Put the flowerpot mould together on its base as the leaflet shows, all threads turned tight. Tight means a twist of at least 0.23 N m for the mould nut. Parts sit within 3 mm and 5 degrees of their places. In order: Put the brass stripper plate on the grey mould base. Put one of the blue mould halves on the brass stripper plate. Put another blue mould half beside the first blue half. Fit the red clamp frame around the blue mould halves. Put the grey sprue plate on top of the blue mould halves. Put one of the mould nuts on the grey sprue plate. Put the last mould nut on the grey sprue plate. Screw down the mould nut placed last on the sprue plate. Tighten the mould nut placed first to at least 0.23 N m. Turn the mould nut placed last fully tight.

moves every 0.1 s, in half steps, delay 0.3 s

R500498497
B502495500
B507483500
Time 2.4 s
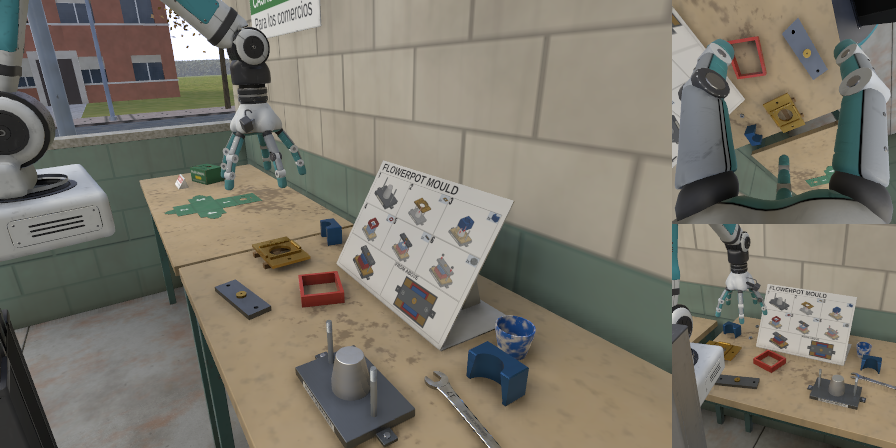C521 R458556471500600500440500580158t500410647i585472647m553573647r447573647l415472647e385435431

B512468500
B517457500
B518454499
B517458499
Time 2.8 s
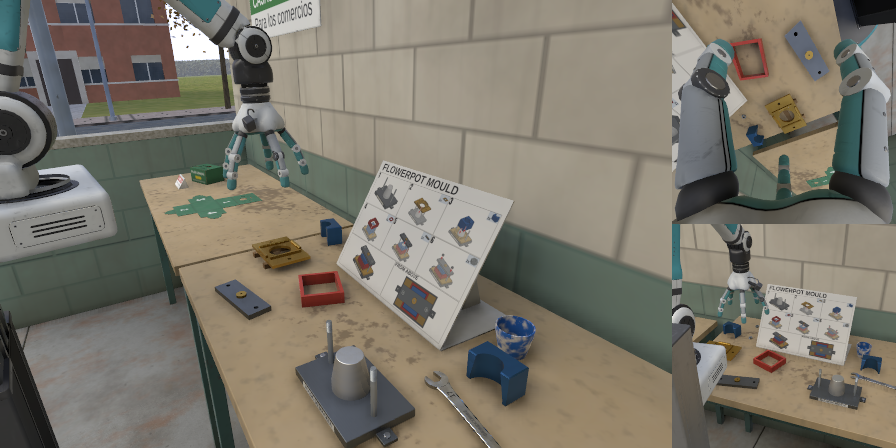C521 R461555469500600499440501580158t500410647i585472647m553573647r447573647l415472647e388435430

B512468500
B506483500
hold
hold
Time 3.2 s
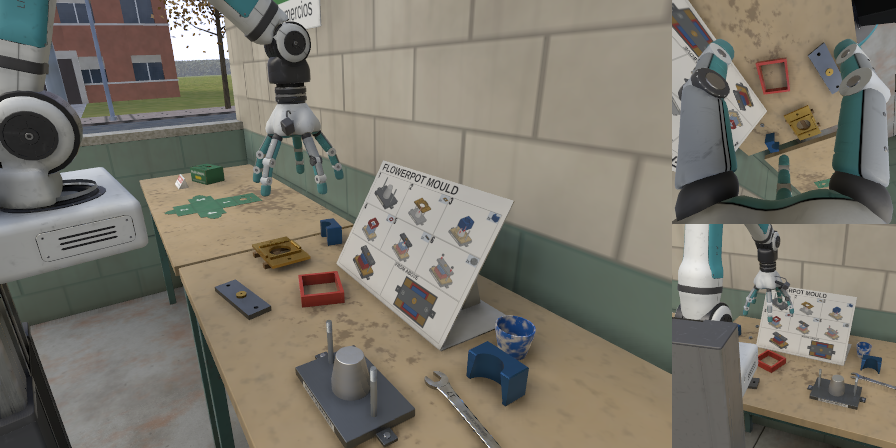C521 R481556456499600500440499580158t500410647i585472647m553573647r447573647l415472647e404435420

hold
hold
hold
hold
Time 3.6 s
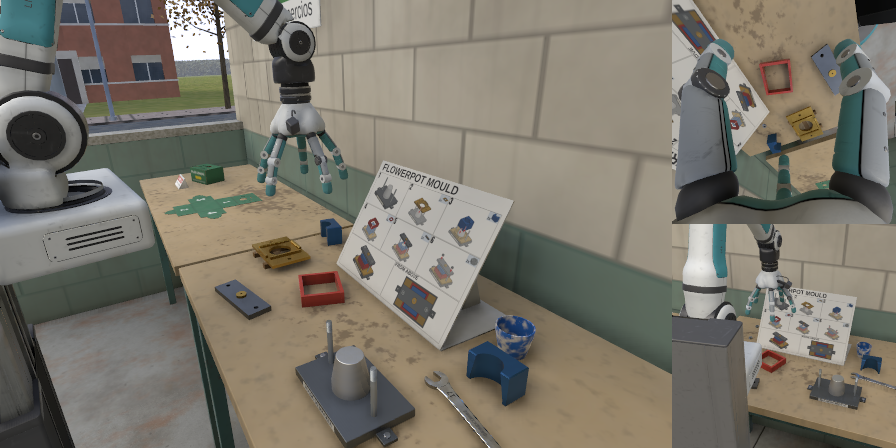C521 R481555457500600500440500580158t500410647i585472647m553573647r447573647l415472647e408435417

hold
hold
R493508513500510500500
R488518527500520500500
R481532548500534500500
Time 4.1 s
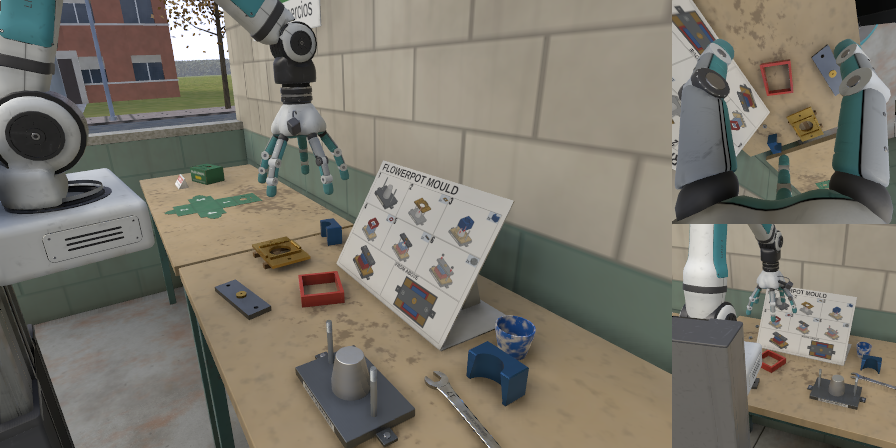C521 R482556456500600500440500580158t500410647i585472647m553573647r447573647l415472647e408435417

R474546563501548499500
R468558582501562499500
R464564592501570499500
R463568596501574499500
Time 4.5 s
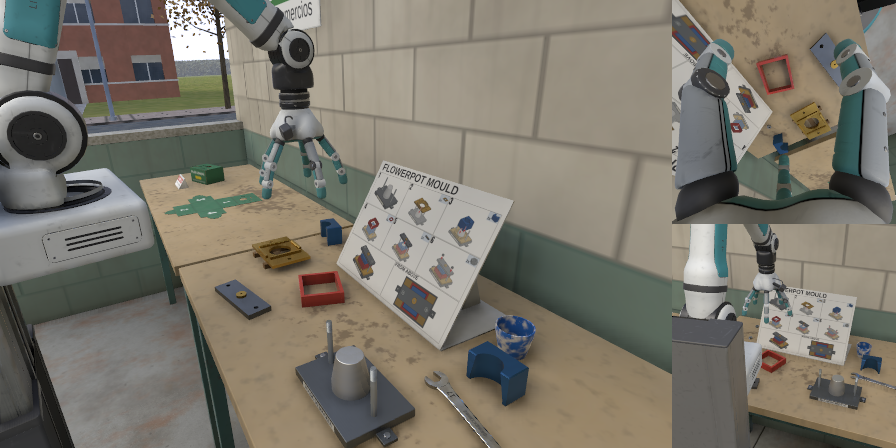C521 R479560462500600500452500588158t500410647i585472647m553573647r447573647l415472647e410435420

R462568595503576500500
R460568597503576500500
R460568597503574500500
R462568595503574500500
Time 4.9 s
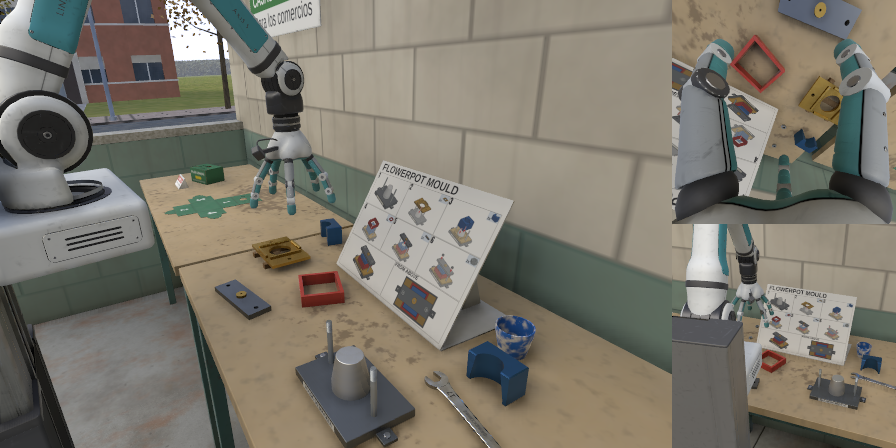C521 R473573481501600500500500600158t500410647i586472647m553573647r447573647l415472647e417440432

R463568594504574498500
R464574589504570498500
R468582579503562500500
R478588556503544500500
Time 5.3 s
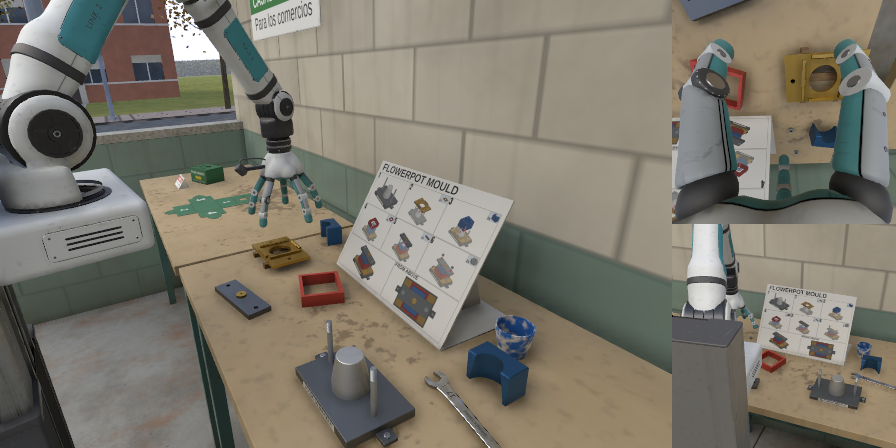C521 R464588501501600500554499584158t500410647i586472647m553573647r447573647l415472647e422449448

R489586533503526500500
R495566514503512500500
R497542503
R499520499
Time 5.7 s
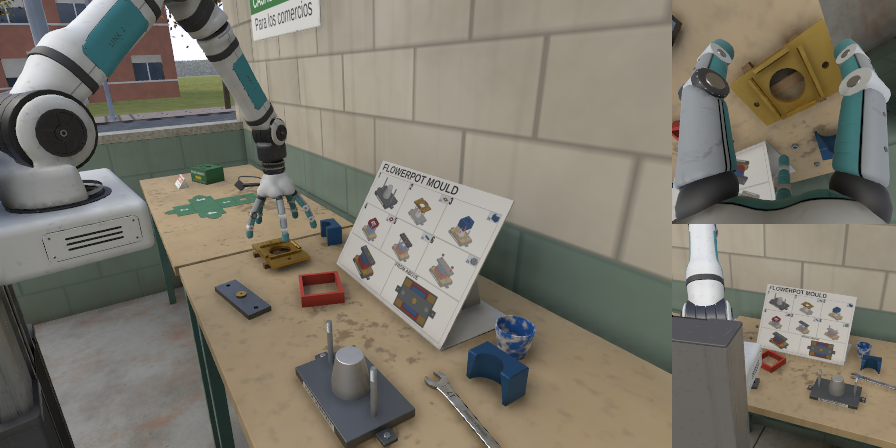C521 R458606518502600500585498553158t500410647i586472647m553573647r447573647l415472647e425462465

hold
hold
hold
hold
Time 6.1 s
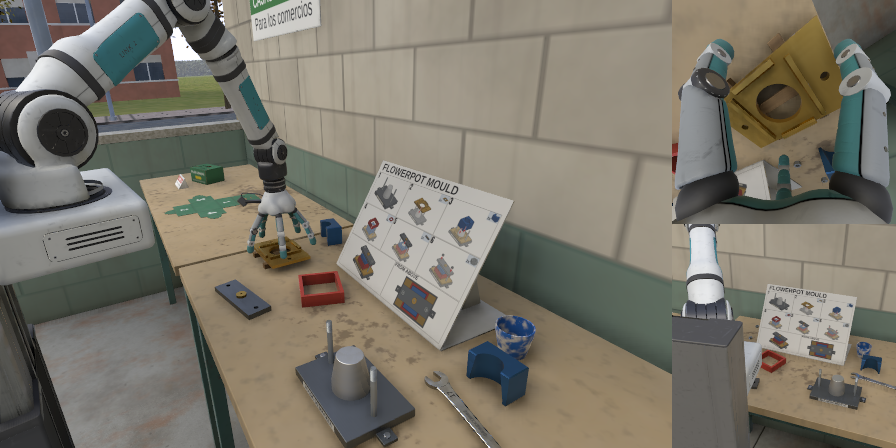C521 R457616520502600501588498548158t500410647i586472647m553573647r447573647l415472647e427470470

hold
R499498499
hold
R499498499
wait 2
Ri502500499l498500499
Ri509497496l491497496
Ri513496493l487496493
Ri517494490l483494490
Ri513496492l487496492
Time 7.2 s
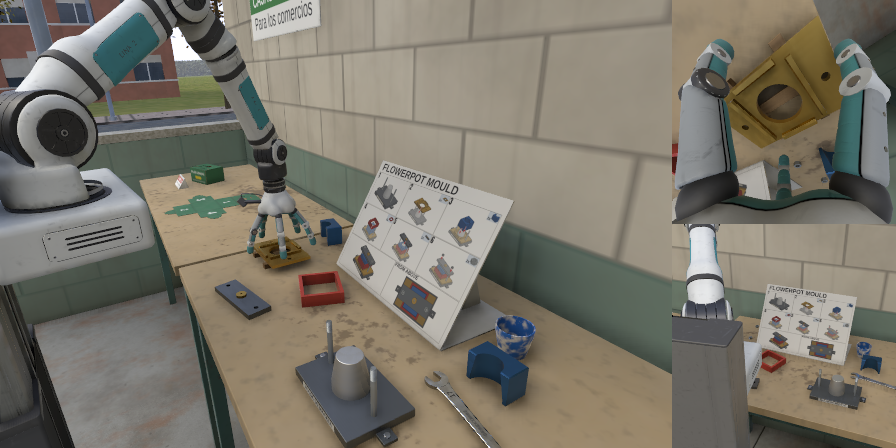C521 R457616520502600501587498548158t500410647i586472647m553573647r447573647l414472647e427469470

Ri512496491l488496491
Ri510497491l490497491
hold
Ri505498496
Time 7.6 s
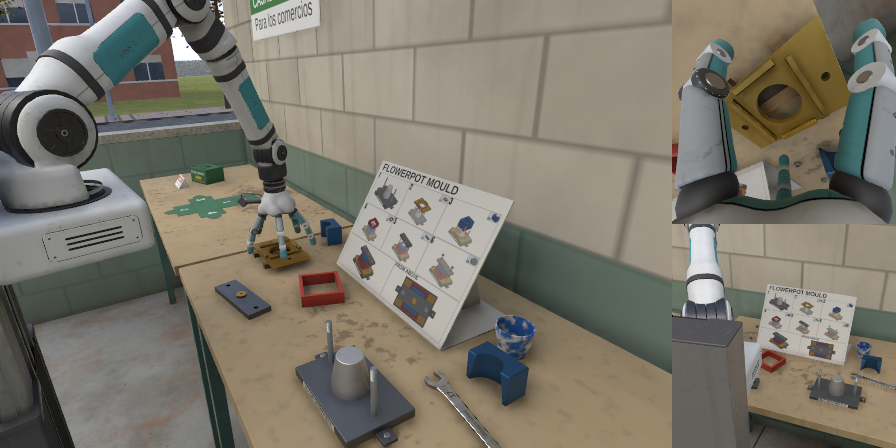C521 R457616520502600501587498548158t500410647i602467638m553573647r447573647l398467638e427469470

R499506499t500501500m499499500r501499500
R500518497t500506502i499500501m497495502r503495502l499500500
R498528496t500501500i499500501m499499500r501499500
R498532496t500505501i499500501m498497501r502497501
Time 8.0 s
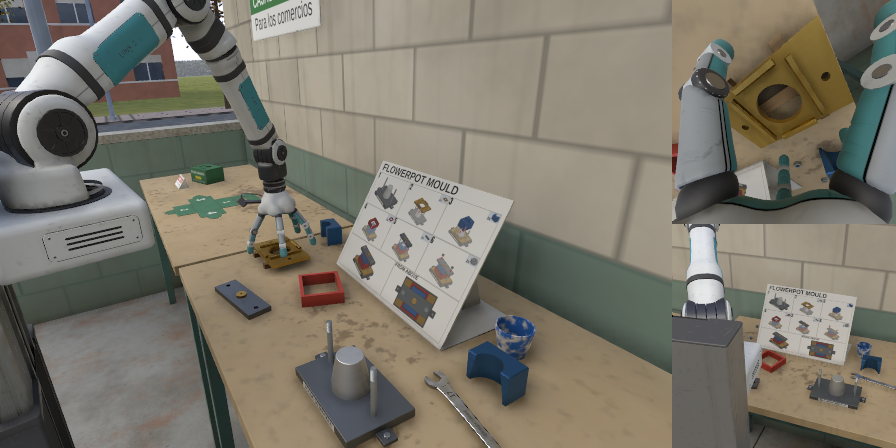C521 R457616520502600501587498548158t500410647i612464629m553573647r447573647l388464629e427469470

R500530497t500510503i495502504m495493503r505493503l505501504
R500522500t500499499i500500499m501501499r499501499l500499500
R499514499t500495498i501500499l499499499
Rt500493498i504499497
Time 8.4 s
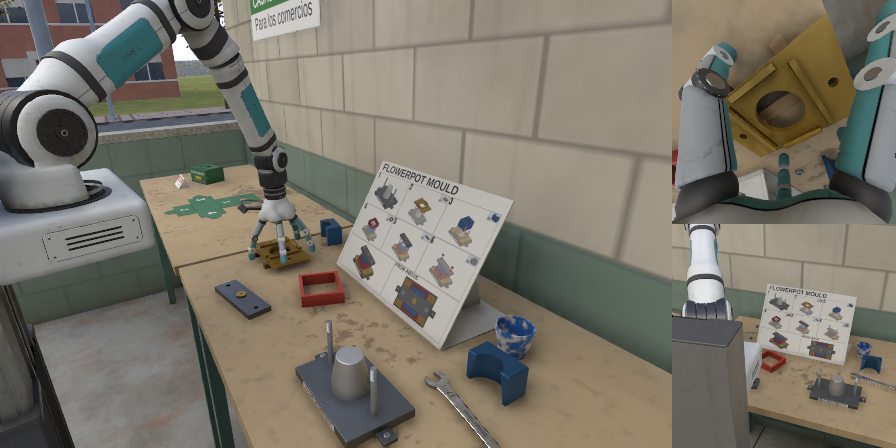C521 R457622519502600501587498548157t500413647i613463629m551570647r449570647l387464629e428473472

Rt500495498
R499502499501500499500
hold
hold
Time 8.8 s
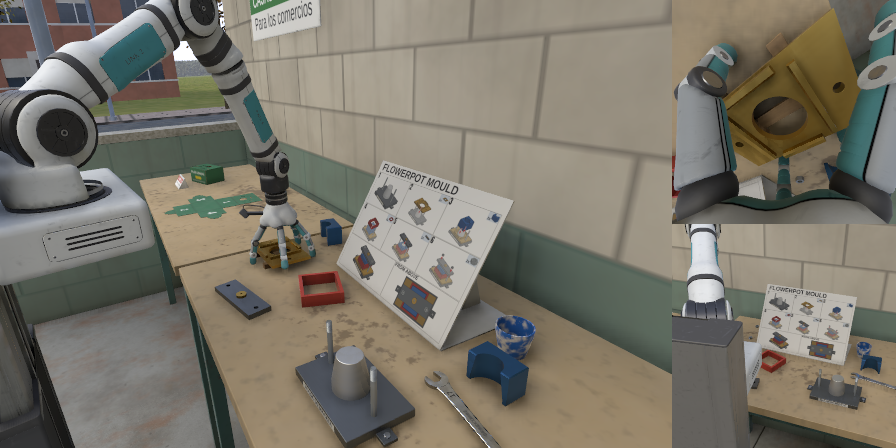C521 R457625520501600501587498549157t500414647i612464630m551570647r449570647l387463629e429475473

Rt500506501m498497500r502497500
Rt500510501m496494500r504494500
Rt500513501m494492500r506492500
Rt500513501m494492500r506492500
Rt500511501m501501500r499501500
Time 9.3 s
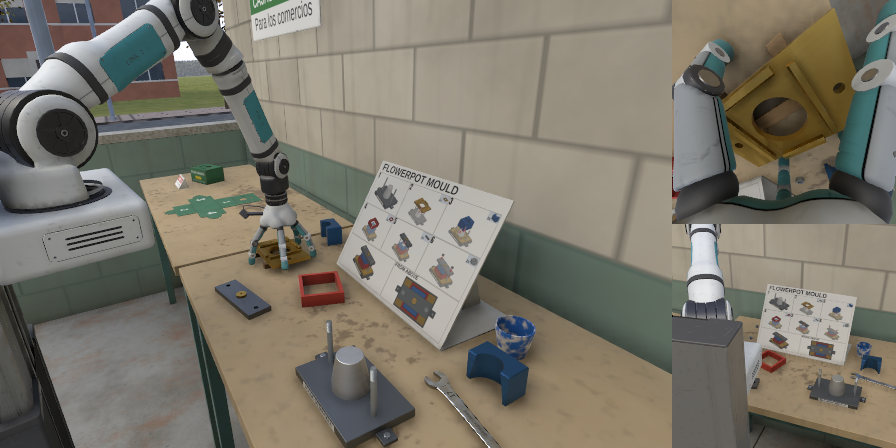C521 R457625520501600501587498548158t500411646i613463629m551570647r449570647l389463630e429475473

Rt500509501m502502500
Rt500509501
Rt500509501
Rt500510500
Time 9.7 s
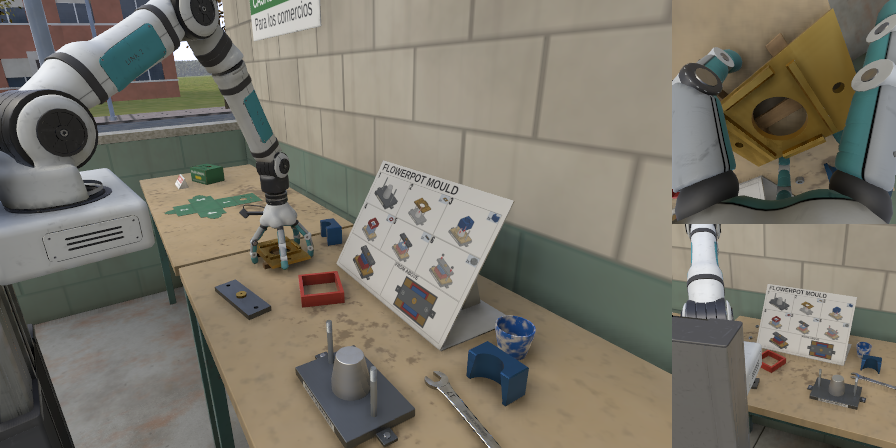C521 R457625520501600501587499549143t500420646i613463629m546564646r454564646l389463630e429475473

hold
Rt500508501
Rt500506501
Rt500506501
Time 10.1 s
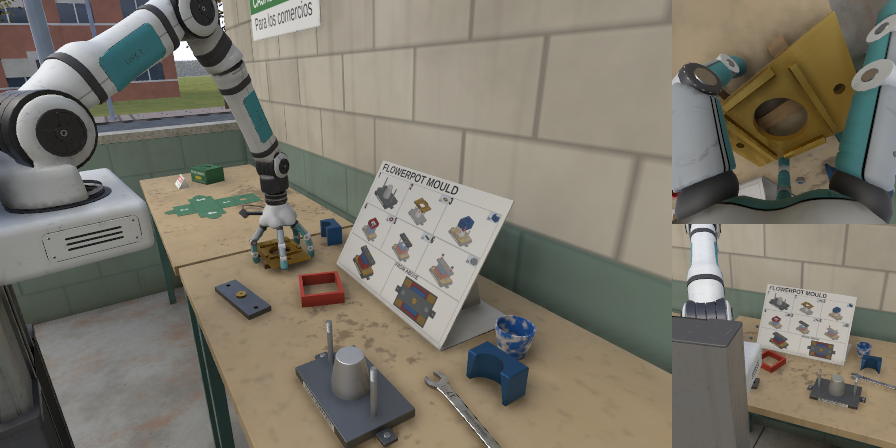C521 R457625519501600500587499548143t500427646i613463629m548567646r451567646l389463630e429475473

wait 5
Rt500503502i499500501m495493502r505493502l500500499
Rt500517501i496501503m487482503r513483503l502501502
Rt500531498i494502505m480472502r520472502l504502504
Rt500536496i494502505m479470501r521471501l506502505
Rt500534494i494502505m483474498r517474499l506502505
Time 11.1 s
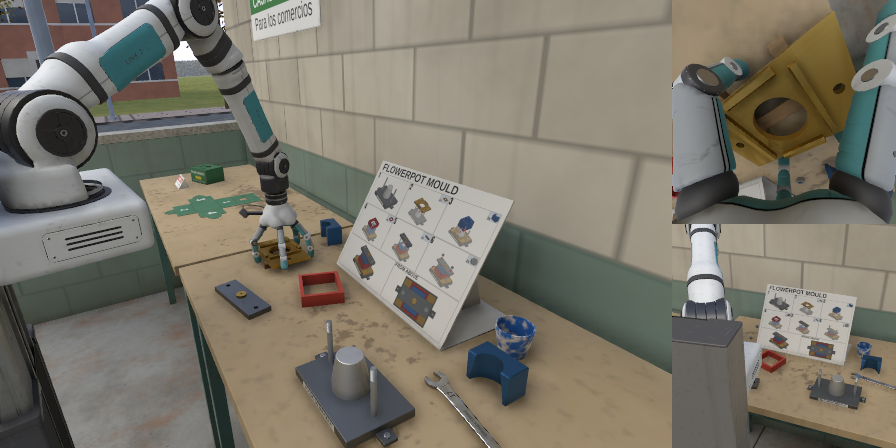C521 R457624519501600500587499549139t500429647i613463630m547565647r453565647l390464632e429475473

Rt500530494i494502505m485474497r515474498l506502505
Rt500530493i494502505r515474497
Ri494502504m487473497l503501502
R497506497i494502504r514474497
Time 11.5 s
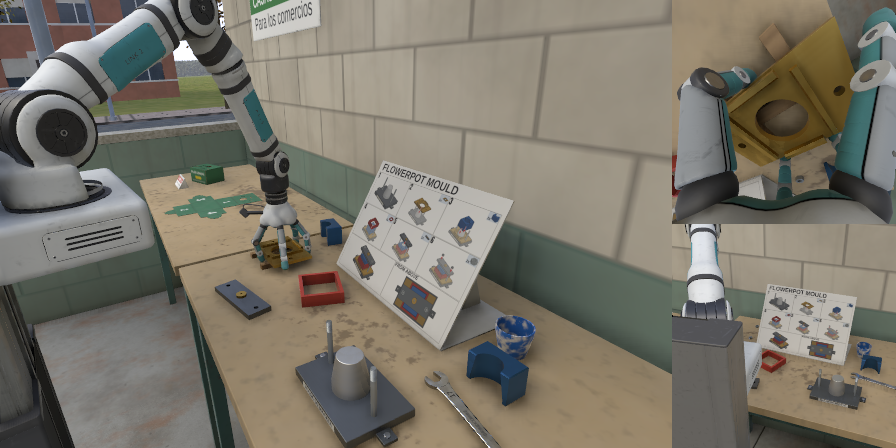C521 R457624520501600501587499548115t500440647i605466636m537556649r462557649l396466637e429475473

Ri497501502m488473497l502501501
Ri496501502r513474498l503501502
R497502497l504501502
R497498497
R497492497t500531494i497501502m489473498r512473498l503501502
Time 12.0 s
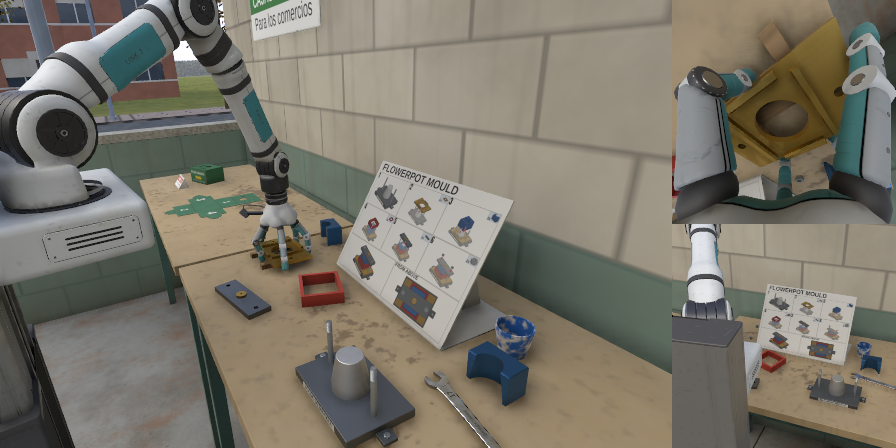C521 R458624520502600501587498548115t500439646i597468641m537556648r462556648l401468640e429475473

R497482497i496501502l504501502
R497472497
R499462501i497501501m490472498r511473498
R499462501i497501502l504501502
R500462500i496501502r510473498l505502503
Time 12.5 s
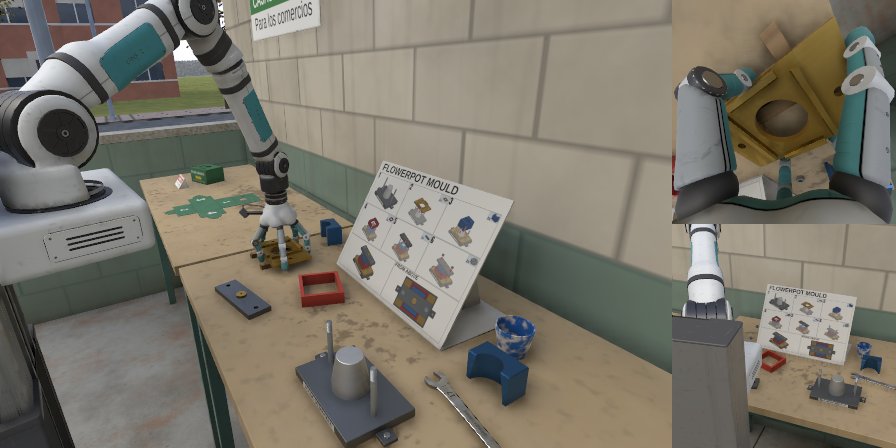C521 R457624519501600501587499548115t500439646i595469643m537556648r462556648l403469642e429475473

R499470499
hold
Rm491472498r509473498l504501502
hold
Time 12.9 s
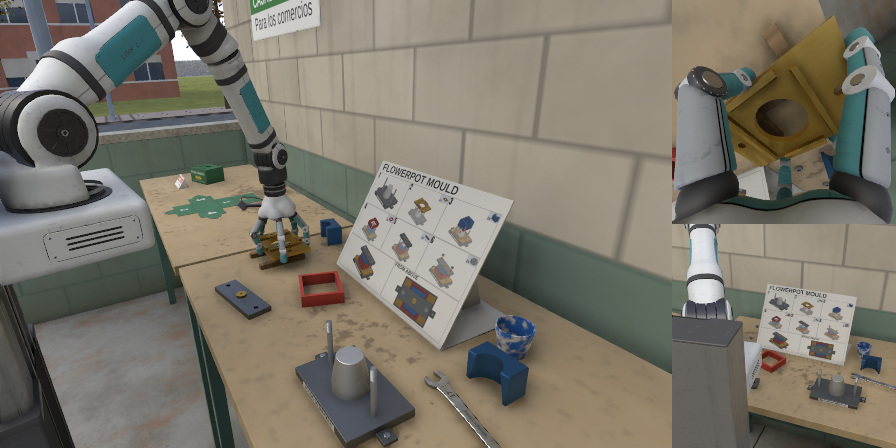C521 R457619519502600501587498549115t500438647i594469643m538555648r462556648l404469642e427470470

hold
R500478497
R501462496i496502502m492472497r508472498l505501502
R505444486
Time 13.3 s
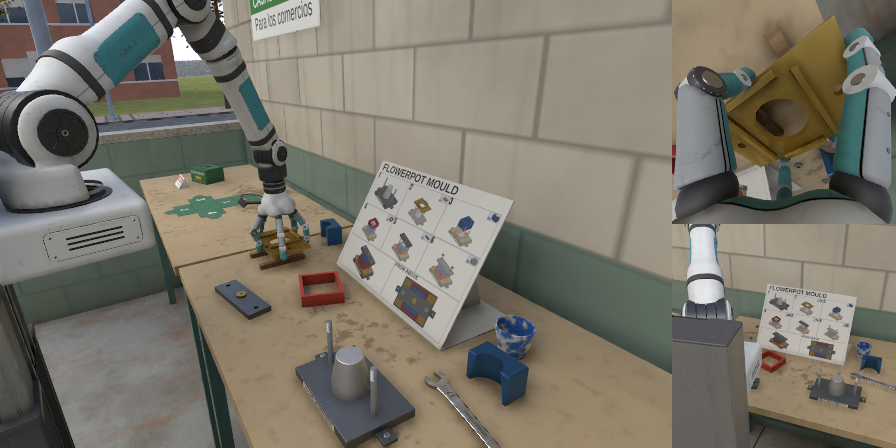C521 R457617519502600501587498549115t500438647i594469643m538555648r462555648l405469642e427469470

R509436470
R519442438t500533494r507472498l506502503
R529454412
R536468389
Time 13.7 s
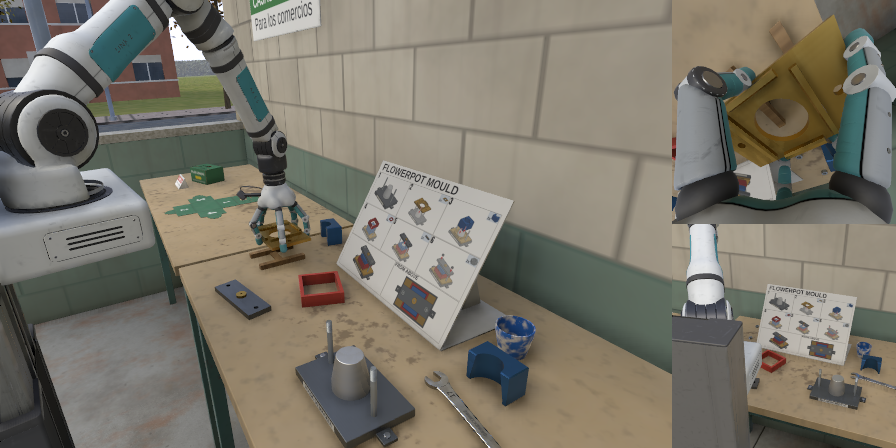C521 R458609517502600501587498548114t500438647i594470643m538554648r462555648l405469642e426465467

R541478381499500501500t500534493i495502502m494472497
R541484375
R540482377
R540482377
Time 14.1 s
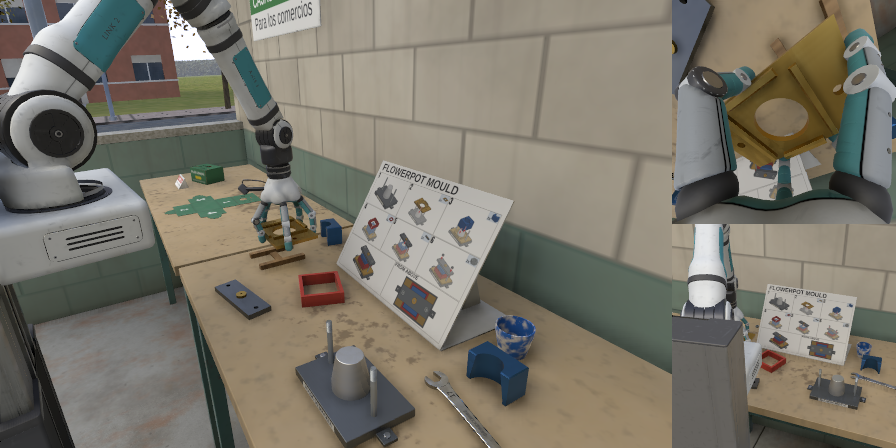C521 R465602498502600502587498549114t500437647i593470643m538554648r461554648l405469642e427455454

R541482378i496501502r506473498
R541482378
R541482378
R541482378m495473498r505473498
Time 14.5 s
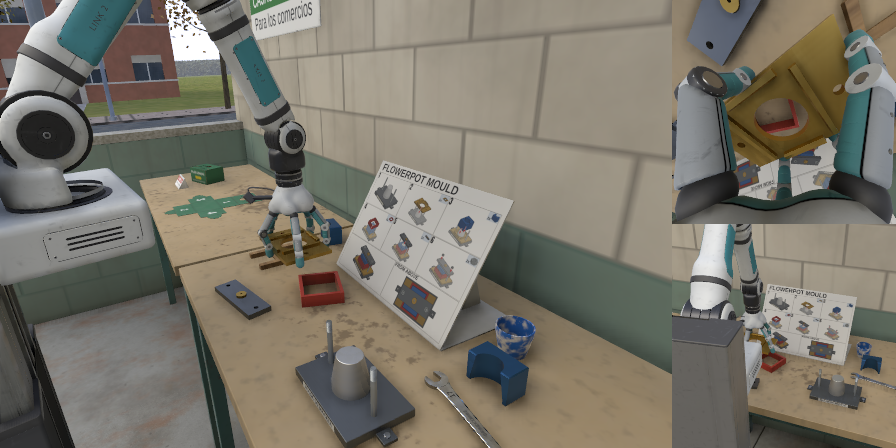C521 R474600471501600502587498549114t500437647i593470643m538554648r461554648l405469642e432450441

R540482377
R541480378497500500500
R541482378
R541482378497502500500
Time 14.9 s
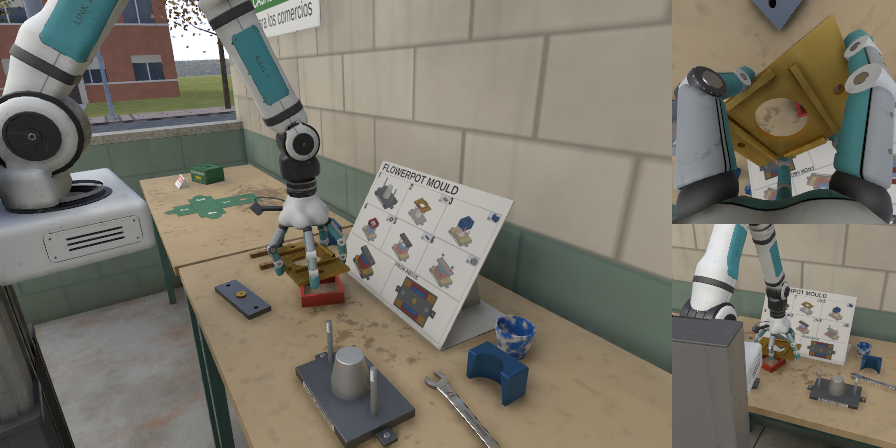C521 R483597445501600502587498549114t500437647i593470643m538554648r461554648l405469642e435447427

R541482378m496472498r504473498
R541482378
R540482382497500500500
R538484394t500533494
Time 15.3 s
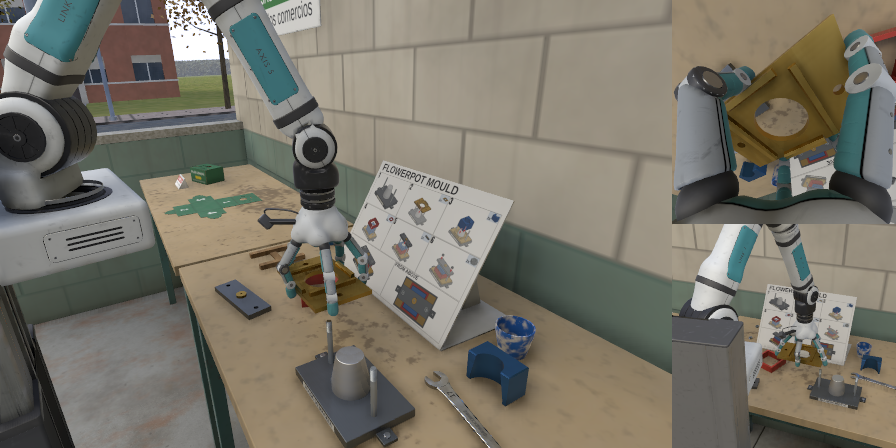C521 R492595418500600502588499548114t500437647i593470643m538554648r461554648l405469642e438446414

R533490408
R523510434
R514526458t500535493m497473497
R506530481
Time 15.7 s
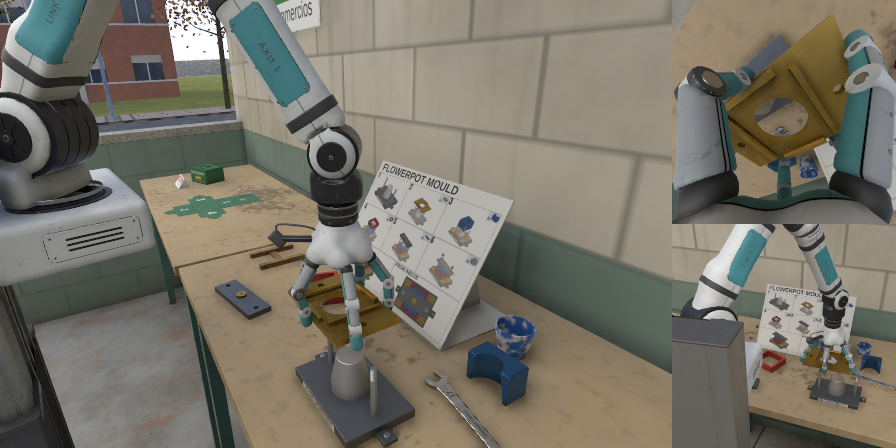C521 R501593394500600501588499548115t500437647i593470643m538554648r461554648l405469642e440448402

R503520494r503473497
R497508500
Rt500534494
hold
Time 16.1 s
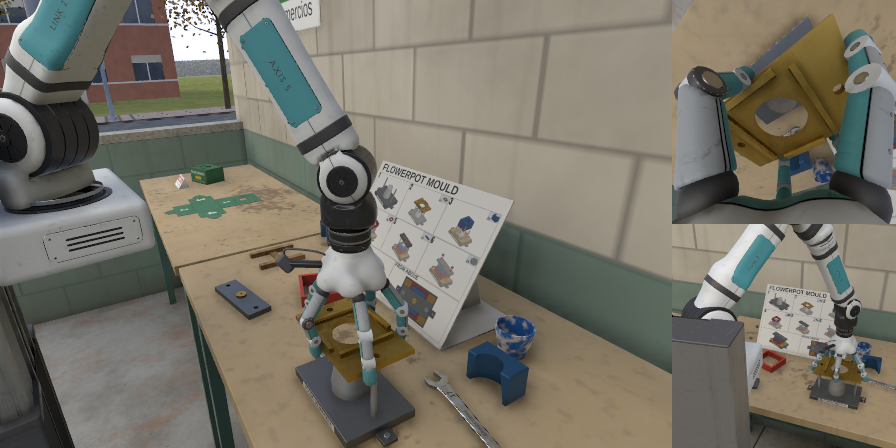C521 R504600385500600501588500548115t500437647i593470643m539554648r461554648l405469642e446453397

hold
Rt500535493m498473498r502473498
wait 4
R497490503
Rr501473498
hold
hold
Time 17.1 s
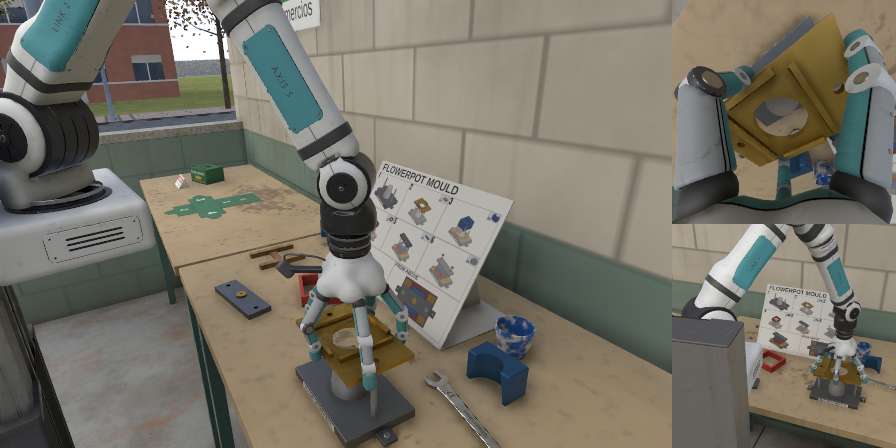C521 R504601385500600500588499548114t500436647i593469643m539553648r461554648l406469642e447454396

R494496500499500501500
R493500499497502503500
R494502500m499473498r500473498
R496500502
R496500502
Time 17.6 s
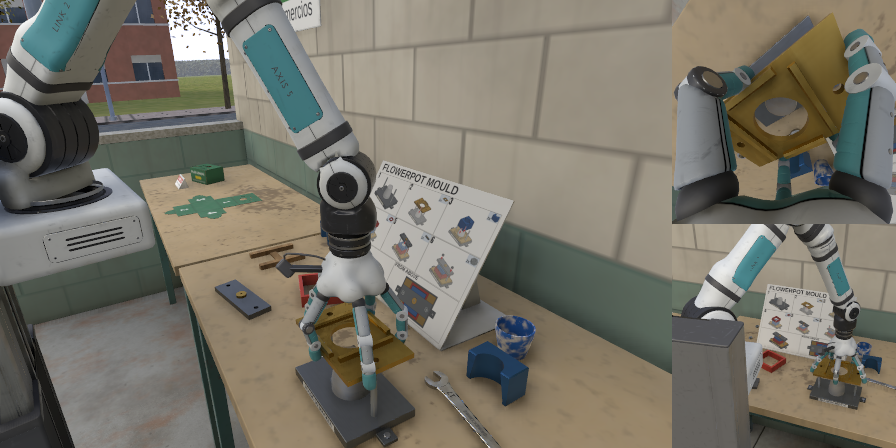C521 R504601386500600500588500548114t500436647i593470643m539553648r461554648l406469642e448454397

R497500500
hold
hold
hold
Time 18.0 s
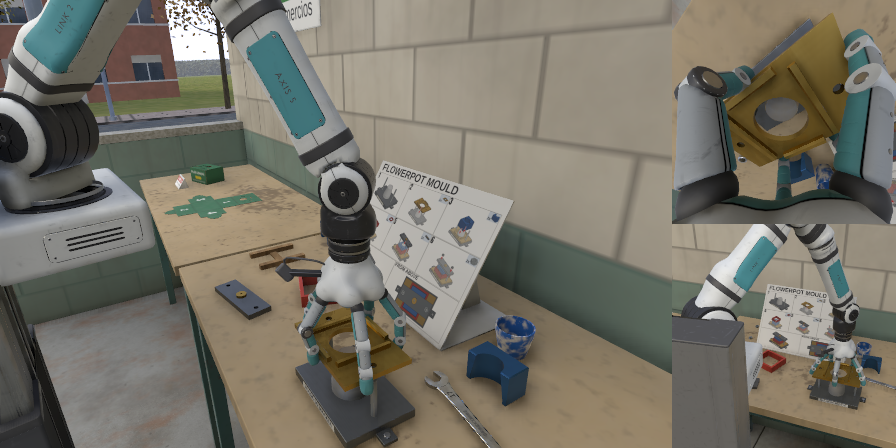C521 R503604386499600499588501547115t500436647i593470643m539553648r461554648l406469642e449455396

R497504500
R497520500
R497530500
R499532501
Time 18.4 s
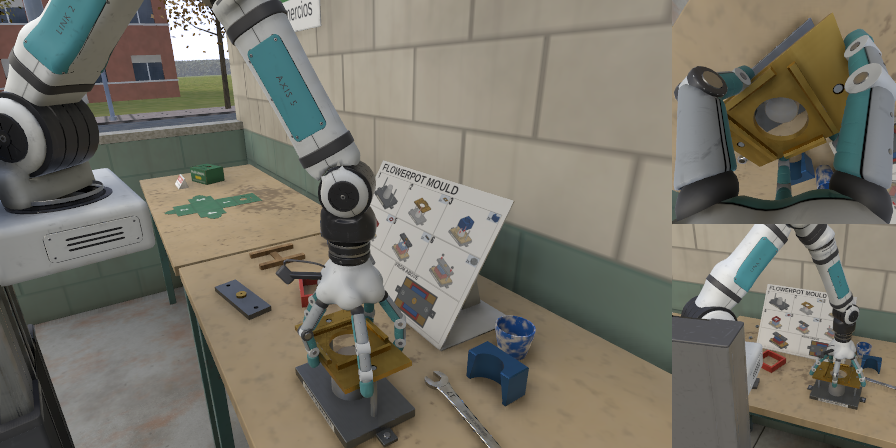C521 R503604386499600499588501547115t500436647i593470643m539553648r461554648l406469642e449456396

R497534500m500473497r499473497
R497532500
R497524500
R497516500
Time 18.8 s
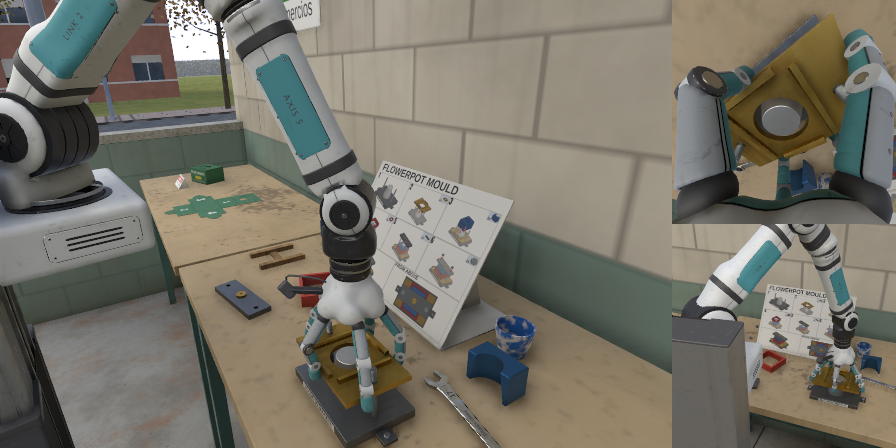C521 R503612386499600499588501547115t500436647i593470643m539553648r461554648l406469642e454460396

R497510500t500534494
R497506500
hold
hold
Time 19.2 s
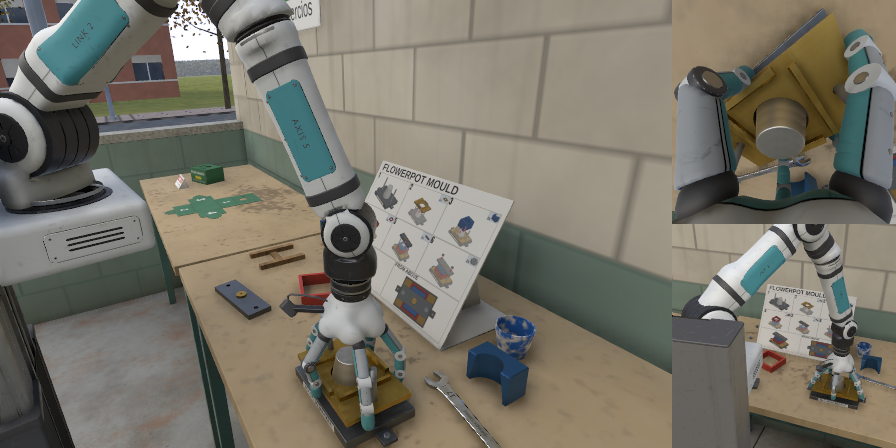C521 R503619386499600499588501547115t500436647i593470643m539553648r461553648l406469642e458465395

Rt500532494m502476498r497475498
Rt500524497i495502503m507482499r492481499
Rt500517499m508488500r492488500l506502503
Rt500510500m507494500r492494500
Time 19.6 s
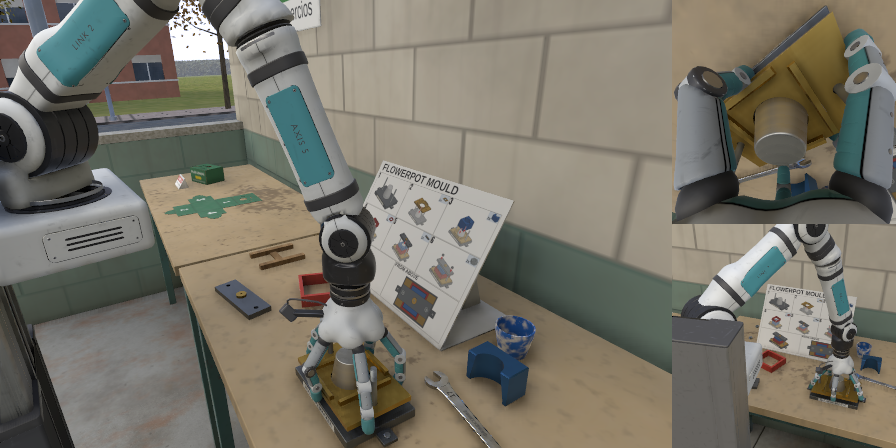C521 R503620386500600500588500547114t500436647i593469643m539552647r461553648l406469642e459466394

Rt500507500m506497500r493498500
Rt500505500m506500500r494500500
Rt500503500i496501502m504501500r497500500
Rt500502500i497500501m502501500r499500500
R499498501t500501500i499500500r500501500l501500501
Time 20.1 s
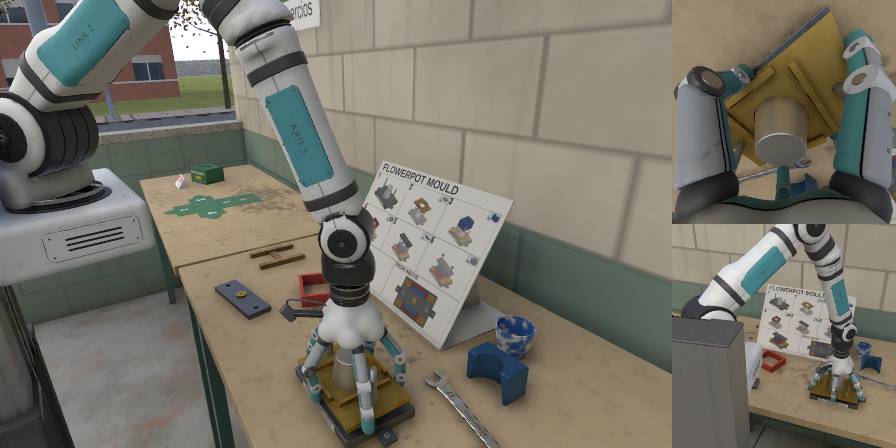C521 R503620385500600500588500547120t500434647i592470644m542554648r457555648l408470643e459466394

Ri501499499m499501500l499499500
R497504500t500501500i502499499l498499499
Ri501500500m500499500l500500499
Rt500500501i499501501m501500500l501501500
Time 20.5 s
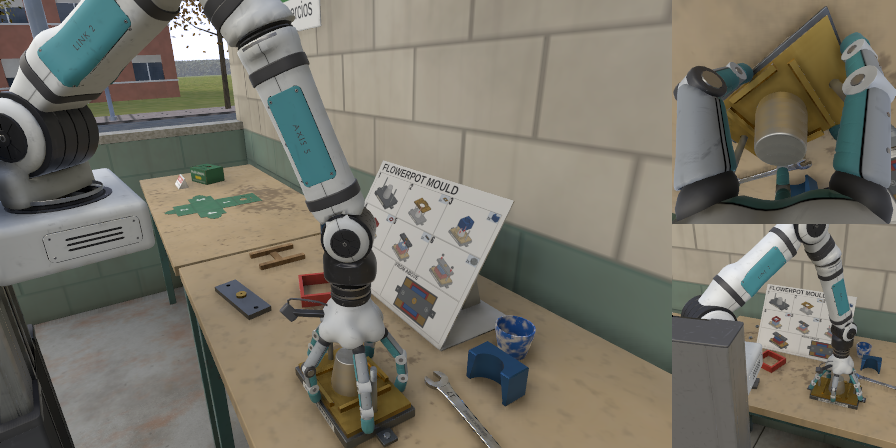C521 R503620385499600499588501547125t500434647i591471644m545557648r455558648l409471644e459466394

Rt500499500i498501501r499500500
Rt500499500m501501500
Rt500498500m502501500r498501500
R496498502t500496500m503503500r497503500
R496482502t500490500i505498497m505507500r495507500l494498497
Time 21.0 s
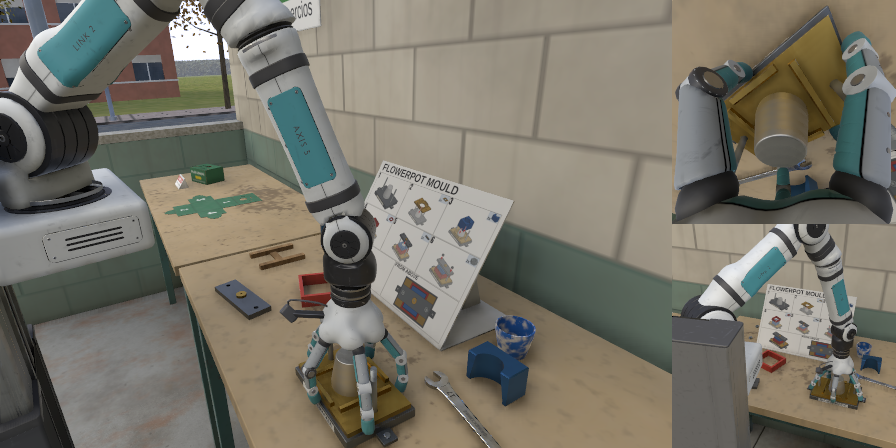C521 R503621385499600499588501547127t500433647i592471644m545558647r455559648l408471643e459467394

R497462503t500489500i515495491m504508499r495509499l489496494
R499434507t500490499i516494490m502505499r498506499l487495492
R498414517500504500500t500494499i514495490m500502499r501502499l488495491
R498404544500512500500i508497493m499501500l490496492
R495408574500518500500t500498500i505498495l492497494
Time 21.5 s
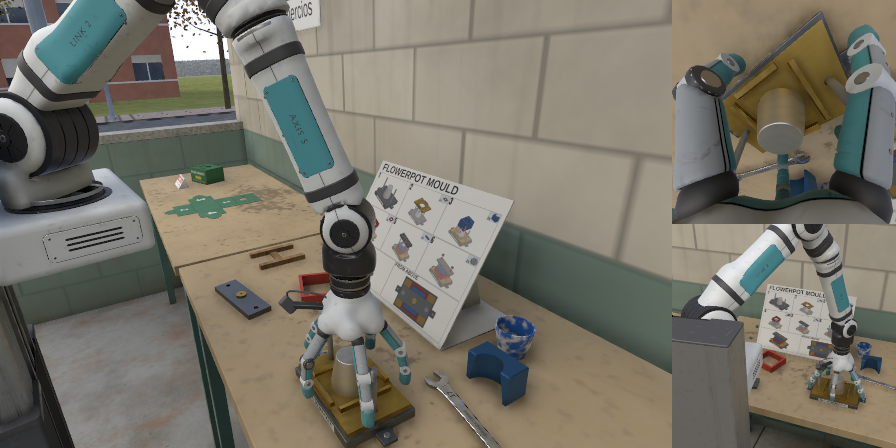C521 R503617386499600499588501547144t500424648i597469641m549564647r450565648l403469641e457464395

R493428599500524500500i503499497
R494450616500530500500
R493464623501532501500l499500499
R493468626501532501500i501500499
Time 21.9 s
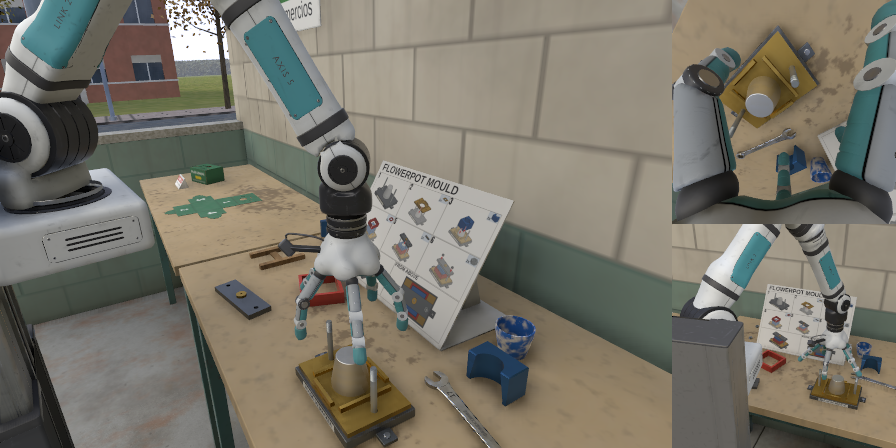C521 R503596397500600499592501538150t500417647i611464631m549567647r451567647l388463630e445452402

R493470626500532500500
R494470628501532499500
R494470628503532500500
R491470628503532500500
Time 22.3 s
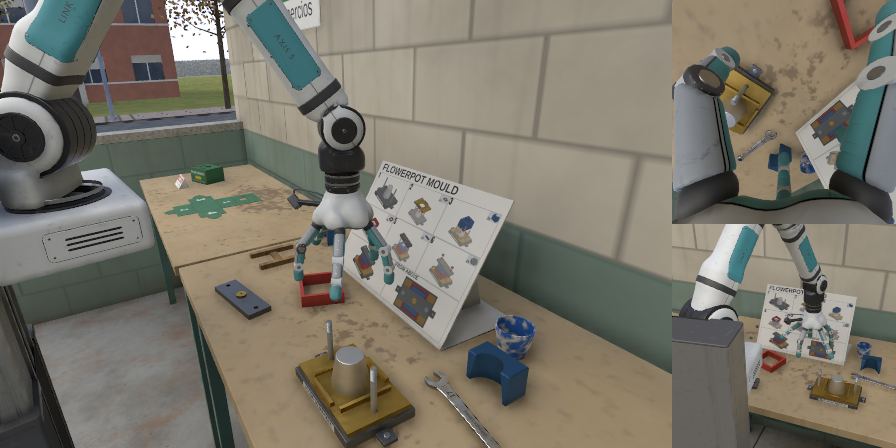C521 R501588424499600499599501515150t500417647i612464629m549567647r451567647l389464631e439447413

R491470628501530499500
R494470628501530499500
R493470626501532501500
R493470626501532501500
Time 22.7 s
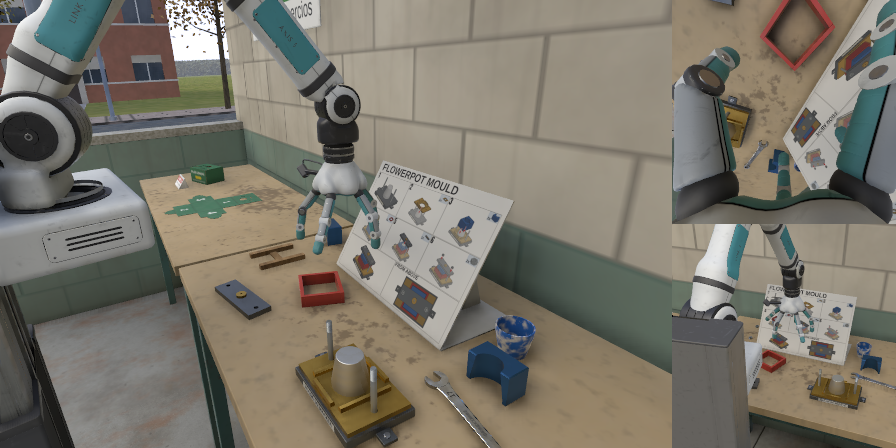C521 R500582448499600499600501494150t500417647i613463629m549567647r451567647l389464631e435446424

R493470626501532499500
R493470626501532499500
R491470625503532500500
R491470625503532500500
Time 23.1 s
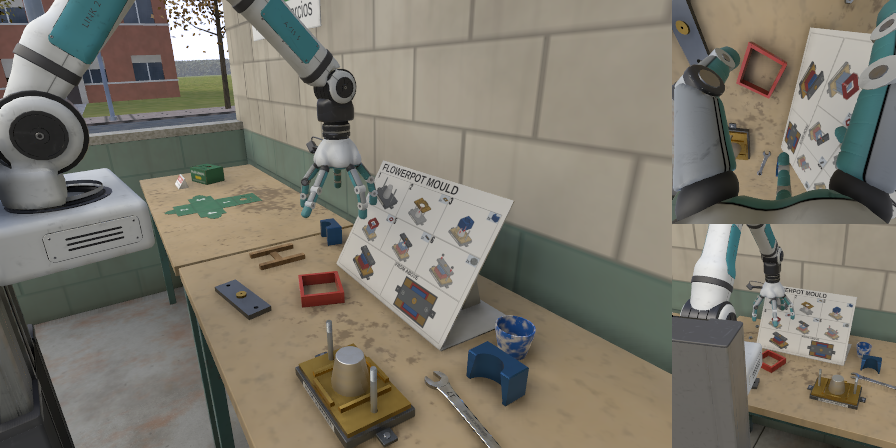C521 R499575478499600499595500468150t500417647i613463629m549567647r451567647l389464631e433448434

R493476626500532500500
R493486626500532500500
R493504626503532500500
R491522622503532500500
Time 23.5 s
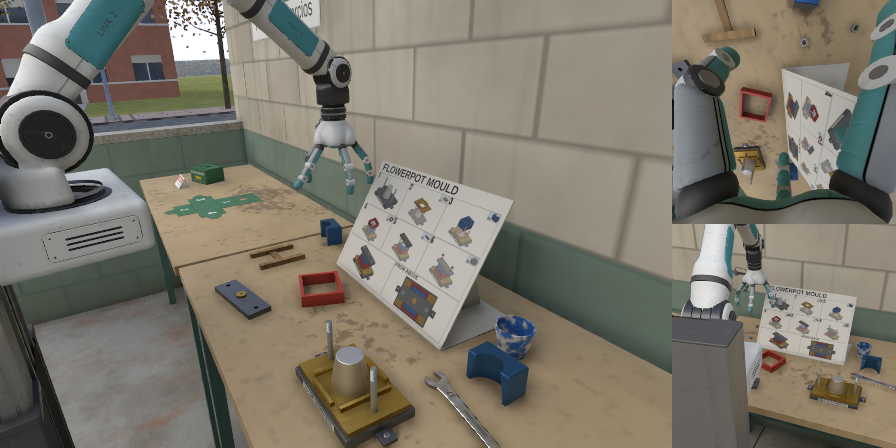C521 R498569506500600499584500446150t500417647i613463629m549567647r451567647l389464631e433453445

R492552609501528499500
R494578595501524499500
R496600572501518499500
R496612548501512499500
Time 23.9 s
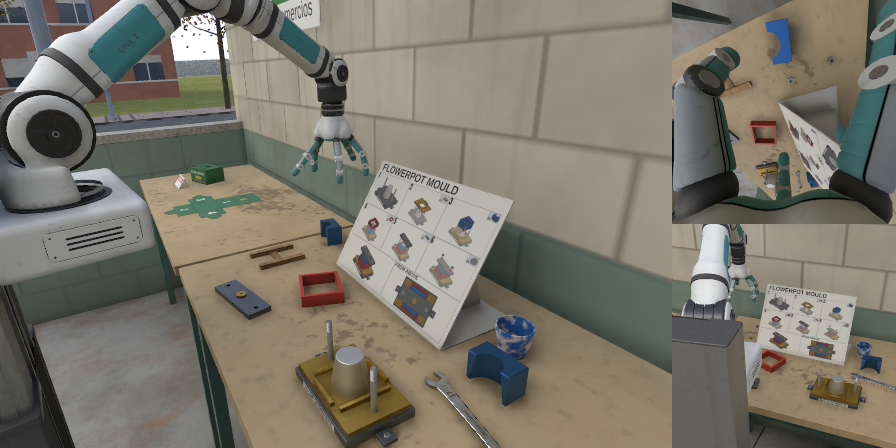C521 R497571533499600499569500428150t500417647i613463629m549567647r451567647l389464631e436466460

R497614527503508500500
R498604511
R499578501
R499548499501500499500
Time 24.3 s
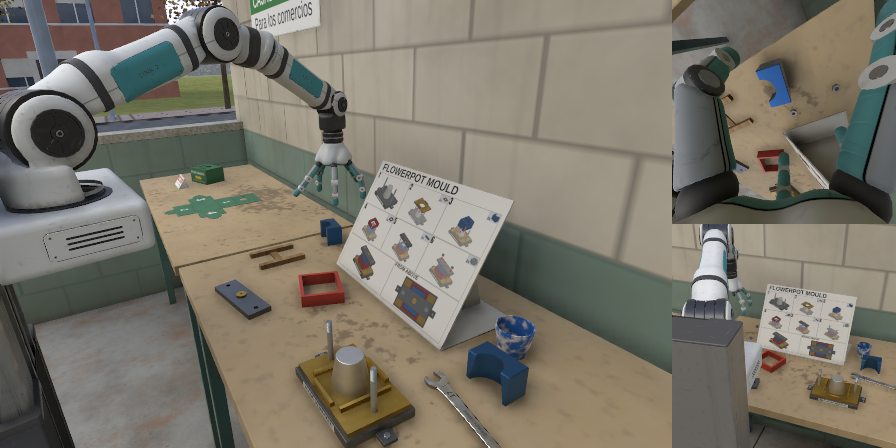C521 R496593547499600499559499420150t500417647i613463629m549567647r451567647l389464631e440487473

R499522499
R499506499
hold
hold
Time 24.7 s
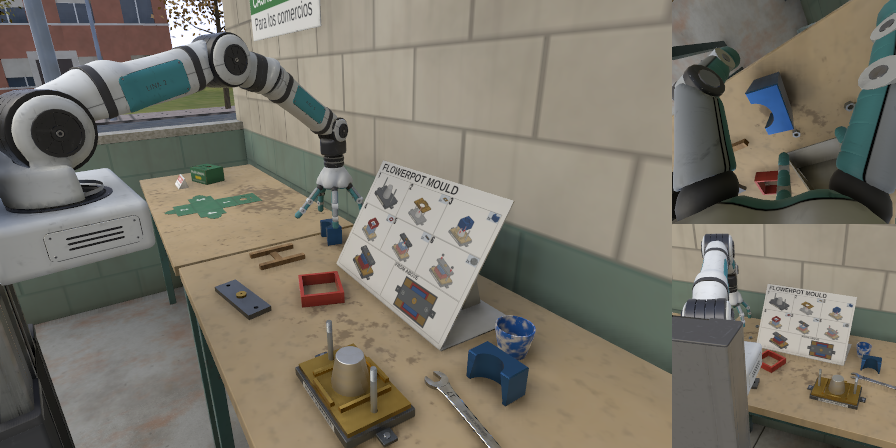C521 R496608548499600499559500419150t500417647i613463629m549567647r451567647l389464631e442498476

hold
hold
R500498497
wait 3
Rt500512501i496501503m492489502r508490502l494498494
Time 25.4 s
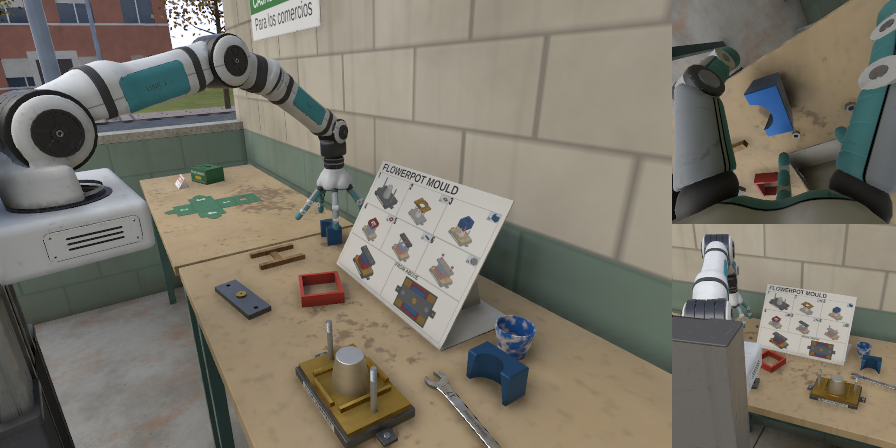C521 R496609548500600500559500419150t500417647i613463629m549567647r451567647l389464631e442498476

Ri484505512m488484504
Rt500511501i483505512m488484503r507490501
Rt500510500i483506511m488484501r505493500
Rt500509499i482506509m488484500r504494499
Rt500508499i482506508m488484499r504494499
Rt500504499i481506507m489484497
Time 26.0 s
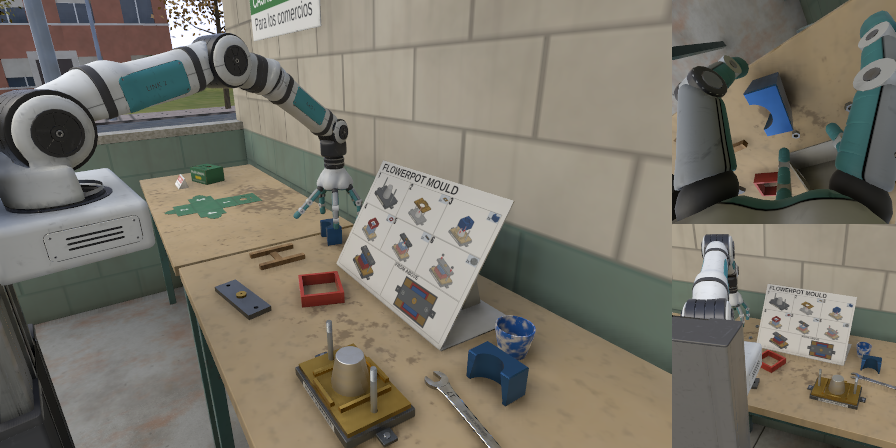C521 R496609548500600500559500419124t500428648i601467638m539554650r458558648l384462626e442498476

Ri481506505m490486496r502497499
Ri481506504m494491498
Ri481506503m497496499
Ri481506501
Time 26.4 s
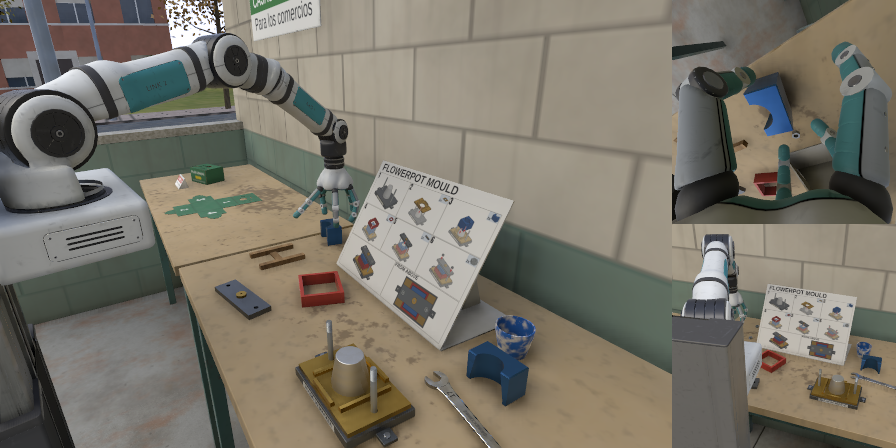C521 R496609548500600500559500419096t500438647i580474648m525535649r463551647l383462625e442498476

Ri481506500
R499502499i481506499
R500510497i484505498
R500520497i488504497
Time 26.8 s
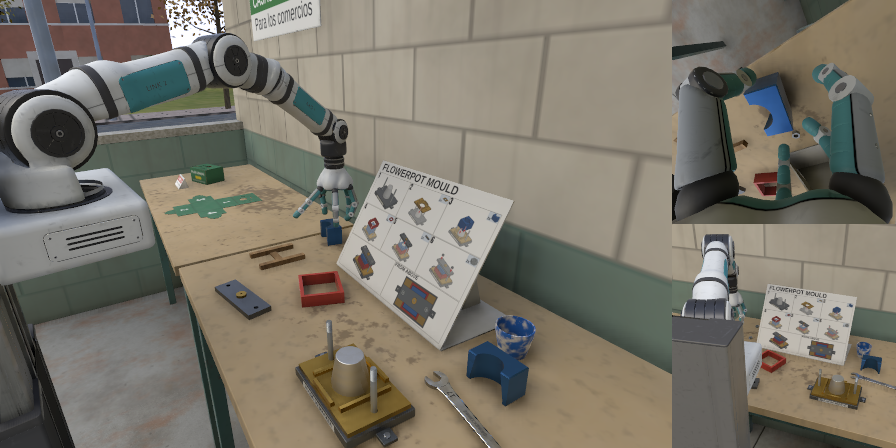C521 R496609548500600500559500419088t500439647i558481652m519527647r464549647l383462625e442498476

R500528497i492503497
R500528500501500499500i494502497
R500522500i496501497
R499516499i497501498
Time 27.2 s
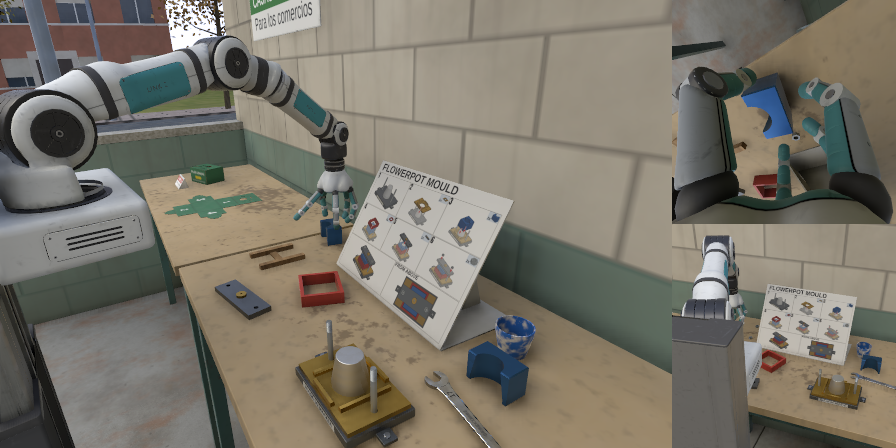C521 R496611548500600500559500419087t500439647i538488650m519527647r464549647l383462625e442500476

hold
R497500500
hold
hold
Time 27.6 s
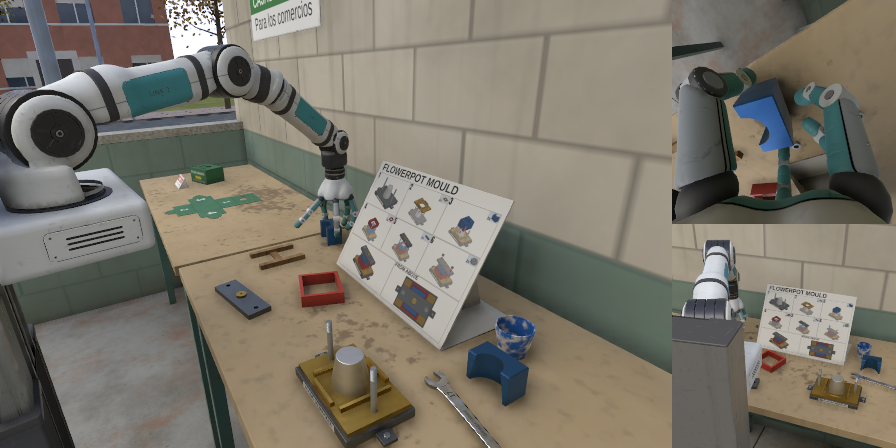C521 R496616548500600500559500419088t500439647i532490647m519527647r464549647l383462625e443503477

Rt500512500r507490500
Rt500514500r509488501
Rr508489501
Rr508489500
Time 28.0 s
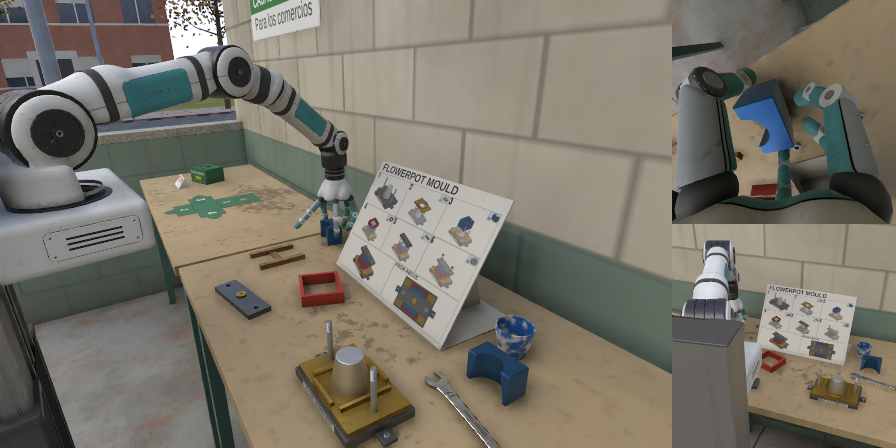C521 R496617548500600500559500419088t500439647i531490646m519527647r464549647l383462625e443504477

Rt500503500r508488499
Rt500505499r508488498
R499500499t500508498
Rt500511497
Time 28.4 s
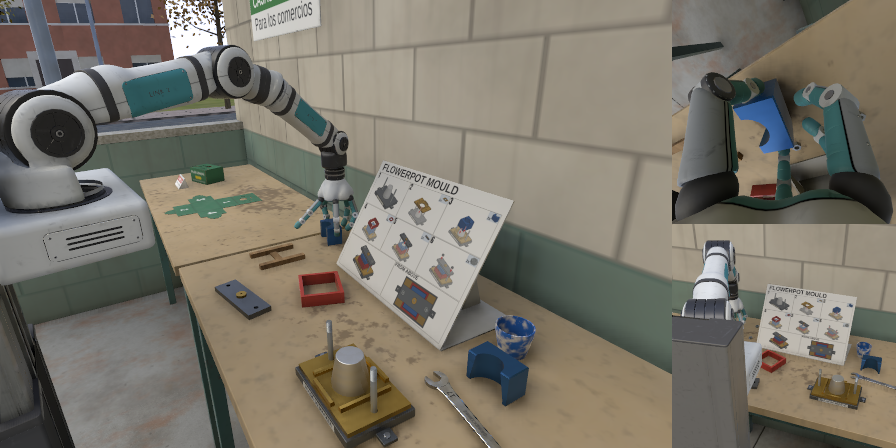C521 R496617548500600500559500419071t500451647i531490646m519527647r471540648l383462625e443504477

Rt500513497
Rt500515496
Rt500517496
hold
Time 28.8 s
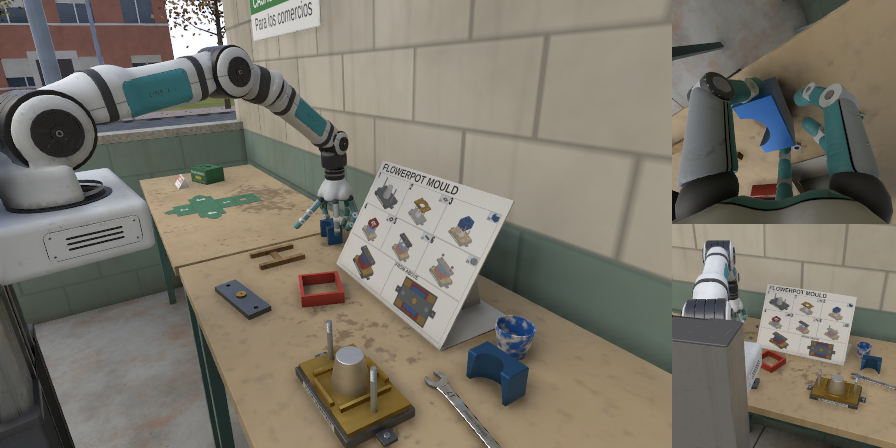C521 R496617548500600500559500419070t500451647i531490646m519527647r475538648l383462625e443504477

R499498499
R499496499
R499490499
R499482499
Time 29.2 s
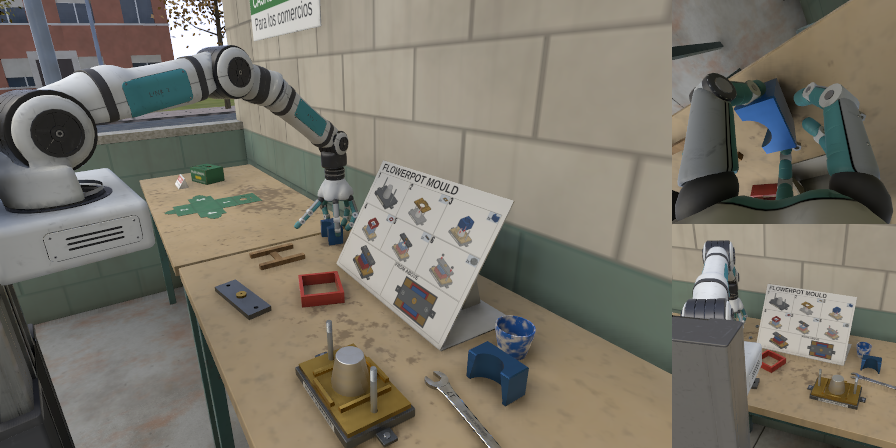C521 R496617548500600500559500419069t500454646i531490646m519527647r474541648l383462625e443504477

R500474500
R500468500
R499466499
R499470499
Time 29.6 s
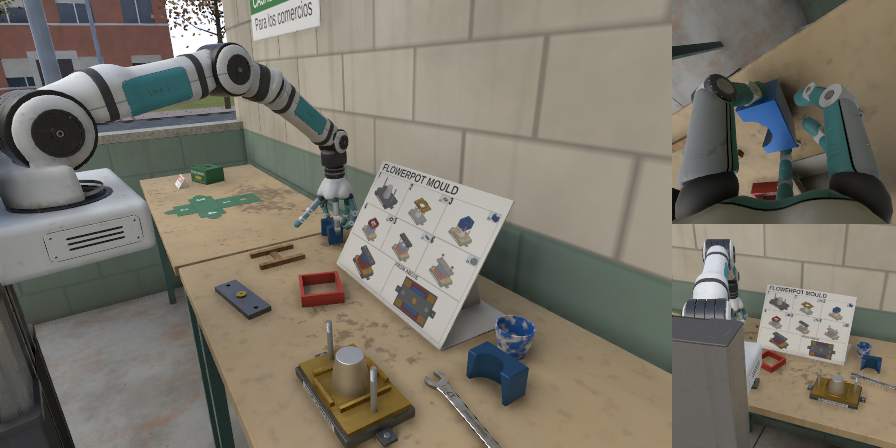C521 R496615548500600500559500419069t500455646i531490646m519527647r473542649l383462625e443502477

R499476499
hold
hold
R497496500
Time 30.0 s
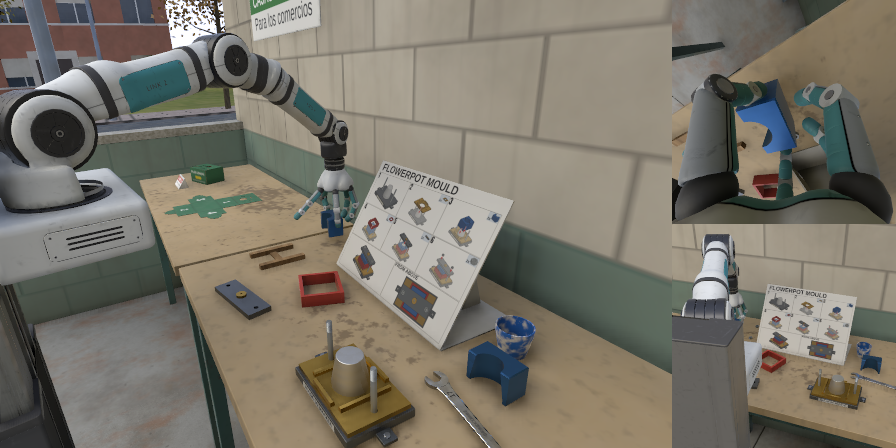C521 R496609548500600500559500419069t500455646i531490646m519527647r473542649l383462625e442498476

hold
hold
hold
R499482499
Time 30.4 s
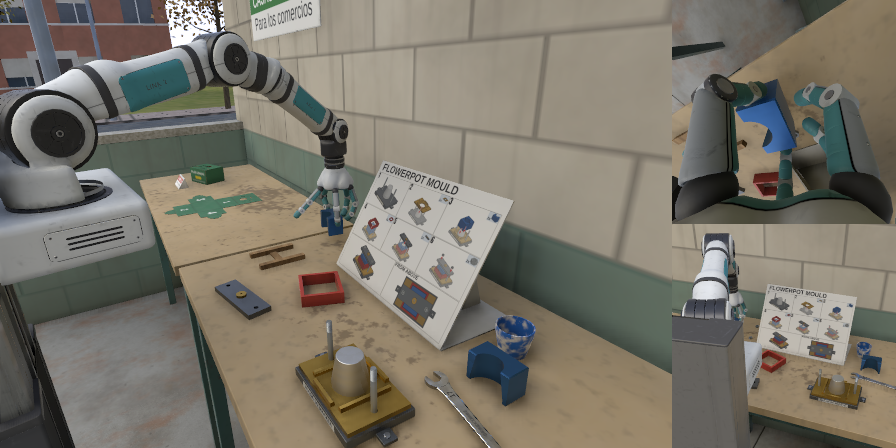C521 R496608548500600500559500419069t500455646i531490646m519527647r473542649l383462625e442498476

R498464496
R498440487500494500500
R497428473499486501500
R498424443500470500500
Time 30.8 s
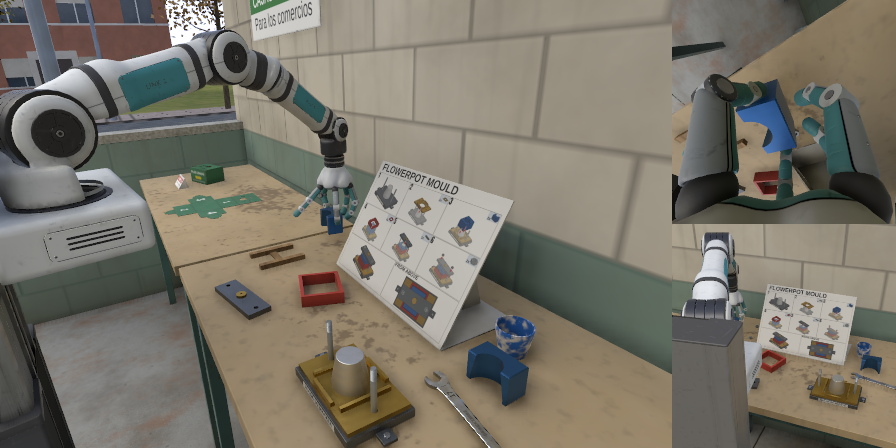C521 R496606548500600500559500419069t500455646i531490646m519527647r473542649l383462625e442497476

R496436415500454500500
R497456391500440500500
R496476380499432501500
R496488371499430501500
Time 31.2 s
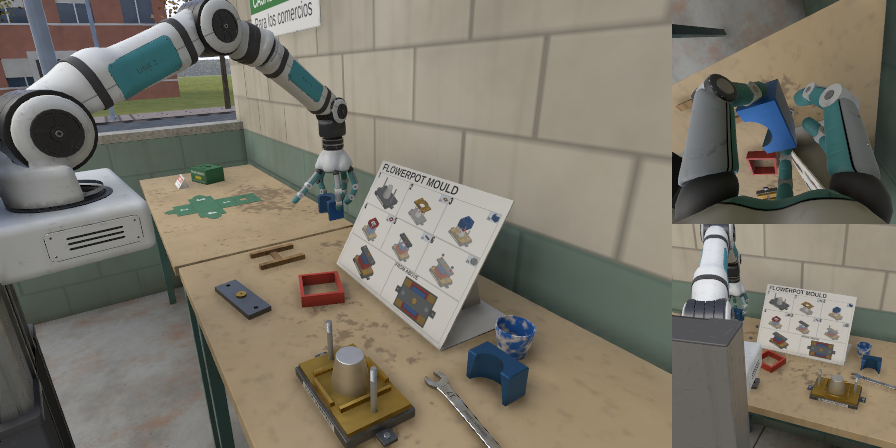C521 R496592539500600501571500430069t500456646i531490646m519527647r473542649l383462625e440483471

R496490371499428501500
R494492373499428501500
R494492373500428500500
R494492373500428500500
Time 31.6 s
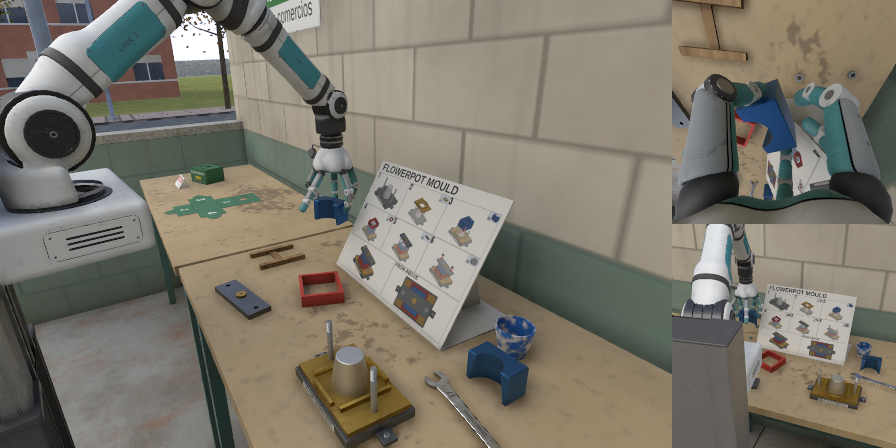C521 R496588513500600501596501473069t500456646i531490646m519527647r473542649l383462625e438465457

R496490374500428500500
R496490374499428499500
R494492373499430499500
R494492373499430499500
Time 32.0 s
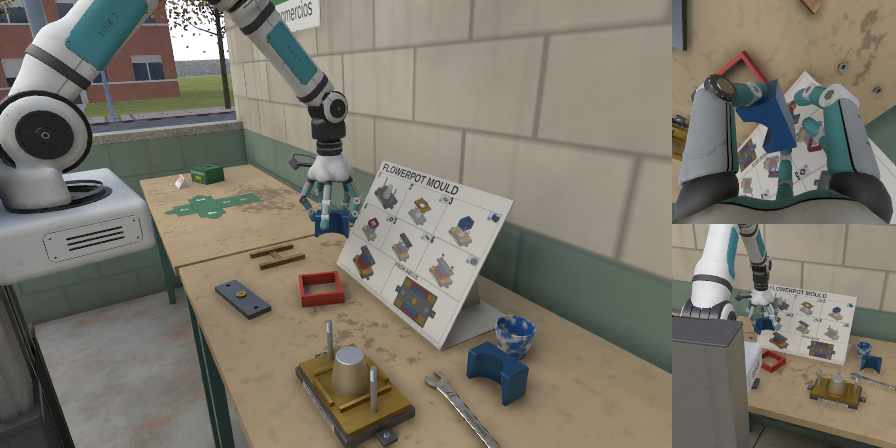C521 R495587486499600502596500526069t500456646i531490646m519527647r473542649l383462625e437454443

R496490374500428500500
R496490374500428500500
R494492373499428499500
R496492374499428499500
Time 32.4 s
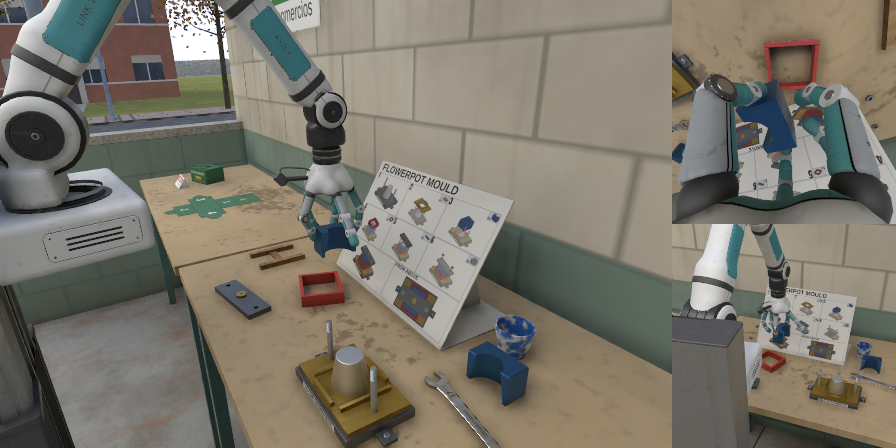C521 R494586462499600502575499567069t500456646i531490646m519527647r473542649l383462625e434447430

R496490374499428499500
R496490374499428499500
R496492374499428499500
R496492374500428500500
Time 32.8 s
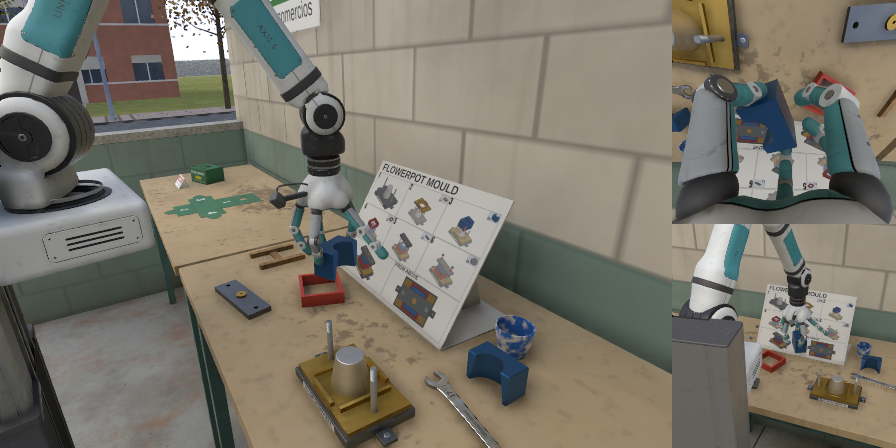C521 R493584431498600503523498597069t500456646i531490646m519527647r473542649l383462625e431443418

R496492374500428500500
R498494378500430497500
R497502388500436497500
R498526411499448499500
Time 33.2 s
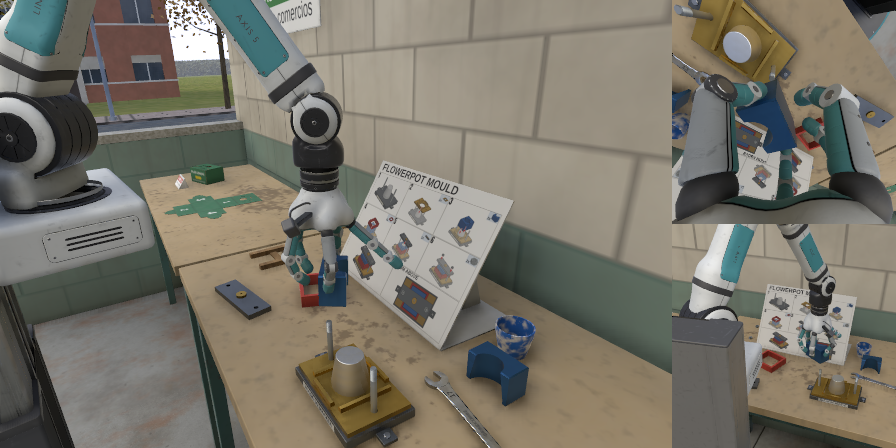C521 R492583407498600503477497597069t500456646i531490646m519527647r473542649l383462625e430441407

R499548436499462499500
R501558466499480499500
R501558487499492499500
R500552500
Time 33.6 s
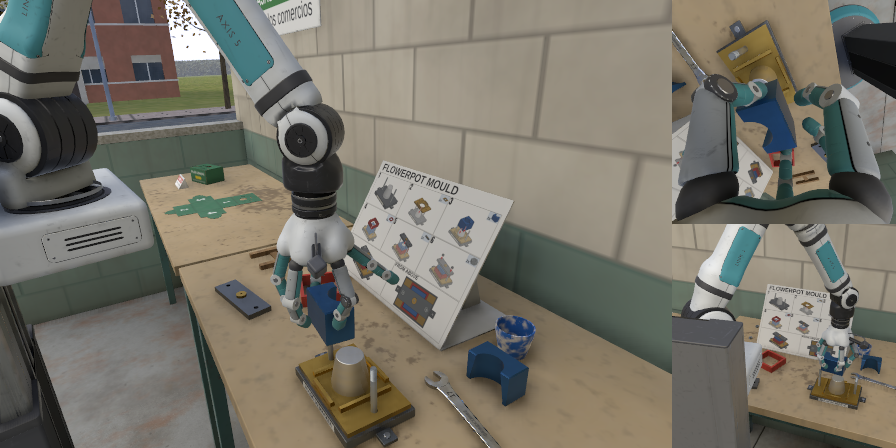C521 R491587382498600503433496574069t500456646i531490646m519527647r473542649l383462625e431443397

R499546501
R499536501
R499528501
R499514501
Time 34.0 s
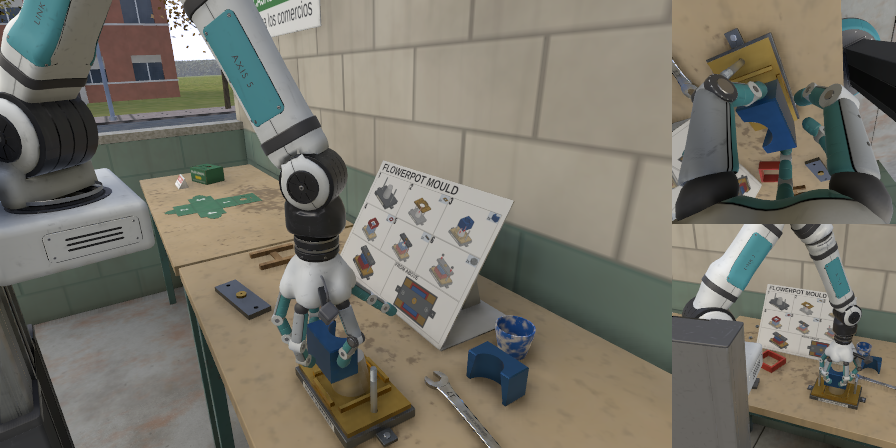C521 R492599379498600502428497570069t500456646i531490646m519527647r473542649l383462625e441449393

hold
hold
hold
hold
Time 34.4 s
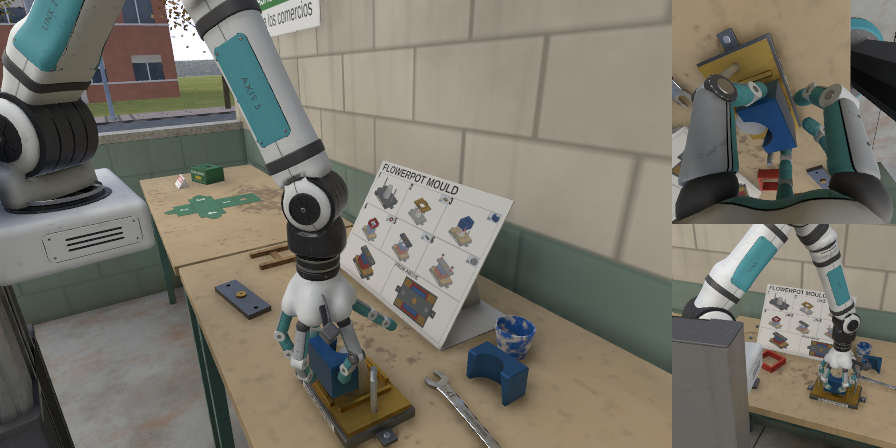C521 R492605379498600502429497570069t500456646i531490646m519527647r473542649l383462625e445453391

hold
hold
R497496503
hold
R497496503
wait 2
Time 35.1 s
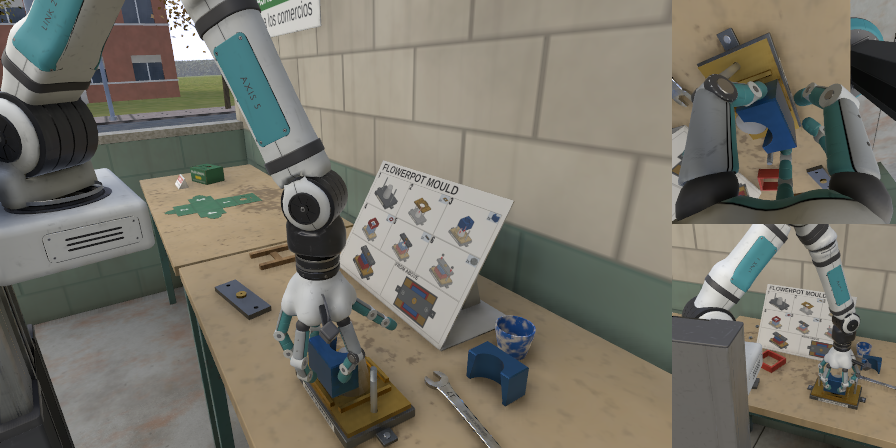C521 R492605379498600502429497570069t500456646i531490646m519527647r473542649l383462625e445453391

R503504503
R507510504
R507512504501500499500
R506512503
R501512501
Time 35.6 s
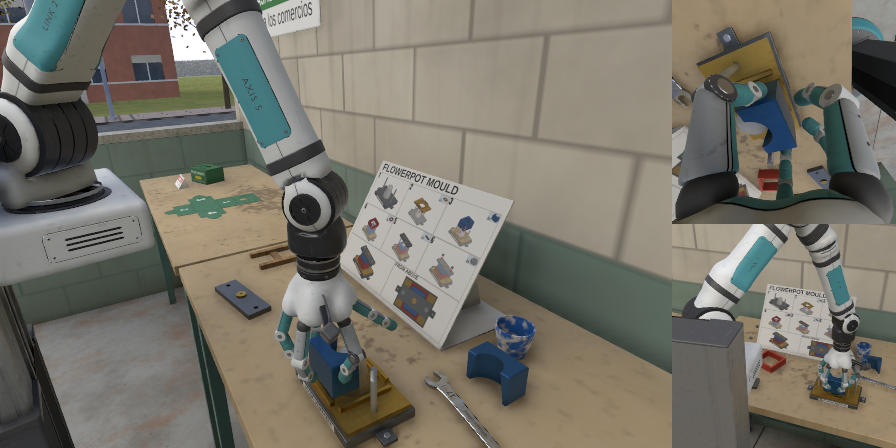C521 R492606379498600502429497570069t500456646i531490646m519527647r473542649l383462625e446454392

R500510503
R499508501
R497508500
hold
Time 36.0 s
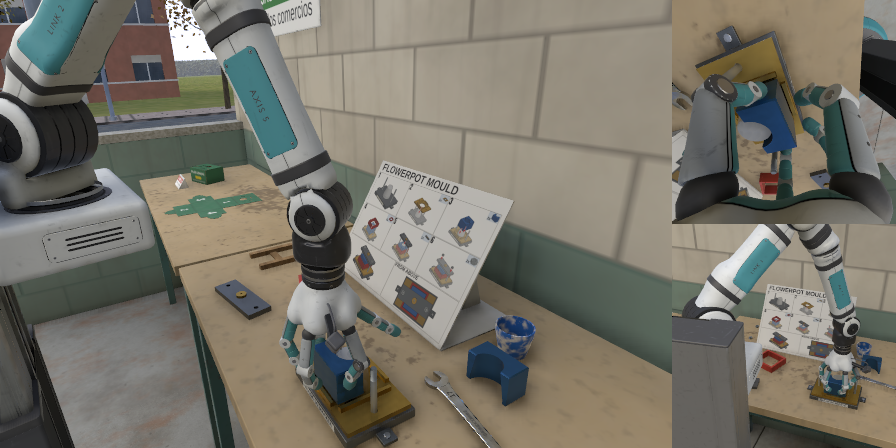C521 R494609379498600503429497570069t500456646i531490646m519527647r473542649l383462625e448456391

R499498501
hold
hold
Rt500476499r490514499
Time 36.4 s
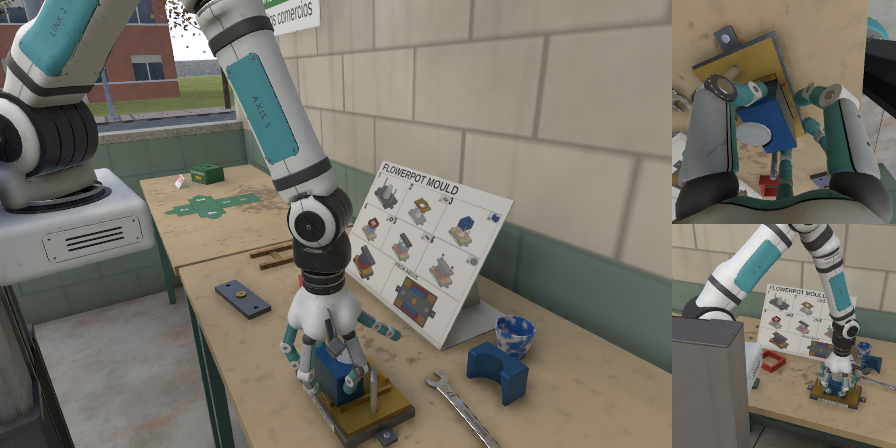C521 R494611379498600503429497570069t500456646i531490646m519527647r473542649l383462625e450457391

Rt500471499r488516500
Rt500468499r489516500
R499500501t500491499r494506499
Rt500506501r500496499
Rt500512501r501494499
Rt500509501r502494499
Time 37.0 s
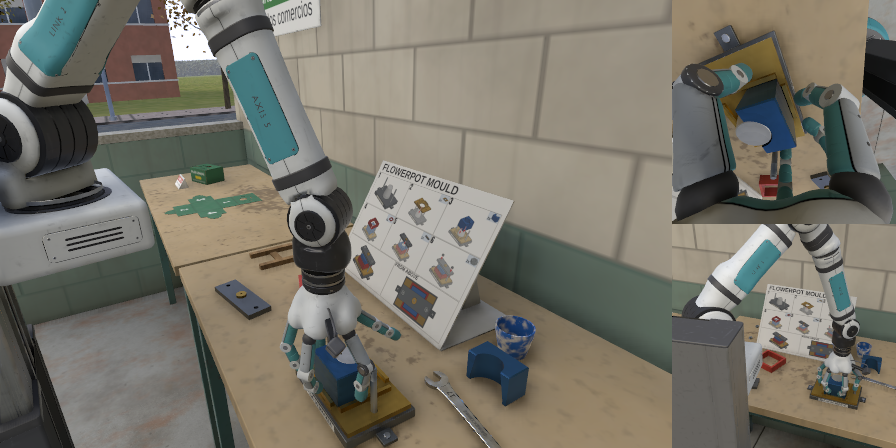C521 R494611379499600503429497570098t500429646i531490646m519527647r463556649l383462625e450457391

hold
Rt500502500r501498499
Rt500501500
hold
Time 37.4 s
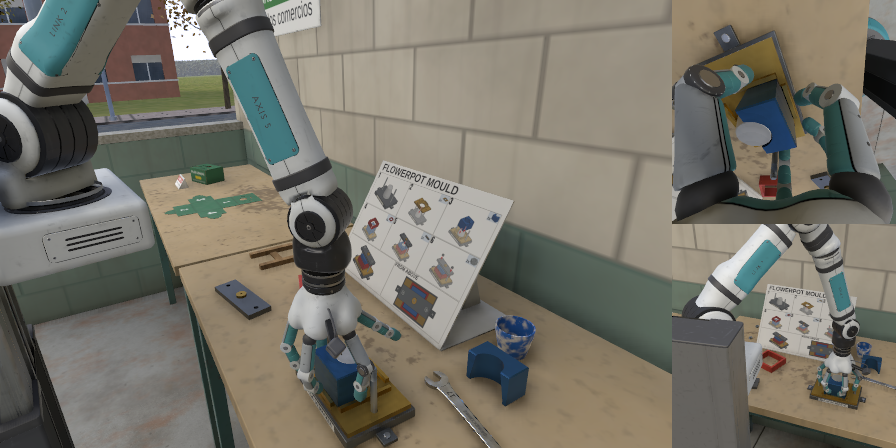C521 R494611379499600503429497570092t500435646i531490646m519527647r463552648l383462625e450457391

hold
R497482500
R499464501
R503444503
R513434504
R544434505
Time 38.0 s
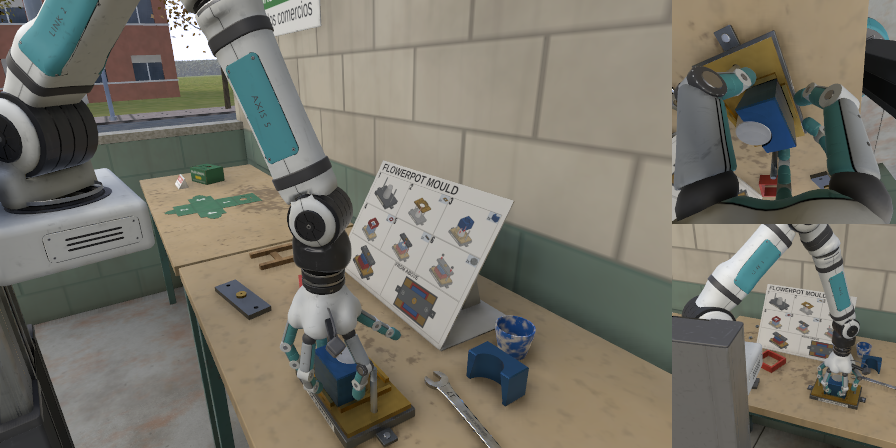C521 R494610379499600503429497570088t500438646i531490646m519527647r464550647l383462625e449457391

R577446508500498500500
R601470511
R612490513497498500500
R617498515
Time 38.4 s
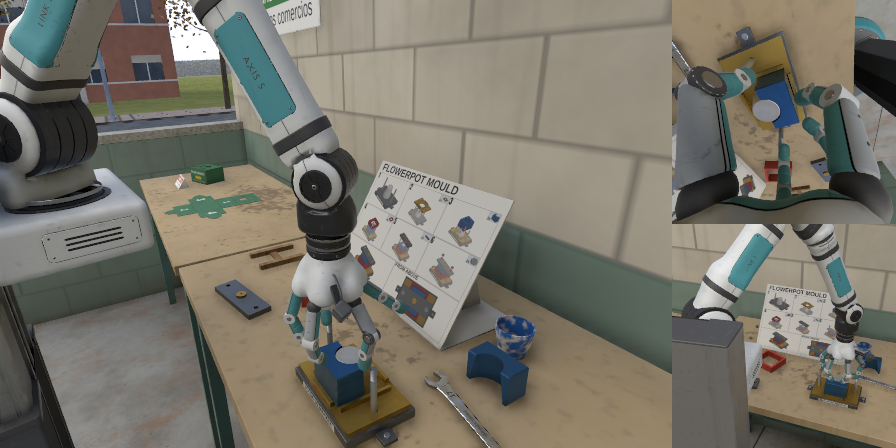C521 R498597380499600503429497570088t500438646i531490646m519527647r464550647l383462625e442451394

R617498515499498499500
R617498512500496497500
R614500512
R611510512498498496500
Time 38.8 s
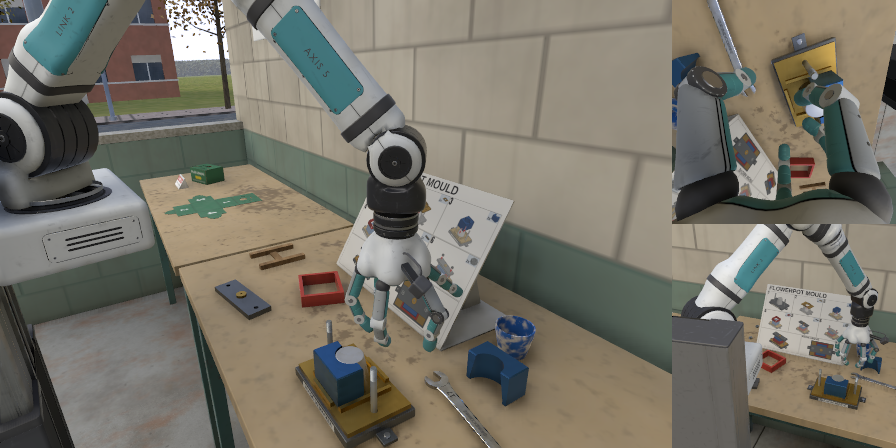C521 R522593382498600501427498569088t500438646i531490646m519527647r464550647l383462625e452458395

R604522511497498497500
R575546509
R544564505
R517556502
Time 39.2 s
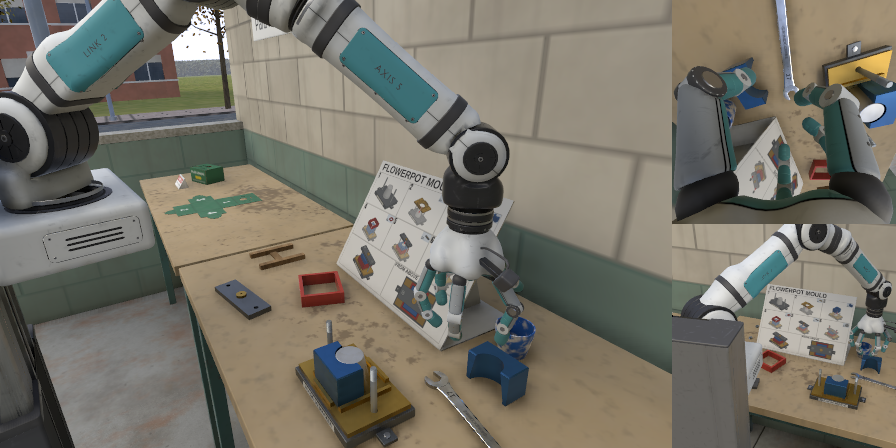C521 R547594385499600501426499567088t500438646i531490646m519527647r464550647l383462625e464473397

R503536500
R497516500
hold
hold
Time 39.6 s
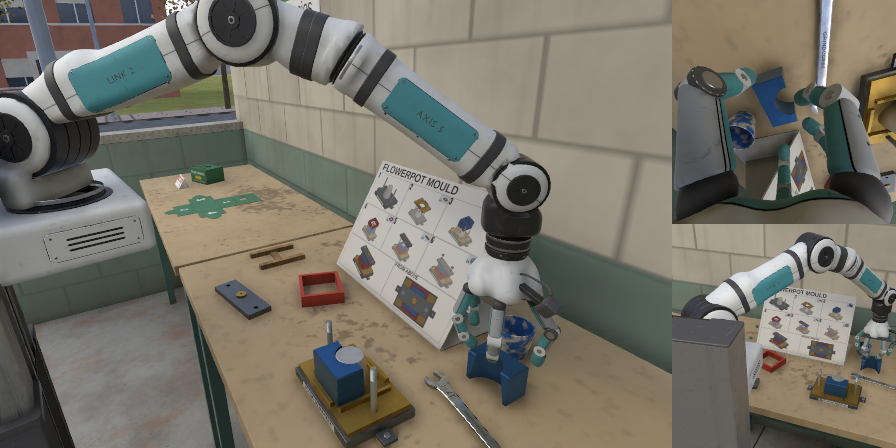C521 R559606386499600500426499567088t500438646i531490646m519527647r464550647l383462625e473490397

hold
Ri511496500m507509500
Ri518494503m511515503
Ri518494503m511516503
Ri519494502m511516502
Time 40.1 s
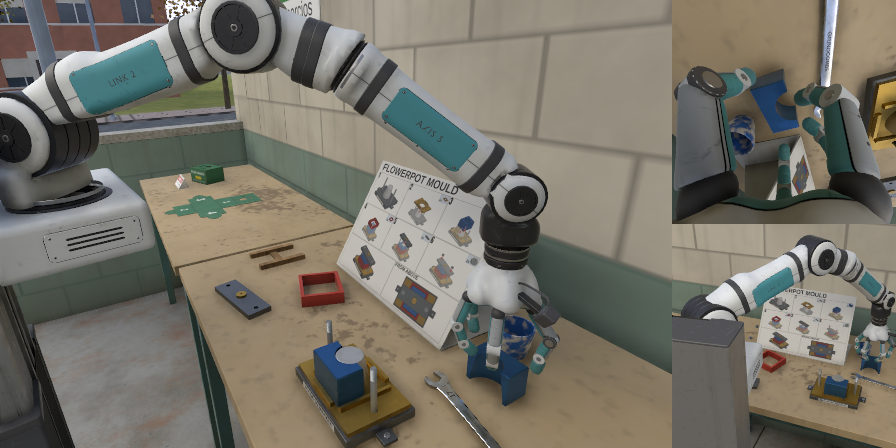C521 R559608386499600500426500567088t500438646i531490646m520527647r464550647l383462625e473491397

Ri519494500m512516500
Ri519494499m512516499
Ri519494498m512516497
Ri519494496m512516496
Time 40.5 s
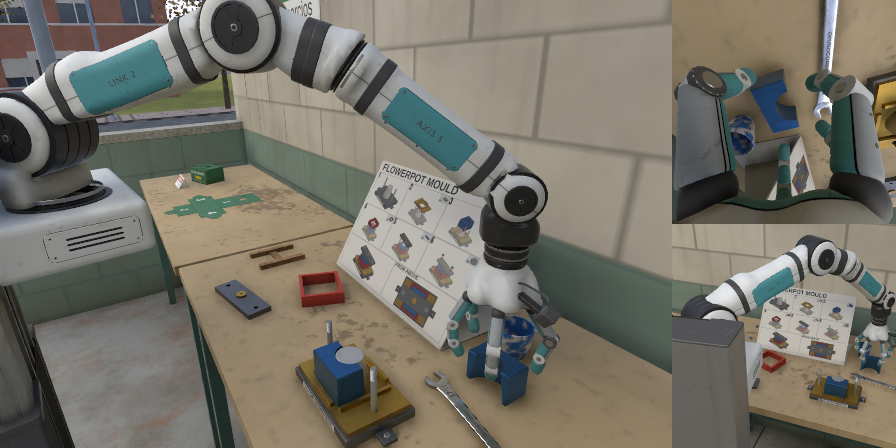C521 R559608386499600500426500567103t500439646i553483650m533545650r464550647l383462625e473491397

Ri519494495m512516495
Ri518494493m511516493
Ri518494492m511515492
Ri518494491m511515491
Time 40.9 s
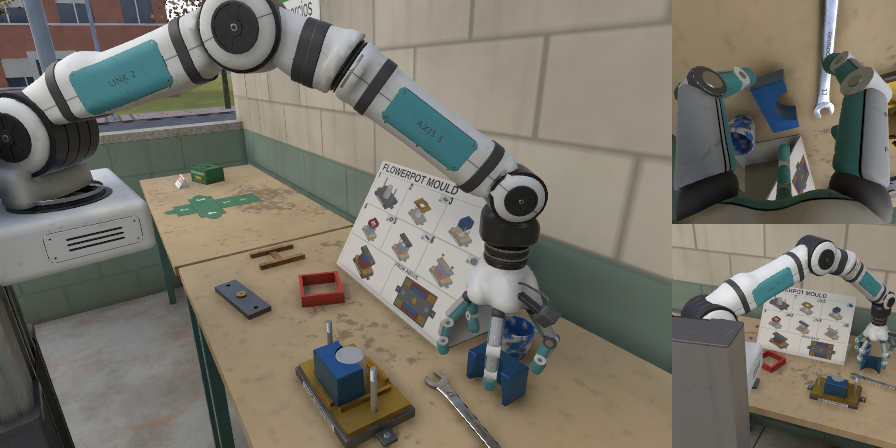C521 R559608386499600500426500567117t500439646i573476648m545562648r464550647l383462625e473491397

R497500500i515495491m509513491
R497510500501498499500i512496493m507510493
R497522500i509497494m505507494
R497530500i506498496m504505496
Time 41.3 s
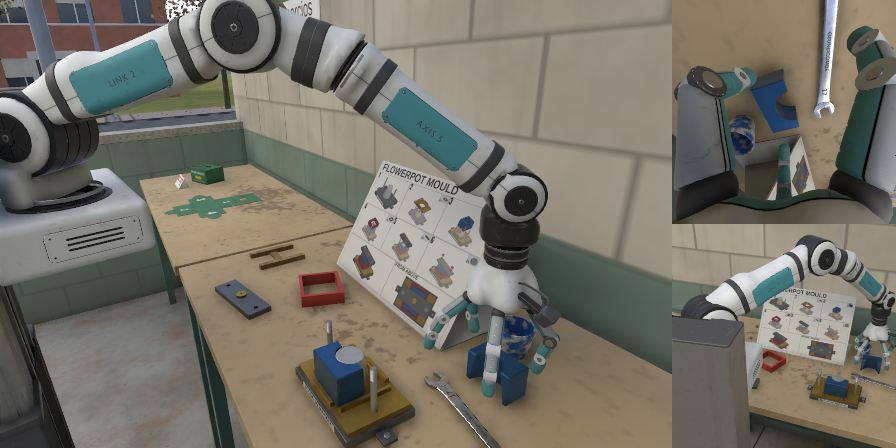C521 R559608386499600500426500567134t500439646i598468638m561583638r464550647l383462625e473491397

R497530500i506498496m503504497
R497526500t500501500m503504497
R500516500t500502500
R497506500
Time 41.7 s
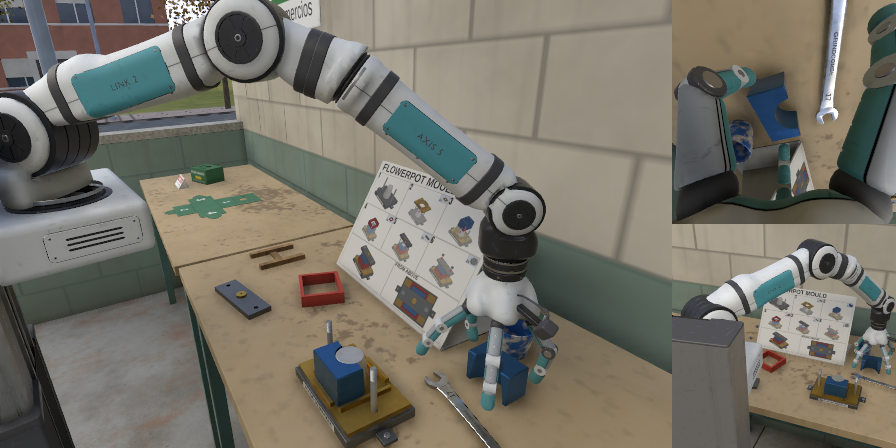C521 R559613386500600501425499566141t500438646i608465632m566591632r464550647l383462625e474494397

Rm501501499
R497498500t500501500
hold
Rt500503500i499500501r507490500
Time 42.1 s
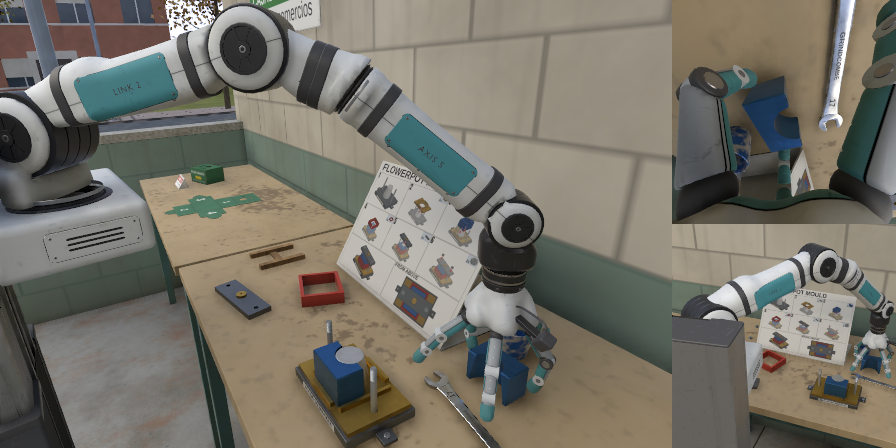C521 R559617386500600501425500566142t500440646i612464629m568594630r464550647l383462625e475497396

Rt500515499r509488500
Rm500499500r508488500
Rr508489500
Rt500507498r507489500
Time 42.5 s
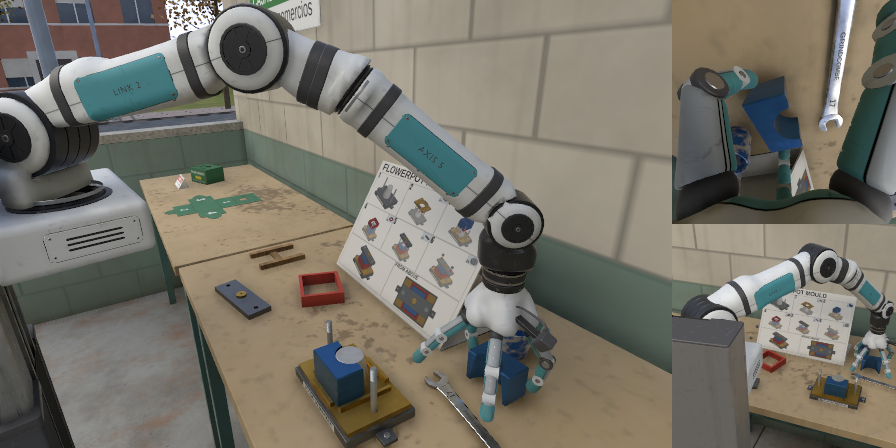C521 R559617386500600501425500566138t500442646i612464629m569595629r467546647l383462625e475497396

Rt500512496r507488499
Rt500514495
Rt500517494
Rt500520493
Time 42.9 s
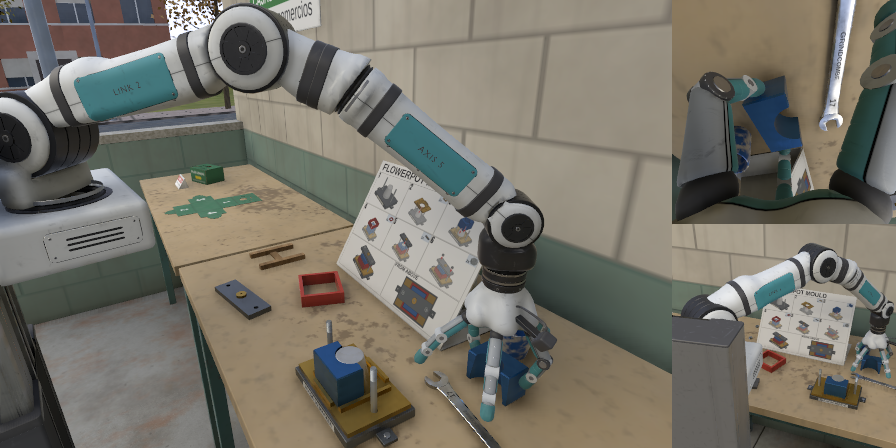C521 R559617386500600501425500566125t500452646i611464630m568592631r472539648l383462625e475497396

Rt500521494r506487498
hold
hold
hold
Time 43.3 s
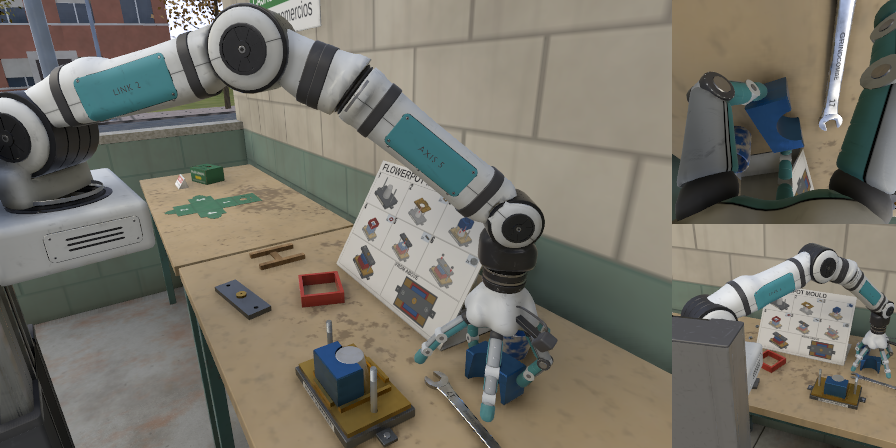C521 R559617386500600501425499566123t500457644i611464630m568592631r472543649l383462625e475497396

R496496502
R496490502
R499482501
R499474501499500499500
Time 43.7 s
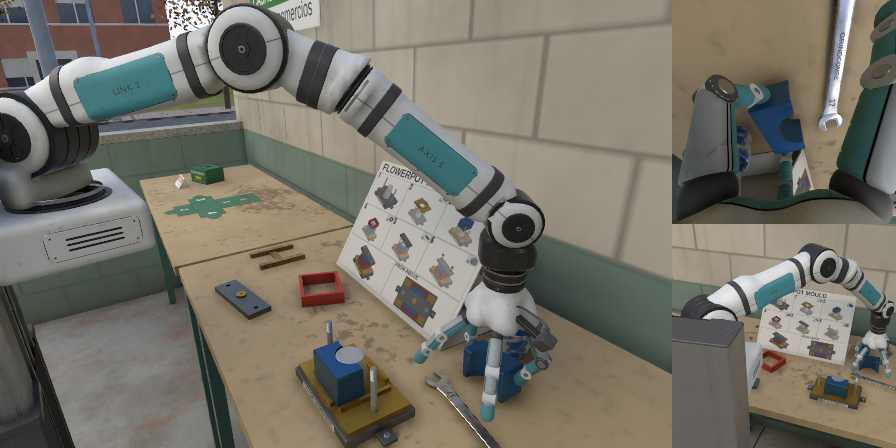C521 R559617386500600501425499566123t500461644i611464630m568592631r472546649l383462625e475497396

R497468500
R497464500
R497468500
R499476501
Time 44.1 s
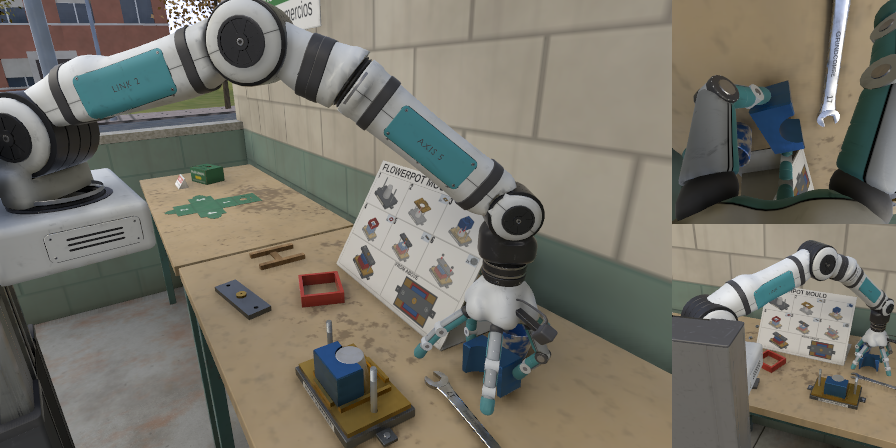C521 R559614386500600500425500566123t500462644i611464630m568592631r471547650l383462625e474495397

hold
hold
R497496500
hold
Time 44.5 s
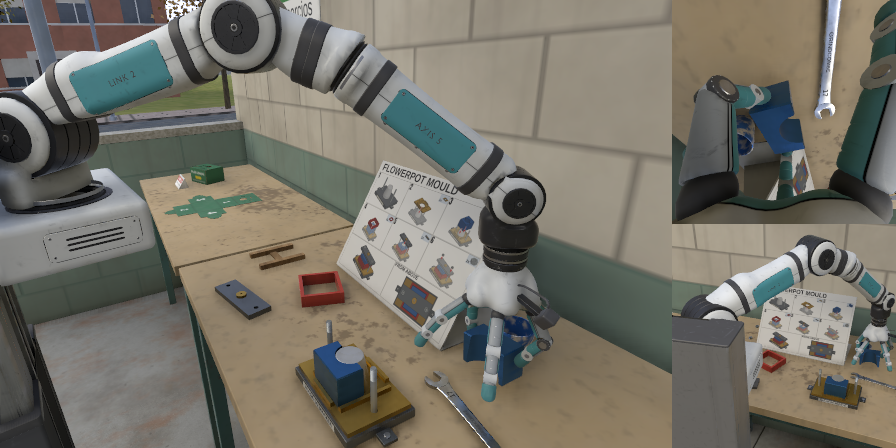C521 R559609386500600500425500566123t500462644i611464630m568592631r471547650l383462625e473491397

hold
hold
R496494499
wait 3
R497480500
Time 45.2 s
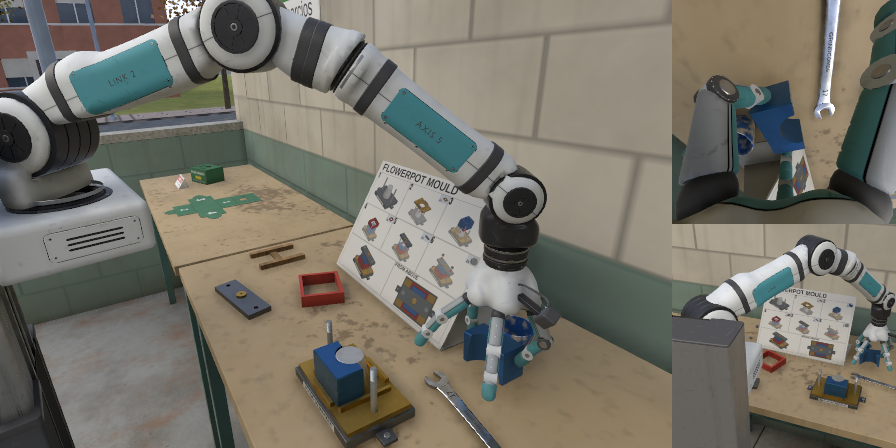C521 R559608386500600500425500566123t500462644i611464630m568592631r471547650l383462625e473491397

R492464500
R477442501
R458432502
R428438502
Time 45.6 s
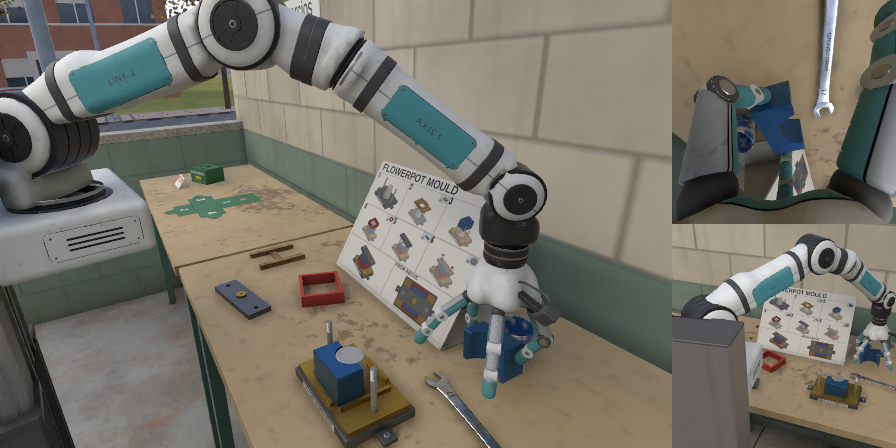C521 R559607386500600500425500566123t500462644i611464630m568592631r471547650l383462625e473490397

R397454503500502500500
R380466504
R374472504501502501500
R374476504500502503500
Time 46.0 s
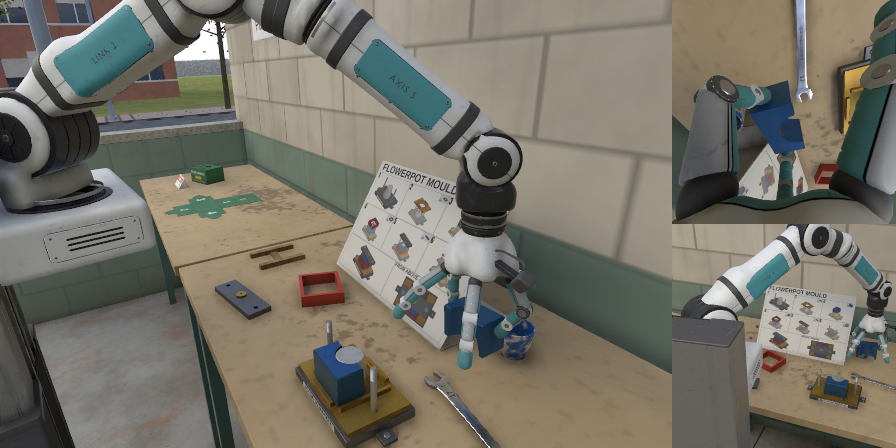C521 R550596386500600500425500566123t500462644i611464630m568592631r471547650l383462625e466475397

R380480504499502501500
R398492504500502500500
R421510503501502501500
R453532501
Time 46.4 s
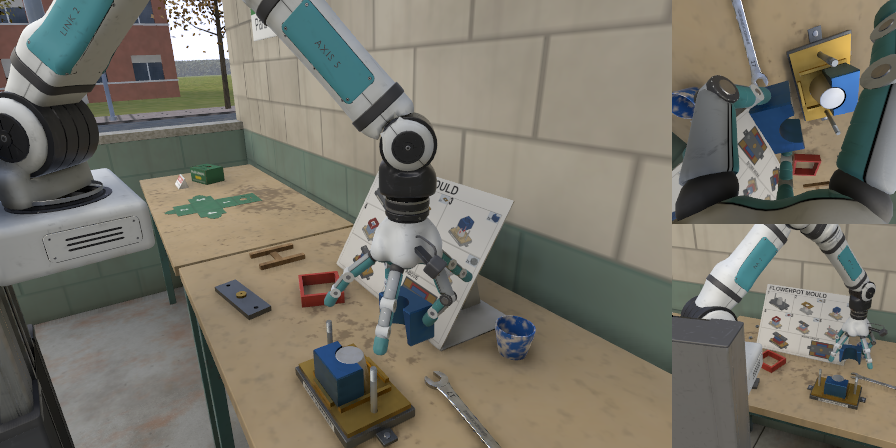C521 R521589387501600500426500568123t500462644i611464630m568592631r471547650l383462625e451457398

R480546501
R494550503
R497548503
R499538501
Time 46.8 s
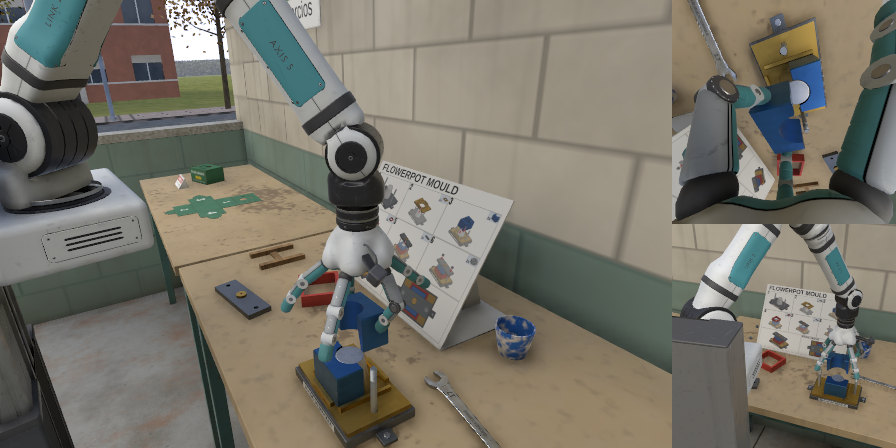C521 R507592387501600500427500568123t500462644i611464630m568592631r471547650l383462625e443450398

R497526500
R497512500
hold
hold
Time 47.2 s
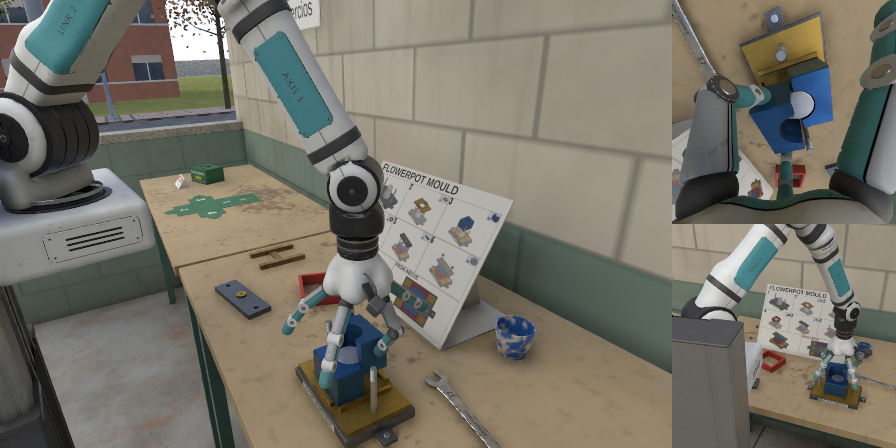C521 R506603387500600500427500568123t500462644i611464630m568592631r471547650l383462625e450456397

hold
hold
R500496497
R502496491
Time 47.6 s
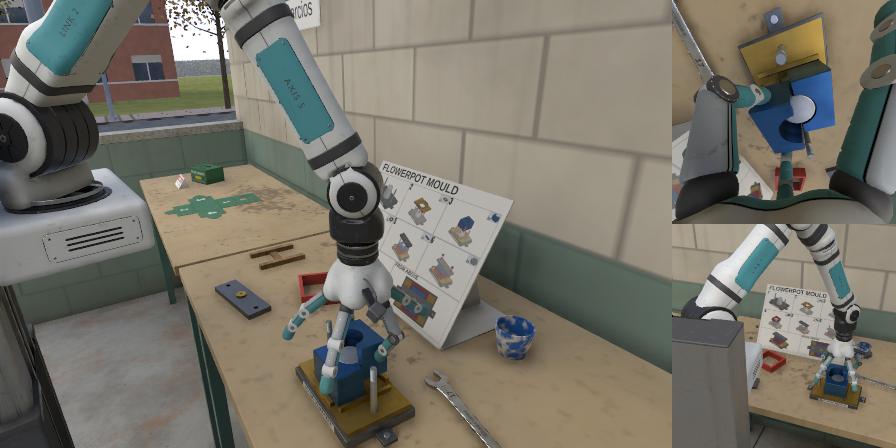C521 R507605387500600500427500568123t500462644i611464630m568592631r471547650l383462625e451457397

R502496491
hold
hold
hold
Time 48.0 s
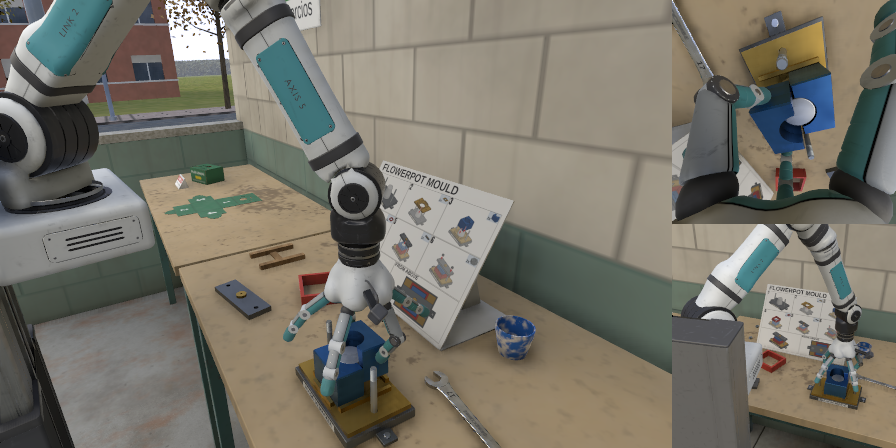C521 R507605386500600500427500568123t500462644i611464630m568592631r471547650l383462625e451457396

hold
R497502497504498501500
R498510496510498501500
R498514496510498501500
R498512496508498500500
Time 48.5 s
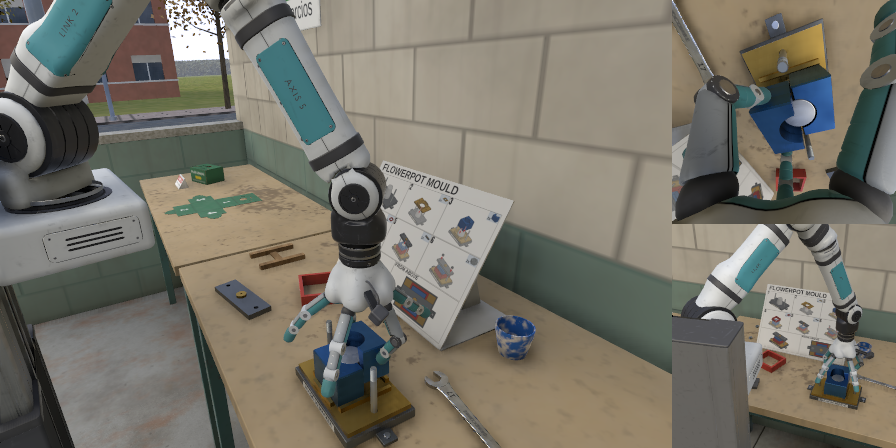C521 R507605386500600500427500568123t500462644i611464630m568592631r471547650l383462625e451458396

R499510499
R497510500
R496510502
R497506500
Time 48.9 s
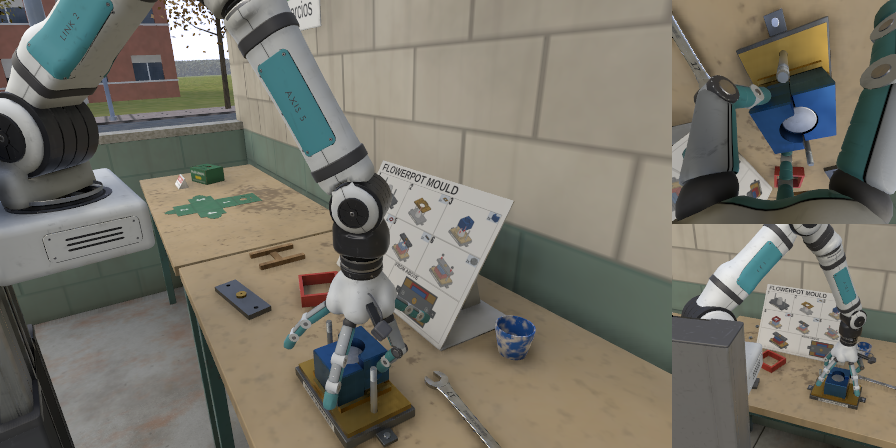C521 R507608385499600507426495567123t500462644i611464630m568592631r471547650l383462625e453460393

R497502500
hold
hold
Rt500488501r497505500
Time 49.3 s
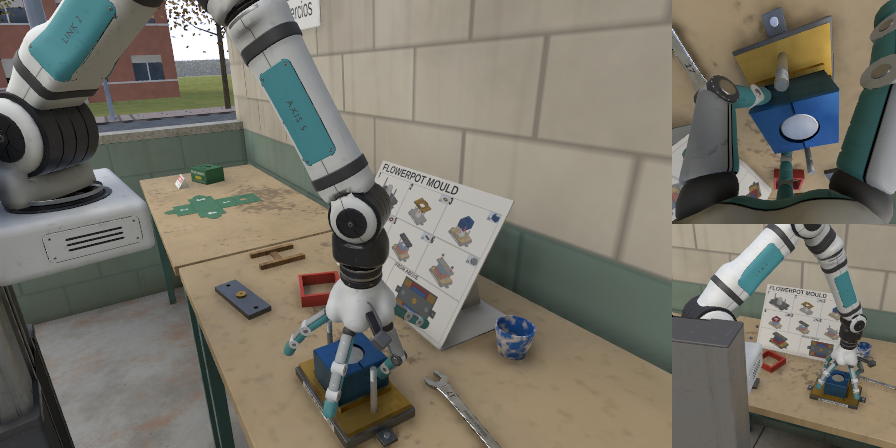C521 R507611385499600507426494567123t500462644i611464630m568592631r471547650l383462625e455462393

Rt500473501r494508500
Rt500471501r492510499
R499500501r495505499
Rt500497500r498498498
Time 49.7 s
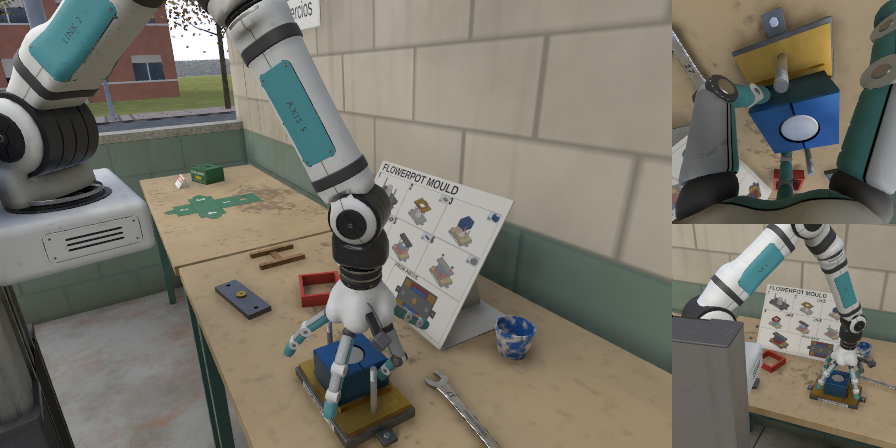C521 R507611385499600507426495567127t500457644i611464630m568592631r470549650l383462625e455462392

Rt500505501r500495498
Rr500495498
Rt500505501
Rt500504500
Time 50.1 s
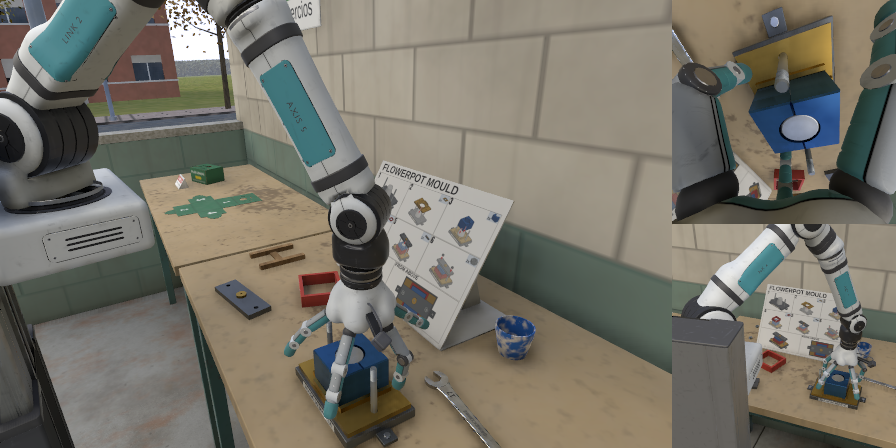C521 R507611385499600507426495567148t500433645i611464630m568592631r464555649l383462625e455462393

hold
hold
R497482500t500480501i501500500m479472516r489514500l504501504
R499460501t500476501m481474516r487517500
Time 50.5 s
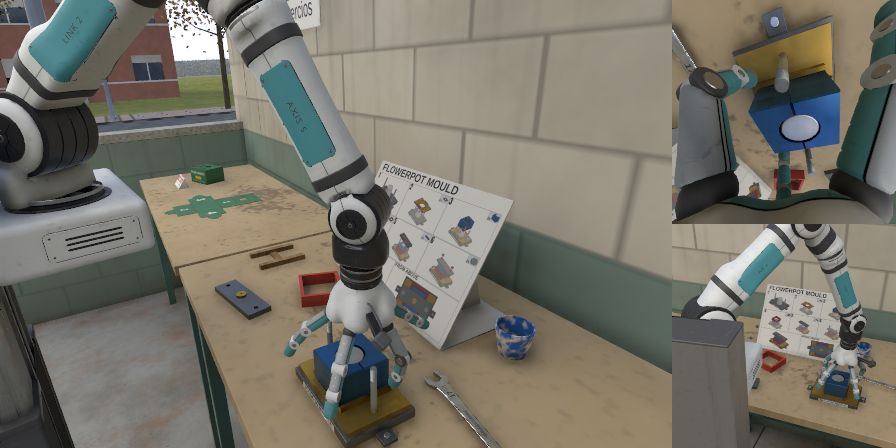C521 R507611385499600507426495567140t500441646i611464630m568592631r464550647l383462625e455462393

R496438507500502500500t500479500i501500500m484479512r489515499
R492428520500504500500
R485440554499512501500
R476460589497520503500
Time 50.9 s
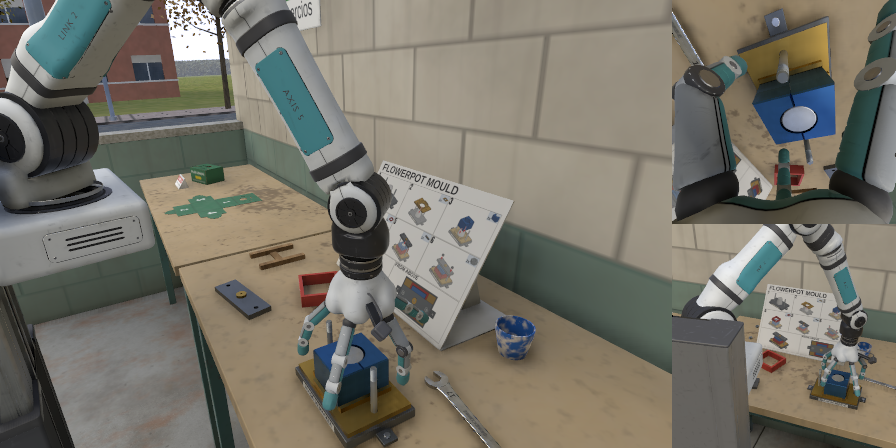C521 R507606385499600507426495567146t500422647i613463629m552571645r454563647l386463628e453460393

R471484612496526502500
R468502620497528500500
R469510623499530501500
R469510623499530501500
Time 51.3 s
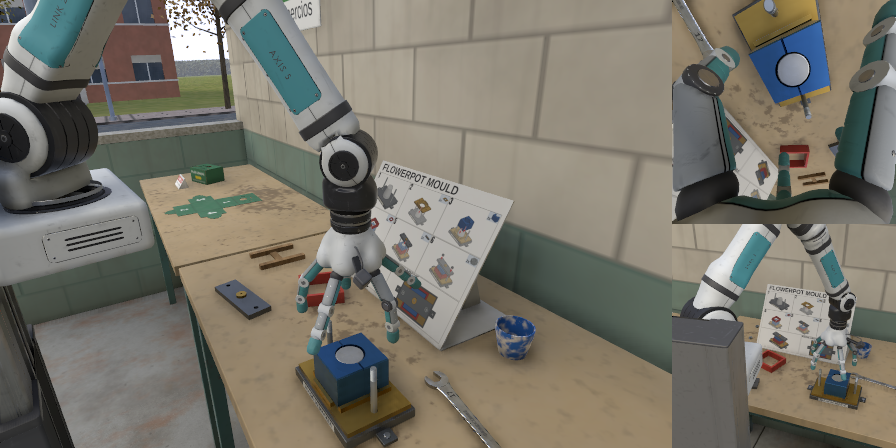C521 R504595399499600506434495575150t500417647i612464630m549567646r452567646l387463628e444451400

R469510623499528501500
R469510623499528501500
R467512622497530500500
R467512622497530500500
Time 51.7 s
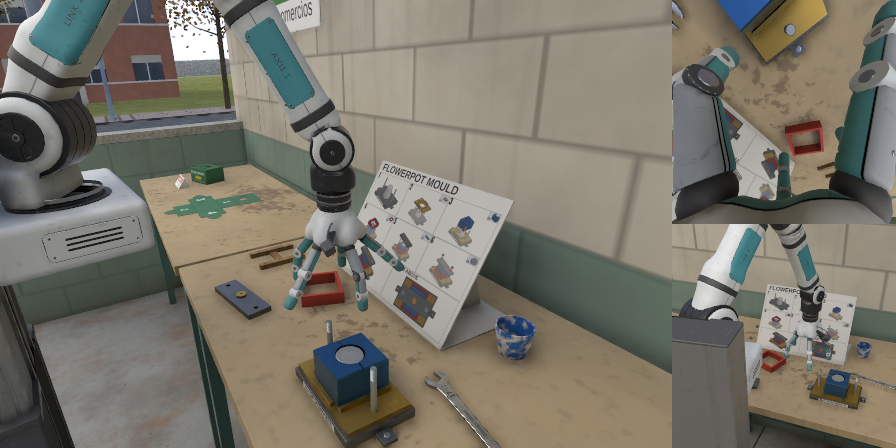C521 R497597425500600503452497588150t500417647i612464630m549567646r452567646l387463628e442449413

R467518622500528500500
R470528613500526500500
R477552585500520500500
R487570553500514500500
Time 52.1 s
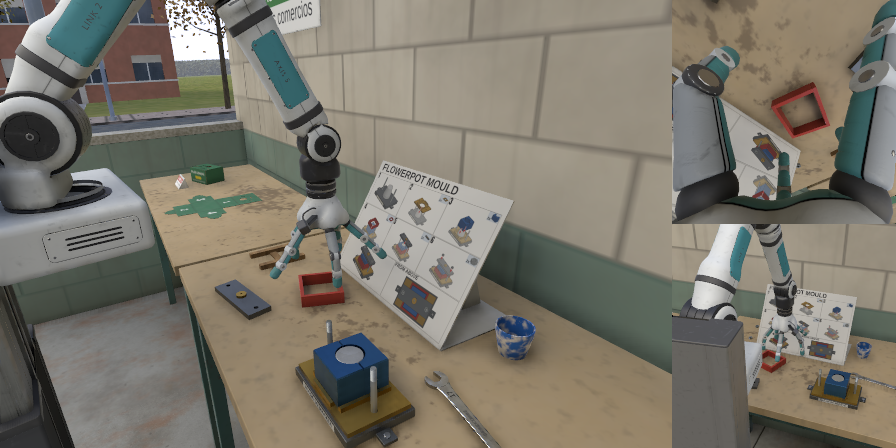C521 R491599448500600501469499595150t500417647i612464630m549567646r452567646l387463628e440451427

R494566524
R499544507
R499520499
hold
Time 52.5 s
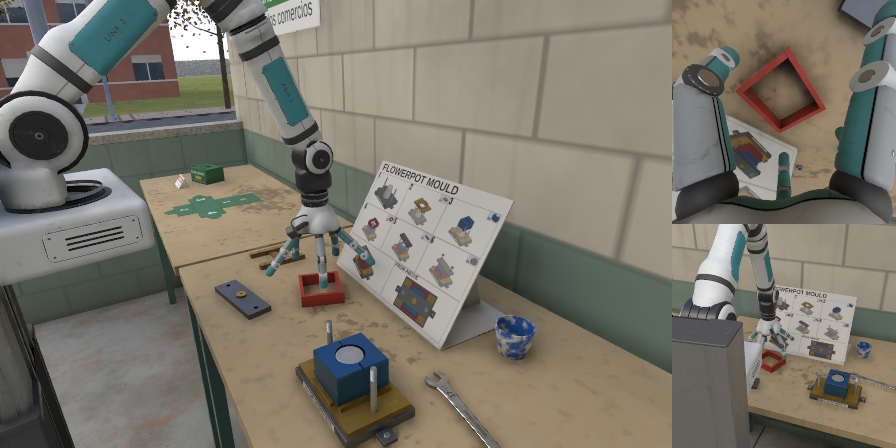C521 R486612467500600499485501599150t500417647i612464630m549567646r452567646l387463628e444458441

hold
hold
hold
hold
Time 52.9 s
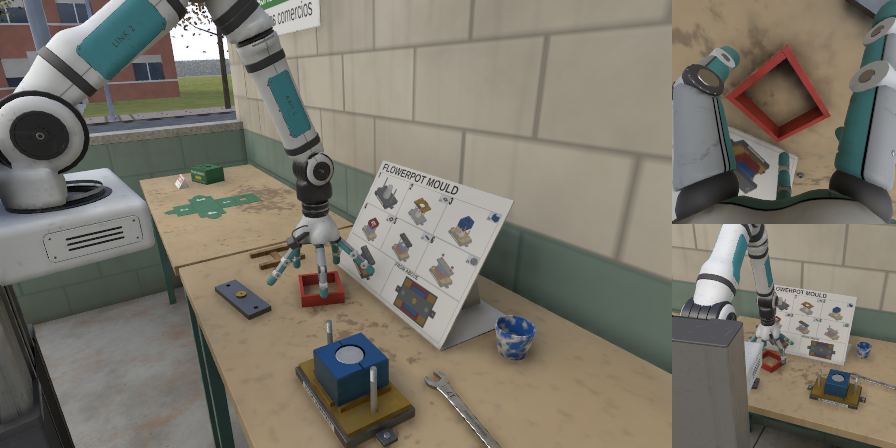C521 R486616468500600500485500599150t500417647i612464630m549567646r452567646l387463628e447463443

hold
R499500499
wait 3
R499510501t500504500m497497500r503496500
R499522501t500508500m495494500r505494500
R497528500t500511500m494492500r506492500
R497528500t500509500m494491500r506491500
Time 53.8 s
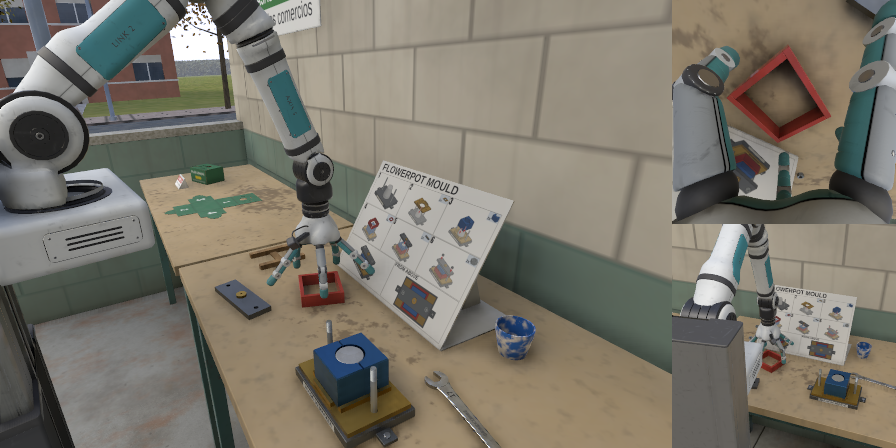C521 R487616467500600500485500599150t500417647i612464630m549567646r452567646l387463628e447463443

R497522500t500507500m494491500r506491500
R497516500t500505500m493490500r507490500
Rt500505500m493491500r507491500
Rt500506500m500499500r500500501
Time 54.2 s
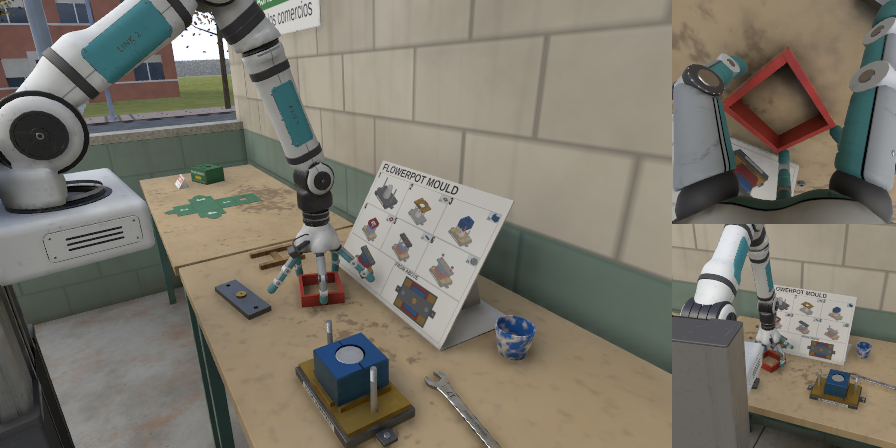C521 R487622468500600500485500599129t500427647i612464630m543559646r458559646l387463628e450467445

Rt500498500m500499500r500499500
Rt500511501i499500500m493489500r507489500l503501503
Rt500526498i497501503m485477497r516477496l506502505
Rt500537494i494502505m480471494r521470494l506502505
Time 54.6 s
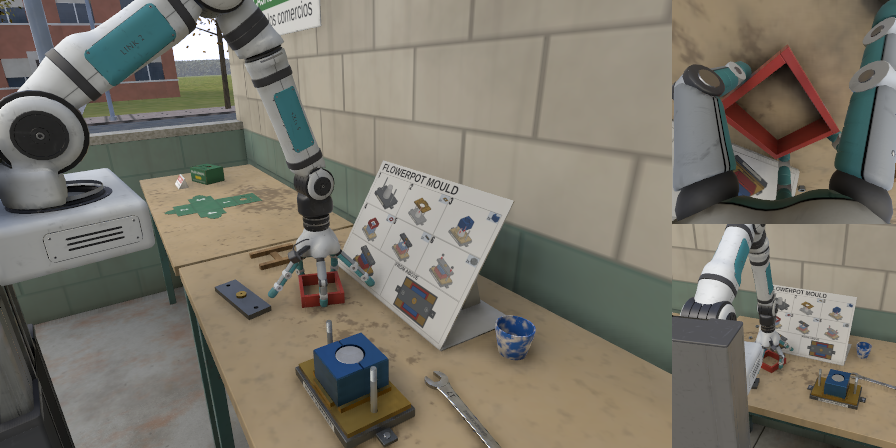C521 R486624468500600500485500599114t500432647i612464630m537552646r463552646l387463628e451468445

Ri494502505r518472494l506502505
R499496499t500542490i494502505m482469492r517469492l506502505
R499490499i494502504m484469492r515468492l506502505
R499482501t500540491i496501503m485468492l506502504
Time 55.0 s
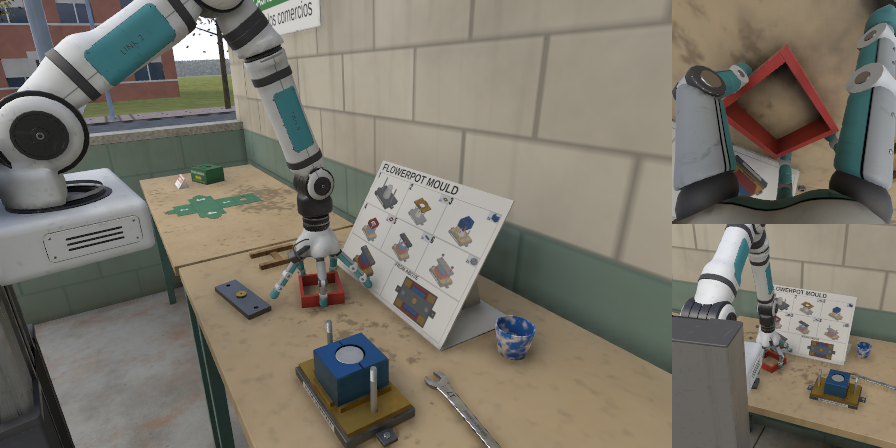C521 R486624468500600500485500599107t500433647i606465635m532549646r468549646l392465633e451468445

R499474501i497501502m486468492r514467492l506502504
R499468501i496501502m486467492l506502504
R497462500i498501501m487467492r513467492l507502504
R497466500i498501501r513467492l506502503
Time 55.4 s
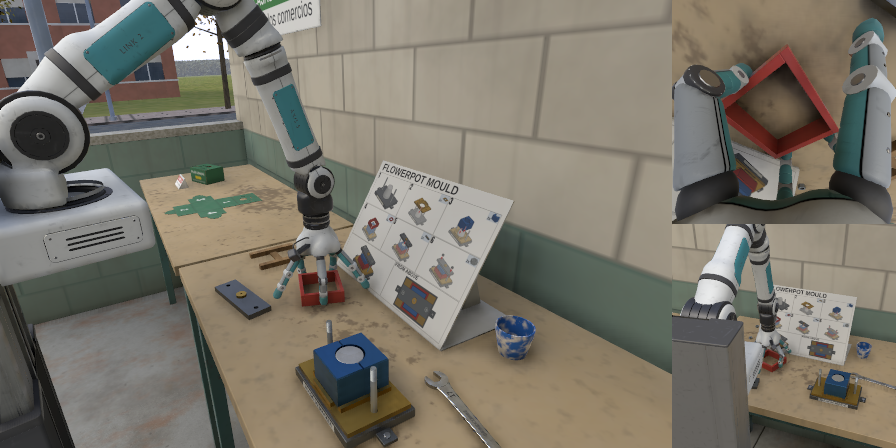C521 R487622468500600500485500599107t500434646i601467639m532549646r468549646l399467639e450467445

R497476500i496501502m488467492r512466492l504502502
R499486499l504502502
Ri496501502m489467492r511466492l504501502
R497494500i496501502
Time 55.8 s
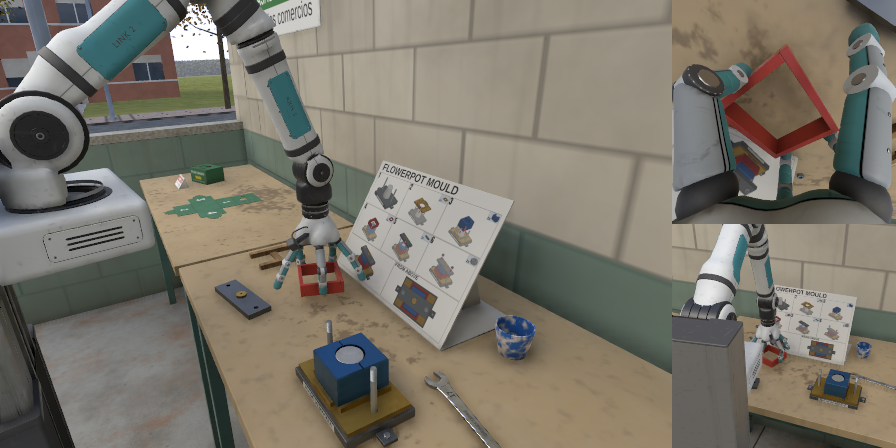C521 R486616468500600500485500599107t500433646i598468641m532549647r468549646l406469643e447463443

hold
Ri497501501m490467492r510466492
hold
R499484499i498501501m492467492r509466492
R498466496500502500500
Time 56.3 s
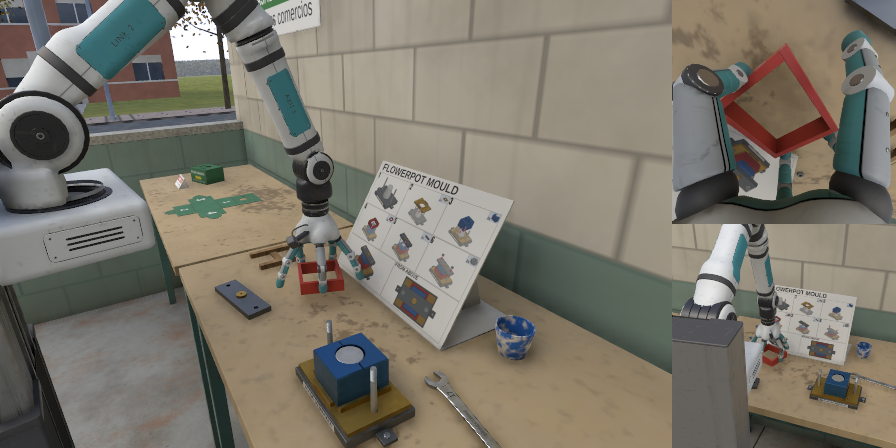C521 R486615468500600500485500599107t500432646i592470644m532548647r468548647l410471645e447462443

R502444480500510500500
R506426454499520499500m493468492r508467492
R514428423499532499500
R521448397500544500500m494468493r506467492
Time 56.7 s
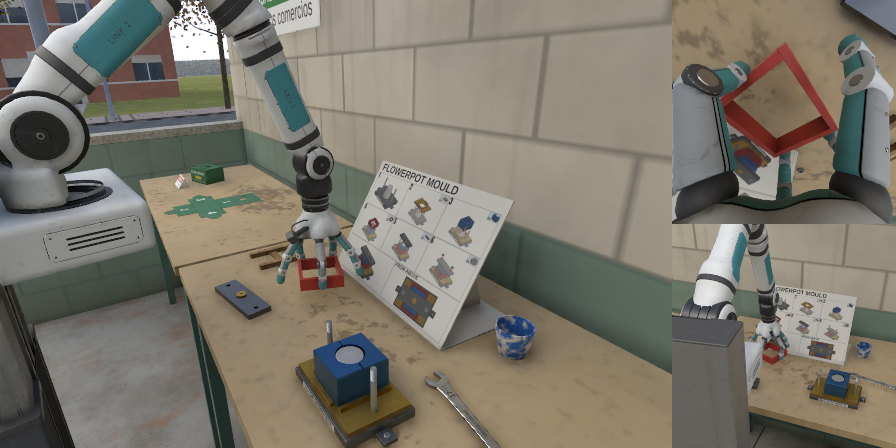C521 R487611467500600500486500599106t500431646i589471645m533547647r467547647l411471645e445460441

R525466381500552500500
R527474376499554501500
R524474376497552500500
R524474376497552500500m496468493r505467492
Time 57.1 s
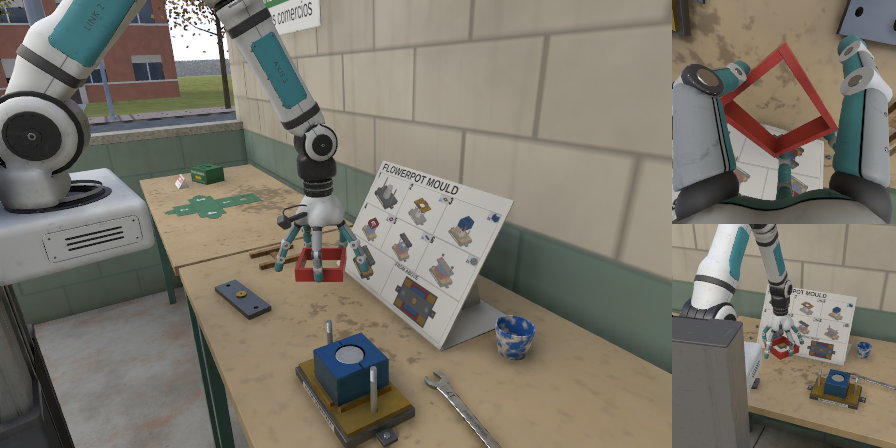C521 R491599449500600501514499599106t500431646i589471645m533547647r467547647l411471645e440451430

R526472377499552499500
R526472377499554499500
R526474377499554499500m497468493r504467492
R526478377497552500500
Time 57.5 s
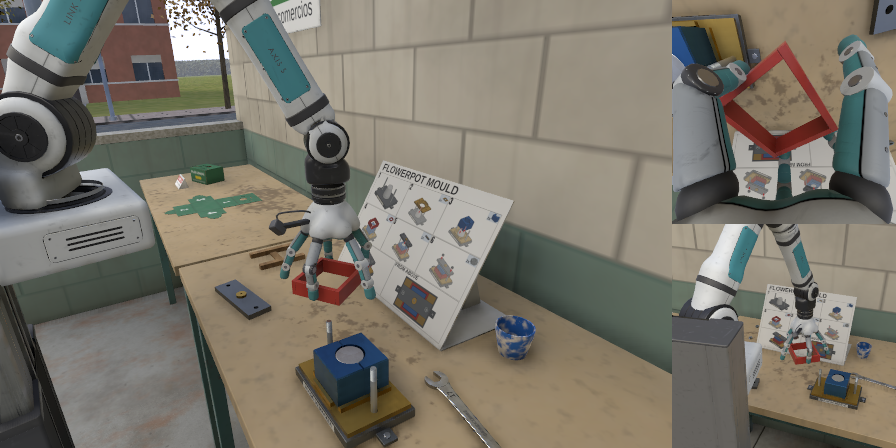C521 R496594422500600501551499586106t500431646i589471645m533546647r467546647l411471645e439448416

R522498393499546501500t500544492m498468493r503467492
R518532419497536500500
R509552449497522500500m499468493r502467492
R503548479
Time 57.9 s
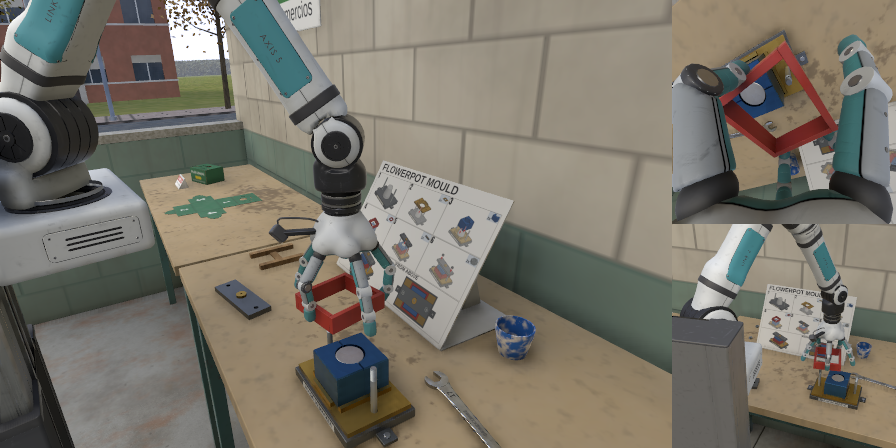C521 R501590398500600501577499563106t500430646i589471645m533546647r467546647l411471645e439447403

R500530497499502499500
R497510503m500468492r501467492
hold
Rm501468493r500467492
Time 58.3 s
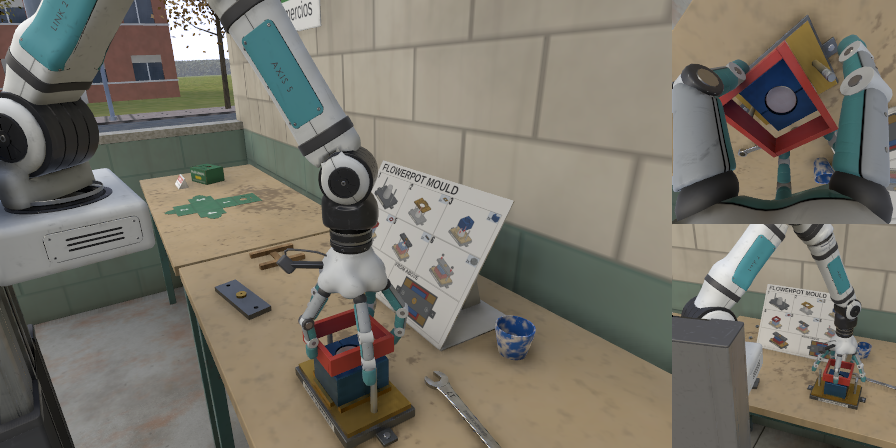C521 R504601386500600500588500548106t500430647i589471645m533546647r467546647l411471645e447453397

hold
hold
R503500503m502468493r499467492
R504504504
R503508503r498467492
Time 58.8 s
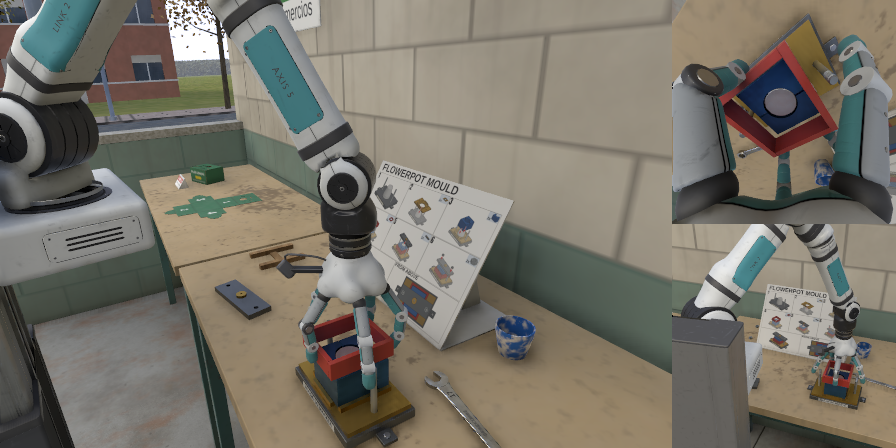C521 R504602386501600500588499548106t500430647i589471645m533545647r467545646l411471645e448454397

R500508503
R499508501
R497506500m503468492r497467492
hold
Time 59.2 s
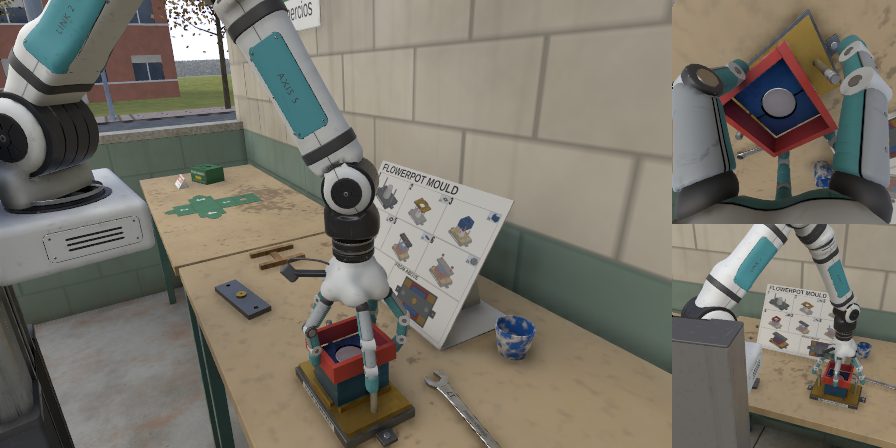C521 R505604386501600500588499548106t500429647i589471645m534545647r466545646l411471645e449456397

hold
hold
hold
R499512501
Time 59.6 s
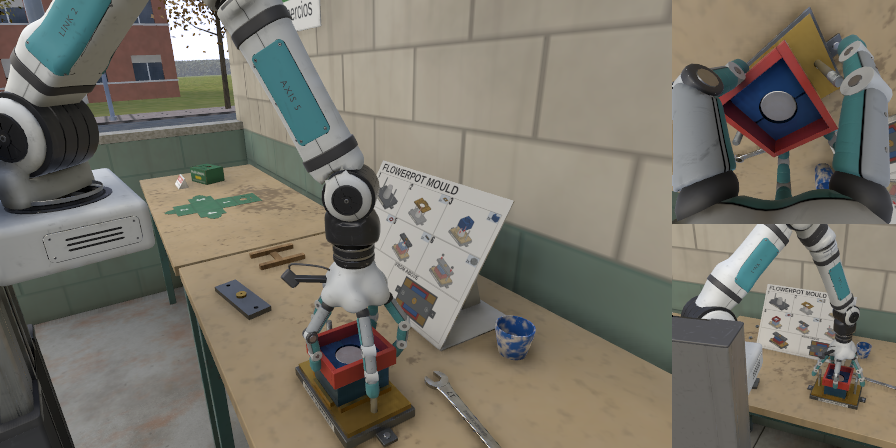C521 R505606386501600500588499548106t500429647i589471645m533545646r466545646l411471645e451457396

R499528501
R497534500
R497530500
R497522500
R499514501
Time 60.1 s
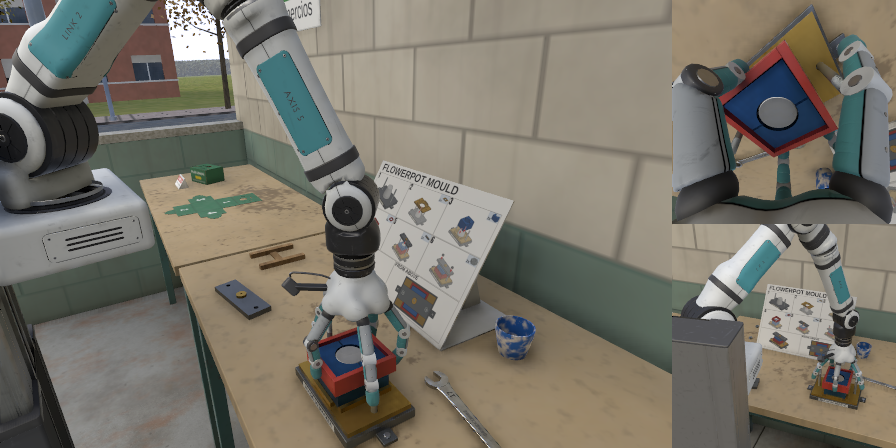C521 R505610386501600500588499548106t500429647i589471645m533545646r466545646l411471645e453459396

R499508501
hold
hold
hold
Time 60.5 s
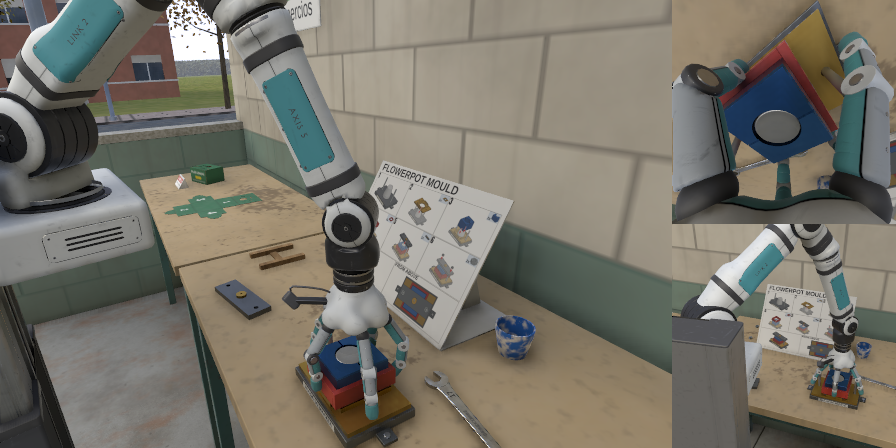C521 R505615386501600500588499548106t500429647i590470645m533545646r466545646l410470645e456463395

R500502503t500524499i499501500m498484498r504484498l501501500
Rt500499500i500501500m500500501r500500501l501500500
Ri500501500m501500500r499500500l500500501
Ri500501500m501500500r498500500
R499498501t500501500m501500499l500501500
R500496503t500499500m501500500r498500500l501501500
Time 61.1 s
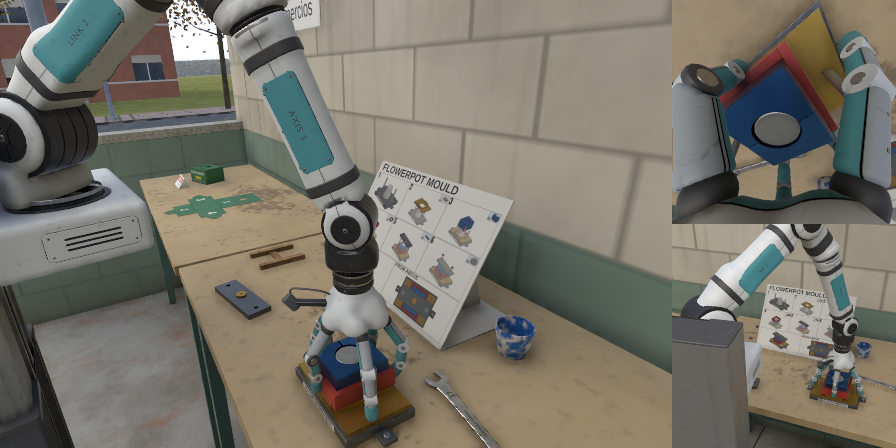C521 R505616386501600501588499548108t500429647i590468644m533546647r467546647l410469644e457463395

R500486503t500496500i500501500m504503500r496503500l500501500
R500468503t500493500i511498495m509510500r492510500l488498493
R499448501t500492500i520496488m510513500r490514500l485498491
R496436502t500496500i517496489r493511500l486497491
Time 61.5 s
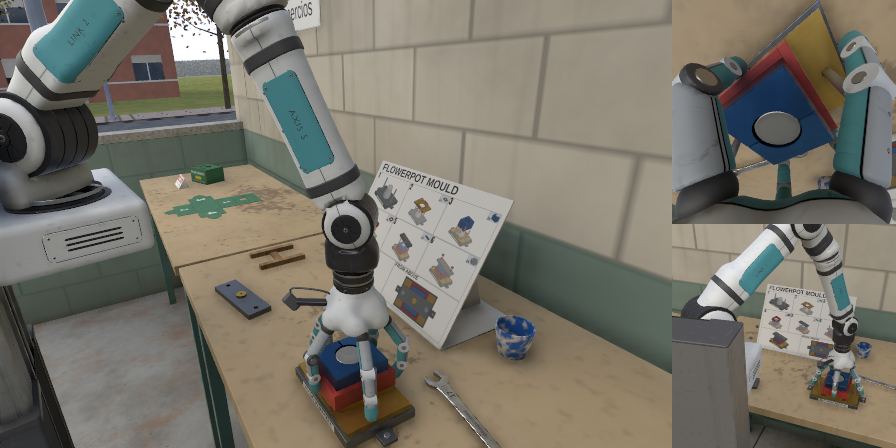C521 R505615386501600500588499548111t500426646i590468644m534548647r465548647l409468644e457463395

R496442502t500501500i511497492l489497492
R497460500i506498495l492497493
R499480501t500503500m500501500
Rt500503500l497499497
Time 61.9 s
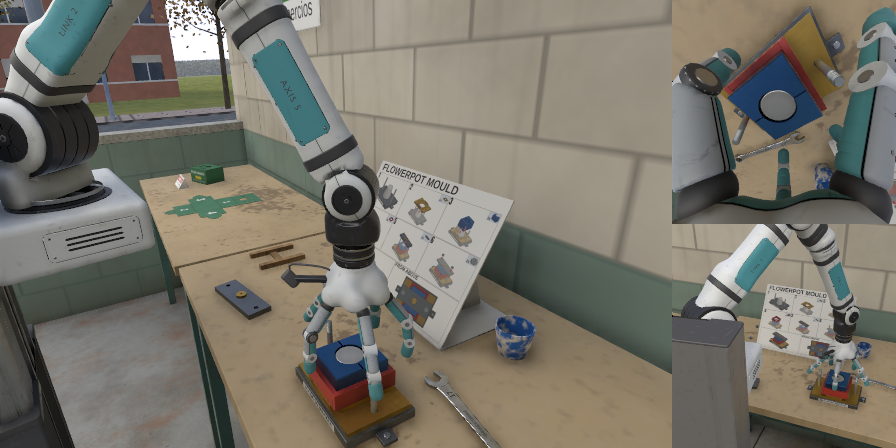C521 R506606386501600500588499548137t500418646i606465635m544559647r456560647l396466636e451457396

R499498501i501500499
Rt500502500l499500499
R496498502t500502500m499499500
R486500515t500505500m497496500r502497499
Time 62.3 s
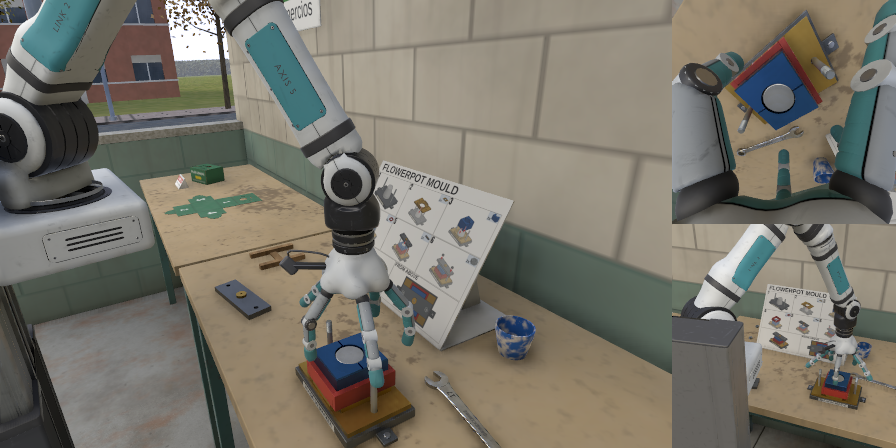C521 R505600386501600500588500548137t500423647i612463630m545561647r455561647l388463630e448454397

R473500532500498500500t500508500m495494500r504494499
R453500554500496500500t500510500m494492500r506492500
R437500572500494500500t500509500m494491500r506492500
R426502587500492500500t500507500m493491500r507491500
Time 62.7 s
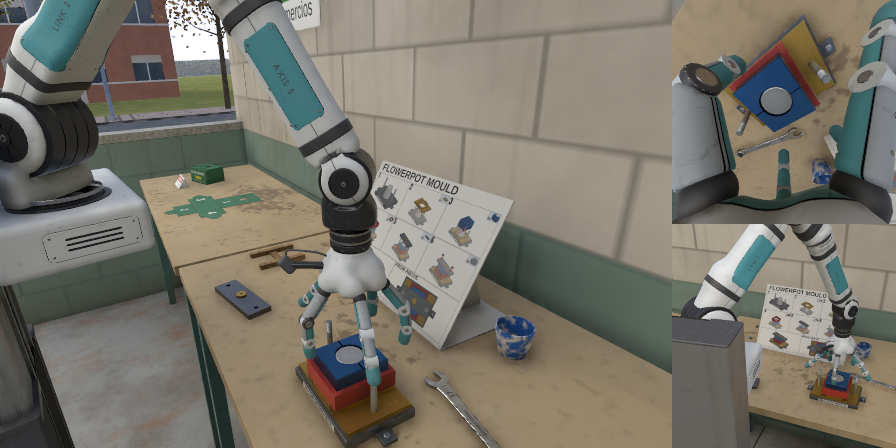C521 R504601387501600500588500548134t500425646i611464631m544560647r456561647l388463629e447454398

R421502593501492501500t500505500m493491500r507491500
R419502594501494501500t500505500m497496500r503496500
R419502594500494500500t500506500m497496500r503496500
R419502594500492500500t500502500m500499500r501500500
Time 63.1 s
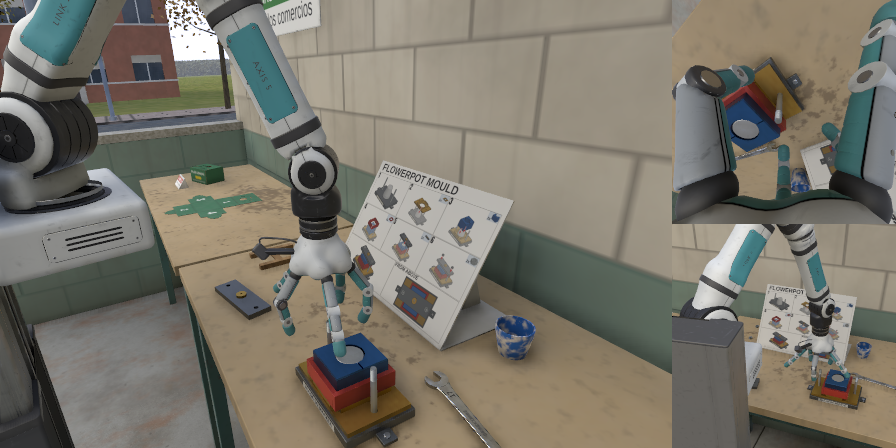C521 R490601404501600500585500552107t500437646i611464631m535549647r464550647l388463629e442449405

R419502594503492500500t500506500i501500499m494491499r507491499l501500502
R421502593503494500500t500501500i502499498m499499500r501499500l499500500
R419502594501494501500t500501500m499499500r500499500
R421502595501492501500t500501500i503499497m502503500
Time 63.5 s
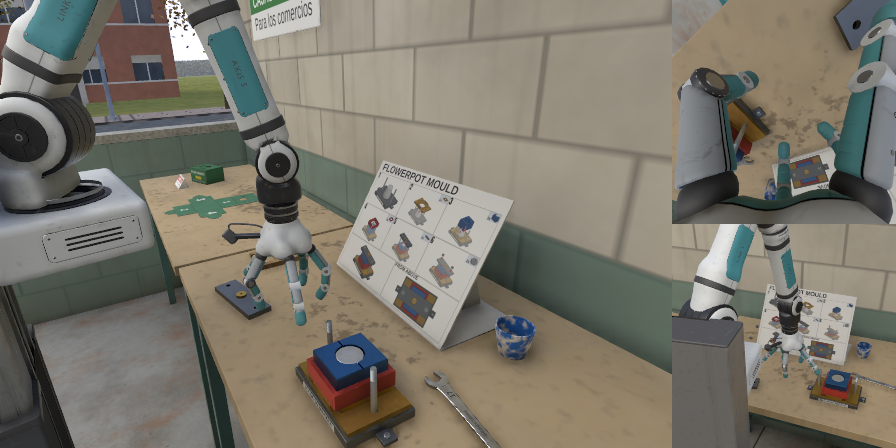C521 R473602425501600499582500557097t500442647i611464631m532545647r467546647l388463629e436445416

R421504595501492501500t500502500
R423512593501492501500
R426524587501494501500
R446548565501496501500
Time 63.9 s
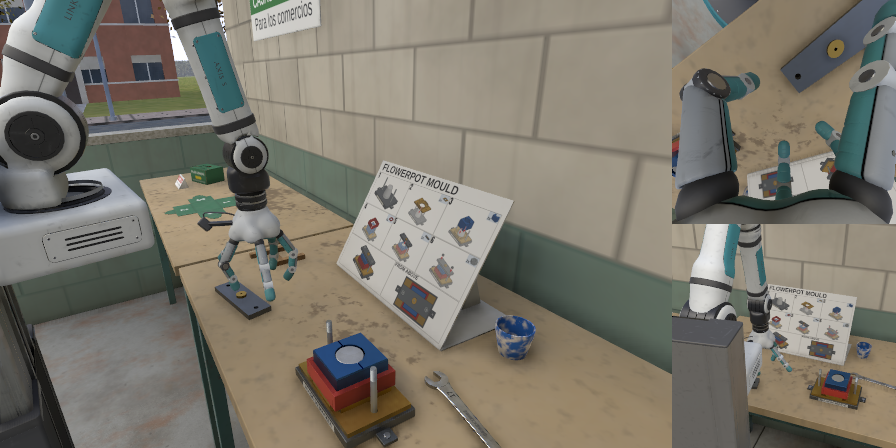C521 R456602445501600500579499561092t500445647i612464630m531543647r468543646l387463629e428443427

R468568541
R487564520501498501500
R496542507
R500520500
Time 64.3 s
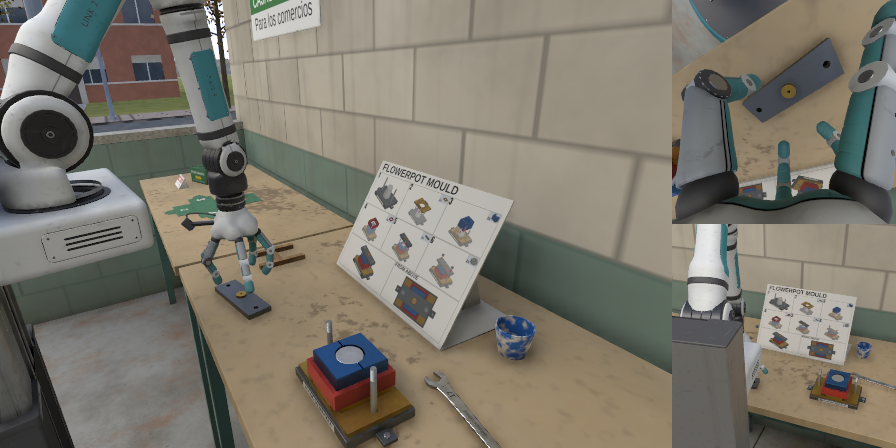C521 R442610460501600500577500564092t500446647i611464630m532544646r468543646l387464630e425447442

R500506500
hold
hold
hold
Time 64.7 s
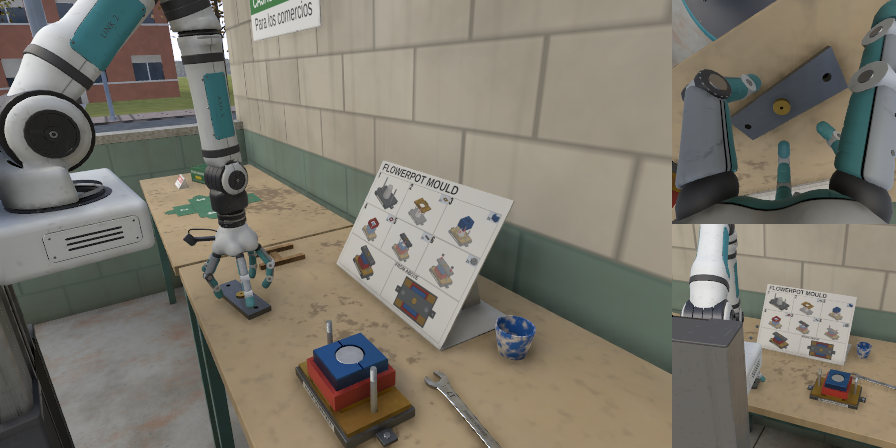C521 R442618462500600500576500565092t500446647i611464631m532544646r468543646l387464630e431454450

R499510499t500503500m498497500r502497500
R499522499t500507500m496494500r504495500
R500530500t500510500m494492500r506492500
R500530500t500511500m493491500r507491500
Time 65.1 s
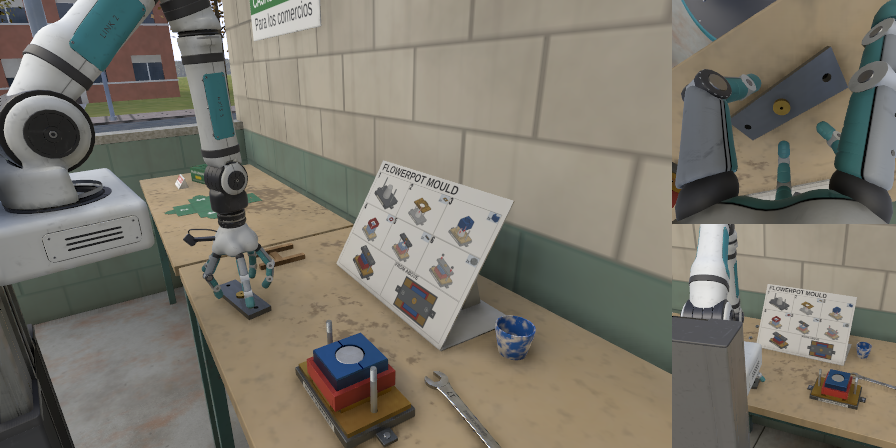C521 R442618462500600500576500564092t500446647i611464631m532544646r468543646l387464630e431455450

R500524500t500511500m493490500r507490500
R500516500t500511500m493490500r507490500
R499510499t500512500m493490500r507491500
Rt500507500m497496500r503496500
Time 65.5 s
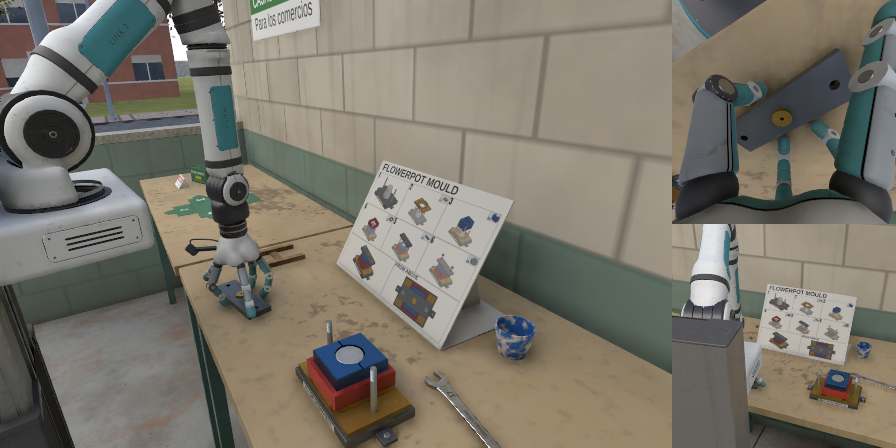C521 R442624462500600500576500565074t500456647i611464631m526537647r473536647l387464630e434460454

Rt500512495i499500500m494491496r506491496l501500501
R500512500500500500500t500524487i497501503m487482490r513482490l504501504
Rt500533481i495502505m482475485r518476485l507502506
Ri494502505m484477487r516477487l507502506
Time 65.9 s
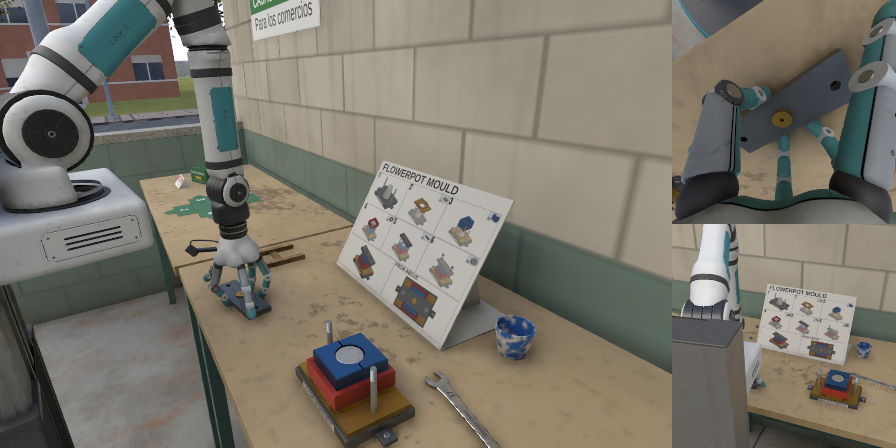C521 R442624462500600500576500564060t500462648i611464631m522531647r478531647l387464630e435460455

R499508499500500500500i494502505m486476488r513476488l506502505
R500504500t500531484i495502504r511476489l506502505
R500500500
R500490500i498501502m487475488r510475489l504501503
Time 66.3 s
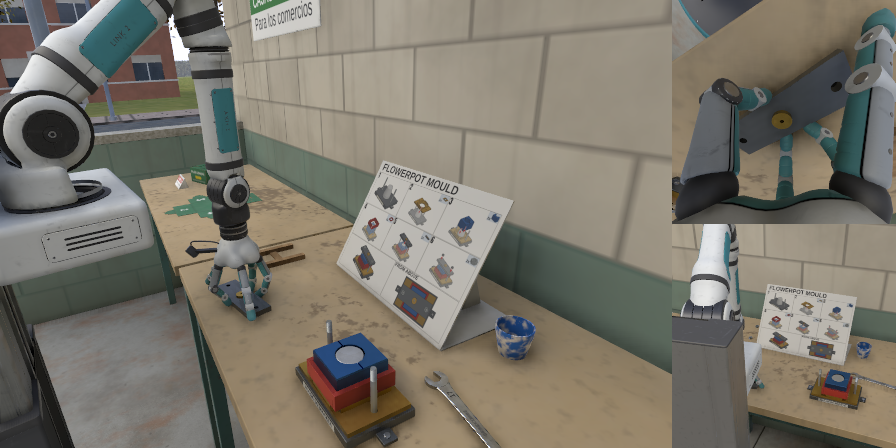C521 R442625462500600500576500564054t500464645i605466636m519529645r483529645l394465635e435461455

R500480500
R499470499
R497466500t500532483i499500500m489474487r510475487
R497464500
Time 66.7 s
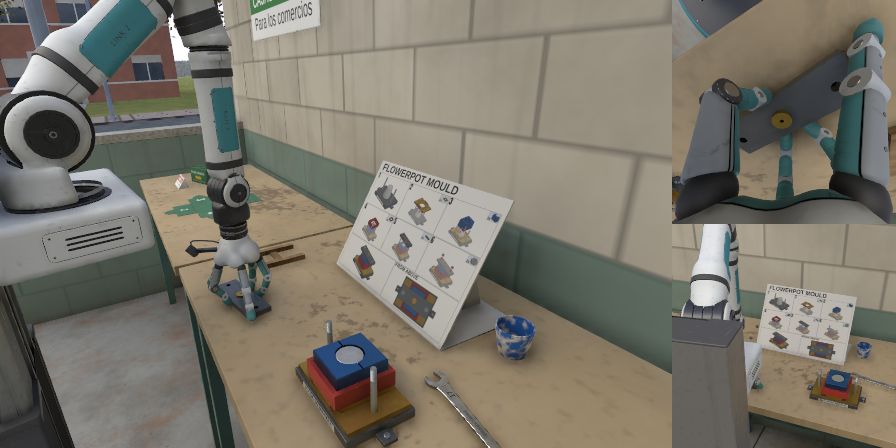C521 R442624462500600500576500564054t500464645i600468640m518529645r482529645l399467639e435461455

R499470499i498501501m490474487r509474487
R500482500i495501503
hold
hold
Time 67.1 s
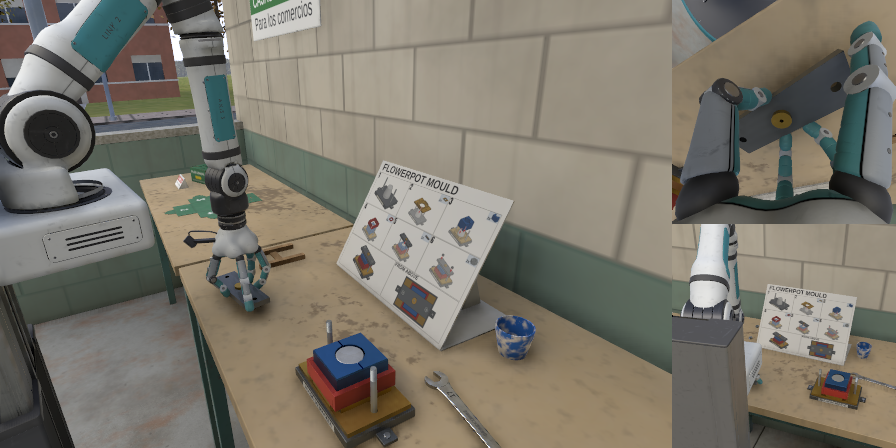C521 R441618462500600500576500564054t500464645i599468640m518529645r482529645l400467640e431455451

Ri497501501m491473487r508474487
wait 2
Ri496501502m492473487
R500496500
Rr507473487
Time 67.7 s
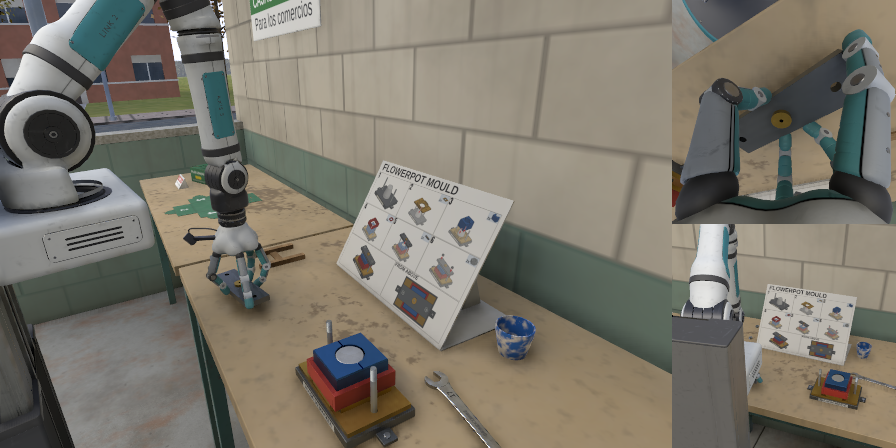C521 R442617462500600500576500564054t500463645i593470643m518529645r482529646l400467640e430454450

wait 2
R499480499i497501501m493473488r506474488
R501462496
R509444487500502500500
R520434469m494473488
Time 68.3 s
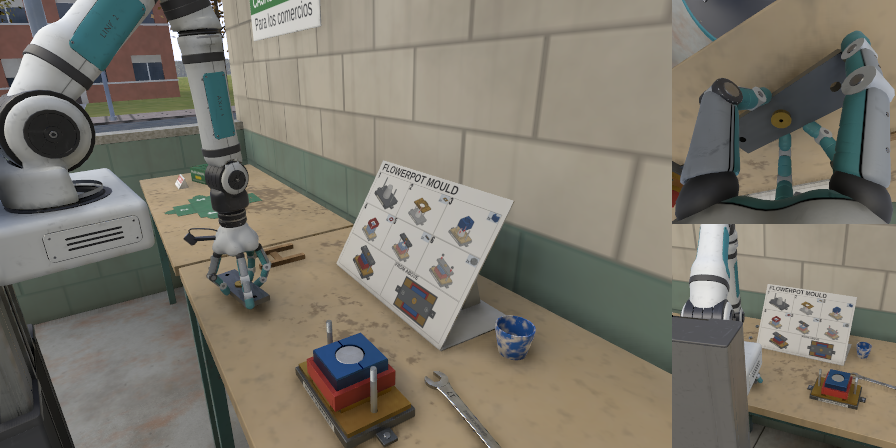C521 R442617462500600500576500564054t500463646i592470644m519529645r481528645l400467640e431454450

R542438446500504500500
R562452424500506500500
R571466411500506500500m495473488r505474488
R574474408499506499500
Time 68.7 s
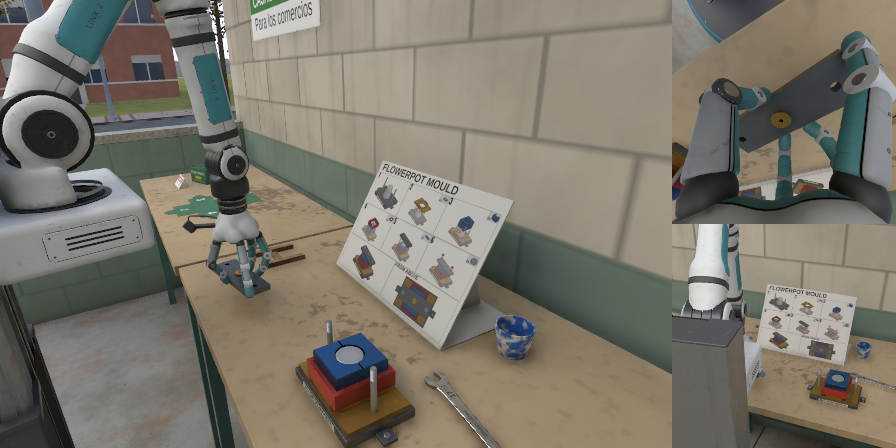C521 R444608459500600500577500564054t500463646i592470644m519529645r481528646l400467640e425447441

R575478406499506499500
R575478406499506499500
R575476406499508499500m496472488r504474488
R575476406497508500500
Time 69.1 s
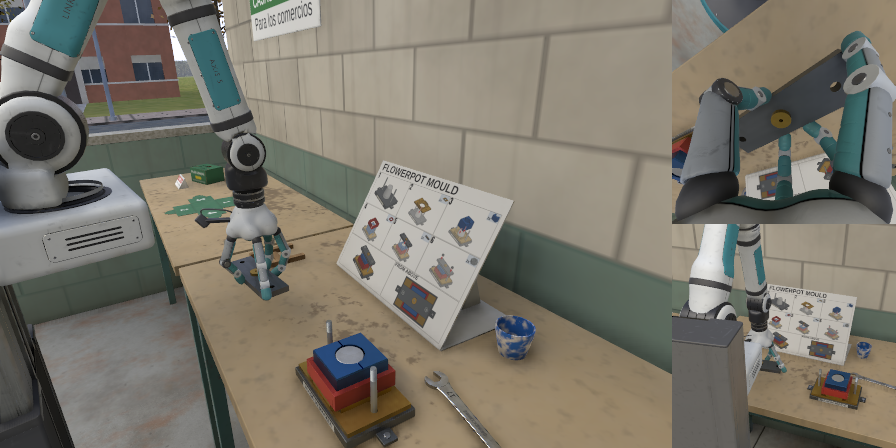C521 R459600441500600501580500560054t500463646i592470644m519529645r481528646l400467640e427442425

R575476406497506500500
R577478407497506497500
R575476409497506497500
R574476408499506499500m497472488r503474489
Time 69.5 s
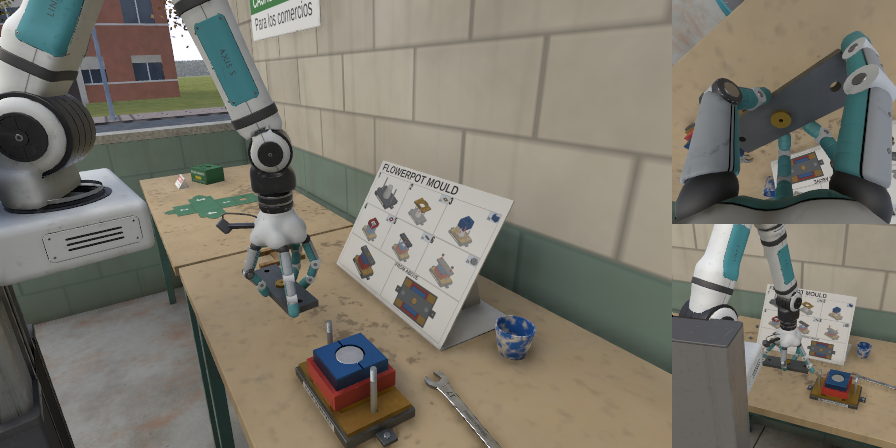C521 R475596420499600501583500556054t500463646i592470644m519528645r481528645l400467640e431442413

R571478411499506499500
R566484419499506499500
R550504440499506499500
R532524462t500533483m498472488r502474489
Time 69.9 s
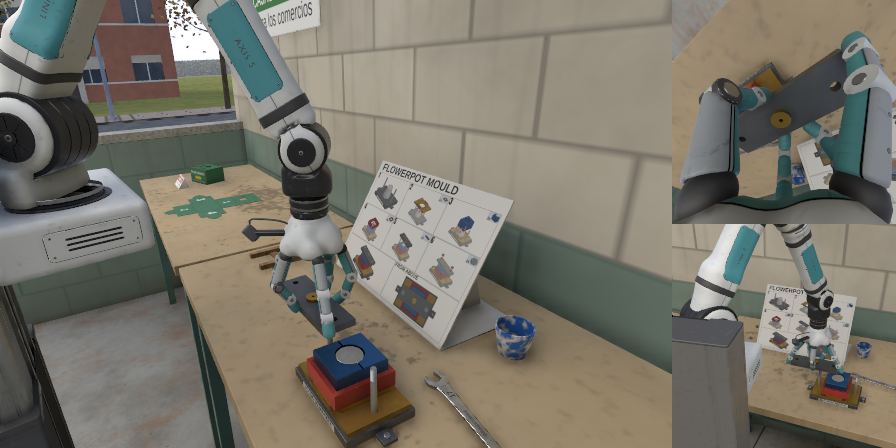C521 R489593403500600501585500553054t500463646i592470644m519528645r481528645l400467640e435445404

R515530481
R504524496
R499510501
hold
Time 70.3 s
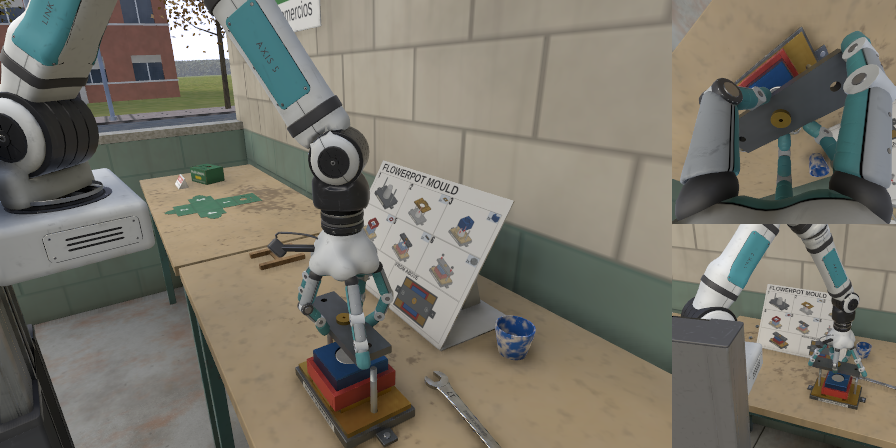C521 R502594386500600501587499549054t500463646i592470644m519528645r481528646l400467640e442450397

Rm499472488r501474489
hold
R497494500
hold
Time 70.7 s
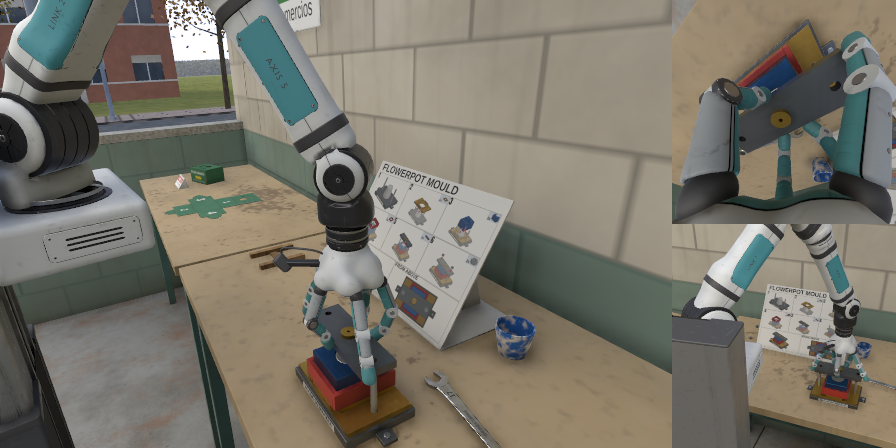C521 R503599386501600501587499549054t500463646i592470644m519528645r481528645l400467640e445452397

hold
Rm500472488r500474489
hold
hold
R497490500
hold
hold
Rm501472489r499474490
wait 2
R500498503499500501500
R500502506497500503500
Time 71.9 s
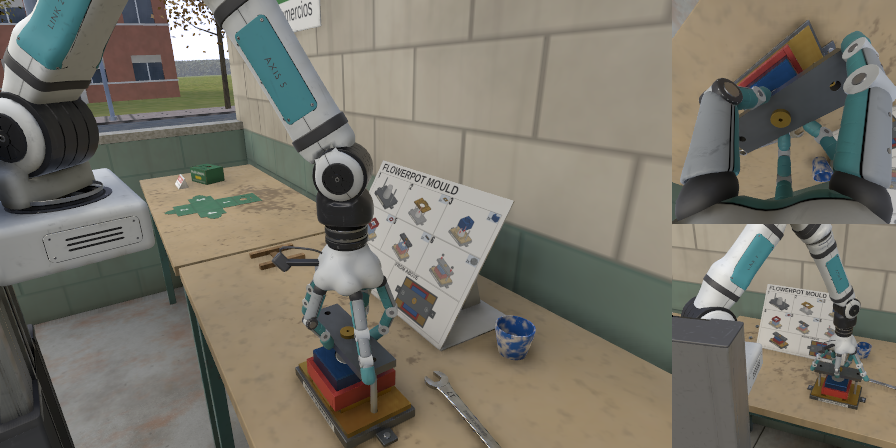C521 R503598385501600501587499549054t500462646i592470644m520528646r480527645l400467640e445452397

R499506504
R499506501
Rm502472489r498474490
hold
hold
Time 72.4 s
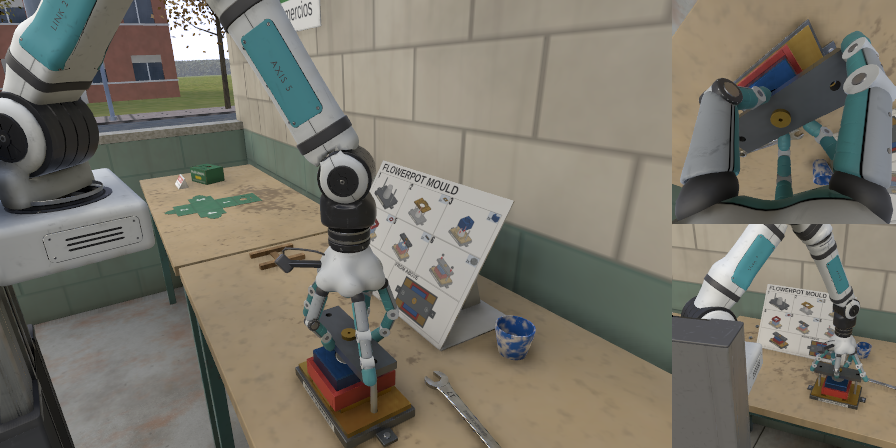C521 R503600386499600500587501549054t500462646i592470644m520528646r480527645l400467640e447453397

R496500502
R497508500
R497512500
R497510500m503472489r497474490
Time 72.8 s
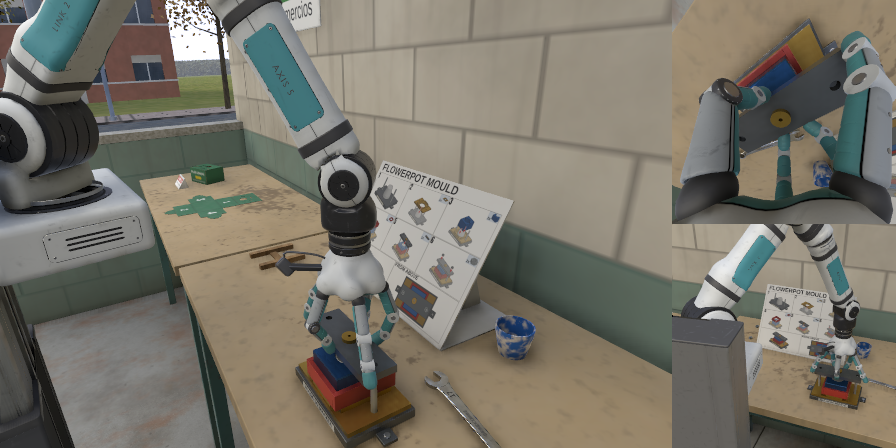C521 R504601386499600500587501549054t500462646i592470644m520528646r480527645l400467640e447454397

R499504501
R499496501
hold
hold
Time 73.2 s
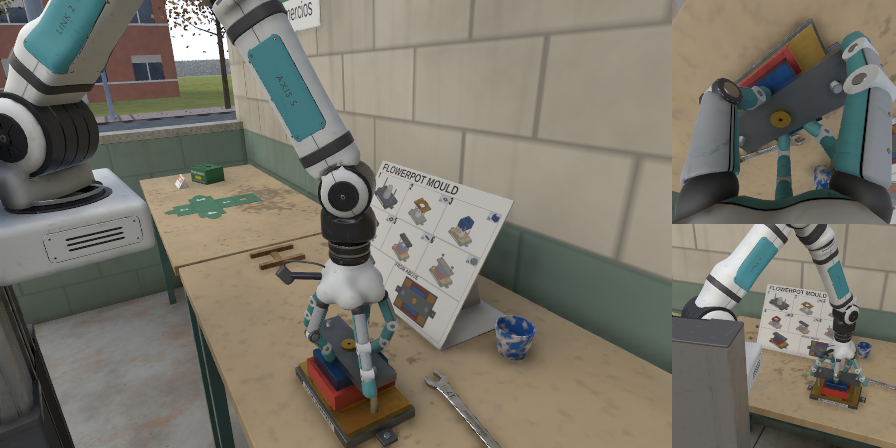C521 R503605386499600500587501549054t500462646i592470644m520527645r480527645l400467640e449456396

R497500500t500518493i499501501m497487496r498486496
R497498500t500501500i500500501m500499500r500499500
Rt500499500i499500500m501500500r499500500
Ri499500500m502500500r499501500
Rt500500499i501500499m502500500
R497496500i499500500m502500500r499500500
R497488500t500496500i501500500m504504500r496504500l499500499
R497476503t500491500i510497494m508509500r492509500l494498495
R497464503t500489500i512496492m509512500r490512500l495498496
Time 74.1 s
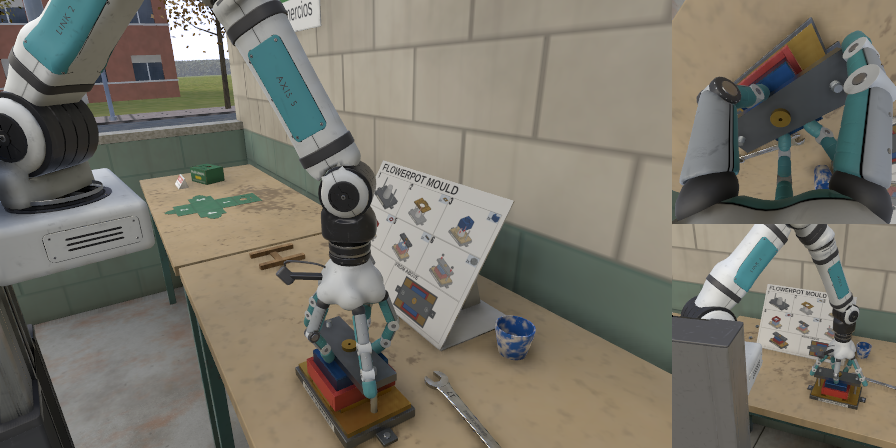C521 R503604386499600500587501549059t500459646i592470643m520529646r480529646l400467640e450456396

R497458500t500494500i513496491m506508500r494508500l488496490
R497462500i510497493
R499472501l492498494
R499486501i505498496
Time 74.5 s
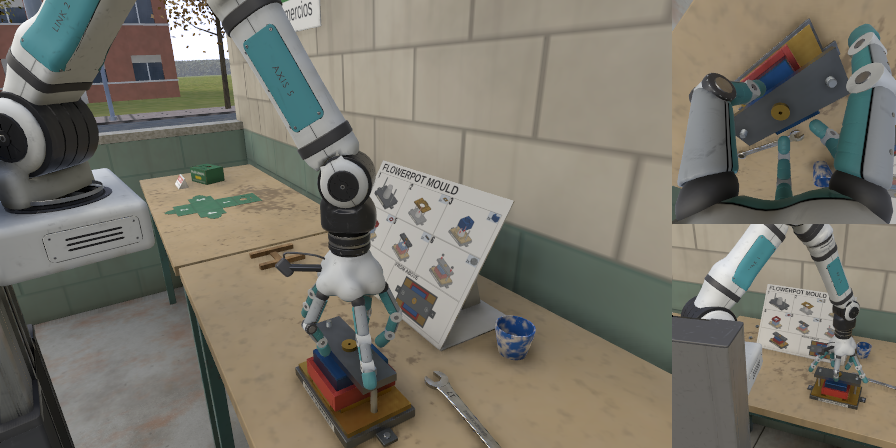C521 R503601386499600499587501549072t500453646i597469641m525535646r475535646l400467640e447453397

Ri504498496l496499497
Rl496499496
hold
R499494501l497499497
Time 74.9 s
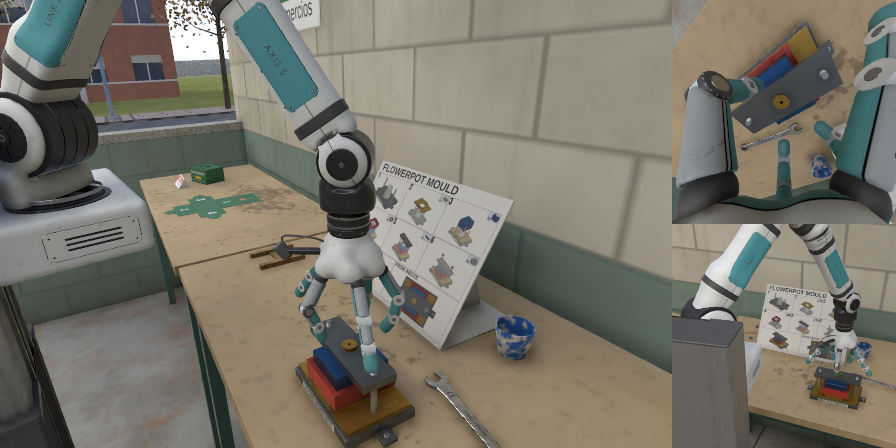C521 R503594386499600499587501549085t500450646i609465632m530541646r471540646l391465633e443450398

R499480501
R499462501
R496448502
R496446502
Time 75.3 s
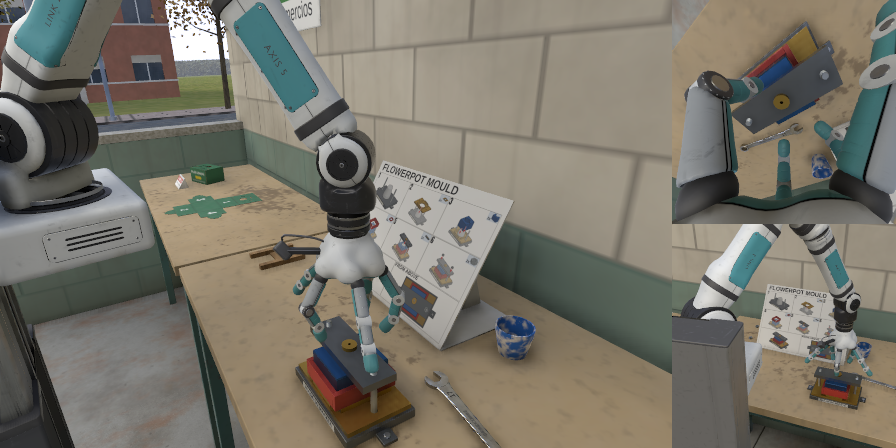C521 R503594386499600500587501549085t500449646i612463629m530541646r471540646l390464632e443450398

hold
R500496500r500500501
hold
hold
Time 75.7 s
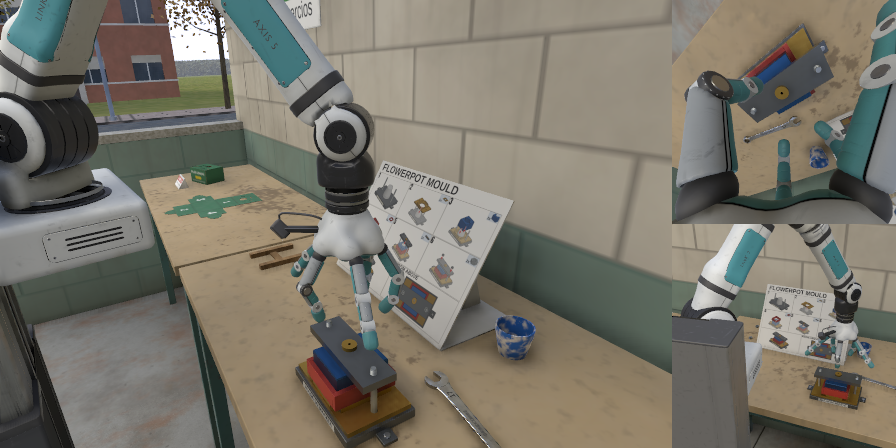C521 R503584386500600499587501549085t500450646i612463629m530541646r471540646l388464630e437446399

hold
hold
B503498500
B512494500
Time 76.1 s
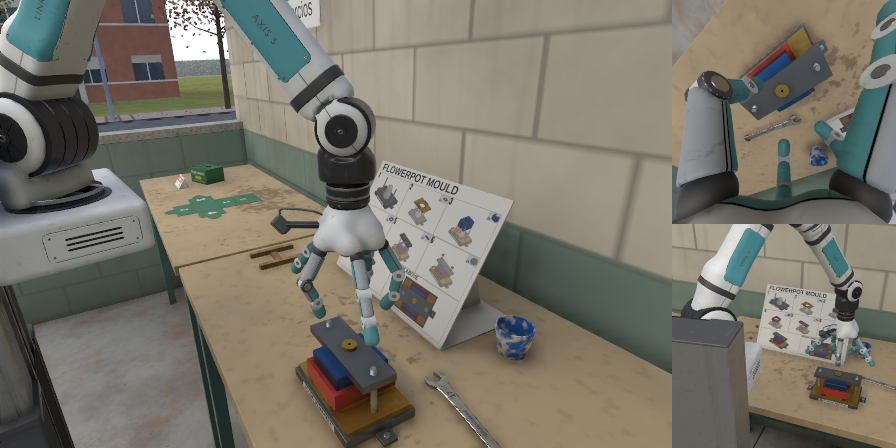C521 R503584386499600500587501549085t500450646i612463629m530541646r470540647l388464630e437446399

B522489500
B526487500
B521489501
hold
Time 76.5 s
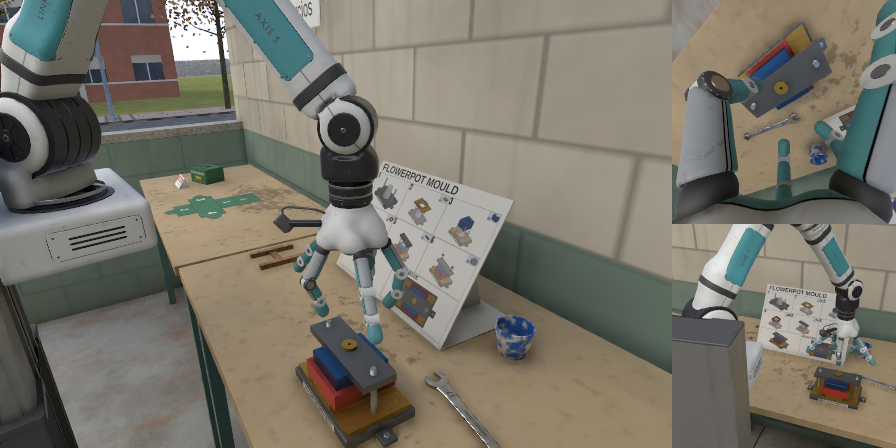C521 R506584386500600500587500549085t500450646i612463629m530541646r470540647l388464630e439446399

hold
hold
hold
hold
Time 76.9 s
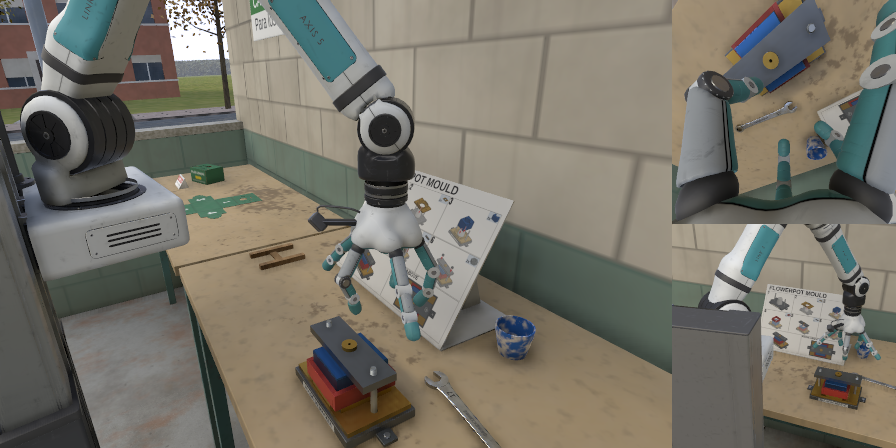C521 R516585388499600499587501549085t500450646i612463629m530541646r470540647l388464630e448446401

hold
hold
hold
hold
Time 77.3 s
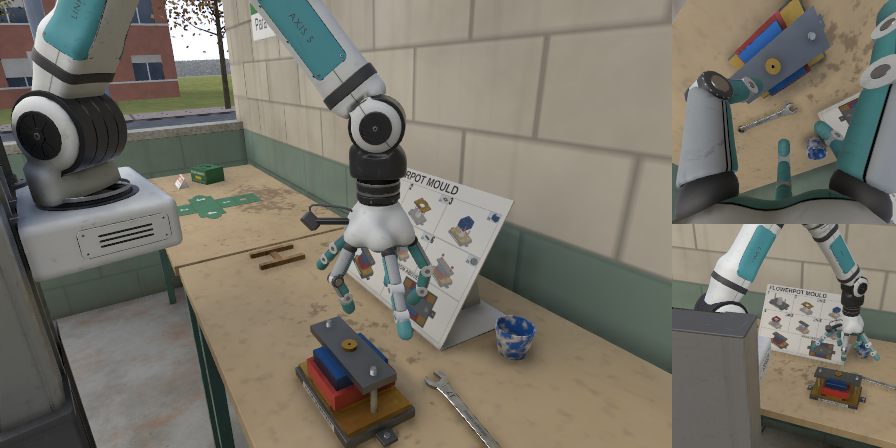C521 R514584388499600499587501549085t500450646i612463629m530541646r470540647l388464630e447446401

R497500500
R499512499e500514500
R499528499e500530500
R497540500e500540500
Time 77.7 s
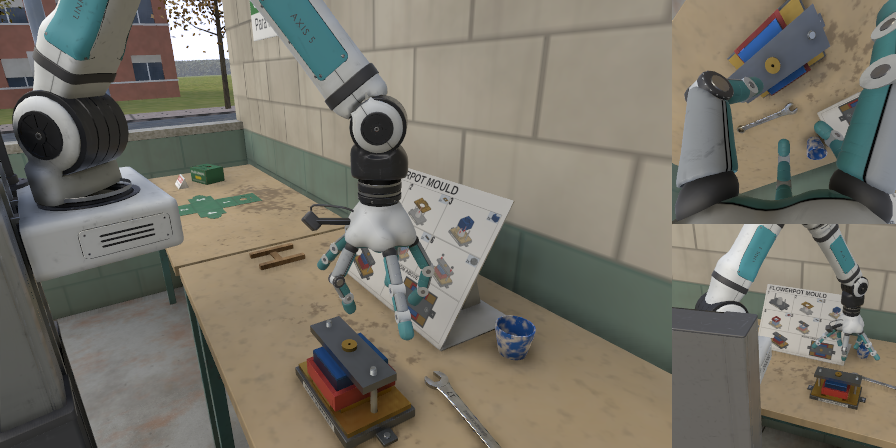C521 R514584388499600499587501549085t500450646i612463629m530541646r470540647l388464630e447446401

R499540501e500542500
R499530501e497534500
R499514499e497518500
hold
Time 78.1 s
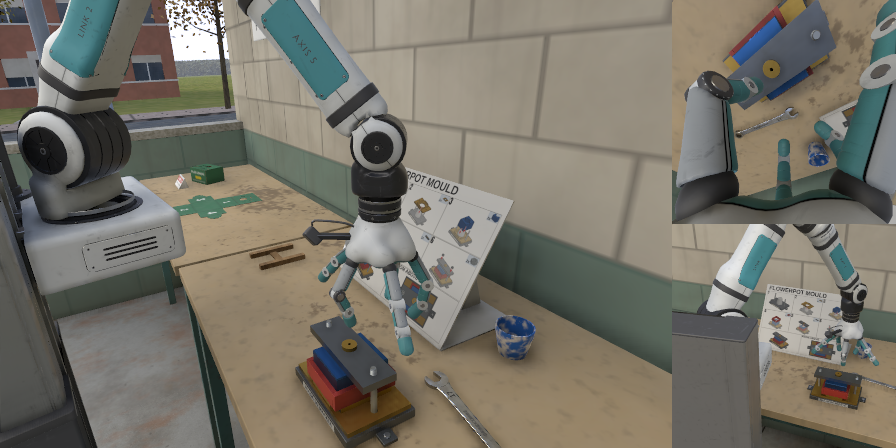C521 R514591388499600499587501549085t500450646i612463629m530541646r470540647l388464630e448451401

hold
hold
hold
Rt500499501m501501501r499501500
Rt500490503m506508503r494508502
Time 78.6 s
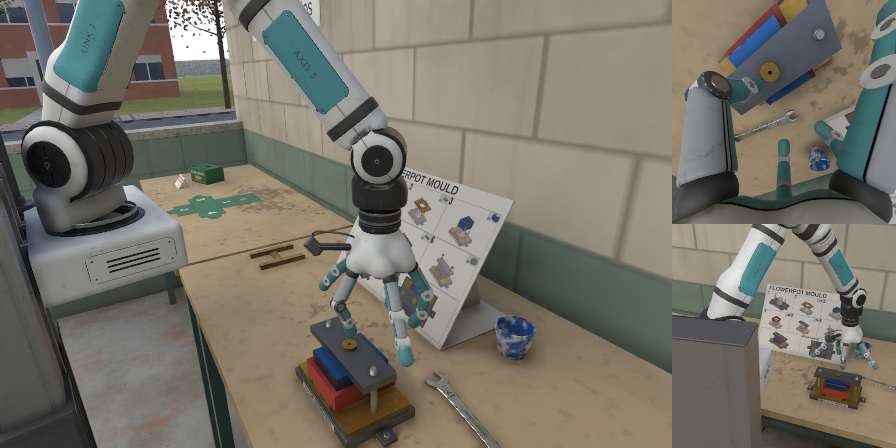C521 R514594388499600499587501549085t500450646i612463629m530541646r470540647l388464630e447456401

Rt500479503m514519503r486520502
Rt500467500m519526500r481526500
Rt500472498m517524498r483524498
Rm511515497r489515497
Rt500492498
hold
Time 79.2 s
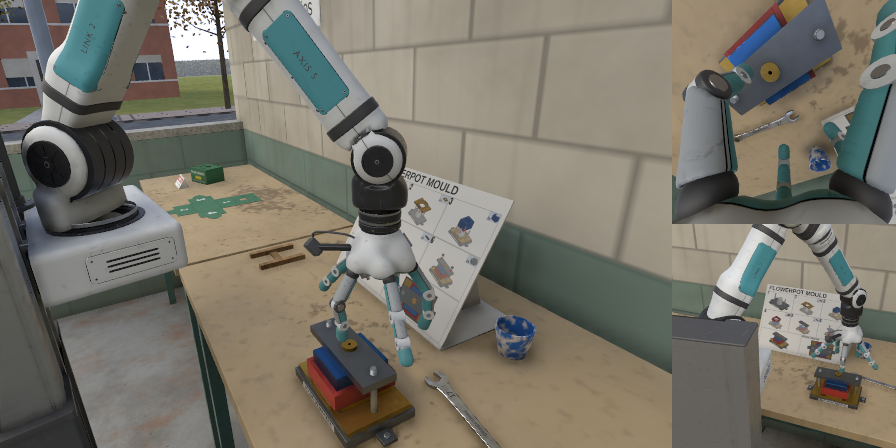C521 R514594388499600499587501549115t500435650i612463629m539553650r462553649l388464630e448456401

hold
hold
Rt500505500i499501500m497497500r503496501l494498494
Rt500523506m488484505r512484505
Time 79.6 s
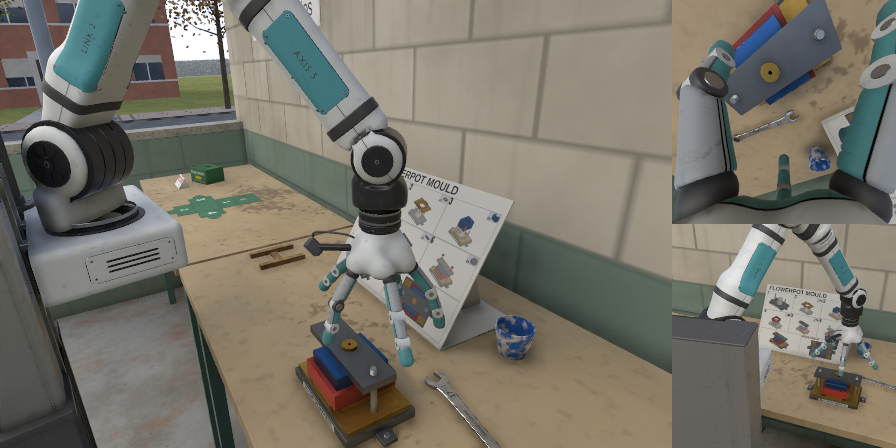C521 R514594388499600499587501549158t500410647i612463629m553572647r448572647l388464630e448456401

Rt500532507m488484505r512484505
Rt500532505m488483504r512484504l498499498
Rt500524501i502499499m488483502r512483502
Rt500516499m488483501r512483501
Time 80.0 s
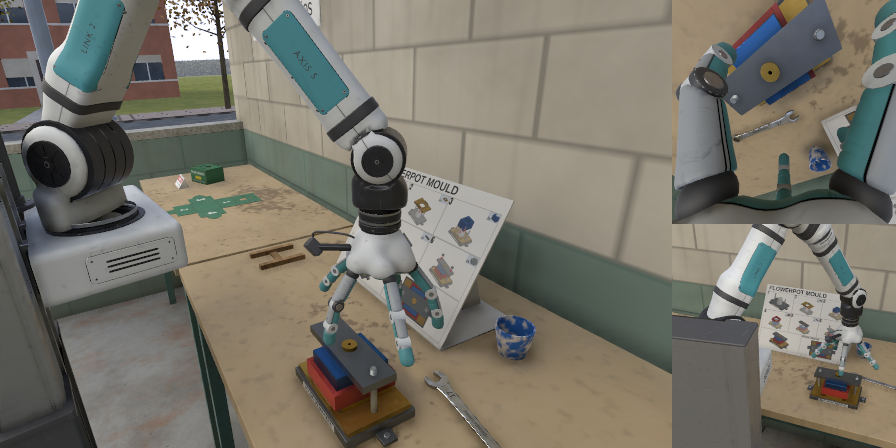C521 R514594388499600499587501549151t500417648i611464630m549568648r451567648l385463627e448456401

Rt500512498m488484500r512484500l501500500
Rt500511496m489485498r510486498
Rt500511495m492489498r508489498l502501502
Rt500508495m494492497r506492497l503501503
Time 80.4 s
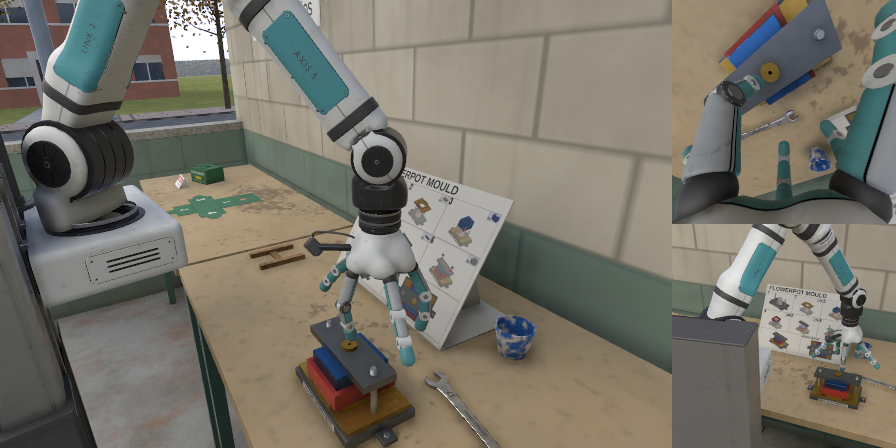C521 R514594388499600499587501549093t500452653i612464629m534547652r466546652l383462625e448456401

Rm496494497r504494497
Rt500502499m497495497r503495497
R499496501t500491498i501500500m503504495r497504495l500500501
R496484510500496500500t500494494m502503492r498503492
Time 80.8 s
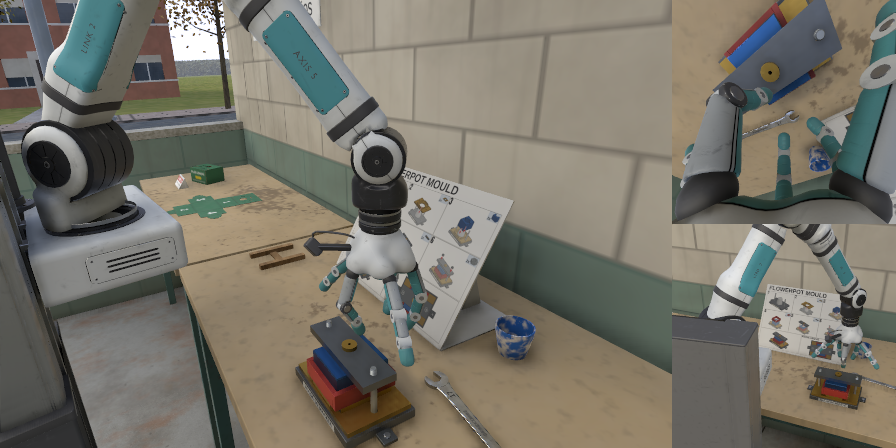C521 R514594388499600499587501549059t500466648i612464629m523532650r477532650l386463627e448456401

R497470524500492500500t500499490m500500489r500500489
R495464555500482500500t500507488m497495488r504495488
R494464587500472500500t500510492m495493492r505493492
R493464608500466500500t500509496m494492496r506492496
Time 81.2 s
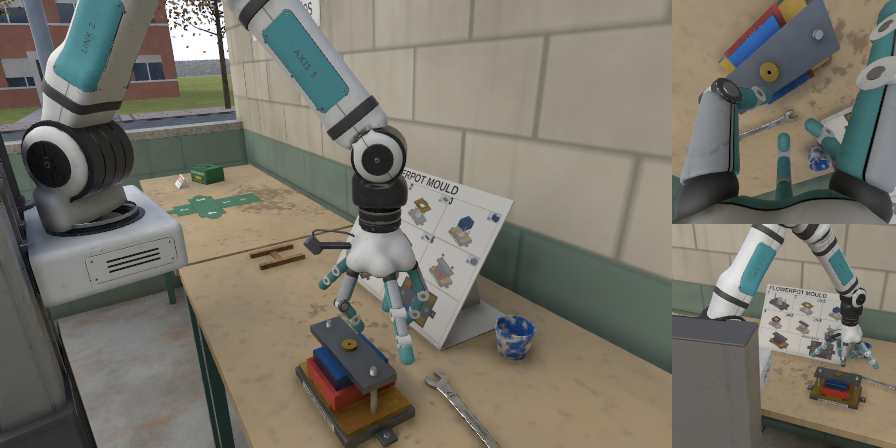C521 R514594388499600499587501549057t500463645i613463629m521529646r478530646l387463629e447455401

R492462615501464501500m494493499r506493499
R492460618503462500500m497496500r503495500
R494460619503462500500t500503500m498497500r502497500
R492460618501466501500t500496501m499498499r501498499
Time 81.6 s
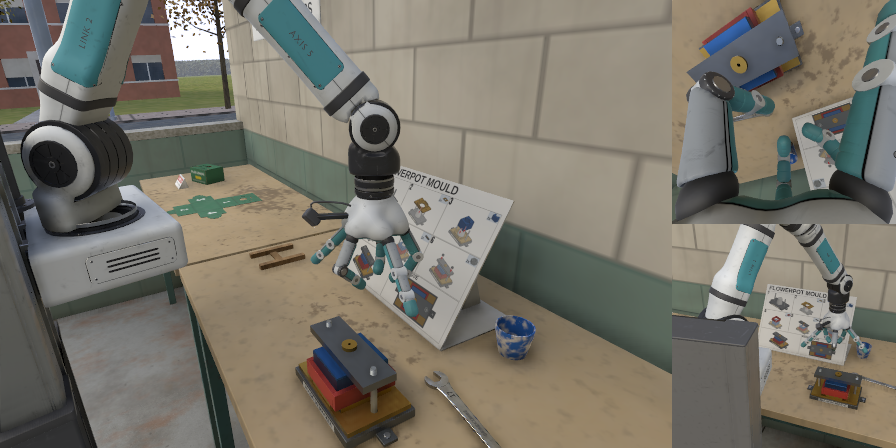C521 R514585406499600499576501565042t500471633i613464629m517523633r483524633l387463629e441452408

R494456616501468501500t500505495i498501502m495493495r505493495l503501503
R494452614503474500500t500501499i500499500m499499499r501499499l500501500
R494450614503480500500t500507497i498500501m498497498r502497498l502501502
R494444611501486499500t500509496i496501503m497495497r503495497l504501503
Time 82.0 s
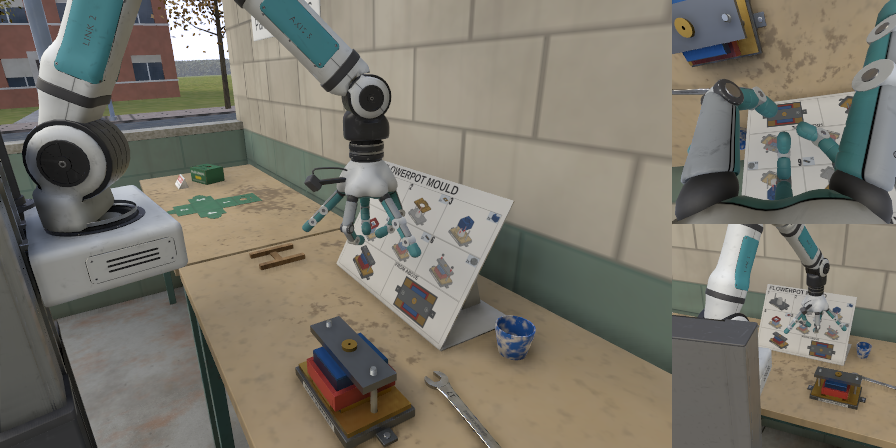C521 R512577431499600499555501583032t500474633i613464629m514519633r486519633l387463629e436450416

R495440609500492500500t500510495i493503506m495494496r505494496l506501505
R496438605501498501500t500497503i502500498m502504503r497504503l496499496
R497438603503504500500i505499496r496506504l495499496
R499440605503506500500i507498494l495499496
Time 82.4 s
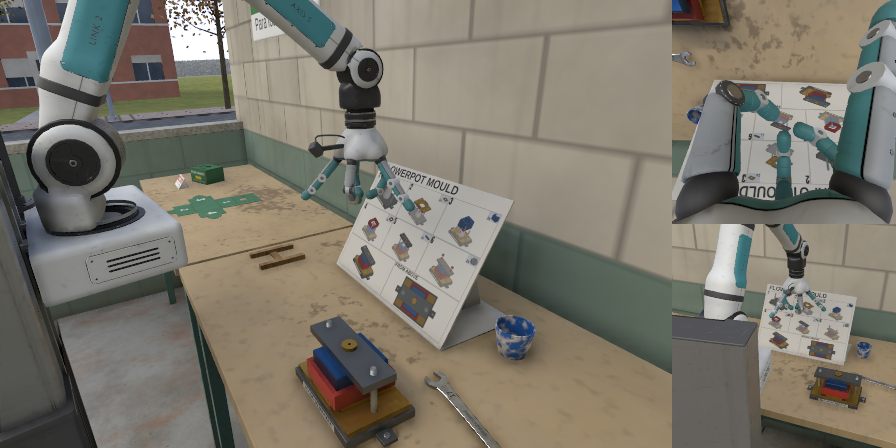C521 R511568454500600499542501591024t500478630i611464631m511516630r489515630l390465632e432449423

R501446609501508501500i505498496l496499496
R509464614501506501500i504498497l496498496
R517486618503504500500i504499496m501500500
R524510616i503499497
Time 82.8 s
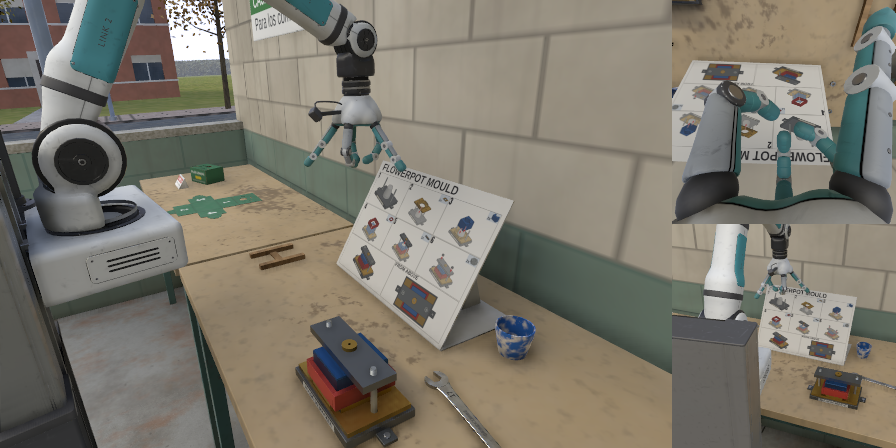C521 R511553480500600499542501591027t500478632i608465634m512517632r488517632l391465633e432450429

R528528612i503499497
R531546605501498499500l499500499
R535560598501496499500
R534574588501496499500i503499497
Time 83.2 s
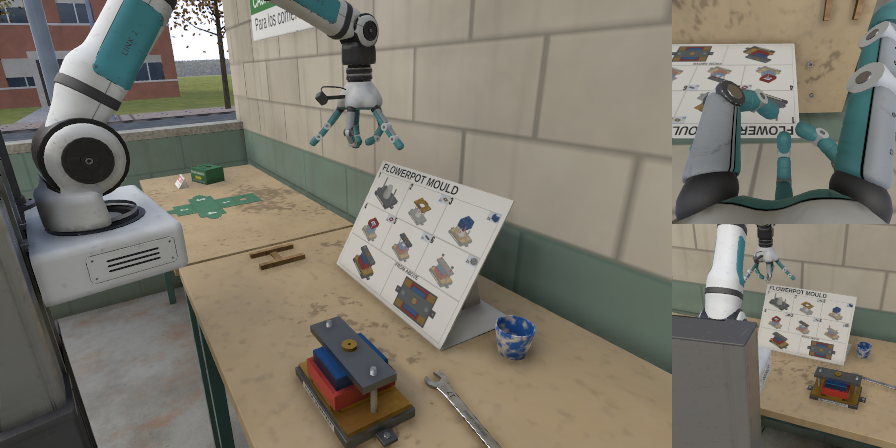C521 R514550506500600499545501589029t500477632i610465632m513518633r487518632l388463630e440458442

R532586578503496500500
R527598565503496500500l498499498
R523608551501496499500
R517614535
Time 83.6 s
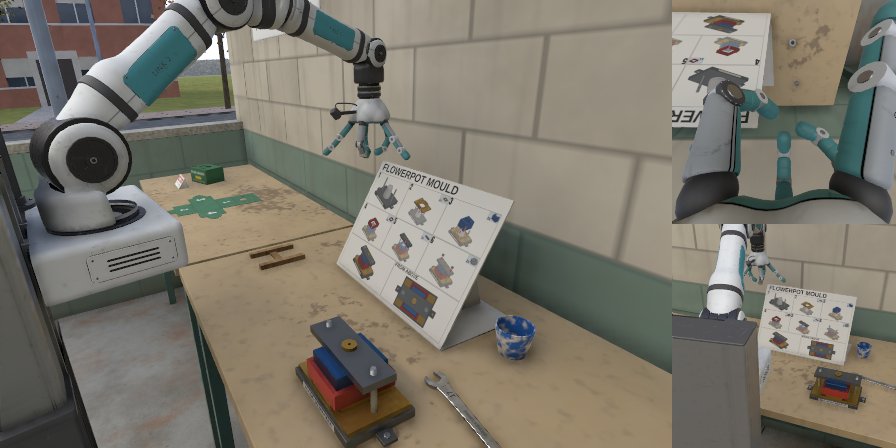C521 R521562528500600499544501590029t500477632i611464631m513518633r487518632l389464631e451476458

R511620521l499500499
R506622508
R503622500
R501612496
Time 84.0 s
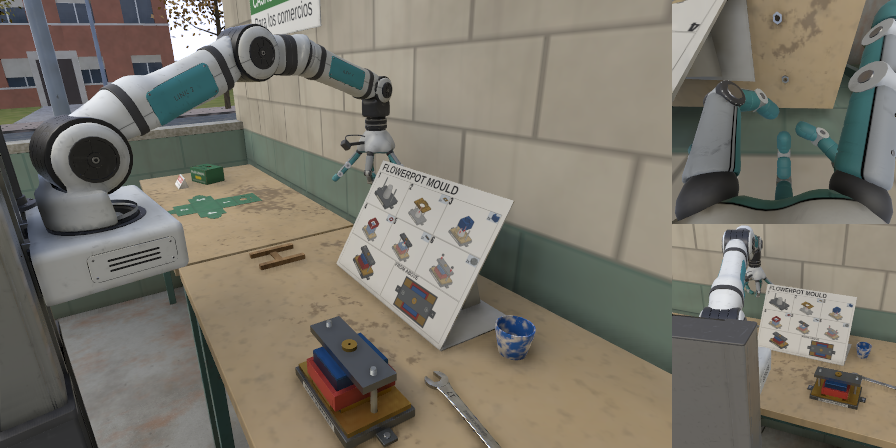C521 R526582540499600499541501591029t500477632i612464630m513518633r487518632l387463629e458498469

R500598494
R498570496
R500544497
R500518497
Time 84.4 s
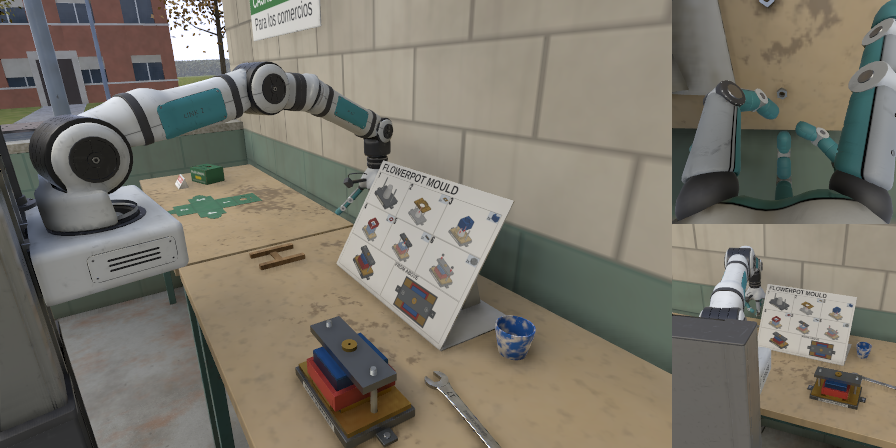C521 R527611542500600499541501591029t500477632i612464630m513518633r487518632l389464631e461514473

hold
R500496497
hold
hold
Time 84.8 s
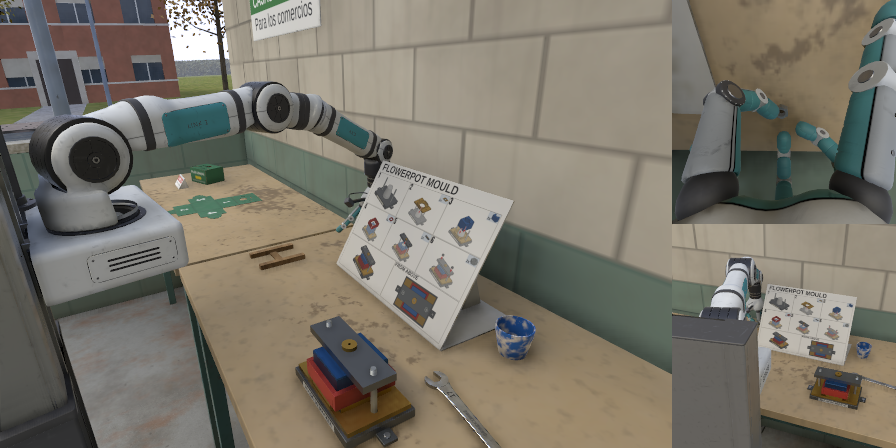C521 R527623542500600499541501591029t500477632i612464630m513518633r487518632l389464631e462521473

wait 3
R500496494
hold
R500498494
hold
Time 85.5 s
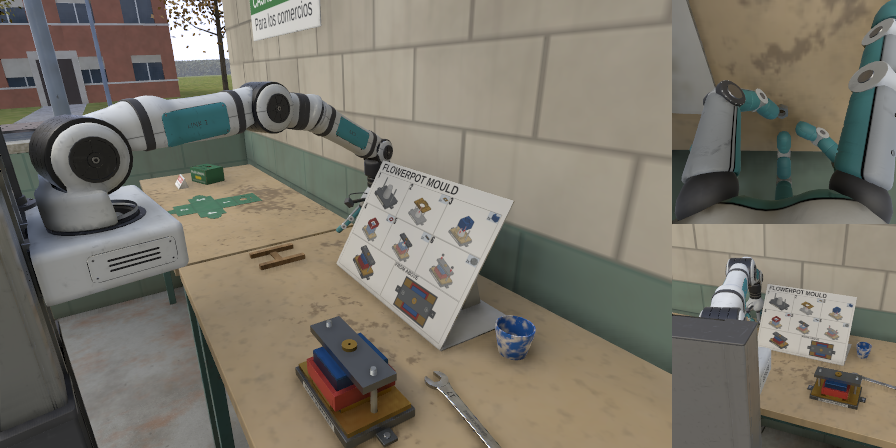C521 R527623542500600500541500591029t500477632i612464630m513518633r487518632l389464631e462521473

hold
R500514494
R498530493503500500500
R500532494
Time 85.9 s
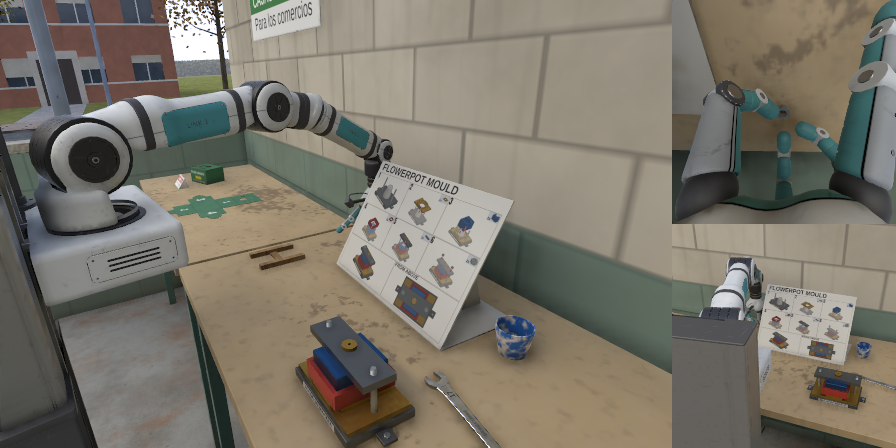C521 R527623542500600499541500591029t500477632i612464630m513518633r487518632l389464631e462521473

R498522496
R497512497
Rt500500501
Rm500501501
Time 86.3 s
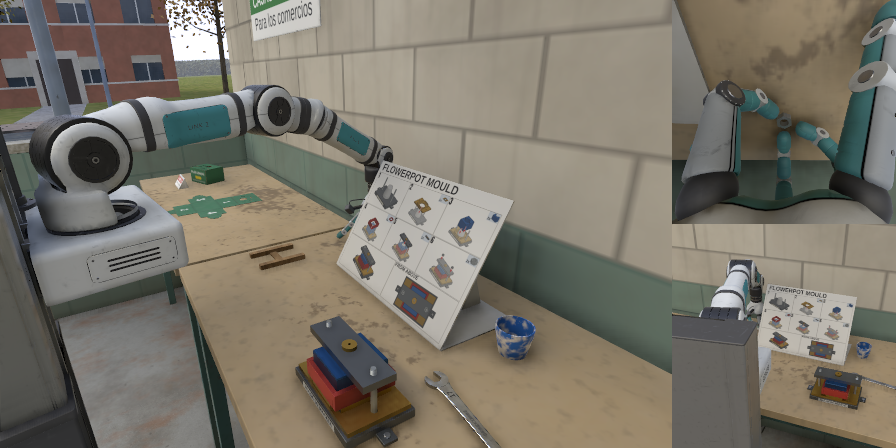C521 R527628541500600501541500591029t500477632i612464630m513518633r487518632l389464631e463523473

Rr500501501
Rt500501501i501500499m499500501r501500501
Rt500504501m497497501r503497501
hold
Rt500504501i502499498m497497501r503497501
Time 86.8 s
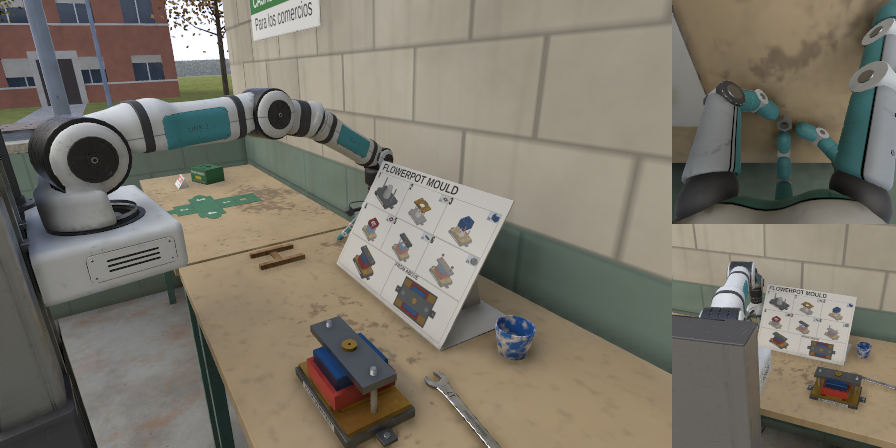C521 R527628541500600501541499591028t500478632i612464630m513518632r487517632l389464631e463524473

Rt500504501m497496501r503496501
Rt500504501
Rt500504500m497496500r503496500
Rt500501499m499499499r501499499l499500499
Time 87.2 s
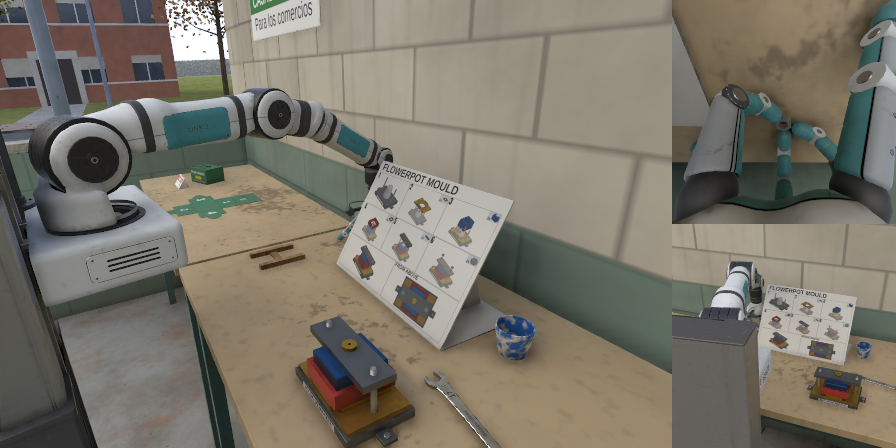C521 R527628542500600501541499591020t500482632i611464631m511515632r490514632l389464631e463524473

Rt500503497i498501501m498497497r502497497l501500501
Rt500505495i495502504m497496495r503496495l504501504
Ri493502506l507502506
Rt500505497i493502506m497496497r503496497l508502506
Ri493502506
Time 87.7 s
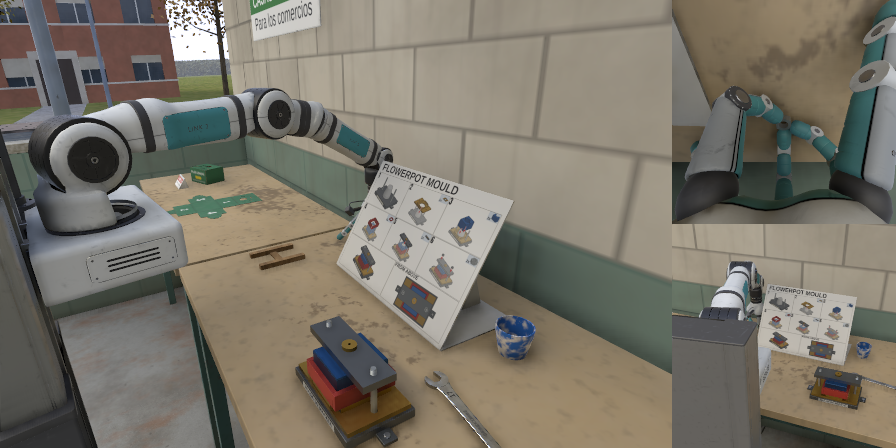C521 R527628542500600501541499591015t500484632i611464631m509512632r491512632l389464631e463524473

hold
R498506496i492502506l506502505
hold
R498502496
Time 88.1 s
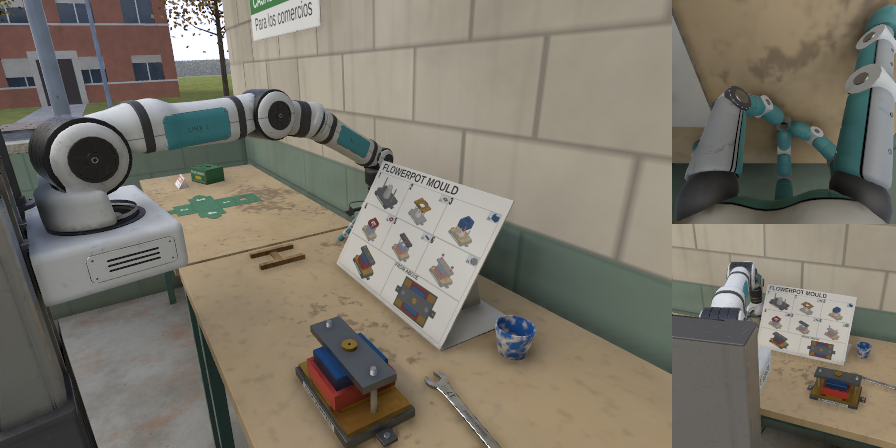C521 R527629541500600501541500591014t500485631i608465634m509512631r491512631l391465633e463525473

R498498496
R498490496
R500482497l506501505
R500472497i494502504l506502505
R498468496i496501503l505501503
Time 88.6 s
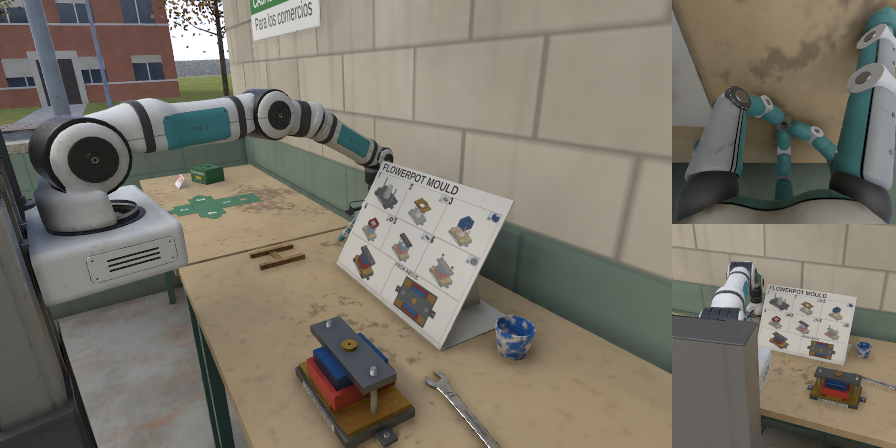C521 R527628541500600500541500591014t500485631i607466635m509512631r491512631l392465633e463524473

R498472496i496501502
R500480497
R500488497i499500501l504501503
Ri497501502l506502503
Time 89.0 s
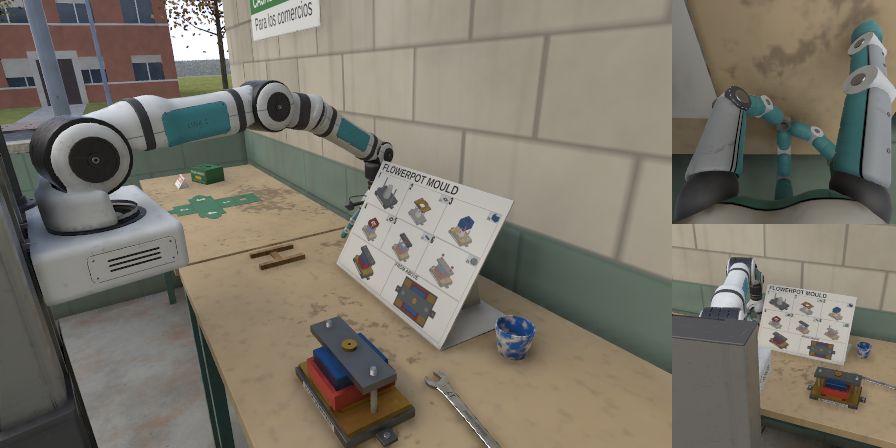C521 R527624541500600501541499591014t500485631i599468640m509512631r491512631l399467639e462520473

Rl504502503
Ri499500500l501500500
R497494497l501501500
R497478497i500501500l501500500
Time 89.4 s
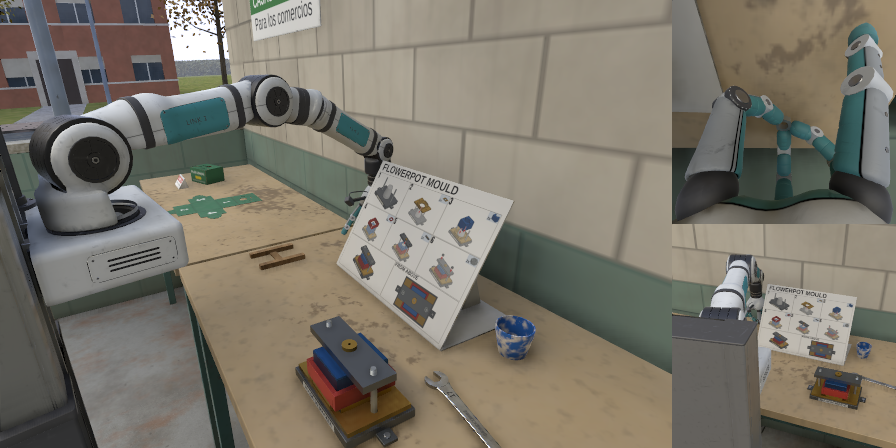C521 R527621541500600501541499591014t500485631i597468642m509512631r491512631l403468642e462518473

R496456499500498500500i497501501l503501501
R486424498500496500500l504501502
R472400501500496500500
R452390505500492500500i496501502l503501501
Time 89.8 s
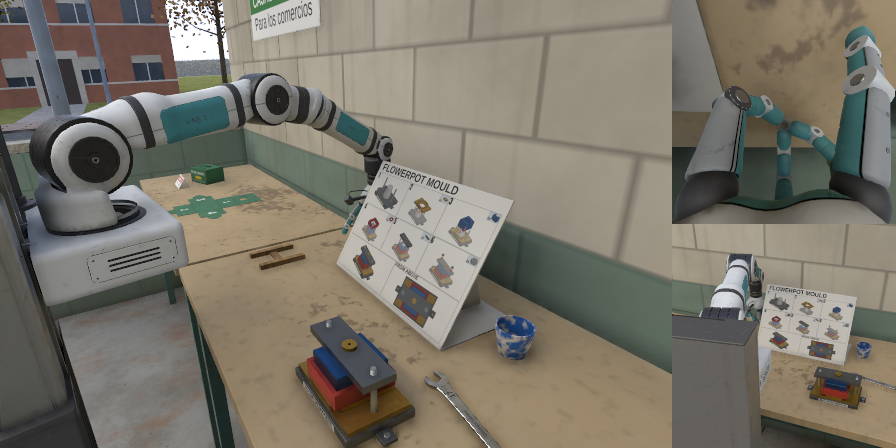C521 R527619541500600501541499591014t500485631i595469642m509512631r491512631l406470643e462516473

R434394507500488500500
R420400508500486500500
R412406504499484501500
R414410487499486501500
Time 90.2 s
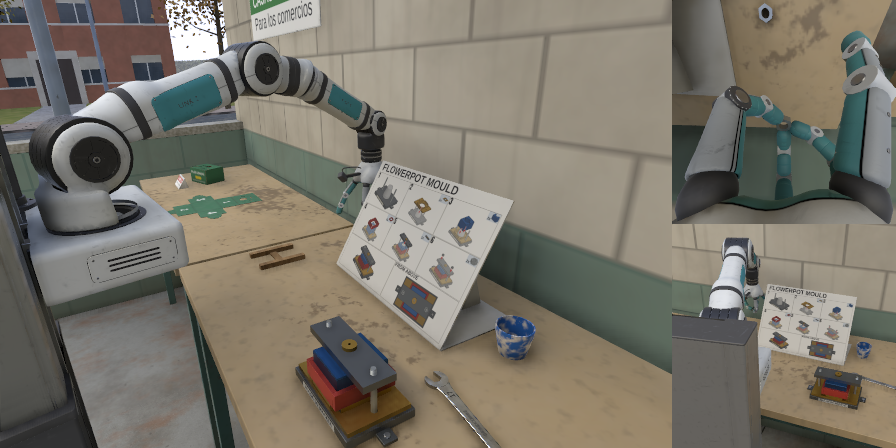C521 R523603542500600501539499592014t500485631i592470644m509512631r491512631l410471645e457500471

R423414462499490501500
R447430424
R471452395499504501500
R496474377499510501500
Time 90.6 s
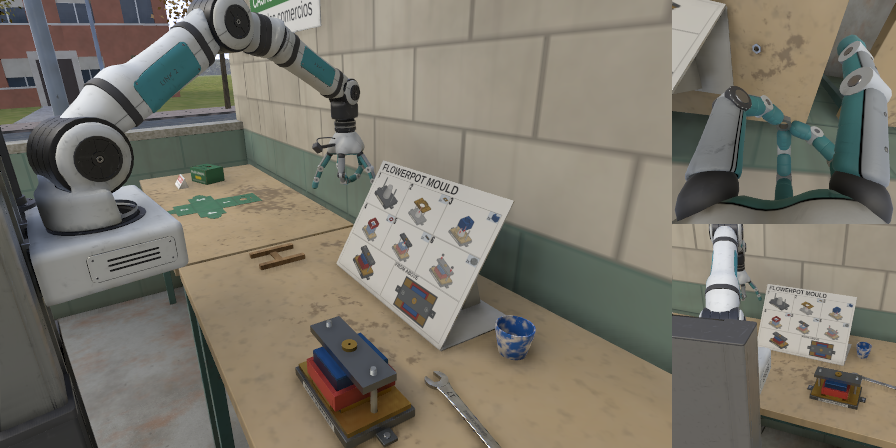C521 R503580543501600501527499596014t500485631i589471645m509512631r491512631l411471645e445479467

R511490372499514501500
R520496372499514501500
R520498372500514500500
R520498372500516500500
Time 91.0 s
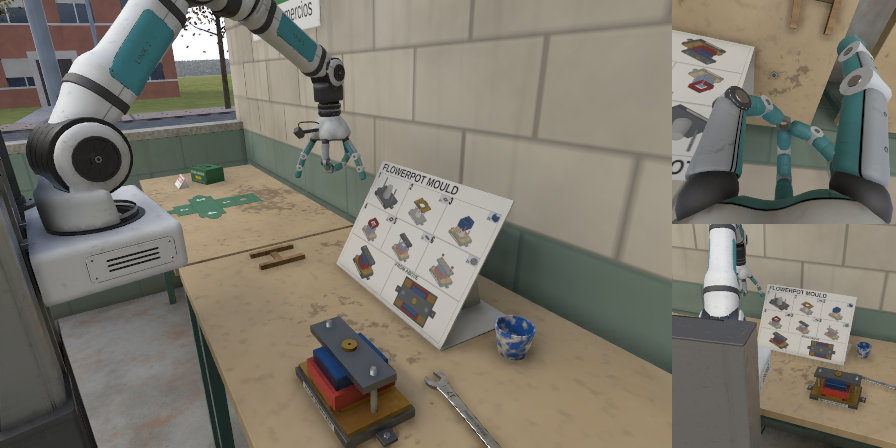C521 R496569523500600500529500596014t500485631i589471645m509512631r491512631l411471645e437462452

R518498370499516501500
R517502372499518501500
R511506372499518499500
R509512372499520499500
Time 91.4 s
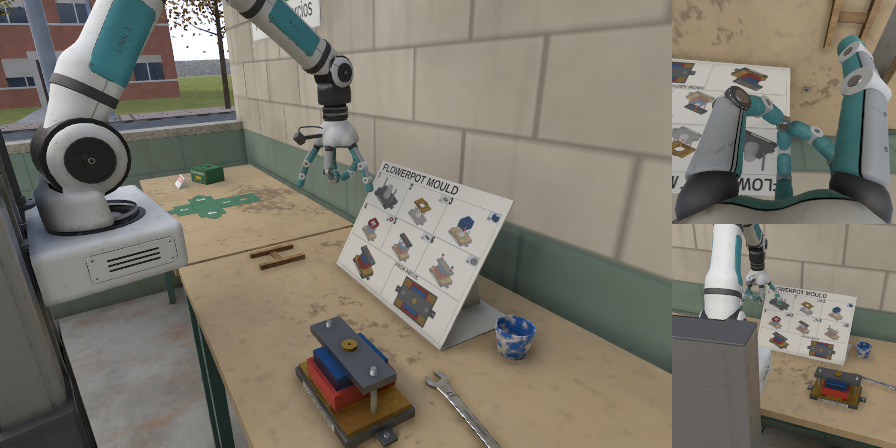C521 R500569496500600501539499592014t500485631i589471646m509512631r491512631l411471645e434453438

R503516372497524500500
R499522374497526500500
R495528376499528499500
R489532376500530500500
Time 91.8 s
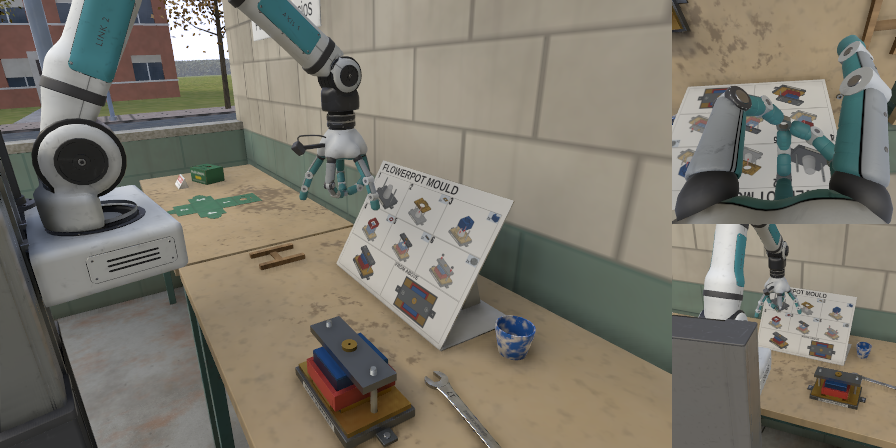C521 R503571468500600501551499586014t500485631i589471646m509512631r491512631l411471645e431449426

R485536378499532501500
R482540380497534500500
R479544383499536499500
R478546382499536499500
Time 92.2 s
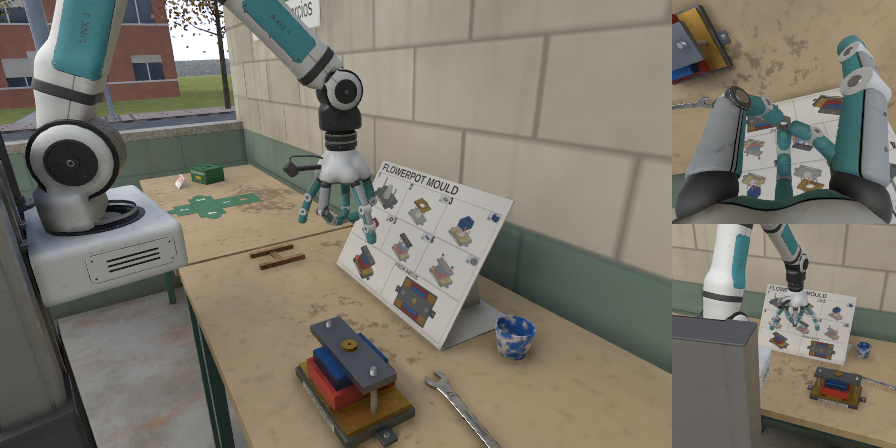C521 R502577442500600501568499573014t500485631i589471646m509512631r491512631l411471645e429447418

R478548385497534500500
R482556402497530500500
R485566427499522499500
R492560458500512500500
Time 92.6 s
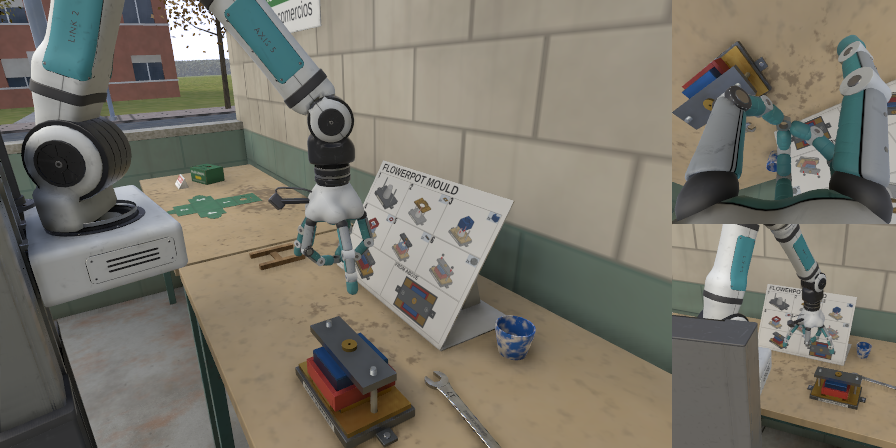C521 R497586416500600501585499553014t500485631i589471646m509512631r491512631l411471645e430447411

R498544485
R500522497497502500500
hold
hold
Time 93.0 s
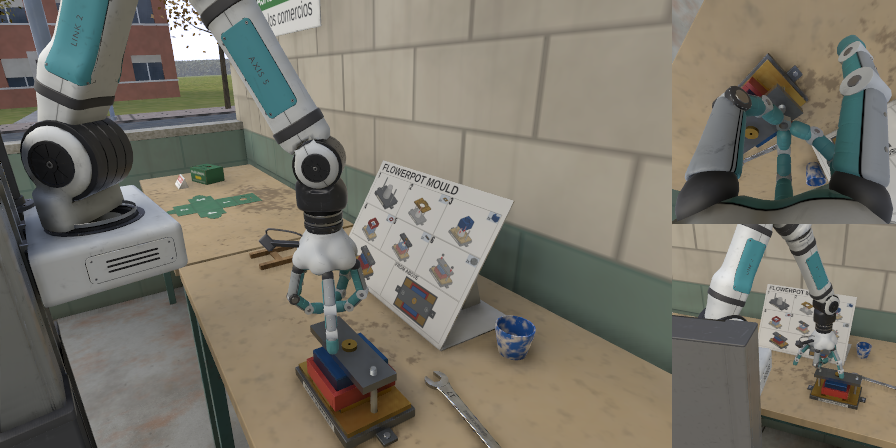C521 R494599400500600501593500538014t500485631i589471646m509512631r491512631l411471645e439451405

hold
hold
hold
hold
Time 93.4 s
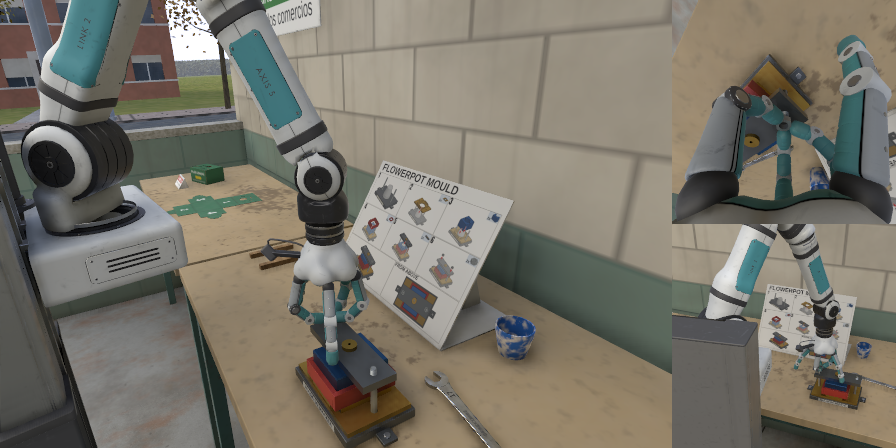C521 R494602399500600500593500537014t500485631i589471646m509512631r491512631l411471645e442452405

hold
R497500500
R499500501
R499500501
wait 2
R500504500501500499500
R501508501
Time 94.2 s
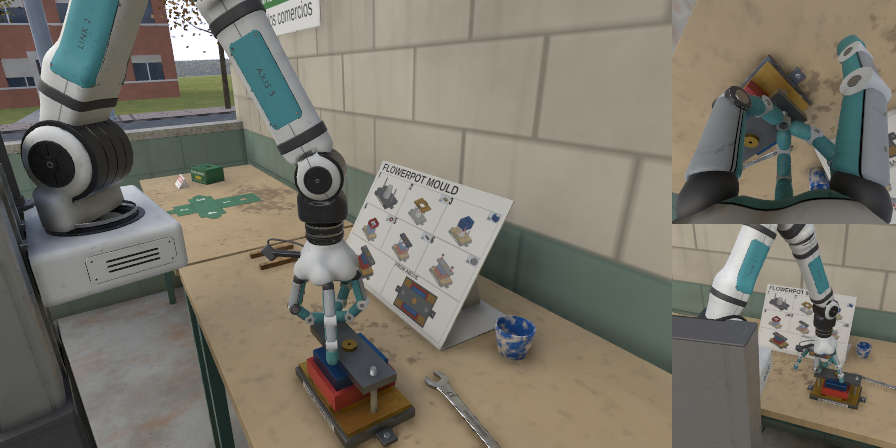C521 R494602400500600500593500537014t500485631i589471646m509512631r491512631l411471645e442452405

R499508501501500499500
R499506501
R500506500
R500504500
R500504500t500506496m497497498r503497498
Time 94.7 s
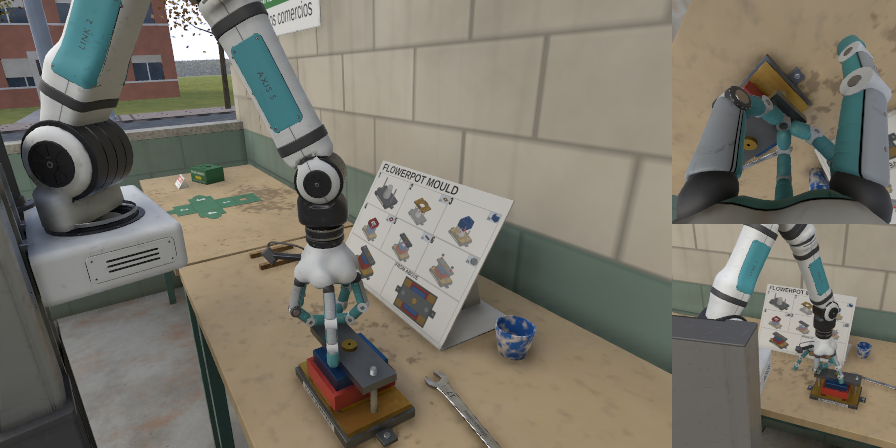C521 R494604400501600500593499537014t500485631i589471646m509512631r491512631l411471645e443453405

hold
hold
R500502500501512501500
R501502501501530501500
R501504501500560500500
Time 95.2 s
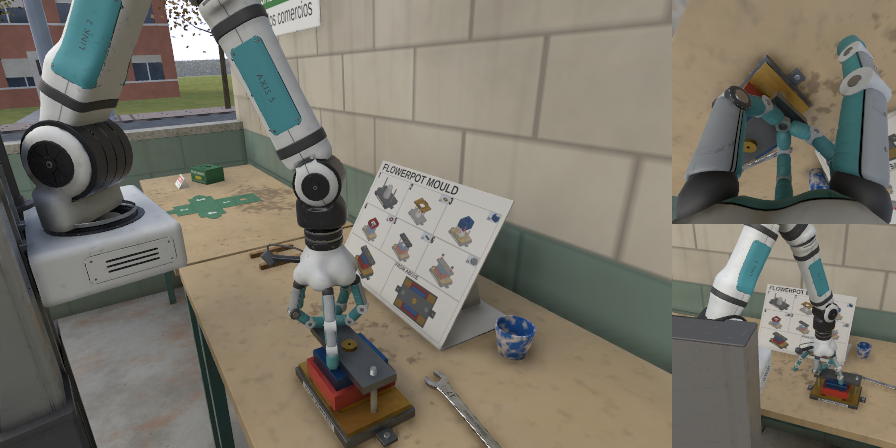C521 R494605400501600501593499537014t500485631i589471646m508512631r491512631l411471645e444453405

R500502500500586500500
R500502500501598501500
R501504501501600501500
R501502501501600501500
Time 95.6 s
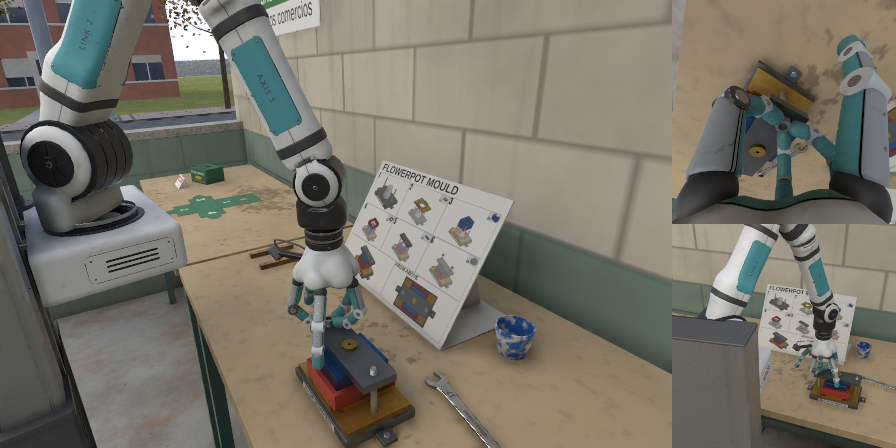C521 R494605400501600501600499506013t500485631i589471646m508512631r491512631l411471645e444453405

R501502501501600501500
R500502500501600501500
R499502501500602500500t500505497r503495497
R500502503500602500500
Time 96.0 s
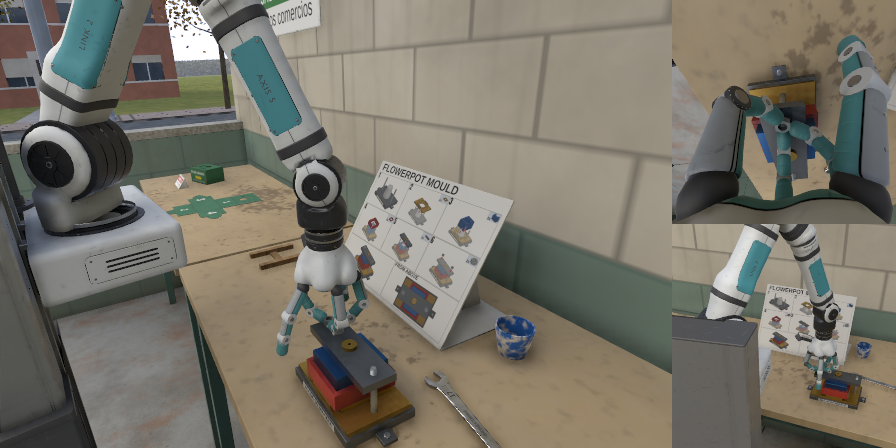C521 R494605400501600501578500438014t500485631i589471646m508512631r491513632l411471645e444453405

R500502503501600501500
R500502503501600501500
R500502503501596501500
R500502503501570501500
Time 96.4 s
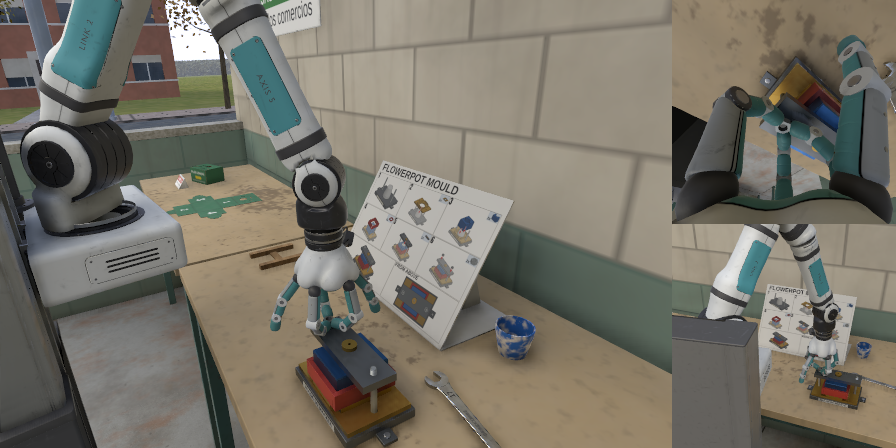C521 R494605400501600501515501401014t500486630i589471646m508512631r490513632l411471645e444453405

R501502501500542500500
R501498501500520500500
R500496503t500503498r504494496
R500496503
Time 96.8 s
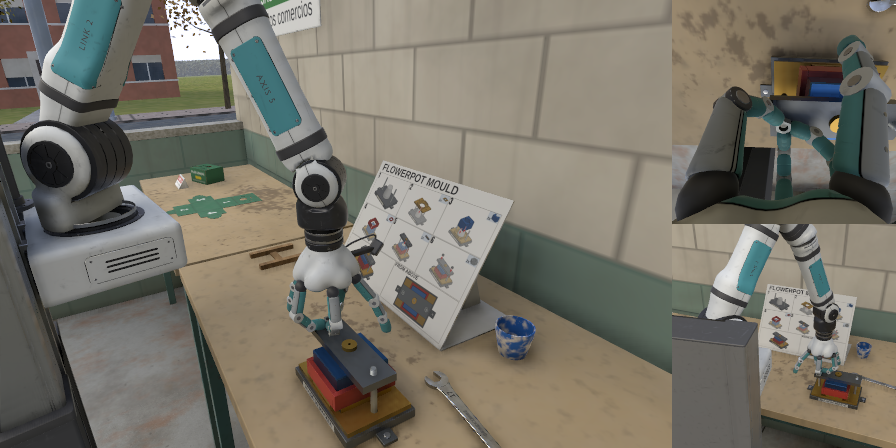C521 R494605400501600501458501409014t500486630i589471646m508512631r491513632l411471645e444453405

R500496503
R501496501
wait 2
Rt500503498m497497497r503495496
Rt500501499m499499499r501498499
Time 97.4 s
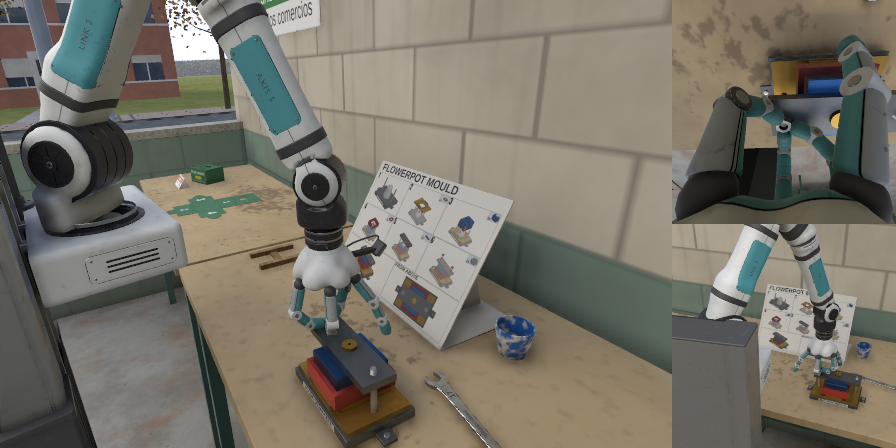C521 R494604400501600501453501412014t500486631i589471646m509512632r491513632l411471645e444453405

R500496503t500499500m500501500r500501500
hold
Rt500499500m501500500r500500499
R500494500t500498500m501500499r499500499
R500480500t500496500i502500499m502502499r498502499l498499499
R499462501500498500500t500494500i509497495m503505499r497504499l491497495
R493442510500492500500t500495501i515495492m503504500r497503500l487496493
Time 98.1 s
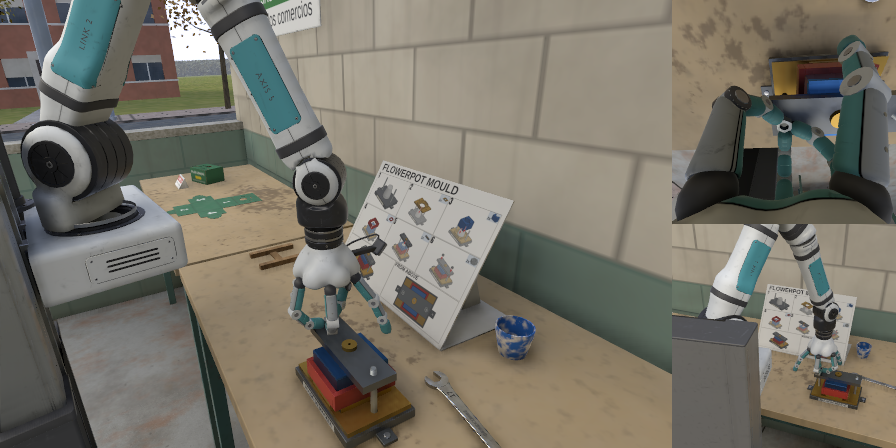C521 R494604400501600501453501412018t500485631i589471646m510514633r490516633l411471645e443453405

R488428522500480500500i518494488r498501500l487496492
R479432549500454500500t500498501m501501501l486496490
R469446575497430500500i509497493l489496491
R463460591497418500500i506498495l491497493
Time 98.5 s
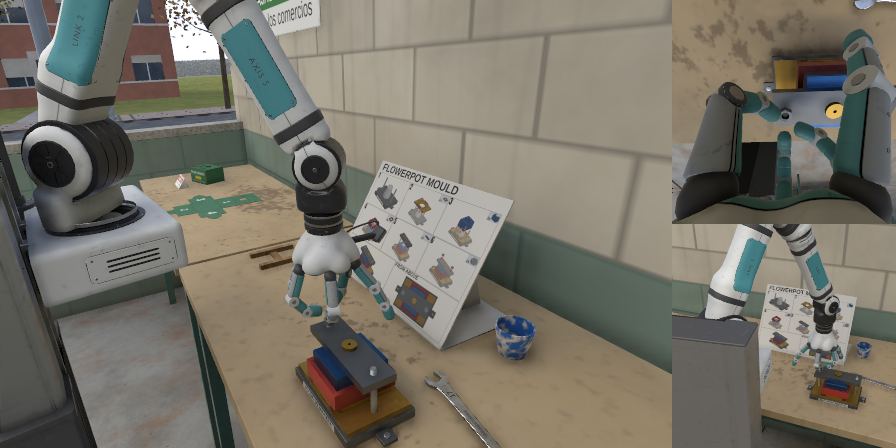C521 R495598401501600501454502411025t500480631i593470643m512517632r488518632l407470643e437450406

R460468597500414500500i504499496l496498497
R460472597501412501500l498499498
R462472598501410501500
R462474598501410501500
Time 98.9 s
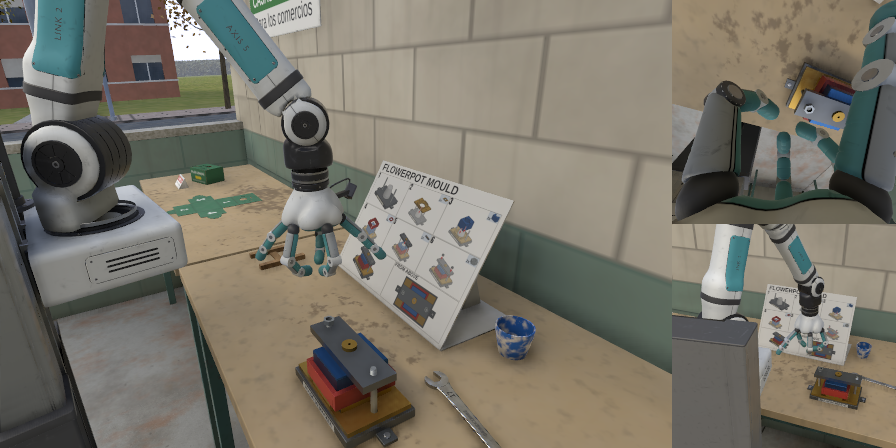C521 R490585413501600500491500400029t500478632i610464632m513518633r486518632l391465632e421445411

R462476601501412501500l499500499
R461480605501412501500i501500500
R461486608501412501500
R461492611501410501500
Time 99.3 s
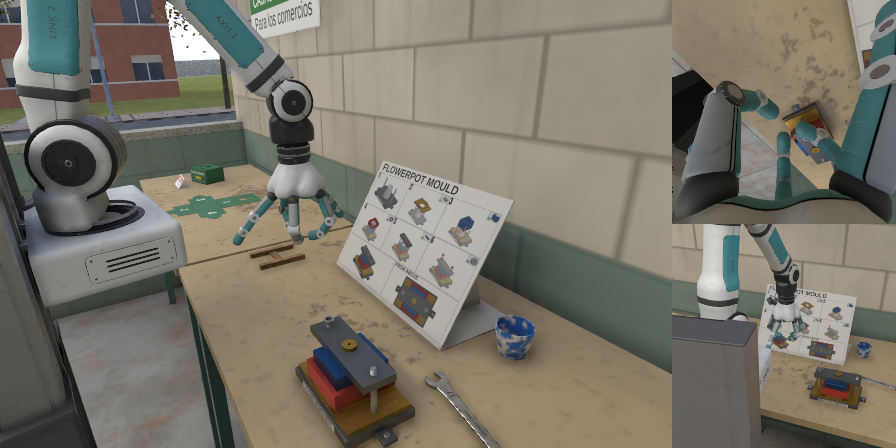C521 R481579434501600500555499416029t500477632i612464630m513518633r486518632l388463630e412443413

R460496615501412501500
R460504618501414501500
R461510619501416501500
R463516621501418501500
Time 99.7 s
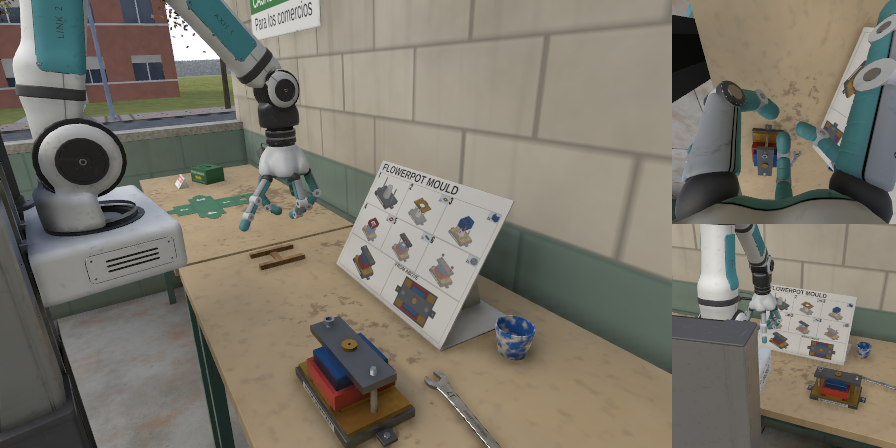C521 R472575460501600500597499476029t500477632i613463629m513518633r486518632l388463629e411443416

R464522619501420501500
R471530617501420501500
R484536615503418500500
R506546606503414500500
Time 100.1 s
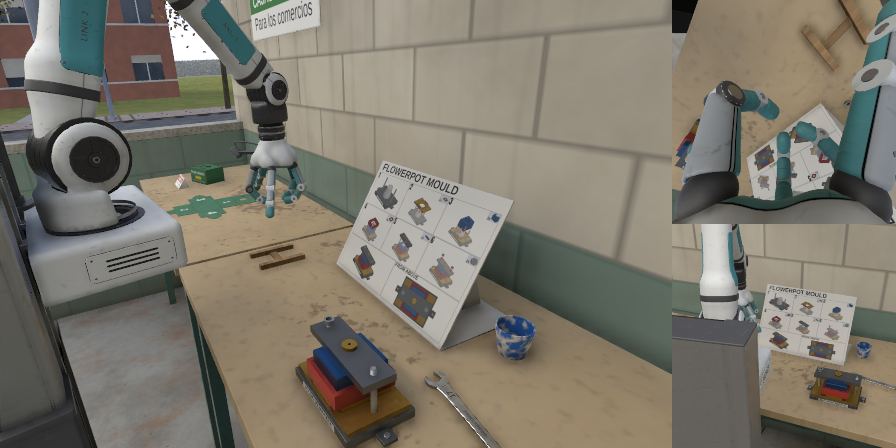C521 R463577486500600499593500538029t500477632i613464629m513518633r486518632l388463629e416445427

R528554591501412501500
R556564573501414501500
R577570555501416501500
R594572534503422500500
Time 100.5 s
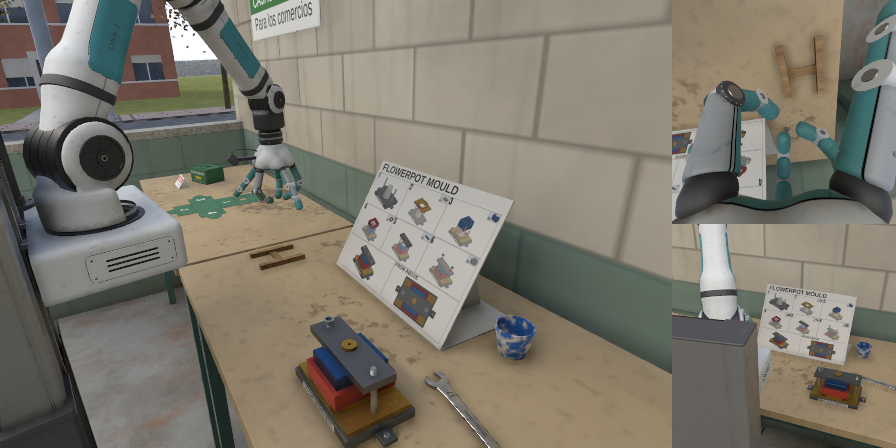C521 R460584511501600499554500584029t500477632i613464629m513518633r486518632l388463629e422453445

R601572520503430500500
R604572511501434499500
R604570508501436499500
R591566505501446499500
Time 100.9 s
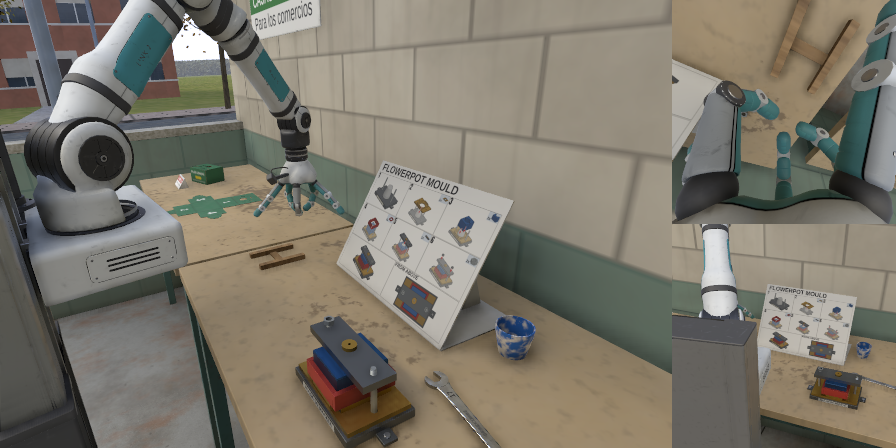C521 R475599524499600499494501600029t500477632i613464629m513518633r486518632l388463629e434467461

R571560503501458499500
R541550500501476499500
R515538498
R503520497
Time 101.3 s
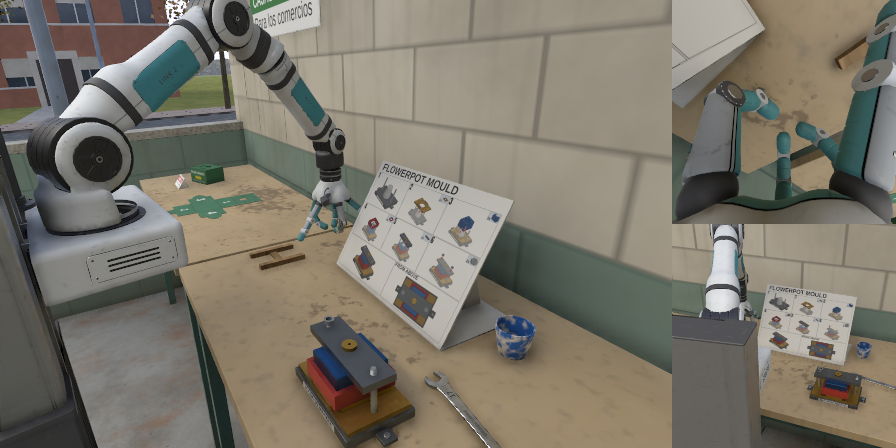C521 R496614526499600499450500586029t500477632i613464629m513518633r486518632l388463629e448483467

hold
hold
hold
hold
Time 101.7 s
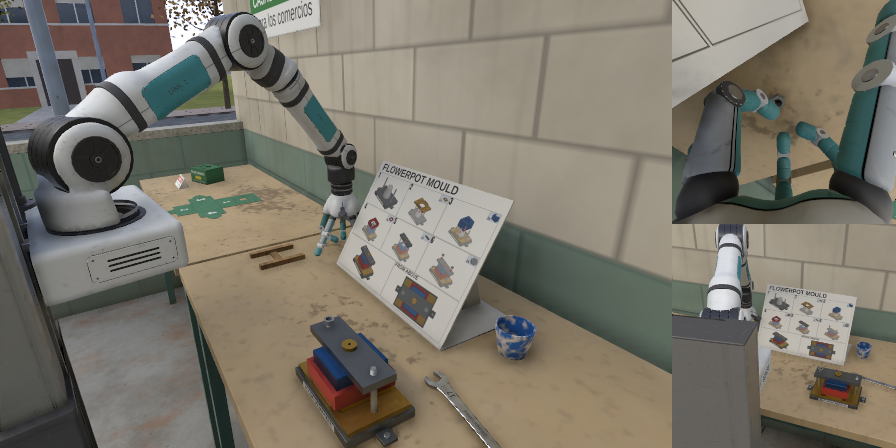C521 R501622527499600499441500580029t500477632i613464629m513518633r486518632l388463629e452490469

hold
hold
R501498496
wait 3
R500506492
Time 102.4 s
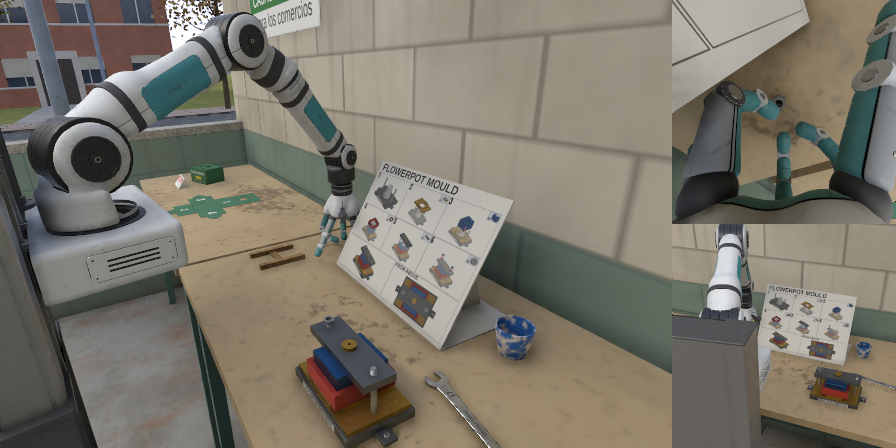C521 R501622526500600500441500581029t500477632i613464629m513518633r486518632l388463629e453490469

R504516484500498500500
R506522481
R508522483
R504518487
R502514491
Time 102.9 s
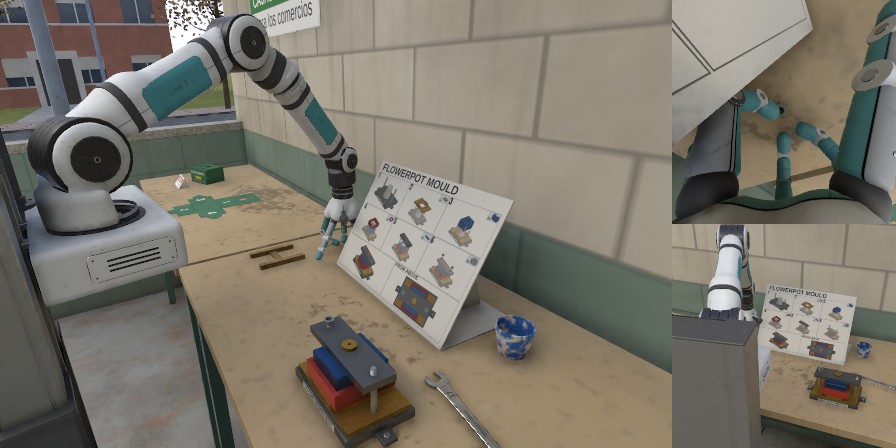C521 R502625525500600499440500580029t500477632i613464629m513518633r486518632l388463629e453491469

hold
hold
Rt500501501m499499501r501500501
Rt500504501m498496501r503497501
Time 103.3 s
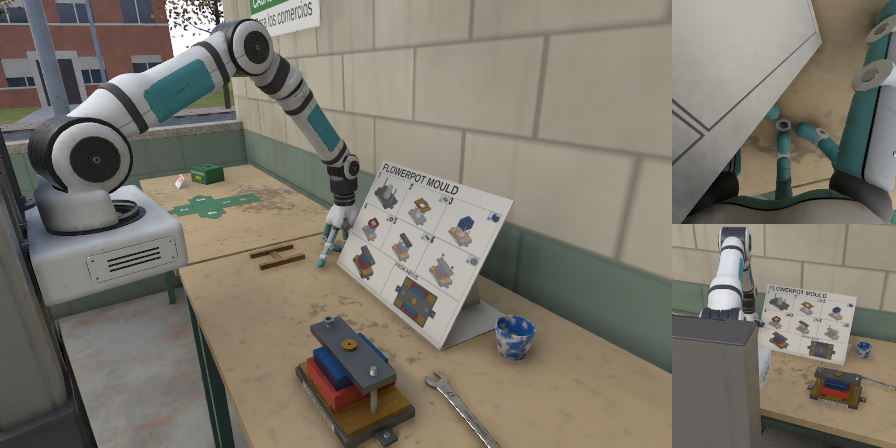C521 R503628523500600500440500580029t500478632i613464629m513518632r486518632l388463629e455493469

hold
R498504496t500504500m497496500r503496500
Rt500505500m497496500r503496500
R498504496m497496500r503496500
Rt500504501r502496501
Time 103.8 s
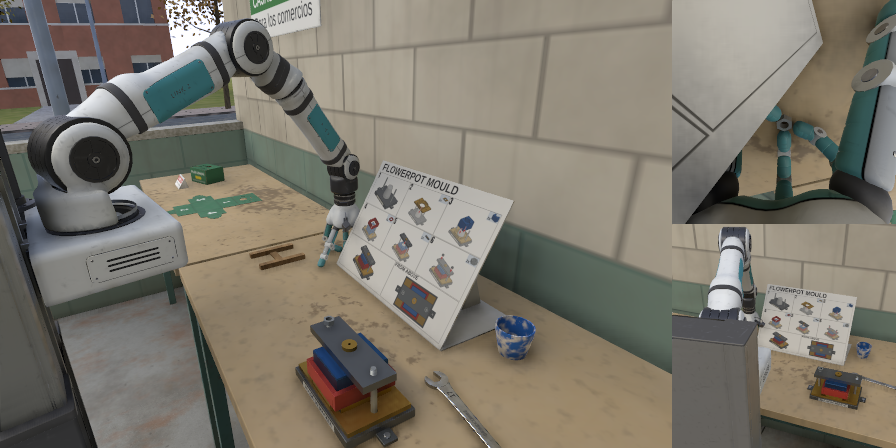C521 R503628523500600500440500580022t500481632i613464629m511515632r489516632l388463629e455493469

Rt500500499m500500499r500499499
Rt500503497i498500502m498498497r501498497l502501503
Rt500505495i494502505m497496496r503496496l505502504
Ri493502506l506502505
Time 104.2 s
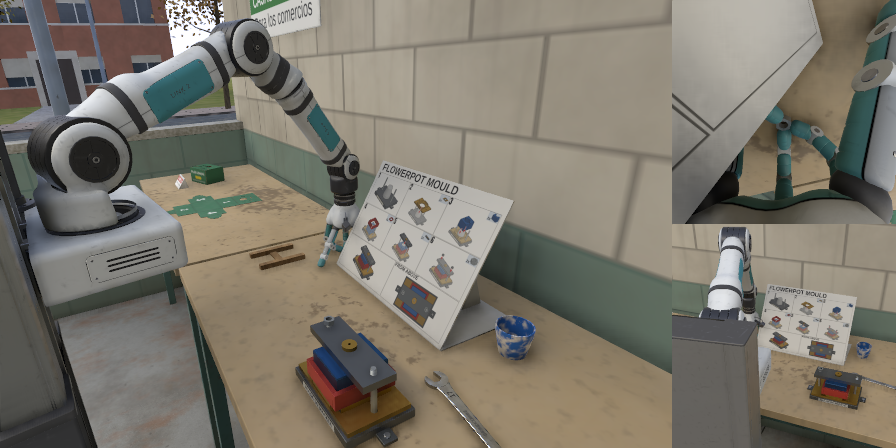C521 R503628523500600500440500580015t500485633i613464629m509512633r491513633l388463629e455493469

Ri494502505l506502505
Ri494502505l506502505
Ri494502505
hold
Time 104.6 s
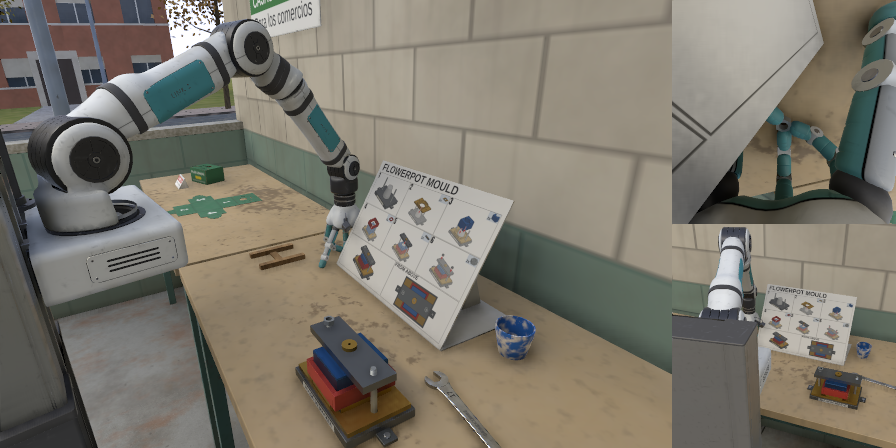C521 R503629523500600500440500580014t500485631i609465632m509512631r491513631l391465632e455493469

Ri494502505l506502505
R497498497
R497494497
R496488502i492502506l506502505
R495480506l506502505
R493472510l506502504
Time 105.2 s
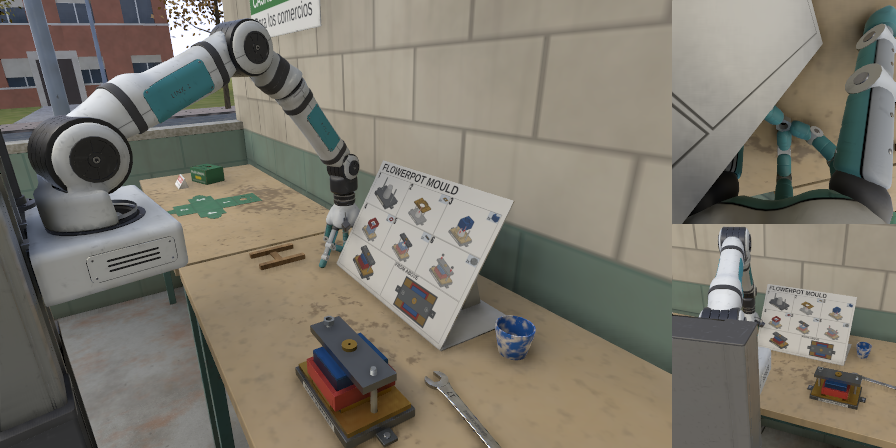C521 R503628523500600499440501580014t500485631i607466635m509512631r491513631l393466635e455493469

R492468512t500503499m498498499r501498499l505501503
R493472510
R493480507l504501502
R497488503t500503498r502497498l504501502
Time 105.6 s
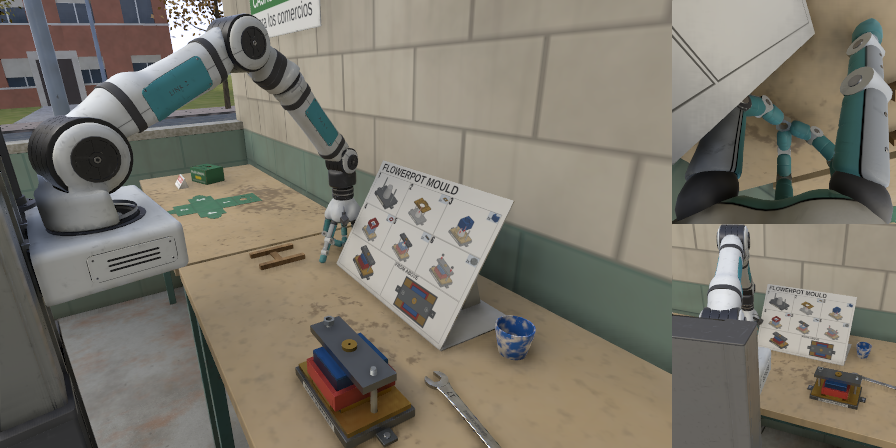C521 R502624525500600499440500580014t500485631i600467640m509512631r491513631l400468640e454491469

Rl504502502
Rl504502502
Rl504502502
R497496497l504501502
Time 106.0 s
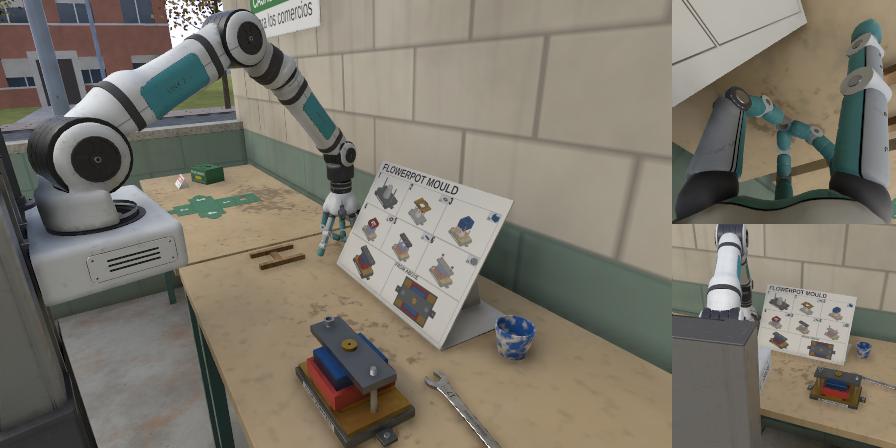C521 R501621527500600499440500580015t500485632i600467640m509512632r491513632l405469643e452489469

R493480496500496500500
R483464495500490500500
R454450488500478500500
R428440480500466500500
R412430471501458501500
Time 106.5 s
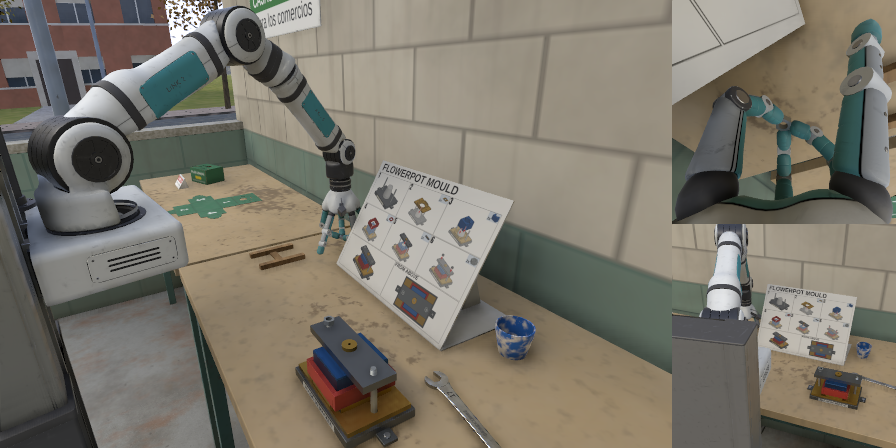C521 R500618526500600499439500579015t500485632i600467640m509512632r491513632l410471645e451488469

R411428461501454501500
R429434435500458500500t500504497m498497498r503497497l501500500
R455444407500466500500t500505496m498496497r503496496
R489460387499478501500
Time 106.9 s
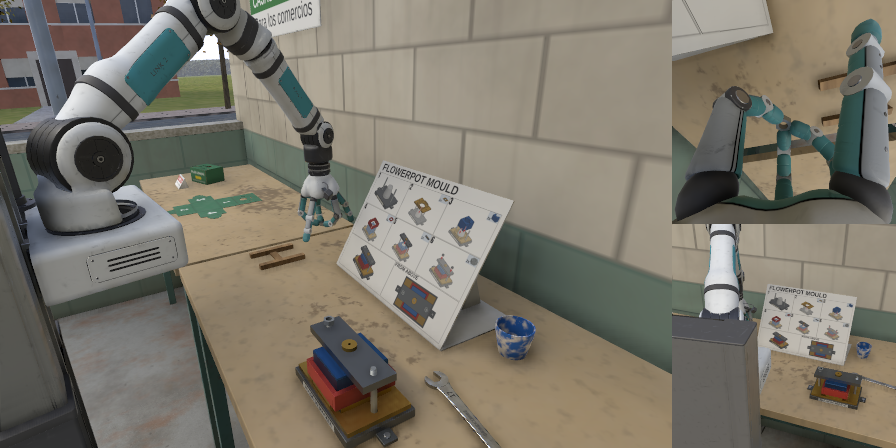C521 R484605522500600500420500560015t500485632i600467640m509512632r491513632l410471645e442474464

R516474379499486501500m497496497r503495497
R530484376499492501500
R531484377499494501500
R531484377
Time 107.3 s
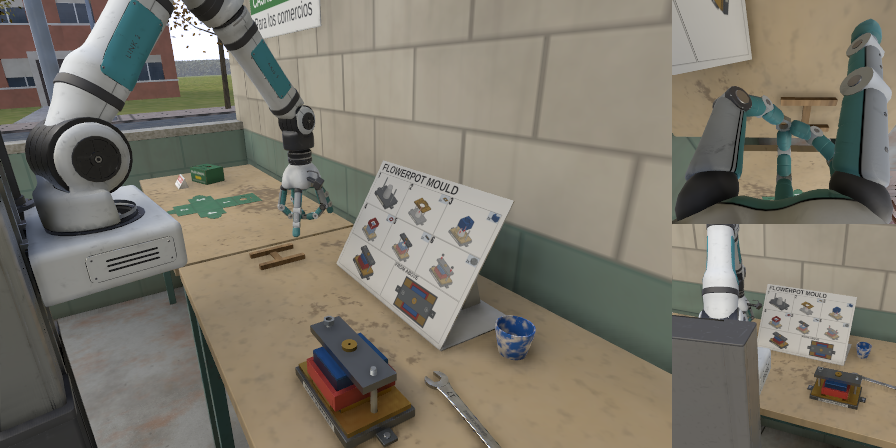C521 R476595505501600501409500542014t500485632i600467640m509512632r491513631l411471645e433458449

R531486377499496499500
R533486375499494499500
R533484375499494499500
R533484375499494499500
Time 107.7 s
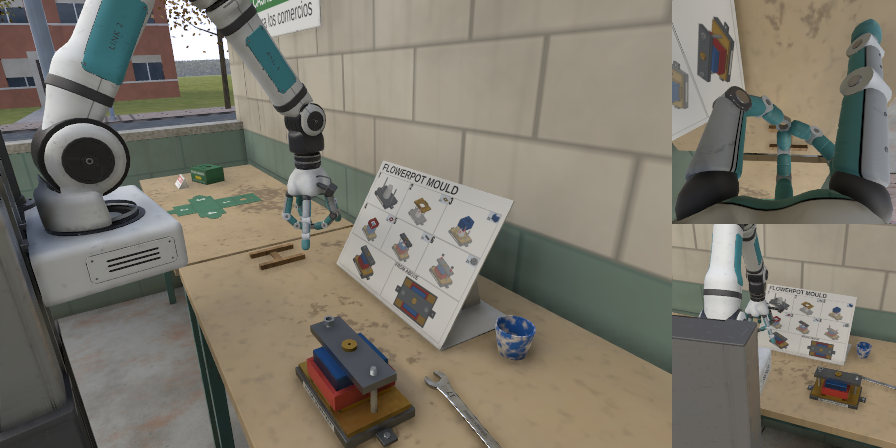C521 R484592476500600501407499537014t500485632i600467640m509512632r491512632l411471645e432452435

R533486375
R533488375497496500500
R534488377497496500500
R534490377
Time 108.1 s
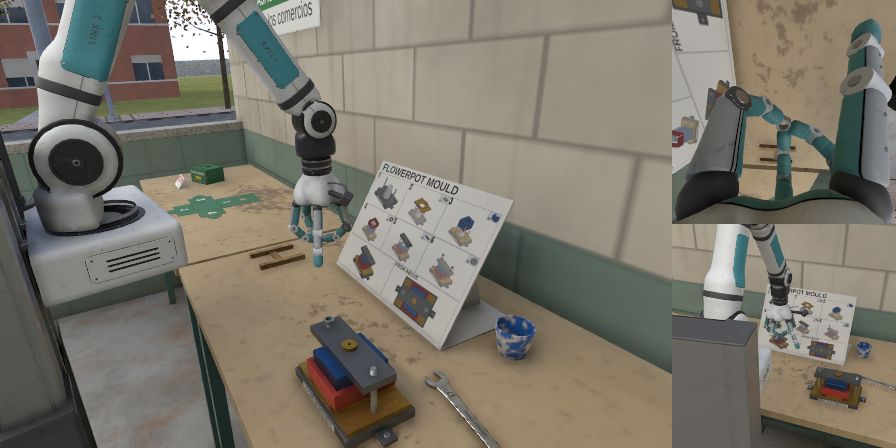C521 R490589449500600501405500532014t500485632i600467640m509512632r491512632l411471645e430448423

R533494375499504499500
R533500375499508499500
R533506375497512500500
R531512377499516501500
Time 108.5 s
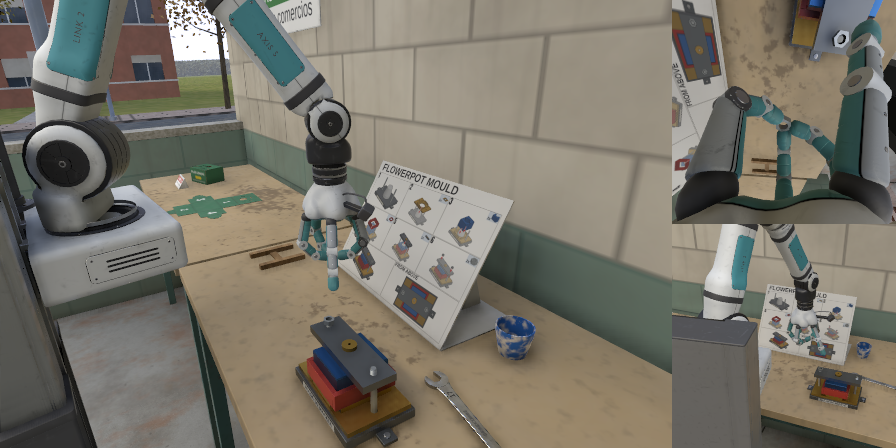C521 R497587423500600501405500531014t500485632i600467640m509512632r491512632l411471645e430447414

R531514377500518500500
R533518375499522499500
R532522380497522500500
R527538400497520500500
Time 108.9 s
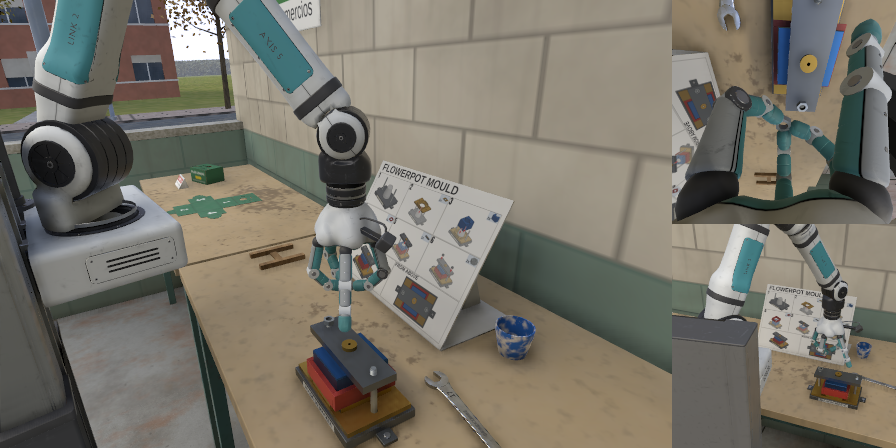C521 R504588397500600501408499540014t500485632i600467640m509512632r491512632l411471645e436449406

R521552421499516499500
R512552454
R504540484
R500522500497502500500
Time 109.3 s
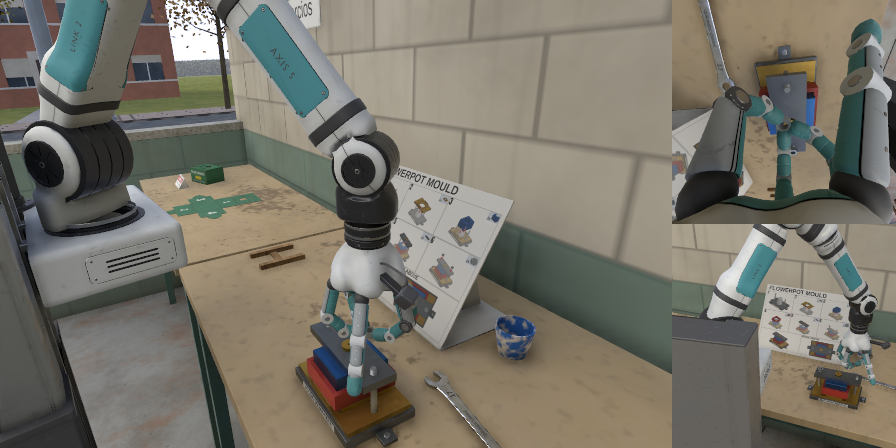C521 R509593376499600501414499552014t500485632i600467640m509512632r491512632l411471645e445455396

hold
R500498500499500499500
hold
hold
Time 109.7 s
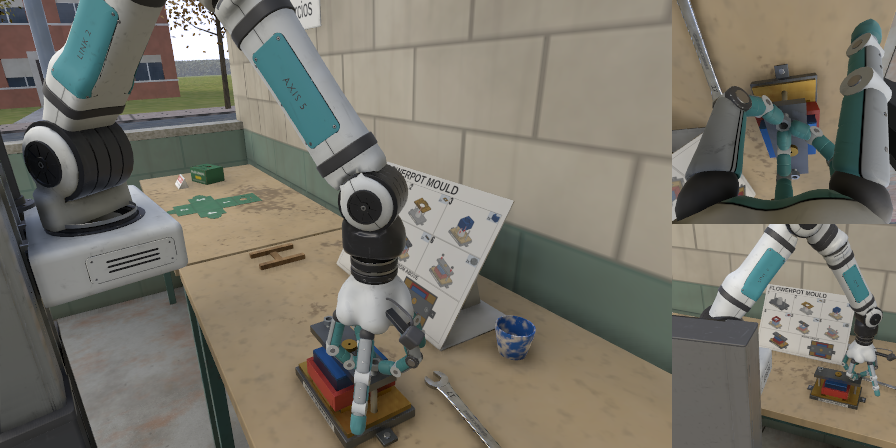C521 R511603370499600501417499555014t500485632i600467640m509512632r491512632l411471645e451460391

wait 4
R497498503
hold
hold
hold
R494502503
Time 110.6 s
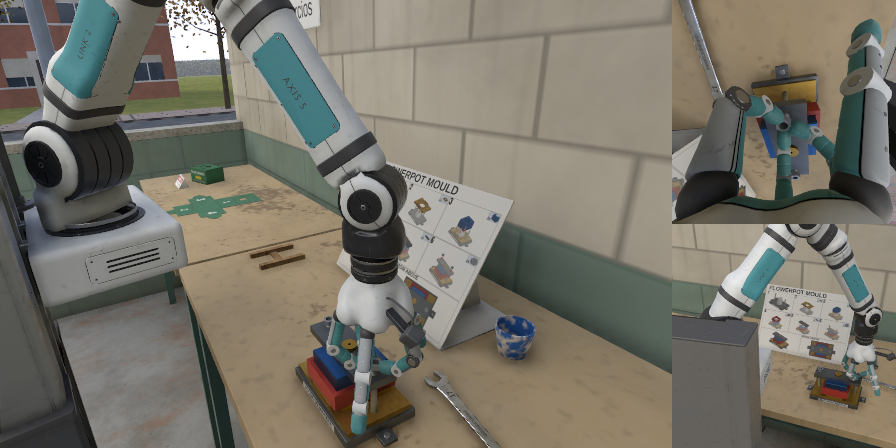C521 R511603370500600500417500555014t500485632i600467640m509512632r491512632l411471645e451460391

R493506505497500500500
R493506505
R496506502
R497506500
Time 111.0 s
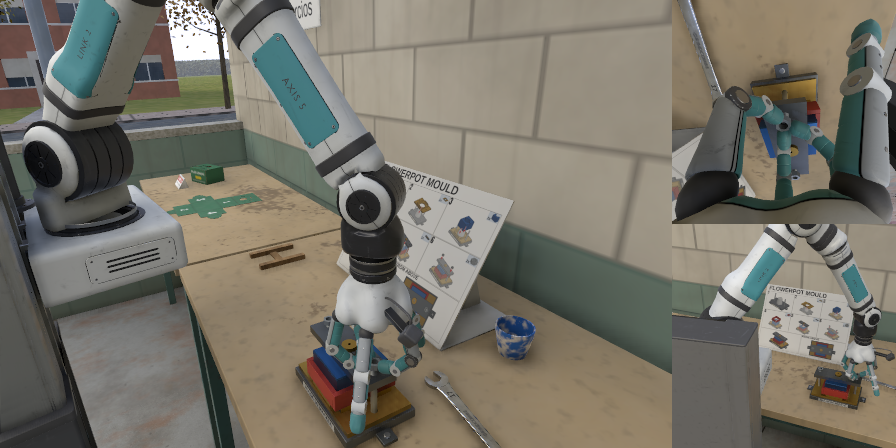C521 R511603370500600500417500555014t500485632i600467640m509512632r491512632l411471645e451460391

R497506500
R496506502
hold
hold
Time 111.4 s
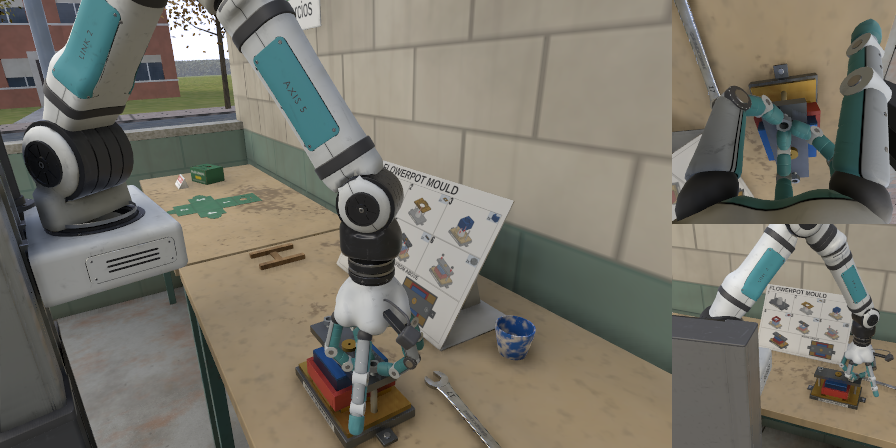C521 R510604370500600499417501555014t500485631i600467640m509512632r491512631l411471645e452460392

R496502502500514500500
R496502502500530500500
R497502503500556500500
R496502502500580500500
R496502502499590499500
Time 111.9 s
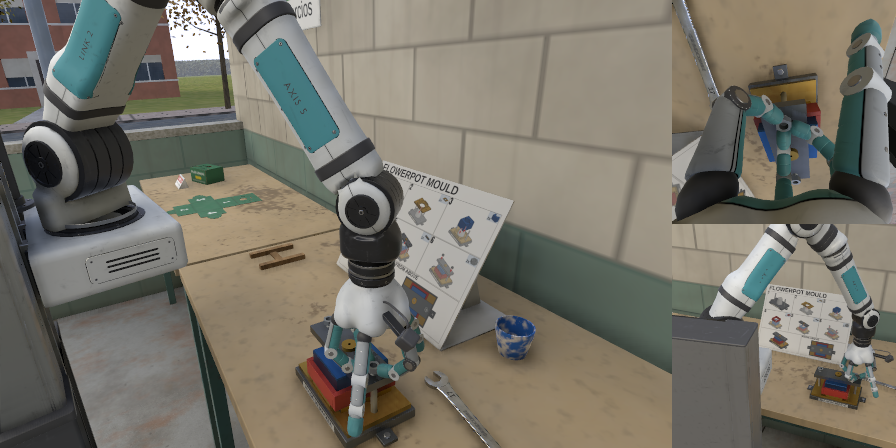C521 R510605370500600499417501556014t500485631i600467640m509511631r491511631l411471645e452461391

R496502502499592499500
R496500502501592499500
R496500502501594499500
R496502502500594500500
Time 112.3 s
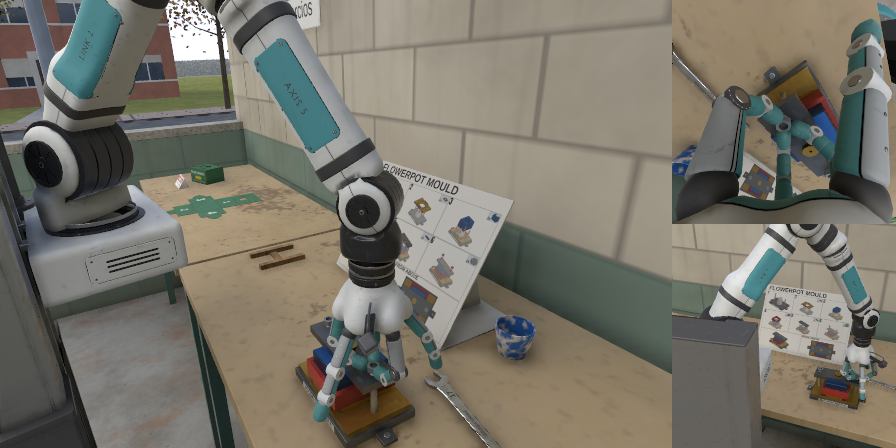C521 R510605370500600499451501587014t500485631i600467640m509511631r491511631l411471645e452461392

R494502503500592500500
R494500503501592499500
R494500503501588499500
R496502502500566500500
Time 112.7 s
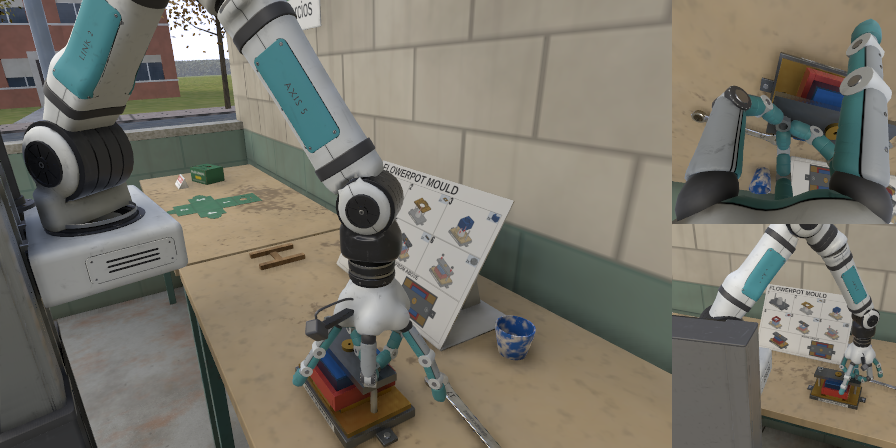C521 R510605370500600499526501597014t500485631i600467640m509511631r491511631l411471645e452461391

R496500502500538500500
R494498503500518500500
R494494503
Rr505496496
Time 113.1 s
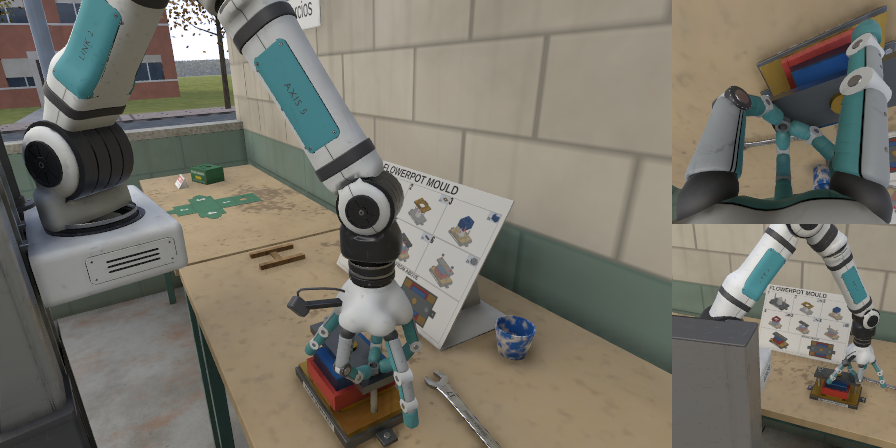C521 R510605370500600499573500568014t500485631i600467640m508511631r490512632l411471645e452461391

R496494502
hold
hold
R496498502t500504497m498498498r504496496
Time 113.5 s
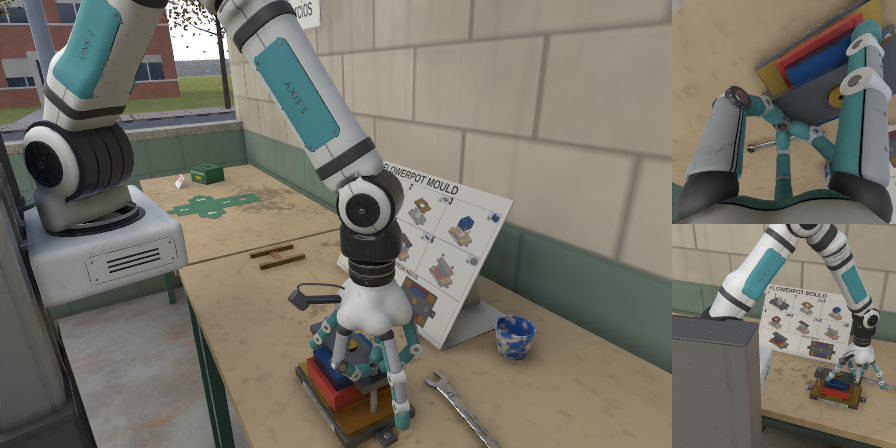C521 R510604370500600499581501558014t500485632i600467640m508511632r490512632l411471645e452460392

Rt500501499m499499499r501499499
Rt500499500m500501500r500501500
R496496502
R496486502t500499500m501501500r500501500
R496474502t500499500
R497468500t500497500m502503500r498502499
R497472500t500494500i505498496m504505500r497504499l490497495
R500482500i507498494m504505501r497504500l487496492
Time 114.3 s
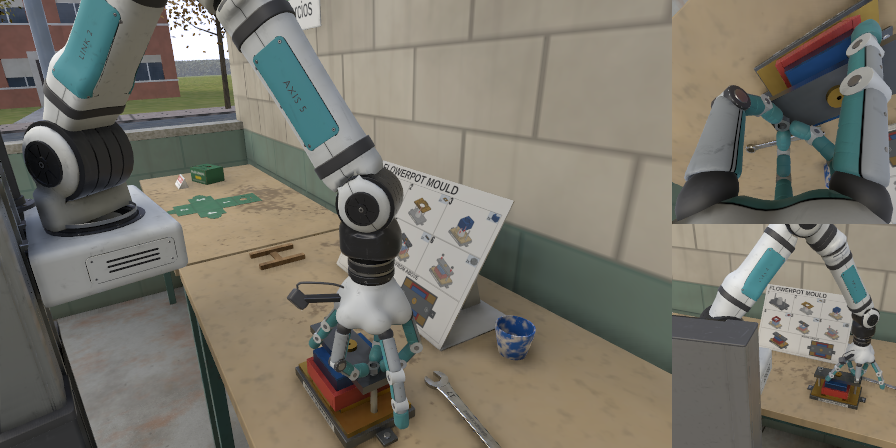C521 R510603371500600499581501559017t500484632i600467640m509512632r489514633l411471645e451460392

Rt500496501i510497492l487496492
Ri509498493l487496491
Ri506498494m501501500
R497498500m501501500l492497493
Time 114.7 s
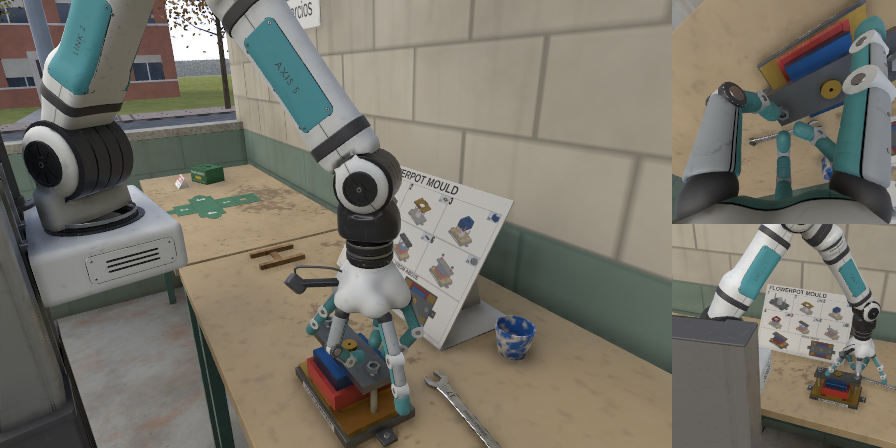C521 R510598371500600499581501559024t500480632i602467639m511516632r488516632l407470643e448457393

Rt500492506i498501502m505507506r496507507l499500499
Rt500476514i491503507m517523516r483524516l508503507
Rt500451516i483506511m529541516r471541516l518506513
Rt500446508i479507512m530542508r469542508l522507513
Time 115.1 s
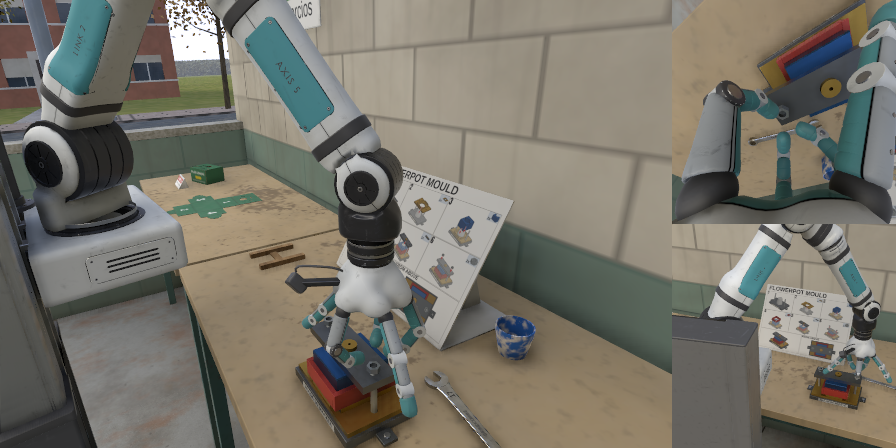C521 R510598371500600499581501559030t500477633i610464632m513518632r486518632l392465633e448457393

Rm524534499r476534499
Rt500478496m514519496
hold
Rr498503499
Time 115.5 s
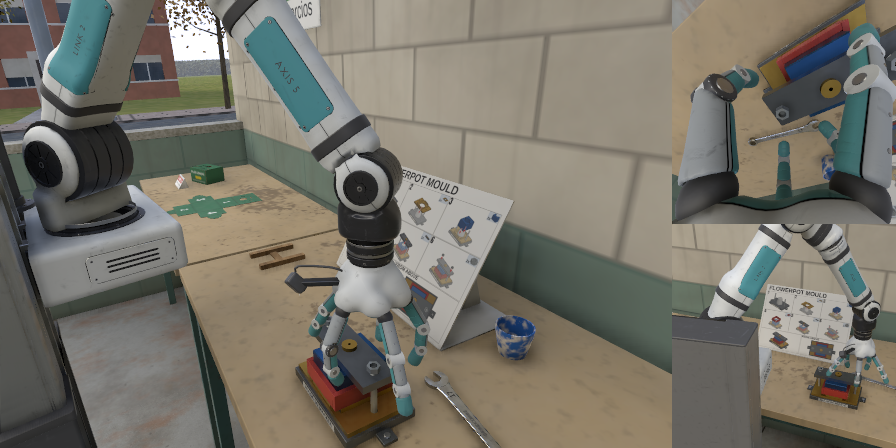C521 R510598371500600499581501559100t500442650i598468641m534547650r466547650l401468641e448457393

hold
Rt500503500i498500499m498498500r500499499l503501500
Rt500513504i491503503m494492503r504493502l510503503
Rt500532507i481506505m488484505r512484505l519506505
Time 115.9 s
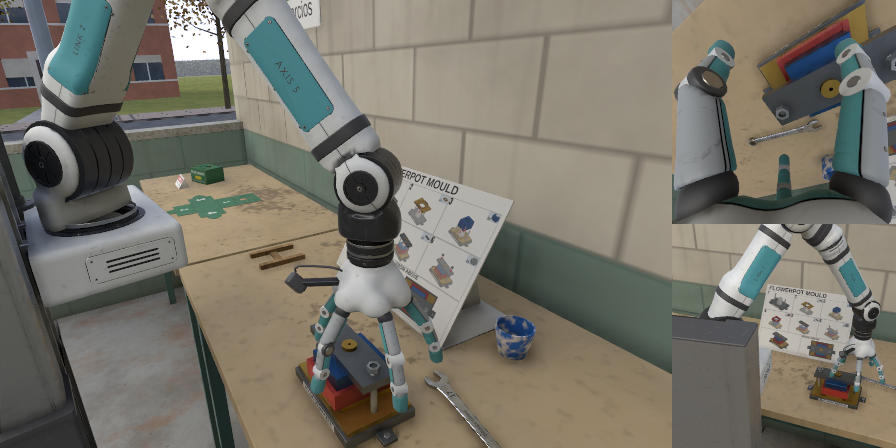C521 R510598371500600499581501559158t500411647i586472646m552572647r448572647l414472646e448457393

Rt500532506i481506505m488484505r512484505l519506505
Rt500532503i481506504m488483504r512484504l519506504
Rt500530499i481506502m488483502r512483502l519506502
Rt500524497i481506501m488483501r512483501l519506501
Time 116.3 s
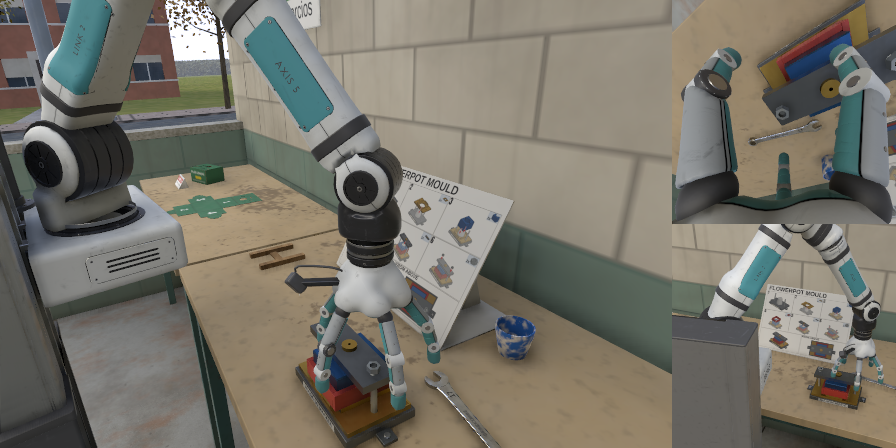C521 R510598371500600499581501559144t500424650i578475649m547566649r452566649l423475649e448457393

Rt500516496i481506499m488483499r512483499l519506499
Rt500511495i481506498m488484498r512484498l519506498
Rt500507496i481506497m488484497r512484497l519506497
Ri482506495m490486495r511485495l518506495
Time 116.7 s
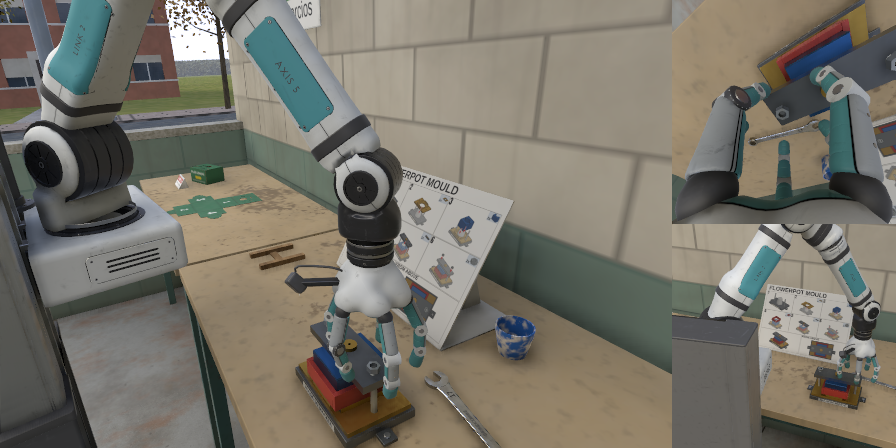C521 R510598371500600499581501559090t500460653i557481653m534548653r465548653l443481652e448457393

Ri486505496m492489496r508488496l514505496
Ri491503497m496494497r505493497
R499498501500498500500t500502500m497496499
R500498500500480500500t500504500i495502499m497496499r503496499l505501499
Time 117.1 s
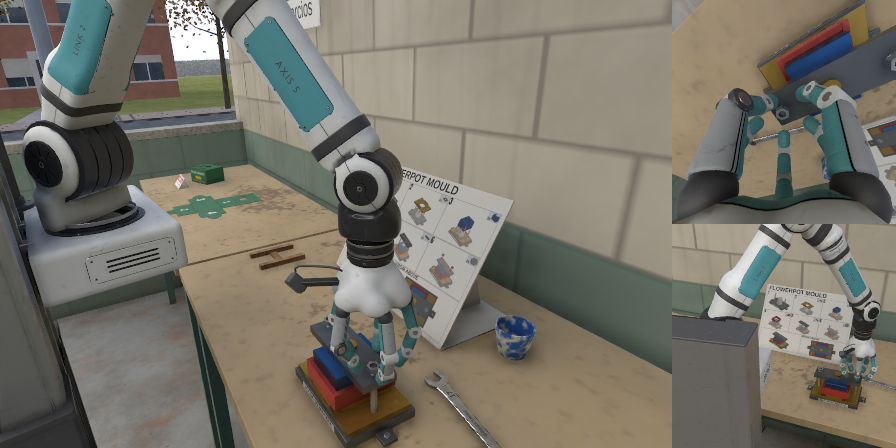C521 R510598371500600499581501559048t500474647i535489650m520528651r479529651l466489650e448457393

R499498499500456500500t500506498i492502497m495493497r505493497l508502497
R499498499500428500500t500501500i499500500m499499500r501499500l501500500
R499498499500406500500t500501500i499500500m500499500r500499500l501500500
R500498500500396500500t500507496i491503495m494492495r506492495l509503495
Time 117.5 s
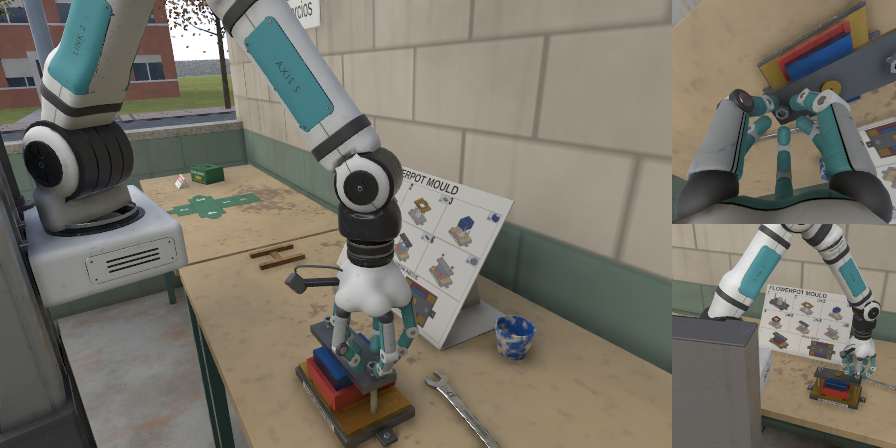C521 R510598371500600499577501563031t500477647i523493647m514519647r486519647l477493647e448457393

R500498500500394500500t500501500i499500500m500500501r500500501l501500500
R499498499500394500500t500498501i501500501m501501501r499501501l499500501
R499498499499396501500
R499498499499396501500t500498501
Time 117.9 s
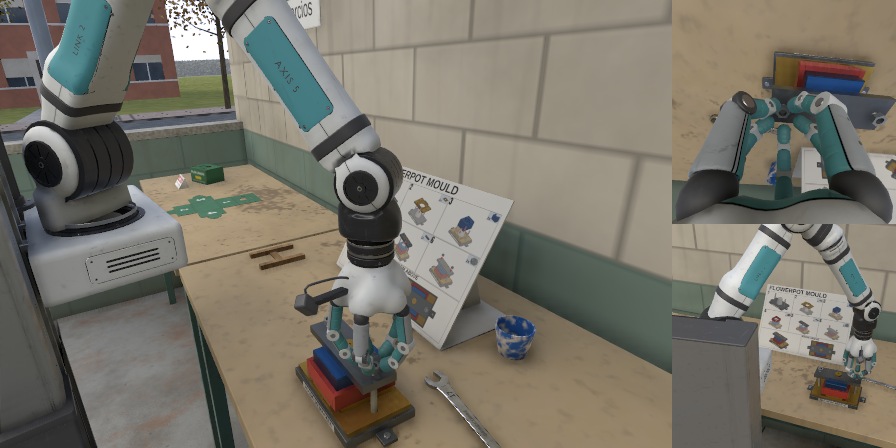C521 R510598370500600499534501594025t500480646i520493646m512516646r488517646l480493646e448457393

R500502500500398500500
R500508500501414501500
R497518500500440500500
R497520500500466500500
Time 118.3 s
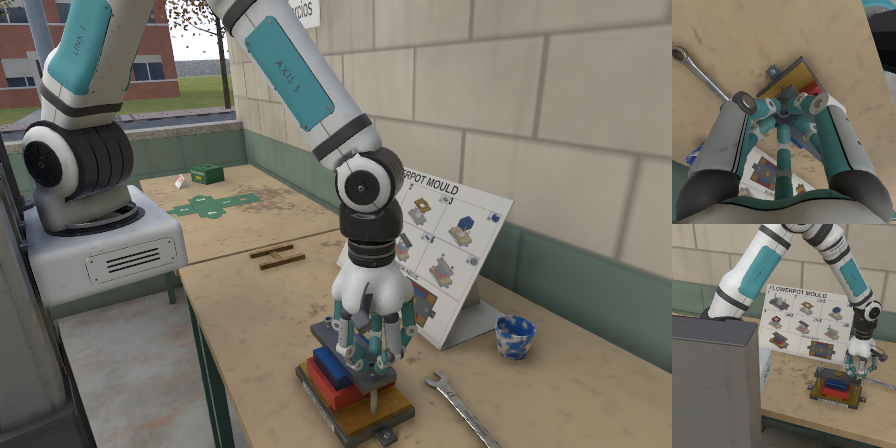C521 R510597370500600499449501586024t500480647i519494646m512516646r488516646l481494646e448457393

R497510500500486500500
hold
hold
Rt500502500i499500500m499499500r501499500l501500500
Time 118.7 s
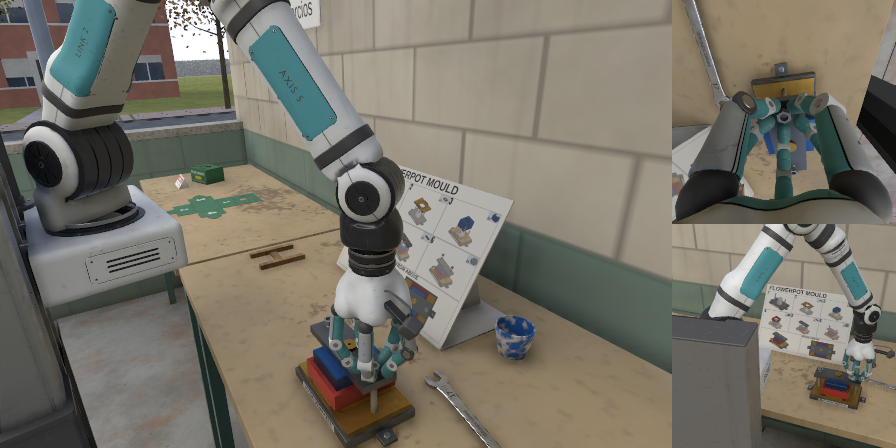C521 R510601370500600500415500553024t500479647i519494646m512516646r488516646l481494646e450459392

Rt500505500i496501500m497496500r503497500l504501500
R500498500501502499500t500505500
R500498500501506499500t500505500i496501500m497496500r503496500l504501500
R499498499500512500500t500505500i496501500m499500500r503496500l504502500
R497498500500524500500i496502500m500500499r500499500l504502500
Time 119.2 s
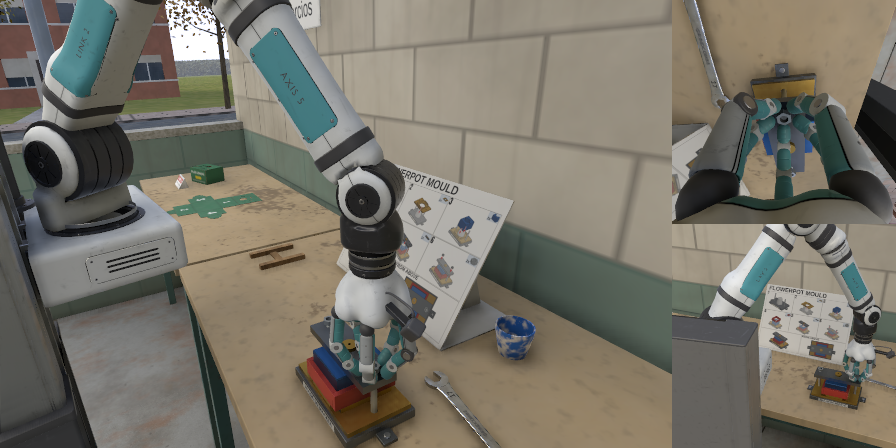C521 R510601370500600500414500551023t500480647i519494646m511516647r488516646l481494646e450459392

R499500501500556500500t500502499i500501500m499498499r501498499l501500500
R497500500500588500500t500504497i495502497m495493496r504494496l504501497
R497500500500602500500t500507496i490504494m492489494r507491494l509502495
R497498500500604500500t500510495i487505492m490488492r509489493l511503493
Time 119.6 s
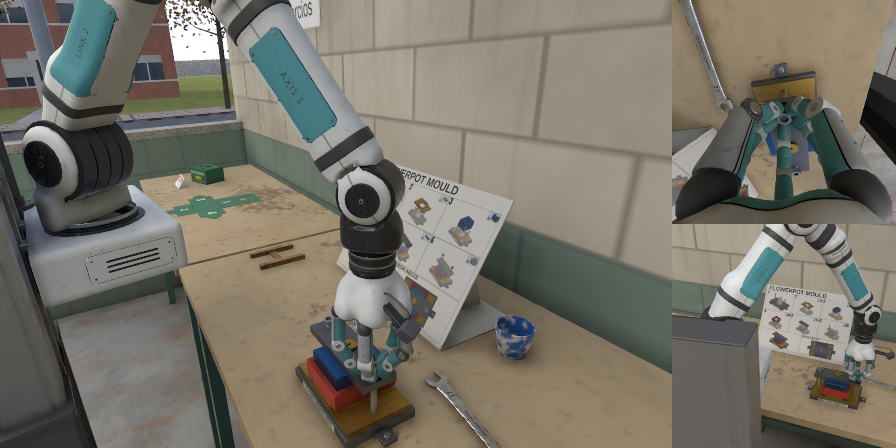C521 R511601370500600500418500557016t500485647i515495647m510514647r490513648l485495647e450459392

R499498501500606500500t500509495i489505493r508490493
R499498501500606500500
R499498501500606500500m492489493
R499498501501606499500
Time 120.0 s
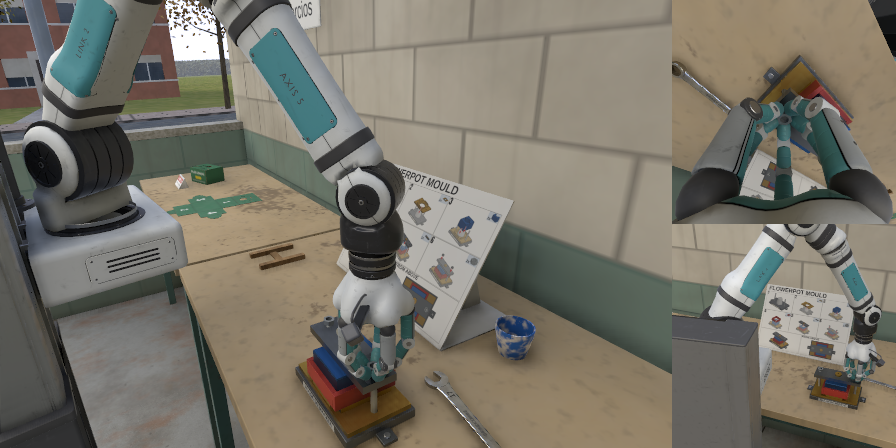C521 R511601370500600500478500597014t500486647i514495646m510513647r491512646l487496646e450459392

R499498501501606499500
R499498501500606500500i489506493r508492494
R499498501500606500500
R499498501500606500500
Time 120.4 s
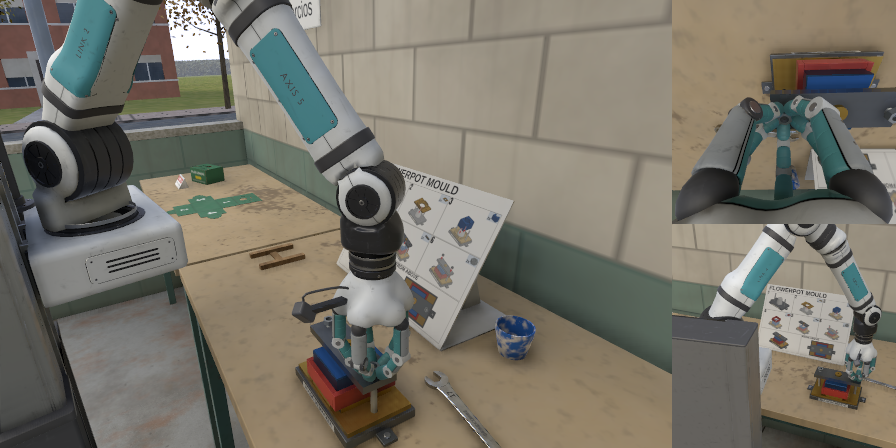C521 R511601370500600500554500584013t500486647i514494646m510513647r491511646l487495646e450459392

R499498501500606500500
R500498500500606500500
R500498500501606499500
R500498500501606499500
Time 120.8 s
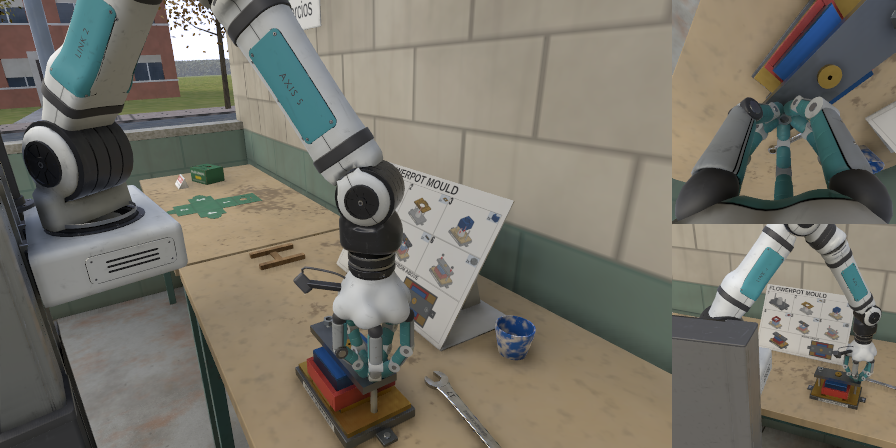C521 R510601370500600500598500521013t500486647i514494646m510513647r491511646l487496646e450459392

R500498500500606500500
R500498500500606500500
R500498500500606500500
R500498500500606500500m491490493r509492493l510502494
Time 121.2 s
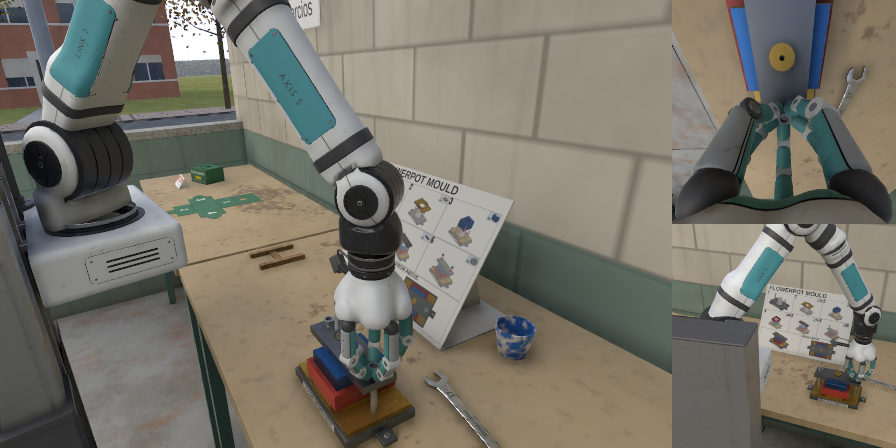C521 R510601370500600500584500446013t500486647i514494646m510512647r491511646l487496646e450459392

R500498500500606500500
R500498500500606500500
R500498500500606500500
R500498500500606500500
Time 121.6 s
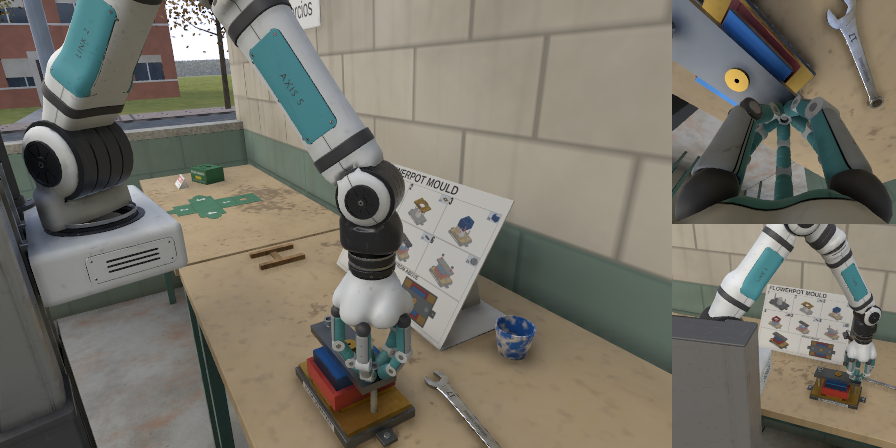C521 R510601370500600500521500402013t500486647i514495646m510512647r491511646l487496646e450459392

R499498499500606500500t500507496i492506495m491493495r508494495l508501496
R499498499500606500500i492505495m490495495l507501496
R499498499500606500500t500508496i491505494m489494494r509493494l509501495
R497498500500606500500i489505493m488493493r510492493l510502494
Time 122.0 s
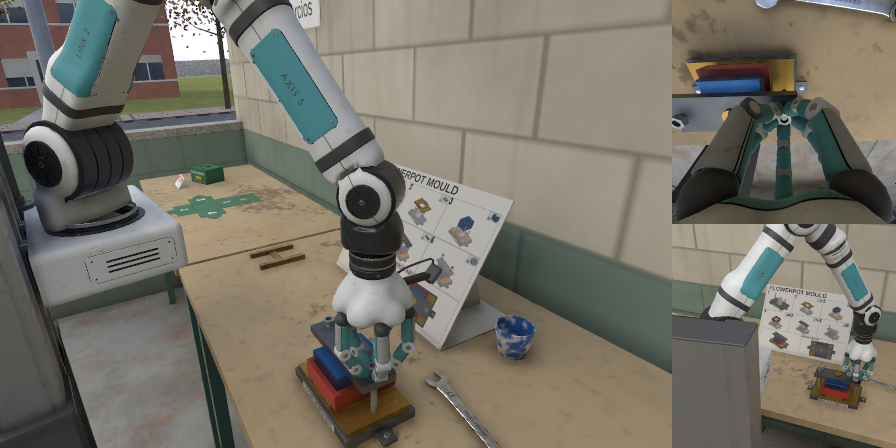C521 R511601370500600500445500416013t500487646i514495646m511511646r491512646l487495646e451459392

R497498500500606500500t500509495l511502494
R497498500500578500500t500508496i490505494m489493494r510493494l509502495
R497498500499536499500t500507496i492504495m489495495r509494495l508501496
Rt500506497i493504496m490496496r508495496l507501497
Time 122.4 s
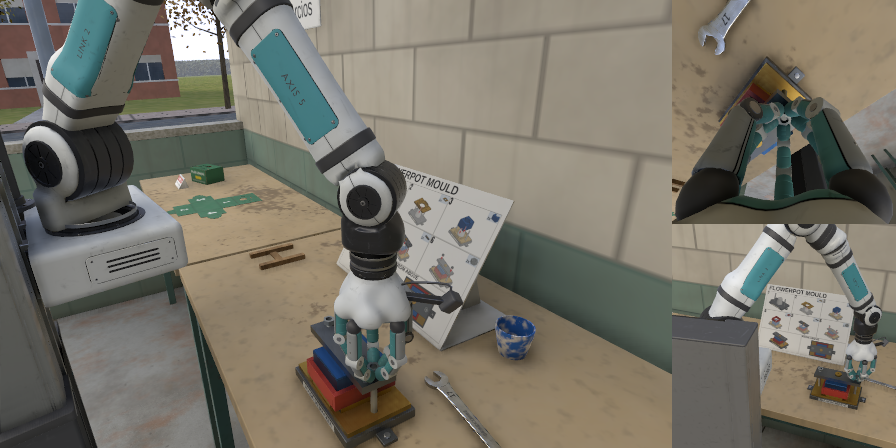C521 R511601370500600500405500470013t500487646i514495646m510511646r491512646l487495646e451459392

Ri492504495m489495495r509494495l507501496
Ri491504495m491493495r509493495l508502496
Rt500503498i496502498m495497498r504497498l504501498
Rt500500499i501500500m500499500r501500500l499500500
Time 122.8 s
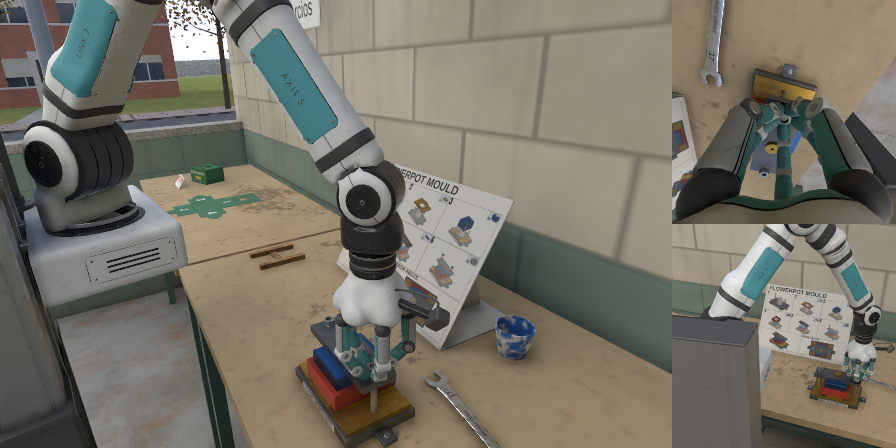C521 R511601370500600500401500515014t500487646i514495646m510512647r491512646l487495646e450459392

Rt500499500m501500500r500501500
R497500500501498499500m501501500r500501500
R497500500501490499500t500499500i501500500r500501500l499500500
R497500500500484500500t500499500m501502500r499502500l498499500
R499500501500458500500t500496500i504499500m503505500r498505500l496499500
R500500500500424500500r497506500
R499500499500402500500i502499500m503505500r497505500l498499500
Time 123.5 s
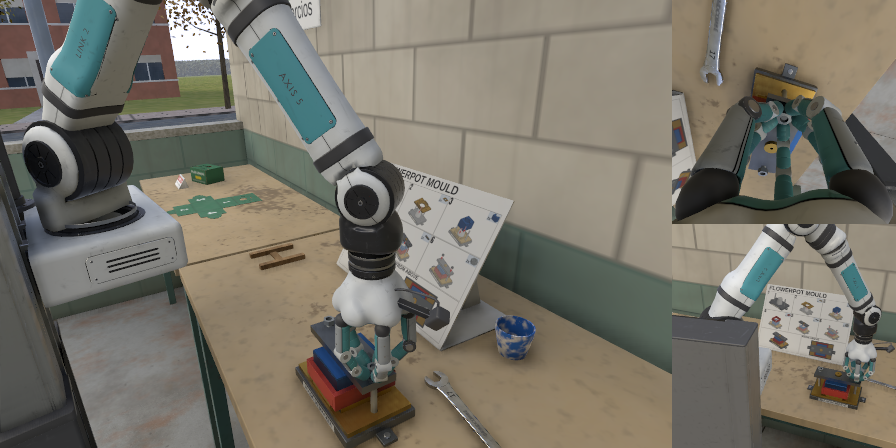C521 R511601370500600500401500514016t500485647i515495646m511512647r490513647l485495646e450459392

R497500500500396500500t500498500r498504500
R497500500500394500500t500498500r499502500
R499498501499394499500r501500500
R500498500499394499500m501500500r501499500
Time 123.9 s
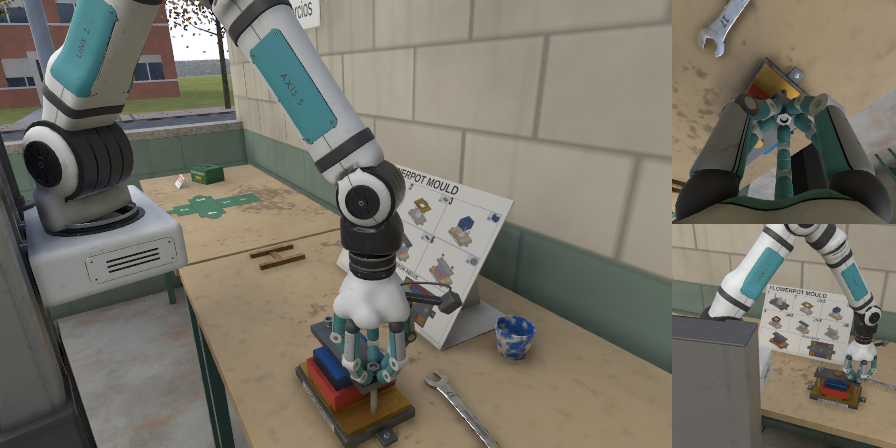C521 R511601370500600500407500463025t500481647i519494646m514517646r487517646l482494646e450459392

R499500501500394500500m500499500r501498500
R497500500500394500500m498498500r501498500
R497498500500394500500
R499498499500394500500
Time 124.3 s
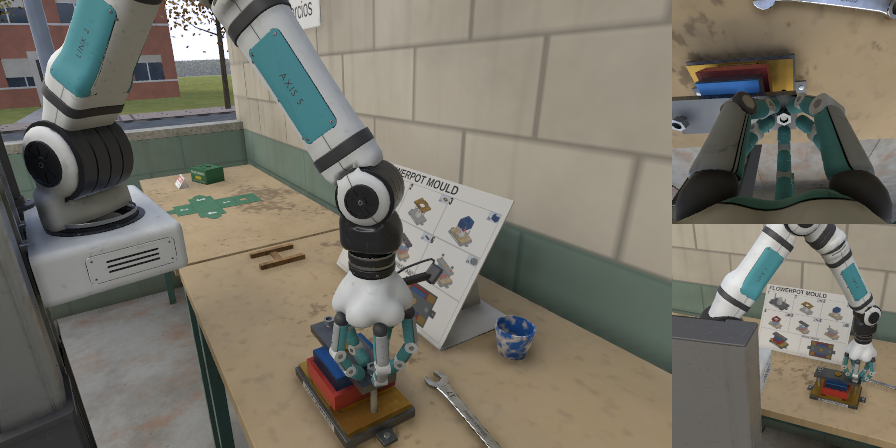C521 R511601370501600500461500408028t500480647i518494646m515518646r487518646l482493646e450459392

R500500500500394500500
R497500500500394500500i501500500l499501500
R497498500500394500500
R499498499499396499500
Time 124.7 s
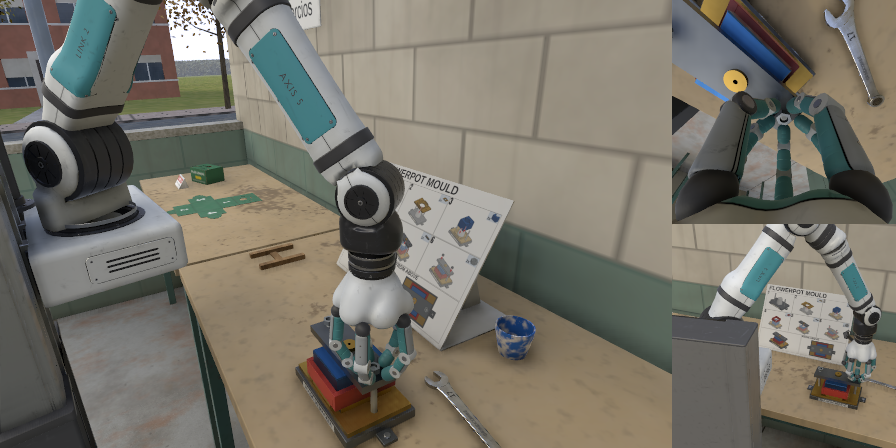C521 R511601370500600500528500404026t500480646i518494646m513517646r488517646l482493646e450459392

R500500500499396499500
R499500501500394500500
R499500501499394501500
R499498499499394499500
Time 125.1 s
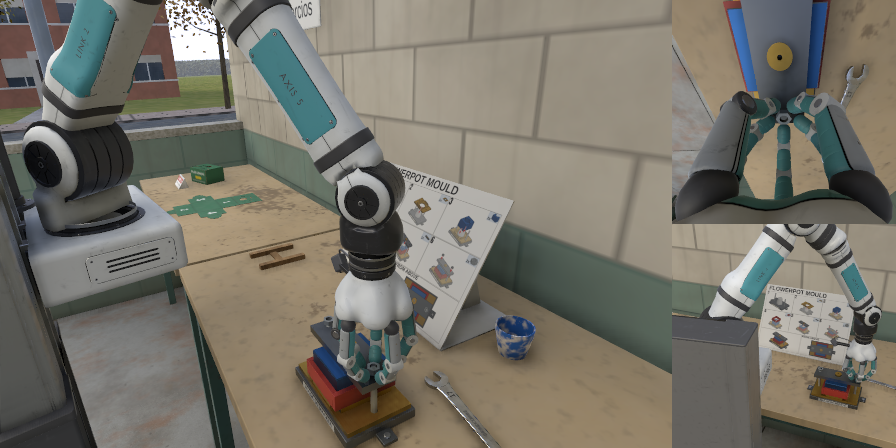C521 R511601370500600500592500461025t500480646i519494646m513517646r488516646l481494646e450459392

R497498500500394500500
R497500500500394500500
R499500501500394500500
R499498501500394500500
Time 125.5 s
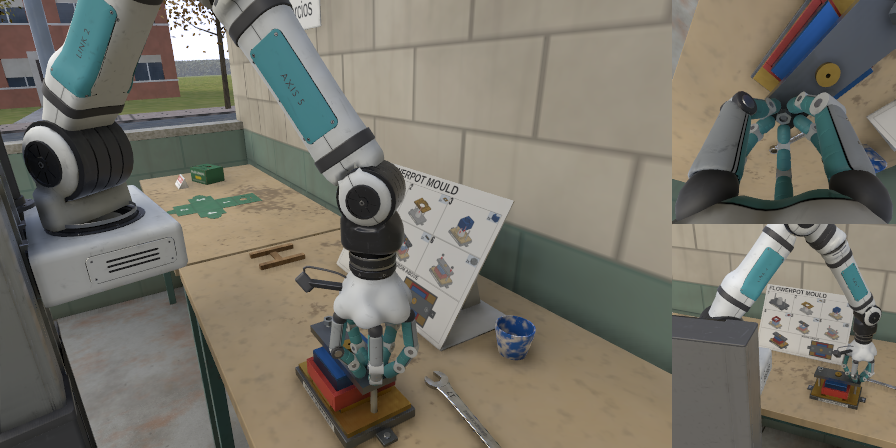C521 R511601370500600500596500529025t500480646i519494646m513517646r488516646l481494646e450459392

R500498500499394499500
R499498499499396499500
R497500500500396500500
R497500500500394500500
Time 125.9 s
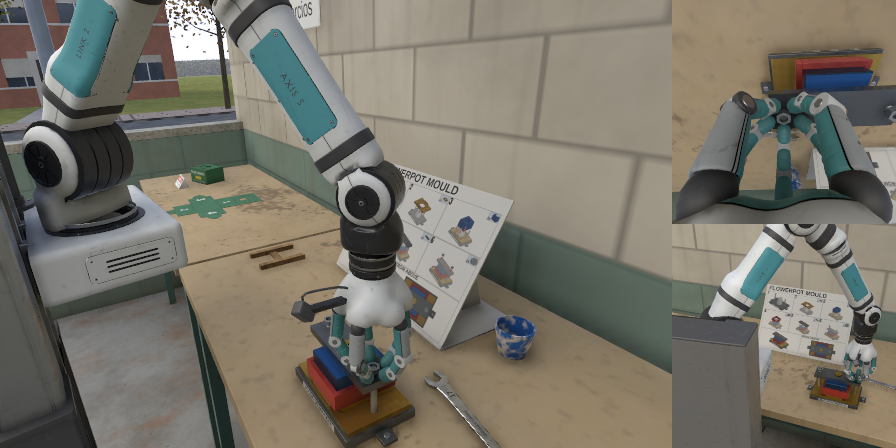C521 R510601370500600500538500593025t500480646i519494646m513517646r488516646l481494646e450459392

R497498500500394500500
R497498500500394500500
R500498500500408500500
R500500500499446499500
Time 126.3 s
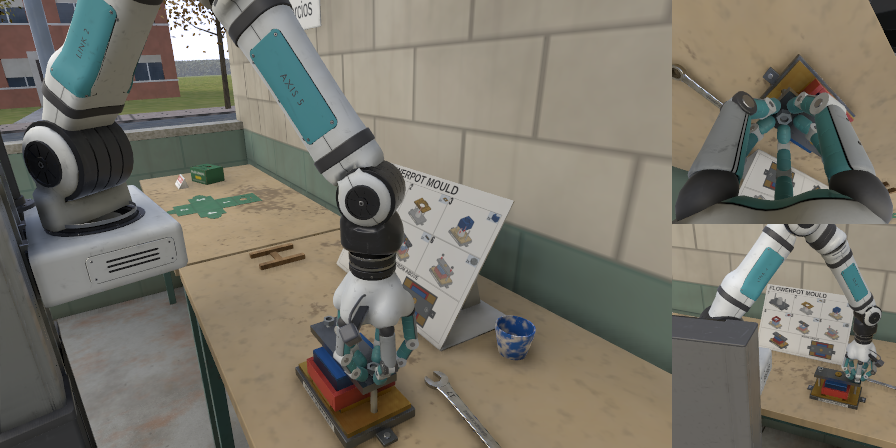C521 R511601370500600500471500596025t500480646i519494646m512516646r488516646l481494646e450459392

hold
hold
hold
hold
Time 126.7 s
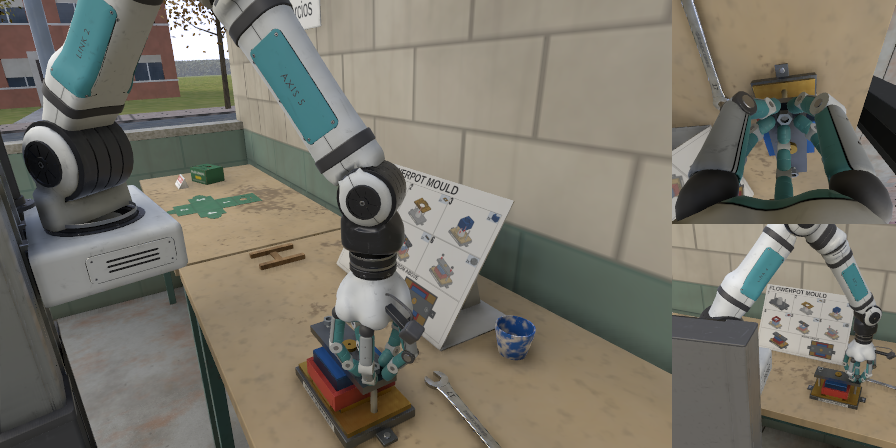C521 R511601370500600500416500554025t500480646i519494646m512516646r488516646l481494646e450459392

Rt500502500i498501500m499499500r501499500l502500500
R496500502501502501500t500505500i496501500m497497500r503497500l504501500
Rt500501500
R496500502501504501500t500500499i496501500m497496500r503496500l504501500
R496502502500512500500i496502500m497496500r503496500l504501500
R496500502500524500500i500501500m497496500r503496500l505502500
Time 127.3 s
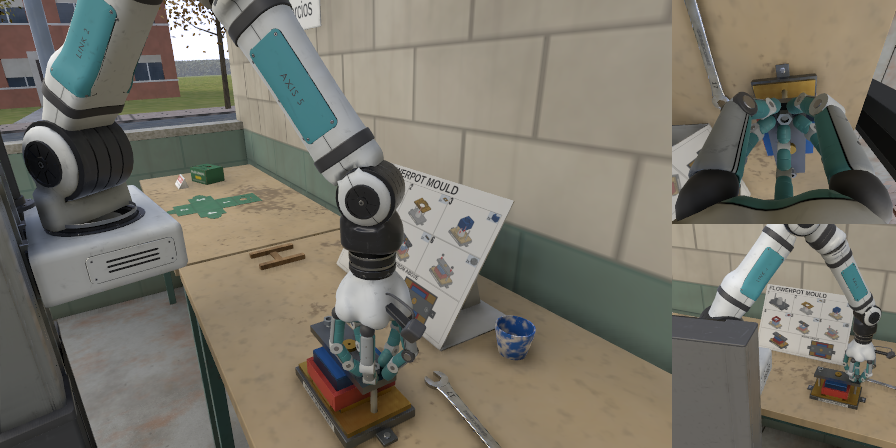C521 R511601370500600500414500552024t500480647i519494646m512516646r488516646l482494646e450459392

R497500500500556500500t500501500i498501499m499499499r501498499l502501499
R499502499500588500500t500505498i494502496m497495496r503495496l506502496
R499502499500604500500t500508496i489504493m494492493r505492493l511502493
R499500499500606500500t500508496i488504493m493491493r506490493l513503493
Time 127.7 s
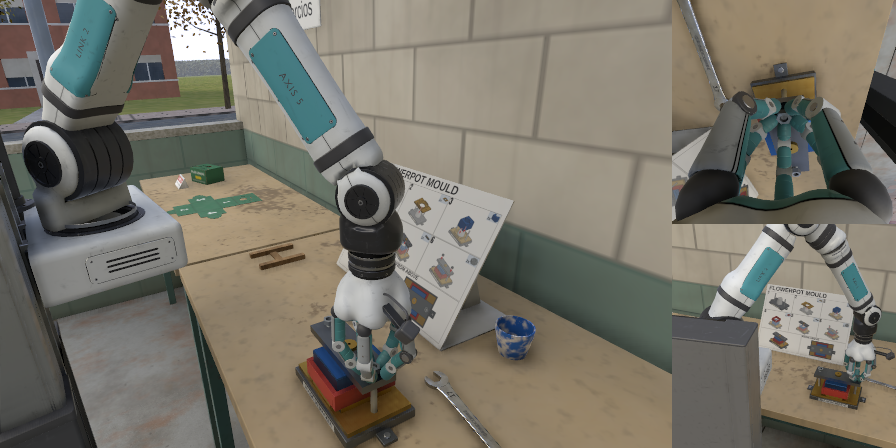C521 R510601370500600500420500560017t500480646i515495647m509512647r491512647l485495647e450459392

R499500499500606500500t500506497l512501493
R499498499501606501500l512500494
R499498499501606501500
R499498499499606501500
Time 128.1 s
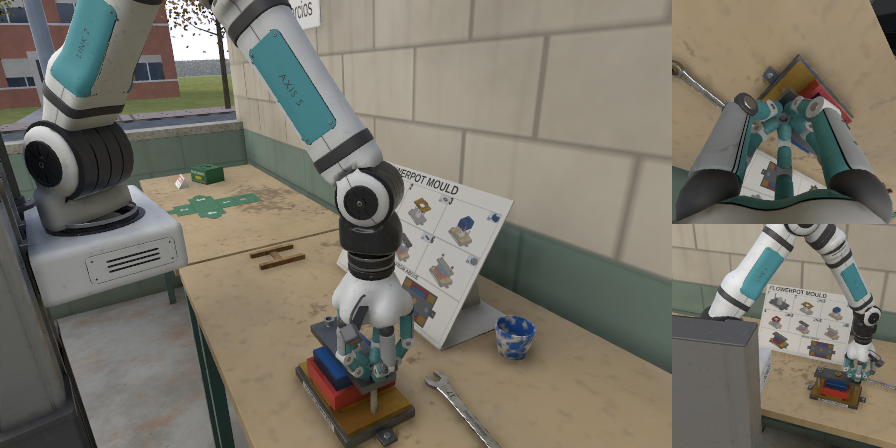C521 R510602370500600500478500598013t500483645i514495645m508510645r493511645l485498646e450459392

R496498499499606501500l512499494
R496498499500606500500
R496498499500606500500
R496498499500606500500
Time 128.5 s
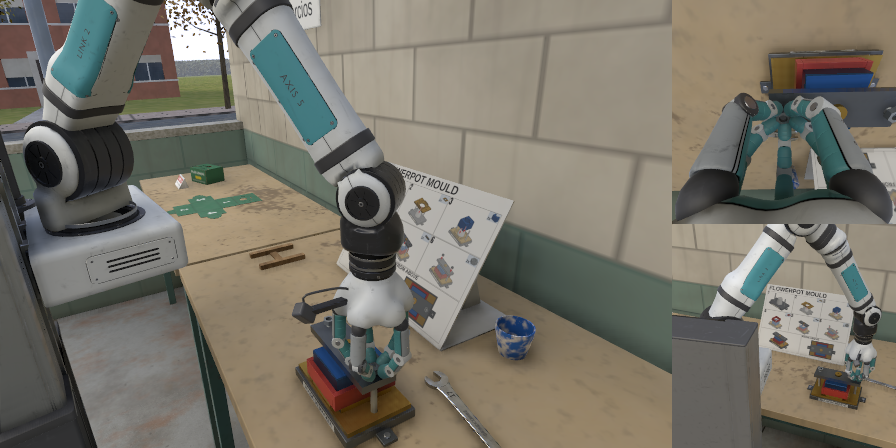C521 R511602370500600500554500584013t500484645i514495645m508510645r493511645l485498646e451459392

R494498500501606501500
R494498500501606501500i490505494l512497494
R494500500500606500500
R496500502500606500500
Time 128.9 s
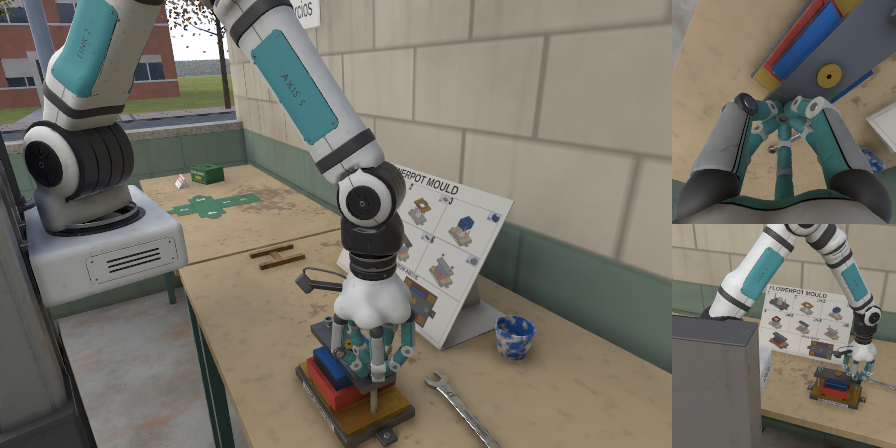C521 R511602370500600500598500521013t500484645i514495645m508510645r493511645l486498645e451459392

R496498502500606500500
R496500502500606500500m493493495
R494500503500606500500
R494500503500606500500
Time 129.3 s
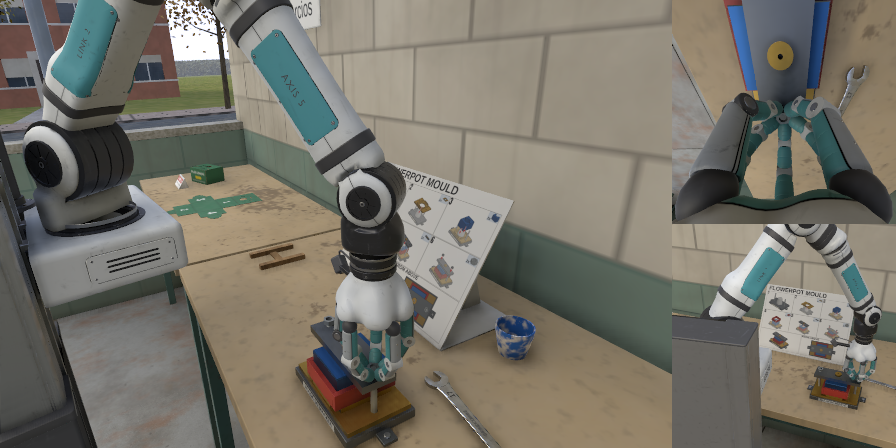C521 R511602370500600500584500446013t500484645i514495645m508510645r493511645l485498645e451460391

R497500503500606500500
R497500503500606500500
R497500503500606500500
R497500503500606500500l512496495
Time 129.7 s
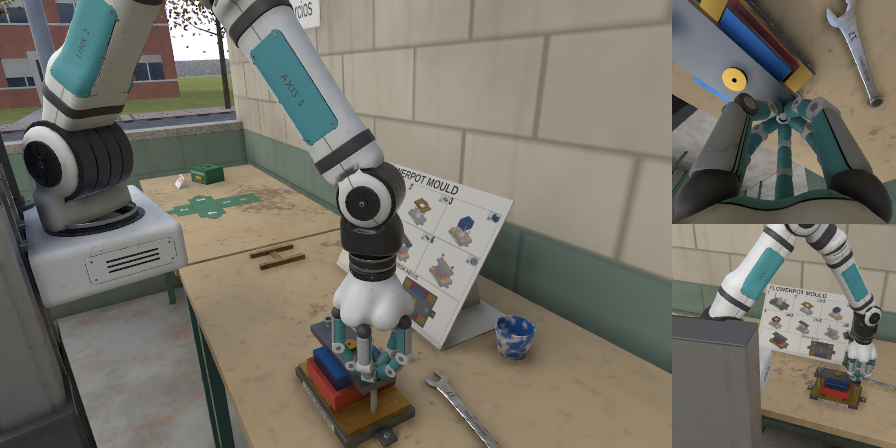C521 R511602370500600500520500402013t500483645i514495645m508511645r493511645l486498645e451459392

R497500503500606500500
R499500504500606500500
R500500503500606500500
R500500503500606500500
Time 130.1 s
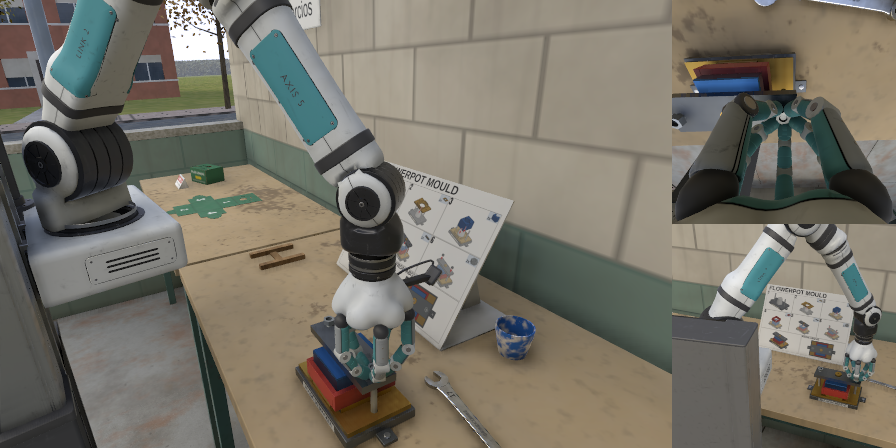C521 R510602370500600500445500416013t500483645i514495645m508510645r493511645l486498645e451460391

R500500503500606500500
R500500503500580500500
R501500501500536500500
Ri490506494m492493494l512496495
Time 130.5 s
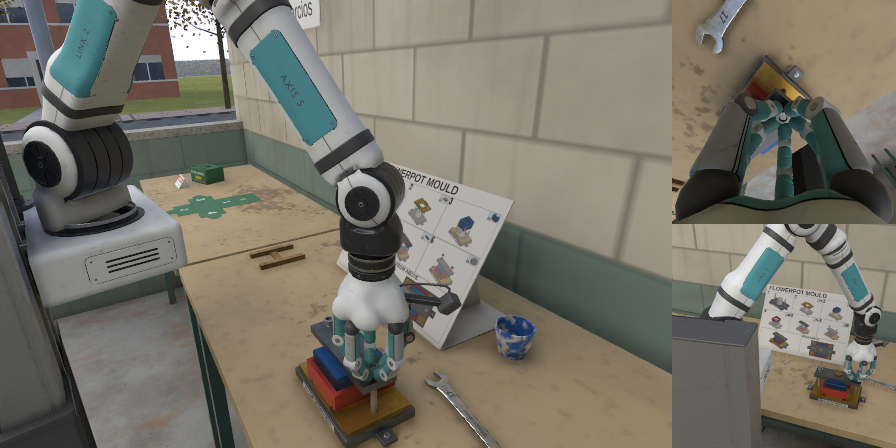C521 R510602370499600500404500470013t500483645i514495645m508510645r493511645l486498645e451460391

hold
Ri491506495m493494495r504491495l511498495
Rt500503499i495503498m497497498r502496498l506498498
Rt500499500i500499500m501500500r501500500l500500501
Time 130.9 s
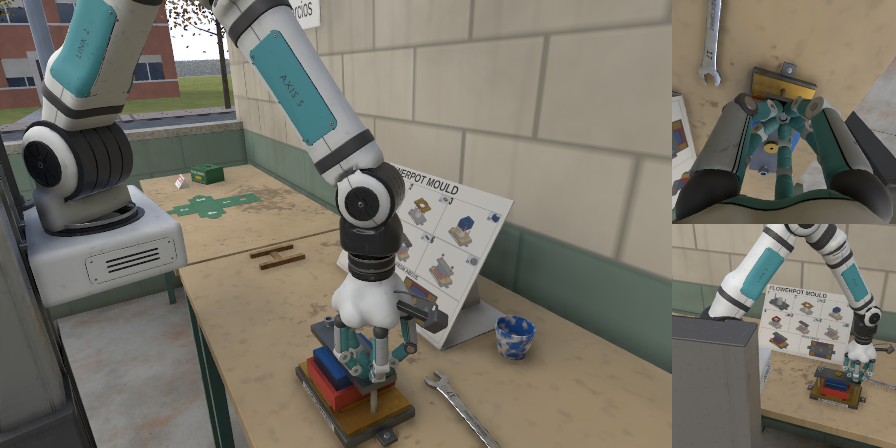C521 R510602370499600501401499516013t500483645i514495645m508510645r493511645l486498645e451460391

Rr500501500l499500500
R500500500500496500500i501499500m501500500r500501500
R500502500500490500500t500499500i501499500m500501500r499501500l499499500
R500502500500482500500l499499500
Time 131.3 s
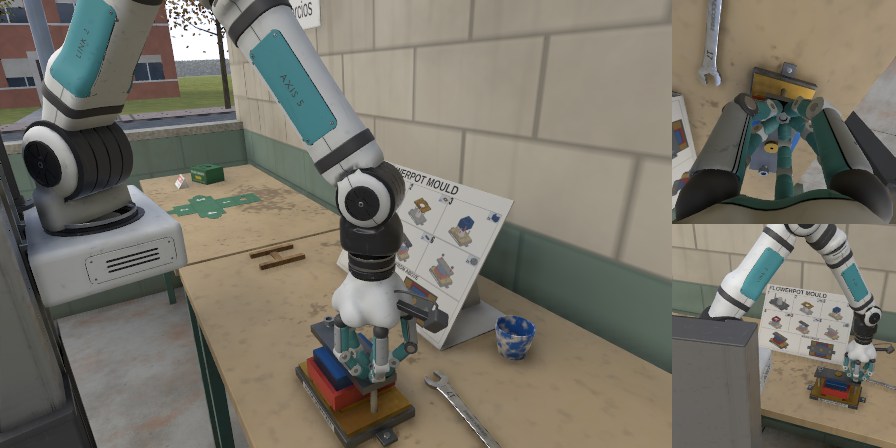C521 R510602370499600501401499516015t500482646i514495646m509511646r493512646l485498646e451460391

R500500500499456499500t500499500i501499500m501501500r499501500l499499500
R499500501500422497500
R499500501501400499500
R500500500500394500500t500501500i500498500r500501500
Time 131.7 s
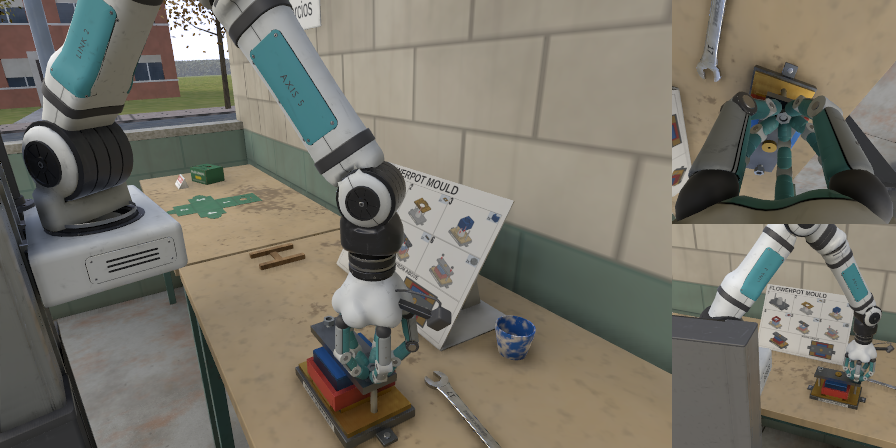C521 R510602370499600500400499506017t500481645i515495646m508512646r492513646l484497646e451460391

R500502500500394500500t500502500
R500502503500394500500
R499500501500392500500m501499500
R500500500500392500500i500499500r501500500
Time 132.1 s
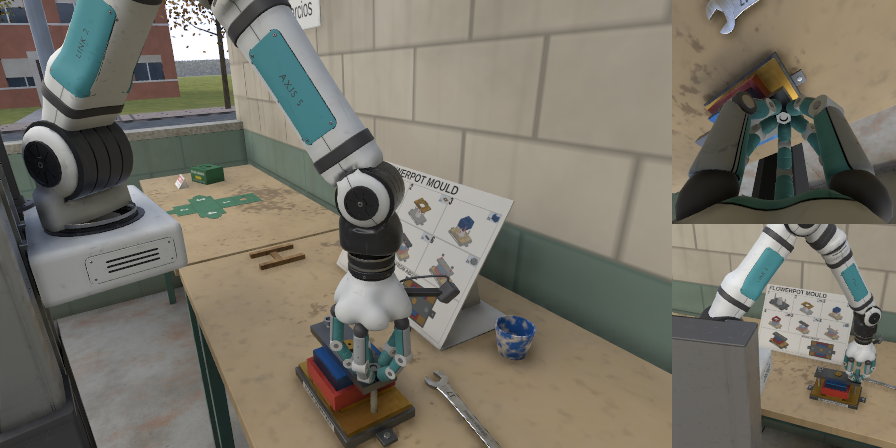C521 R510602370500600500421500438018t500481645i517495646m509513646r491513646l483496646e450459391

R499500501501394499500m502498499
R499500501501396499500i499499500r500499500
R499500501500394500500i499500500
R499500501500394500500i500501500m501497499
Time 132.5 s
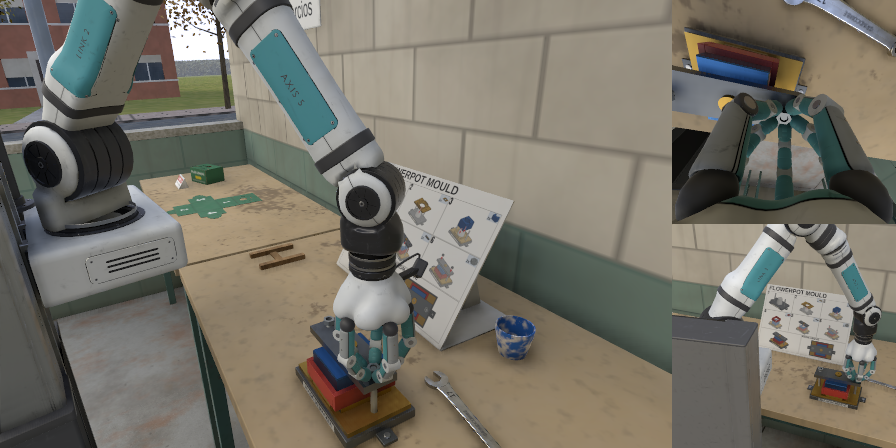C521 R510602370500600500489500401017t500483645i516494646m509514646r491514646l484497646e451459392

R500500500500394500500m500498500
R499500501500394500500m499498500r502501500
R499500501500394500500
R497500500500396500500r502501499
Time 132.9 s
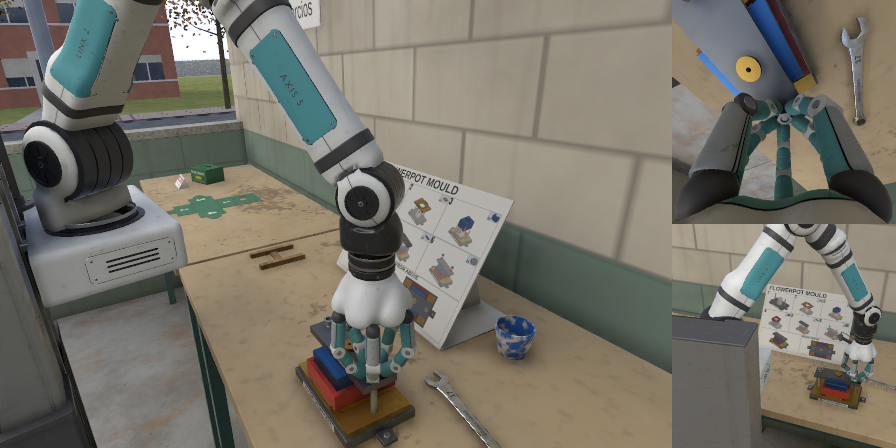C521 R510602370500600500562500422017t500483645i516494646m511513645r489512646l484497646e450459392

R499500501500396500500m498499499r503501499
R497500503500394500500
R499500501500394500500
R497500500500394500500
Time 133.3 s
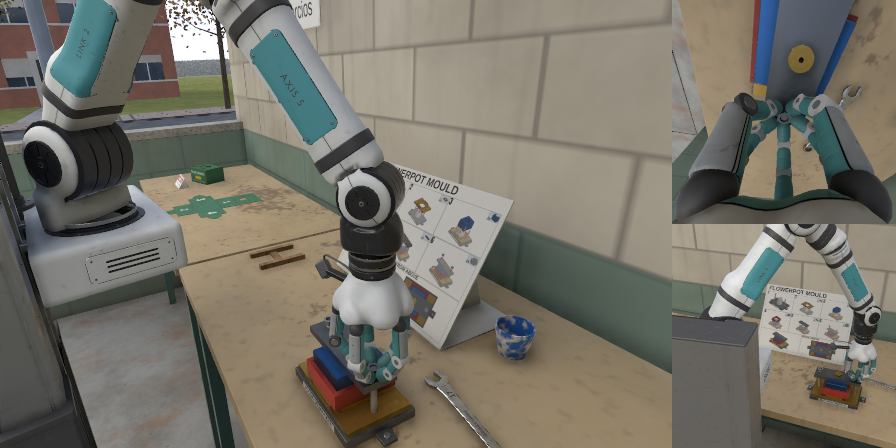C521 R510602370500600500598500479017t500483645i516494646m511512646r490513646l483497646e451459392

R497500500500394500500
R497500500500394500500r501499500l499501500
R497500500500396500500
R499500501501396499500r501498500l499503500
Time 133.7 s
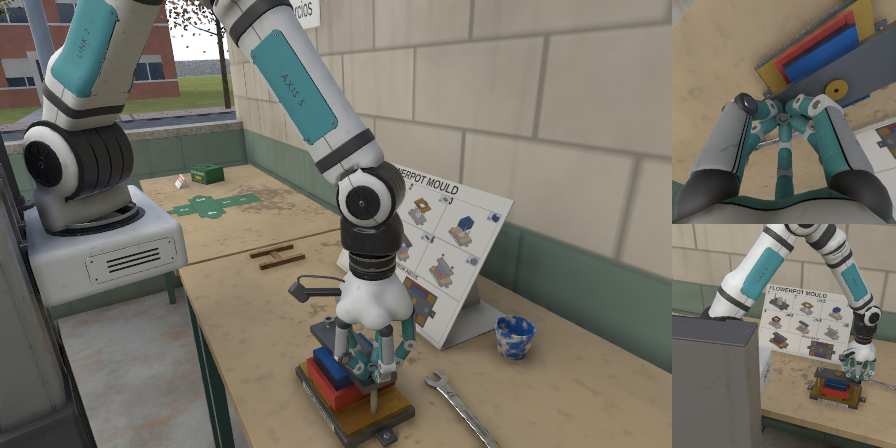C521 R510602370500600500578500563017t500483645i516495645m509513645r492514645l484496645e451459392

R499500501501394499500
R499500499500394500500l500501500
R499500499500394500500r501499499
R499500499500394500500l501500500
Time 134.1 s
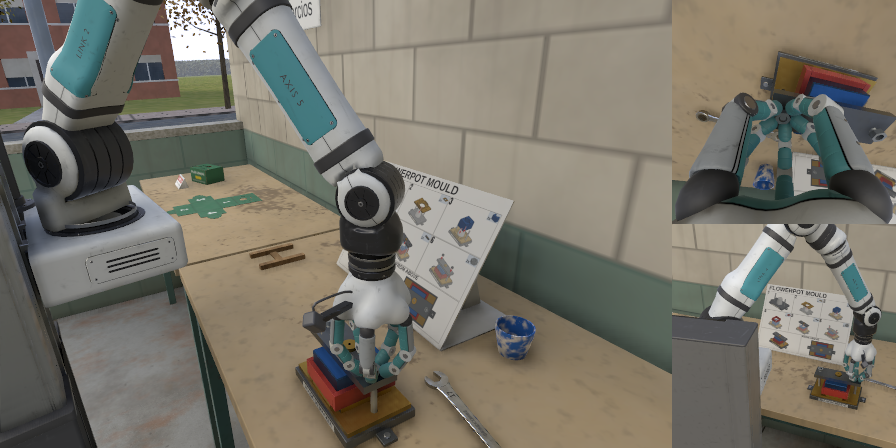C521 R510602370500600501511499599016t500483645i516495645m509512645r492513646l483497645e450459392

R497500500500394500500
R497500500500408500500t500499499r501500499l500499500
R499500501500448500500
R500500500501482499500
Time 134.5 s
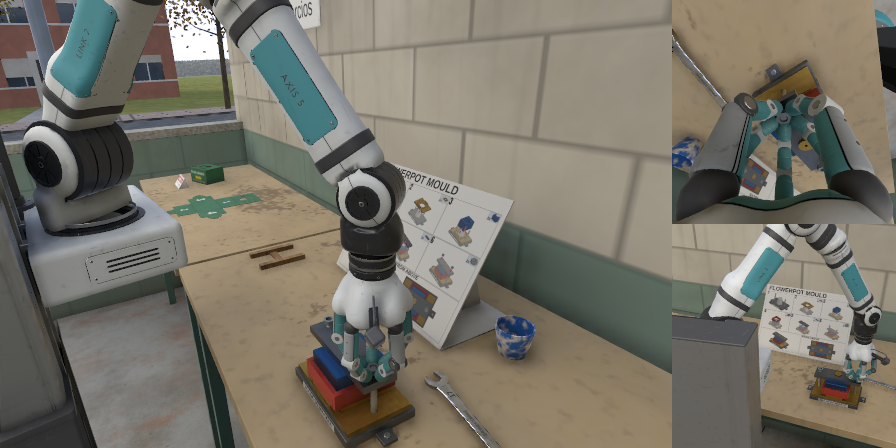C521 R510602370499600500437499578016t500483645i516494645m509512645r492513645l483498645e451460392

Rr501500500
Ri499499500
Rt500498502i502499501m502502501r498502501l500498501
R500500500499502499500t500501502r497502501l503499501
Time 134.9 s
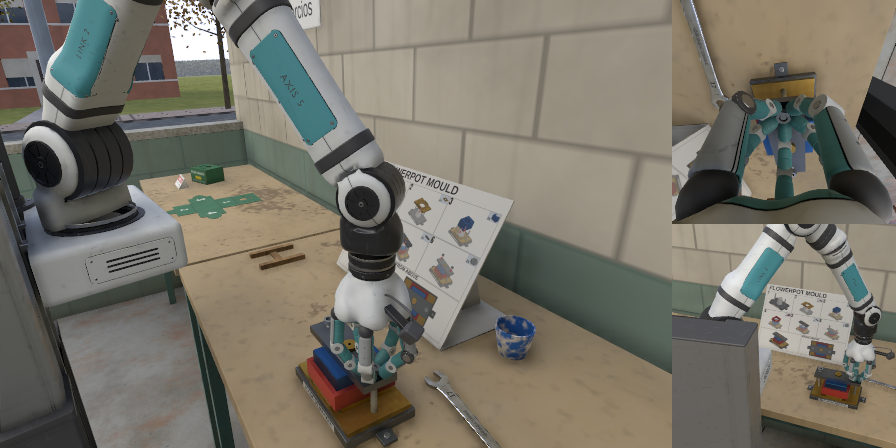C521 R510602370499600501415499553017t500482644i517495645m509512645r492513645l483497645e451460392

R503500500
R500502500497504500500t500503501l503500501
R500502500499506501500t500504501m500501501l504500501
R497502500500512500500t500499500l500499500
R497504500500530500500t500502498i495501498m497496498r503496498l504500497
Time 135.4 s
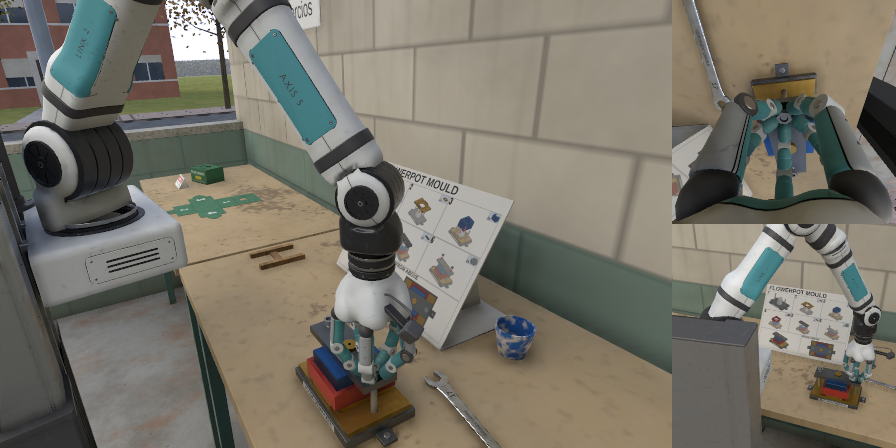C521 R511602370500600500415500553020t500483646i518495646m511514646r490515646l485496646e450459392

R496504499500564500500t500505496i491503495m494492494r506492495l508501494
R499502499500592500500t500507496i489504494m493491494r507491494l511502493
R497500500500606500500r505493496l511502494
R497500500500608500500
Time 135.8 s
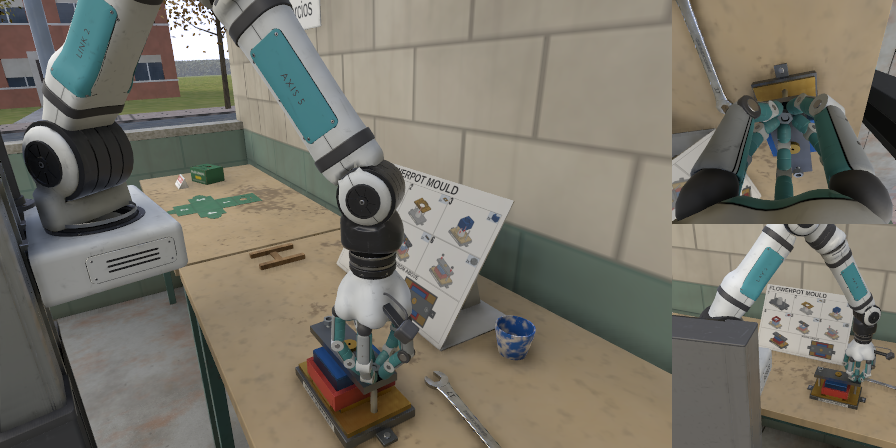C521 R511601370500600499422500562018t500484646i518494646m511514646r489515646l486497646e451459392

R497500500501606499500r503494497
R497500500501606499500
R497500500500606500500
R499500501500606500500
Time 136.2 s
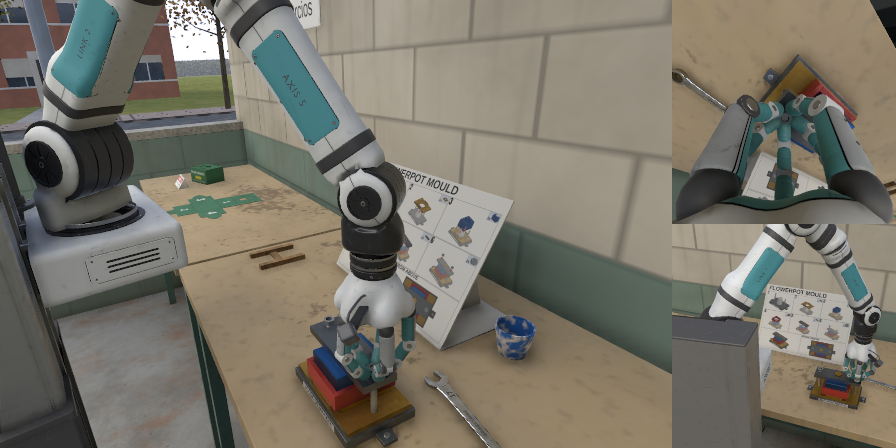C521 R511602370500600499474501597013t500486645i516495645m510512645r492511644l487497645e451460392

R497500503500606500500
R497500503500606500500
R499500501501606499500
R499500501501606499500
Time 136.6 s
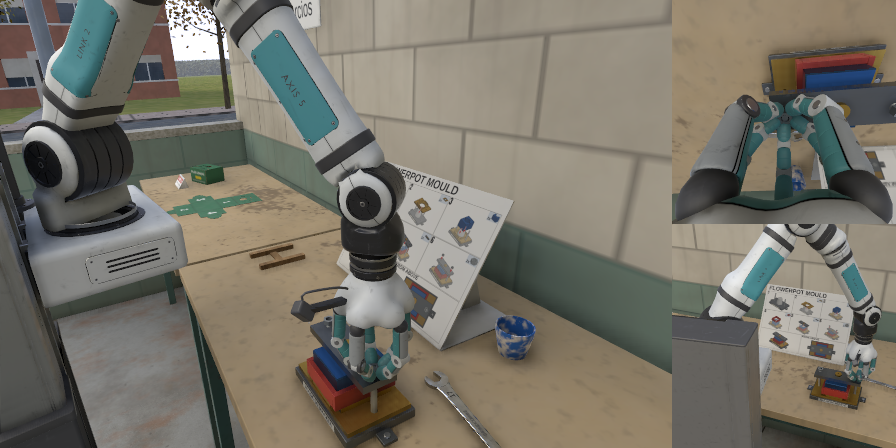C521 R511602370500600499550500586013t500486645i516495645m510512645r492511644l487497645e451460392

R500500503500606500500
R500500503500606500500
R500500503500606497500
R500500503500606497500i491503496m495493496r505494496l510500495
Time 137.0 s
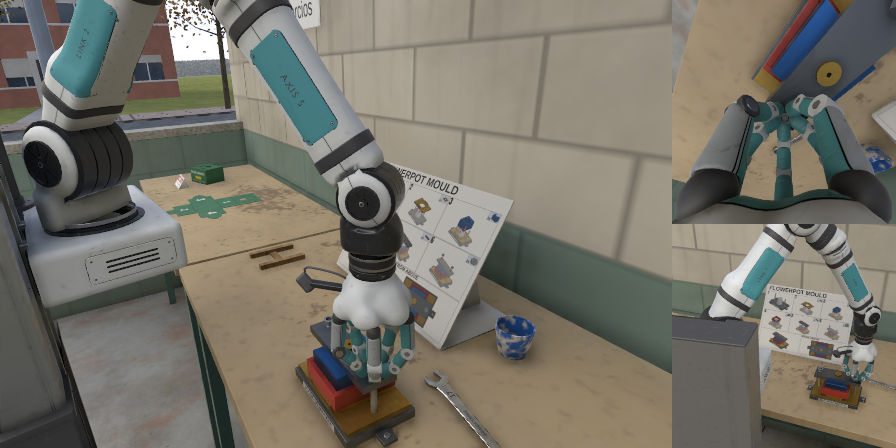C521 R510602370500600500597500525013t500486645i516495645m509512645r492511644l487497645e451460392

R501500501501606499500
R501500501500606500500
R501500501499606499500
R501500501499606499500
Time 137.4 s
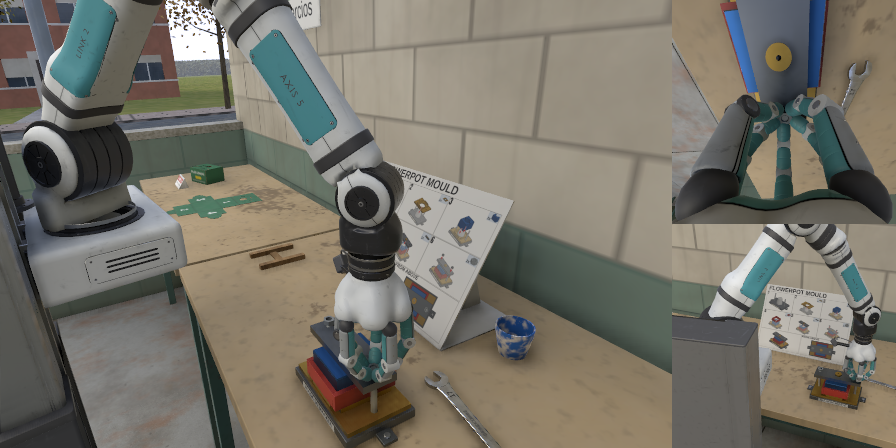C521 R510602370500600499581500441013t500486645i516495645m509512645r491511645l487498645e451459392

R501500501500606497500i493506496
R503500500501606499500
R503500500501606499500
R501500499499606499500i493506495r504493495
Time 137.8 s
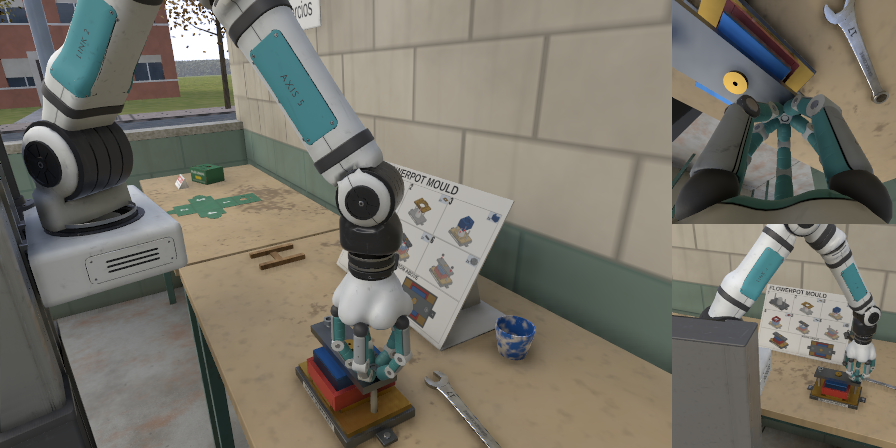C521 R510602370500600499515499401014t500486645i515493645m510512645r492511645l487497645e451459392

R501500499499606499500
R501500499500606500500
R501500499500606500500
R501500499499608499500
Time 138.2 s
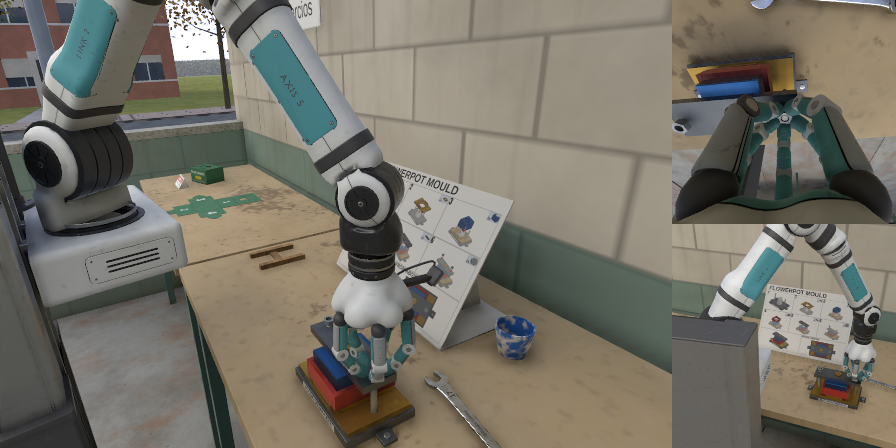C521 R510602370500600500449500414014t500486645i515494645m510512645r492511645l487497645e451459392

R500500497499604499500
R499500499501570499500
R499500499501530499500
hold
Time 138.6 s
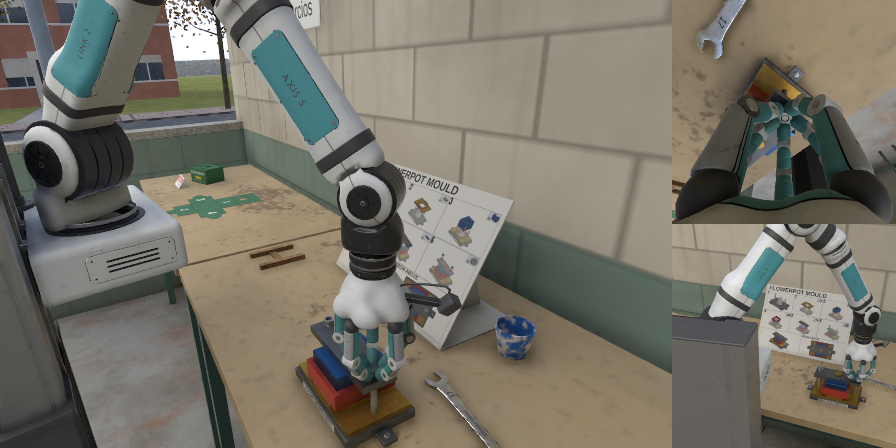C521 R511602370500600500401500486014t500486645i515494645m510512645r492511644l487497645e451460392

Ri492507495l511499495
Rt500504498i493506496m495494496r503494496l509499496
Rt500502499i497502498m498498498r501497498l504500498
R499500499500498500500t500499500i500499500m500501500r500501500l499500500
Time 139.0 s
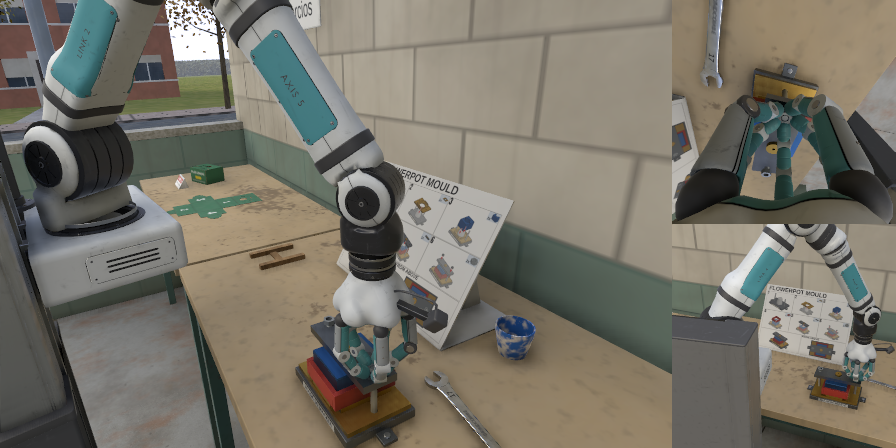C521 R511602370500600500402500518014t500485645i516494645m510512645r492511644l487498645e451459392

Ri501500500
R499502499500496500500t500499500i501500500m501500500r500501500l499500500
R499502499500488500500t500499500i502500500m501501500r499501500l499500500
R499500499500478500500t500498500l499499500
R499500499500450500500m502501500l498500500
R499500499499416499500
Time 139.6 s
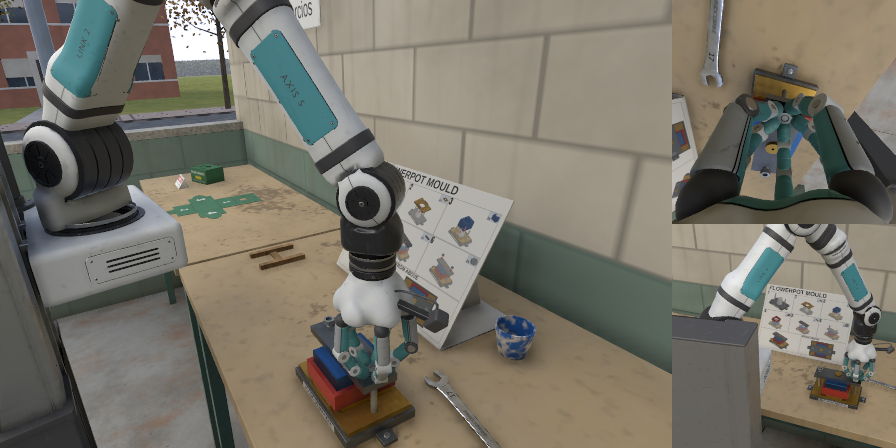C521 R511602370500600500401500516016t500484645i516493645m510514645r491513645l486497645e451460392

R499500499499398499500m502500500
R497500500499394501500r501499499
R497500500499394501500i499500500m500499500r502499499
R499500499500394500500
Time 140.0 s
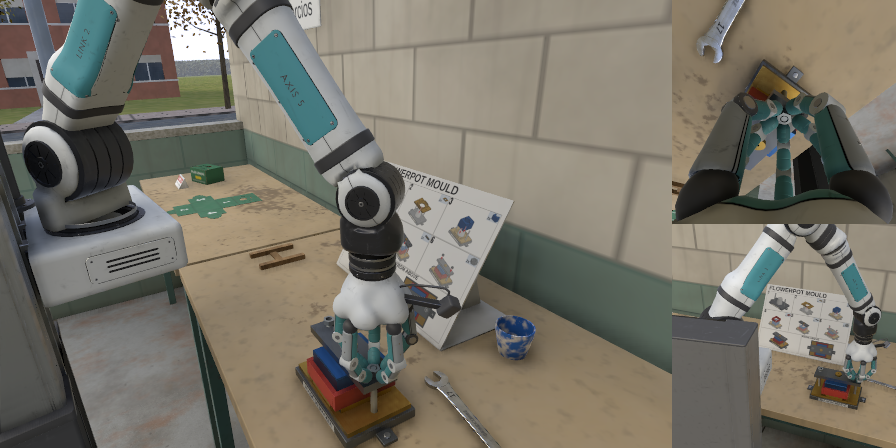C521 R511602370501600500404500471020t500483645i518493645m511514645r489514645l485496645e451459392

R499500499500394500500
R500500500500394500500i499500500m499500500
R499500501500394500500l500502500
R500500500500394500500
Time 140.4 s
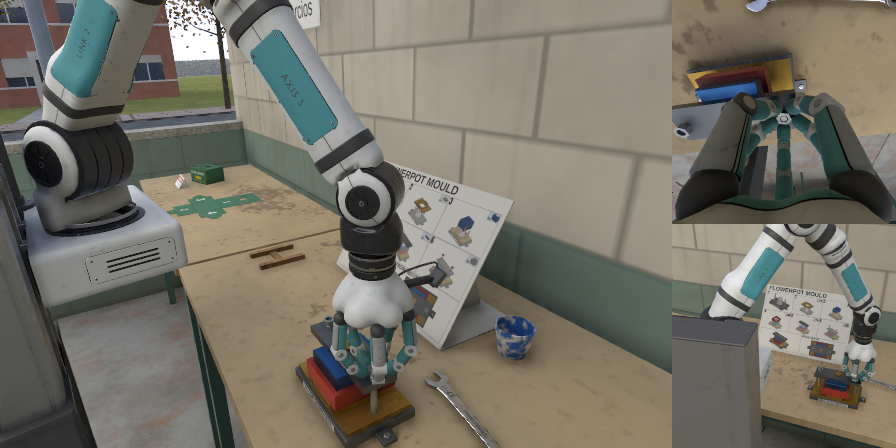C521 R511602370500600500453500412019t500483645i517493645m512514645r490513644l484496645e451459392

R500500500499394501500
R500500500499394501500
R500500500500394500500
R499500499500394500500
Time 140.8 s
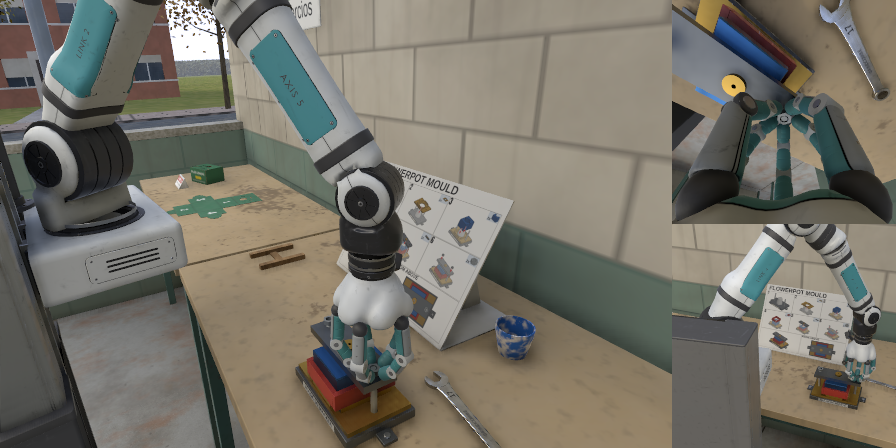C521 R510602370500600500530500405019t500483645i516493645m511514645r489514645l484496645e451459392

R499500499500394500500
R500500500500394500500l501502500
R500500500500394500500
R499500501500394500500l501501500
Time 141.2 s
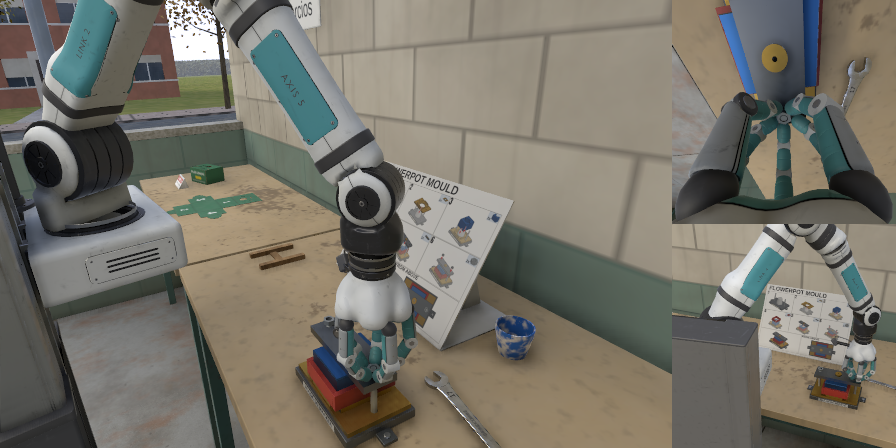C521 R510602370500600499589500454019t500483645i516494645m511514645r490513644l484497645e451459392

R499500501500394500500
R499500501500396500500t500501500
R499500501500396500500
R499502501500394500500
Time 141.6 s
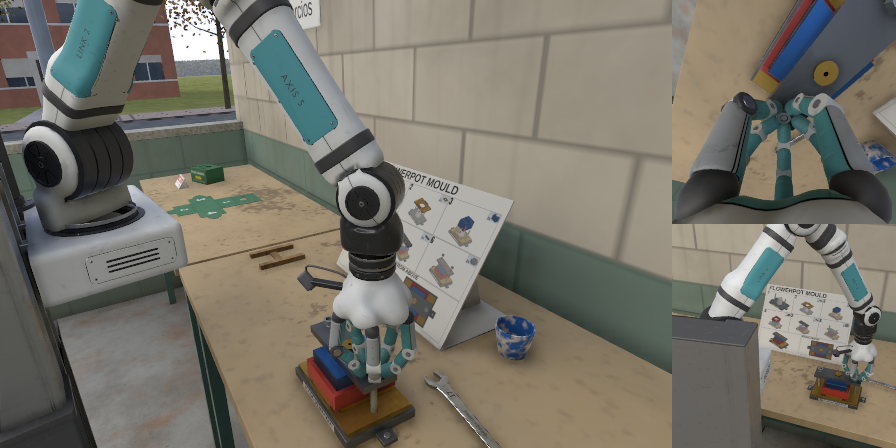C521 R511602370500600500595500531018t500483645i516494645m511514645r491513644l485497645e451459392

R499500501500394500500
R499500501499394501500t500499500
R499500501499394501500
R499500501500394500500l500502500
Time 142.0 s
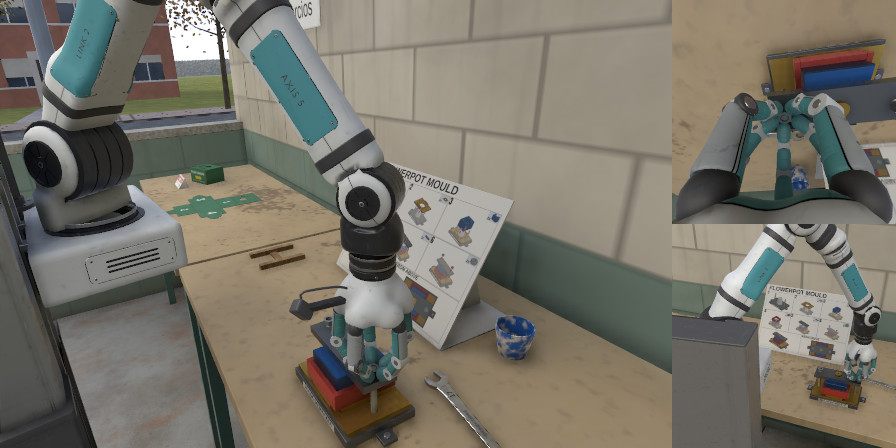C521 R511602370500600500545500589018t500484645i516494645m511514645r490513644l485496645e451460392

R497500500500394500500
R497500500500394500500
R497500500500394500500l499501500
R497500500500414500500
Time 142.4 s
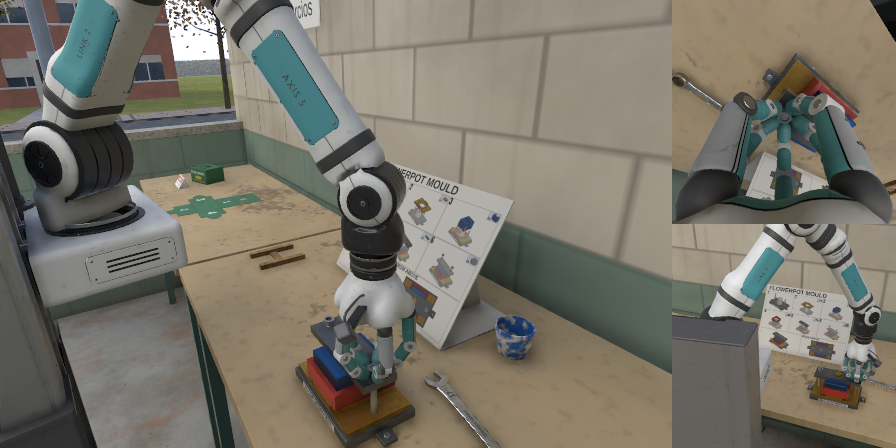C521 R511602370500600500469500595018t500483645i517494645m511514645r491513644l485497645e451460392

R497500500500456500500
R497500500500488500500m501499500r501499500
hold
R497500500500500500500
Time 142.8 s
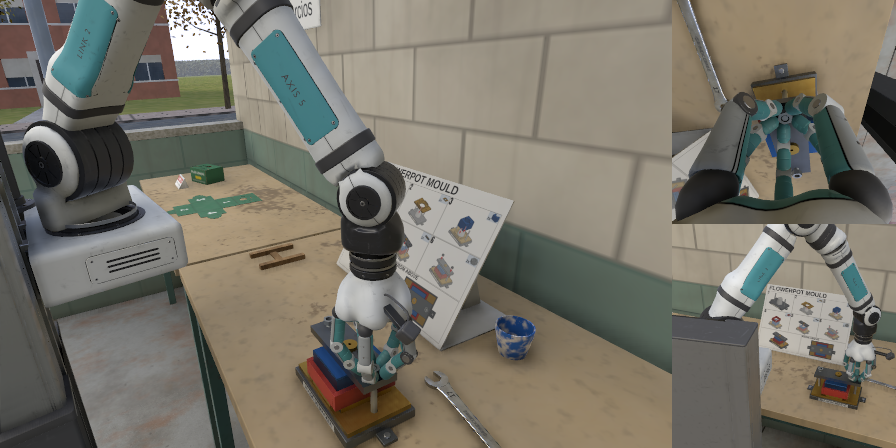C521 R511602370500600500416500554019t500483645i516494645m511514645r490513644l485497645e451459392

Rt500500502i500501502m499501502r498504502l498498502
R496502499t500502502i498502502m498499502l498497502
R496502499500502500500i498502501m497499501
R497504500500504500500t500504500i496502500m497497500
R497504500501508501500t500500499i501501500m497496500l499499500
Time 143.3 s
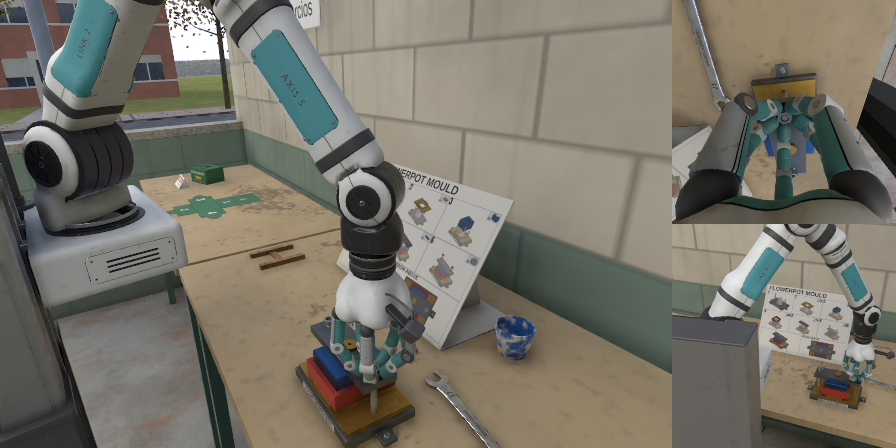C521 R511602370500600500415500553019t500483645i516493645m512513645r490513645l484497645e451459392

R497504500501514501500t500502498i497502498m498498498r502497498l504501498
R499504501500536500500t500505497i493503496m496495496r505493497l509503496
R499504501500572500500t500509496i489504493m494493494r507490494l513504493
R499504501500596500500i489504494m492492494
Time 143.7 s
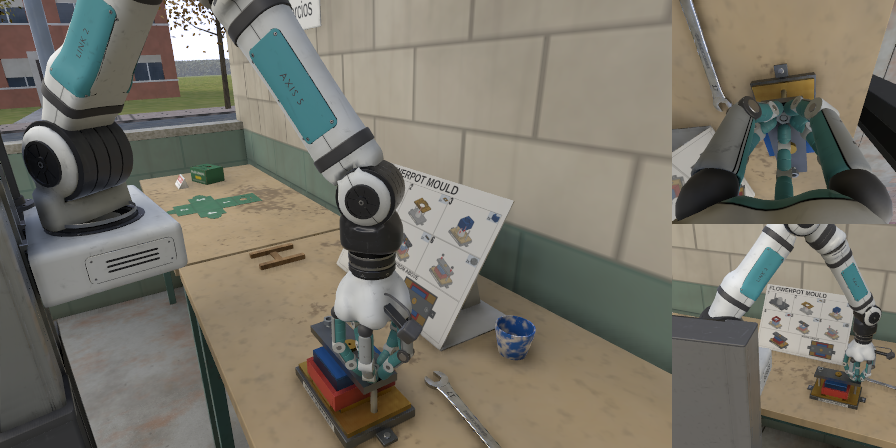C521 R510601370500600500417500556018t500484647i514495647m509511647r488517646l483495647e450459392

R499502501500606500500l511501494
R499502501500608500500
R499502501500608500500
R499502501500608500500m491493494
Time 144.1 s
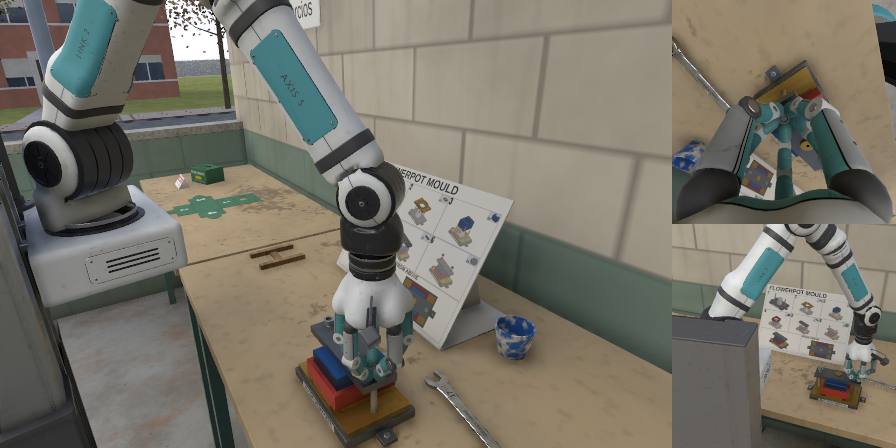C521 R510602370500600500458500591013t500486645i513495646m510510646r491514645l485497645e451459392

R499502501500608500500
R500502500500608500500r504492495l510504495
R500502500500608500500
R500502500500608500500
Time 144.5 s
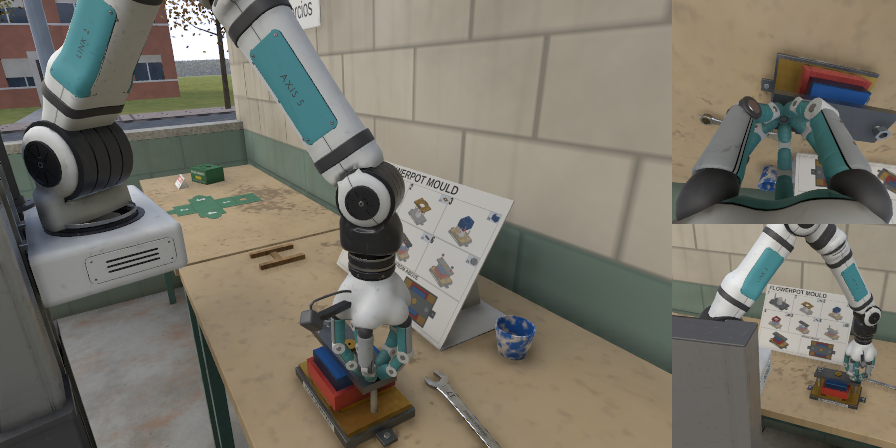C521 R510602370500600500535500594013t500487646i512495646m509510646r491514645l486495645e451459392

R500502500499608499500
R500502500499606499500
R500502500501606499500
R499502499501608499500m490494494r503491495
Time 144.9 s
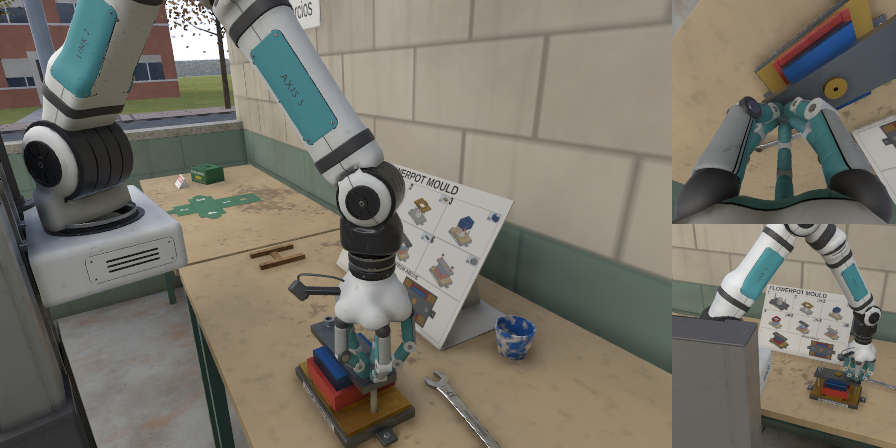C521 R510602370499600500591501541013t500487646i512495646m510510645r491514645l486496646e451460392

R499502499500608500500
R499502499500608500500
R499502499500608500500
R499502499500608500500
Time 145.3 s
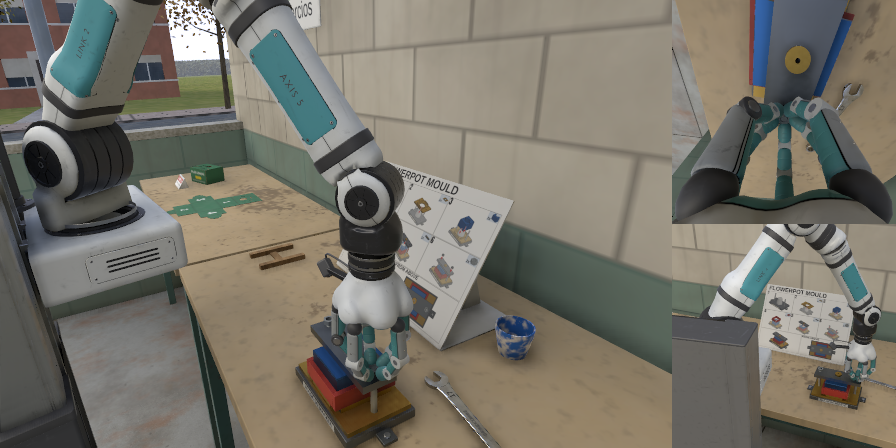C521 R510602370500600500597500475013t500487645i512495646m510511646r491514645l486496646e451459392

R499502499500608500500
R497502497499608499500
R497502497499608499500
R497502497500608500500
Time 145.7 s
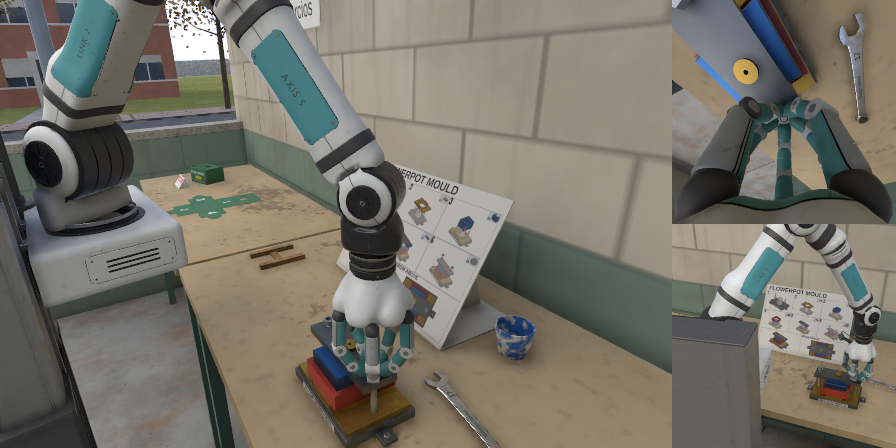C521 R510602370500600500550500414013t500487645i512495646m509511646r491514645l486496646e451460392

R497502497500608500500
R496502499500608500500
R496502499500608500500
R496502499500608500500t500505497i490505494r505491495l509505495
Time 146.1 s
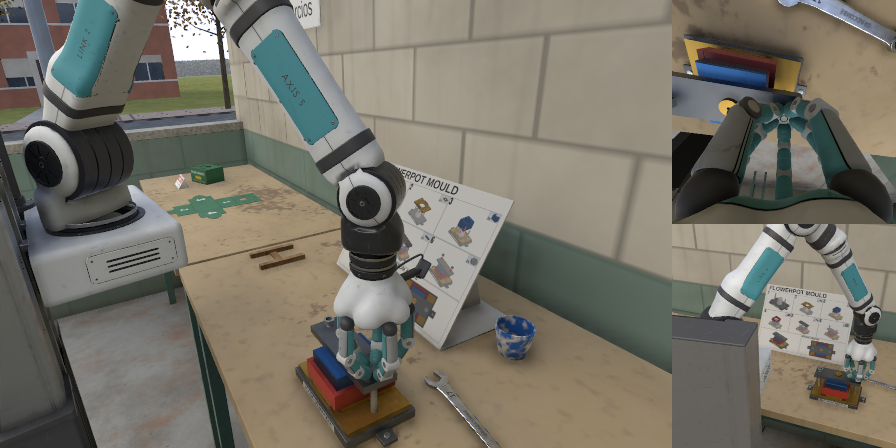C521 R511602370500600500474500403013t500487646i512495646m509511646r491513645l486496646e451460392

R496502499500608500500
R494502500500608500500
R496502502500600500500
R496502502499564501500
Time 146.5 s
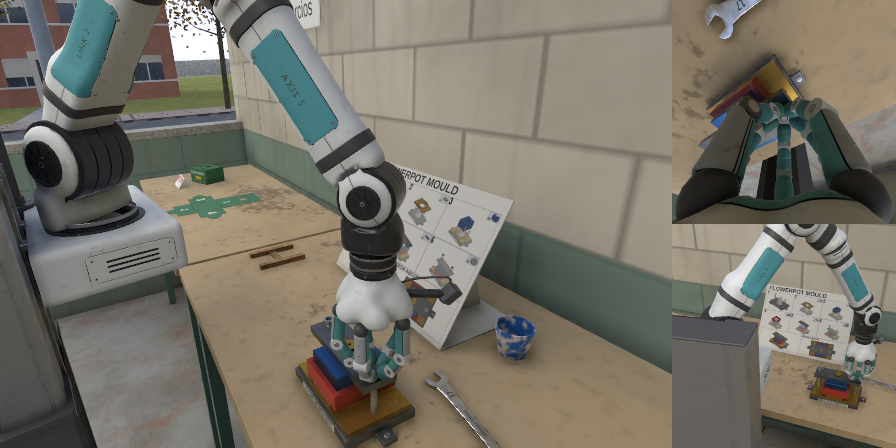C521 R511602370500600500409500459013t500487646i512495646m509511646r491513645l485496646e451460391

R496502502499526501500i491506494m490494494l510503494
Rm489494494
hold
hold
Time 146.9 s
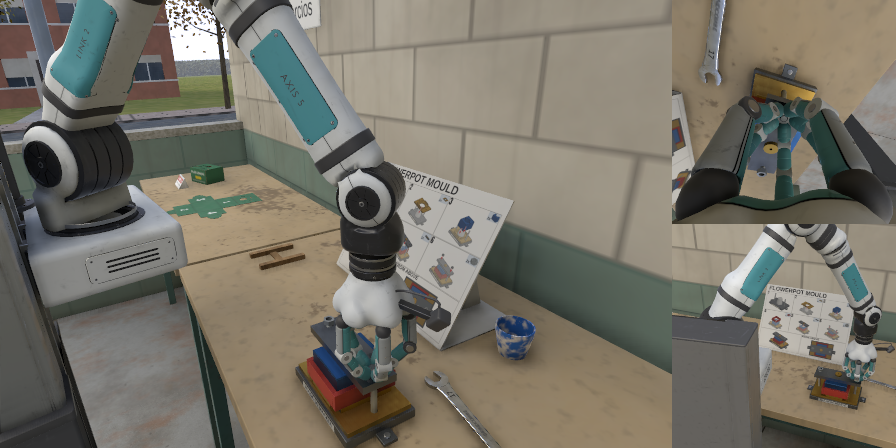C521 R511602370500600500401500513013t500486645i512495646m509511646r491513645l485497646e451459392

Rm491494495l509504495
R496502502500500500500t500502499i496502498m495497498r502496498l504502498
Rt500499500i500499500m501500500r501500500l500501500
Ri501500500r500501500l499500500
R497500503500498500500i501500500m501501500r500501500
R499490501500476500500t500499500i501500500m500502500r499501500l499500500
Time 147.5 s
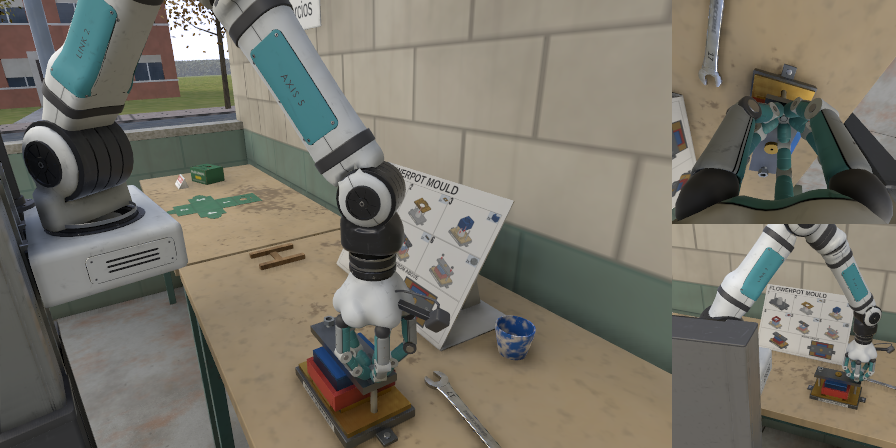C521 R511602370500600500401500515013t500486645i512496646m509511646r491513645l485495646e451459392

R496478502500450500500t500499500i501500500m500502500r499501500l498500500
R493476507500422500500t500498500i502500500m501502500
R491484513500404500500t500497500i504499500m502503500r498502500l498499500
R488492519500394500500t500497500i504499500r498502501
R488496522500390500500t500497501m501502501l498499501
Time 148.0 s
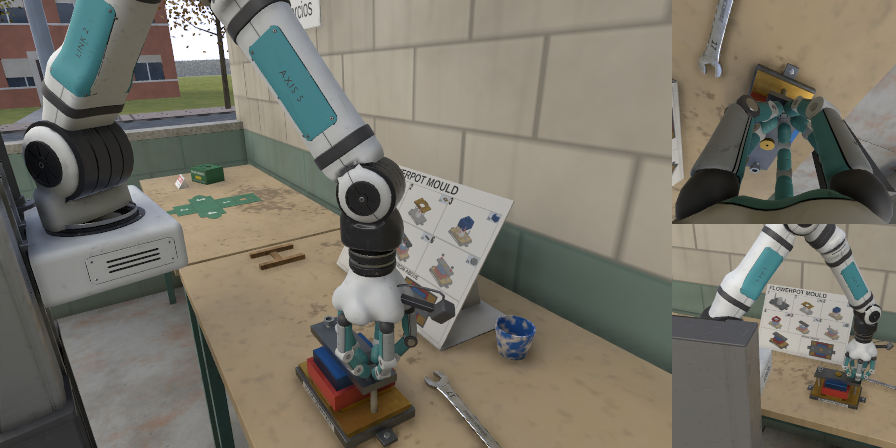C521 R510600370500600500400500496017t500484646i514495646m510513646r490515645l484495646e449458392

R488498522500388500500i502499501m500502501r500500502
R487498520500388500500r500500501
R487498520500388500500
R485498522501388501500
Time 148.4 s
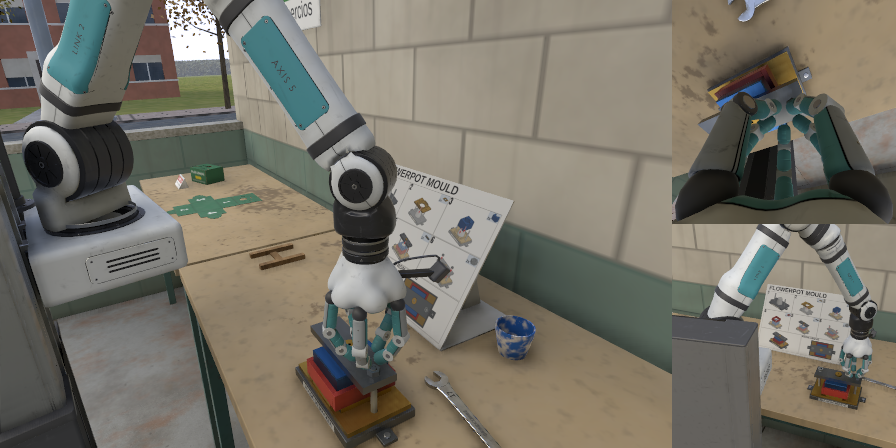C521 R508598374500600500430500428023t500481646i518494646m512515646r488517646l482494646e447456394

R488498522500388500500
R488500522500388500500
R485500522500388500500
R485498522500388500500
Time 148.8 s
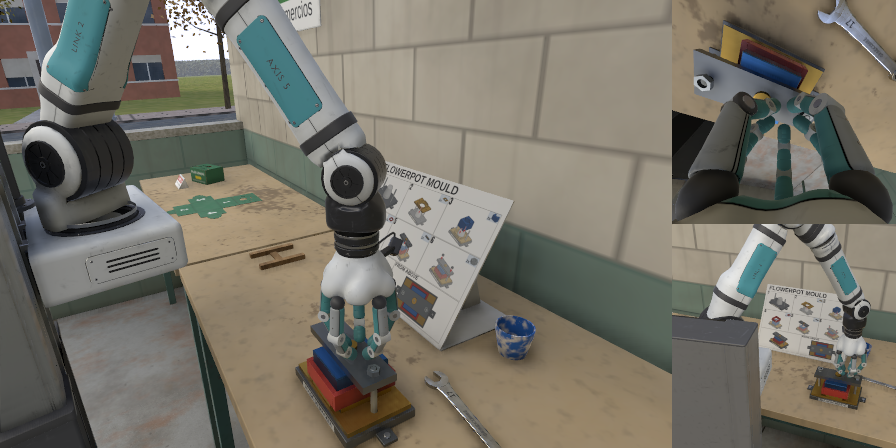C521 R506597378500600500507500400025t500480647i519493647m512516647r488517647l481494647e445455396

R487498520500390500500
R487498520500390500500
R488500522500388500500
R487500523499388501500
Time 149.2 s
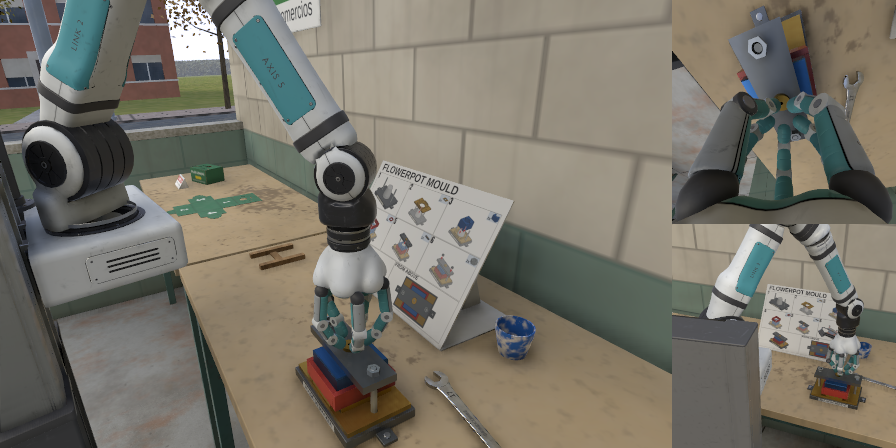C521 R503598383500600500579500438025t500480647i519493647m512516647r488517647l481494647e443454399

R487498520499388501500
R487498520500388500500
R487500520501388501500
R487500520500388500500
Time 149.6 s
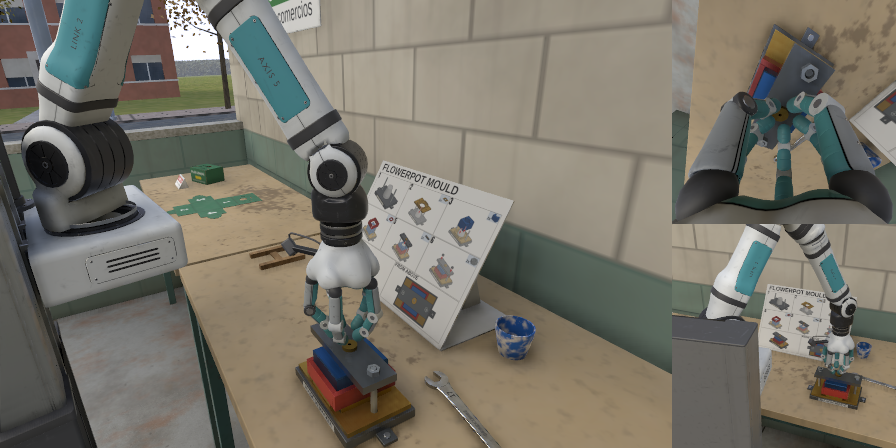C521 R501598388500600500599500516025t500480647i519493647m512516647r488517647l481494647e442453401

R487498520500388500500
R485498522500388500500
R488498522500388500500
R488498522500390500500
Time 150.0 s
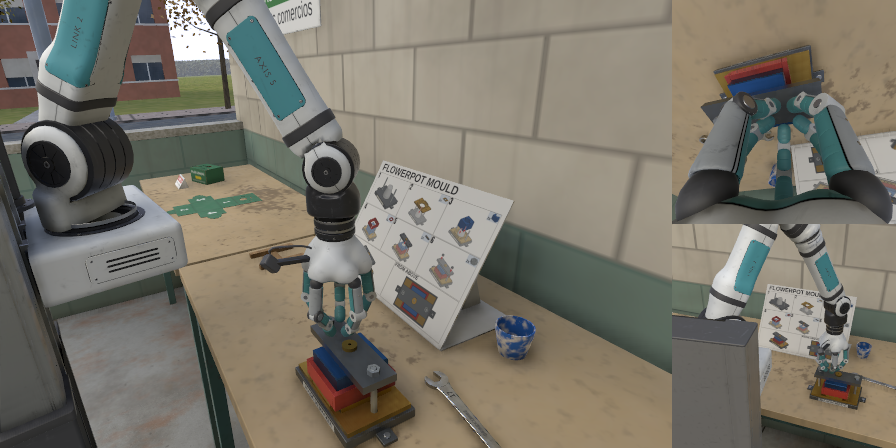C521 R498598392500600500554500584025t500480647i519493647m512516647r488517647l481494647e440452403

R487500520500390500500
R488506516500390500500
R492512512500392500500
R495516506500404500500
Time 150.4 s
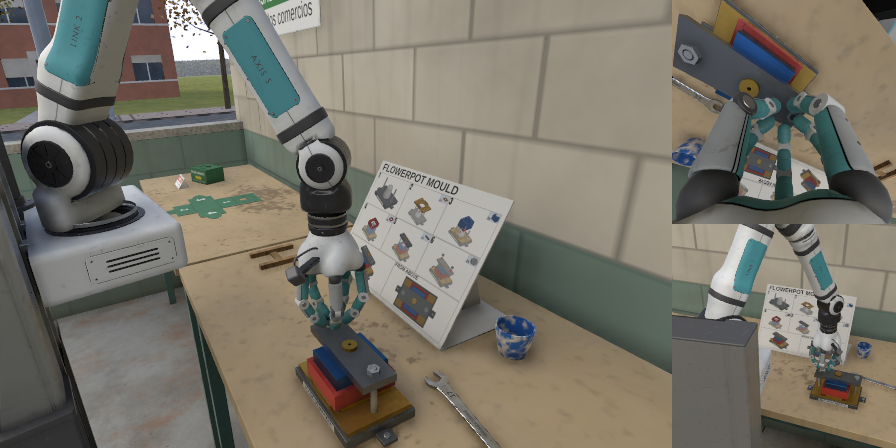C521 R496597396500600500484500599025t500480647i519493647m512516647r488517647l481494647e439451405

R497516503500422500500
R499512499500448500500
R499504499500478500500
R499500499
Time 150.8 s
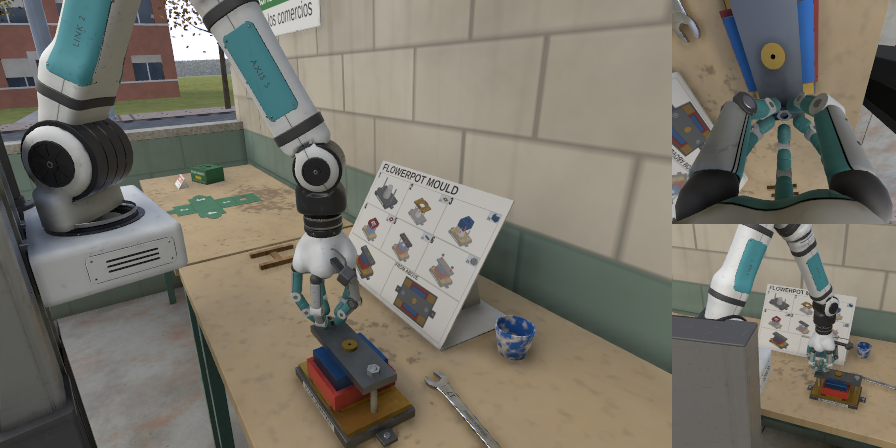C521 R494600400500600500414500550025t500480647i519493647m512516647r488517647l481494647e440451405

R499500499500500500500i501500500
hold
Rt500504500i497502500m498497500r502497500l503501500
R500498500t500505500i495502500m497496500r503496500l505501500
R500498500501502501500t500505500m497496500r503496500
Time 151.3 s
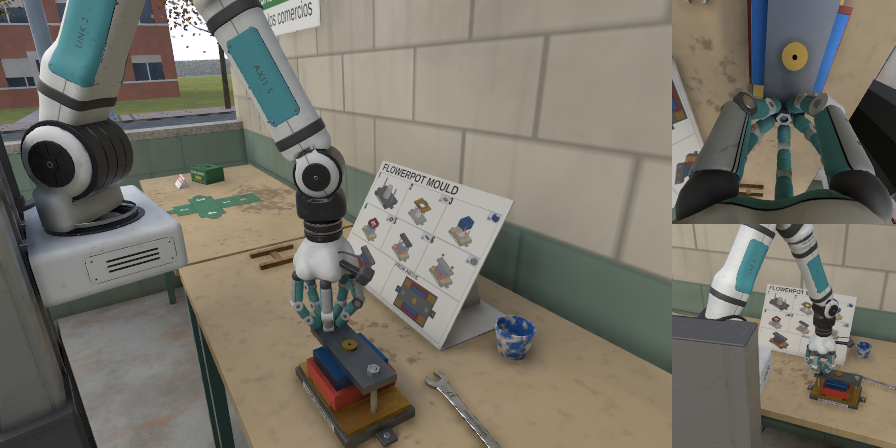C521 R494601400500600500404500529024t500480647i519493647m511516647r488517647l481494647e441452405

R499498499500504500500t500505500i495502500m497495500r503495500l505502500
R499498499500508500500t500501500i499500500m500499500r499500500l505502500
R499500499500514500500t500502499i498501499m499498499r501498499l502501499
R499500499500538500500t500505497i493502496m496494496r504495496l506502496
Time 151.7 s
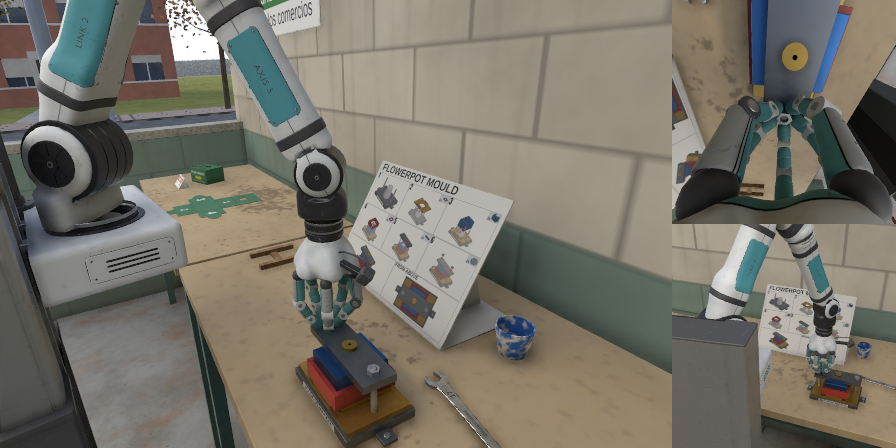C521 R494601400500600500404500529017t500484647i516495647m510514647r490514647l484495647e441452405

R499500499500574500500t500509495i488504493m493490493r507491493l510502493
R499500499500598500500i488504493m493490493r507491494
R499498499500606500500t500509495i487504493m493489493r507491494l511502494
R497498500500606500500i487505493m493489493
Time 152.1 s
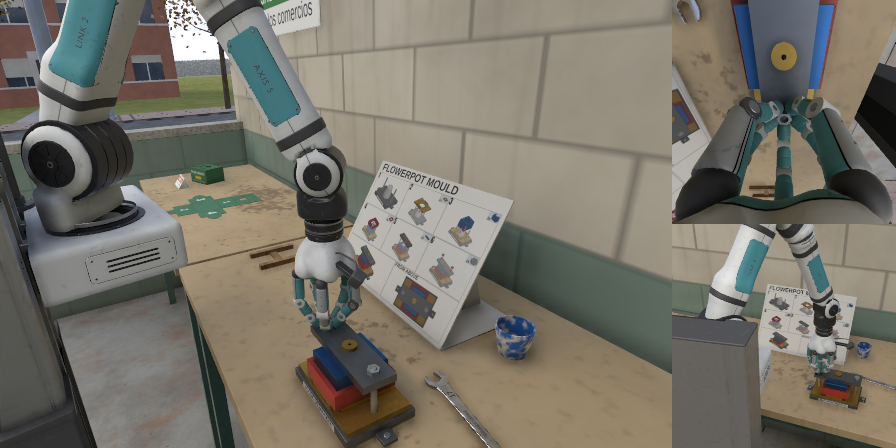C521 R494601400500600500413500550015t500485647i515495647m509513647r491512646l486496647e441452405

R497498500500606500500
R499498499500606500500l511503494
R500498500500606500500
R500498500500606500500
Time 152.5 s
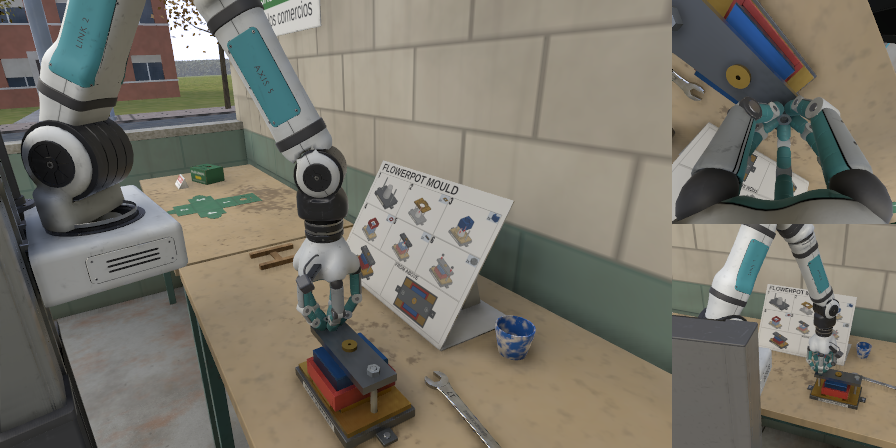C521 R494601400500600500473500596013t500486647i514495647m508513646r491511646l487496646e441452405

R500498500500606500500
R500498500500606500500
R500498500500606500500
R500498500500606500500
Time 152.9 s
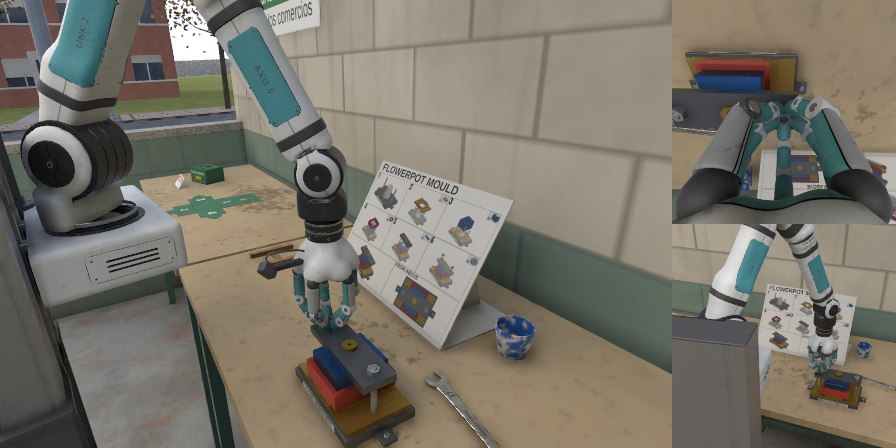C521 R494601400499600500550500587013t500486646i514495647m508513647r491511646l487496646e441452405

R500498500499606499500i488506493r508491494l512502494
R500498500499606499500
R500498500500606500500
R500498500500606500500
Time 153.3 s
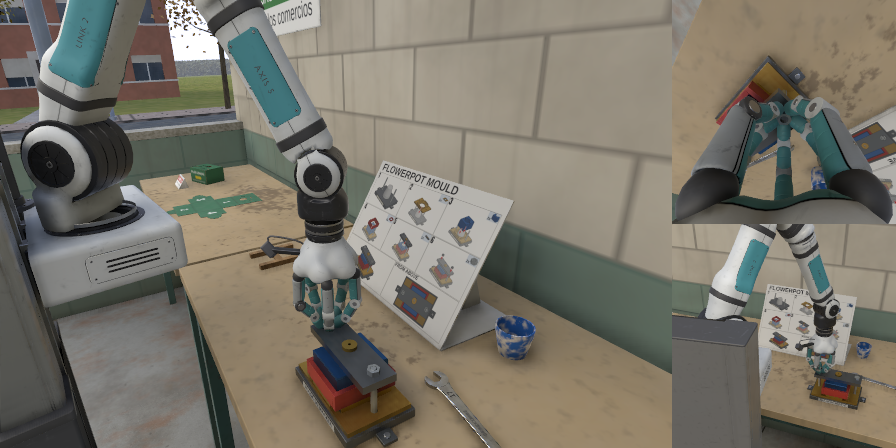C521 R494601400499600500597501526013t500486647i514494647m508512646r491511646l487496646e441452405

R500498500500606500500t500509495i489508493l512502493
R500498500499606499500
R500500500499606499500
R500500500500606500500
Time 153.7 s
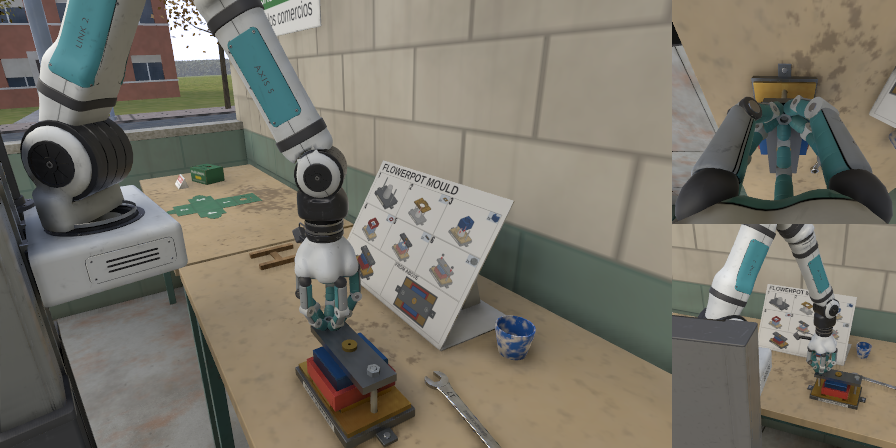C521 R494601400499600500586501450013t500486647i514494647m508513646r491511646l487495646e441452405

R499498499500606500500
R499500499500606500500
R499500499500606500500
R499500499500606500500i489509493m494488493l512501493
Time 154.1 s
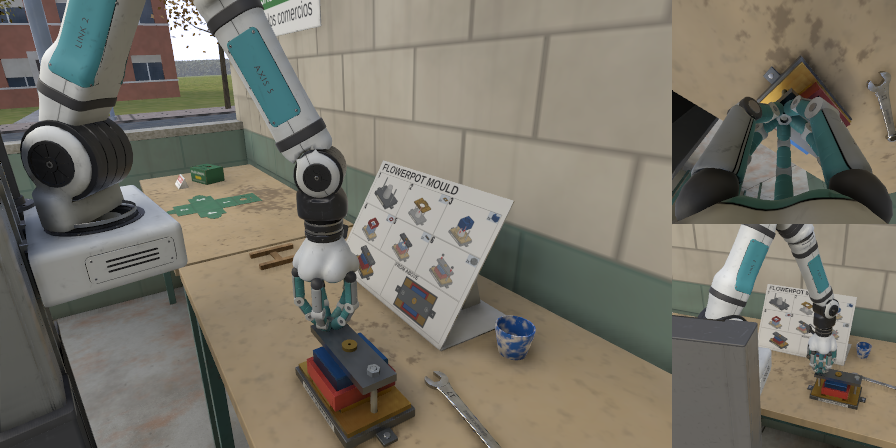C521 R494601400499600500525500403013t500486646i514494646m508513646r491512646l487495646e441452405

R499500499500606500500
R499500499500606500500
R499500499500606500500
R499500499500606500500i490510493m493489493r507491494
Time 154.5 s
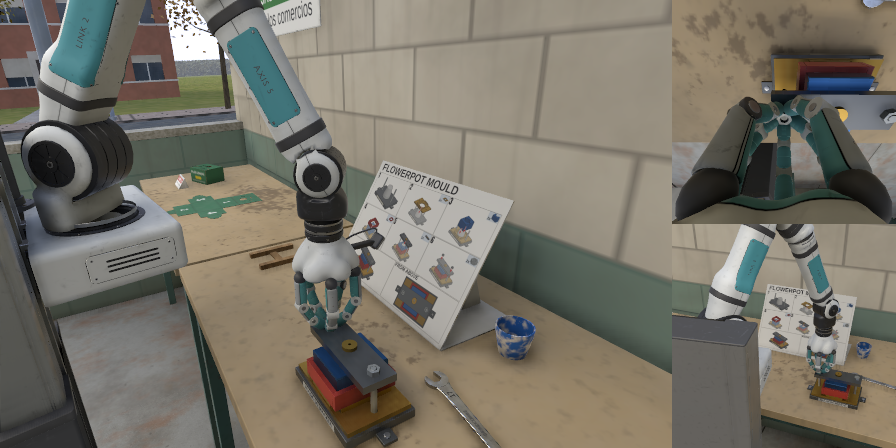C521 R494601400500600500449500414013t500486646i514494646m509512646r492512646l487495646e441452405

R499500499500596500500
R499500499500558500500
hold
hold
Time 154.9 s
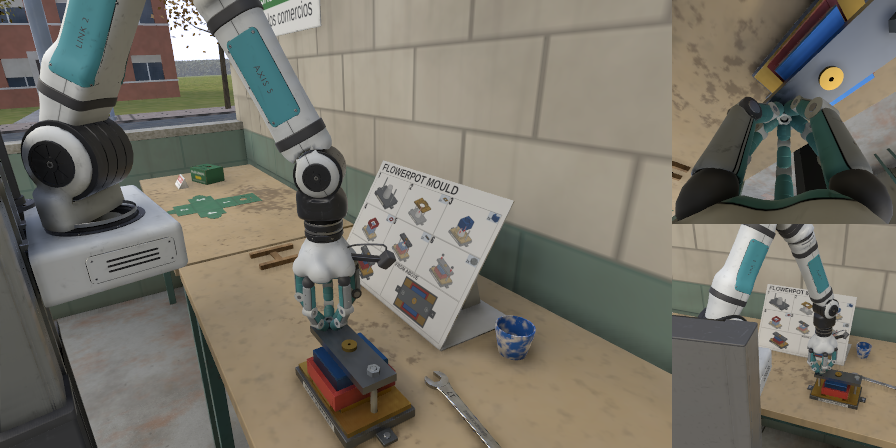C521 R494601400500600500403500475013t500486646i514495646m508512646r491512646l487495646e441452405

Ri489507493
Rt500504498i495504497m497495497r504496497l506501497
Rt500499500i500500501m501500500r501500500l500501500
R499500499500498500500i501500500r500501500l499500500
R499500499500496500500t500499500m501500500r500501500
R499500499501488501500i501500500m501500500r499501500l499499500
R499500499501476501500t500499500i502500500m501501500r499502500l499499500
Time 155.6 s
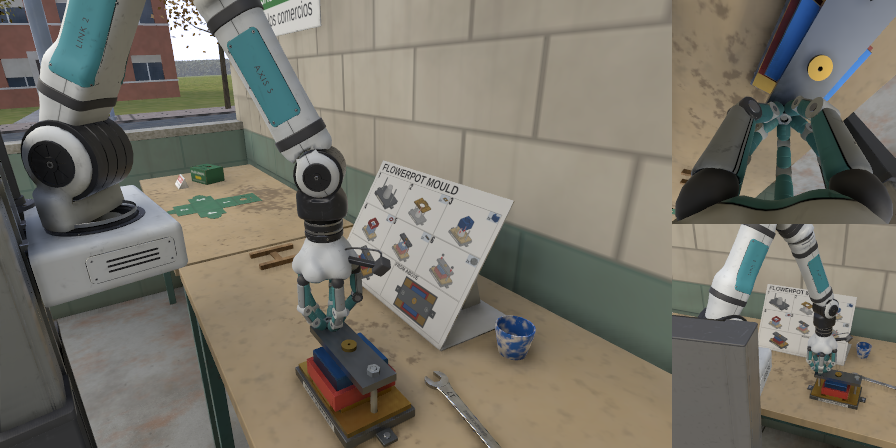C521 R494601400500600500400500491014t500485647i515495647m508513647r491512647l486495647e441452405

R499500499500444500500t500496499i505499499m503504499r497504499l496499499
R500500500500412500500t500495499r498503499l495499499
R500500500500398500500i503499500r499502500
R499500499500396500500m501501501l498500501
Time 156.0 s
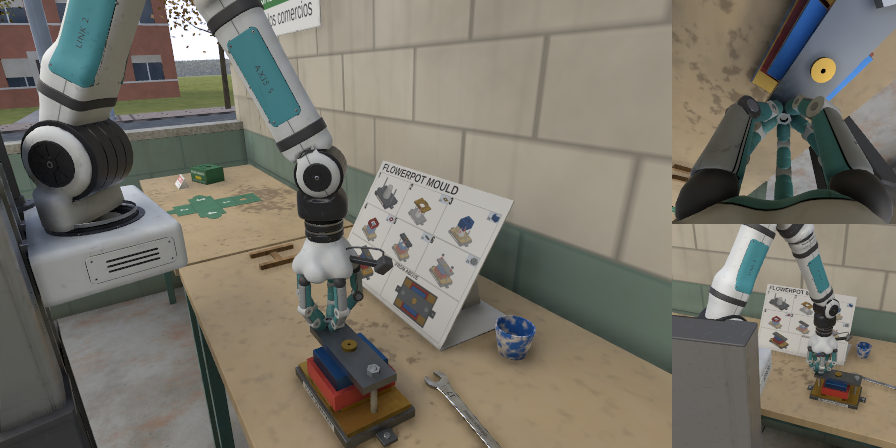C521 R494601400499600500402499481017t500484647i516495647m509514647r490513647l485494647e441452405

R497498500501394499500t500499501i501500501m502500501r500501501l498500501
R499500499501394499500t500502499i496501498m498496498r503497498l504502498
R499500499500394500500t500506498i491503496m495492496r505493496l509503496
R500500500500394500500t500508496i488504494m493490494r507491494l512504494
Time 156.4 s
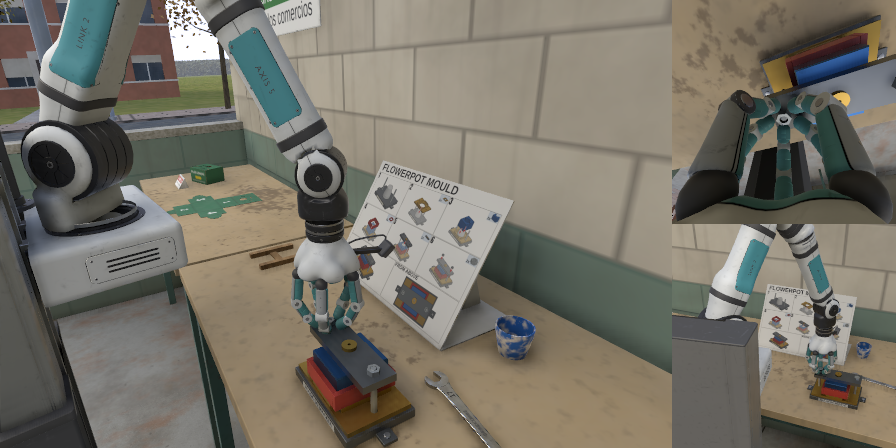C521 R494602400499600500430499428025t500479646i520494646m512518646r488516646l481493646e441452405

R500498500500396500500i492503496
R500498500500396500500t500496503i505498503m504504503r497505503l495499503
R500498500500394500500t500494503i507497503m504506503r497506503l494499503
R500498500500394500500t500494504i507497504m505506504r497506503l493499503
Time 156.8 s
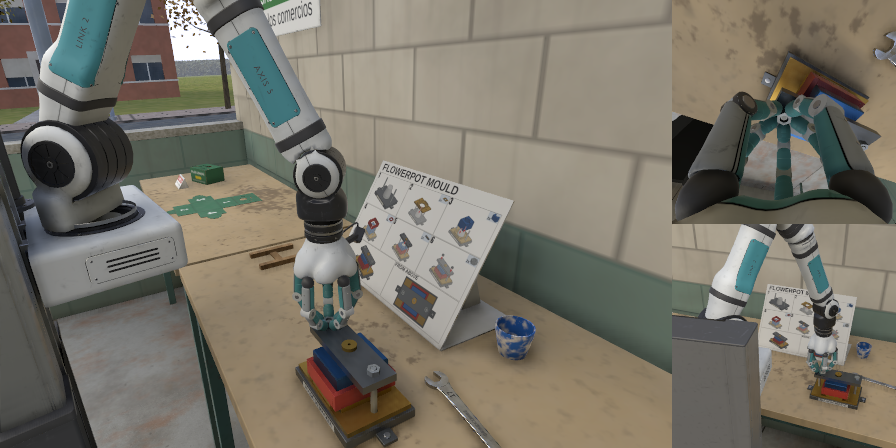C521 R494602400500600500512500401016t500484644i515496644m509513644r490512644l485495644e441452405

R499498499500394500500t500498501i503498501m502503501r498503501l497499501
R499500499500394500500m500500501l498500501
R497502500500394500500t500502499m499499500r500499500l501500500
R500500497500394500500t500505498i499500500
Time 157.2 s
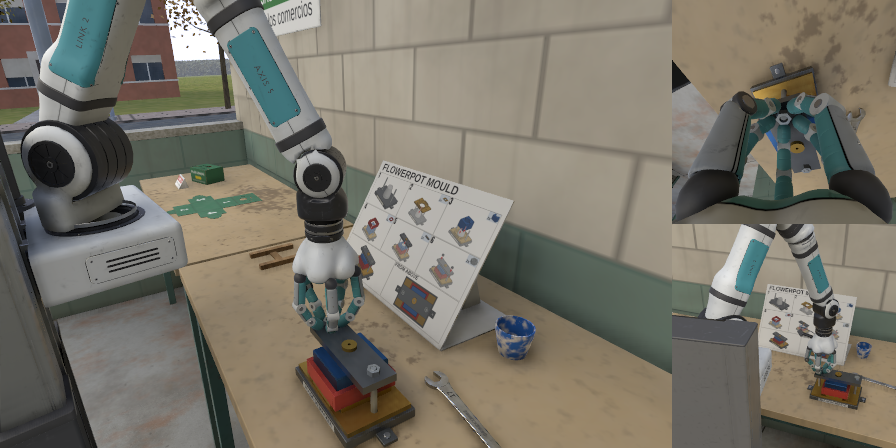C521 R494601400500600500578500438025t500479647i520494646m512517647r488516647l481494647e441452405

R502500491500394500500t500508497r501499500
R506502484499392499500t500510496i499501500
R504502493500392500500t500510496
R503500500500392500500t500508496l499501500
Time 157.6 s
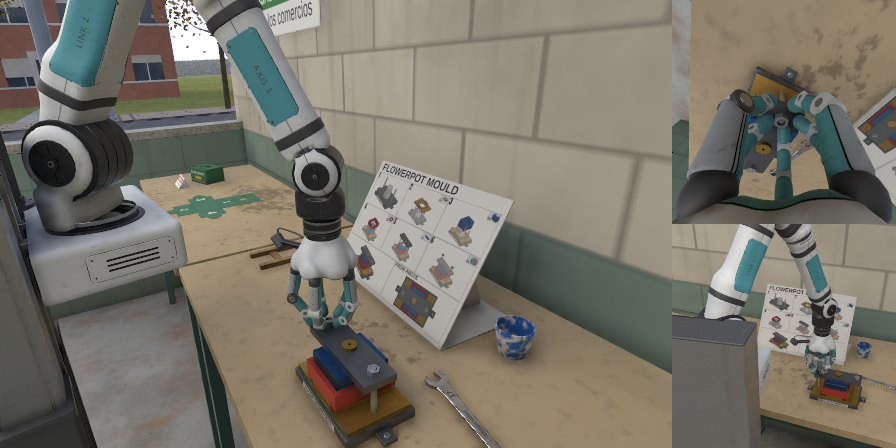C521 R493601402499600501599501511030t500473649i520493647m512517647r486517647l480493647e441452406

R503500503500394500500t500509496m501500500
R507500501500394497500t500511495r501501500
R509502502500392497500t500514494
R514502502500392497500t500517492
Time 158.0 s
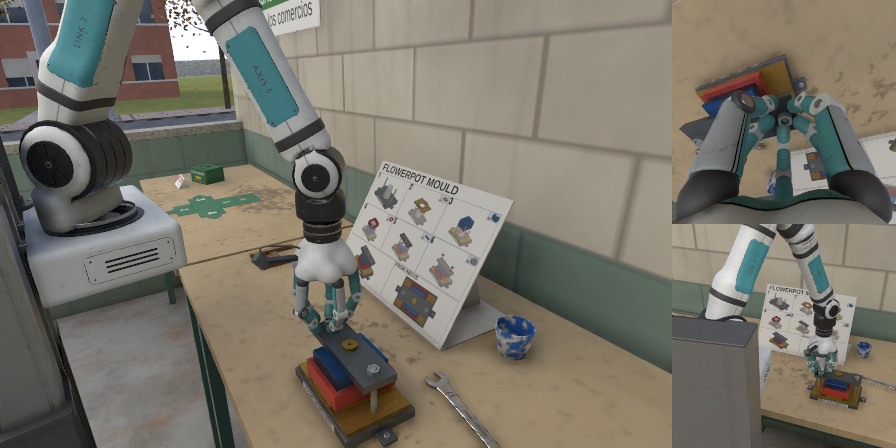C521 R493601399499600500562500578028t500475648i519494647m511517647r487516647l481493647e441452405

R523502505501388496500t500520491r511501499l503502499
R531504507501386496500t500522490r515500498
R544504511501384493500t500523489r511499498l510508498
R509504505499504501500t500523489r503500500l512509498 B500500500
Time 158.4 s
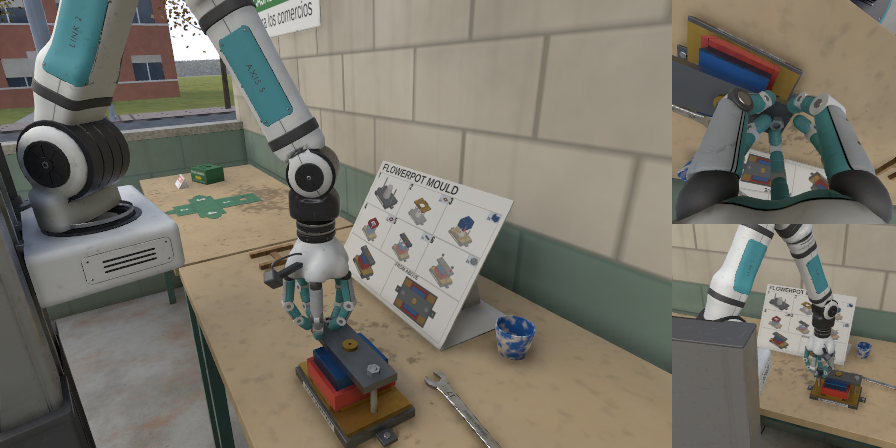C521 R490601399498600500501500600037t500470650i519494647m512517647r474514647l477491648e440451405

R512504511497528500500t500521488l516513497
Rt500495503r497500501l510510497
R479502497t500487507r497499500l507513497
Rt500487507r499500500l508515496
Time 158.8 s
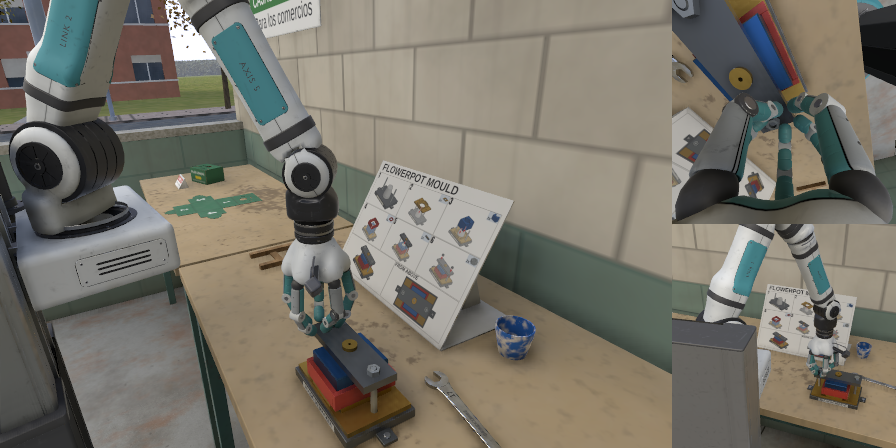C521 R490600396499600500439499579021t500484644i519494647m512517647r490516646l476487648e440452404

Rl507516496
R489502503t500494502i503499500m502503500r498503500l502515496
R490500505t500493501i505498500m503504500r497505500l499512496
R493496505i505498500m503504500r497504500l496511497
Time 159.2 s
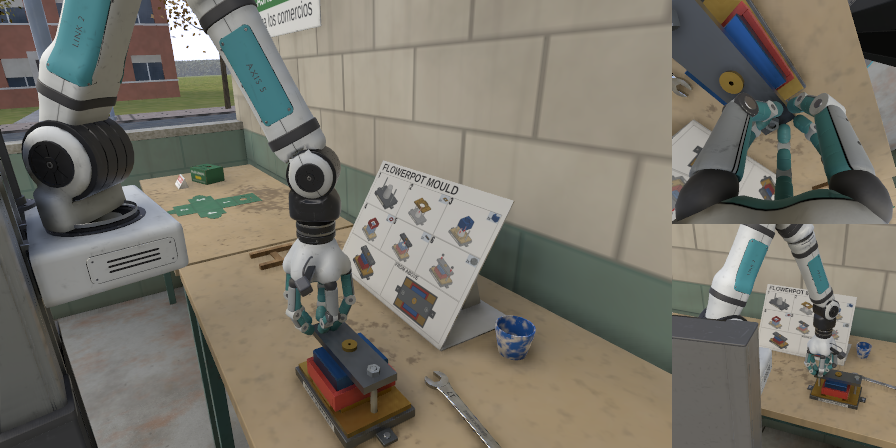C521 R490601397497600500452499588023t500482645i519494647m512517647r488516647l482487648e439451404

R496490504l494511497
R497484506l491511500
R502480507500496500500l488511501
R509484508501484499500l491502503
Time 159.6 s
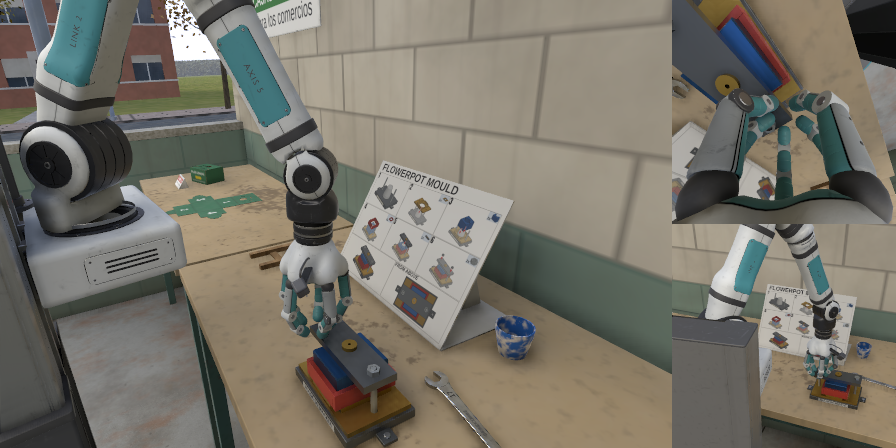C521 R488601397496600500452498588034t500475647i523493647m514520647r486520647l485490644e439451404

R516492509503470497500l497493503
R516498509503468497500l500491503
R513498507501474496500
R507498504501484496500
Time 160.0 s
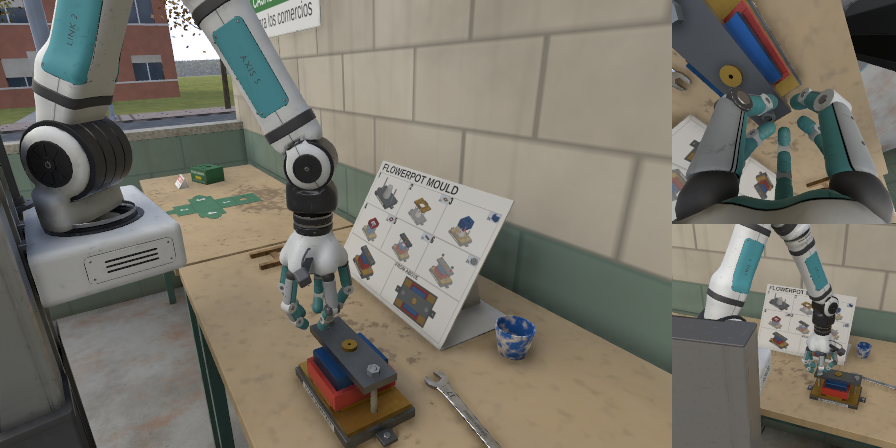C521 R489598398496600499449498586036t500474647i525492647m515521647r485521647l477501643e436450405

hold
hold
hold
hold
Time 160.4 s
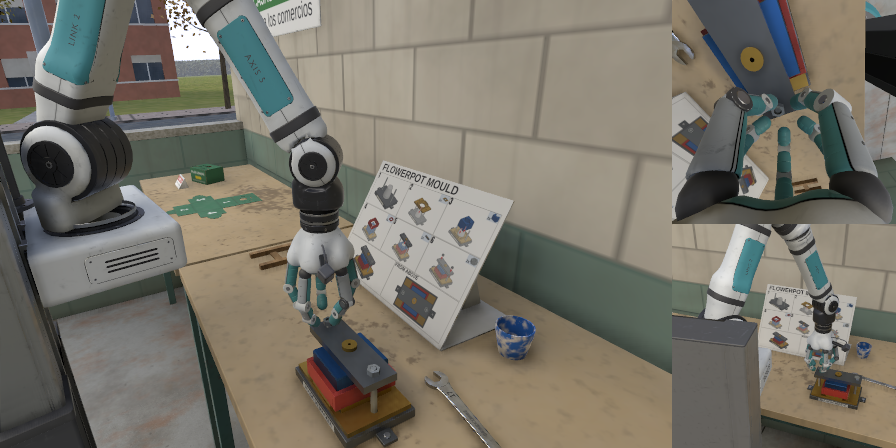C521 R492597400499600500432499573036t500474647i525492647m515521647r485521647l475492647e437450405

hold
R500500497
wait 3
R500498500500480500500t500503500i497501500m498498500r502498500l503501500
R504498501500458500500t500506498i492503497m495493497r505493497l508502497
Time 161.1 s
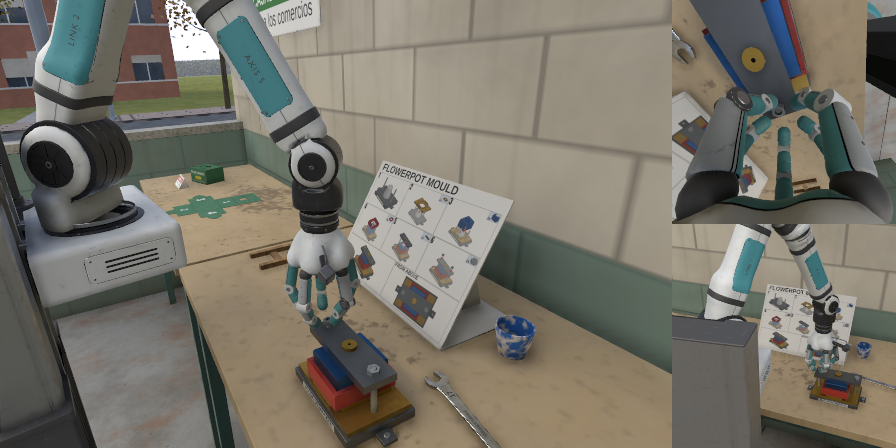C521 R492597400499600501432499573036t500474647i525492647m515521647r485521647l475492647e437450405

R508502500499440499500t500502500i499501500m499499500r501498500l502500500
R508508500500436497500i500500501m500499500
R503516500501454499500t500499501i502499501m501502501l498500501
R499522499500478500500
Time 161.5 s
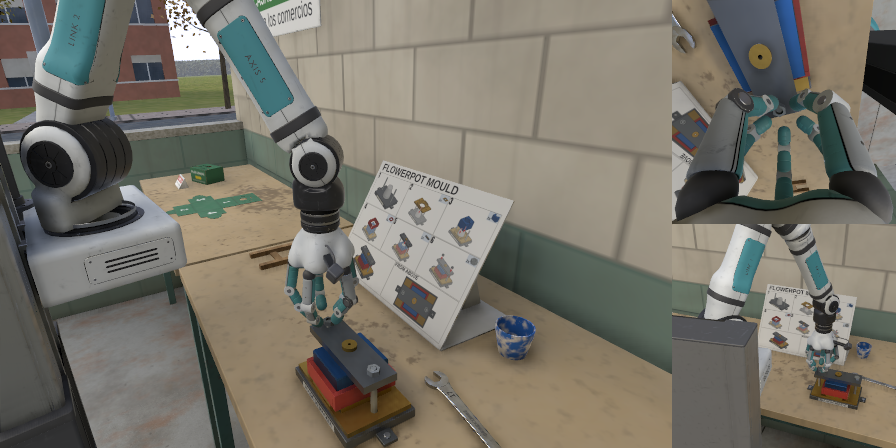C521 R493597400499600500421499562031t500477646i522493646m514519646r487519647l478493646e437450405

R499516499
R500506500
hold
hold
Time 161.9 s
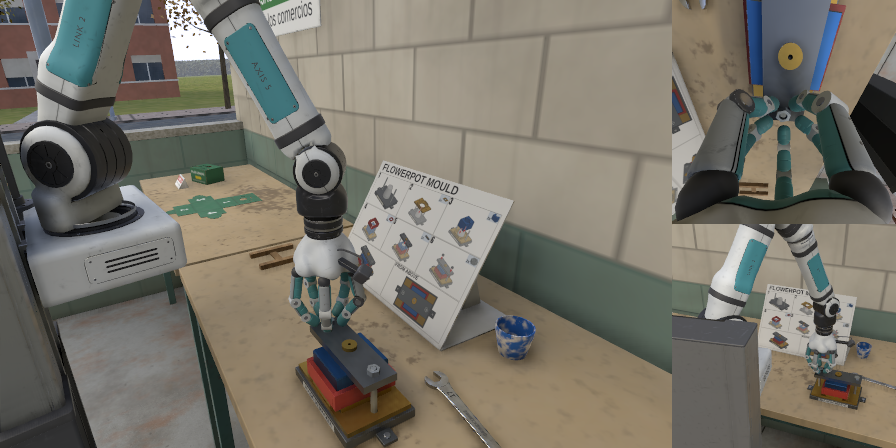C521 R494601400500600500405500532030t500477647i522493647m513518646r486518647l478493646e441452405

Rt500502500i499500500m499499500r501498500l501500500
Rt500505500i496501500m498496500r503496500l504501500
R499502499500502500500
R499502499500506500500t500505500i495502500m497496500r504495500l505501500
R497502500500512500500t500505500i495502500m497496500r501499499l505501500
R497502500500524500500t500505500m497496500
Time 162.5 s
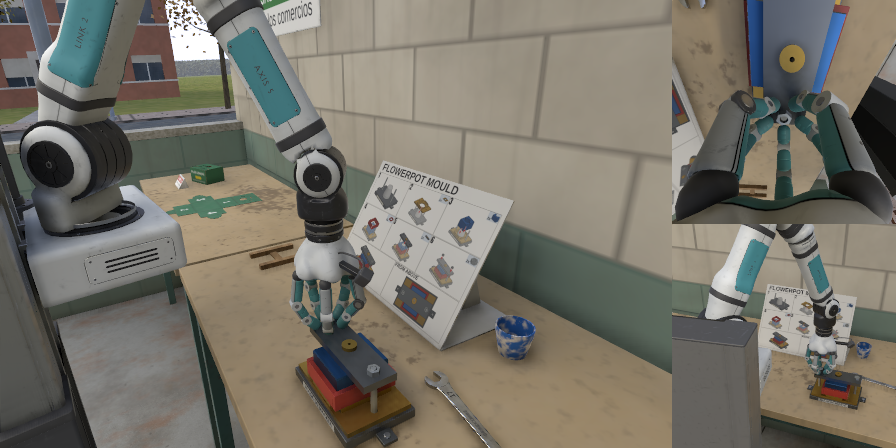C521 R494601400500600500405500532028t500478647i522493646m513518646r487518647l479493646e441452405

R499502499500556500500t500499500i495502500m497496500l505502500
R499502499501588501500t500499500i495502500m499500500l500500499
R499502499500602500500i495502500m499501500
R499504499500606500500t500505498i496502497m495497497r502497498l505501497
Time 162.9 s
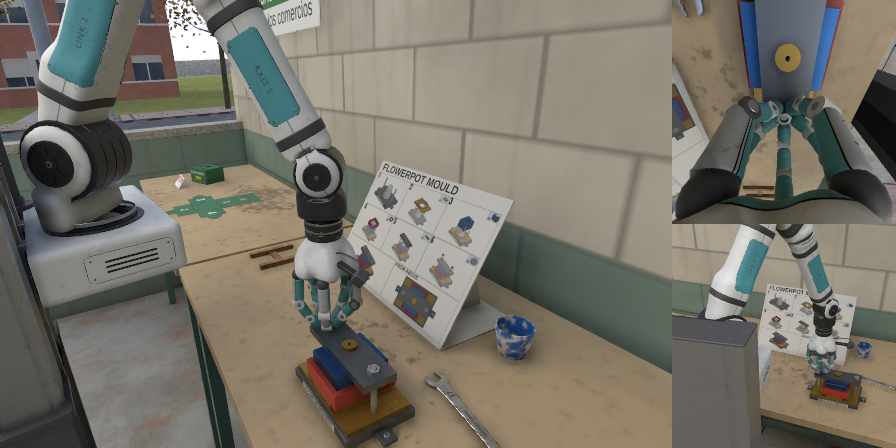C521 R494601400500600500409500541018t500485647i516495647m510513647r489516647l484495647e441452405

R499504501500608500500t500508497i493504495m492493495r505493496l510503496
R500502503500608500500t500510495i491506493m490490493r507490494l513504494
R500502503500606500500i490505493
R501502501501606499500
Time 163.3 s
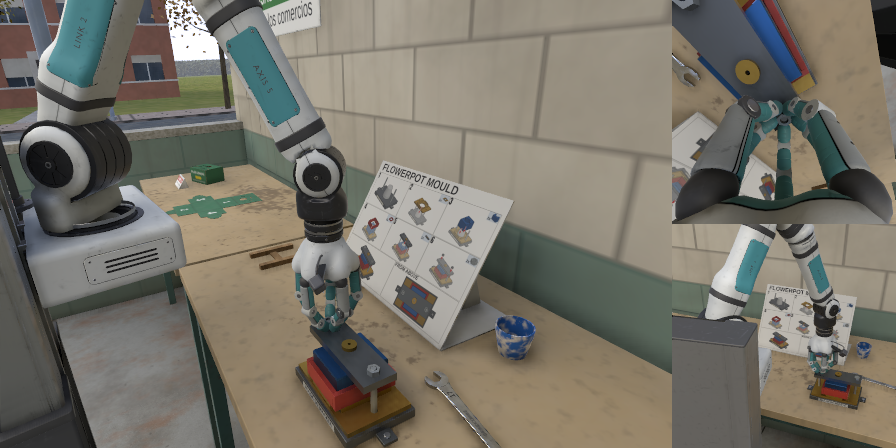C521 R494601399500600500456500590018t500485647i511494647m511512647r489515646l485495646e441452405

R501500501501608499500m489493494
R501500501500608500500i490504494r506493495
R503502500500606500500
R503502500500606500500
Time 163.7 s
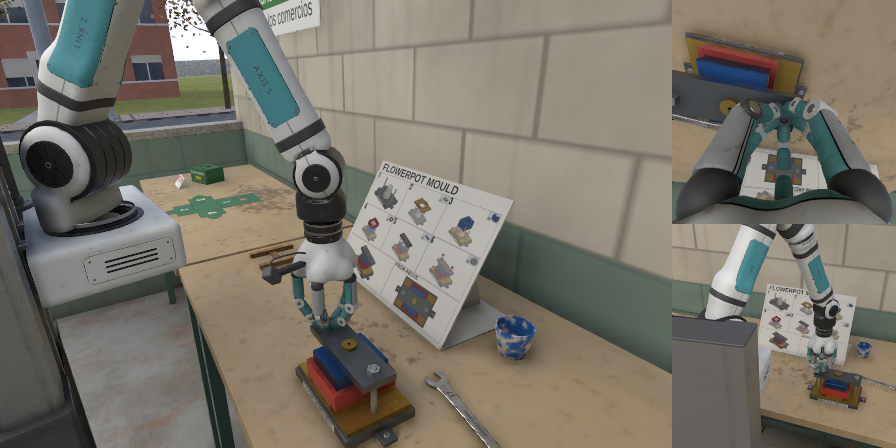C521 R494602399500600500533500595013t500487646i511495646m511509646r490513645l487495646e441452405

R503502500500608500500
R503502500500608500500
R504502498500606500500
R503502497500606500500
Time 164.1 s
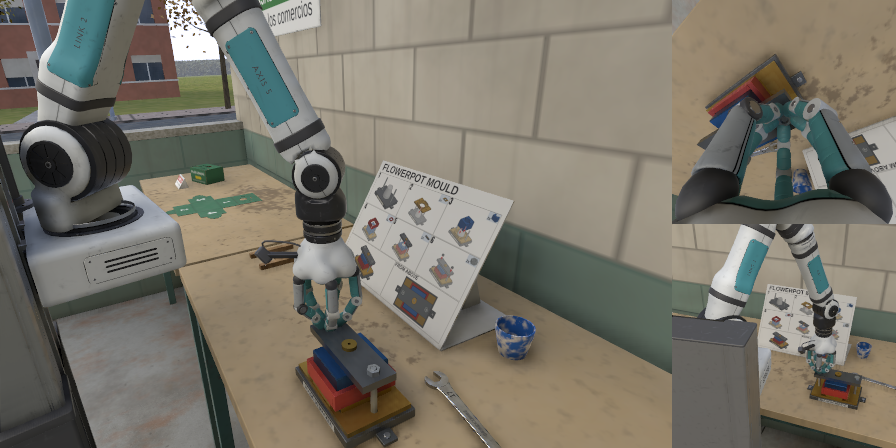C521 R494602400500600500590500544013t500487646i511494646m511509646r490513645l487496646e441452405

R503502497500608500500m488495494r506493495l512503493
R503502497499608499500
R501502496499608499500
R501502496500608500500
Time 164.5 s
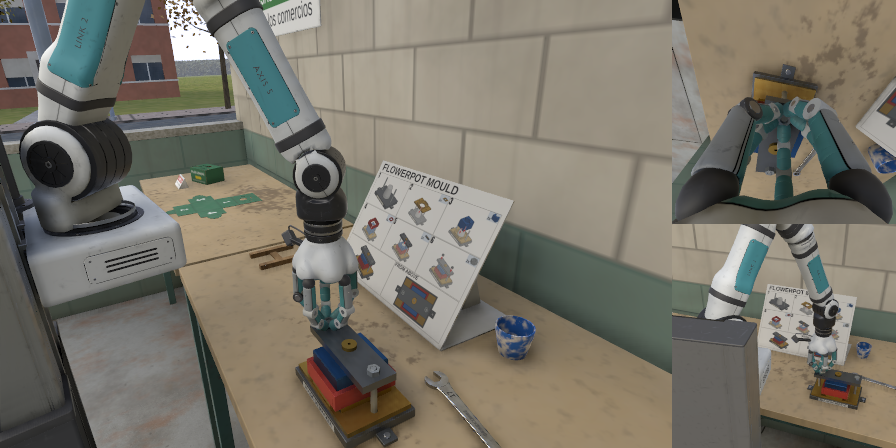C521 R494602400499600500595501468013t500487646i511494646m512509646r490513645l487496646e441452405

R501502496500606500500
R500502494500606500500i491505494m487495494l512504493
R498502496500608500500
R498502496500608500500
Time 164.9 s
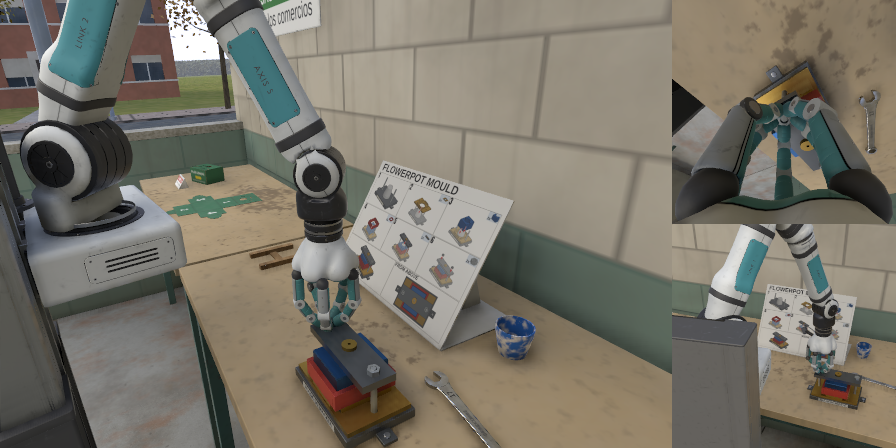C521 R494602400500600500552500415013t500487646i511494646m512509646r490513645l487495646e441452405

R497502494500608500500
R496502496500608500500
R496502496500606500500
R496502496500606500500t501507496i491504494m487496494r507493495
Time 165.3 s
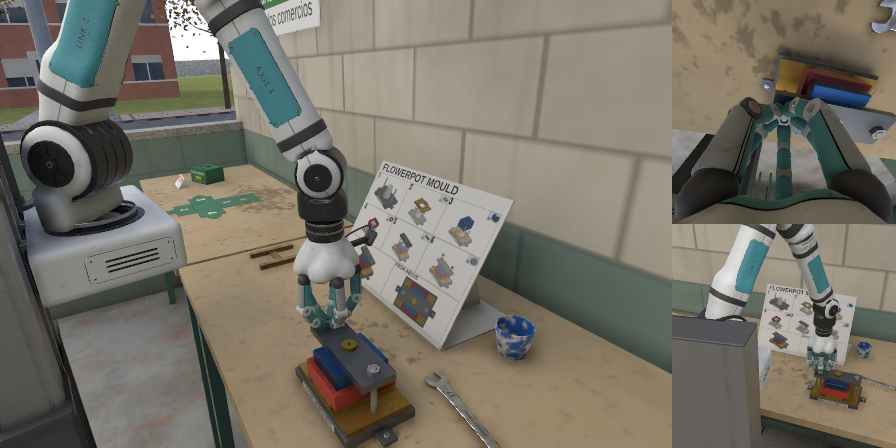C521 R494602400500600500467500405013t500487646i511494646m511509646r490513645l487495646e441452405

R496502499500606500500
R496502499500580500500
R496502499500538500500
hold
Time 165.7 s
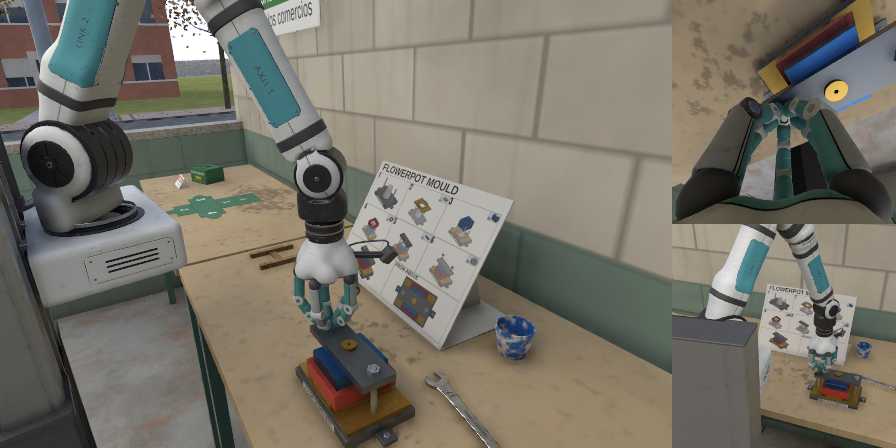C521 R495602400500600500410500456013t500487646i511494646m511509646r490513645l487496646e441452405

hold
Rt501505497i493503496m492496496r505495497l509502495
Rt500501499i498501499m497499499r501499499l503501499
R494502500500500503500t500499500i501500500m500501500r500501500l499500500
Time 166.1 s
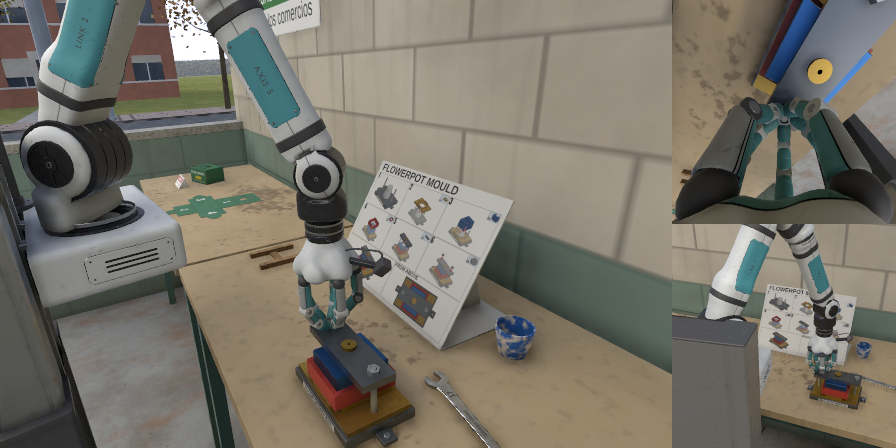C521 R495602400501600500400501490013t500487646i511494646m511509646r490514646l487496646e441452405

R496502499500496503500m500501500
R496502499500488500500t500499500i501500500m500501500r499501500l499500500
R496502499500476500500t500499500i501500500m500501500l499500500
R497502500500446500500t500496500i504499500m502503500r498503500l496500500
R497502500500414500500t500492500i509498500m503507500r496505500l492499500
R497502500500398500500t500490501i510498501m503509501r496506501l491499501
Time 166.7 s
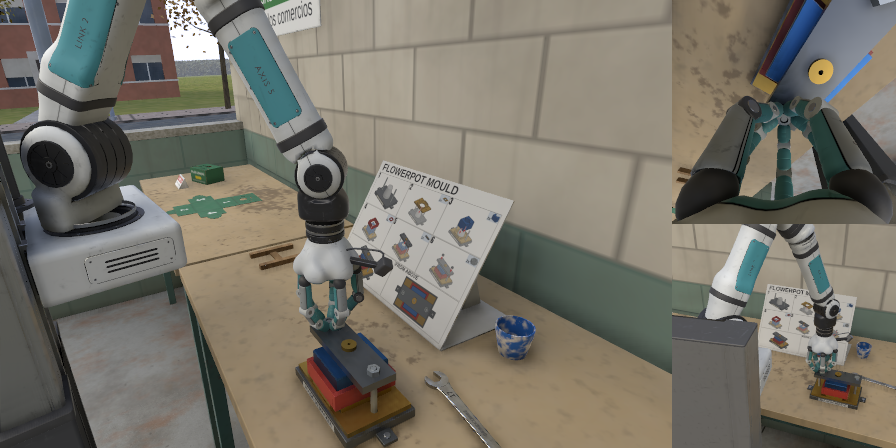C521 R495602400500600500401500488016t500486646i513494646m512510646r489515646l485495646e441452405

R497502500500394500500t500491501i510498501m502510501r496506501l491499501
R499502499500394500500t500493501i508499501m502508501r497505501l494499501
R499502499500394500500i505499501m501505501r499503501l499499500
R499502499500394500500t500499500i501500500m501501500r500501500
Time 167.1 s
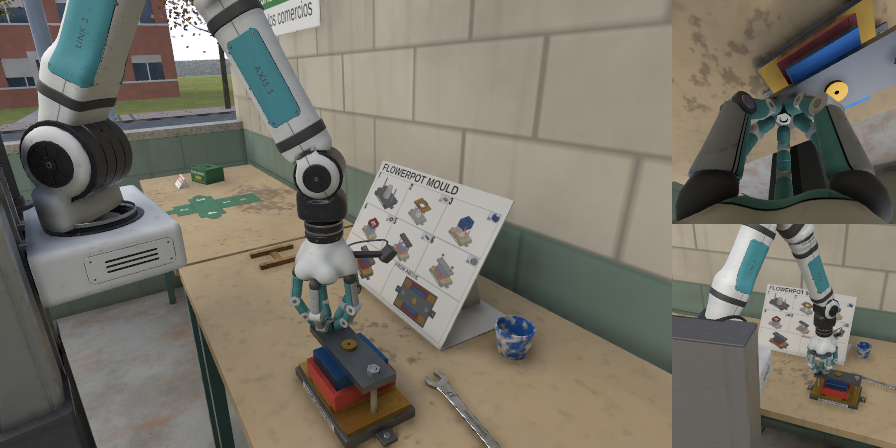C521 R494602400500600500423500436027t500479645i519493645m514515645r486518645l480493646e441452405

R499502499500394500500t500504499i494501498m497495498r504496498l506501498
R500502500500394500500t500508497i489503496m495490496r506492496l511505495
R501502499500394500500t500509497i488503495m494490495r507491495l513508494
R501500496500394500500
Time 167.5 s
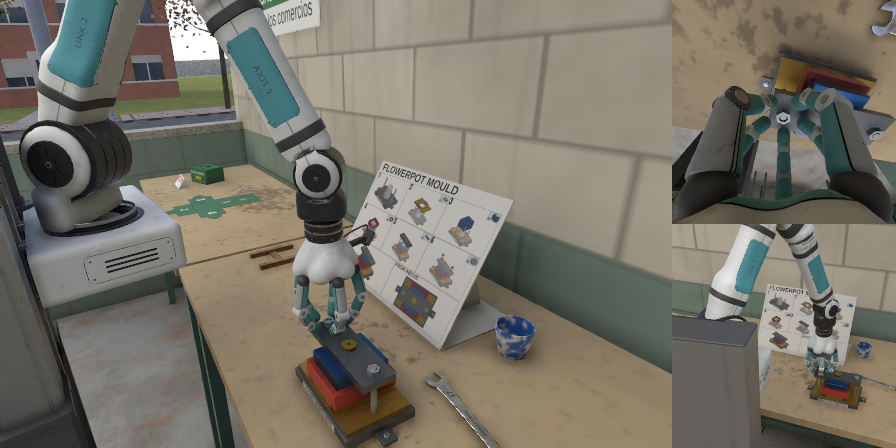C521 R494602400500600500490500400037t500473646i525493646m514522646r484521646l475491647e441452405

R503498494500394500500m497495498r503496499l508514495
R504498496500392497500i497501499m497494498r502497499l506517496
R505498494500392497500t500501500
R500500497500394500500t500498502i502500502m501499501r500501501l499504501
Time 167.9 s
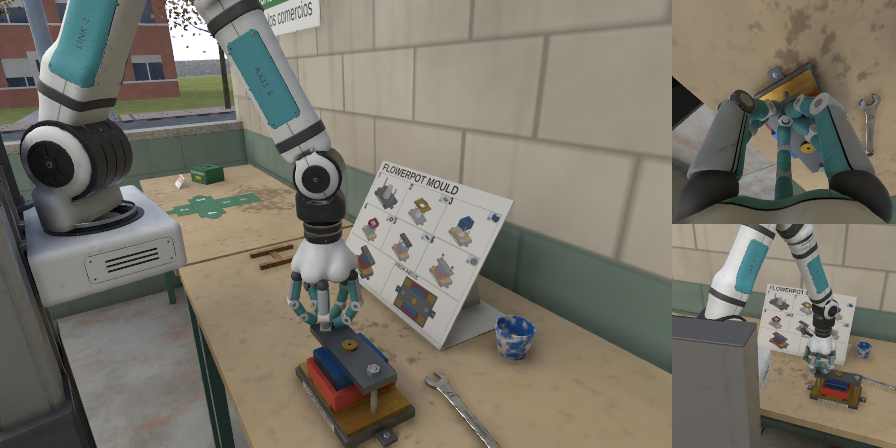C521 R494602400499600500563501422020t500483643i514495642m510516643r490514642l483480645e442452405

R499498499500394500500t500501500i497501499m499497498r502499499l502502499
R499500499500394500500t500499501i499501500m500499500r501501501l500501500
R499500499499396499500t500494503i507498504m505506504r496506505l492499504
R499498499499396499500t500493503i509497504m506507504r495508505l490499504
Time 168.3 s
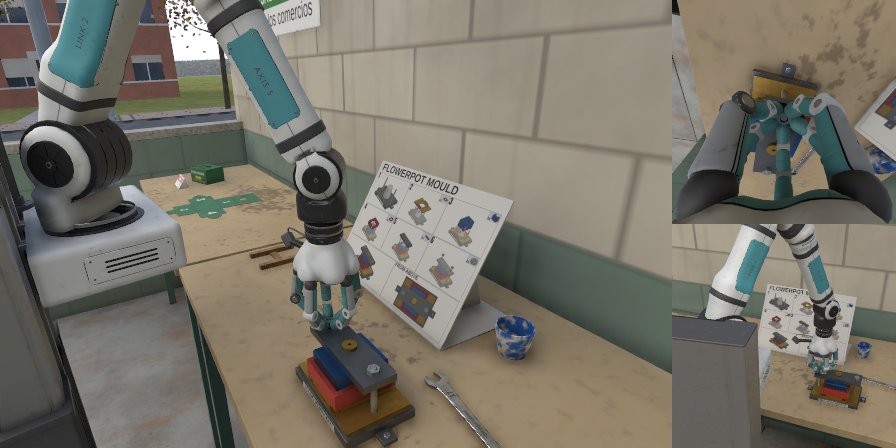C521 R494602400500600500598500480016t500483643i515495642m509513643r490512642l486494642e442452405

R499500499500396500500t500492503i508497504r496505503
R497502500500396500500r498504501
R499504501500394500500t500496502m502502501r499503501l497499501
R500504500500394500500i503498501m500500501
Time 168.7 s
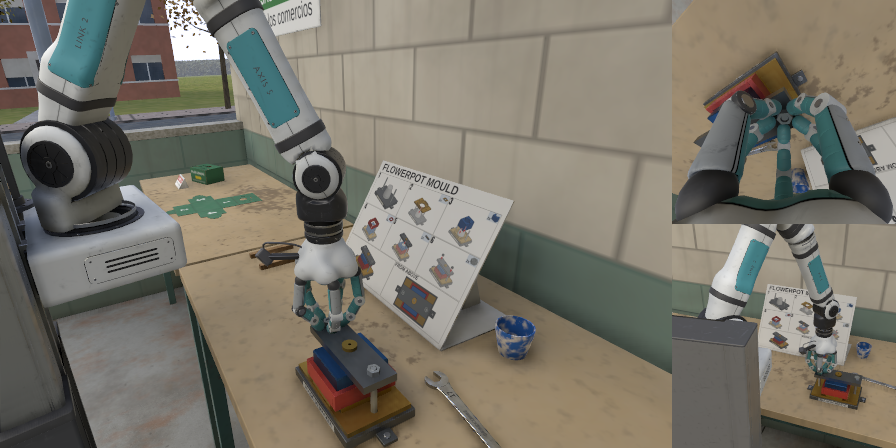C521 R494602400500600500584500555022t500481645i518495645m511516645r489515645l482494645e441452405

R499504499500396500500t500498501i503497501m499499500l499500501
R499504499500396500500i502496501
R499504499500394500500t500499501i501497501l500500501
R500504500500394500500
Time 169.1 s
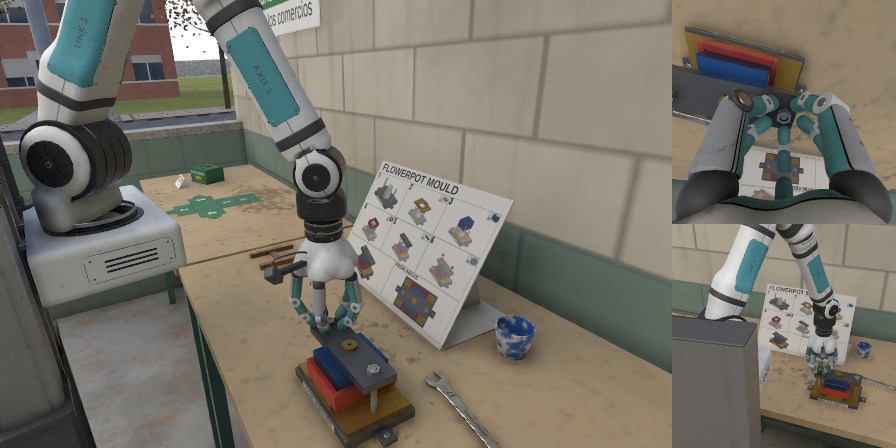C521 R494601400500600500520500598033t500476647i523495647m515520647r486519647l477493647e441452405

R500504500500396500500l500501500
R499506499500396500500t500501500i500499500m502496499r500499499
R500506497500422500500i499499500m504493499
R500506497500464500500i499500500m505493499
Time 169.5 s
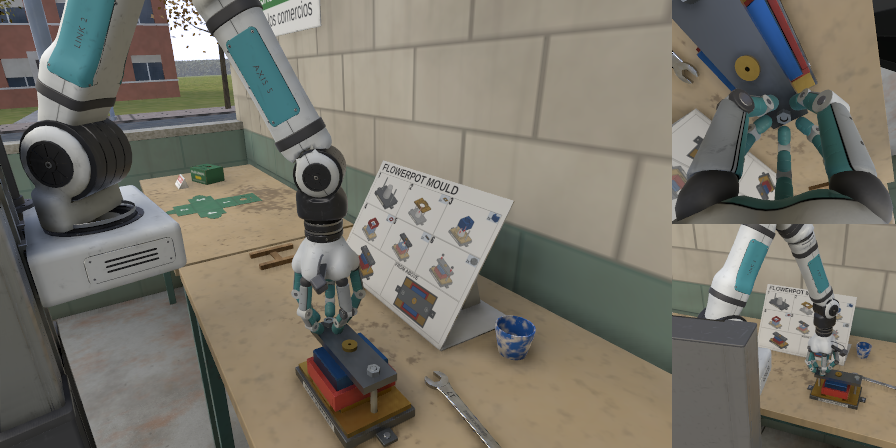C521 R494601400500600500438500578034t500475647i524492647m512523647r486520647l477492647e441452405

R499504499t500499500m501498500r500499500
Rm500501500
R497504500501500501500t500499500i499500500m499501500r500501500l500501500
R497506500t500505500i496501500m497498500r502498500l504501500
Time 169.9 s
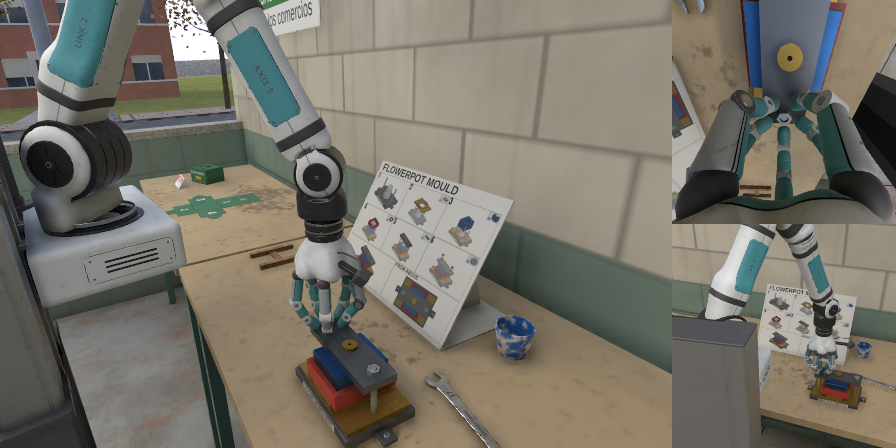C521 R494601400500600500406500535030t500478647i523492647m514518646r486519646l478493647e441452405

Ri495502500m497496500r503496500l505502500
R497508500501504501500t500505500i495502500l505501500
Rt500505500i495502500m497496500r503496500l505501500
R494508500501510501500t500505500i495502500m497496500l505501500
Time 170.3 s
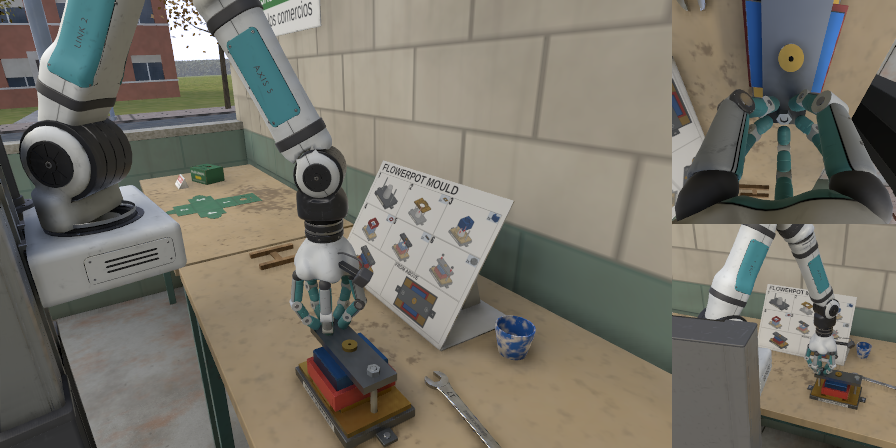C521 R494601400500600500406500534029t500478647i522493647m513518646r486519646l478493647e441452405

R494508500500518500500t500505500i496502500m497496500r500500499l505501500
R497508500500544500500t500501500i500501500m499500500r501498499l501500500
R497508500501578501500t500503498i496502497m497496497r504494497l505501497
R497508500500600503500t500506495i491504494m493493494r507491495l510501494
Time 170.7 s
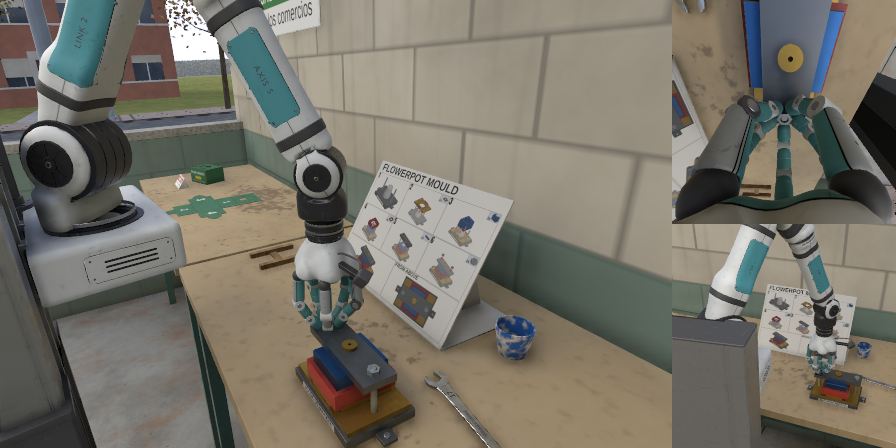C521 R494601400500600500407500537018t500485647i515495647m510513647r489516647l484495647e441452405

R497508500500606503500t500508495i489504493m490492493r508490494l513501493
R497506500501608501500r506490494
R496506499500608500500m489494494l512498494
R497506500499608501500m489495495r504490495
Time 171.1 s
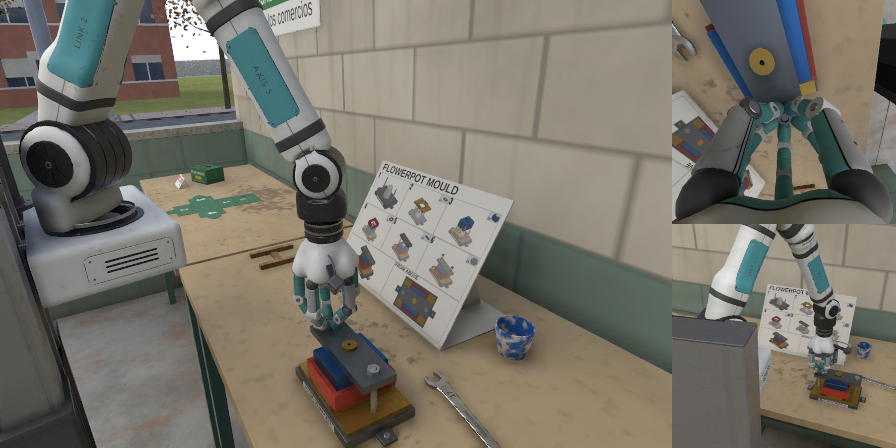C521 R494602400500600500435500576015t500486646i514495646m511511646r491514646l485497646e441452405

R497506500501608501500
R497506500501608501500
R499506501501608501500
R500506500499608501500i491505495m489495494r503489494l509504495
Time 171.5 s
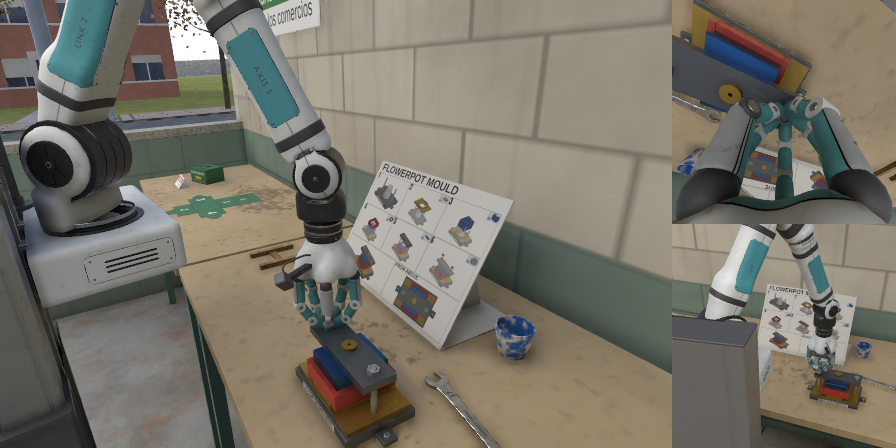C521 R494602400500600500507500600013t500487645i513495645m511510645r492514645l487495645e441452405

R500506500499608501500
R500504500500608500500
R500504500500608500500
R501506499501608501500r502488495l509505495
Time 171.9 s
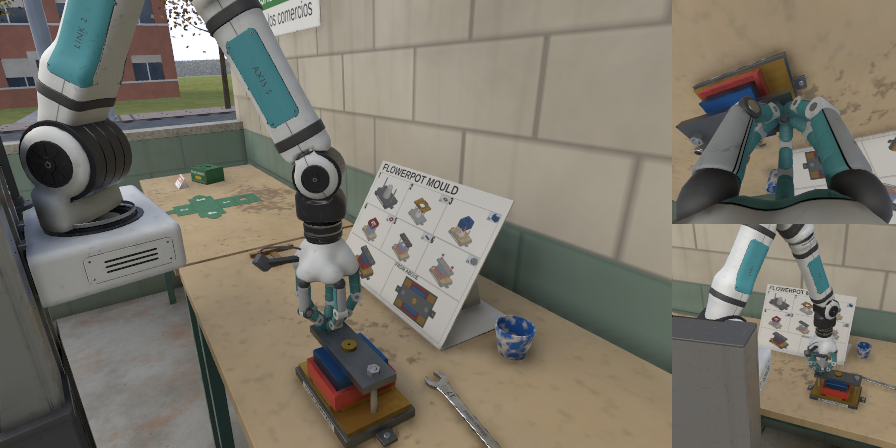C521 R494602400500600500576500565013t500487645i513495645m510510645r493514645l487494645e441452405

R501504499501608501500
R500504497500608500500r501487495
R500504497500608500500
R500504497500608500500
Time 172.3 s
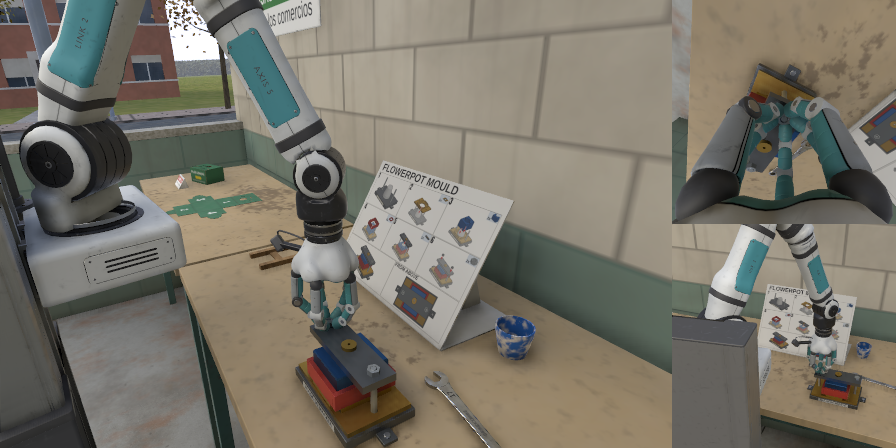C521 R494602400499600500600501494013t500487645i513495645m510511645r493514645l487494645e442452405

R500506497500608500500
R500506497500608500500t501507497r500487494l509506495
R498504496500608500500
R497504497500610500500
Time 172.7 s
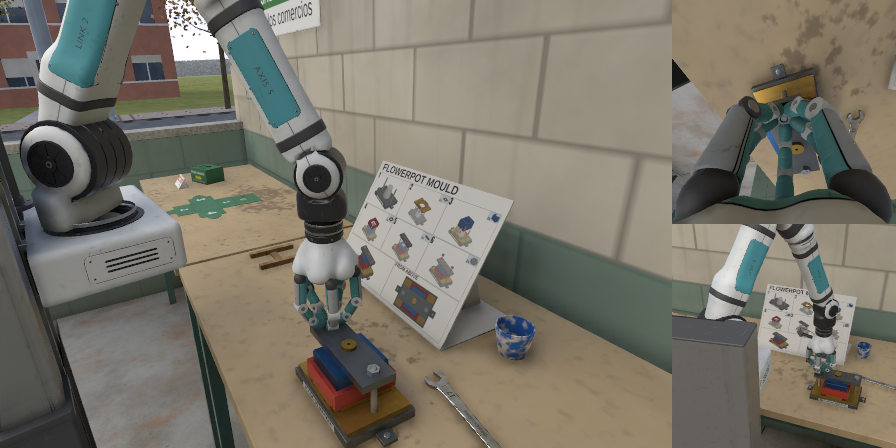C521 R494602400500600500566501425013t500486646i513495645m509511645r492513645l487494645e442452405

R497506497500610500500t501507496m491494495l509507494
R497506497500608500500
R497506497500608500500
R497504497500608500500
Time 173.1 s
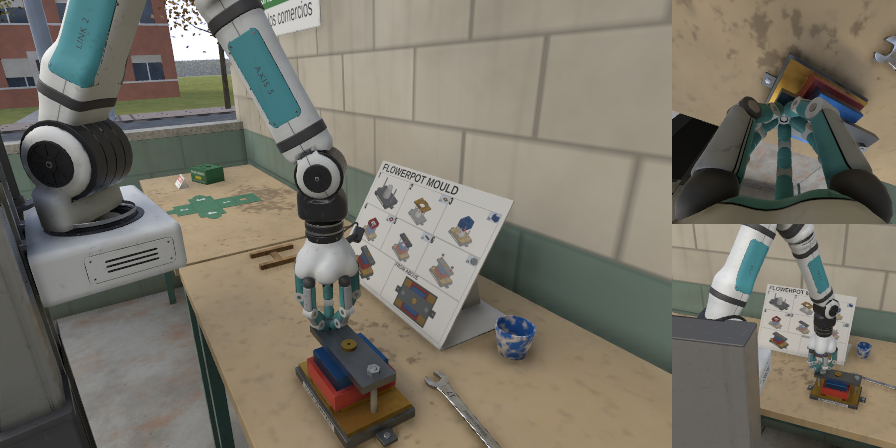C521 R494602400500600500494500400013t500487646i513495645m509511645r491513646l487494646e442452405

R496504499499608501500
R496504499499608501500t501507497i492504495r501486494l509508494
R496504499500594500500
R496504499500556500500
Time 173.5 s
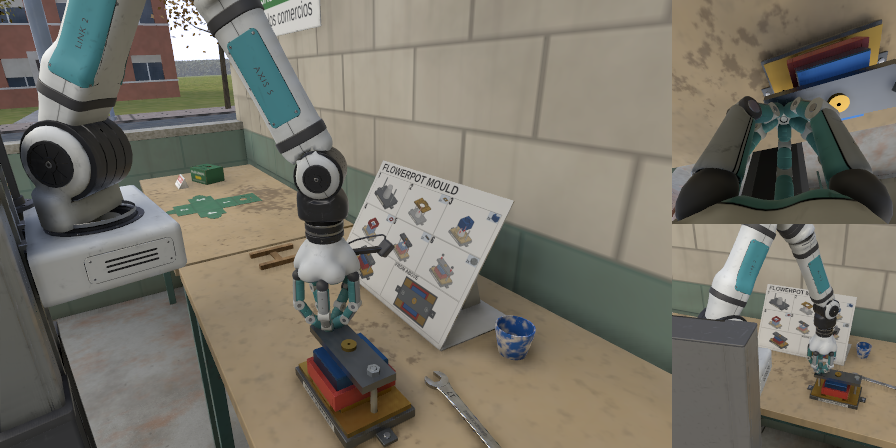C521 R494602400500600501425501434013t500487645i512496645m509511645r491513645l486494646e442452405

hold
hold
Rt501506497i493502496m492494495r504489494l508507495
Rt500503499i497501498m496497498r500494498l504504498
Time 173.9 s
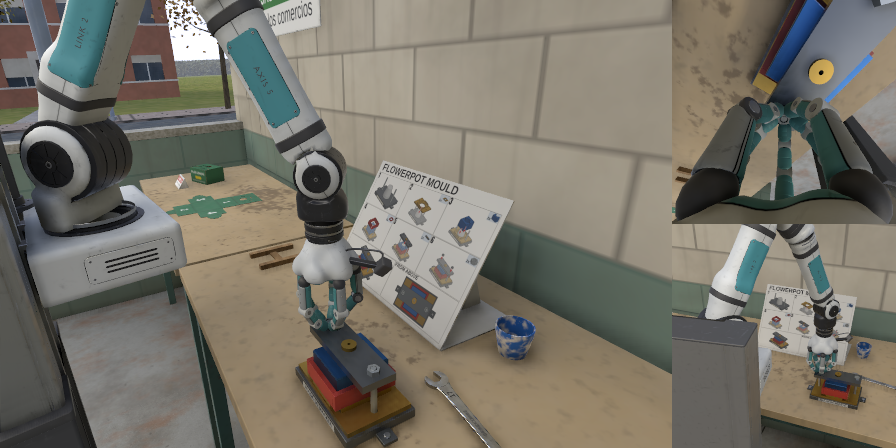C521 R494602400500600500401500489013t500487646i512496645m509511646r491514646l486494646e441452405

Rt500499500i501500500m500501500r499500500l499500500
R496506499500498500500
R497506500500490500500t500499500m501501500r499501500l499500500
R496506502501478501500t500499500i501500500m501501500l499500500
R496506502500446503500t500498500i502499500m502502500r499502500l498500500
R496506499499414501500t500492500i506497500m504505500r496506500l493499500
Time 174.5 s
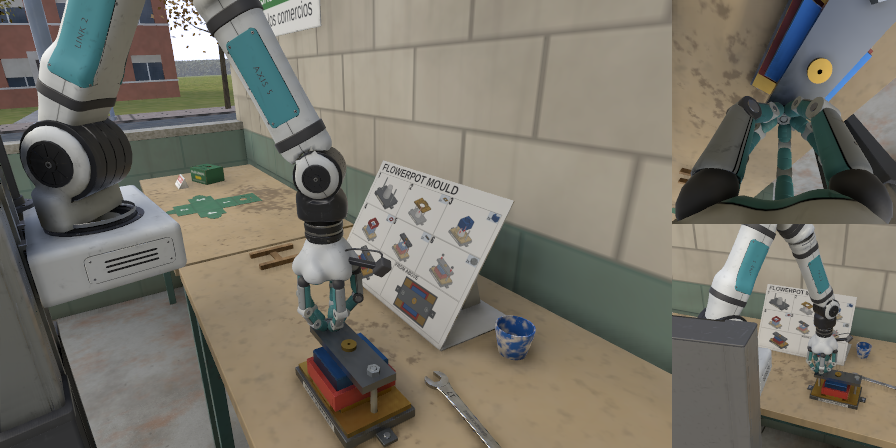C521 R494602400501600500401501488015t500486646i514495646m509512646r491514646l485493646e441452405

R496506502500398500500t500490501i509497501m505507501r495507501l491500501
R494504500500396500500t500489501i509497501m505508501r494508501l490501501
R497504500500396500500t500491502i509497502m505507502r495506502l491501502
R499504499500394500500i506498502l497500501
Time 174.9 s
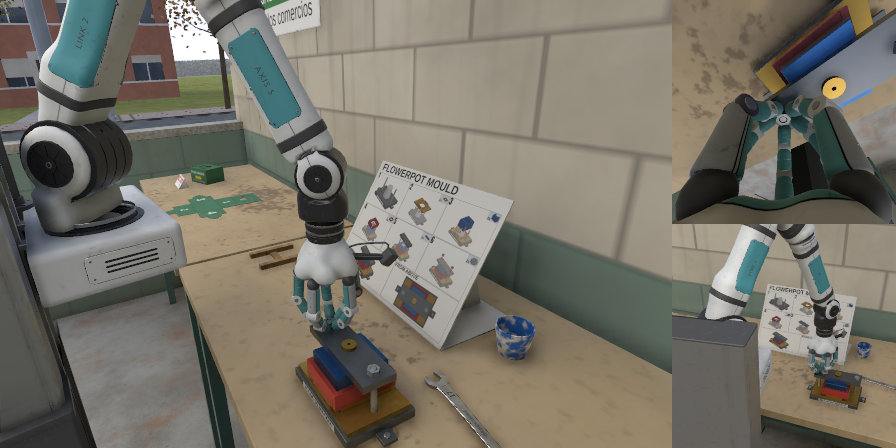C521 R494602400500600500417500444021t500483645i516495645m511515645r489516645l483491645e442452405

R499506499500394500500t500498501i502499501m502501501r499502501
R497506500500396500500t500503499i495501498m498496498r503497498l506501497
R499506501501396501500t500507497i490502496m495491496r508494496l511504495
R500506500501394501500t500509496i489502495m494490495r508492495l513508493
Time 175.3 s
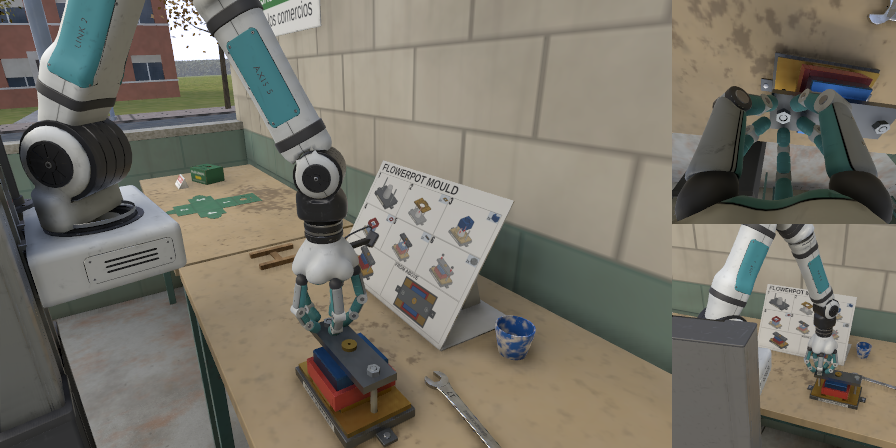C521 R494602400500600500481500402036t500474646i524493646m514521646r483520646l475492647e441452405

R503502497501394499500t500506498i492502497r505494497l511510495
R503500494500396497500m497495498
R503500494499394499500
R504500496500394500500r503498499l502519497
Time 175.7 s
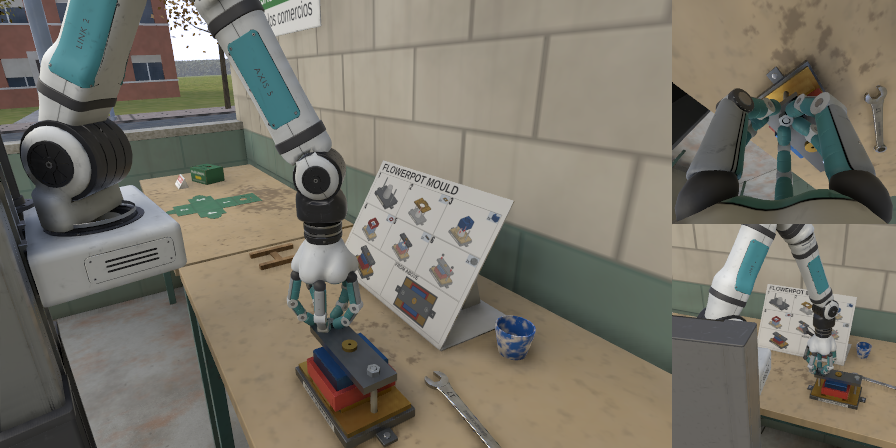C521 R493602400499600501547501412023t500480644i516495643m510516643r489515643l480483645e442452405

R501502496500394500500t500499501i499500500m498496499r503498500l501511499
R500500497500394500500t500500501
R499500499500394500500t500501500i496501499m498496499r502497499l503503499
R499500499501396499500t500500501i497501499m498497499r502498499l502502499
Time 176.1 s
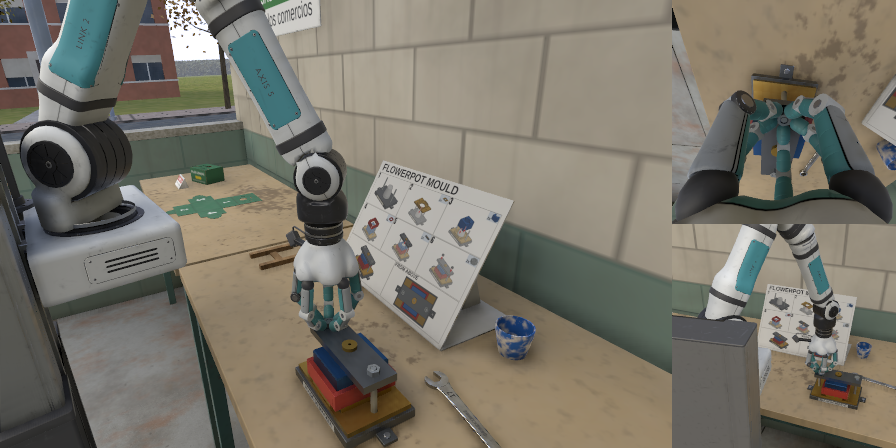C521 R494602400499600501598501479017t500484642i514496642m509513642r490513642l486493642e442452405

R499500499501396499500t500498501i499500500m500499500r500501500l500501500
R499502499499396499500t500496502i502499501m501501501r499502501l498501501
R500502500499394499500t500495502i503499502m503503502r498504502l496500502
R500502500500394500500i504498502m503503502r497504502l496500502
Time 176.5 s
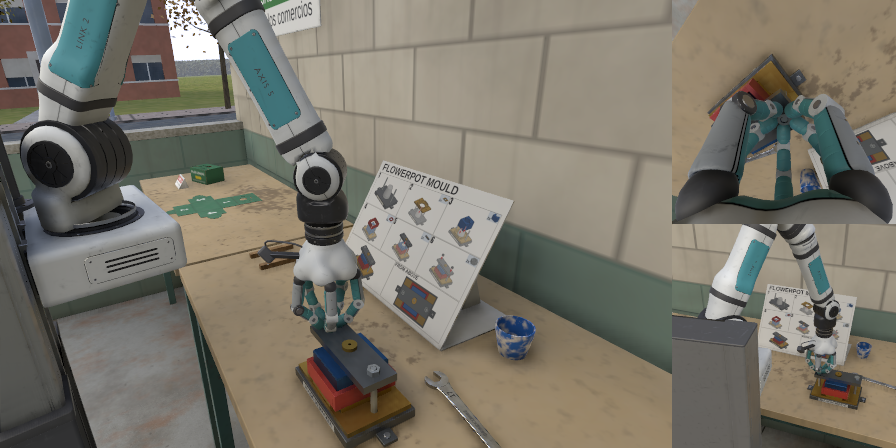C521 R494602400500600501589500546016t500484643i514495643m509513643r490513643l486494643e442452405

R499502499500396500500t500494502i505498502m504505502r496505502l494499502
R499502499501396499500t500497502i503498502m502502502r498502502l497500502
R499504499501396499500t500500501i499500500m500499500r501499500l501501500
R499504499500396500500t500504499i494501497m496494497r505495497l506502497
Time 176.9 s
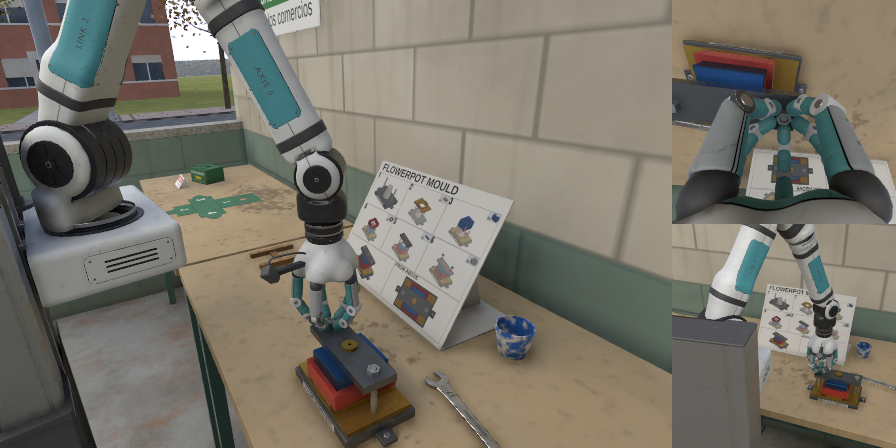C521 R494602400500600500521500598022t500481644i517495644m510515644r488516644l483494644e442452405

R499504501500394500500
R500504500500394500500t500501500i497500499m499493497r502498499l502501499
R500502497500396500500t500498501i501500501m502493498r499502501l499500501
R500502497501422499500t500497502m506493500r497503503l497500502
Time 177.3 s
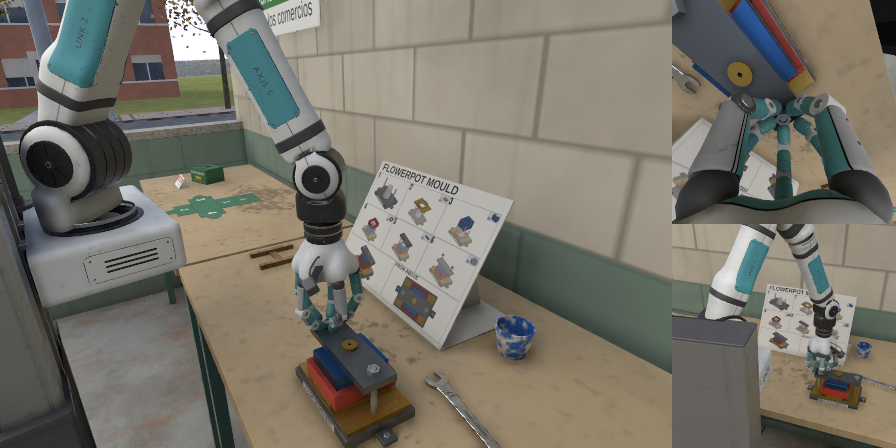C521 R494602400500600500447500585023t500482644i516495644m509520646r489515644l484494644e442452405

R501502496501462499500t500496502i502499501m509492500r497503502
Rm511492501r498503502l497500502
Ri502498501l497500501
Rt500496502m512493501r499502501
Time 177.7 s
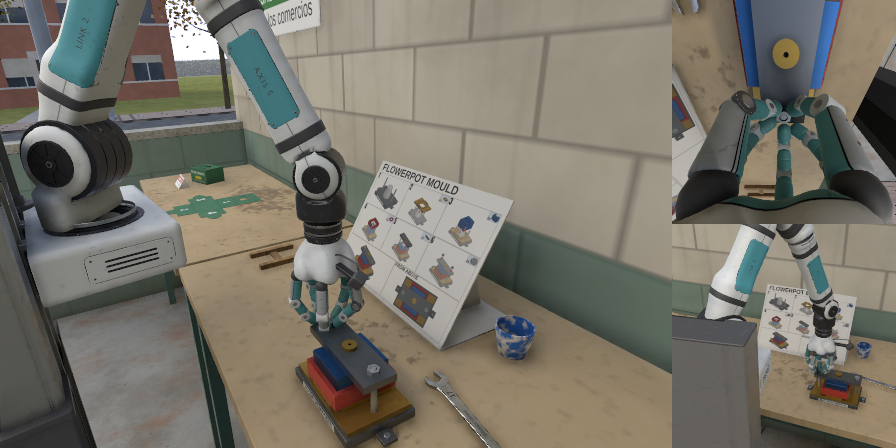C521 R494602400500600501407499537025t500482644i517496644m502524645r489515645l484494644e442452405

Rt500500501i498500499m508489498r502498498l501501499
R504502493497500500500t500503499i493501497m505485496r505493496l506502497
R505502491497502500500t500504498i492502496m504484495r506492495l508502496
R504502493497504500500m504482496l507502497
R504500493500510500500i494502497
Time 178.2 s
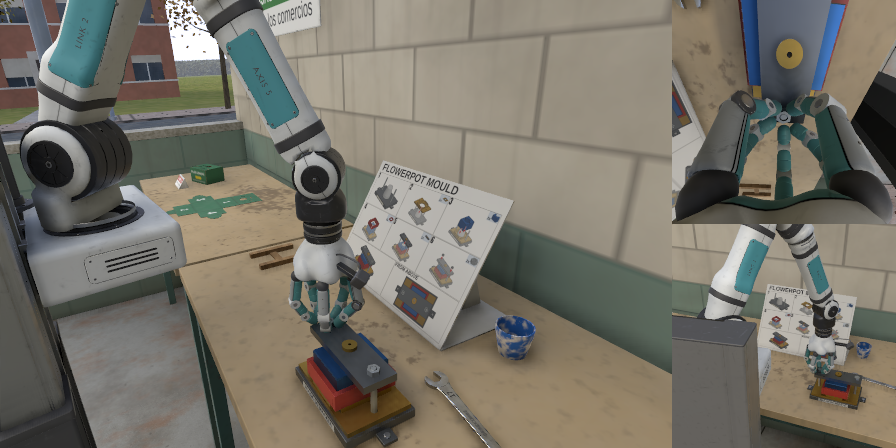C521 R494602400500600501406500535027t500482644i517495644m502524645r487517646l483494645e442452405

R504500493500516500500t500503499m505482496r502498499
R504500493499542499500
R504500493499576499500m505483495r502497499
R504500493500598497500i495502498m503484495
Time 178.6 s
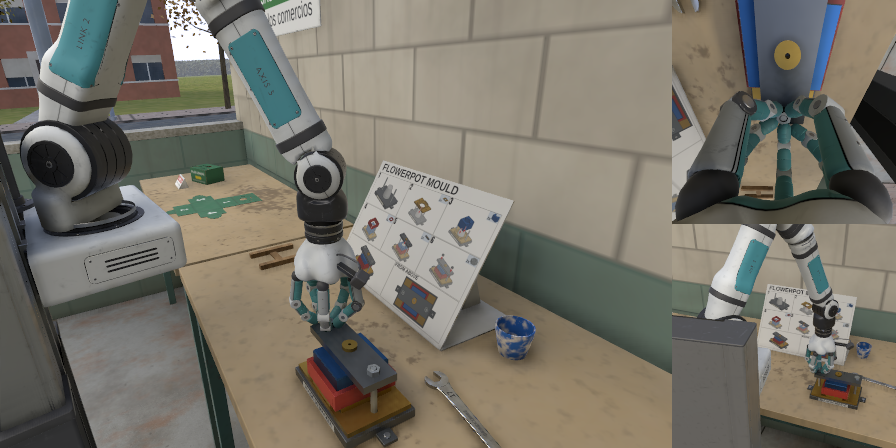C521 R494602400499600500407499537021t500483644i515496643m501524645r491512642l485496644e442452405

R504500493499606499500m500485494r502496498l507500496
R503500494499608499500m496487493
R503500494499608499500m491489493l508499497
R503500494499608499500t500501500i495500498m491492494r503494497l508498497
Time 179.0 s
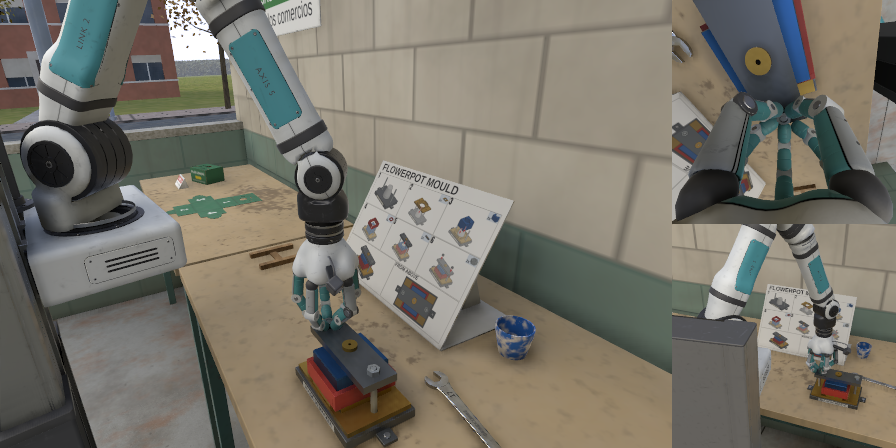C521 R494602400499600500436499577020t500484643i514496643m506521646r491513643l484497644e442452405

R501500496499608499500i496499498r503494496
R501500496499608499500r503493496
R503500494499608499500l506502497
R503500494500608497500t501500500i497500499
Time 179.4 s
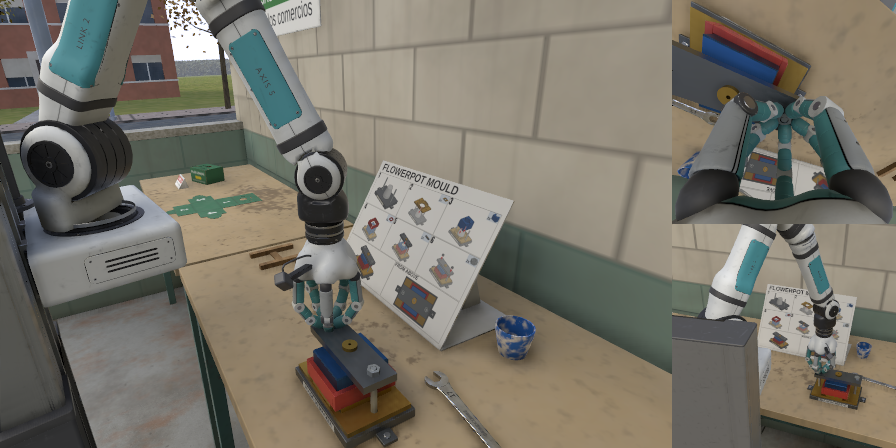C521 R494602400499600500509500600018t500485643i514497644m508518645r492514644l486495643e442452405

R503500494500608497500t501500500
R504500493499608499500t501500500i498500499r504492496
R505500494499608499500t500501499i495501497m486496495r502495497l504504497
R505500494499610499500
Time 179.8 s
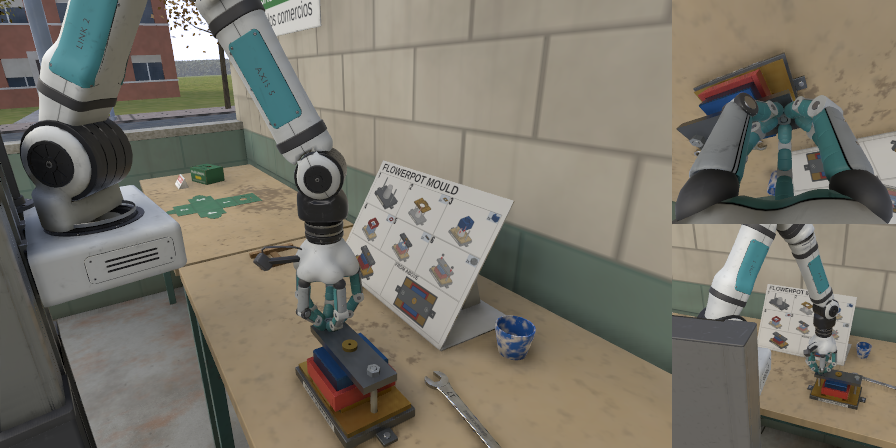C521 R494602400499600500576501564019t500485644i514496644m517513646r492514643l486493644e442452405

R504500493500610497500
R504500493500610497500i496504497m481505497l505501497
R503500494499610499500i496505498m487503498r501494498
R504500496499608499500i495505497m495499498r502498499l504502498
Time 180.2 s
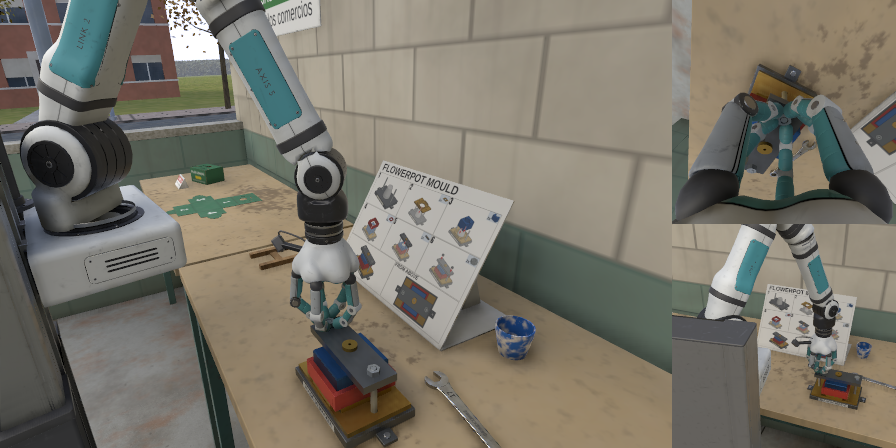C521 R494602400499600500600501492021t500485643i512494643m524504644r493515643l486496643e442453405

R503500494500608497500t500502499i494505497m497497498r503499499
R503500494500608497500m498496498r504499499l503504498
R501500496500608500500i494505496
R501500496500608500500m498496498r503499499
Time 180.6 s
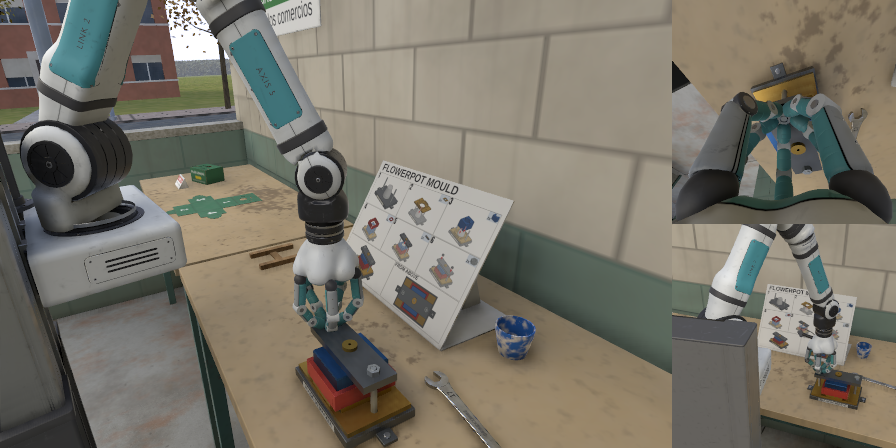C521 R494602400499600499565500424014t500485643i513493643m512509643r491512643l486495643e442452405

R503500494499608499500
R501500496499606499500
R501500496500606497500
R501500496500608497500
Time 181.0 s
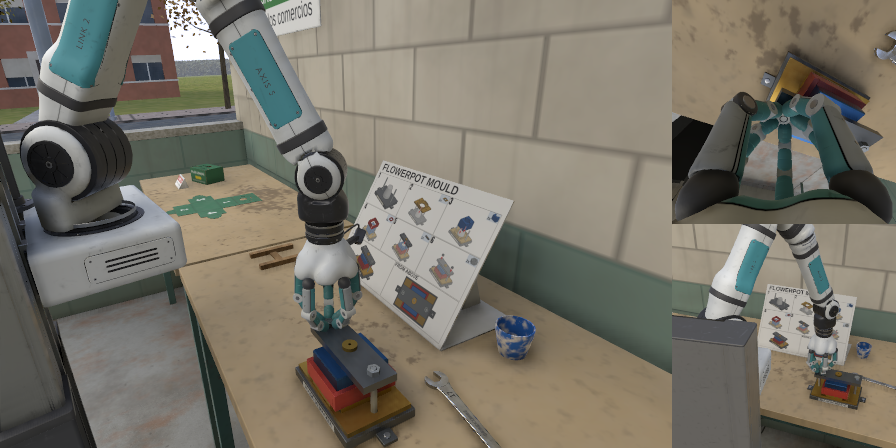C521 R494602400499600500492500400015t500485643i512492643m513507643r492513643l486496644e442452405

R501500496500608500500
R501500496500608500500t499502499m499498498r504498498l505501497
R500500494500594500500t499502499l506499497
R500500497499556499500i494505496m498498498r502497498l505499498
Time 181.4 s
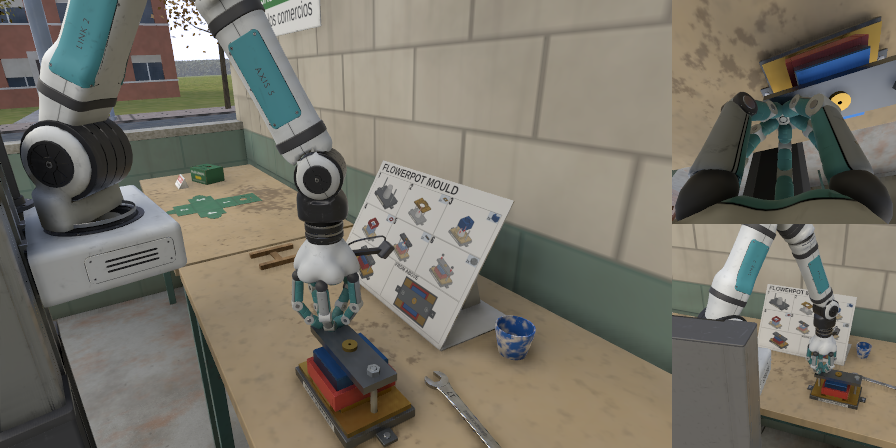C521 R494602400500600500424500435015t500485643i512492643m513506643r492514644l485497644e442452405

R500500497i497505498m493501499r504497498l508498497
hold
Rl508497497
Rt500501500i498502499m496500499r503498498l505499498
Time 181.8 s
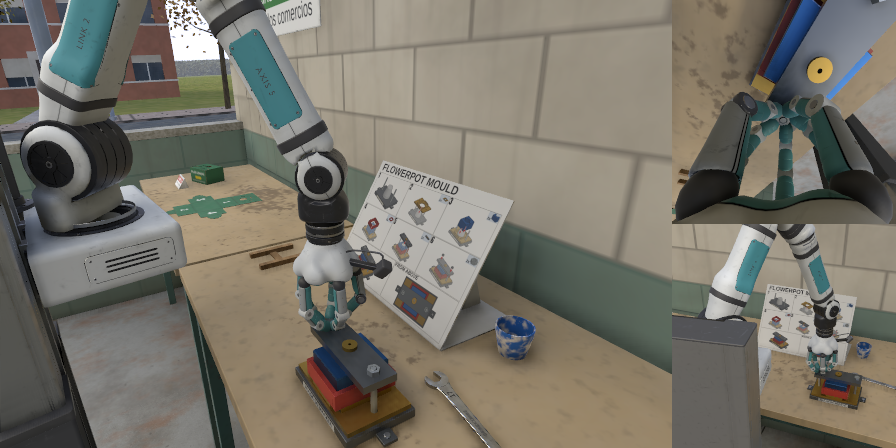C521 R494602399500600500400500491015t500485643i511493643m513506642r493515644l484498644e442452405

Rt500501500i499500499m500499499r501499499l501500499
Rt500499500i500499500m501500500r500501500l499501500
Ri501499500
R500498497500502500500t500498500m501501500r500501500l499500500
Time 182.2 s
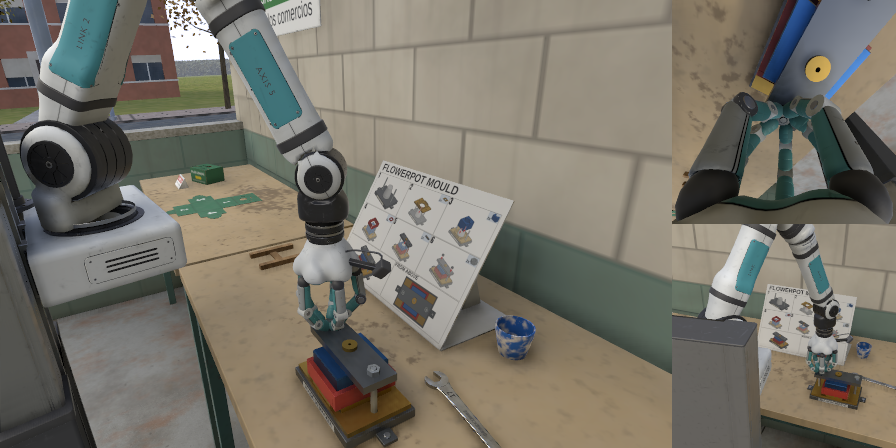C521 R494602399500600499400500492015t500485643i512494643m511508643r492515644l485497644e442452405

R500490497t500498500i502500500r500501500l499500500
R500482497t500496500i504499500m503503500r498503500l496499500
R499480499t500492502i510498502m504509502r494507501l492496501
R497484500t500491503i511498503m504511503r494506502l492495502
Rt500493503i510499503m502511503r495504502l494496502
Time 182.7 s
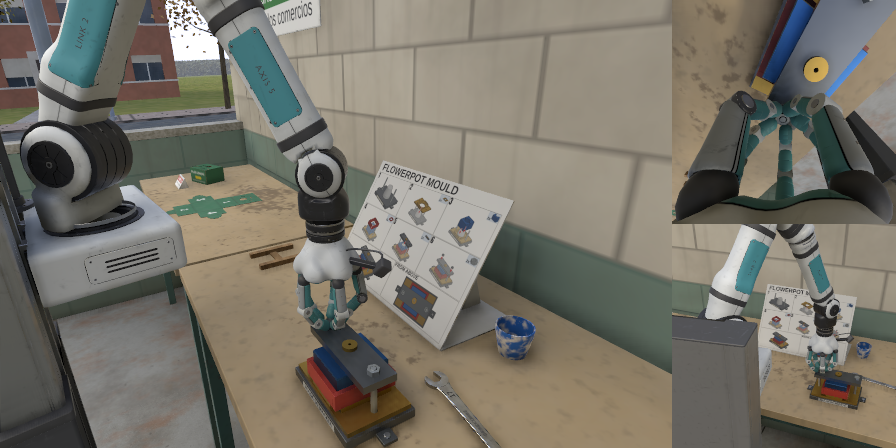C521 R495601399500600499400500493019t500483643i513493643m513509643r491517644l482497644e441452405

Rt500495501l496497501
Ri504500501m501504501r498501501l498498501
Rm501503501
Rt500498501i503500501r498502501l498499501
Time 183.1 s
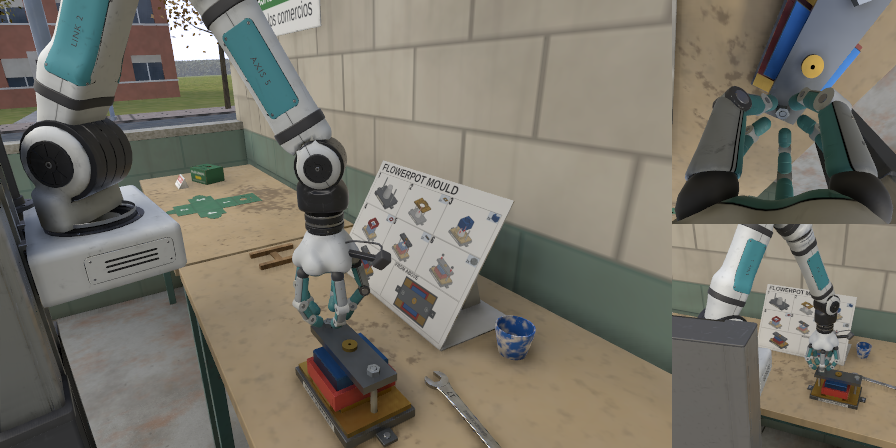C521 R495598399500600499400500493036t500474646i523491646m516519645r485522646l475493646e439451405

Rt500488504i514496504m507511504r492510504l486496504
Rt500469506i538488505m519527506r480527506l462488505
Rt500451502i573476490m527538502r473537502l427476490
Rt500453497i564479485m527538497r472538497l436479485
Rt500469495i542486483m520527494r480527494l458486483
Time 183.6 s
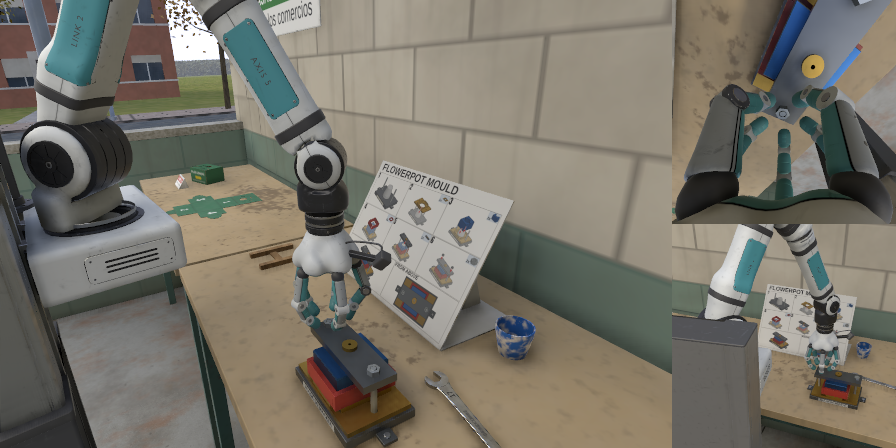C521 R495598399500600499400500493047t500468647i530490648m518525647r482526648l470490648e439451405

Rt500485496i518494488l482494489
Ri511496491l488496490
Ri509497492l492497493
Rl496499497
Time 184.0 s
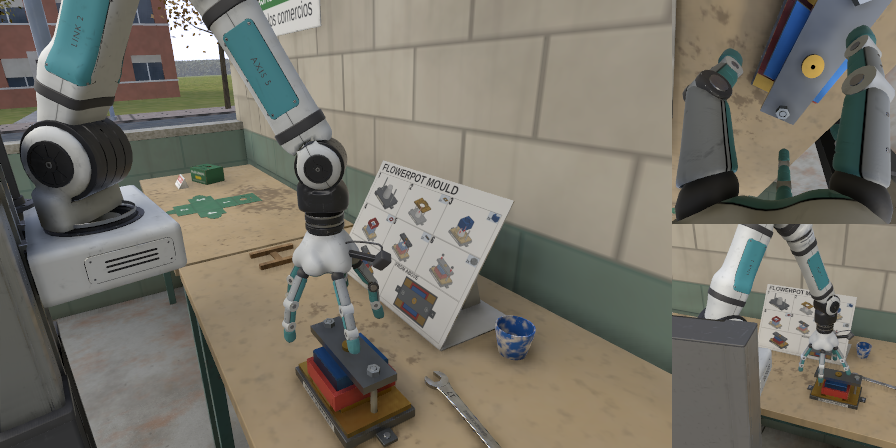C521 R495598399500600499400500493150t500415649i600467640m548566649r451567649l400468639e439451405

Rt500506500i502500497m498497500r501499499l494498494
Rt500518505m488484505r511486505l494498494
Rt500532507m488484505r512484505l497499496
Rt500532505m488484504r512484504l500500499
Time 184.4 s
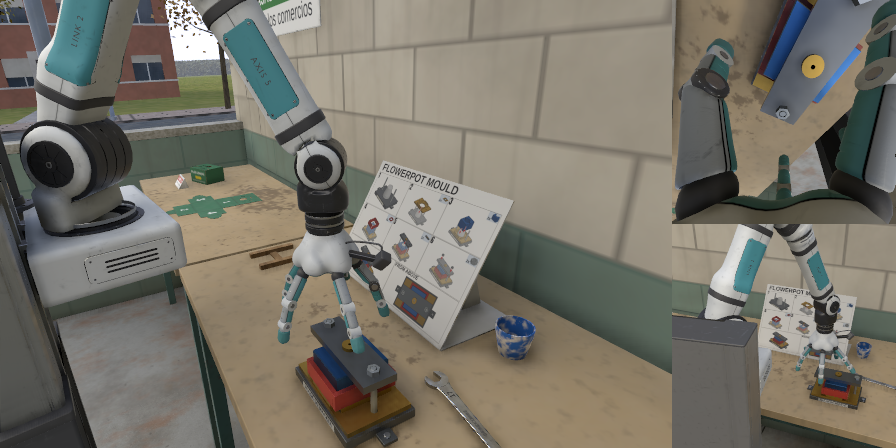C521 R495598399500600499400500493158t500409647i612463630m553572647r447573647l390464632e439451405

Rt500528502m488484502r512483503
Rt500519499m488484501r512483501l502501501
Rt500514498m488484500r512483500
Rt500511496m488484498r512484498
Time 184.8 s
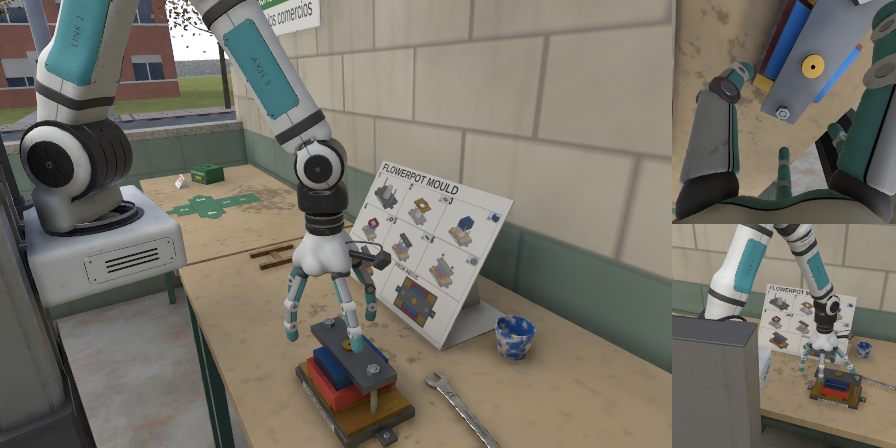C521 R495598399500600499400500493119t500439653i610464630m541557651r458558651l387463628e439451405

Rt500511495m490486498r510486498
Rt500509495m492489497r508489497
Rm494492496r506492496
Rr504494497
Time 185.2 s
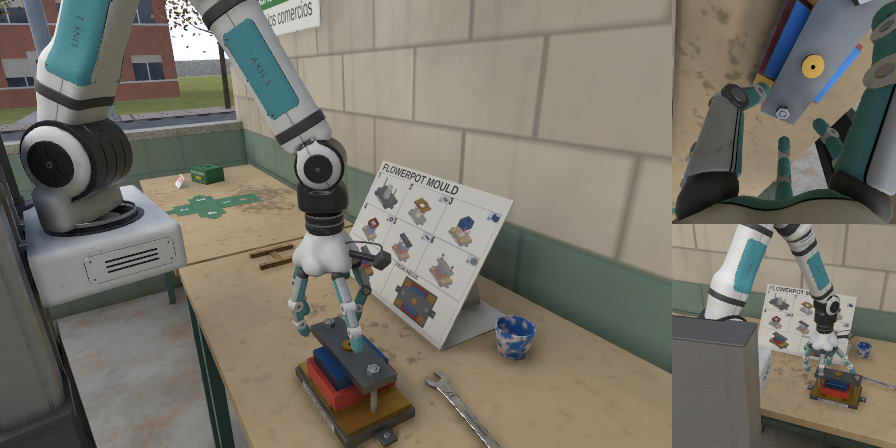C521 R495598399500600499400500493073t500461651i610464630m527538652r472538652l390465631e439451405

Rm498497498r502496498
R499498499500494500500t500489497i503499499m506508496r495507496l497499498
R499498499500482500500t500492493m504505493r496505492
R499500499500464500500t500498490m501502489r499502489
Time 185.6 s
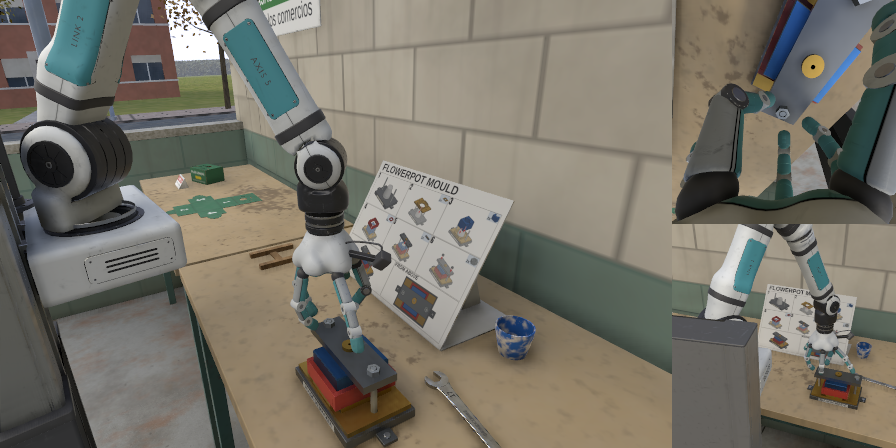C521 R495598399500600499400500493048t500470647i610464630m519526647r481527648l391465631e439451405

R499500501500438500500t500506489m497496489r503496489
R499500501501418501500t500510493m495493493r505493493
R499500499501406501500t500508496m494492496r506492496
R499502499501402499500m494492499r506492499
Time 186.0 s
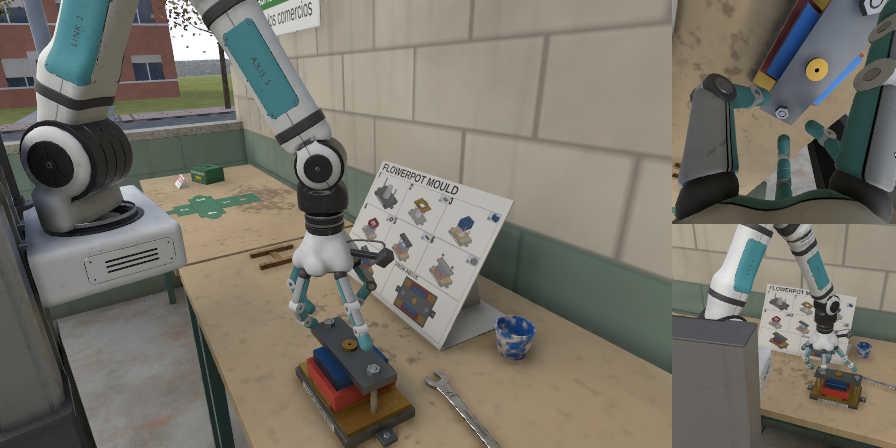C521 R495598399500600499402500479057t500463640i613463629m521529640r479529640l388464629e439451405

R499502499501400499500t500503499m497495499r504495499
R497502500500398500500t500503500m498497500r502497500
R499500501500398500500t500504500
R499500501500398500500t500500501r500499500
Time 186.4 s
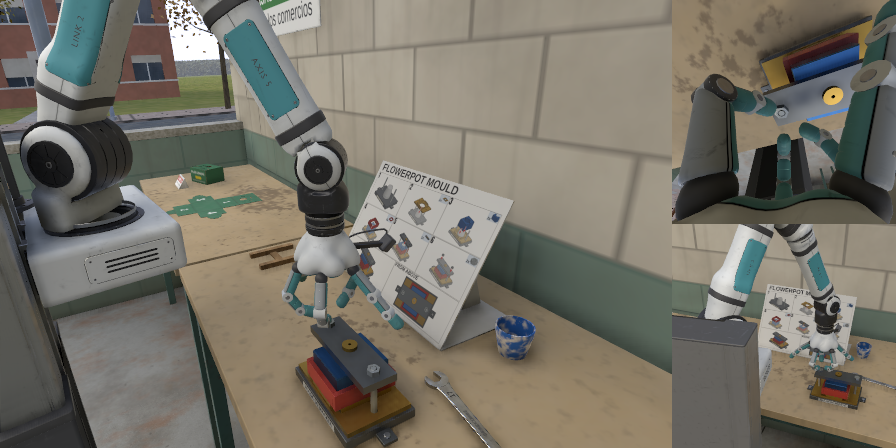C521 R495599399500600500436500423036t500473633i612464630m515521633r485521633l387464629e439451405

R500500500500398500500t500501497i499500501m497495497r503495497l501500501
R499502499500400500500t500502500i500500499m500499500r501500500l500500501
R499502499500400500500t500504498i499500500m498498498r502498498
R497502500500402500500t500507497i497501502m497497497r503497497l504501503
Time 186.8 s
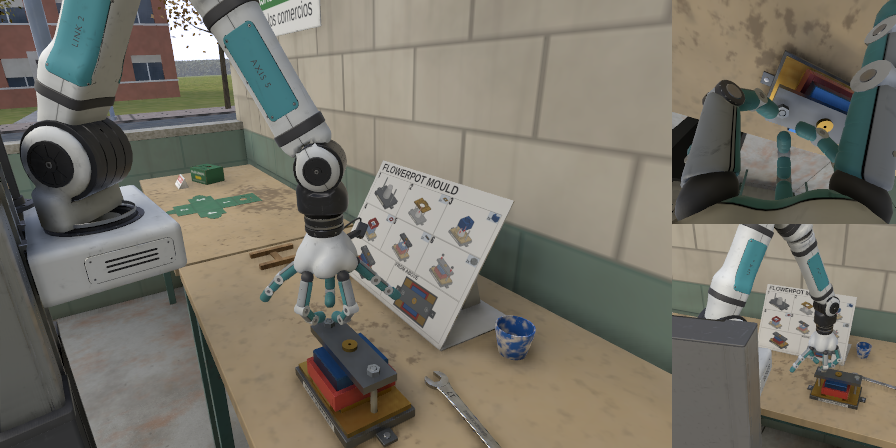C521 R494599399500600500507500400029t500476633i612464630m513518633r487518633l387464629e439451405

R499500501500412500500t500500501i504499496m501502501r499501501l501500500
R500504500500432500500i504499496
R499516499500458500500t500497503i504499496l497499498
R499526499500482500500i504499496m501501501l499500500
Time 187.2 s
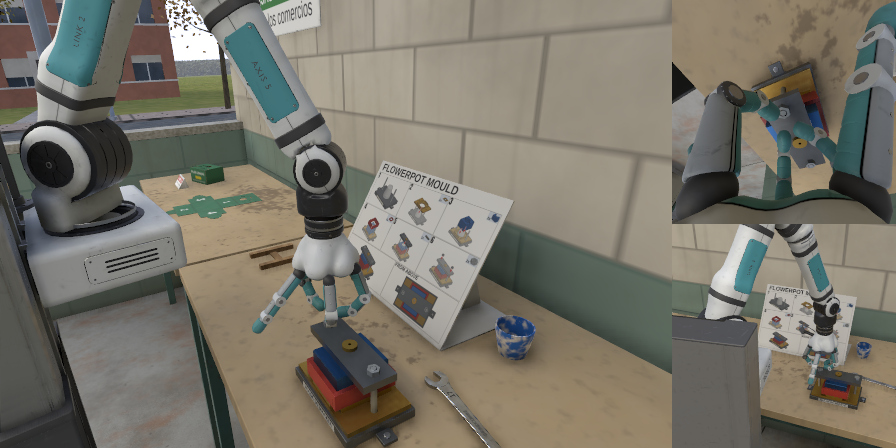C521 R494600399500600500573500432022t500480630i608465634m511515631r489515631l388464630e440451405

R499524499500494500500i504499496l499500500
R500518500i504499496
hold
hold
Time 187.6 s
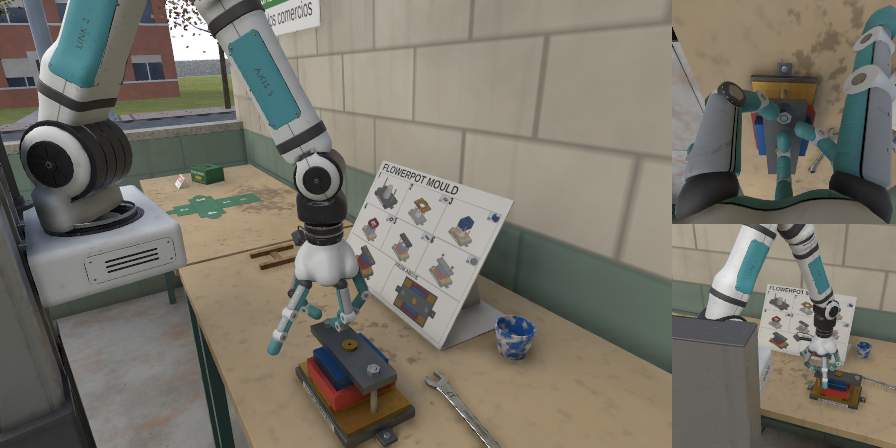C521 R494603399500600500592500461027t500478633i607465634m512517632r488517632l387463629e443453405

hold
R499500499500488500500r499501501
R497500500500472500500
R497500500500454500500
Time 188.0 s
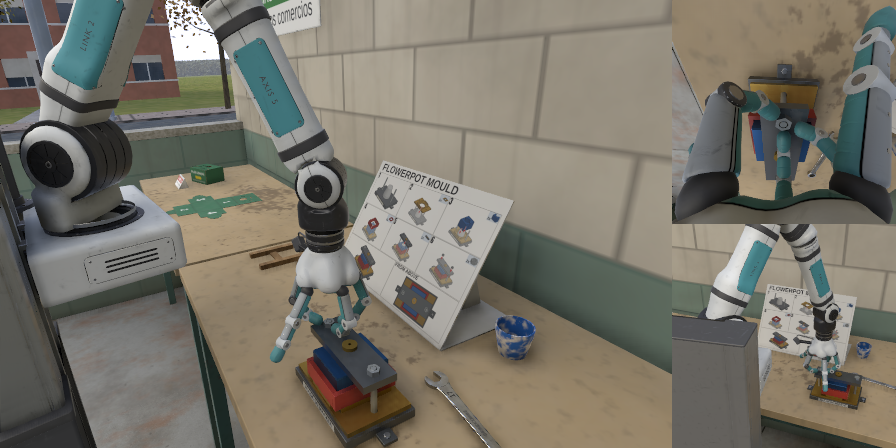C521 R494605399500600500592500462026t500479632i607466634m512517632r488517632l388464630e445454405

R497500500500442500500r500502501
R500500500500450500500m501501501
R500502500500464500500
R500502500500482500500t500499501
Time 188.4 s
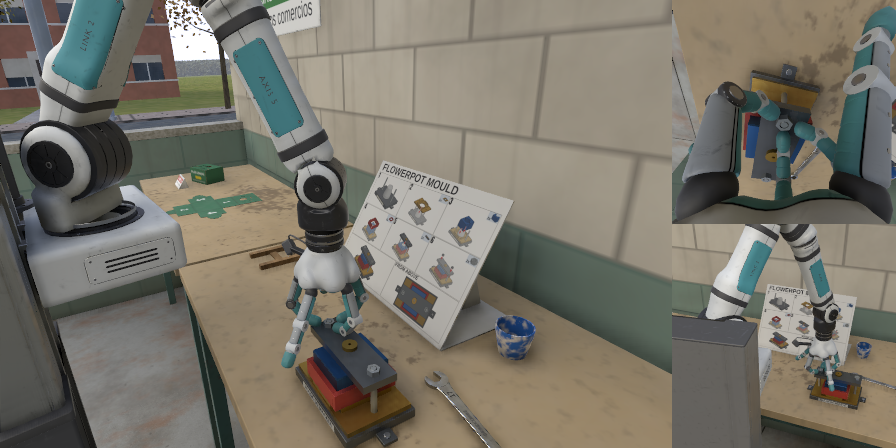C521 R494605400500600500599500486026t500479632i607466634m512517632r487517632l388464630e445454405

R499502499500494500500
Rr500502501
hold
Rt500501501i506498495m500499501r501500501
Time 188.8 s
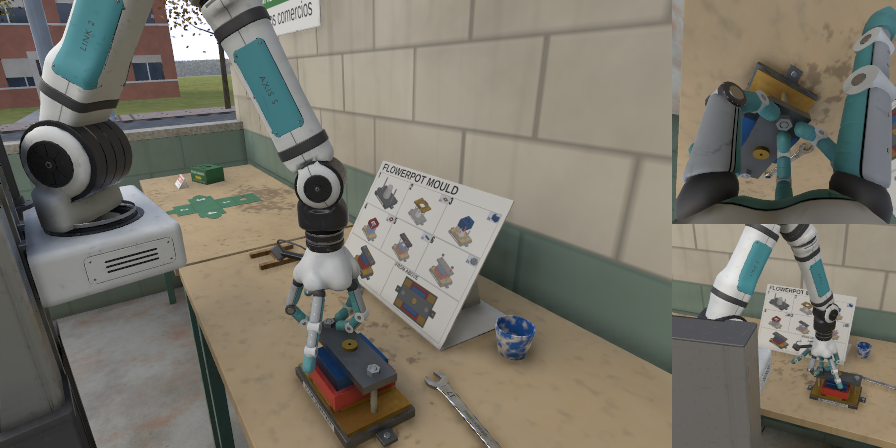C521 R494605400500600500600500508026t500479632i607466634m512517632r487517632l388464630e445454405

Rt500504500m498496500r502496500
hold
Rt500504500m497496500r503496500
Rt500504501m497497501r503496501
R497500500t500499501m497497501
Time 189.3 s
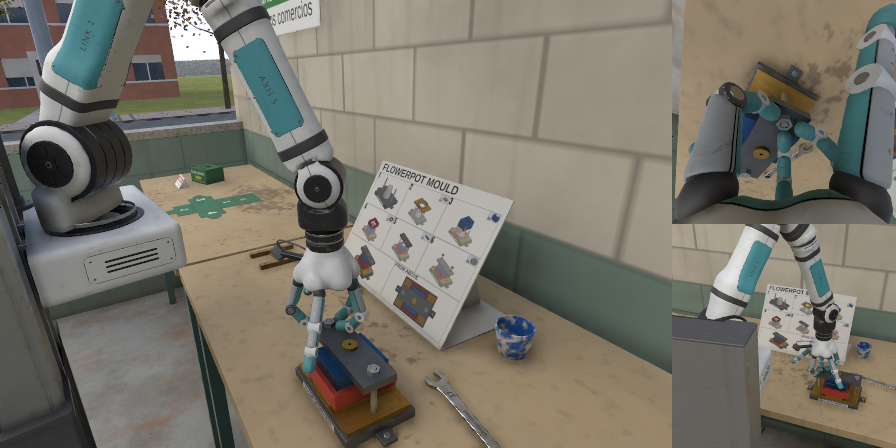C521 R494605399500600500600500508024t500480632i610465632m512516632r488517632l388464630e445454405

Rm500501500r503496500
Rt500501499m500499499r500500499
Rt500509494i500499500m496494495r504495495l501500501
R497502500t500516488i497501502m492488490r508490490l504501503
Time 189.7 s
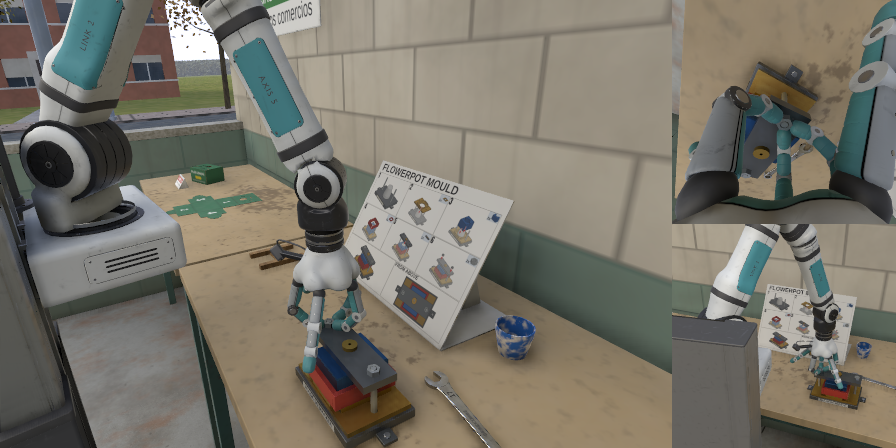C521 R494605400500600500600500508015t500484633i611464631m509513633r491512633l388464630e445454405

Rt500520484i494502505m489484486r511485486l507502506
Rt500517487i494502505m491486488r509487488l506502505
Rt500518485i494502505m490485486r510486486l506502505
Ri494502505l506502505
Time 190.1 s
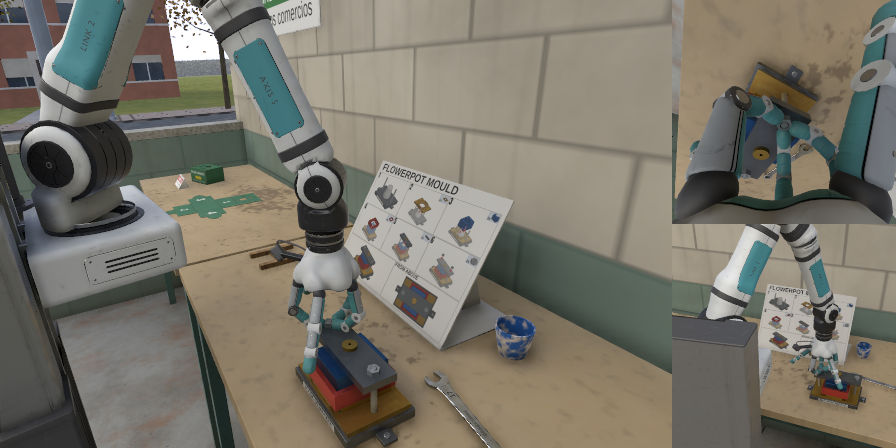C521 R494606399500600500600500508012t500486631i609465632m508512631r493510631l390464632e445454405

Ri494502504l506502504
Rt500517485i494502504l506502504
R499500501500502500500
R501500501500512500500i495501503l505501503
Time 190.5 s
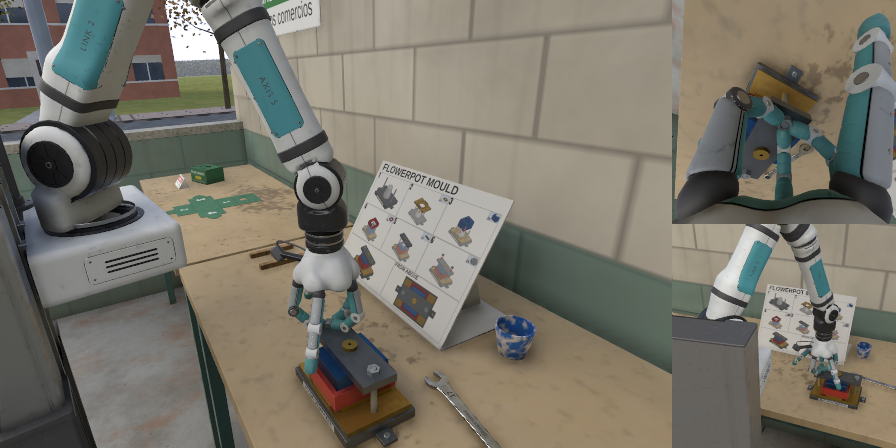C521 R494606399500600500600500508011t500486631i604467637m508512631r493510631l396466637e445454405

R506500503500526500500
R507500501500548500500
R510500501500568500500i498501501r509487487l502501501
R508500500500578500500
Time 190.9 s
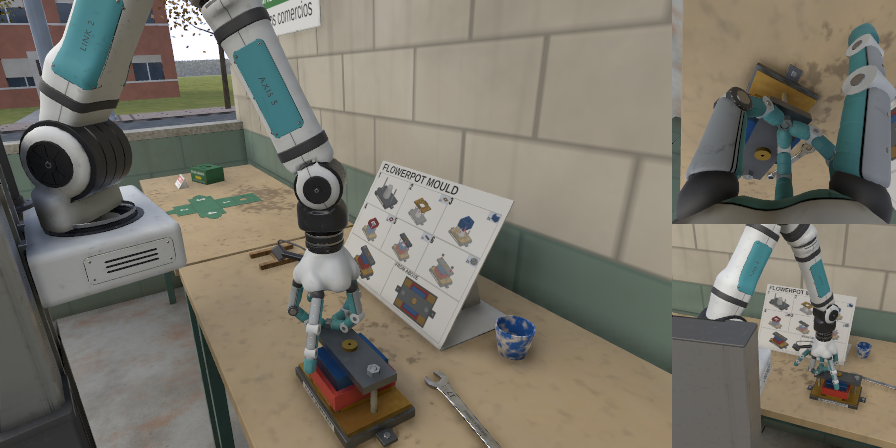C521 R494606399500600500600500502010t500486631i597469642m508511631r493510631l403468642e445454405

R508500500500582500500
R508500497500582500500i498501501m490486487l502501501
R508500497500582500500
R508500497499582499500
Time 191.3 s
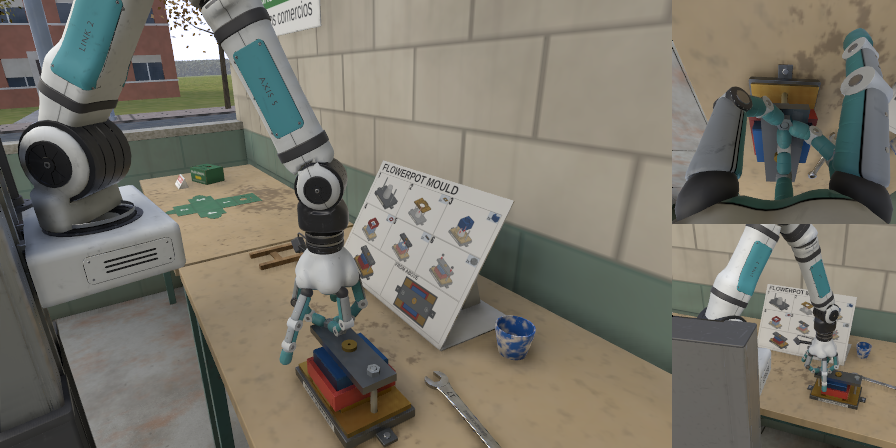C521 R494606399500600500592500462010t500486631i594469643m508511631r493509631l406469643e445454404

R508500494499580499500i498500501l502501501
R508500494500580500500
R507500493501582499500
R507500493501582499500
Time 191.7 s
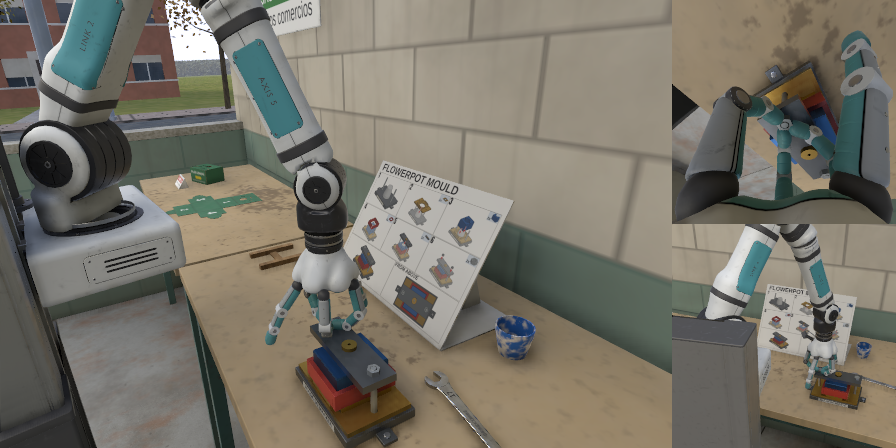C521 R494606399500600500548500413010t500486631i592470644m508511631r494509631l408470644e445454404

R505500491500582500500l502500500
R505500491500582500500
R502500491501580499500
R502500491501566499500
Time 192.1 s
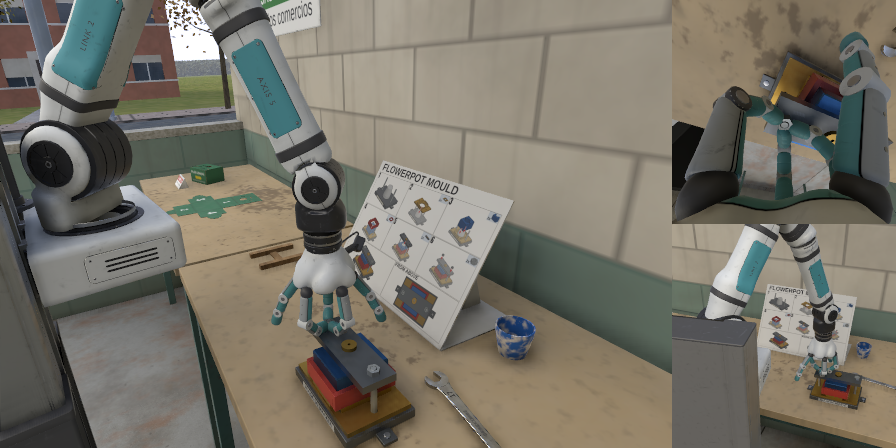C521 R494606399500600500492500400010t500485631i591470645m508510631r494509631l409471645e445454404

R501500490500550500500
R501500490500540500500
R501500490503540500500
R501500490503540500500
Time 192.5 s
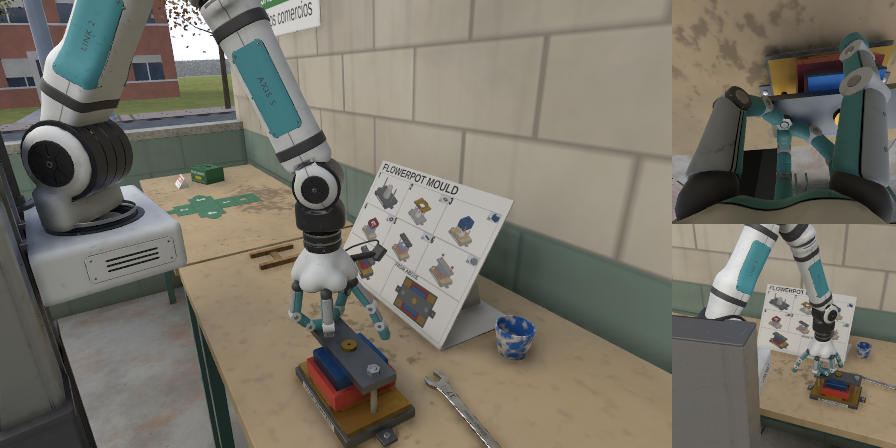C521 R493606400500600500448500415010t500485631i591470645m508510631r494509631l411471645e445454404

R500500489501538499500
R500500489500524500500
hold
hold
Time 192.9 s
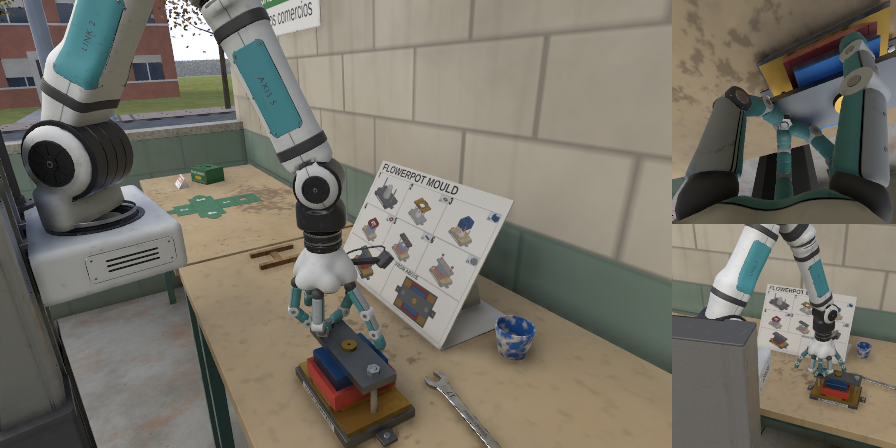C521 R493606400500600500426500433010t500485631i591470645m508510631r494509631l411471645e445454404

R501500493t500514489m492490490r507490490
R504500496t500505497i500501500m497496497r503496497
R504500496t500499500i500499500m500499500r499500500
R504500496501504499500i499500500m501500500
Rt500499500i500501500m501501500r500501500
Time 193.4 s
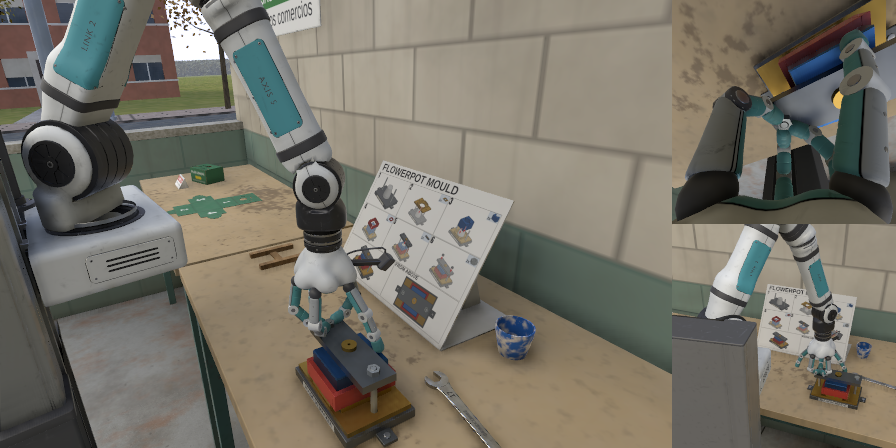C521 R494606400500600499420499440010t500485631i591469644m508510632r493509632l411471645e445454405

R504500496501498499500t500499500i500501500r500501500
R503498497500486500500t500497500i502500499m503503500r498503500l498500499
R503494497500472500500t500494500i508498495m506505500r496508500l491497496
R501496499500448500500t500493500i513496492m506506500r496509500l485495491
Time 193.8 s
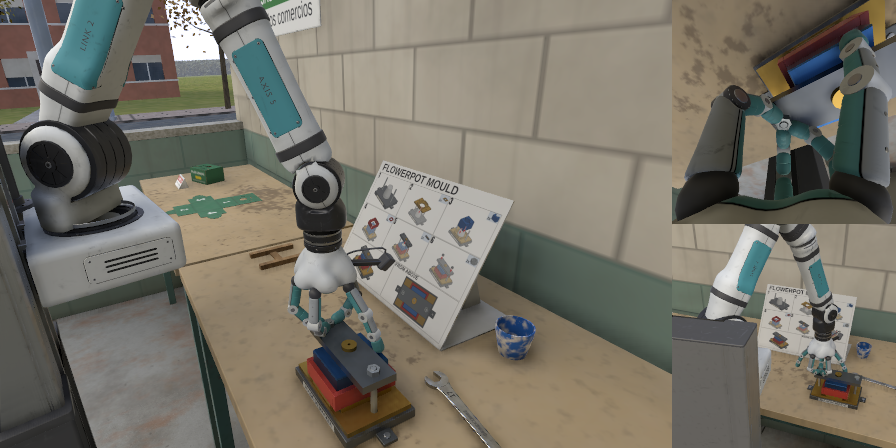C521 R494606400500600500419500441012t500484632i591468644m508511632r492510632l411471645e445454405

R499496499500426500500t500497501i515496490m503504501r496508500
R499498499500414500500t500501501i513497490r498502501l487496491
R499498499500410500500i509498493m499500501r500499501
R500500500500408500500t500501500i506498495l493498494
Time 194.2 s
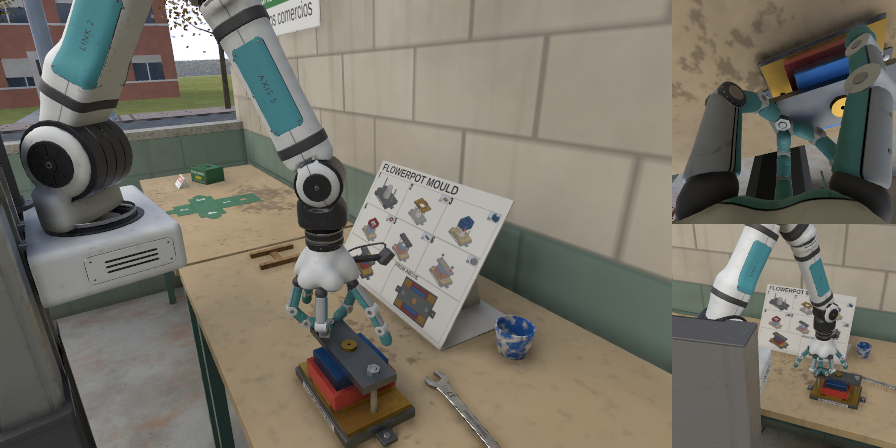C521 R494605399500600500434500425025t500478632i598467640m512516632r489516632l403468641e444454405

R500498500500408500500l496499497
R499498499500408500500
R499498499500408500500l497499497
R499498499500408500500
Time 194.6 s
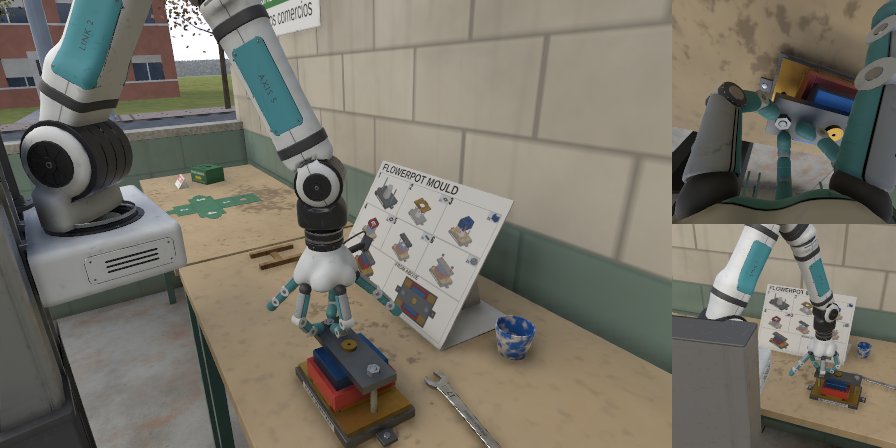C521 R494605400500600500495500400028t500479633i611464630m513518633r487518633l390464632e444454405

R500498500500408500500
R500498500500412500500
R499500499500420500500
R499504499500442500500
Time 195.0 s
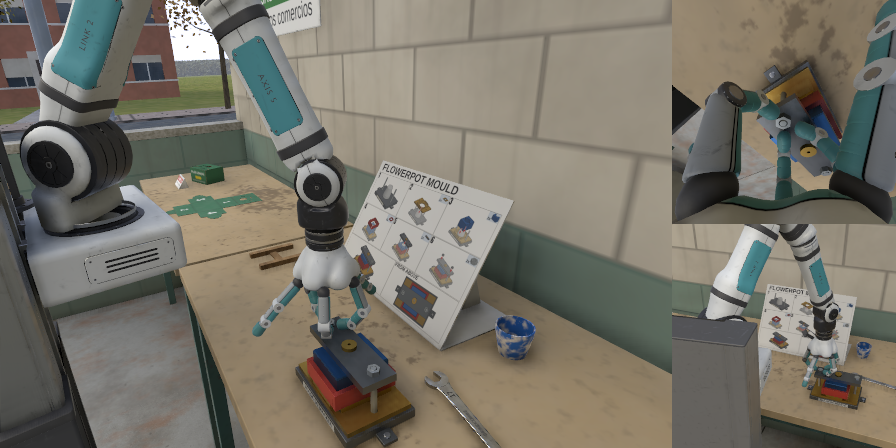C521 R494605399500600500552500415027t500478633i612463629m513517633r487518633l388464630e444454405

R499506499500464500500
R500504500500484500500
R499502501500496500500
Rm501500500
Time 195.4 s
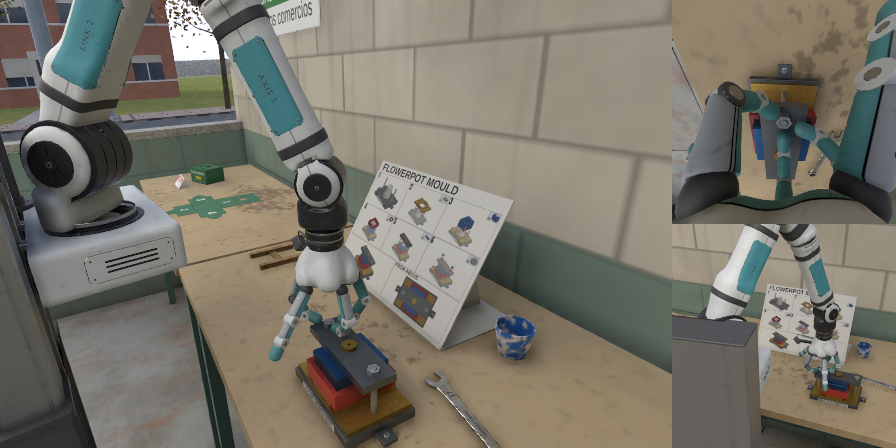C521 R494605399500600500593500464027t500478633i612463629m513517633r487518633l387463629e444454405

hold
R499502499500502500500t500501500m500499500r501499500
R497502500500512500500t500504500m498496500r503497500
R497502500500522500500
R497500500500518500500t500504501m497497501r503497501
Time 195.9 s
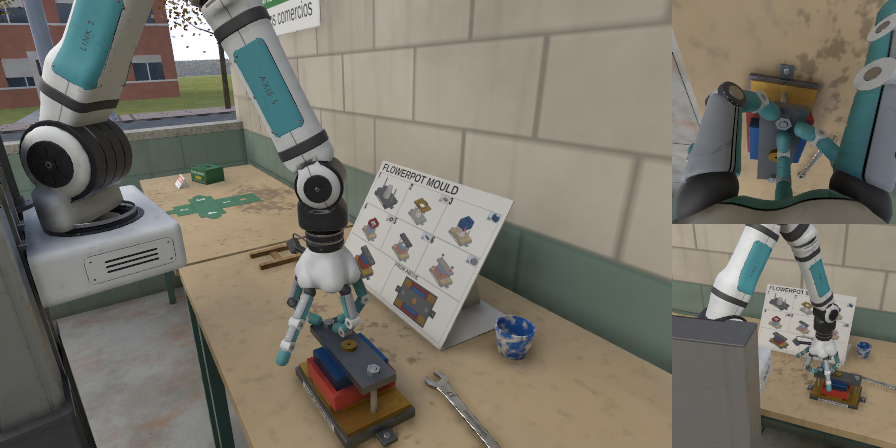C521 R494605400500600500596500472026t500479632i612463629m512517632r487517632l387463629e445454405

Rt500504501m497497501r502497501
Rt500499501m497497501r502496501
Rt500498500m500499500r503496500
Rt500500499m500499500r500499500
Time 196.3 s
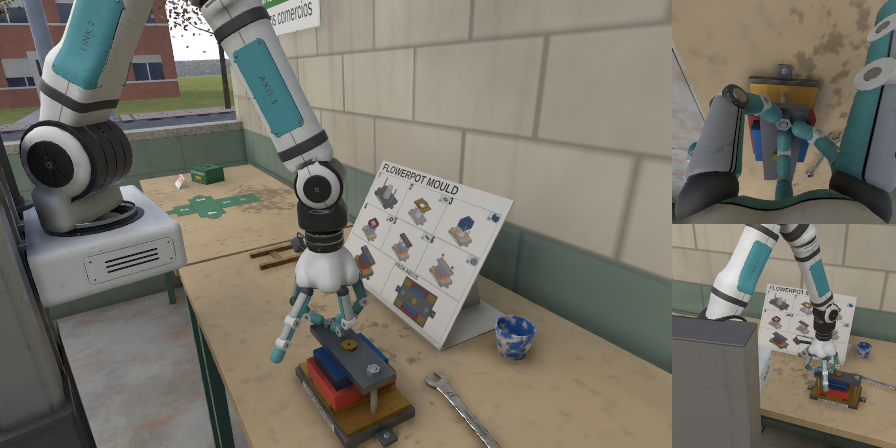C521 R494605400500600500593500462018t500483632i612463629m510514632r490514632l387463629e445454405

R497502500501504501500t500510494i498501502m496494495r504495495l503501502
R500504500501512501500t500517488i495502504m491489490r507490490l506502505
R504504498500526500500t500520483i494502505m489485485r511486485l506502505
R506502497500548500500i494502505r510486486l506502505
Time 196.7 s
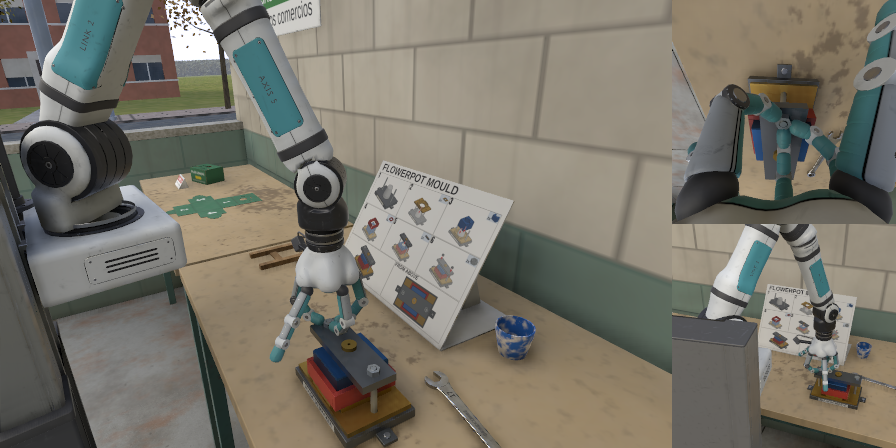C521 R494605400500600500593500462015t500482633i612463629m509512633r492511633l387463629e444454405

R507502495500568500500i494502505l506502505
R507502495499578499500i494502505l506502505
R507502495499580499500t500520483i494502504l506502504
R505502494500580500500i494502504m487487486r508487487l506502504
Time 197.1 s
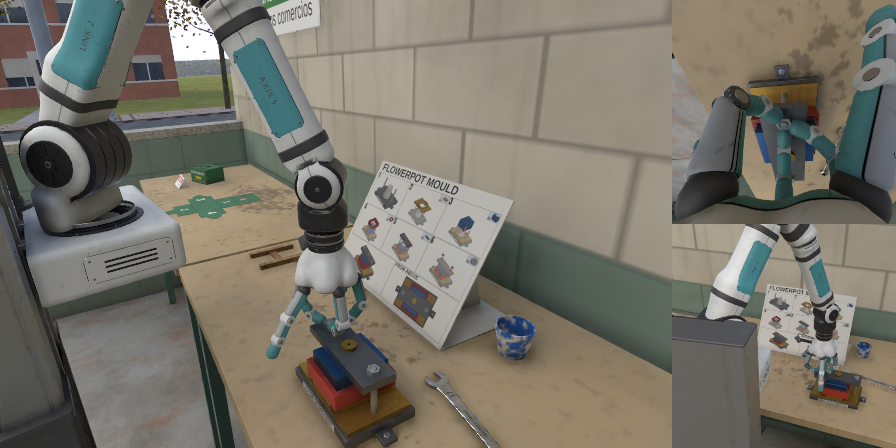C521 R494605399500600501583501445013t500484632i607465634m509511632r493511632l393465634e445454404

R505502494500580500500i494502504l507502504
R505502494500580500500i493502504l507502504
R504502493501582499500i495502503l507502504
R504502493501582499500r507487488l506502503
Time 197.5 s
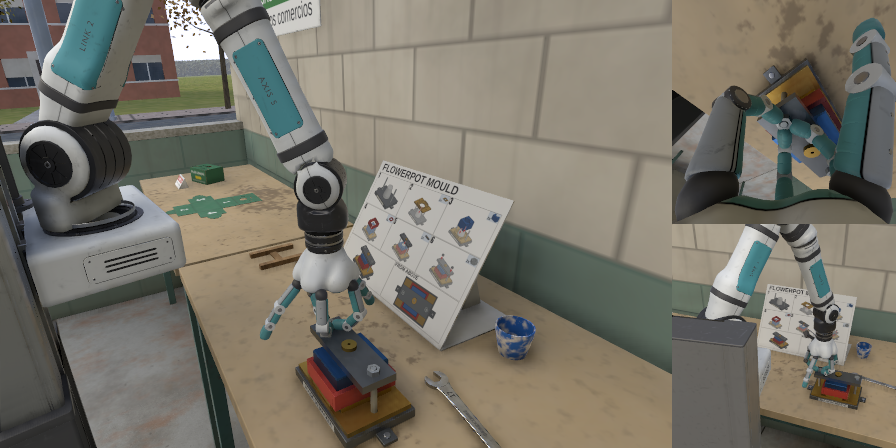C521 R494606399500600500541500409012t500484632i599467640m510510632r494510631l401468640e445454404

R504502493500582500500i497501501
R501502493500580500500
R501502493500578500500
R501502493500564500500i498501501m486488486
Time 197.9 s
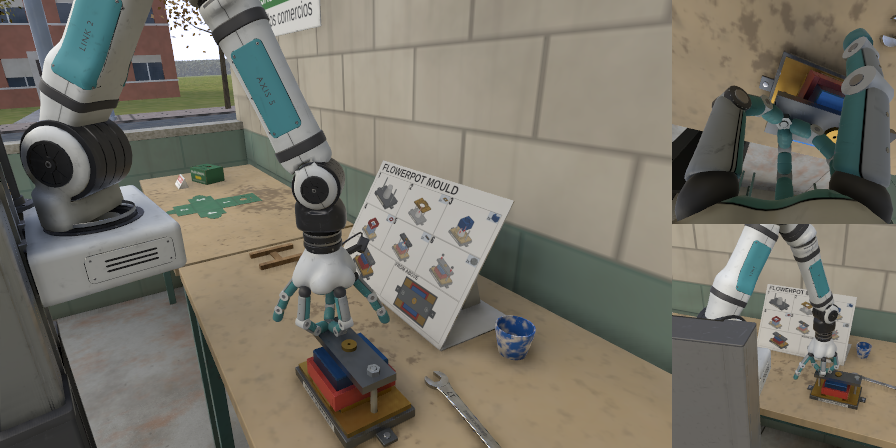C521 R494606399500600500484500401012t500484632i594470643m510510632r494510631l408470644e445454404

R500502492501550499500
R501502490501542499500
R501502490501538501500
R501502490501526501500m487487485r508487486
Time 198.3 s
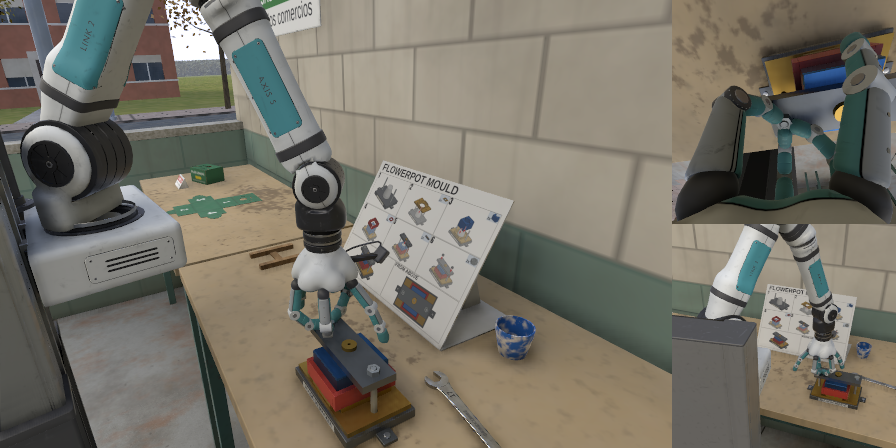C521 R493606400500600500437500423012t500485632i591470644m510510632r494510631l410471645e445454405

hold
hold
R504502493t500515488m490490489r506490490
R506502497t500505496i499500500m496496497r502496497
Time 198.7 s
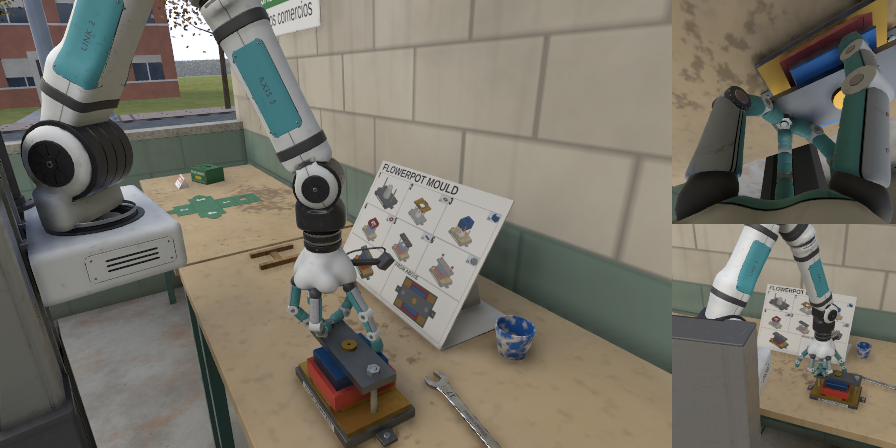C521 R493606400500600500420500440012t500485632i590470644m511510632r495510631l410471645e445454405

Rt500499500i500499500m500499500r499500500
Ri500500501m500501500
Rt500499500i500501500m501501500r499501500
R507500495501500499500t500498500m501502500r499501500
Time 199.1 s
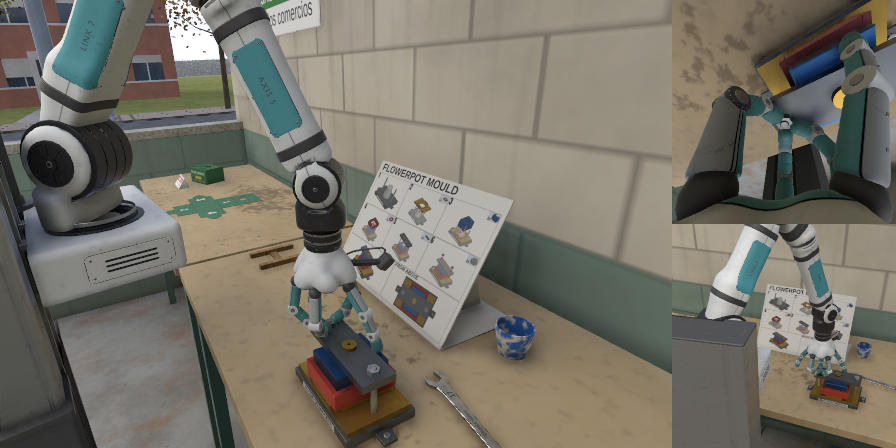C521 R493606400500600500420500440012t500485632i590470644m511510632r495510631l410471645e445454405

R507496495501488499500t500496500i500501500m502503501r498503500
R506494497500472500500t500492501i505499497m503507502r494507501l492498496
R506492497500446500500t500491501i511496494m503508502r493508501l487496492
R506492500501422499500t500491501i517495488m502508502r495505501l487496492
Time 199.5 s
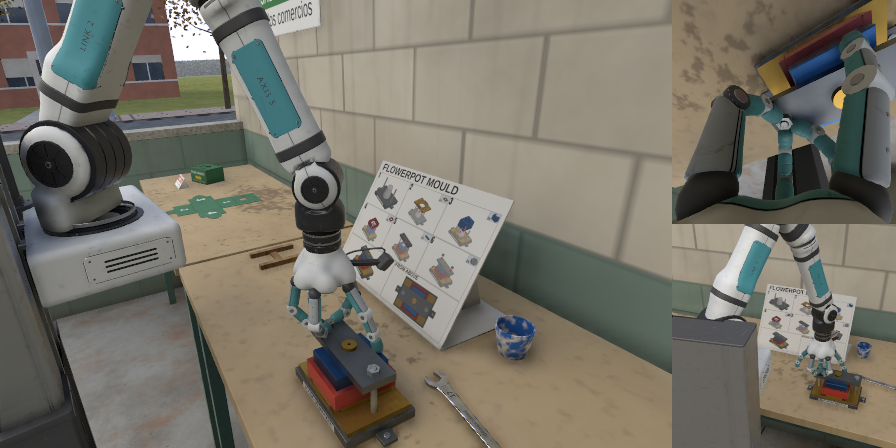C521 R493606400500600500421500439014t500484631i591470644m512510631r494511631l410471645e445454405

R503494503500410500500t500495501i515495489r498501501l487496491
R500500500500406500500t500502500i511497491m499501500l490497493
R499500499500404500500t500504500m499499500l492497494
R499498499500404500500l495498495
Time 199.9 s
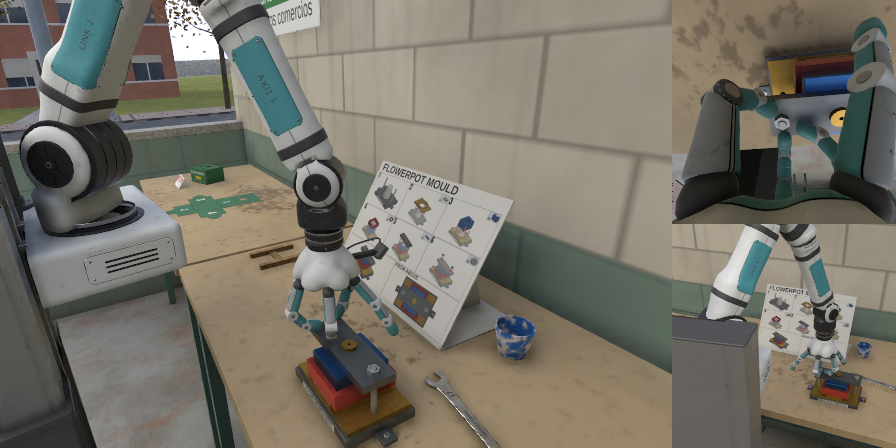C521 R494605399500600500456500410031t500475633i604466636m514518633r488518632l398467638e444454405

R499498499500404500500i502499499
R500498500500406500500m499499500
R500498500500406500500l496499496
R499498499500404500500l496499496
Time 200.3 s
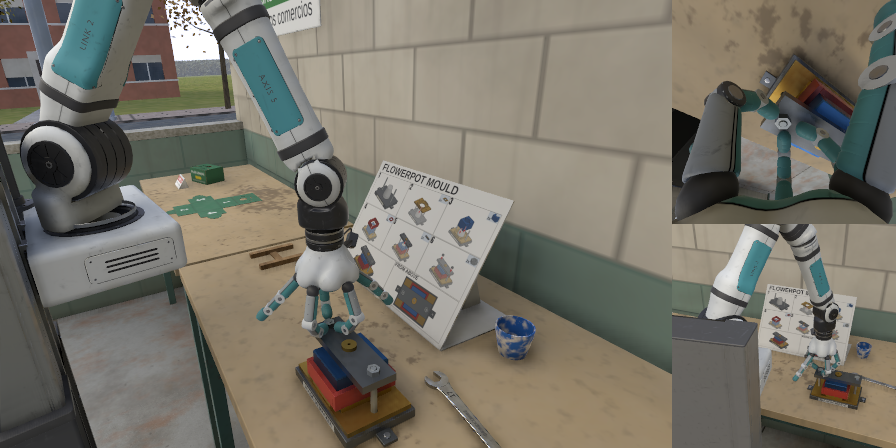C521 R494605400500600500526500403028t500478633i612464630m513518633r488517632l389464631e444454405

R499498499500408500500
R499500499500416500500
R500504500500438500500
R500506500500462500500
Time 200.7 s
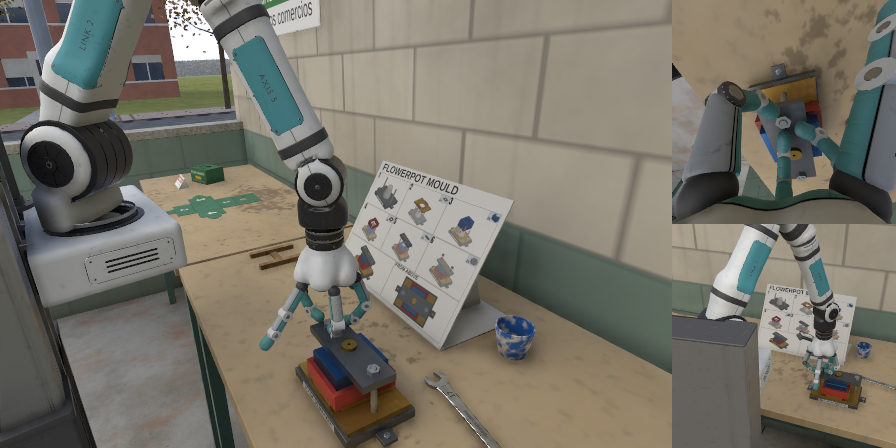C521 R494605399500600500583500444027t500478633i613463629m513518633r488517632l390465632e444454405

R499504499500482500500
Rm501500500
hold
hold
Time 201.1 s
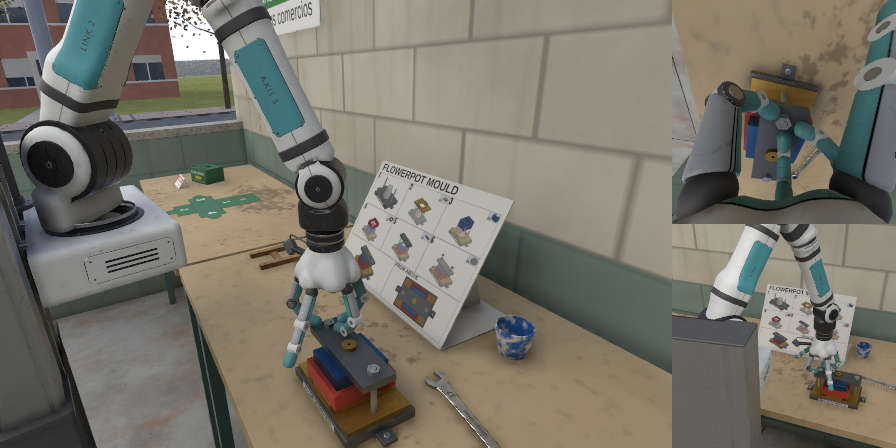C521 R495605400500600500598500481027t500478632i613463629m512517632r488517632l391465632e445454405

R497500500500504500500t500503500m498497500r502498500
R497500500500508500500t500504500m498496500r502496500
Rt500504500
Rt500504500m497496500r502496500
Rt500504501r503497501
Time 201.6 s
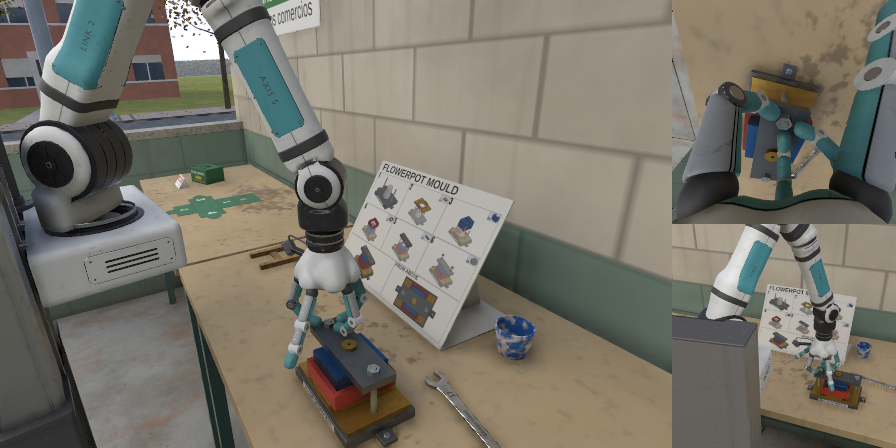C521 R494605399500600500598500480024t500480632i613463629m512516632r489516632l391465633e445454405

Rt500499501m497497501r503497501
Rt500498500m500501500r503496500
R500502500500504500500t500504497m498497497r502498497l497499497
R501504501500512500500t500513491i497501503m494492492r506493492l499499499
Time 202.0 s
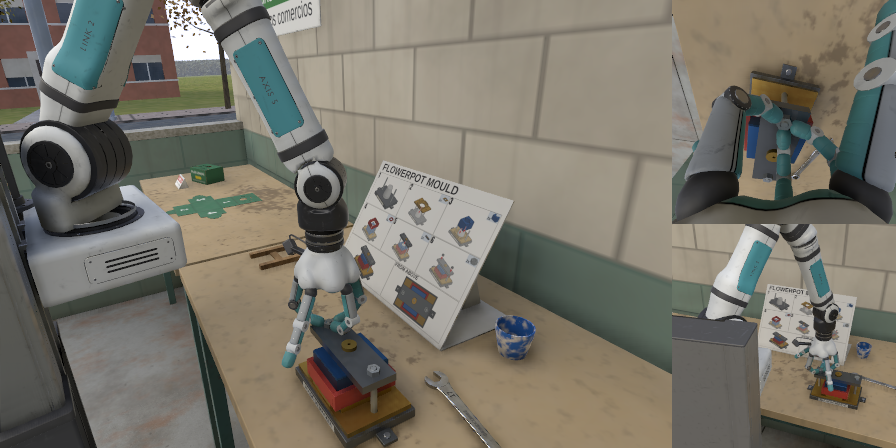C521 R494605400500600500598500478015t500484633i613463629m509513633r491512633l391465633e445454405

R504502501500524500500t500519485i494502505m490486487r509488487l502500502
R507502498501546499500t500520483i494502505m490485486r510486486l505501504
R508502497501566499500i494502505r509486487l506502505
R510502498500576500500i494502505m488486486r507486488l506502505
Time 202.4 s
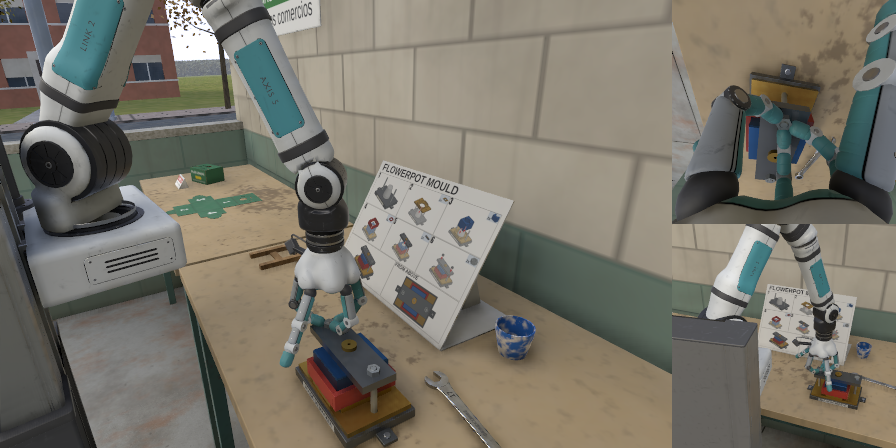C521 R494606399500600500597500475013t500484632i612463630m509512632r492511632l391465633e445454405

R510502498499576499500t500520483i494502505m486487486r505485488
R510502498499564499500i494502504m485488486l503501502
R510502498500548497500
R511502497500540497500i497501502m484489485r503484487l501501501
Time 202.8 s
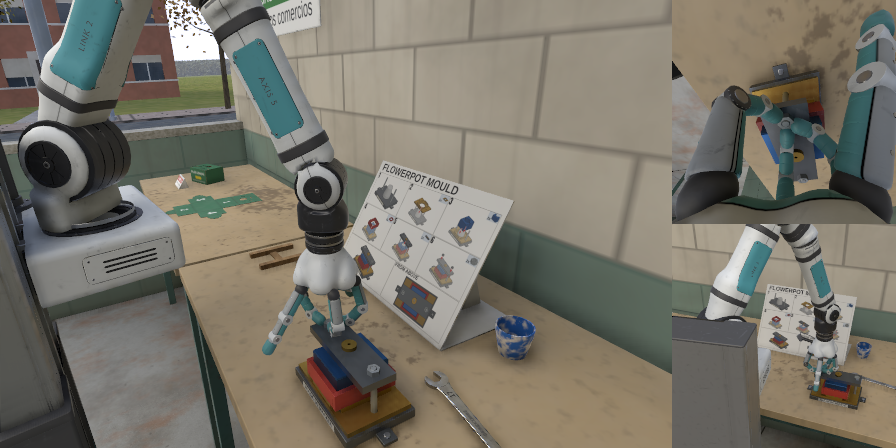C521 R494605399499600501573501432013t500484632i604466637m512509632r497512631l397466638e445454404

R510502495499536499500i495502503r503483487l503501502
R507502495500524500500
Rm484491486r503482487l501500501
Rt501520482i497501502l501500500
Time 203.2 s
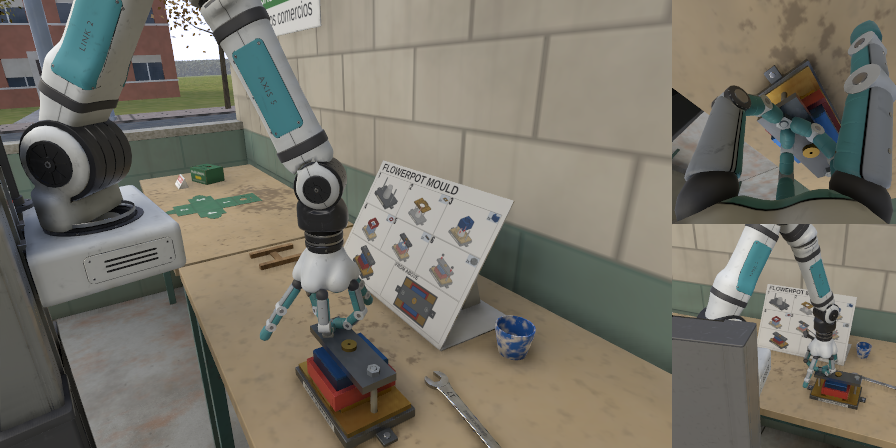C521 R494605399500600500547500412013t500484632i599468640m512508632r496513631l399467639e445454404

hold
R505504494500504497500t501520482i498501501r503481486
R505504494500512497500t501520482i499500500m484492486r502481486l503501502
R505502494500520500500t501520482l505502503
R504504493500528500500t501520482i499500500m484493487
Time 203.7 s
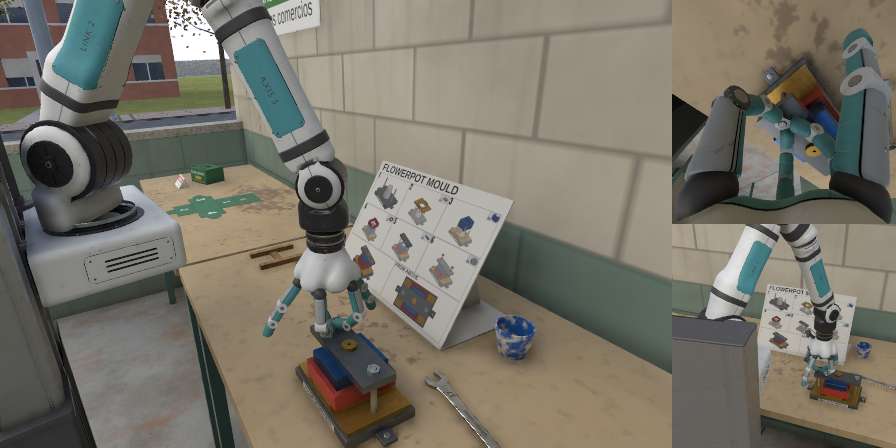C521 R494605399499600500540500409013t500484632i594470644m511508631r495513632l403468641e445454404

R503504494500534500500t501520482i498501501l502501501
R501502493501536499500t501520482i497501501m483493487r501480486l501501500
R501504493501534499500
R501504493500522500500t501521482m483494487r501479486l502501501
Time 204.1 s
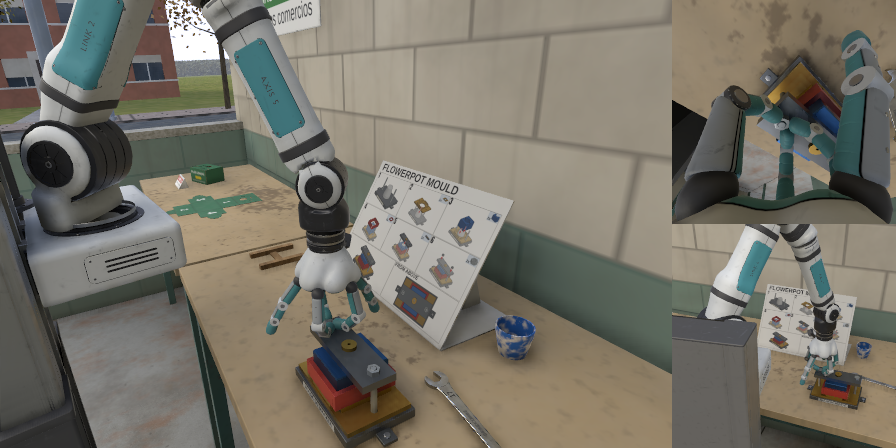C521 R495605399500600500529500404013t500484632i592470644m511507631r495513632l407470644e445454404

R501504493500510500500t501521482l503501501
Rt501521482r500479486
Rt501521481r500478485
R500504494t501516487m489493491r503483489
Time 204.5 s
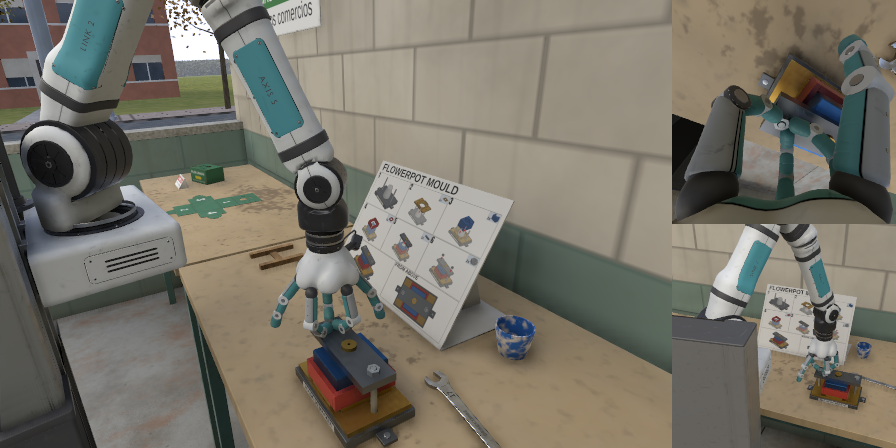C521 R495605399500600500509500400013t500484633i589471645m511507631r495513632l408471644e445454404

R499502499t500506496m495498497r501494497l499500500
R496502502t500499500m500501500r500500501
Rr499500500
Rt500499500m500501500r499501500
Rt500498500m501501500r498501500
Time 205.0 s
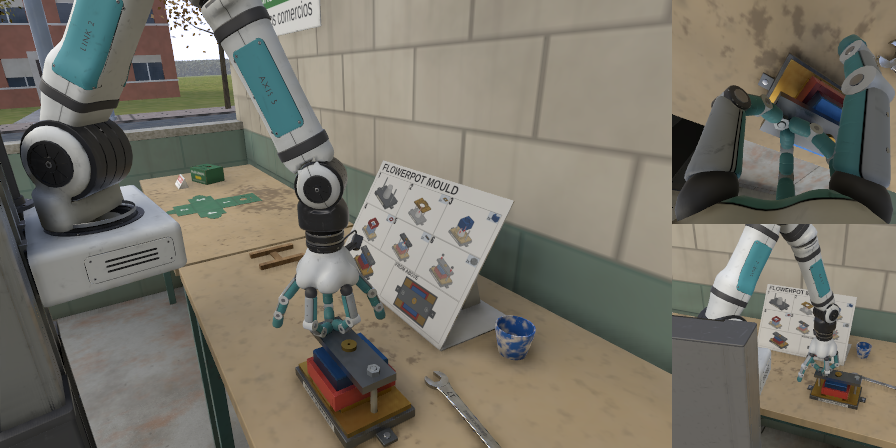C521 R494605399500600500508500400013t500484633i589471645m511507631r496513632l411471645e445454404

R497498500t500496501m502503500r497503500
R497484500t500493500i508497496m503508500r493505500l493497496
R500468497500498500500t500494501i513496492m502509501r492504501l487495492
R508466483500486500500t500499500i513496492m500506501r495502501l483494488
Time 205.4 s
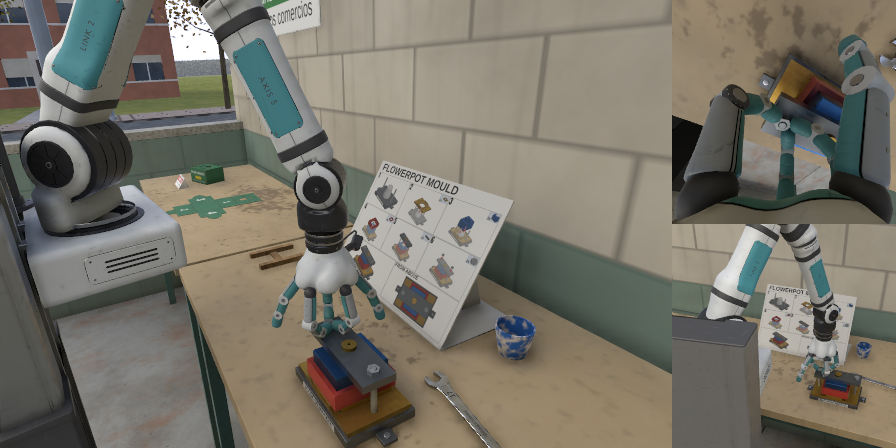C521 R494605399500600500507500400016t500482632i589471645m512508632r495515632l410471645e445454404

R518472465500472500500i513496491m499503501l486495490
R530484443500452500500t500502500r499499501l490497493
R541494426500438500500i507498494r499499500l494498495
R546500414500428500500i506498495l497499497
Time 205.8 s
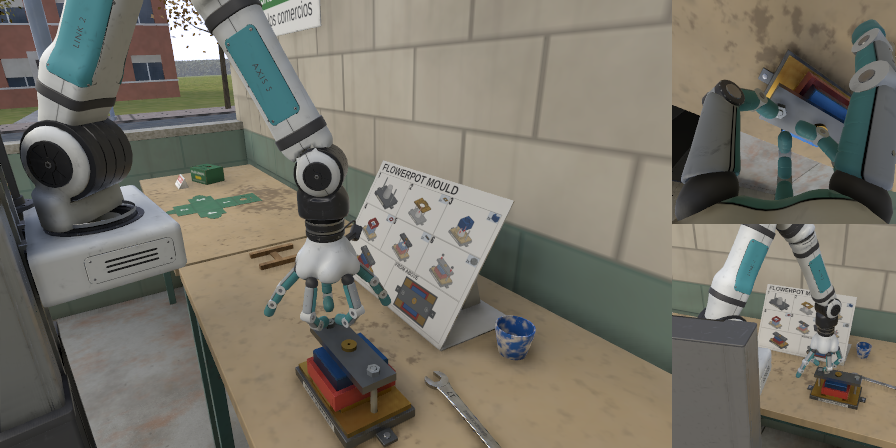C521 R495600398500600500511500401029t500476633i599468639m514516632r488518632l399467638e441452404

R547502413499426499500l498499498
R541502423499434499500
R533506438497446500500i502499499
R521518462497466500500
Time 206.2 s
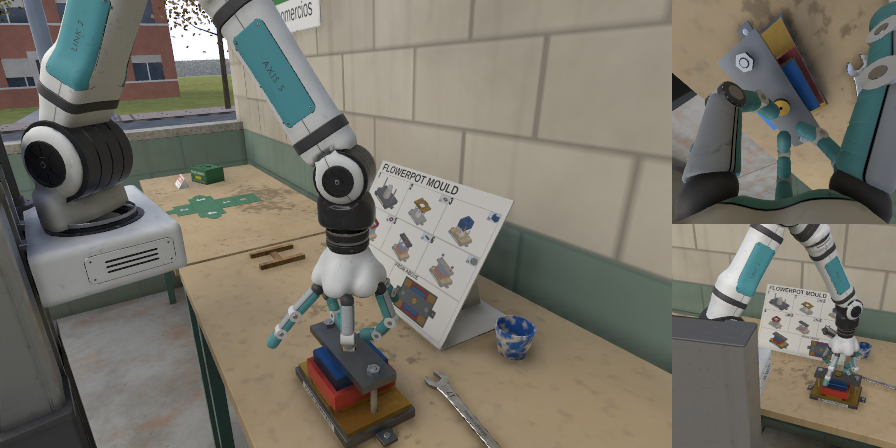C521 R504599381500600501558501418027t500478633i610464631m513517633r487517633l389464630e444454398

R508530486500484500500
R500528497
R499520499
R497510500
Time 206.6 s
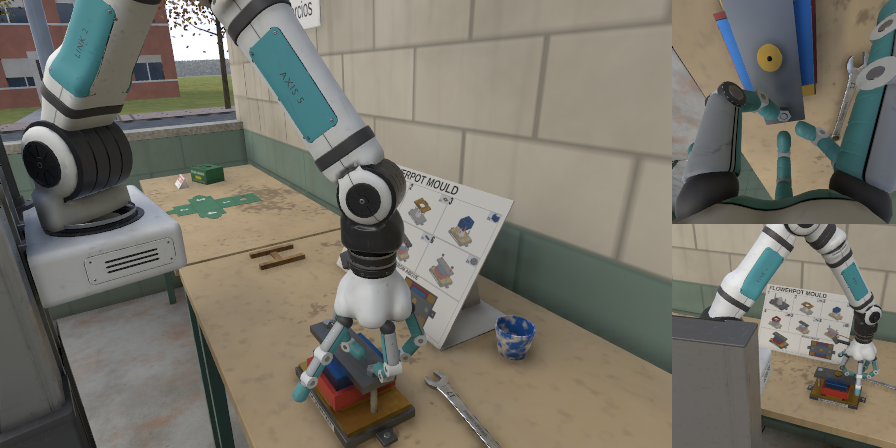C521 R511602370500600500582501442027t500478633i613463629m513517633r487517632l387463629e450459392

hold
hold
R496502502500492500500t500503501m498498501r502497500
R496502502500484500500t500504501m497497501r503496500
R496502502500488500500t500504501
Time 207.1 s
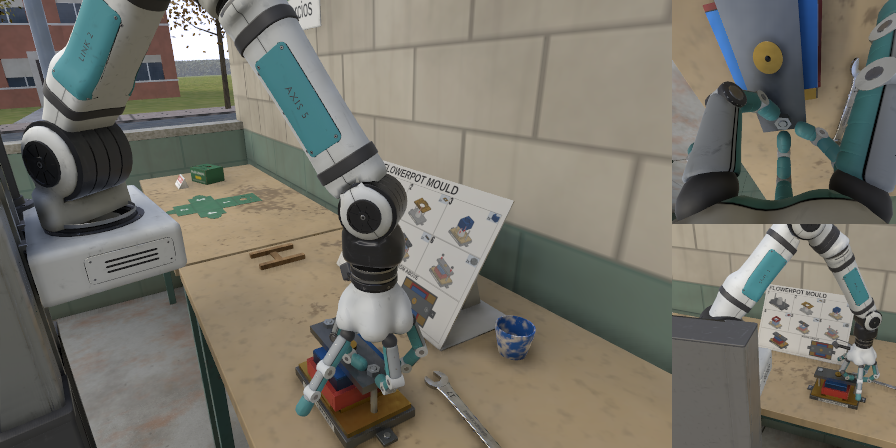C521 R511605369500600501582500443027t500479632i613463629m513517632r487517632l387463629e453462390

Rm497496500r500500499
Rt500499500m497496500
hold
R499502501t500503499i499500501m499498499r503496498
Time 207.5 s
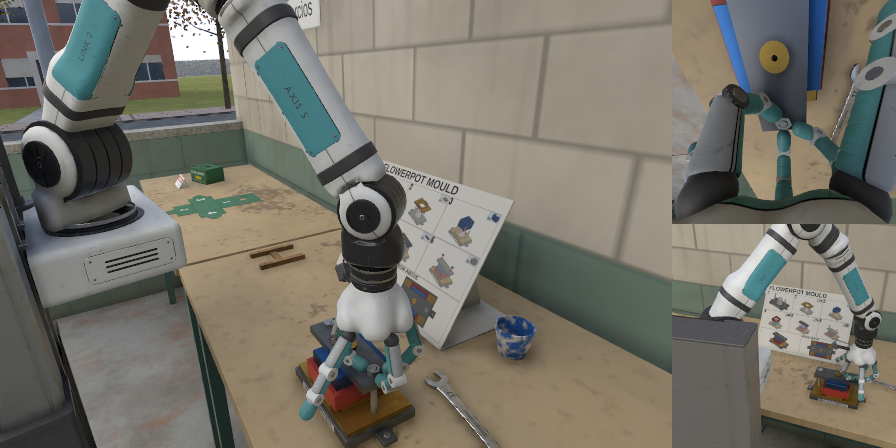C521 R511605370500600501586500449021t500482632i613463629m510514632r488516634l387463629e453461390

R499502501500502500500t500511493i496502504m495494494r507491493l504502504
R500502500500510500500t500518487i494502505m492489489r511485488l506502505
R503502500500524500500t500519484i494502505m490487487r512483485l506502505
R504502498500546500500i494502505l506502505
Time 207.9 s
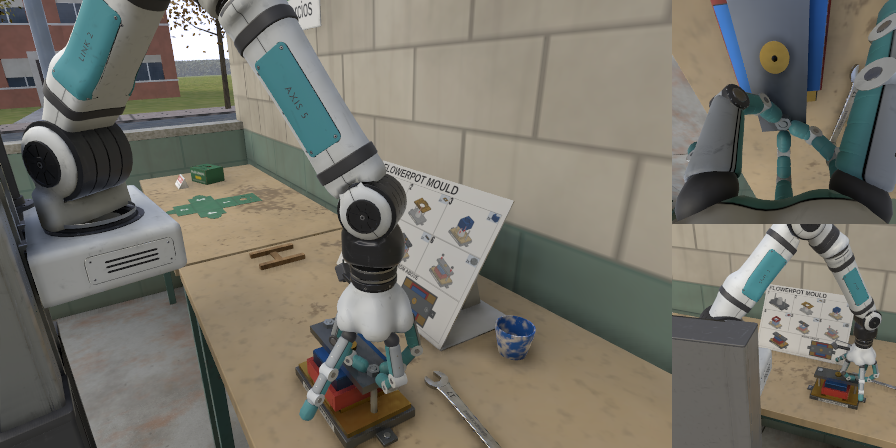C521 R511605370500600501586500449018t500483632i613463629m508511632r488516633l387463629e453462390

R506504497500568500500i494502505r510482485l506502505
R504504496499578499500i494502505r509480485l506502505
R504504496499578499500i494502504r506479485l506502504
R503504494500578500500i495502504m492487488r504477485l506502504
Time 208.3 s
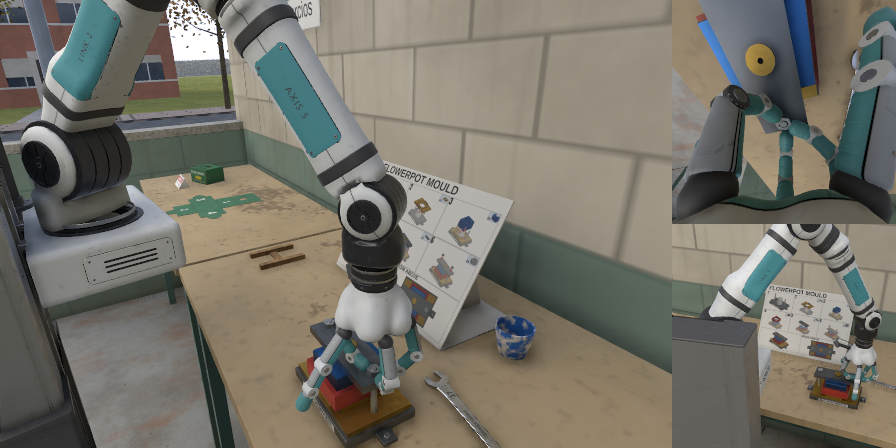C521 R511605369500600501576501435018t500483632i607465635m509511632r491518633l394465635e453462390

R500504494500578500500m494487488r502476484
R497502494500564500500i496501502m496487489r500476484l505502503
R497502494500548500500i500500499m495488490r497475485
R496504496500540500500m495490492r495475485
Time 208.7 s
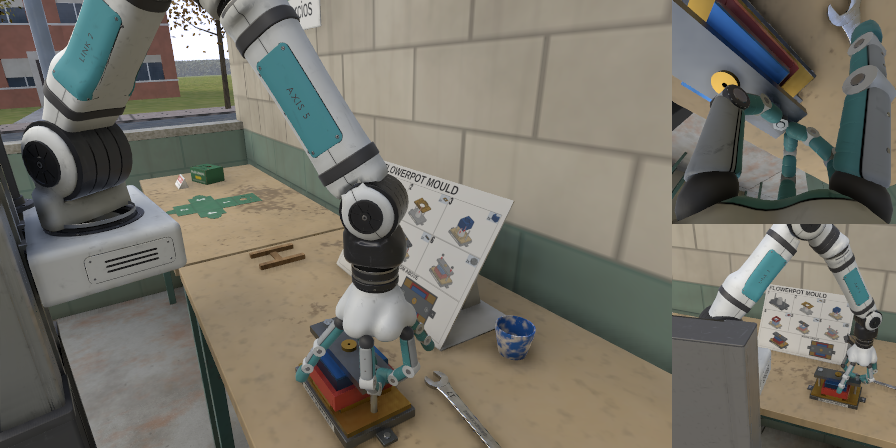C521 R511605369500600500523500403017t500483632i599468640m505510630r497520632l402468641e453462390

R496502496499538499500m495491492r493474485l503501501
R493502496500538500500
R491502498500536500500t501520484m496493494r492474485l503501501
R490502496499524501500t501519484m496496496r491473484l503501501
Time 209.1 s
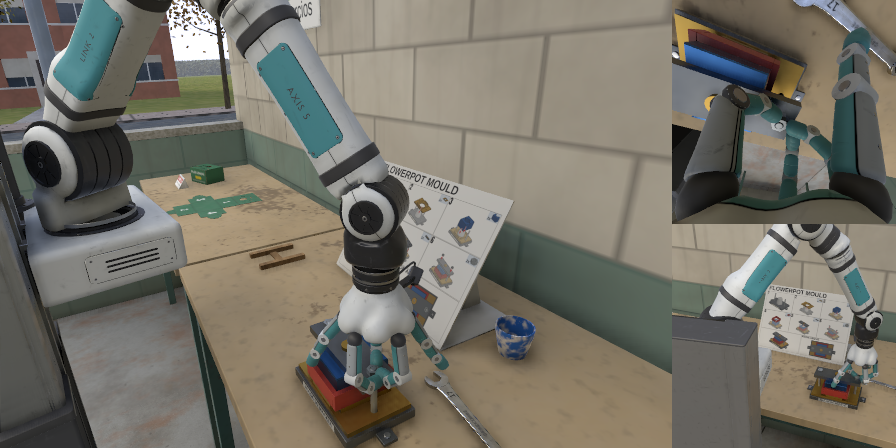C521 R512606369500600501489501401015t500483632i595469643m507507629r500520632l406470643e453462390

R489502498
Rt501519484m497498498r489473484
Rt501519483r489472483l502500501
Rt501515488i504499497m498499499r495478486
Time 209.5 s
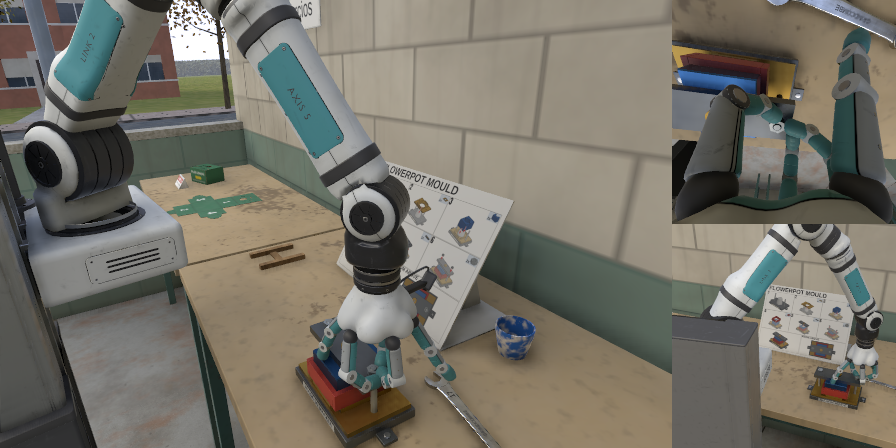C521 R512606369500600500470500405013t500483631i595469643m507504628r500519631l409471644e453462390

R489502503t500505496i501500499m499500499r499492496l501500500
R489502506t500499500i501500500m500501500r500501500l500500499
R488500508r499501500l499500500
R489500506500502500500t500498500m500501500l499500500
Rr497501500l500500501
R493498505t500496500i504499498m501505500r495502500l497499498
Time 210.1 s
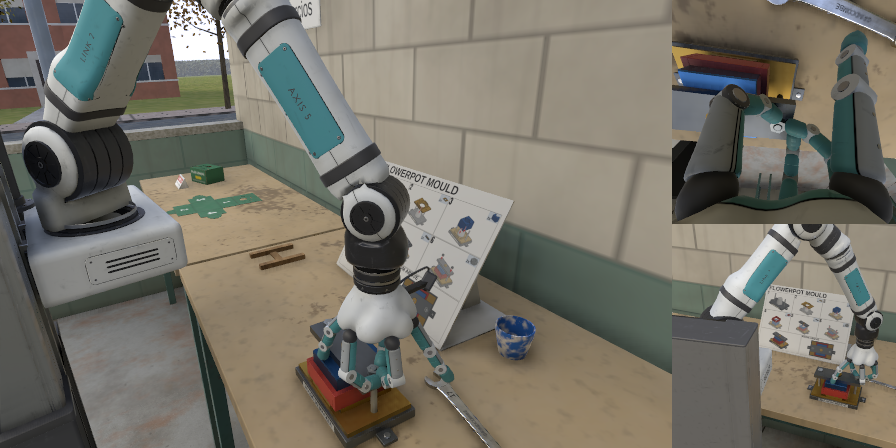C521 R512606369500600500470500405015t500483631i593470644m508505628r502520631l409471644e453462390

R494482503t500495501i503499498m501506500r493503501l496498498
R496466502500496500500t500497501m501506500r495502501
R496464502500478500500t500500501i503499498m501504500r497500501l496498498
R497472500500458500500i509497493m502505502r496498501l491497494
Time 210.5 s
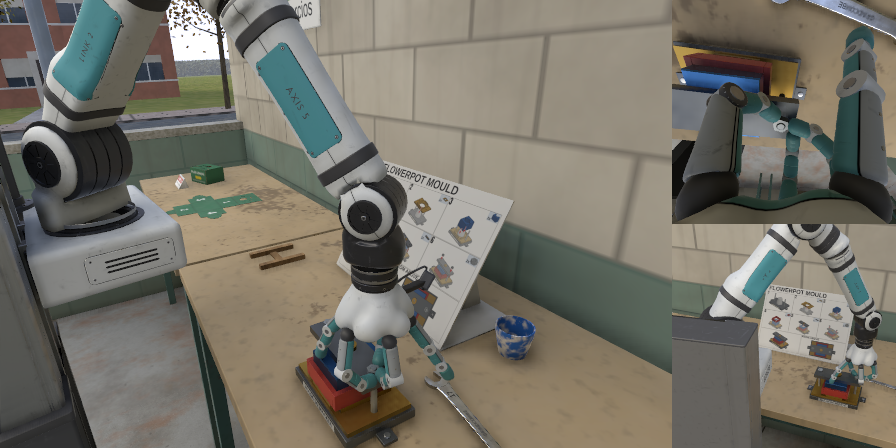C521 R511605370500600500469500405021t500480631i597469642m510508629r498521631l407471643e453462390

R497486500500434500500i508497494m502504503r495496501l488496491
R500494500500418500500i511496491m501504503r495496501l488496491
R500498500500410500500i509497493r496497500l491497493
R500498500500408500500
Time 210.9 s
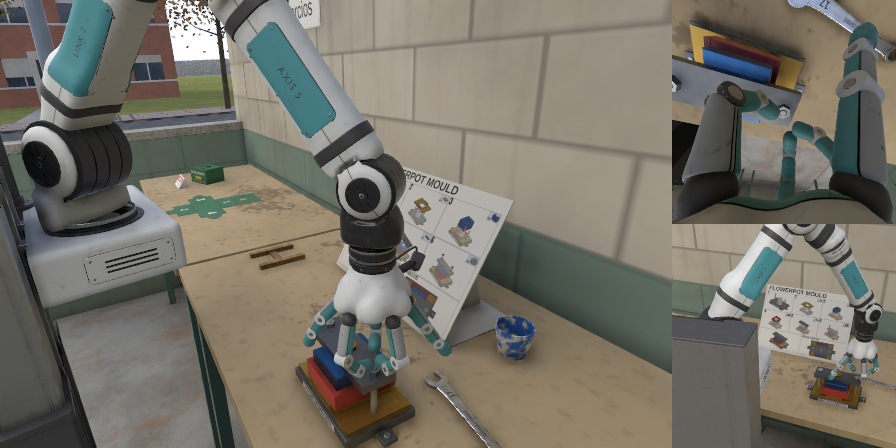C521 R511599370500600500491500400025t500478632i600468640m512514630r493521632l400468639e449459392

R497500500500410500500l496499497
R497500500501410499500i504499496
R499498501501408499500i504499496
R499498501499408499500
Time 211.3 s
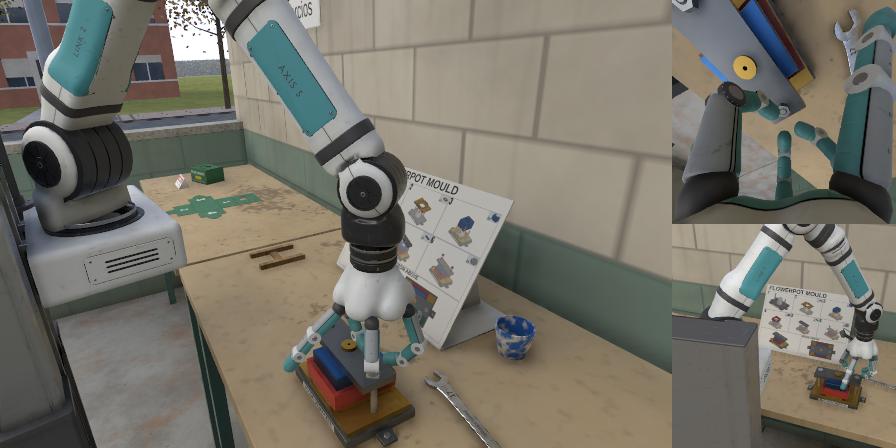C521 R511599370500600500555500417026t500479632i608465634m512517632r488517632l389464631e449458392

R497498500499410499500
R497498500500410500500
R497498500500410500500
R499500501500408500500
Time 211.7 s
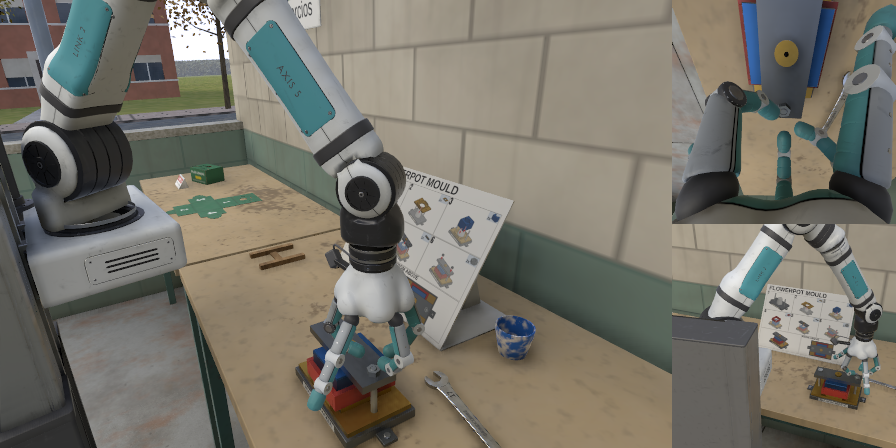C521 R511599370500600500593500462026t500479632i608465634m512517632r488517632l387464629e449458392

R500500500500408500500
R500498500500410500500
R497498500499410499500
R497498500499408499500
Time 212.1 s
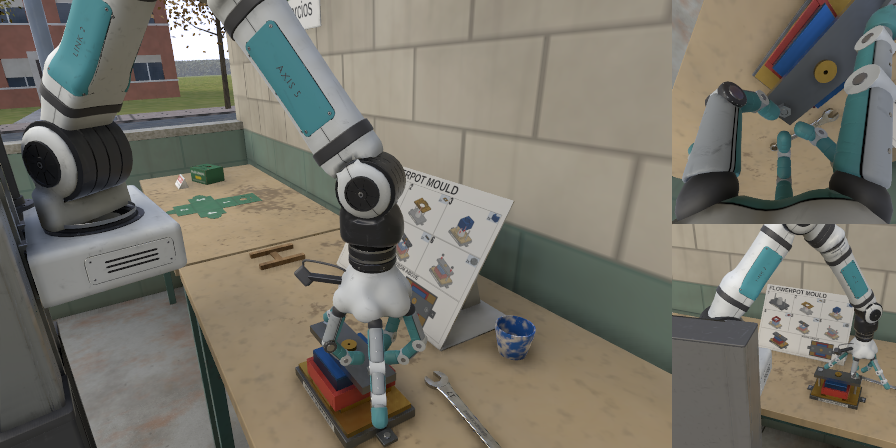C521 R511599370500600501593500537026t500479632i608465634m512517632r488517632l387464629e449458392

R497498500500408500500
R499498501500410500500
R499498501500410500500
R497498500500410500500
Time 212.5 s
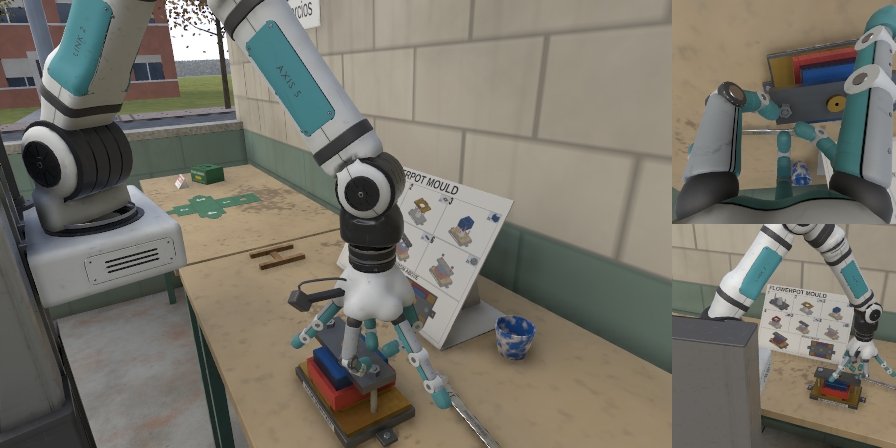C521 R511599370500600500549500587026t500479632i608465634m512517632r488517632l387464629e449458392

R497500500500414500500
R497504500499424499500
R500518500499450499500
R499530501500474500500
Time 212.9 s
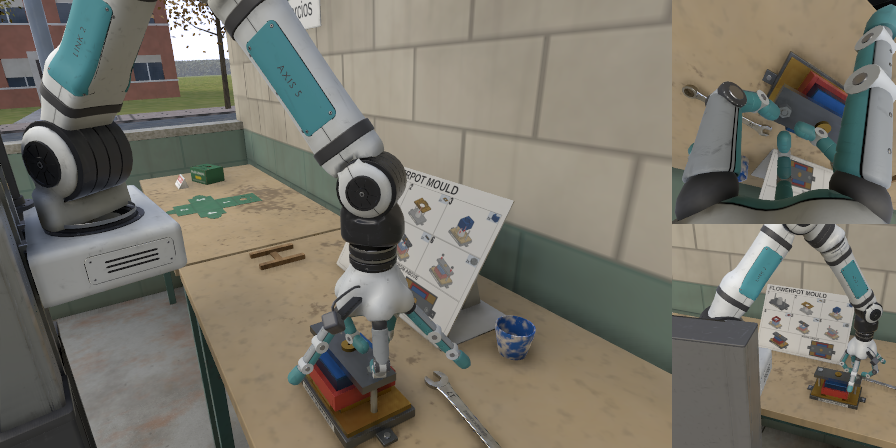C521 R511599370500600500484499599026t500479632i608465634m512517632r488517632l387464629e449458392

R499530501
R500522500
R497510500
R497502500
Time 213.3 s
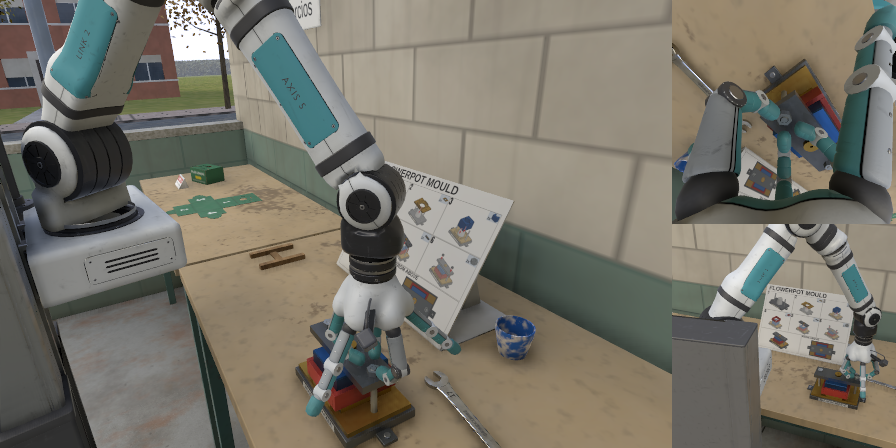C521 R511604370500600500453500588026t500479632i608465634m512517632r488517632l387464629e451460391

Rm501501501
Rr499501501
Rt500502500i505498495m500500501r500500501
R497500500t500505500m498497501r502497501
Rt500500501
R496502502t500500499m498496500r503496500
Rt500499499m500500501r503496500
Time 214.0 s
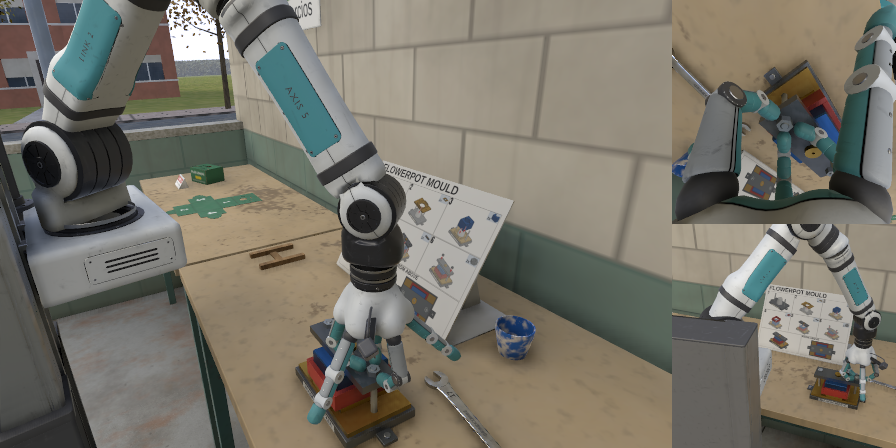C521 R511605370500600500453500588026t500479632i608465634m512517632r488517632l387464629e453462391

Rm501501500
Rt500501499m500501500r500501500
R497500500500502500500t500509494i502499498m496495496r503496496l502500501
R497500500500504500500t500516488i499500501m491489491r507490491l504501504
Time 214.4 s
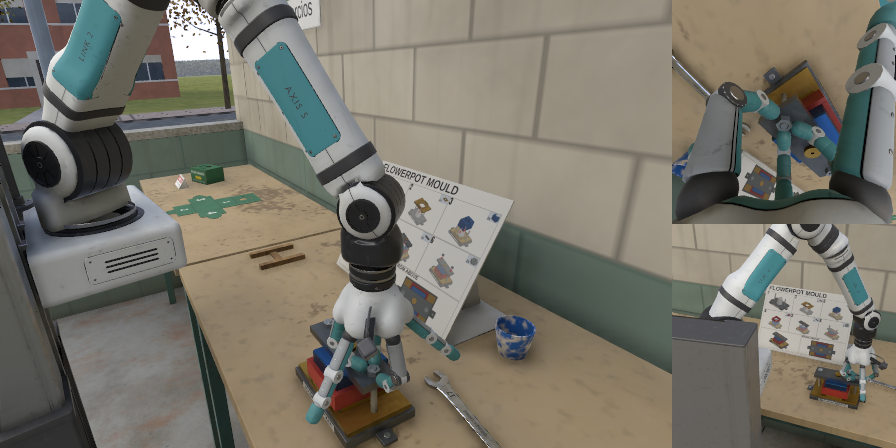C521 R510605370500600500453500588021t500478633i609465632m510514632r490513632l387464629e453461391

R494500503500512500500t500521483i496501503m489485487r510486487l506502505
R492500506500524500500i494502504l506502505
R492502509500548500500t500521483i494502505r509486487l506502505
R492502509501572501500i494502504m488486486l506502505
R489504509501582501500t500522482i494502504m485487486r506487489l506502504
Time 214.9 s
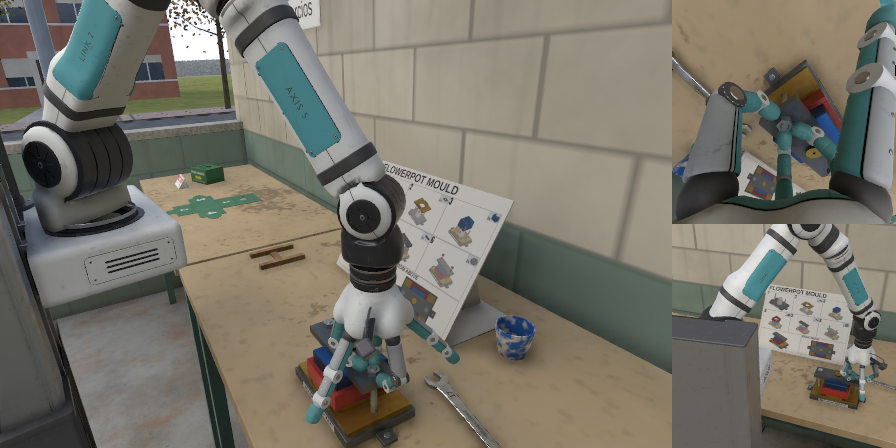C521 R511606370500600500456500590019t500479633i608465634m510513631r492512631l391464632e453461391

R488504508503584503500t500522481m483488485r504487490l506502504
R483506509503586503500i494502503m482488485r506488489l506502504
R482506511503584503500i494502503l507502504
R479506514503570503500t500522480i494502503m477489484r504495494
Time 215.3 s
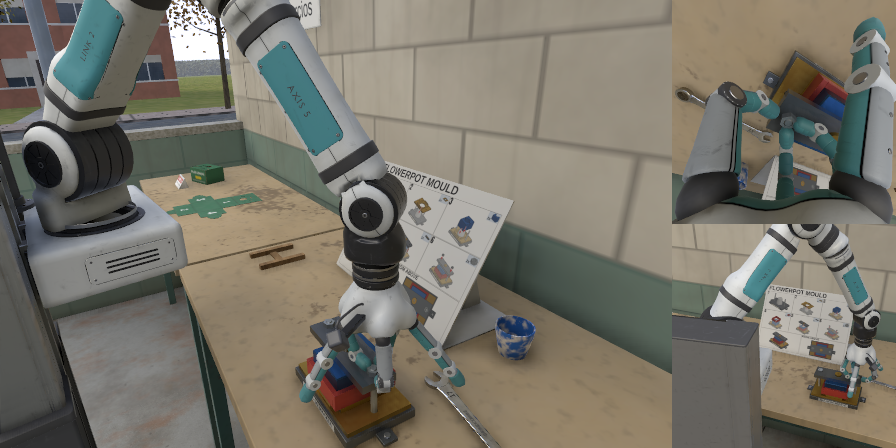C521 R512605370501600499499501600019t500478634i600468640m516510632r496510629l398467638e453461391

R477506517502554504500i494502503r500500501
R477506519502548504500r499501503l503501502
R475506521503546506500
R476506524503546506500
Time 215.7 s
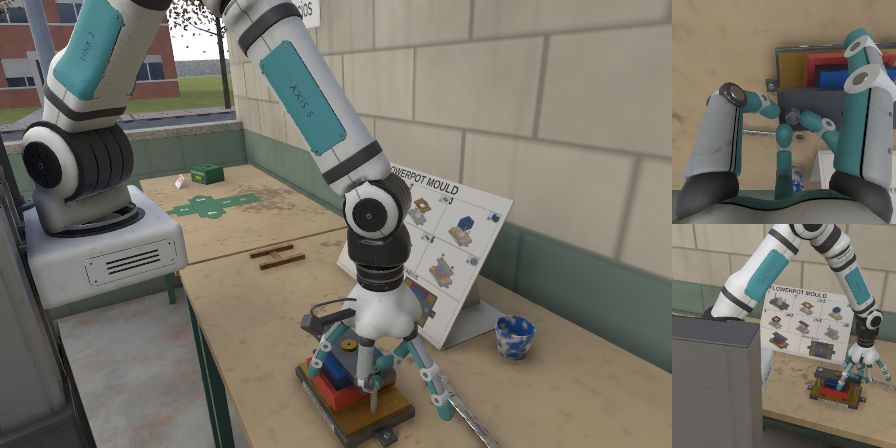C521 R514605369502600499546500589016t500479635i594469643m525508633r501500620l405469642e453461391

R476506527503544506500r500500499l501500500
R476506529502534504500
hold
Rm468491484l501501500
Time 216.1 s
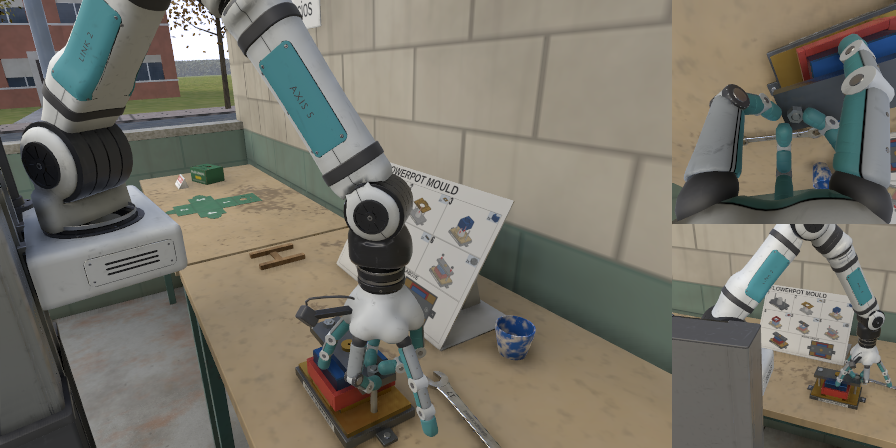C521 R514605367502600499569499572017t500482634i589471645m530506632r500500622l408470644e453462390

hold
Rt500514486m475491488
R474506528t500505495i500501500m493496497l500499500
R473506524t500499500i500501500m500500501l499499500
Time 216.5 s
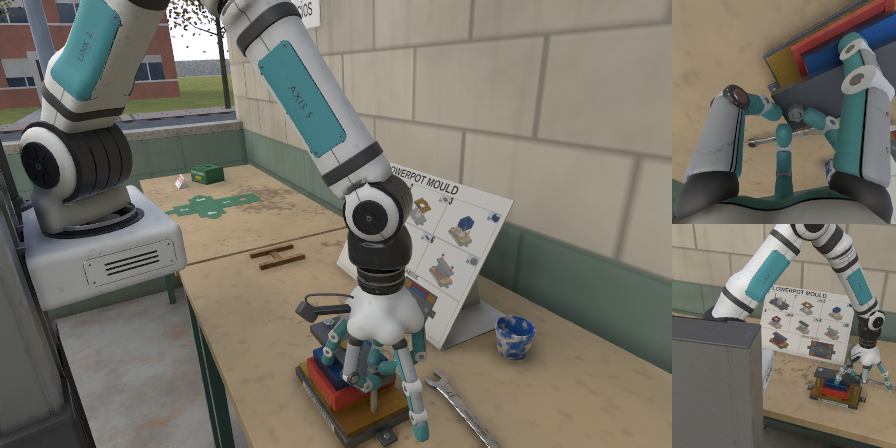C521 R514605367503600499578498562016t500482635i590470645m530507632r500500621l410471645e453461390

R471506522i499500500m500501500r499501500
Ri499500500m501501500
Rt500499499m501501500r499502501
R470504524t500497499i500501501m502503500r498503501
R470490524t500495498i504500498m499507500r494509504l493498496
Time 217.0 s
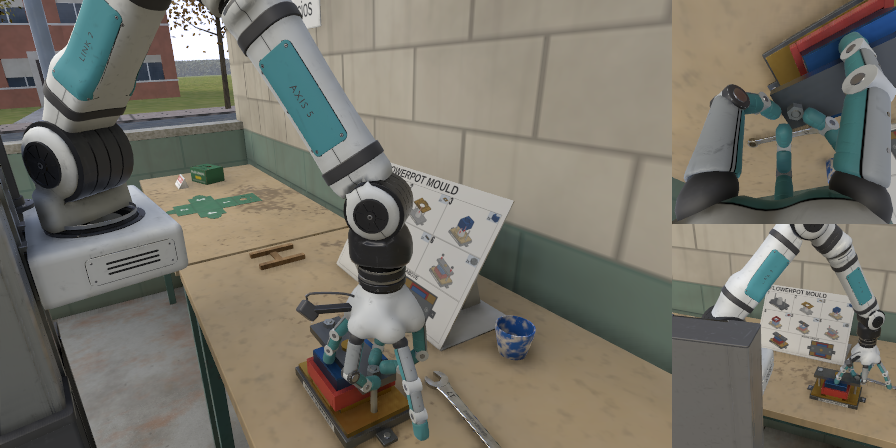C521 R514605367503600499579498562018t500481635i590470644m530507633r500500621l409470644e453461390

R468474523503508506500t500496497i512498494m493510500r491512507l487496492
R475468518502524504500i519496488m489508500r491512508l487496492
R499470499501540501500t500501499m490503500r494509507l488496491
R503486494501560501500t500502500i511497491m491501500r496505505l490497492
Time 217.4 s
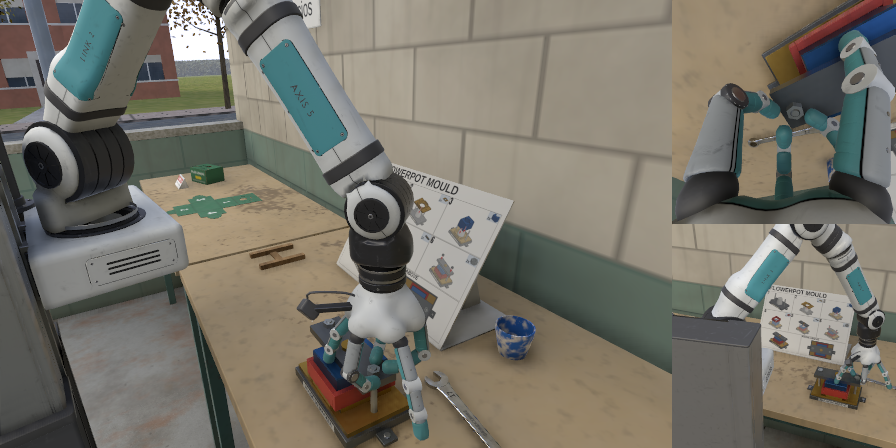C521 R514604368502600499580499561024t500478635i591469644m531510633r497504622l408470644e452461391

R501494496500578500500i506498495m492500500r498503503l492498493
R500498500500584500500m494500500
R499498501500584500500i502499498
R499500501500578500500
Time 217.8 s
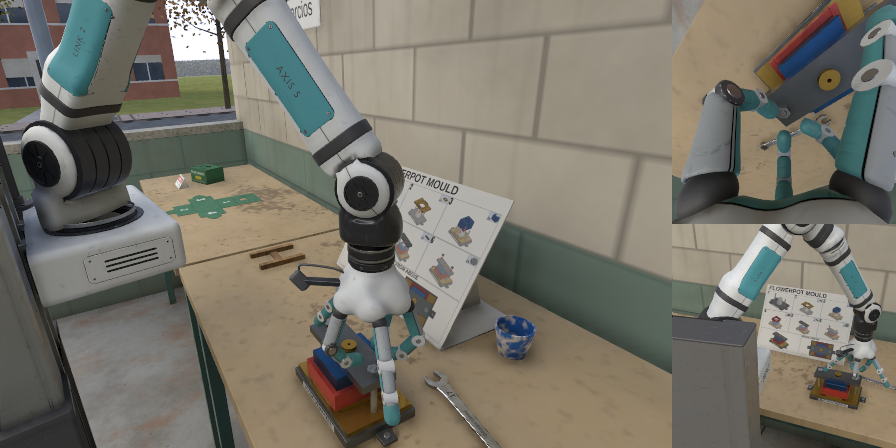C521 R510599370500600500593500536029t500477633i609465633m519517633r489516631l393465634e449458392

R500506500501566499500
R500520500501542499500i503499497
R499530499500518500500i503499498
R497528500
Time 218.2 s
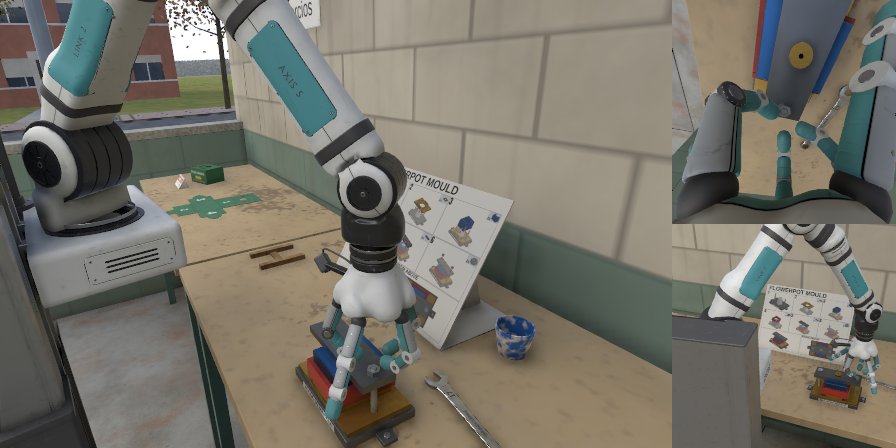C521 R511599370500600500597500476027t500478633i611464631m513518633r488517632l388464630e449458392

R499520501
hold
R497502500
hold
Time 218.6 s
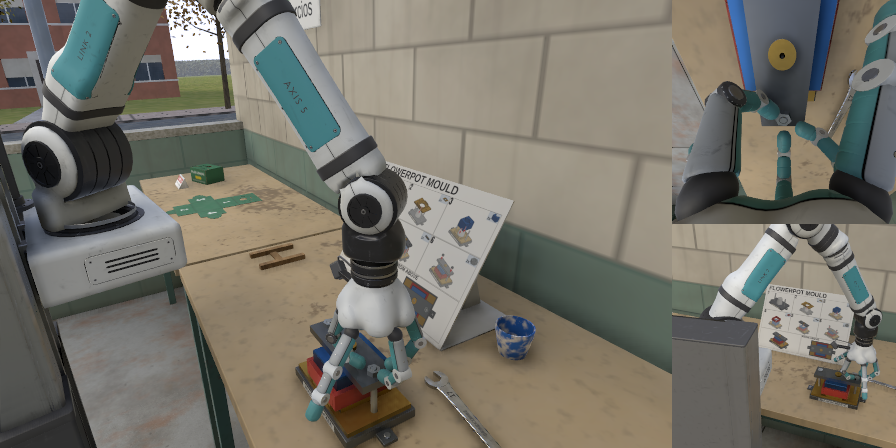C521 R511604370500600500590500457027t500478633i612464630m513518633r488517632l388464629e452461391

hold
R496502502500502500500t500503500m498498500r502497500
Rt500504500m497496500r503496500
Rt500504501
Rt500504501m498497501r500500499
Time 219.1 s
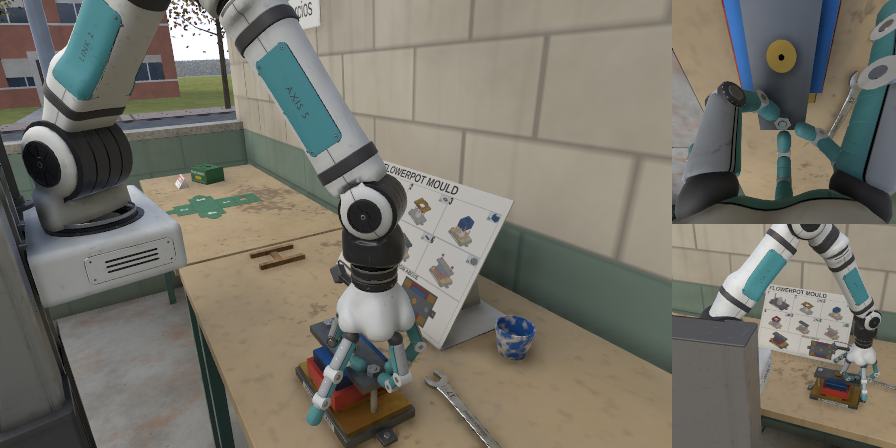C521 R511605370500600500590500457027t500479632i612463629m513517632r488517632l388464629e453462390

R496500502t500499501m498497501
Rm498496501
Rt500499500m501500500
R497502500500502500500t500508495i498501502m497496496r505493496l502500502
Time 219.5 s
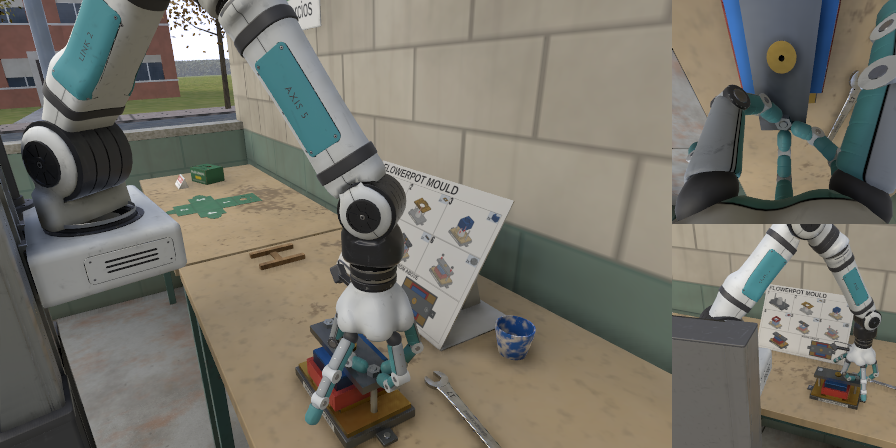C521 R511605370500600500590500456020t500483632i612463629m510514632r489516634l388464629e453462390

R499502499500512500500t500516488i495502504m493490490r509487490l506501505
R503502497500524500500t500520484i494502505m490486486r512483485l506502505
R506502497500548500500i494502505m490487487l506502505
R506502497500570500500i494502505r510482485l506502505
R507502495500580500500t500519484i494502505m487489487r507480485l506502505
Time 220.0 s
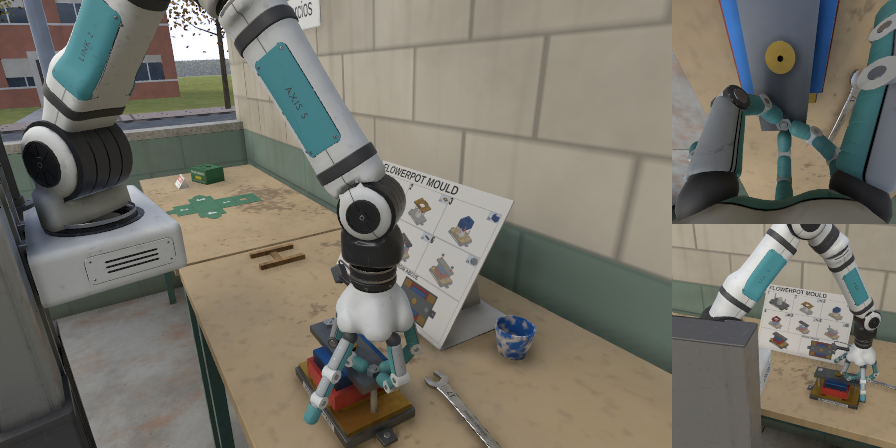C521 R511606370500600500589500455018t500484632i612464630m509512631r489517633l388464630e453462390

R508502497499584499500i494502504r503478485l506502504
R507502495499586499500i494502504r500477485l506502504
R503502494499582499500i493502504r499476485l506502504
R498502493500566500500i493502504m487493489r499475484l506502504
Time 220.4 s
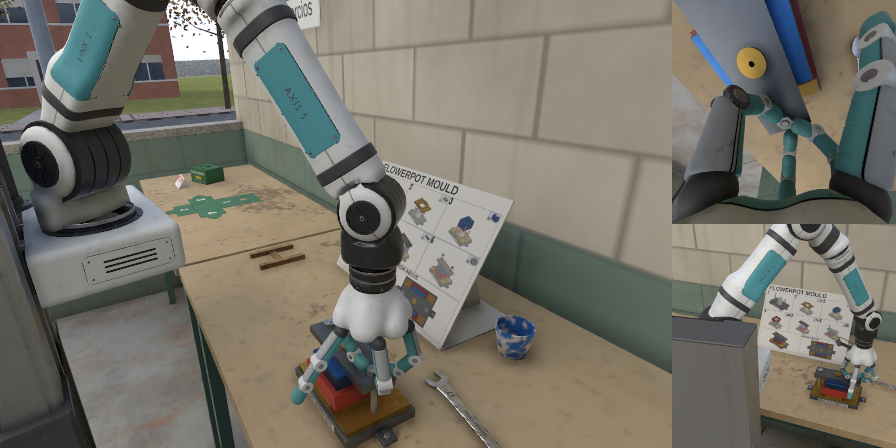C521 R510606369499600501565501424019t500483632i604466636m512509631r496520632l396466636e453462390

R495502493501550499500i493502504m488493490r497475484
R495502493500542500500t501519484i494502503r495474484
R493502493500540500500t501519484i495502503m490494491r493474484l501500500
R491502495500540500500
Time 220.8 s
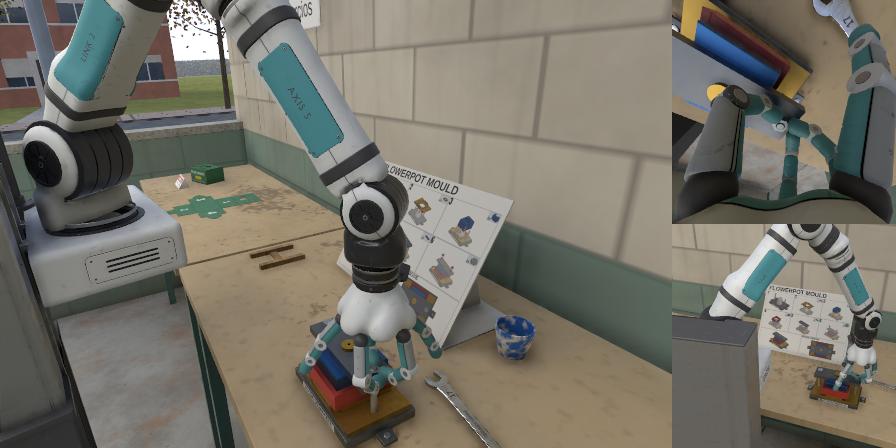C521 R511606370500600500513500401017t500483632i597469641m509507630r499521632l403468641e453462390

R490502493499538501500t501519484m492495492r491473484
R488500495499526501500t501519484l502501501
R488500495t501519484m492496493r488473485l503501502
Rm490493489r502487491
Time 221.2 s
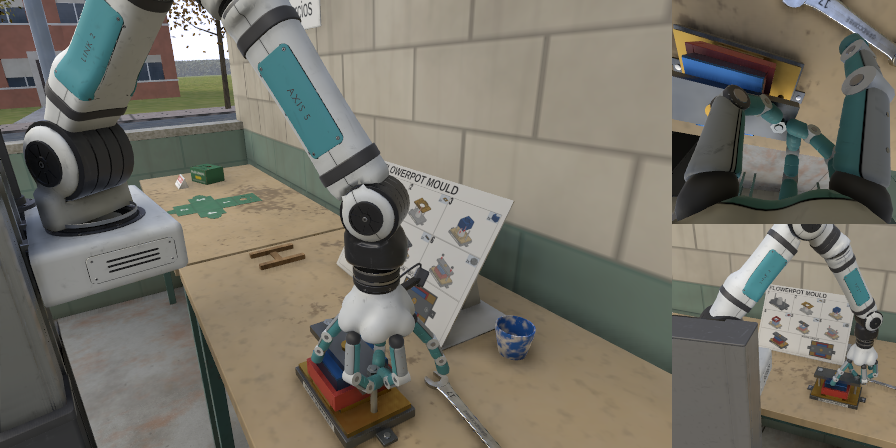C521 R512606369500600501480501402015t500484631i590471645m508507630r501520631l407470643e453462390

hold
Rt500515488m492494492r503491493l501500500
R490502499t500505496m497499498r500496498
R492502503t500499500m500501501r499500500l499500500
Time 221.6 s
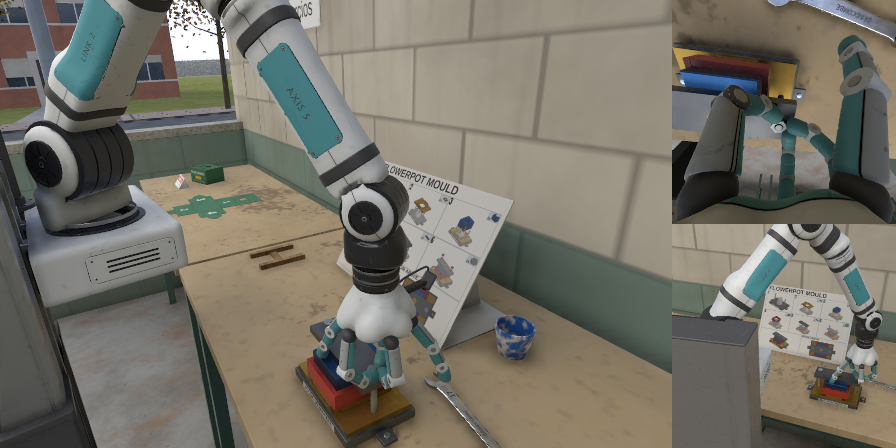C521 R512606369500600501469501405010t500484632i589471645m509505629r498513629l408470644e453462390

R490502505m500502501r499501500
Rt500498500r498501500
Rm501502500r498501500l500500499
R493496502t500496501m501504500r497503501l499499499
R493482502t500494501m502505500r496504501
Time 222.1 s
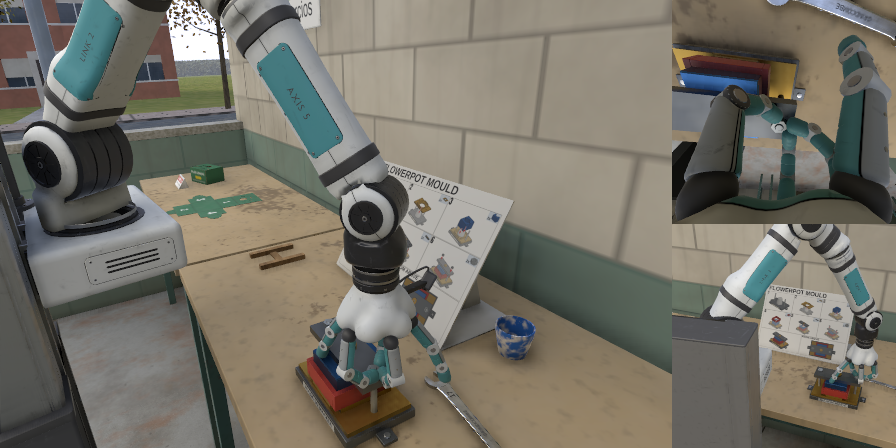C521 R512606369500600501469501405011t500484632i589471645m510504629r498513628l407470644e453462390

R494466500499496499500m501505499l501500500
R497464500499476499500t500499500i507498496m502505501r497501501l496499497
R499472501500454500500i513496492m501506502r496500502l489497493
R499486501500432500500i515495491m500505503r495499503l487496491
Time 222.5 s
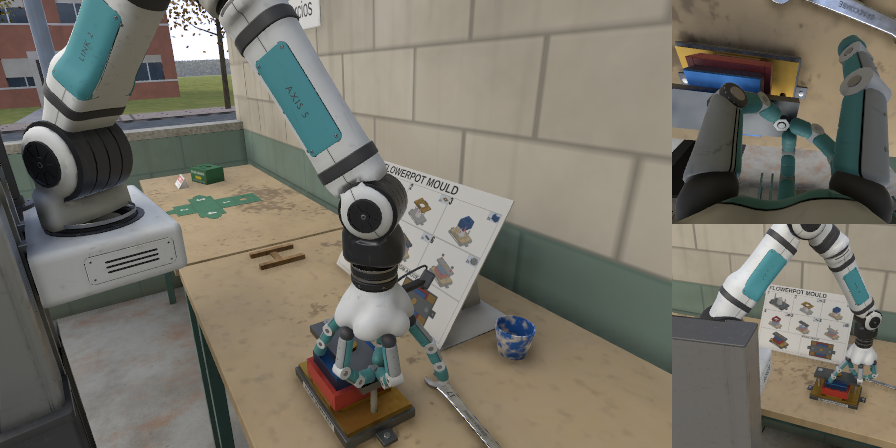C521 R511605370500600501469500405017t500481632i589471645m512508630r496516629l406469643e452461391

R500494500500418500500i515495490m500504502l488496491
R499500499500410500500i512496491r497500501l491497492
R497500500500408500500i508497493l493498494
R497498500500408500500m500501501
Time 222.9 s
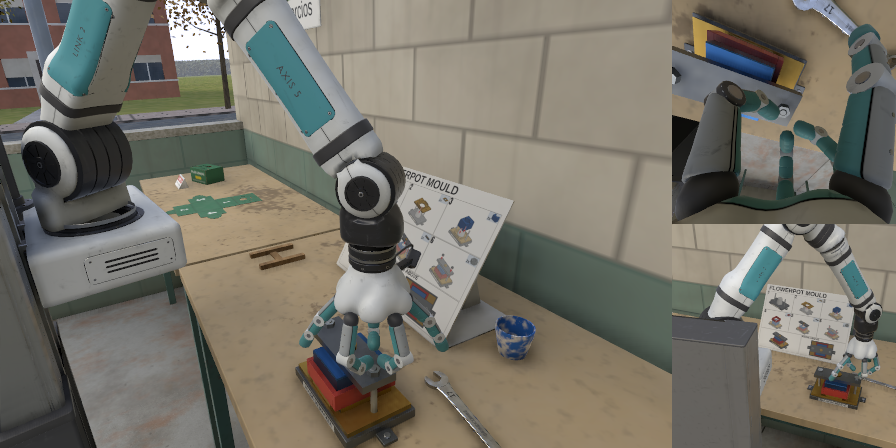C521 R511599370500600500500500400025t500478632i600468639m513515631r491517631l397467638e449458392

R499498501500410500500r499500501
R500498500500410500500
R500498500500408500500
R497498500500408500500
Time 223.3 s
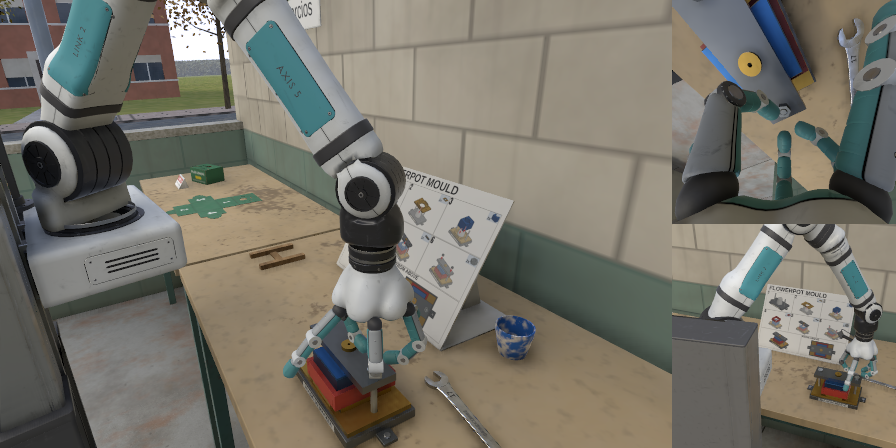C521 R511599370500600500563500422026t500478632i611464630m513517632r488517632l388464630e449458392

R497500500500408500500
R497498500499408499500
R499498501499408499500
R499498501500408500500
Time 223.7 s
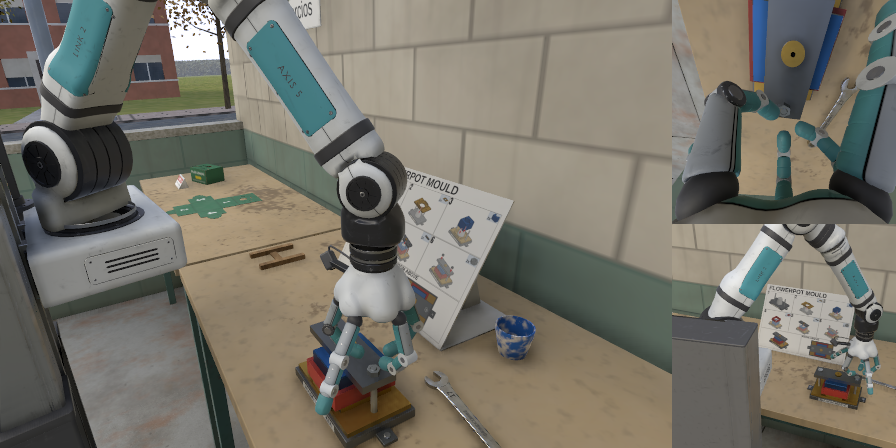C521 R511599370500600500598500479027t500478632i612464630m513517633r487517633l388464630e449458392

R497500500500408500500
R499500499500410500500
R497498500500410500500
R499498501500408500500
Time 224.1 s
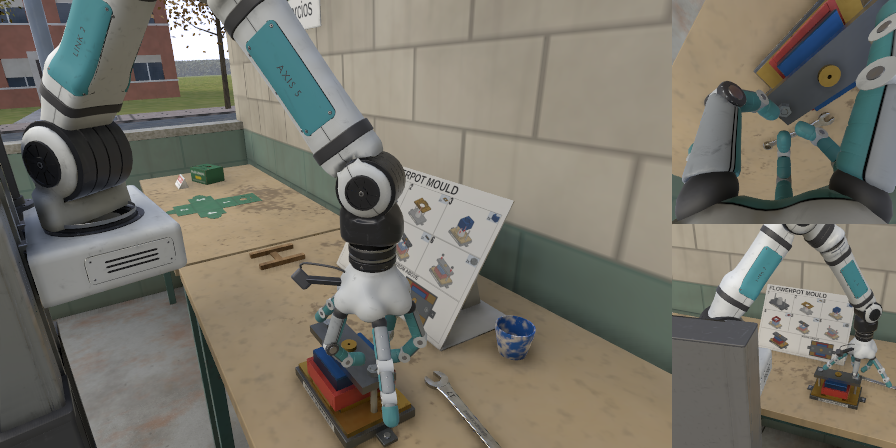C521 R511599370500600500589500547027t500478632i612464630m513517633r487517633l388464630e449458392

R499498501500408500500
R497498500500408500500
R499498499500408500500
R499498499499408499500
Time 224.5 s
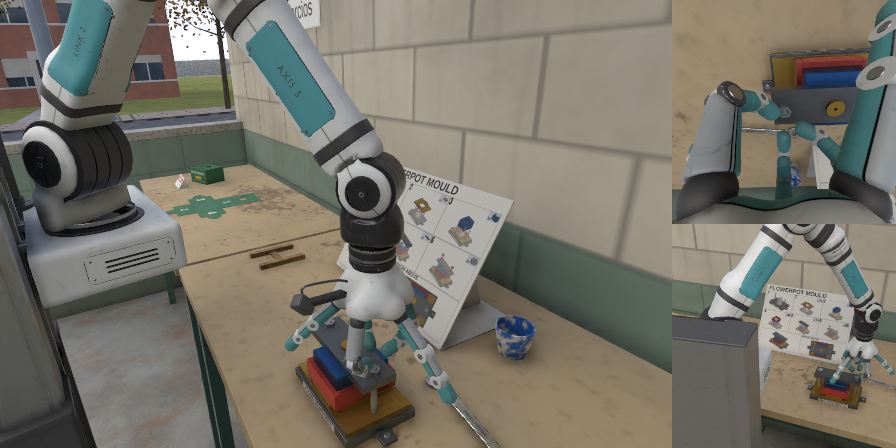C521 R511599370500600500539500592027t500478632i612464630m513517633r487517633l388464630e449458392

R499498501499410499500
R499500501500414500500
R497504500500424500500
R497518500500448500500
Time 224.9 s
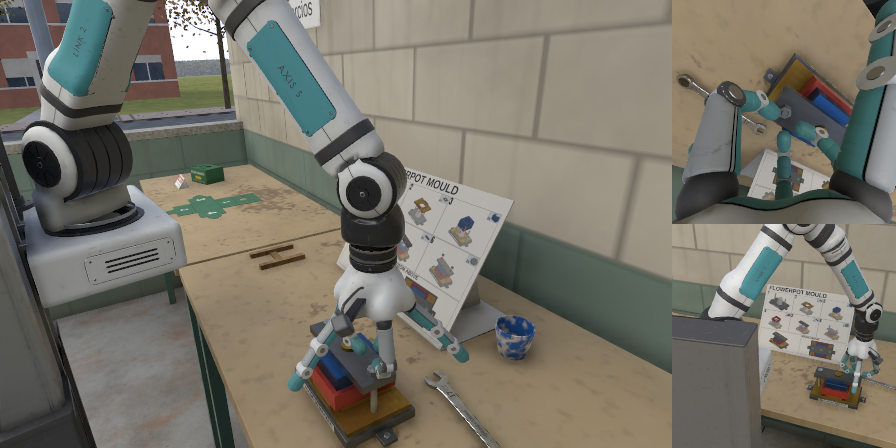C521 R511599370500600500480500598027t500478632i612464630m513517633r487517633l388464630e449458392

R497530500500474500500
R499530501
R500522500501498499500
hold
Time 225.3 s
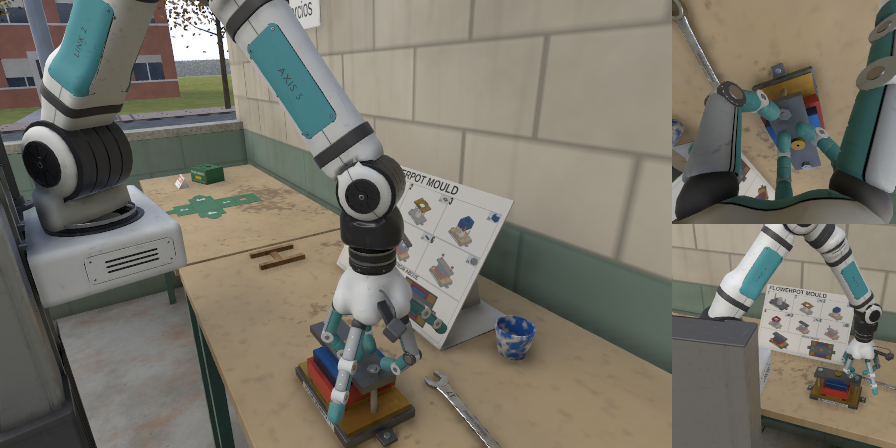C521 R511601370500600500426500568027t500478632i612464630m513517633r487517633l388464630e450459392

R497502500
Rr500501500
hold
Rt500501501m499499501r501499501
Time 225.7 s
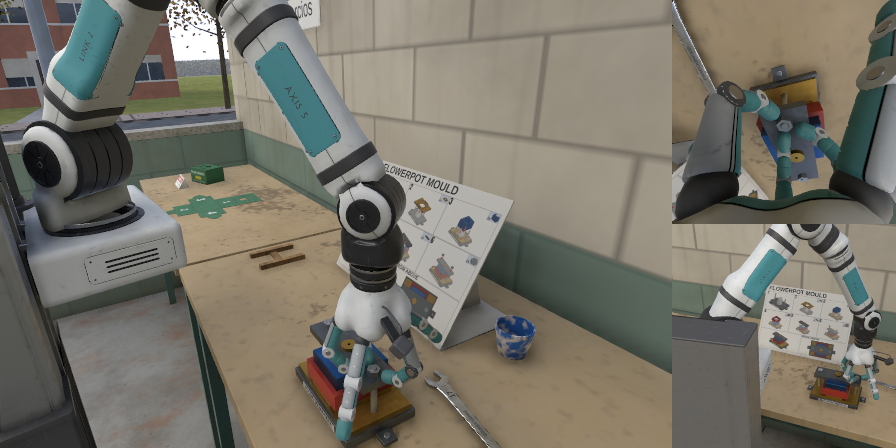C521 R511605370500600501423500564027t500478632i612464630m513517632r487517632l388464630e453461390

Rt500504501m497497501r503497501
R497500500
R497502500500498500500t500505500m497496500r503496500
R497502500t500505500m497496500r503496500
Rt500505500m500500501r503496500
Rt500502498m498498498r502498498
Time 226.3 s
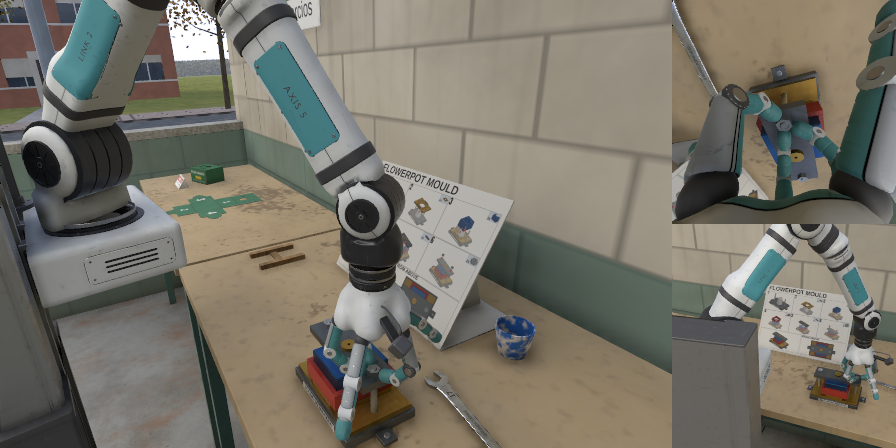C521 R511605370500600501423500564019t500482633i612464630m510514633r490514633l388464630e453461390

Rt500510491i496501504m494491492r506492492l504501504
R497504500500504500500t500516485i494502505m490486486r510487486l506502505
R494502500500512500500t500518484i494502505m490485485r511486485
R492502503500524500500i494502505m489485486r511485486l506502505
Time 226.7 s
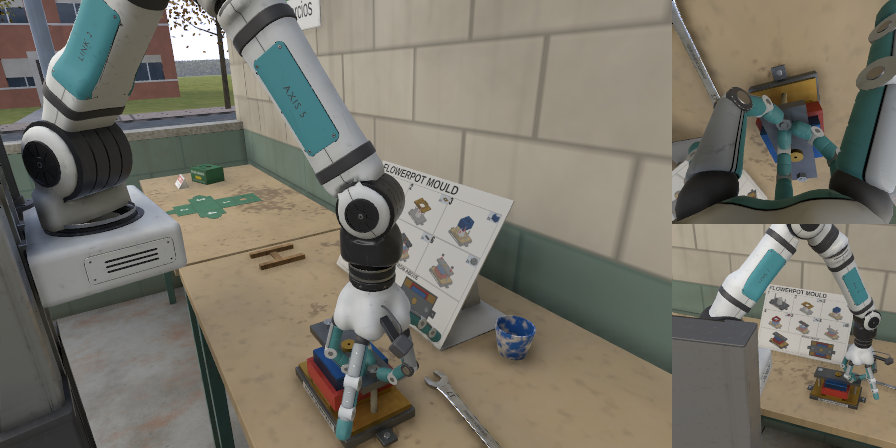C521 R510605370500600501423500564015t500485632i612464630m509513632r491512633l388464630e453461390

R490502505500548500500i494502505r510485486l506502505
R489502506499568501500i494502505l506502504
R489502506500578503500i494502504r507485487l506502504
R489502506501578501500m485488486l507502504
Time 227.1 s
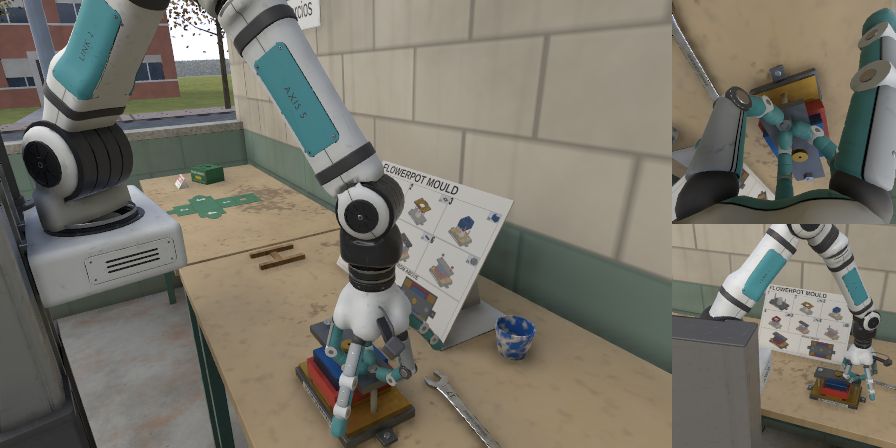C521 R511605370501600500432500573013t500485632i605466636m510512632r493512632l394466635e453461391

R490502507501564501500m484489486r504483487l507502504
R493502507501548501500t500519483i496501502r504482486l507502504
R496504507501540501500i495502503m484492486l506502503
R497504506500536500500i495502503l505502502
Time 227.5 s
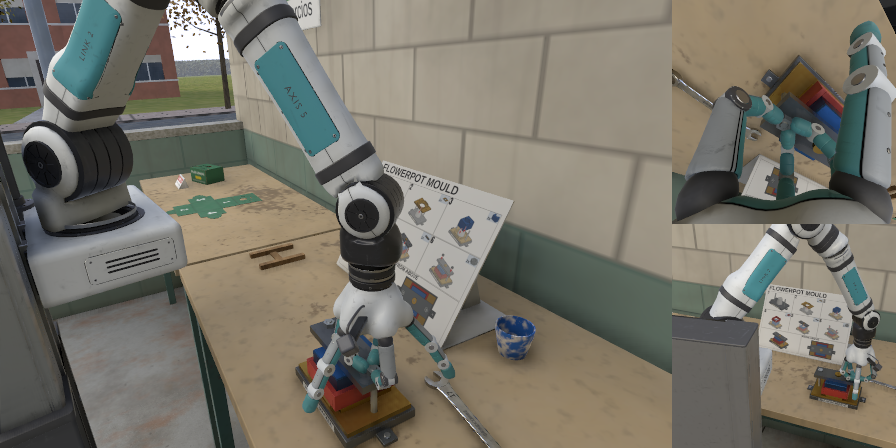C521 R510605370501600500479500598013t500485632i598468641m512508632r496514632l402468641e452461391

R496504507500524500500i495502502m483493487r503481486l504501502
hold
Rt501519483i497501501m482494487r501479486
hold
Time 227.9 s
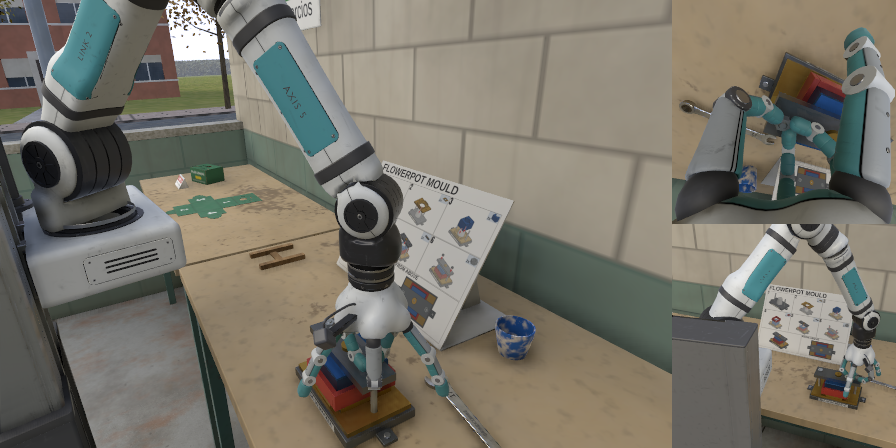C521 R510605370500600500504500600013t500485632i594469643m512507631r497515631l409471644e453461391

R497504506t501515488i499500501m488493490r503484489
R499502501t500505496i500500501m495498497r501494497
R501502496t500499500i501500500m501500500r500501500
Rm500501500
R503502497500504500500t500498500i500500499m500501500r498501500
R501500499500502500500m500501500
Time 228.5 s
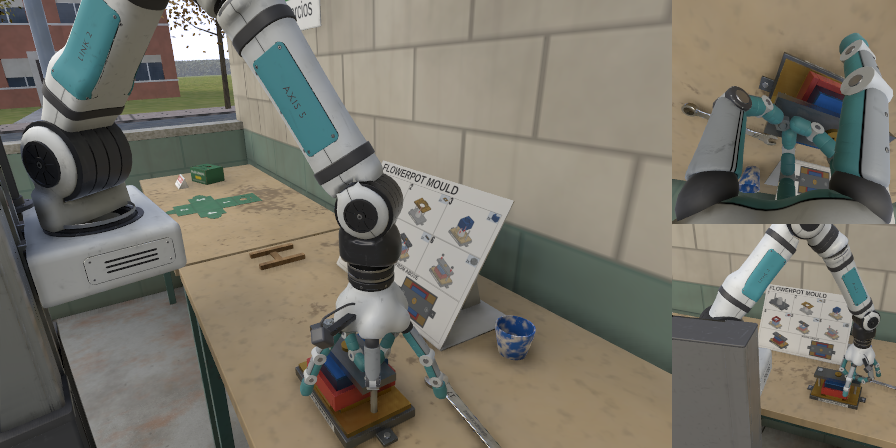C521 R510605370500600500507500600014t500485632i591471645m513507631r497515632l411471645e453461391

Rt500496501m501503500r496502500
R500488500t500491502i508497496m503509501r492505501l492497496
R500472500t500486502i515495491m505514501r489509501l487496492
R497450500t500487501i515495490m504515501r488508501l487496492
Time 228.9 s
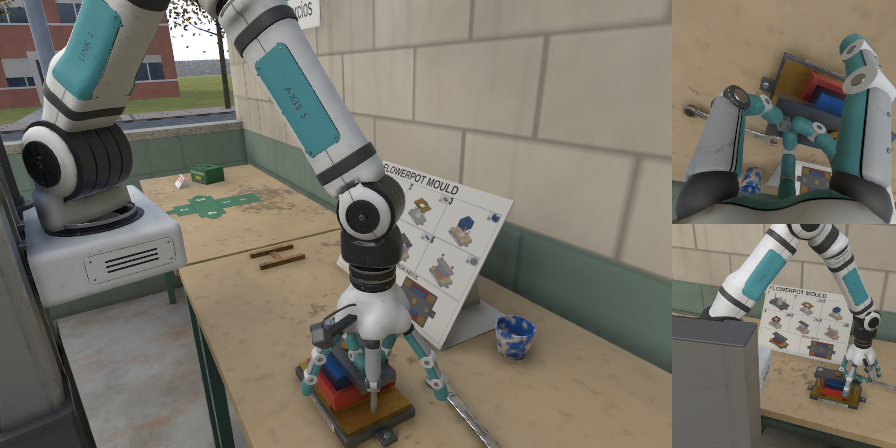C521 R511606370500600500508500600017t500484631i590471644m514508631r497517631l411471645e453462390

R497436500t500490502i513496490m504512502r490507502l487496491
R497426500t500496501i509497493m502507502l488496491
R497428500r497502501l491497493
R497442500i504499497l494498495
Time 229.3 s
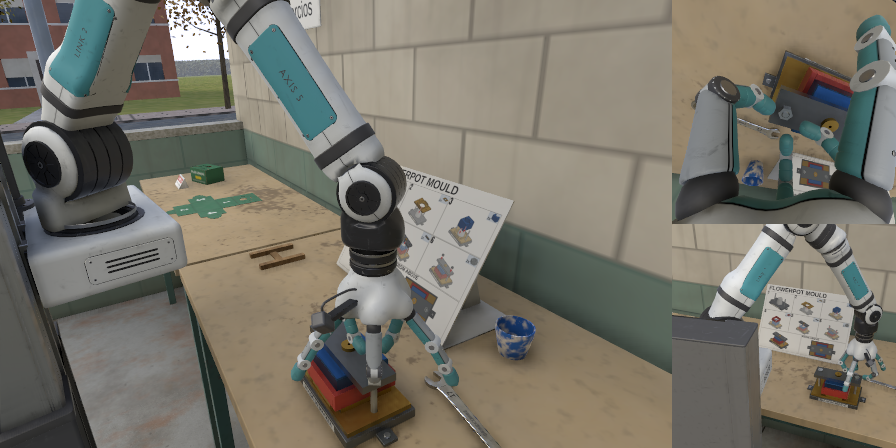C521 R511600370500600500508500600039t500471633i602467637m518520632r487523632l401468639e449459392

R499462499
R500482500
R500494500
hold
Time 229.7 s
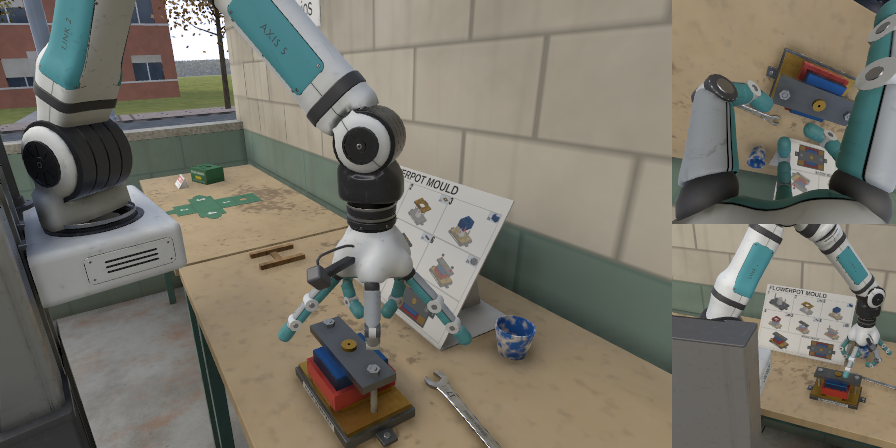C521 R511585370500600500508500600050t500467634i612464630m520526634r481527634l388464630e441453395

hold
hold
hold
hold
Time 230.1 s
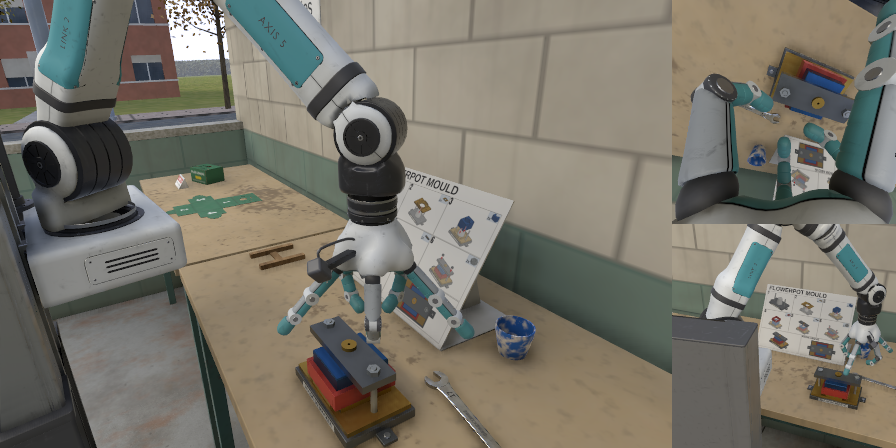C521 R511583370500600500508500600050t500467634i613464629m520526634r481527634l387463629e440452395

hold
hold
hold
hold
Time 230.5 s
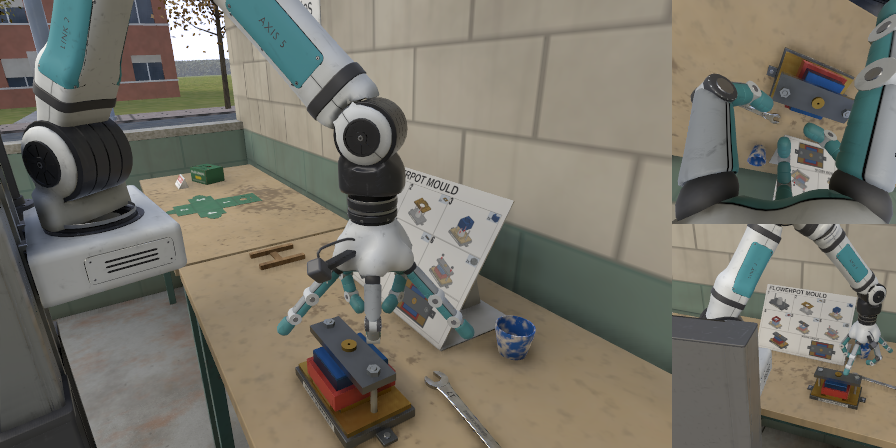C521 R511583370500600500508500600050t500467634i613464629m520526634r481527634l387463629e440452395

hold
hold
hold
hold
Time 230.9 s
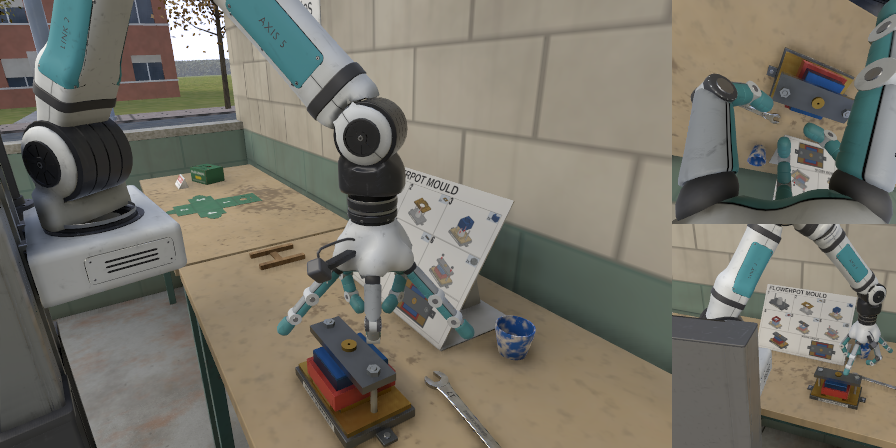C521 R511583370500600500508500600050t500467634i613464629m520526634r481527634l387463629e440452395

done
